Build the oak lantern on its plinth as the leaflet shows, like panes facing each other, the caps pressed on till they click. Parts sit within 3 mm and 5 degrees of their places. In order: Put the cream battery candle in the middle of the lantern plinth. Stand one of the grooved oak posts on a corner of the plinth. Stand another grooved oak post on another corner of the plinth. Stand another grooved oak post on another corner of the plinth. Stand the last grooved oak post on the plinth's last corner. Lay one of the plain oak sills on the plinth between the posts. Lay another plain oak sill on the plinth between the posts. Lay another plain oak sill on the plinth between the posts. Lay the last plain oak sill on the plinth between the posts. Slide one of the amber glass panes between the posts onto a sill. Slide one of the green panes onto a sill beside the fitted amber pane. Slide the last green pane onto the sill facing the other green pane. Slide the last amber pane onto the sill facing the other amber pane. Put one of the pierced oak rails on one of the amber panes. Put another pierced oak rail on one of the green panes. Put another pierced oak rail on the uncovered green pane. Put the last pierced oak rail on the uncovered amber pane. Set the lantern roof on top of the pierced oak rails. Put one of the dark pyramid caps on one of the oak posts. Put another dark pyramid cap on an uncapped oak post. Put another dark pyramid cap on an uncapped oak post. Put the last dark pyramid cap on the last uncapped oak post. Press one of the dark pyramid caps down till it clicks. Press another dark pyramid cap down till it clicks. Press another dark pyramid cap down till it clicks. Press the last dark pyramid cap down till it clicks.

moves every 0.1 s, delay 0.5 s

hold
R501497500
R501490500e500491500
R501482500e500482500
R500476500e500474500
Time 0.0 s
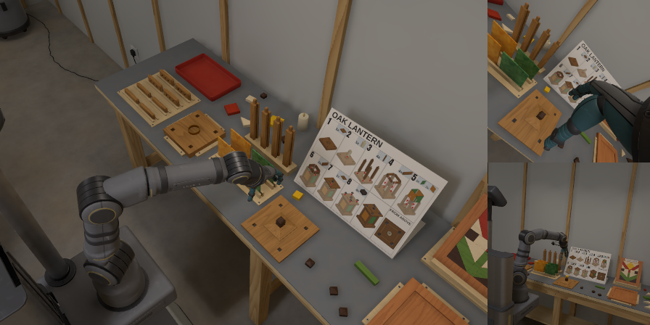C549 R513733428500600500577500564081t513490603i518589604m503590605e421683383

R500478500e500475500
R500484500e500483500
hold
R501497500
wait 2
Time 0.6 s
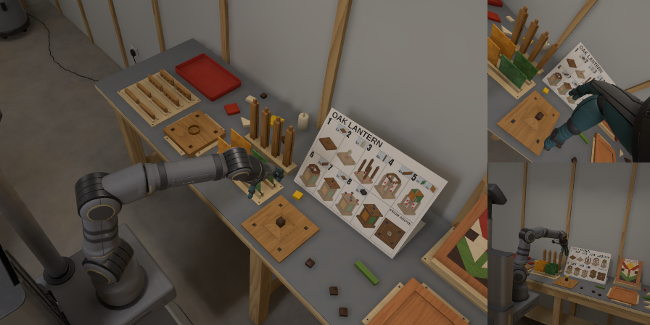C549 R513728428500600500577500564081t513490603i518589604m503590605e421676383

hold
B503503500
B508509500
B515518501
B522526501
B528534501
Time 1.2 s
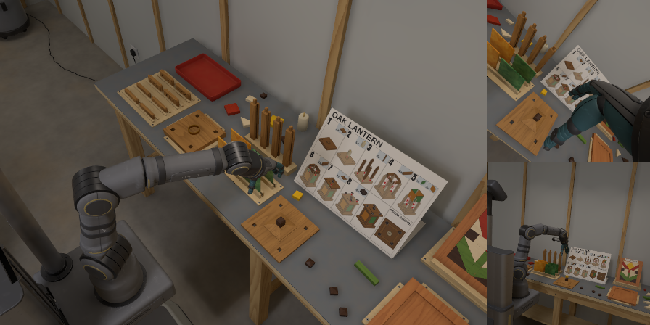C549 R513725428500600500577500564081t513490603i518589604m503590605e421674383

B534541501
B539547502
B543551502
B546554502
B547556501
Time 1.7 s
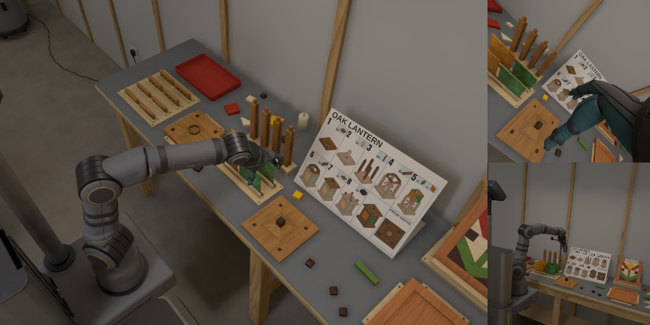C549 R513725441500600500576500565081t513490603i518589604m503590605e421674395

B548557502
B547556502
B546554502
B543551501
B539547501
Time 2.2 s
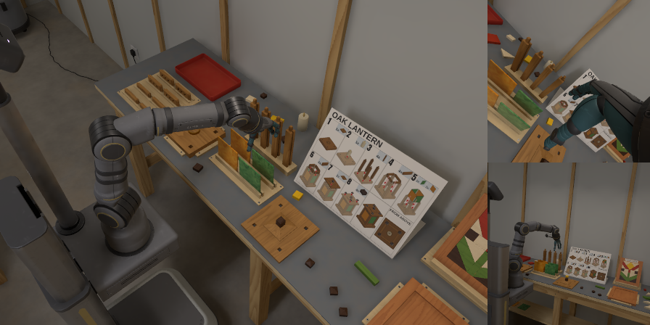C549 R512725475500600500576500565081t513490603i518589604m503590605e421674429

B534541501
B529534501
B523527501
B516519501
B508510501
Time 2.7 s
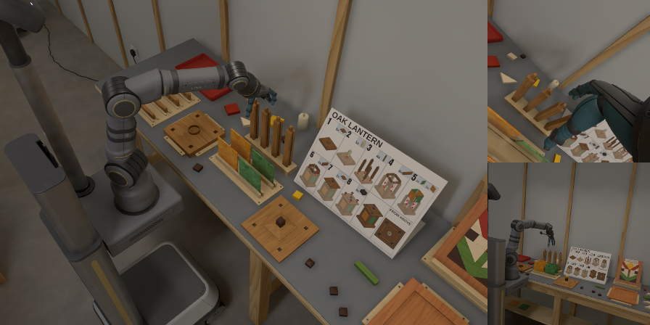C549 R512725510500600500576500565081t513490603i518589604m503590605e420674463

hold
hold
hold
hold
hold
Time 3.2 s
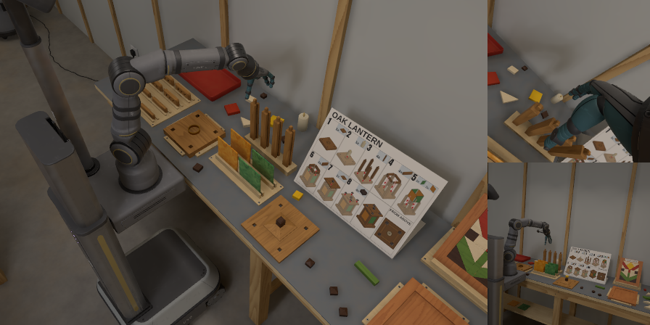C549 R511725527500600500575500566081t513490603i518589604m503590605e420674479

hold
R507500503501504499500t500503501i500497501m500497500
R514500506502509498500t500509501i500491501m500491500
R523501510502515497500t500512501i500489501m500488500
R529502513503519496500t500512500i500489500m500488500
R533506516503522495500t500508501i500496501m500498500
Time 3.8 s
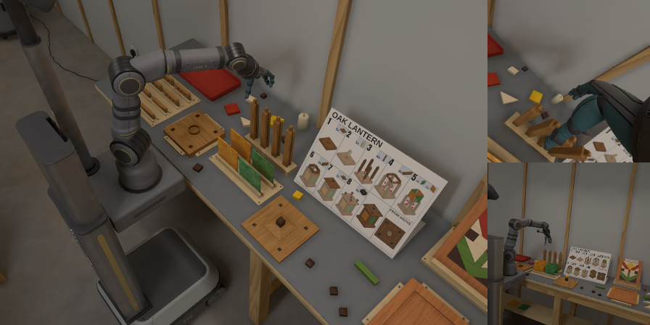C549 R511725526500600500575500566081t513490603i518589604m503590605e420674479

R534512519503523494500t500500499i500500499m500499500
R534520521503524493500t500505500i500498500m500499500
R534527523503524492500t501518499i500489500m500493500
R534535525502524492500t500501500i500499500m500498500
R533541526502523492500t500496500i500501500m500499500
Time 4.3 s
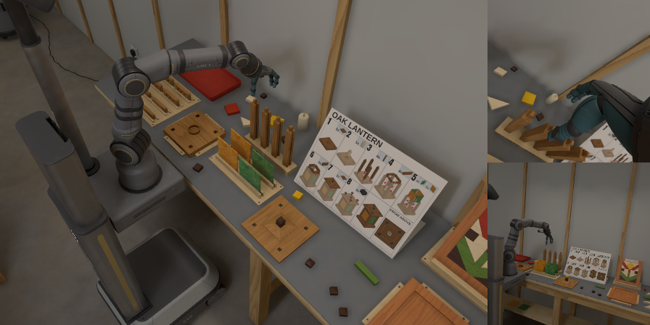C549 R518725529503600502585496553062t513502605i518576605m503577605e426676479

R533546527501523492500
R533549527500524491500
R532550527500524491500
R532550527499524491500
R532549527499524491500
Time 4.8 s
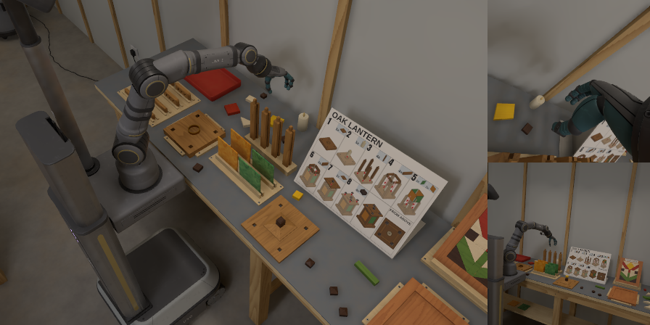C549 R531734537512599503596488523048t513512605i518571606m503574605e438680485

R532548526499523492500
R529544523499521493500
R523539519499517494500
R515529512499512495500
R508520506
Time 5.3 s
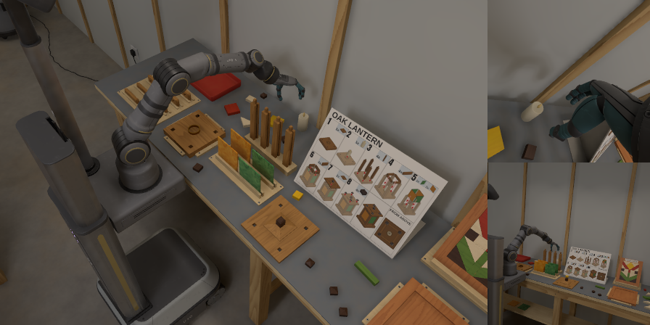C549 R544753548522598498597478492058t513504605i518575606m503575605e450694502

R503511502
R501506500
hold
hold
hold
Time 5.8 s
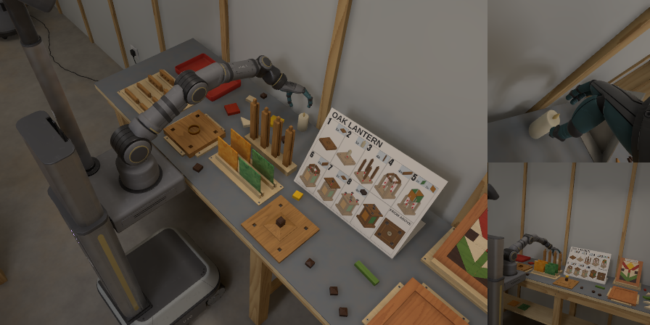C549 R554768556528595491590470469058t513504605i518575606m503575605e458716515

hold
hold
R506496492
R511494485
R512496484499501501500
R509500488
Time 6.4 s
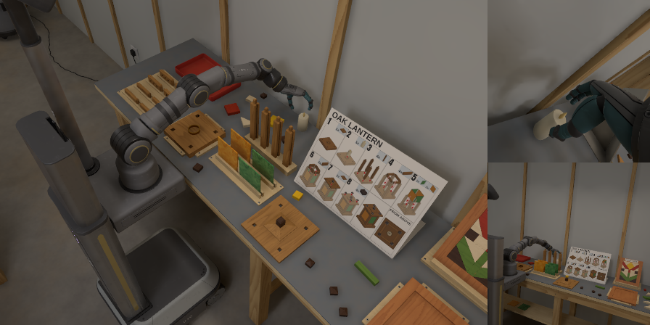C549 R554771556529595490590469468058t513504605i518575606m503575605e458717516

R504503494
R502503497500500500500
hold
hold
hold
hold
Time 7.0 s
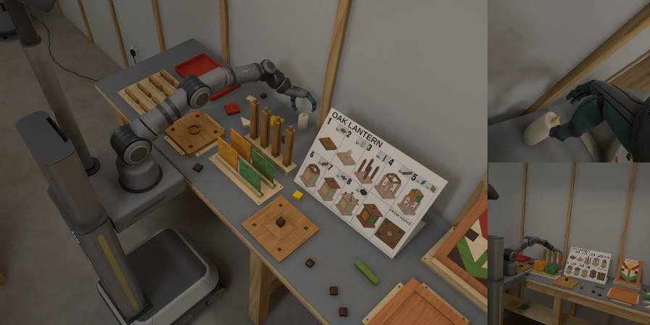C549 R557770552528595489590470468058t513504605i518575606m503575605e460718514

hold
R500509500
R499518500
R499524500500500499500
R499524500
R500522500
R500520500e504510499
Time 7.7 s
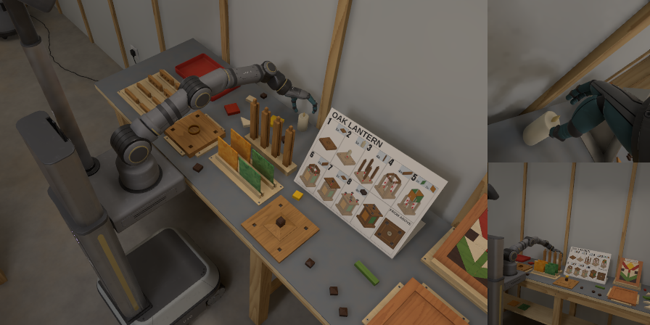C549 R558770551529595489590469468058t513504605i518575606m503575605e460718514

R500514500
hold
hold
hold
hold
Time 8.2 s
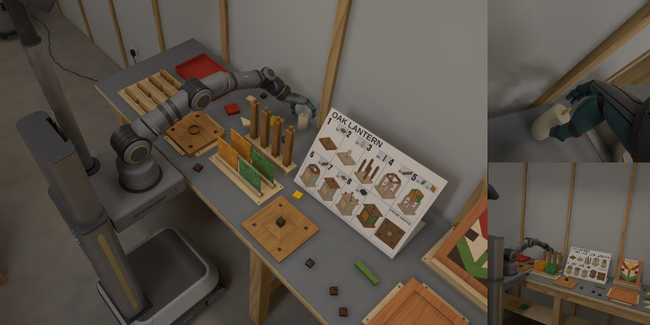C549 R557779552529595489589469468058t513504605i518575606m503575605e460722515

Rt500504500i500497500m500495500
hold
Rt500504500i500497500m500495500
Rt500504500i500496500m500495500
Rt500504500i500496500m500495500
Rt500504500i500496500m500495500
Rt500504500i500496500m500495500
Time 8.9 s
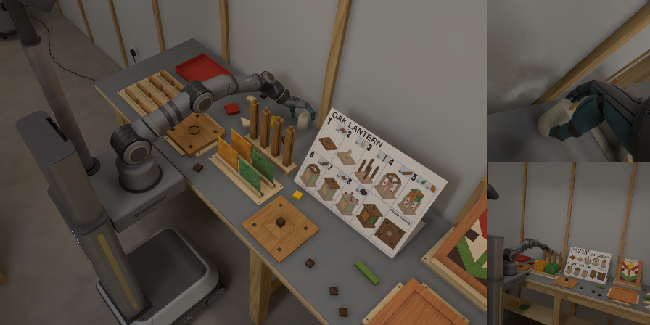C549 R557782552529595489589469468055t513505605i518573606m503573605e461723515

Rt500504500i500495500m500495500
Rt500504500i500495500m500495500
Rt500499500i500494500m500500499
Ri500494500
Rt500503499i500498499m500498499
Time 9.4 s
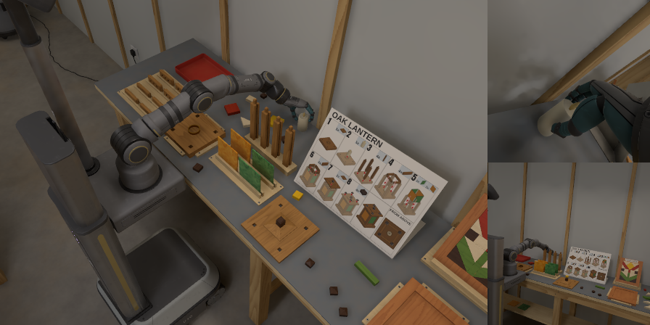C549 R557782552529595489589469468043t513511605i518568606m503565605e461723515

Rt500508499i500498499m500497500
Rt500507499i500499499
hold
Rt500505500
hold
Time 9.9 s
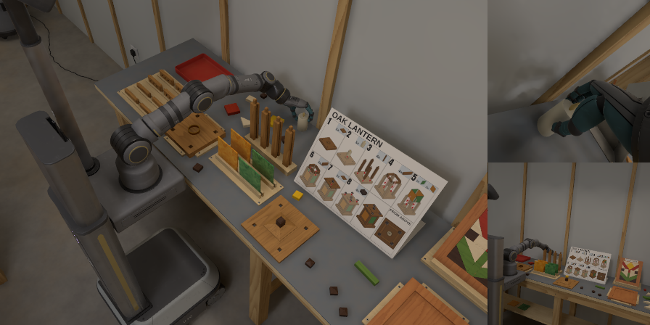C549 R557782552529595489589469468039t513511605i518562606m503563605e461723515

hold
R499488500
R496477501
R481470508
R464471516
R448475523
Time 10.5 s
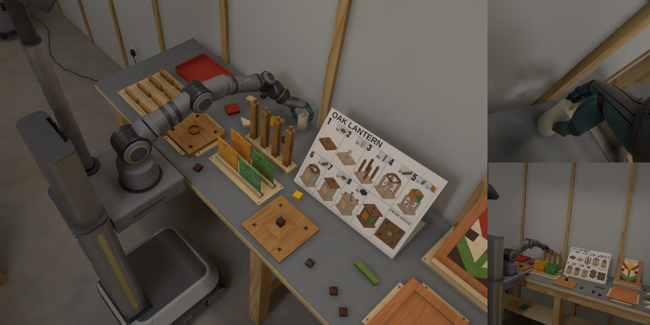C549 R557782552529595489589469468038t513512605i518563605m503563605e461723515

R439477526t501506499i500497500m500497499
R433479525
R429481521
R427485514
R425489505
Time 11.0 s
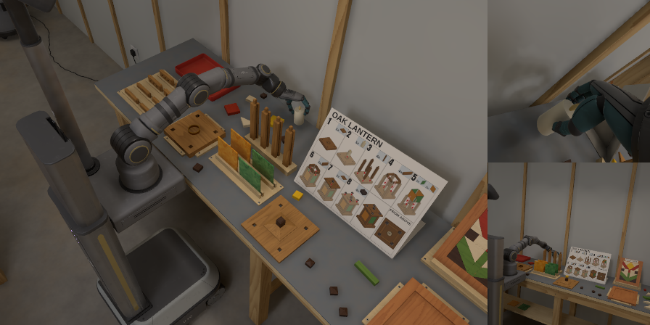C549 R549773555530595489589468468038t513512605i518563605m503562605e456712515

R425493495
R425497487
R426500481e469469479
R427502478
R427503477
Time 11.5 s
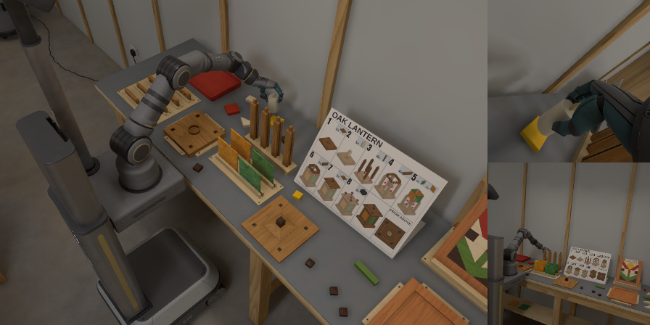C549 R522766563530595490589468468037t513513604i518562605m503562605e442697516

R427503477
R427503476
R428503476
R428504476
R430504477
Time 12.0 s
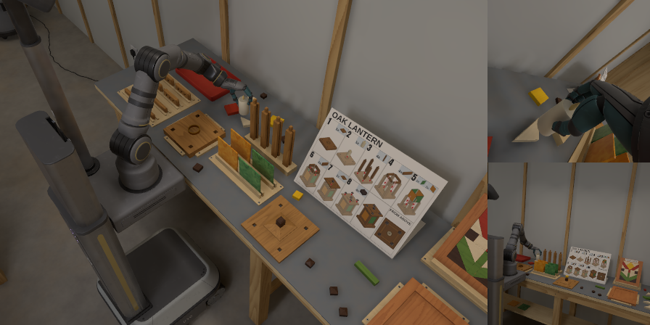C549 R493766556530595490589468468037t513513604i518562605m503562605e429684508

R437504479
R447505482
R464507488
R479507493
R491506497
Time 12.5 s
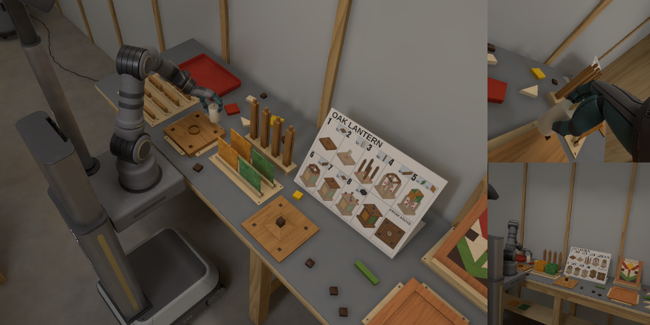C549 R465767547530595490589468468037t513513604i518562605m503562605e418678500

R497504499
Rt499506499m500497499
hold
hold
hold
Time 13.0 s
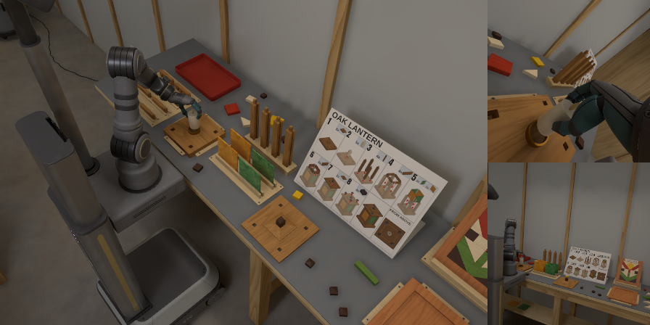C549 R451769542530595489589468468037t513513604i518562605m503562605e415677498

hold
hold
hold
hold
hold
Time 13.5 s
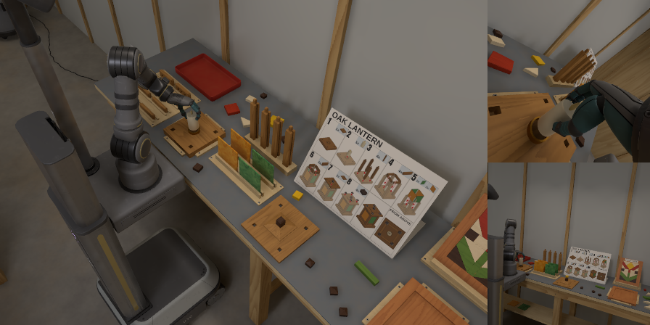C549 R450770542530595489589469468037t513512604i518562605m503562605e415677499

R503503499502500502500
R504507498504500503500
R504511497505500503500
R503513497504499503500
R502514498503499502500
R502514499
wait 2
Rt501505501i499497500
R501502499
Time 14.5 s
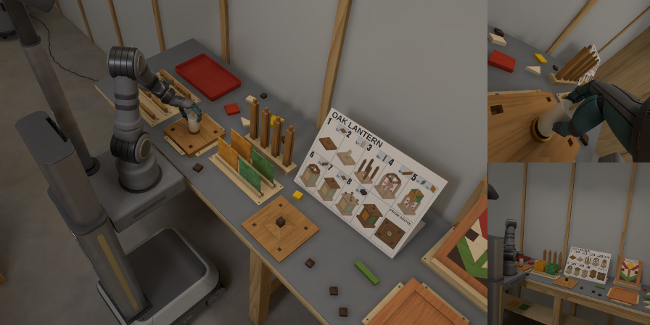C549 R451773542527596493590473467037t513513604i518562605m503562605e415677499

hold
hold
Rt500503500i500499500m500499500
Rt500500499i501500500m500500501
Rt500499500i500501500m500501500
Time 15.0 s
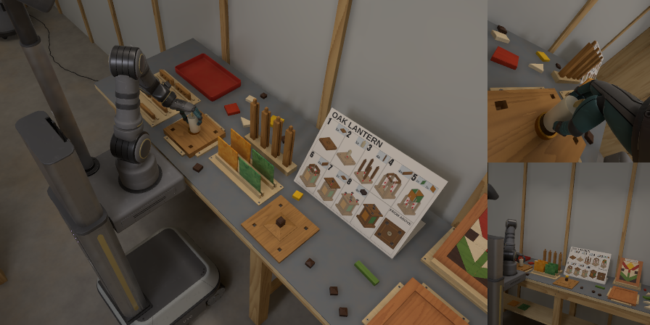C549 R451776542526596495591474467036t513513605i517562606m503561604e416678500

Rt500498500i500502500m500502500
Rt500498500i500503500m500503500
Rt500497500i500503500m500503500
R501500500t500496500i500506500m500506500
hold
hold
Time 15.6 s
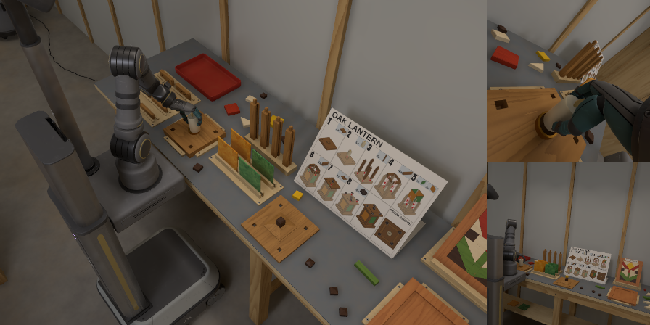C549 R451777542526596495591474467038t513512605i518563606m503562605e416678500

hold
hold
hold
Rt500504500i500496500m500496501
hold
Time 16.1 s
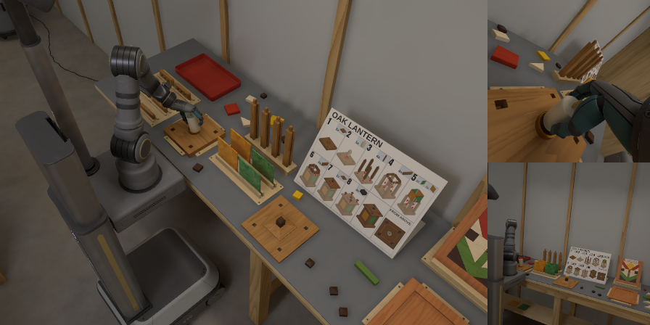C549 R451777542526596495591474467049t513508605i518569606m503569605e416678500

Rm500495500
Rt500504500i500494500m500495500
Rt500504500i500494500m500494500
Rt500504500i500494500m500495500
Rt500501500i500493500m500494500
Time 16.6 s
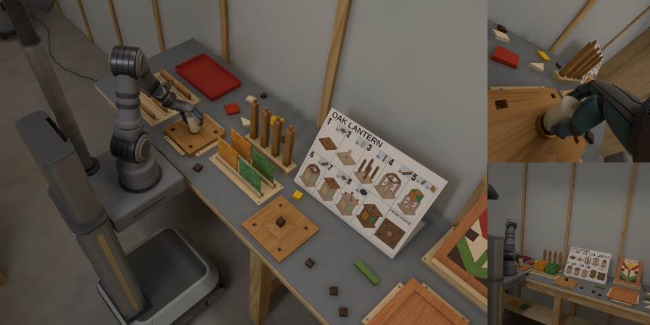C549 R451777542526596495591474467045t513509605i518567606m503566606e416678501

Rt500502499i500497499m500499499
Rt500507499i500496499m500499499
hold
Rt500508499
Ri500496499m501498500
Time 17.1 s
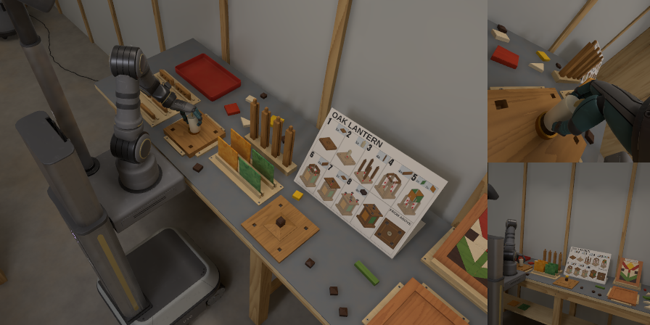C549 R451777542526596495591474467036t513512605i518561606m503560606e416678500

hold
hold
R501497500
R501495500
R501495500
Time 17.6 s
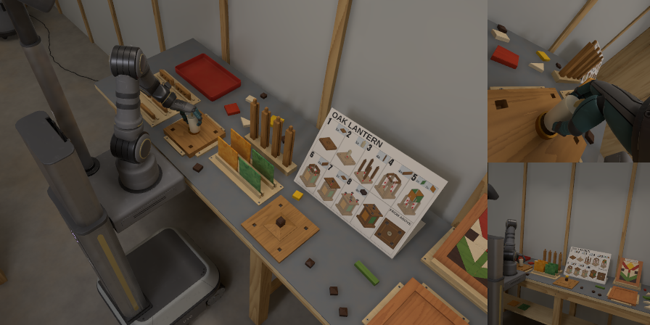C549 R451777542526596495591474467035t513513604i518560606m503560605e416678501

R501496500
hold
hold
R501499499
hold
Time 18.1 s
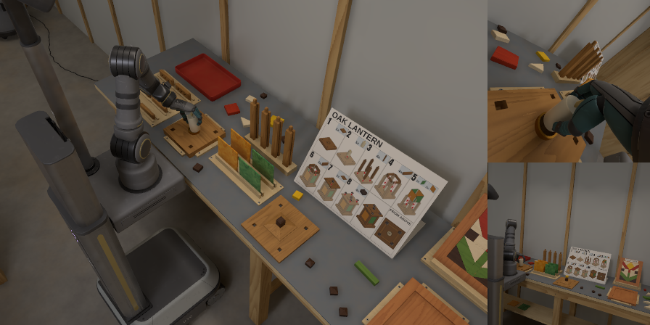C549 R451776542526596495591474467035t513512604i518560605m504560605e416678500

Rt501506499
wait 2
R500499500501500502500
R500499500502500503500
R500499500503500505500
R501500500503500505500
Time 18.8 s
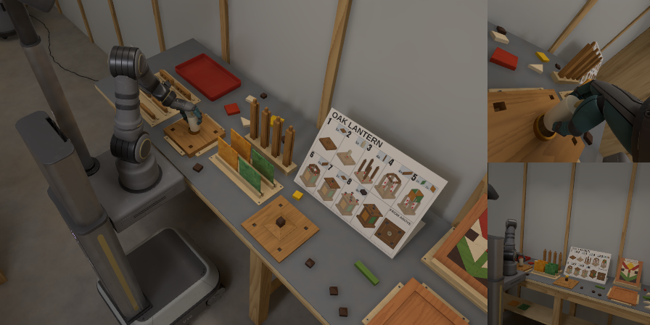C549 R451775542526596495591474467035t513512604i518560605m504560605e415678499

R501500500504500506500
R501500500504500505500
R500500500503500505500
R500500500502500504500t502507500m499498499
R500501500
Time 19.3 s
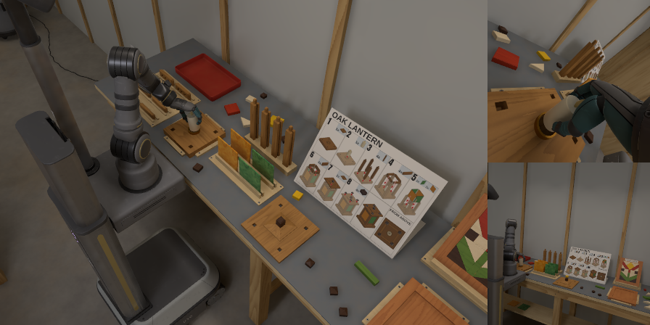C549 R451775542522597497592478467035t513512604i518560605m504560605e415677497

R501501500
hold
hold
hold
Rt499506499
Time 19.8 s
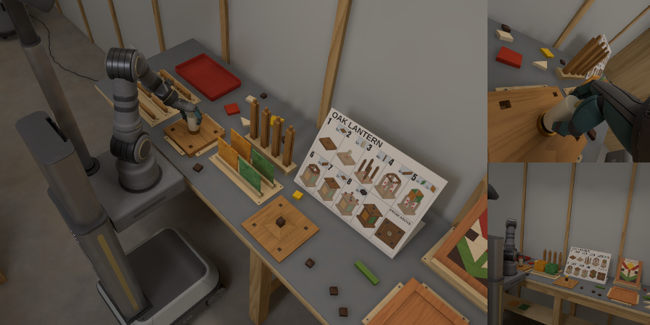C549 R451776542516599501593485466035t514512604i518560605m503559605e415676495

hold
hold
R500503500
R500507500501500500500
R500510500
R501510499
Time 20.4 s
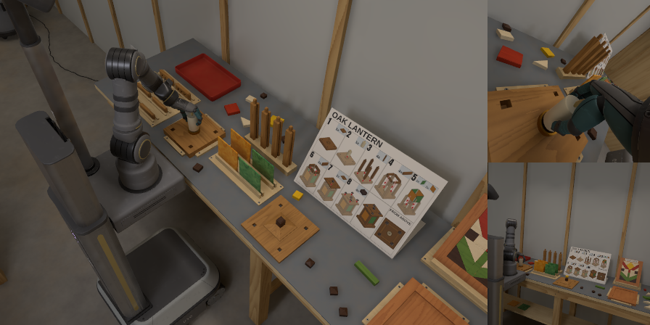C549 R451776542516599501593485466035t514512605i518560605m503559605e415676495

R501507499
hold
hold
hold
Rt500505500i500497500
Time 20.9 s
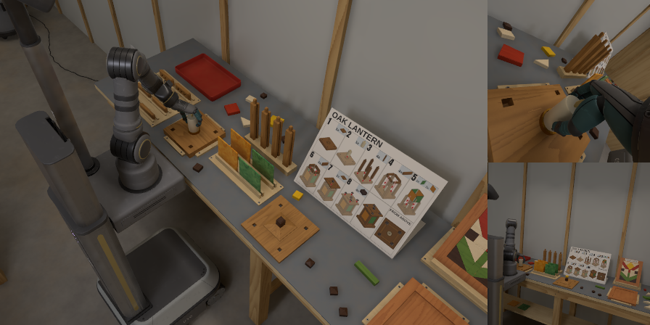C549 R451778542516599501593486466035t514512604i518560605m503559605e416677497

Rt500502500i500499500m500499500
Rt500499500i500501500m500501500
Rt500499500i500501500m500502500
Rt500498500i500502500m500502500
Rt500497500i500502500m500503500
Rt500494500i500507500m500507500
R501500500t500496500i500507500m500508500
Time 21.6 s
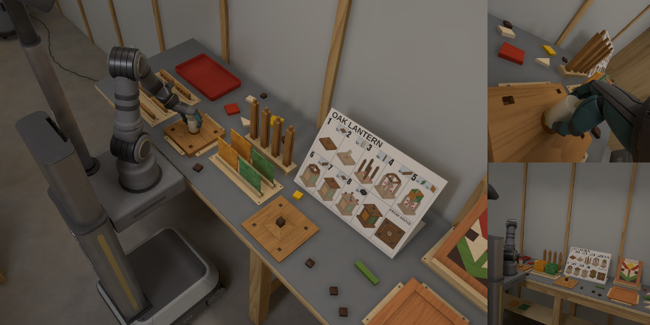C549 R451779542516599502593486466036t514512604i518561606m503560605e416677497

Rt499499500
Rt499502500m501503500
hold
hold
R501486500
R501471500
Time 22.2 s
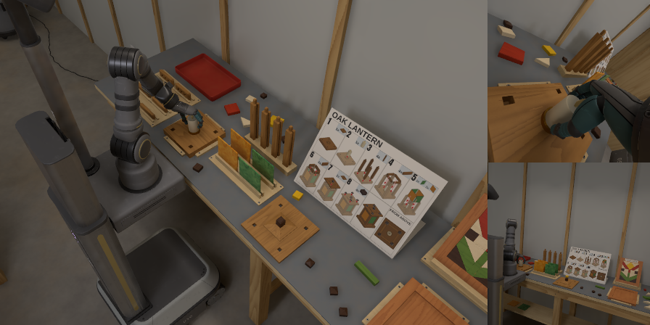C549 R451779542516599502593486466049t513506605i518568606m503568605e416677497

R504453501500499500500
R509443503500496500500
R521440508500490501500
R533440513499485502500
R543442516499480503500
R547442517499478503500
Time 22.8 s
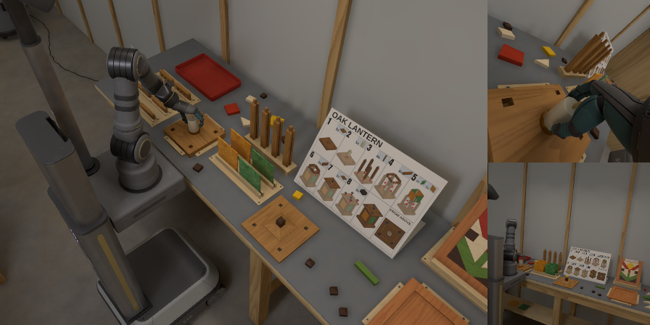C549 R451775542516599502593486466048t513509605i518569606m504570605e414675492

R549443517499477503500
R550444516499477503500
R551450512499476503500
R551457505498475503500
R551470496498474502500
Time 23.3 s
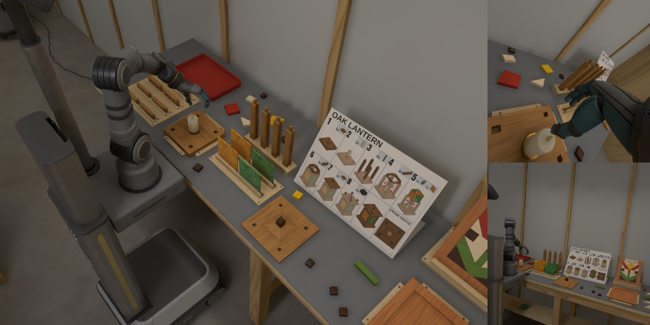C549 R460752547513599503598488481048t513509605i518569606m504570605e409673479

R550481487498474502500
R549494477498474502500
R548503470498474502500
R547510465497474502500
R546512464497475502500
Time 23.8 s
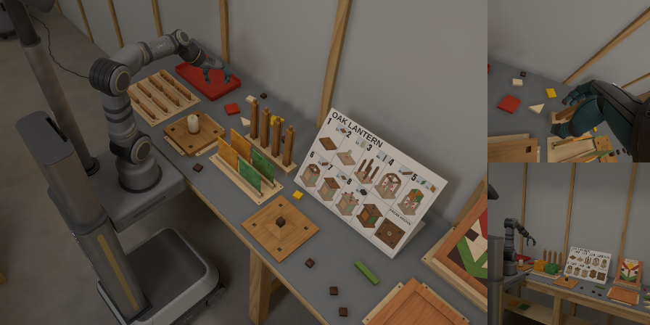C549 R479732552506600504599493513048t513509605i518569606m504570605e410673478

R541513467497477501500
R535513472498480500500
R524512481499486500500
R514510490
R506507496
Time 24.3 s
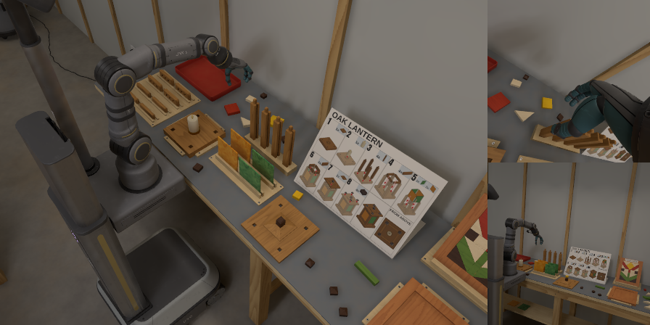C549 R497731542501600502589498546048t513509605i518569606m504570605e415674479

R502505499
hold
hold
hold
hold
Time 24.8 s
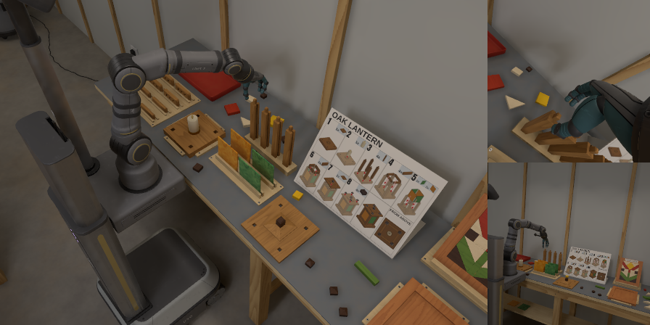C549 R508736534500600500577500564048t513509605i518569606m504570605e420675483

hold
R500508500t500505500i500495500m500495500
R499516500500499500500
R499522500t500501500i499500500m499500500
R500522500t500509499i499495499m500498499
R500522500t500502500i500499500m500499500
R501522500t500507499i500494499m500497499
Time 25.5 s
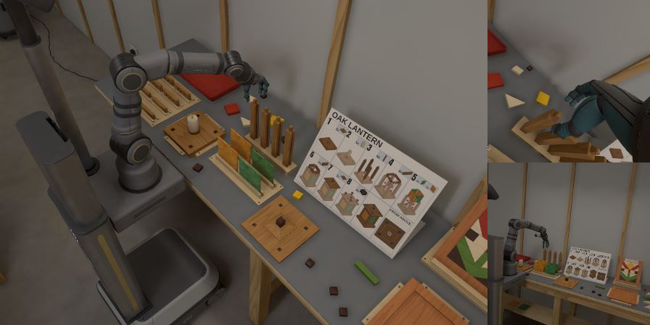C549 R509737534500600500577500564048t513509605i518569606m504570605e420675483

R500522500t500498500i500501500m500499500
R500520500i500501500
R500514500m500500501
hold
R501503500
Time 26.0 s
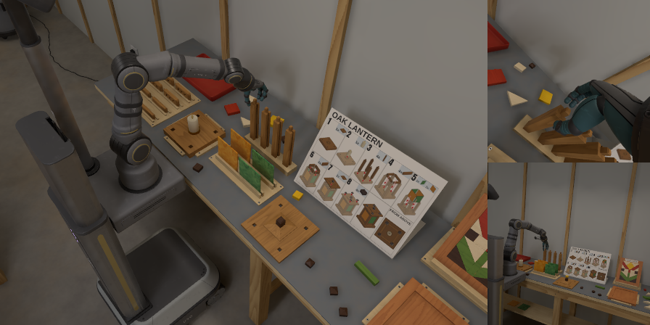C549 R508745534500600500576500565036t513516604i518564605m503565605e422675485

hold
hold
hold
Rt500505500i500495500m500495500
hold
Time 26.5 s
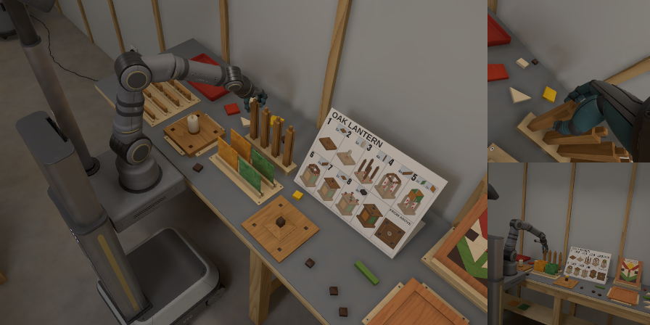C549 R508751534500600500576500565037t513514604i518564605m503565605e423675486

Ri500495500m500495500
Rt500504500i500495500m500494500
Rt500504500i500495500m500495500
Ri500495500m500494500
Rt500504500i500495500m500494500
Rt500499500i500497500m500499500
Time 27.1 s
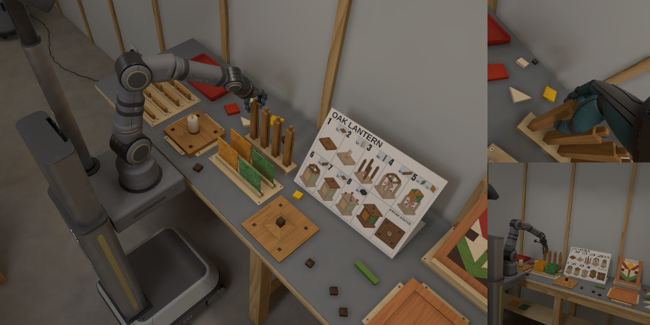C549 R508751534500600500576500565030t513518604i518560605m503560605e423675486

Rt500504499i500498499m500499499
Rt501510497i500496498m500498498
Rt501514497i500494498m500496498
hold
Ri500493498
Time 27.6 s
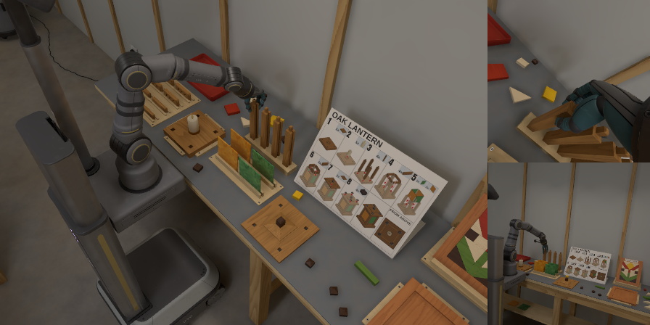C549 R508751534500600500576500565021t513520605i518554606m503554606e423675486

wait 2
R501488499
R500478500500501500500
R494471503500505500500
R487473507499510500500
R479479512499516500500
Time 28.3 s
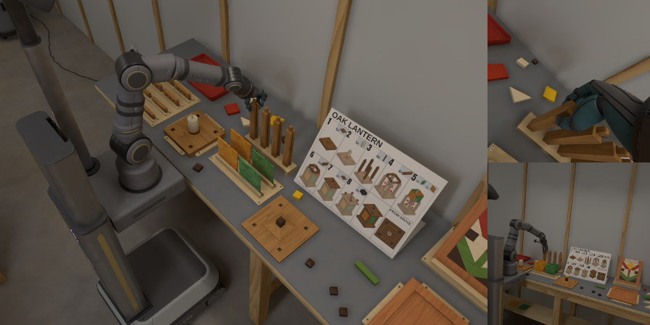C549 R508751534500600500576500565020t513522604i518554605m503554605e423675486

R474483515500521500500
R471486517500524500500
R470487517500526500500
R470489517500526500500
R470491517500526499500
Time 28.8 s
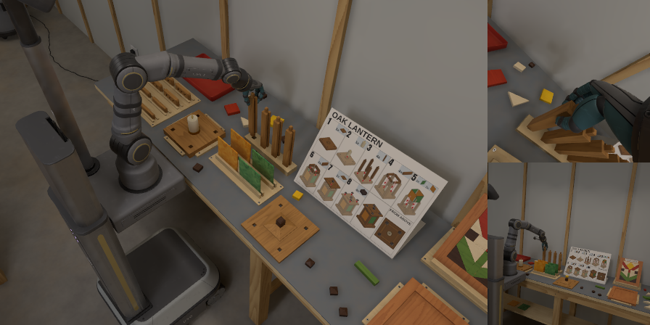C549 R505743535500600500581500559020t513522604i518554605m503554605e419674483

R470493518500526499500
R470494517500526499500
R470496517500526500500
R470497517500526500500
R470499517500526500500
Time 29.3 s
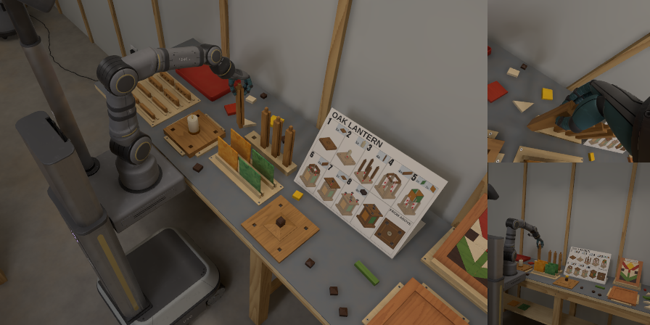C549 R493738542499600499596501529019t513522604i518554605m503554605e414674479

R470499517500526500500
R469500517500526500500
R469500517500526500500
R469500517500526500500
R469500517500526500500
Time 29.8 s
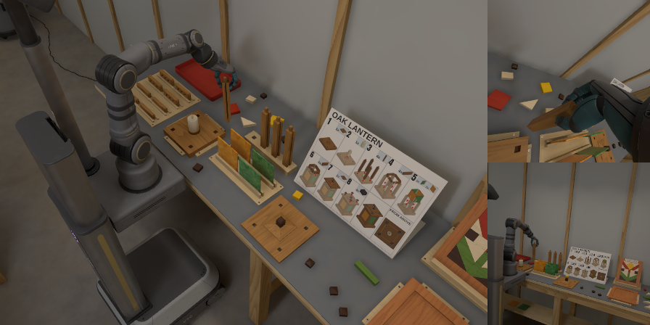C549 R481736548500600500600500495019t513522604i518554605m503554605e413674482

R470499517500526500500
R469499517500525500500
R470500517500525500500
R470500516500525500500
R473501515500522501500
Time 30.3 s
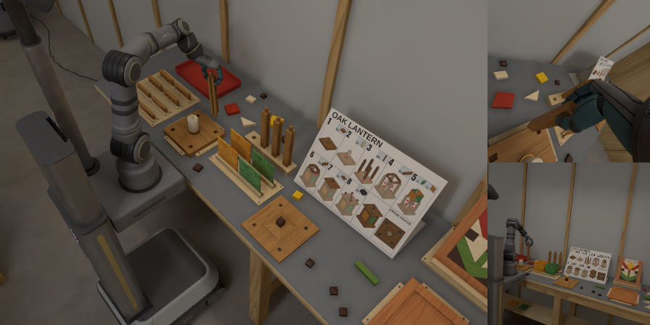C549 R469736555500600500592500460019t513522604i518554605m503554605e415675491

R478502512500519501500
R485504508500513501500
R492506504
R497505502
R500504501500501500500
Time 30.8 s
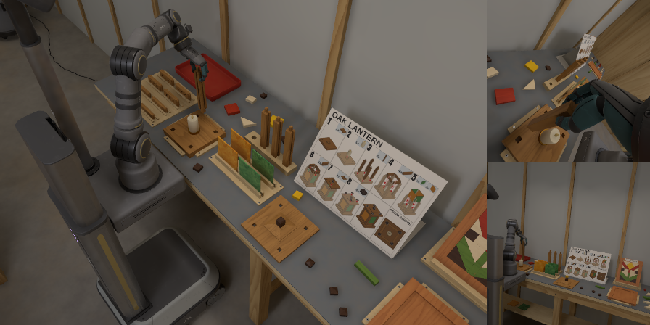C549 R456736561500600500573500432019t513522604i518554605m503554605e417679502

R501502500
hold
hold
hold
hold
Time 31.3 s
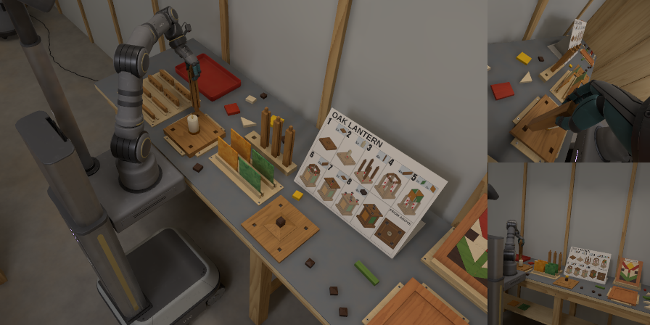C549 R452738564500600500565500424019t513522604i518554605m503554605e418681506

R501507499501501501500
R501515500
R502519500
R502519500
R501517499
R501516499
R501516499
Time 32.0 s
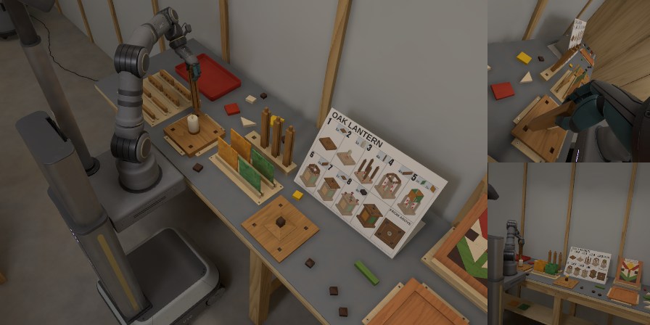C549 R452740564500600500565500424019t513522604i518554605m503554605e418681506

R501516499
R501512500
hold
hold
hold
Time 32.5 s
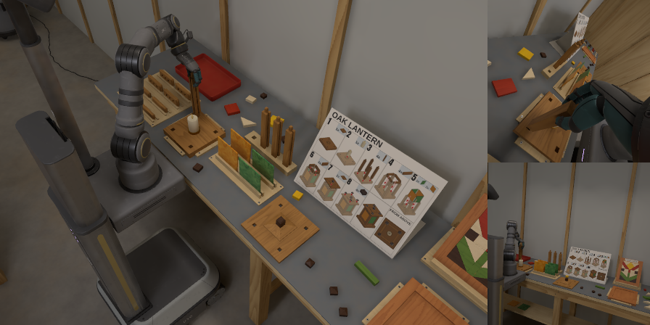C549 R453747564499600501564501423019t513522604i518554605m503554605e418681507

R501500499
hold
Rt500506498i499496499m500498499
Rt501500500i500500501m500499500
Rt500499500i500501500m500501500
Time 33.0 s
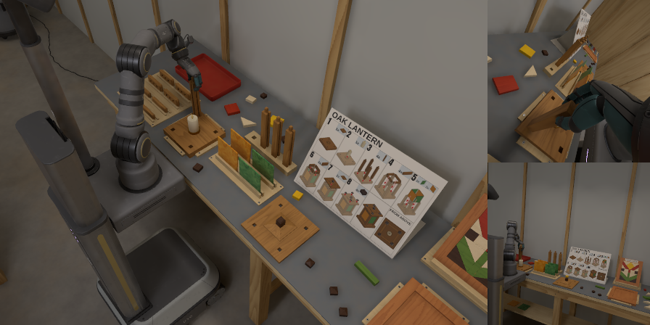C549 R453751564499600501564501423021t513521604i518555605m503555605e418682508

Rt500499500i500502500m500502500
Rt500498500i500502499m500503500
Rt500497500i500503500m500503500
Rt500496500i500503500m500504500
Rt500498500i500503500m500504500
Ri500503500
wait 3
R500487500t500497500i500504500m500503500
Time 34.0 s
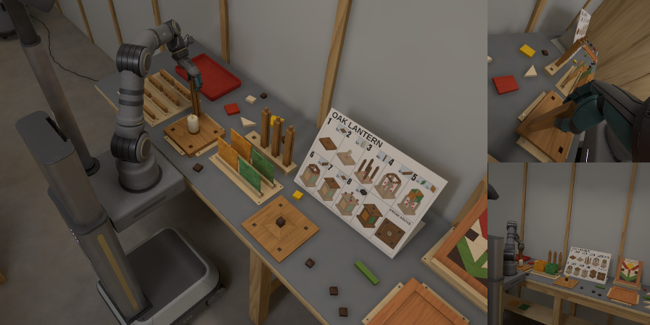C549 R453751564499600501564501423029t513518604i518559605m503559605e418682508

R501473500
R502460501500497501500
R504455502500494501500
R508465506500488500500
R511478509500482500500
R514491512500477500500
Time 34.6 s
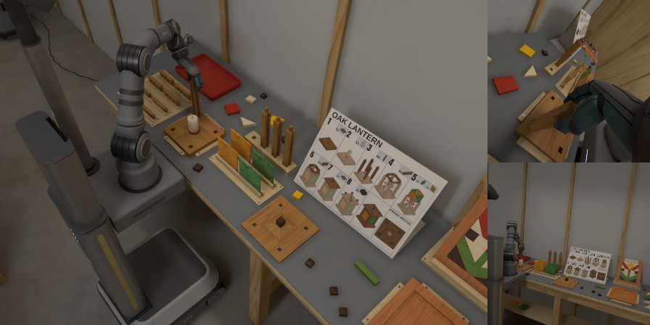C549 R453748564499600501564501423035t513516604i518563605m503563605e418682508

R515496513500475500500
R515498513500475500500
R515499513500475499500
R515499513500475499500
R515500513500475499500
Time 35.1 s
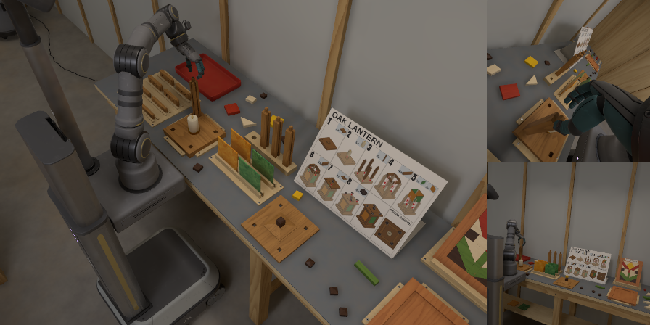C549 R455736566498600501576501435037t513514604i518565605m503564605e418680505

R515499513500475500500
R514500512501476500500
R513499510501480500500
R510499508501484500500
R507499505500490500500
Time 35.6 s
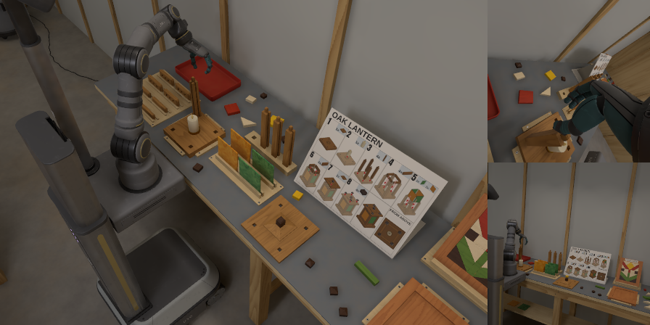C549 R461735572499600499593501464037t513514604i518565605m503564605e418679503

R504500503500494500500
R502500501
hold
hold
hold
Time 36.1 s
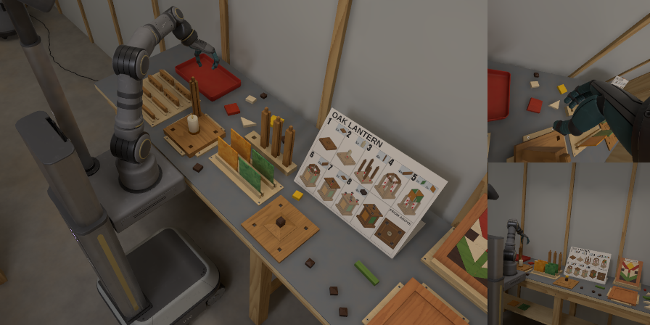C549 R465735576499600500599501490037t513514604i518565605m503564605e418679501

B498493500
B496482499
B492468498
B489456498
B486446498
B485439497
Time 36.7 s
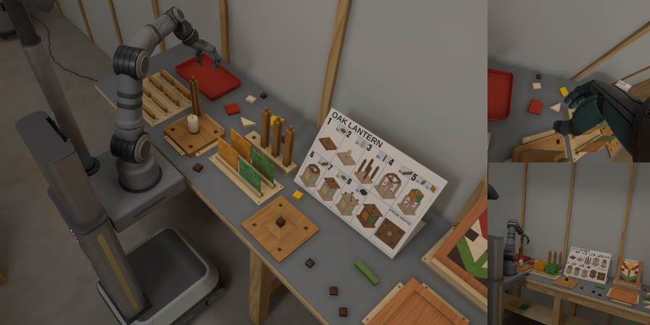C549 R465735576499600500600501492037t513514604i518565605m503564605e419678500

B484434497
B484433497
B484436497
B485442497
B487450497
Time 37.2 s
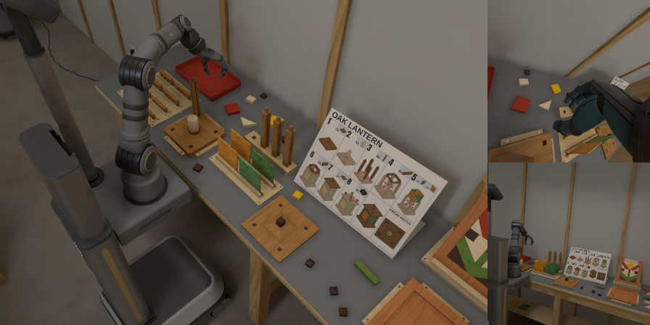C549 R475735558499600500600501491037t513514604i518565605m503564605e429678479

B490461498
B494474499
B497487500
B500488500
B503478500
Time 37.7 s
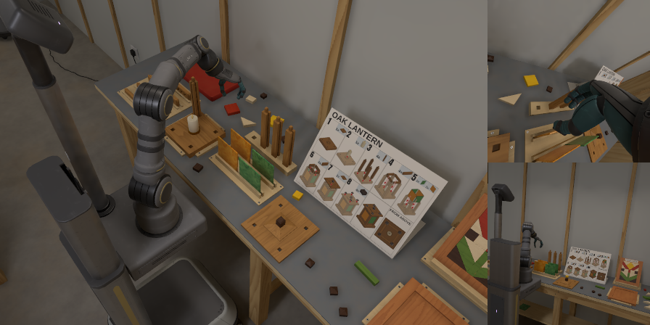C549 R491735528499600500600501490037t513514604i518565605m503564605e444678451

B504465500
B505461500
B503469500
hold
hold
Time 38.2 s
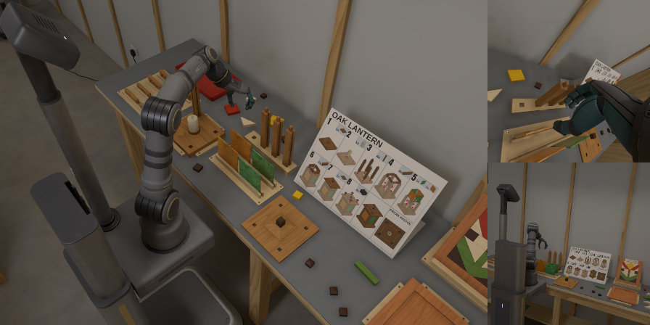C549 R496736519499600499600501490037t513514604i518565605m503564605e449678443

hold
hold
hold
hold
hold
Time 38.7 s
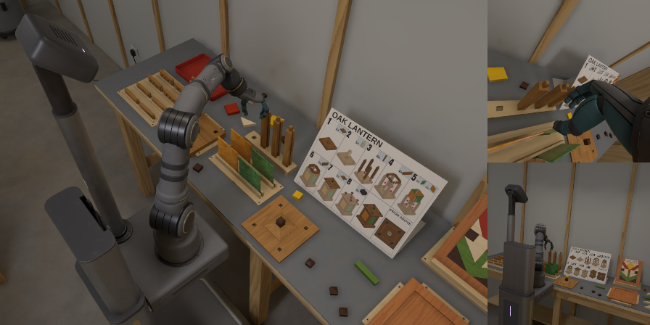C549 R507735508499600500600501490037t513514604i518565605m503564605e458678434

R502496502500496500500
R505492505500491500500
R507487508500485500500
R509485510500481500500
R510484512500478500500
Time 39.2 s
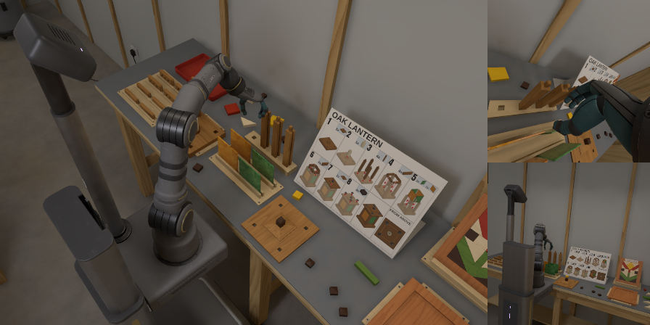C549 R506735509499600500600501490037t513514604i518565605m503564605e458678434

R511485513501477500500
R512489513501476500500
R512493513501476500500
R513499513501476499500
R514504513501476499500
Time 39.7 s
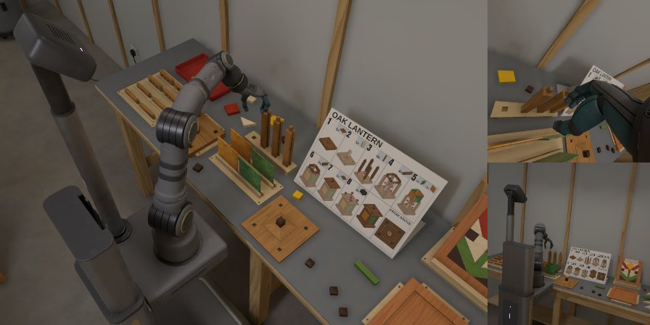C549 R508731512499600499600501509037t513514604i518565605m503564605e458678433

R515510512500477499500
R515513512500477500500
R514515511500479500500
R512515509501482500500
R509513506501488500500
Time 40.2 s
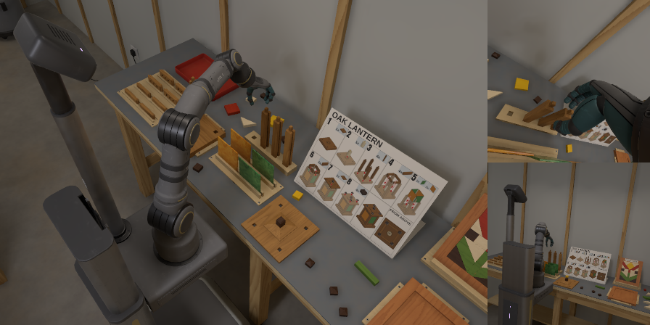C549 R513729518500600500592500540037t513514604i518565605m503564605e460678432

R505511503
R502508501
hold
hold
hold
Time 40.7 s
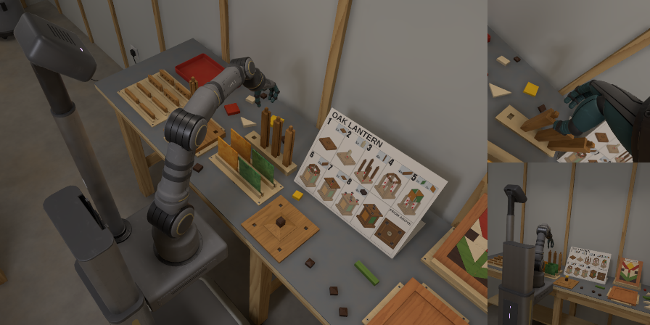C549 R518734522500600500578500563037t513514604i518565605m503564605e464679433

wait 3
R501509499
R501517499
R500523499
R500523500
R500522499
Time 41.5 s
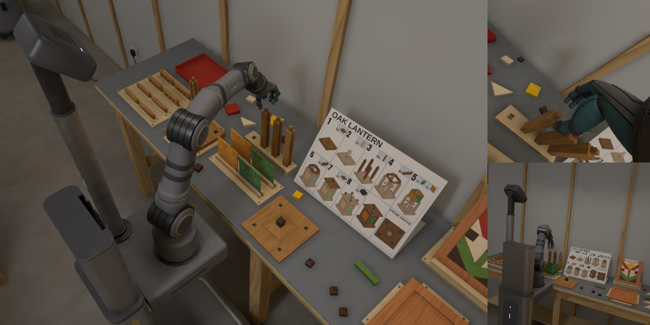C549 R518737522500600500576500565037t513514604i518565605m503564605e465680434

R501521500
R501521499
R501520500
R500515499
hold
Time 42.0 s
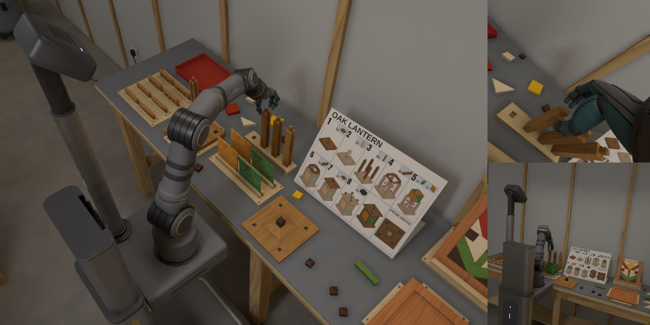C549 R518744522500600500576500565037t513514604i518565605m503564605e465680435

hold
hold
R501500500
hold
Rt500506500i500495500m500495500
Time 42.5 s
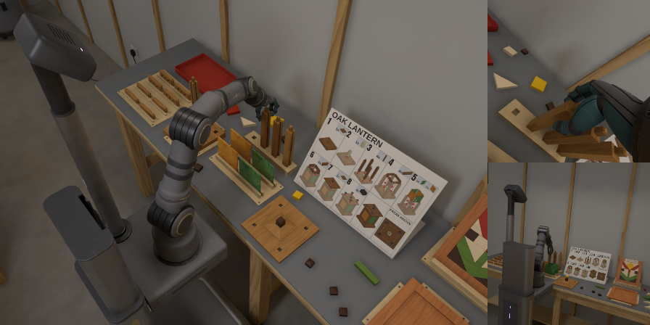C549 R518751522500600500576500565037t513514604i518565605m503564605e466681436

hold
Rm500494500
Rt500504500i500495500m500494500
Rt500504500i500495500m500494500
Rm500494500
Rt500499500i500495500m500499499
Ri500495500
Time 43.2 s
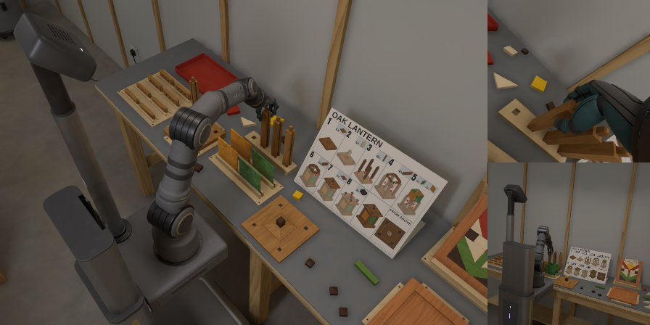C549 R518751522500600500576500565028t513519604i518560605m503560606e466681436

Rt500502500i500499500m500498499
Rt500508498i500499499m501496499
Rt501513497i499496498m501495499
Rt501514497i499494498m500495499
Ri499493498
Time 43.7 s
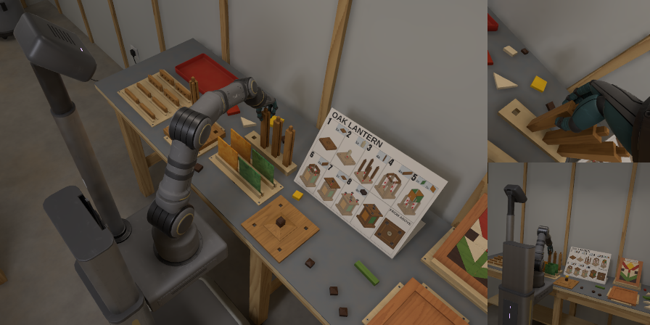C549 R518751522500600500576500565022t513520605i518554606m503555605e466681436

Rm500494498
hold
hold
R501488499
R499476500
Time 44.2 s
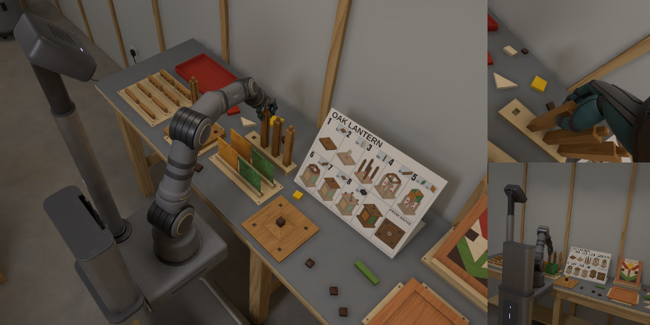C549 R518751522500600500576500565019t513522604i517555605m503554605e466681436

R492464502
R482457504
R469453508
R460449510
R453448512
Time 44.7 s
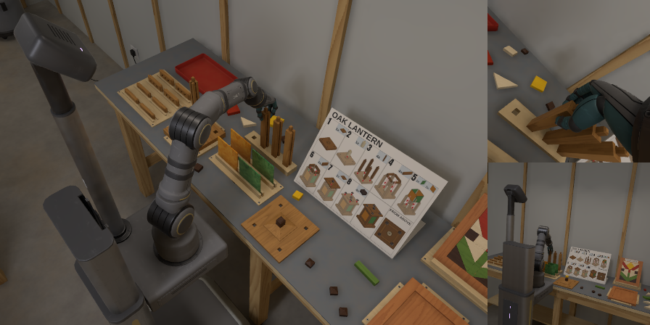C549 R518749522500600500576500565019t513522605i517555605m503554605e466681436

R449448513
R445453514
R441459515
R437469516
R434477517
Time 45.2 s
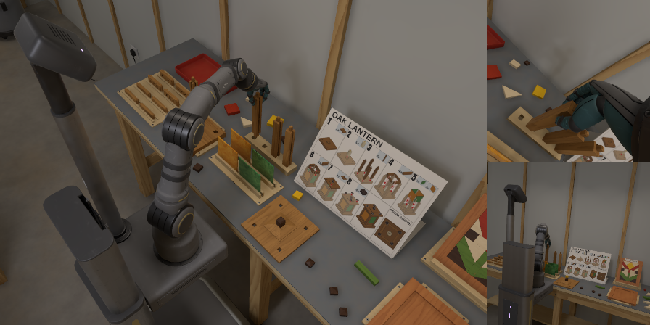C549 R507731525500600500576500565019t513522605i517555605m503554605e461678433

R431487517
R429493518
R428498518
R428499518
R429500518t499512497
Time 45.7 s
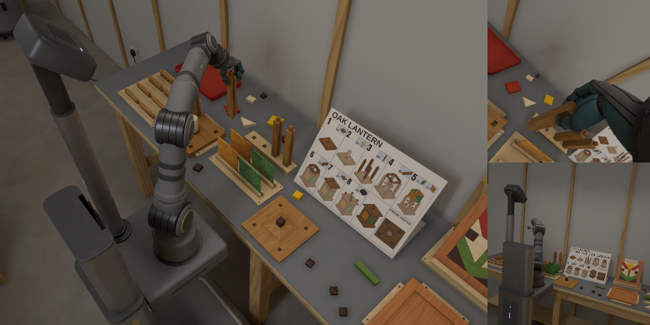C549 R483716531500600500576500565019t513522605i517555605m503554605e456678434

R429502517
R431509517
R436520516
R448537513
R463550510
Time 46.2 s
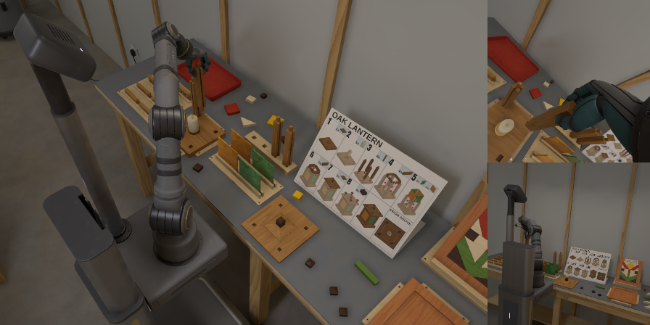C549 R455714538500600500576500565019t513522605i517555605m503554605e450682443

R479555505
R491551502
R497538500
R500524500
R501512500
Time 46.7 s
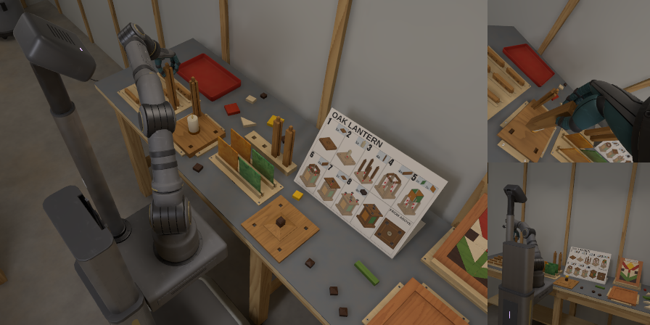C549 R431724544500600500576500564019t512522605i517554605m503554605e441689453

hold
R501502499
R501500499
hold
Rt501512497i501494499
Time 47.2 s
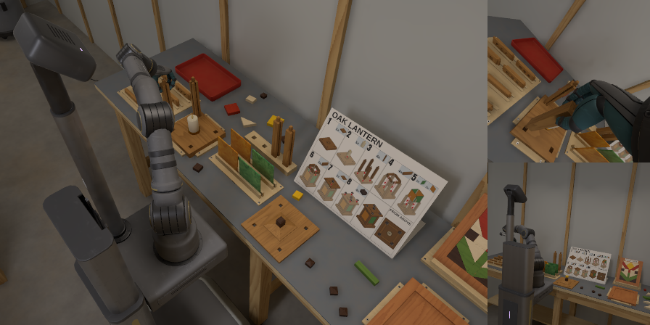C549 R429738545500600500576500564019t512522605i517554605m503554605e441689453

hold
hold
R501499500499499500500
R501500500
R501501500498499499500
R501502500
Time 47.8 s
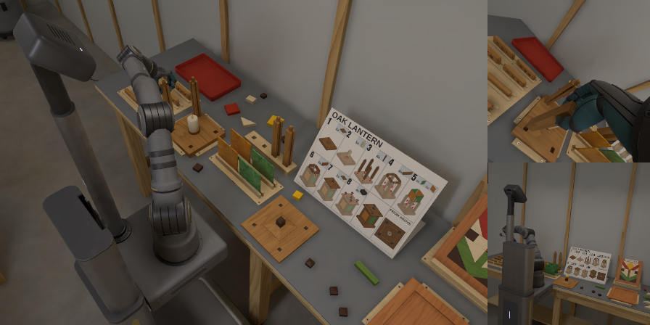C549 R429739545500600500576500565019t513522605i518555605m503554605e441689453

R501502500
R501502500
hold
hold
hold
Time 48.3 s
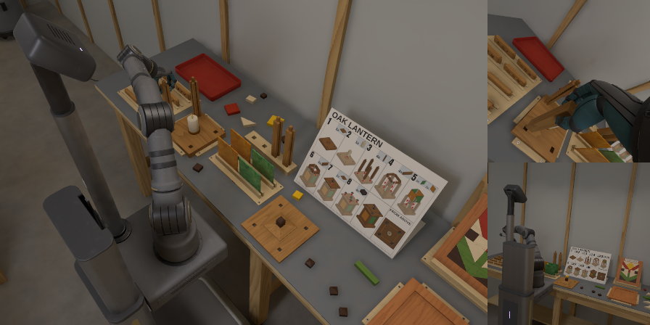C549 R429739545501600499576500565019t513522605i519554605m503554605e441690454

hold
hold
R501507499
R501513499501500500500
R501516498
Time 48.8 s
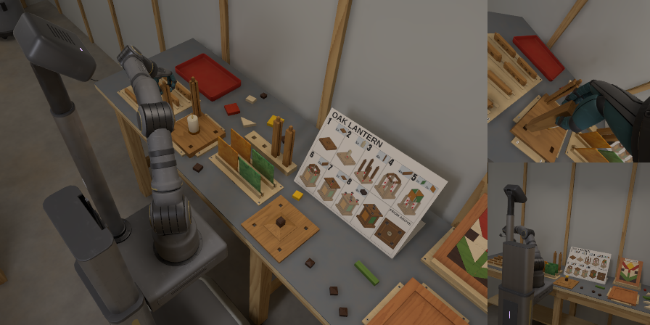C549 R429740545501600498576500565019t513522605i519554605m503554605e441690454

R501514499
R501513499t501512497m500493497
R501513499
R501515499
R501515499
R501512499
hold
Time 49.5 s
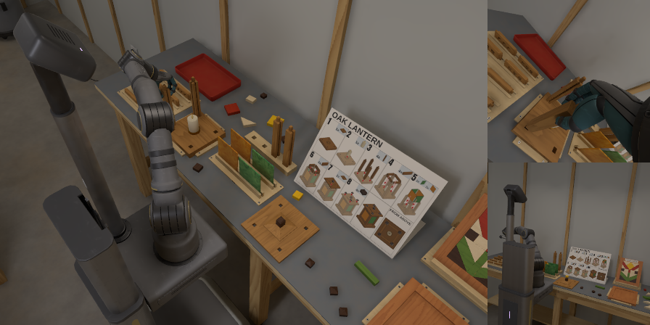C549 R429745545501600499576500565019t513522605i519554605m503554605e441690454

hold
hold
hold
Rt500506499i499497499m500497499
Rt501500500i500499500m500499500
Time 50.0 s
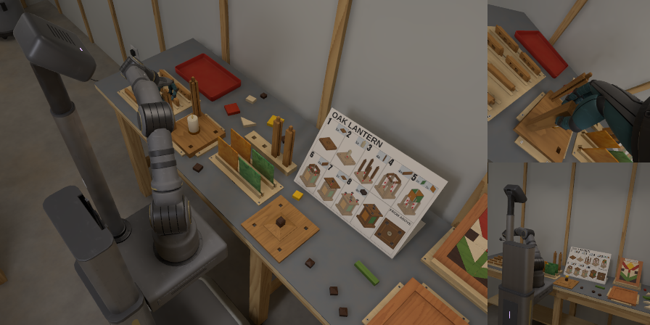C549 R429750545501600499576500565019t513522605i519554605m503554605e441691454

R501500500t500499500i500501500m500501500
Rt500499500i500502500m500502500
Rt500498500i500503500m500503500
Rt500498500i500503500m500503500
Rt500496500i500505500m500505500
Rt500498500
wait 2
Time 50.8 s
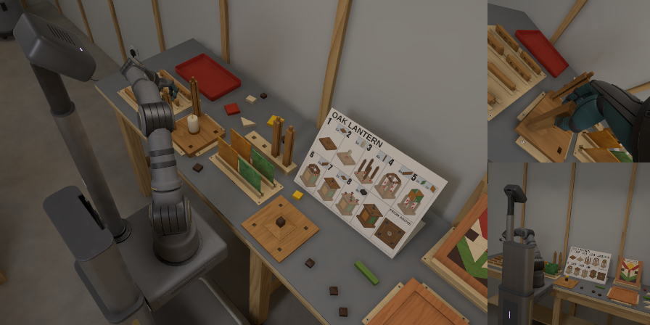C549 R429751545501600499576500565024t513520605i518556606m503556605e441691455

Ri499500500
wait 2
R501486499t500497500i500503500m500504500
R501472499
R501455499i500503500
R505447498
R520451493
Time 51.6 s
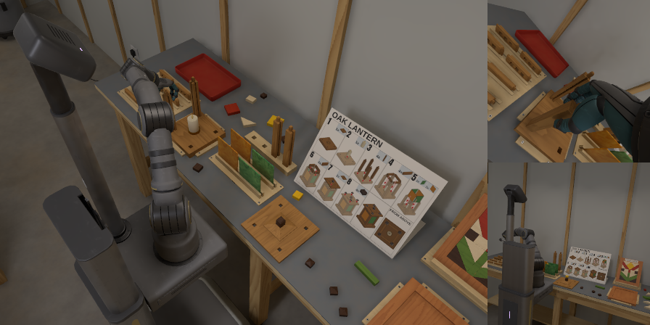C549 R429751545501600499576500565031t513517605i518561606m503561605e441691455

R539463487
R555479481
R565490477
R568497476
R569499475
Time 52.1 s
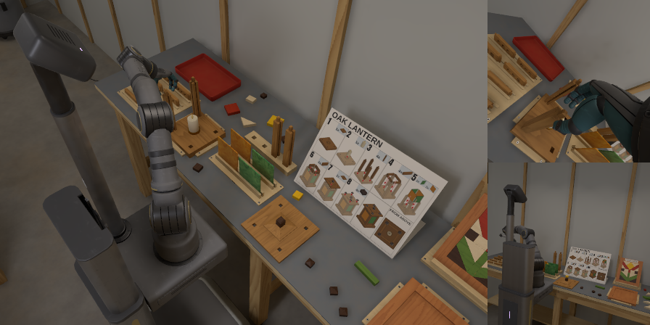C549 R430736544501600499576500565037t513515605i518564606m503565605e441689453

R569499475
R569499475
R570499475500500501500
R570500475
R570500475
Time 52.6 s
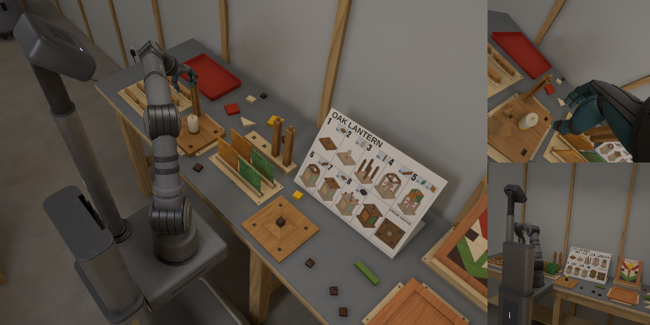C549 R453731537501600499576500565038t513514605i518564606m503565605e449680440

R570499475
R570499475
R569499475
R569499475
R569499475501500500500
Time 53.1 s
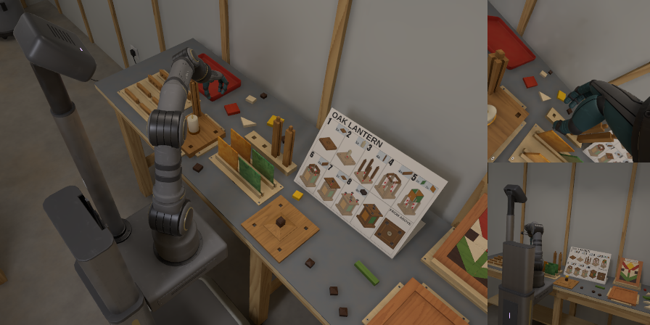C549 R479731527500600499576500566038t513514605i518564606m503565605e453677431

R569500475
R567501476
R556507480
R543514485500501500500
R526516491
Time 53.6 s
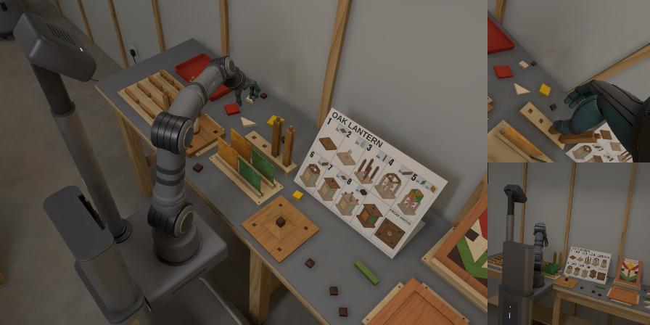C549 R506731518500600499575501566038t513514605i518564606m503565605e457676427

R513515495
R505509498
R502506499
hold
hold
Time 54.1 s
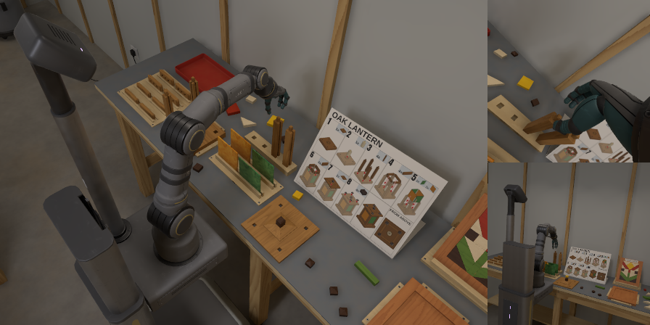C549 R527734511500600500576500565038t513514605i518564606m503565605e463678429

hold
hold
hold
R499508500
R499516500
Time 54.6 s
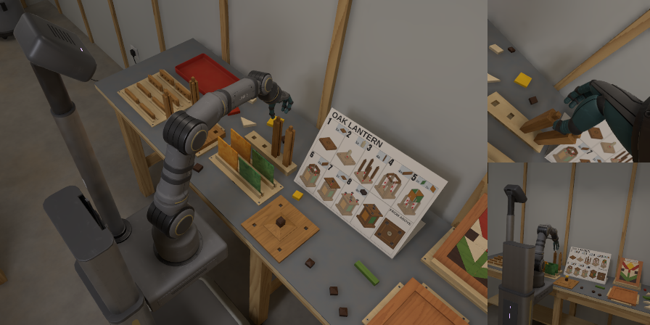C549 R528737511500600500576500565038t513514605i518564606m503565605e464678429

R499522500
R500523499
R501522499
R500522499
R501521500
R500521500
R501515500
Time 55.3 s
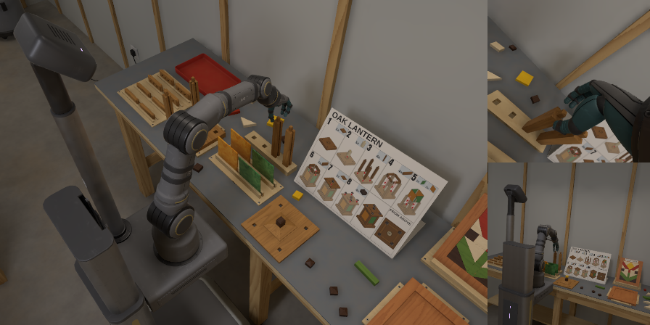C549 R528742511500600500576500565038t513514605i518564606m503565605e464678430

hold
hold
hold
hold
Rt500507500i500494500m501495500
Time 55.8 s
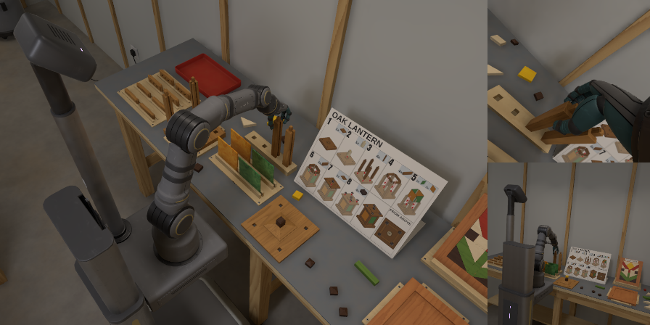C549 R528750511500600500576500565038t513514605i518564606m503565605e465679432

hold
Ri500494500m500495500
Rt500506500i500494500m500495500
Rt500505500i500494500m500495500
Rt500505500i500494500m500495500
Rt500500499i500499500m500494500
Rt500504499i500496499m500499500
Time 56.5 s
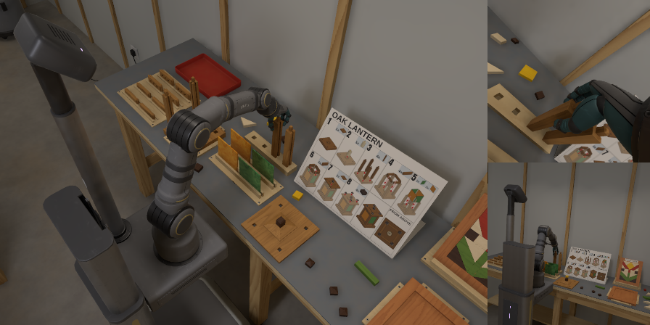C549 R528751511500600500576500565028t513520605i517559606m504561605e465679432

Rt500509498i500494498m500499499
Rt501515496i500491497m500498498
Rt501516496i500491497m500496498
hold
hold
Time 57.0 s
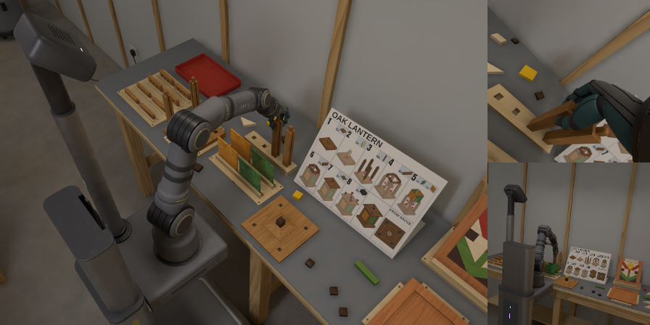C549 R528751511500600500576500565021t513521605i518556606m503555606e465679432

R500488499t502514496
R499478500
R492471505501495500500
R483473510500490500500
R473478516500483500500
R466483521500479500500
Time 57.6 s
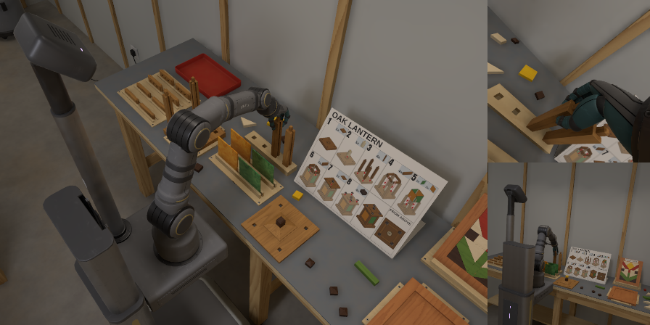C549 R528751511500600500576500565019t513523605i518555606m503556605e465679432

R461486524500476500500
R459488525500475500500
R458488525500474500500
R458488525500474500500
R458488525501474501500
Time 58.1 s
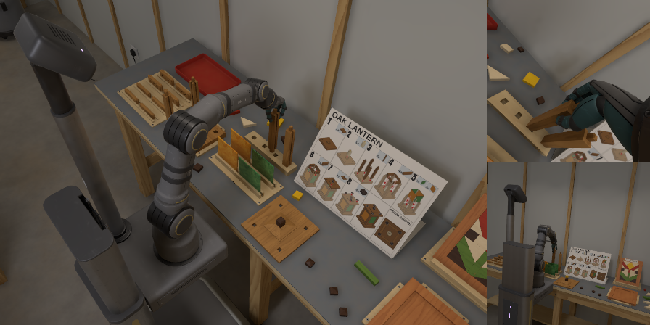C549 R522742514500600500568500573019t513523605i518555606m503556605e463678429

R458488524501475501500
R458490521500475501500
R457491516500475500500
R456494510500474500500
R455496504500474501500
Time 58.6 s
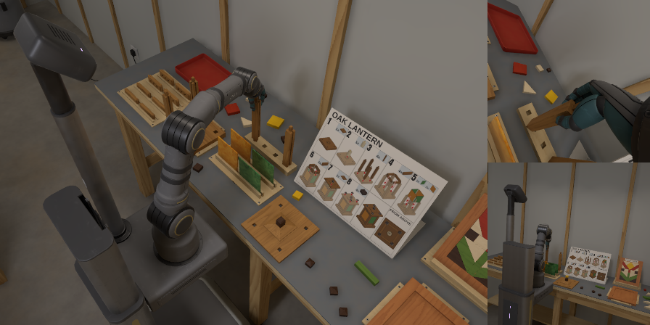C549 R506737524501600500540500592019t513523605i518555606m503556605e463678430

R454498498500474501500
R454500493500474501500
R454502489500475500500
R453503487500475500500
R453504486500475501500
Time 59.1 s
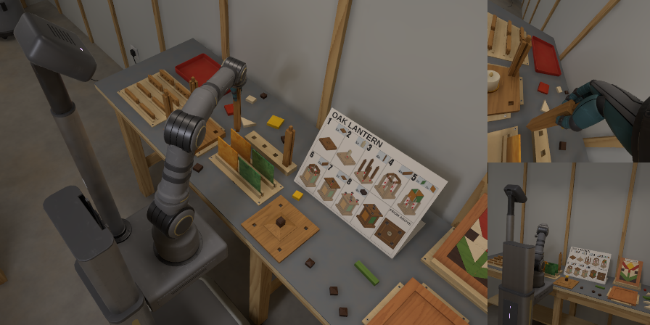C549 R489734531501600500507500600019t513523605i518555606m503556605e463678431

R453503486500474501500
R453503486500474501500
R454503486500475501500
R459504488500478500500
R466505490500481500500
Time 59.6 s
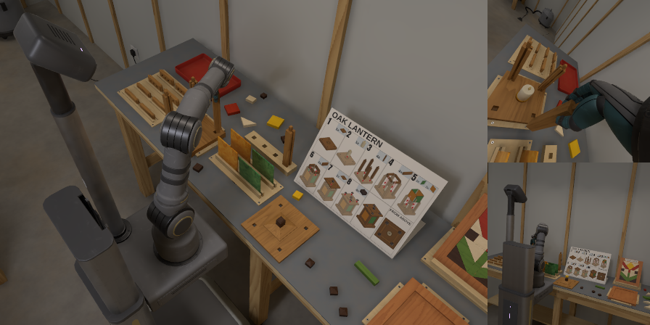C549 R470734528501600500473500596019t513523605i518555606m503556605e460677428

R477506493500487500500
R487507495500492501500
R495506498
R499504499
hold
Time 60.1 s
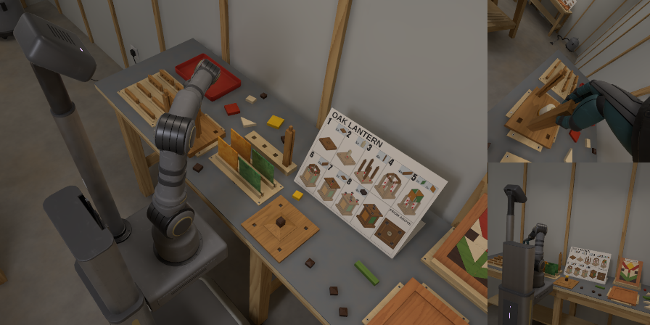C549 R453736523500600500443500582019t513523605i518555606m503556605e458676426

hold
hold
hold
hold
R501500499500501500500
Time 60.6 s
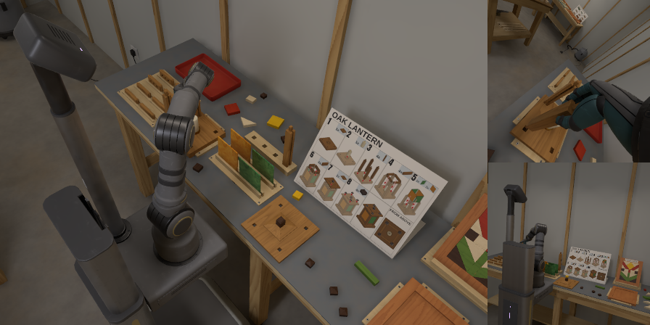C549 R448739521500600500435500576019t513523605i518555606m503556605e458676427

R501501499500503499500
R502502499
R502503499499503499500
hold
R501502499
R501501499500501500500
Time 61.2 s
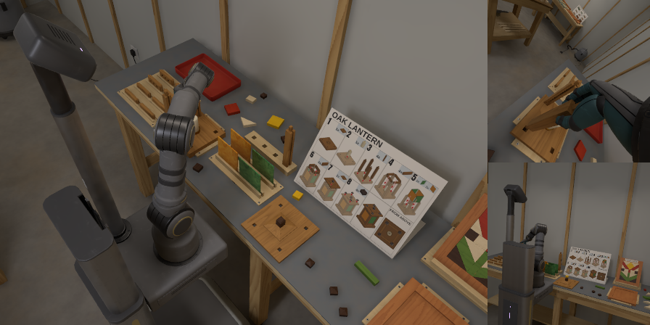C549 R448739521500600500436500577019t513523605i518555606m503556605e458676427

hold
hold
Rt503514496i499490497
hold
hold
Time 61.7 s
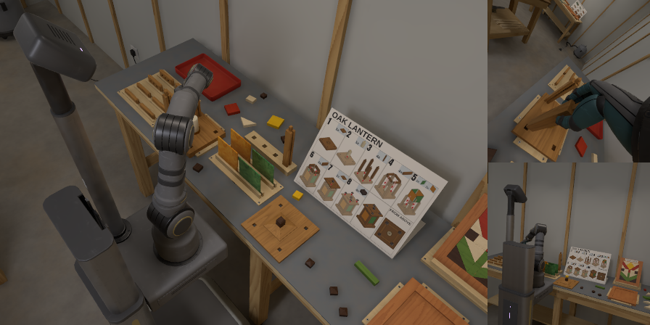C549 R448740521501600499438501579019t513523605i518555606m503556605e457676426

R501506499501500500500
R501513499501501500500
R501517499
R501515499
R500513499
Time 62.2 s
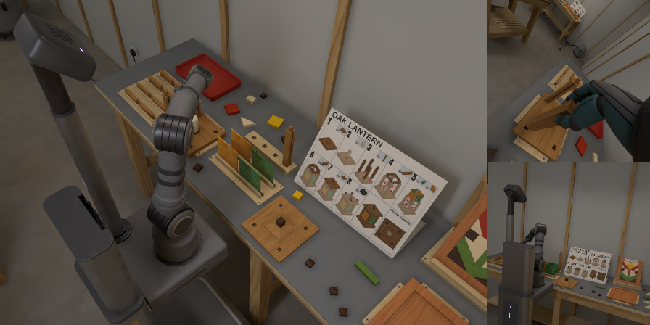C549 R448740521501600500439501579019t514523605i518555606m503555605e457676426

R500513499e507502502
R501515500
R502516500
R502514500t500514496
R501509499
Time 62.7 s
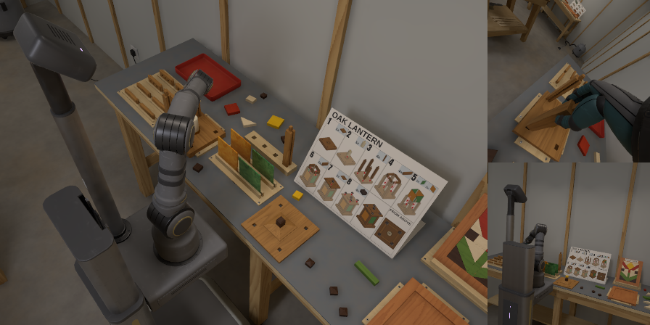C549 R448745521501600500439500579019t514523605i518555606m503555605e458676427

hold
hold
hold
hold
R501491500
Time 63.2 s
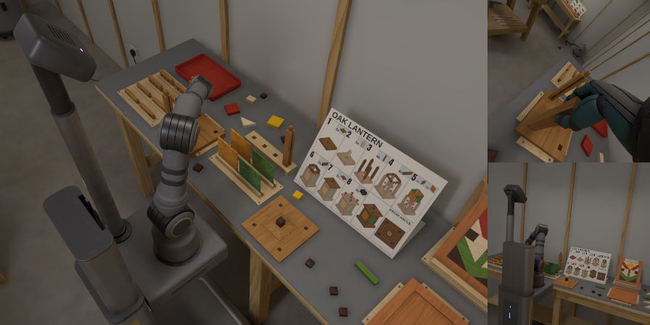C549 R448750521501600501439500579019t514523605i518555605m503556605e460677428

R501483500
R501479500
R501482499
R501489499
hold
R501497500
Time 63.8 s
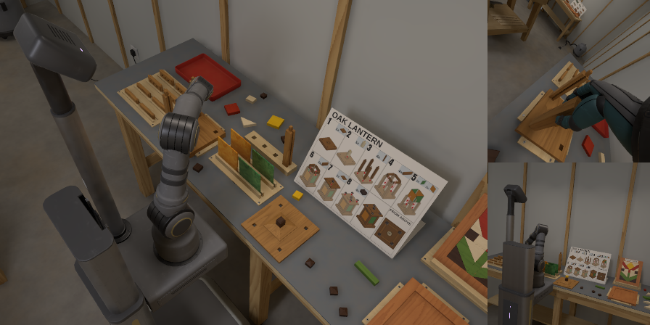C549 R448749521501600501439500579019t514523605i518555605m503556605e460677428

hold
hold
hold
hold
R501499499501500501500
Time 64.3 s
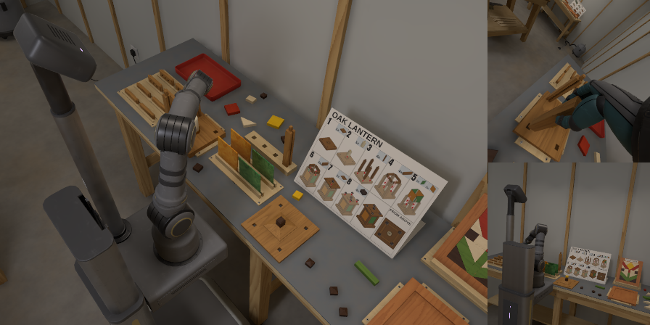C549 R448745521501600500439500579019t514523605i518555605m503556605e458676426

R502500499502500501500
R502501499
R502501499502499501500
R501502499t500514496
R501501499501500501500
hold
R501500500
hold
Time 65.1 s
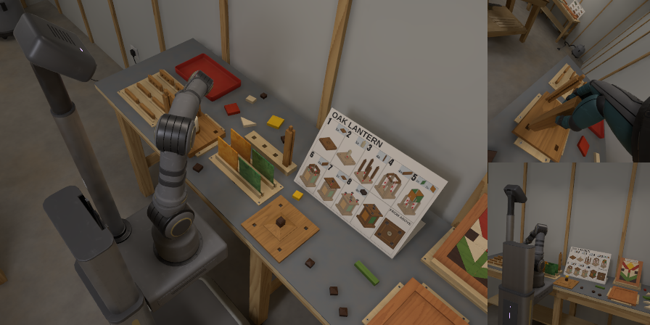C549 R448745521500600502439498579019t514523605i518555605m503556605e458676426

hold
hold
R501507499
R501513499501501500500
R501517499
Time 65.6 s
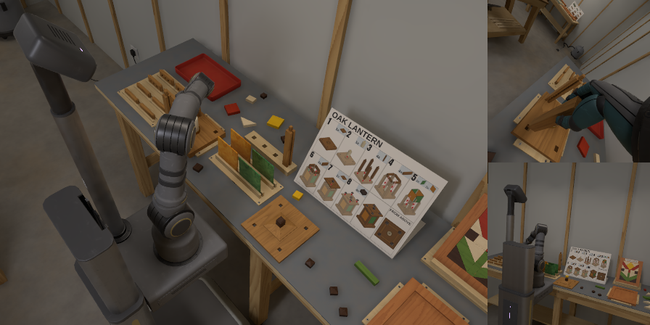C549 R448745521499600503439497579019t513523605i518555605m503556605e458676426

R501515499
R501512499500501501500
R501509499
R501509499
R501506500500500500500
hold
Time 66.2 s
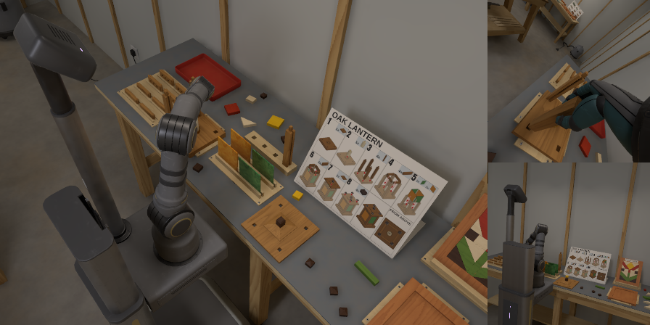C549 R448750521499600504440497580019t513523605i518555605m503556605e459676427

hold
hold
hold
hold
hold
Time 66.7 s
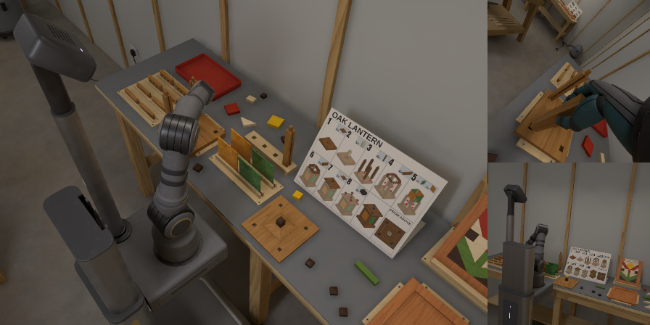C549 R448752520499600504440496580019t512523605i518555605m503556605e460677427

R501499499
R501497499
R501496499
R501496500
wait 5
R501499500499499501500
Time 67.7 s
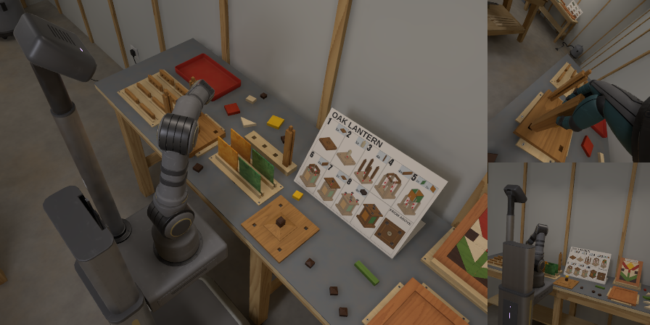C549 R448751520499600504440496580019t512523605i518555605m503556605e460676427

hold
R501499501498499501500t503514496m501495498
R501499501497499501500
R501501501
R501503501
R501505500
R501505500
R501504500
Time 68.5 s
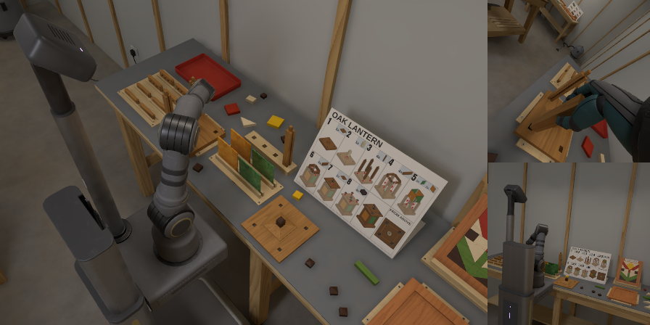C549 R448751521498600502439497580019t513523605i518555605m504556605e461677428

hold
R501503500
hold
hold
R501500499
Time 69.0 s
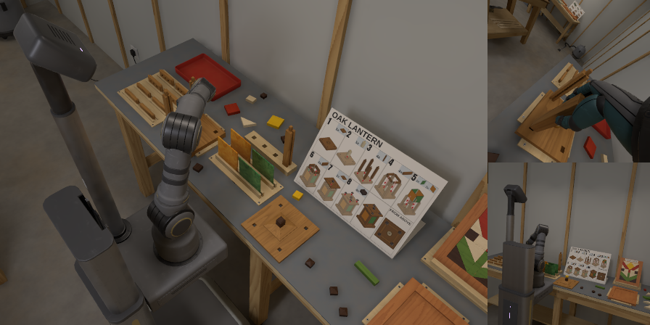C549 R448752521498600501439498579019t513523605i518555605m504555605e462677429

R501497499
R501496500
hold
R501497500501500500500
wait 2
Rm500497499
hold
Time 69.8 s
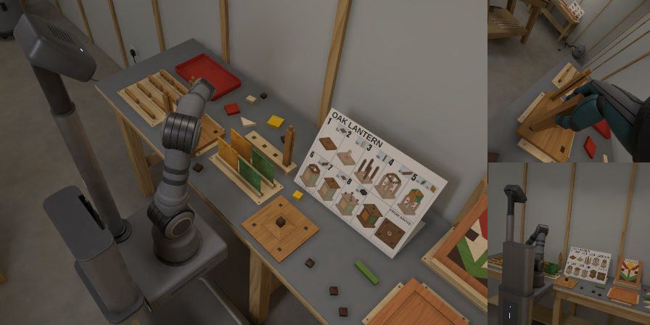C549 R448751521498600500439498579019t513523605i518555605m504555605e461677429

hold
R501499499499499501500
hold
R501499500498498501500
R501500500499498501500
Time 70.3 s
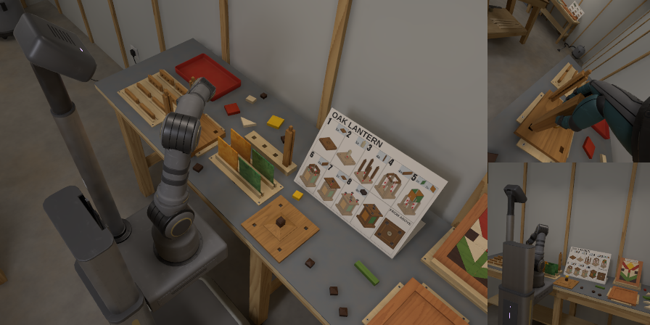C549 R448751521498600501439498579019t513523605i518555605m504555605e461677428

R501500500499498501500
hold
hold
hold
hold
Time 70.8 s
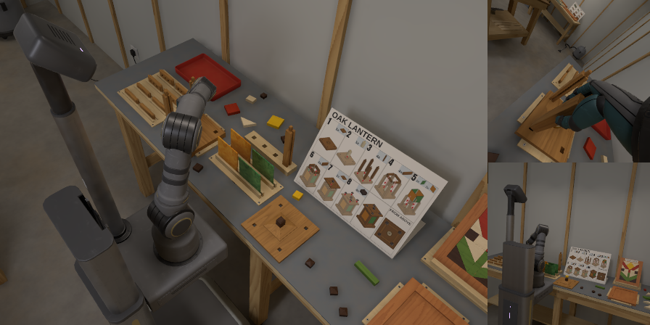C549 R448751521497600500438498578019t513523605i518555605m504556605e462678429

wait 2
R501499499
R502499499
hold
R501501499
R501503499
R501505499
R501504500
hold
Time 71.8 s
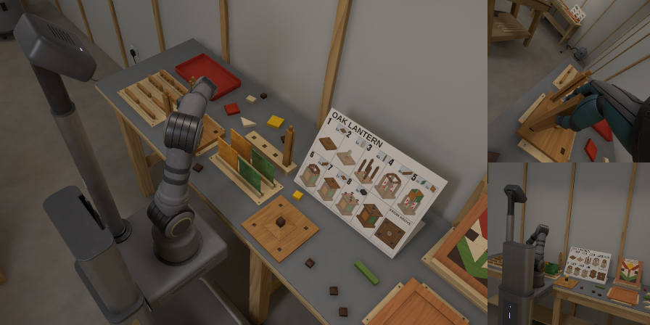C549 R448751521496600499437498578019t513523605i518555605m504556605e463678430

hold
hold
R501503499
R501507499
R501511499
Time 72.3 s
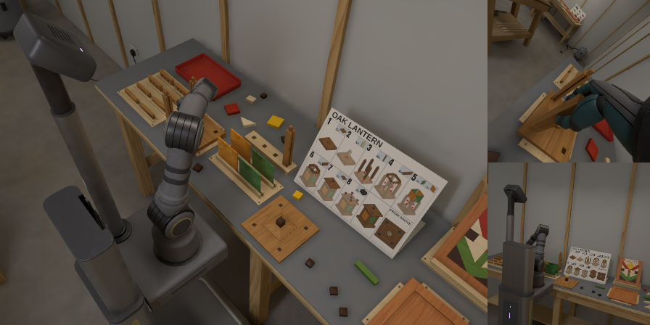C549 R448752521496600499437498578019t513523605i518555605m504556605e463678430

R501512499
hold
hold
hold
R500500500
hold
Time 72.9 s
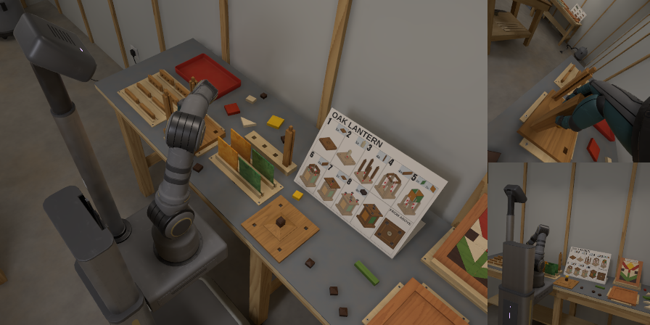C549 R448755521496600499437498578019t513523605i518555605m504556605e464678431

hold
R501500500t501507498i500495499m500498499
Rt499500500i500499500m500499500
Rt500499500i500501500m500501500
Rt500499500i500502500m500502500
Rt500498500i500503500m500503500
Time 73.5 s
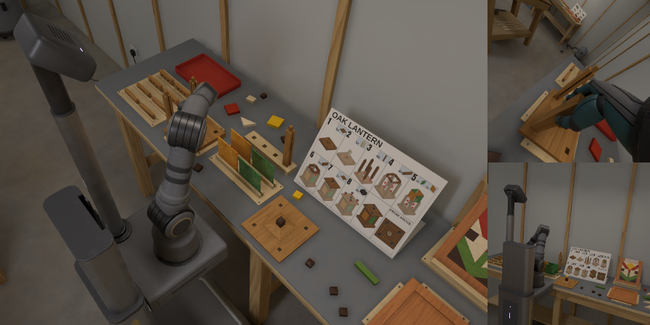C549 R448756521496600499437498578020t513522605i518555606m504556605e464679431

Rt500498500i500503500m500503500
Rt500496500i500504500m500504500
Rm499502500
hold
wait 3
R501486499t500497500i500504500m500504500
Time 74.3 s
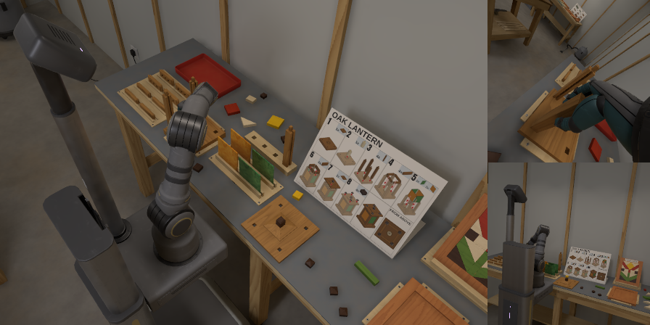C549 R448757521496600499437498578029t513519605i518560606m504560605e464679431

R501471499
R501453499
R502442499
R510440497
R521445495
R540462490500499499500
R556479486
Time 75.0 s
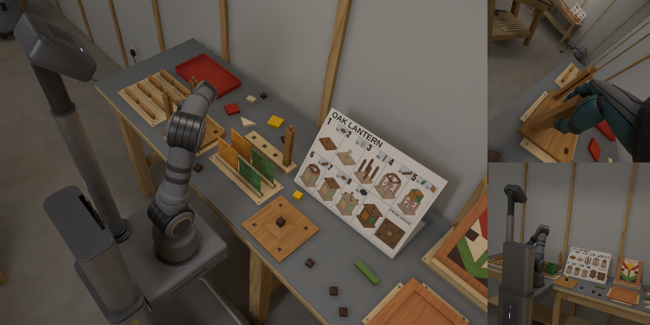C549 R448752521496600499437498578036t513515605i518564606m503564605e462678429

R567492482
R572497481
R573499481
R574500481500499499500
R574500481
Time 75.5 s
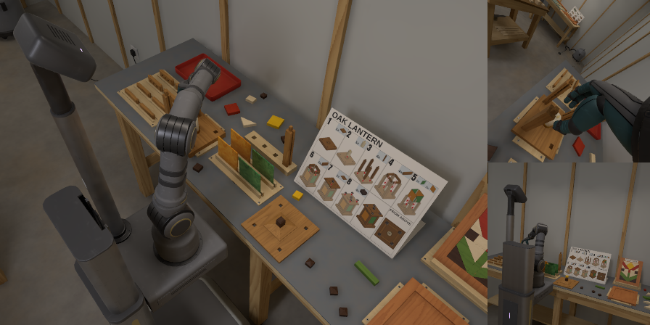C549 R455732519497600500437498577038t513515605i518565606m503565605e459676425

R574500480
R574500480
R574500480500499499500
R574501481
R574501481
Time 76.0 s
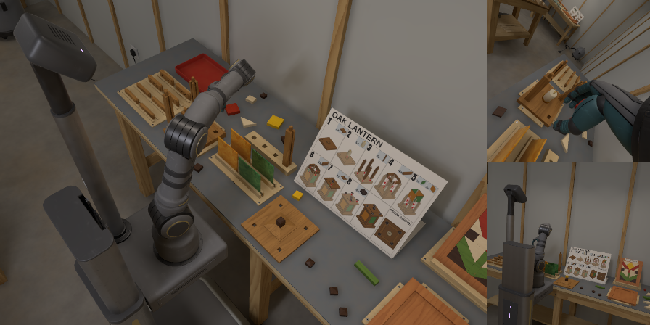C549 R483731512497600500436498577038t513515605i518565606m503565605e468678426

R573501481500500499500
R570502481500500499500
R560508483
R546515487
R528517492
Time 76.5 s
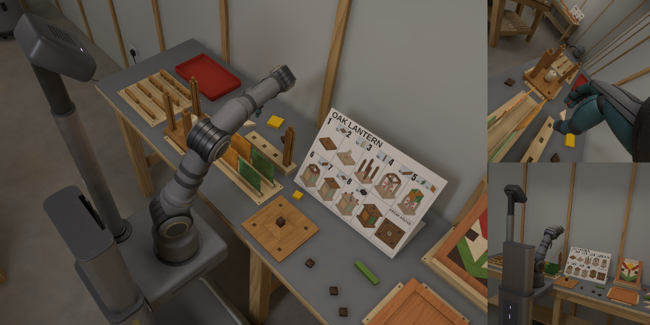C549 R511731505498600500435499576038t513515605i518565606m503565605e482686429

R514514496
R505509498
R501505499500500499500
hold
R500500500
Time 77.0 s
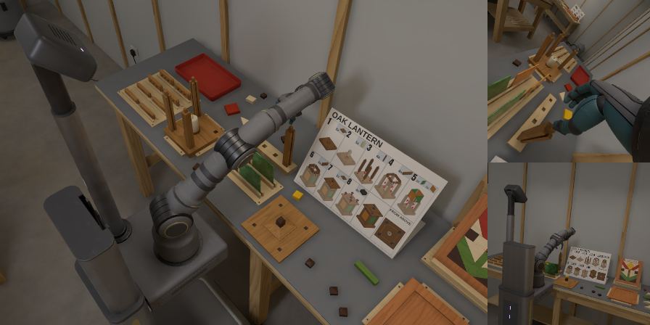C549 R536733499499600500435499576038t513515605i518565606m503565605e496699433

hold
hold
hold
R500508500
R499517500500501500500
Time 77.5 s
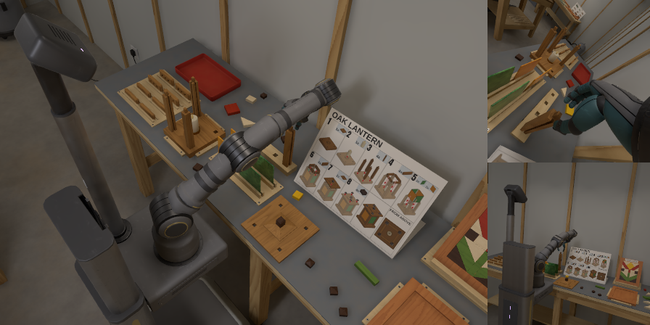C549 R538737498500600500435500576038t513515605i518565606m503565605e496700433

R499523500
R500523500
R500522500
R500521500
R500521500
R500520500
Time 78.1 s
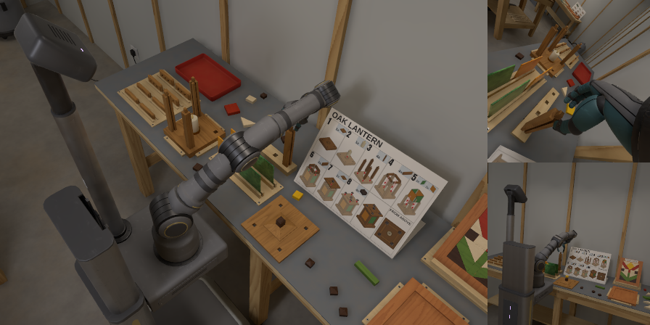C549 R537740499500600500435500576038t513515605i518565606m503565605e496699432

R500515500
hold
hold
hold
hold
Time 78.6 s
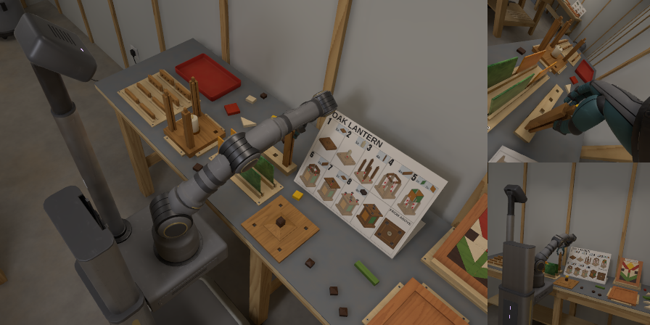C549 R537749499500600500435500576038t513515605i518565606m503565605e496699432

Rt500504500i500496500m500497500
Rt500507500i500494500m500495500
Ri500494500
Rt500506499i500493499m500495500
Rt500505499i500493499m500495500
Rt500505500i500494500m500495500
Rt500499500i499500500m500495500
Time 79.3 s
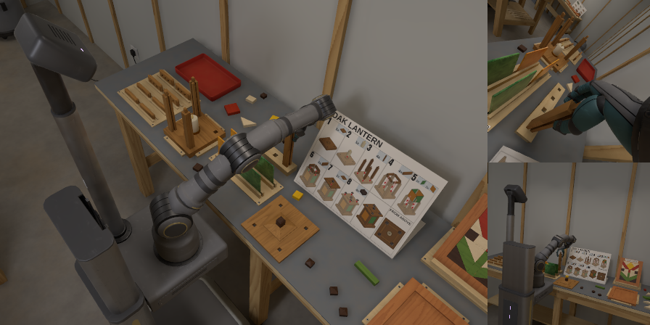C549 R537751499500600500435500576035t513516605i518563606m503563605e497699431

Ri500499500m500499500
Rt500505499i500497499
Rt501511497i500493498m500499499
Rt501514497i499492498m500497499
Rt501512497
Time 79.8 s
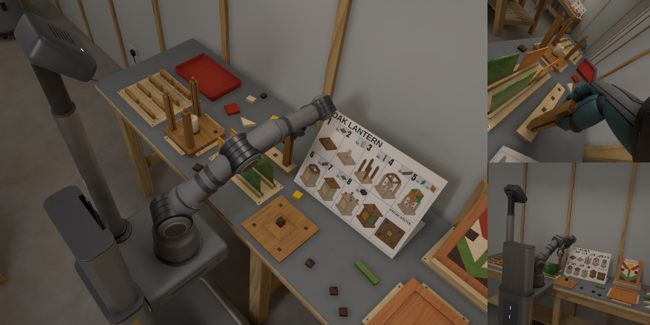C549 R537751499500600500435500576021t513522605i518556606m503556605e497699431

Rt501512497i499491498m500496499
hold
hold
R501488499
R501477499
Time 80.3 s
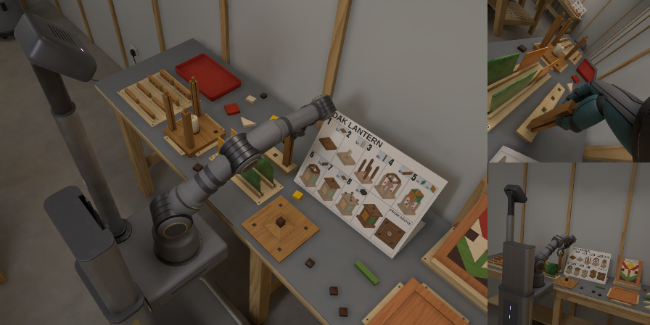C549 R537751499500600500435500576020t513523604i518555605m503556605e497699431

R502468498500505499500
R503465497500511500500
R505466495500517500500
R507468493500522500500
R508469493500524500500
R508470493500526500500
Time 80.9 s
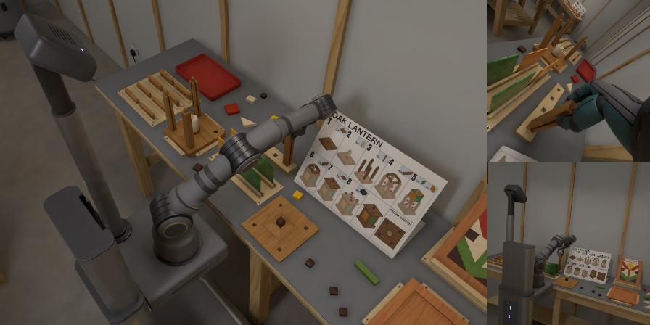C549 R538748499500600500435500576019t513523604i517555606m503556605e496699432

R509470493500526500500
R509470493501526500500
R508470492500526500500
R508470492500526500500
R508470493500526500500
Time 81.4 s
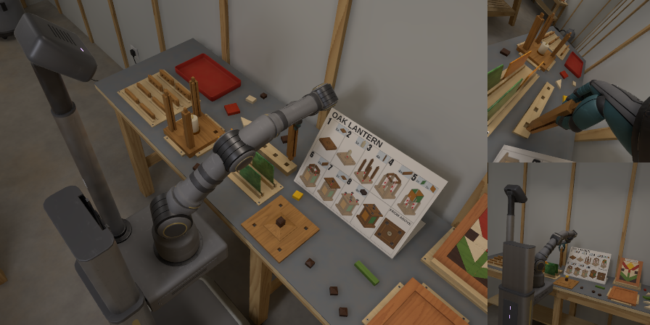C549 R540735497500600500456500590019t513523604i517555606m503556605e491692428

R508470493500526499500
R508470493500526499500
R508470493500526499500
R509470493500526500500
R509471493500526500500
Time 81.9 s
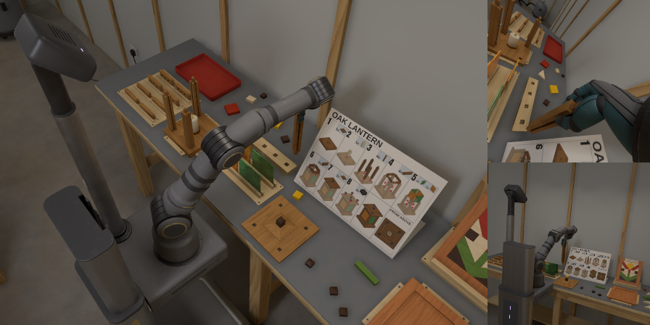C549 R543724494500600500490500600019t513523604i517555606m503556605e484685425

R509470493501526500500
R509470492500526500500
R508470493500526500500
R508471493500526500500
R508471493500525499500
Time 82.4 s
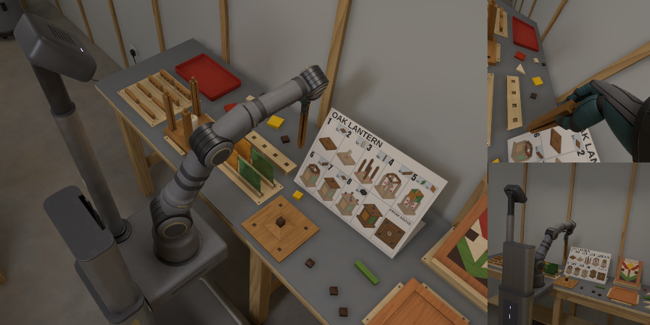C549 R546712491500600500525500597019t513523604i517555606m503556605e478682424

R508472493500524499500
R507475494500521499500
R506480495500518500500
R504487497
R502493498500506500500
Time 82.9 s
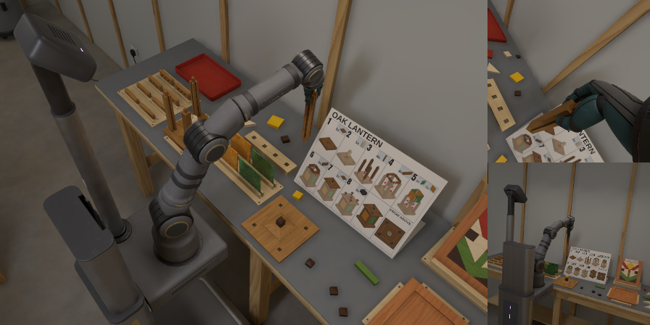C549 R549701489500600500557500582019t513523604i517555606m503556605e476681425

hold
hold
hold
hold
B499504500
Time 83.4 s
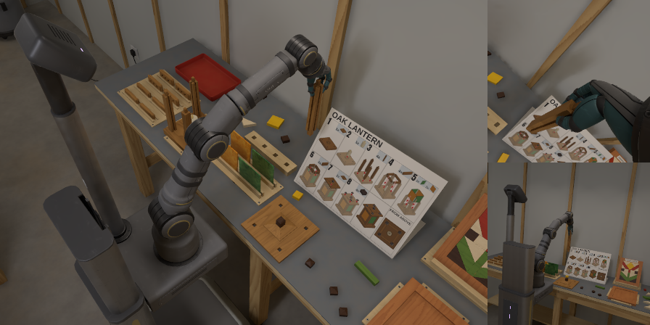C549 R551692487500600500576500566019t513523604i517555606m503555605e477682428

B497512500
B494522500
B492531500
B489539501
B487547501
B485554501
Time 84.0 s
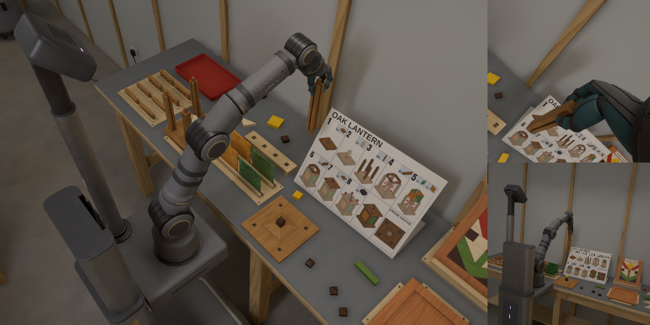C549 R551692487500600500576500565019t513523604i517555606m503555605e475682429

B484560500
B483565500
Rt500511497i500491497 B482569501
B481572501
B480574501
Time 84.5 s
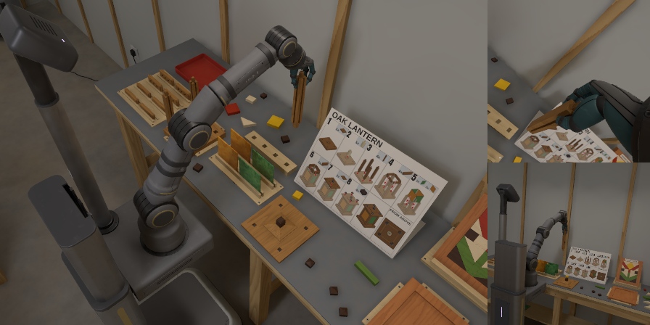C549 R535692498500600500576500565019t513523604i517555606m503555605e458682441

B480575501
B480573501
B481571500
B482567500
B483563501
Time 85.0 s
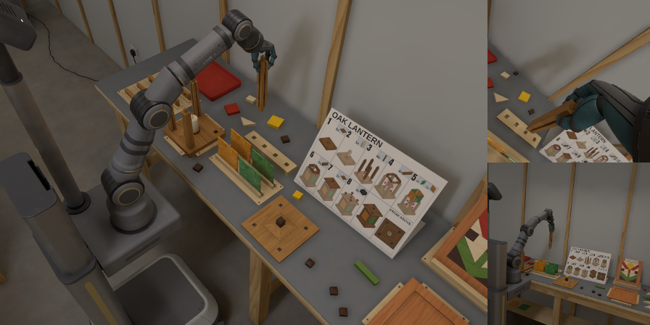C549 R507692518500600500576500565019t512523604i518554605m503556605e429682462

B484558501
B486551501
B489544500
B491535500
B493527500
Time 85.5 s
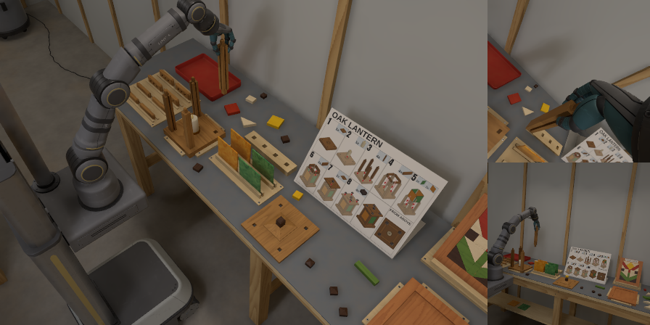C549 R476692540500600500576500565019t512523604i518554605m503556605e399682482

B495517501
hold
hold
Rt502512497i500492498m500496498
hold
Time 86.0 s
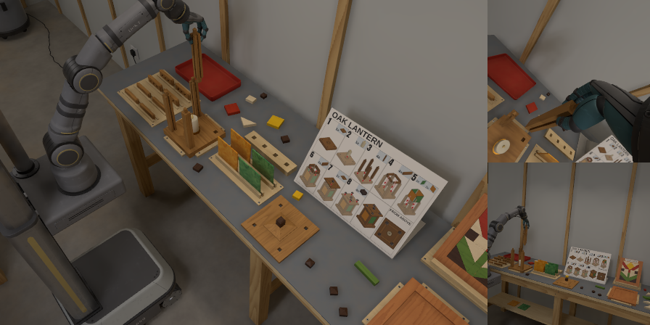C549 R457692553501600500576500565019t512523604i518554605m503556605e382682495

hold
hold
hold
R502504498500505500500
R504509497500510500500
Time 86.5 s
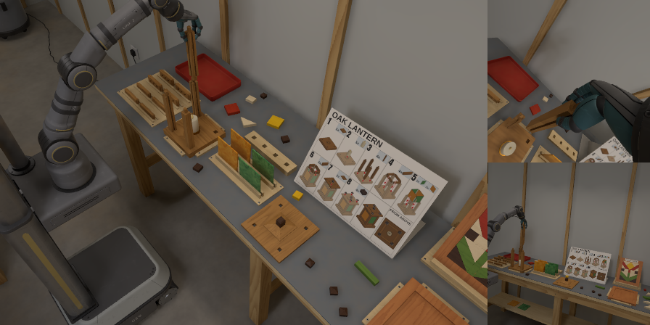C549 R455692555500600500576500565019t512523604i518554605m503555605e380682496

R507515495500516500500
R508520493500521500500
R510523492500524500500
R510524492500525500500
R510524492500526500500
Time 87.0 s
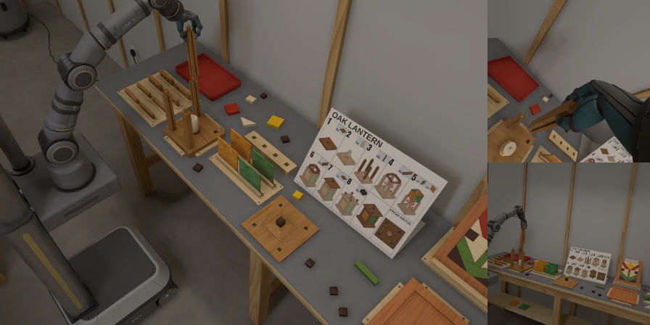C549 R455693555500600500577500564019t512523604i518554605m503555605e379682496

R510525492500526500500
R510525491500526499500
R510525491500526499500
R510525491500526500500
R510525492500526500500
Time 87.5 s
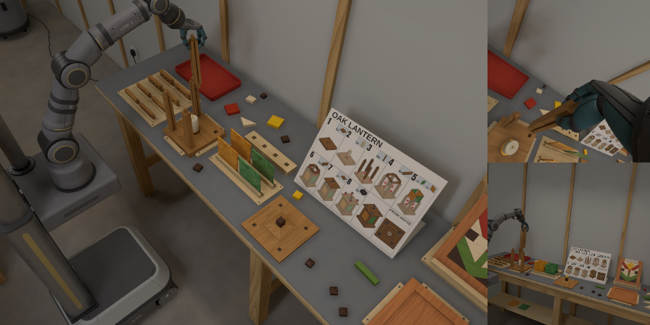C549 R458701552500600500592500539019t512523604i518554606m503555605e376680495

R511525492500526500500
R510524492500525500500
R510524492500525500500
R510524491499526500500
R510525491499526500500
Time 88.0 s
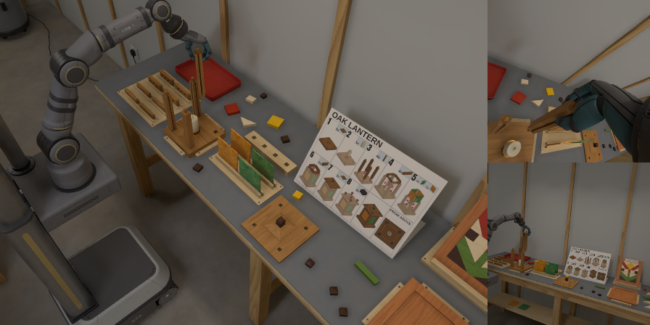C549 R462711549500600500600500505019t512523604i518554605m503555605e375681498

R510525491499526500500
R510525492500526500500
R510525492500526499500
R510525492500526499500
R510524492500525499500
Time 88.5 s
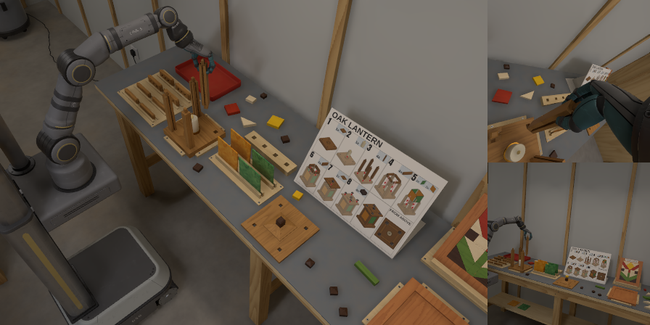C549 R465721546500600500596500471019t512523604i518554605m503555605e379685504

R509523493500522500500
R508521493500519500500
R505517496500513500500
R503513497
R501508498500503500500
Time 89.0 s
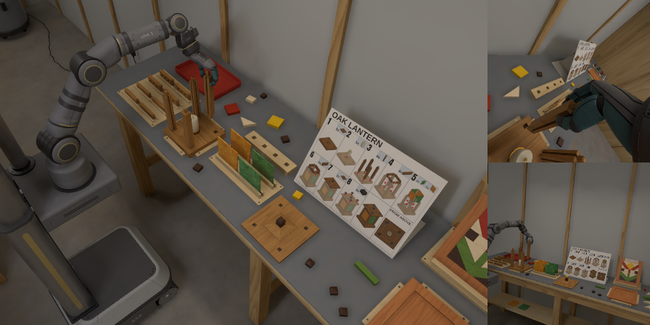C549 R469730543500600500579500439019t512523604i518554606m503555605e385692511

R501505499
hold
hold
hold
hold
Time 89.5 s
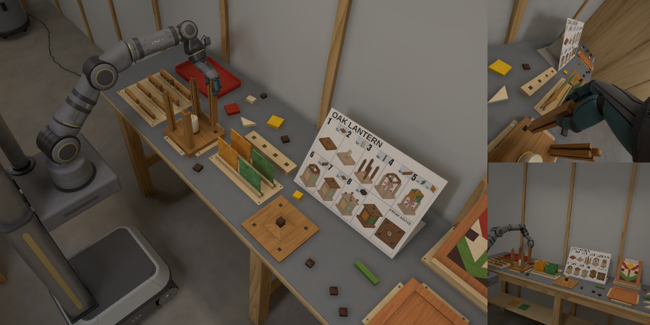C549 R472738541500600500565500424019t512523604i518554606m503555605e389698514

hold
hold
R500499499t502512497m501497499
R499499499
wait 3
R500500499500501500500
R500501499501501499500
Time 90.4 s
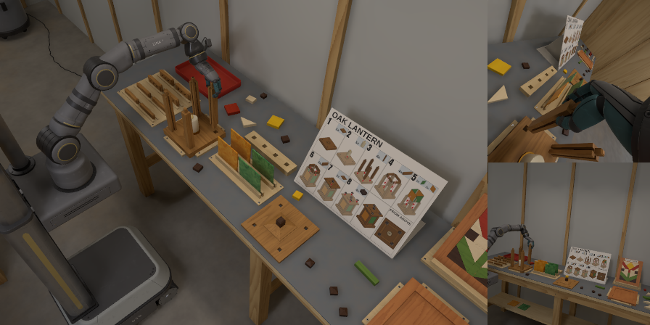C549 R472739541500600500565500424019t513523604i518554606m504555605e389698514

R500502500501502498500
R500503500
R500503500
hold
hold
hold
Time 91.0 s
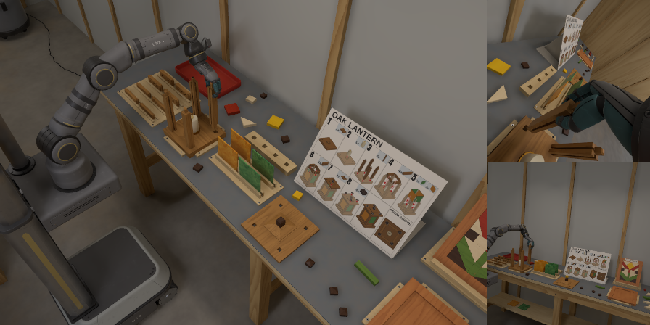C549 R471739541501600501564500423019t513523604i518554606m504555605e388697513

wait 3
R500508500
R500514500500501500500
R500518500
R500515500
R500514499
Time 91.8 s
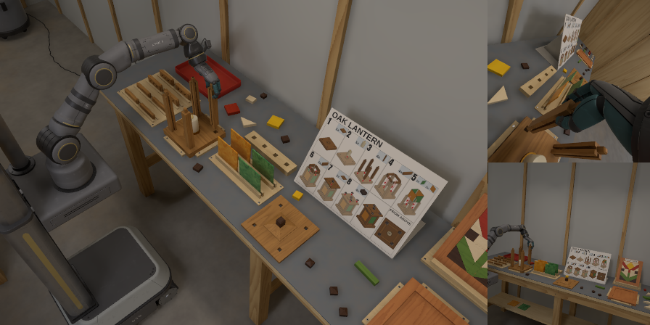C549 R471740541502600501563499423019t513523604i518554606m504555605e388697514

R500513499
R500515499
R500518500
R500515500500500500500
hold
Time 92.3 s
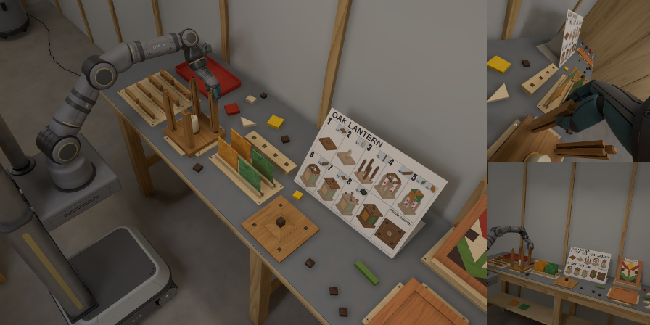C549 R471746541502600501563499422019t513523604i518554606m504555605e388697514

hold
hold
hold
R500500500
R500498500500500500500i499491497m500498500
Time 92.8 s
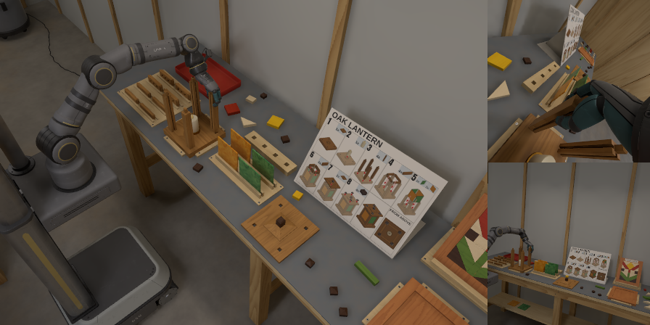C549 R471750541503600501563499422019t513523604i518554605m504555605e387697515

hold
R500498500
R500498499
hold
hold
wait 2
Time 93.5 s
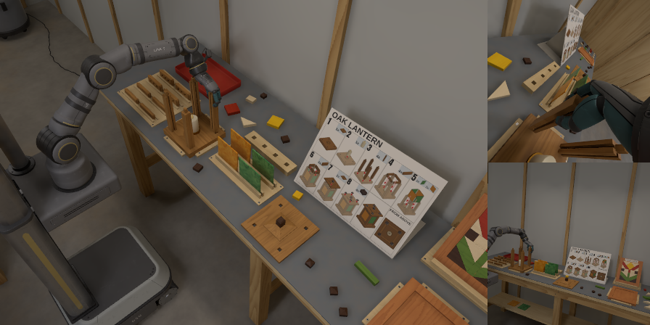C549 R471750541503600501563499422019t513523604i518554605m504555605e387697515

R500499499500499500500
R500499499500498500500
hold
R500499499
hold
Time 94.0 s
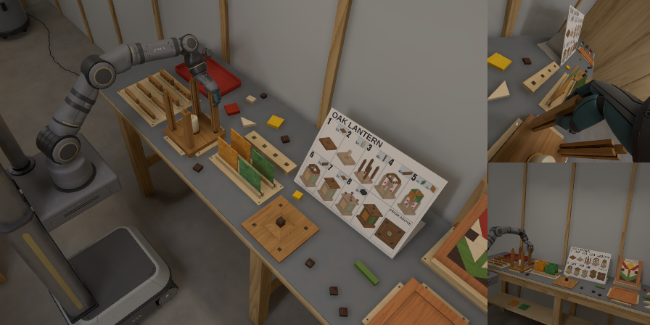C549 R471750541503600501563499422019t513523604i518554605m504555605e387697514

R500501499
R500503499
R500505500
hold
R500503500
hold
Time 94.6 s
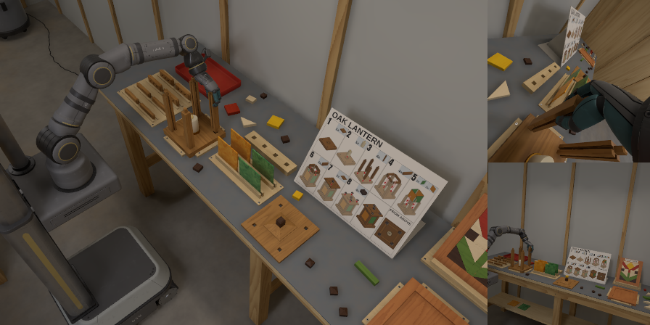C549 R471749541503600501564499423019t513523604i518554605m504555605e387696514

hold
hold
R501503499
R501507499
R501511499
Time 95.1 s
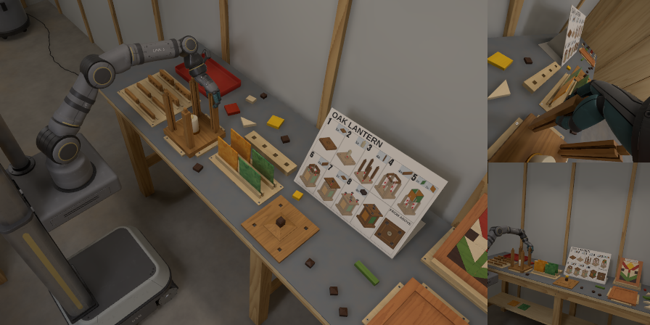C549 R471751541503600501564499423019t513523604i518554605m504555605e387696514

R500512500
R500509500
hold
hold
hold
Rt501506499i500496499m500499500
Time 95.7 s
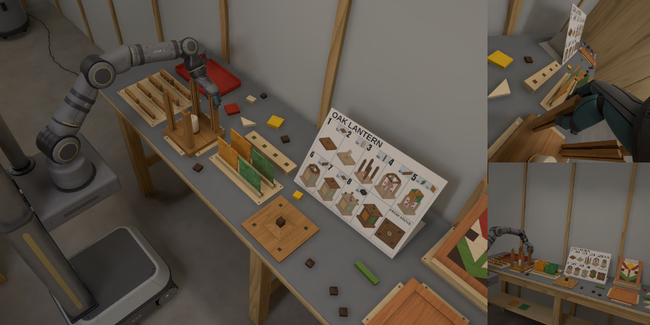C549 R471753541503600501564499423019t513523604i518554605m504555605e387697515

Rt500499500i500499500m500499500
Ri500501500m500501500
Rt500498500i500502500m500502500
Rt500498500i500503500m500503500
Rt500498500i500503500m500503500
Rt500497500i500504500m500504500
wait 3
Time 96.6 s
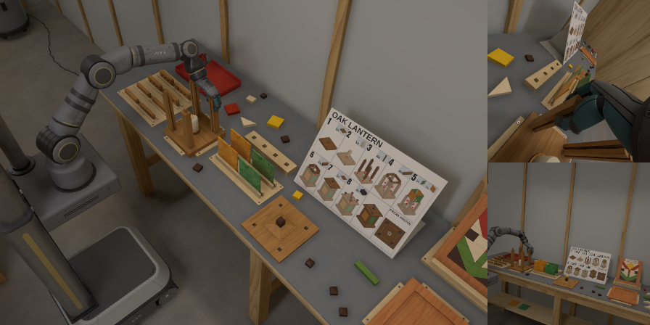C549 R471755541503600501564499423023t513521605i518556605m504557605e387697515

hold
hold
R500486499
R500472500
R500454500
R499445501500498500500
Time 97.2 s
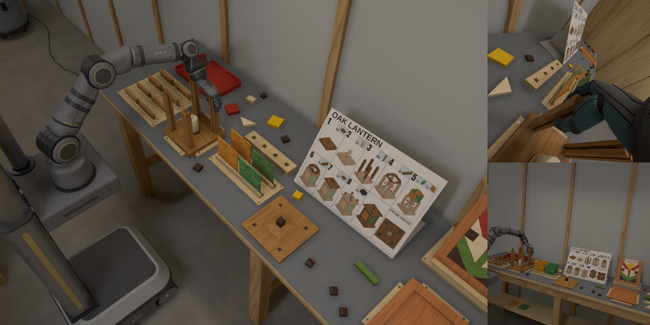C549 R471755541503600501564499423030t513518604i518561606m504561606e387697515

R492442506500493500500
R482445512501487501500
R473450518501481502500
R468455522501477502500
R467461523501475502500
R466467525501475502500
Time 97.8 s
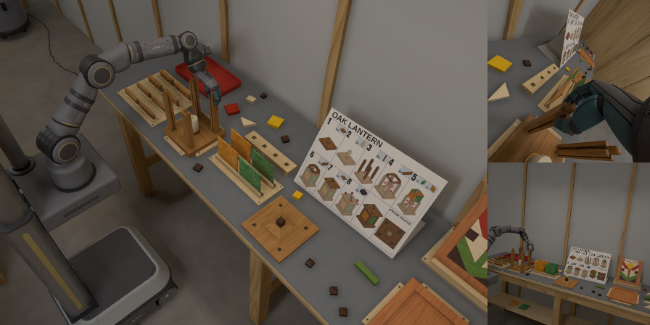C549 R471742541503600501565499424030t513518604i518561606m504561606e386695513

R466479525501475502500
R466491525500475503500
R466507525500474503500
R466520524500474503500
R466533525500475502500
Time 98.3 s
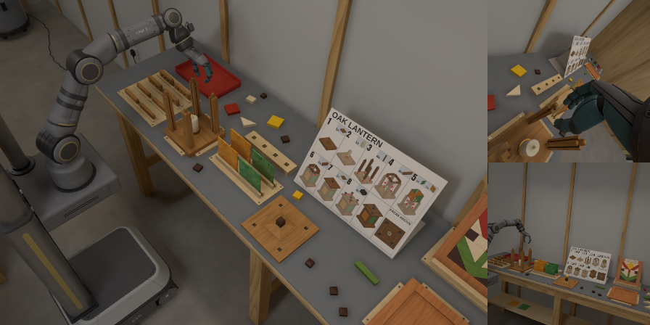C549 R460724548501600503582501443030t513518604i518561606m504561606e377686508

R466542525500475502500
R466548525500475503500
R466551525500475503500
R466552525500475503500
R466552525500475503500
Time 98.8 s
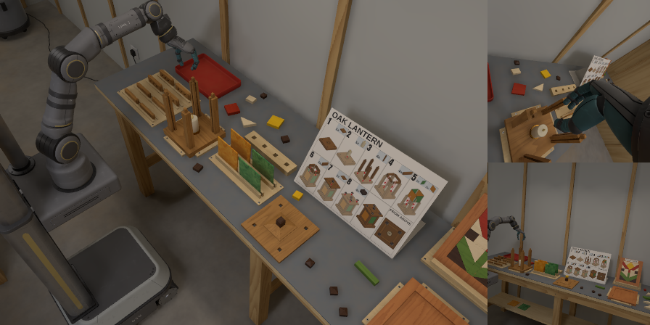C549 R447723558497600502597504475030t513518604i518561606m504561606e369680502

R465551526500474503500
R466551525500474503500
R466551525500474502500
R466552525499475502500
R466552525499475502500
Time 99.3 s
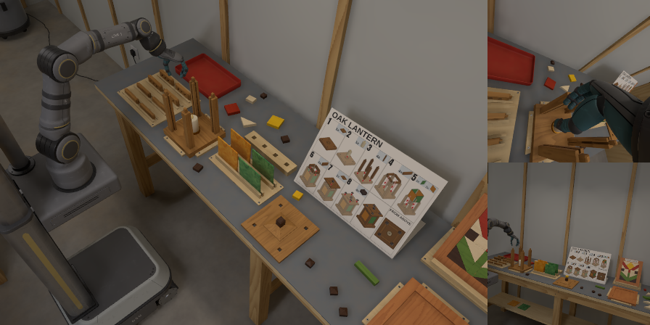C549 R433742568493600500599507508030t513518604i518561606m504561606e366679500

R467550525499476502500
R470545522499478502500
R476540518499482502500
R484529512500488501500
R492520506
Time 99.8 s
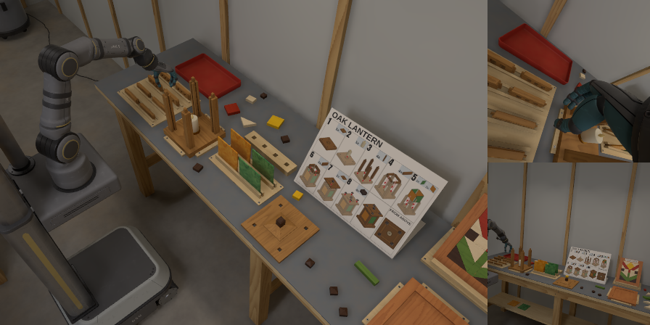C549 R420762578491600496590510541030t513518604i518561606m504561606e366681505

R497511502500497500500
hold
hold
hold
hold
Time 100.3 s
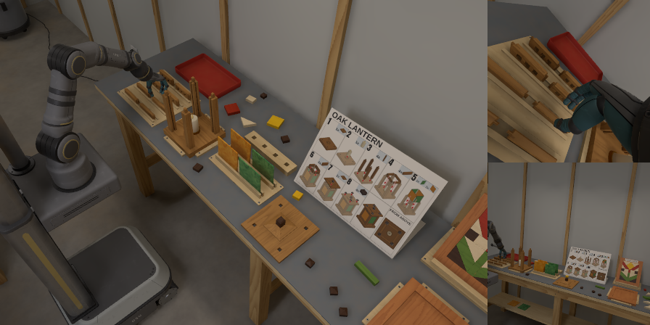C549 R409778585490599492577513563030t513518604i518561606m504561606e369685511

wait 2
R500509500501500500500t500505500i500495500m499495500
R500517499t500510498i500494499m500497499
R500523499t500503500i500498500m500498500
R500522499t500504499i500497499m500498499
R500516499t501513496i499490497m500494498
Rt500501500i500498500m500499500
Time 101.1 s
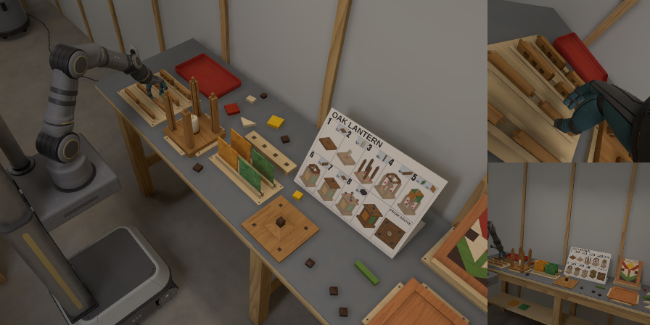C549 R409781586491599492576513564030t513518604i518561606m504561606e369686512

R501503499t501509498i500494499m500497500
Rt501507498i500495499m500498500
Rt501507498
R501500500t500503499i500496499
Rt500501500i500497499m500499500
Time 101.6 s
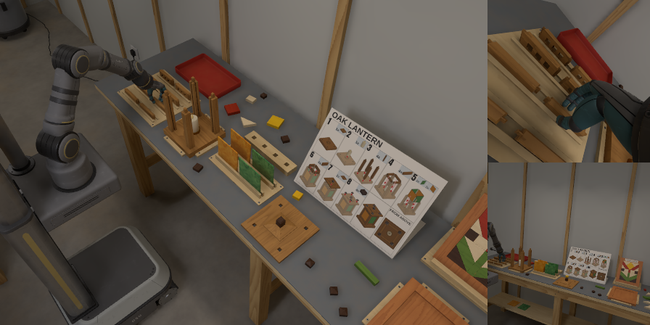C549 R408788586491599492576512564012t513529603i517552604m504555604e369688516

Rm500500501
hold
Ri500498500
Rm500499500
Rm500499499
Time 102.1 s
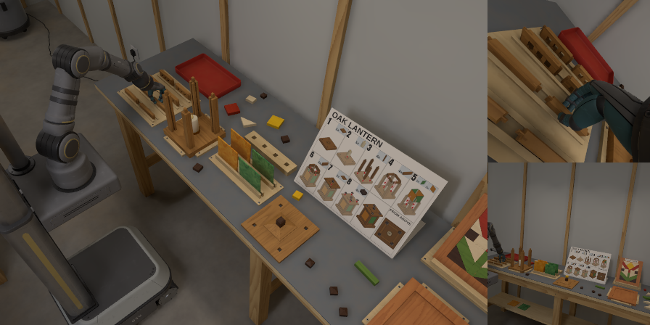C549 R409788586491599492576512564011t513529603i518552605m504553604e369688516

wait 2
R501487499
R504473498
R511456493
R518445489
R524437485
R528432483
R529430482
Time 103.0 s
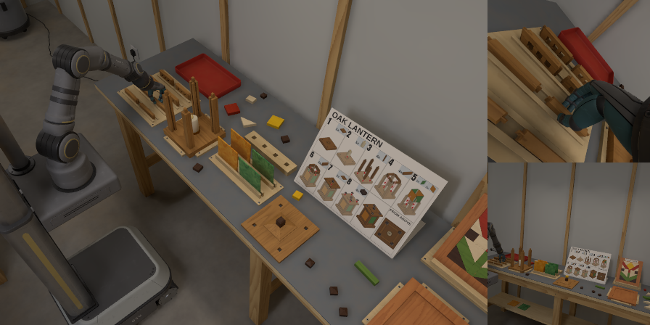C549 R409787586491599492576512564012t513528603i518552605m504553605e369687515

R530430481
R529430481
R530430481
R532432480i499497499
R537437477
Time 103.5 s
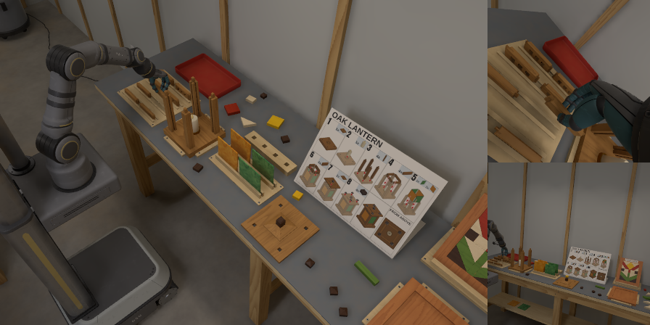C549 R416765581491599493576512564012t513528603i518552605m504553605e369680502

R546449472
R554464467
R560485463
R561501462
R556512465
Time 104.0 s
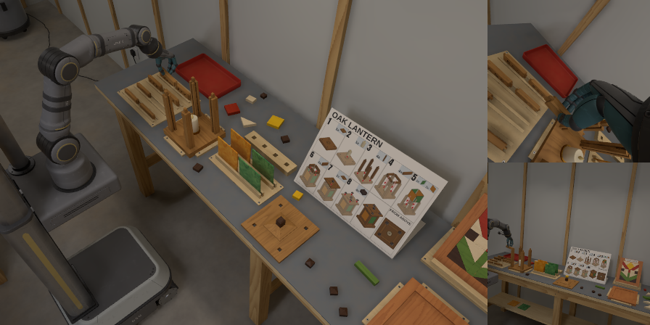C549 R428738574491599493576512564012t513528603i518552605m504553605e369678495

R547516470
R532515480
R518512488
R508508495
R503505498
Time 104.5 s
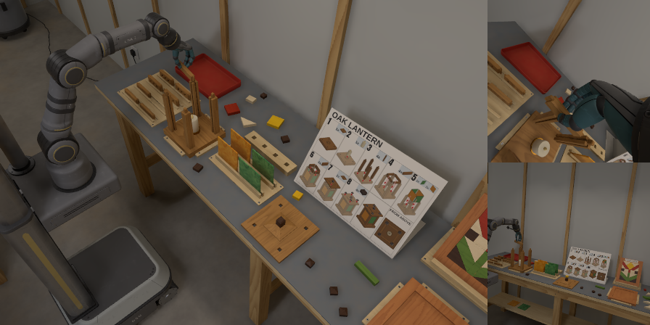C549 R449728561490599492576512564012t513528603i517552605m504553604e377681495

hold
hold
hold
hold
hold
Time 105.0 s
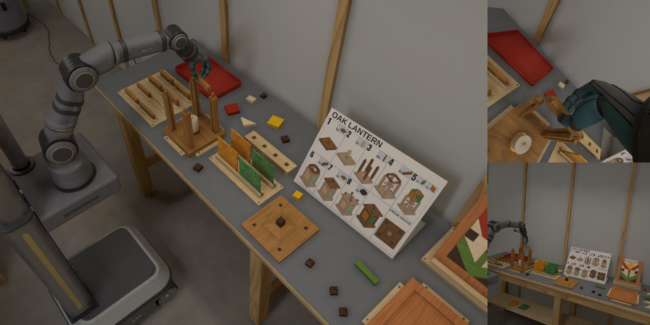C549 R459733555491599492576512564012t513528603i517552605m504553604e381683495

R500500500499500498500
R500501501498499496500
R499501501496499495500
R499501501496499495500
R499501501495499495500
R499502501495499494500
R499502501495499494500
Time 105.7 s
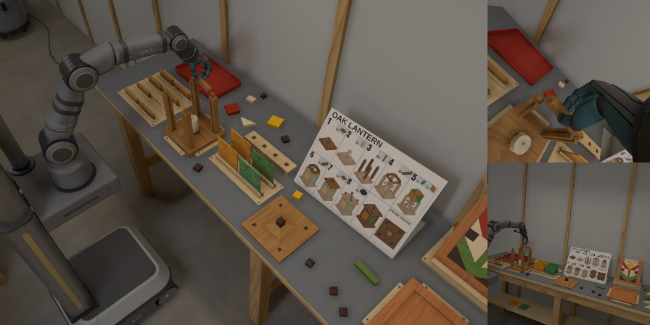C549 R459734555492599492576511564012t513528603i517552605m504553604e381683495

R500502501495499494500
R500506501496500495500
R500510501497500496500
R500514500t500502500i500498500
R500515500
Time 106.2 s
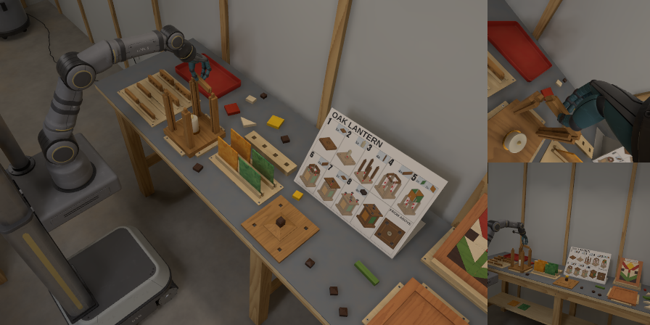C549 R459734555500599485576510565012t513528603i517552605m504553604e379682496

R500514499t499497502i501502501m500499501
R500512500t499500501i501498501m500497501
R500508500t499502501m500496501
Rt500504500i500496500m500495500
Rt500504500i500494500m500495500
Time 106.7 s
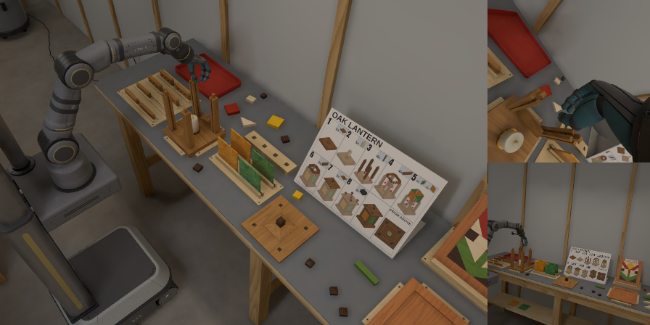C549 R459738555505598481576508565008t513530603i517549604m504553604e378682496

Rt500504500m500494500
Rt500504500i500495500m500495500
Rt500504500m500496499
Rt500502499i499497499m500499499
R501501499502503502500t500498500i500501500m500504500
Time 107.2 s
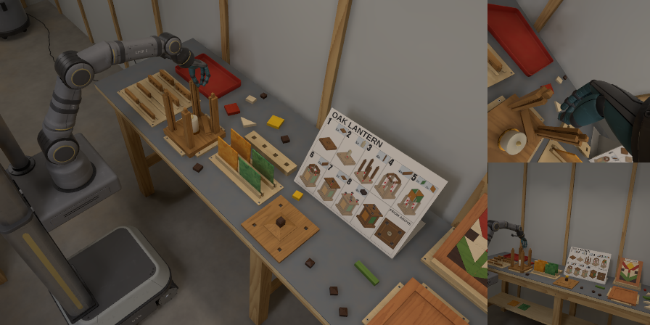C549 R459741555505598482576508565003t513532604i518547606m504548605e378682497

R502504499505507504500t500490500i500510501m500512501
R503507498509511506500t500484500i501517500m500516500
R503508498512514507500t500485500i500517500m500513500
R503509498513516507500i500511499m500509500
R503510498514516507500
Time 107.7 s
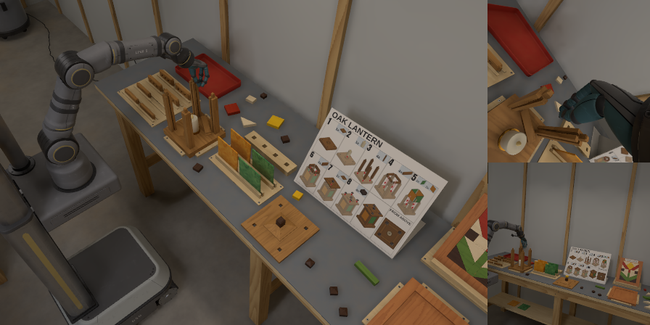C549 R459741555505598482576508564000t512534604i518543606m504544605e378682497

R503510498514516506500
R503511498514516506500
R503520498513515505500
R502533498511512504500
R502548499508508503500
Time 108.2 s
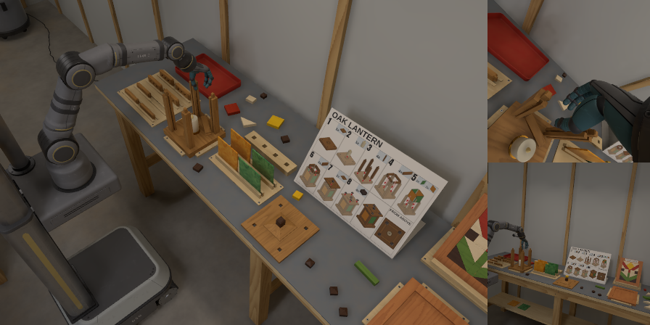C549 R460745555494600496586507551030t512518605i518561606m504560605e379682496

R501556499
R500558499
R500554499
R500542499
R500529500
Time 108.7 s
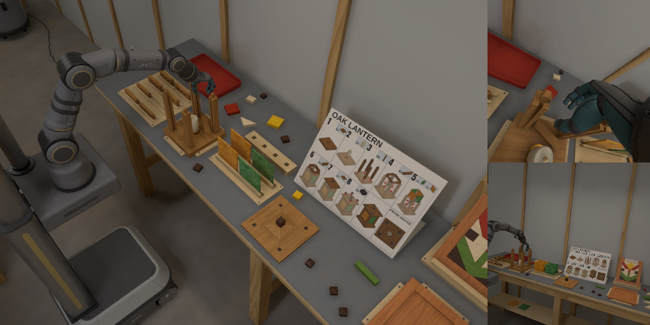C549 R460754555488598514593506536031t512517605i518561605m504561605e380682496

R500515500
R500508500
hold
hold
hold
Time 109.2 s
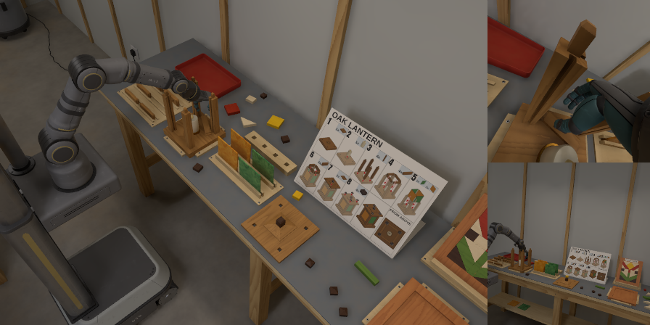C549 R460773555487598516594506534031t512517605i518561605m504561605e386687499

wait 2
R501509500
R501519500
R500525500
R500524500
R500519500
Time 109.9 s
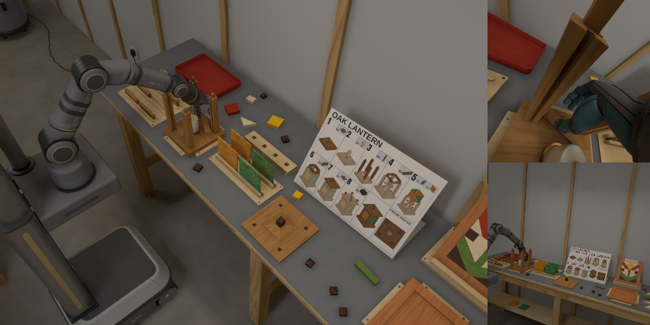C549 R460775555488598516594506534031t512517605i518561605m504561605e387687499

R500516499
hold
hold
hold
hold
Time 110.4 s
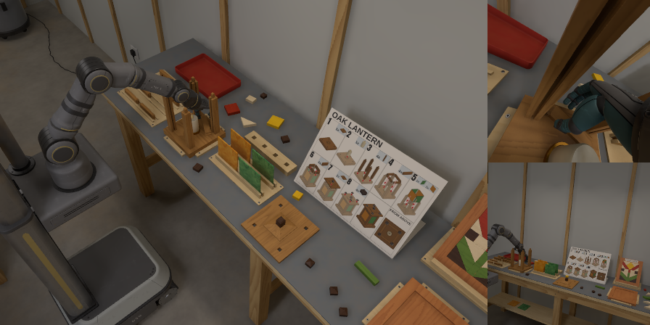C549 R460783555488598516594506534031t512517605i518561605m504561605e390690501

Rt500506500i500495500m500495500
hold
Rt500506500i500495500m500495500
Rt500505500i500494500m500495500
Rt500499500i500499500m500495500
Rt500501500i500498500m500499500
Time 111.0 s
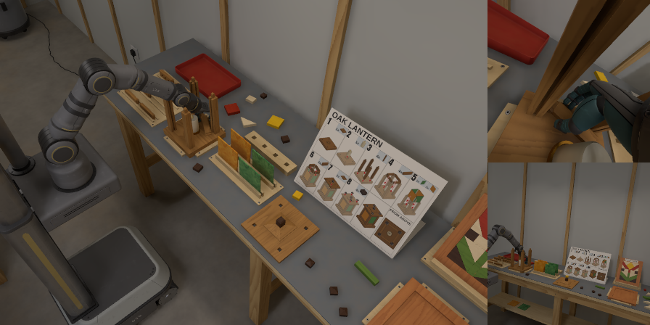C549 R460785555488598516594506534030t512518605i518561605m504561605e391691501

Rt501506498i499496499m500499499
Rt501512497i499494498m500499499
Rt501512497m500498499
Ri500493498m500497499
hold
hold
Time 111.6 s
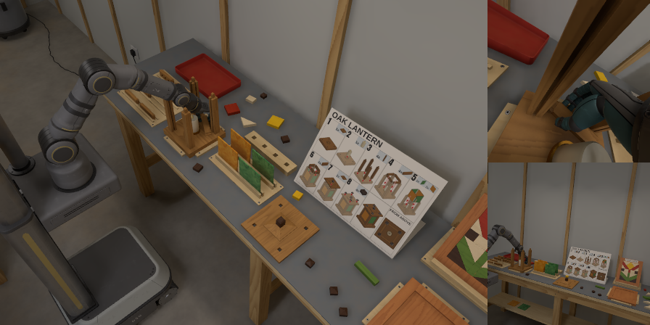C549 R460785555488598516594506534022t512521605i518556606m504555606e391691501

R501499500500501499500
R501497500500502499500
R500496500500503500500
R500495500500504500500
R500495500500504500500
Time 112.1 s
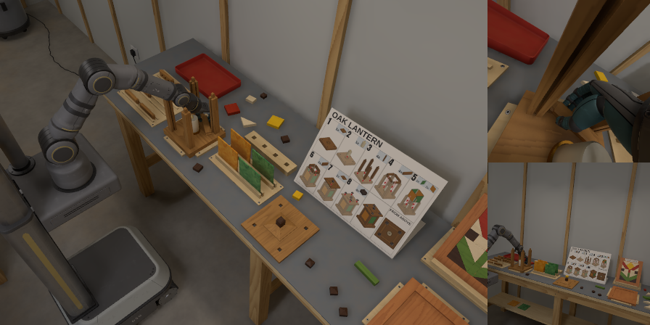C549 R460786555488598516594506534020t513523604i518556605m504555605e391691501

R500494500500504500500
R500491500500505500500
R500487500500506500500
R500487500500506500500
R500488500499505500500
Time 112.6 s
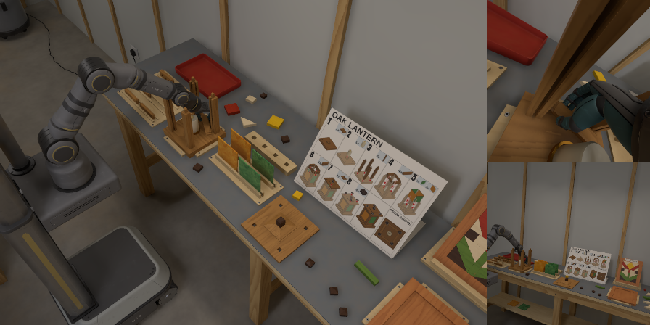C549 R460784555489598516595506531020t512523604i518556605m504555605e389691503

hold
R500495500
hold
hold
R501499499
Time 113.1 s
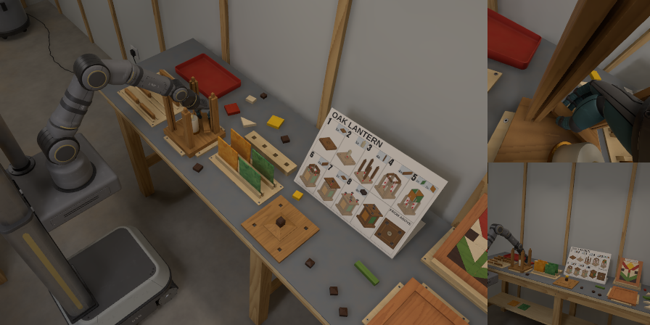C549 R460781556490598517597506524020t512523604i518556605m504555605e385689505

hold
hold
hold
hold
R500486500
R500471500
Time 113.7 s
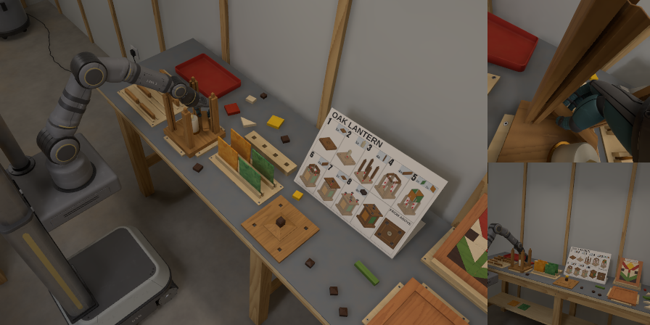C549 R460779555490598517597506523020t512523604i518556605m504555605e384689505

R500457500
R500450500
R500447499
R500446500
R500445499
R501445500
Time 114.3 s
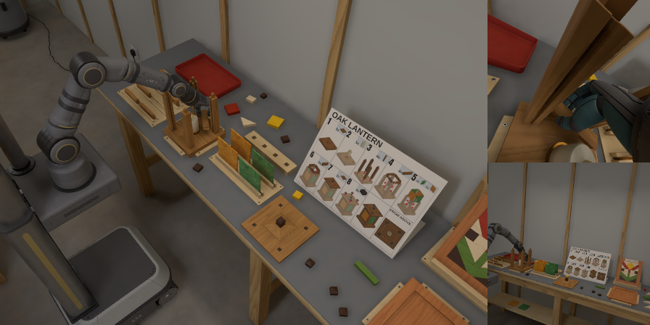C549 R460774555490598517597506523020t512523604i518556605m504555605e382686504

R501445499
R501445499
R500445497
R501446491498498501500
R501451475494493502500
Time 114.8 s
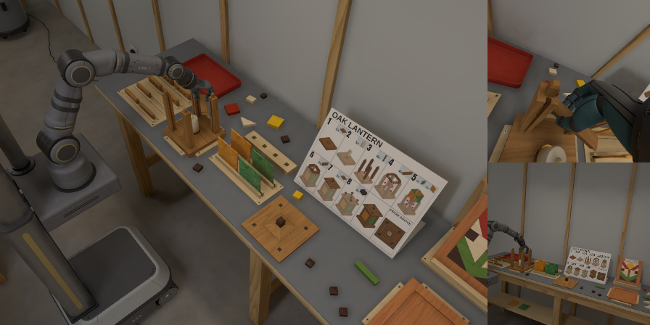C549 R460754555490598517597506523020t512523604i518556605m504555605e377682499

R501458459490488503500
R500471457488486503500
R500482463489487503500
R499491473489488503500
R500495477490489503500
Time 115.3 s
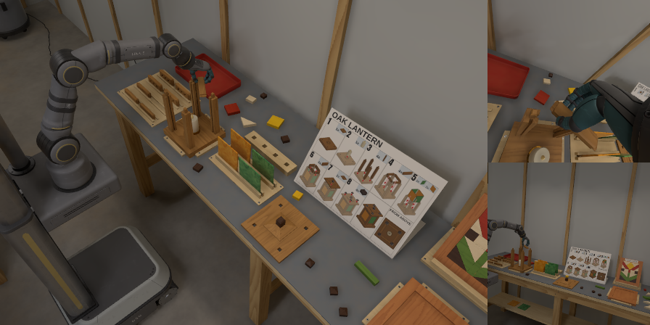C549 R460733554490598516597506523020t512523604i518556605m504555605e374680496

R499497480490489502500
R500499482491489502500
R499499485491489502500
R500499486490489502500
R500500486490489502500
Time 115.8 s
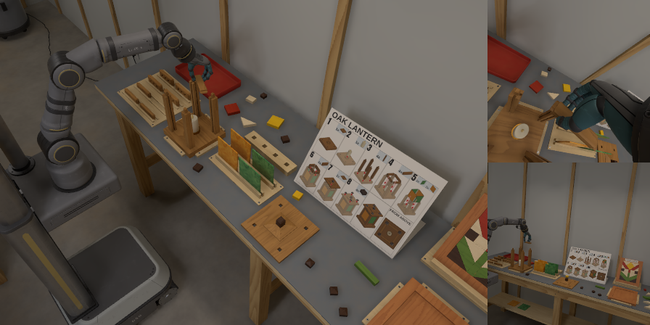C549 R460723540485599499592514538020t512523604i518556605m504555605e375679492

R499500485490489502500m500496498
R499501485490489502500
R499500485490489502500
R499501485490489502500
R499502484491490502500
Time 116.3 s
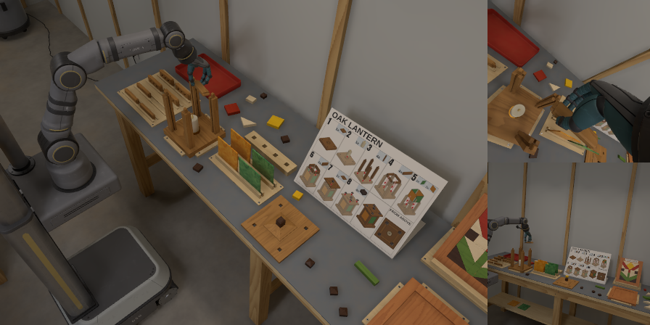C549 R460722532484597485585522549020t512523604i518556605m504555605e376680492

R499503483490490503500
R499503483490489503500
R499503483490489502500
R499504483490489502500
R499504483490489502500
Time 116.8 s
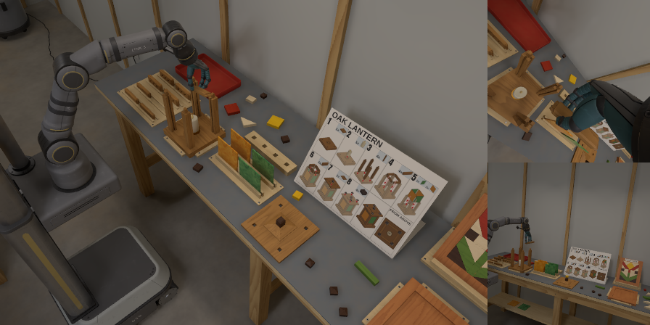C549 R459723526485594469576531557020t512523604i518555605m504555605e377680492

R499504483490489502500
R499504483490488502500
R499505483491488502500
R498505483490488502500
R498506483490489502500
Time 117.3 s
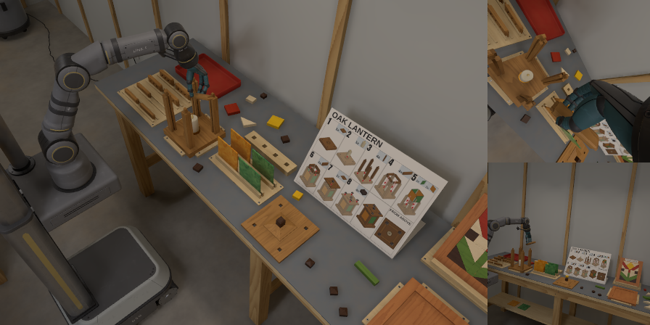C549 R459724519488589455566541563020t512523604i518555605m504555605e378680492

R498506482490489502500
R499507482490489502500
R499507482490489502500
R499508482490489502500
R499508482490489502500
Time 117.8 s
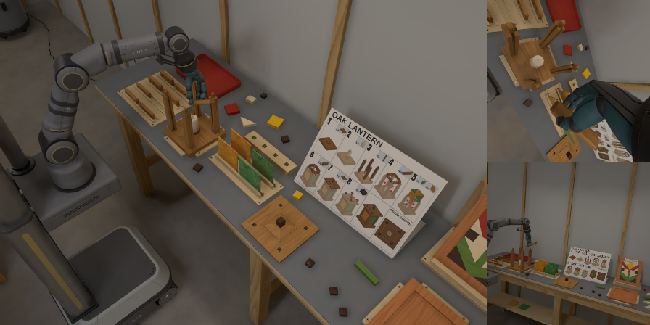C549 R459726512494582443555551567020t512523604i518555605m504555605e377680491

R499509482490489502500
R499509482490488502500
R499509483490488502500
R499509483491488502500
R499510483491489503500
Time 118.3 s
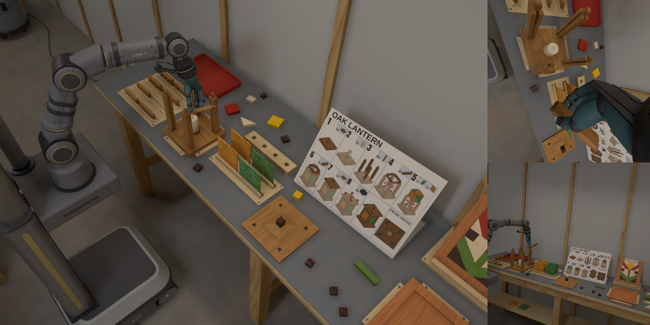C549 R458728505501573432543561566020t512523604i518555605m504555605e376679490

R499511483491489503500
R499512483490489503500
R499512483490489502500
R499512483490489502500
R499512483490489502500
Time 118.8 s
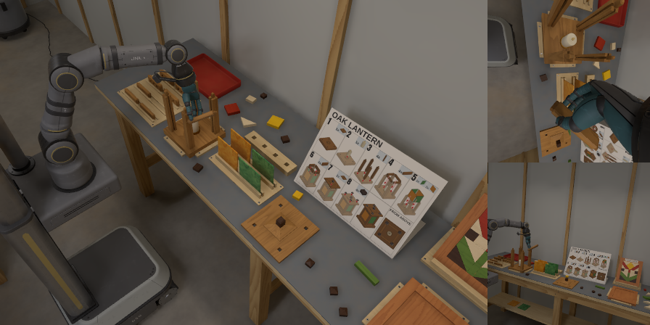C549 R458732497511564424531570564020t512523604i518555605m504555605e374678489

R499513482490489502500
R499516480489487502500
R500520477487485503500
R500523475486483504500
R500525475485482504500
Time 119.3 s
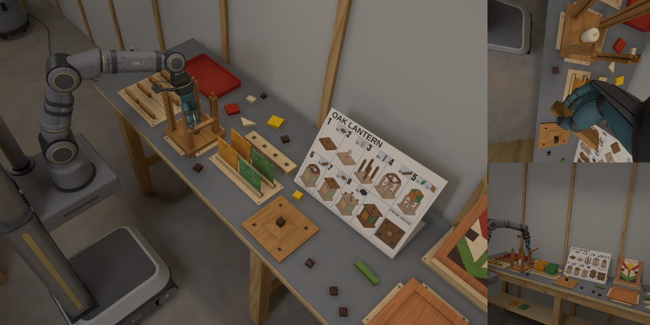C549 R458736491521554419520579558020t512523604i518555605m504555605e373678488

R500526476485482503500
R500525477485483503500
R500522480487485502500
R500519483490487503500
R500515488493490503500
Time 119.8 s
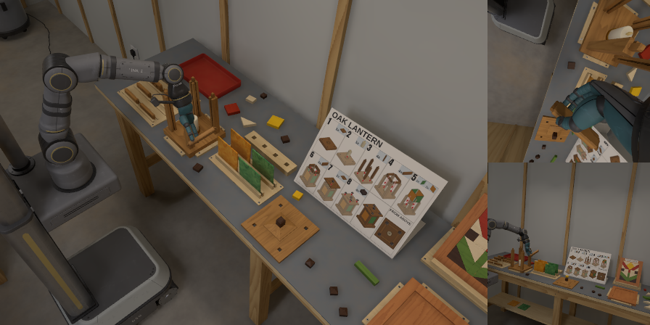C549 R458743482535541416507588546020t512523604i518555605m504555605e372677487

R501512492495493504500
R501510494496494504500
R501509495496495503500
R501509495496495503500
R501509495496495502500
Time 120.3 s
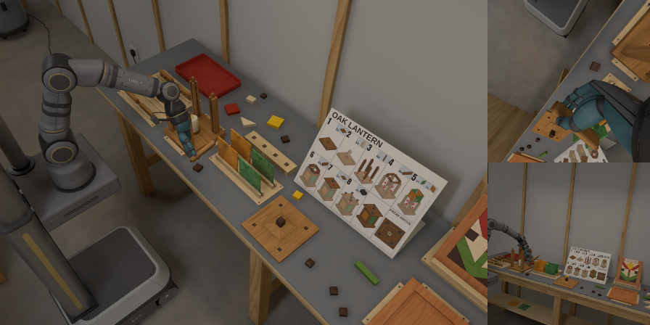C549 R459751474552528419495595530020t512523604i518555605m504555605e372677487

R501508495496495502500
R501509495496495502500
R501509495495495502500
R501509495495495502500
R501509495495495501500
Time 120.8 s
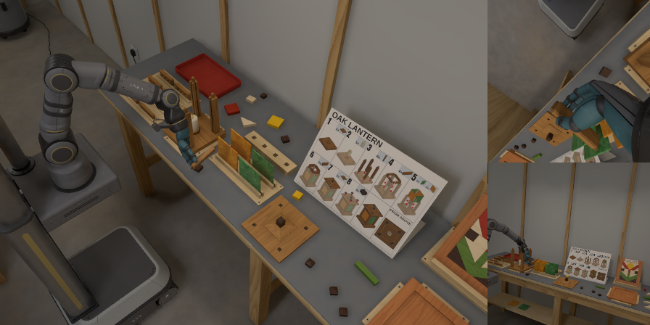C549 R459755471557526422489597524020t512523604i518555605m504555605e373678487

R501508494496495501500
R501509494496495500500
R501509494496495500500
R501509495496495500500
R501509495496495500500
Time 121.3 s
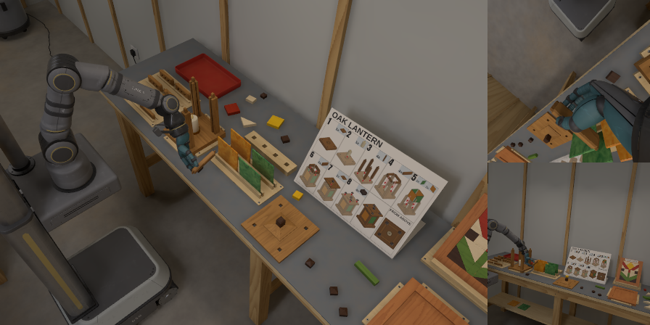C549 R460759469561522424485597517020t512523604i518555605m504555605e375678488

R501509495496495499500
R500509495496496499500
hold
R500504498499498500500
hold
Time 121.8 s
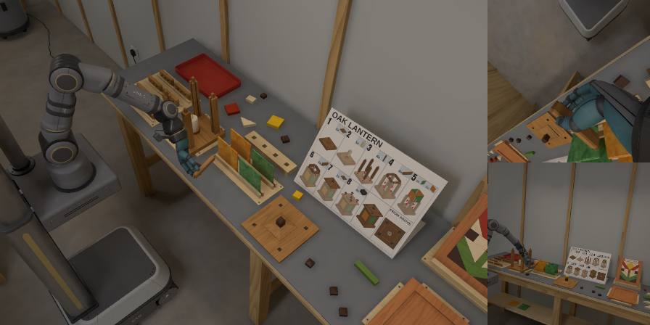C549 R460762467566518427484598510020t512523604i518555605m504555605e376679489

hold
hold
R501502498499499499500
R501506497498497498500
R502512494497496498500
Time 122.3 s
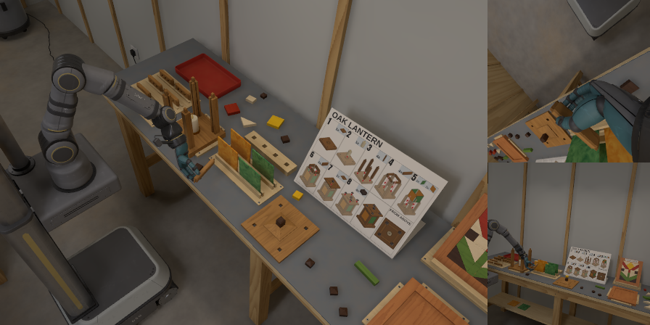C549 R460765466569515430484599506020t512523604i518555605m504555605e377679489

R503519493497496498500
R505532489497496499500
R508544487
R509550486498497500500
R508547487
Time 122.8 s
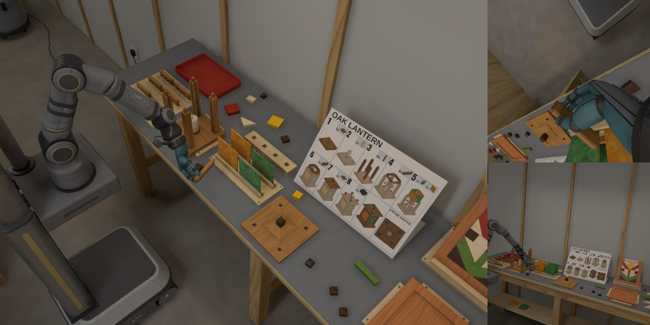C549 R461766465571514431485599504020t512523604i518555605m504555605e378680490

R506535491499498501500
R503522494
R502511497
hold
hold
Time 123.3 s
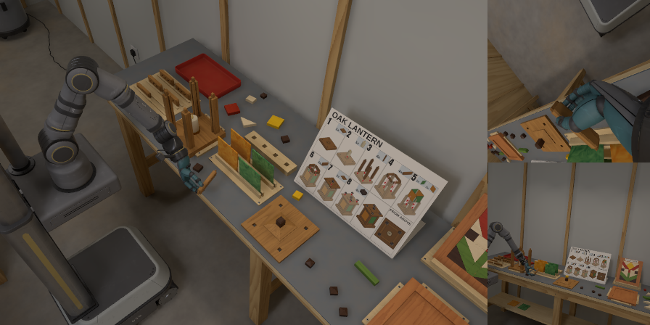C549 R463779461574510434487599500020t512523604i518555605m504555605e389687496

hold
Rm500497499
hold
hold
R501505500498500498500
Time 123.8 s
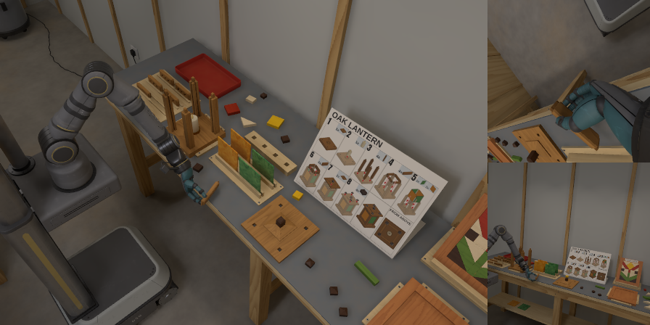C549 R464787459575510435486599499020t512523604i518555605m504555605e393691498

R501510501497500496500
R501514501496501494500
R501514501496501493500
R501512501
R501510501
hold
R500505500
hold
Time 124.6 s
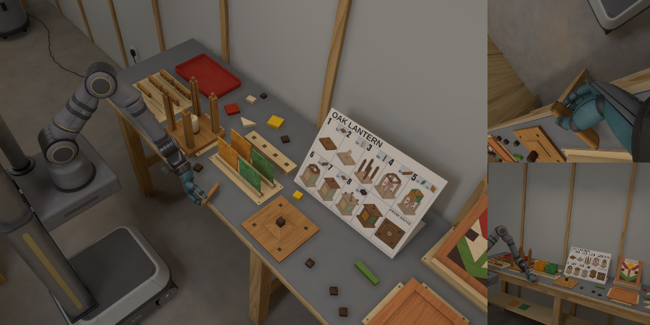C549 R465790459575505434490599496020t512523604i518555605m504555605e395695501

hold
hold
hold
Rt500505499i500496499m500499500
Rt499500500i501500500m500501500
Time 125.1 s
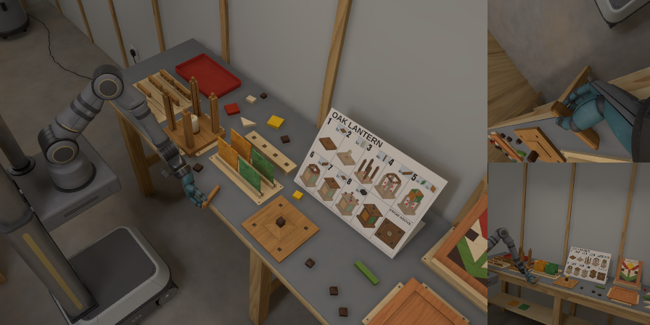C549 R465793459575501434494600495020t512523604i518555605m503555605e397698502

Rt500499500i500501500
Rt500499500i500502500m500502500
Rt500498500i500503500m500503500
Rt500498500i500503500m500504500
Rt500496500i500505500m500505500
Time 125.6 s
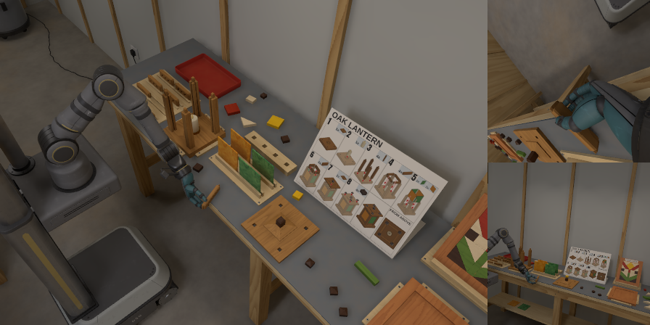C549 R465793459575501434494600495020t513522605i518555605m503555605e397698502

hold
Rm500503500
hold
hold
hold
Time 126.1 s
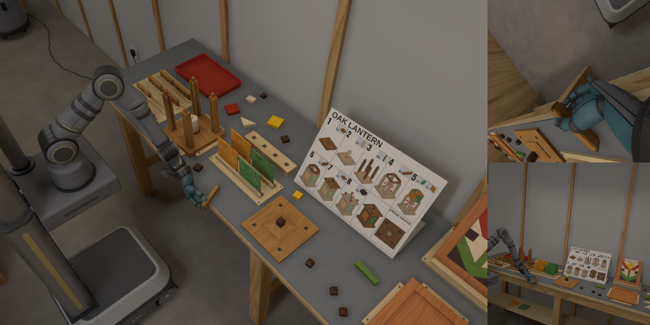C549 R465793459575501434493600495027t513519605i518559605m503558605e397698502

R494499505
R487499510
R481495512
R479490511501501500500
R483486507504506501500
R489484504509511502500
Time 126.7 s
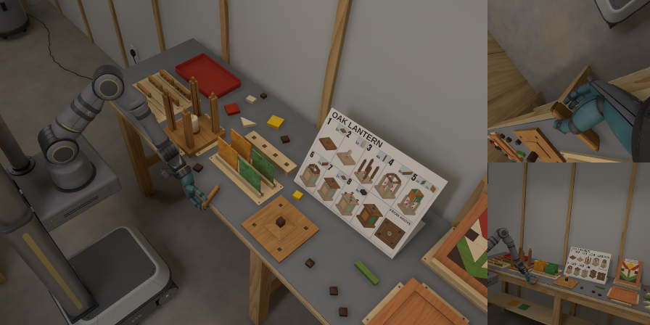C549 R465793459575501434493600495033t513516605i518562605m503562605e397698503

R494484502513515504500
R497483502515518504500
R499482501516519505500
R500481501517520505500
R501481501517519505500
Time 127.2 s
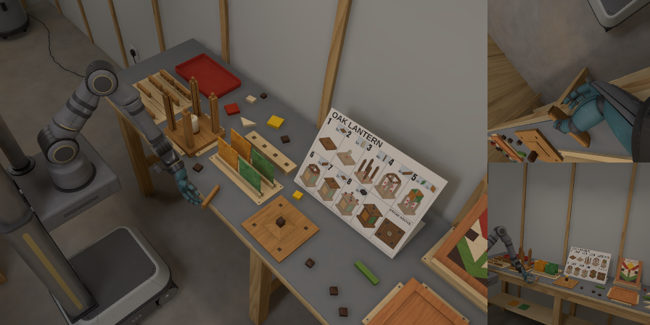C549 R457790463572504430492600498033t513516605i518562605m503562605e392693502

R502480501517519505500
R504480502517519505500
R505481501517520505500
R506481501517520505500
R507482501517520505500
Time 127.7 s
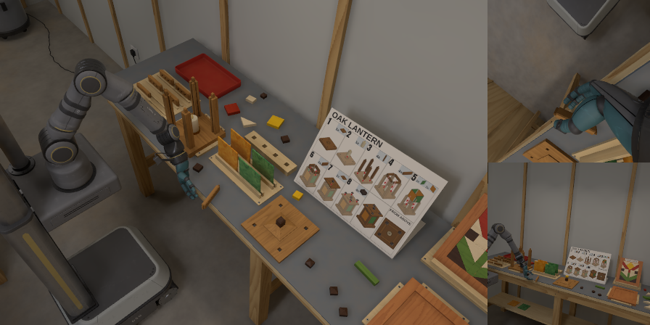C549 R456784463552524418489597522033t513516605i518562605m503562605e388686493

R508482501517520504500
R508483501517520504500
R509484500516520505500
R509485500516519505500
R510486500516519503500
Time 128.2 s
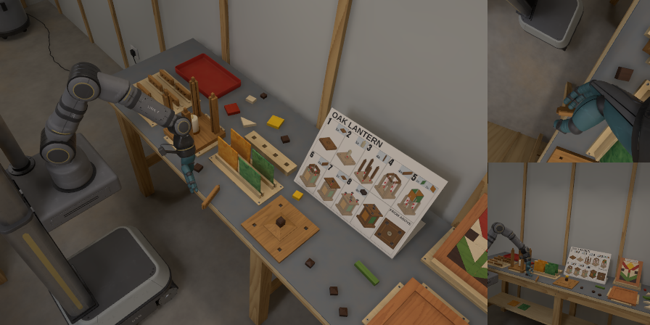C549 R457777463527546415492589545033t513516605i518562605m503562605e388684485

R509488500515520501500
R509490500512522498500
R508493500508523495500
R507495500506524493500
R506495500504524492500
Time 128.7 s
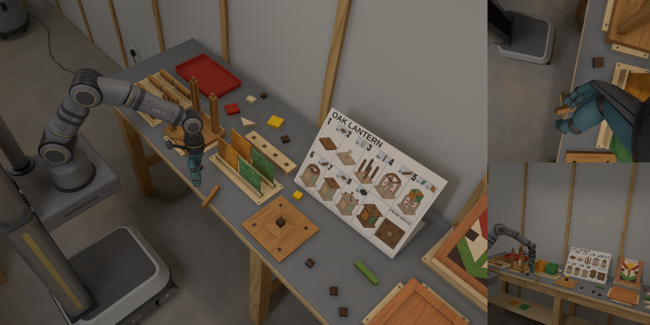C549 R459771464502565424501576565033t513516605i518562605m503562605e391686480

R506495500504524491500
R506496500504524491500
R506497500505524491500
R506498500505524491500
R506498500505524491500
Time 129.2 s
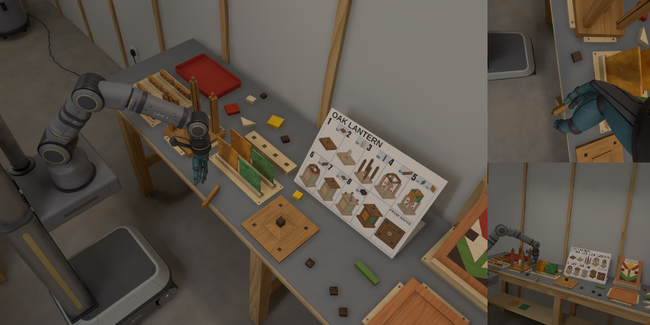C549 R462769464485574435526567570033t513516605i518562605m503562605e392687478

R506498500504524491500
R506498501504524491500
R506499500504524491500
R506500500505524491500
R506501500505523491500
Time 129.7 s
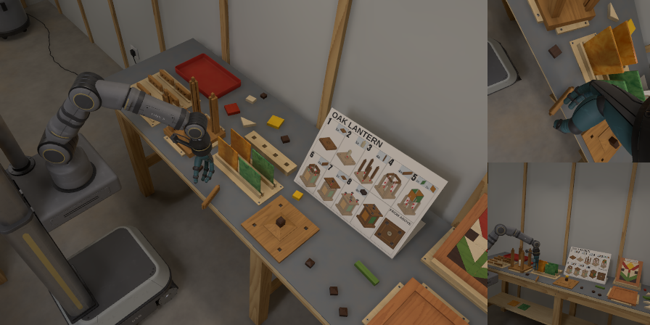C549 R463768465474580446555558560033t513516605i518562605m503562605e391686478

R506502500505523491500
R506502501504524491500
R505503500504524492500
R505504500504524492500
R505505500505524491500
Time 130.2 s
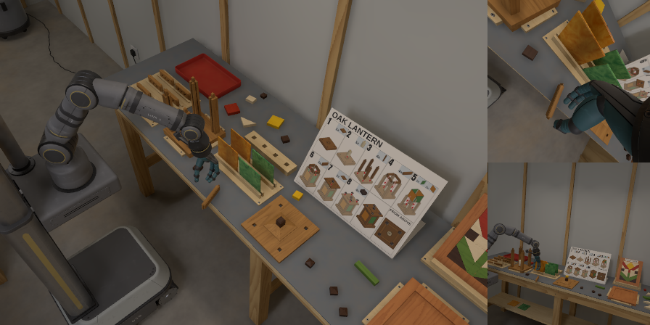C549 R466768465469587461578546541033t513516605i518562605m503562605e389685479

R505505500505524491500
R504506500504524491500
R504507501504524491500
R504508501504524491500
R504509501504524491500
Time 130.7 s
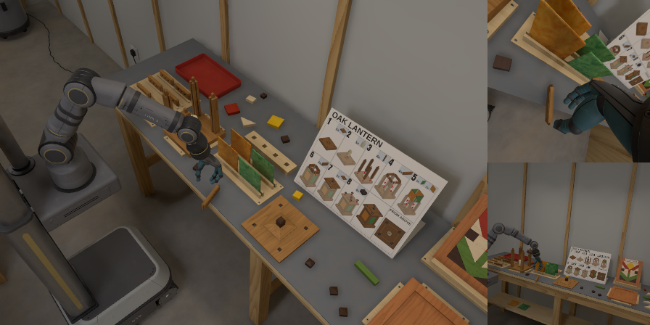C549 R468769466469592476592535516033t513516605i518562605m503562605e388684480

R503510500505524491500
R503511501505524491500
R503512501505523491500
R503513501504523492500
R503517502503519493500
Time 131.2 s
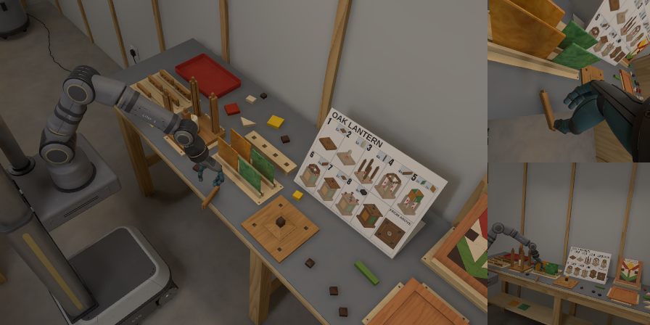C549 R469772466475597491596523486033t513516605i518562605m503562605e387684483

R504519502502515495500
R503519502
R503515502
R502509501500501499500
R501505501
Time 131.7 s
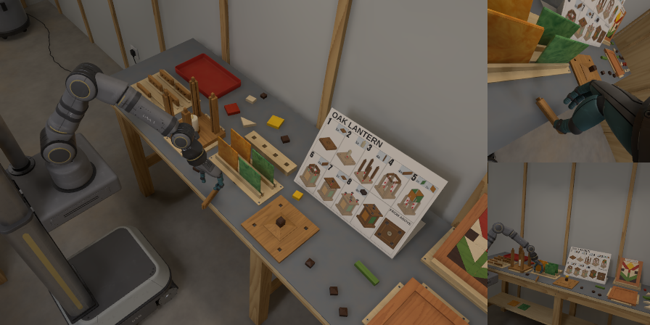C549 R471777467486599504589515458033t513516605i518562605m503562605e388685488

hold
hold
hold
hold
hold
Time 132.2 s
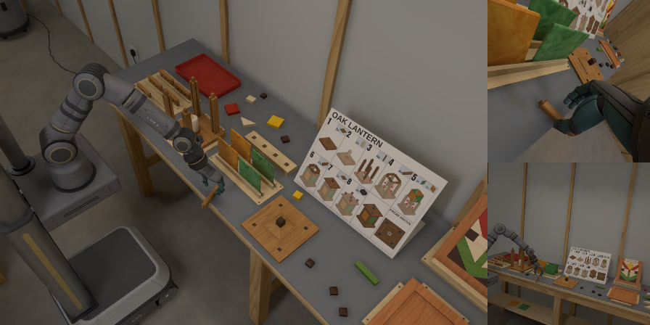C549 R472783468489599506586513451033t513516605i518562605m503562605e391688491

R500508501500501500500t500507500i500495500m500496500
R500517501
R500523501i500494500m500496500
R500522500500501500500t500502499i500498499m500500501
R500515500t500507498i499495499m500498500
R500508500t499500500i500499500
Rt500503499i500498500
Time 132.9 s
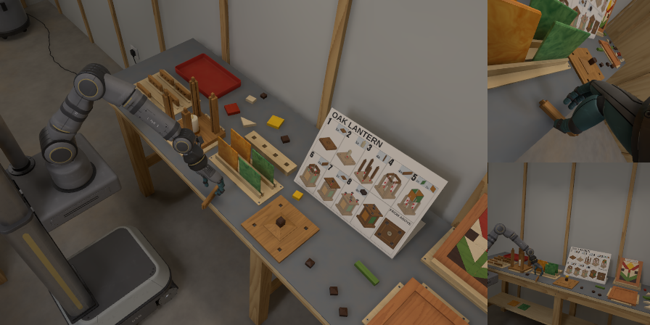C549 R472785468489599506586512451026t513521605i518559606m503560605e392688491

Rt501508498i500494499m500496499
Rt500498500i500501500m500499500
Rt500496501
Ri500502501m500499501
Ri500501500m500496500
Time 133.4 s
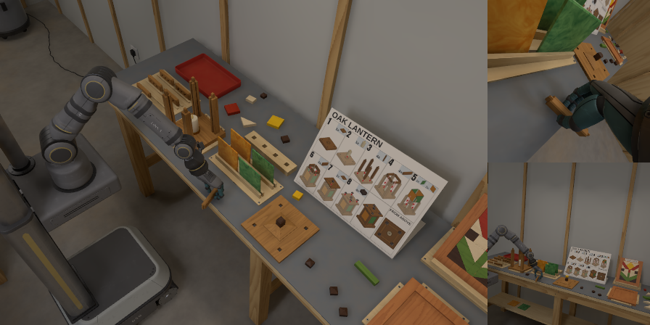C549 R472791468489599506586512450018t513525604i518555605m503557605e395691492

Ri500501500m500495500
Rm500495500
Rm500495500
Rm500495500
Rm500495500
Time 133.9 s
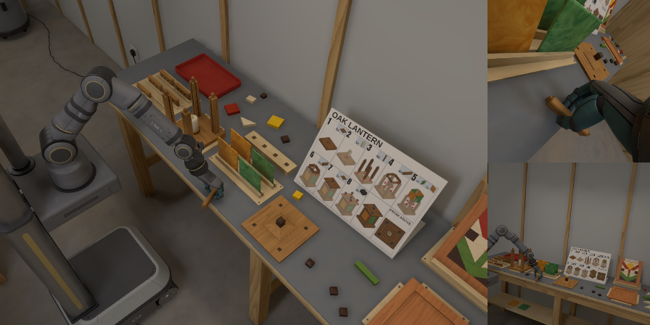C549 R472791468489599506586512450019t513523604i518555605m503554605e395691492

Rm500499500
Rt500505499i500498500m500499499
Rt500508498i500496499
hold
Ri500497499m500497499
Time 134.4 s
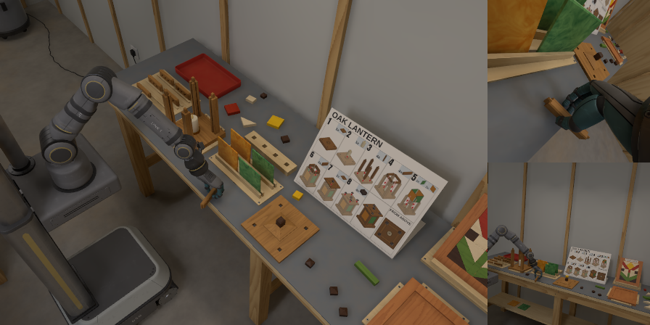C549 R472791468489599506586512450017t513523604i518556605m503548606e395691492

Rt499503500m500496498
Rm500495498
hold
Rt499504499i500498500
Rt499505499
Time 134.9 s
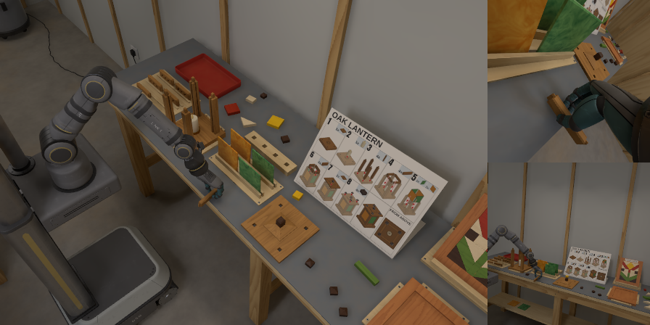C549 R472791468489599506586512450011t514527603i518553604m503549606e395691492

hold
hold
hold
Rt499506498m501495498
hold
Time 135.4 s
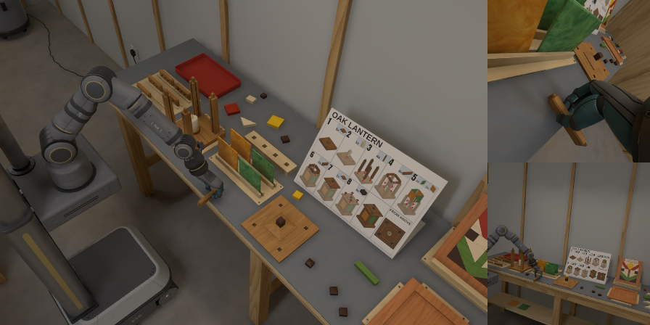C549 R472791468489599506586512450011t513526604i518552604m503548605e395691492

hold
R500488502500499500500
R500475506500498500500
R498461518500493500500
R496455532500487500500
R494450544500482500500
R493448550500480500500
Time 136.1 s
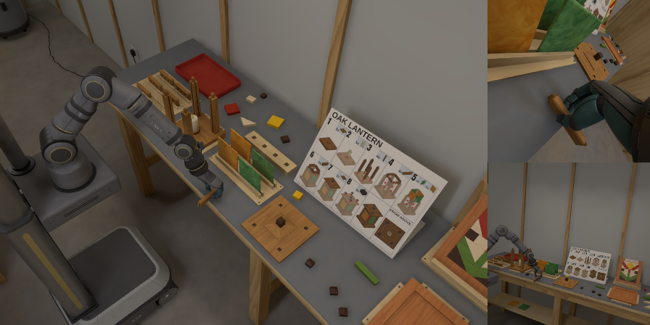C549 R472790468489599506586512450011t513527604i518552605m504548605e394691492

R493446553500479500500
R493445554500478500500
R493445554500478500500t498505499i500498499
R493445553500478501500
R493445554501478501500
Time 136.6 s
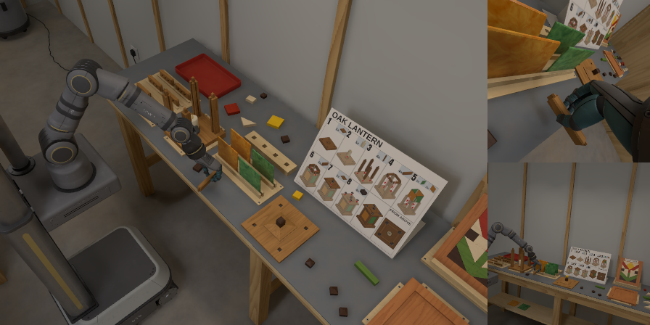C549 R470773480489599504593512465011t513527604i518552605m504548606e384683491

R493445554501478501500
R493445554501478500500
R493446555500478500500
R493451557500477500500
R492457560500476501500
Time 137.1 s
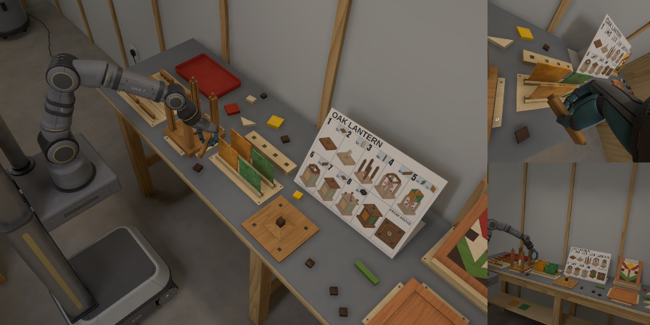C549 R467752500488599500599512493011t513526604i518551604m504548605e373678488

R492469562500475501500
R492481564500474500500
R492496565500474500500
R492507564501474500500
R493515558501477500500
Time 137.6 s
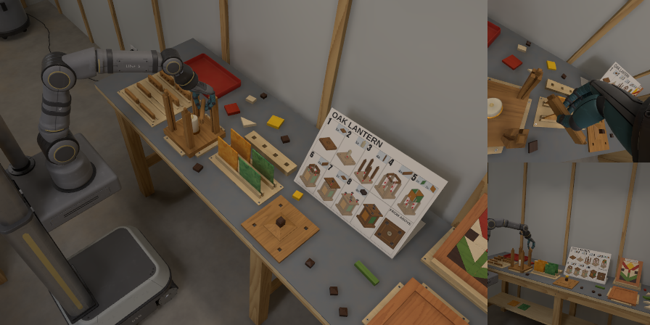C549 R464732522488599497596512523011t513526604i518551604m504548605e371677489

R494517548501481500500
R496515532501487500500
R498512518
R500508507
R500505502500499500500
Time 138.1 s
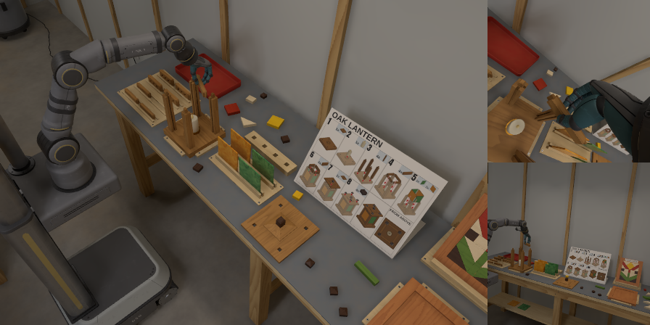C549 R461729547490599493583513555011t513526604i518551604m504548605e377681496

hold
hold
hold
hold
hold
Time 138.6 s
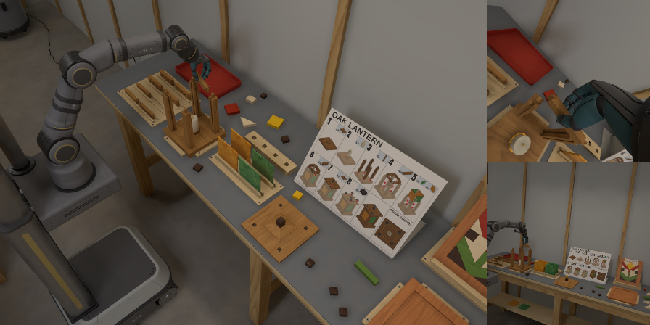C549 R460734555491599492576512564011t513526604i518551604m504548605e380683499

R500499500500498499500
R500499500499496498500
R500499500499494498500
R500499500499493497500
R500499500499492498500
R499499500499492497500
R499499500499492497500
R499499500499493497500
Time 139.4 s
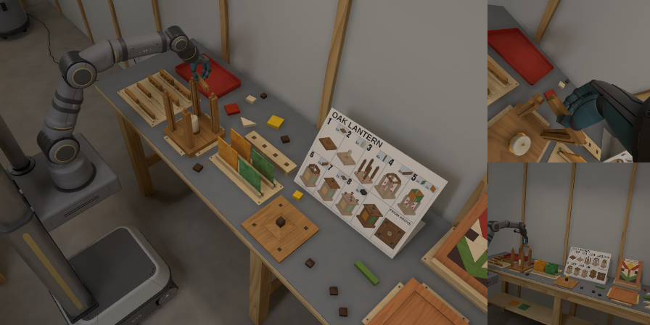C549 R460734555492599491574512566011t513526604i518551604m504548605e379683499

R500499500499494498500
hold
R501499500499497499500
hold
hold
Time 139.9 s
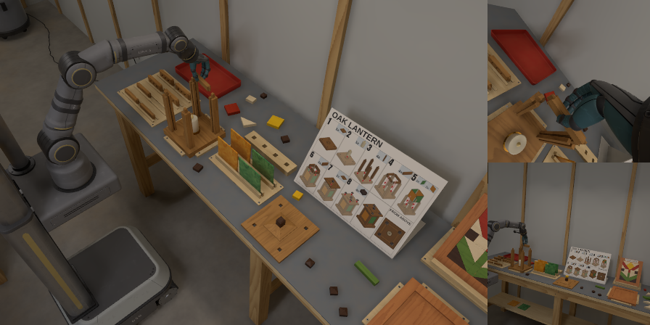C549 R459734555497599489568510573011t513526604i518551604m504548605e379682498

R500500500
hold
Rt500506498i499499500
hold
hold
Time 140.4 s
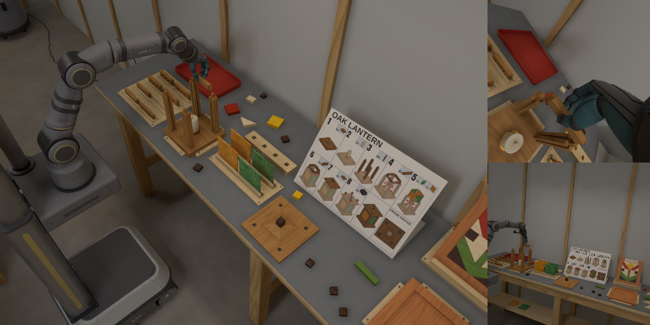C549 R459734555499599488564510576011t513526604i518551604m504548605e379683498

R500503499502499501500
R500506499503498502500
R500512499
R500516499
R500517499501499501500
R501514499
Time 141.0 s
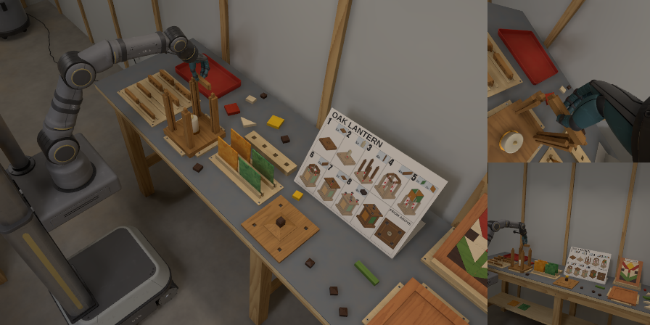C549 R459734556499599488564510576010t513526604i517551604m504548605e379682497

R501512500
R501510500
hold
hold
hold
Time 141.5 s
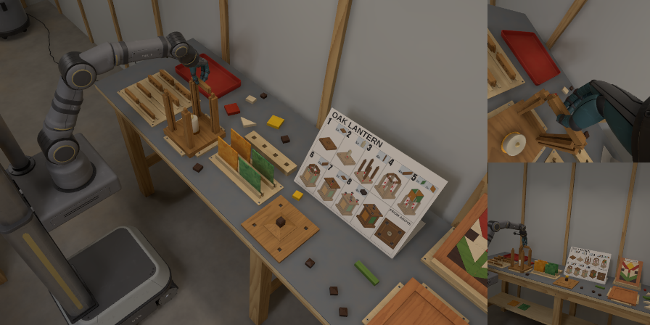C549 R459739555497600491562509578010t513526604i517551604m504548605e380683497

Rt498505499
hold
hold
R500499500
R500498500
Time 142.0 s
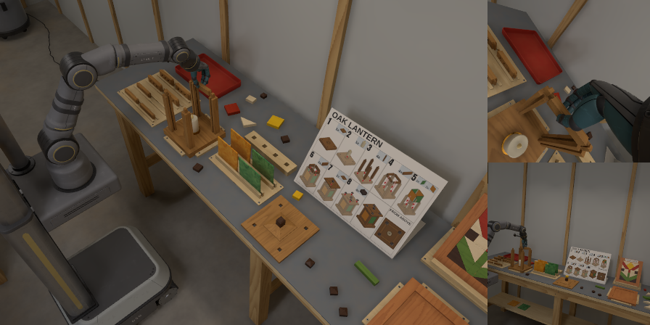C549 R459742555497600491562509578010t513526604i517551604m504548605e380683497

hold
hold
hold
hold
hold
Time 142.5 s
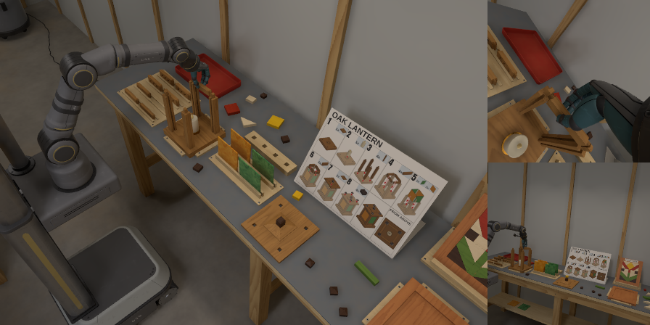C549 R459742555497600491562509578011t513526604i517551604m504547605e380683497

R501499500
R501498500500499499500
hold
R501499500501499500500
R501501500502499501500
R501502499503499503500
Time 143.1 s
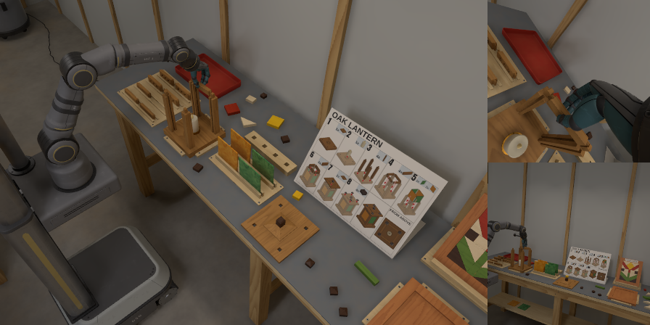C549 R459742555497600491562509578011t513526604i517551604m504547605e380683497

R501503499504500504500
R501503498505500504500
R501504499505500504500
R502505498504500503500
R501504499503500502500
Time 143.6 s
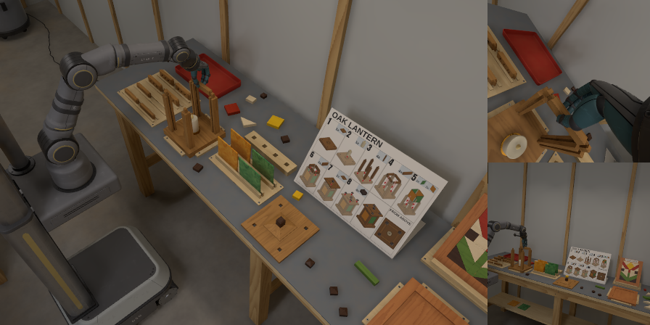C549 R460741556497600492561508579011t513526604i517551604m504547605e381683497

hold
hold
hold
R500510500
R500520500
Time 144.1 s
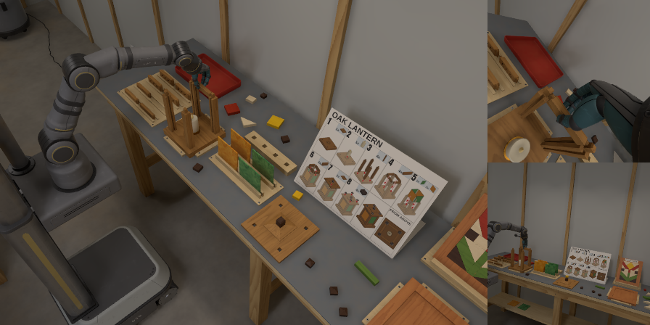C549 R460743555492600498561506579011t513526604i517551604m504547605e382684496

R500529500500501501500
R501531500499502501500
R501531500499504501500
R501531500498505501500
R501531499498506501500
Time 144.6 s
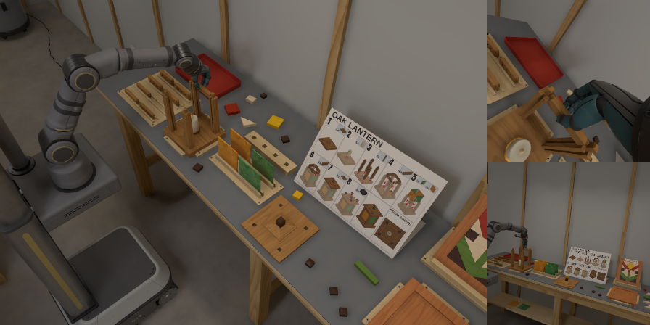C549 R460746555492600499561506579011t513526604i517551604m504547605e383684496

R501531499498506502500
R501531499498506502500
R500531500498506502500
R500530500
R500527500499503501500
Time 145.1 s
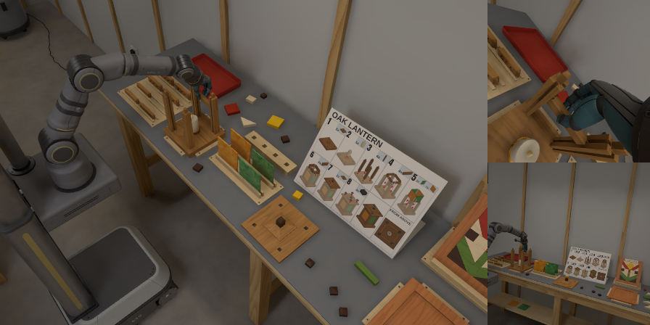C549 R460758555490600498564508576011t513526604i517551604m504548606e385686497

R500519499
hold
R500504500500501500500
hold
hold
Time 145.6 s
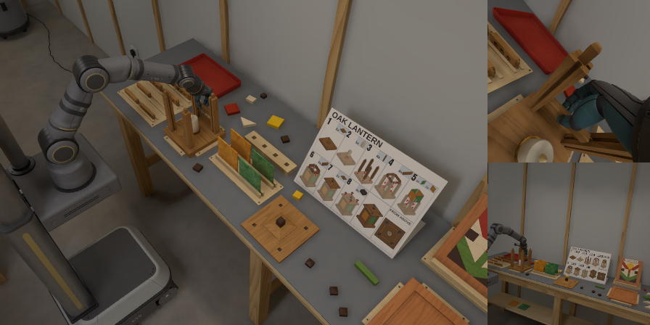C549 R460770555488599496569511571011t512526604i517551604m504548606e388689500

hold
R501511499
R501521499
R500530499
R500530500
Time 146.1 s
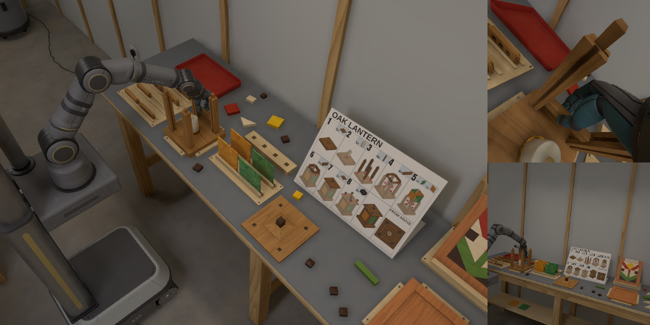C549 R460772556488599496570512571011t512526604i517551604m504548606e389689501

R500526500
R500519499
R501512499
Rt501506498m500495498
hold
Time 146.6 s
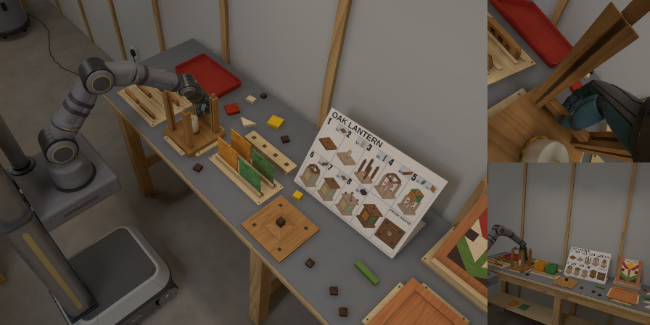C549 R460780555487599496570512571011t512526604i517550604m504548606e391692502

hold
hold
hold
Rt500503499m500498499
Rt500500501m500499500
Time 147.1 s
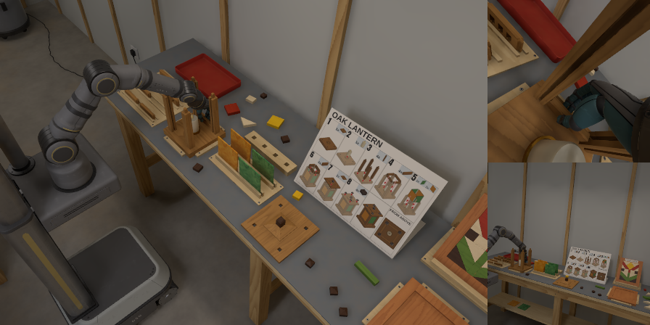C549 R460785555488599496570512571011t512526604i517550604m503548605e393694502

Rt500499500i500501500m500501500
Rt500499500i500502500m500502500
Rt500499499i500501500
hold
Ri500499500
Rm500501500
Ri500500501m500503500
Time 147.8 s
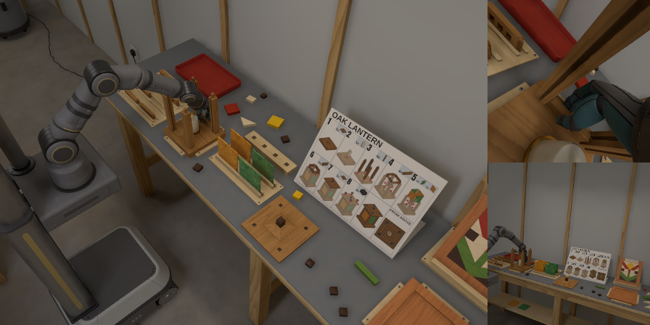C549 R460785555488599496570512571013t512524604i517551604m503549606e393694502

Rt500501501i500501501m500505500
Ri500502501
Ri501502501
R500498500t501500500i501503500m500502500
R500486500
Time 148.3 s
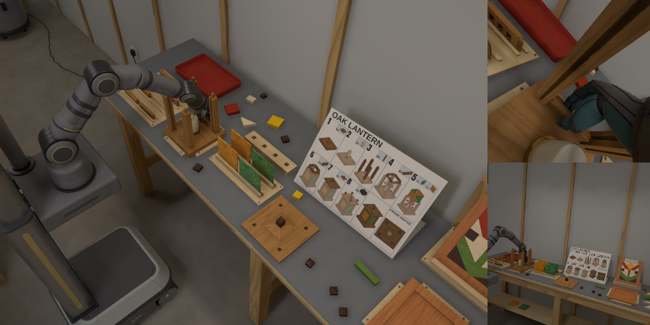C549 R460785555488599496570512570015t512523604i517551604m503551605e393694502

R500472500
R500455500
R500444500
R500437499i500501500
R500435500
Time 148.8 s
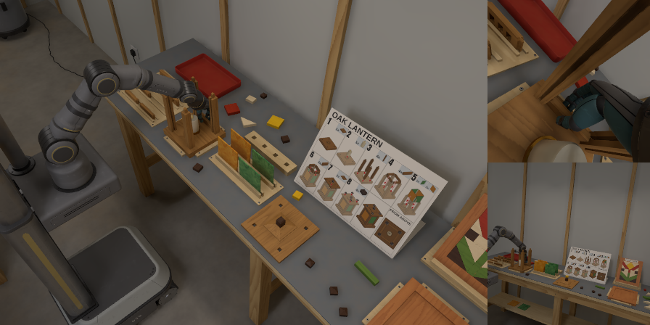C549 R460784555488599496570512570018t513524605i518554605m503555605e393693502

R500434499
R500434500
R501433500
R499435501
R490443508
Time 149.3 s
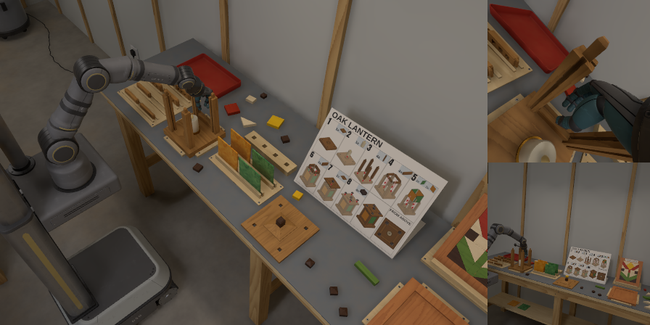C549 R460764555488599496570511570019t513524604i518555605m503556605e386687500

R478454517499501500500
R463470528
R453484536499502499500
R446497541
R443504543499502499500
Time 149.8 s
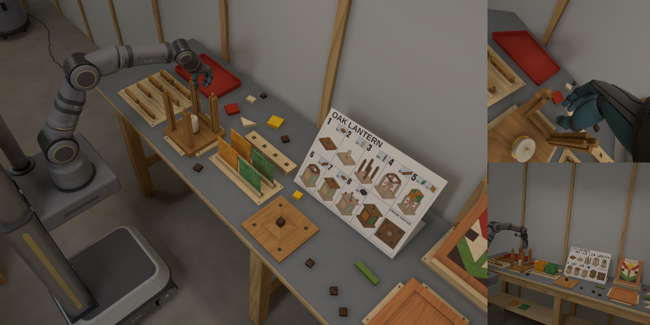C549 R459739556488599496570511570020t513524604i518556605m503556605e381684498

R443513543
R444520542
R447529541499501500500
R450536538499501499500
R453542536499502499500
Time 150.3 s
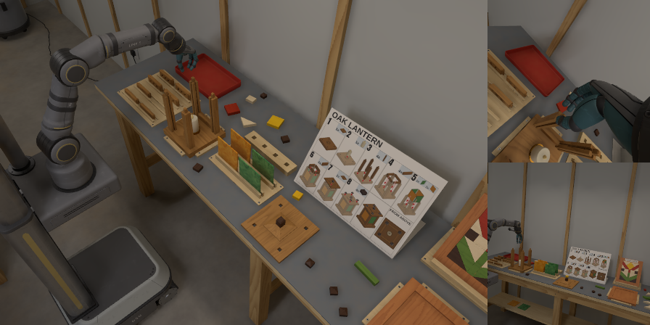C549 R442732569489599495572511569020t513524604i518556605m503556605e372680499

R455545535
R456547534499502500500
R456549533499501500500
R456549533
R456549533500501499500
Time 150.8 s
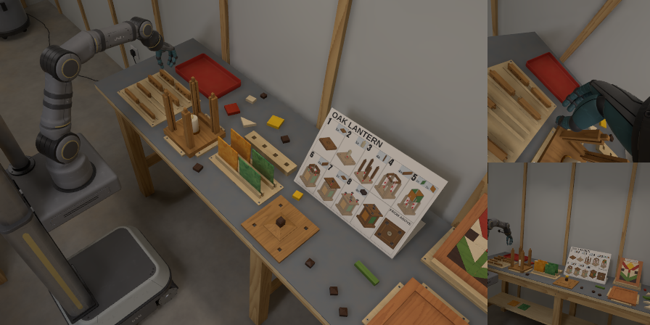C549 R421743585490599494573512567020t513524604i518556605m503556605e367680503

R457548533500501499500
R458547532499501499500
R463543528
R469537523500501500500
R479527515
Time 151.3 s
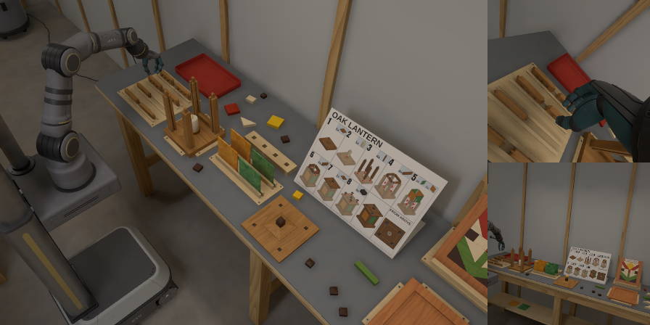C549 R404762598490599493574513566020t513524604i518556605m503556605e363685514

R489518508
R496510503
R500505500500500500500
hold
R501501499
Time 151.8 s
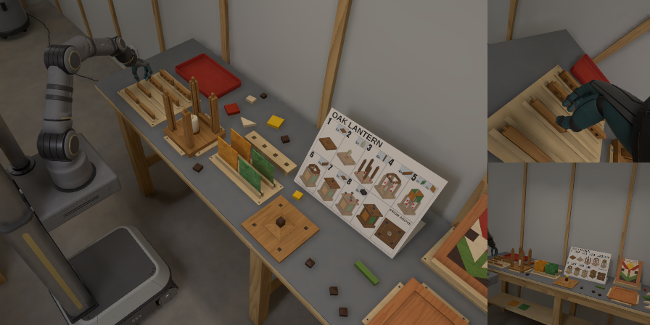C549 R390778609491599492575513564020t513524604i518556605m503556605e358694525

hold
hold
hold
hold
hold
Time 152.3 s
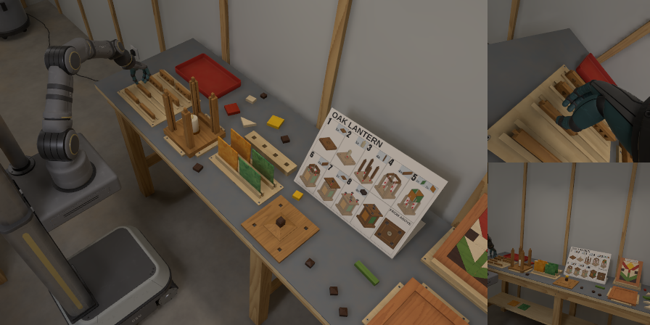C549 R388781609491599492576512564020t513524604i518556605m503556605e357695527

hold
R501499499
hold
hold
R501508500
R501516500
R501522500
R500521500
R500515500501500500500
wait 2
R501500499
hold
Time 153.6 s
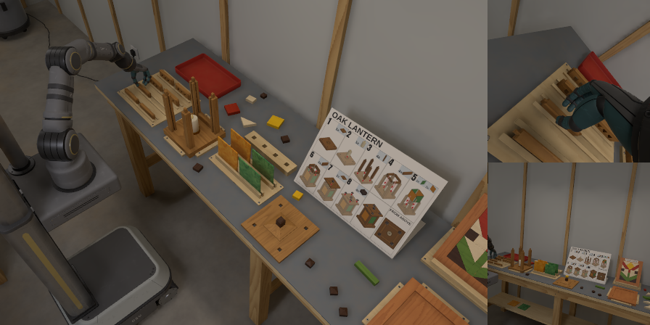C549 R388786609491599492576513564020t513524604i518556605m503556605e357697529

hold
Rt500505500i500496500m500495500
hold
Ri500496500m500494500
Rt500504500i500496500m500494500
Rt500499500i500496500m500499499
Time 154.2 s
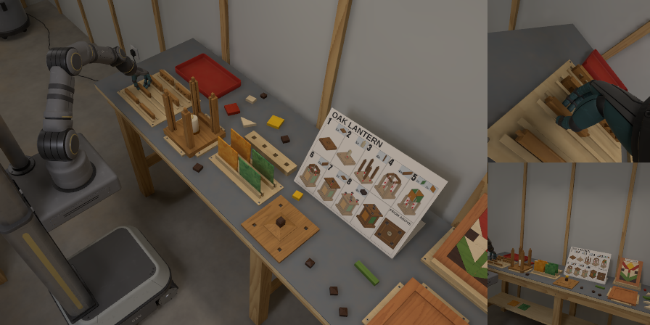C549 R388789610491599492576512564020t513524604i518556605m503556605e357698529

Rt500501500i499500500m500498499
Rt500506498i499498499m500497498
Rt500508498
Ri500497499
Rm501496499
hold
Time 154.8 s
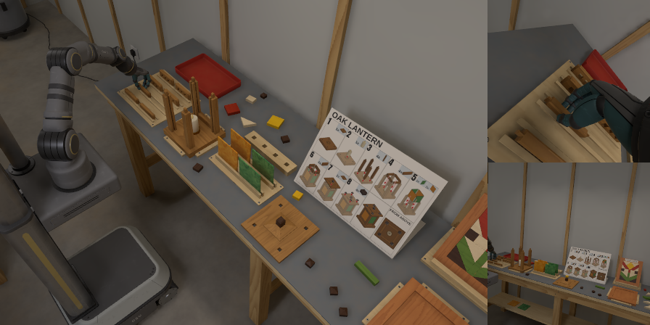C549 R388788610491599492576512564012t513526605i518551606m503551606e357698529

hold
R501488498
R503476496500498500500
R509465489500492500500
R516461481500486500500
R523458474500480500500
R526457470500477500500
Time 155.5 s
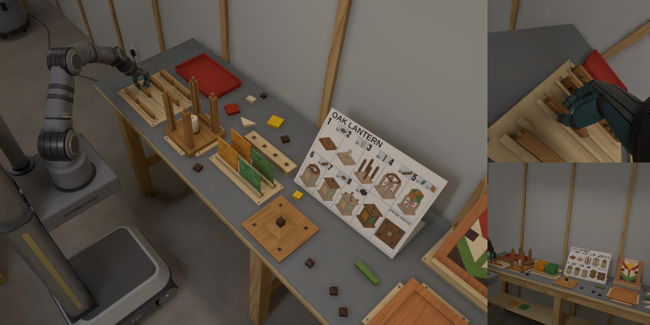C549 R388789610491599492576512564011t513528605i518551605m504551606e357698529

R527456468500476500500
R527456468500475500500
R528455468500475500500
R528455468500475500500
R528455467500475500500
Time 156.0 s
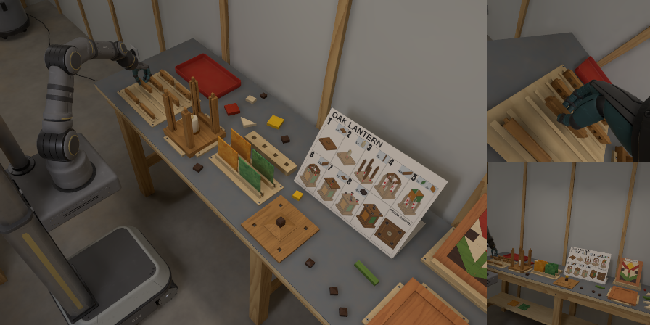C549 R393776604492599491565512575011t513528605i518551605m504551606e363688518

R527456467500475501500
R527456468499475501500
R527456468499474501500
R528456468500474501500
R528457467500474501500
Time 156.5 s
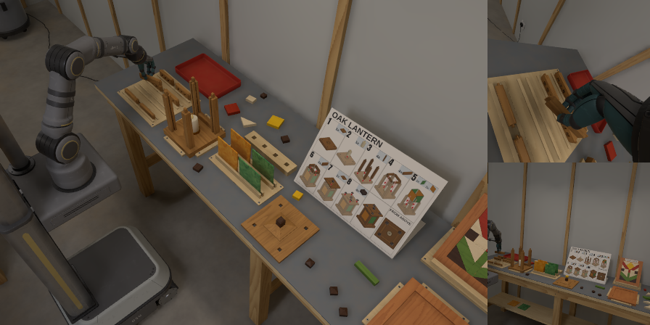C549 R404759592496599489538511592011t513528605i518551605m504551606e370681503

R528461467500475501500
R527466468500475500500
R527473468500475500500
R527481468500475501500
R528489467499475501500
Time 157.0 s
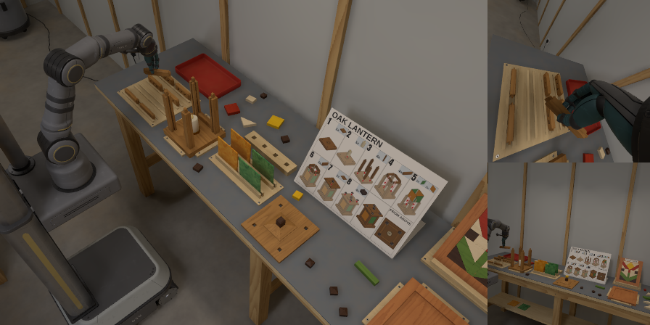C549 R414742579500599488505512599011t513528605i518551605m504551606e373679494

R528497467499475501500
R528502467499476500500
R526505468500476500500
R523506472500479500500
R520507476500482500500
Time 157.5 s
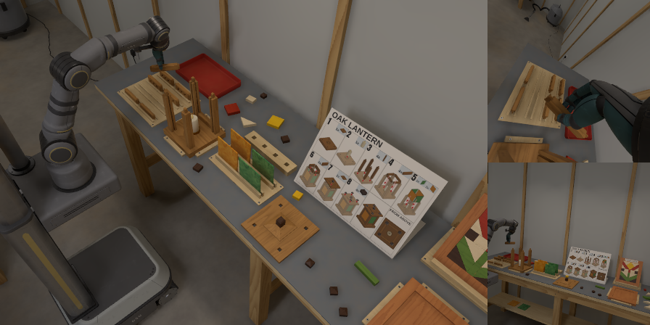C549 R425730567504599489471512595011t513528605i518551605m504551606e379681492

R514508484499488500500
R508508490499493500500
R503507496t501506498
hold
hold
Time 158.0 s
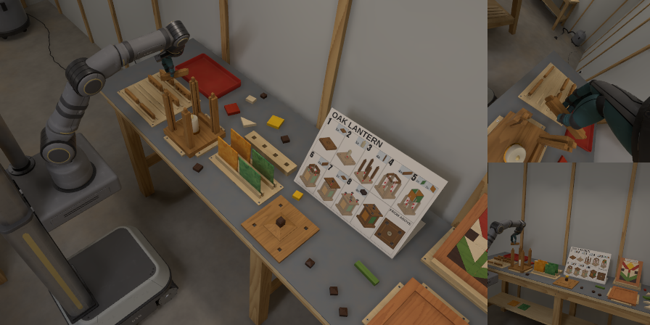C549 R435731555507599491443512581010t513528605i518551605m504550606e388686492

hold
hold
hold
hold
hold
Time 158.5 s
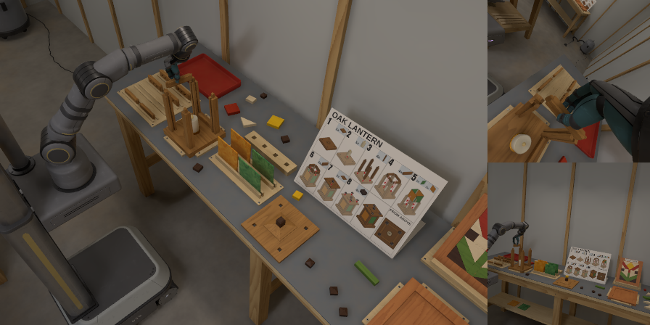C549 R438733552508599490436512576010t513528604i518551605m504550606e390688492

hold
R500500500
hold
hold
R500500500
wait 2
R500501500502498500500
R500501500503496500500
R500502499504495499500
R500502499504494499500
R500502499505494499500
R499503500505495500500
R499508500504496500500
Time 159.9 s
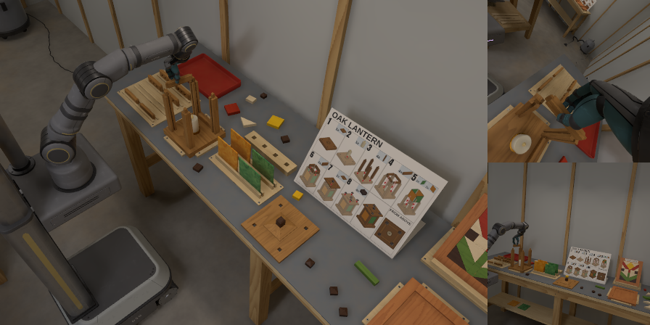C549 R438734552508599491435512575010t513528604i518551605m504550606e390688492

R500513499502497500500
R500515499
R501514499
R500512500
R501510500
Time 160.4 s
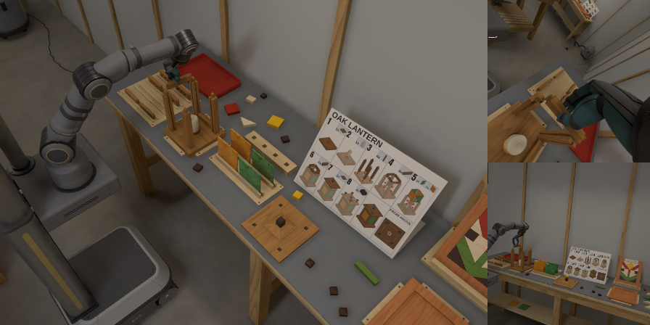C549 R437735552509600498430508571010t513528604i518551605m504550606e391687491

R500507500
hold
hold
hold
R500513500
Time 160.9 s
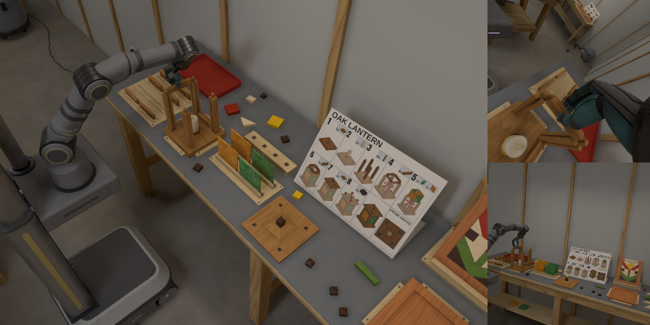C549 R437740552509600499429507570010t513528604i518551605m504550606e391688490

R500527500
R500542500
R501550500
R501554499
R500556499
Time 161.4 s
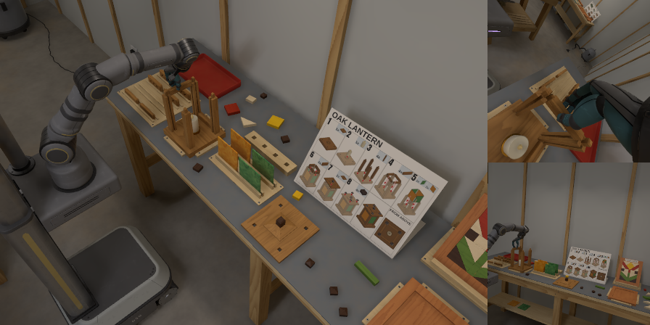C549 R437742552509600499429507570010t513528604i518551605m504550606e391688490

R500556499
R499556500
R500551500
R500545500
R500534500
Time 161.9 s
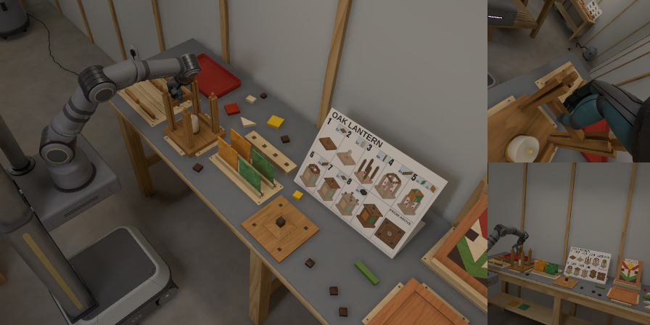C549 R438761552509600499429507570010t514528604i518551605m504550606e395691491

R500525500
R500514500
hold
hold
Rt499506499i500497499
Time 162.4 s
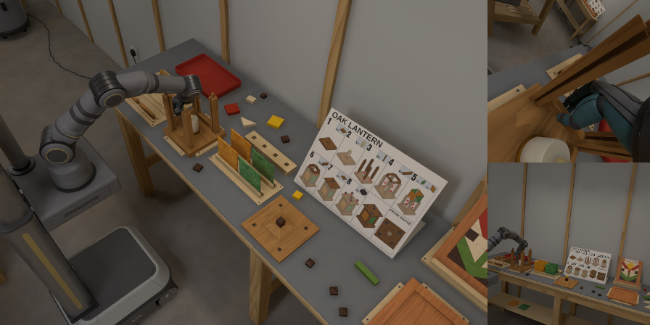C549 R437780552509600499429507570010t514528604i518551605m504550606e400697492

hold
hold
Rt500503499i500499500m500499500
Rt500500499i500501500m500501500
Rt500499500
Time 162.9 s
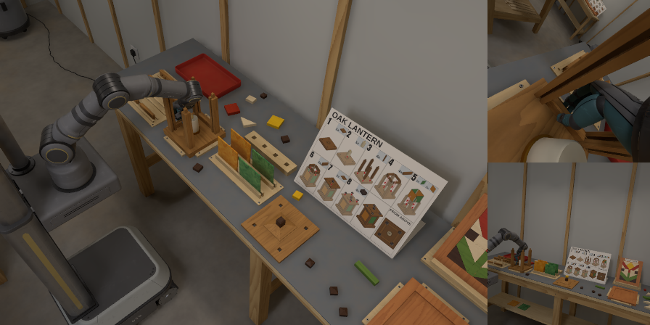C549 R437784552509600499429507570010t513527604i518551605m504550606e401698492

Rt500499500i500502500m500502500
Rt500498500i500503500m500503500
hold
Ri500501500
Rm500502500
hold
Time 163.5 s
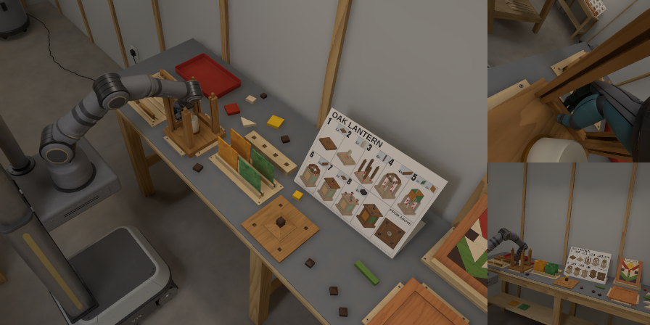C549 R437784552509600499429507570013t513526605i518552605m504551606e401698492

R500500499
Ri500501500
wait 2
R500486500t500499500i500501500m500501499
R500471500
R500453500m500501500
R500441500
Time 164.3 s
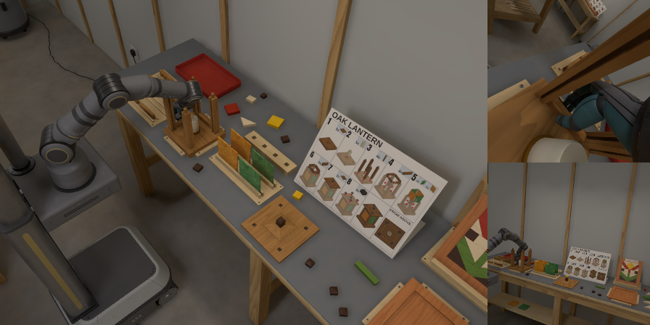C549 R437784552509600499429507570018t513524604i518554605m504555606e401698492

R500435500
R501432500
R500432500
R501432500
R500432500
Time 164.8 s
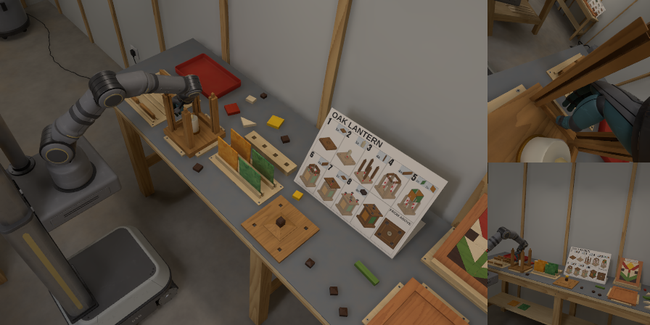C549 R437773552509600499429507570019t513524604i518555605m504556605e398694491

R498436501500502500500
R493452505500509500500
R486472509499517500500
R481488512499522501500
R479497513499525501500
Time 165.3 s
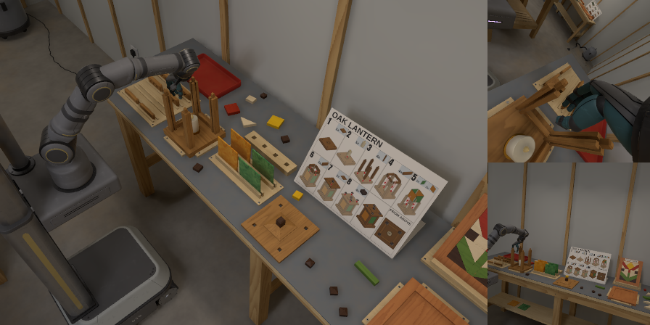C549 R437746552509600499429507570019t513523604i518555605m504556605e392688490

R479501513499526501500
R479504513499526501500
R479508513499526500500
R479513513500526500500
R479520513500526500500
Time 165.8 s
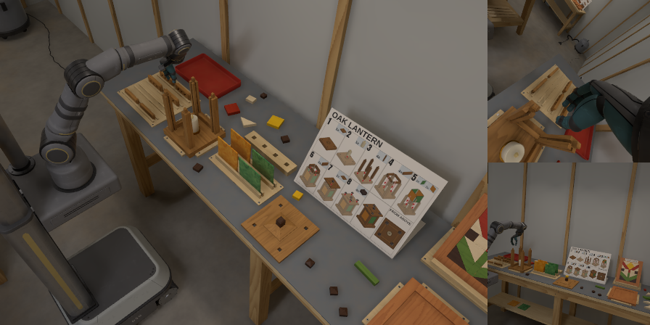C549 R432734555509600496444508583019t513523604i518555605m504556605e384683489

R479525513500526501500
R479529513499526501500
R479532513499526501500
R478533513499526501500
R478534513500526501500
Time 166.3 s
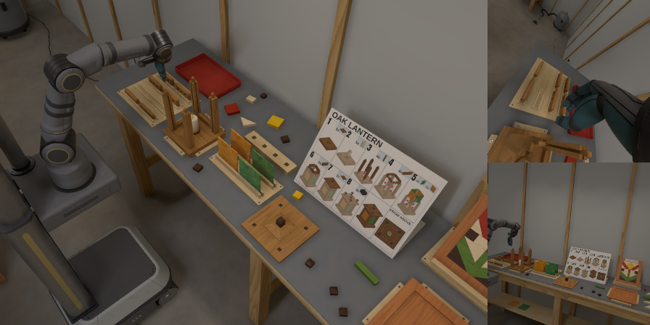C549 R424738560506600492476509597019t513523604i518555605m504556605e372677488

R479534513500526501500
R479534513500526501500
R479534513500526501500
R479534513500526501500
R479534513500526501500
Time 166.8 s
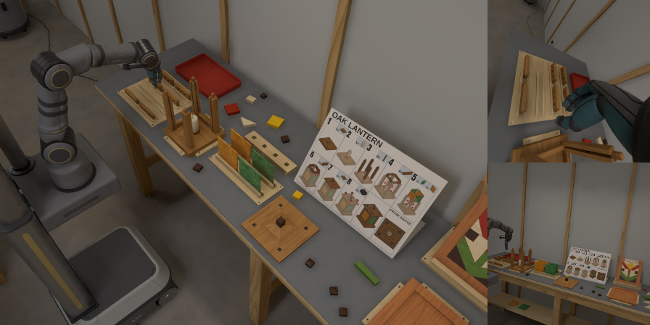C549 R415750565502599490511510599019t513523604i518555605m504556605e366676488

R478534513500526501500
R478534513501526501500
R479533513501526501500
R482531512501523500500
R485528510500520500500
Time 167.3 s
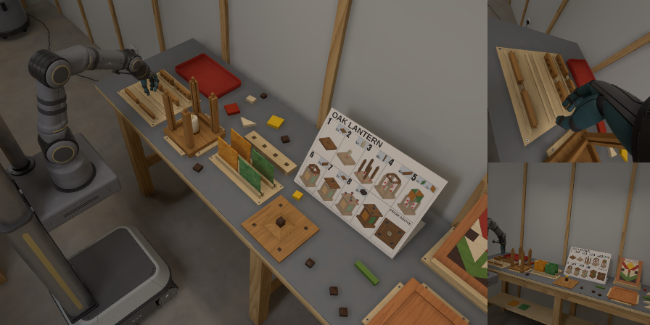C549 R407764570496599489545511589019t513523604i518555605m504556605e365676491

R490522506500514500500
R495515503
R499509501
R500505500
hold
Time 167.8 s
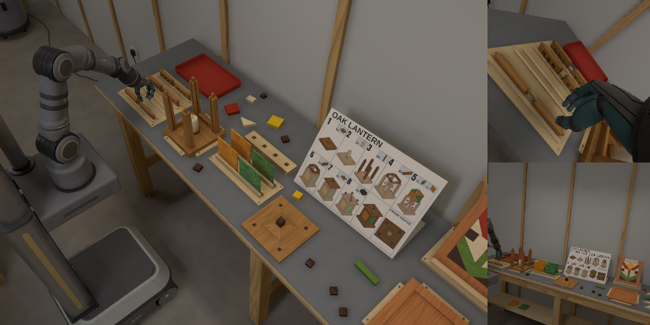C549 R399776575492599491570512570019t513523604i518555605m504556605e363679501

hold
hold
hold
hold
R501509500501501501500
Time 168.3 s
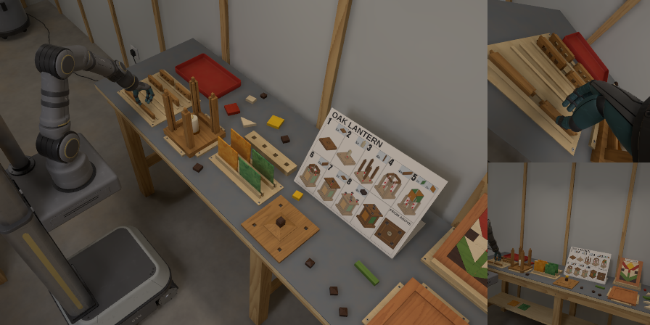C549 R397781576492599492575512565019t513523604i518555605m504556605e363680505

R502517500
R502523500
R501522500
R501516499
hold
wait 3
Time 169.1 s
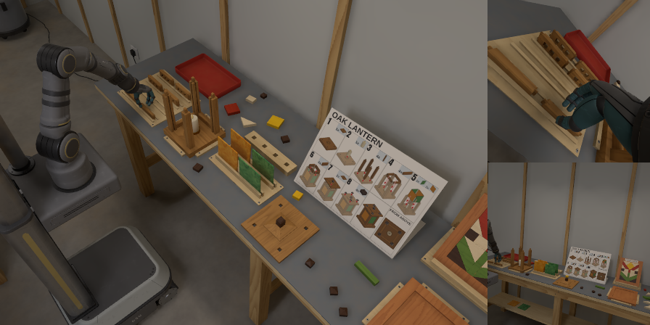C549 R397786576491599493576512564019t513523604i518555605m504556605e363682508

Rt500503500i500498500m500497500
Rt500505500i500496500m500495500
Rm500495500
Rt500504500i500496500m500494500
Rt500499500i500496500m500499499
Rt500501500i499500500m500498499
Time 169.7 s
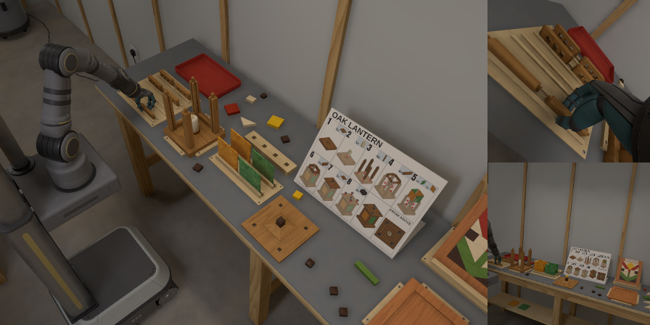C549 R397789576491599493576512564019t513524604i518555605m504555605e363683510

Rt500505498i500498499m500498498
Rt500508498m500497499
Ri500497499
hold
hold
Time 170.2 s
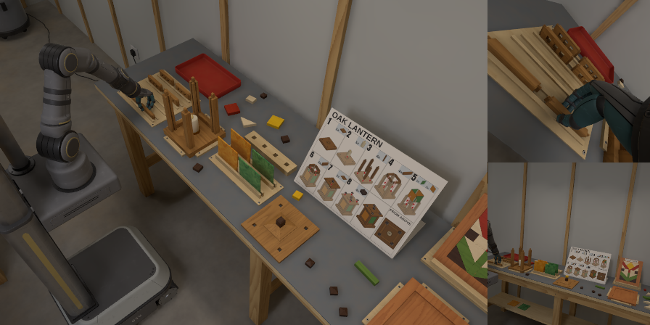C549 R397789576491599493576512564013t513526605i518551605m504551605e363683510

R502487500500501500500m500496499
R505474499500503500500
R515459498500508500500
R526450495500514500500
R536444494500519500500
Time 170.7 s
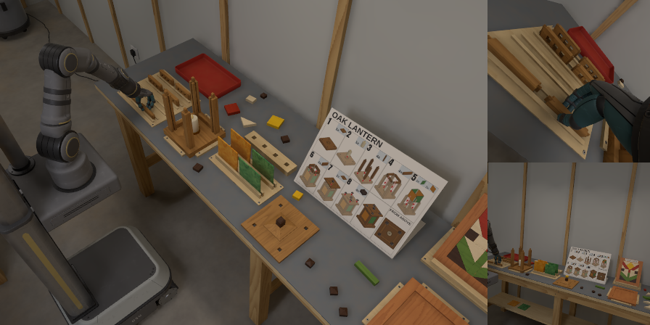C549 R397789576491599493576512564011t513528604i518552605m504552606e363683510

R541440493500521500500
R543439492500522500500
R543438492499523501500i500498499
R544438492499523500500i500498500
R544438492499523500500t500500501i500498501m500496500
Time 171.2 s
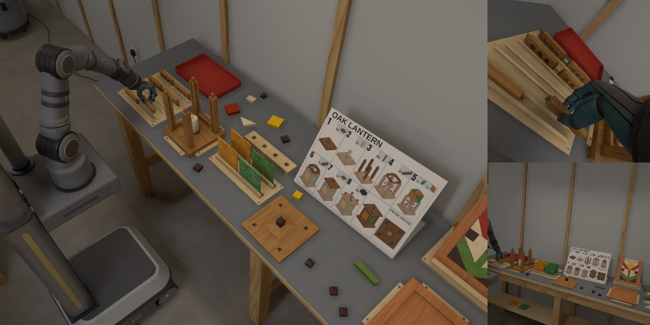C549 R404775575490599494583511555010t513528604i517551605m504551606e363679502

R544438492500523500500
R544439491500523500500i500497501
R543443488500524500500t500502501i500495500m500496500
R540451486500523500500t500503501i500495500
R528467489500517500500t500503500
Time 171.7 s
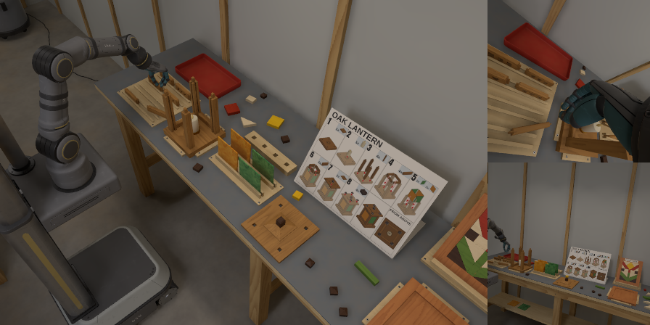C549 R420751572488599497596512527001t513534603i517548605m504547605e364678499

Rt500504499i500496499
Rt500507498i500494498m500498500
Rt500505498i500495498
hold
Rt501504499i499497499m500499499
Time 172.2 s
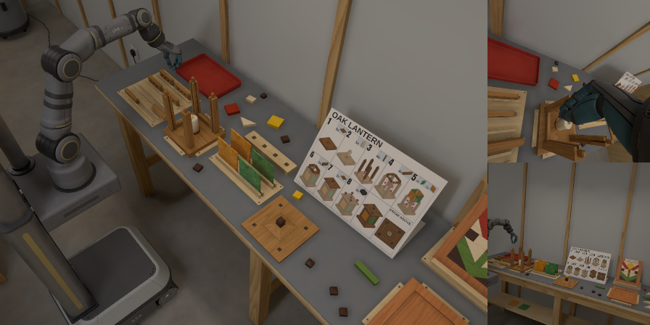C549 R436730569488599501599513497000t513534605i517544606m504542605e369681503

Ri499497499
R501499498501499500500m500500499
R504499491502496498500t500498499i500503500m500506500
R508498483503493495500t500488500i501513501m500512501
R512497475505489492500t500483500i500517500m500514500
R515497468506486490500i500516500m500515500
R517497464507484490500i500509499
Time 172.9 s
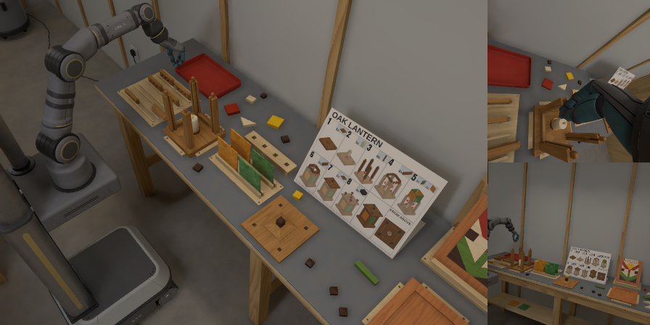C549 R437728568488599501599512494000t512535605i517543606m504541605e370681503

R518497462508482489500
R518497463509482490500
R517497465509483491500
R515497470508486492500
R512497476506490494500
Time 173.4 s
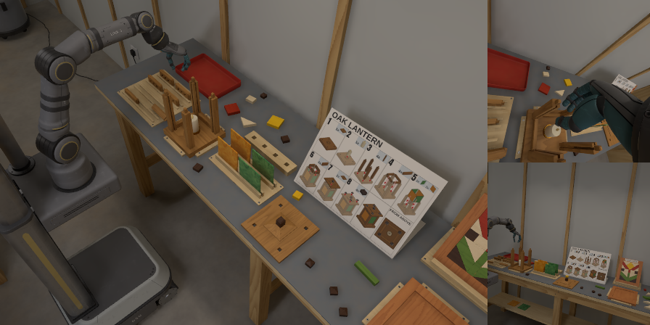C549 R442727559497600506600503509028t512519605i518560606m504559605e365676493

R509498485503494496500
R505499492
hold
hold
hold
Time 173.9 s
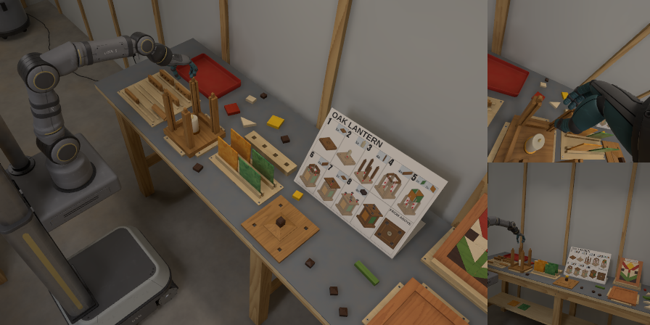C549 R448726547506598518595489529030t513518605i518561605m504561605e358674483

hold
B499504500
B498514500
B496528500
B493541500
B491552499
B490561499
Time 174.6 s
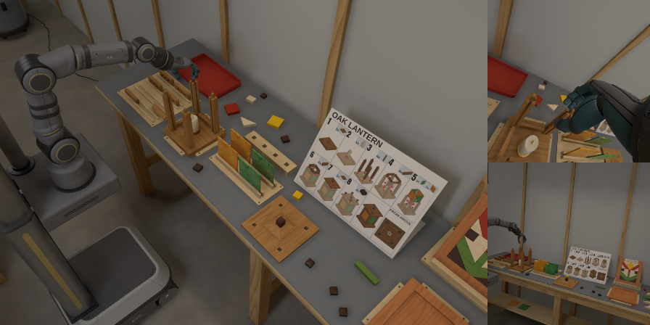C549 R449726545507598519594487532030t513518605i518561605m504561605e358674482

B490566499
B489568499
B489566499
B490563500
B491555500
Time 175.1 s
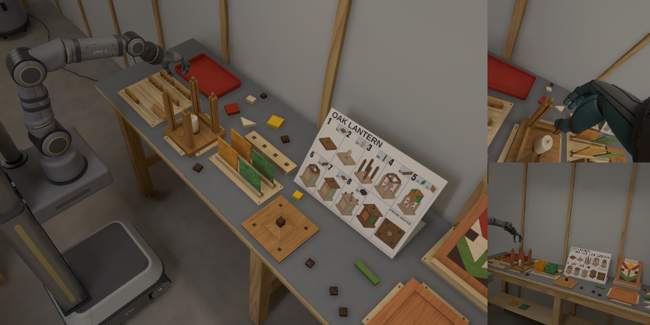C549 R436726556507598519594487532030t513518605i518561605m504561605e342674496

B493546499
R502500499501500500500 B495533499
B497520500
hold
hold
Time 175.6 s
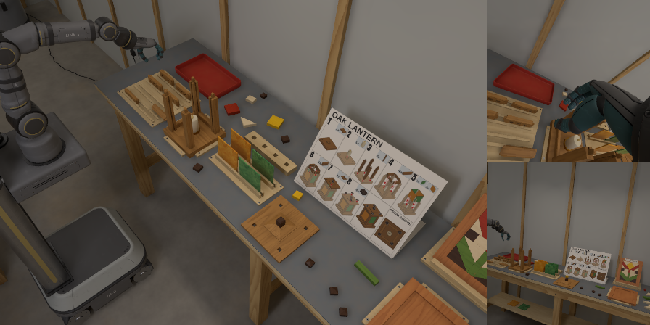C549 R410726578507598519594487531030t513518605i518561605m504561605e317674516

hold
hold
hold
hold
hold
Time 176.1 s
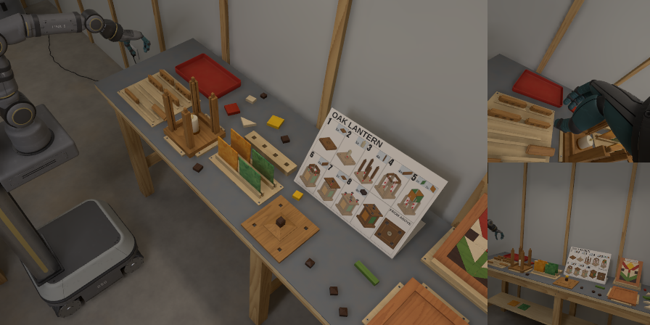C549 R401726586508598519594487531030t513518605i518561605m504561605e310674523

R503511494501497499500
R506523489503495498500
R509536484504492497500
R510541481505491496500
R511543479506490496500
R511543478506491496500
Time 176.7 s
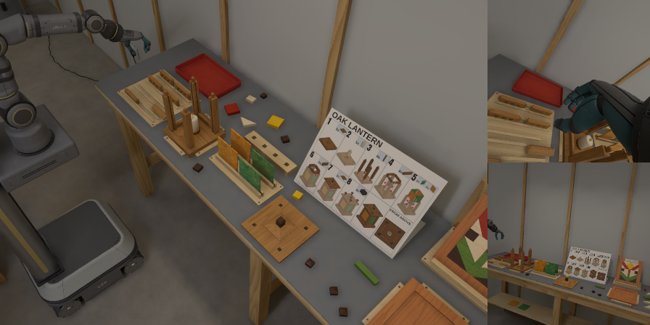C549 R402726585507598519594487531030t513518605i518561605m504561605e310674522

R511543478505491496500
R512543478505491496500
R513549477506489495500
R516555474508487495500
R517559471509486494500
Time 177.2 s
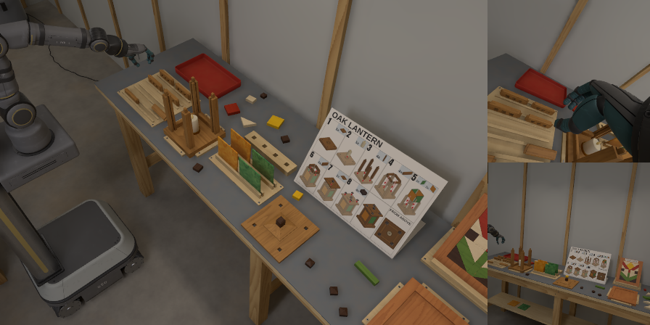C549 R405740580508596526589481541030t513518605i518561605m504561605e313674523

R518559470510486494500
R515554473509487495500
R512546478507489496500
R508532485505493497500
R505520490503496498500
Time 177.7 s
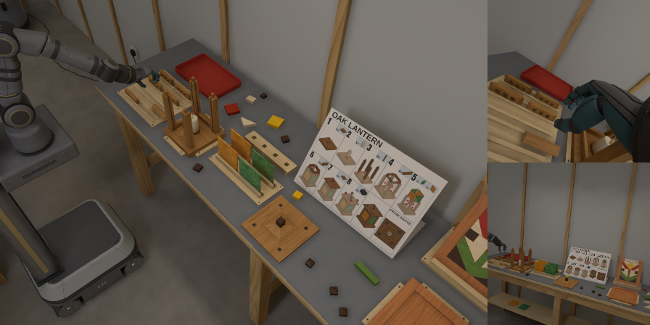C549 R409759571508593535582474552030t513518605i518561605m504561605e326678528

R502511495502498499500
hold
R501502500
hold
hold
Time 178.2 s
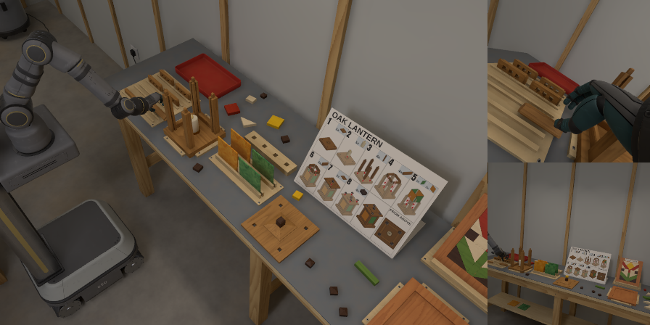C549 R414777563507589546571463560030t513518605i518561605m504561605e344688531

hold
hold
R501507501498499502500
R503514503497499504500
R505520505
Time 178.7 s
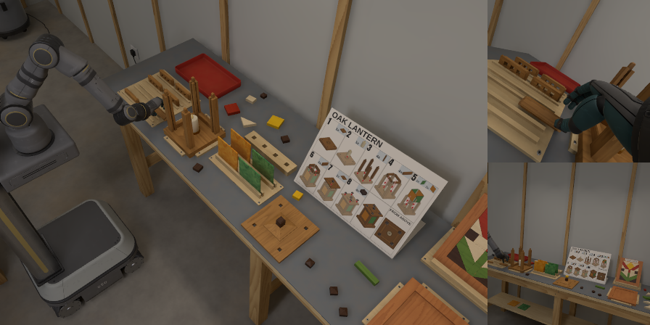C549 R415779562507588547570462560030t513518605i518561605m504561605e345689531

R507521506498500502500
R507519505
R506516504
R505513504
R504510503
R503507502
hold
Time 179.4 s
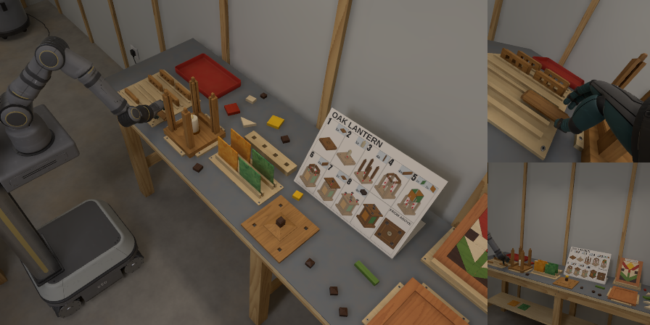C549 R416786563504590544571466562030t513518605i518561605m504561605e349693533

hold
Rt499499500
hold
hold
Rt499505500i500495500m500495500
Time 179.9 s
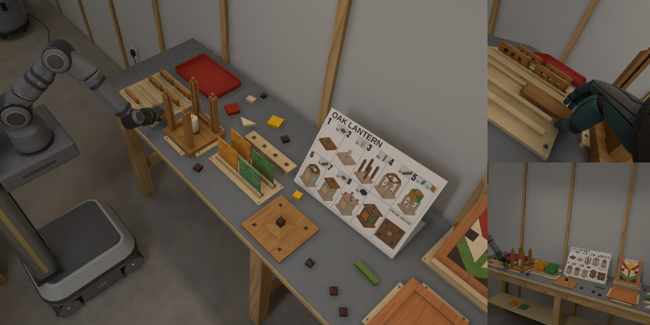C549 R418789564504590544571466562030t513518605i518561605m504561605e352696533

hold
Ri500495500
Rt499504500i500495500m500495500
Rt499500500i500499500m500499500
Rt500505499i500497499m500499499
Rt500508498i500496499m500498499
hold
Rt500508498i499495499m500497499
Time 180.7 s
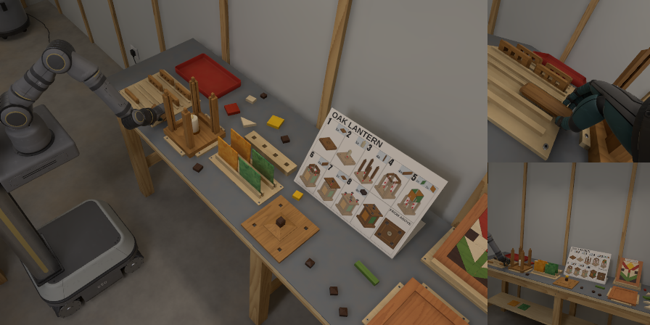C549 R418790564504590544571467562021t513522605i518556606m504556606e352696533

hold
Rm500496499
Rt500505499i500496499m500497499
hold
hold
R500498500
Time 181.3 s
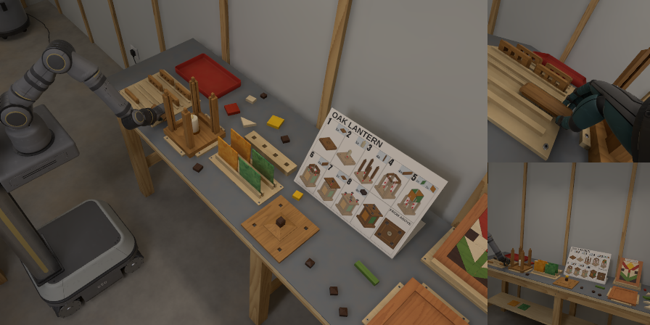C549 R418790564504590544571466562020t513523604i518556605m503557605e352696533

R500496500t500506499i500495499
R500493500i500496499
R500491500t500506499m500498500
R500490500i500497499
R500491501
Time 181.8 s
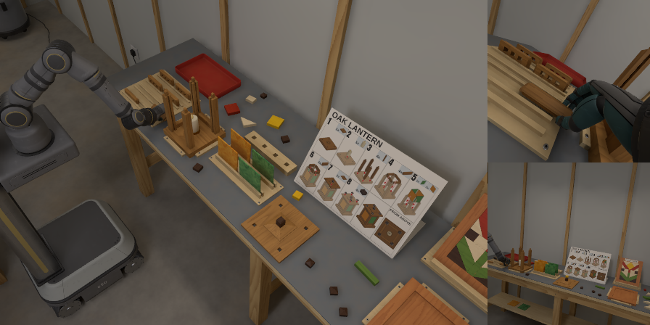C549 R418790564504590544571466562021t513523604i518556605m503556605e352696533

R500493501
R500495501
R500497500
hold
hold
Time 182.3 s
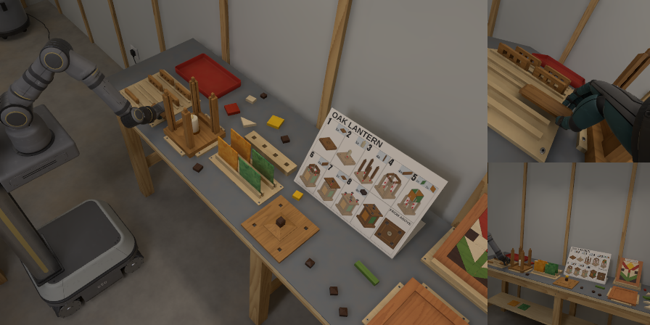C549 R418787564504590544571467562021t513523605i518556605m503557606e350694533

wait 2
R498493500498502503500
R495488499496504505500
R489485498493508510500
R485487498491511513500
R482489497489513516500
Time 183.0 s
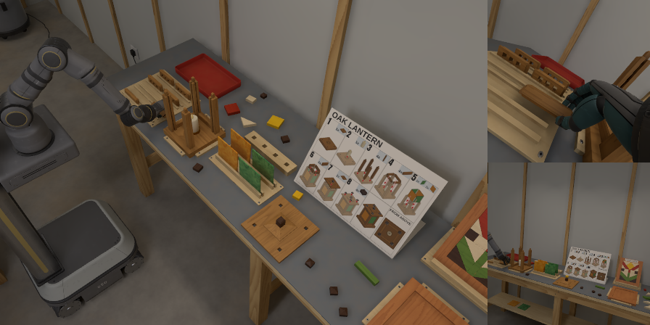C549 R418786564504590544571466562021t513523605i518556605m503557606e350694533

R481490497489515517500
R481490496489515518500
R481491496490515518500t501507498i499496499m500497499
R482491496491515519500t501508498i499495499
R482491496492515519500
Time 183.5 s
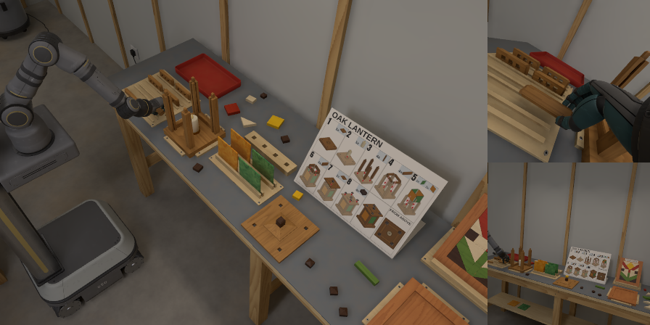C549 R413782564496593536580481556021t513523605i518556605m503557606e342687533

R482491496492516519500i500495499
R482491495493516520500
R481492495494516520500
R481492495495515521500
R481492495495515521500
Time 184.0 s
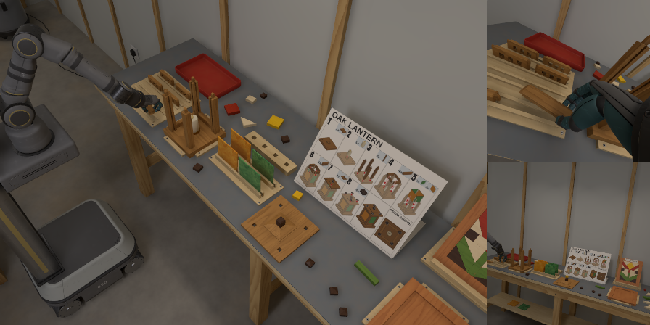C549 R405778562479594526591509540020t513523604i517556605m503556605e332682534

R481492495496515521500t500506499i500496499
R481493494497515521500
R481493494498515521500t500505499
R481493494499515522500i500497499
R481493494500515522500e503503506
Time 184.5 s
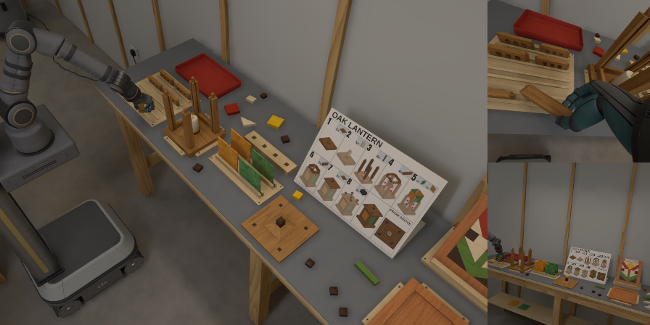C549 R397775560460588525591536519020t513523604i518556605m503556605e328680537

R482494494501515522500e504504506
R483495493502515521500
R488498490503515521500
R493502487503516521500
R501507483504515521500
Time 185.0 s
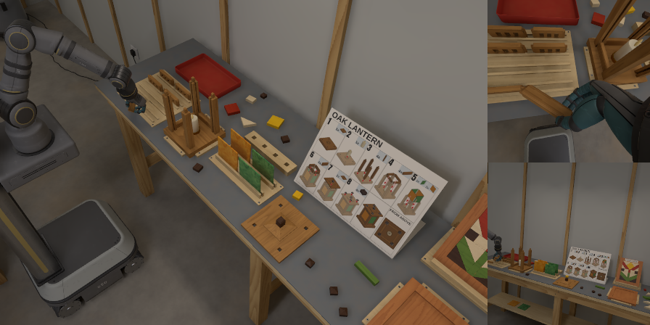C549 R389772558442575533579561500021t513523605i518556605m503556605e327681538

R508512479505515520500
R516518475506515520500
R522522472507516520500
R526526470508516520500
R528527469509516519500
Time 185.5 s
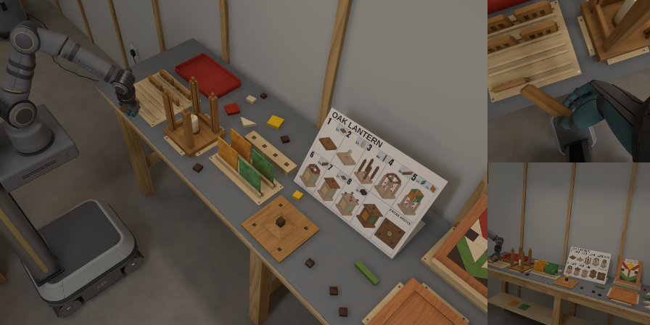C549 R384770554432555548557581488021t513523605i518556605m503556605e332684540

R528528468509515518500t500507498i500496499
R527527469510515518500t500508498i500495499m500497499
R524524472509514516500
R520520476508512513500
R514514483506509509500
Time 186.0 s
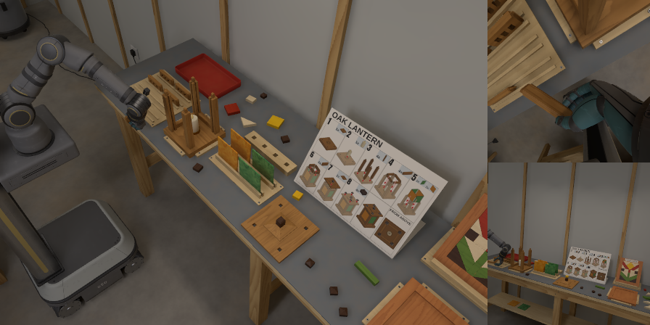C549 R392778545432531566531594487021t513523605i518556605m503556605e351698539

R509509489
R505505495502503503500
Rt500505499i499497500
hold
Ri500497499
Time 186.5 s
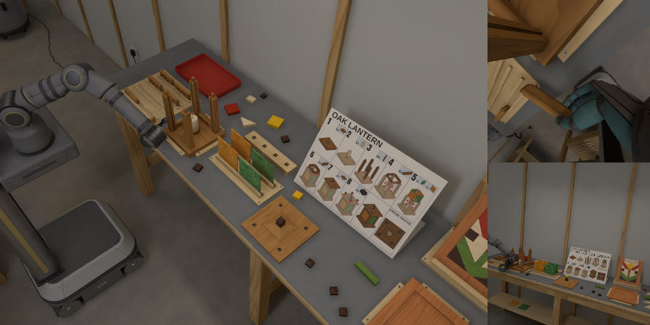C549 R401786534440510580508599494020t513523604i518556605m503556605e365715527

Ri500496499
hold
hold
R501503500501500499500
R501506501502500499500
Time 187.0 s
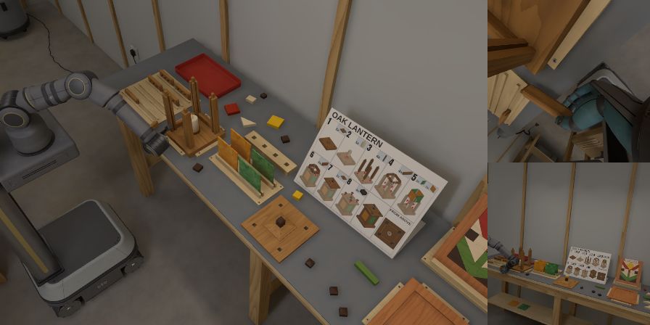C549 R403788533442507581506600496021t513523605i517556606m503556605e366718525

R501509501
R501510501502500499500
R501510501
R501508501502500499500
R501506501
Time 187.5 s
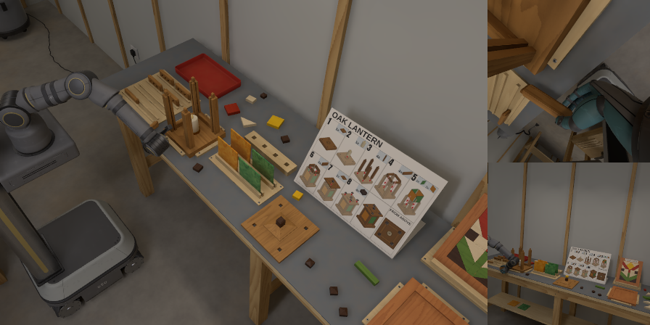C549 R403788533442507581506600496021t513523605i518556606m503556605e366718525

R500504500
hold
R500501500
hold
hold
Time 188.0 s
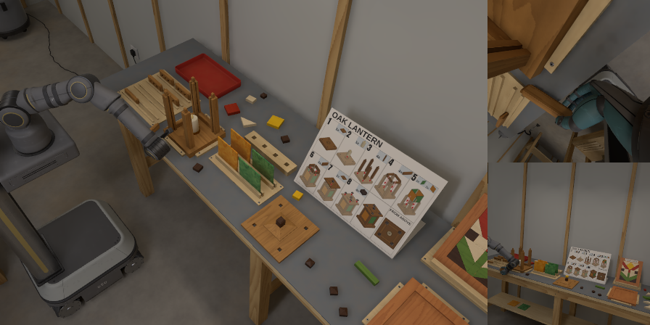C549 R403792534442505582507600499021t513523605i518556606m503556605e367721524

Rt500504499i500497499m500498499
Rt500501500i500499500m500499500
Rt500499500i500501500m500501500
Rt500499500i500502500m500502500
Rt500498500i500502500m500502500
Rt500498500i500503500m500503500
Rt500496500i500504500m500504500
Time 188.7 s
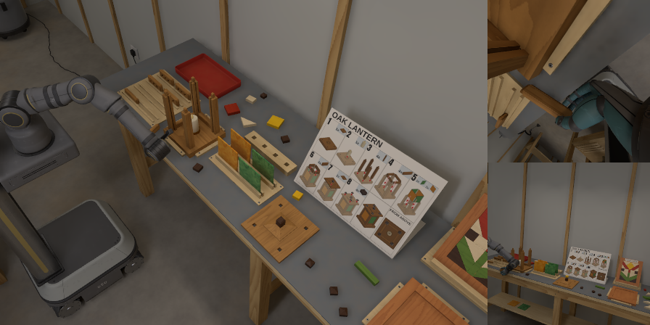C549 R403792534442505582507600499021t513523605i518556605m503556605e367721524

Rm500503500
hold
hold
hold
hold
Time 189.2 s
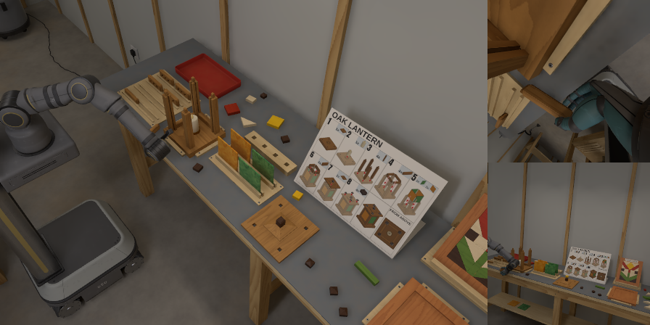C549 R403792534442505582507600499026t513520605i518559606m503559605e367721524

R504499495
R507499489
R511499484
R512498483
R510494483500500499500
R506487485500500498500
R495473490499500497500e495479505
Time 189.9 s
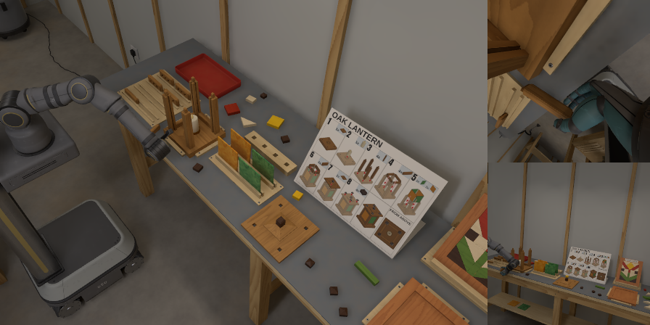C549 R404792533442505582507600499031t513517605i518562606m503561605e368722523

R485458497499499495500
R475444503499498494500
R470436505499498493500
R467431505498498493500
R466430506498498493500
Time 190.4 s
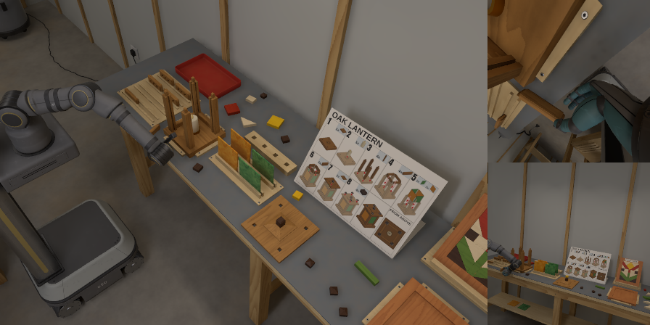C549 R407790527442506581508600499031t513517605i518562606m503561605e368724519

R465430508498497493500
R465431511498496492500
R464436521496496489500
R464443532495495487500
R465457548493495484500
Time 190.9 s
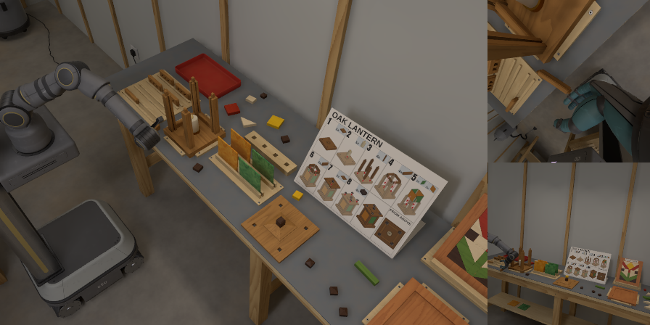C549 R398768527442512581517598497031t513517605i518562606m503561605e357700526

R468471559491495482500
R471483567490495481500
R474491571489495481500
R476495572488495481500
R477496570488496482500
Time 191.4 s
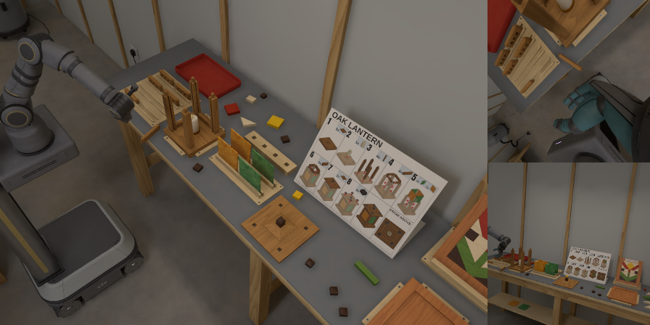C549 R384744534441525577531595493032t513517605i518562606m503561605e331679527

R480497561489497484500
R483497550491498488500
R490498532494499492500
R495499517
hold
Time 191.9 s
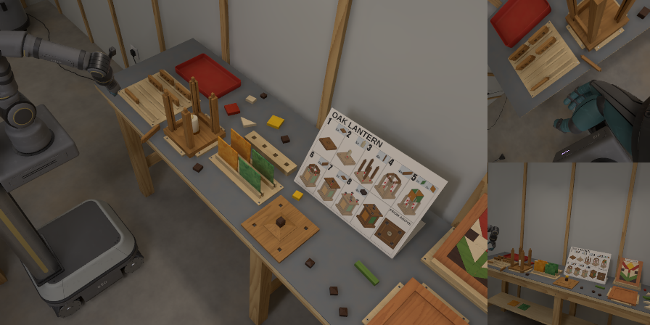C549 R373739560446550568554582483032t513517605i518562606m503561605e307674515

hold
hold
hold
B500496500
B501488500
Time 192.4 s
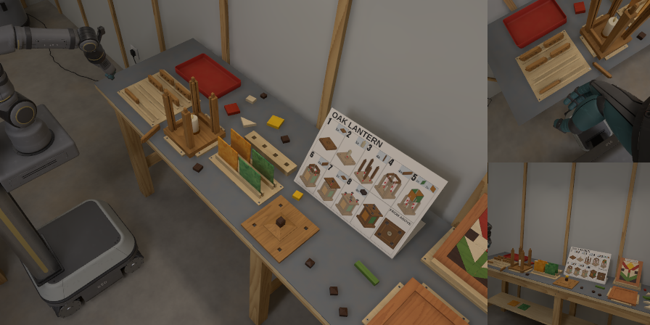C549 R368739575452563561565572476032t513517605i518562606m503561605e305674513

B502477500
B504468501
R502500499 B504459501
B505452501
B505444501
B506438501
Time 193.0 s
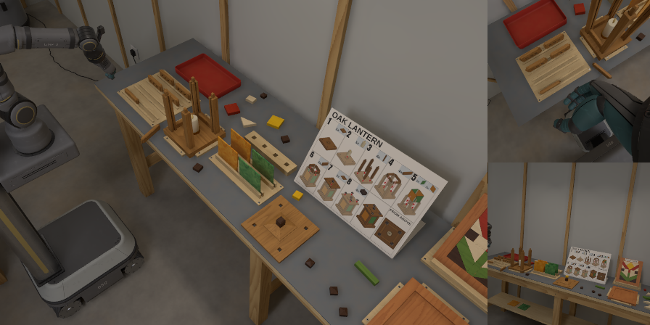C549 R369739573452564561565572476032t513517605i518562606m503561605e308674510

B507432501
B508429501
B508426502
B507424502
B507424501
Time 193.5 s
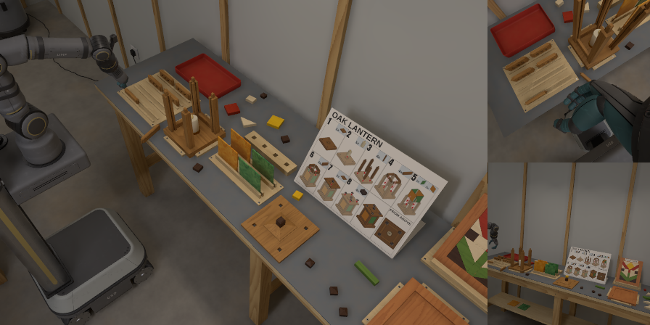C549 R386739558452563561565572477032t513517605i518562606m503561605e326674493

B507425501
B508428501
B507431502
B507436501
B506442501
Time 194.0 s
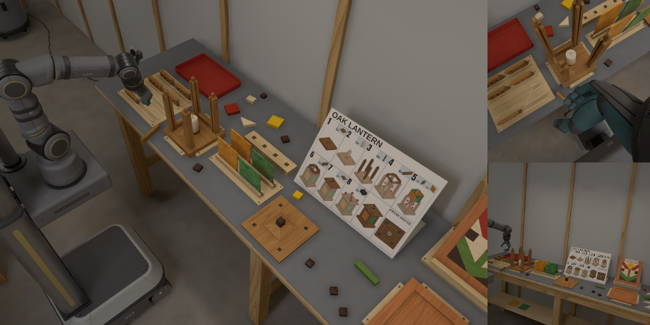C549 R412739533452563560565572477032t513517605i518562606m503561605e352674467

B505449501
B504456501
B503465501
B503474500
B502484500
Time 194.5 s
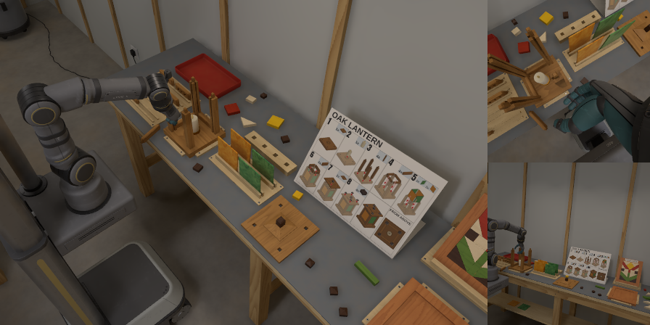C549 R437739509451563560565572477032t513517605i518562606m503561605e377674444

hold
hold
hold
hold
hold
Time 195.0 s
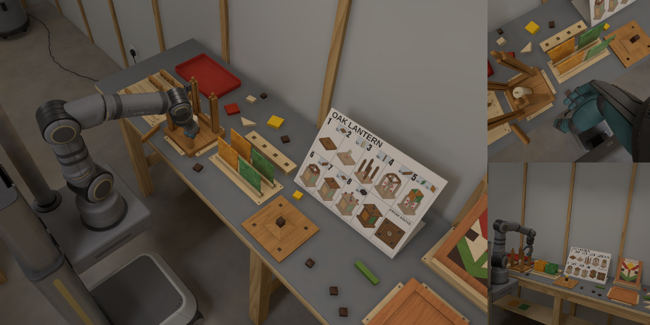C549 R450739496451563560566572478032t513517605i518562606m503561605e389674433

R487499502498500498500
R471499505495500495500
R451500509491500492500
R439504514488500489500
R436512523485500487500
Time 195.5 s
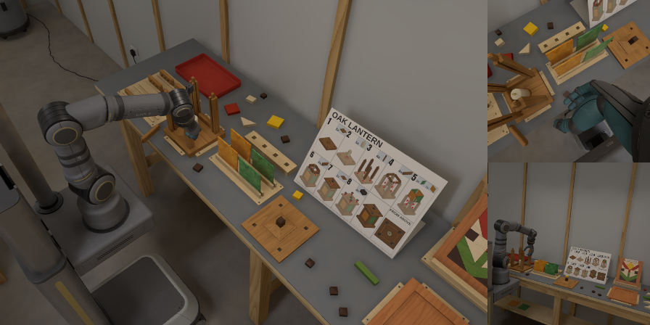C549 R451739496451563560566572477032t513517605i518562606m503561605e389674433

R440521532484501487500
R451531542483501487500
R462539549483501488500
R471544554484501489500
R476548557485501490500
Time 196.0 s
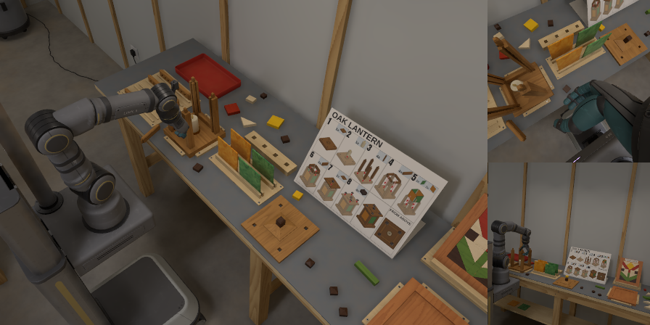C549 R436739499457572554571564471032t513517605i518562606m503561605e380676424

R479549557485501490500
R480550558485502491500
R481550557484503491500
R482549556485503491500
R484546550486503492500
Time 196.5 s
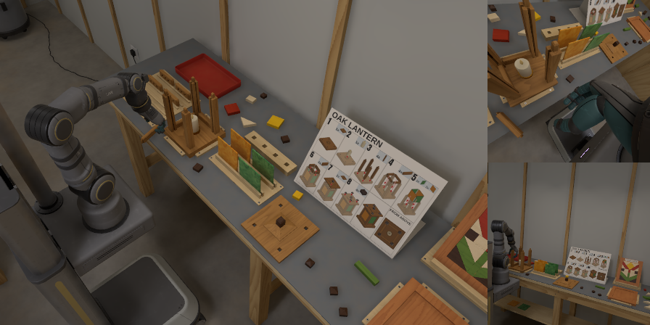C549 R419753515472589535580542458032t513517605i518562606m503561605e387673441

R487540541489503493500
R492530527492502495500
R497520514
hold
R501505501
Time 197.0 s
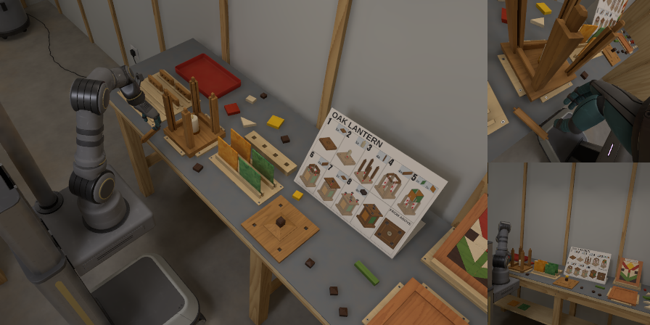C549 R411772537484598515583521449032t513517605i518562606m503561605e399685475

hold
hold
hold
hold
hold
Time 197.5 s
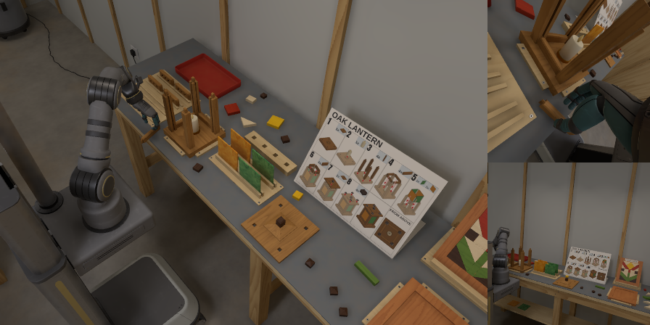C549 R408782545490599506583512445032t513517605i518562606m503561605e398695486

hold
hold
R502499498
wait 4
R502509499t500504500i500496500m501497500
R502517498500501500500t500506500i500494500m501494500
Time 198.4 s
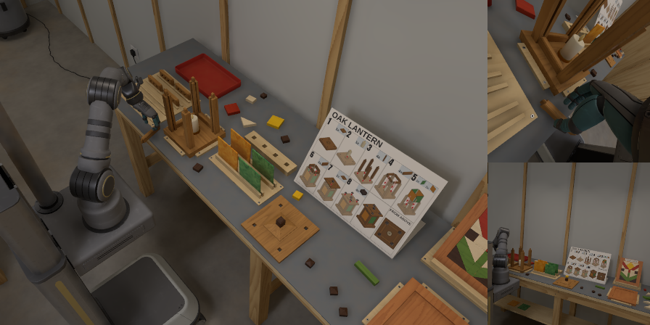C549 R408783545490599507583512445032t513517605i518562606m503561605e398695486

R502523498t500503500i500498500m500499500
R502522499t500511498i500493499m500496499
R501515499t499502500i500498500m500498500
Rt500507498i500494498m500496499
Rt500497500i500501500m500499500
hold
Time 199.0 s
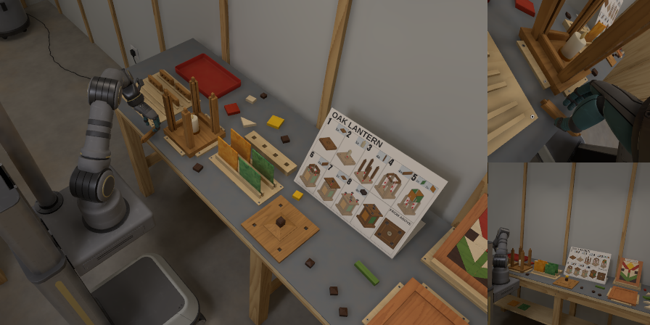C549 R409787545490599507583512445023t513521605i518557606m504557606e398696488

R501500499
Rt500498501
Rt500503500i500496500m500496500
Rt500504500
Rt500505500i500495500m500496500
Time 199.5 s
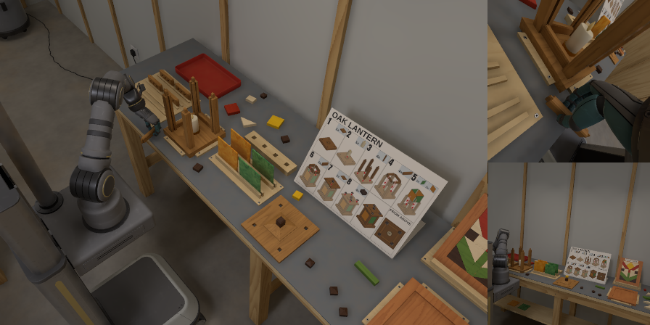C549 R409791545490599507582512445017t513525604i518554605m504555605e399698489

Ri500495500m500495500
Rt500499500i500495500
Rt500501500i500499500m500500499
Rt500507498i500498499m500500499
hold
Rt500508498i500497499m500498500
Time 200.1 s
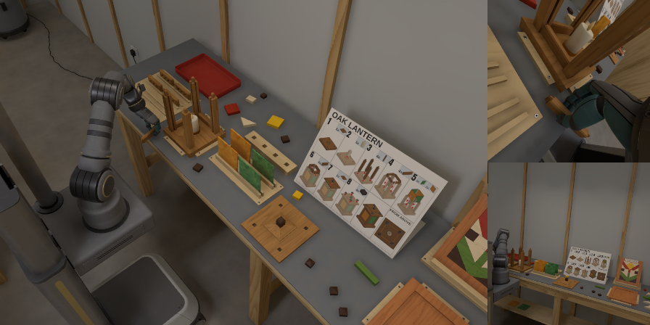C549 R409791545490599507582512445012t513526604i518551606m504551605e399698489

Ri500496499
Rt501506499m500497499
hold
hold
R501488500
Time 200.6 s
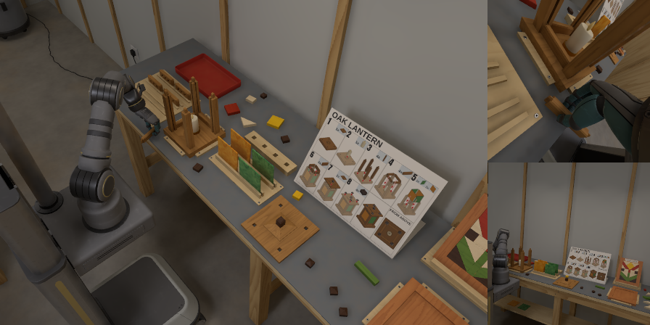C549 R409791545490599507582512445011t513527604i518551606m503551605e399698489

R501475500
R501457500
R501445499
R500436499
R501431499
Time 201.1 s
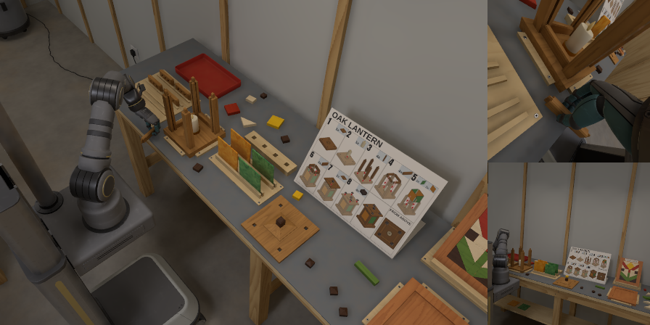C549 R409790545490599507582512445010t513527605i518550606m503550605e399698489

R501428500
R501427499
R502427499
R504428498
R514431497500502501500
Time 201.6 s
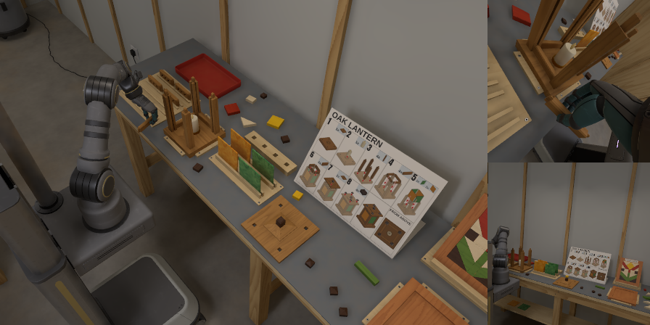C549 R409770545490599507583512445010t513527605i518550606m503550605e397690482

R526437494500504501500
R542451490500507500500
R555466487500508500500
R564481485500509500500
R570491484500510500500
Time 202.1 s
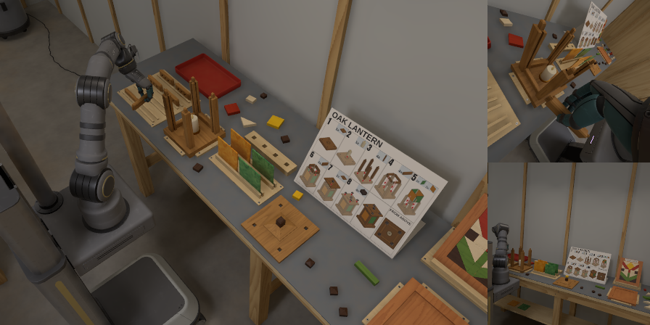C549 R410742545490599507582512445010t513527605i518550606m503550605e395685476

R572497483500511500500
R572499483500511500500
R572500483500510500500
R568502484499510499500
R556509486498508497500
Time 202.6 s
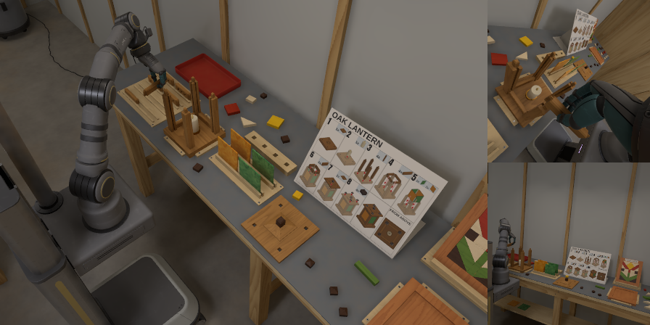C549 R430728540490599508576513436010t513527605i518550606m503550605e400685474

R541516489496506496500
R524518493496504496500
R512515497
R504510499
hold
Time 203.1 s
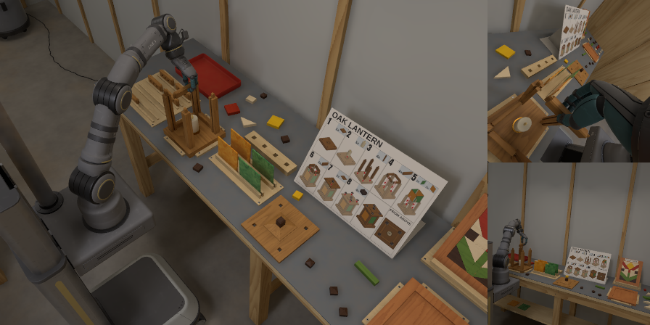C549 R457729535491599509566512426010t513527605i518550606m503550605e410690477

hold
hold
hold
hold
hold
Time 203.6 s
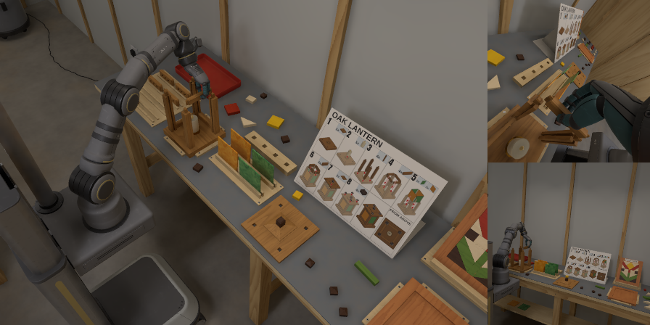C549 R463734533495600505564507424010t513527605i518550606m503550605e412692479

R501503499501498501500
R501508499501497502500
R501513499
R500516499e504498496
R500515499e504499497
R501512499
R501510499
R501508500
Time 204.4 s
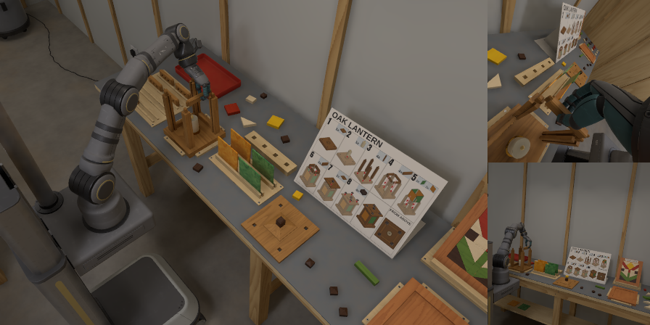C549 R463737533494600506566509425010t513527605i518550606m503550605e412691478

R500506499
hold
hold
hold
R501513500
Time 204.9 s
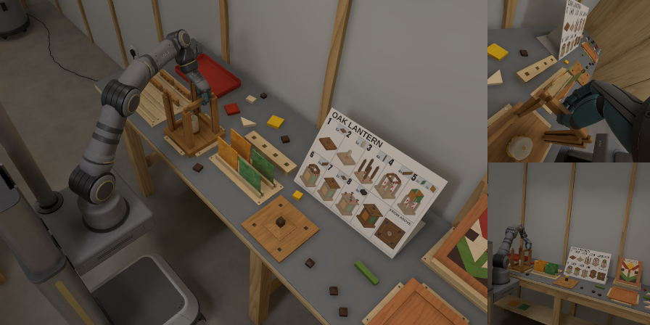C549 R463742533493600506566509425010t513527605i518550606m503550605e413691477

R501526500
R501542500
R500550499
R500555499
R500556499
R501556499
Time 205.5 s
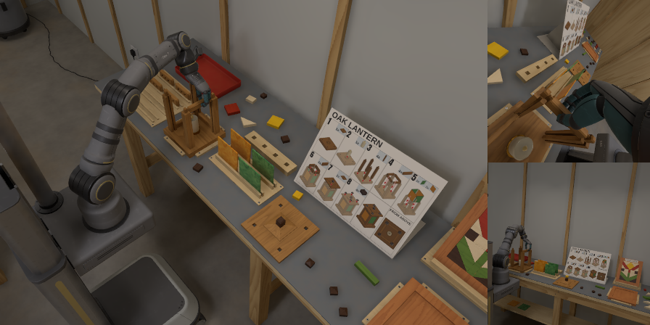C549 R463744533493600506566509425010t513527605i518550606m503550605e413692477

R501555499
R500551499
R500545499
R500535499
R500525499
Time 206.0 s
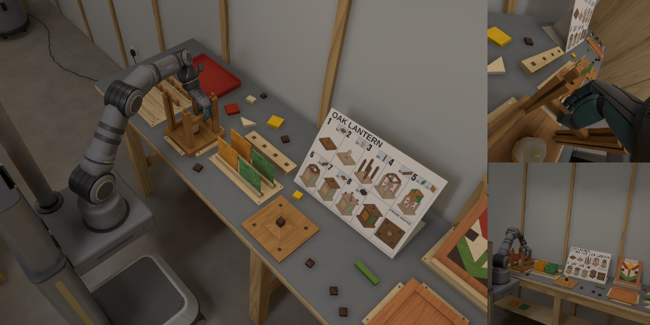C549 R463764533493600506566509425010t513527605i518550606m503550605e415695480

hold
R500506499
hold
hold
R501501500t500505499m500499500
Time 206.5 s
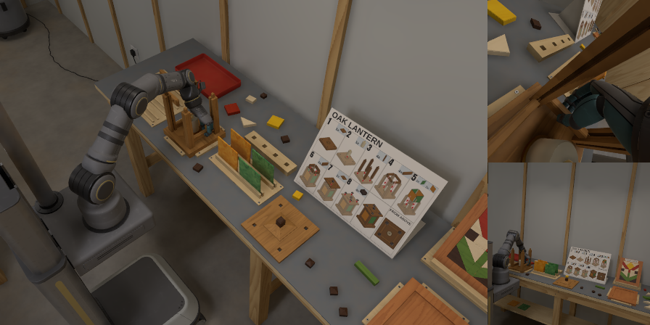C549 R463782533493600506566509425010t513527605i518550606m503550605e416700484

Rt500502500i500499500
Rt500499500i500501500m500501500
Rt500499500i500502500m500502500
Rt500498500i500502500m500503500
Rt500498500i500503500m500503500
Rt500498500
Ri500503500
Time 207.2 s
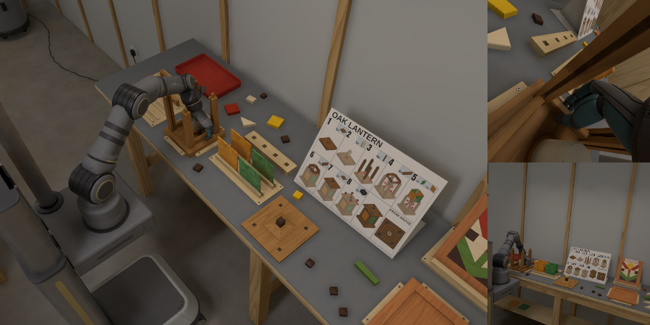C549 R463785533493600506566509425012t513526605i518551606m503550605e417701484

Rm500501500
hold
hold
Rt500500499i500499499
hold
hold
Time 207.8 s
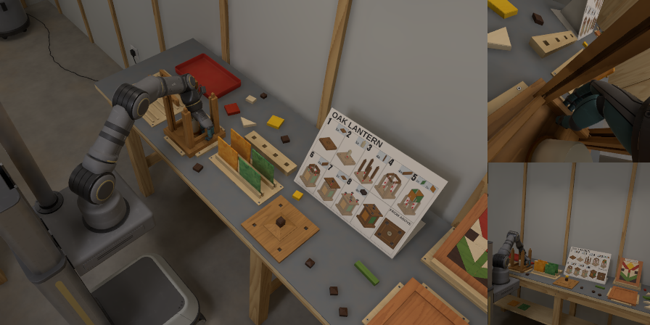C549 R463785533493600506566509425018t513524605i518555605m503554605e417701484

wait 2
R500485499i500501500m500501500
R500470499
R500451499
R500440499e495482485
R501433500
R501430500
R501430500
R500430500
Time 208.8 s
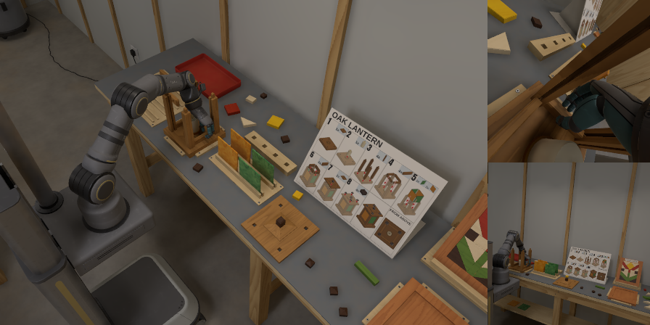C549 R463778533494600506566509425019t513524604i518555605m503555605e416698482

R497432502500498500500
R492438505499495499500
R479456515498489498500
R467475525497482497500
R457491534497477497500
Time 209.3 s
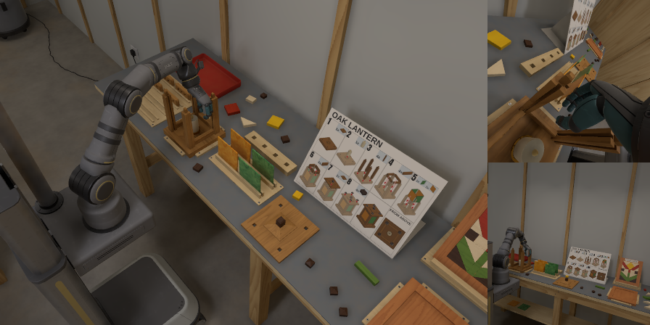C549 R463751533493600506566509425019t513524604i518555605m503555605e413692478

R452498538497475496500
R451503539497474496500
R451508538498474496500
R451514538498473496500
R451519538499473496500
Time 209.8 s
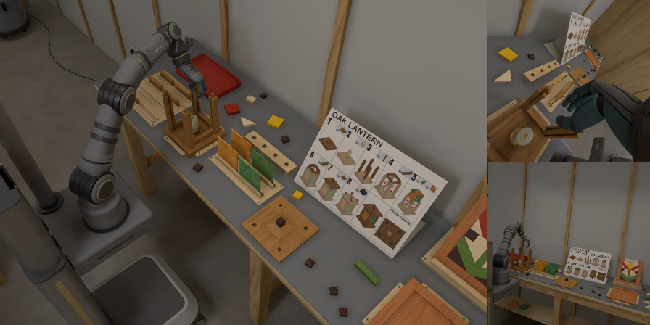C549 R454735539495600503577506436019t513524604i518555605m503555605e408691479

R450526538499473495500
R450530538500474495500
R450534537500474495500e486511514
R451535537500474495500
R451537537500474495500
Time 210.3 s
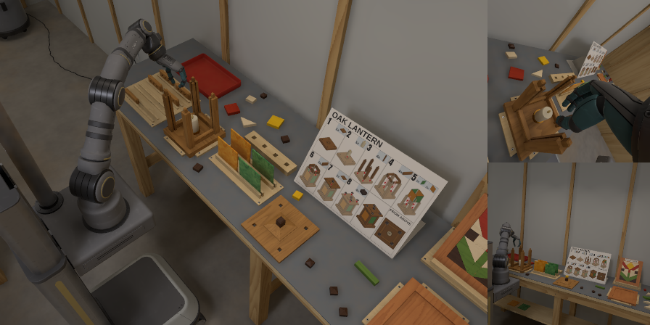C549 R435738554501600499594499467019t513524604i518555605m503555605e400692483

R451537537501473495500
R451537537501473496500
R451536537502473496500
R451536537502474496500
R451536537503474496500
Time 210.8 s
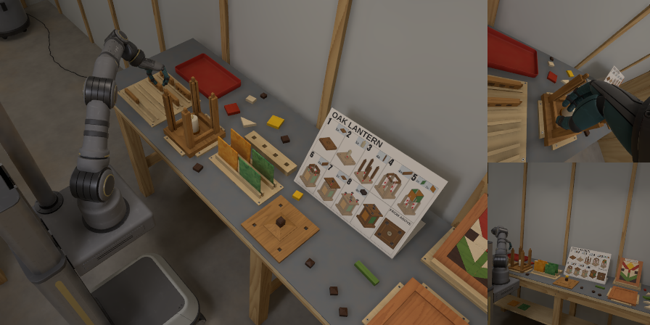C549 R416751569508600499600492502019t513524604i518555605m503555605e394696489

R452536537503474496500
R453536536503474496500
R458533532503476496500
R465530527503480497500
R477523518503487498500
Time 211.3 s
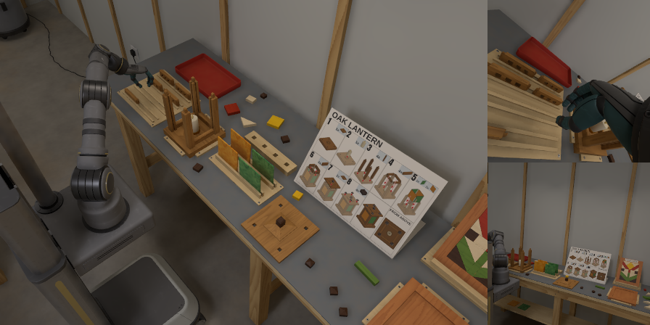C549 R396766584514599505592485537019t513524604i518555605m503555605e386705495

R488516510502492499500
R496509504
hold
hold
R501500500
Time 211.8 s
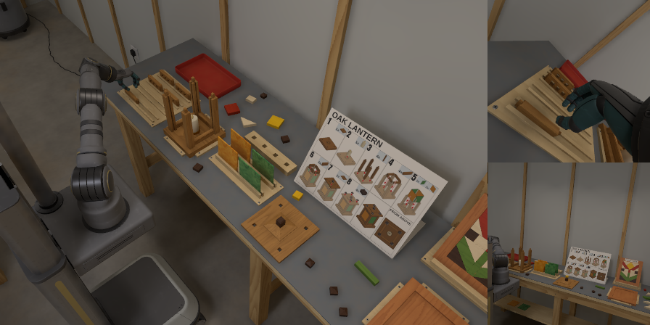C549 R380778596516598512576480562019t513524604i518555605m503555605e379717500

hold
hold
hold
R501508499500501501500
R501516499
R501522499
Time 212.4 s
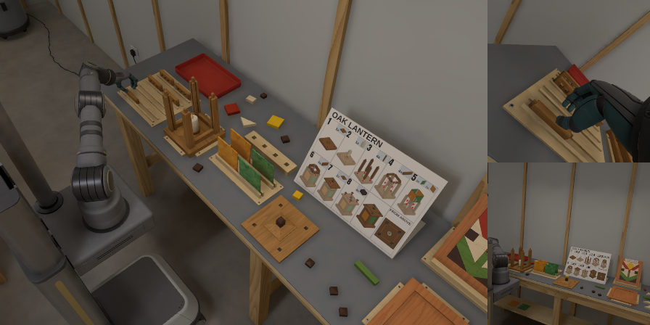C549 R379781597516598514574479564019t513524604i518555605m503555605e378719501

R500522499
R500515499
hold
hold
hold
hold
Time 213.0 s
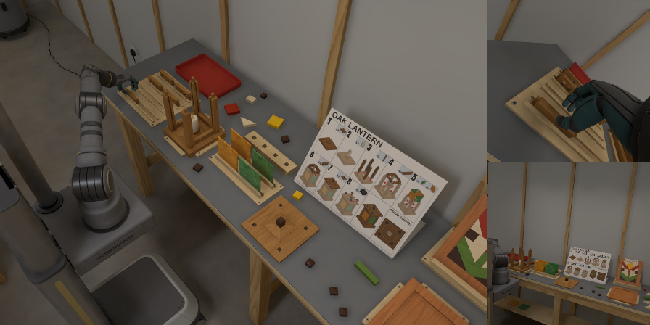C549 R379786597516598513575479563019t513524604i518555605m503555605e378722501

Rt500504500i500497500m500495500
hold
hold
Rt500503500i500497500m500495500
Rt500498500i500497500m501500500
Ri500497501
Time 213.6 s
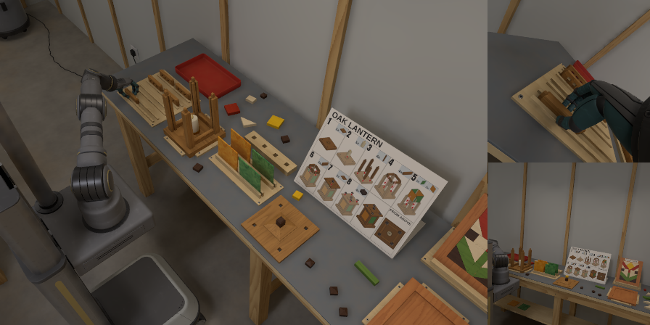C549 R379789597516598513575479563018t513524604i518555605m503555605e378723502

Rt499500500i500501500m500499499
Rt500505499i499499499m500497499
Rt500507498i499498498m499496499
hold
Rt500505499m500497499
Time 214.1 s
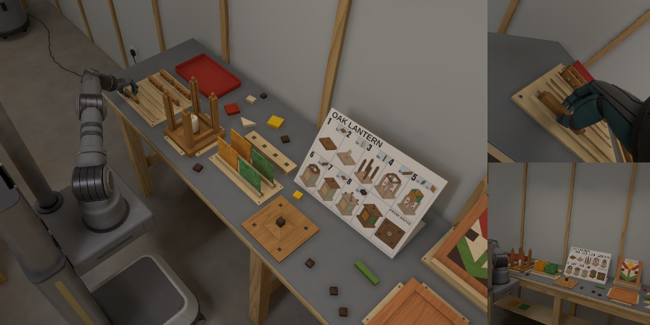C549 R379789597516598513575479563013t513525604i518551605m504551605e378723502

Ri500498500
hold
hold
hold
R502488498
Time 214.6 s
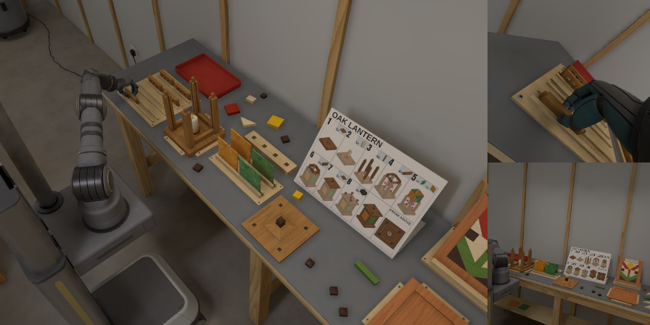C549 R379789597516598513575479563011t513527604i517551604m503550605e378723502

R505476496
R513463487e514464490
R521456477e521450482
R529452468
R533449463
R535448461
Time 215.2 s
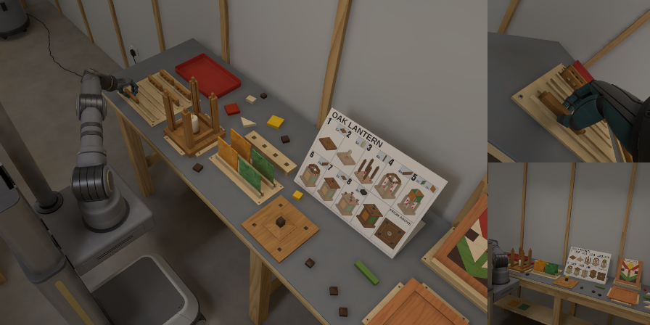C549 R379787597516598514575479563011t513527604i517550605m503550605e378721501

R536448460
R536448460
R536448460
R536447460
R537447461
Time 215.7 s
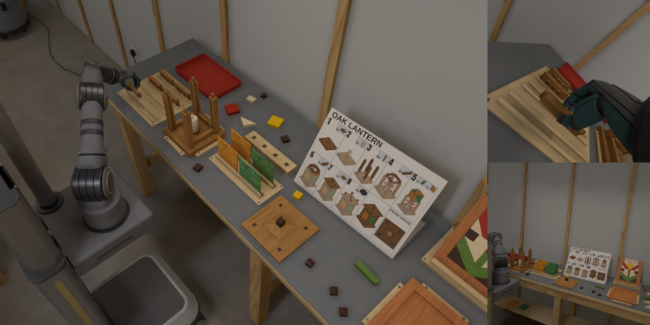C549 R388770588515598514575479563011t513527604i517550605m504550605e387699491

R537447461
R537448460
R538451459
R540455457499500501500
R544465453498500502500
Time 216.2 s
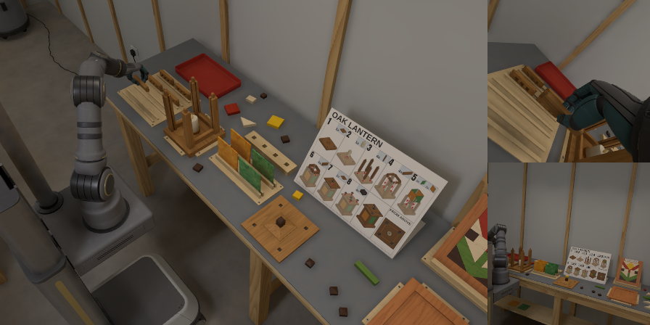C549 R402750573516598514575479563011t513527604i517550605m504550605e392683473

R547476450497499503500
R549491449496499504500
R548503450495499506500
R543512455495499506500
R536516463496499505500
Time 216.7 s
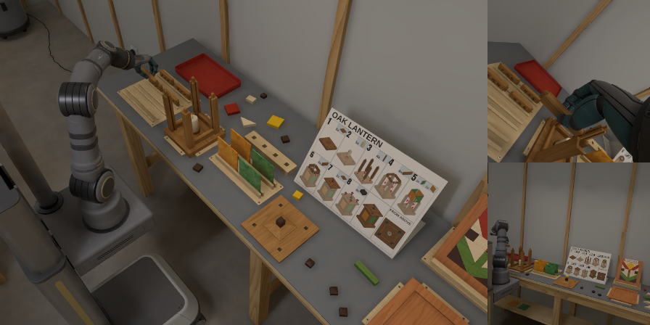C549 R416731557515598514575480563011t513527604i517550605m504550605e391675453

R524515475497499503500
R514512486
R507508494
hold
R502502499
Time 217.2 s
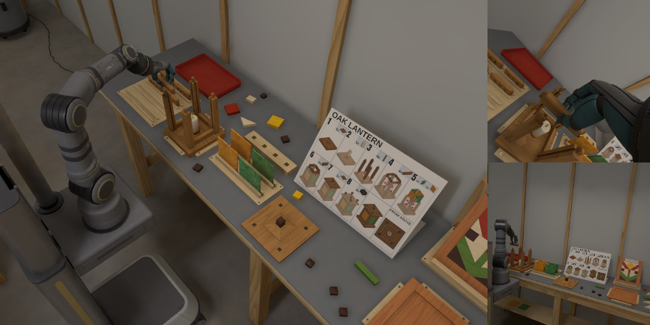C549 R434730538509599509575488565011t513527604i517550605m504550605e387674441

hold
hold
hold
hold
R500502499501498500500
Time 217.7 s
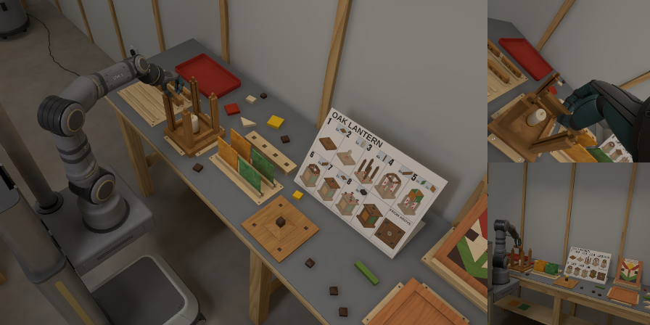C549 R438734533507600507574490566011t513527604i517550605m504550605e387674440

R500504499503497499500
R499508498504496499500
R500512499504497499500
R500515499
R500516500
R500515500501499500500
R500513500
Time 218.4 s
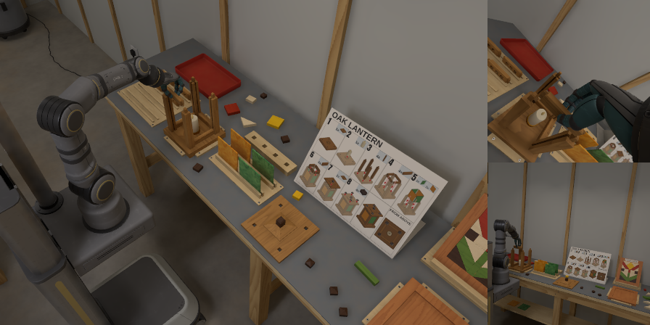C549 R438735533507599509573488568011t513527604i517550605m504550605e387674439

hold
R501504500
hold
hold
hold
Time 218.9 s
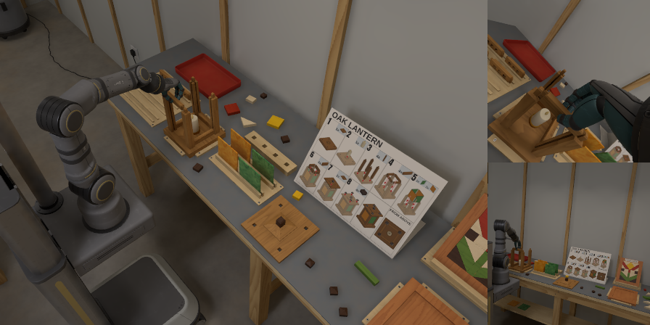C549 R438741533508599512571486569011t513527604i517550605m504550605e387674440

R501498500498501499500
R502496500497501498500
R502496500495501497500
R502496500495501497500
hold
R501499500t499505499m500497499
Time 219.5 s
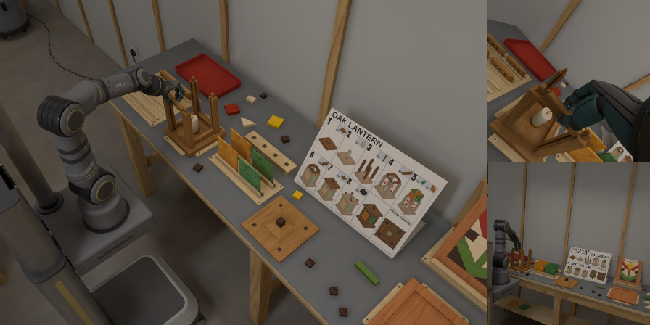C549 R438742533508599512571486569011t513527604i517550605m504550605e387674440

R500501500498500499500
R500503501498500498500
R500506501497500497500
R500508501
R500506500498500498500
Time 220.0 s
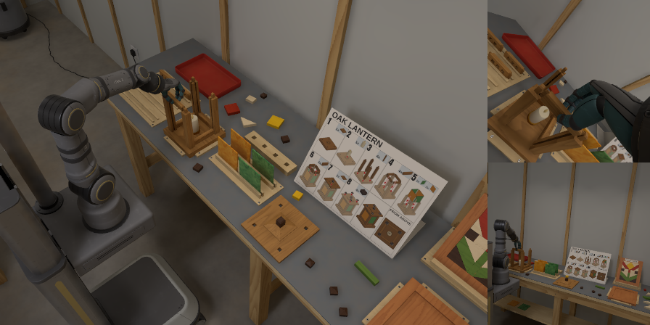C549 R438741533511599506572488569011t513527604i517550605m504550605e388674441

hold
R501501500
hold
hold
hold
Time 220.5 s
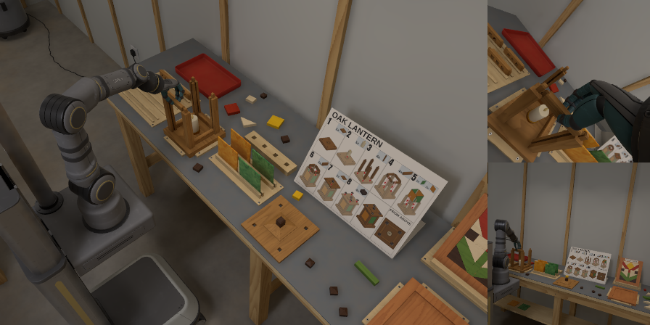C549 R438742533514599503571488569011t512527604i517551605m503550605e388674442

hold
R501513499
R501526499
R501542499
R501549500501500500500
R501554499
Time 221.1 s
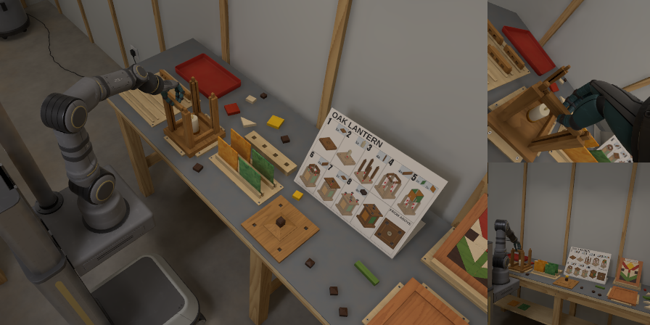C549 R438743533515599503571488569011t512527604i517551605m503550605e388674443

R500556499
R500556499
R500555500501500501500
R500551499
R500544500
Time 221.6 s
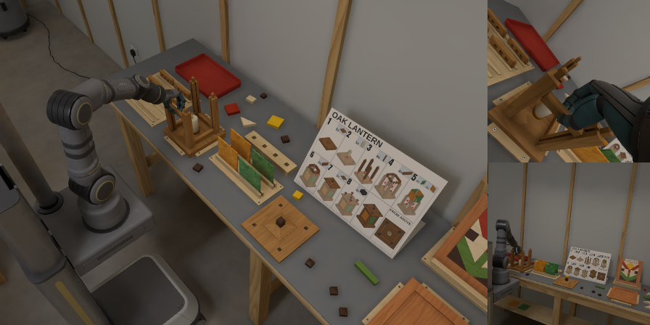C549 R438757533515599503572487569011t512527604i517551605m503550605e392674448

R500534499501500500500
R500524499
R500514499501500500500
hold
hold
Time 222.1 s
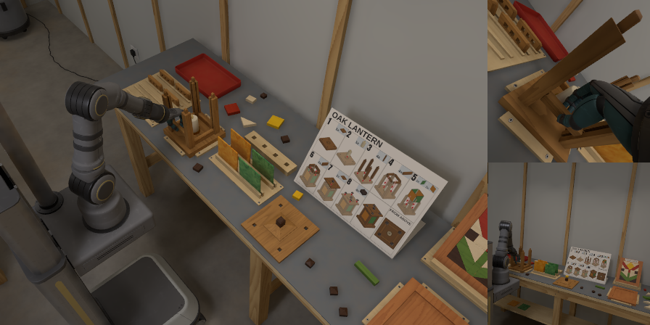C549 R438778533514599504572487569011t512527604i517551605m503550605e399678460

hold
hold
Rt500503499
Rt500501500i500499500m500499500
Rt500499500i500501500m500501500
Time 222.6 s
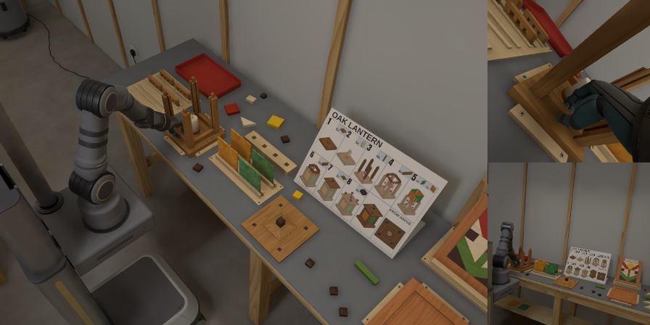C549 R438784533514599505572486569010t512528604i517551605m503550605e402680464

Rt500498500
Rt500498500i500502500m500502500
Rt500498500i500502500m500502500
hold
hold
Rt501499500m500502500
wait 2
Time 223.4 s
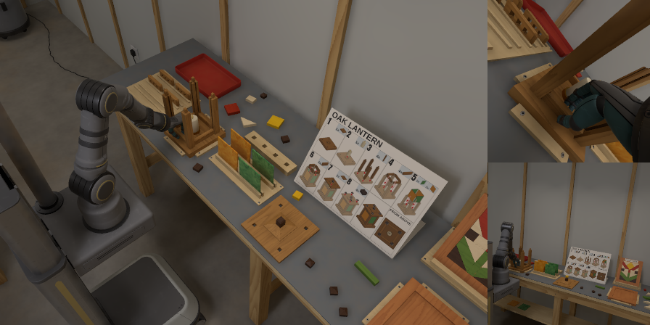C549 R438785533514599504572487569016t511525604i517554605m503553606e402680464

hold
R501485500i500501500
R501470500
R501451500
R501440499t500499500m500500499
R501433500
R501431500
R500430500
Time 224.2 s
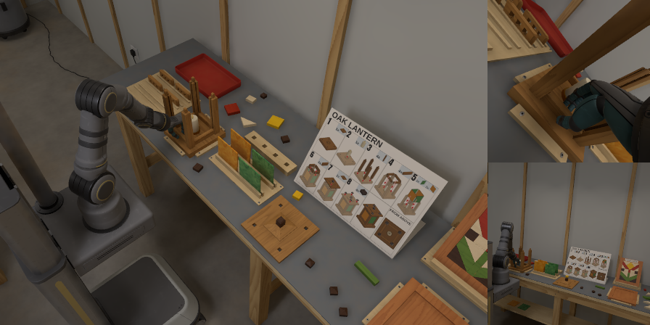C549 R438781533514599504572487569018t512524604i517555605m503555606e400679462

R500430500
R503431499
R509434496
R527446489499500502500
R546461481499501504500
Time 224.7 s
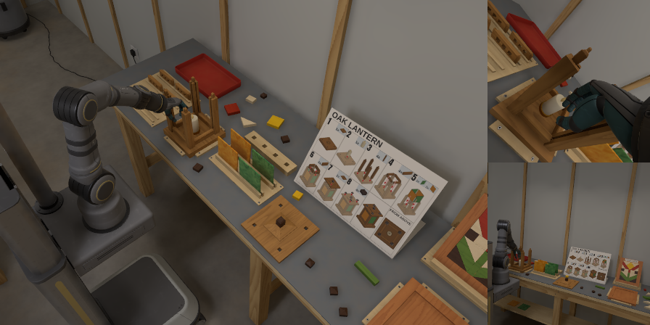C549 R439757533515599505572486568019t512523604i517555605m503555605e391674447

R562481476498501505500
R569498473498502505500
R569515473498502505500
R567528473499502504500
R564538474499502504500
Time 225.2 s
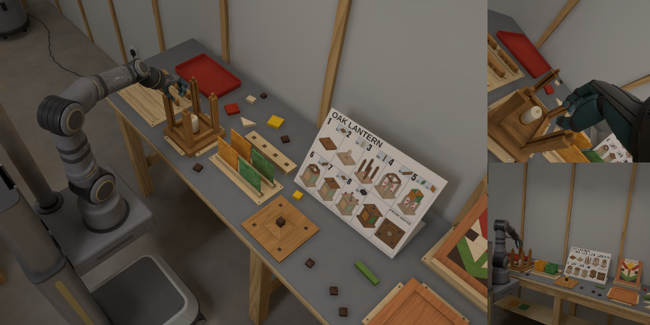C549 R444733531513599504572488568019t512523604i517555605m503555605e388674440

R562543475499502504500
R560546476499502504500
R558546477499502504500
R552542479499501503500
R543537482499501503500
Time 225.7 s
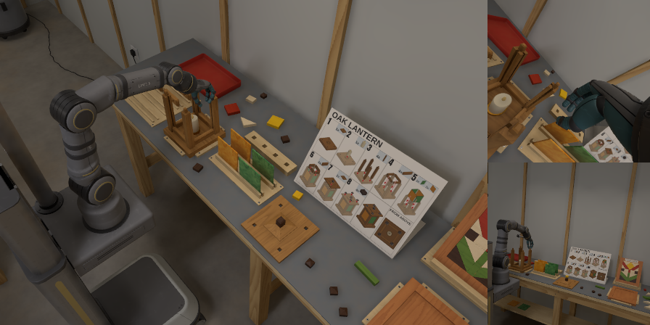C549 R470738521506600502574494567019t512523604i517555605m503555605e396674446

R529527488
R516519493
R506511497
hold
hold
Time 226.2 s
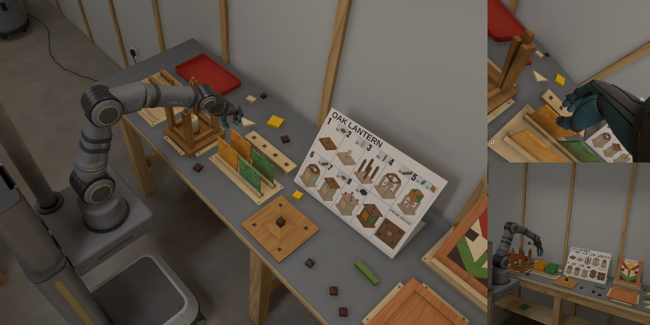C549 R491755512500600500576500565019t512523604i517555605m503555605e411680455

hold
hold
hold
hold
hold
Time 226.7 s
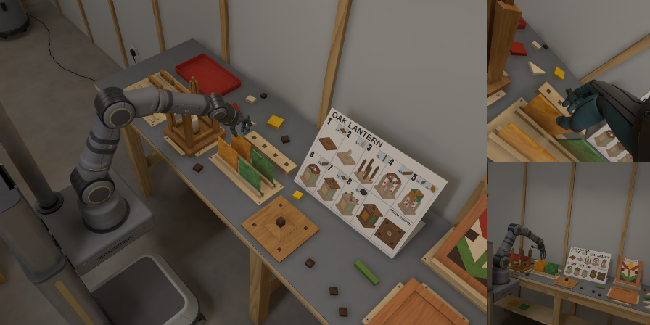C549 R495760511499600500576501565019t512523604i517555605m503555605e415682456

hold
R500500501
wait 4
R501510500
R502519501500500499500
R502526501
R501527501
R500526500
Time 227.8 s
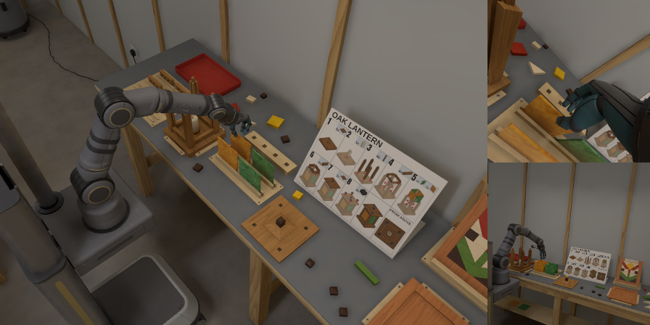C549 R495760511499600500576501565019t512523604i517555605m503555605e415682456

R500524500
R500518499
hold
hold
hold
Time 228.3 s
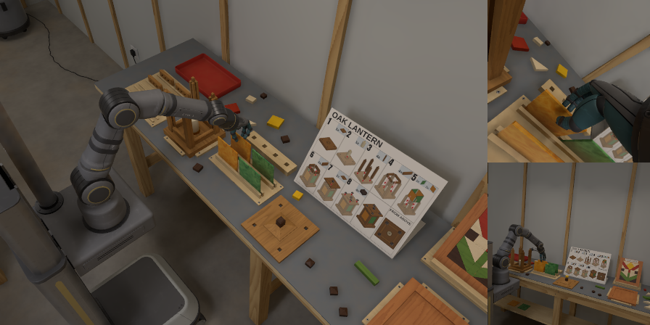C549 R495768511500600500576500565019t512523604i517555605m503555605e418684458

hold
R501500500t500502500i500497500m500498500
Rt500505500i500495500m500496500
Ri500495500
Rt500504500i500495500m500496500
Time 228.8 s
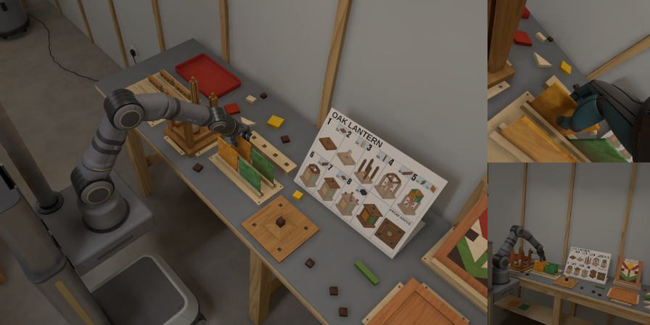C549 R495773511500600500576500565019t512523604i517555605m503555605e420685458

Rt500504500i500495500m500496500
Rt500504500i500495500m500496500
Rt500504500i500494500m500495500
Rt500504500i500494500m500495500
Ri500496499m500495500
Rt500501500m501500500
Rt501504498i500497498m500500499
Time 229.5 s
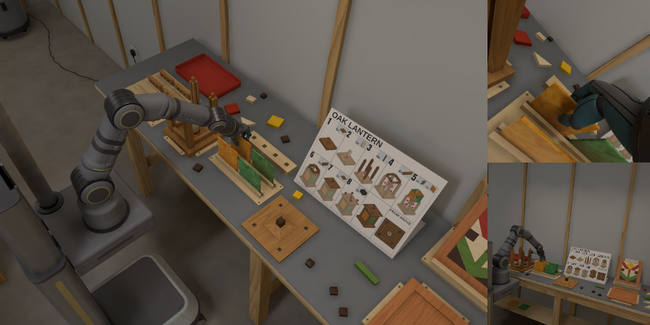C549 R495773511500600500576500565007t512529604i517548606m503549605e420685458

Rt501505498
hold
hold
R500488500
R500476501
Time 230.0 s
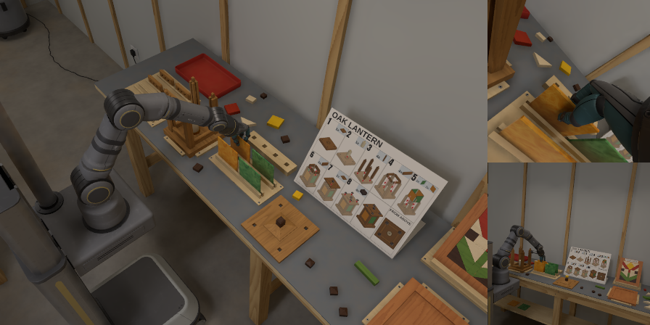C549 R495773511500600500576500565002t512529605i518543606m504545605e420685458

R498463509
R495455518
R493448529
R491444537i500501500
R490441542
R489441544
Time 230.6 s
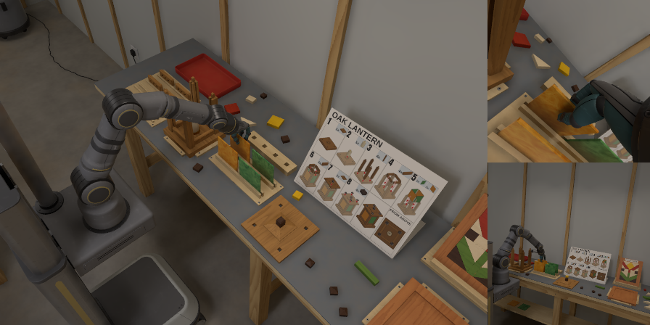C549 R495768512500600500576500565002t513529605i518542605m503545604e418684458

R489440544
R489441544
R489440544
R487441543
R479445542
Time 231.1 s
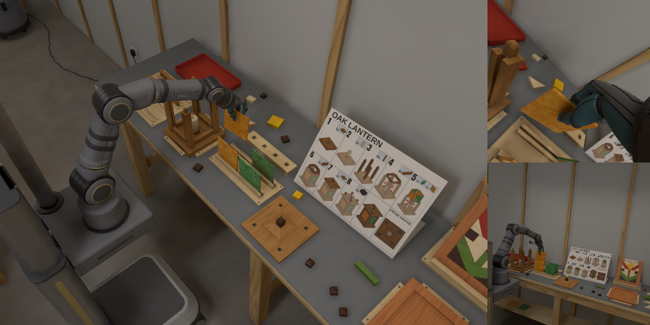C549 R492747525500600500576500565002t512530605i518542605m503546605e412682461

R468451540
R454464534501500500500
R444478526
R443492516
R448501509
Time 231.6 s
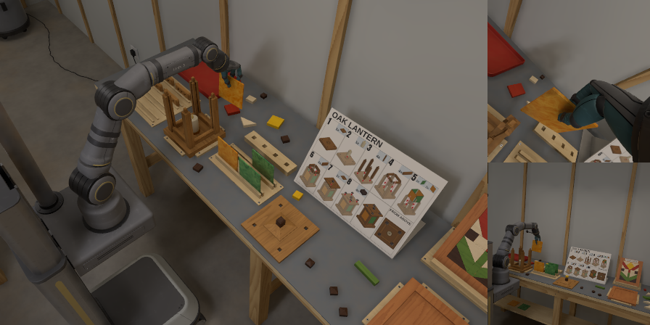C549 R487724542500600499576500565002t512530605i518542605m503546605e413686469

R465507503
R480508501
R492507500
hold
hold
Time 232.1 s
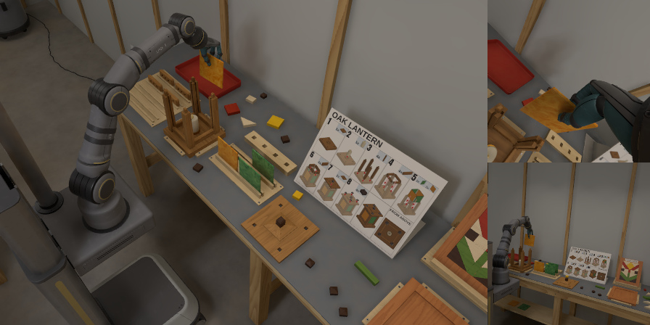C549 R467715553501600500576499565002t512530605i518542605m503546605e405684470

R501500499
hold
hold
hold
hold
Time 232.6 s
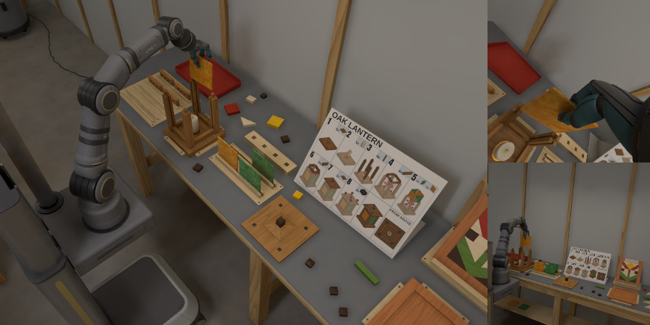C549 R462718553500600500576500565002t512530605i518542605m503546605e402682468

hold
hold
R501499499
hold
hold
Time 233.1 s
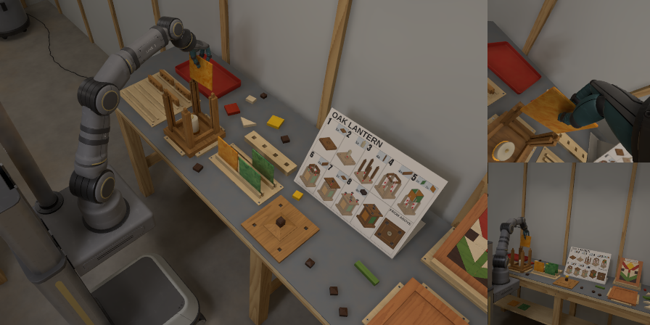C549 R462718553500600500576500565002t512530605i518542606m503546605e402682468

R501499499500502499500
R500499499500504499500
R500500499500505498500
R500500500499505498500
R500500500499505498500
R500499500499505498500
R500500499499506498500
R500500499499506498500
R501500499499506497500
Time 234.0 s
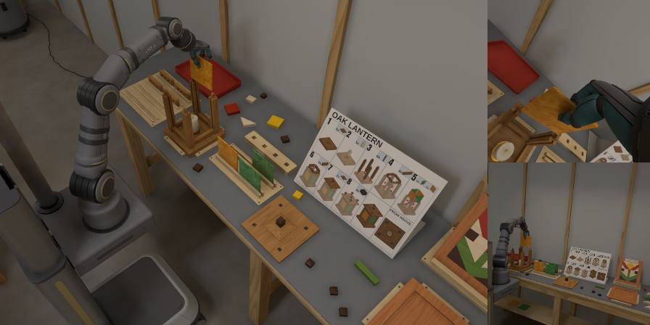C549 R462718553502600500578499562002t512530605i518543606m503546605e401682468

R500500500500505498500
R500500500500504498500
R500501500500503499500
R501502499
hold
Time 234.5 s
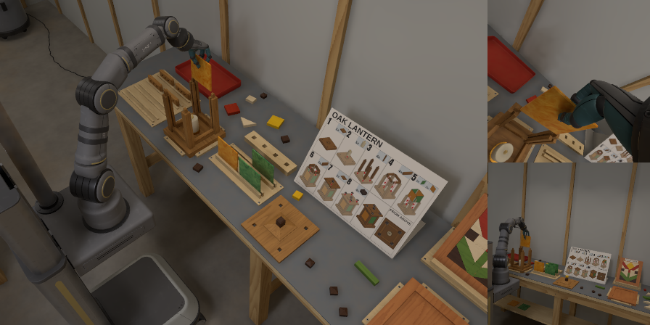C549 R462718553504600498583497556002t512530605i518543606m503546605e400682470

R501501499
hold
hold
hold
hold
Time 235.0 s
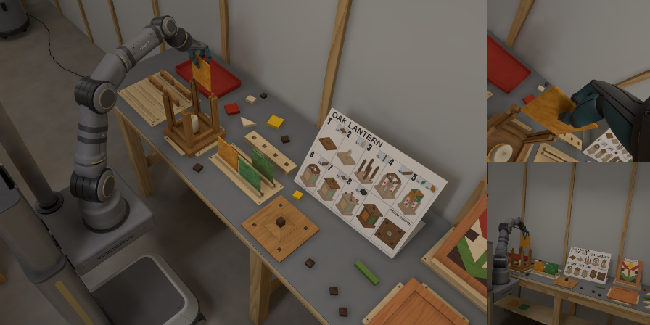C549 R462719553506600498585496552002t512530605i518543606m503546605e399682470

R500499499500499499500
R500501499500497498500
R500506500500497497500
R500512500500497498500
R501514500
R501513499
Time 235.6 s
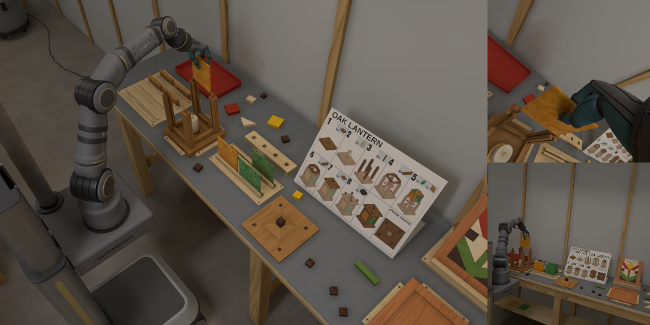C549 R462719553506600498585496552002t512530605i518543606m503546605e399682470

R501511499
R501509499
R500506499
hold
hold
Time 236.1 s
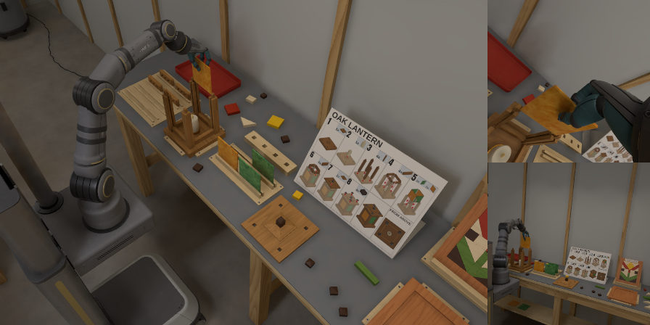C549 R462723553509600498583494555002t512530604i518543606m503546605e398682469

hold
R501514499
R501529499
R501545499
R501553500
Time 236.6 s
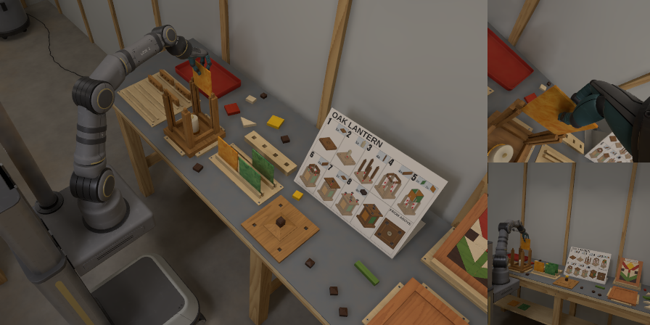C549 R462726553509600498583493555002t512530604i518543606m503546605e398682469

R501558499
R501559499
R500556499
R500550499501500500500
R500539499
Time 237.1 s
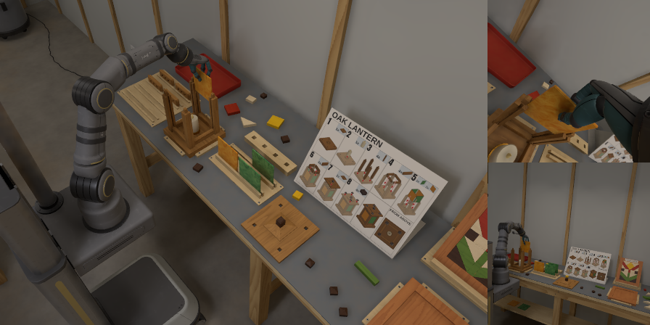C549 R462737553509600498583493555002t512530604i518543606m503546605e398682470

R500528499
R500515499
hold
hold
hold
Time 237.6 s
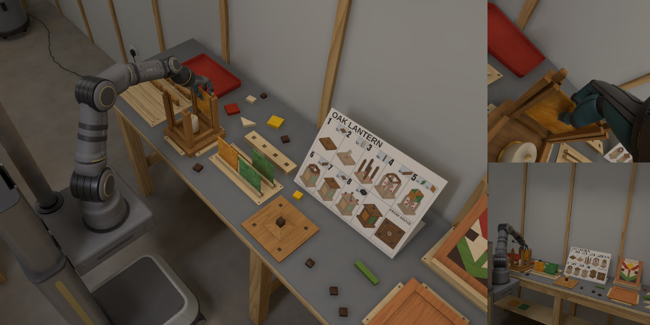C549 R462758553509600498583493555002t512530604i518543606m503546605e398685475

Rt502503499m500499499
Rt501501500m500499500
Rt500499500i500501500m500501500
R501500500t500499500i500502500m500502500
Rt500498500i500503501m500503500
Rt500498500i500505501m500503500
Rt500495499i500511501m500506500
Rt500496500i500513501m500504501
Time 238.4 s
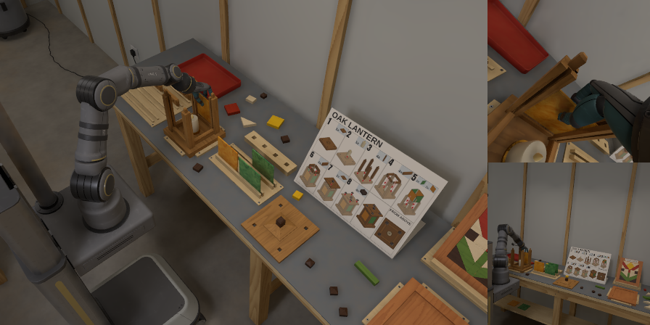C549 R462762553509600499583493555002t513530605i518543606m503546605e398686476

Rt500499500i500508499
hold
hold
Ri500501499
hold
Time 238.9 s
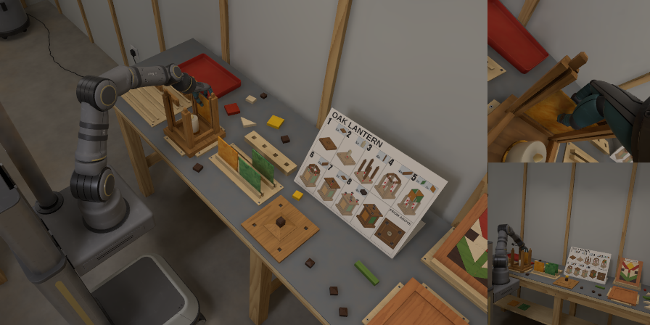C549 R462762553509600499583493555010t512526604i517547607m503551605e398686476

hold
R501487499t500498500i500502500m500503500
R501472499
R501454499
R500444499
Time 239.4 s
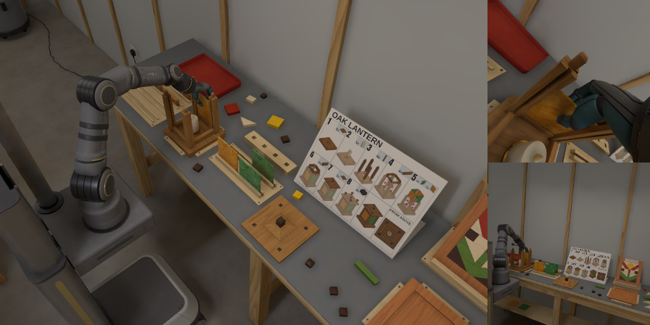C549 R462762553509600499583493555014t512526605i517553605m503552606e398686476

R500437500
R501435500
R501434500
R502436498
R507446490
R515462481500499501500
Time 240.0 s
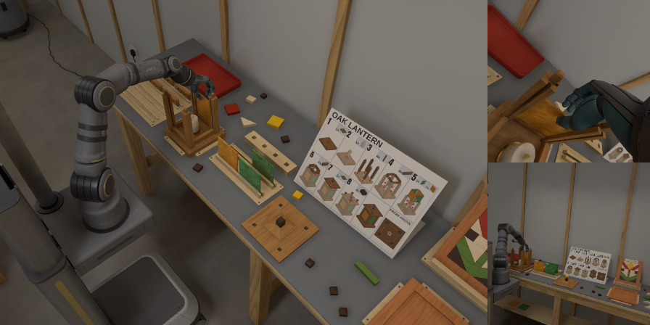C549 R462749553509600499583493555019t512524605i517555605m503555606e398683471

R526486468500498501500
R534507458500498502500
R540522451500497502500
R542528448
R543531447500497502500
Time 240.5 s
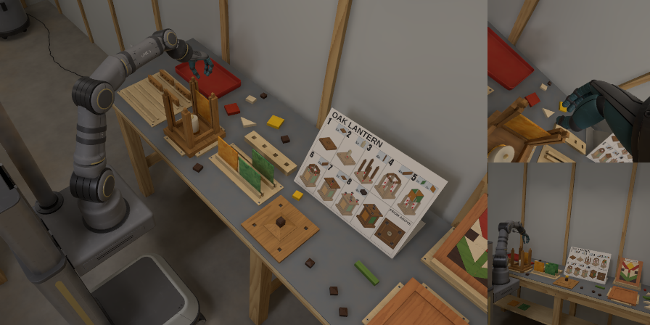C549 R462725552509600499583493555019t512524605i517555605m503555606e399681467

R543531446500498502500
R542531446500497502500
R542531446500498502500
R542531447500497502500
R543531447500497502500
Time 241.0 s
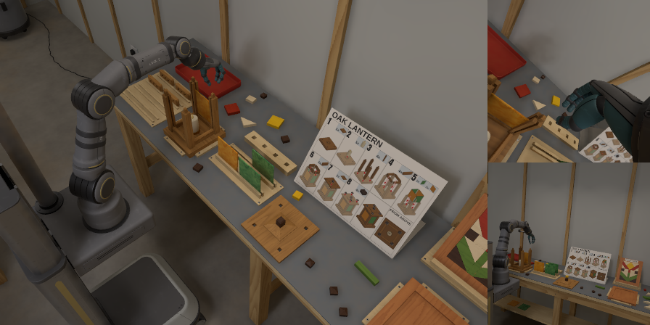C549 R476728536507600499582495558019t512524605i517555605m503555606e401678459

R543530447500497502500
R543531447500498502500
R542531447500498502500e531511495
R541530449500498502500e533514494
R536528454501497501500e531514493
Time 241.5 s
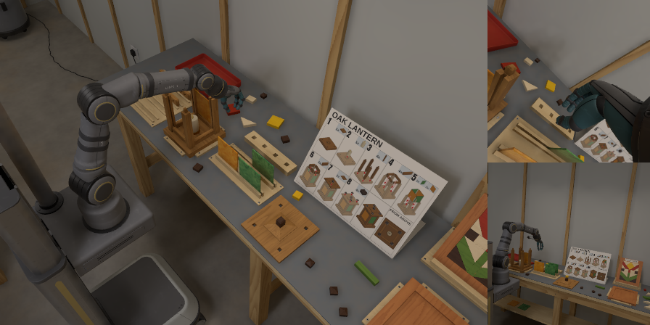C549 R492741515504600499580497561019t512524605i517555605m503555606e408679456

R531525462501498501500e528514492
R520520474
R512514486
R505509494
hold
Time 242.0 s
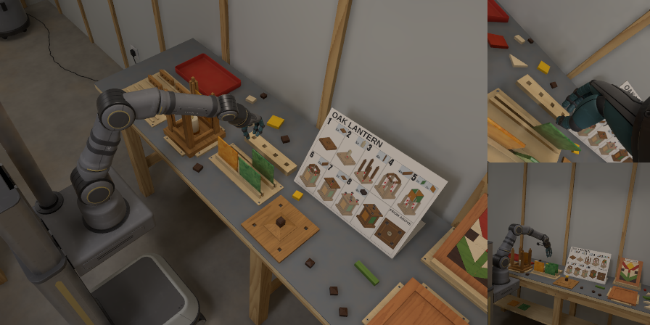C549 R509753495501600499578500563019t512524605i517555605m503555606e420683453

hold
hold
hold
hold
hold
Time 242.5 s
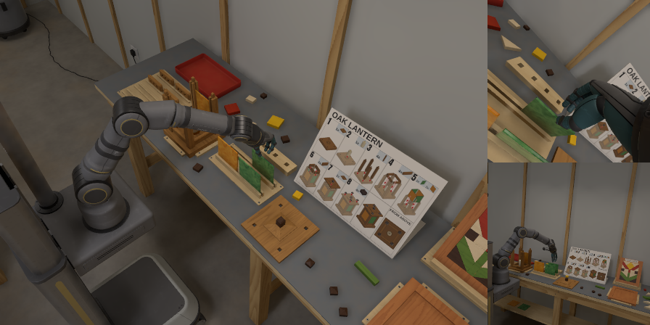C549 R515759487500600500577500564019t512524605i517555605m503555606e425686452

hold
hold
R500500501
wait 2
R498510500499499500500
R497519500
R497526499
R499528499
R500527499
R500525500
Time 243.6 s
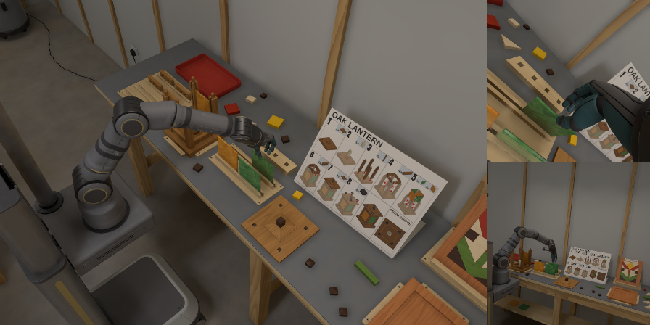C549 R515760487500600500577500564019t512524605i517555605m503555606e425686452

R500518500
hold
hold
hold
hold
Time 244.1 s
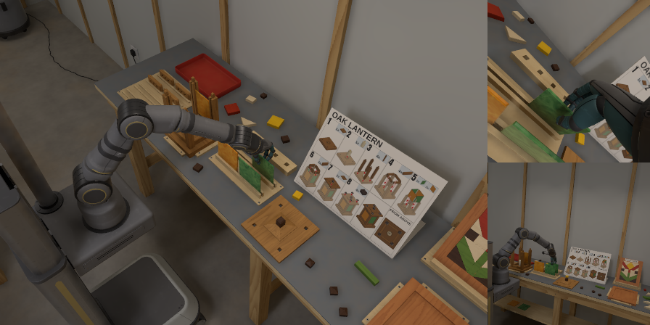C549 R515770487500600499576500565019t512524605i517555605m503555606e428688452

Rt501504500i500497500m500496500
Rt501506500i500495500m500494500
Ri500495500
Rt500505500i500494500m500494500
Rt500505500i500494500m500494500
Rt500505500i500494500m500494500
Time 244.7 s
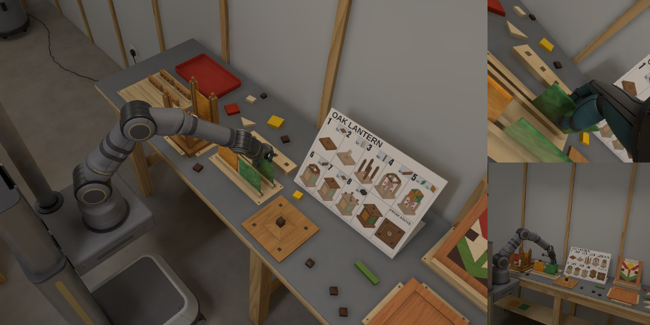C549 R515773487500600499576500565018t512524605i517554605m503555606e429689451

Rt500505500i500494500m500494500
Rt500502499i500498499m501498499
Rt500504498i500498498
hold
hold
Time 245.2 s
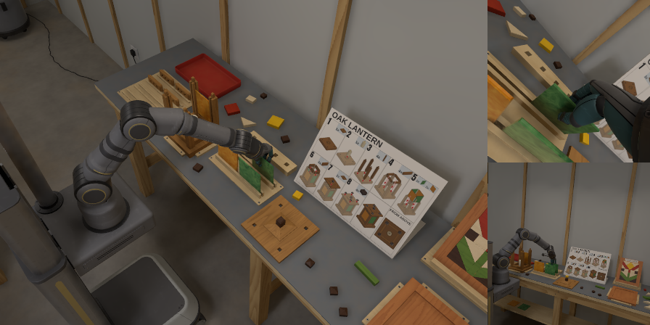C549 R515773487500600499576500565002t513531605i517546606m503546606e429689451

Ri500498500
hold
hold
R500488500
R499477501500499500500
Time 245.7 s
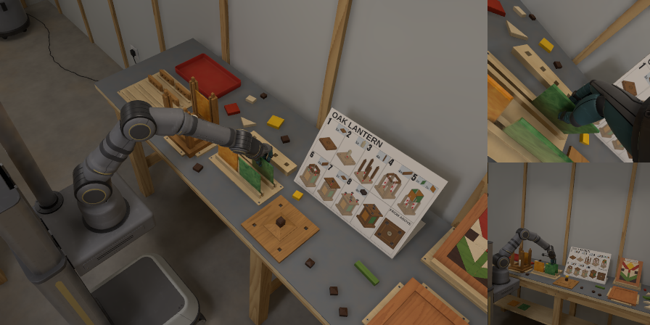C549 R515773487500600499576500565001t513532604i518546605m504546606e429689451

R494464506500495500500
R486457513500491500500
R477451521500486500500
R471447527500482500500
R467445530500480501500
R465444531500479501500
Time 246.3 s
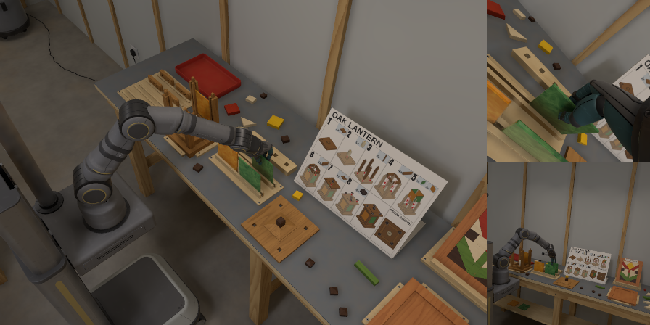C549 R514768487500600499575500566001t513532604i518546606m504546606e427688451

R465444532500479501500
R465443532500478500500
R464444532500478500500
R464443532500478500500
R464444532500478501500t501504499
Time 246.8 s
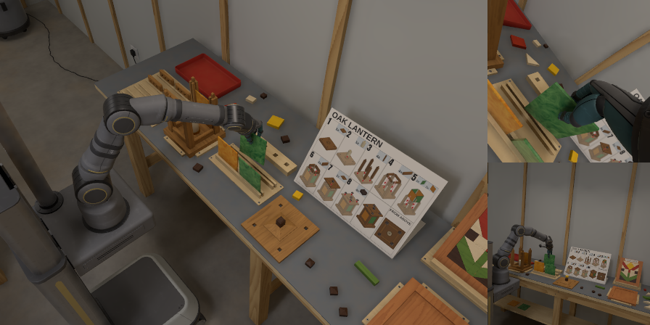C549 R504748497500600500559500581001t513532604i518546606m504546606e418682450

R464445533500478501500
R463450534500477501500
R461457536500476501500
R460468537500475501500
R459478537500475501500
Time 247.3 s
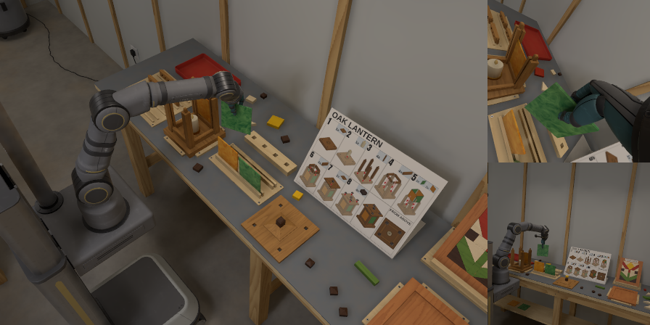C549 R489726509501600500533500594001t513532604i518546606m504546606e413679450

R459490538501475500500
R459499537501475500500
R459505538501475500500
R459507537500475501500
R459509537500475501500
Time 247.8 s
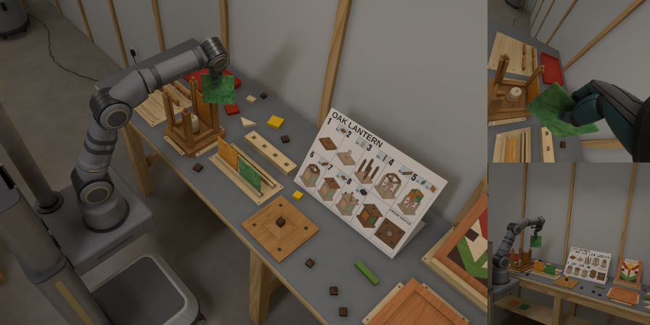C549 R474710523500600499501501600001t513532604i518546606m504546606e414680454

R459509538500475500500
R459509537500475500500
R460509536500476500500
R464509532500478501500
R470509527501482501500
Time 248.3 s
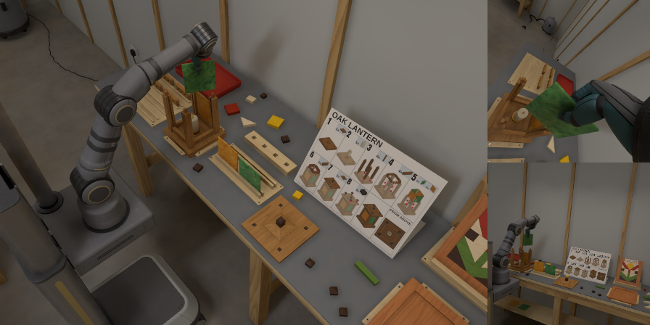C549 R458711538500600500468500595001t513532604i518546606m504546606e415683460

R480509519501487500500
R489508510
R495506504
R499504501
hold
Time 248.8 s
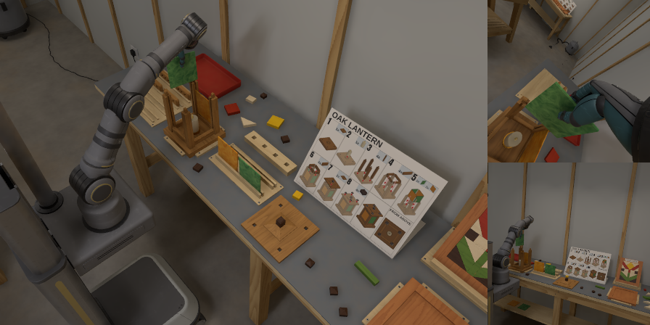C549 R443715551500600499440501580001t513532604i518546606m504546606e418689471

hold
hold
hold
hold
hold
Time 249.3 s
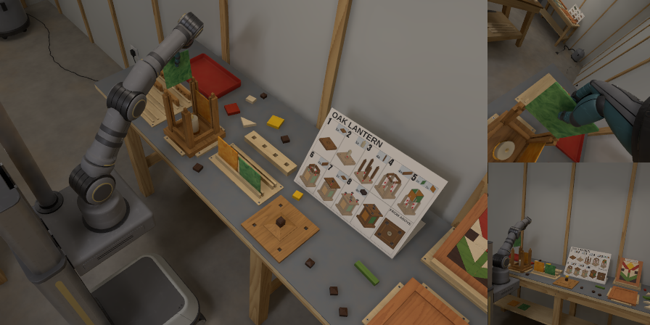C549 R440718554501600500435500576001t513532604i518546606m504546606e418691473

hold
R501499498
hold
hold
hold
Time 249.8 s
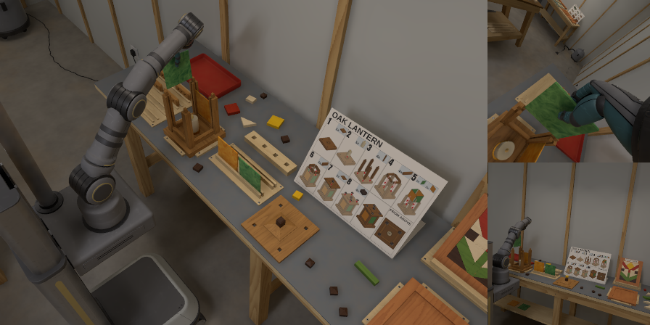C549 R440718554501600500435500576001t513532604i518546606m504546606e418691473

hold
R501500499501499501500
R501502498503498502500
R501504497504497503500
R501505497504497502500
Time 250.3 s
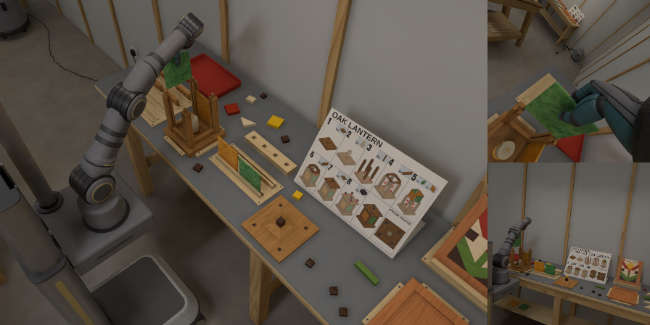C549 R440718554501600500435500576001t513532604i518546606m504546606e418690472

R501510497503497502500
R501513498
R500514499
R500512500
R500510499
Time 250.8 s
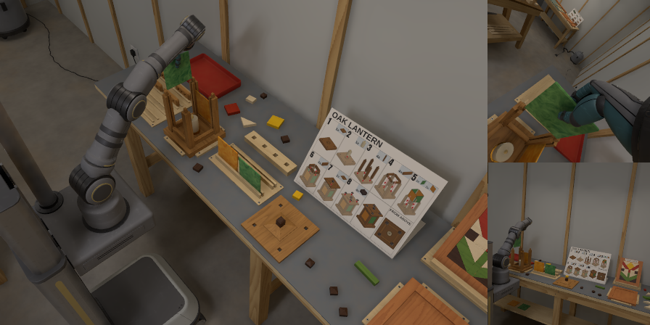C549 R440719554498600503433496574001t513532604i518546606m504546606e418690471

R501508499
R501506499
hold
hold
hold
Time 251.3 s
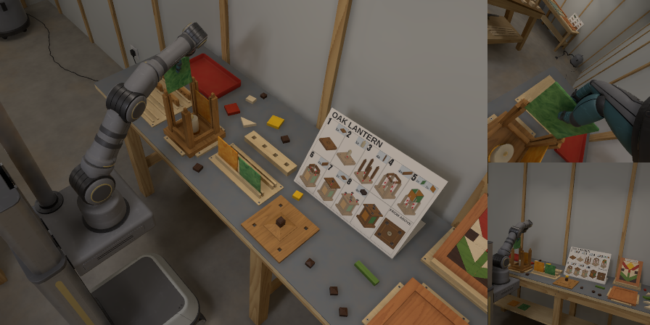C549 R440724553497600505432495573001t513532604i518546606m504546606e418689469

hold
R499498499501500498500
R499495499503500497500
R499494499504500496500
R499493500504501496500
R500495500503501497500
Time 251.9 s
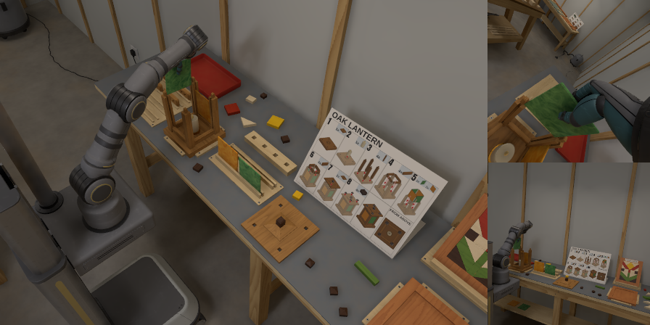C549 R440726553497600505432495573001t513532604i518546606m504546606e418689469

hold
R500498499501500499500
hold
hold
hold
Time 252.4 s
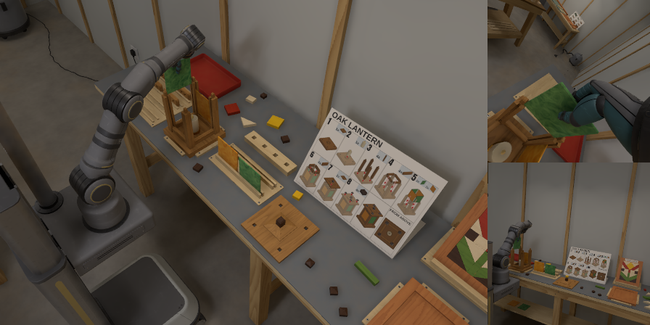C549 R440724554502600509432495573001t513532604i518546606m504546606e417687467

R501499499501500499500
R501500499502500498500
R500500499503499497500
R500500498504499496500
R500501499
R501503499
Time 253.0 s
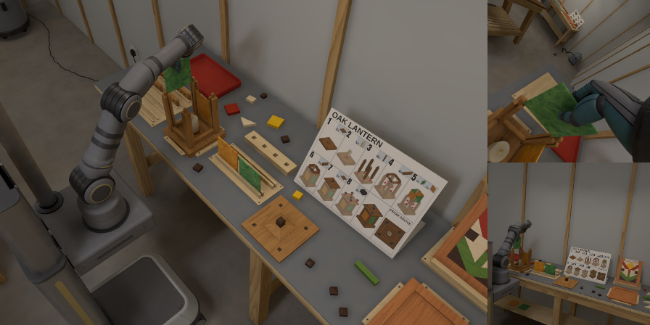C549 R440724553502600510432495573001t513532604i518546606m504546606e416686467

R501505499
R501507499
R500506499
hold
hold
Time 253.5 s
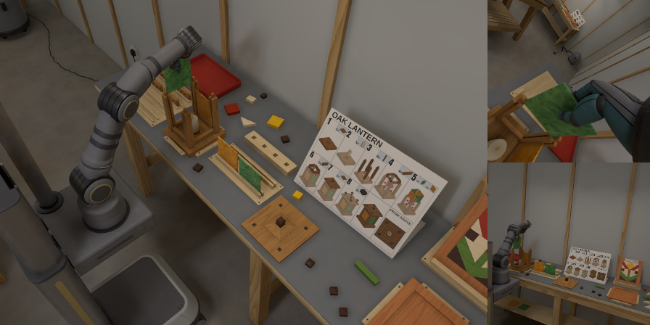C549 R440724553506599514431494573001t513532604i518546606m504546606e415684465

hold
hold
R501510499
R501522499
R501534500499500501500
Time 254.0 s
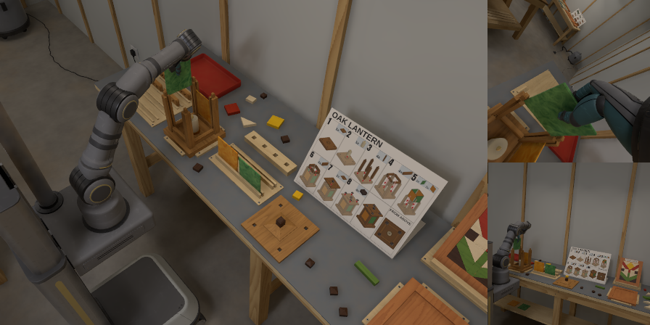C549 R440727553507599514432494573001t513532604i518546606m504546606e414684464

R501540500497500502500
R501543500495500504500
R501546500493500505500
R502548501492500506500
R502548501492500506500
R501545501
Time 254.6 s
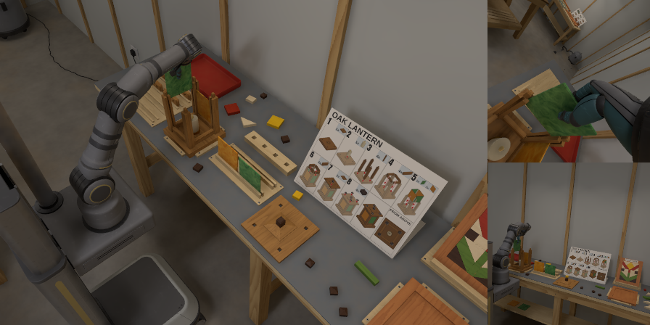C549 R440733553506599513431494573001t513532604i518546606m504546606e415685465

R501541500
R500532499e504508507
R500524499
hold
R500506499
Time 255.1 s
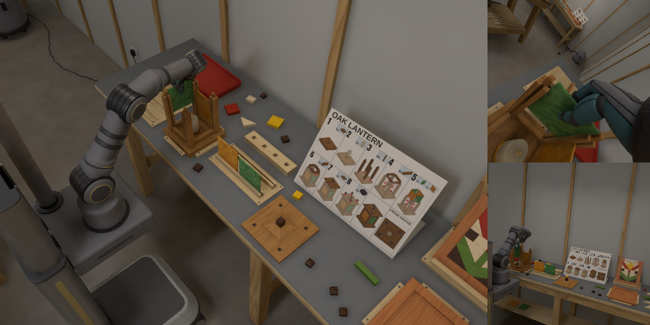C549 R440752554499600504432497573001t514532604i518546606m504545606e421691470

hold
hold
hold
Rt500502499
Rt500501500i500499500m500499500
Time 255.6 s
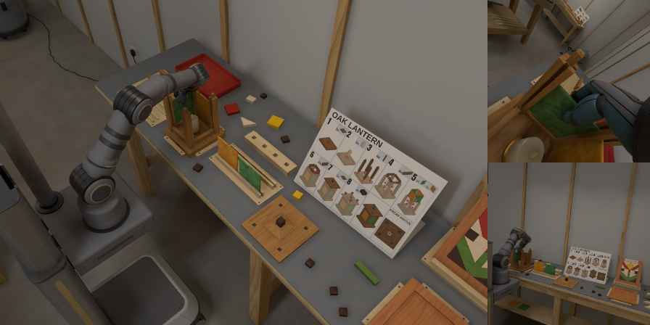C549 R440763554498600503432497573001t514532604i518546606m504545606e422693472

Rt500499500i500501500m500501500
Rt500499500i500502500m500502500
Rt500498500i500502500m500503500
Rt500497500i500503500m500503500
Rt500495500i500507500m500506500
Rt500497500i500505500
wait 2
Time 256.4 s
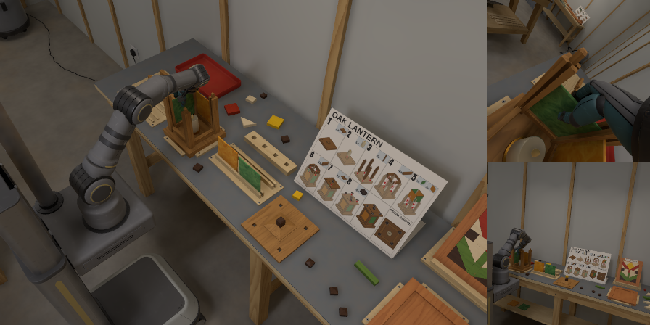C549 R440763553498600503432497573004t513531605i518547606m504547606e422693472

hold
Rt499499500
hold
Ri500500499
hold
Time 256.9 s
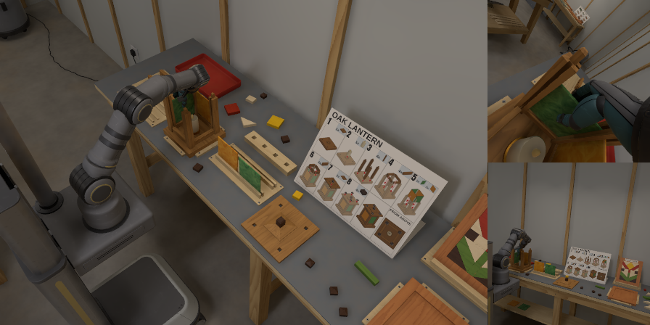C549 R440763553498600503432497573014t513526604i518553606m504553606e422693472

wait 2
R501486500t500498500i500503500m500502499
R501471500
R501452500t500498500
R500441500
R500435499
R500432499
R501431499
R502433498
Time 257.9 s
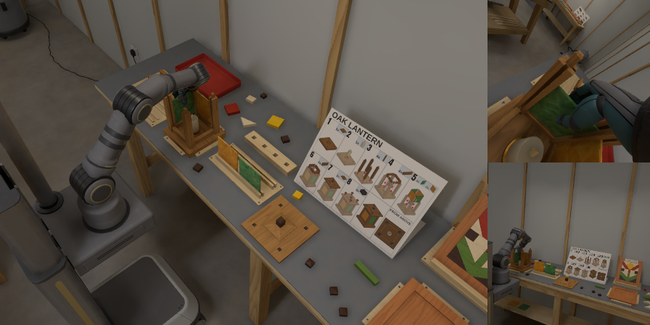C549 R440759554498600503432497573018t512524604i518555605m504554605e421692471

R508448490500505500500
R516466481500511500500
R525488470500518500500
R531504462500522500500
R534515458499525500500
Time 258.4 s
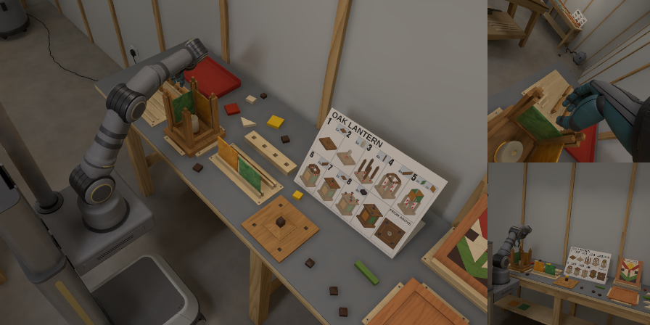C549 R440733553499600503432497573019t512524605i518555605m504555605e418689470

R536520456499526500500
R536521456499526500500
R537521456499526500500
R536521456499526500500
R536521456499527500500
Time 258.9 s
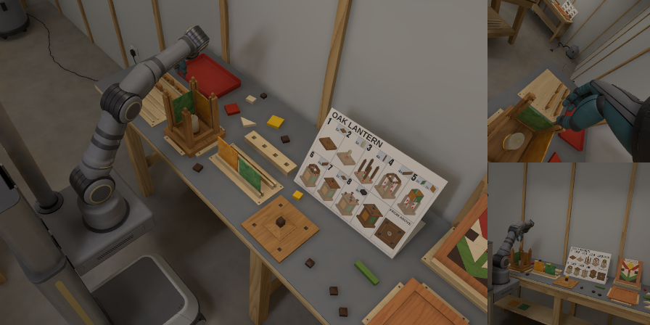C549 R447724545499600503446497584019t512524605i518555605m504555605e415683461

R536521456499527500500
R536522456499526500500
R536521456499526500500
R536521456499526500500
R537521456499526500500
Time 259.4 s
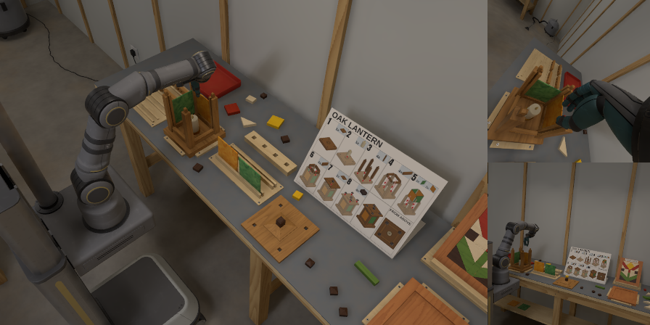C549 R461732528500600502479498598019t512524605i518555605m504555605e409678452

R537522456499526500500
R536522457499526499500
R536522456499527500500
R536521457499527500500
R536521456500527500500
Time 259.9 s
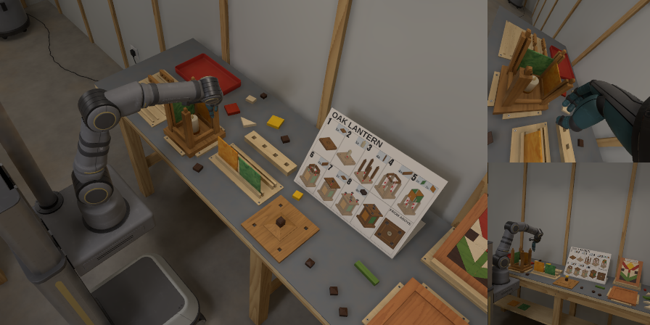C549 R475740511500600501515499599019t512524605i518555605m504555605e408677448

R536521457500526500500
R535521458499525500500
R532520461499523500500
R527518468499519500500
R518515478500513499500
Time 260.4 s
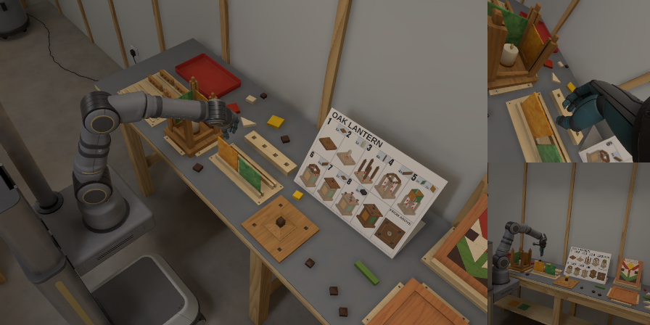C549 R490749494500600500549500587019t512524605i518555605m504555605e410677446

R510512488500508499500
R504508495
R502505498
hold
hold
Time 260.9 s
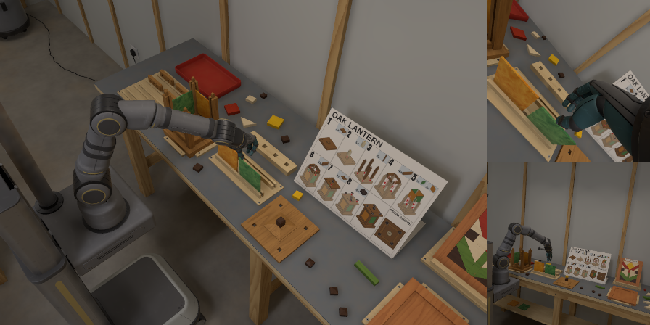C549 R502757479499600500573500568019t512524605i518555605m504555605e415679446

hold
hold
hold
hold
hold
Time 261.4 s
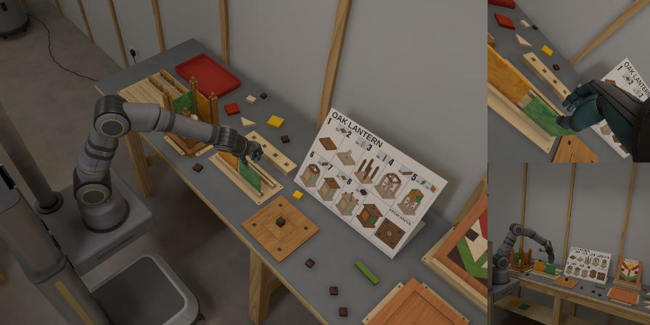C549 R504760477500600500576500565019t512524605i518555605m504555605e416680446

R500500501
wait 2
R499510501
R498520501
R498527500
R499528500
R500527500
R500525500
R500518500
hold
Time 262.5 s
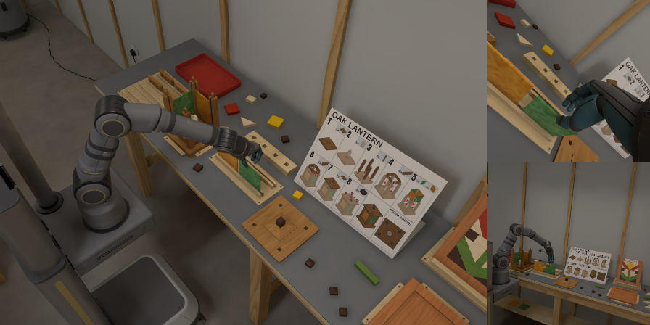C549 R504763477500600500576500565019t512524605i518555605m504555605e417681446

hold
hold
hold
Rt500506500i500496500m500496500
hold
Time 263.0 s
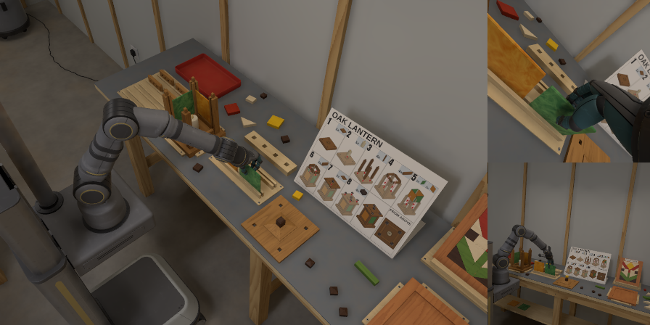C549 R503773477500600500576500565019t512524605i518555605m504555605e421683446

hold
Rt500505500i500496500m500496500
Rt500505500i500496500m500496500
Rt500505500i500496500m500496500
Rt500505500i500496500m500496500
Rt500505500i500496500m500498500
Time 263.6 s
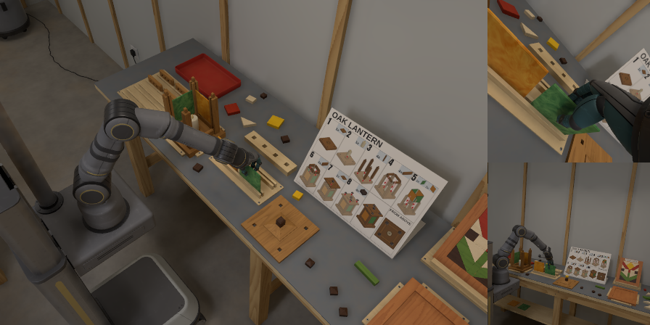C549 R503773477500600500576500565011t512528605i518552605m504552605e421683446

Rt500500499i500495500m500501500
Rt501505498i499498499m500499499
Ri499499499
hold
hold
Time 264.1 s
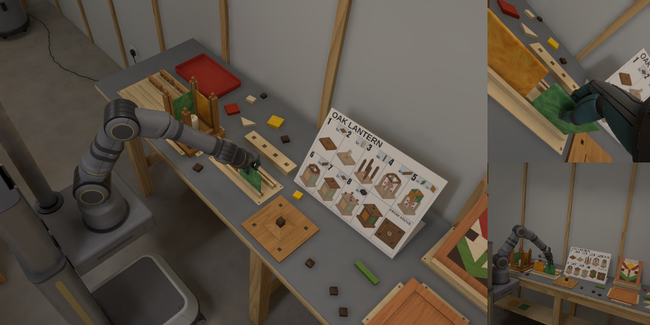C549 R503773477500600500576500565002t512533605i518548605m504547605e421683446

R501488500
R500476500500499500500
R495460500500497500500
R488450501500495501500
R481441500500492500500
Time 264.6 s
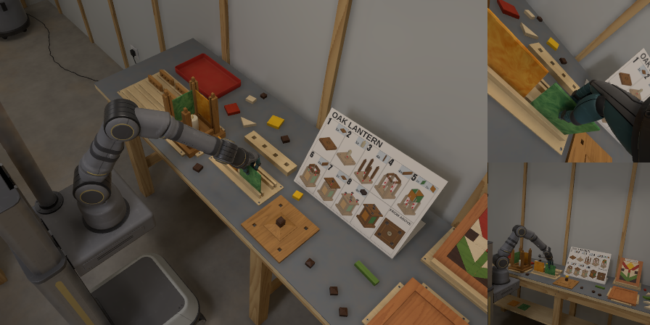C549 R503773477500600500576500565001t513534605i517548605m504548605e421683446

R475435500500490500500
R472432499500489500500
R471430499500488501500
R471429500499488501500t500503499i500497499
R471430500499488501500
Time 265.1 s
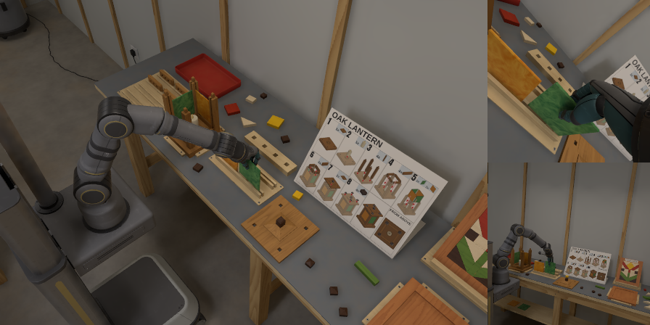C549 R502761477500600500574500567001t513534605i517548605m504548605e414679445

R469431504499485500500
R467436508500482501500
R466448515500478501500
R468462521500476501500
R470477526500475501500
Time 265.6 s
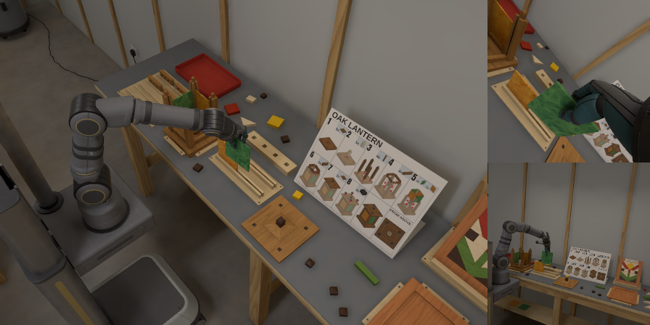C549 R491735477500600500563500577001t513534605i517548605m504548605e399674441

R473488529500474501500
R474495531500474501500
R475498531500473500500
R475499531501474500500
R475500531501474500500
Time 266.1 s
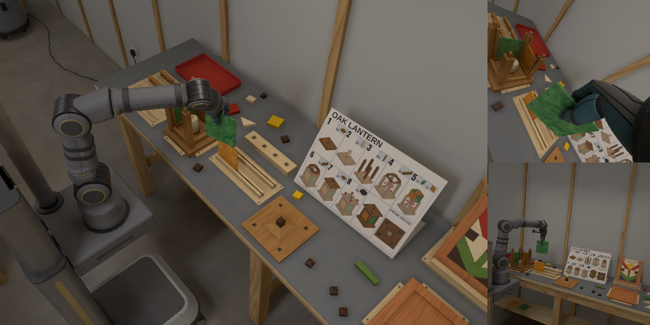C549 R478714481500600499542500591001t513534605i518548605m504548605e394674440

R476500531501474501500
R476500532500474501500
R478500533500474500500
R481501535500474500500
R486502539500474500500
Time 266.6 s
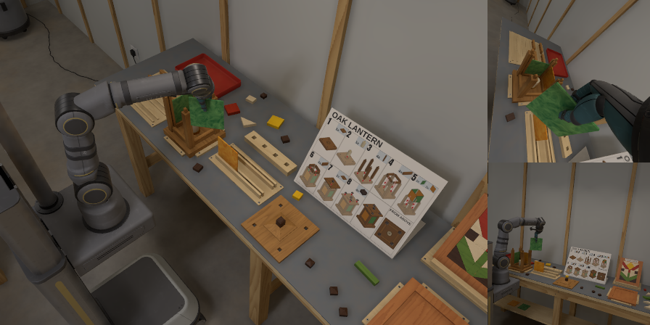C549 R468712493501600499508501600001t513534605i518548605m504548605e396674442

R491504543500474501500
R498506549500474500500
R504508552501475500500
R508509550501477500500
R509510543501481500500
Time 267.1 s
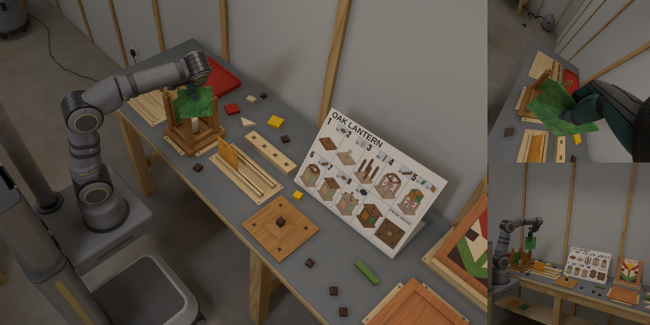C549 R459712506501600500473501596001t513534605i518548605m504548605e401675446

R507510530501487500500
R504509517
R502506507
R500504502500499500500
hold
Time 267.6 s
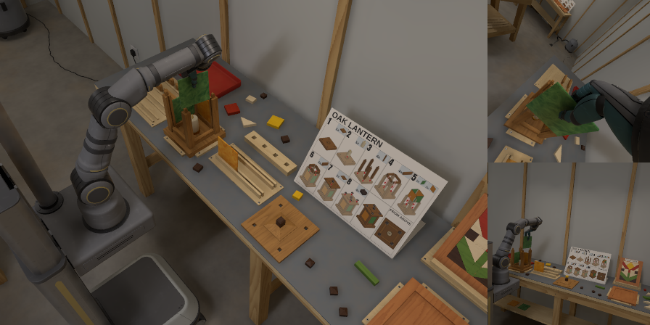C549 R458715525500600499442501582001t513534605i518548605m504548605e418684459

R500500500500500500500
hold
R501499499
hold
hold
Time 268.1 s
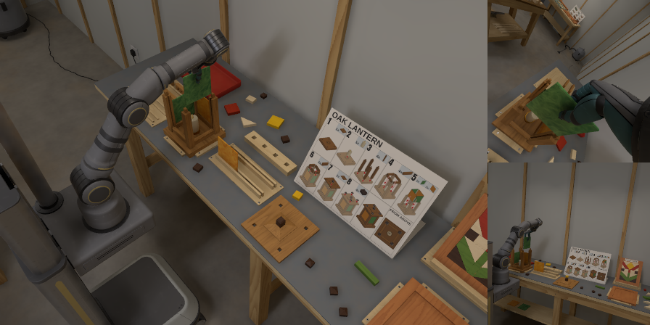C549 R459718531500600500435500576001t513534605i518548605m504548605e421688463

hold
R501502499501499501500
R502506499502498502500
R503511498502497502500
R502515499
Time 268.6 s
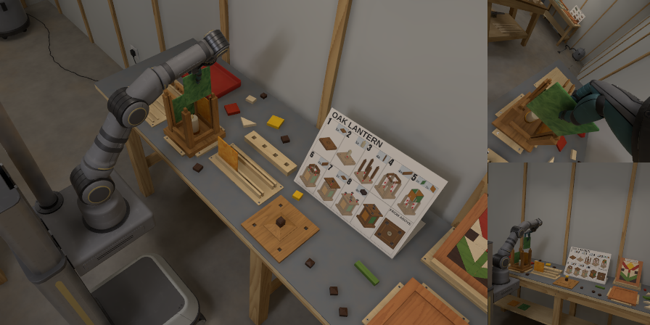C549 R459718531500600500435500576001t513534605i518548605m504548605e421687463

R501515499
R500513499
R500511499
R500509499
R501506499
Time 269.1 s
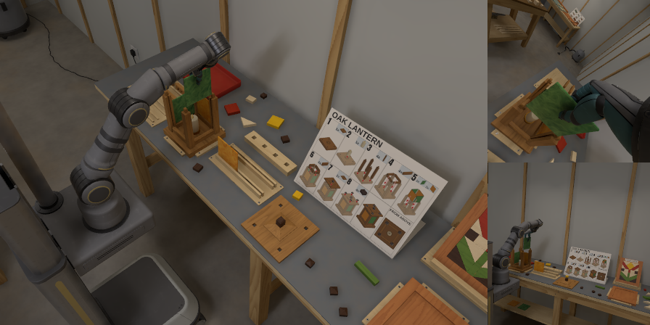C549 R460720531499600502434498575001t513534605i518548605m504548605e422688462

hold
hold
hold
hold
R498497499503500498500
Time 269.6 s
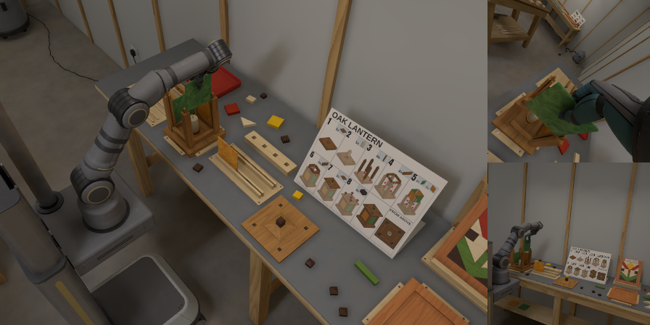C549 R460725531498600502433498574001t512534605i517547605m504548605e422687462

R497495498505500495500
R496493497507500493500
R496493497507500493500
R498495498505500494500
hold
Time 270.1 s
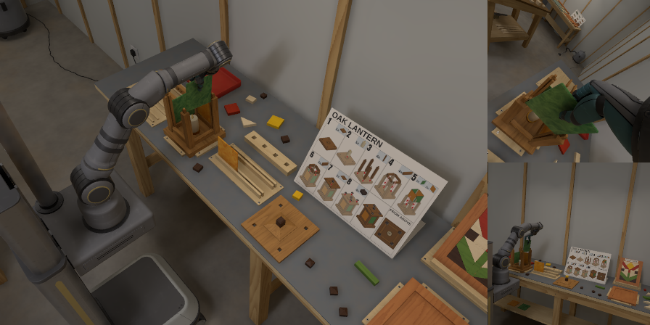C549 R460726531499600502433498574001t512534605i517547605m504548605e422687462

R500500499
R501502500
R500506500
R500508500
R500507499
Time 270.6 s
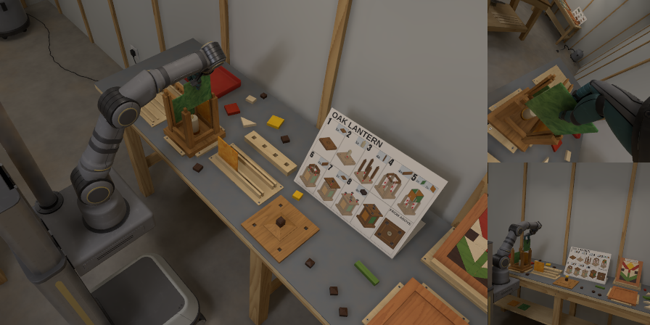C549 R459724530507599510433497574001t512533605i517547605m504548605e416683458

hold
hold
hold
R501514500
R501528500
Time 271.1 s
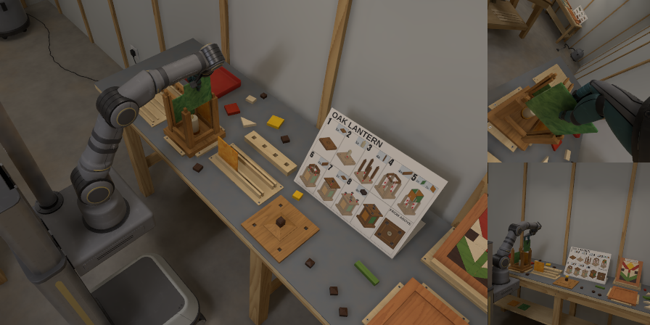C549 R459726530507599510433498574001t512533605i517547605m504548605e416683457

R500545499
R500552499
R500557499
R500558499501500500500e507506507
R500555499
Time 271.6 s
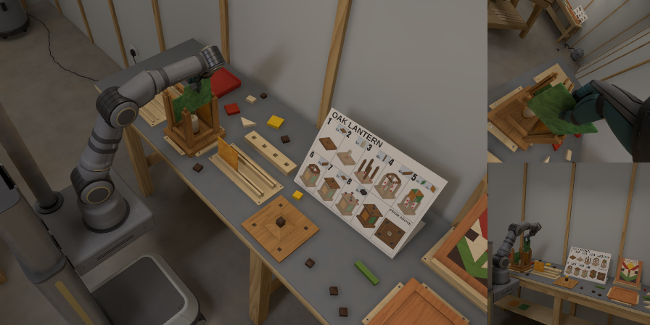C549 R459730530507599510433498574001t512533605i517547605m504548605e416683457

R500549499
R500538499
R500527499
R500515499
hold
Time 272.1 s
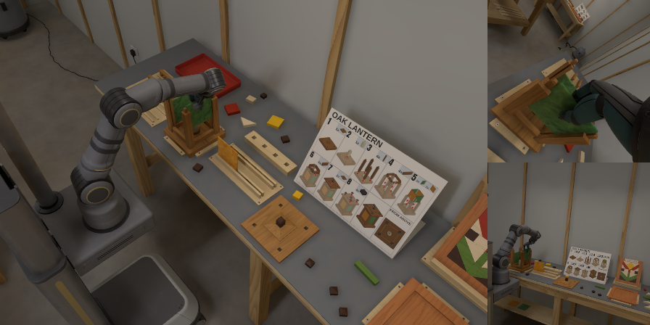C549 R459751530507599511433497574001t512533605i517547605m504548605e419684459

hold
hold
R500501500i500499499
Rt500501500i500499500m500499500
Rt500499500i500501500m500501500
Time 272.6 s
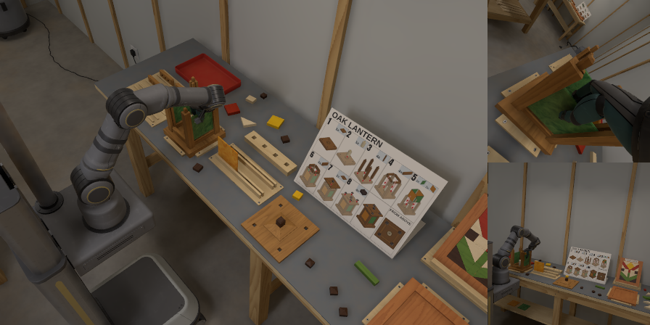C549 R459762530507599511433497574001t512534605i517547605m504548605e421686460

Rt500498500i500501500m500502500
Rt500498500i500502500m500503500
Rt500497500i500503500m500503500
Rt500494500i500505500m500504500
Rt501495500i500503500m500502500
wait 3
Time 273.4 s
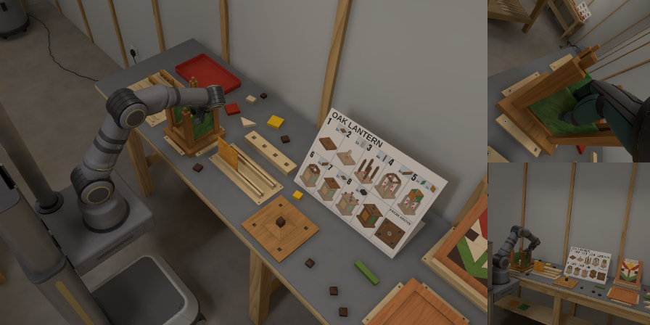C549 R459763530507599511433497574006t512531605i518550605m504550605e421686460

hold
R501486499t500497500i500502500m500503500
R501471500
R501453500i500502500
R500443500
R500437500
R500435499
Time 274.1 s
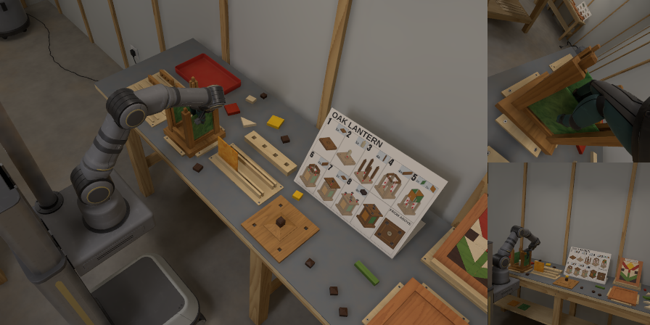C549 R459763530507599511433497574014t513526605i518553605m504552605e421686460

R500434499
R501435499
R500442500
R500453500
R500470500
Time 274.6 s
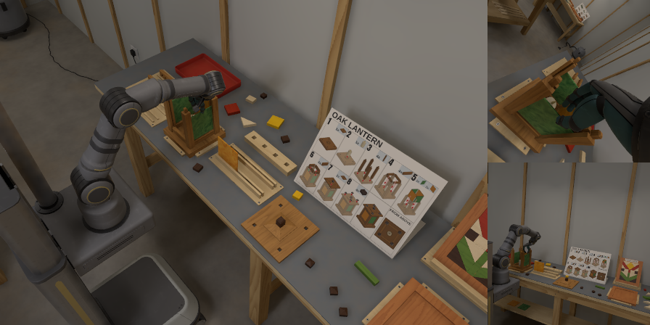C549 R459744530508599511433497574019t512524605i518555605m504555605e417683458

R501484500
hold
hold
hold
hold
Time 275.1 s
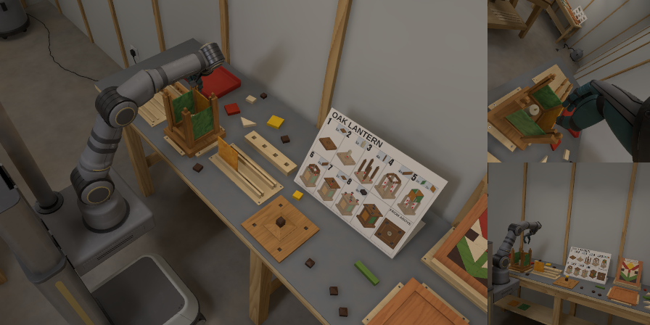C549 R459721530508599511433497574019t512523605i518555605m504555605e416683458

B499503500
B498511500
B496524499
B493538499
B491550498
B489559498
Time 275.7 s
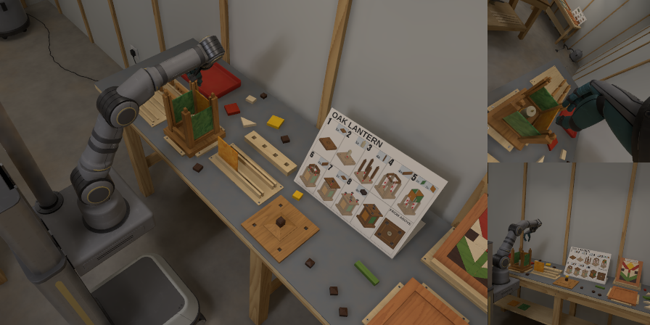C549 R459718530507599511433497574019t512523605i518555605m504555605e416683458

B488565498
B487568498
B488568498
B488564498
B489558498
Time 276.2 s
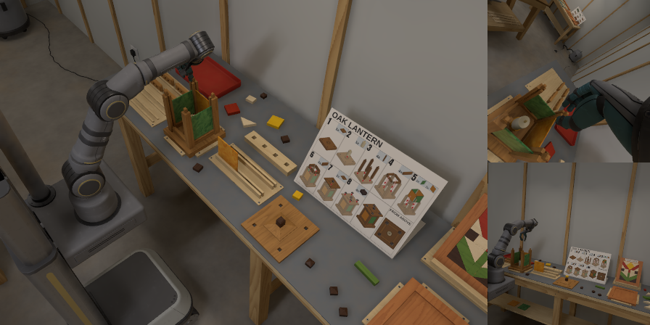C549 R447718540507599511433497574019t512523605i518555605m504555605e401683470

B491549499
B493538499
B496525499
hold
hold
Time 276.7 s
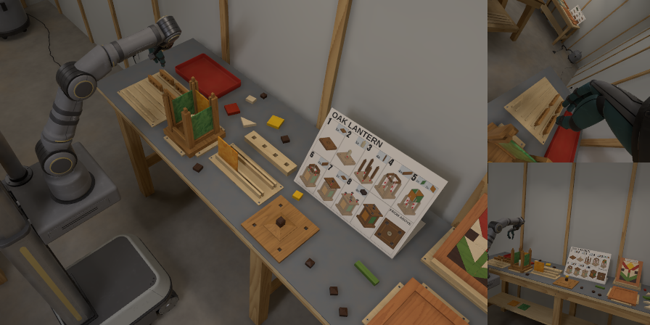C549 R421719561507599511434497575019t512523605i518555605m504555605e375683491

hold
hold
hold
hold
hold
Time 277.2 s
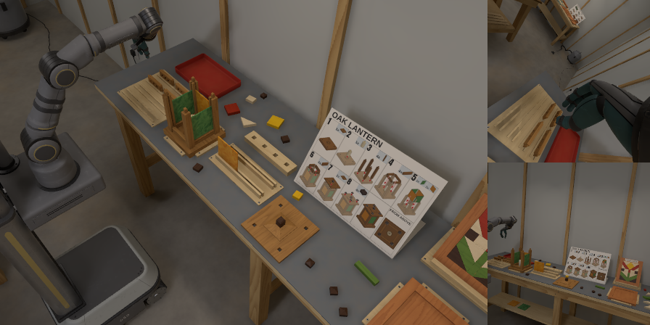C549 R410718569508599511434497575019t512523605i518555605m504555605e367683498

R508500493500505500500
R516500485499510501500
R526499475499517501500
R533499468499521501500
R538500464499524501500
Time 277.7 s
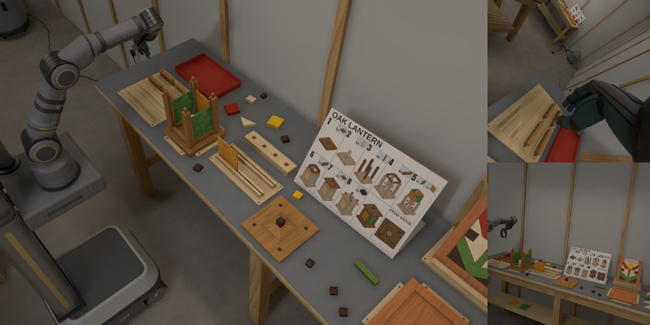C549 R411718569507599511434497575019t512523605i518555605m504555605e367683498

R540500462499525502500
R540500462498526502500
R541500461498526502500
R541500461498526502500
R541501461499526502500
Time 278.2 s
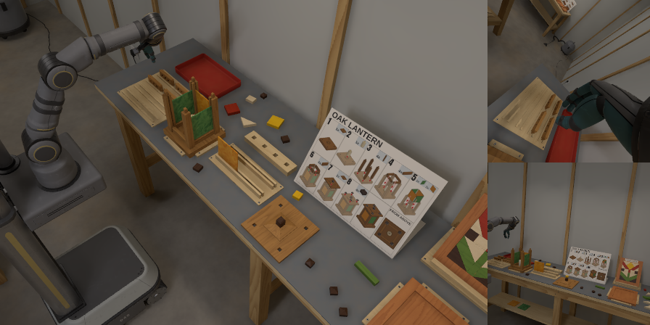C549 R420718560508599508451497587019t512523605i518555605m504555605e366681494

R541505461499526502500
R541510462500526502500
R542518461500526502500
R542524461500526502500
R543532461499526502500
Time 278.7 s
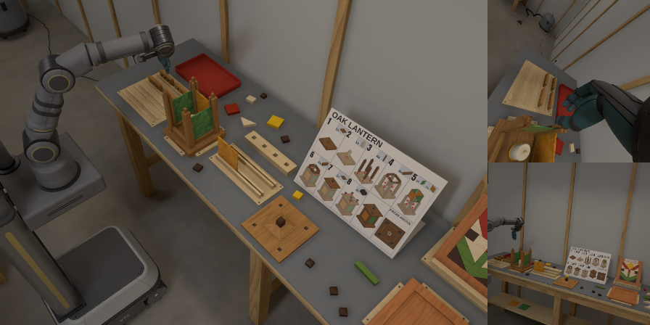C549 R436719545507600503484498599019t512523605i518555605m504555605e368681490

R543537460499526502500
R543541460500526501500
R543543459500526501500
R542544460500526501500
R542544460500527502500
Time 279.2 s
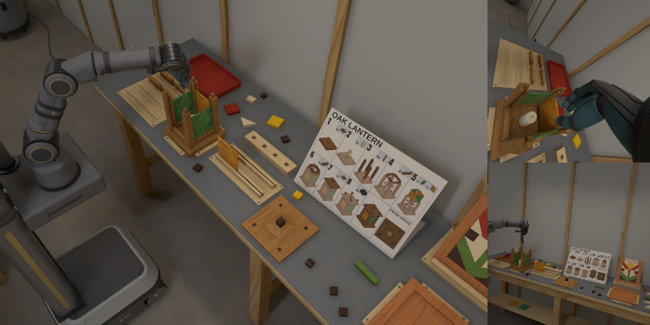C549 R452726530504600501519498598019t512523605i518555605m504555605e372683488

R542544460500526502500
R542543461501526501500
R538540465501523501500
R531535471501519500500
R521526481500513500500
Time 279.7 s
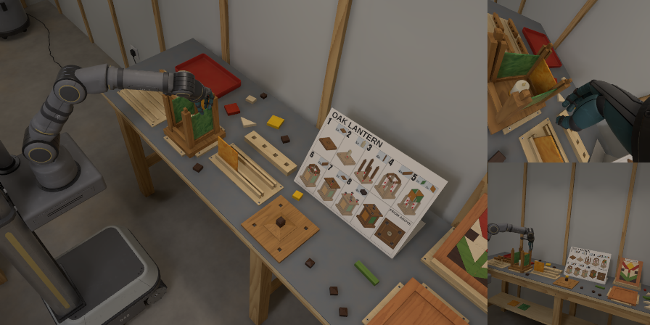C549 R469742515502600500552499586019t512523605i518555605m504555605e379688486

R512518490
R505510496
hold
R500502500
R500501500
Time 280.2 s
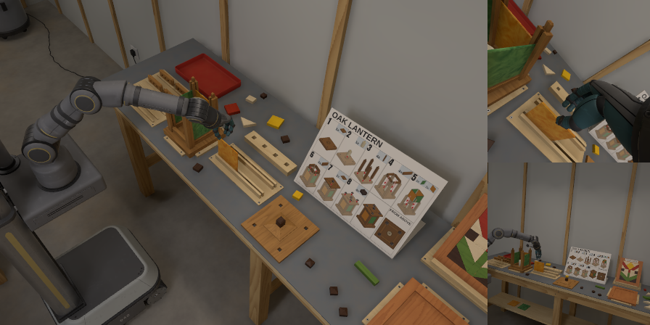C549 R483757502500600501574500567019t512523605i518555605m504555605e388696485

hold
hold
hold
R501509502
R502518503
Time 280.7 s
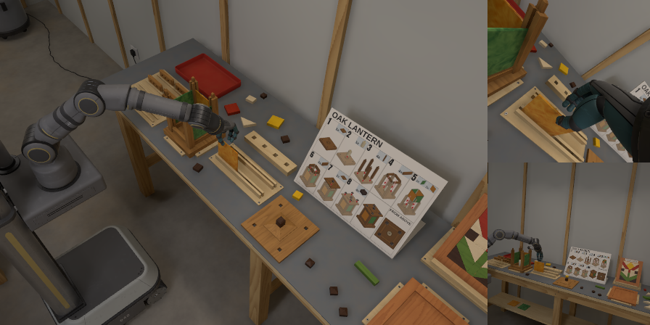C549 R484760501500600500576500565019t512523605i518555605m504555605e389698485

R502526503
R501527502
R500526501
R500524500
R500518500
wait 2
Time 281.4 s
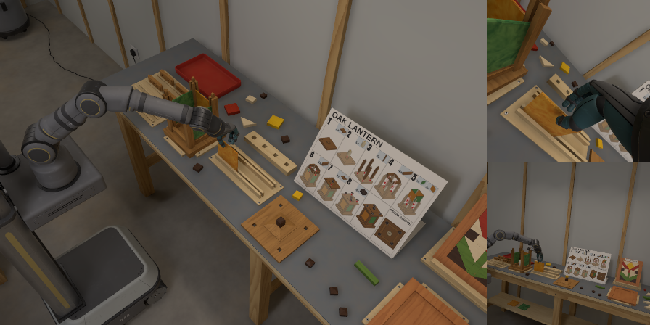C549 R484765502500600500576500565019t512523605i518555605m504555605e391700485

hold
R500500500
hold
Rt500506500i500495500m500495500
hold
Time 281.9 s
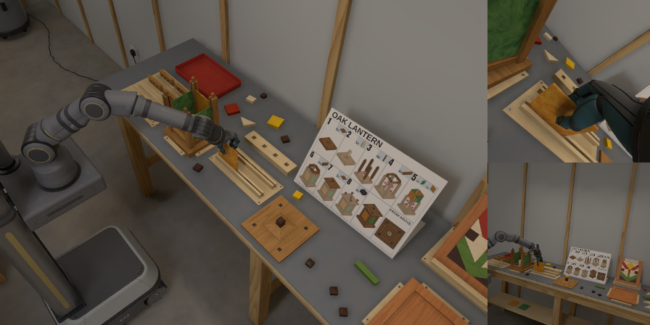C549 R484773502500600500576500565019t512523605i518555605m504555605e392701484

Rt500506500i500495500
Rt500506500i500495500m500495500
Rt500505500i500495500m500495500
Rt500505500i500495500m500495500
Rt500506500i500494500m500495500
Rt500502499i500498499m500500499
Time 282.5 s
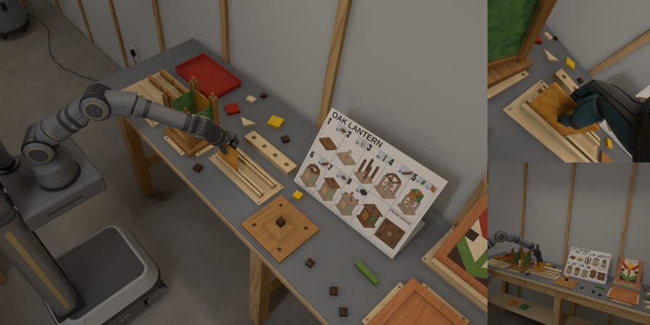C549 R484773502500600500576500565009t513529605i518550605m504551605e392701484

Rt500505498i500497498m500499499
hold
Ri500498498
hold
hold
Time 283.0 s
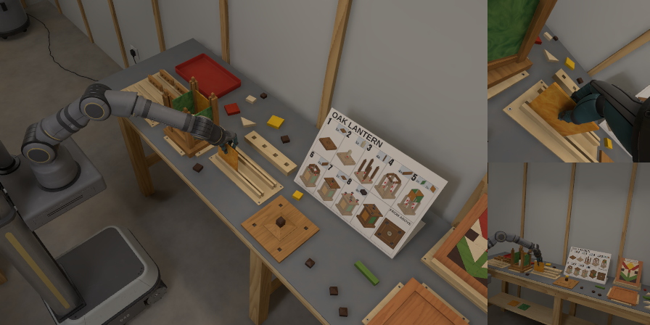C549 R484773502500600500576500565001t513532606i518546607m504546606e392701484

R500488500
R499475501
R494459504
R488448508
R481440514
R477434516e470471511
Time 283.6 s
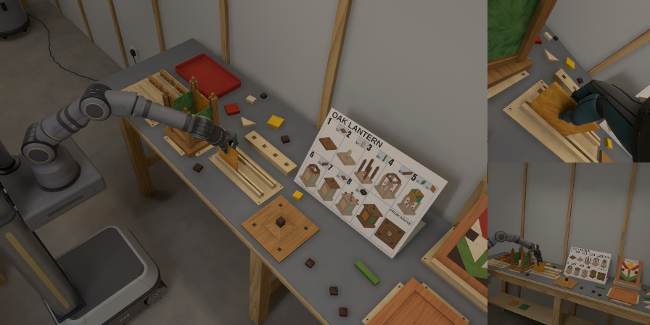C549 R484773502500600500576500565001t513533605i518546605m504547605e392701484

R474431518
R473430519
R472430519
R472430519
R470431521
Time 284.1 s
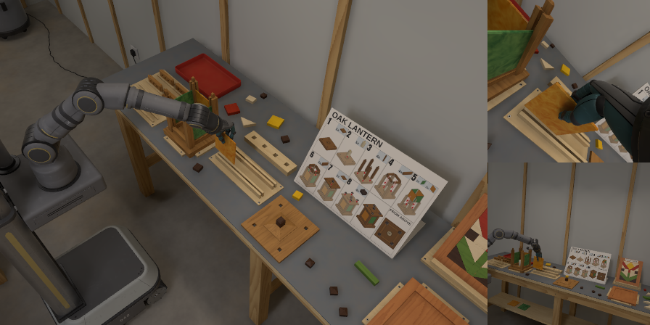C549 R481756504500600500576500565001t512533605i518546605m504547605e385693486

R468435523
R460445528
R452459533
R445479538500500500500
R442497540
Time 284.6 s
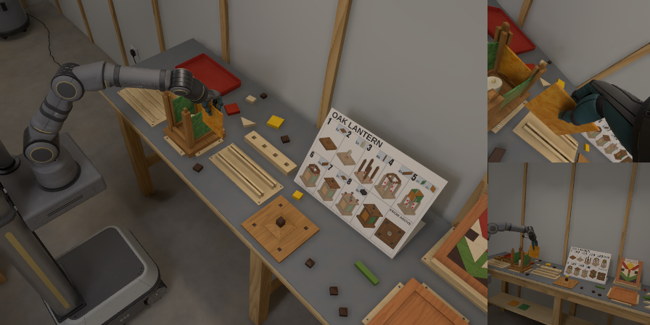C549 R470729511500600500576500565001t512533605i518546605m504547605e373684488

R447509537
R456515531
R470514521
R484512512
R493508505t501504499
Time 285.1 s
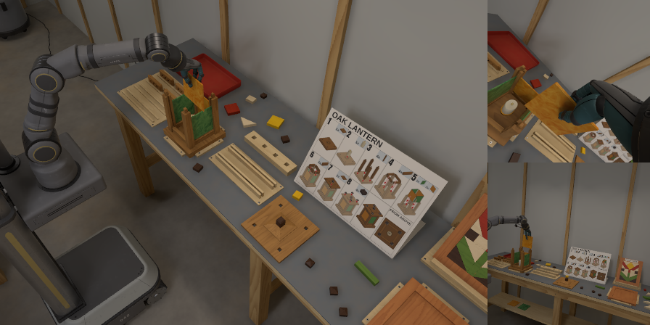C549 R453712523501600500576500565001t512533605i518546605m504547605e357677487

R498505501
R500502500
hold
hold
hold
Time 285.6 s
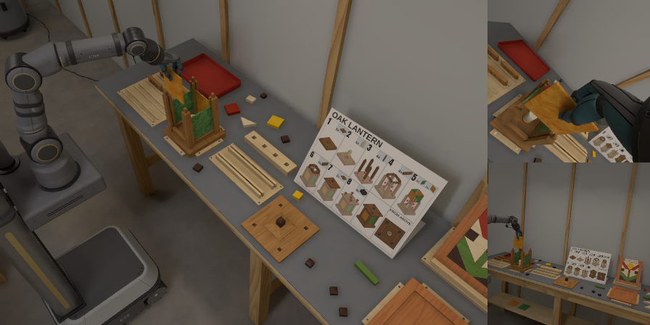C549 R439717533501600500576500565001t512533605i518546605m504547605e348674484

hold
R501500500499500499500
R501500500498500498500
R500501501498500497500
R500501501498500496500
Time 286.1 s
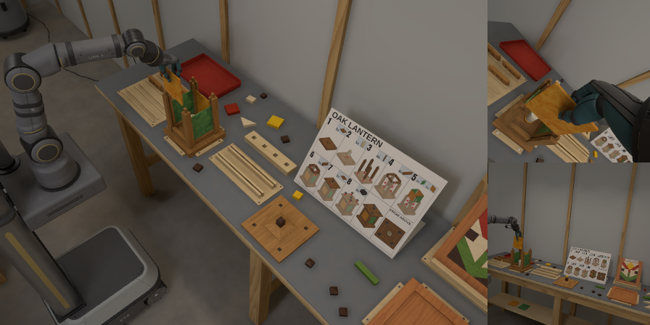C549 R438718533500600500576500565001t513533605i518546605m504547605e348674484

R500502501498500496500
R501502500
R501503500
R501502499
hold
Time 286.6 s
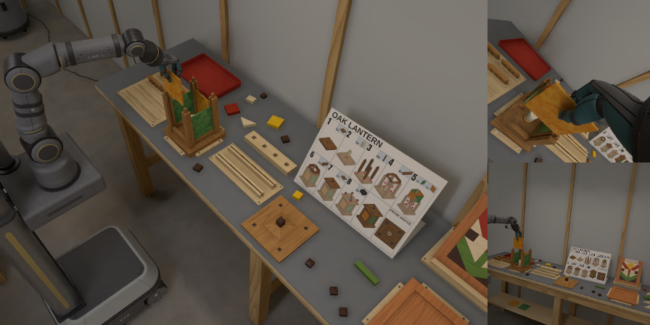C549 R438718533502600498576499565001t513533605i518546605m504547605e347674483

hold
hold
hold
hold
R501506500
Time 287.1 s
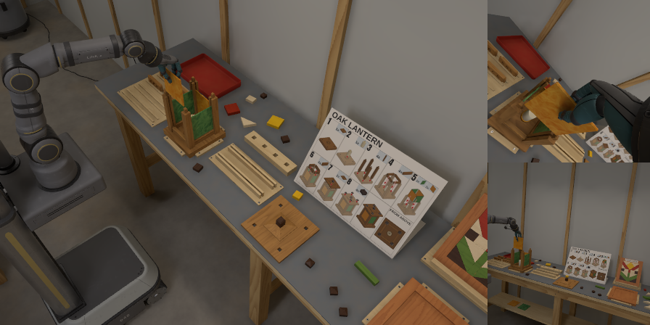C549 R438719533505600497576498565001t513533605i518546605m504547605e347674483

R501512500499499500500
R501516500
R500515500
R500512500
R500510500
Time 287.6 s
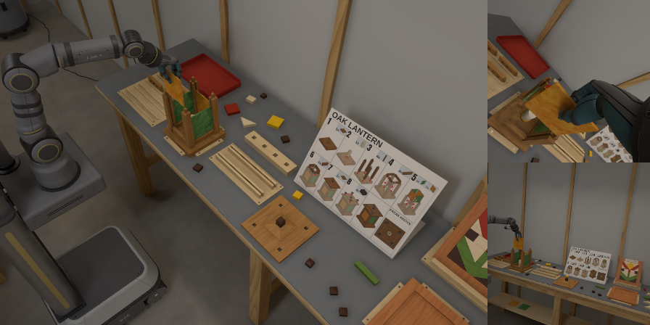C549 R438719533505600497576498565001t513533605i518546605m504547605e347674483

R501507500
R501504500
hold
hold
hold
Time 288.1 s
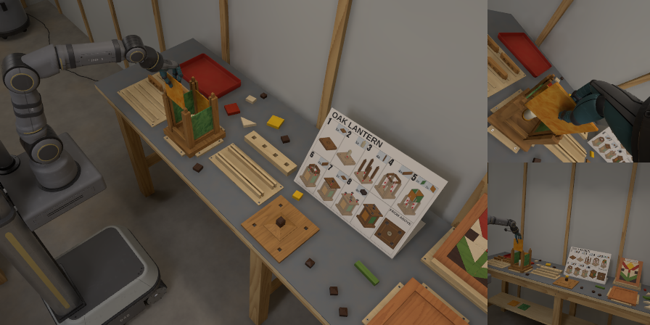C549 R438725533505600496576498565001t513533605i518546605m504547605e347674483

R501499499499501501500
R501497500499501502500
R502495499501501503500
R502494499503500504500
R502494498505500505500
R502494498506500506500
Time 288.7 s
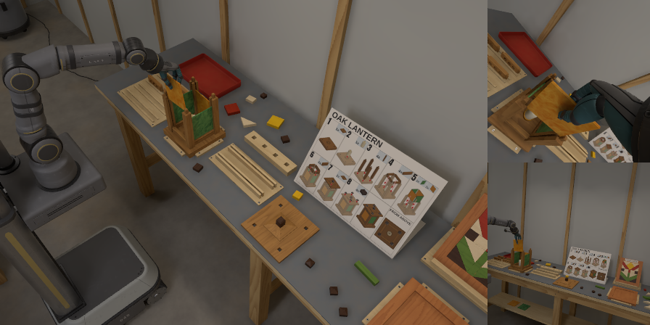C549 R438726533506600496576498565001t514533605i518546605m504547605e347674483

R502496499505500504500
hold
R501501500502500501500
R500503500
R500506500
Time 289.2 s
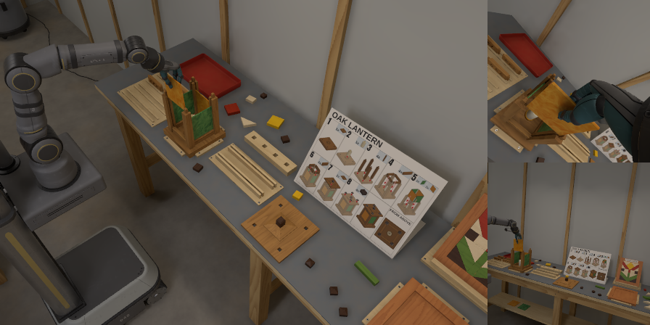C549 R439724533501600498576500565001t513533605i518546605m504547605e349674484

R500508500
hold
R501504500
hold
hold
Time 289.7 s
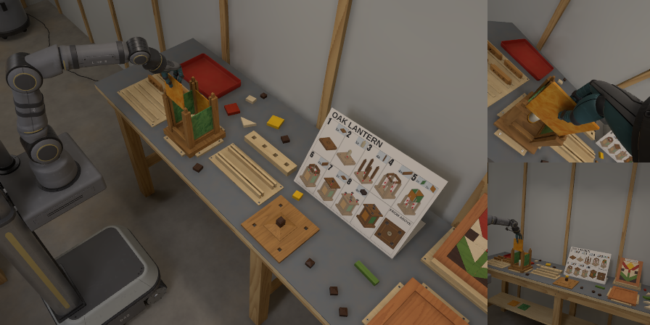C549 R439724533498600502576500565001t513533605i518546605m504547605e349674484

hold
hold
R500511500
R500523500t499504498
R500536500
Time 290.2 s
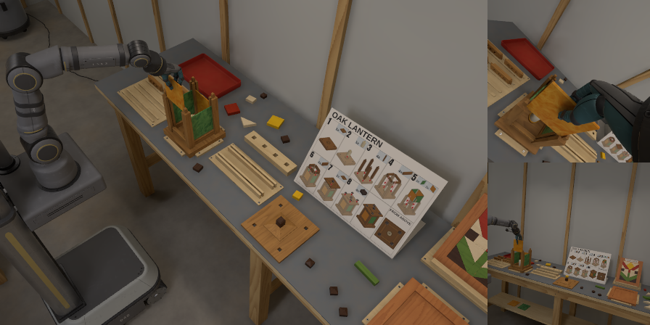C549 R439726533498600503576500565001t513533605i518546605m504547605e349674484

R501543500
R500547500500500499500
R500550500
R500550499
R500549499
R501544499
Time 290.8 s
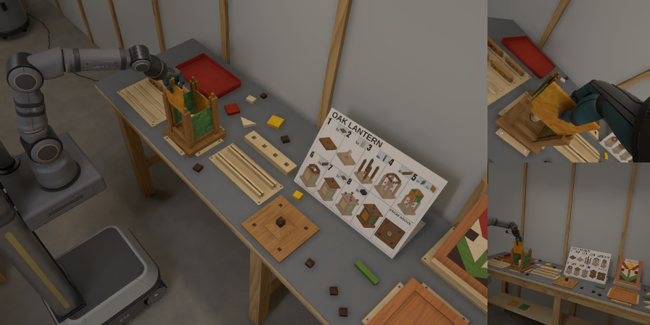C549 R439733533498600503576500565001t513533604i518546605m504547605e350675485

R500537499
R500528500
R500520500
hold
hold
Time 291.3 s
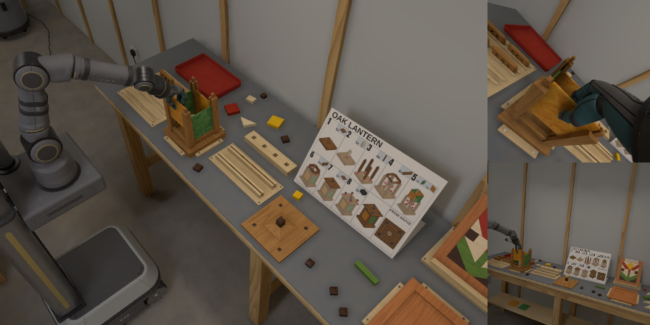C549 R439753533498600502576500565001t513532604i518546605m504547605e355676488

hold
hold
R501501500t500503499i500498499
Rt500501500i500499500m500499500
Rt500499500i500501500m500501500
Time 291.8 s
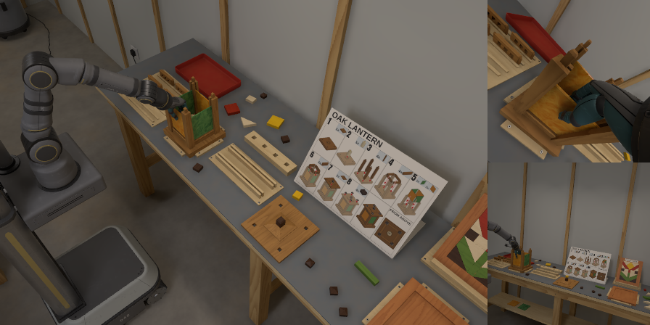C549 R439762533499600502576499565001t513532604i518546605m504547605e358677489

Rt500499500i500502500m500502500
Rt500498500i500502500m500503500
R500500499t500497500i500503500m500503500
Rt500495500i500505500m500504500
Rt500496500
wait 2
Rm500501500
hold
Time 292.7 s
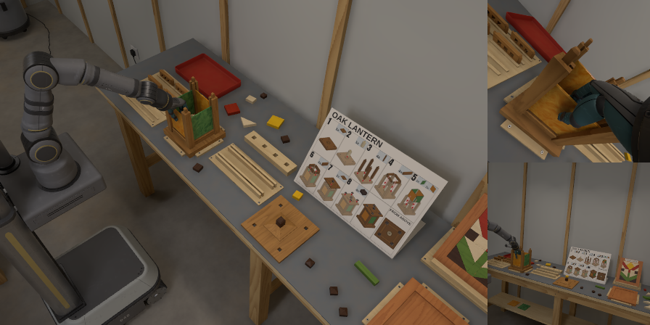C549 R439763533499600502576499565007t513530604i518549605m504550605e358677489

hold
R501486500t500497500i500503500m500503500
R501472501
R501454501t500497500
R500443501
R500437499
R500434499
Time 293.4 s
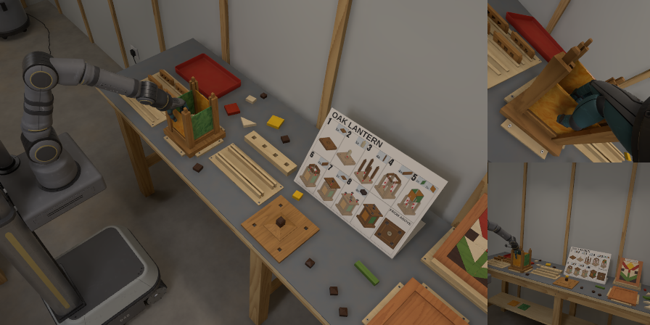C549 R439762533499600502576500565014t513526604i518553605m504553605e357677489

R501434499
R501435502
R500442512
R498453525
R497474543499500500500
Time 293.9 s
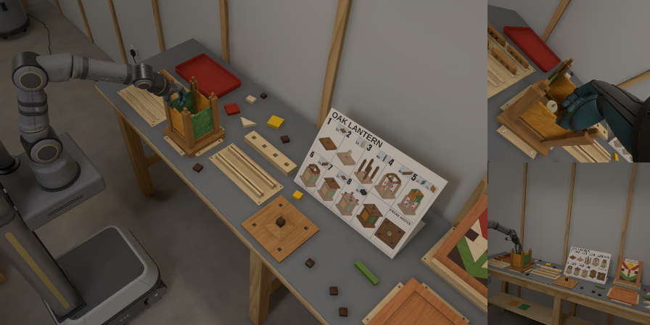C549 R439741533499600503576499565020t512523604i518555605m504555605e351675485

R496495557
R496515564
R495528565
R496539561500499499500
R496547556
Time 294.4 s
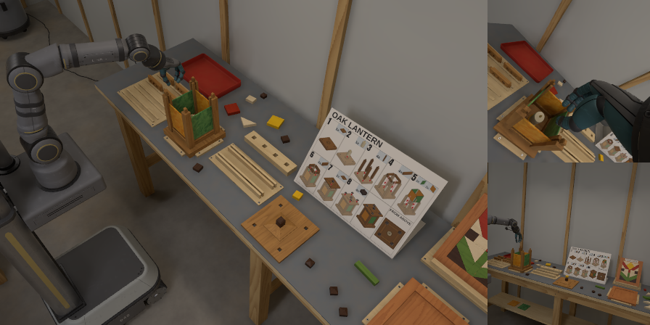C549 R438720539499600502576500565020t512523604i518555605m504555605e350675486

R497552552
R497555550500500499500
R497556548
R497556548
R497556548
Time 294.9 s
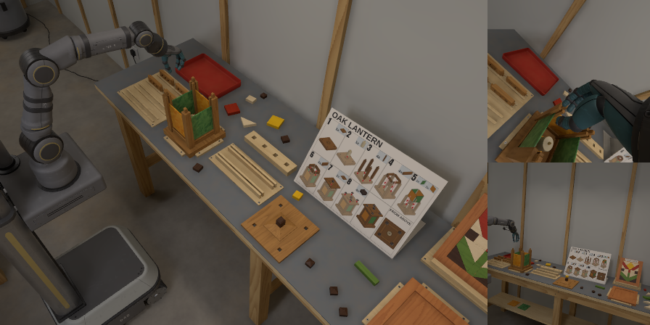C549 R436730563499600501576500565020t512523604i518555605m504555605e357678496

R497556548500500499500
R497556547
R497555546
R497550541
R498543533
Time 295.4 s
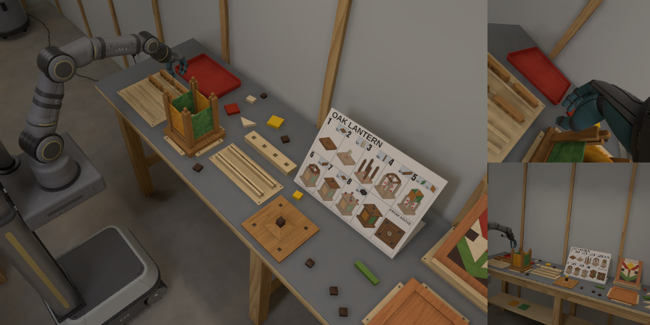C549 R435752582499600500576500565020t512523604i518555605m504555605e363686510

R499531522
R500521512
R500511504500500500500
R501505501
hold
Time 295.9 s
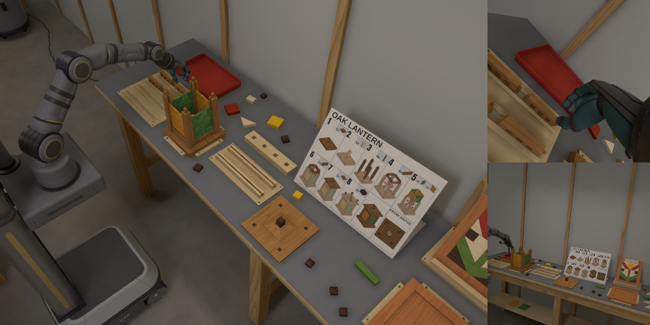C549 R434772600500600500576500565020t512523604i518555605m504555605e367701524

R501501499
hold
hold
hold
R500508499
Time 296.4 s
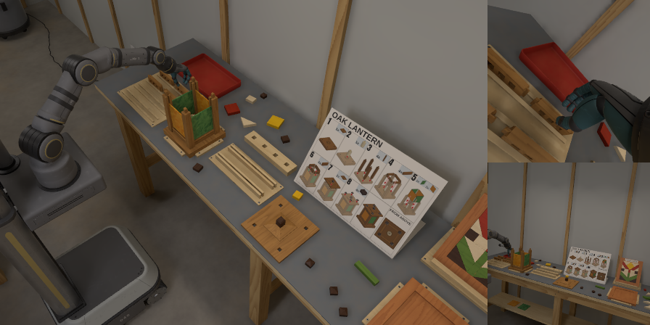C549 R433778603500600500576500565020t512523604i518555605m504555605e368705527

R500516499
R500522499
R500521499501501500500
R500515499
hold
hold
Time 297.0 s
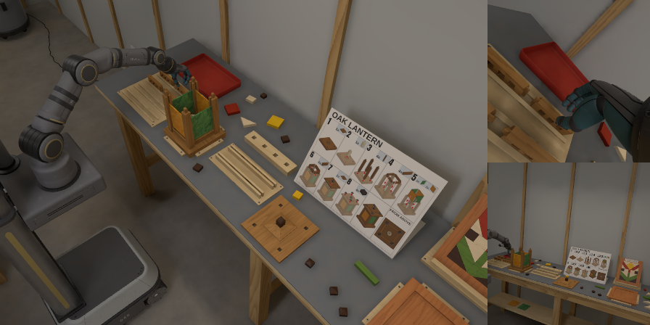C549 R433779603500600500576500565020t512523604i518555605m504555605e368706527

hold
hold
Rt500506500i500495500m500495500
hold
Ri500495500m500495500
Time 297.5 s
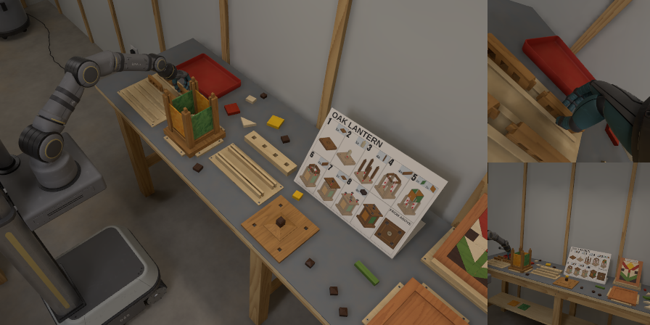C549 R433786603500600500577500564020t512523604i518555605m504555605e368708529

Rt500505500i499495500m500495500
Rt500503499i499498499m500499499
Rt501506498i499497499m500499499
hold
Rt501508498i500495499m500497499
Rm500496499
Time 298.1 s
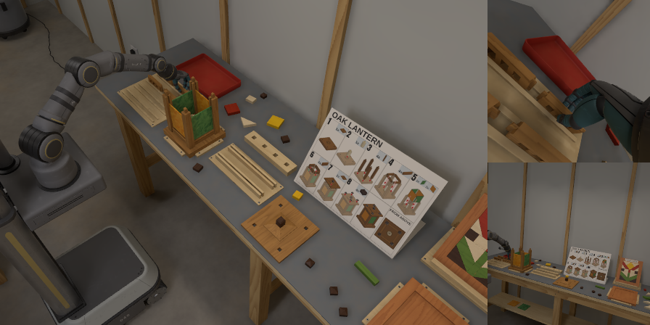C549 R433786603500600500577500564012t512527605i518551606m504551606e368708529

hold
hold
hold
R501487499
R502474497
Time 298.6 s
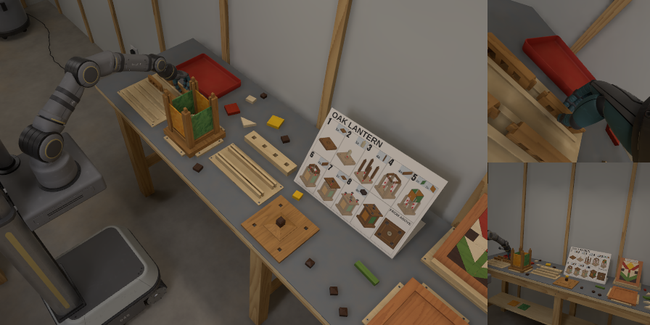C549 R433786603500600500577500564010t513528604i518551606m504551605e368708529

R506457490
R510446482
R514437476
R515433473
R516431471
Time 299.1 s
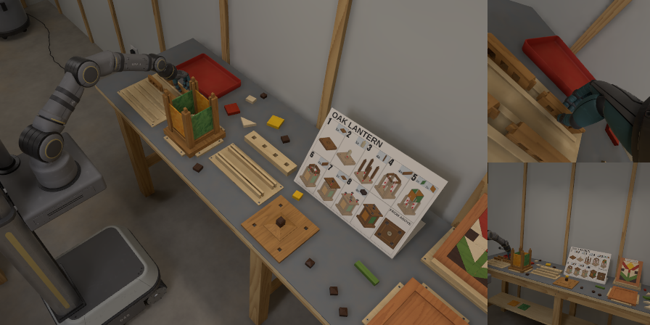C549 R433783603500600500577500564010t513528605i518550606m503551606e368707528

R516430470
R516430470
R516430470
R518432468
R520436464
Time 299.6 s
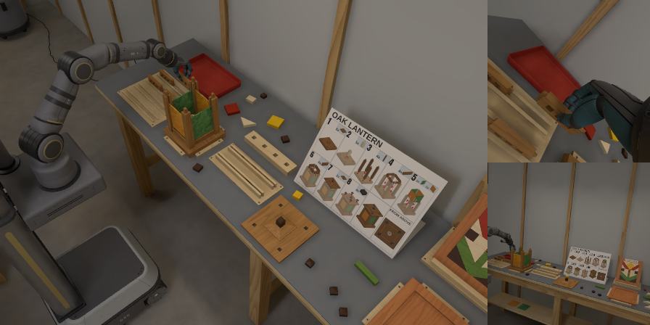C549 R438760594500600501577499564010t513528605i518550606m503551605e368696519

R524448455t500507498
R529462447
R533483440
R534499438
R531511443
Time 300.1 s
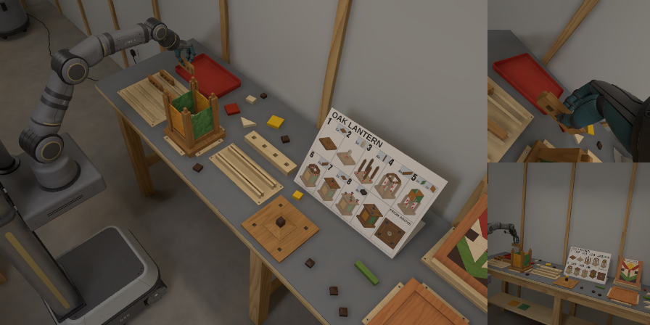C549 R445734582500600501577499564010t513528605i518550606m503551605e368690511

R526515452
R518515468
R510513482499500500500
R504508492
R501505497
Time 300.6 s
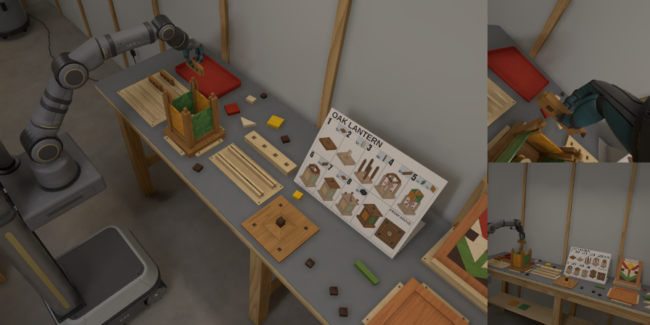C549 R457726561500600501576500564010t512528605i518550606m503551605e372687501

R501502499
hold
hold
hold
hold
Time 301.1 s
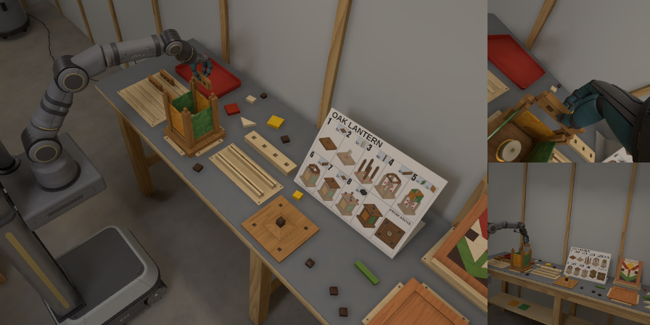C549 R461731552500600500576500565010t512528605i518550606m503551605e373687498

R500503500501499501500
R500508500501498502500
R500513500501498503500
R501516500
R500515500
R500513500
R500511500
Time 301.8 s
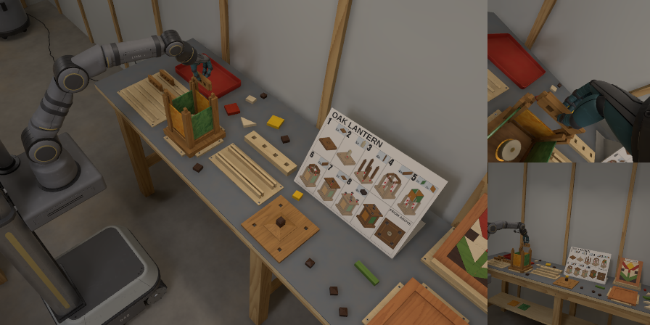C549 R461731553500600500576500565010t512528605i518550606m503551605e374687498

R500509500
R501506500t499506498
hold
R500501499
hold
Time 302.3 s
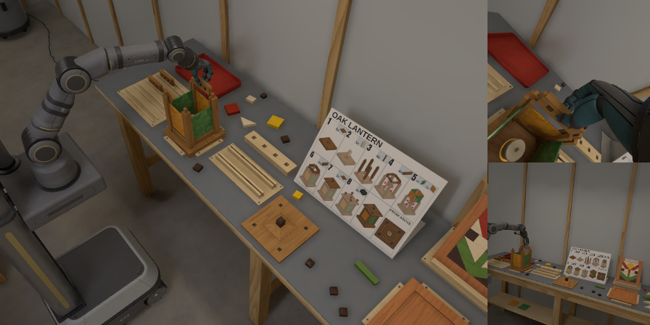C549 R461737553497600501575501566010t512528605i518550606m503551605e375688498

hold
hold
R500507500
R500514500
R500520500500499500500e500501503
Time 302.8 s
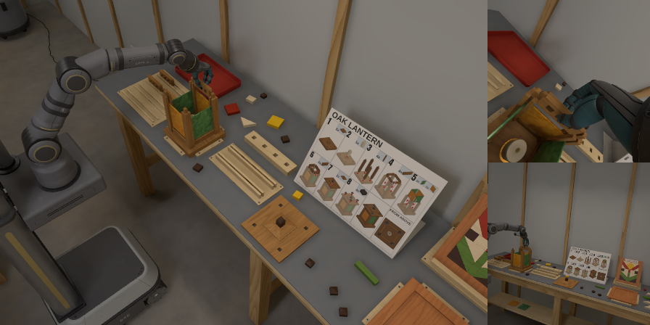C549 R461739553497600501575501566010t512527605i518550606m503551605e375688498

R500521500
R500516500
hold
hold
hold
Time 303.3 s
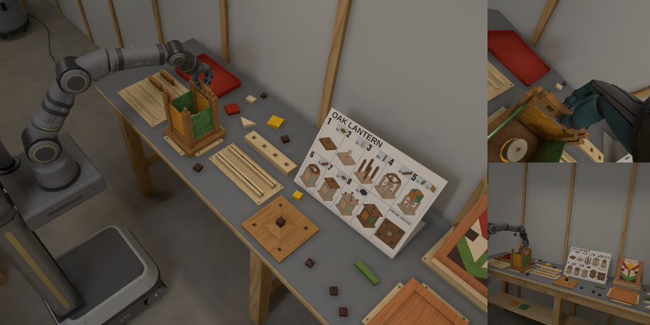C549 R461741553497600501575501566010t512527605i518550606m503551605e375688498

Rt500505499i500497499m500498499
Rt500502500i500499500m500499500
Rt500499500i500501500m500501500
Rt500499500i500502500m500502500
Rt500498500i500502500m500502500
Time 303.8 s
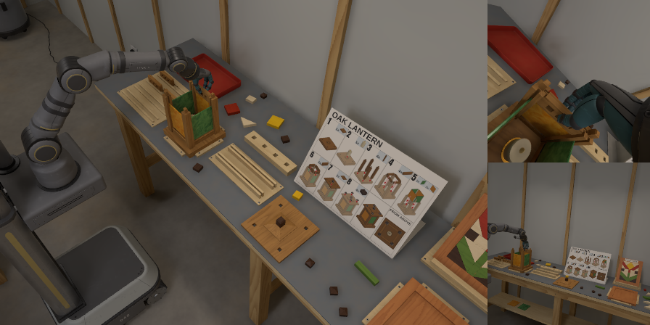C549 R461746553498600501575501567012t512527605i518551606m503551606e375688499

Rt500497500i500503500m500503500
Rt500496500i500504500m500504500
Rt500498500
Rt501499500
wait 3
R500487499
R500473500
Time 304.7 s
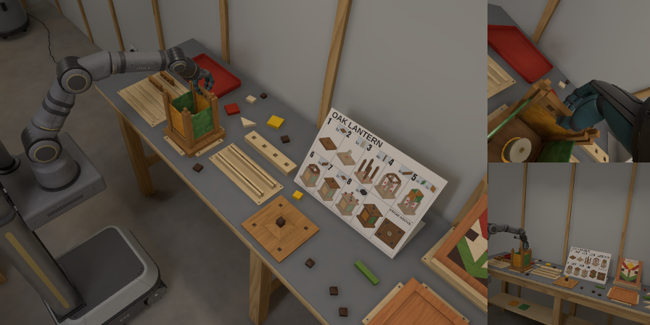C549 R461746553497600501575501567020t512523605i518556606m503556605e375688499

R497459505
R492454512
R482465528
R472480543
R464497554500501499500
R461508558
R461517558
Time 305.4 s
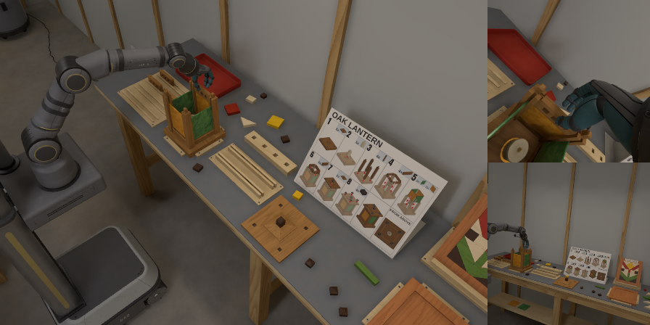C549 R461738553498600501575501567021t513523605i518556606m503556605e374687499

R463524557
R465531555
R466536553
R467540551500500499500
R468541550
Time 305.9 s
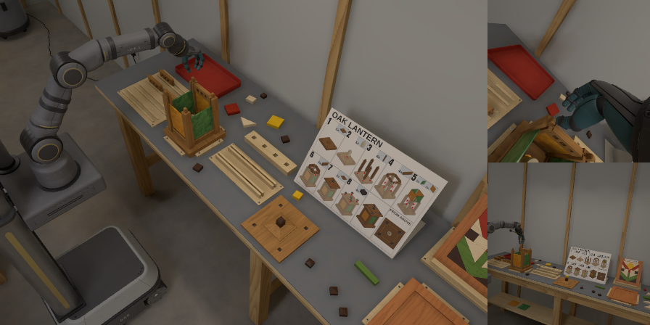C549 R449733570498600501575501566021t513523605i518556606m503556605e368687506

R468542550
R468542550
R468542549500501499500
R468543549
R469542549
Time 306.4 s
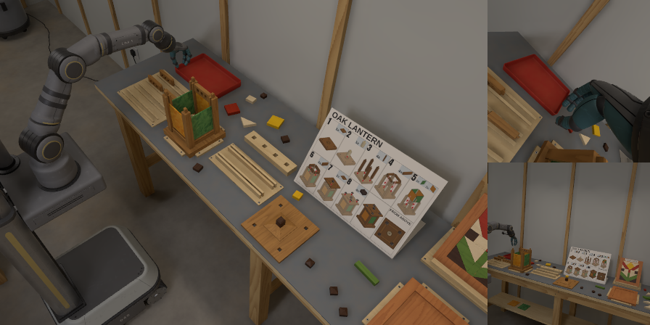C549 R436746592499600500575501566021t513523605i518556606m503556605e365692516

R469542548
R473538543
R477533535
R485525523
R492517512
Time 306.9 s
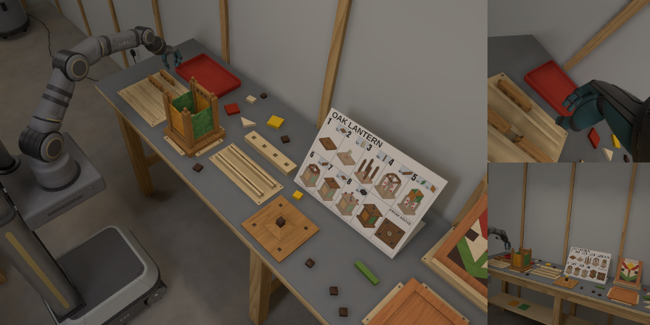C549 R423763611500600500576500565021t513523605i518556606m503556605e361703529

hold
R500505501
hold
hold
hold
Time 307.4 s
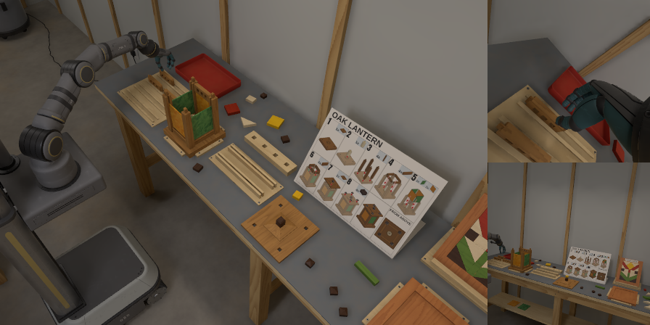C549 R413776626500600500576500565021t513523605i518556606m503556605e360718538

R500499499
hold
hold
hold
hold
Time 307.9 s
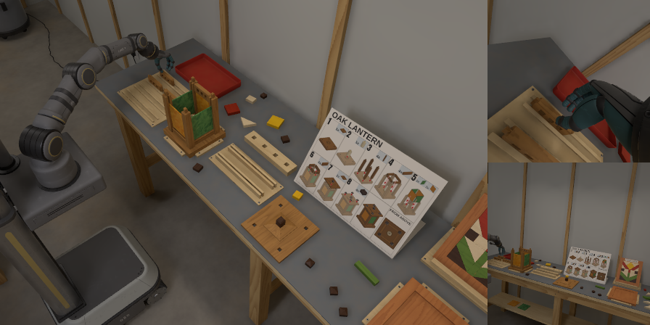C549 R413778627500600500576500565021t513523605i518556606m503556605e360719538

hold
R501499499
hold
hold
R501508499
R501517499
R501523499500501500500
R501522499
R501515499
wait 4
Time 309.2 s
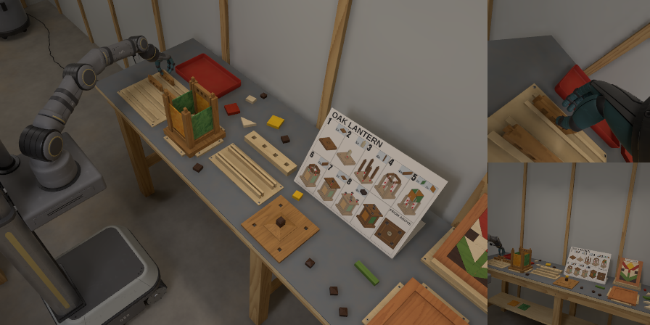C549 R413783626500600500576500565021t513523605i518556606m503556605e360721539

Rt500506500i500493500m500494500
hold
Rt500506500i500493500
Ri500492499m500494499
Rt500504498i500496498m500498499
Rt501508498i499495498
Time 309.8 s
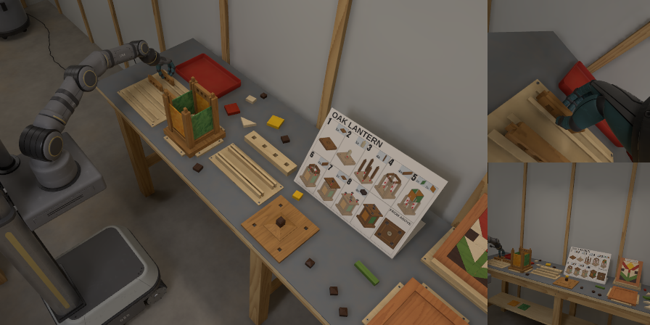C549 R413786626500600500577500564020t513523605i518556606m503556605e360722539

Rt501509497
Rt501508498
hold
hold
R501488498
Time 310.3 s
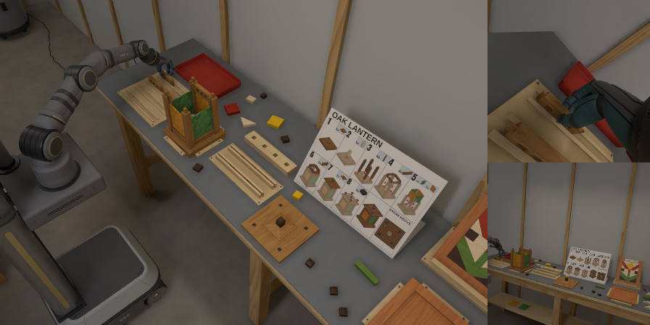C549 R413786626500600500577500564011t512526605i518549606m503550605e360722539

R502476495500502500500
R505465486500508500500
R509460476500514500500
R512458467500520500500
R515457462500523500500
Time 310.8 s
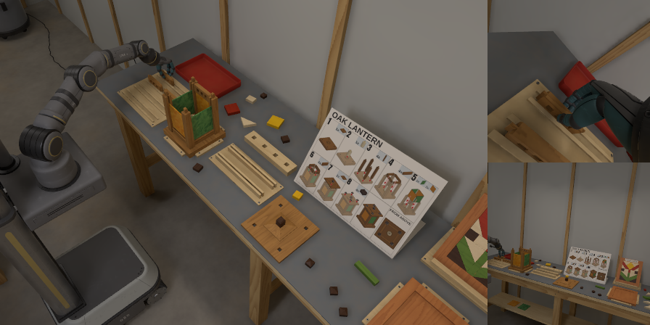C549 R413786626500600500577500564010t513527605i517550606m503551605e360722539

R515456460500525500500
R516456459500525500500
R516455459499525500500
R515456459499525500500
R516456459499525500500
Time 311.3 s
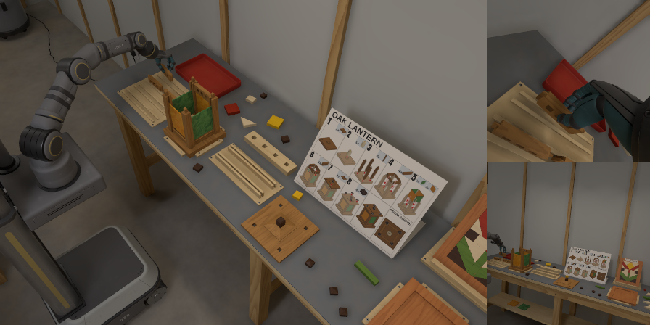C549 R416771618500600500587500550010t513528605i517550606m503551605e356710535

R515456458499526500500
R516455459499525500500
R515455459499525500500
R516456459500525500500
R516457459500525500500
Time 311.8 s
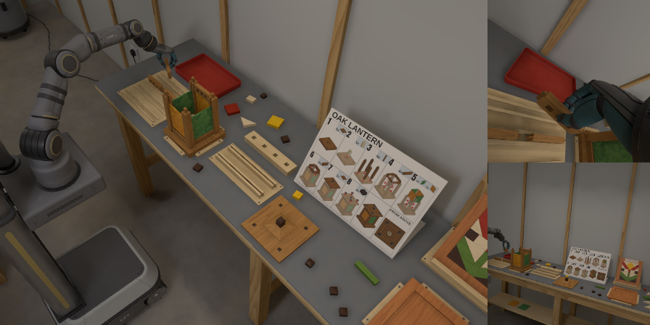C549 R422754603500600500598500519010t513528605i517550606m503551605e353700530

R516461459500526500500
R515466459499525500500t500506498i500495498m500498499
R515474459499525500500
R515481459499525500500
R516489459499525500500
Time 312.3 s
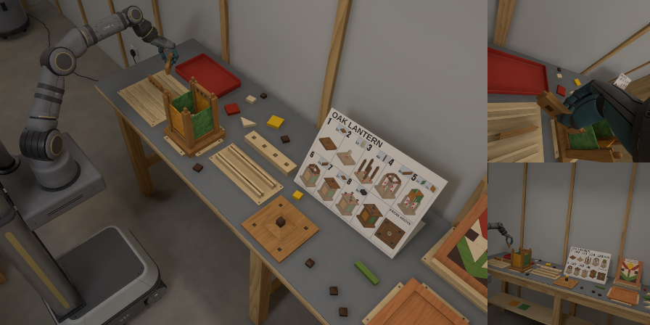C549 R428737587500600501599500485010t513528605i517550606m503551605e353696526

R516496459500525500500
R516501459500525500500
R515504460500524500500
R514506464499522500500
R511507470499518500500
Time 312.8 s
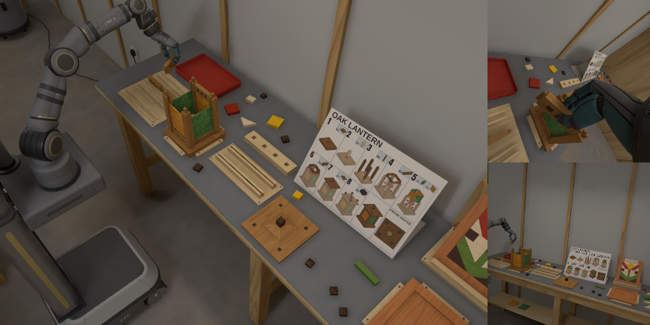C549 R434727571500600500588500453010t512527604i518550605m503551605e357696525

R508508479500513500500
R504508488500507500500
R502507494
hold
R501502499
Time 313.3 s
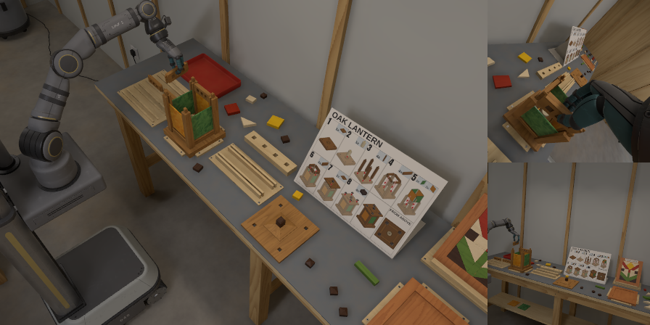C549 R440728557500600500569500428010t512527604i518550605m503551605e361696524

hold
hold
hold
hold
R500503500501501502500
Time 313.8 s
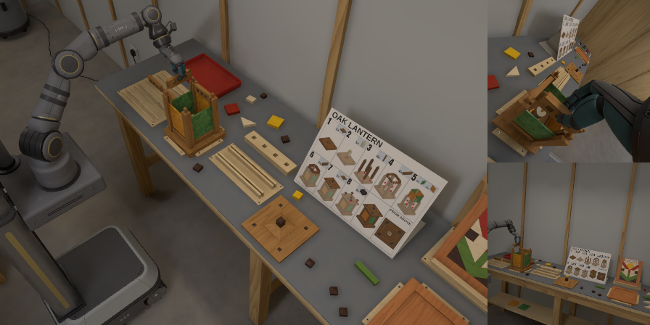C549 R441731554500600500565500424010t512527604i518550605m503551605e361696524

R500506500502502503500
R501512500502503504500
R501515500
R501516500
R500515500
R500513499
R500511499e496502504
hold
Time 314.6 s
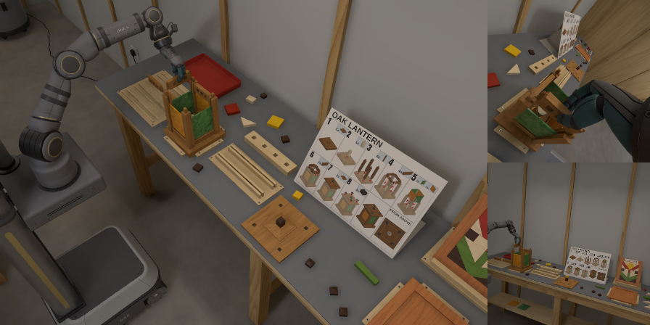C549 R441733554497600501563502422010t512527604i518550605m503551605e363697524

hold
hold
hold
R501507499
R501514499
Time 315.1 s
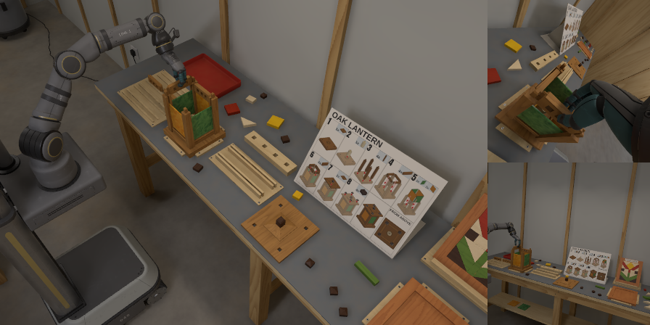C549 R441739554497600502563503422010t512527604i518550605m503551605e361698525

R501520499
R500521500
R500516500
hold
hold
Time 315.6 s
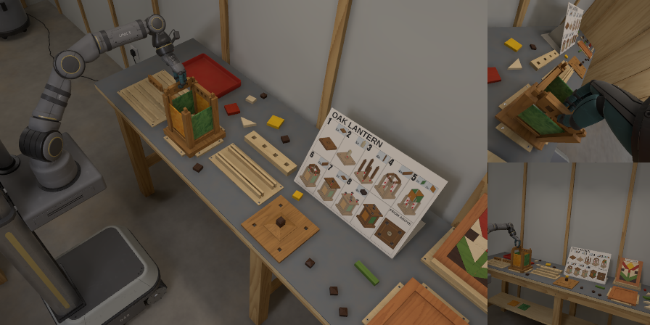C549 R441741554497600502563503422010t512527604i518550605m503551605e361698525

hold
Rt501505499i500497500m500499500
Rt500502500i500499500
Rt500499500i500501500m500501500
Rt500499500m500501500
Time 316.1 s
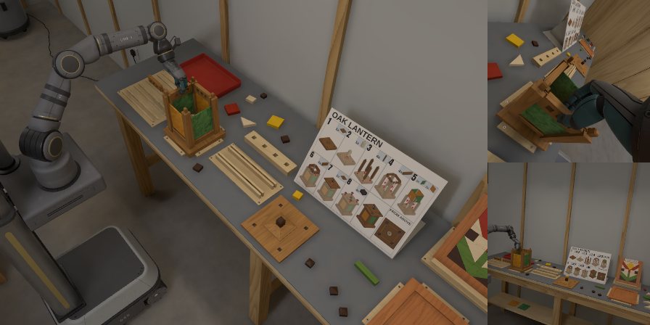C549 R441746554497600501563503422010t512527604i517549605m503550605e360699526

Rt500498500i500502500m500502500
Rt500498500i500503500m500503500
Rt500497500i500503500m500503500
Ri500504500m500503500
Rt501499500
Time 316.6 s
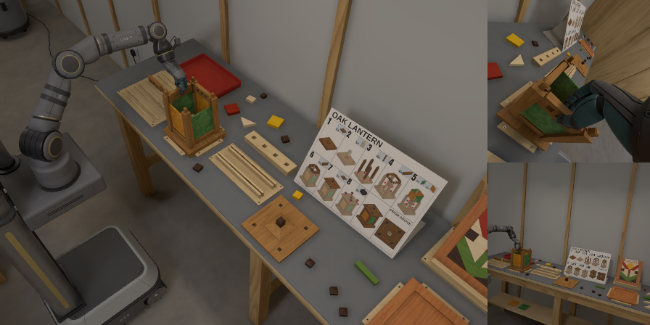C549 R441747554497600502563503422013t512525605i518551606m503552605e360699526

hold
hold
hold
R501485499
R500471499
R499458502500497500500
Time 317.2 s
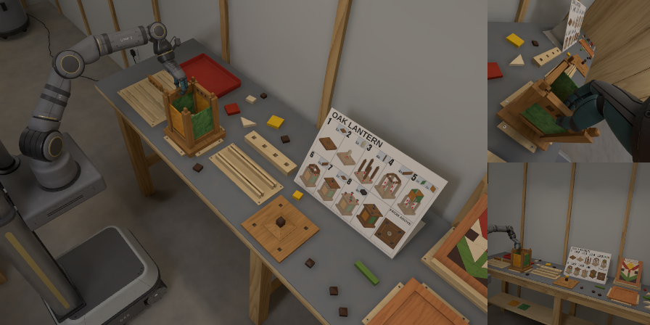C549 R441747554497600502563503422020t512523605i518556606m503555605e360699526

R497456505500493500500
R495466511500486500500
R492480516500480500500
R490492520500476500500
R489500521500474500500
R489505522500473499500
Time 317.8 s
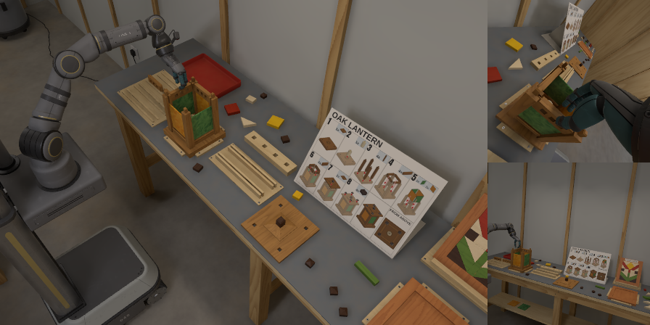C549 R440737555497600501564503424020t513523605i518556606m503555605e361697525

R490509522500473499500
R490514522500473499500
R490520522500474499500
R489526523500474500500
R489531522501474500500
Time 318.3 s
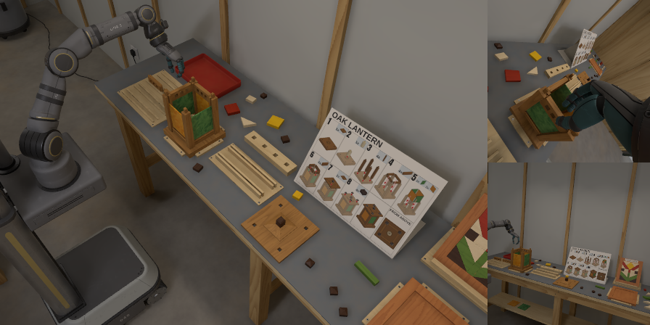C549 R437732562497600500584503446020t513523605i518556606m503556605e356693522

R489534522501473500500
R490535522501473499500
R490536522501473499500
R490536523501473499500
R490536522501474500500
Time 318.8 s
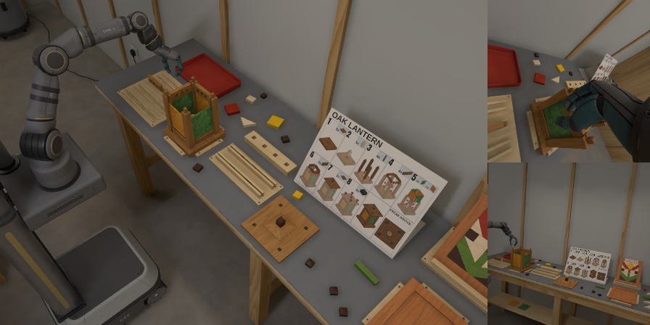C549 R432740571498600499598502479020t513523605i518556606m503556605e351689520

R489536522501474500500
R489536522501474500500
R490536522501473500500
R490536522501473499500
R491535521501474500500
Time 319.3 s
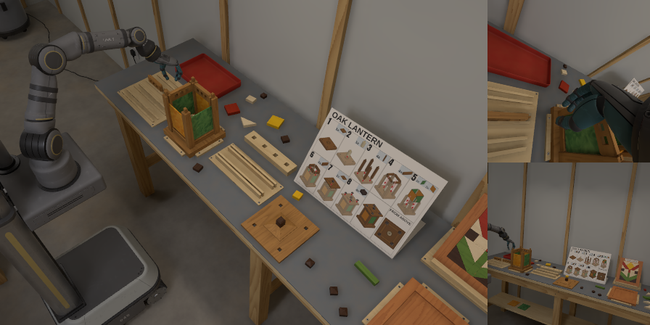C549 R428754580499600499599501516020t513523605i518556606m503556605e350688519

R491532519501477500500
R493529516501481500500
R495522511501487500500
R497516506
R499510502
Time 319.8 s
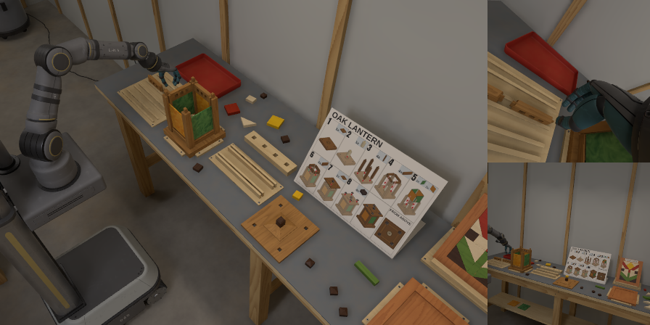C549 R424769589500600499587501549020t513523605i518556606m503556605e355690520

R500505500500499500500
hold
hold
R501500499
hold
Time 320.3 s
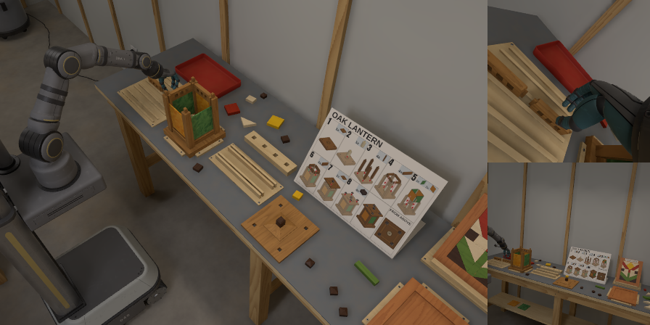C549 R422777593500600500577500564020t513523605i518556606m503556605e360693521

hold
R501509499
R501517499501499500500
R501523499
R500522500
R500516500
hold
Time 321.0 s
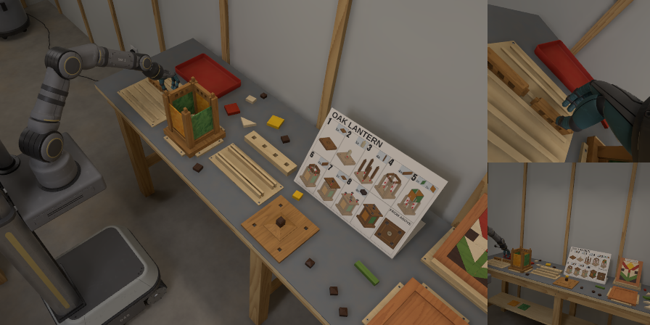C549 R422778593500600500576500564020t513523605i518556606m503556605e360693521

hold
hold
hold
Rt500504500i500496500m500497500
Rt500506500i500494500m500495500
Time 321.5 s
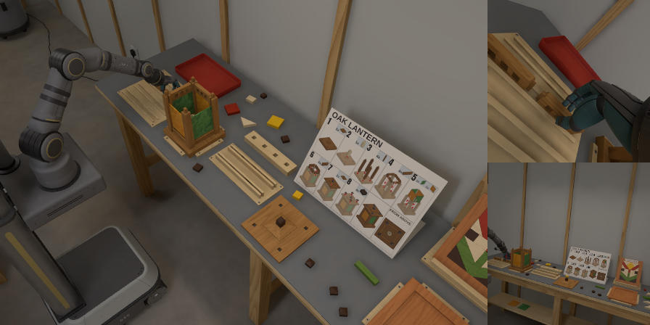C549 R422786593500600500576500565020t513523605i518556606m503556605e361696524

Rt500506500i500493500m500495500
Rt500506500i500493500m500495500
Rt500501500i500498500
Rt500505498i500496498m500499499
Rt501508498i500495498
Rt501510497i500494498m500498499
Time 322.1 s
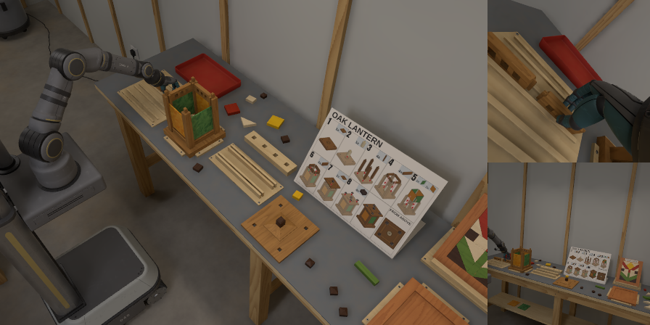C549 R422786593500600500576500565012t513527605i518551606m503552605e361697524

Rt501509498m501497499
Ri499493498
hold
hold
R501488499500501500500
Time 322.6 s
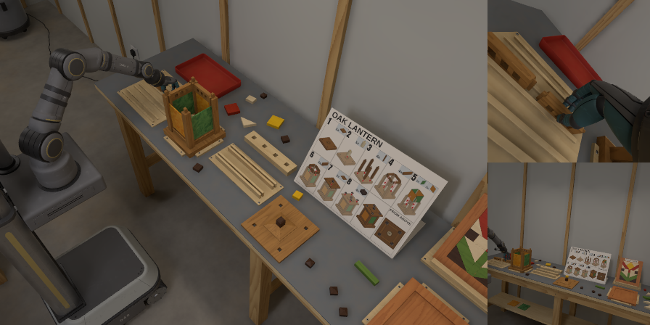C549 R422786593500600500576500565010t513528605i518550606m503551605e361697524

R502475497500502500500
R506459491500507500500
R510448483500511500500
R514440477500516500500
R516436474500518500500
R517434473500520500500
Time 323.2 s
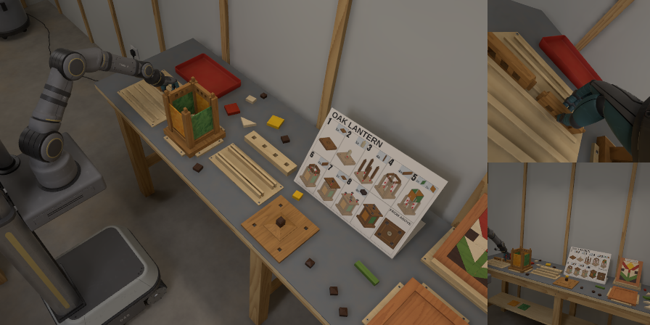C549 R422785593500600500576500565010t513528605i518550606m504551605e361695523

R517433472500521500500
R517433472500521500500
R518433471500520500500
R518433472499520500500
R518433471499520500500
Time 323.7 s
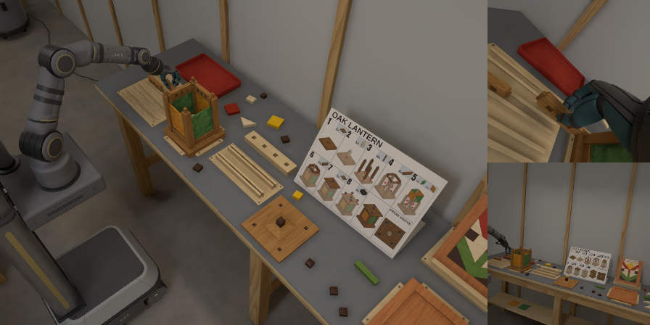C549 R426764586500600500586499551010t513527605i518550606m504551605e355687516

R518433472499521500500
R518434471500521500500
R519440469500522500500
R520449467500523500500
R521464466500525500500
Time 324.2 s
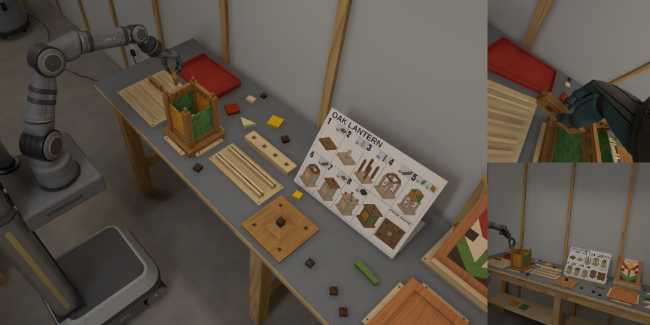C549 R433738575500600501597500526010t513527605i518550606m504551605e353683511

R521480465500525500500
R521497465500525500500
R522510464499525500500
R522519465499525500500
R522523464499526500500
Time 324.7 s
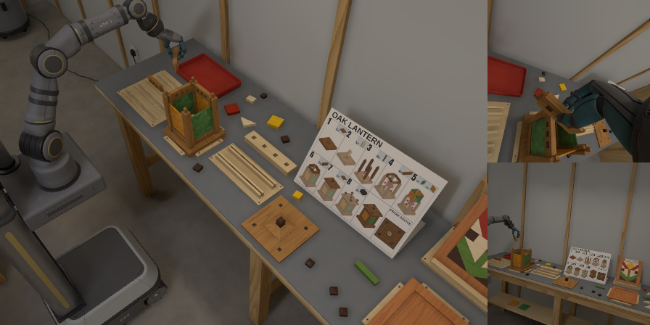C549 R440715564500600501600500497010t513527605i518550606m504551605e357685511

R522525465500526500500
R521525464500526500500
R521525465500525500500
R521524466500524500500
R519523469500522500500
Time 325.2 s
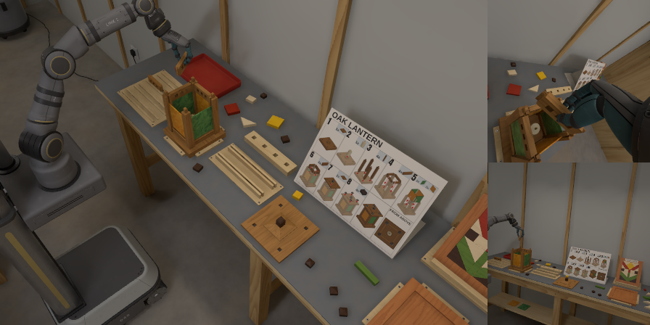C549 R449715550500600500593500463010t513527605i518550606m504551605e361688514

R516521474500518500500
R511517482500513500500
R506513489
R503508495
R501505498
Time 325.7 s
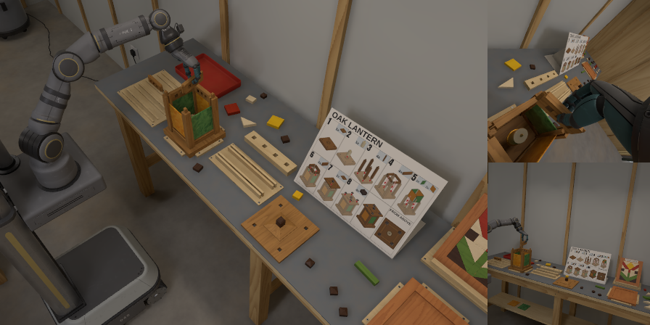C549 R457725537500600500575500434010t513527605i518550606m504551605e368693516

hold
hold
hold
hold
hold
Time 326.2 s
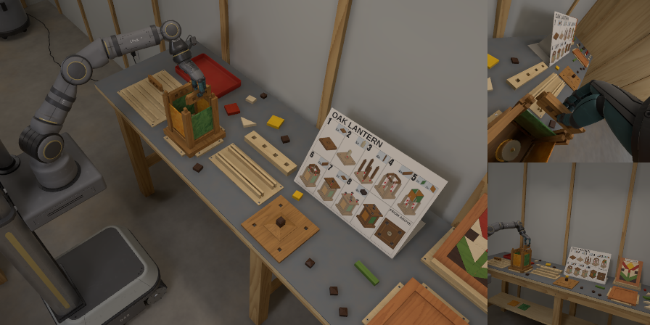C549 R460731531500600500565500424010t513527605i518550606m504551605e371695516

R500504500500501500500
R500509500501502501500
R500514500
R500516500
R500515499
R500512500
R500510499
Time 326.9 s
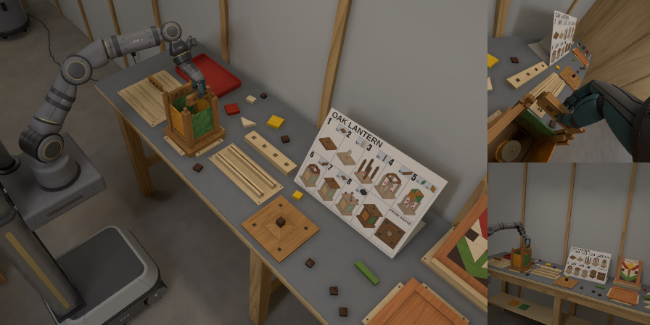C549 R460732531500600500564500424010t513527605i518550606m504551605e371695516

R501508500
hold
hold
hold
R500500499
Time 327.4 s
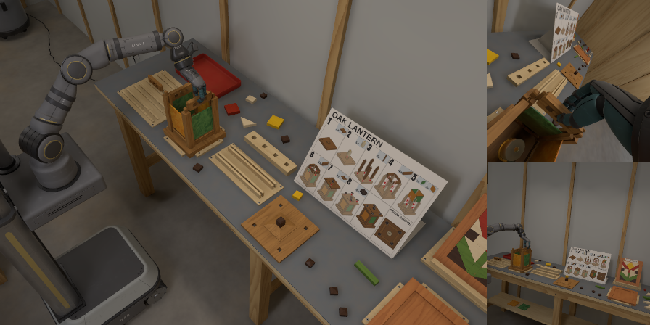C549 R460738531499600501564501423010t513527605i518550606m504551605e370696517

hold
Rt502509497i500495498m499497499
hold
R500503500
R500510500
R500517500
R500521499
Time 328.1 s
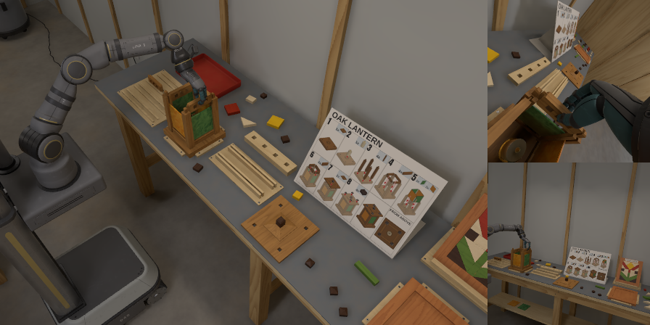C549 R460739531499600501564501423010t513528605i518550606m504551605e370696517

R500519499
hold
hold
hold
hold
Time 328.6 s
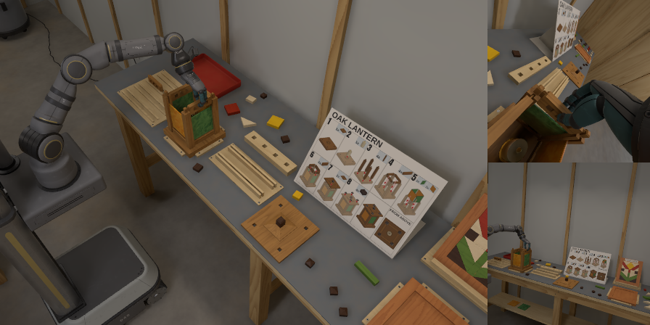C549 R460743531499600501564501423010t513528605i518550606m503551605e370696518

Rt501504499i500497499m500499499
Rt499500500i500500501m500499500
Rt500499500i500501500m500501500
Rt500498500i500502500m500502500
Rt500498500i500502499m500503500
R501500500t500497500i500503500m500503500
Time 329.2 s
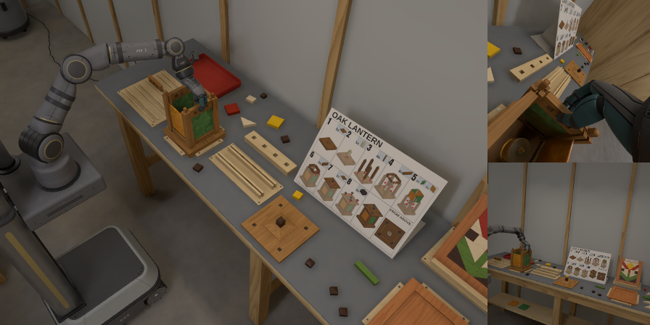C549 R460746531499600501564501423010t513528605i518550606m503551605e369696518

Rt500497500i500505500m500504500
Ri500503500
Rm501501500
hold
hold
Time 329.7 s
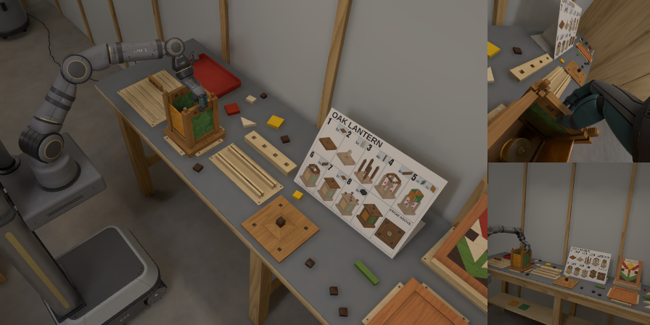C549 R460746531499600501564501423016t513525605i518553606m503553605e369696518

hold
R500486500
R499471501
R496457505500497500500
R491453512500493500500
R483462525500486500500
R475475536500480500500
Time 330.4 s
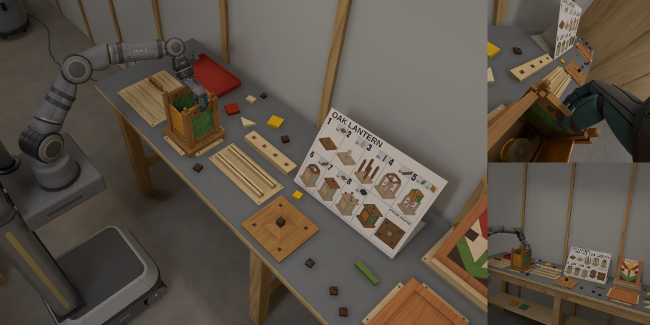C549 R460746531499600501564501423020t513523605i518556606m504556605e370696518

R470486545500476500500
R467493548500474500500
R466499549500474500500
R466504549500474500500
R466512550500474500500e476492502
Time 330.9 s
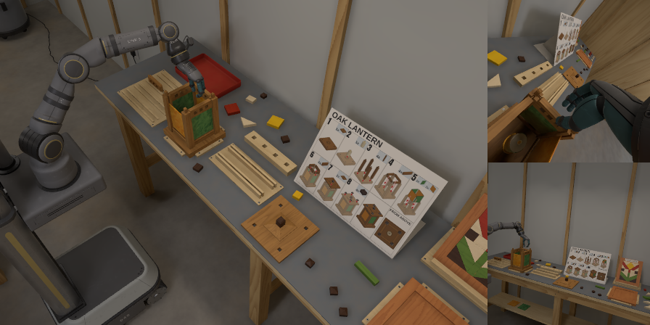C549 R456731537500600501572501431020t513523605i518556606m504556605e367693516

R466519550500474500500
R467527549500473500500
R467533549500473500500
R467537549500473500500
R467538550500473500500
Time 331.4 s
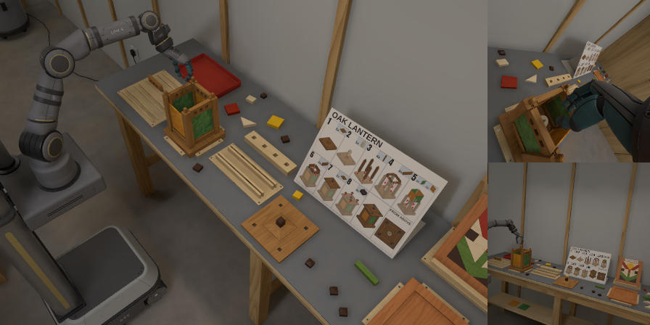C549 R443731556500600501591501460020t513523605i518556606m504556605e356688516

R466539550500474500500
R467539550500474500500
R466540550501474500500
R467540549501473500500
R467540549501473500500
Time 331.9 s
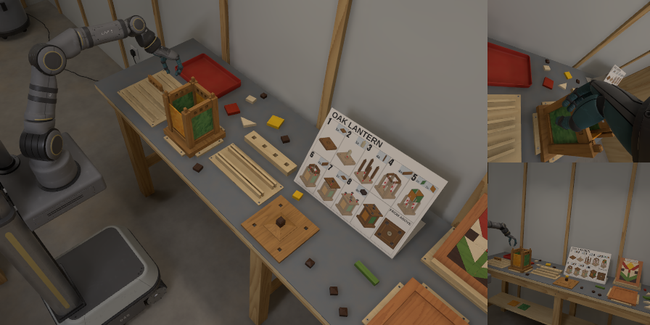C549 R430743576500600500600500495020t513523605i518556606m504556605e350687518

R467540549500473500500
R467539549501474500500
R468538548501474500500
R472536543501477500500
R477531536501481500500
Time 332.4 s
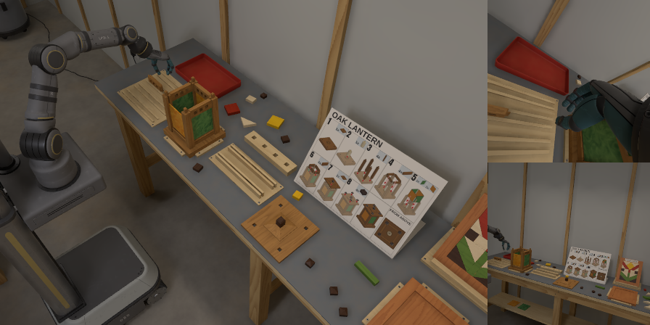C549 R416759595500600499595500530020t513523605i518556606m504555605e348691523

R485524524501487500500
R492516513
R497509505
R499505501
hold
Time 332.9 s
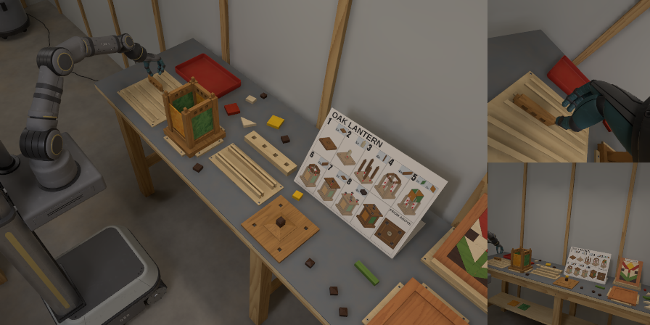C549 R404773613501600499580500560020t513523605i518556606m504555605e350700530

hold
hold
hold
hold
R501508499500499501500
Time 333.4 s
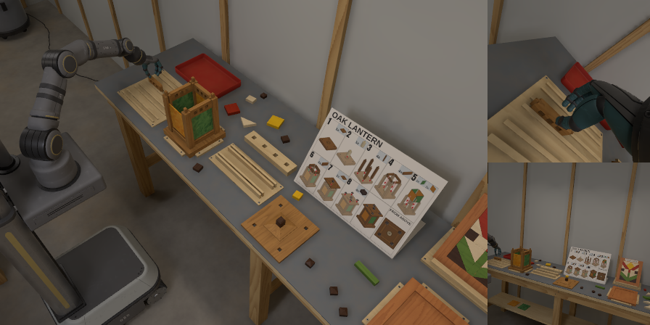C549 R402778617501600500576499564020t513523605i518556606m504555605e351702532

R501517499
R502523499
R501522499
R501514499
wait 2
R501500499
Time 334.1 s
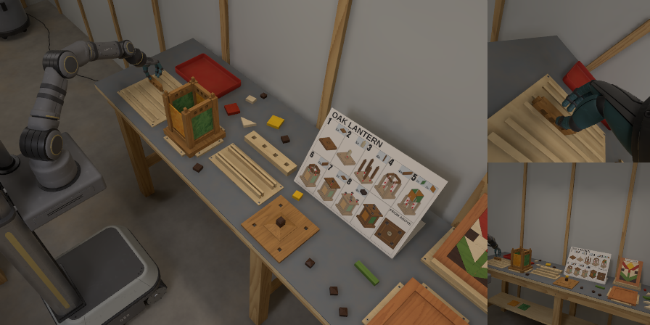C549 R402782617500600500576500565020t513523605i518556606m504555605e351704533

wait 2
Rt500507500i500494500m500495500
hold
Ri500493500m500495500
Rt500504500i500493500m500494500
Rt500504498i499496498m500499499
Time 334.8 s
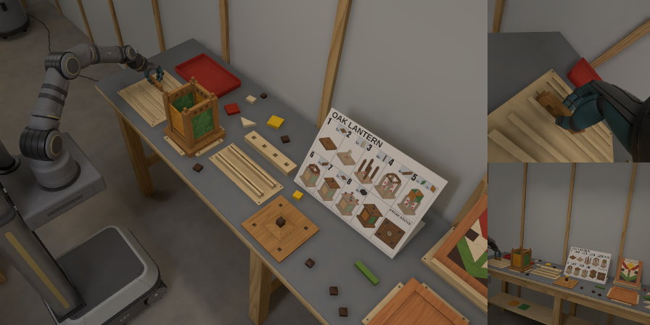C549 R402786617500600500576500565020t513523605i518556606m504555605e351706534

Rt501508498i499495498m500499499
Rt501509497
Rt501508498i500496499
Rm500498499
hold
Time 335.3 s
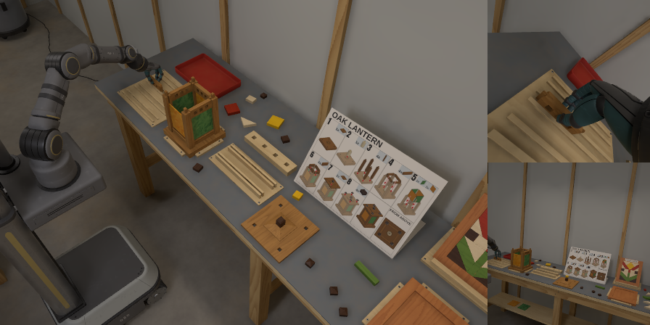C549 R402786617500600500576500565011t513527605i518550607m504550606e351706534

hold
R501488498
R502475495
R508462483
R513456469
R519452458
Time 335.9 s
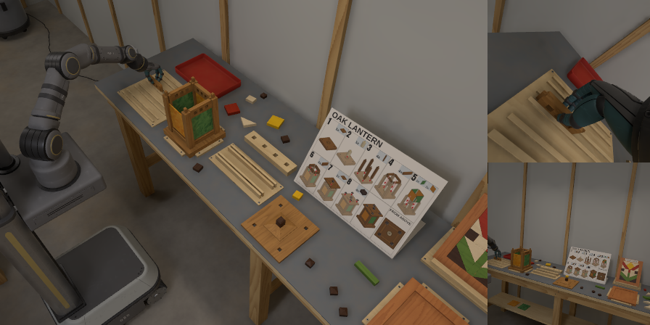C549 R402786617500600500576500565010t513528605i518551606m504551605e351706534

R521449452
R522448450
R522448449
R522448448
R522448448
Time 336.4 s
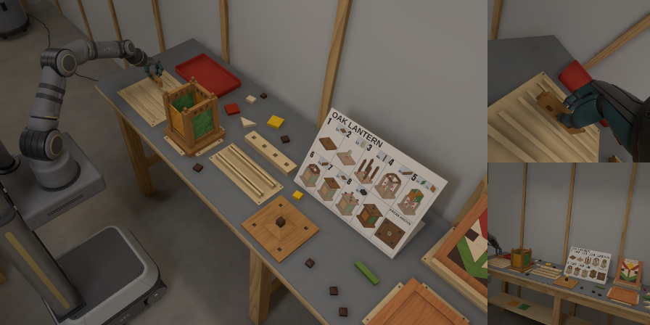C549 R405773610500600501576500565010t513528605i518551606m504551605e352696527

R522447448
R522447449
R523447449
R522448449
R523451447
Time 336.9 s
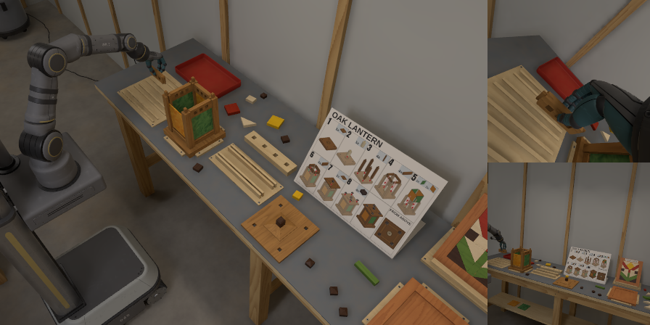C549 R413753590500600501576499565010t513528605i518551606m504551605e353682510

R524456444
R527467439
R528478435
R529493433
R528504435
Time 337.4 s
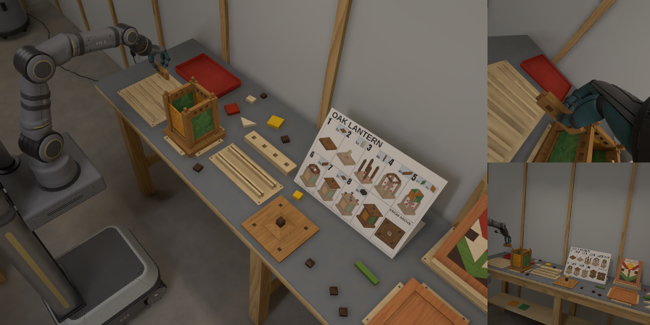C549 R422733571500600501576500565010t513528605i518551606m504551605e350676495

R526513441
R522516451
R515515467
R509512481499501500500
R504509493
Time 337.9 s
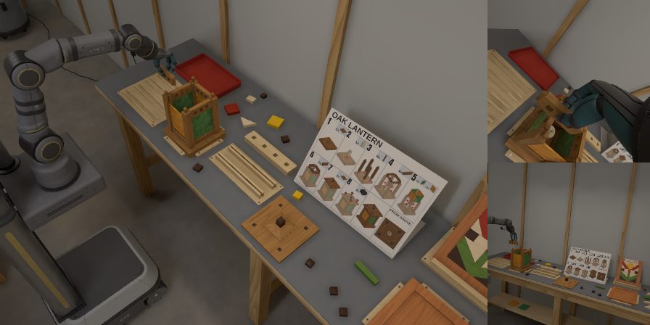C549 R433725546500600501576500565010t513528605i518551606m504551605e348674486

hold
hold
R500501500
hold
hold
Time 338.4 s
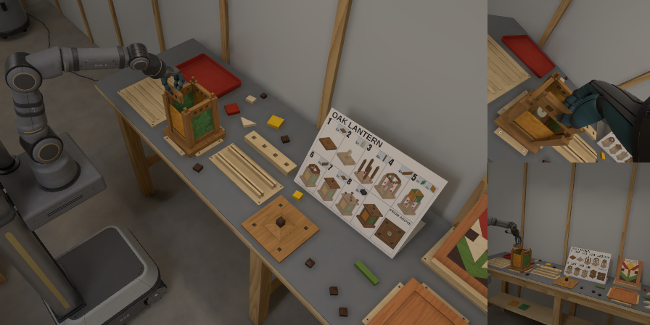C549 R438730533500600500576500565010t513528605i518551606m504551605e349674484

hold
hold
Rt500506498i499495498
hold
R501500501
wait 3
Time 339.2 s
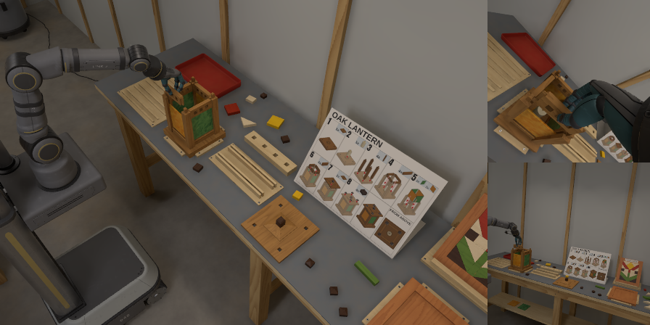C549 R438731533500600500576500565010t513528605i518550606m504551605e349674484

hold
R501507500
R501514500501500500500
R501519500
R500519500
R500516500
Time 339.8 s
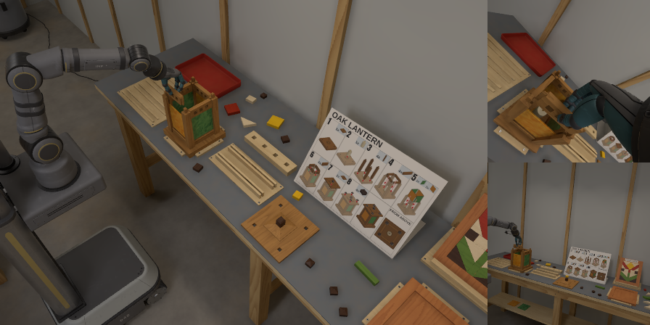C549 R438731533500600500576500565010t512528605i517550606m504551605e349674484

R500513500
hold
hold
R501501500
hold
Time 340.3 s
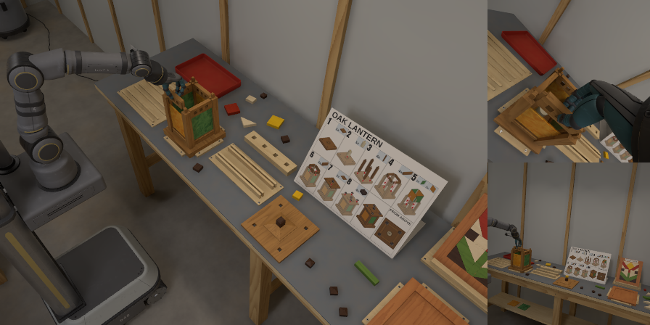C549 R439737533500600500576500565010t512528605i517550606m504551605e350674485

hold
R500507500
R500514500
R500520500
R500522500
R500516500
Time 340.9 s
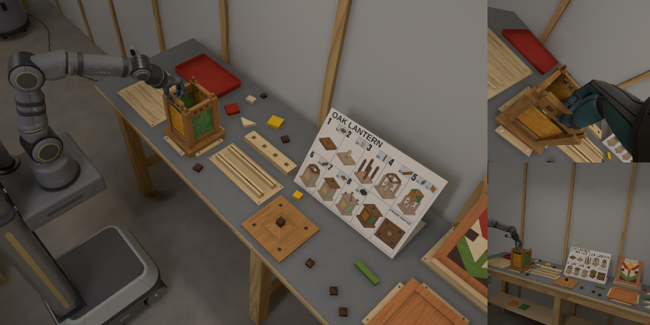C549 R439739533500600501576500565010t512528605i517550606m504551605e350675485

hold
hold
hold
hold
R501501500t500503499i500498499m500499500
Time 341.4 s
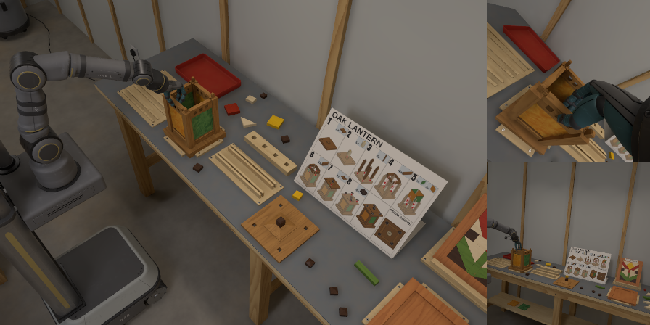C549 R438746533500600500576500565010t512528605i517550606m504551605e351675486

Rt500500501i500500501m500500501
Rt500499500i500501500m500501500
Rt500498500i500502500m500502500
Rt500498499i500502499m500503499
Rt500497500i500503500m500503500
Ri500504500m500503500
Rt501498500
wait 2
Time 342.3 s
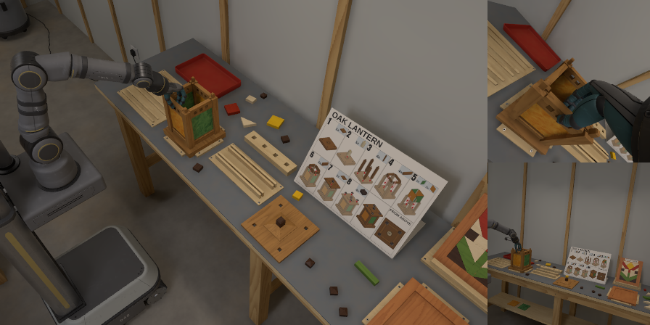C549 R438747533500600501576500565014t512526605i517552606m503552605e352675486

hold
hold
R501487500t500495500i500505500m500505500
R501474500t500492500i500508500m500508500
R501458500
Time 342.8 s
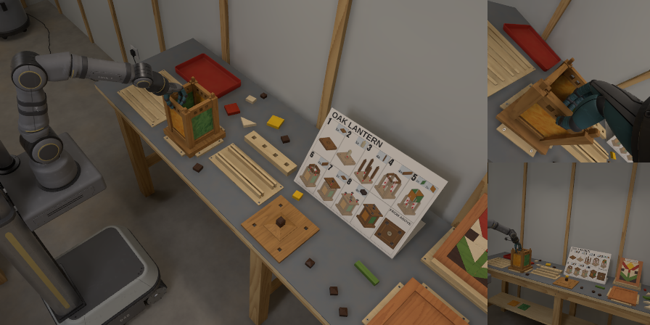C549 R438747533500600501576500565020t513523605i518556606m503556605e352675486

R500450500
R500451500
R500457500
R500472500
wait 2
R501498500
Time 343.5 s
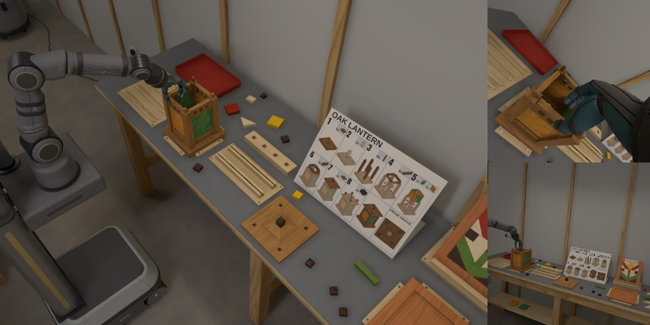C549 R438734533500600501576500565036t512515605i518564606m503563605e349674484

hold
hold
B501498500
B503491500
B507481500
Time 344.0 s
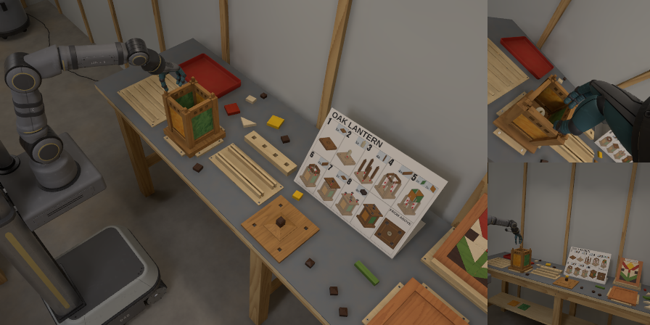C549 R438725533500600501576500565036t512515605i518564606m503564605e348674484

B511470500
B515460500
B518451500
B520444499
B522438499
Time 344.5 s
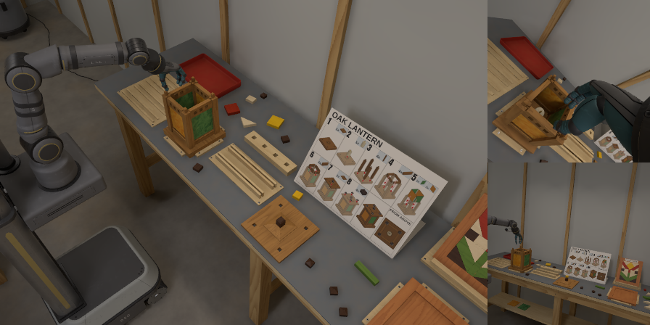C549 R440725533500600500576500565036t512515605i518564606m503564605e351674482

B524434500
B525431500
B525431500
B525432499
B524435500
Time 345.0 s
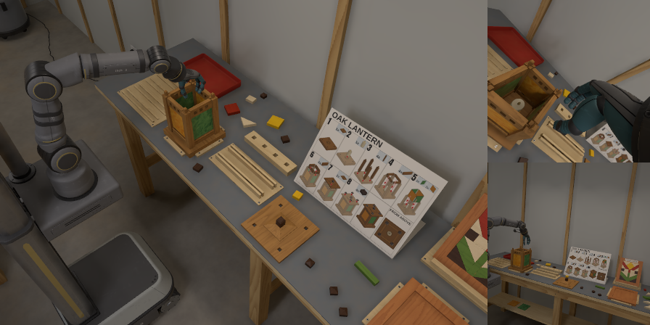C549 R461725520500600500576500565036t512515605i518564606m503564605e374674469

B522439500
B519445500
B517453499
B514462500
B510473500
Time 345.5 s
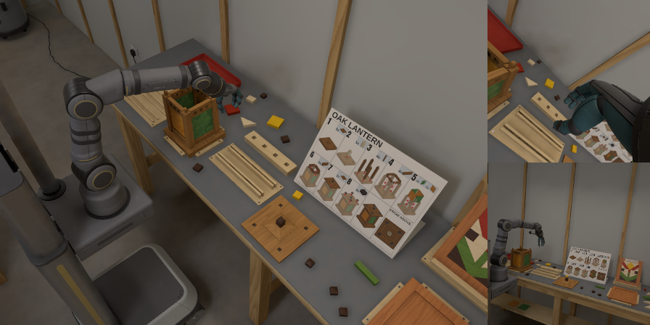C549 R493725502500600501576500564036t512515605i518564606m503564605e405674451

B506483500
hold
hold
hold
hold
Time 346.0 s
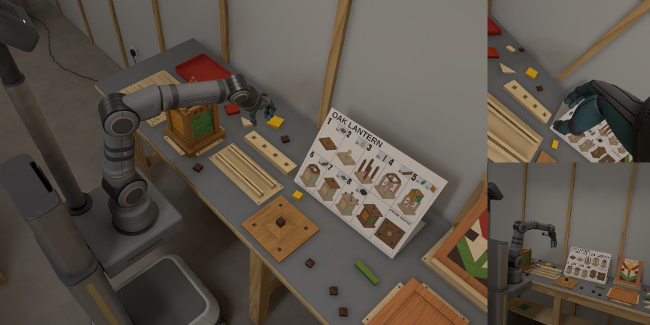C549 R515725489500600501576500565036t512515605i518564606m503564605e426674439

hold
R503509490
R505519479
R508531465
R509539455
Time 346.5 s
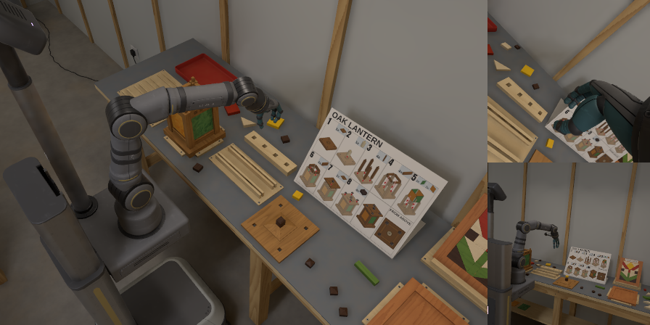C549 R517725488500600501576500564036t512515605i518564606m503564605e427674439

R510545449
R511548446
R511550445
R512550445
R511550445
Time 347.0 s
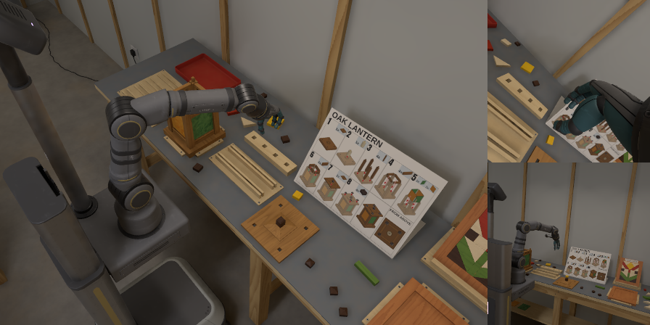C549 R519731481500600501576500565036t512515605i518564606m503564605e427674437

R511549445499500500500
R511549445
R511548447
R510544453
R508538461
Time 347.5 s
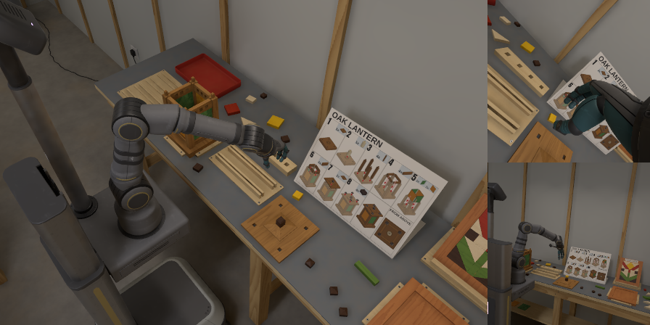C549 R523750461500600501576500565036t512515605i518564606m503564605e433675438

R505528474
R502519486
R501511494
hold
hold
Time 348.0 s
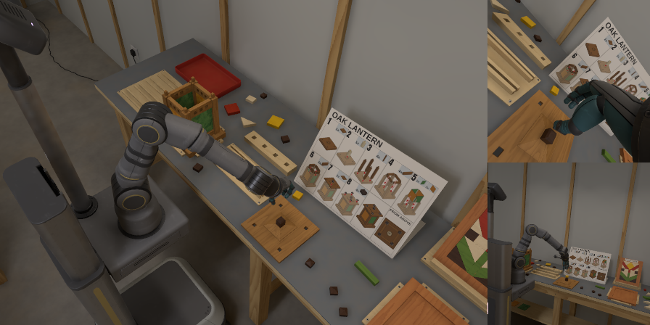C549 R527769440500600500576500565036t512515605i518564606m503564605e447680437

hold
hold
hold
hold
R500510501
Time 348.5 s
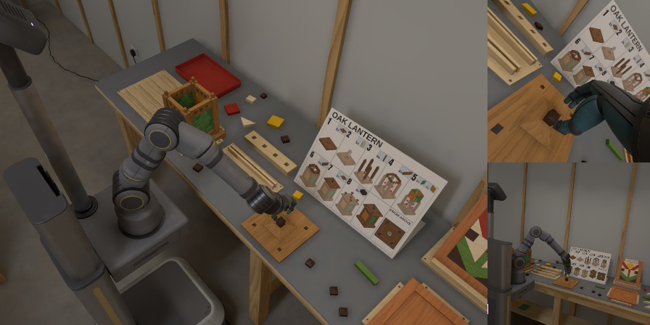C549 R528775435500600500576500565036t513515605i518564606m503564605e451682437

R500520501
R500531501
R500534501500499500500
R500529500
R500519501
R500505500
R500494500
R500491500
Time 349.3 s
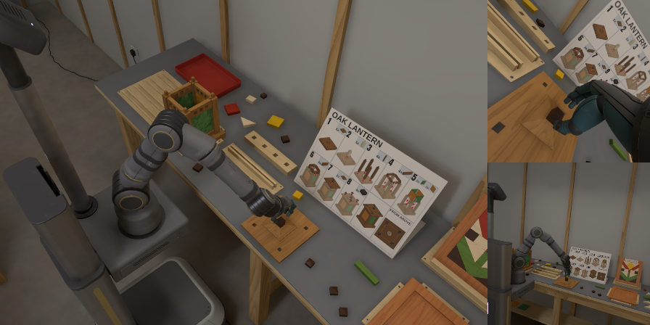C549 R528781435500600500576500565036t513515605i518564606m503564605e455685436

R500493501
hold
hold
R500499500
hold
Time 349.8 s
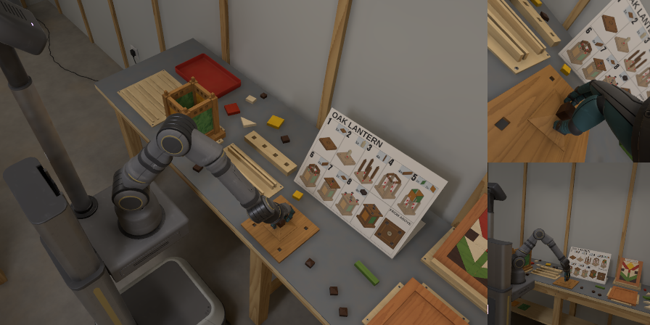C549 R528786435500600500576500565036t513515605i518564606m503564605e456686436

Rt500506500i500494500m500495500
hold
Ri500494500m500495500
Rt500505500i500493500m500495500
Rt500504500i500494500m500495500
Rt500504500i500493500m500495500
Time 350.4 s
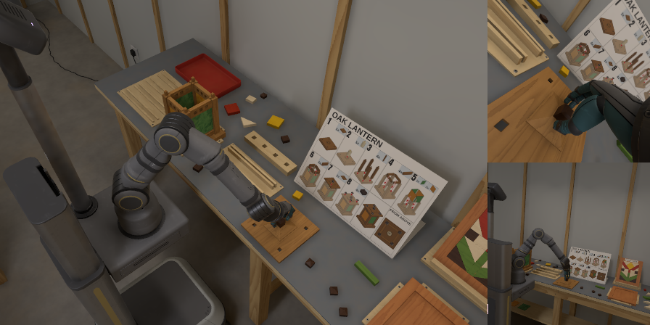C549 R528785435500600500576500565035t513516605i518563606m503563605e456686436

Rt500504500i500499499m500494500
Rt500502499i500496498m500499499
Rt501507498i500493498m500498499
Rt501512497i500490498m500497498
Rt501512496
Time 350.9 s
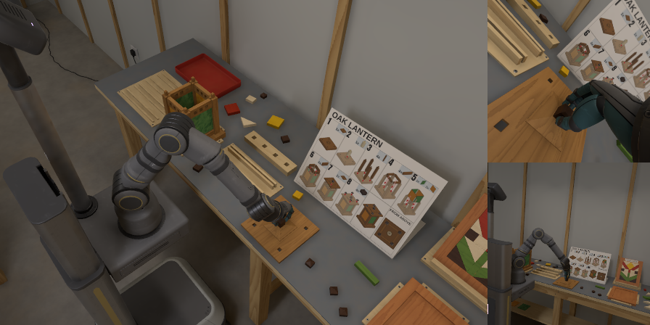C549 R528785436500600500576500565019t513523605i518554606m503555606e456686436

Rt501513496i499490497m500496498
hold
Rt501512497
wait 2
R500488500
R498476503
R492462512
R484454524
R477448534
R472446539
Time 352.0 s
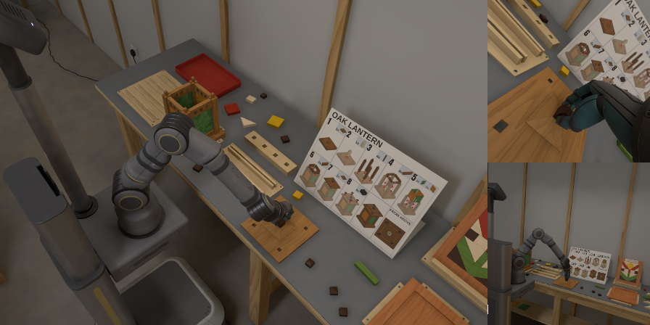C549 R528784435500600500576500565018t513523604i517553606m503554605e455685436

R470445542
R469445543
R469445543
R469445543
R470444544
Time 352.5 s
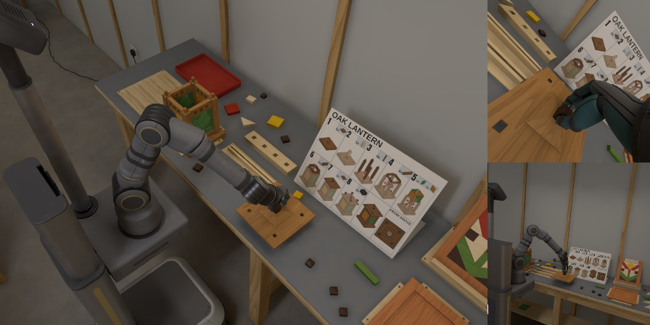C549 R522768444500600500576500565017t513523604i517553606m503554605e440677437

R470444544
R470444544
R470445543
R469445543
R469446544
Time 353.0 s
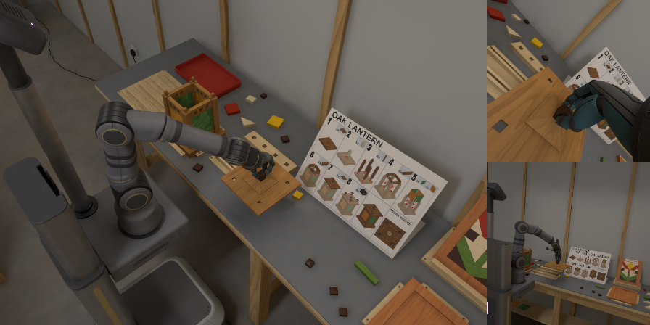C549 R510747461500600500576500565017t513523604i517553606m503554605e419673431

R467451547
R465458550
R461470555
R459482558
R458495560
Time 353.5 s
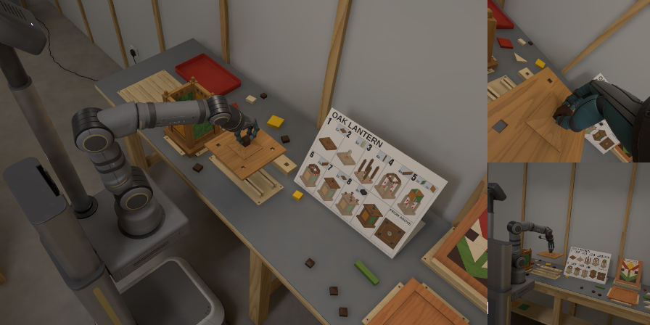C549 R497725477500600500576500565017t513523604i517553606m503554605e408674428

R457505560
R458511560
R457514560501500500500
R458515560
R457516560
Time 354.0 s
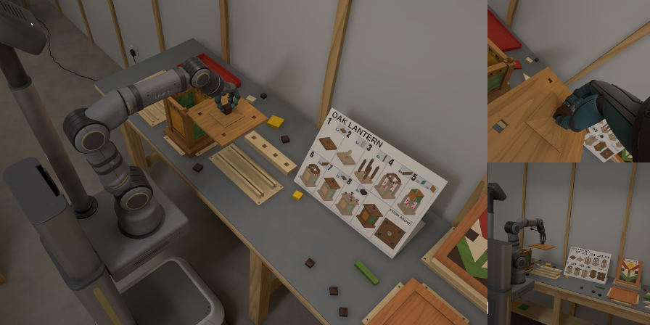C549 R482714498500600499576500565017t513523604i517553606m503554605e405675429

R458516560
R459516558
R463515553
R469513544
R479511530
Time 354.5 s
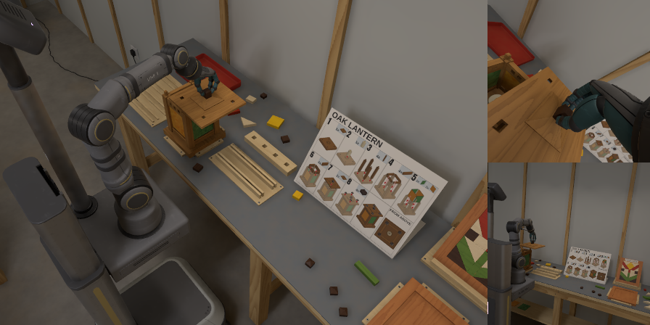C549 R465720522500600499576500565017t513523604i517553606m503554605e409674434

R488509516
R496506506
R499504501
hold
Rt500513496m500497500
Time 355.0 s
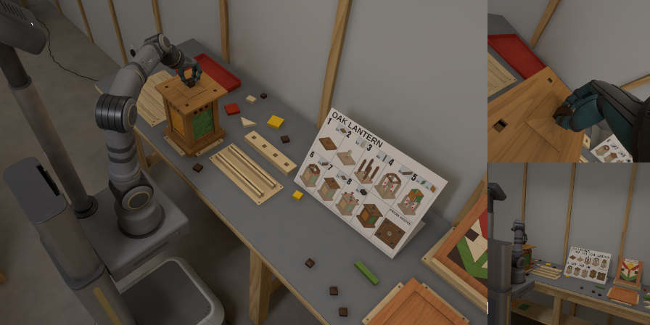C549 R451726542500600500576500565017t513523604i517553606m503554605e422674445

hold
hold
hold
hold
hold
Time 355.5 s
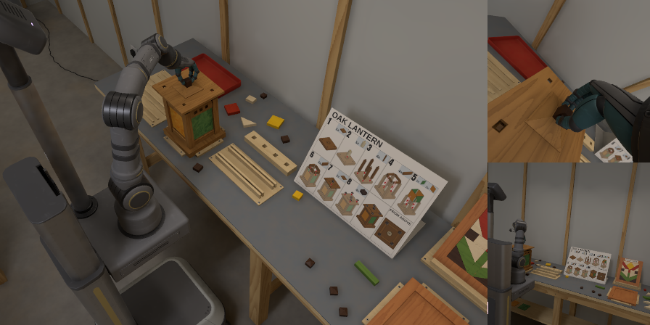C549 R450728543500600500576500565017t513523604i517553606m503554605e423675446

R502498499
hold
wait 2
Rt502513496
hold
hold
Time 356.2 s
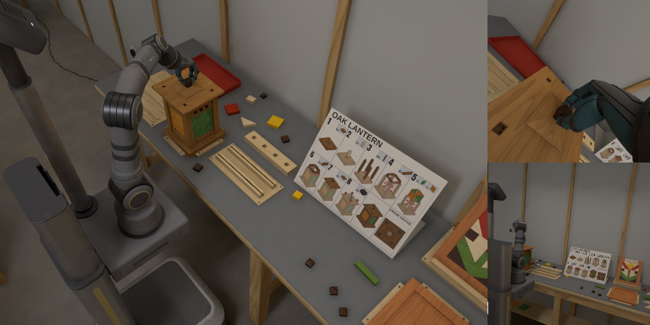C549 R450728543500600500576500565017t512524604i517553606m503554606e423675446

R500499499499501499500
R500499499499502498500
R500499499499502497500
R501499500499503496500
R501500500499503496500
R500500500498503496500
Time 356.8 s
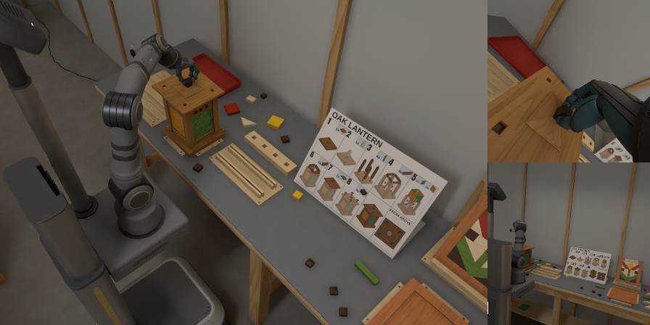C549 R450728543500600500576500565017t512524604i517553606m503554606e423675446

R500501499
R500501499499502498500
Rt503512497m500496498
R501501499
hold
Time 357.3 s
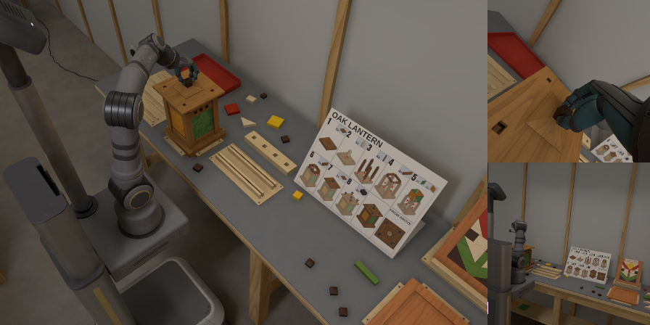C549 R450728543505600498578497562017t512524604i517553606m503554606e424675447

hold
hold
hold
hold
R501498500500499500500t500513496
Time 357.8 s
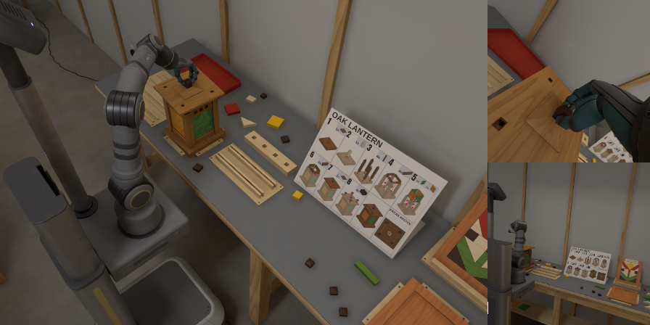C549 R450729543507600497579496561017t513523604i517553606m503554605e424675448

R501498500499497500500
R501498500499496500500
R501498500500496501500
R501498499500496501500
R501499499500496501500
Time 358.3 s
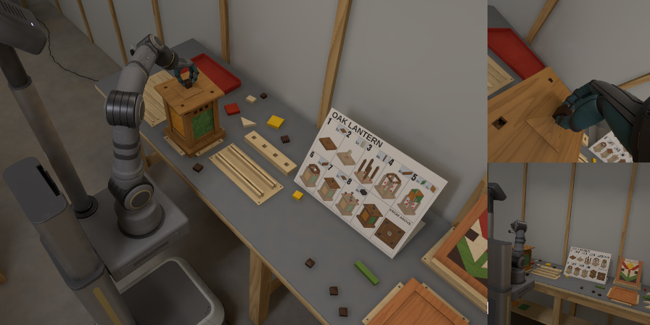C549 R450729543507600497579496561017t513523604i517553606m503554605e424675448

R501501499
R501504499
R501507500500499500500
R501510499
R501511499
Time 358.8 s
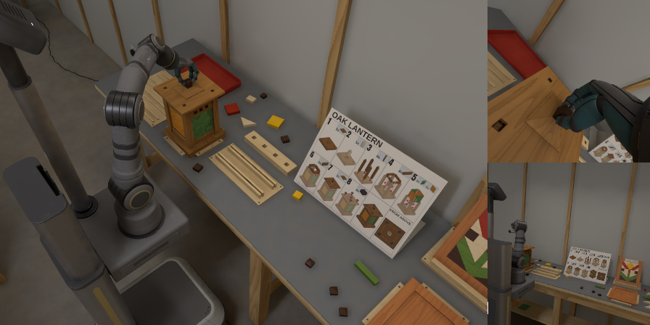C549 R450729543506600497576497565017t513523604i517553606m503554605e424675447

R501512499
hold
hold
hold
hold
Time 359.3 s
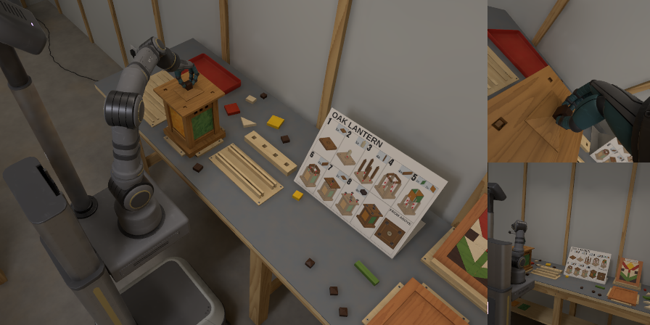C549 R450732543506600497575497566017t513524604i517553606m503554605e424675447

R501500499t500510498i500493498m501498499
Rt500503500i500498500m500499500
Rt500499500i500501500m500501500
Rt500499500i500501500
Rt500498500i500502500m500502500
Rt500498500i500502500m500503500
Rt500495500i500506500m500505500
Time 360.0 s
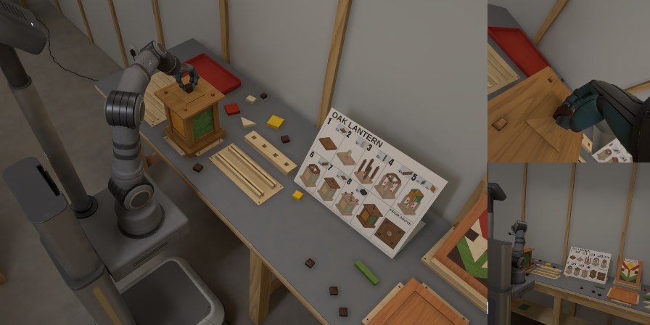C549 R450734543506600497575497566020t513522605i517555606m503555605e424675447

Rt500496500
Rt500498500i500504499
hold
hold
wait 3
R501485500t500497500i500503500m500503500
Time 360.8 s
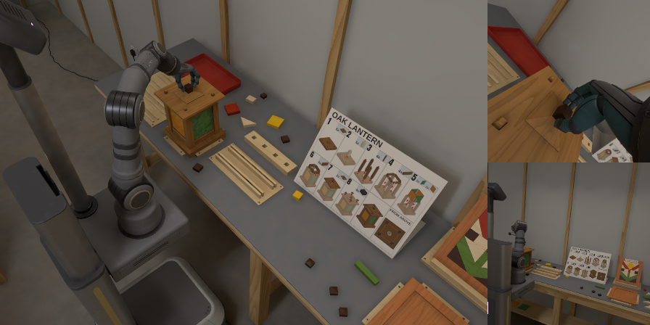C549 R450734543506600497575497566030t512518605i518561606m503560605e424675447

R503473497
R513468483500502500500i500502500
R524475465500505501500
R535485449500507501500
R540493440500508501500
R542497436500509501500
R543499435500509501500
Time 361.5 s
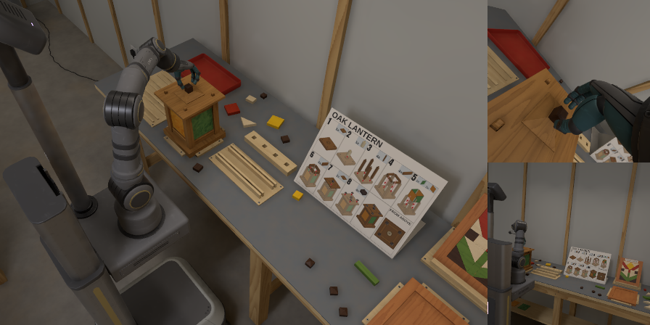C549 R451728542506600497575497566035t512516605i518564605m503563605e423675446

R544499435500510501500
R544500435500509500500
R544501435500509500500
R544503435500509500500
R543507435500509501500
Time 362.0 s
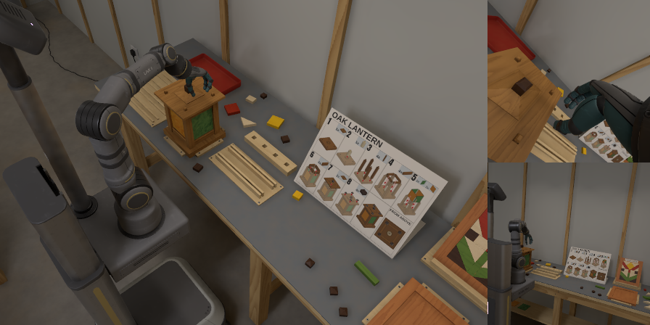C549 R465725520505600497581498558035t512515605i518564605m503563605e409674434

R543511435500509501500
R542516436500509501500
R542520437500509500500
R541524438500509500500
R541525439500509500500
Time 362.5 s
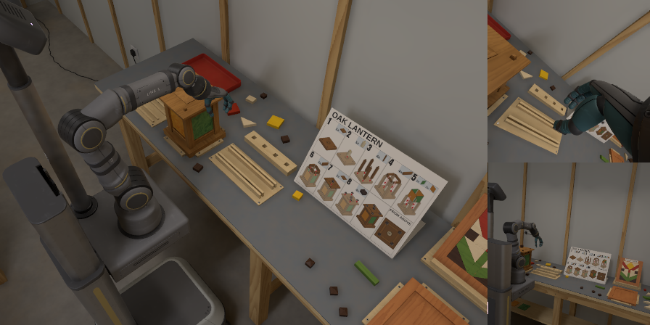C549 R482726495504600497588498548035t512515605i518564605m503563605e402675428

R541527439500509500500
R541527439500509500500
R541527439500509500500
R541527439500509500500
R541527439500509500500
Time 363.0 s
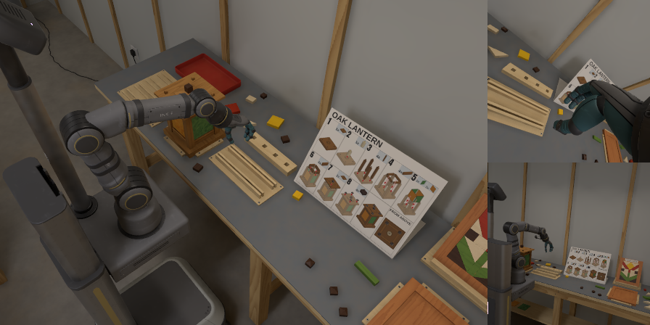C549 R498733471502600498593499537035t512515605i518564605m503563605e404675427

R541527439500509500500
R540527438500509500500
R540527438500509500500
R541527438500509500500
R541527439500508499500
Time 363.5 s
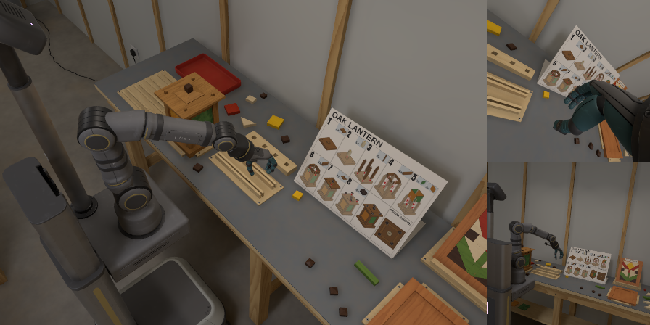C549 R514744447501600498597499526036t512515605i518564605m503563605e415673429

R541527439500508499500
R541528440500508499500e556523491
R541528440500509500500
R541528440500509500500
R540528440501509500500
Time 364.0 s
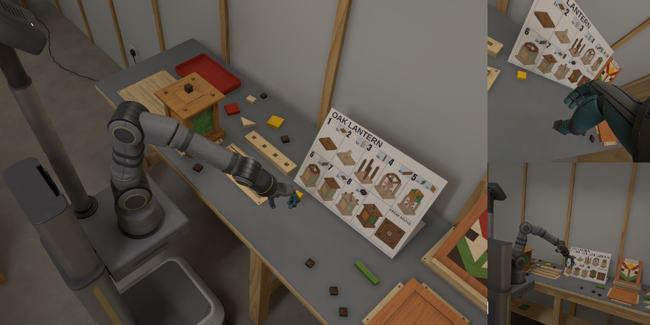C549 R530754423500600499599500514036t512515605i518564605m503563605e435676435

R540527440501508499500
R540527440501508499500
R541527440501508499500
R541527440501509499500
R540527442501509499500
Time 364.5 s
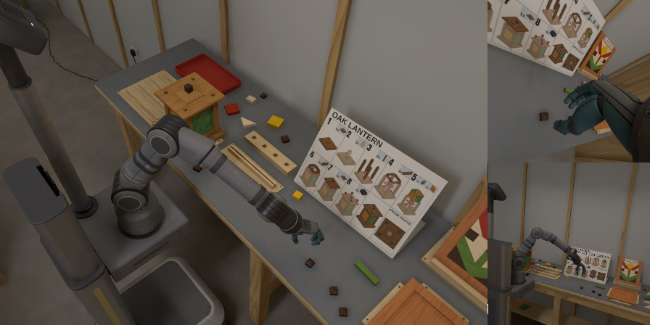C549 R546765400500600498600501503036t512515605i518564605m503563605e457686430

R535525450500508499500
R530522458500506499500
R520518473500504499500
R512515485
hold
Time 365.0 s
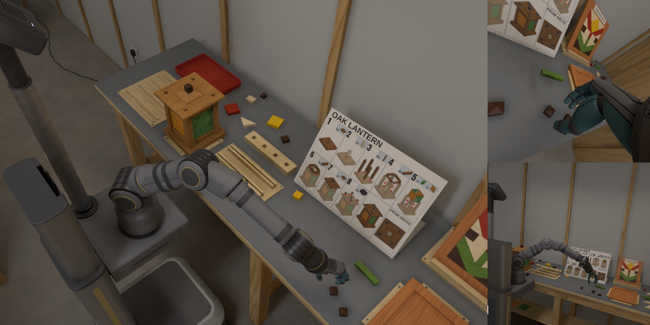C549 R561775376499600500600501492036t512515605i518564605m503563605e473708418

R503505499
R502502500
hold
hold
hold
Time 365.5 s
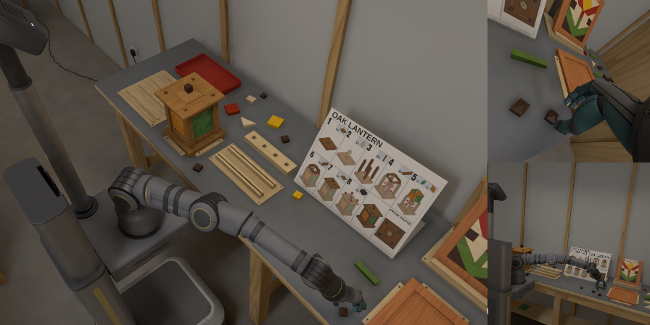C549 R569783364499600500599501486036t512515605i518564605m503563605e476731406

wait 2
R493495504
R486490509500499500500
R477484515
R472482520500498500500
R471483520500498501500
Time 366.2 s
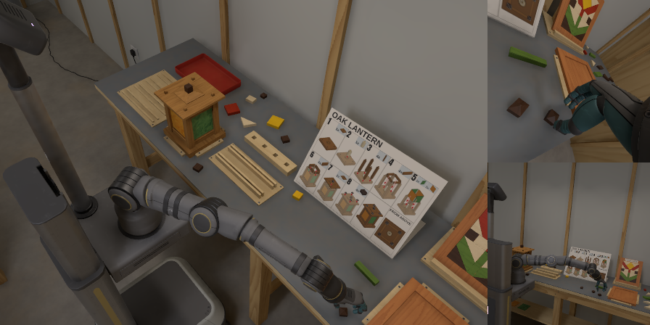C549 R570783364500600500599500486036t512515605i518564605m503563605e476732405

R475485517
R483490511
R491495506501499501500
hold
hold
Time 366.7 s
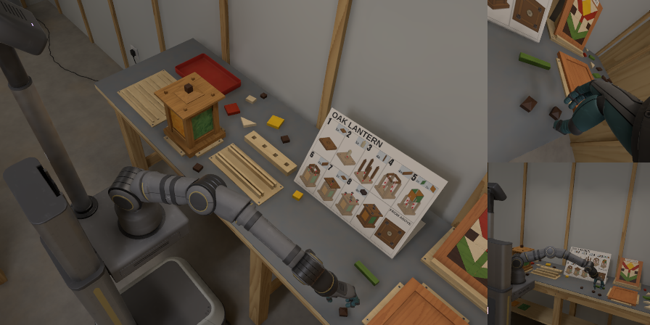C549 R562778369501600500599499488036t512515605i518564605m503563605e474712413

R500500501500500500500
hold
hold
hold
B501496500
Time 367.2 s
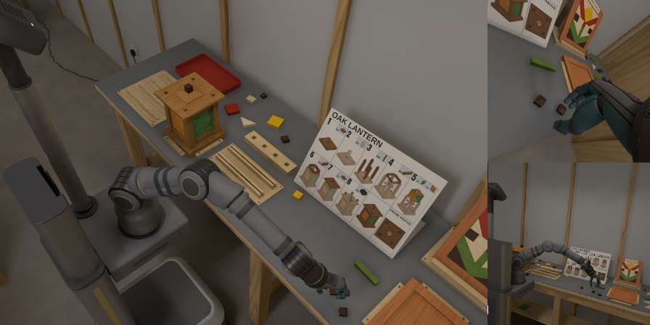C549 R558776371500600500599500489036t512515605i518564605m503563605e471706416

R500499500 B505484500
B511469501
B516456501
B517450502
B516452501
B513461501
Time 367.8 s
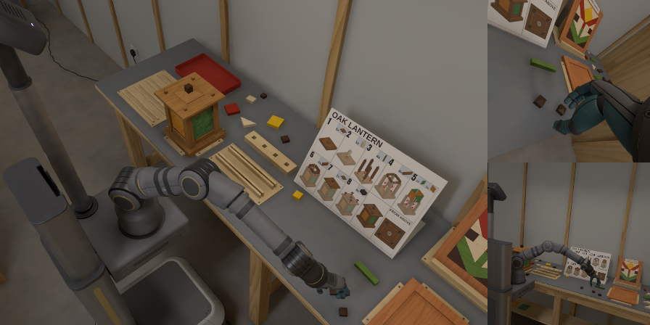C549 R559775371500600500599500489036t512515605i518564605m503563605e473706415

B509477501
hold
hold
hold
hold
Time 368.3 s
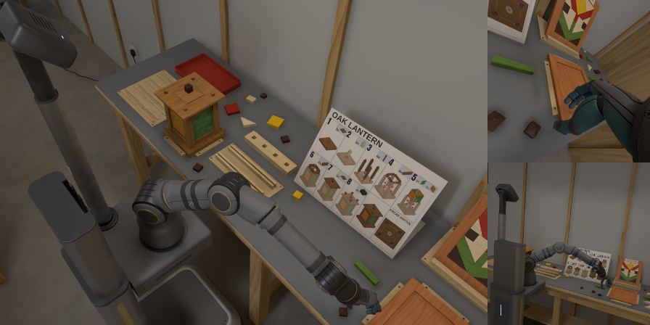C549 R580776358500600500599500489036t512515605i518564605m503563605e493706403

hold
hold
R488504507500499500500
R477509513
R466514519500498500500
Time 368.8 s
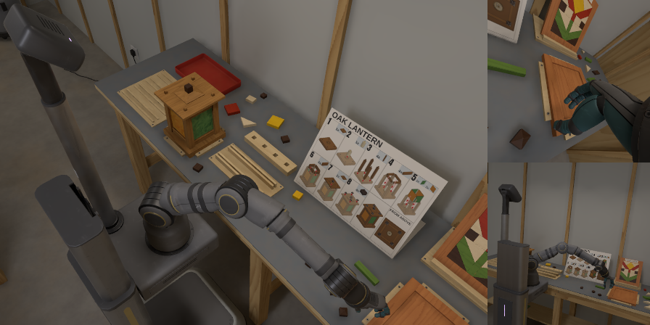C549 R582776358500600500599500489036t512515605i518564605m503563605e495706402

R464516520499498500500
R472515515
R483513509
R493509504500499501500
hold
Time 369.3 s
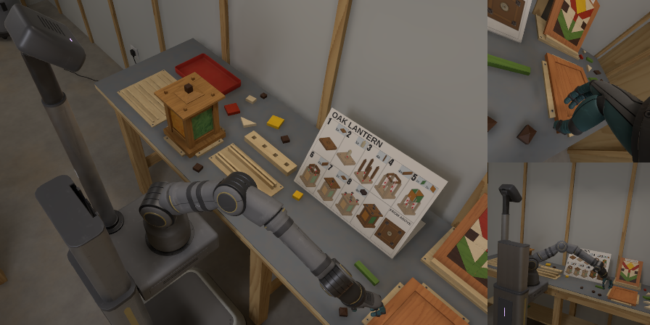C549 R577778361500600500600500490036t512515605i518564605m503563605e492701403

hold
R500501501
hold
hold
hold
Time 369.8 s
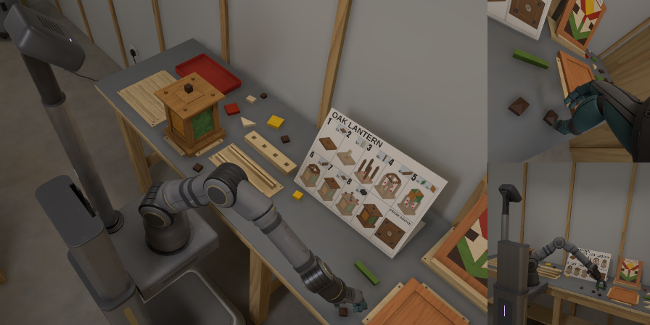C549 R569783364500600500600500492036t512515605i518564605m503563605e488696403

hold
hold
R500499501
R499499502
hold
hold
R500500501
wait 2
R501510500
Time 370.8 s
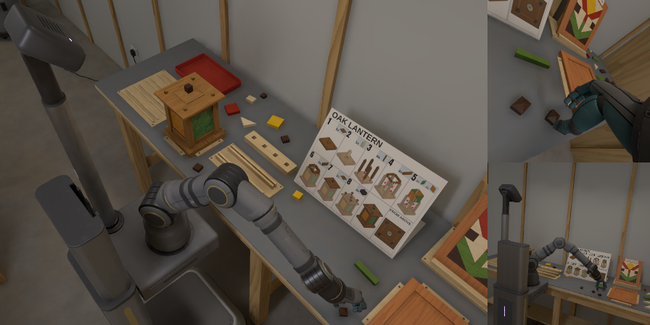C549 R569783365500600500600500492036t512515605i518564605m503563605e488696404

R501520499
R501527499501501500500
R501526499
R500518501
hold
R500504501
hold
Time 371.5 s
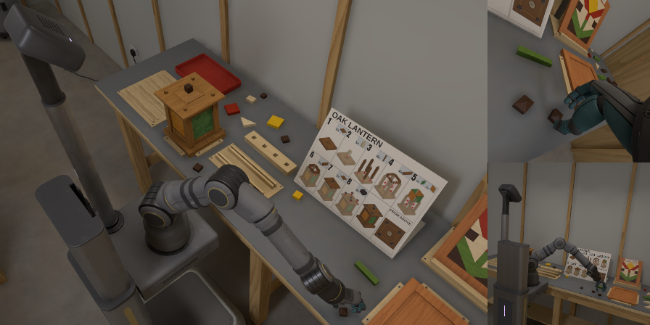C549 R569788364500600500600500492036t512515605i518564605m503563605e490698402

hold
hold
Rt500506500i500495500m500495500
hold
Rt500506500m500495500
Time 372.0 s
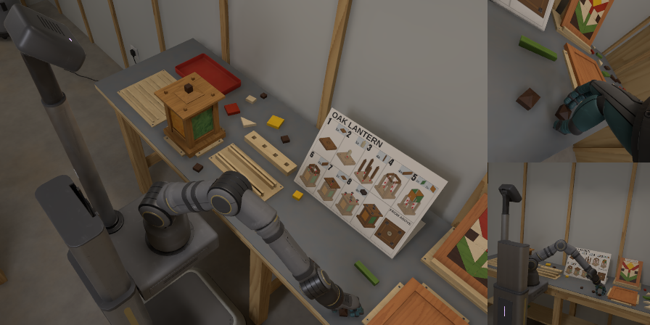C549 R569792365500600501600500491036t512515605i518564605m503563605e491700400

Rt500505500i500496500m500494500
Rt500505500i500496500m500495500
Ri500496500m500494500
Rt500500499i500496500m500499500
Rt500502499i501500500m500499499
Rt501507499i500498500m501498499
Rt501508499i500498499
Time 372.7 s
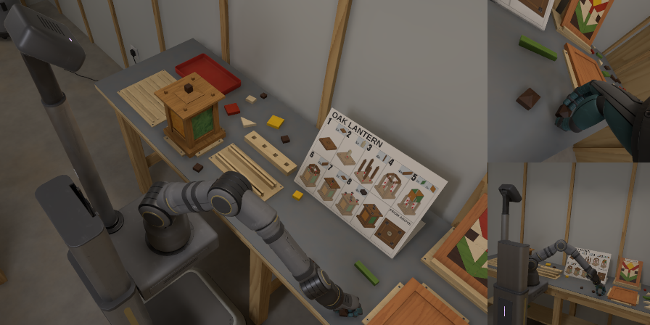C549 R569792365500600501600500491022t513522605i518558605m503556606e491700400

hold
Ri500497499m500496499
hold
hold
R500488501
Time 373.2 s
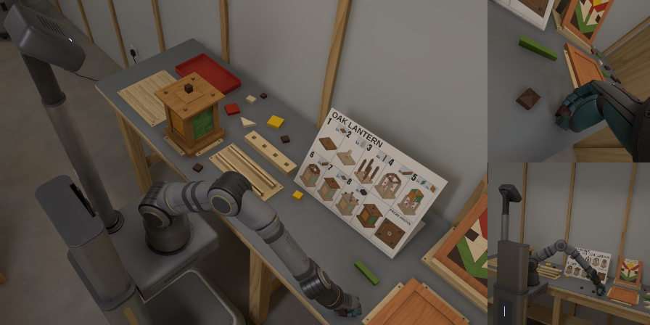C549 R569792365500600501600500491019t513524605i518556606m503555606e491700400

R498477505500498500500
R490469518499494500500
R481470534500488500500
R472471548500484500500
R468472556500481500500
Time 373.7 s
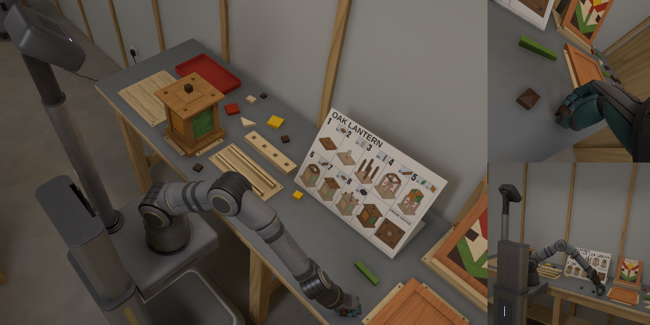C549 R569792365500600501600500491018t513524605i518556605m503555606e490700400

R465473560500480500500
R464473562500479501500
R464473562500478501500
R464473562500478501500
R464473562500479501500
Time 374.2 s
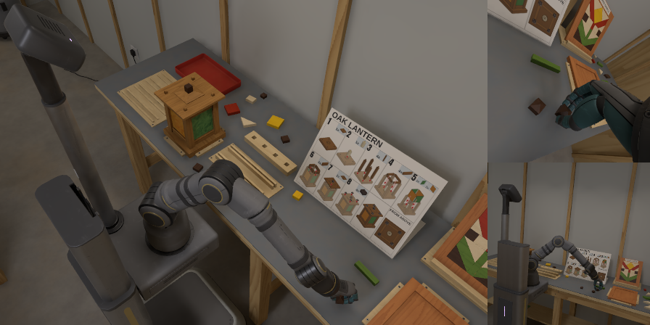C549 R564782374501600500600499503018t513524605i518556605m503554606e481689405

R464473562501479501500
R464473562501479501500
R464473562501479501500
R465473562500479501500
R465473562500479501500
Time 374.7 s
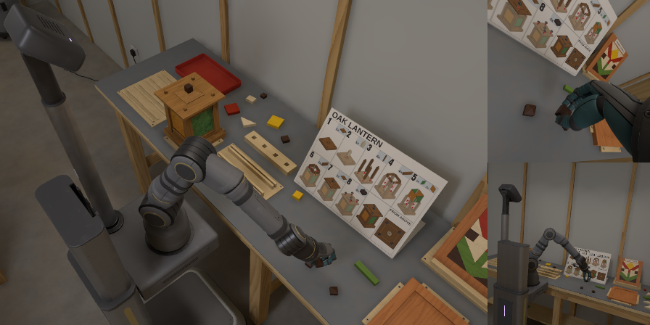C549 R550771398501600499595499530018t513524605i518556605m503554606e465678413

R465473562500478501500
R464473562500478501500
R465473562500479501500
R464473562501479501500
R465473562501479501500
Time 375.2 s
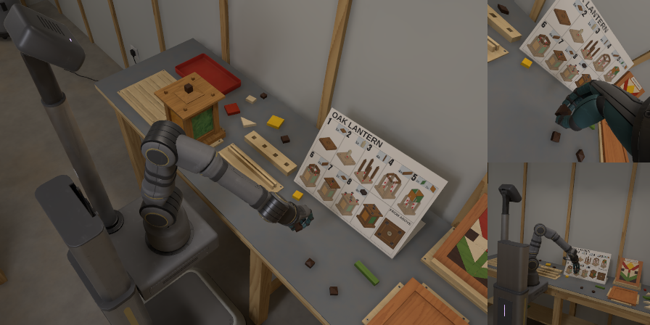C549 R536760422501600500583500555018t513524605i518556605m503554606e448674418

R464473562501479501500
R465473562500479501500
R465473562500479500500t499506498
R465472561500479500500
R465472561501479500500
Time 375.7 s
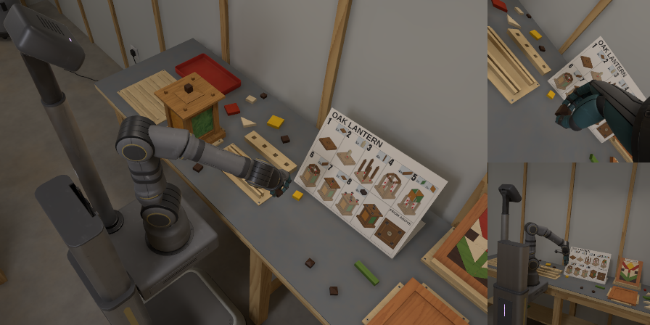C549 R522750445500600500565500576018t513524605i518556605m503554606e434674420

R465472561501479501500
R465473561501479501500
R465474562501479501500
R465476562501479501500
R464479563501478500500
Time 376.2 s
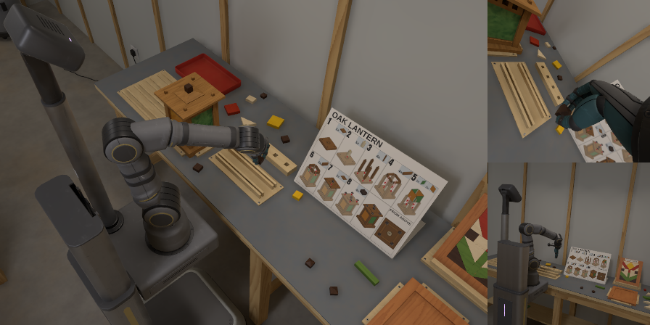C549 R508739469501600499541500591018t513524604i518556605m503554606e427675419

R464484563501478500500
R463490564501477500500
R463495565501477501500
R463501565501477501500
R463505565501477501500
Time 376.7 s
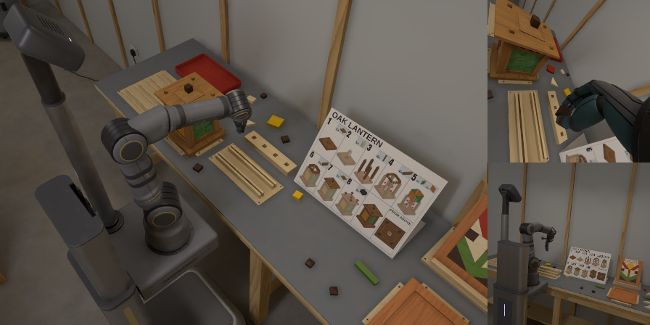C549 R493729493500600500514500599018t513524604i518555605m503554606e432674420

R463508565501478500500
R463509565501478500500
R463509565501478500500e545525550
R463509565501477500500
R464509565501477500500
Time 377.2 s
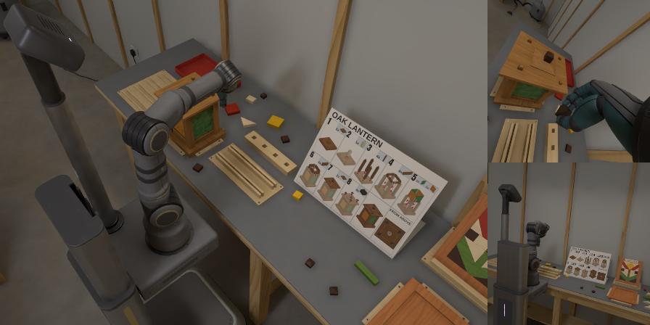C549 R479726518500600499483501599018t513524604i518555605m503554606e447674428

R465510563501478500500
R468511557501481500500
R473512548501484500500t501505499
R482512532501489500500
R490511517
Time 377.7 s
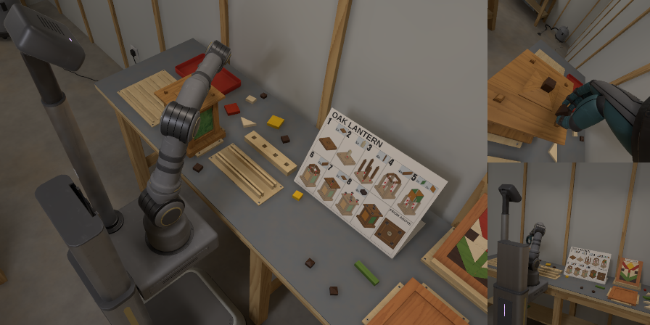C549 R463729543500600499454501589018t513524604i518555605m503554606e463684448

R497508506
R500504501
hold
hold
hold
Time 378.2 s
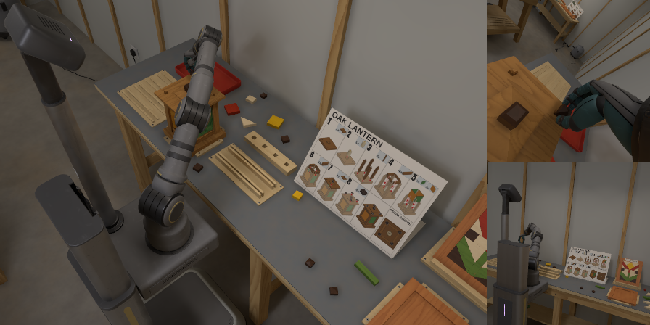C549 R452734563500600500434500575018t513524604i518555605m503554606e462701469

hold
hold
hold
hold
R501499498
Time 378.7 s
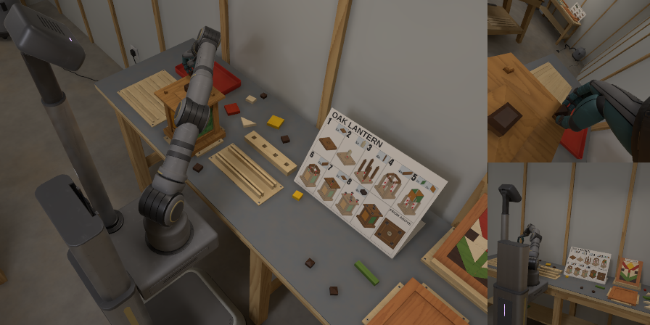C549 R451735564500600500434500575018t513524604i518555605m503554606e462701469

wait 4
R501499499500498501500
R502500498
R502501498500497501500
R502501498500497501500
R501501498500496501500
R501501499500496501500
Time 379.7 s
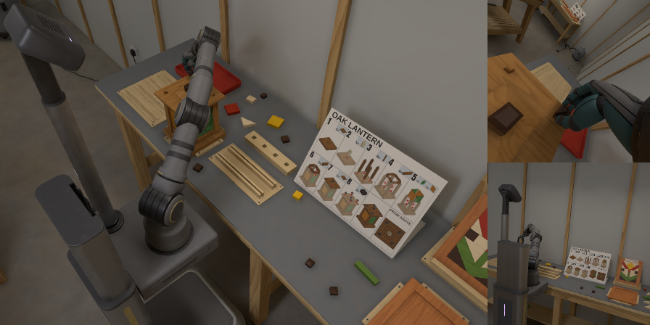C549 R452735563500600500434500575018t513524604i518555605m503554606e463701469

R501502498500496501500
R501503499500497501500
R501504498
R501505499
R501506499t499505499
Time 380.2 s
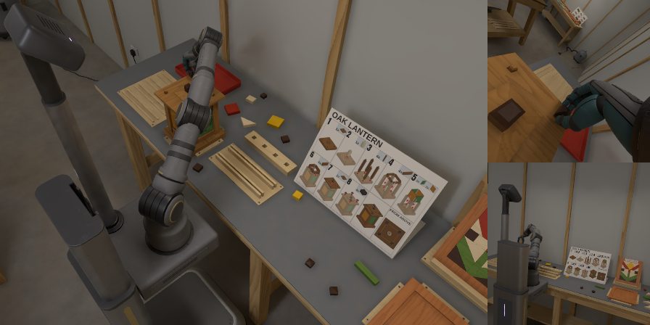C549 R452736563499600500430499572018t513524604i518555605m503554606e463703470

R501507499
hold
hold
hold
hold
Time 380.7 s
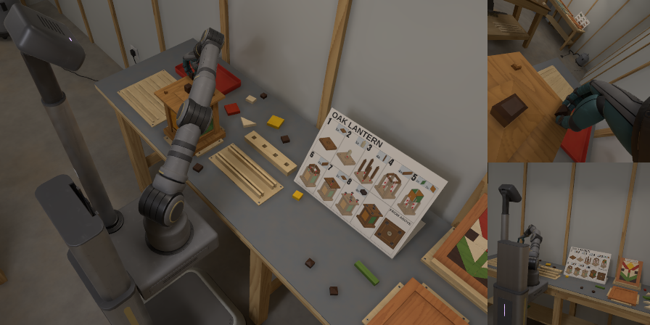C549 R452737563498600500428498570018t513524604i518555605m503554606e464703470

hold
R500499500
R499498500499500500500
hold
R500499500
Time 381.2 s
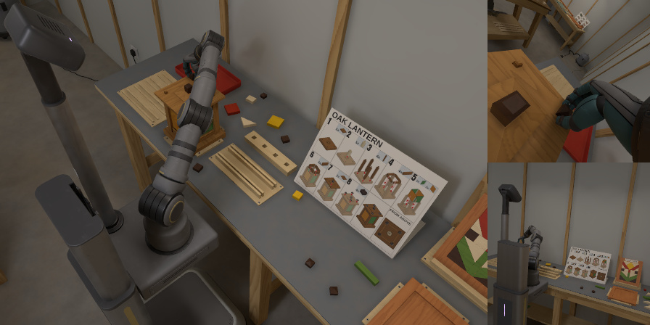C549 R452739563498600500428498570019t513523605i518555605m503554606e464703470

R501500500
R501501499
R501502499
hold
hold
hold
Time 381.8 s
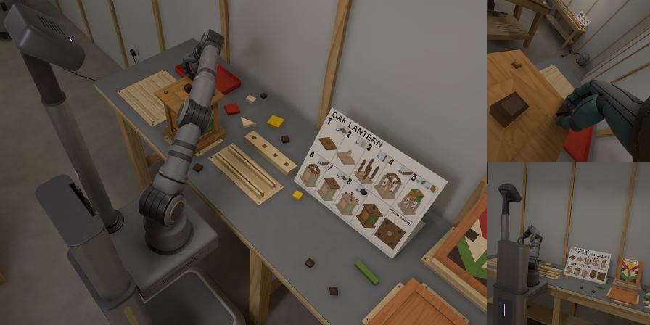C549 R451739563498600499428499570019t513523605i518555605m503554606e464704471

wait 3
Rt500503499i500499499m500498499
Rt501500500i500499500m500499500
Rt500499500i500501500m500501500
Rt500498500i500502500m500502500
Rt500498500i500503500m500503500
Rt500497500i500503500m500503500
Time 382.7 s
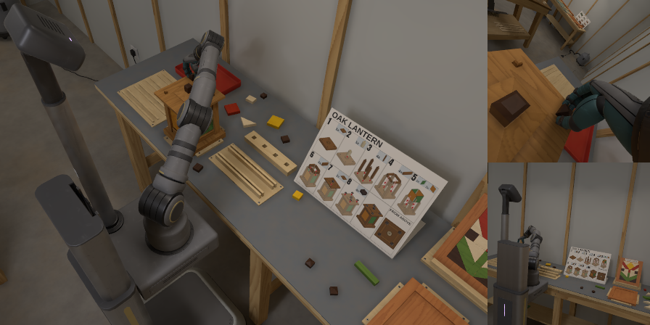C549 R452740563498600499428499570019t513523605i518555605m503554606e464704470

Rt500496500i500503500m500505500
Rt500497500
hold
hold
hold
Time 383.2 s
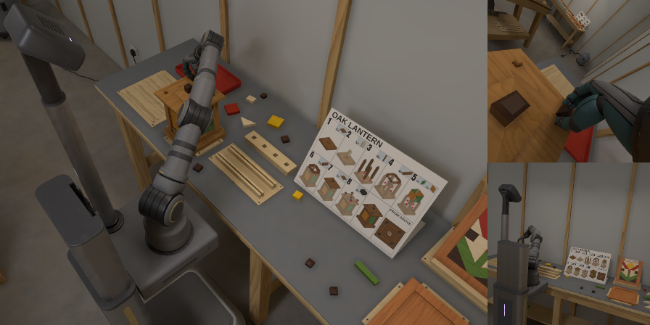C549 R452740563498600499428499570023t513521605i518558605m503556606e464704470

hold
R501486499t500497500i500503500m500503499
R502473497
R508463488500501500500
R515462475500503500500m500501500
R525471459500505500500
R533483446500507500500
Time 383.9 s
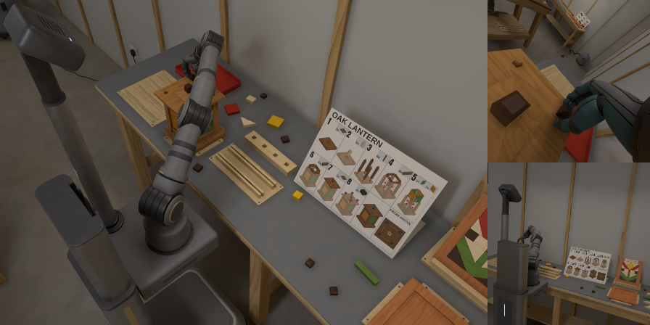C549 R452740563498600499428499570030t513518605i518560605m503561606e464704471

R537494438500508500500
R538499435500508500500
R539501434499508500500
R539501434499508500500
R540501434499509500500
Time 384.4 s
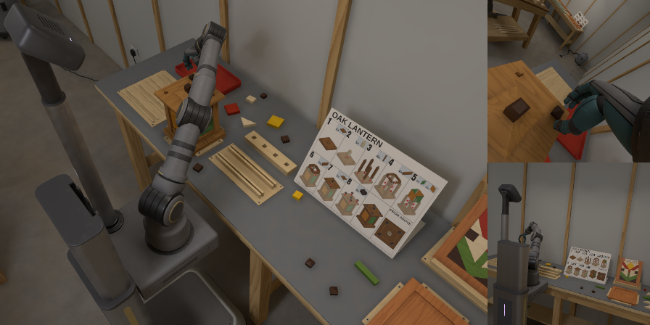C549 R456727556498600500430499572036t513515605i518563605m503564605e466694461

R539500435499509500500
R539500435499509500500
R539500435499508500500
R540500435500508500500
R540501435500508500500
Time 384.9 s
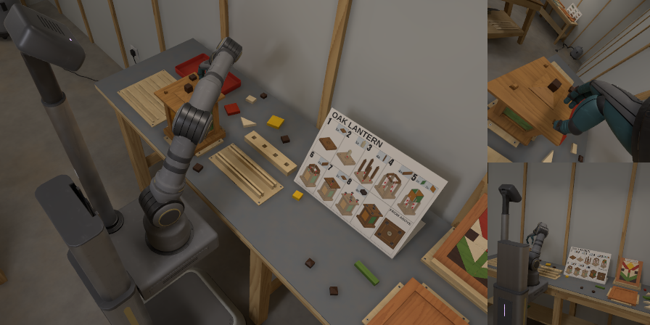C549 R471727531498600500439499579036t513515605i518563605m503564605e464680436

R540504435500508500500
R539508436499508500500
R539513437499508500500
R539517437499508500500
R538522438499508500500
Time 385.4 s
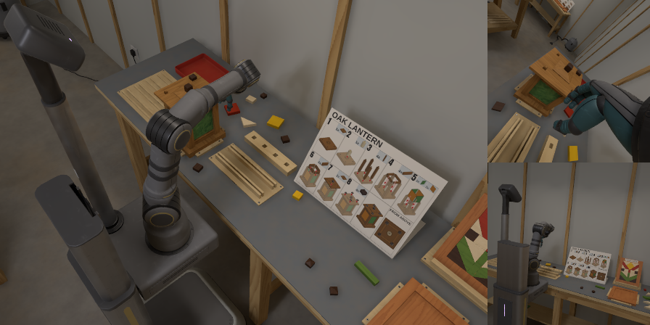C549 R487727506499600500449499586036t513515605i518563605m503564605e451674426

R537525439499507500500
R537527440499507500500
R537528441500507500500
R537529441500508500500
R536529441500508499500
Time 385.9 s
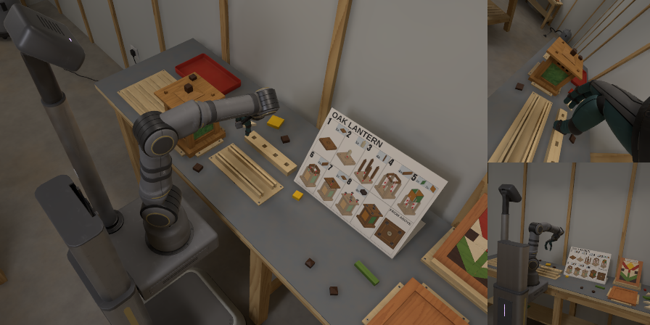C549 R502732481499600501459499591036t513515605i518563605m503564605e448674423

R536529440499508499500
R536529440499508499500
R536529440499508500500
R536529441499508500500e533515475
R536529441499508500500
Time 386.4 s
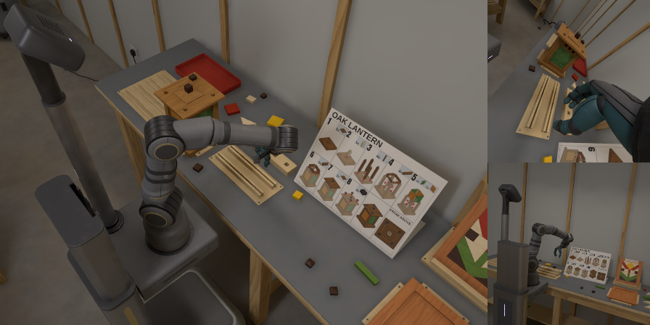C549 R516742458498600501468499595036t513515605i518563605m503564605e456675420

R536529441499508499500
R536529441500508499500
R536529441500508499500
R536529441500508500500
R536529441499508499500
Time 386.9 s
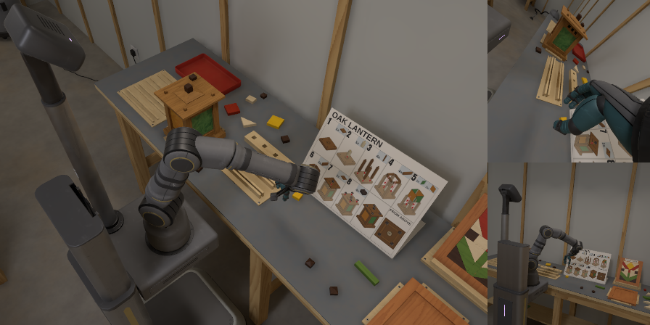C549 R530754435499600501479499598036t513515605i518563605m503564605e468680412

R536529441499508499500
R536529441499508499500
R536529441499508499500
R536528443499508499500
R532526449499507499500
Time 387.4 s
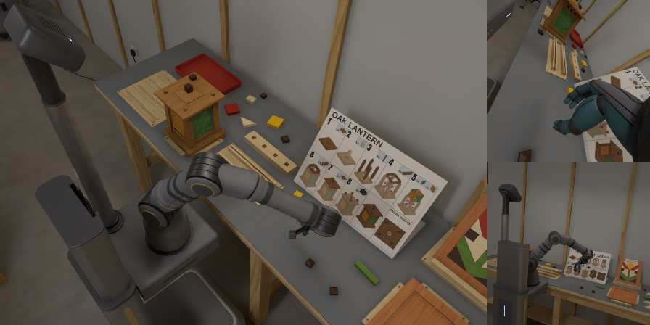C549 R545765412499600501489499599036t513515605i518563605m503564605e482691401

R526524458500506499500
R517519472
R509514485
R504508494499501500500
R502504499
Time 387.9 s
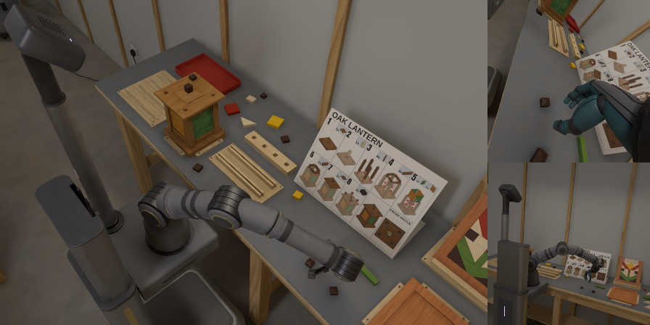C549 R559776389499600500500500600036t513515605i518563605m503564605e494712391

hold
hold
hold
hold
hold
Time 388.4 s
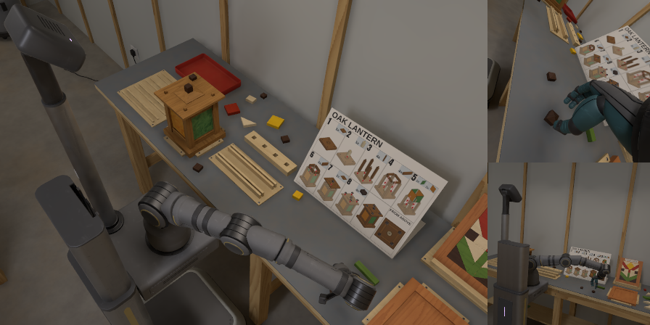C549 R564783379500600500504500600036t513515605i518563605m503564605e498727388

R500500500
R500502500
R500511501
R499520503500499499500
R499526503
R499525502
R500518501
hold
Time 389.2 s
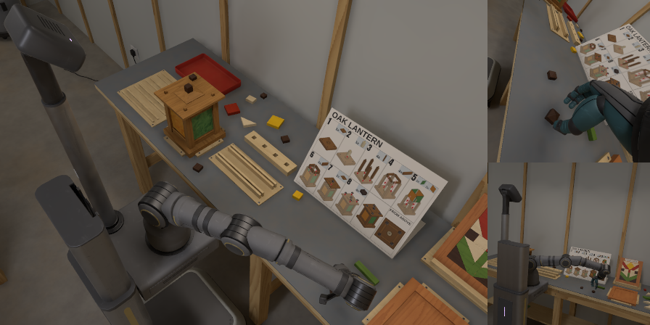C549 R565783379500600500504500600036t513515605i518563605m503564605e498728388

hold
hold
hold
hold
hold
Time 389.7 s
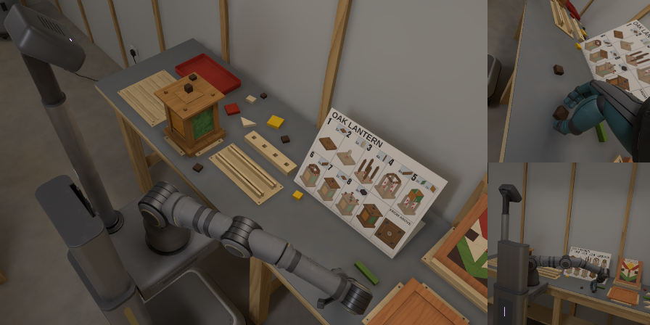C549 R564792380501600500503500600036t513515605i518563605m503564605e498730388

R499500501
R499500502
hold
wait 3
Rt500506500i500496500m500495500
hold
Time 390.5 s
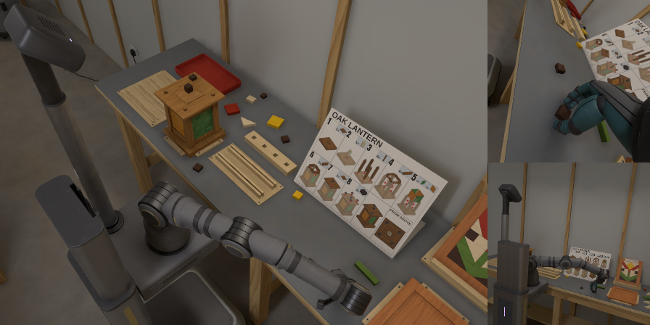C549 R564792380500600500503500600036t513515605i518563605m503564605e498729388

hold
Rt500505500i500496500m500495500
Rt500504500i500496500m500495500
Rt500504500i500496500
Rt500504500i500496500m500495500
Rt500499500i500496500m500501500
Rt500504499i500499500m500499500
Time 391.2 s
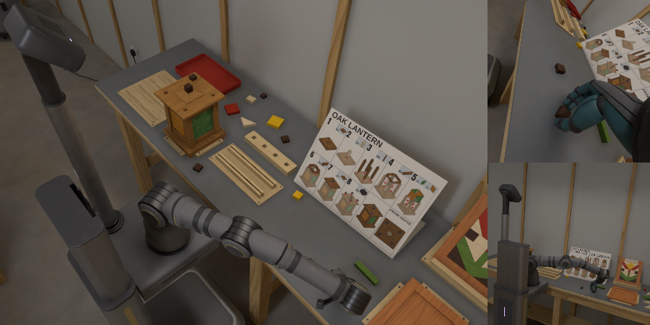C549 R564792380501600500503500600026t513521605i518559605m503559605e498729388

Rt500507498i499499499m500499499
hold
Ri500497499m500497499
hold
hold
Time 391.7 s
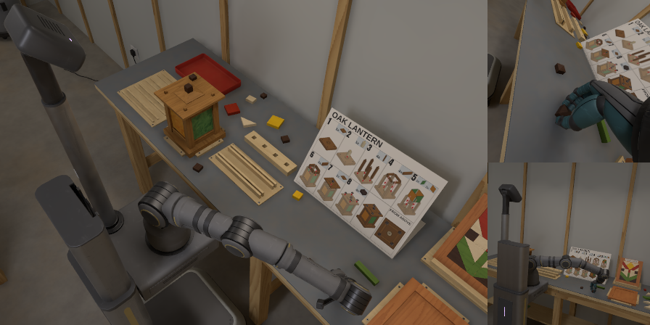C549 R564792380501600500503500600020t513522605i518555605m503555605e498729388

R500493501
R500487501
R500482501
R500481501
R500486500
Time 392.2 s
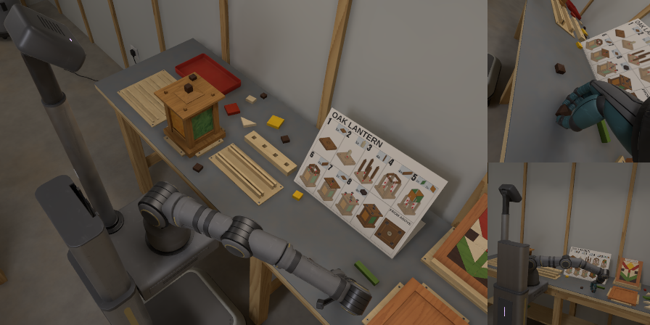C549 R564792380501600500503500600018t513524604i518556605m503555605e498729388

hold
hold
hold
hold
R500499501
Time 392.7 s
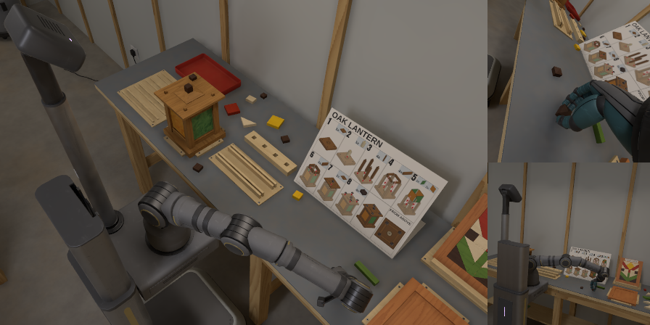C549 R564787380501600500503500600018t513524604i518556605m503555605e497726388

R500495501e500496500
R500486501e501488500
R500477501e500480500
R500471501e500475500
R500473501e500476500
R500475500e500478500
R500478500e501479500
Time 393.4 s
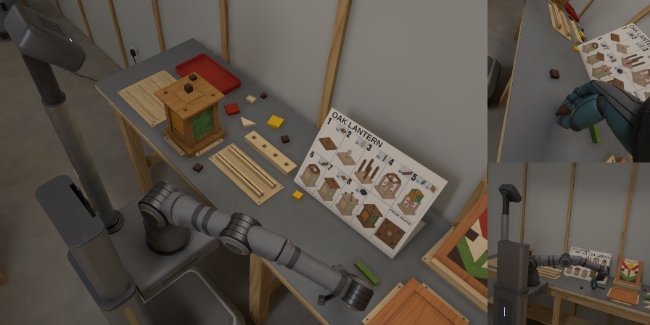C549 R564785380501600500503500600018t513524604i518556605m503555605e497725388

R500482500e501480500
R500489501e502485499
hold
hold
hold
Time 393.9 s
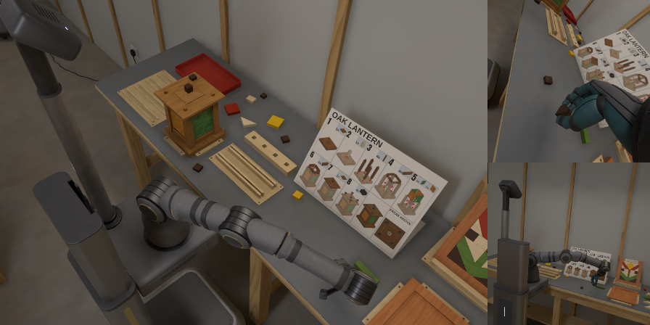C549 R564776380501600500503500600018t513524604i518556605m503555605e497716388

hold
R494494512500499500500
R487489524500497500500
R477482541500495500500
R470477552500493500500
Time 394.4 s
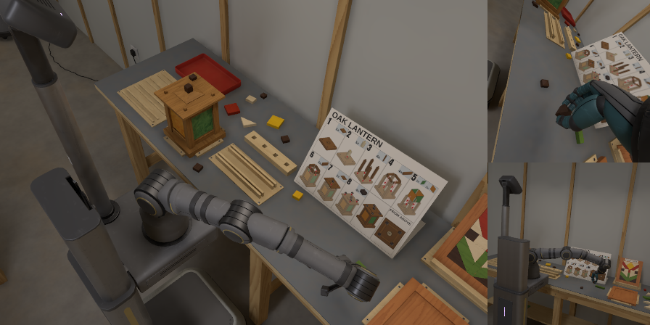C549 R564772380500600500503500600018t513524604i518556605m503555605e497712388

R466474559500492500500
R464473562500492501500
R463473563500492501500
R464473563500492501500
R464472563501491501500
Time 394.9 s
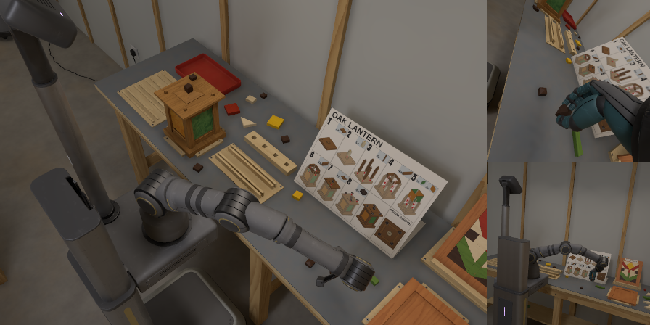C549 R559768390501600500499500600018t513524604i518556605m503555605e493697391

R464472563501491501500
R464472563501491501500
R464473563500492501500
R464473563500492501500
R464473563500492501500
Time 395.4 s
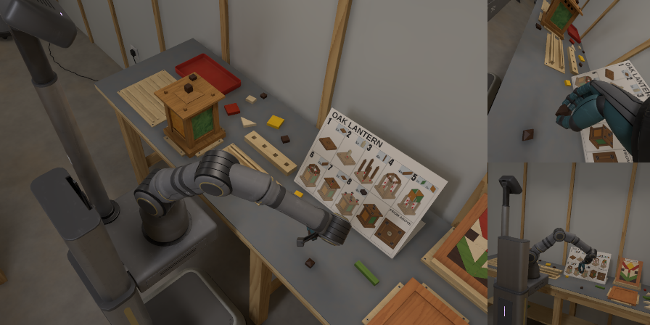C549 R545758414501600500489500599018t513524604i518556605m503555605e482677402

R465473563500491501500
R465473562501491500500
R465473562501492500500
R465473562501492500500
R464473562500492501500
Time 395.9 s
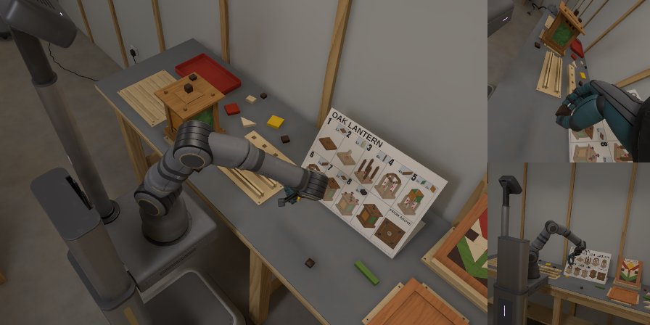C549 R531747438500600500478500597018t513524604i518556605m503555605e469666412

R464474562500492501500
R465474562500492501500
R465474563501492500500
R464477563501491500500
R463482564501491500500
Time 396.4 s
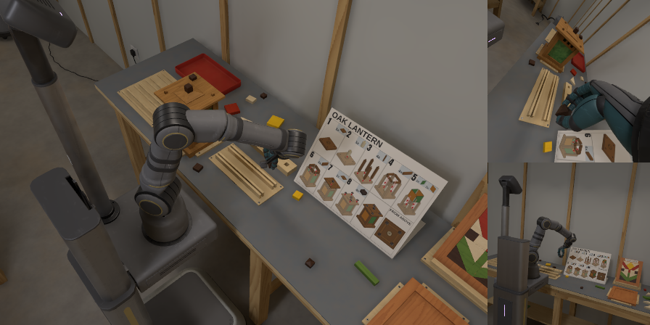C549 R517737462501600500467500594018t513524604i518556605m503555605e458662420

R463488565500491501500
R463495566500491501500
R463501566500491501500
R463506566501491500500
R463509565501491500500
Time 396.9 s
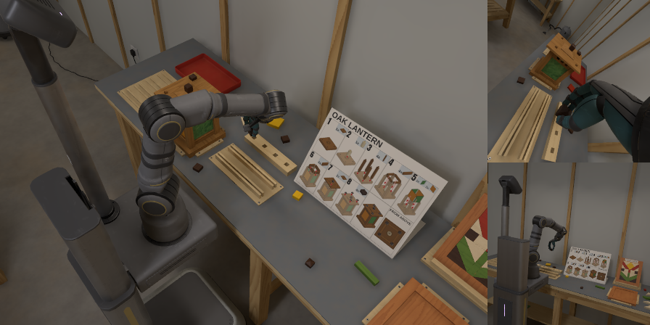C549 R502727487500600500456500590018t513524604i518556605m503555605e453661424

R463511565501492500500
R463512565501492500500
R464512564501492500500
R468512558501492500500
R473512548501494500500
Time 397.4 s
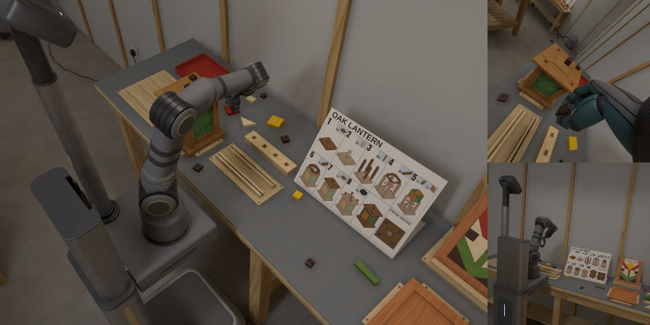C549 R487727512500600499445501584018t513524604i518556605m503555605e461663430

R482511532501496500500
R491510518
R497507507
hold
R501502500
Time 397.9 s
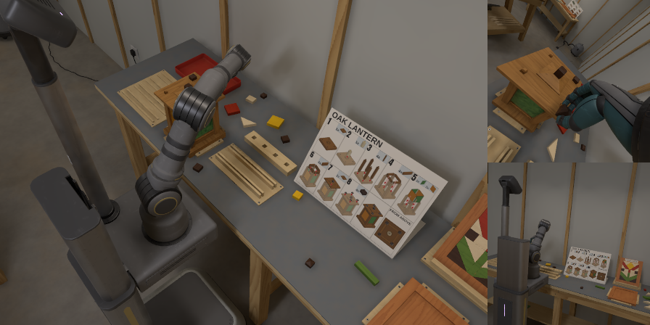C549 R473732536499600499437500577018t513524604i518556605m503555605e470671444

Rt501505499i499496499
hold
hold
hold
hold
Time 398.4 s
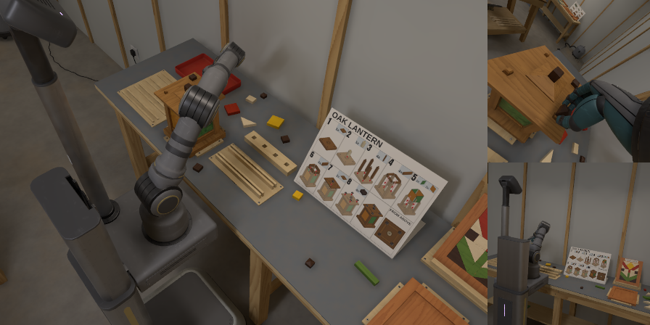C549 R471735541500600500435500576018t513524604i518556605m503555605e471674448

hold
R501499498
hold
hold
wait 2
R500500499500498500500
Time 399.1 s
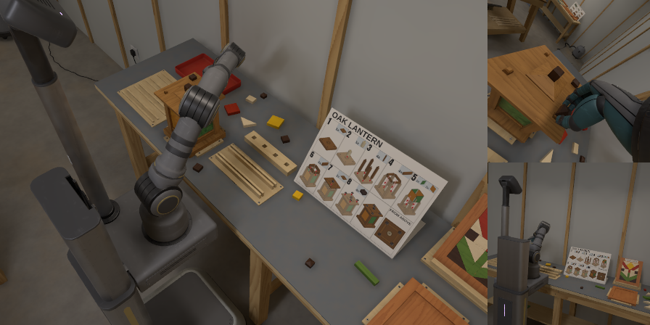C549 R471735541500600500435500576018t513524604i517556605m503555605e471674448

R500501499501497499500
R500502499501496499500
R501502499501496499500
R501502499500496500500
R501502499500496500500
R501503499500496500500
R501503499501496499500t499505499
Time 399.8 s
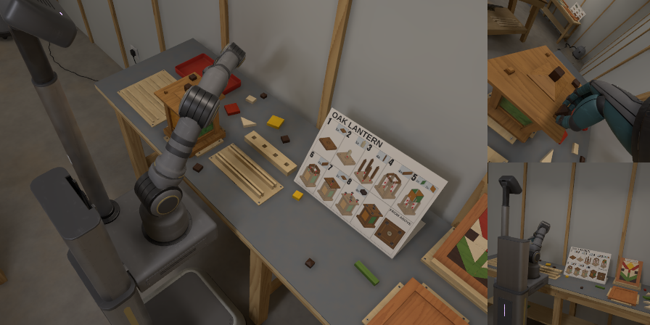C549 R471735540500600500434500575018t513524604i517556605m503555605e471674448

R501505499
R500506499
R500507499500499500500
R500507499
R501506499
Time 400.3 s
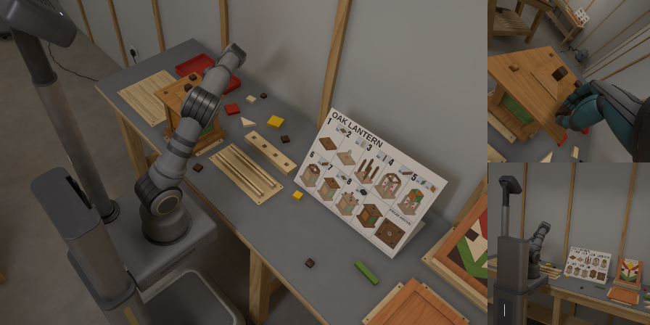C549 R471736540501600501430500571018t513524604i517556605m503555605e472675449

hold
R501501499
hold
hold
Rt500503500i500498500m500499500
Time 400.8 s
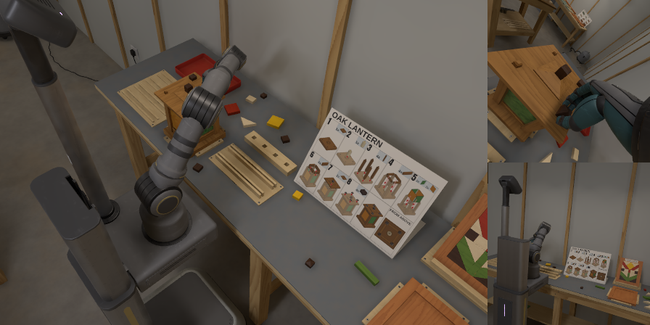C549 R471739540501600501428500570018t512524605i517555605m503555605e473676449

Rt501500500i500499500m500499500
Rt500499500i500501500m500501500
Rt500498500i500502500m500502500
Rt500498500i500503500m500503500
Rt500497500i500503500m500503500
Rt500496500i500503500m500503500
Rm500503500
Ri500501500
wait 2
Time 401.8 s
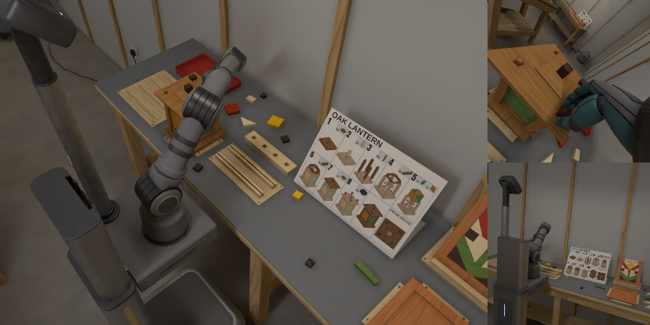C549 R471739540501600501428500570023t512522605i517558605m503557605e473676449

hold
R500485499t501497500i500503500m500503500
R502472497
R508462487i500503500
R516463473
R525473456
R532485443
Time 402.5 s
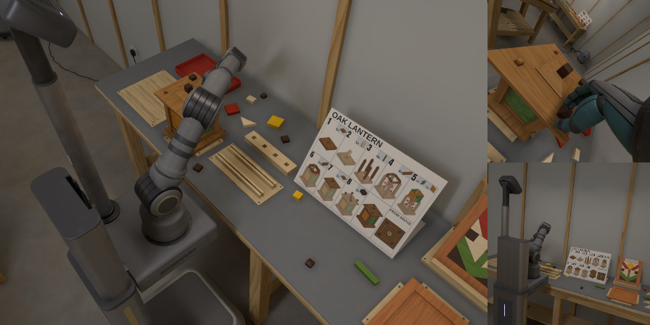C549 R471739540501600501428500570030t512518605i517560605m503561605e473676449

R536494436
R537499433
R538500432499499501500
R538501431
R539502431
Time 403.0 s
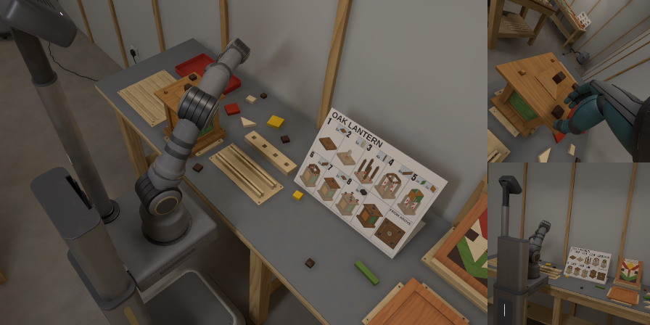C549 R476727532501600502428500570035t513515605i517563605m503563605e470670440

R539504431
R538508432
R537513433
R536521434499499500500
R536527436
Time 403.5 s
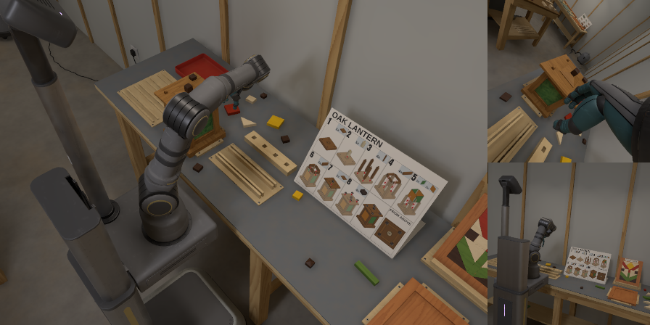C549 R490726506501600502428499569035t513515605i517563605m503563605e464664428

R535532438
R534535440
R533537441
R533538441
R533538441e530518478
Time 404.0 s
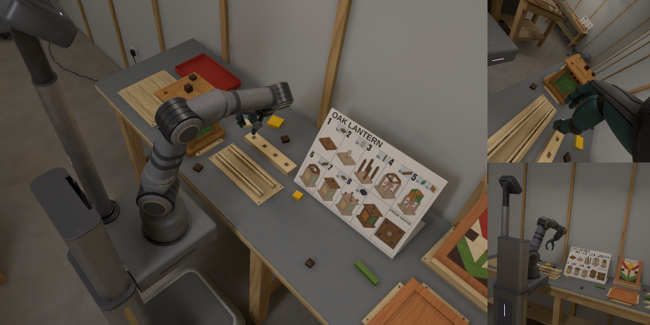C549 R505731480501600501428499569035t513515605i517563605m503563605e463663422

R533538441
R533538441499499500500
R533538441
R532538442
R532539442
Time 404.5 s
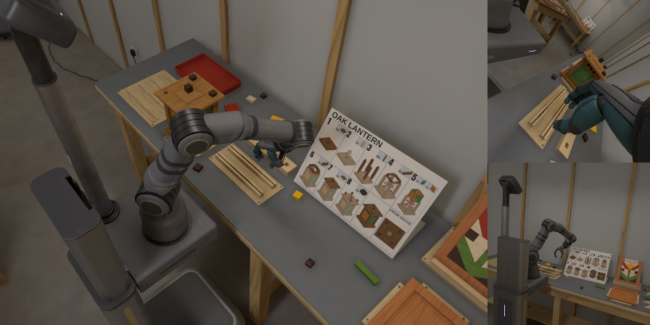C549 R518745457500600501427499569035t513515605i517563605m503564605e473668416

R532539441
R533539441
R533538442
R532537443
R528535450
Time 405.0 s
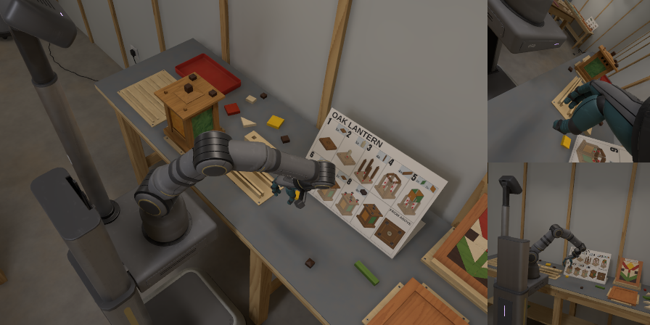C549 R531760434500600501427499568035t513515605i517563605m503564605e485678407

R523531458
R516524472
R509516485
R504509494
hold
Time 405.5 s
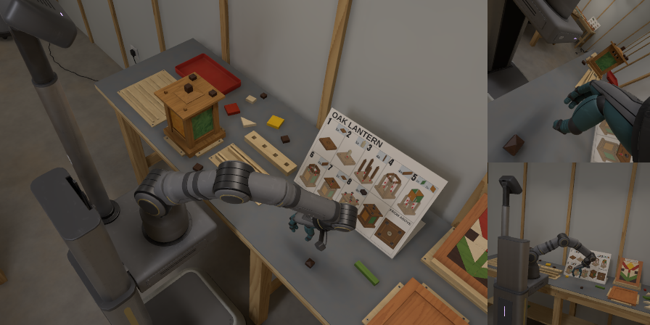C549 R544775411500600501427499568035t513515605i517563605m503564605e496696399

R501502500
hold
hold
hold
hold
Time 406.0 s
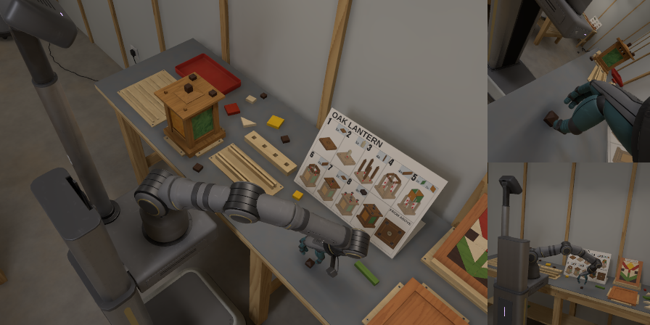C549 R549783402500600501427500568035t513515605i517563605m503564605e500705397

hold
hold
R499499501
hold
hold
R500500501
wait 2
R500510501500502501500
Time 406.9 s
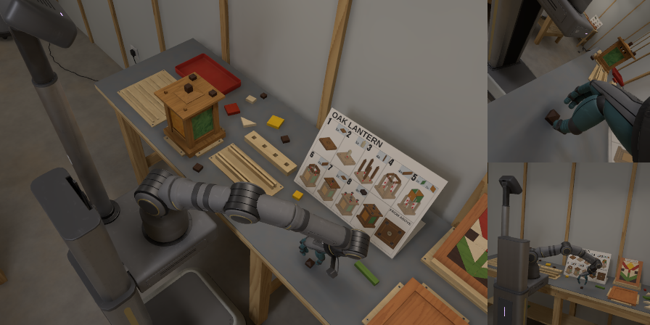C549 R549783402500600500427500568035t513515605i517563605m503564605e500705397

R500520501500504501500
R500526501
R500525500
R500517500
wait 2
R500501501
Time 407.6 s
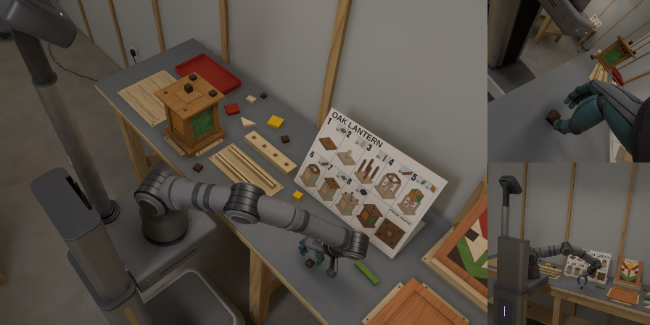C549 R549787402500600501428499570035t513515605i517563605m503564605e500708397

hold
hold
Rt500507500i500495500m500494500
hold
hold
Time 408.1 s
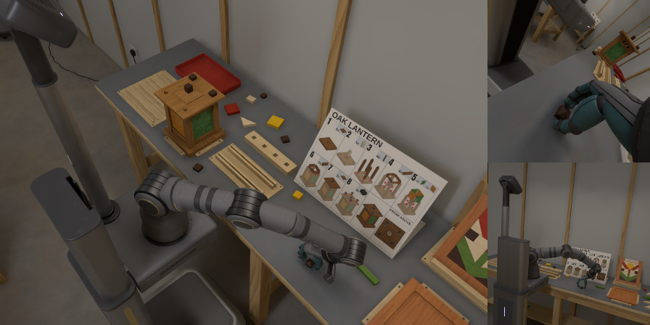C549 R549792402500600501429499571035t513515605i517563605m503564605e501711397

Rt500506500i500495500m500494500
Rt500505500i500496500m500494500
Rt500505500i500496500m500494500
Rt500500499m500499499
Rt500505498m501498498
Rt500507498i500497499
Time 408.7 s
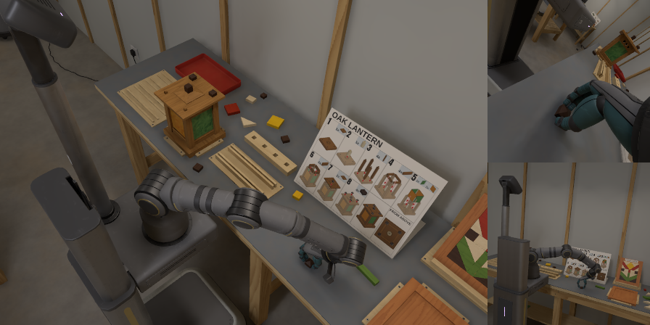C549 R549792402500600501429499571023t513522605i517558605m503557606e501711397

Ri500498499m500498499
hold
hold
R500488501
R498477503
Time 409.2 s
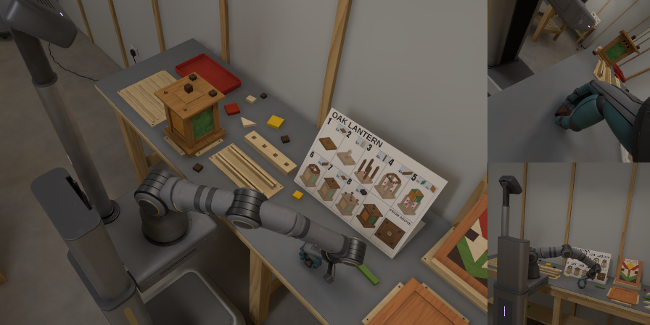C549 R549792402500600501429499571019t513524604i517556605m504555605e501711397

R489468514500501500500
R478466527
R467466539
R461465547
R458465550500501500500
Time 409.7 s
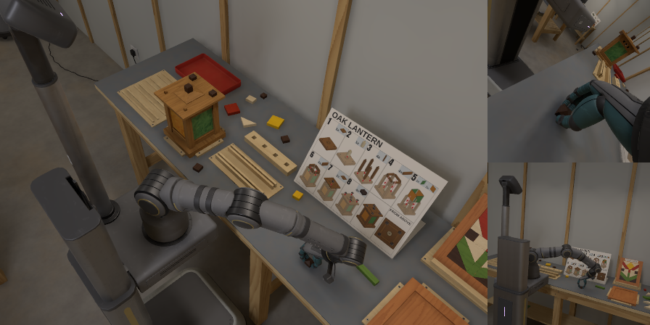C549 R549790403500600500429499571018t513524605i517556605m503555605e501709397

R457465551
R456465551
R456465551500501501500
R457465552
R457465552
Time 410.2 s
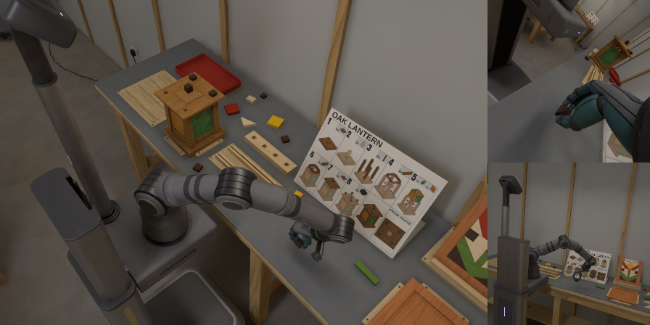C549 R538777416500600500430500571018t513525605i517556605m503555605e492689400

R457465552
R457465551501501501500
R457465551
R457465551
R457465552500501501500
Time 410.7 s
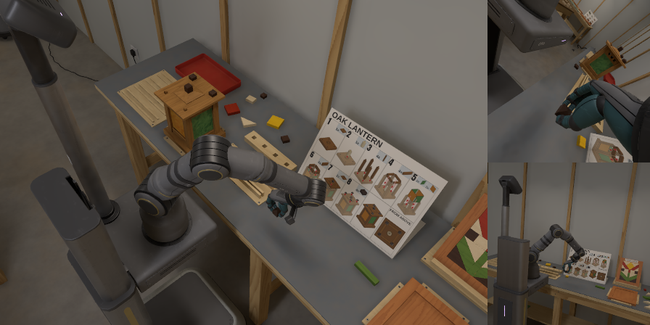C549 R521763436501600500431501572018t513525605i517556605m503555605e478672408

R458465552
R458466552
R458466551501501501500
R457467551
R457468552
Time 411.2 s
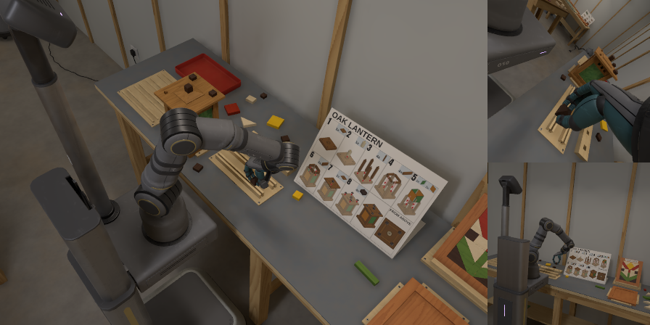C549 R504749455501600500432500573018t513525605i517556605m503555605e460662418

R456473553
R455478554
R454485555
R453491556501499500500e491501504
R453497557e502500504
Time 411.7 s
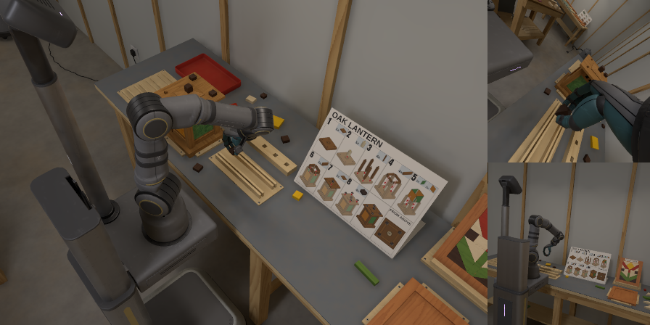C549 R487736475500600500433500574018t513525605i517556605m503555605e443660425

R453502557501498500500e515499503
R454505557
R455505555501498501500
R459505550
R465505543
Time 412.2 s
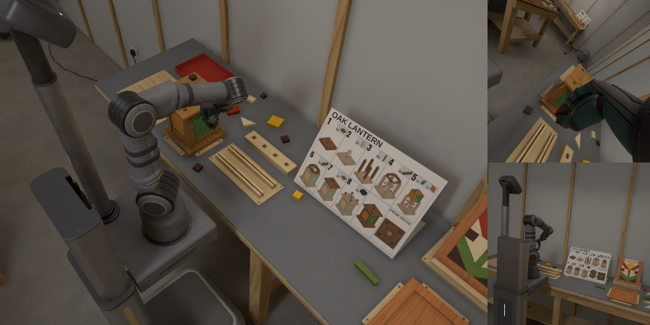C549 R469731496500600500432501574018t513525605i517556605m503555605e436660427

R476506531
R487507518
R496506508
hold
R501502501
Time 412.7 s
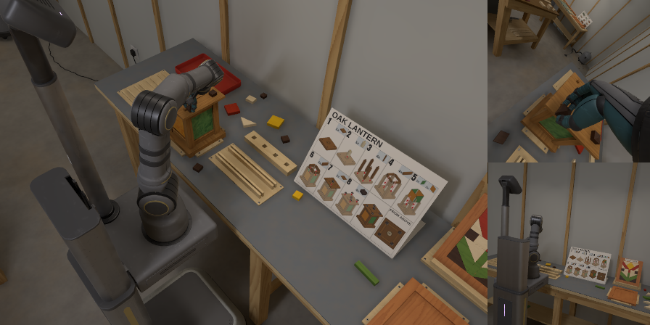C549 R451733516500600499431501572018t513525605i517556605m503555605e452661429

hold
hold
hold
hold
hold
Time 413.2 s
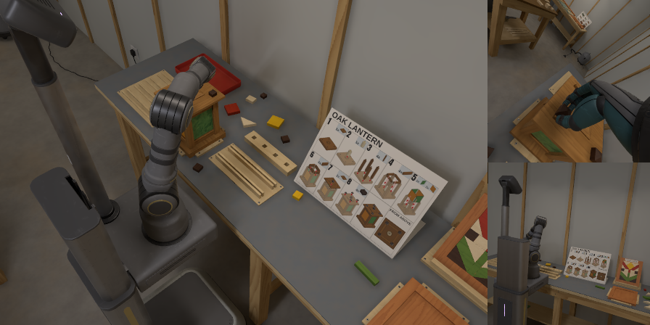C549 R448735521500600500431500572018t513525605i517556605m503555605e457662431

hold
R502500499
hold
hold
R501499499
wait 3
R501501499499498500500
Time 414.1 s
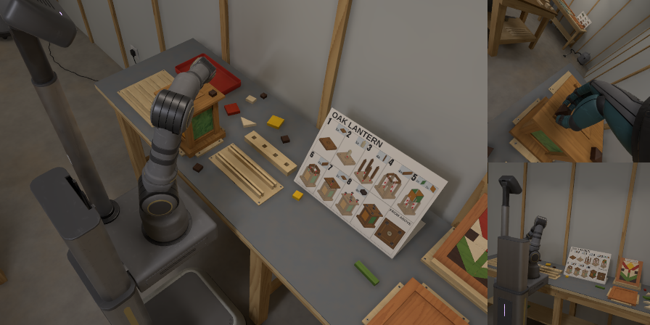C549 R448735521500600500431500572018t513525605i517556605m503555605e458662431

R501503499
R501505499498497500500i500496499m501498500
R501506499
R501507499499498500500
R501507499
R501507499
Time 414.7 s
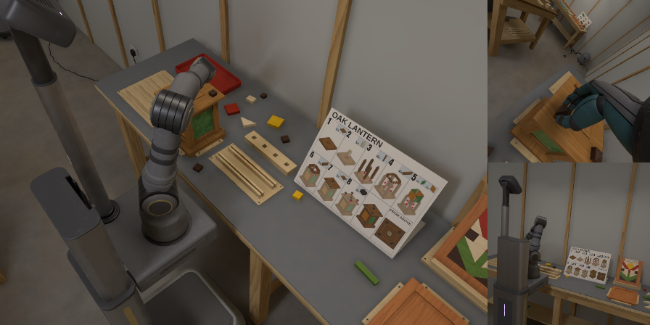C549 R448735521500600500430500571018t513525605i517556605m503555605e458663431

R501507499
R501505500
hold
hold
hold
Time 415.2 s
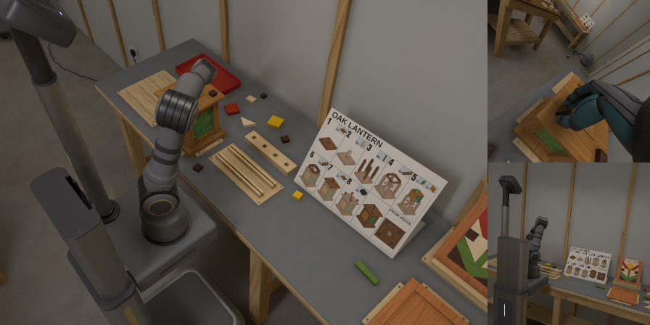C549 R448738521500600498428501570018t513525605i518556605m504555606e460663432

Rt500504499i500498499
Rt500501500i500499500m500499500
Rt500499500i500501500m500501500
Rt500499500i500501500m500502500
Rt500498500i500502500m500502500
Rt500497500i500503500m500503500
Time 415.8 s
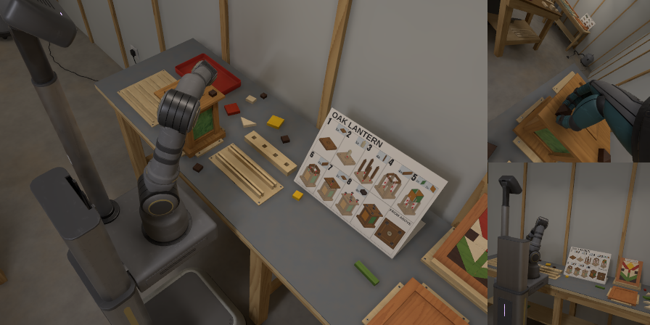C549 R448739521500600498428501570018t513525604i518556605m504555606e461664433

Rt500496500i500504500m500504500
Rt500496500i500503500
Ri500501500m500502499
hold
hold
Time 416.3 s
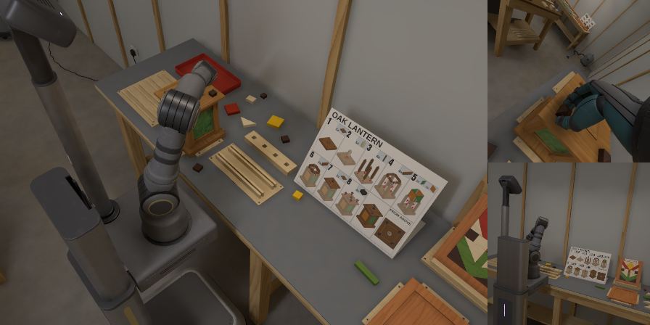C549 R448739521500600498428501570023t513522605i518558605m504558606e461664433

hold
R501491499t500498500i500501500m500501500
R501481499
R501470499t500499500
R501464499
R501465500
R501469500
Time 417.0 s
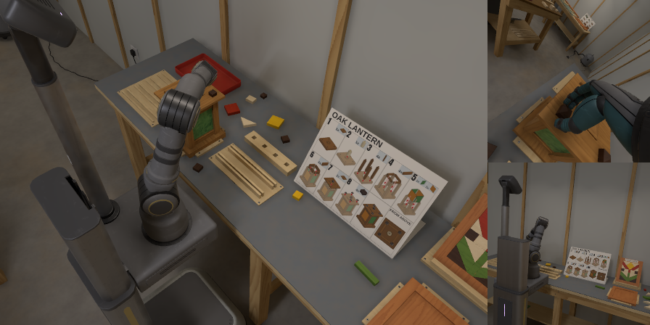C549 R448739521500600498428501570030t513518605i518560605m504561605e461664433

R501479500
hold
hold
hold
hold
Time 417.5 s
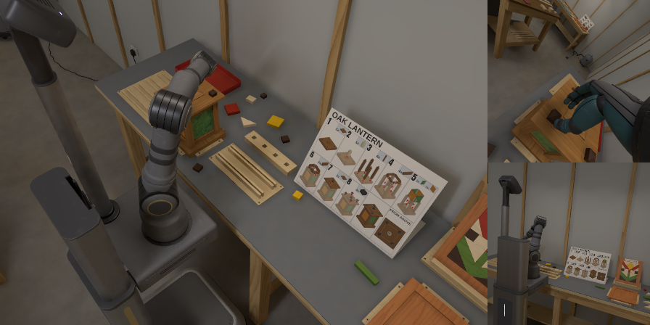C549 R448728521500600498428501570032t512517605i518561605m504562605e455662430

B500501500
B497508499
B494519499
B491526498
B493521499
B497512499
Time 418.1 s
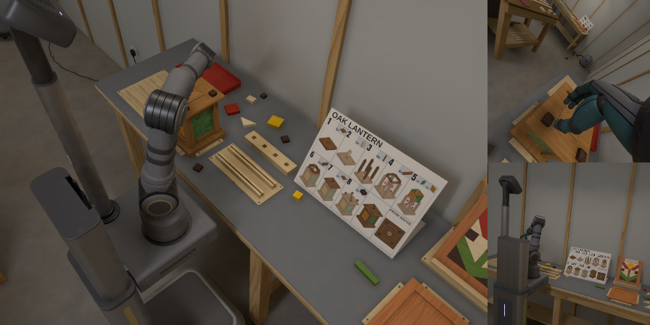C549 R448724521500600498428501570032t512517605i518561605m504562605e454661430

B502510500
B506519500
B509531500
B512543500
B514552500
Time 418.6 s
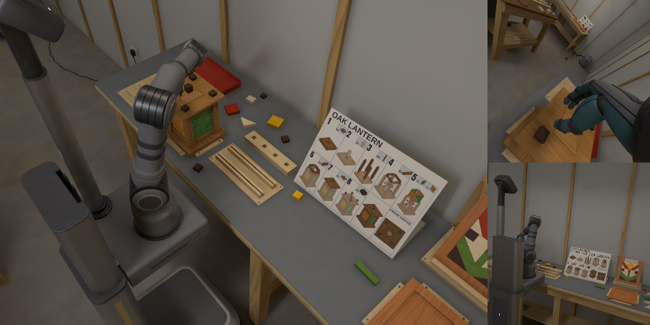C549 R440724526500600498428501570032t512517605i518561605m504562605e446661435

B516559501
B517564501
B518568500
B519570500
B519569500
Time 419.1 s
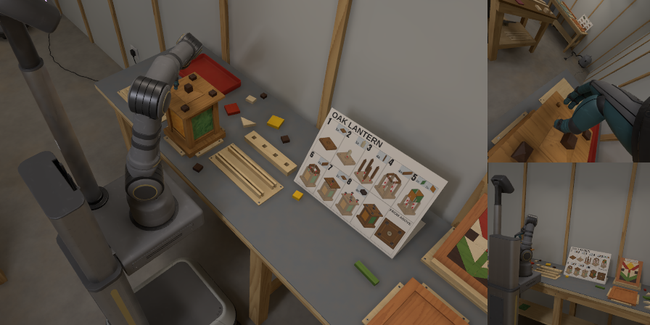C549 R435724538500600498429501570032t512517605i518561605m504562605e439661450

B518566500
B516561500
B514554500
B512545500
B510535500
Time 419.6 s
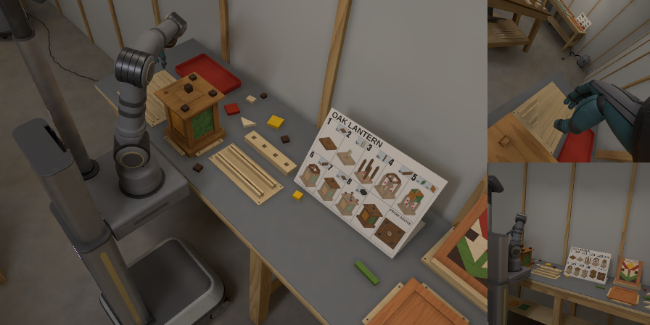C549 R420724569500600498428501570032t512517605i518561605m504562605e425661482

B507523500
B503511500
hold
hold
hold
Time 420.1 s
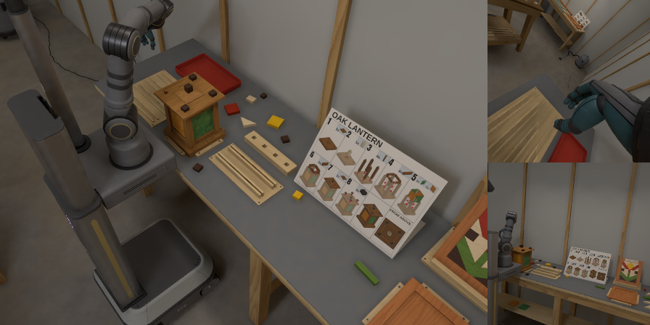C549 R408724595500600498428501570032t512517605i518561605m504562605e413661505

hold
R512506500500505500500
R526512499500510500500
R542520499500516500500
R553526499500521500500
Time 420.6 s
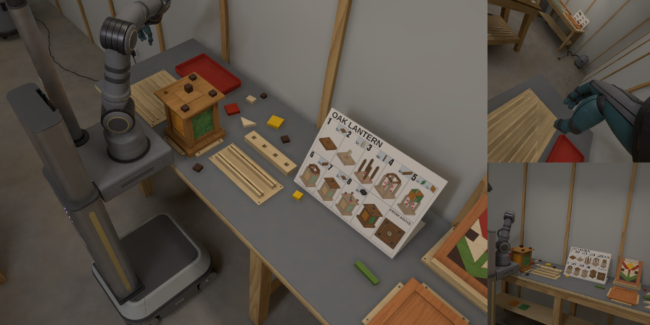C549 R407724598500600498428501570032t512517605i518561605m504562605e412661508

R560530499501524500500
R563531499501525500500
R564532498500526500500
R564532499500526499500
R564533499500526499500
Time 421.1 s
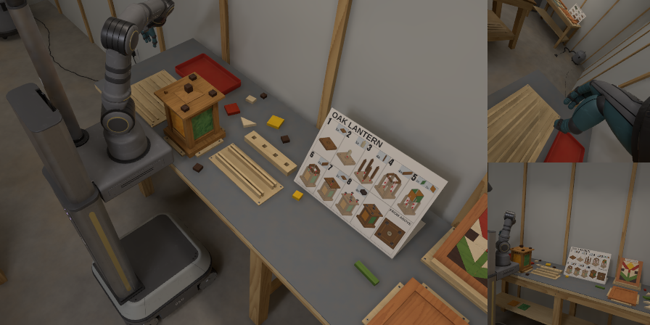C549 R414728599499600498436501577032t512517605i518561605m504562605e415662508

R565532499501526499500
R565532499501526499500
R565532499500526499500
R564532499500526499500
R564532500500526499500
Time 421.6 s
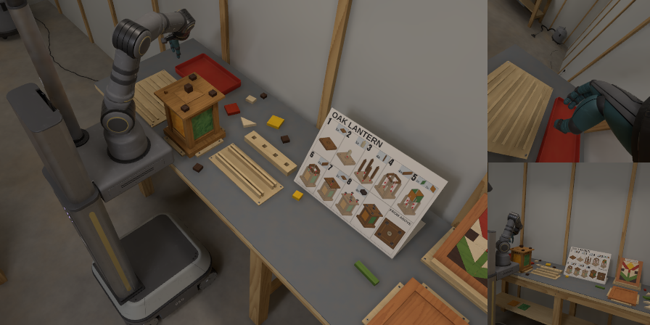C549 R438740599499600499466501594032t512517605i518561605m504562605e424665509

R564532499500526499500
R564533499500526499500
R564532499500526499500
R564532500501526499500
R564532500501526499500
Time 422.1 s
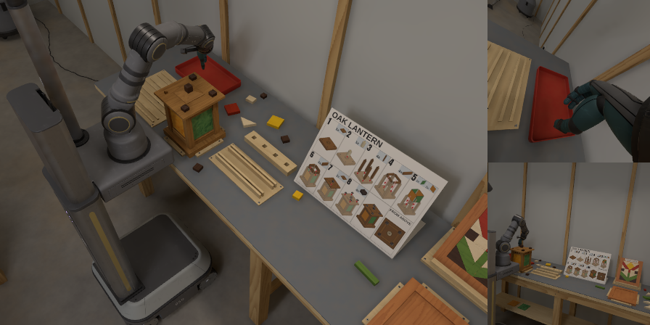C549 R463753598499600499500501600032t512517605i518561605m504562605e434671513

R564532500500526498500
R564532500500526498500
R562531500500525498500
R555529500500522499500
R546525500500519499500
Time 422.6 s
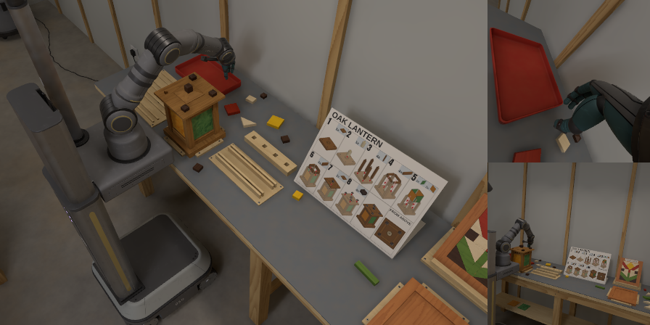C549 R488766598498600500534501594032t512517605i518561605m504562605e442680521

R531520501500513499500
R518514501
R508508501
R502504500501501499500
hold
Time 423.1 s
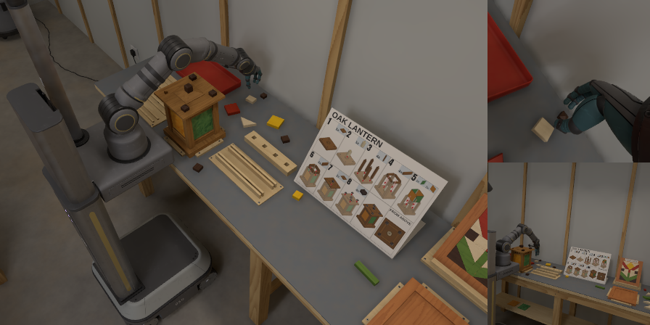C549 R512778598499600500563501578032t512517605i518561605m504562605e447695532

hold
hold
hold
hold
hold
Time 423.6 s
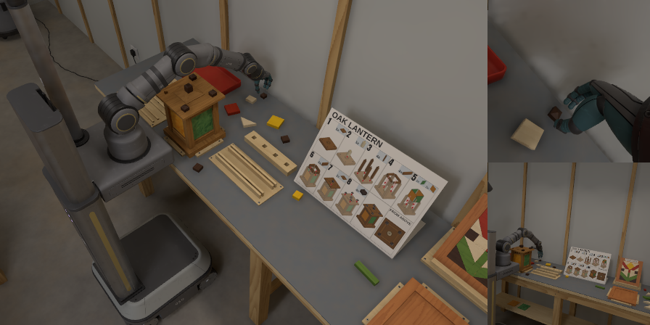C549 R518783598500600500570500572032t512517605i518561605m504562605e448700534

hold
hold
R500499500
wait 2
R503509503500501500500
R506518505500503500500
R506526505
R504525503
R502518501
R501510500
hold
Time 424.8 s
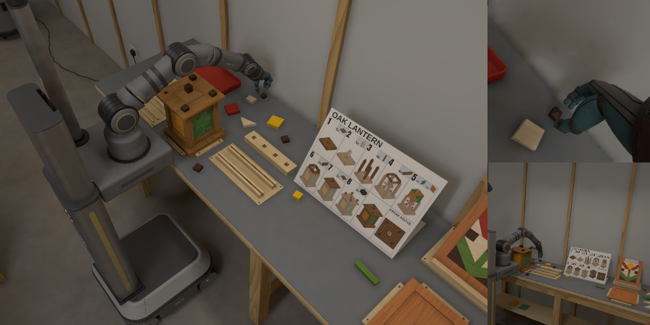C549 R519784599500600500570500571032t512517605i518561605m504562605e448702535

hold
hold
hold
Rt500506500i500496500m500495500
hold
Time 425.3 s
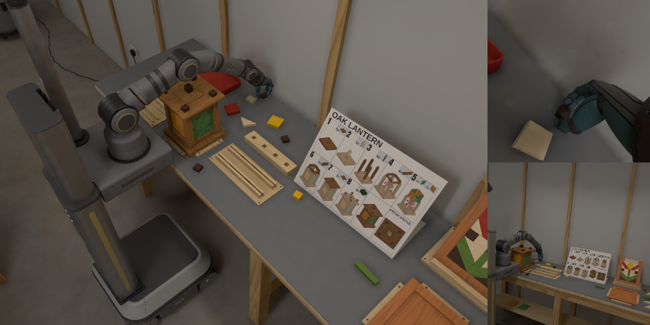C549 R520792600500600500572500570032t512517605i518561605m504562605e449708537

hold
Rt500505500i500496500m500495500
Rt500504500i500496500m500495500
Rt500504500
Rt500502499i500501500m500499500
Rt500507498i500498499m500499499
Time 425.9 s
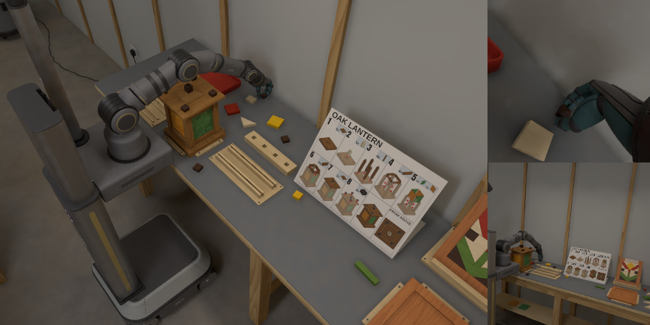C549 R520792600500600500572500570023t513522605i518558605m504557605e449708537

hold
Ri500496500m500497499
Ri500497500
hold
hold
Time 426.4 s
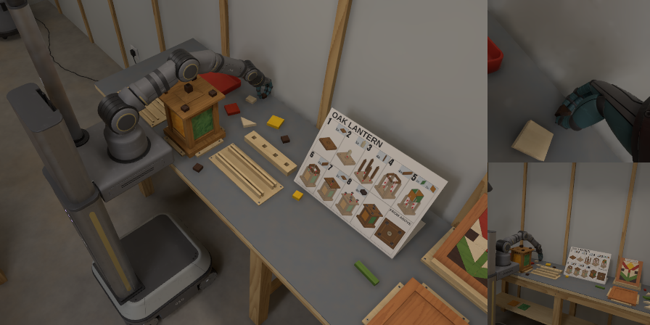C549 R520792600500600500572500570019t513524605i518556605m504555606e449708537

R500488499
R499475497
R497459488
R494449478
R491442469500501500500
R490438463
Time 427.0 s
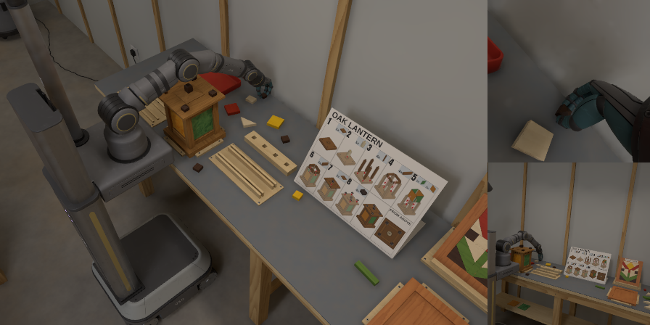C549 R520792600500600500572500570018t513525604i518556605m504555606e449708537

R489435461
R489435459499501501500
R489435459
R489435459499501501500
R489434459
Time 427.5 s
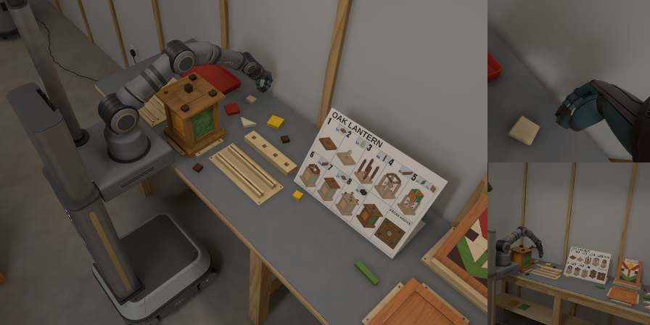C549 R518776594501600500572499569018t513525604i518556605m504555606e445691530

R489435459500501501500
R489436459500501501500
R489438461
R491446466
R493456473499501500500
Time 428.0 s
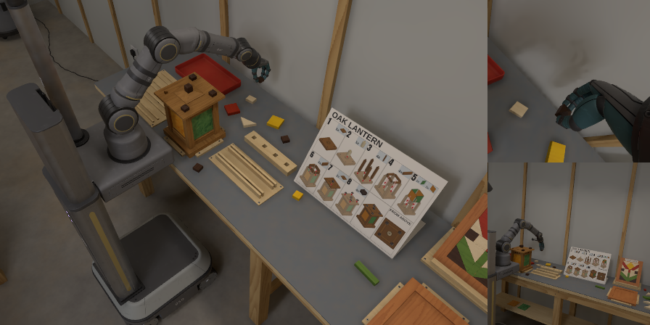C549 R514751578501600500573499568018t513525604i518556605m504555606e435673517

R496472482
R498484491
hold
R501498499500500501500
hold
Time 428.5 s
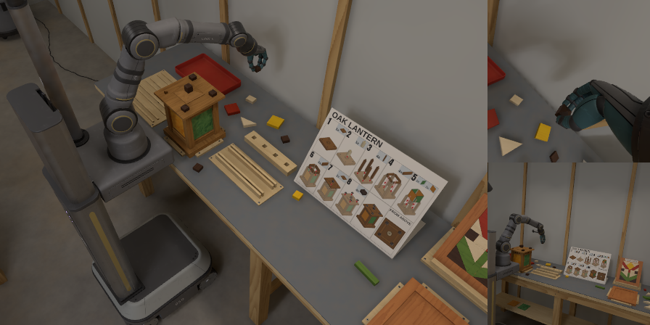C549 R510727563500600500574499568018t513525604i518556605m504555606e423665508

hold
hold
B499503500
B495510500
B488520500
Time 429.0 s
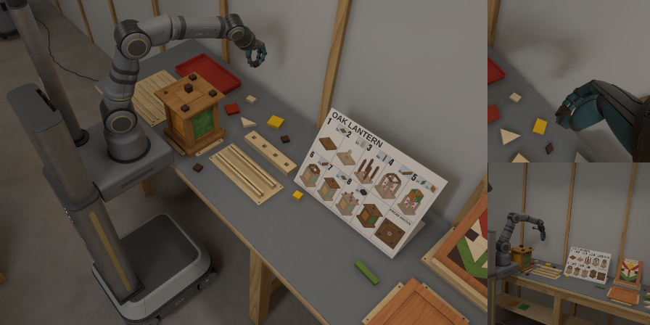C549 R509722560500600500574500567018t513525604i518556605m504555606e422664507

B482531500
B476541500
B472549500
B468555500
B466559500
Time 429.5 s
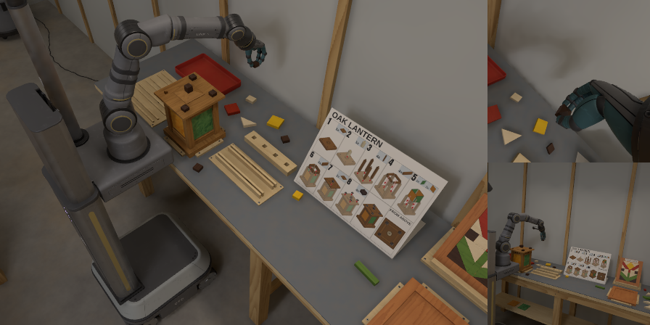C549 R507722561499600500574500567018t513525604i518556605m504555606e418664509

B465561500
Rt501505499i500496499 B465561500
B466559500
B469555500
B473548500
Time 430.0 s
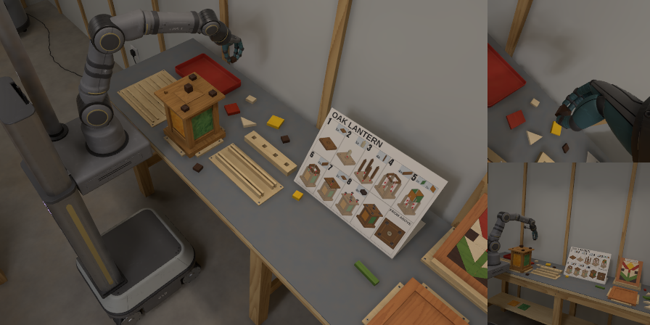C549 R482722570500600500574500567018t513525604i518556605m504555606e392664518

B477539500
B482529500
B489519500
hold
hold
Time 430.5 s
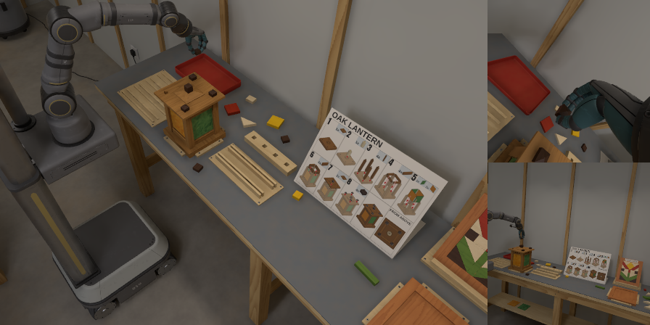C549 R450722581500600500574500567018t513524605i518556605m504555606e361664529

hold
hold
hold
hold
hold
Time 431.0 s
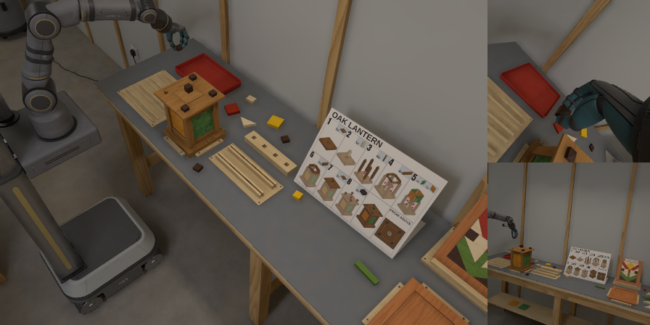C549 R438722586500600500574500567018t513524605i518556605m504555606e352664533

R498503489
R494506476
R490510460500501500500
R487513449
R485515442
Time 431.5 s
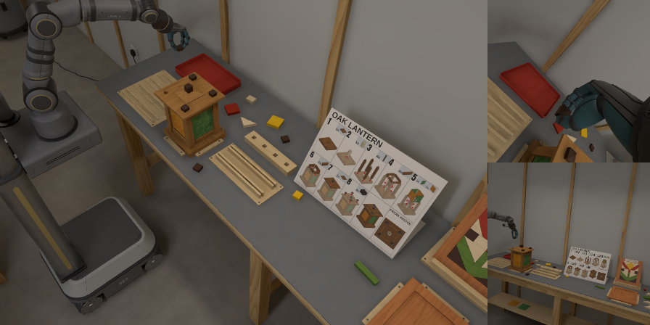C549 R439722586500600500574500567018t513524605i518556605m504555606e352664532

R484516438500501500500
R484516437
R485516439500501500500
R487516446
R489515455500501501500
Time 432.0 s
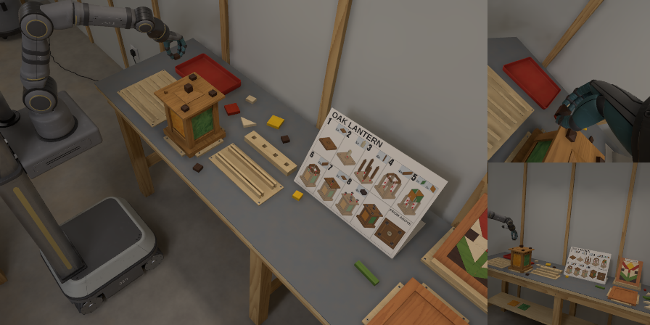C549 R435726571500600500574500567018t513524605i518556605m504555606e346662528

R492513470
R496511482
hold
R500505498
hold
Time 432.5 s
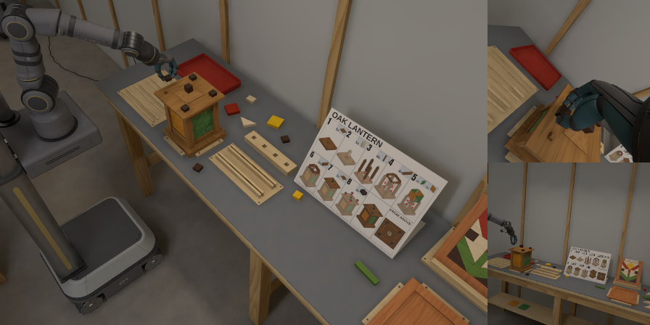C549 R430732549501600501575499566018t513524605i518556605m504555606e338660524

hold
hold
R501500500
hold
hold
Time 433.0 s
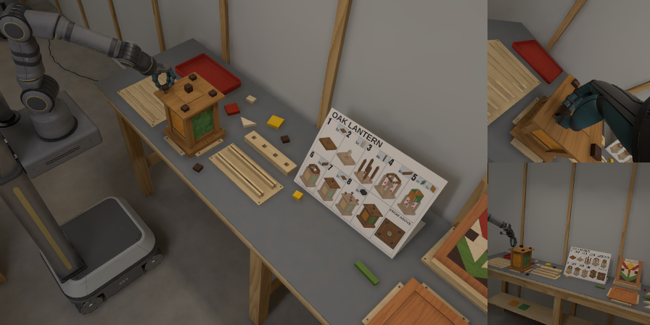C549 R429735544500600500575500566018t513524605i518556605m504555606e338660523

hold
R500501500500499500500
R500501500500498500500t499506499
R500502500500497499500
R501503500500497499500
R501504500500497499500
R501505500500497500500
R500506500
R500507500
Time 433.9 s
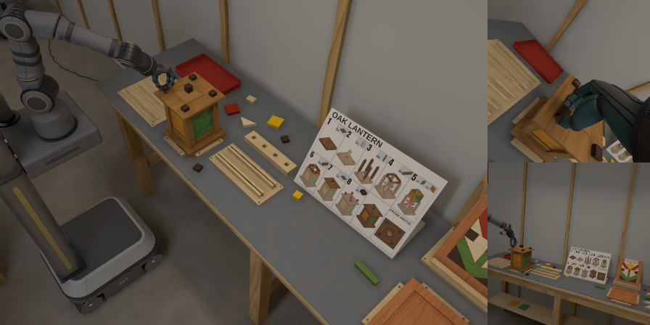C549 R429735544500600500575500566018t513524605i518555605m504555606e338660523

R500507501
R501507501
hold
hold
hold
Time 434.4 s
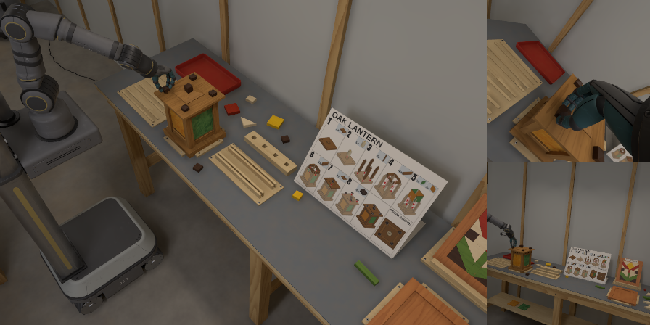C549 R429737544501600500572499569018t512524605i518555605m504555606e340660523

hold
hold
hold
R501501500t501506499i499497499
hold
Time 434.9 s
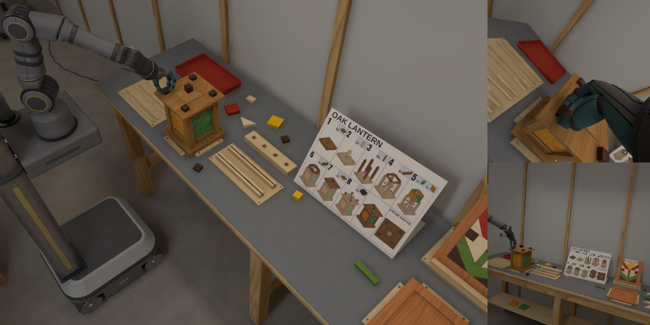C549 R429739545501600500572499569018t512524605i518555605m504555606e340660523

hold
Rt501504499i500498499
Rt500501500i500499500m500499500
Rt500499500i500501500m500501500
Rt500499500m500502500
Rt500498500i500502500m500503500
Rt500497500i500503500m500503500
Rt500494500i500505500m500505500
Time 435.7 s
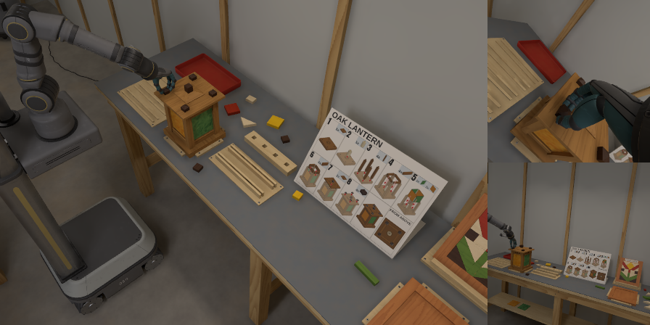C549 R429739544501600500572499569019t513524605i517555605m504555605e341660523

Rt500496499i500503500
Rm500502499
hold
hold
hold
R500493500501500499500
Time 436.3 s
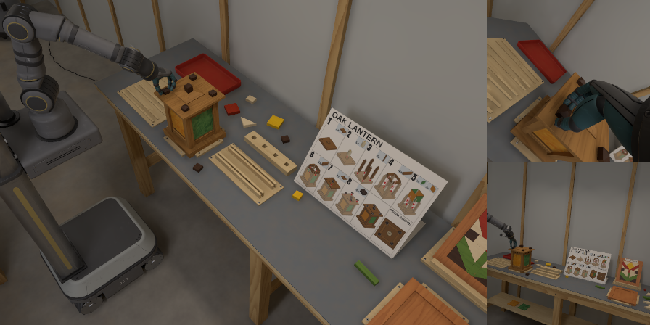C549 R429739544501600500572499569030t513518605i517560605m504561606e341660523

R500486499503501497500
R500484498507502493500
R499486497510503489500
R499491497512504487500
R499493497512504486500
R500495497511504487500
R500496497509503490500
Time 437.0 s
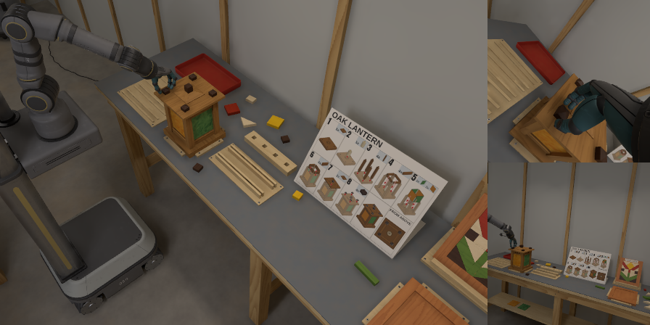C549 R429736544503600503573496569030t513518604i517561605m504561605e338660523

R500497498506502493500
hold
hold
R501500500
hold
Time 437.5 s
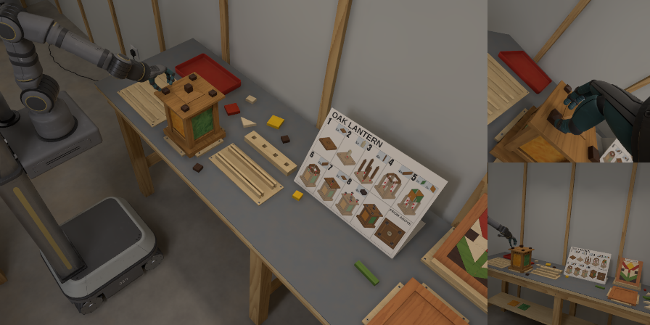C549 R429733544521596518573473563030t513518604i517561605m504561605e333659522

hold
Rt504502501i501504501m500501501
Rt523512499i501517500m500509502
Rt540530488i503541491m499535501
Rt541546474i504550481m500552492
Rt521554463i504541478m500551484
Rt499546465i502520486m501532484
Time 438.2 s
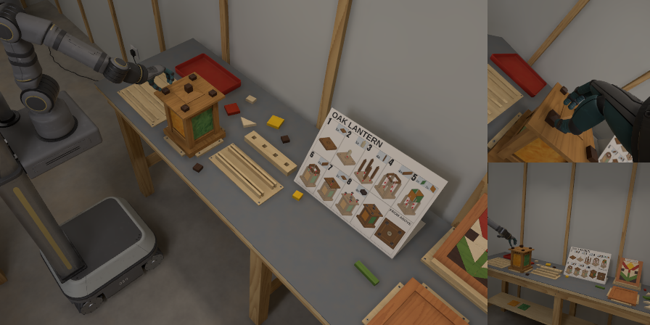C549 R429733543524595520573469561030t513518604i517561605m504561605e332659522

Rt488528479i501507493m500515490
Rt493509493i499499502m500504497
Rt495496505i495483514m499482510
Rt494483510i492455523m500441511
Rt485472510i493434518m501419483
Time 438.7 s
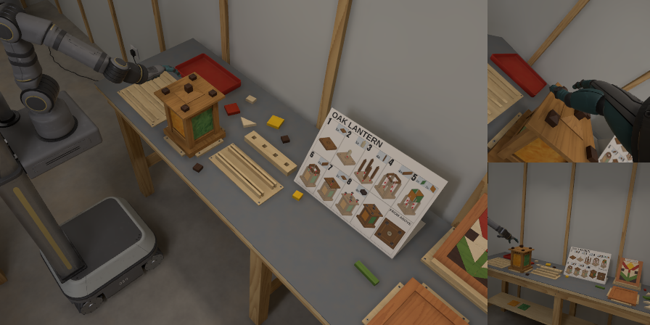C549 R429733543524595520573469561035t561567577i522614588m503615598e332659522

Rt475463502i497443508m502435464
Rt476467495i500465499m502468460
Rt482477495i500487498
Rt490489496i500496499
Rt495497498i500498499
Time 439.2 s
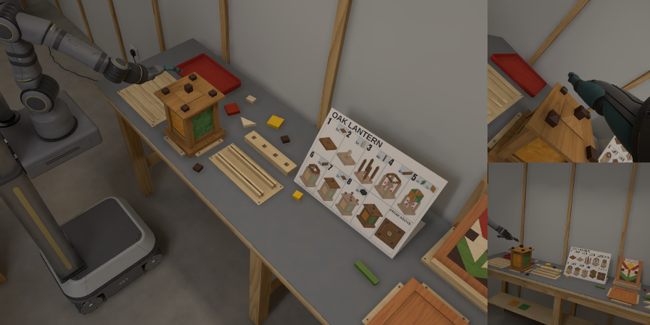C549 R429733543524595520573469561001t546576572i516591603m503587605e332659522

R501502500t498498498i501495498
R501505500
R501508500i500498500
R500510500
R500511500i500499500
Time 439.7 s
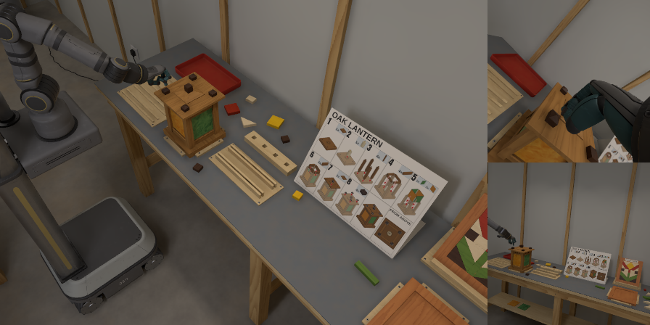C549 R429733543524595520573469561000t519539569i514545606m505537563e332659522

R500511500
R501511500
R501513500i500498499
R501515501
R501514501499500501500i500499500
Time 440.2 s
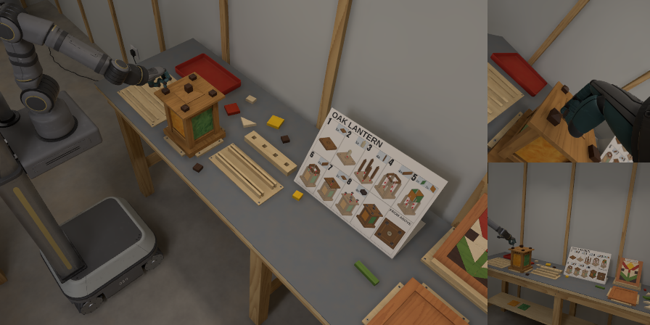C549 R429735543524595520573469561000t518537567i514542605m505537563e334659522

Ri500501500
hold
Ri500497499
hold
hold
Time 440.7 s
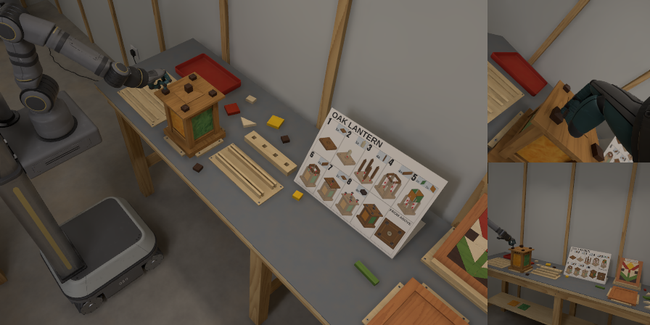C549 R429736543525595521572467561000t518537567i514542605m505537563e335659522

Ri501492498
hold
R501501499i502490497
R501490499i502490497
R509485506i502489497
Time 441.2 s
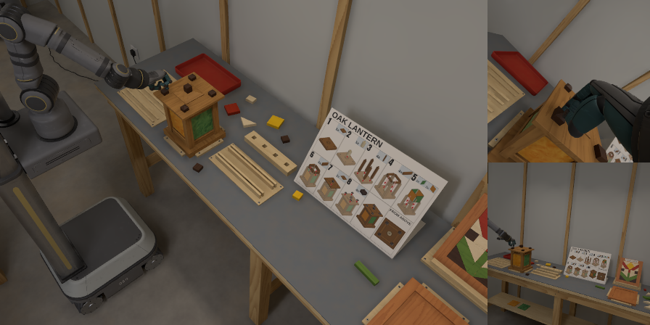C549 R429738544525595520572468561000t518537567i513548607m505537563e335660522

R520484516i501490497
R534488528i501490496
R544494537i500499500
R548497540i500502501
R547499540
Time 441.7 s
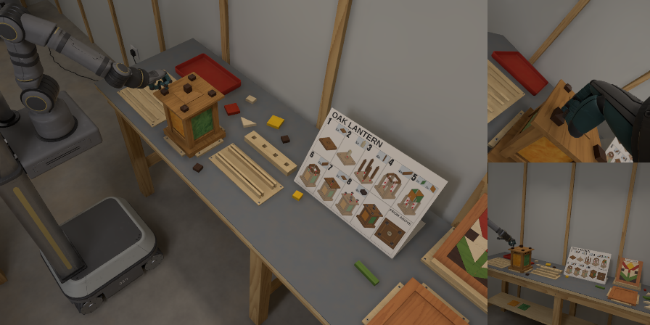C549 R429736544524595520573469561000t518537567i515541605m505537563e334660522

R539503534i499503501
R529509525
R517513515
R508513507
R503513503
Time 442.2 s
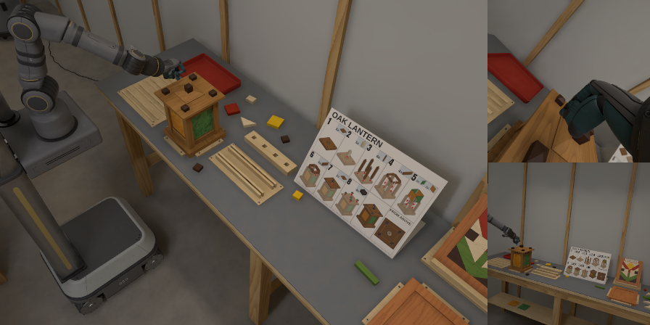C549 R444733556523595519573470562000t518537567i515538604m505537563e346662525

R501515501
R501516500i500502501
hold
R502516501i500502501
Ri500502501
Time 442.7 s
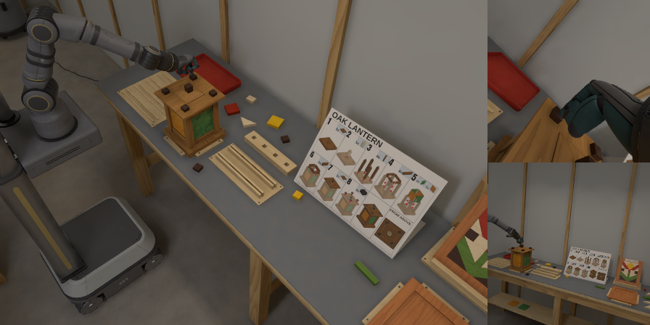C549 R451736563524595520572469561000t518537567i515538604m505537563e354664527

hold
Ri499502501
hold
R502510501
R502500501
R508493494
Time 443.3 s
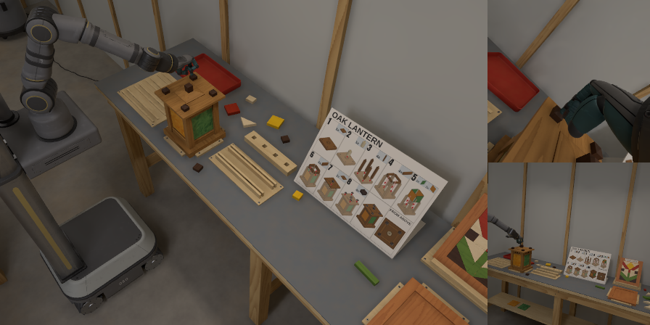C549 R451736563525594521572467561000t518537567i514540605m505537563e355664527

R518491482i500501500
R528490468
R536493456
R540497452i500499500
R540499452
R534503460i500499500
R524508470
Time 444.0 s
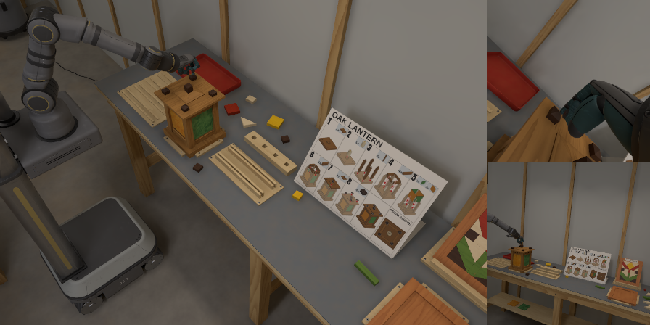C549 R454734560524595520573469561000t518537567i514541605m505537563e356665526

R515513483
R507514492
R503514497
R501514499
R501515500
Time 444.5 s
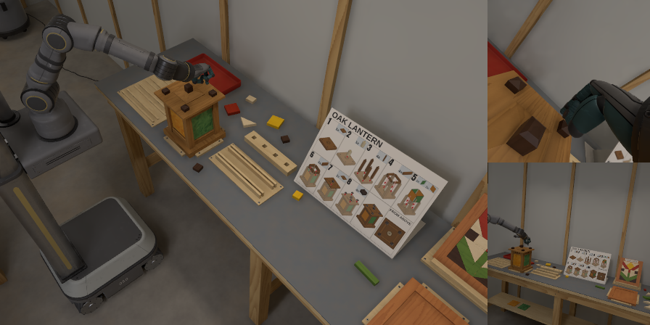C549 R469733543523595520573469562000t518537567i514540605m505537563e368672523

R501515500
hold
hold
hold
R502503500i500498499
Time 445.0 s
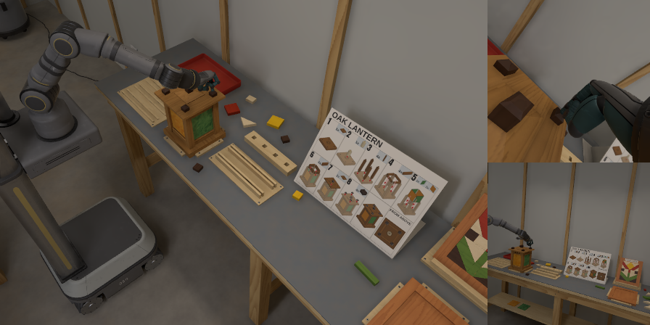C549 R471736540525595520572468561000t518537567i514541605m505537563e370674522

R500493498
R489490489i501497499
R476488479i500499500
R461490468i500499500
R454494462
R452498461i500499500
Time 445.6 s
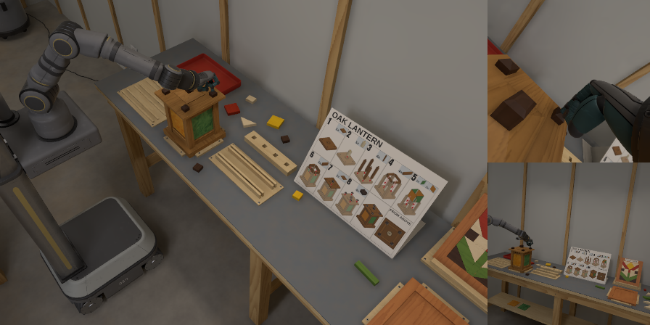C549 R471736540525595520572468561000t518537567i514542605m505537563e370674522

R455501463i500501500
R465506471i500501500
R476511481
R488514490
R495514496i500501501
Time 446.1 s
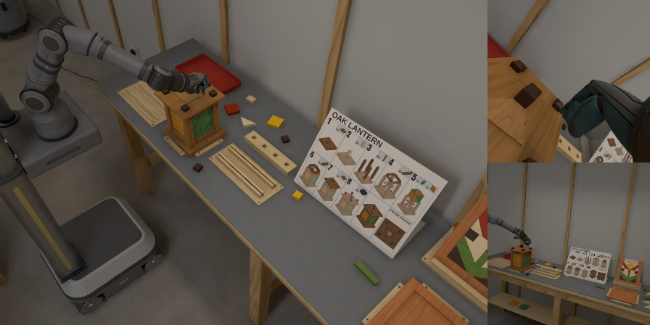C549 R460733530524595520573469561000t518537567i515540604m505537563e360667519

R499514499
R500515500i500502501
hold
Ri500499500
Ri500498499
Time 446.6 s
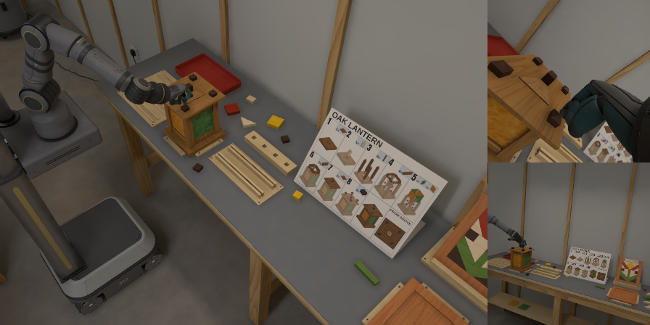C549 R449736521524595520573469561000t518537567i515538604m505537563e355665518

hold
Ri500497499
Ri501495498
R502508501499500502500i501494498
R502498501498500503500i500497499
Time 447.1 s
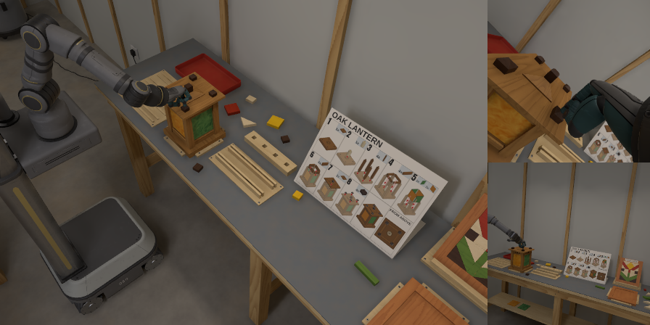C549 R448736520525595520572468561000t518537567i514542605m505537563e355665517

R502493502496500506500i500496499
R502492503493500510500
R502492504490500513500i500497499
R502494504487500515500i500501500
R503495504487500515500
R503497503488500513500
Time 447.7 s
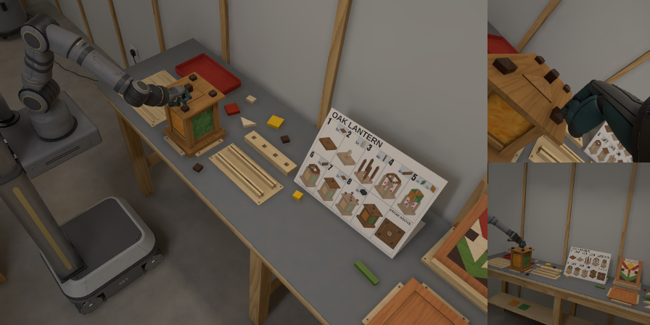C549 R448736521524595519573469562000t518537567i514541605m505537563e355665518

R502497502491500510500
Ri500501500
hold
hold
Ri499503501
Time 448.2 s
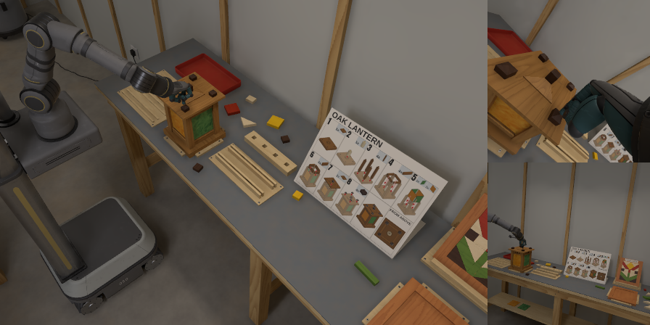C549 R448734521507600506576491565000t518537567i515538604m505537563e356665520

hold
Ri500502500
Rt499500507i499508502m500499503
Rt498493524i498524504m499504518
Rt496473536i500540503m498523537
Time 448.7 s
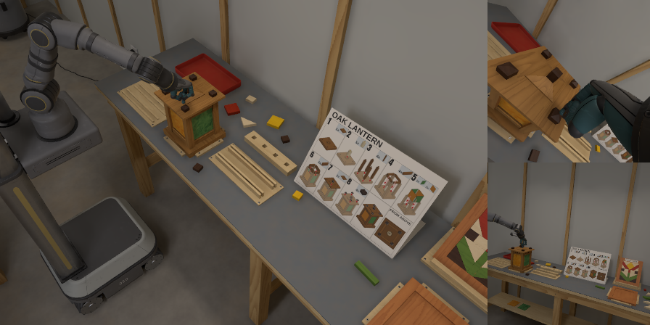C549 R448733522500600500576500565000t518537567i515538604m505537563e357666521

Rt496458530i502541500m498544538
Rt497458515i504528498m499545525
Rt499474502i504518496m500530509
Rt499488498m500518500
hold
Rt499499500i500499500m500502499
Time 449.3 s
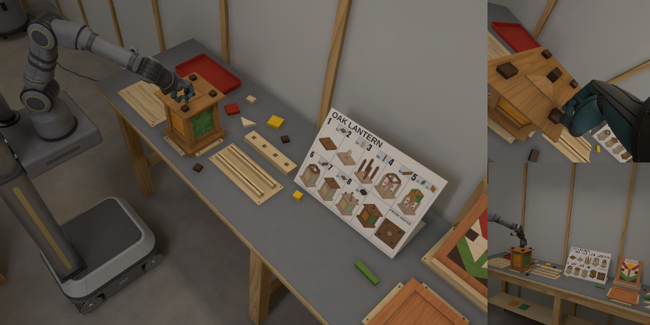C549 R448733522500600500576500565017t515525596i513565608m504545590e357666521

R500505501t500510501i500492501m500493500
R500511501t500516501i500488501m500488500
R500517501i500487500m500488500
R501518500t500510500i500489500m500488500
R501514500t500511500i500488500m500488500
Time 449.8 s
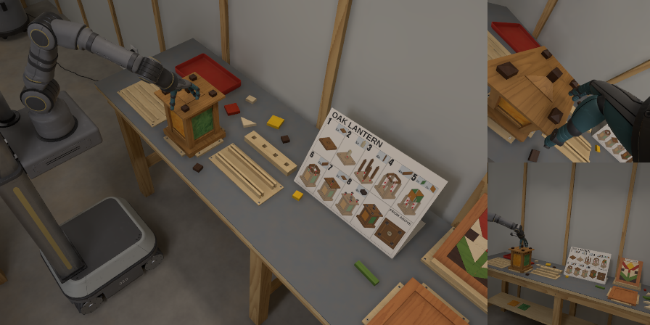C549 R448733522500600500576500565081t513491603i518589604m503589605e357666521

Rt500507500i500488500m500488500
R500503500t500505500i500495500m500495500
R500501500t500504500i500495500m500495500
Rm500496500
Rt500504500
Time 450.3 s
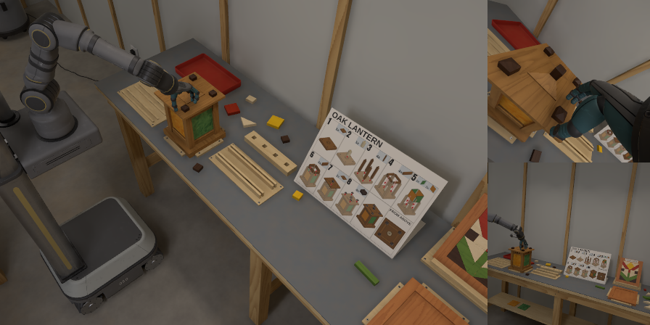C549 R448738522500600500576500565054t513507605i518572605m503573605e359666521

Rt500505499i500496499m500498499
Rt500502500i500497500m500497500
Rt500504500i500495500m500495500
Rt500504500
Ri500495500m500495500
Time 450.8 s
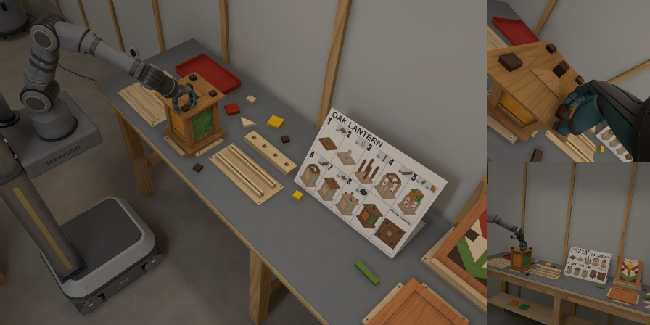C549 R448739522500600500576500565035t513515605i518562605m503563605e359666521

Rt500504500i500495500m500495500
Rt500504500i500495500m500495500
Rt500504500i500495500m500499500
Rt500502499i500498499m500499499
Rt500507498i500496498m500498498
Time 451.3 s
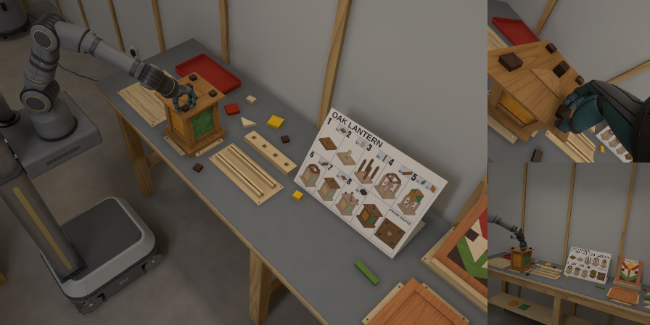C549 R448739522500600500576500565024t513520604i518557605m503557605e359666521

Rt501511497i500494497m500496498
R500499500
R500497500
R500496500
hold
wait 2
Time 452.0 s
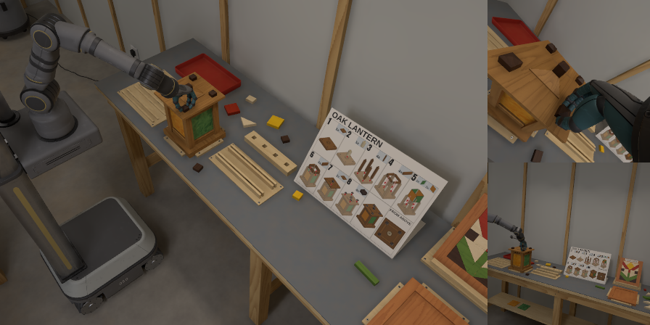C549 R448739522500600500576500565018t513523604i518553605m503554605e359666521

Ri499494499
Rt500504499i500497499m500498499
Rt500499500i500500499m500501500
Ri500501500
Rt500498500i500502500m500502500
Rt500498500i500502500m500502500
Rt500497500i500503500m500504500
Rt500496500i500505500m500505500
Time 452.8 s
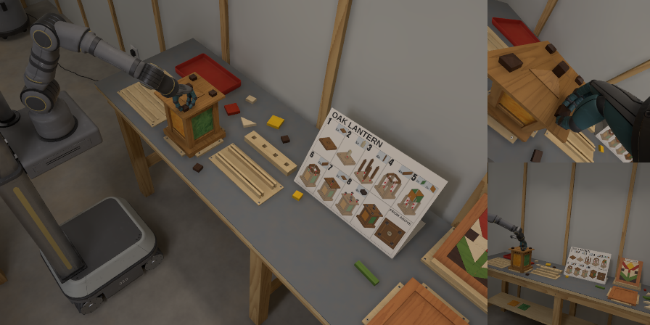C549 R448739522500600500576500565019t513523604i518554605m503555605e359666521

hold
Ri500504500
hold
R503494502
R506484505
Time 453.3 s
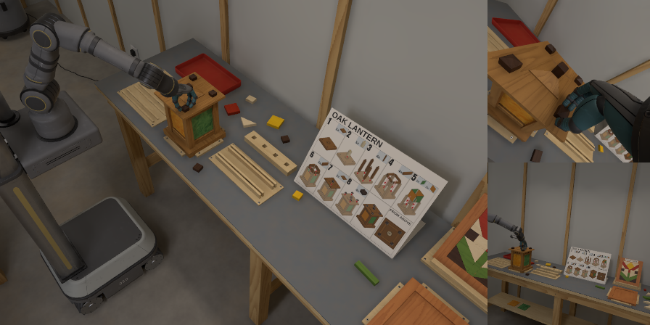C549 R448738521500600500576500565027t513519604i518558605m503559605e359666521

R517481514
R530485526
R543493537
R551498543
R549503542
R543508536
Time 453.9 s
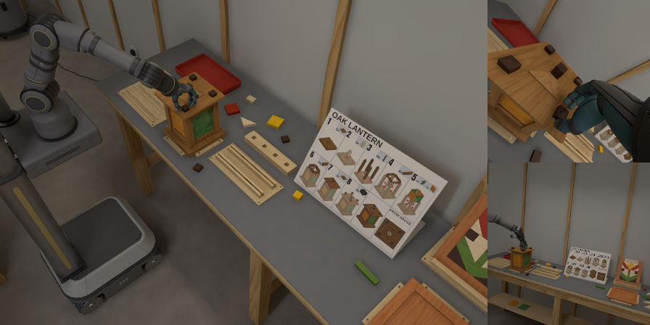C549 R449736522500600500576500565032t513517604i518562605m503561605e359666522

R530514526
R517518515
R507516507
R502510502
hold
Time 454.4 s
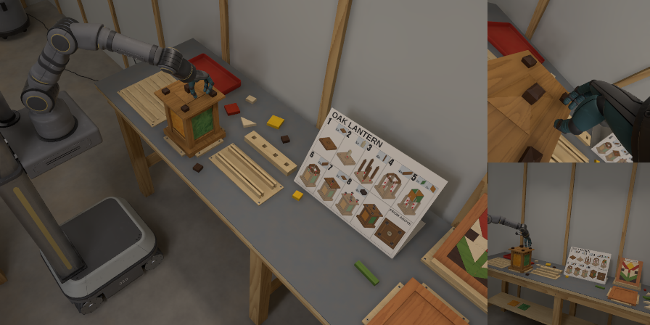C549 R465734536499600499576501565032t513517604i518562605m503561605e372675526

hold
hold
hold
hold
hold
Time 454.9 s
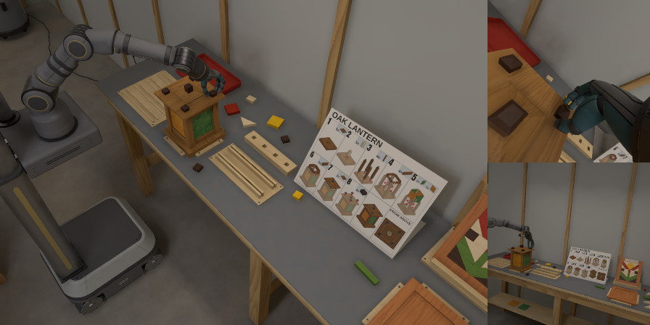C549 R471739541500600500576500565032t513517604i518562605m503561605e376679527

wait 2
Rt500504500i500498500m500497500
Rt500505500i500496500m500495500
Rt500505500
Rt500504500i500496500m500495500
Rt500504500i500496500m500495500
Rt500504500m500495500
Rt500499500i500496500m501500500
hold
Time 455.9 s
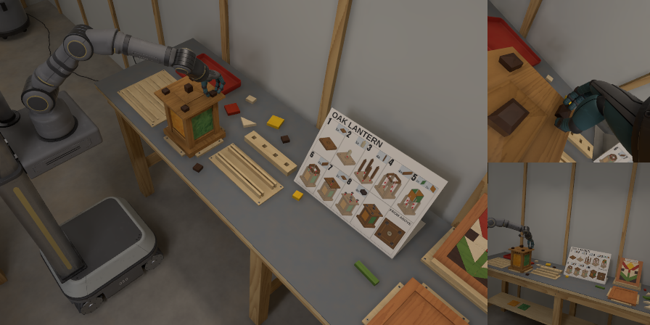C549 R471739541500600500576500565024t513521604i518559605m503558605e376679527

Rt500502499i500501500m500498499
Rt500507498i499499499m500496499
Rt501511498i499497499m500495499
Rt501512497i499494498
R500499500i500494499
R500498500m500495498
R500496500
Rm500494498
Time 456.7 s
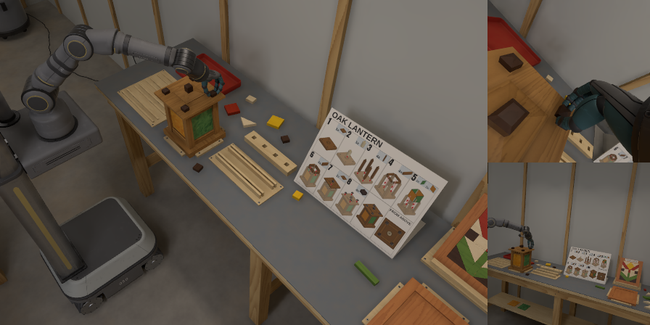C549 R471739541500600500576500565018t513524604i517555605m503555606e376679527

hold
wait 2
Rt500507499i500496499m500496499
Rt500502500i500499500m500499500
Rt500499500i500501500m500501500
Ri500502500m500502500
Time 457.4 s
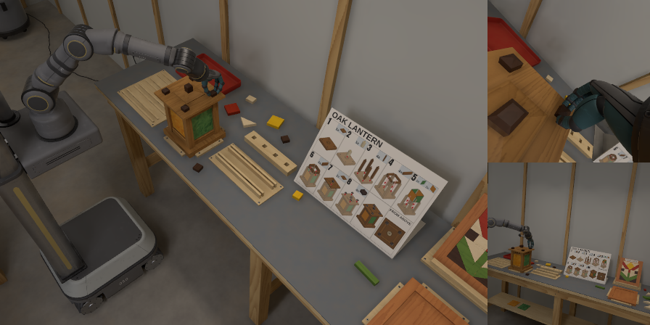C549 R471739541500600500576500565018t513524604i518554605m503554606e376679527

Rt500498500i500502500m500502500
Rt500498500i500503500m500503500
Rt500495500i500505500m500506500
Rm500505499
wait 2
R499498501
R497489504
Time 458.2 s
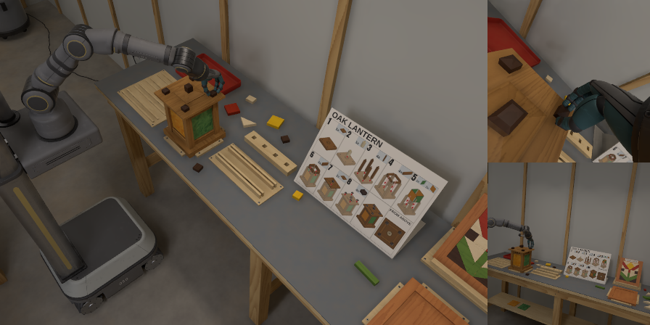C549 R471738541500600500576500565024t513521605i518558605m503558606e376679527

R492481510
R481482523
R469488537
R460495548
R457499551
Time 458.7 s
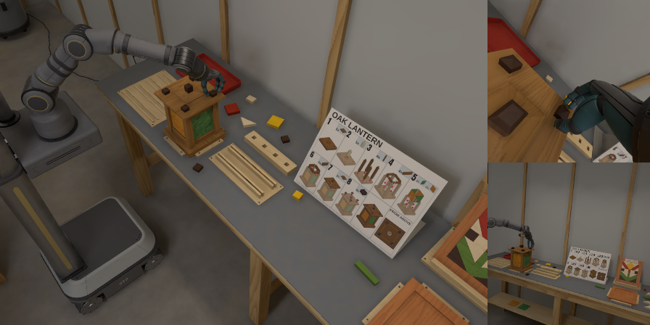C549 R471738541500600500576500565031t512517605i518561605m503562605e376679527

R461505546
R469511536
R480516523
R490518512
hold
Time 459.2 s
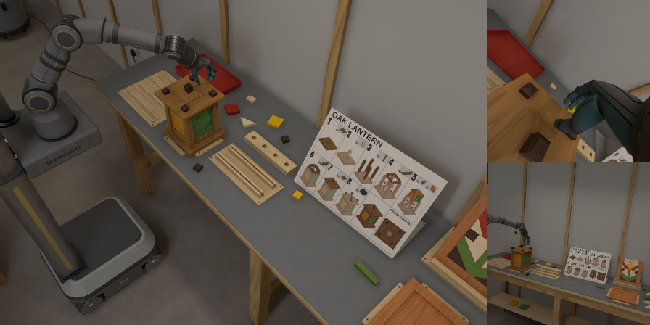C549 R460733555500600500576500565032t512517605i518561605m503562605e365671531

R500508501
hold
hold
hold
Rt500502500i500499500m500499500
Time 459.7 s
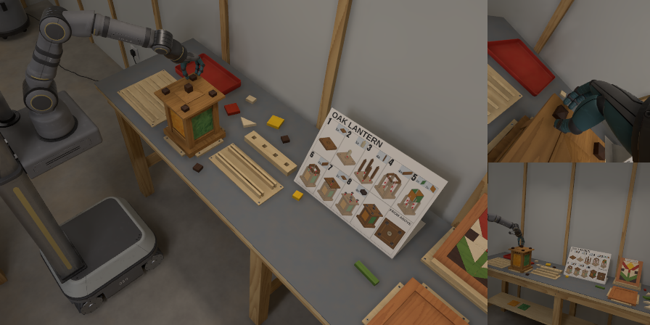C549 R452738564500600500576500565032t513517605i518561605m503562605e360668533

Rt500506500i500495500m500495500
hold
Rt500505500i500495500m500495500
Rt500505500i500495500m500495500
Ri500495500m500495500
Rt500499500i500499500m500497500
Rt500504499i500497499m500499499
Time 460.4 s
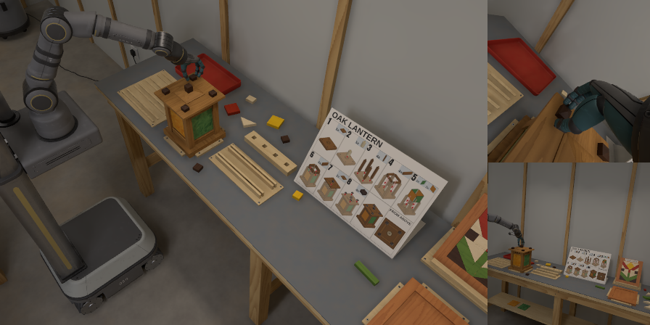C549 R452739564500600500576500565026t513520605i518559605m503559605e360668533

Rt501509497i499495498m500499498
Rt501512497i499493498m500498499
Rt501511497m500497499
R500498500i500492498m501496499
R500497500
R500496500
hold
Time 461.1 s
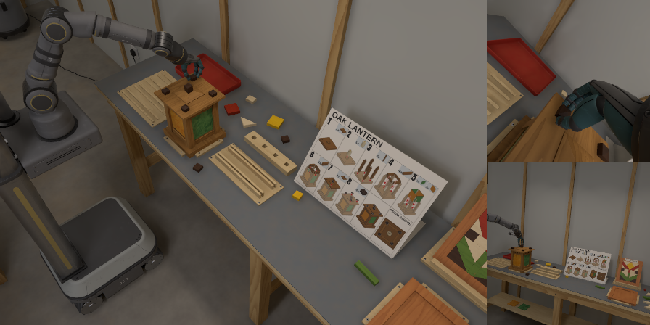C549 R452739564500600500576500565018t513525604i517555605m503555605e360668533

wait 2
Ri499493498
Rt500505499i500497499m500498500
Rt500499500i500501500m500501500
hold
Rt500498500i500502500m500502500
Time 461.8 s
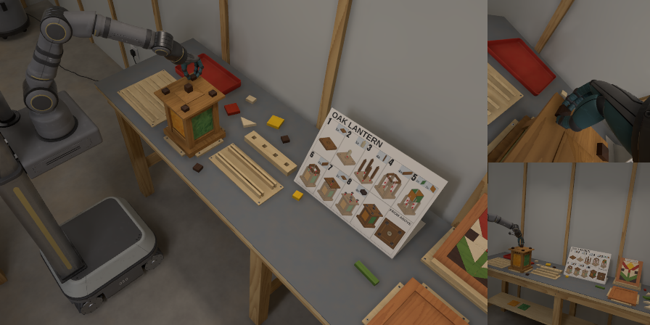C549 R452739564500600500576500565018t513524604i518554605m504555605e360668533

Rt500498500i500502500m500502500
Rt500497500i500503500m500504500
Rt500495500i500505500m500504500
Rm500504500
hold
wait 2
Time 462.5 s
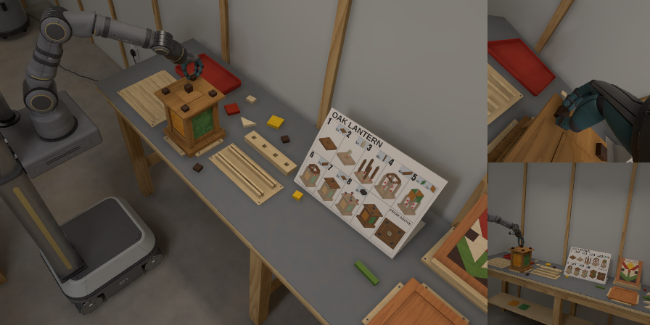C549 R452738564500600500576500565023t512522605i518557606m504557605e360668533

hold
R498494498
R495484495
R484480486
R470484474
R458492464
R450497458
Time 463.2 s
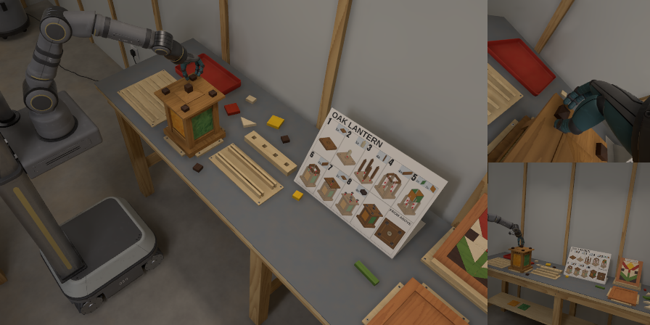C549 R451738564500600500576500565032t512517605i518562606m504562605e360668533

R452503459
R458508465
R470514475
R483518486
R493517494
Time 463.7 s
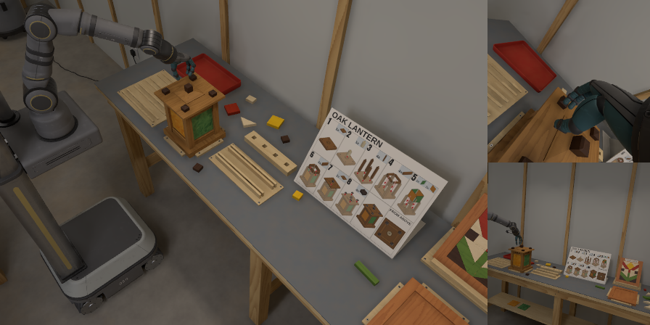C549 R440733554501600500576500565032t512517605i518562606m504562605e348662527

hold
hold
hold
hold
Rt500502500i500499500m500499500
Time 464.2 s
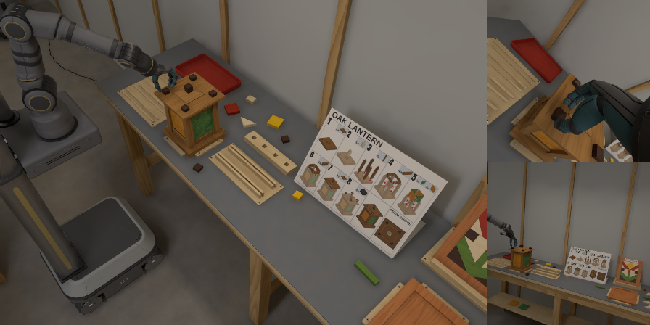C549 R429738545500600500576500565032t512517605i518562606m504562605e339660524

Rt500506500i500494500m500495500
hold
Rt500506500i500494500m500495500
Rt500505500i500494500m500495500
Rt500504500i500499500m500495500
Rt500501500i500498500m500499500
Rt501505499i499496499m500499499
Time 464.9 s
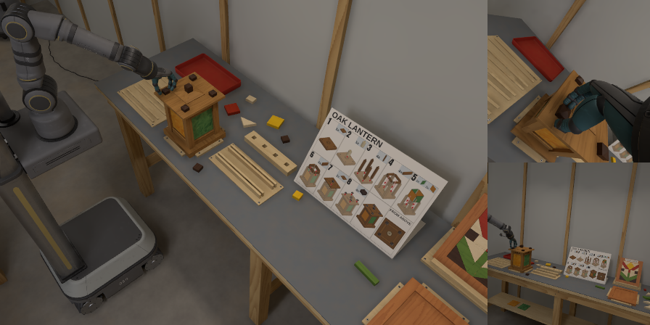C549 R429739544500600500576500565026t512520605i518559606m504560606e340660524

Rt501509497i499493498m500498498
Rt501512496i499491497m500496498
hold
R500499500m500495499
R500497500i500491498
Rm500496499
R501497500
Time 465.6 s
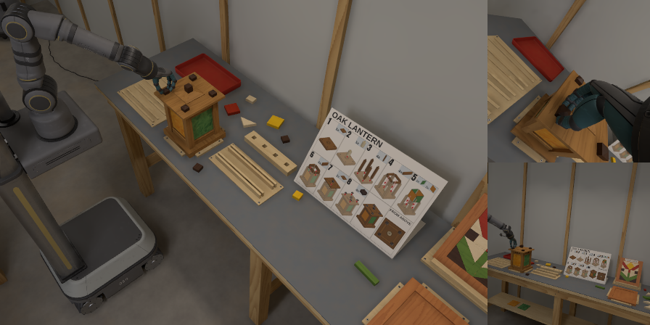C549 R429739545500600500576500565018t513525604i517554605m504555605e340660524

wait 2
Rt501511497i500492497
Rt500505499i500496499m500498499
Rt500499500i500501500m500501500
hold
Rt500499500i500502500m500502500
Rt500498500i500502500m500502500
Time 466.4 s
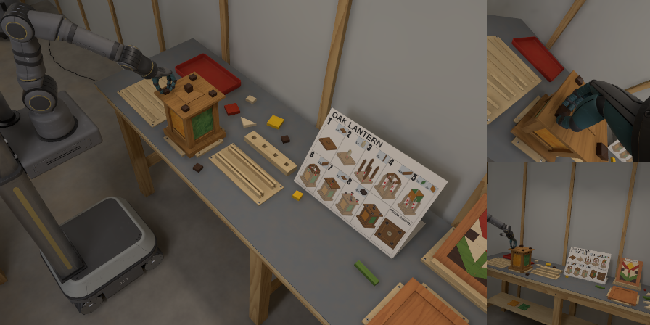C549 R429739544500600500576500565018t512524604i518554606m504555606e339660524

Rt500497500i500503500m500504500
Rt500494500i500506500m500505500
Rt500496500
hold
hold
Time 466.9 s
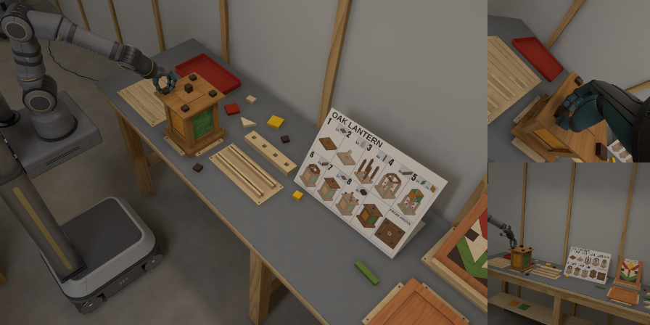C549 R429738544500600500576500565022t512522604i518556606m504557606e339660524

Ri500500499
hold
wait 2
R500497500t501499500
R500486500t501494500i500506500m500506499
R499472499
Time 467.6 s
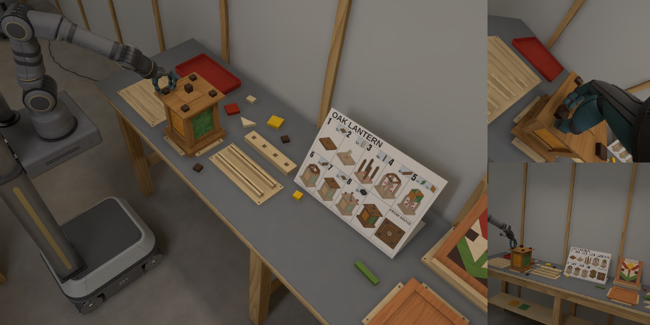C549 R429738544500600500576500565032t512517604i518562605m504562606e339660524

R494458495m500505500
R487450489
R477449480
R469453473
R468461472
R472469476
R481481484
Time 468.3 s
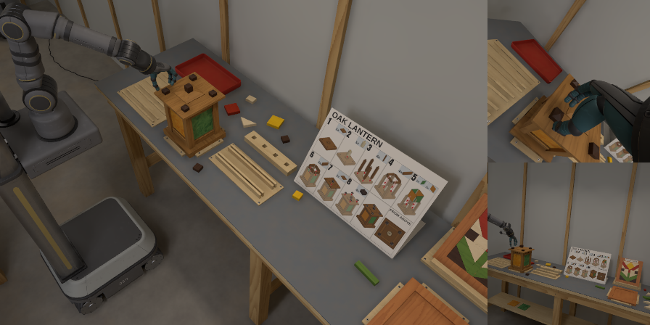C549 R428730544500600500576500565043t513512604i518567605m504568605e334659522

hold
hold
hold
hold
hold
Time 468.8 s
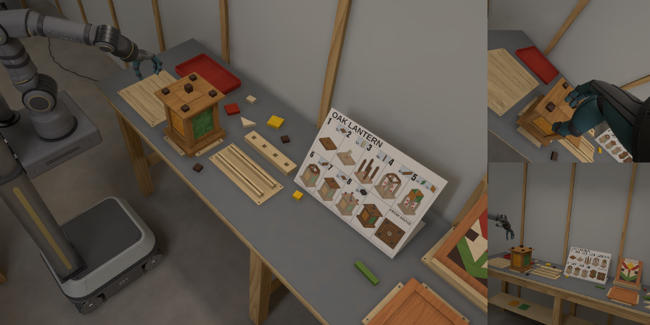C549 R417713534501600500576500565044t513512604i518568605m504568605e320660518

hold
R502500501
hold
hold
hold
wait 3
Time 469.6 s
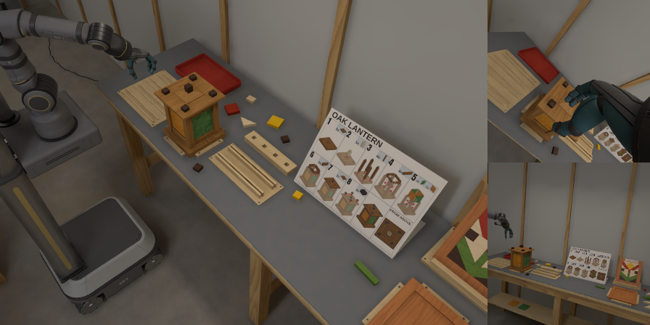C549 R415712533500600500576500565044t513512604i518568605m504568605e320660518

hold
hold
hold
hold
hold
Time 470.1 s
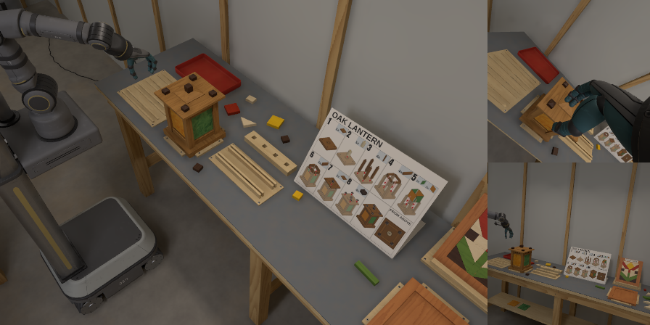C549 R415712533500600500576500565044t513512604i518568605m504568605e320660518

hold
hold
hold
hold
hold
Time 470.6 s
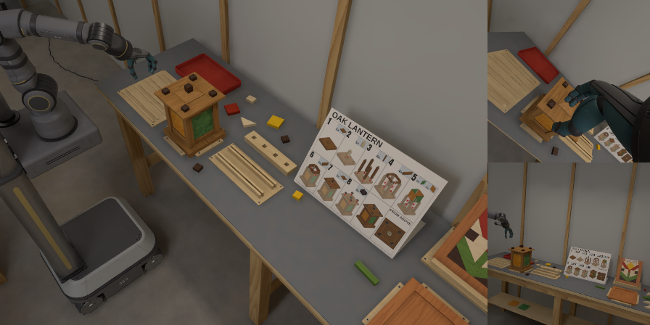C549 R415712533500600500576500565044t513512604i518568605m504568605e320660518

done
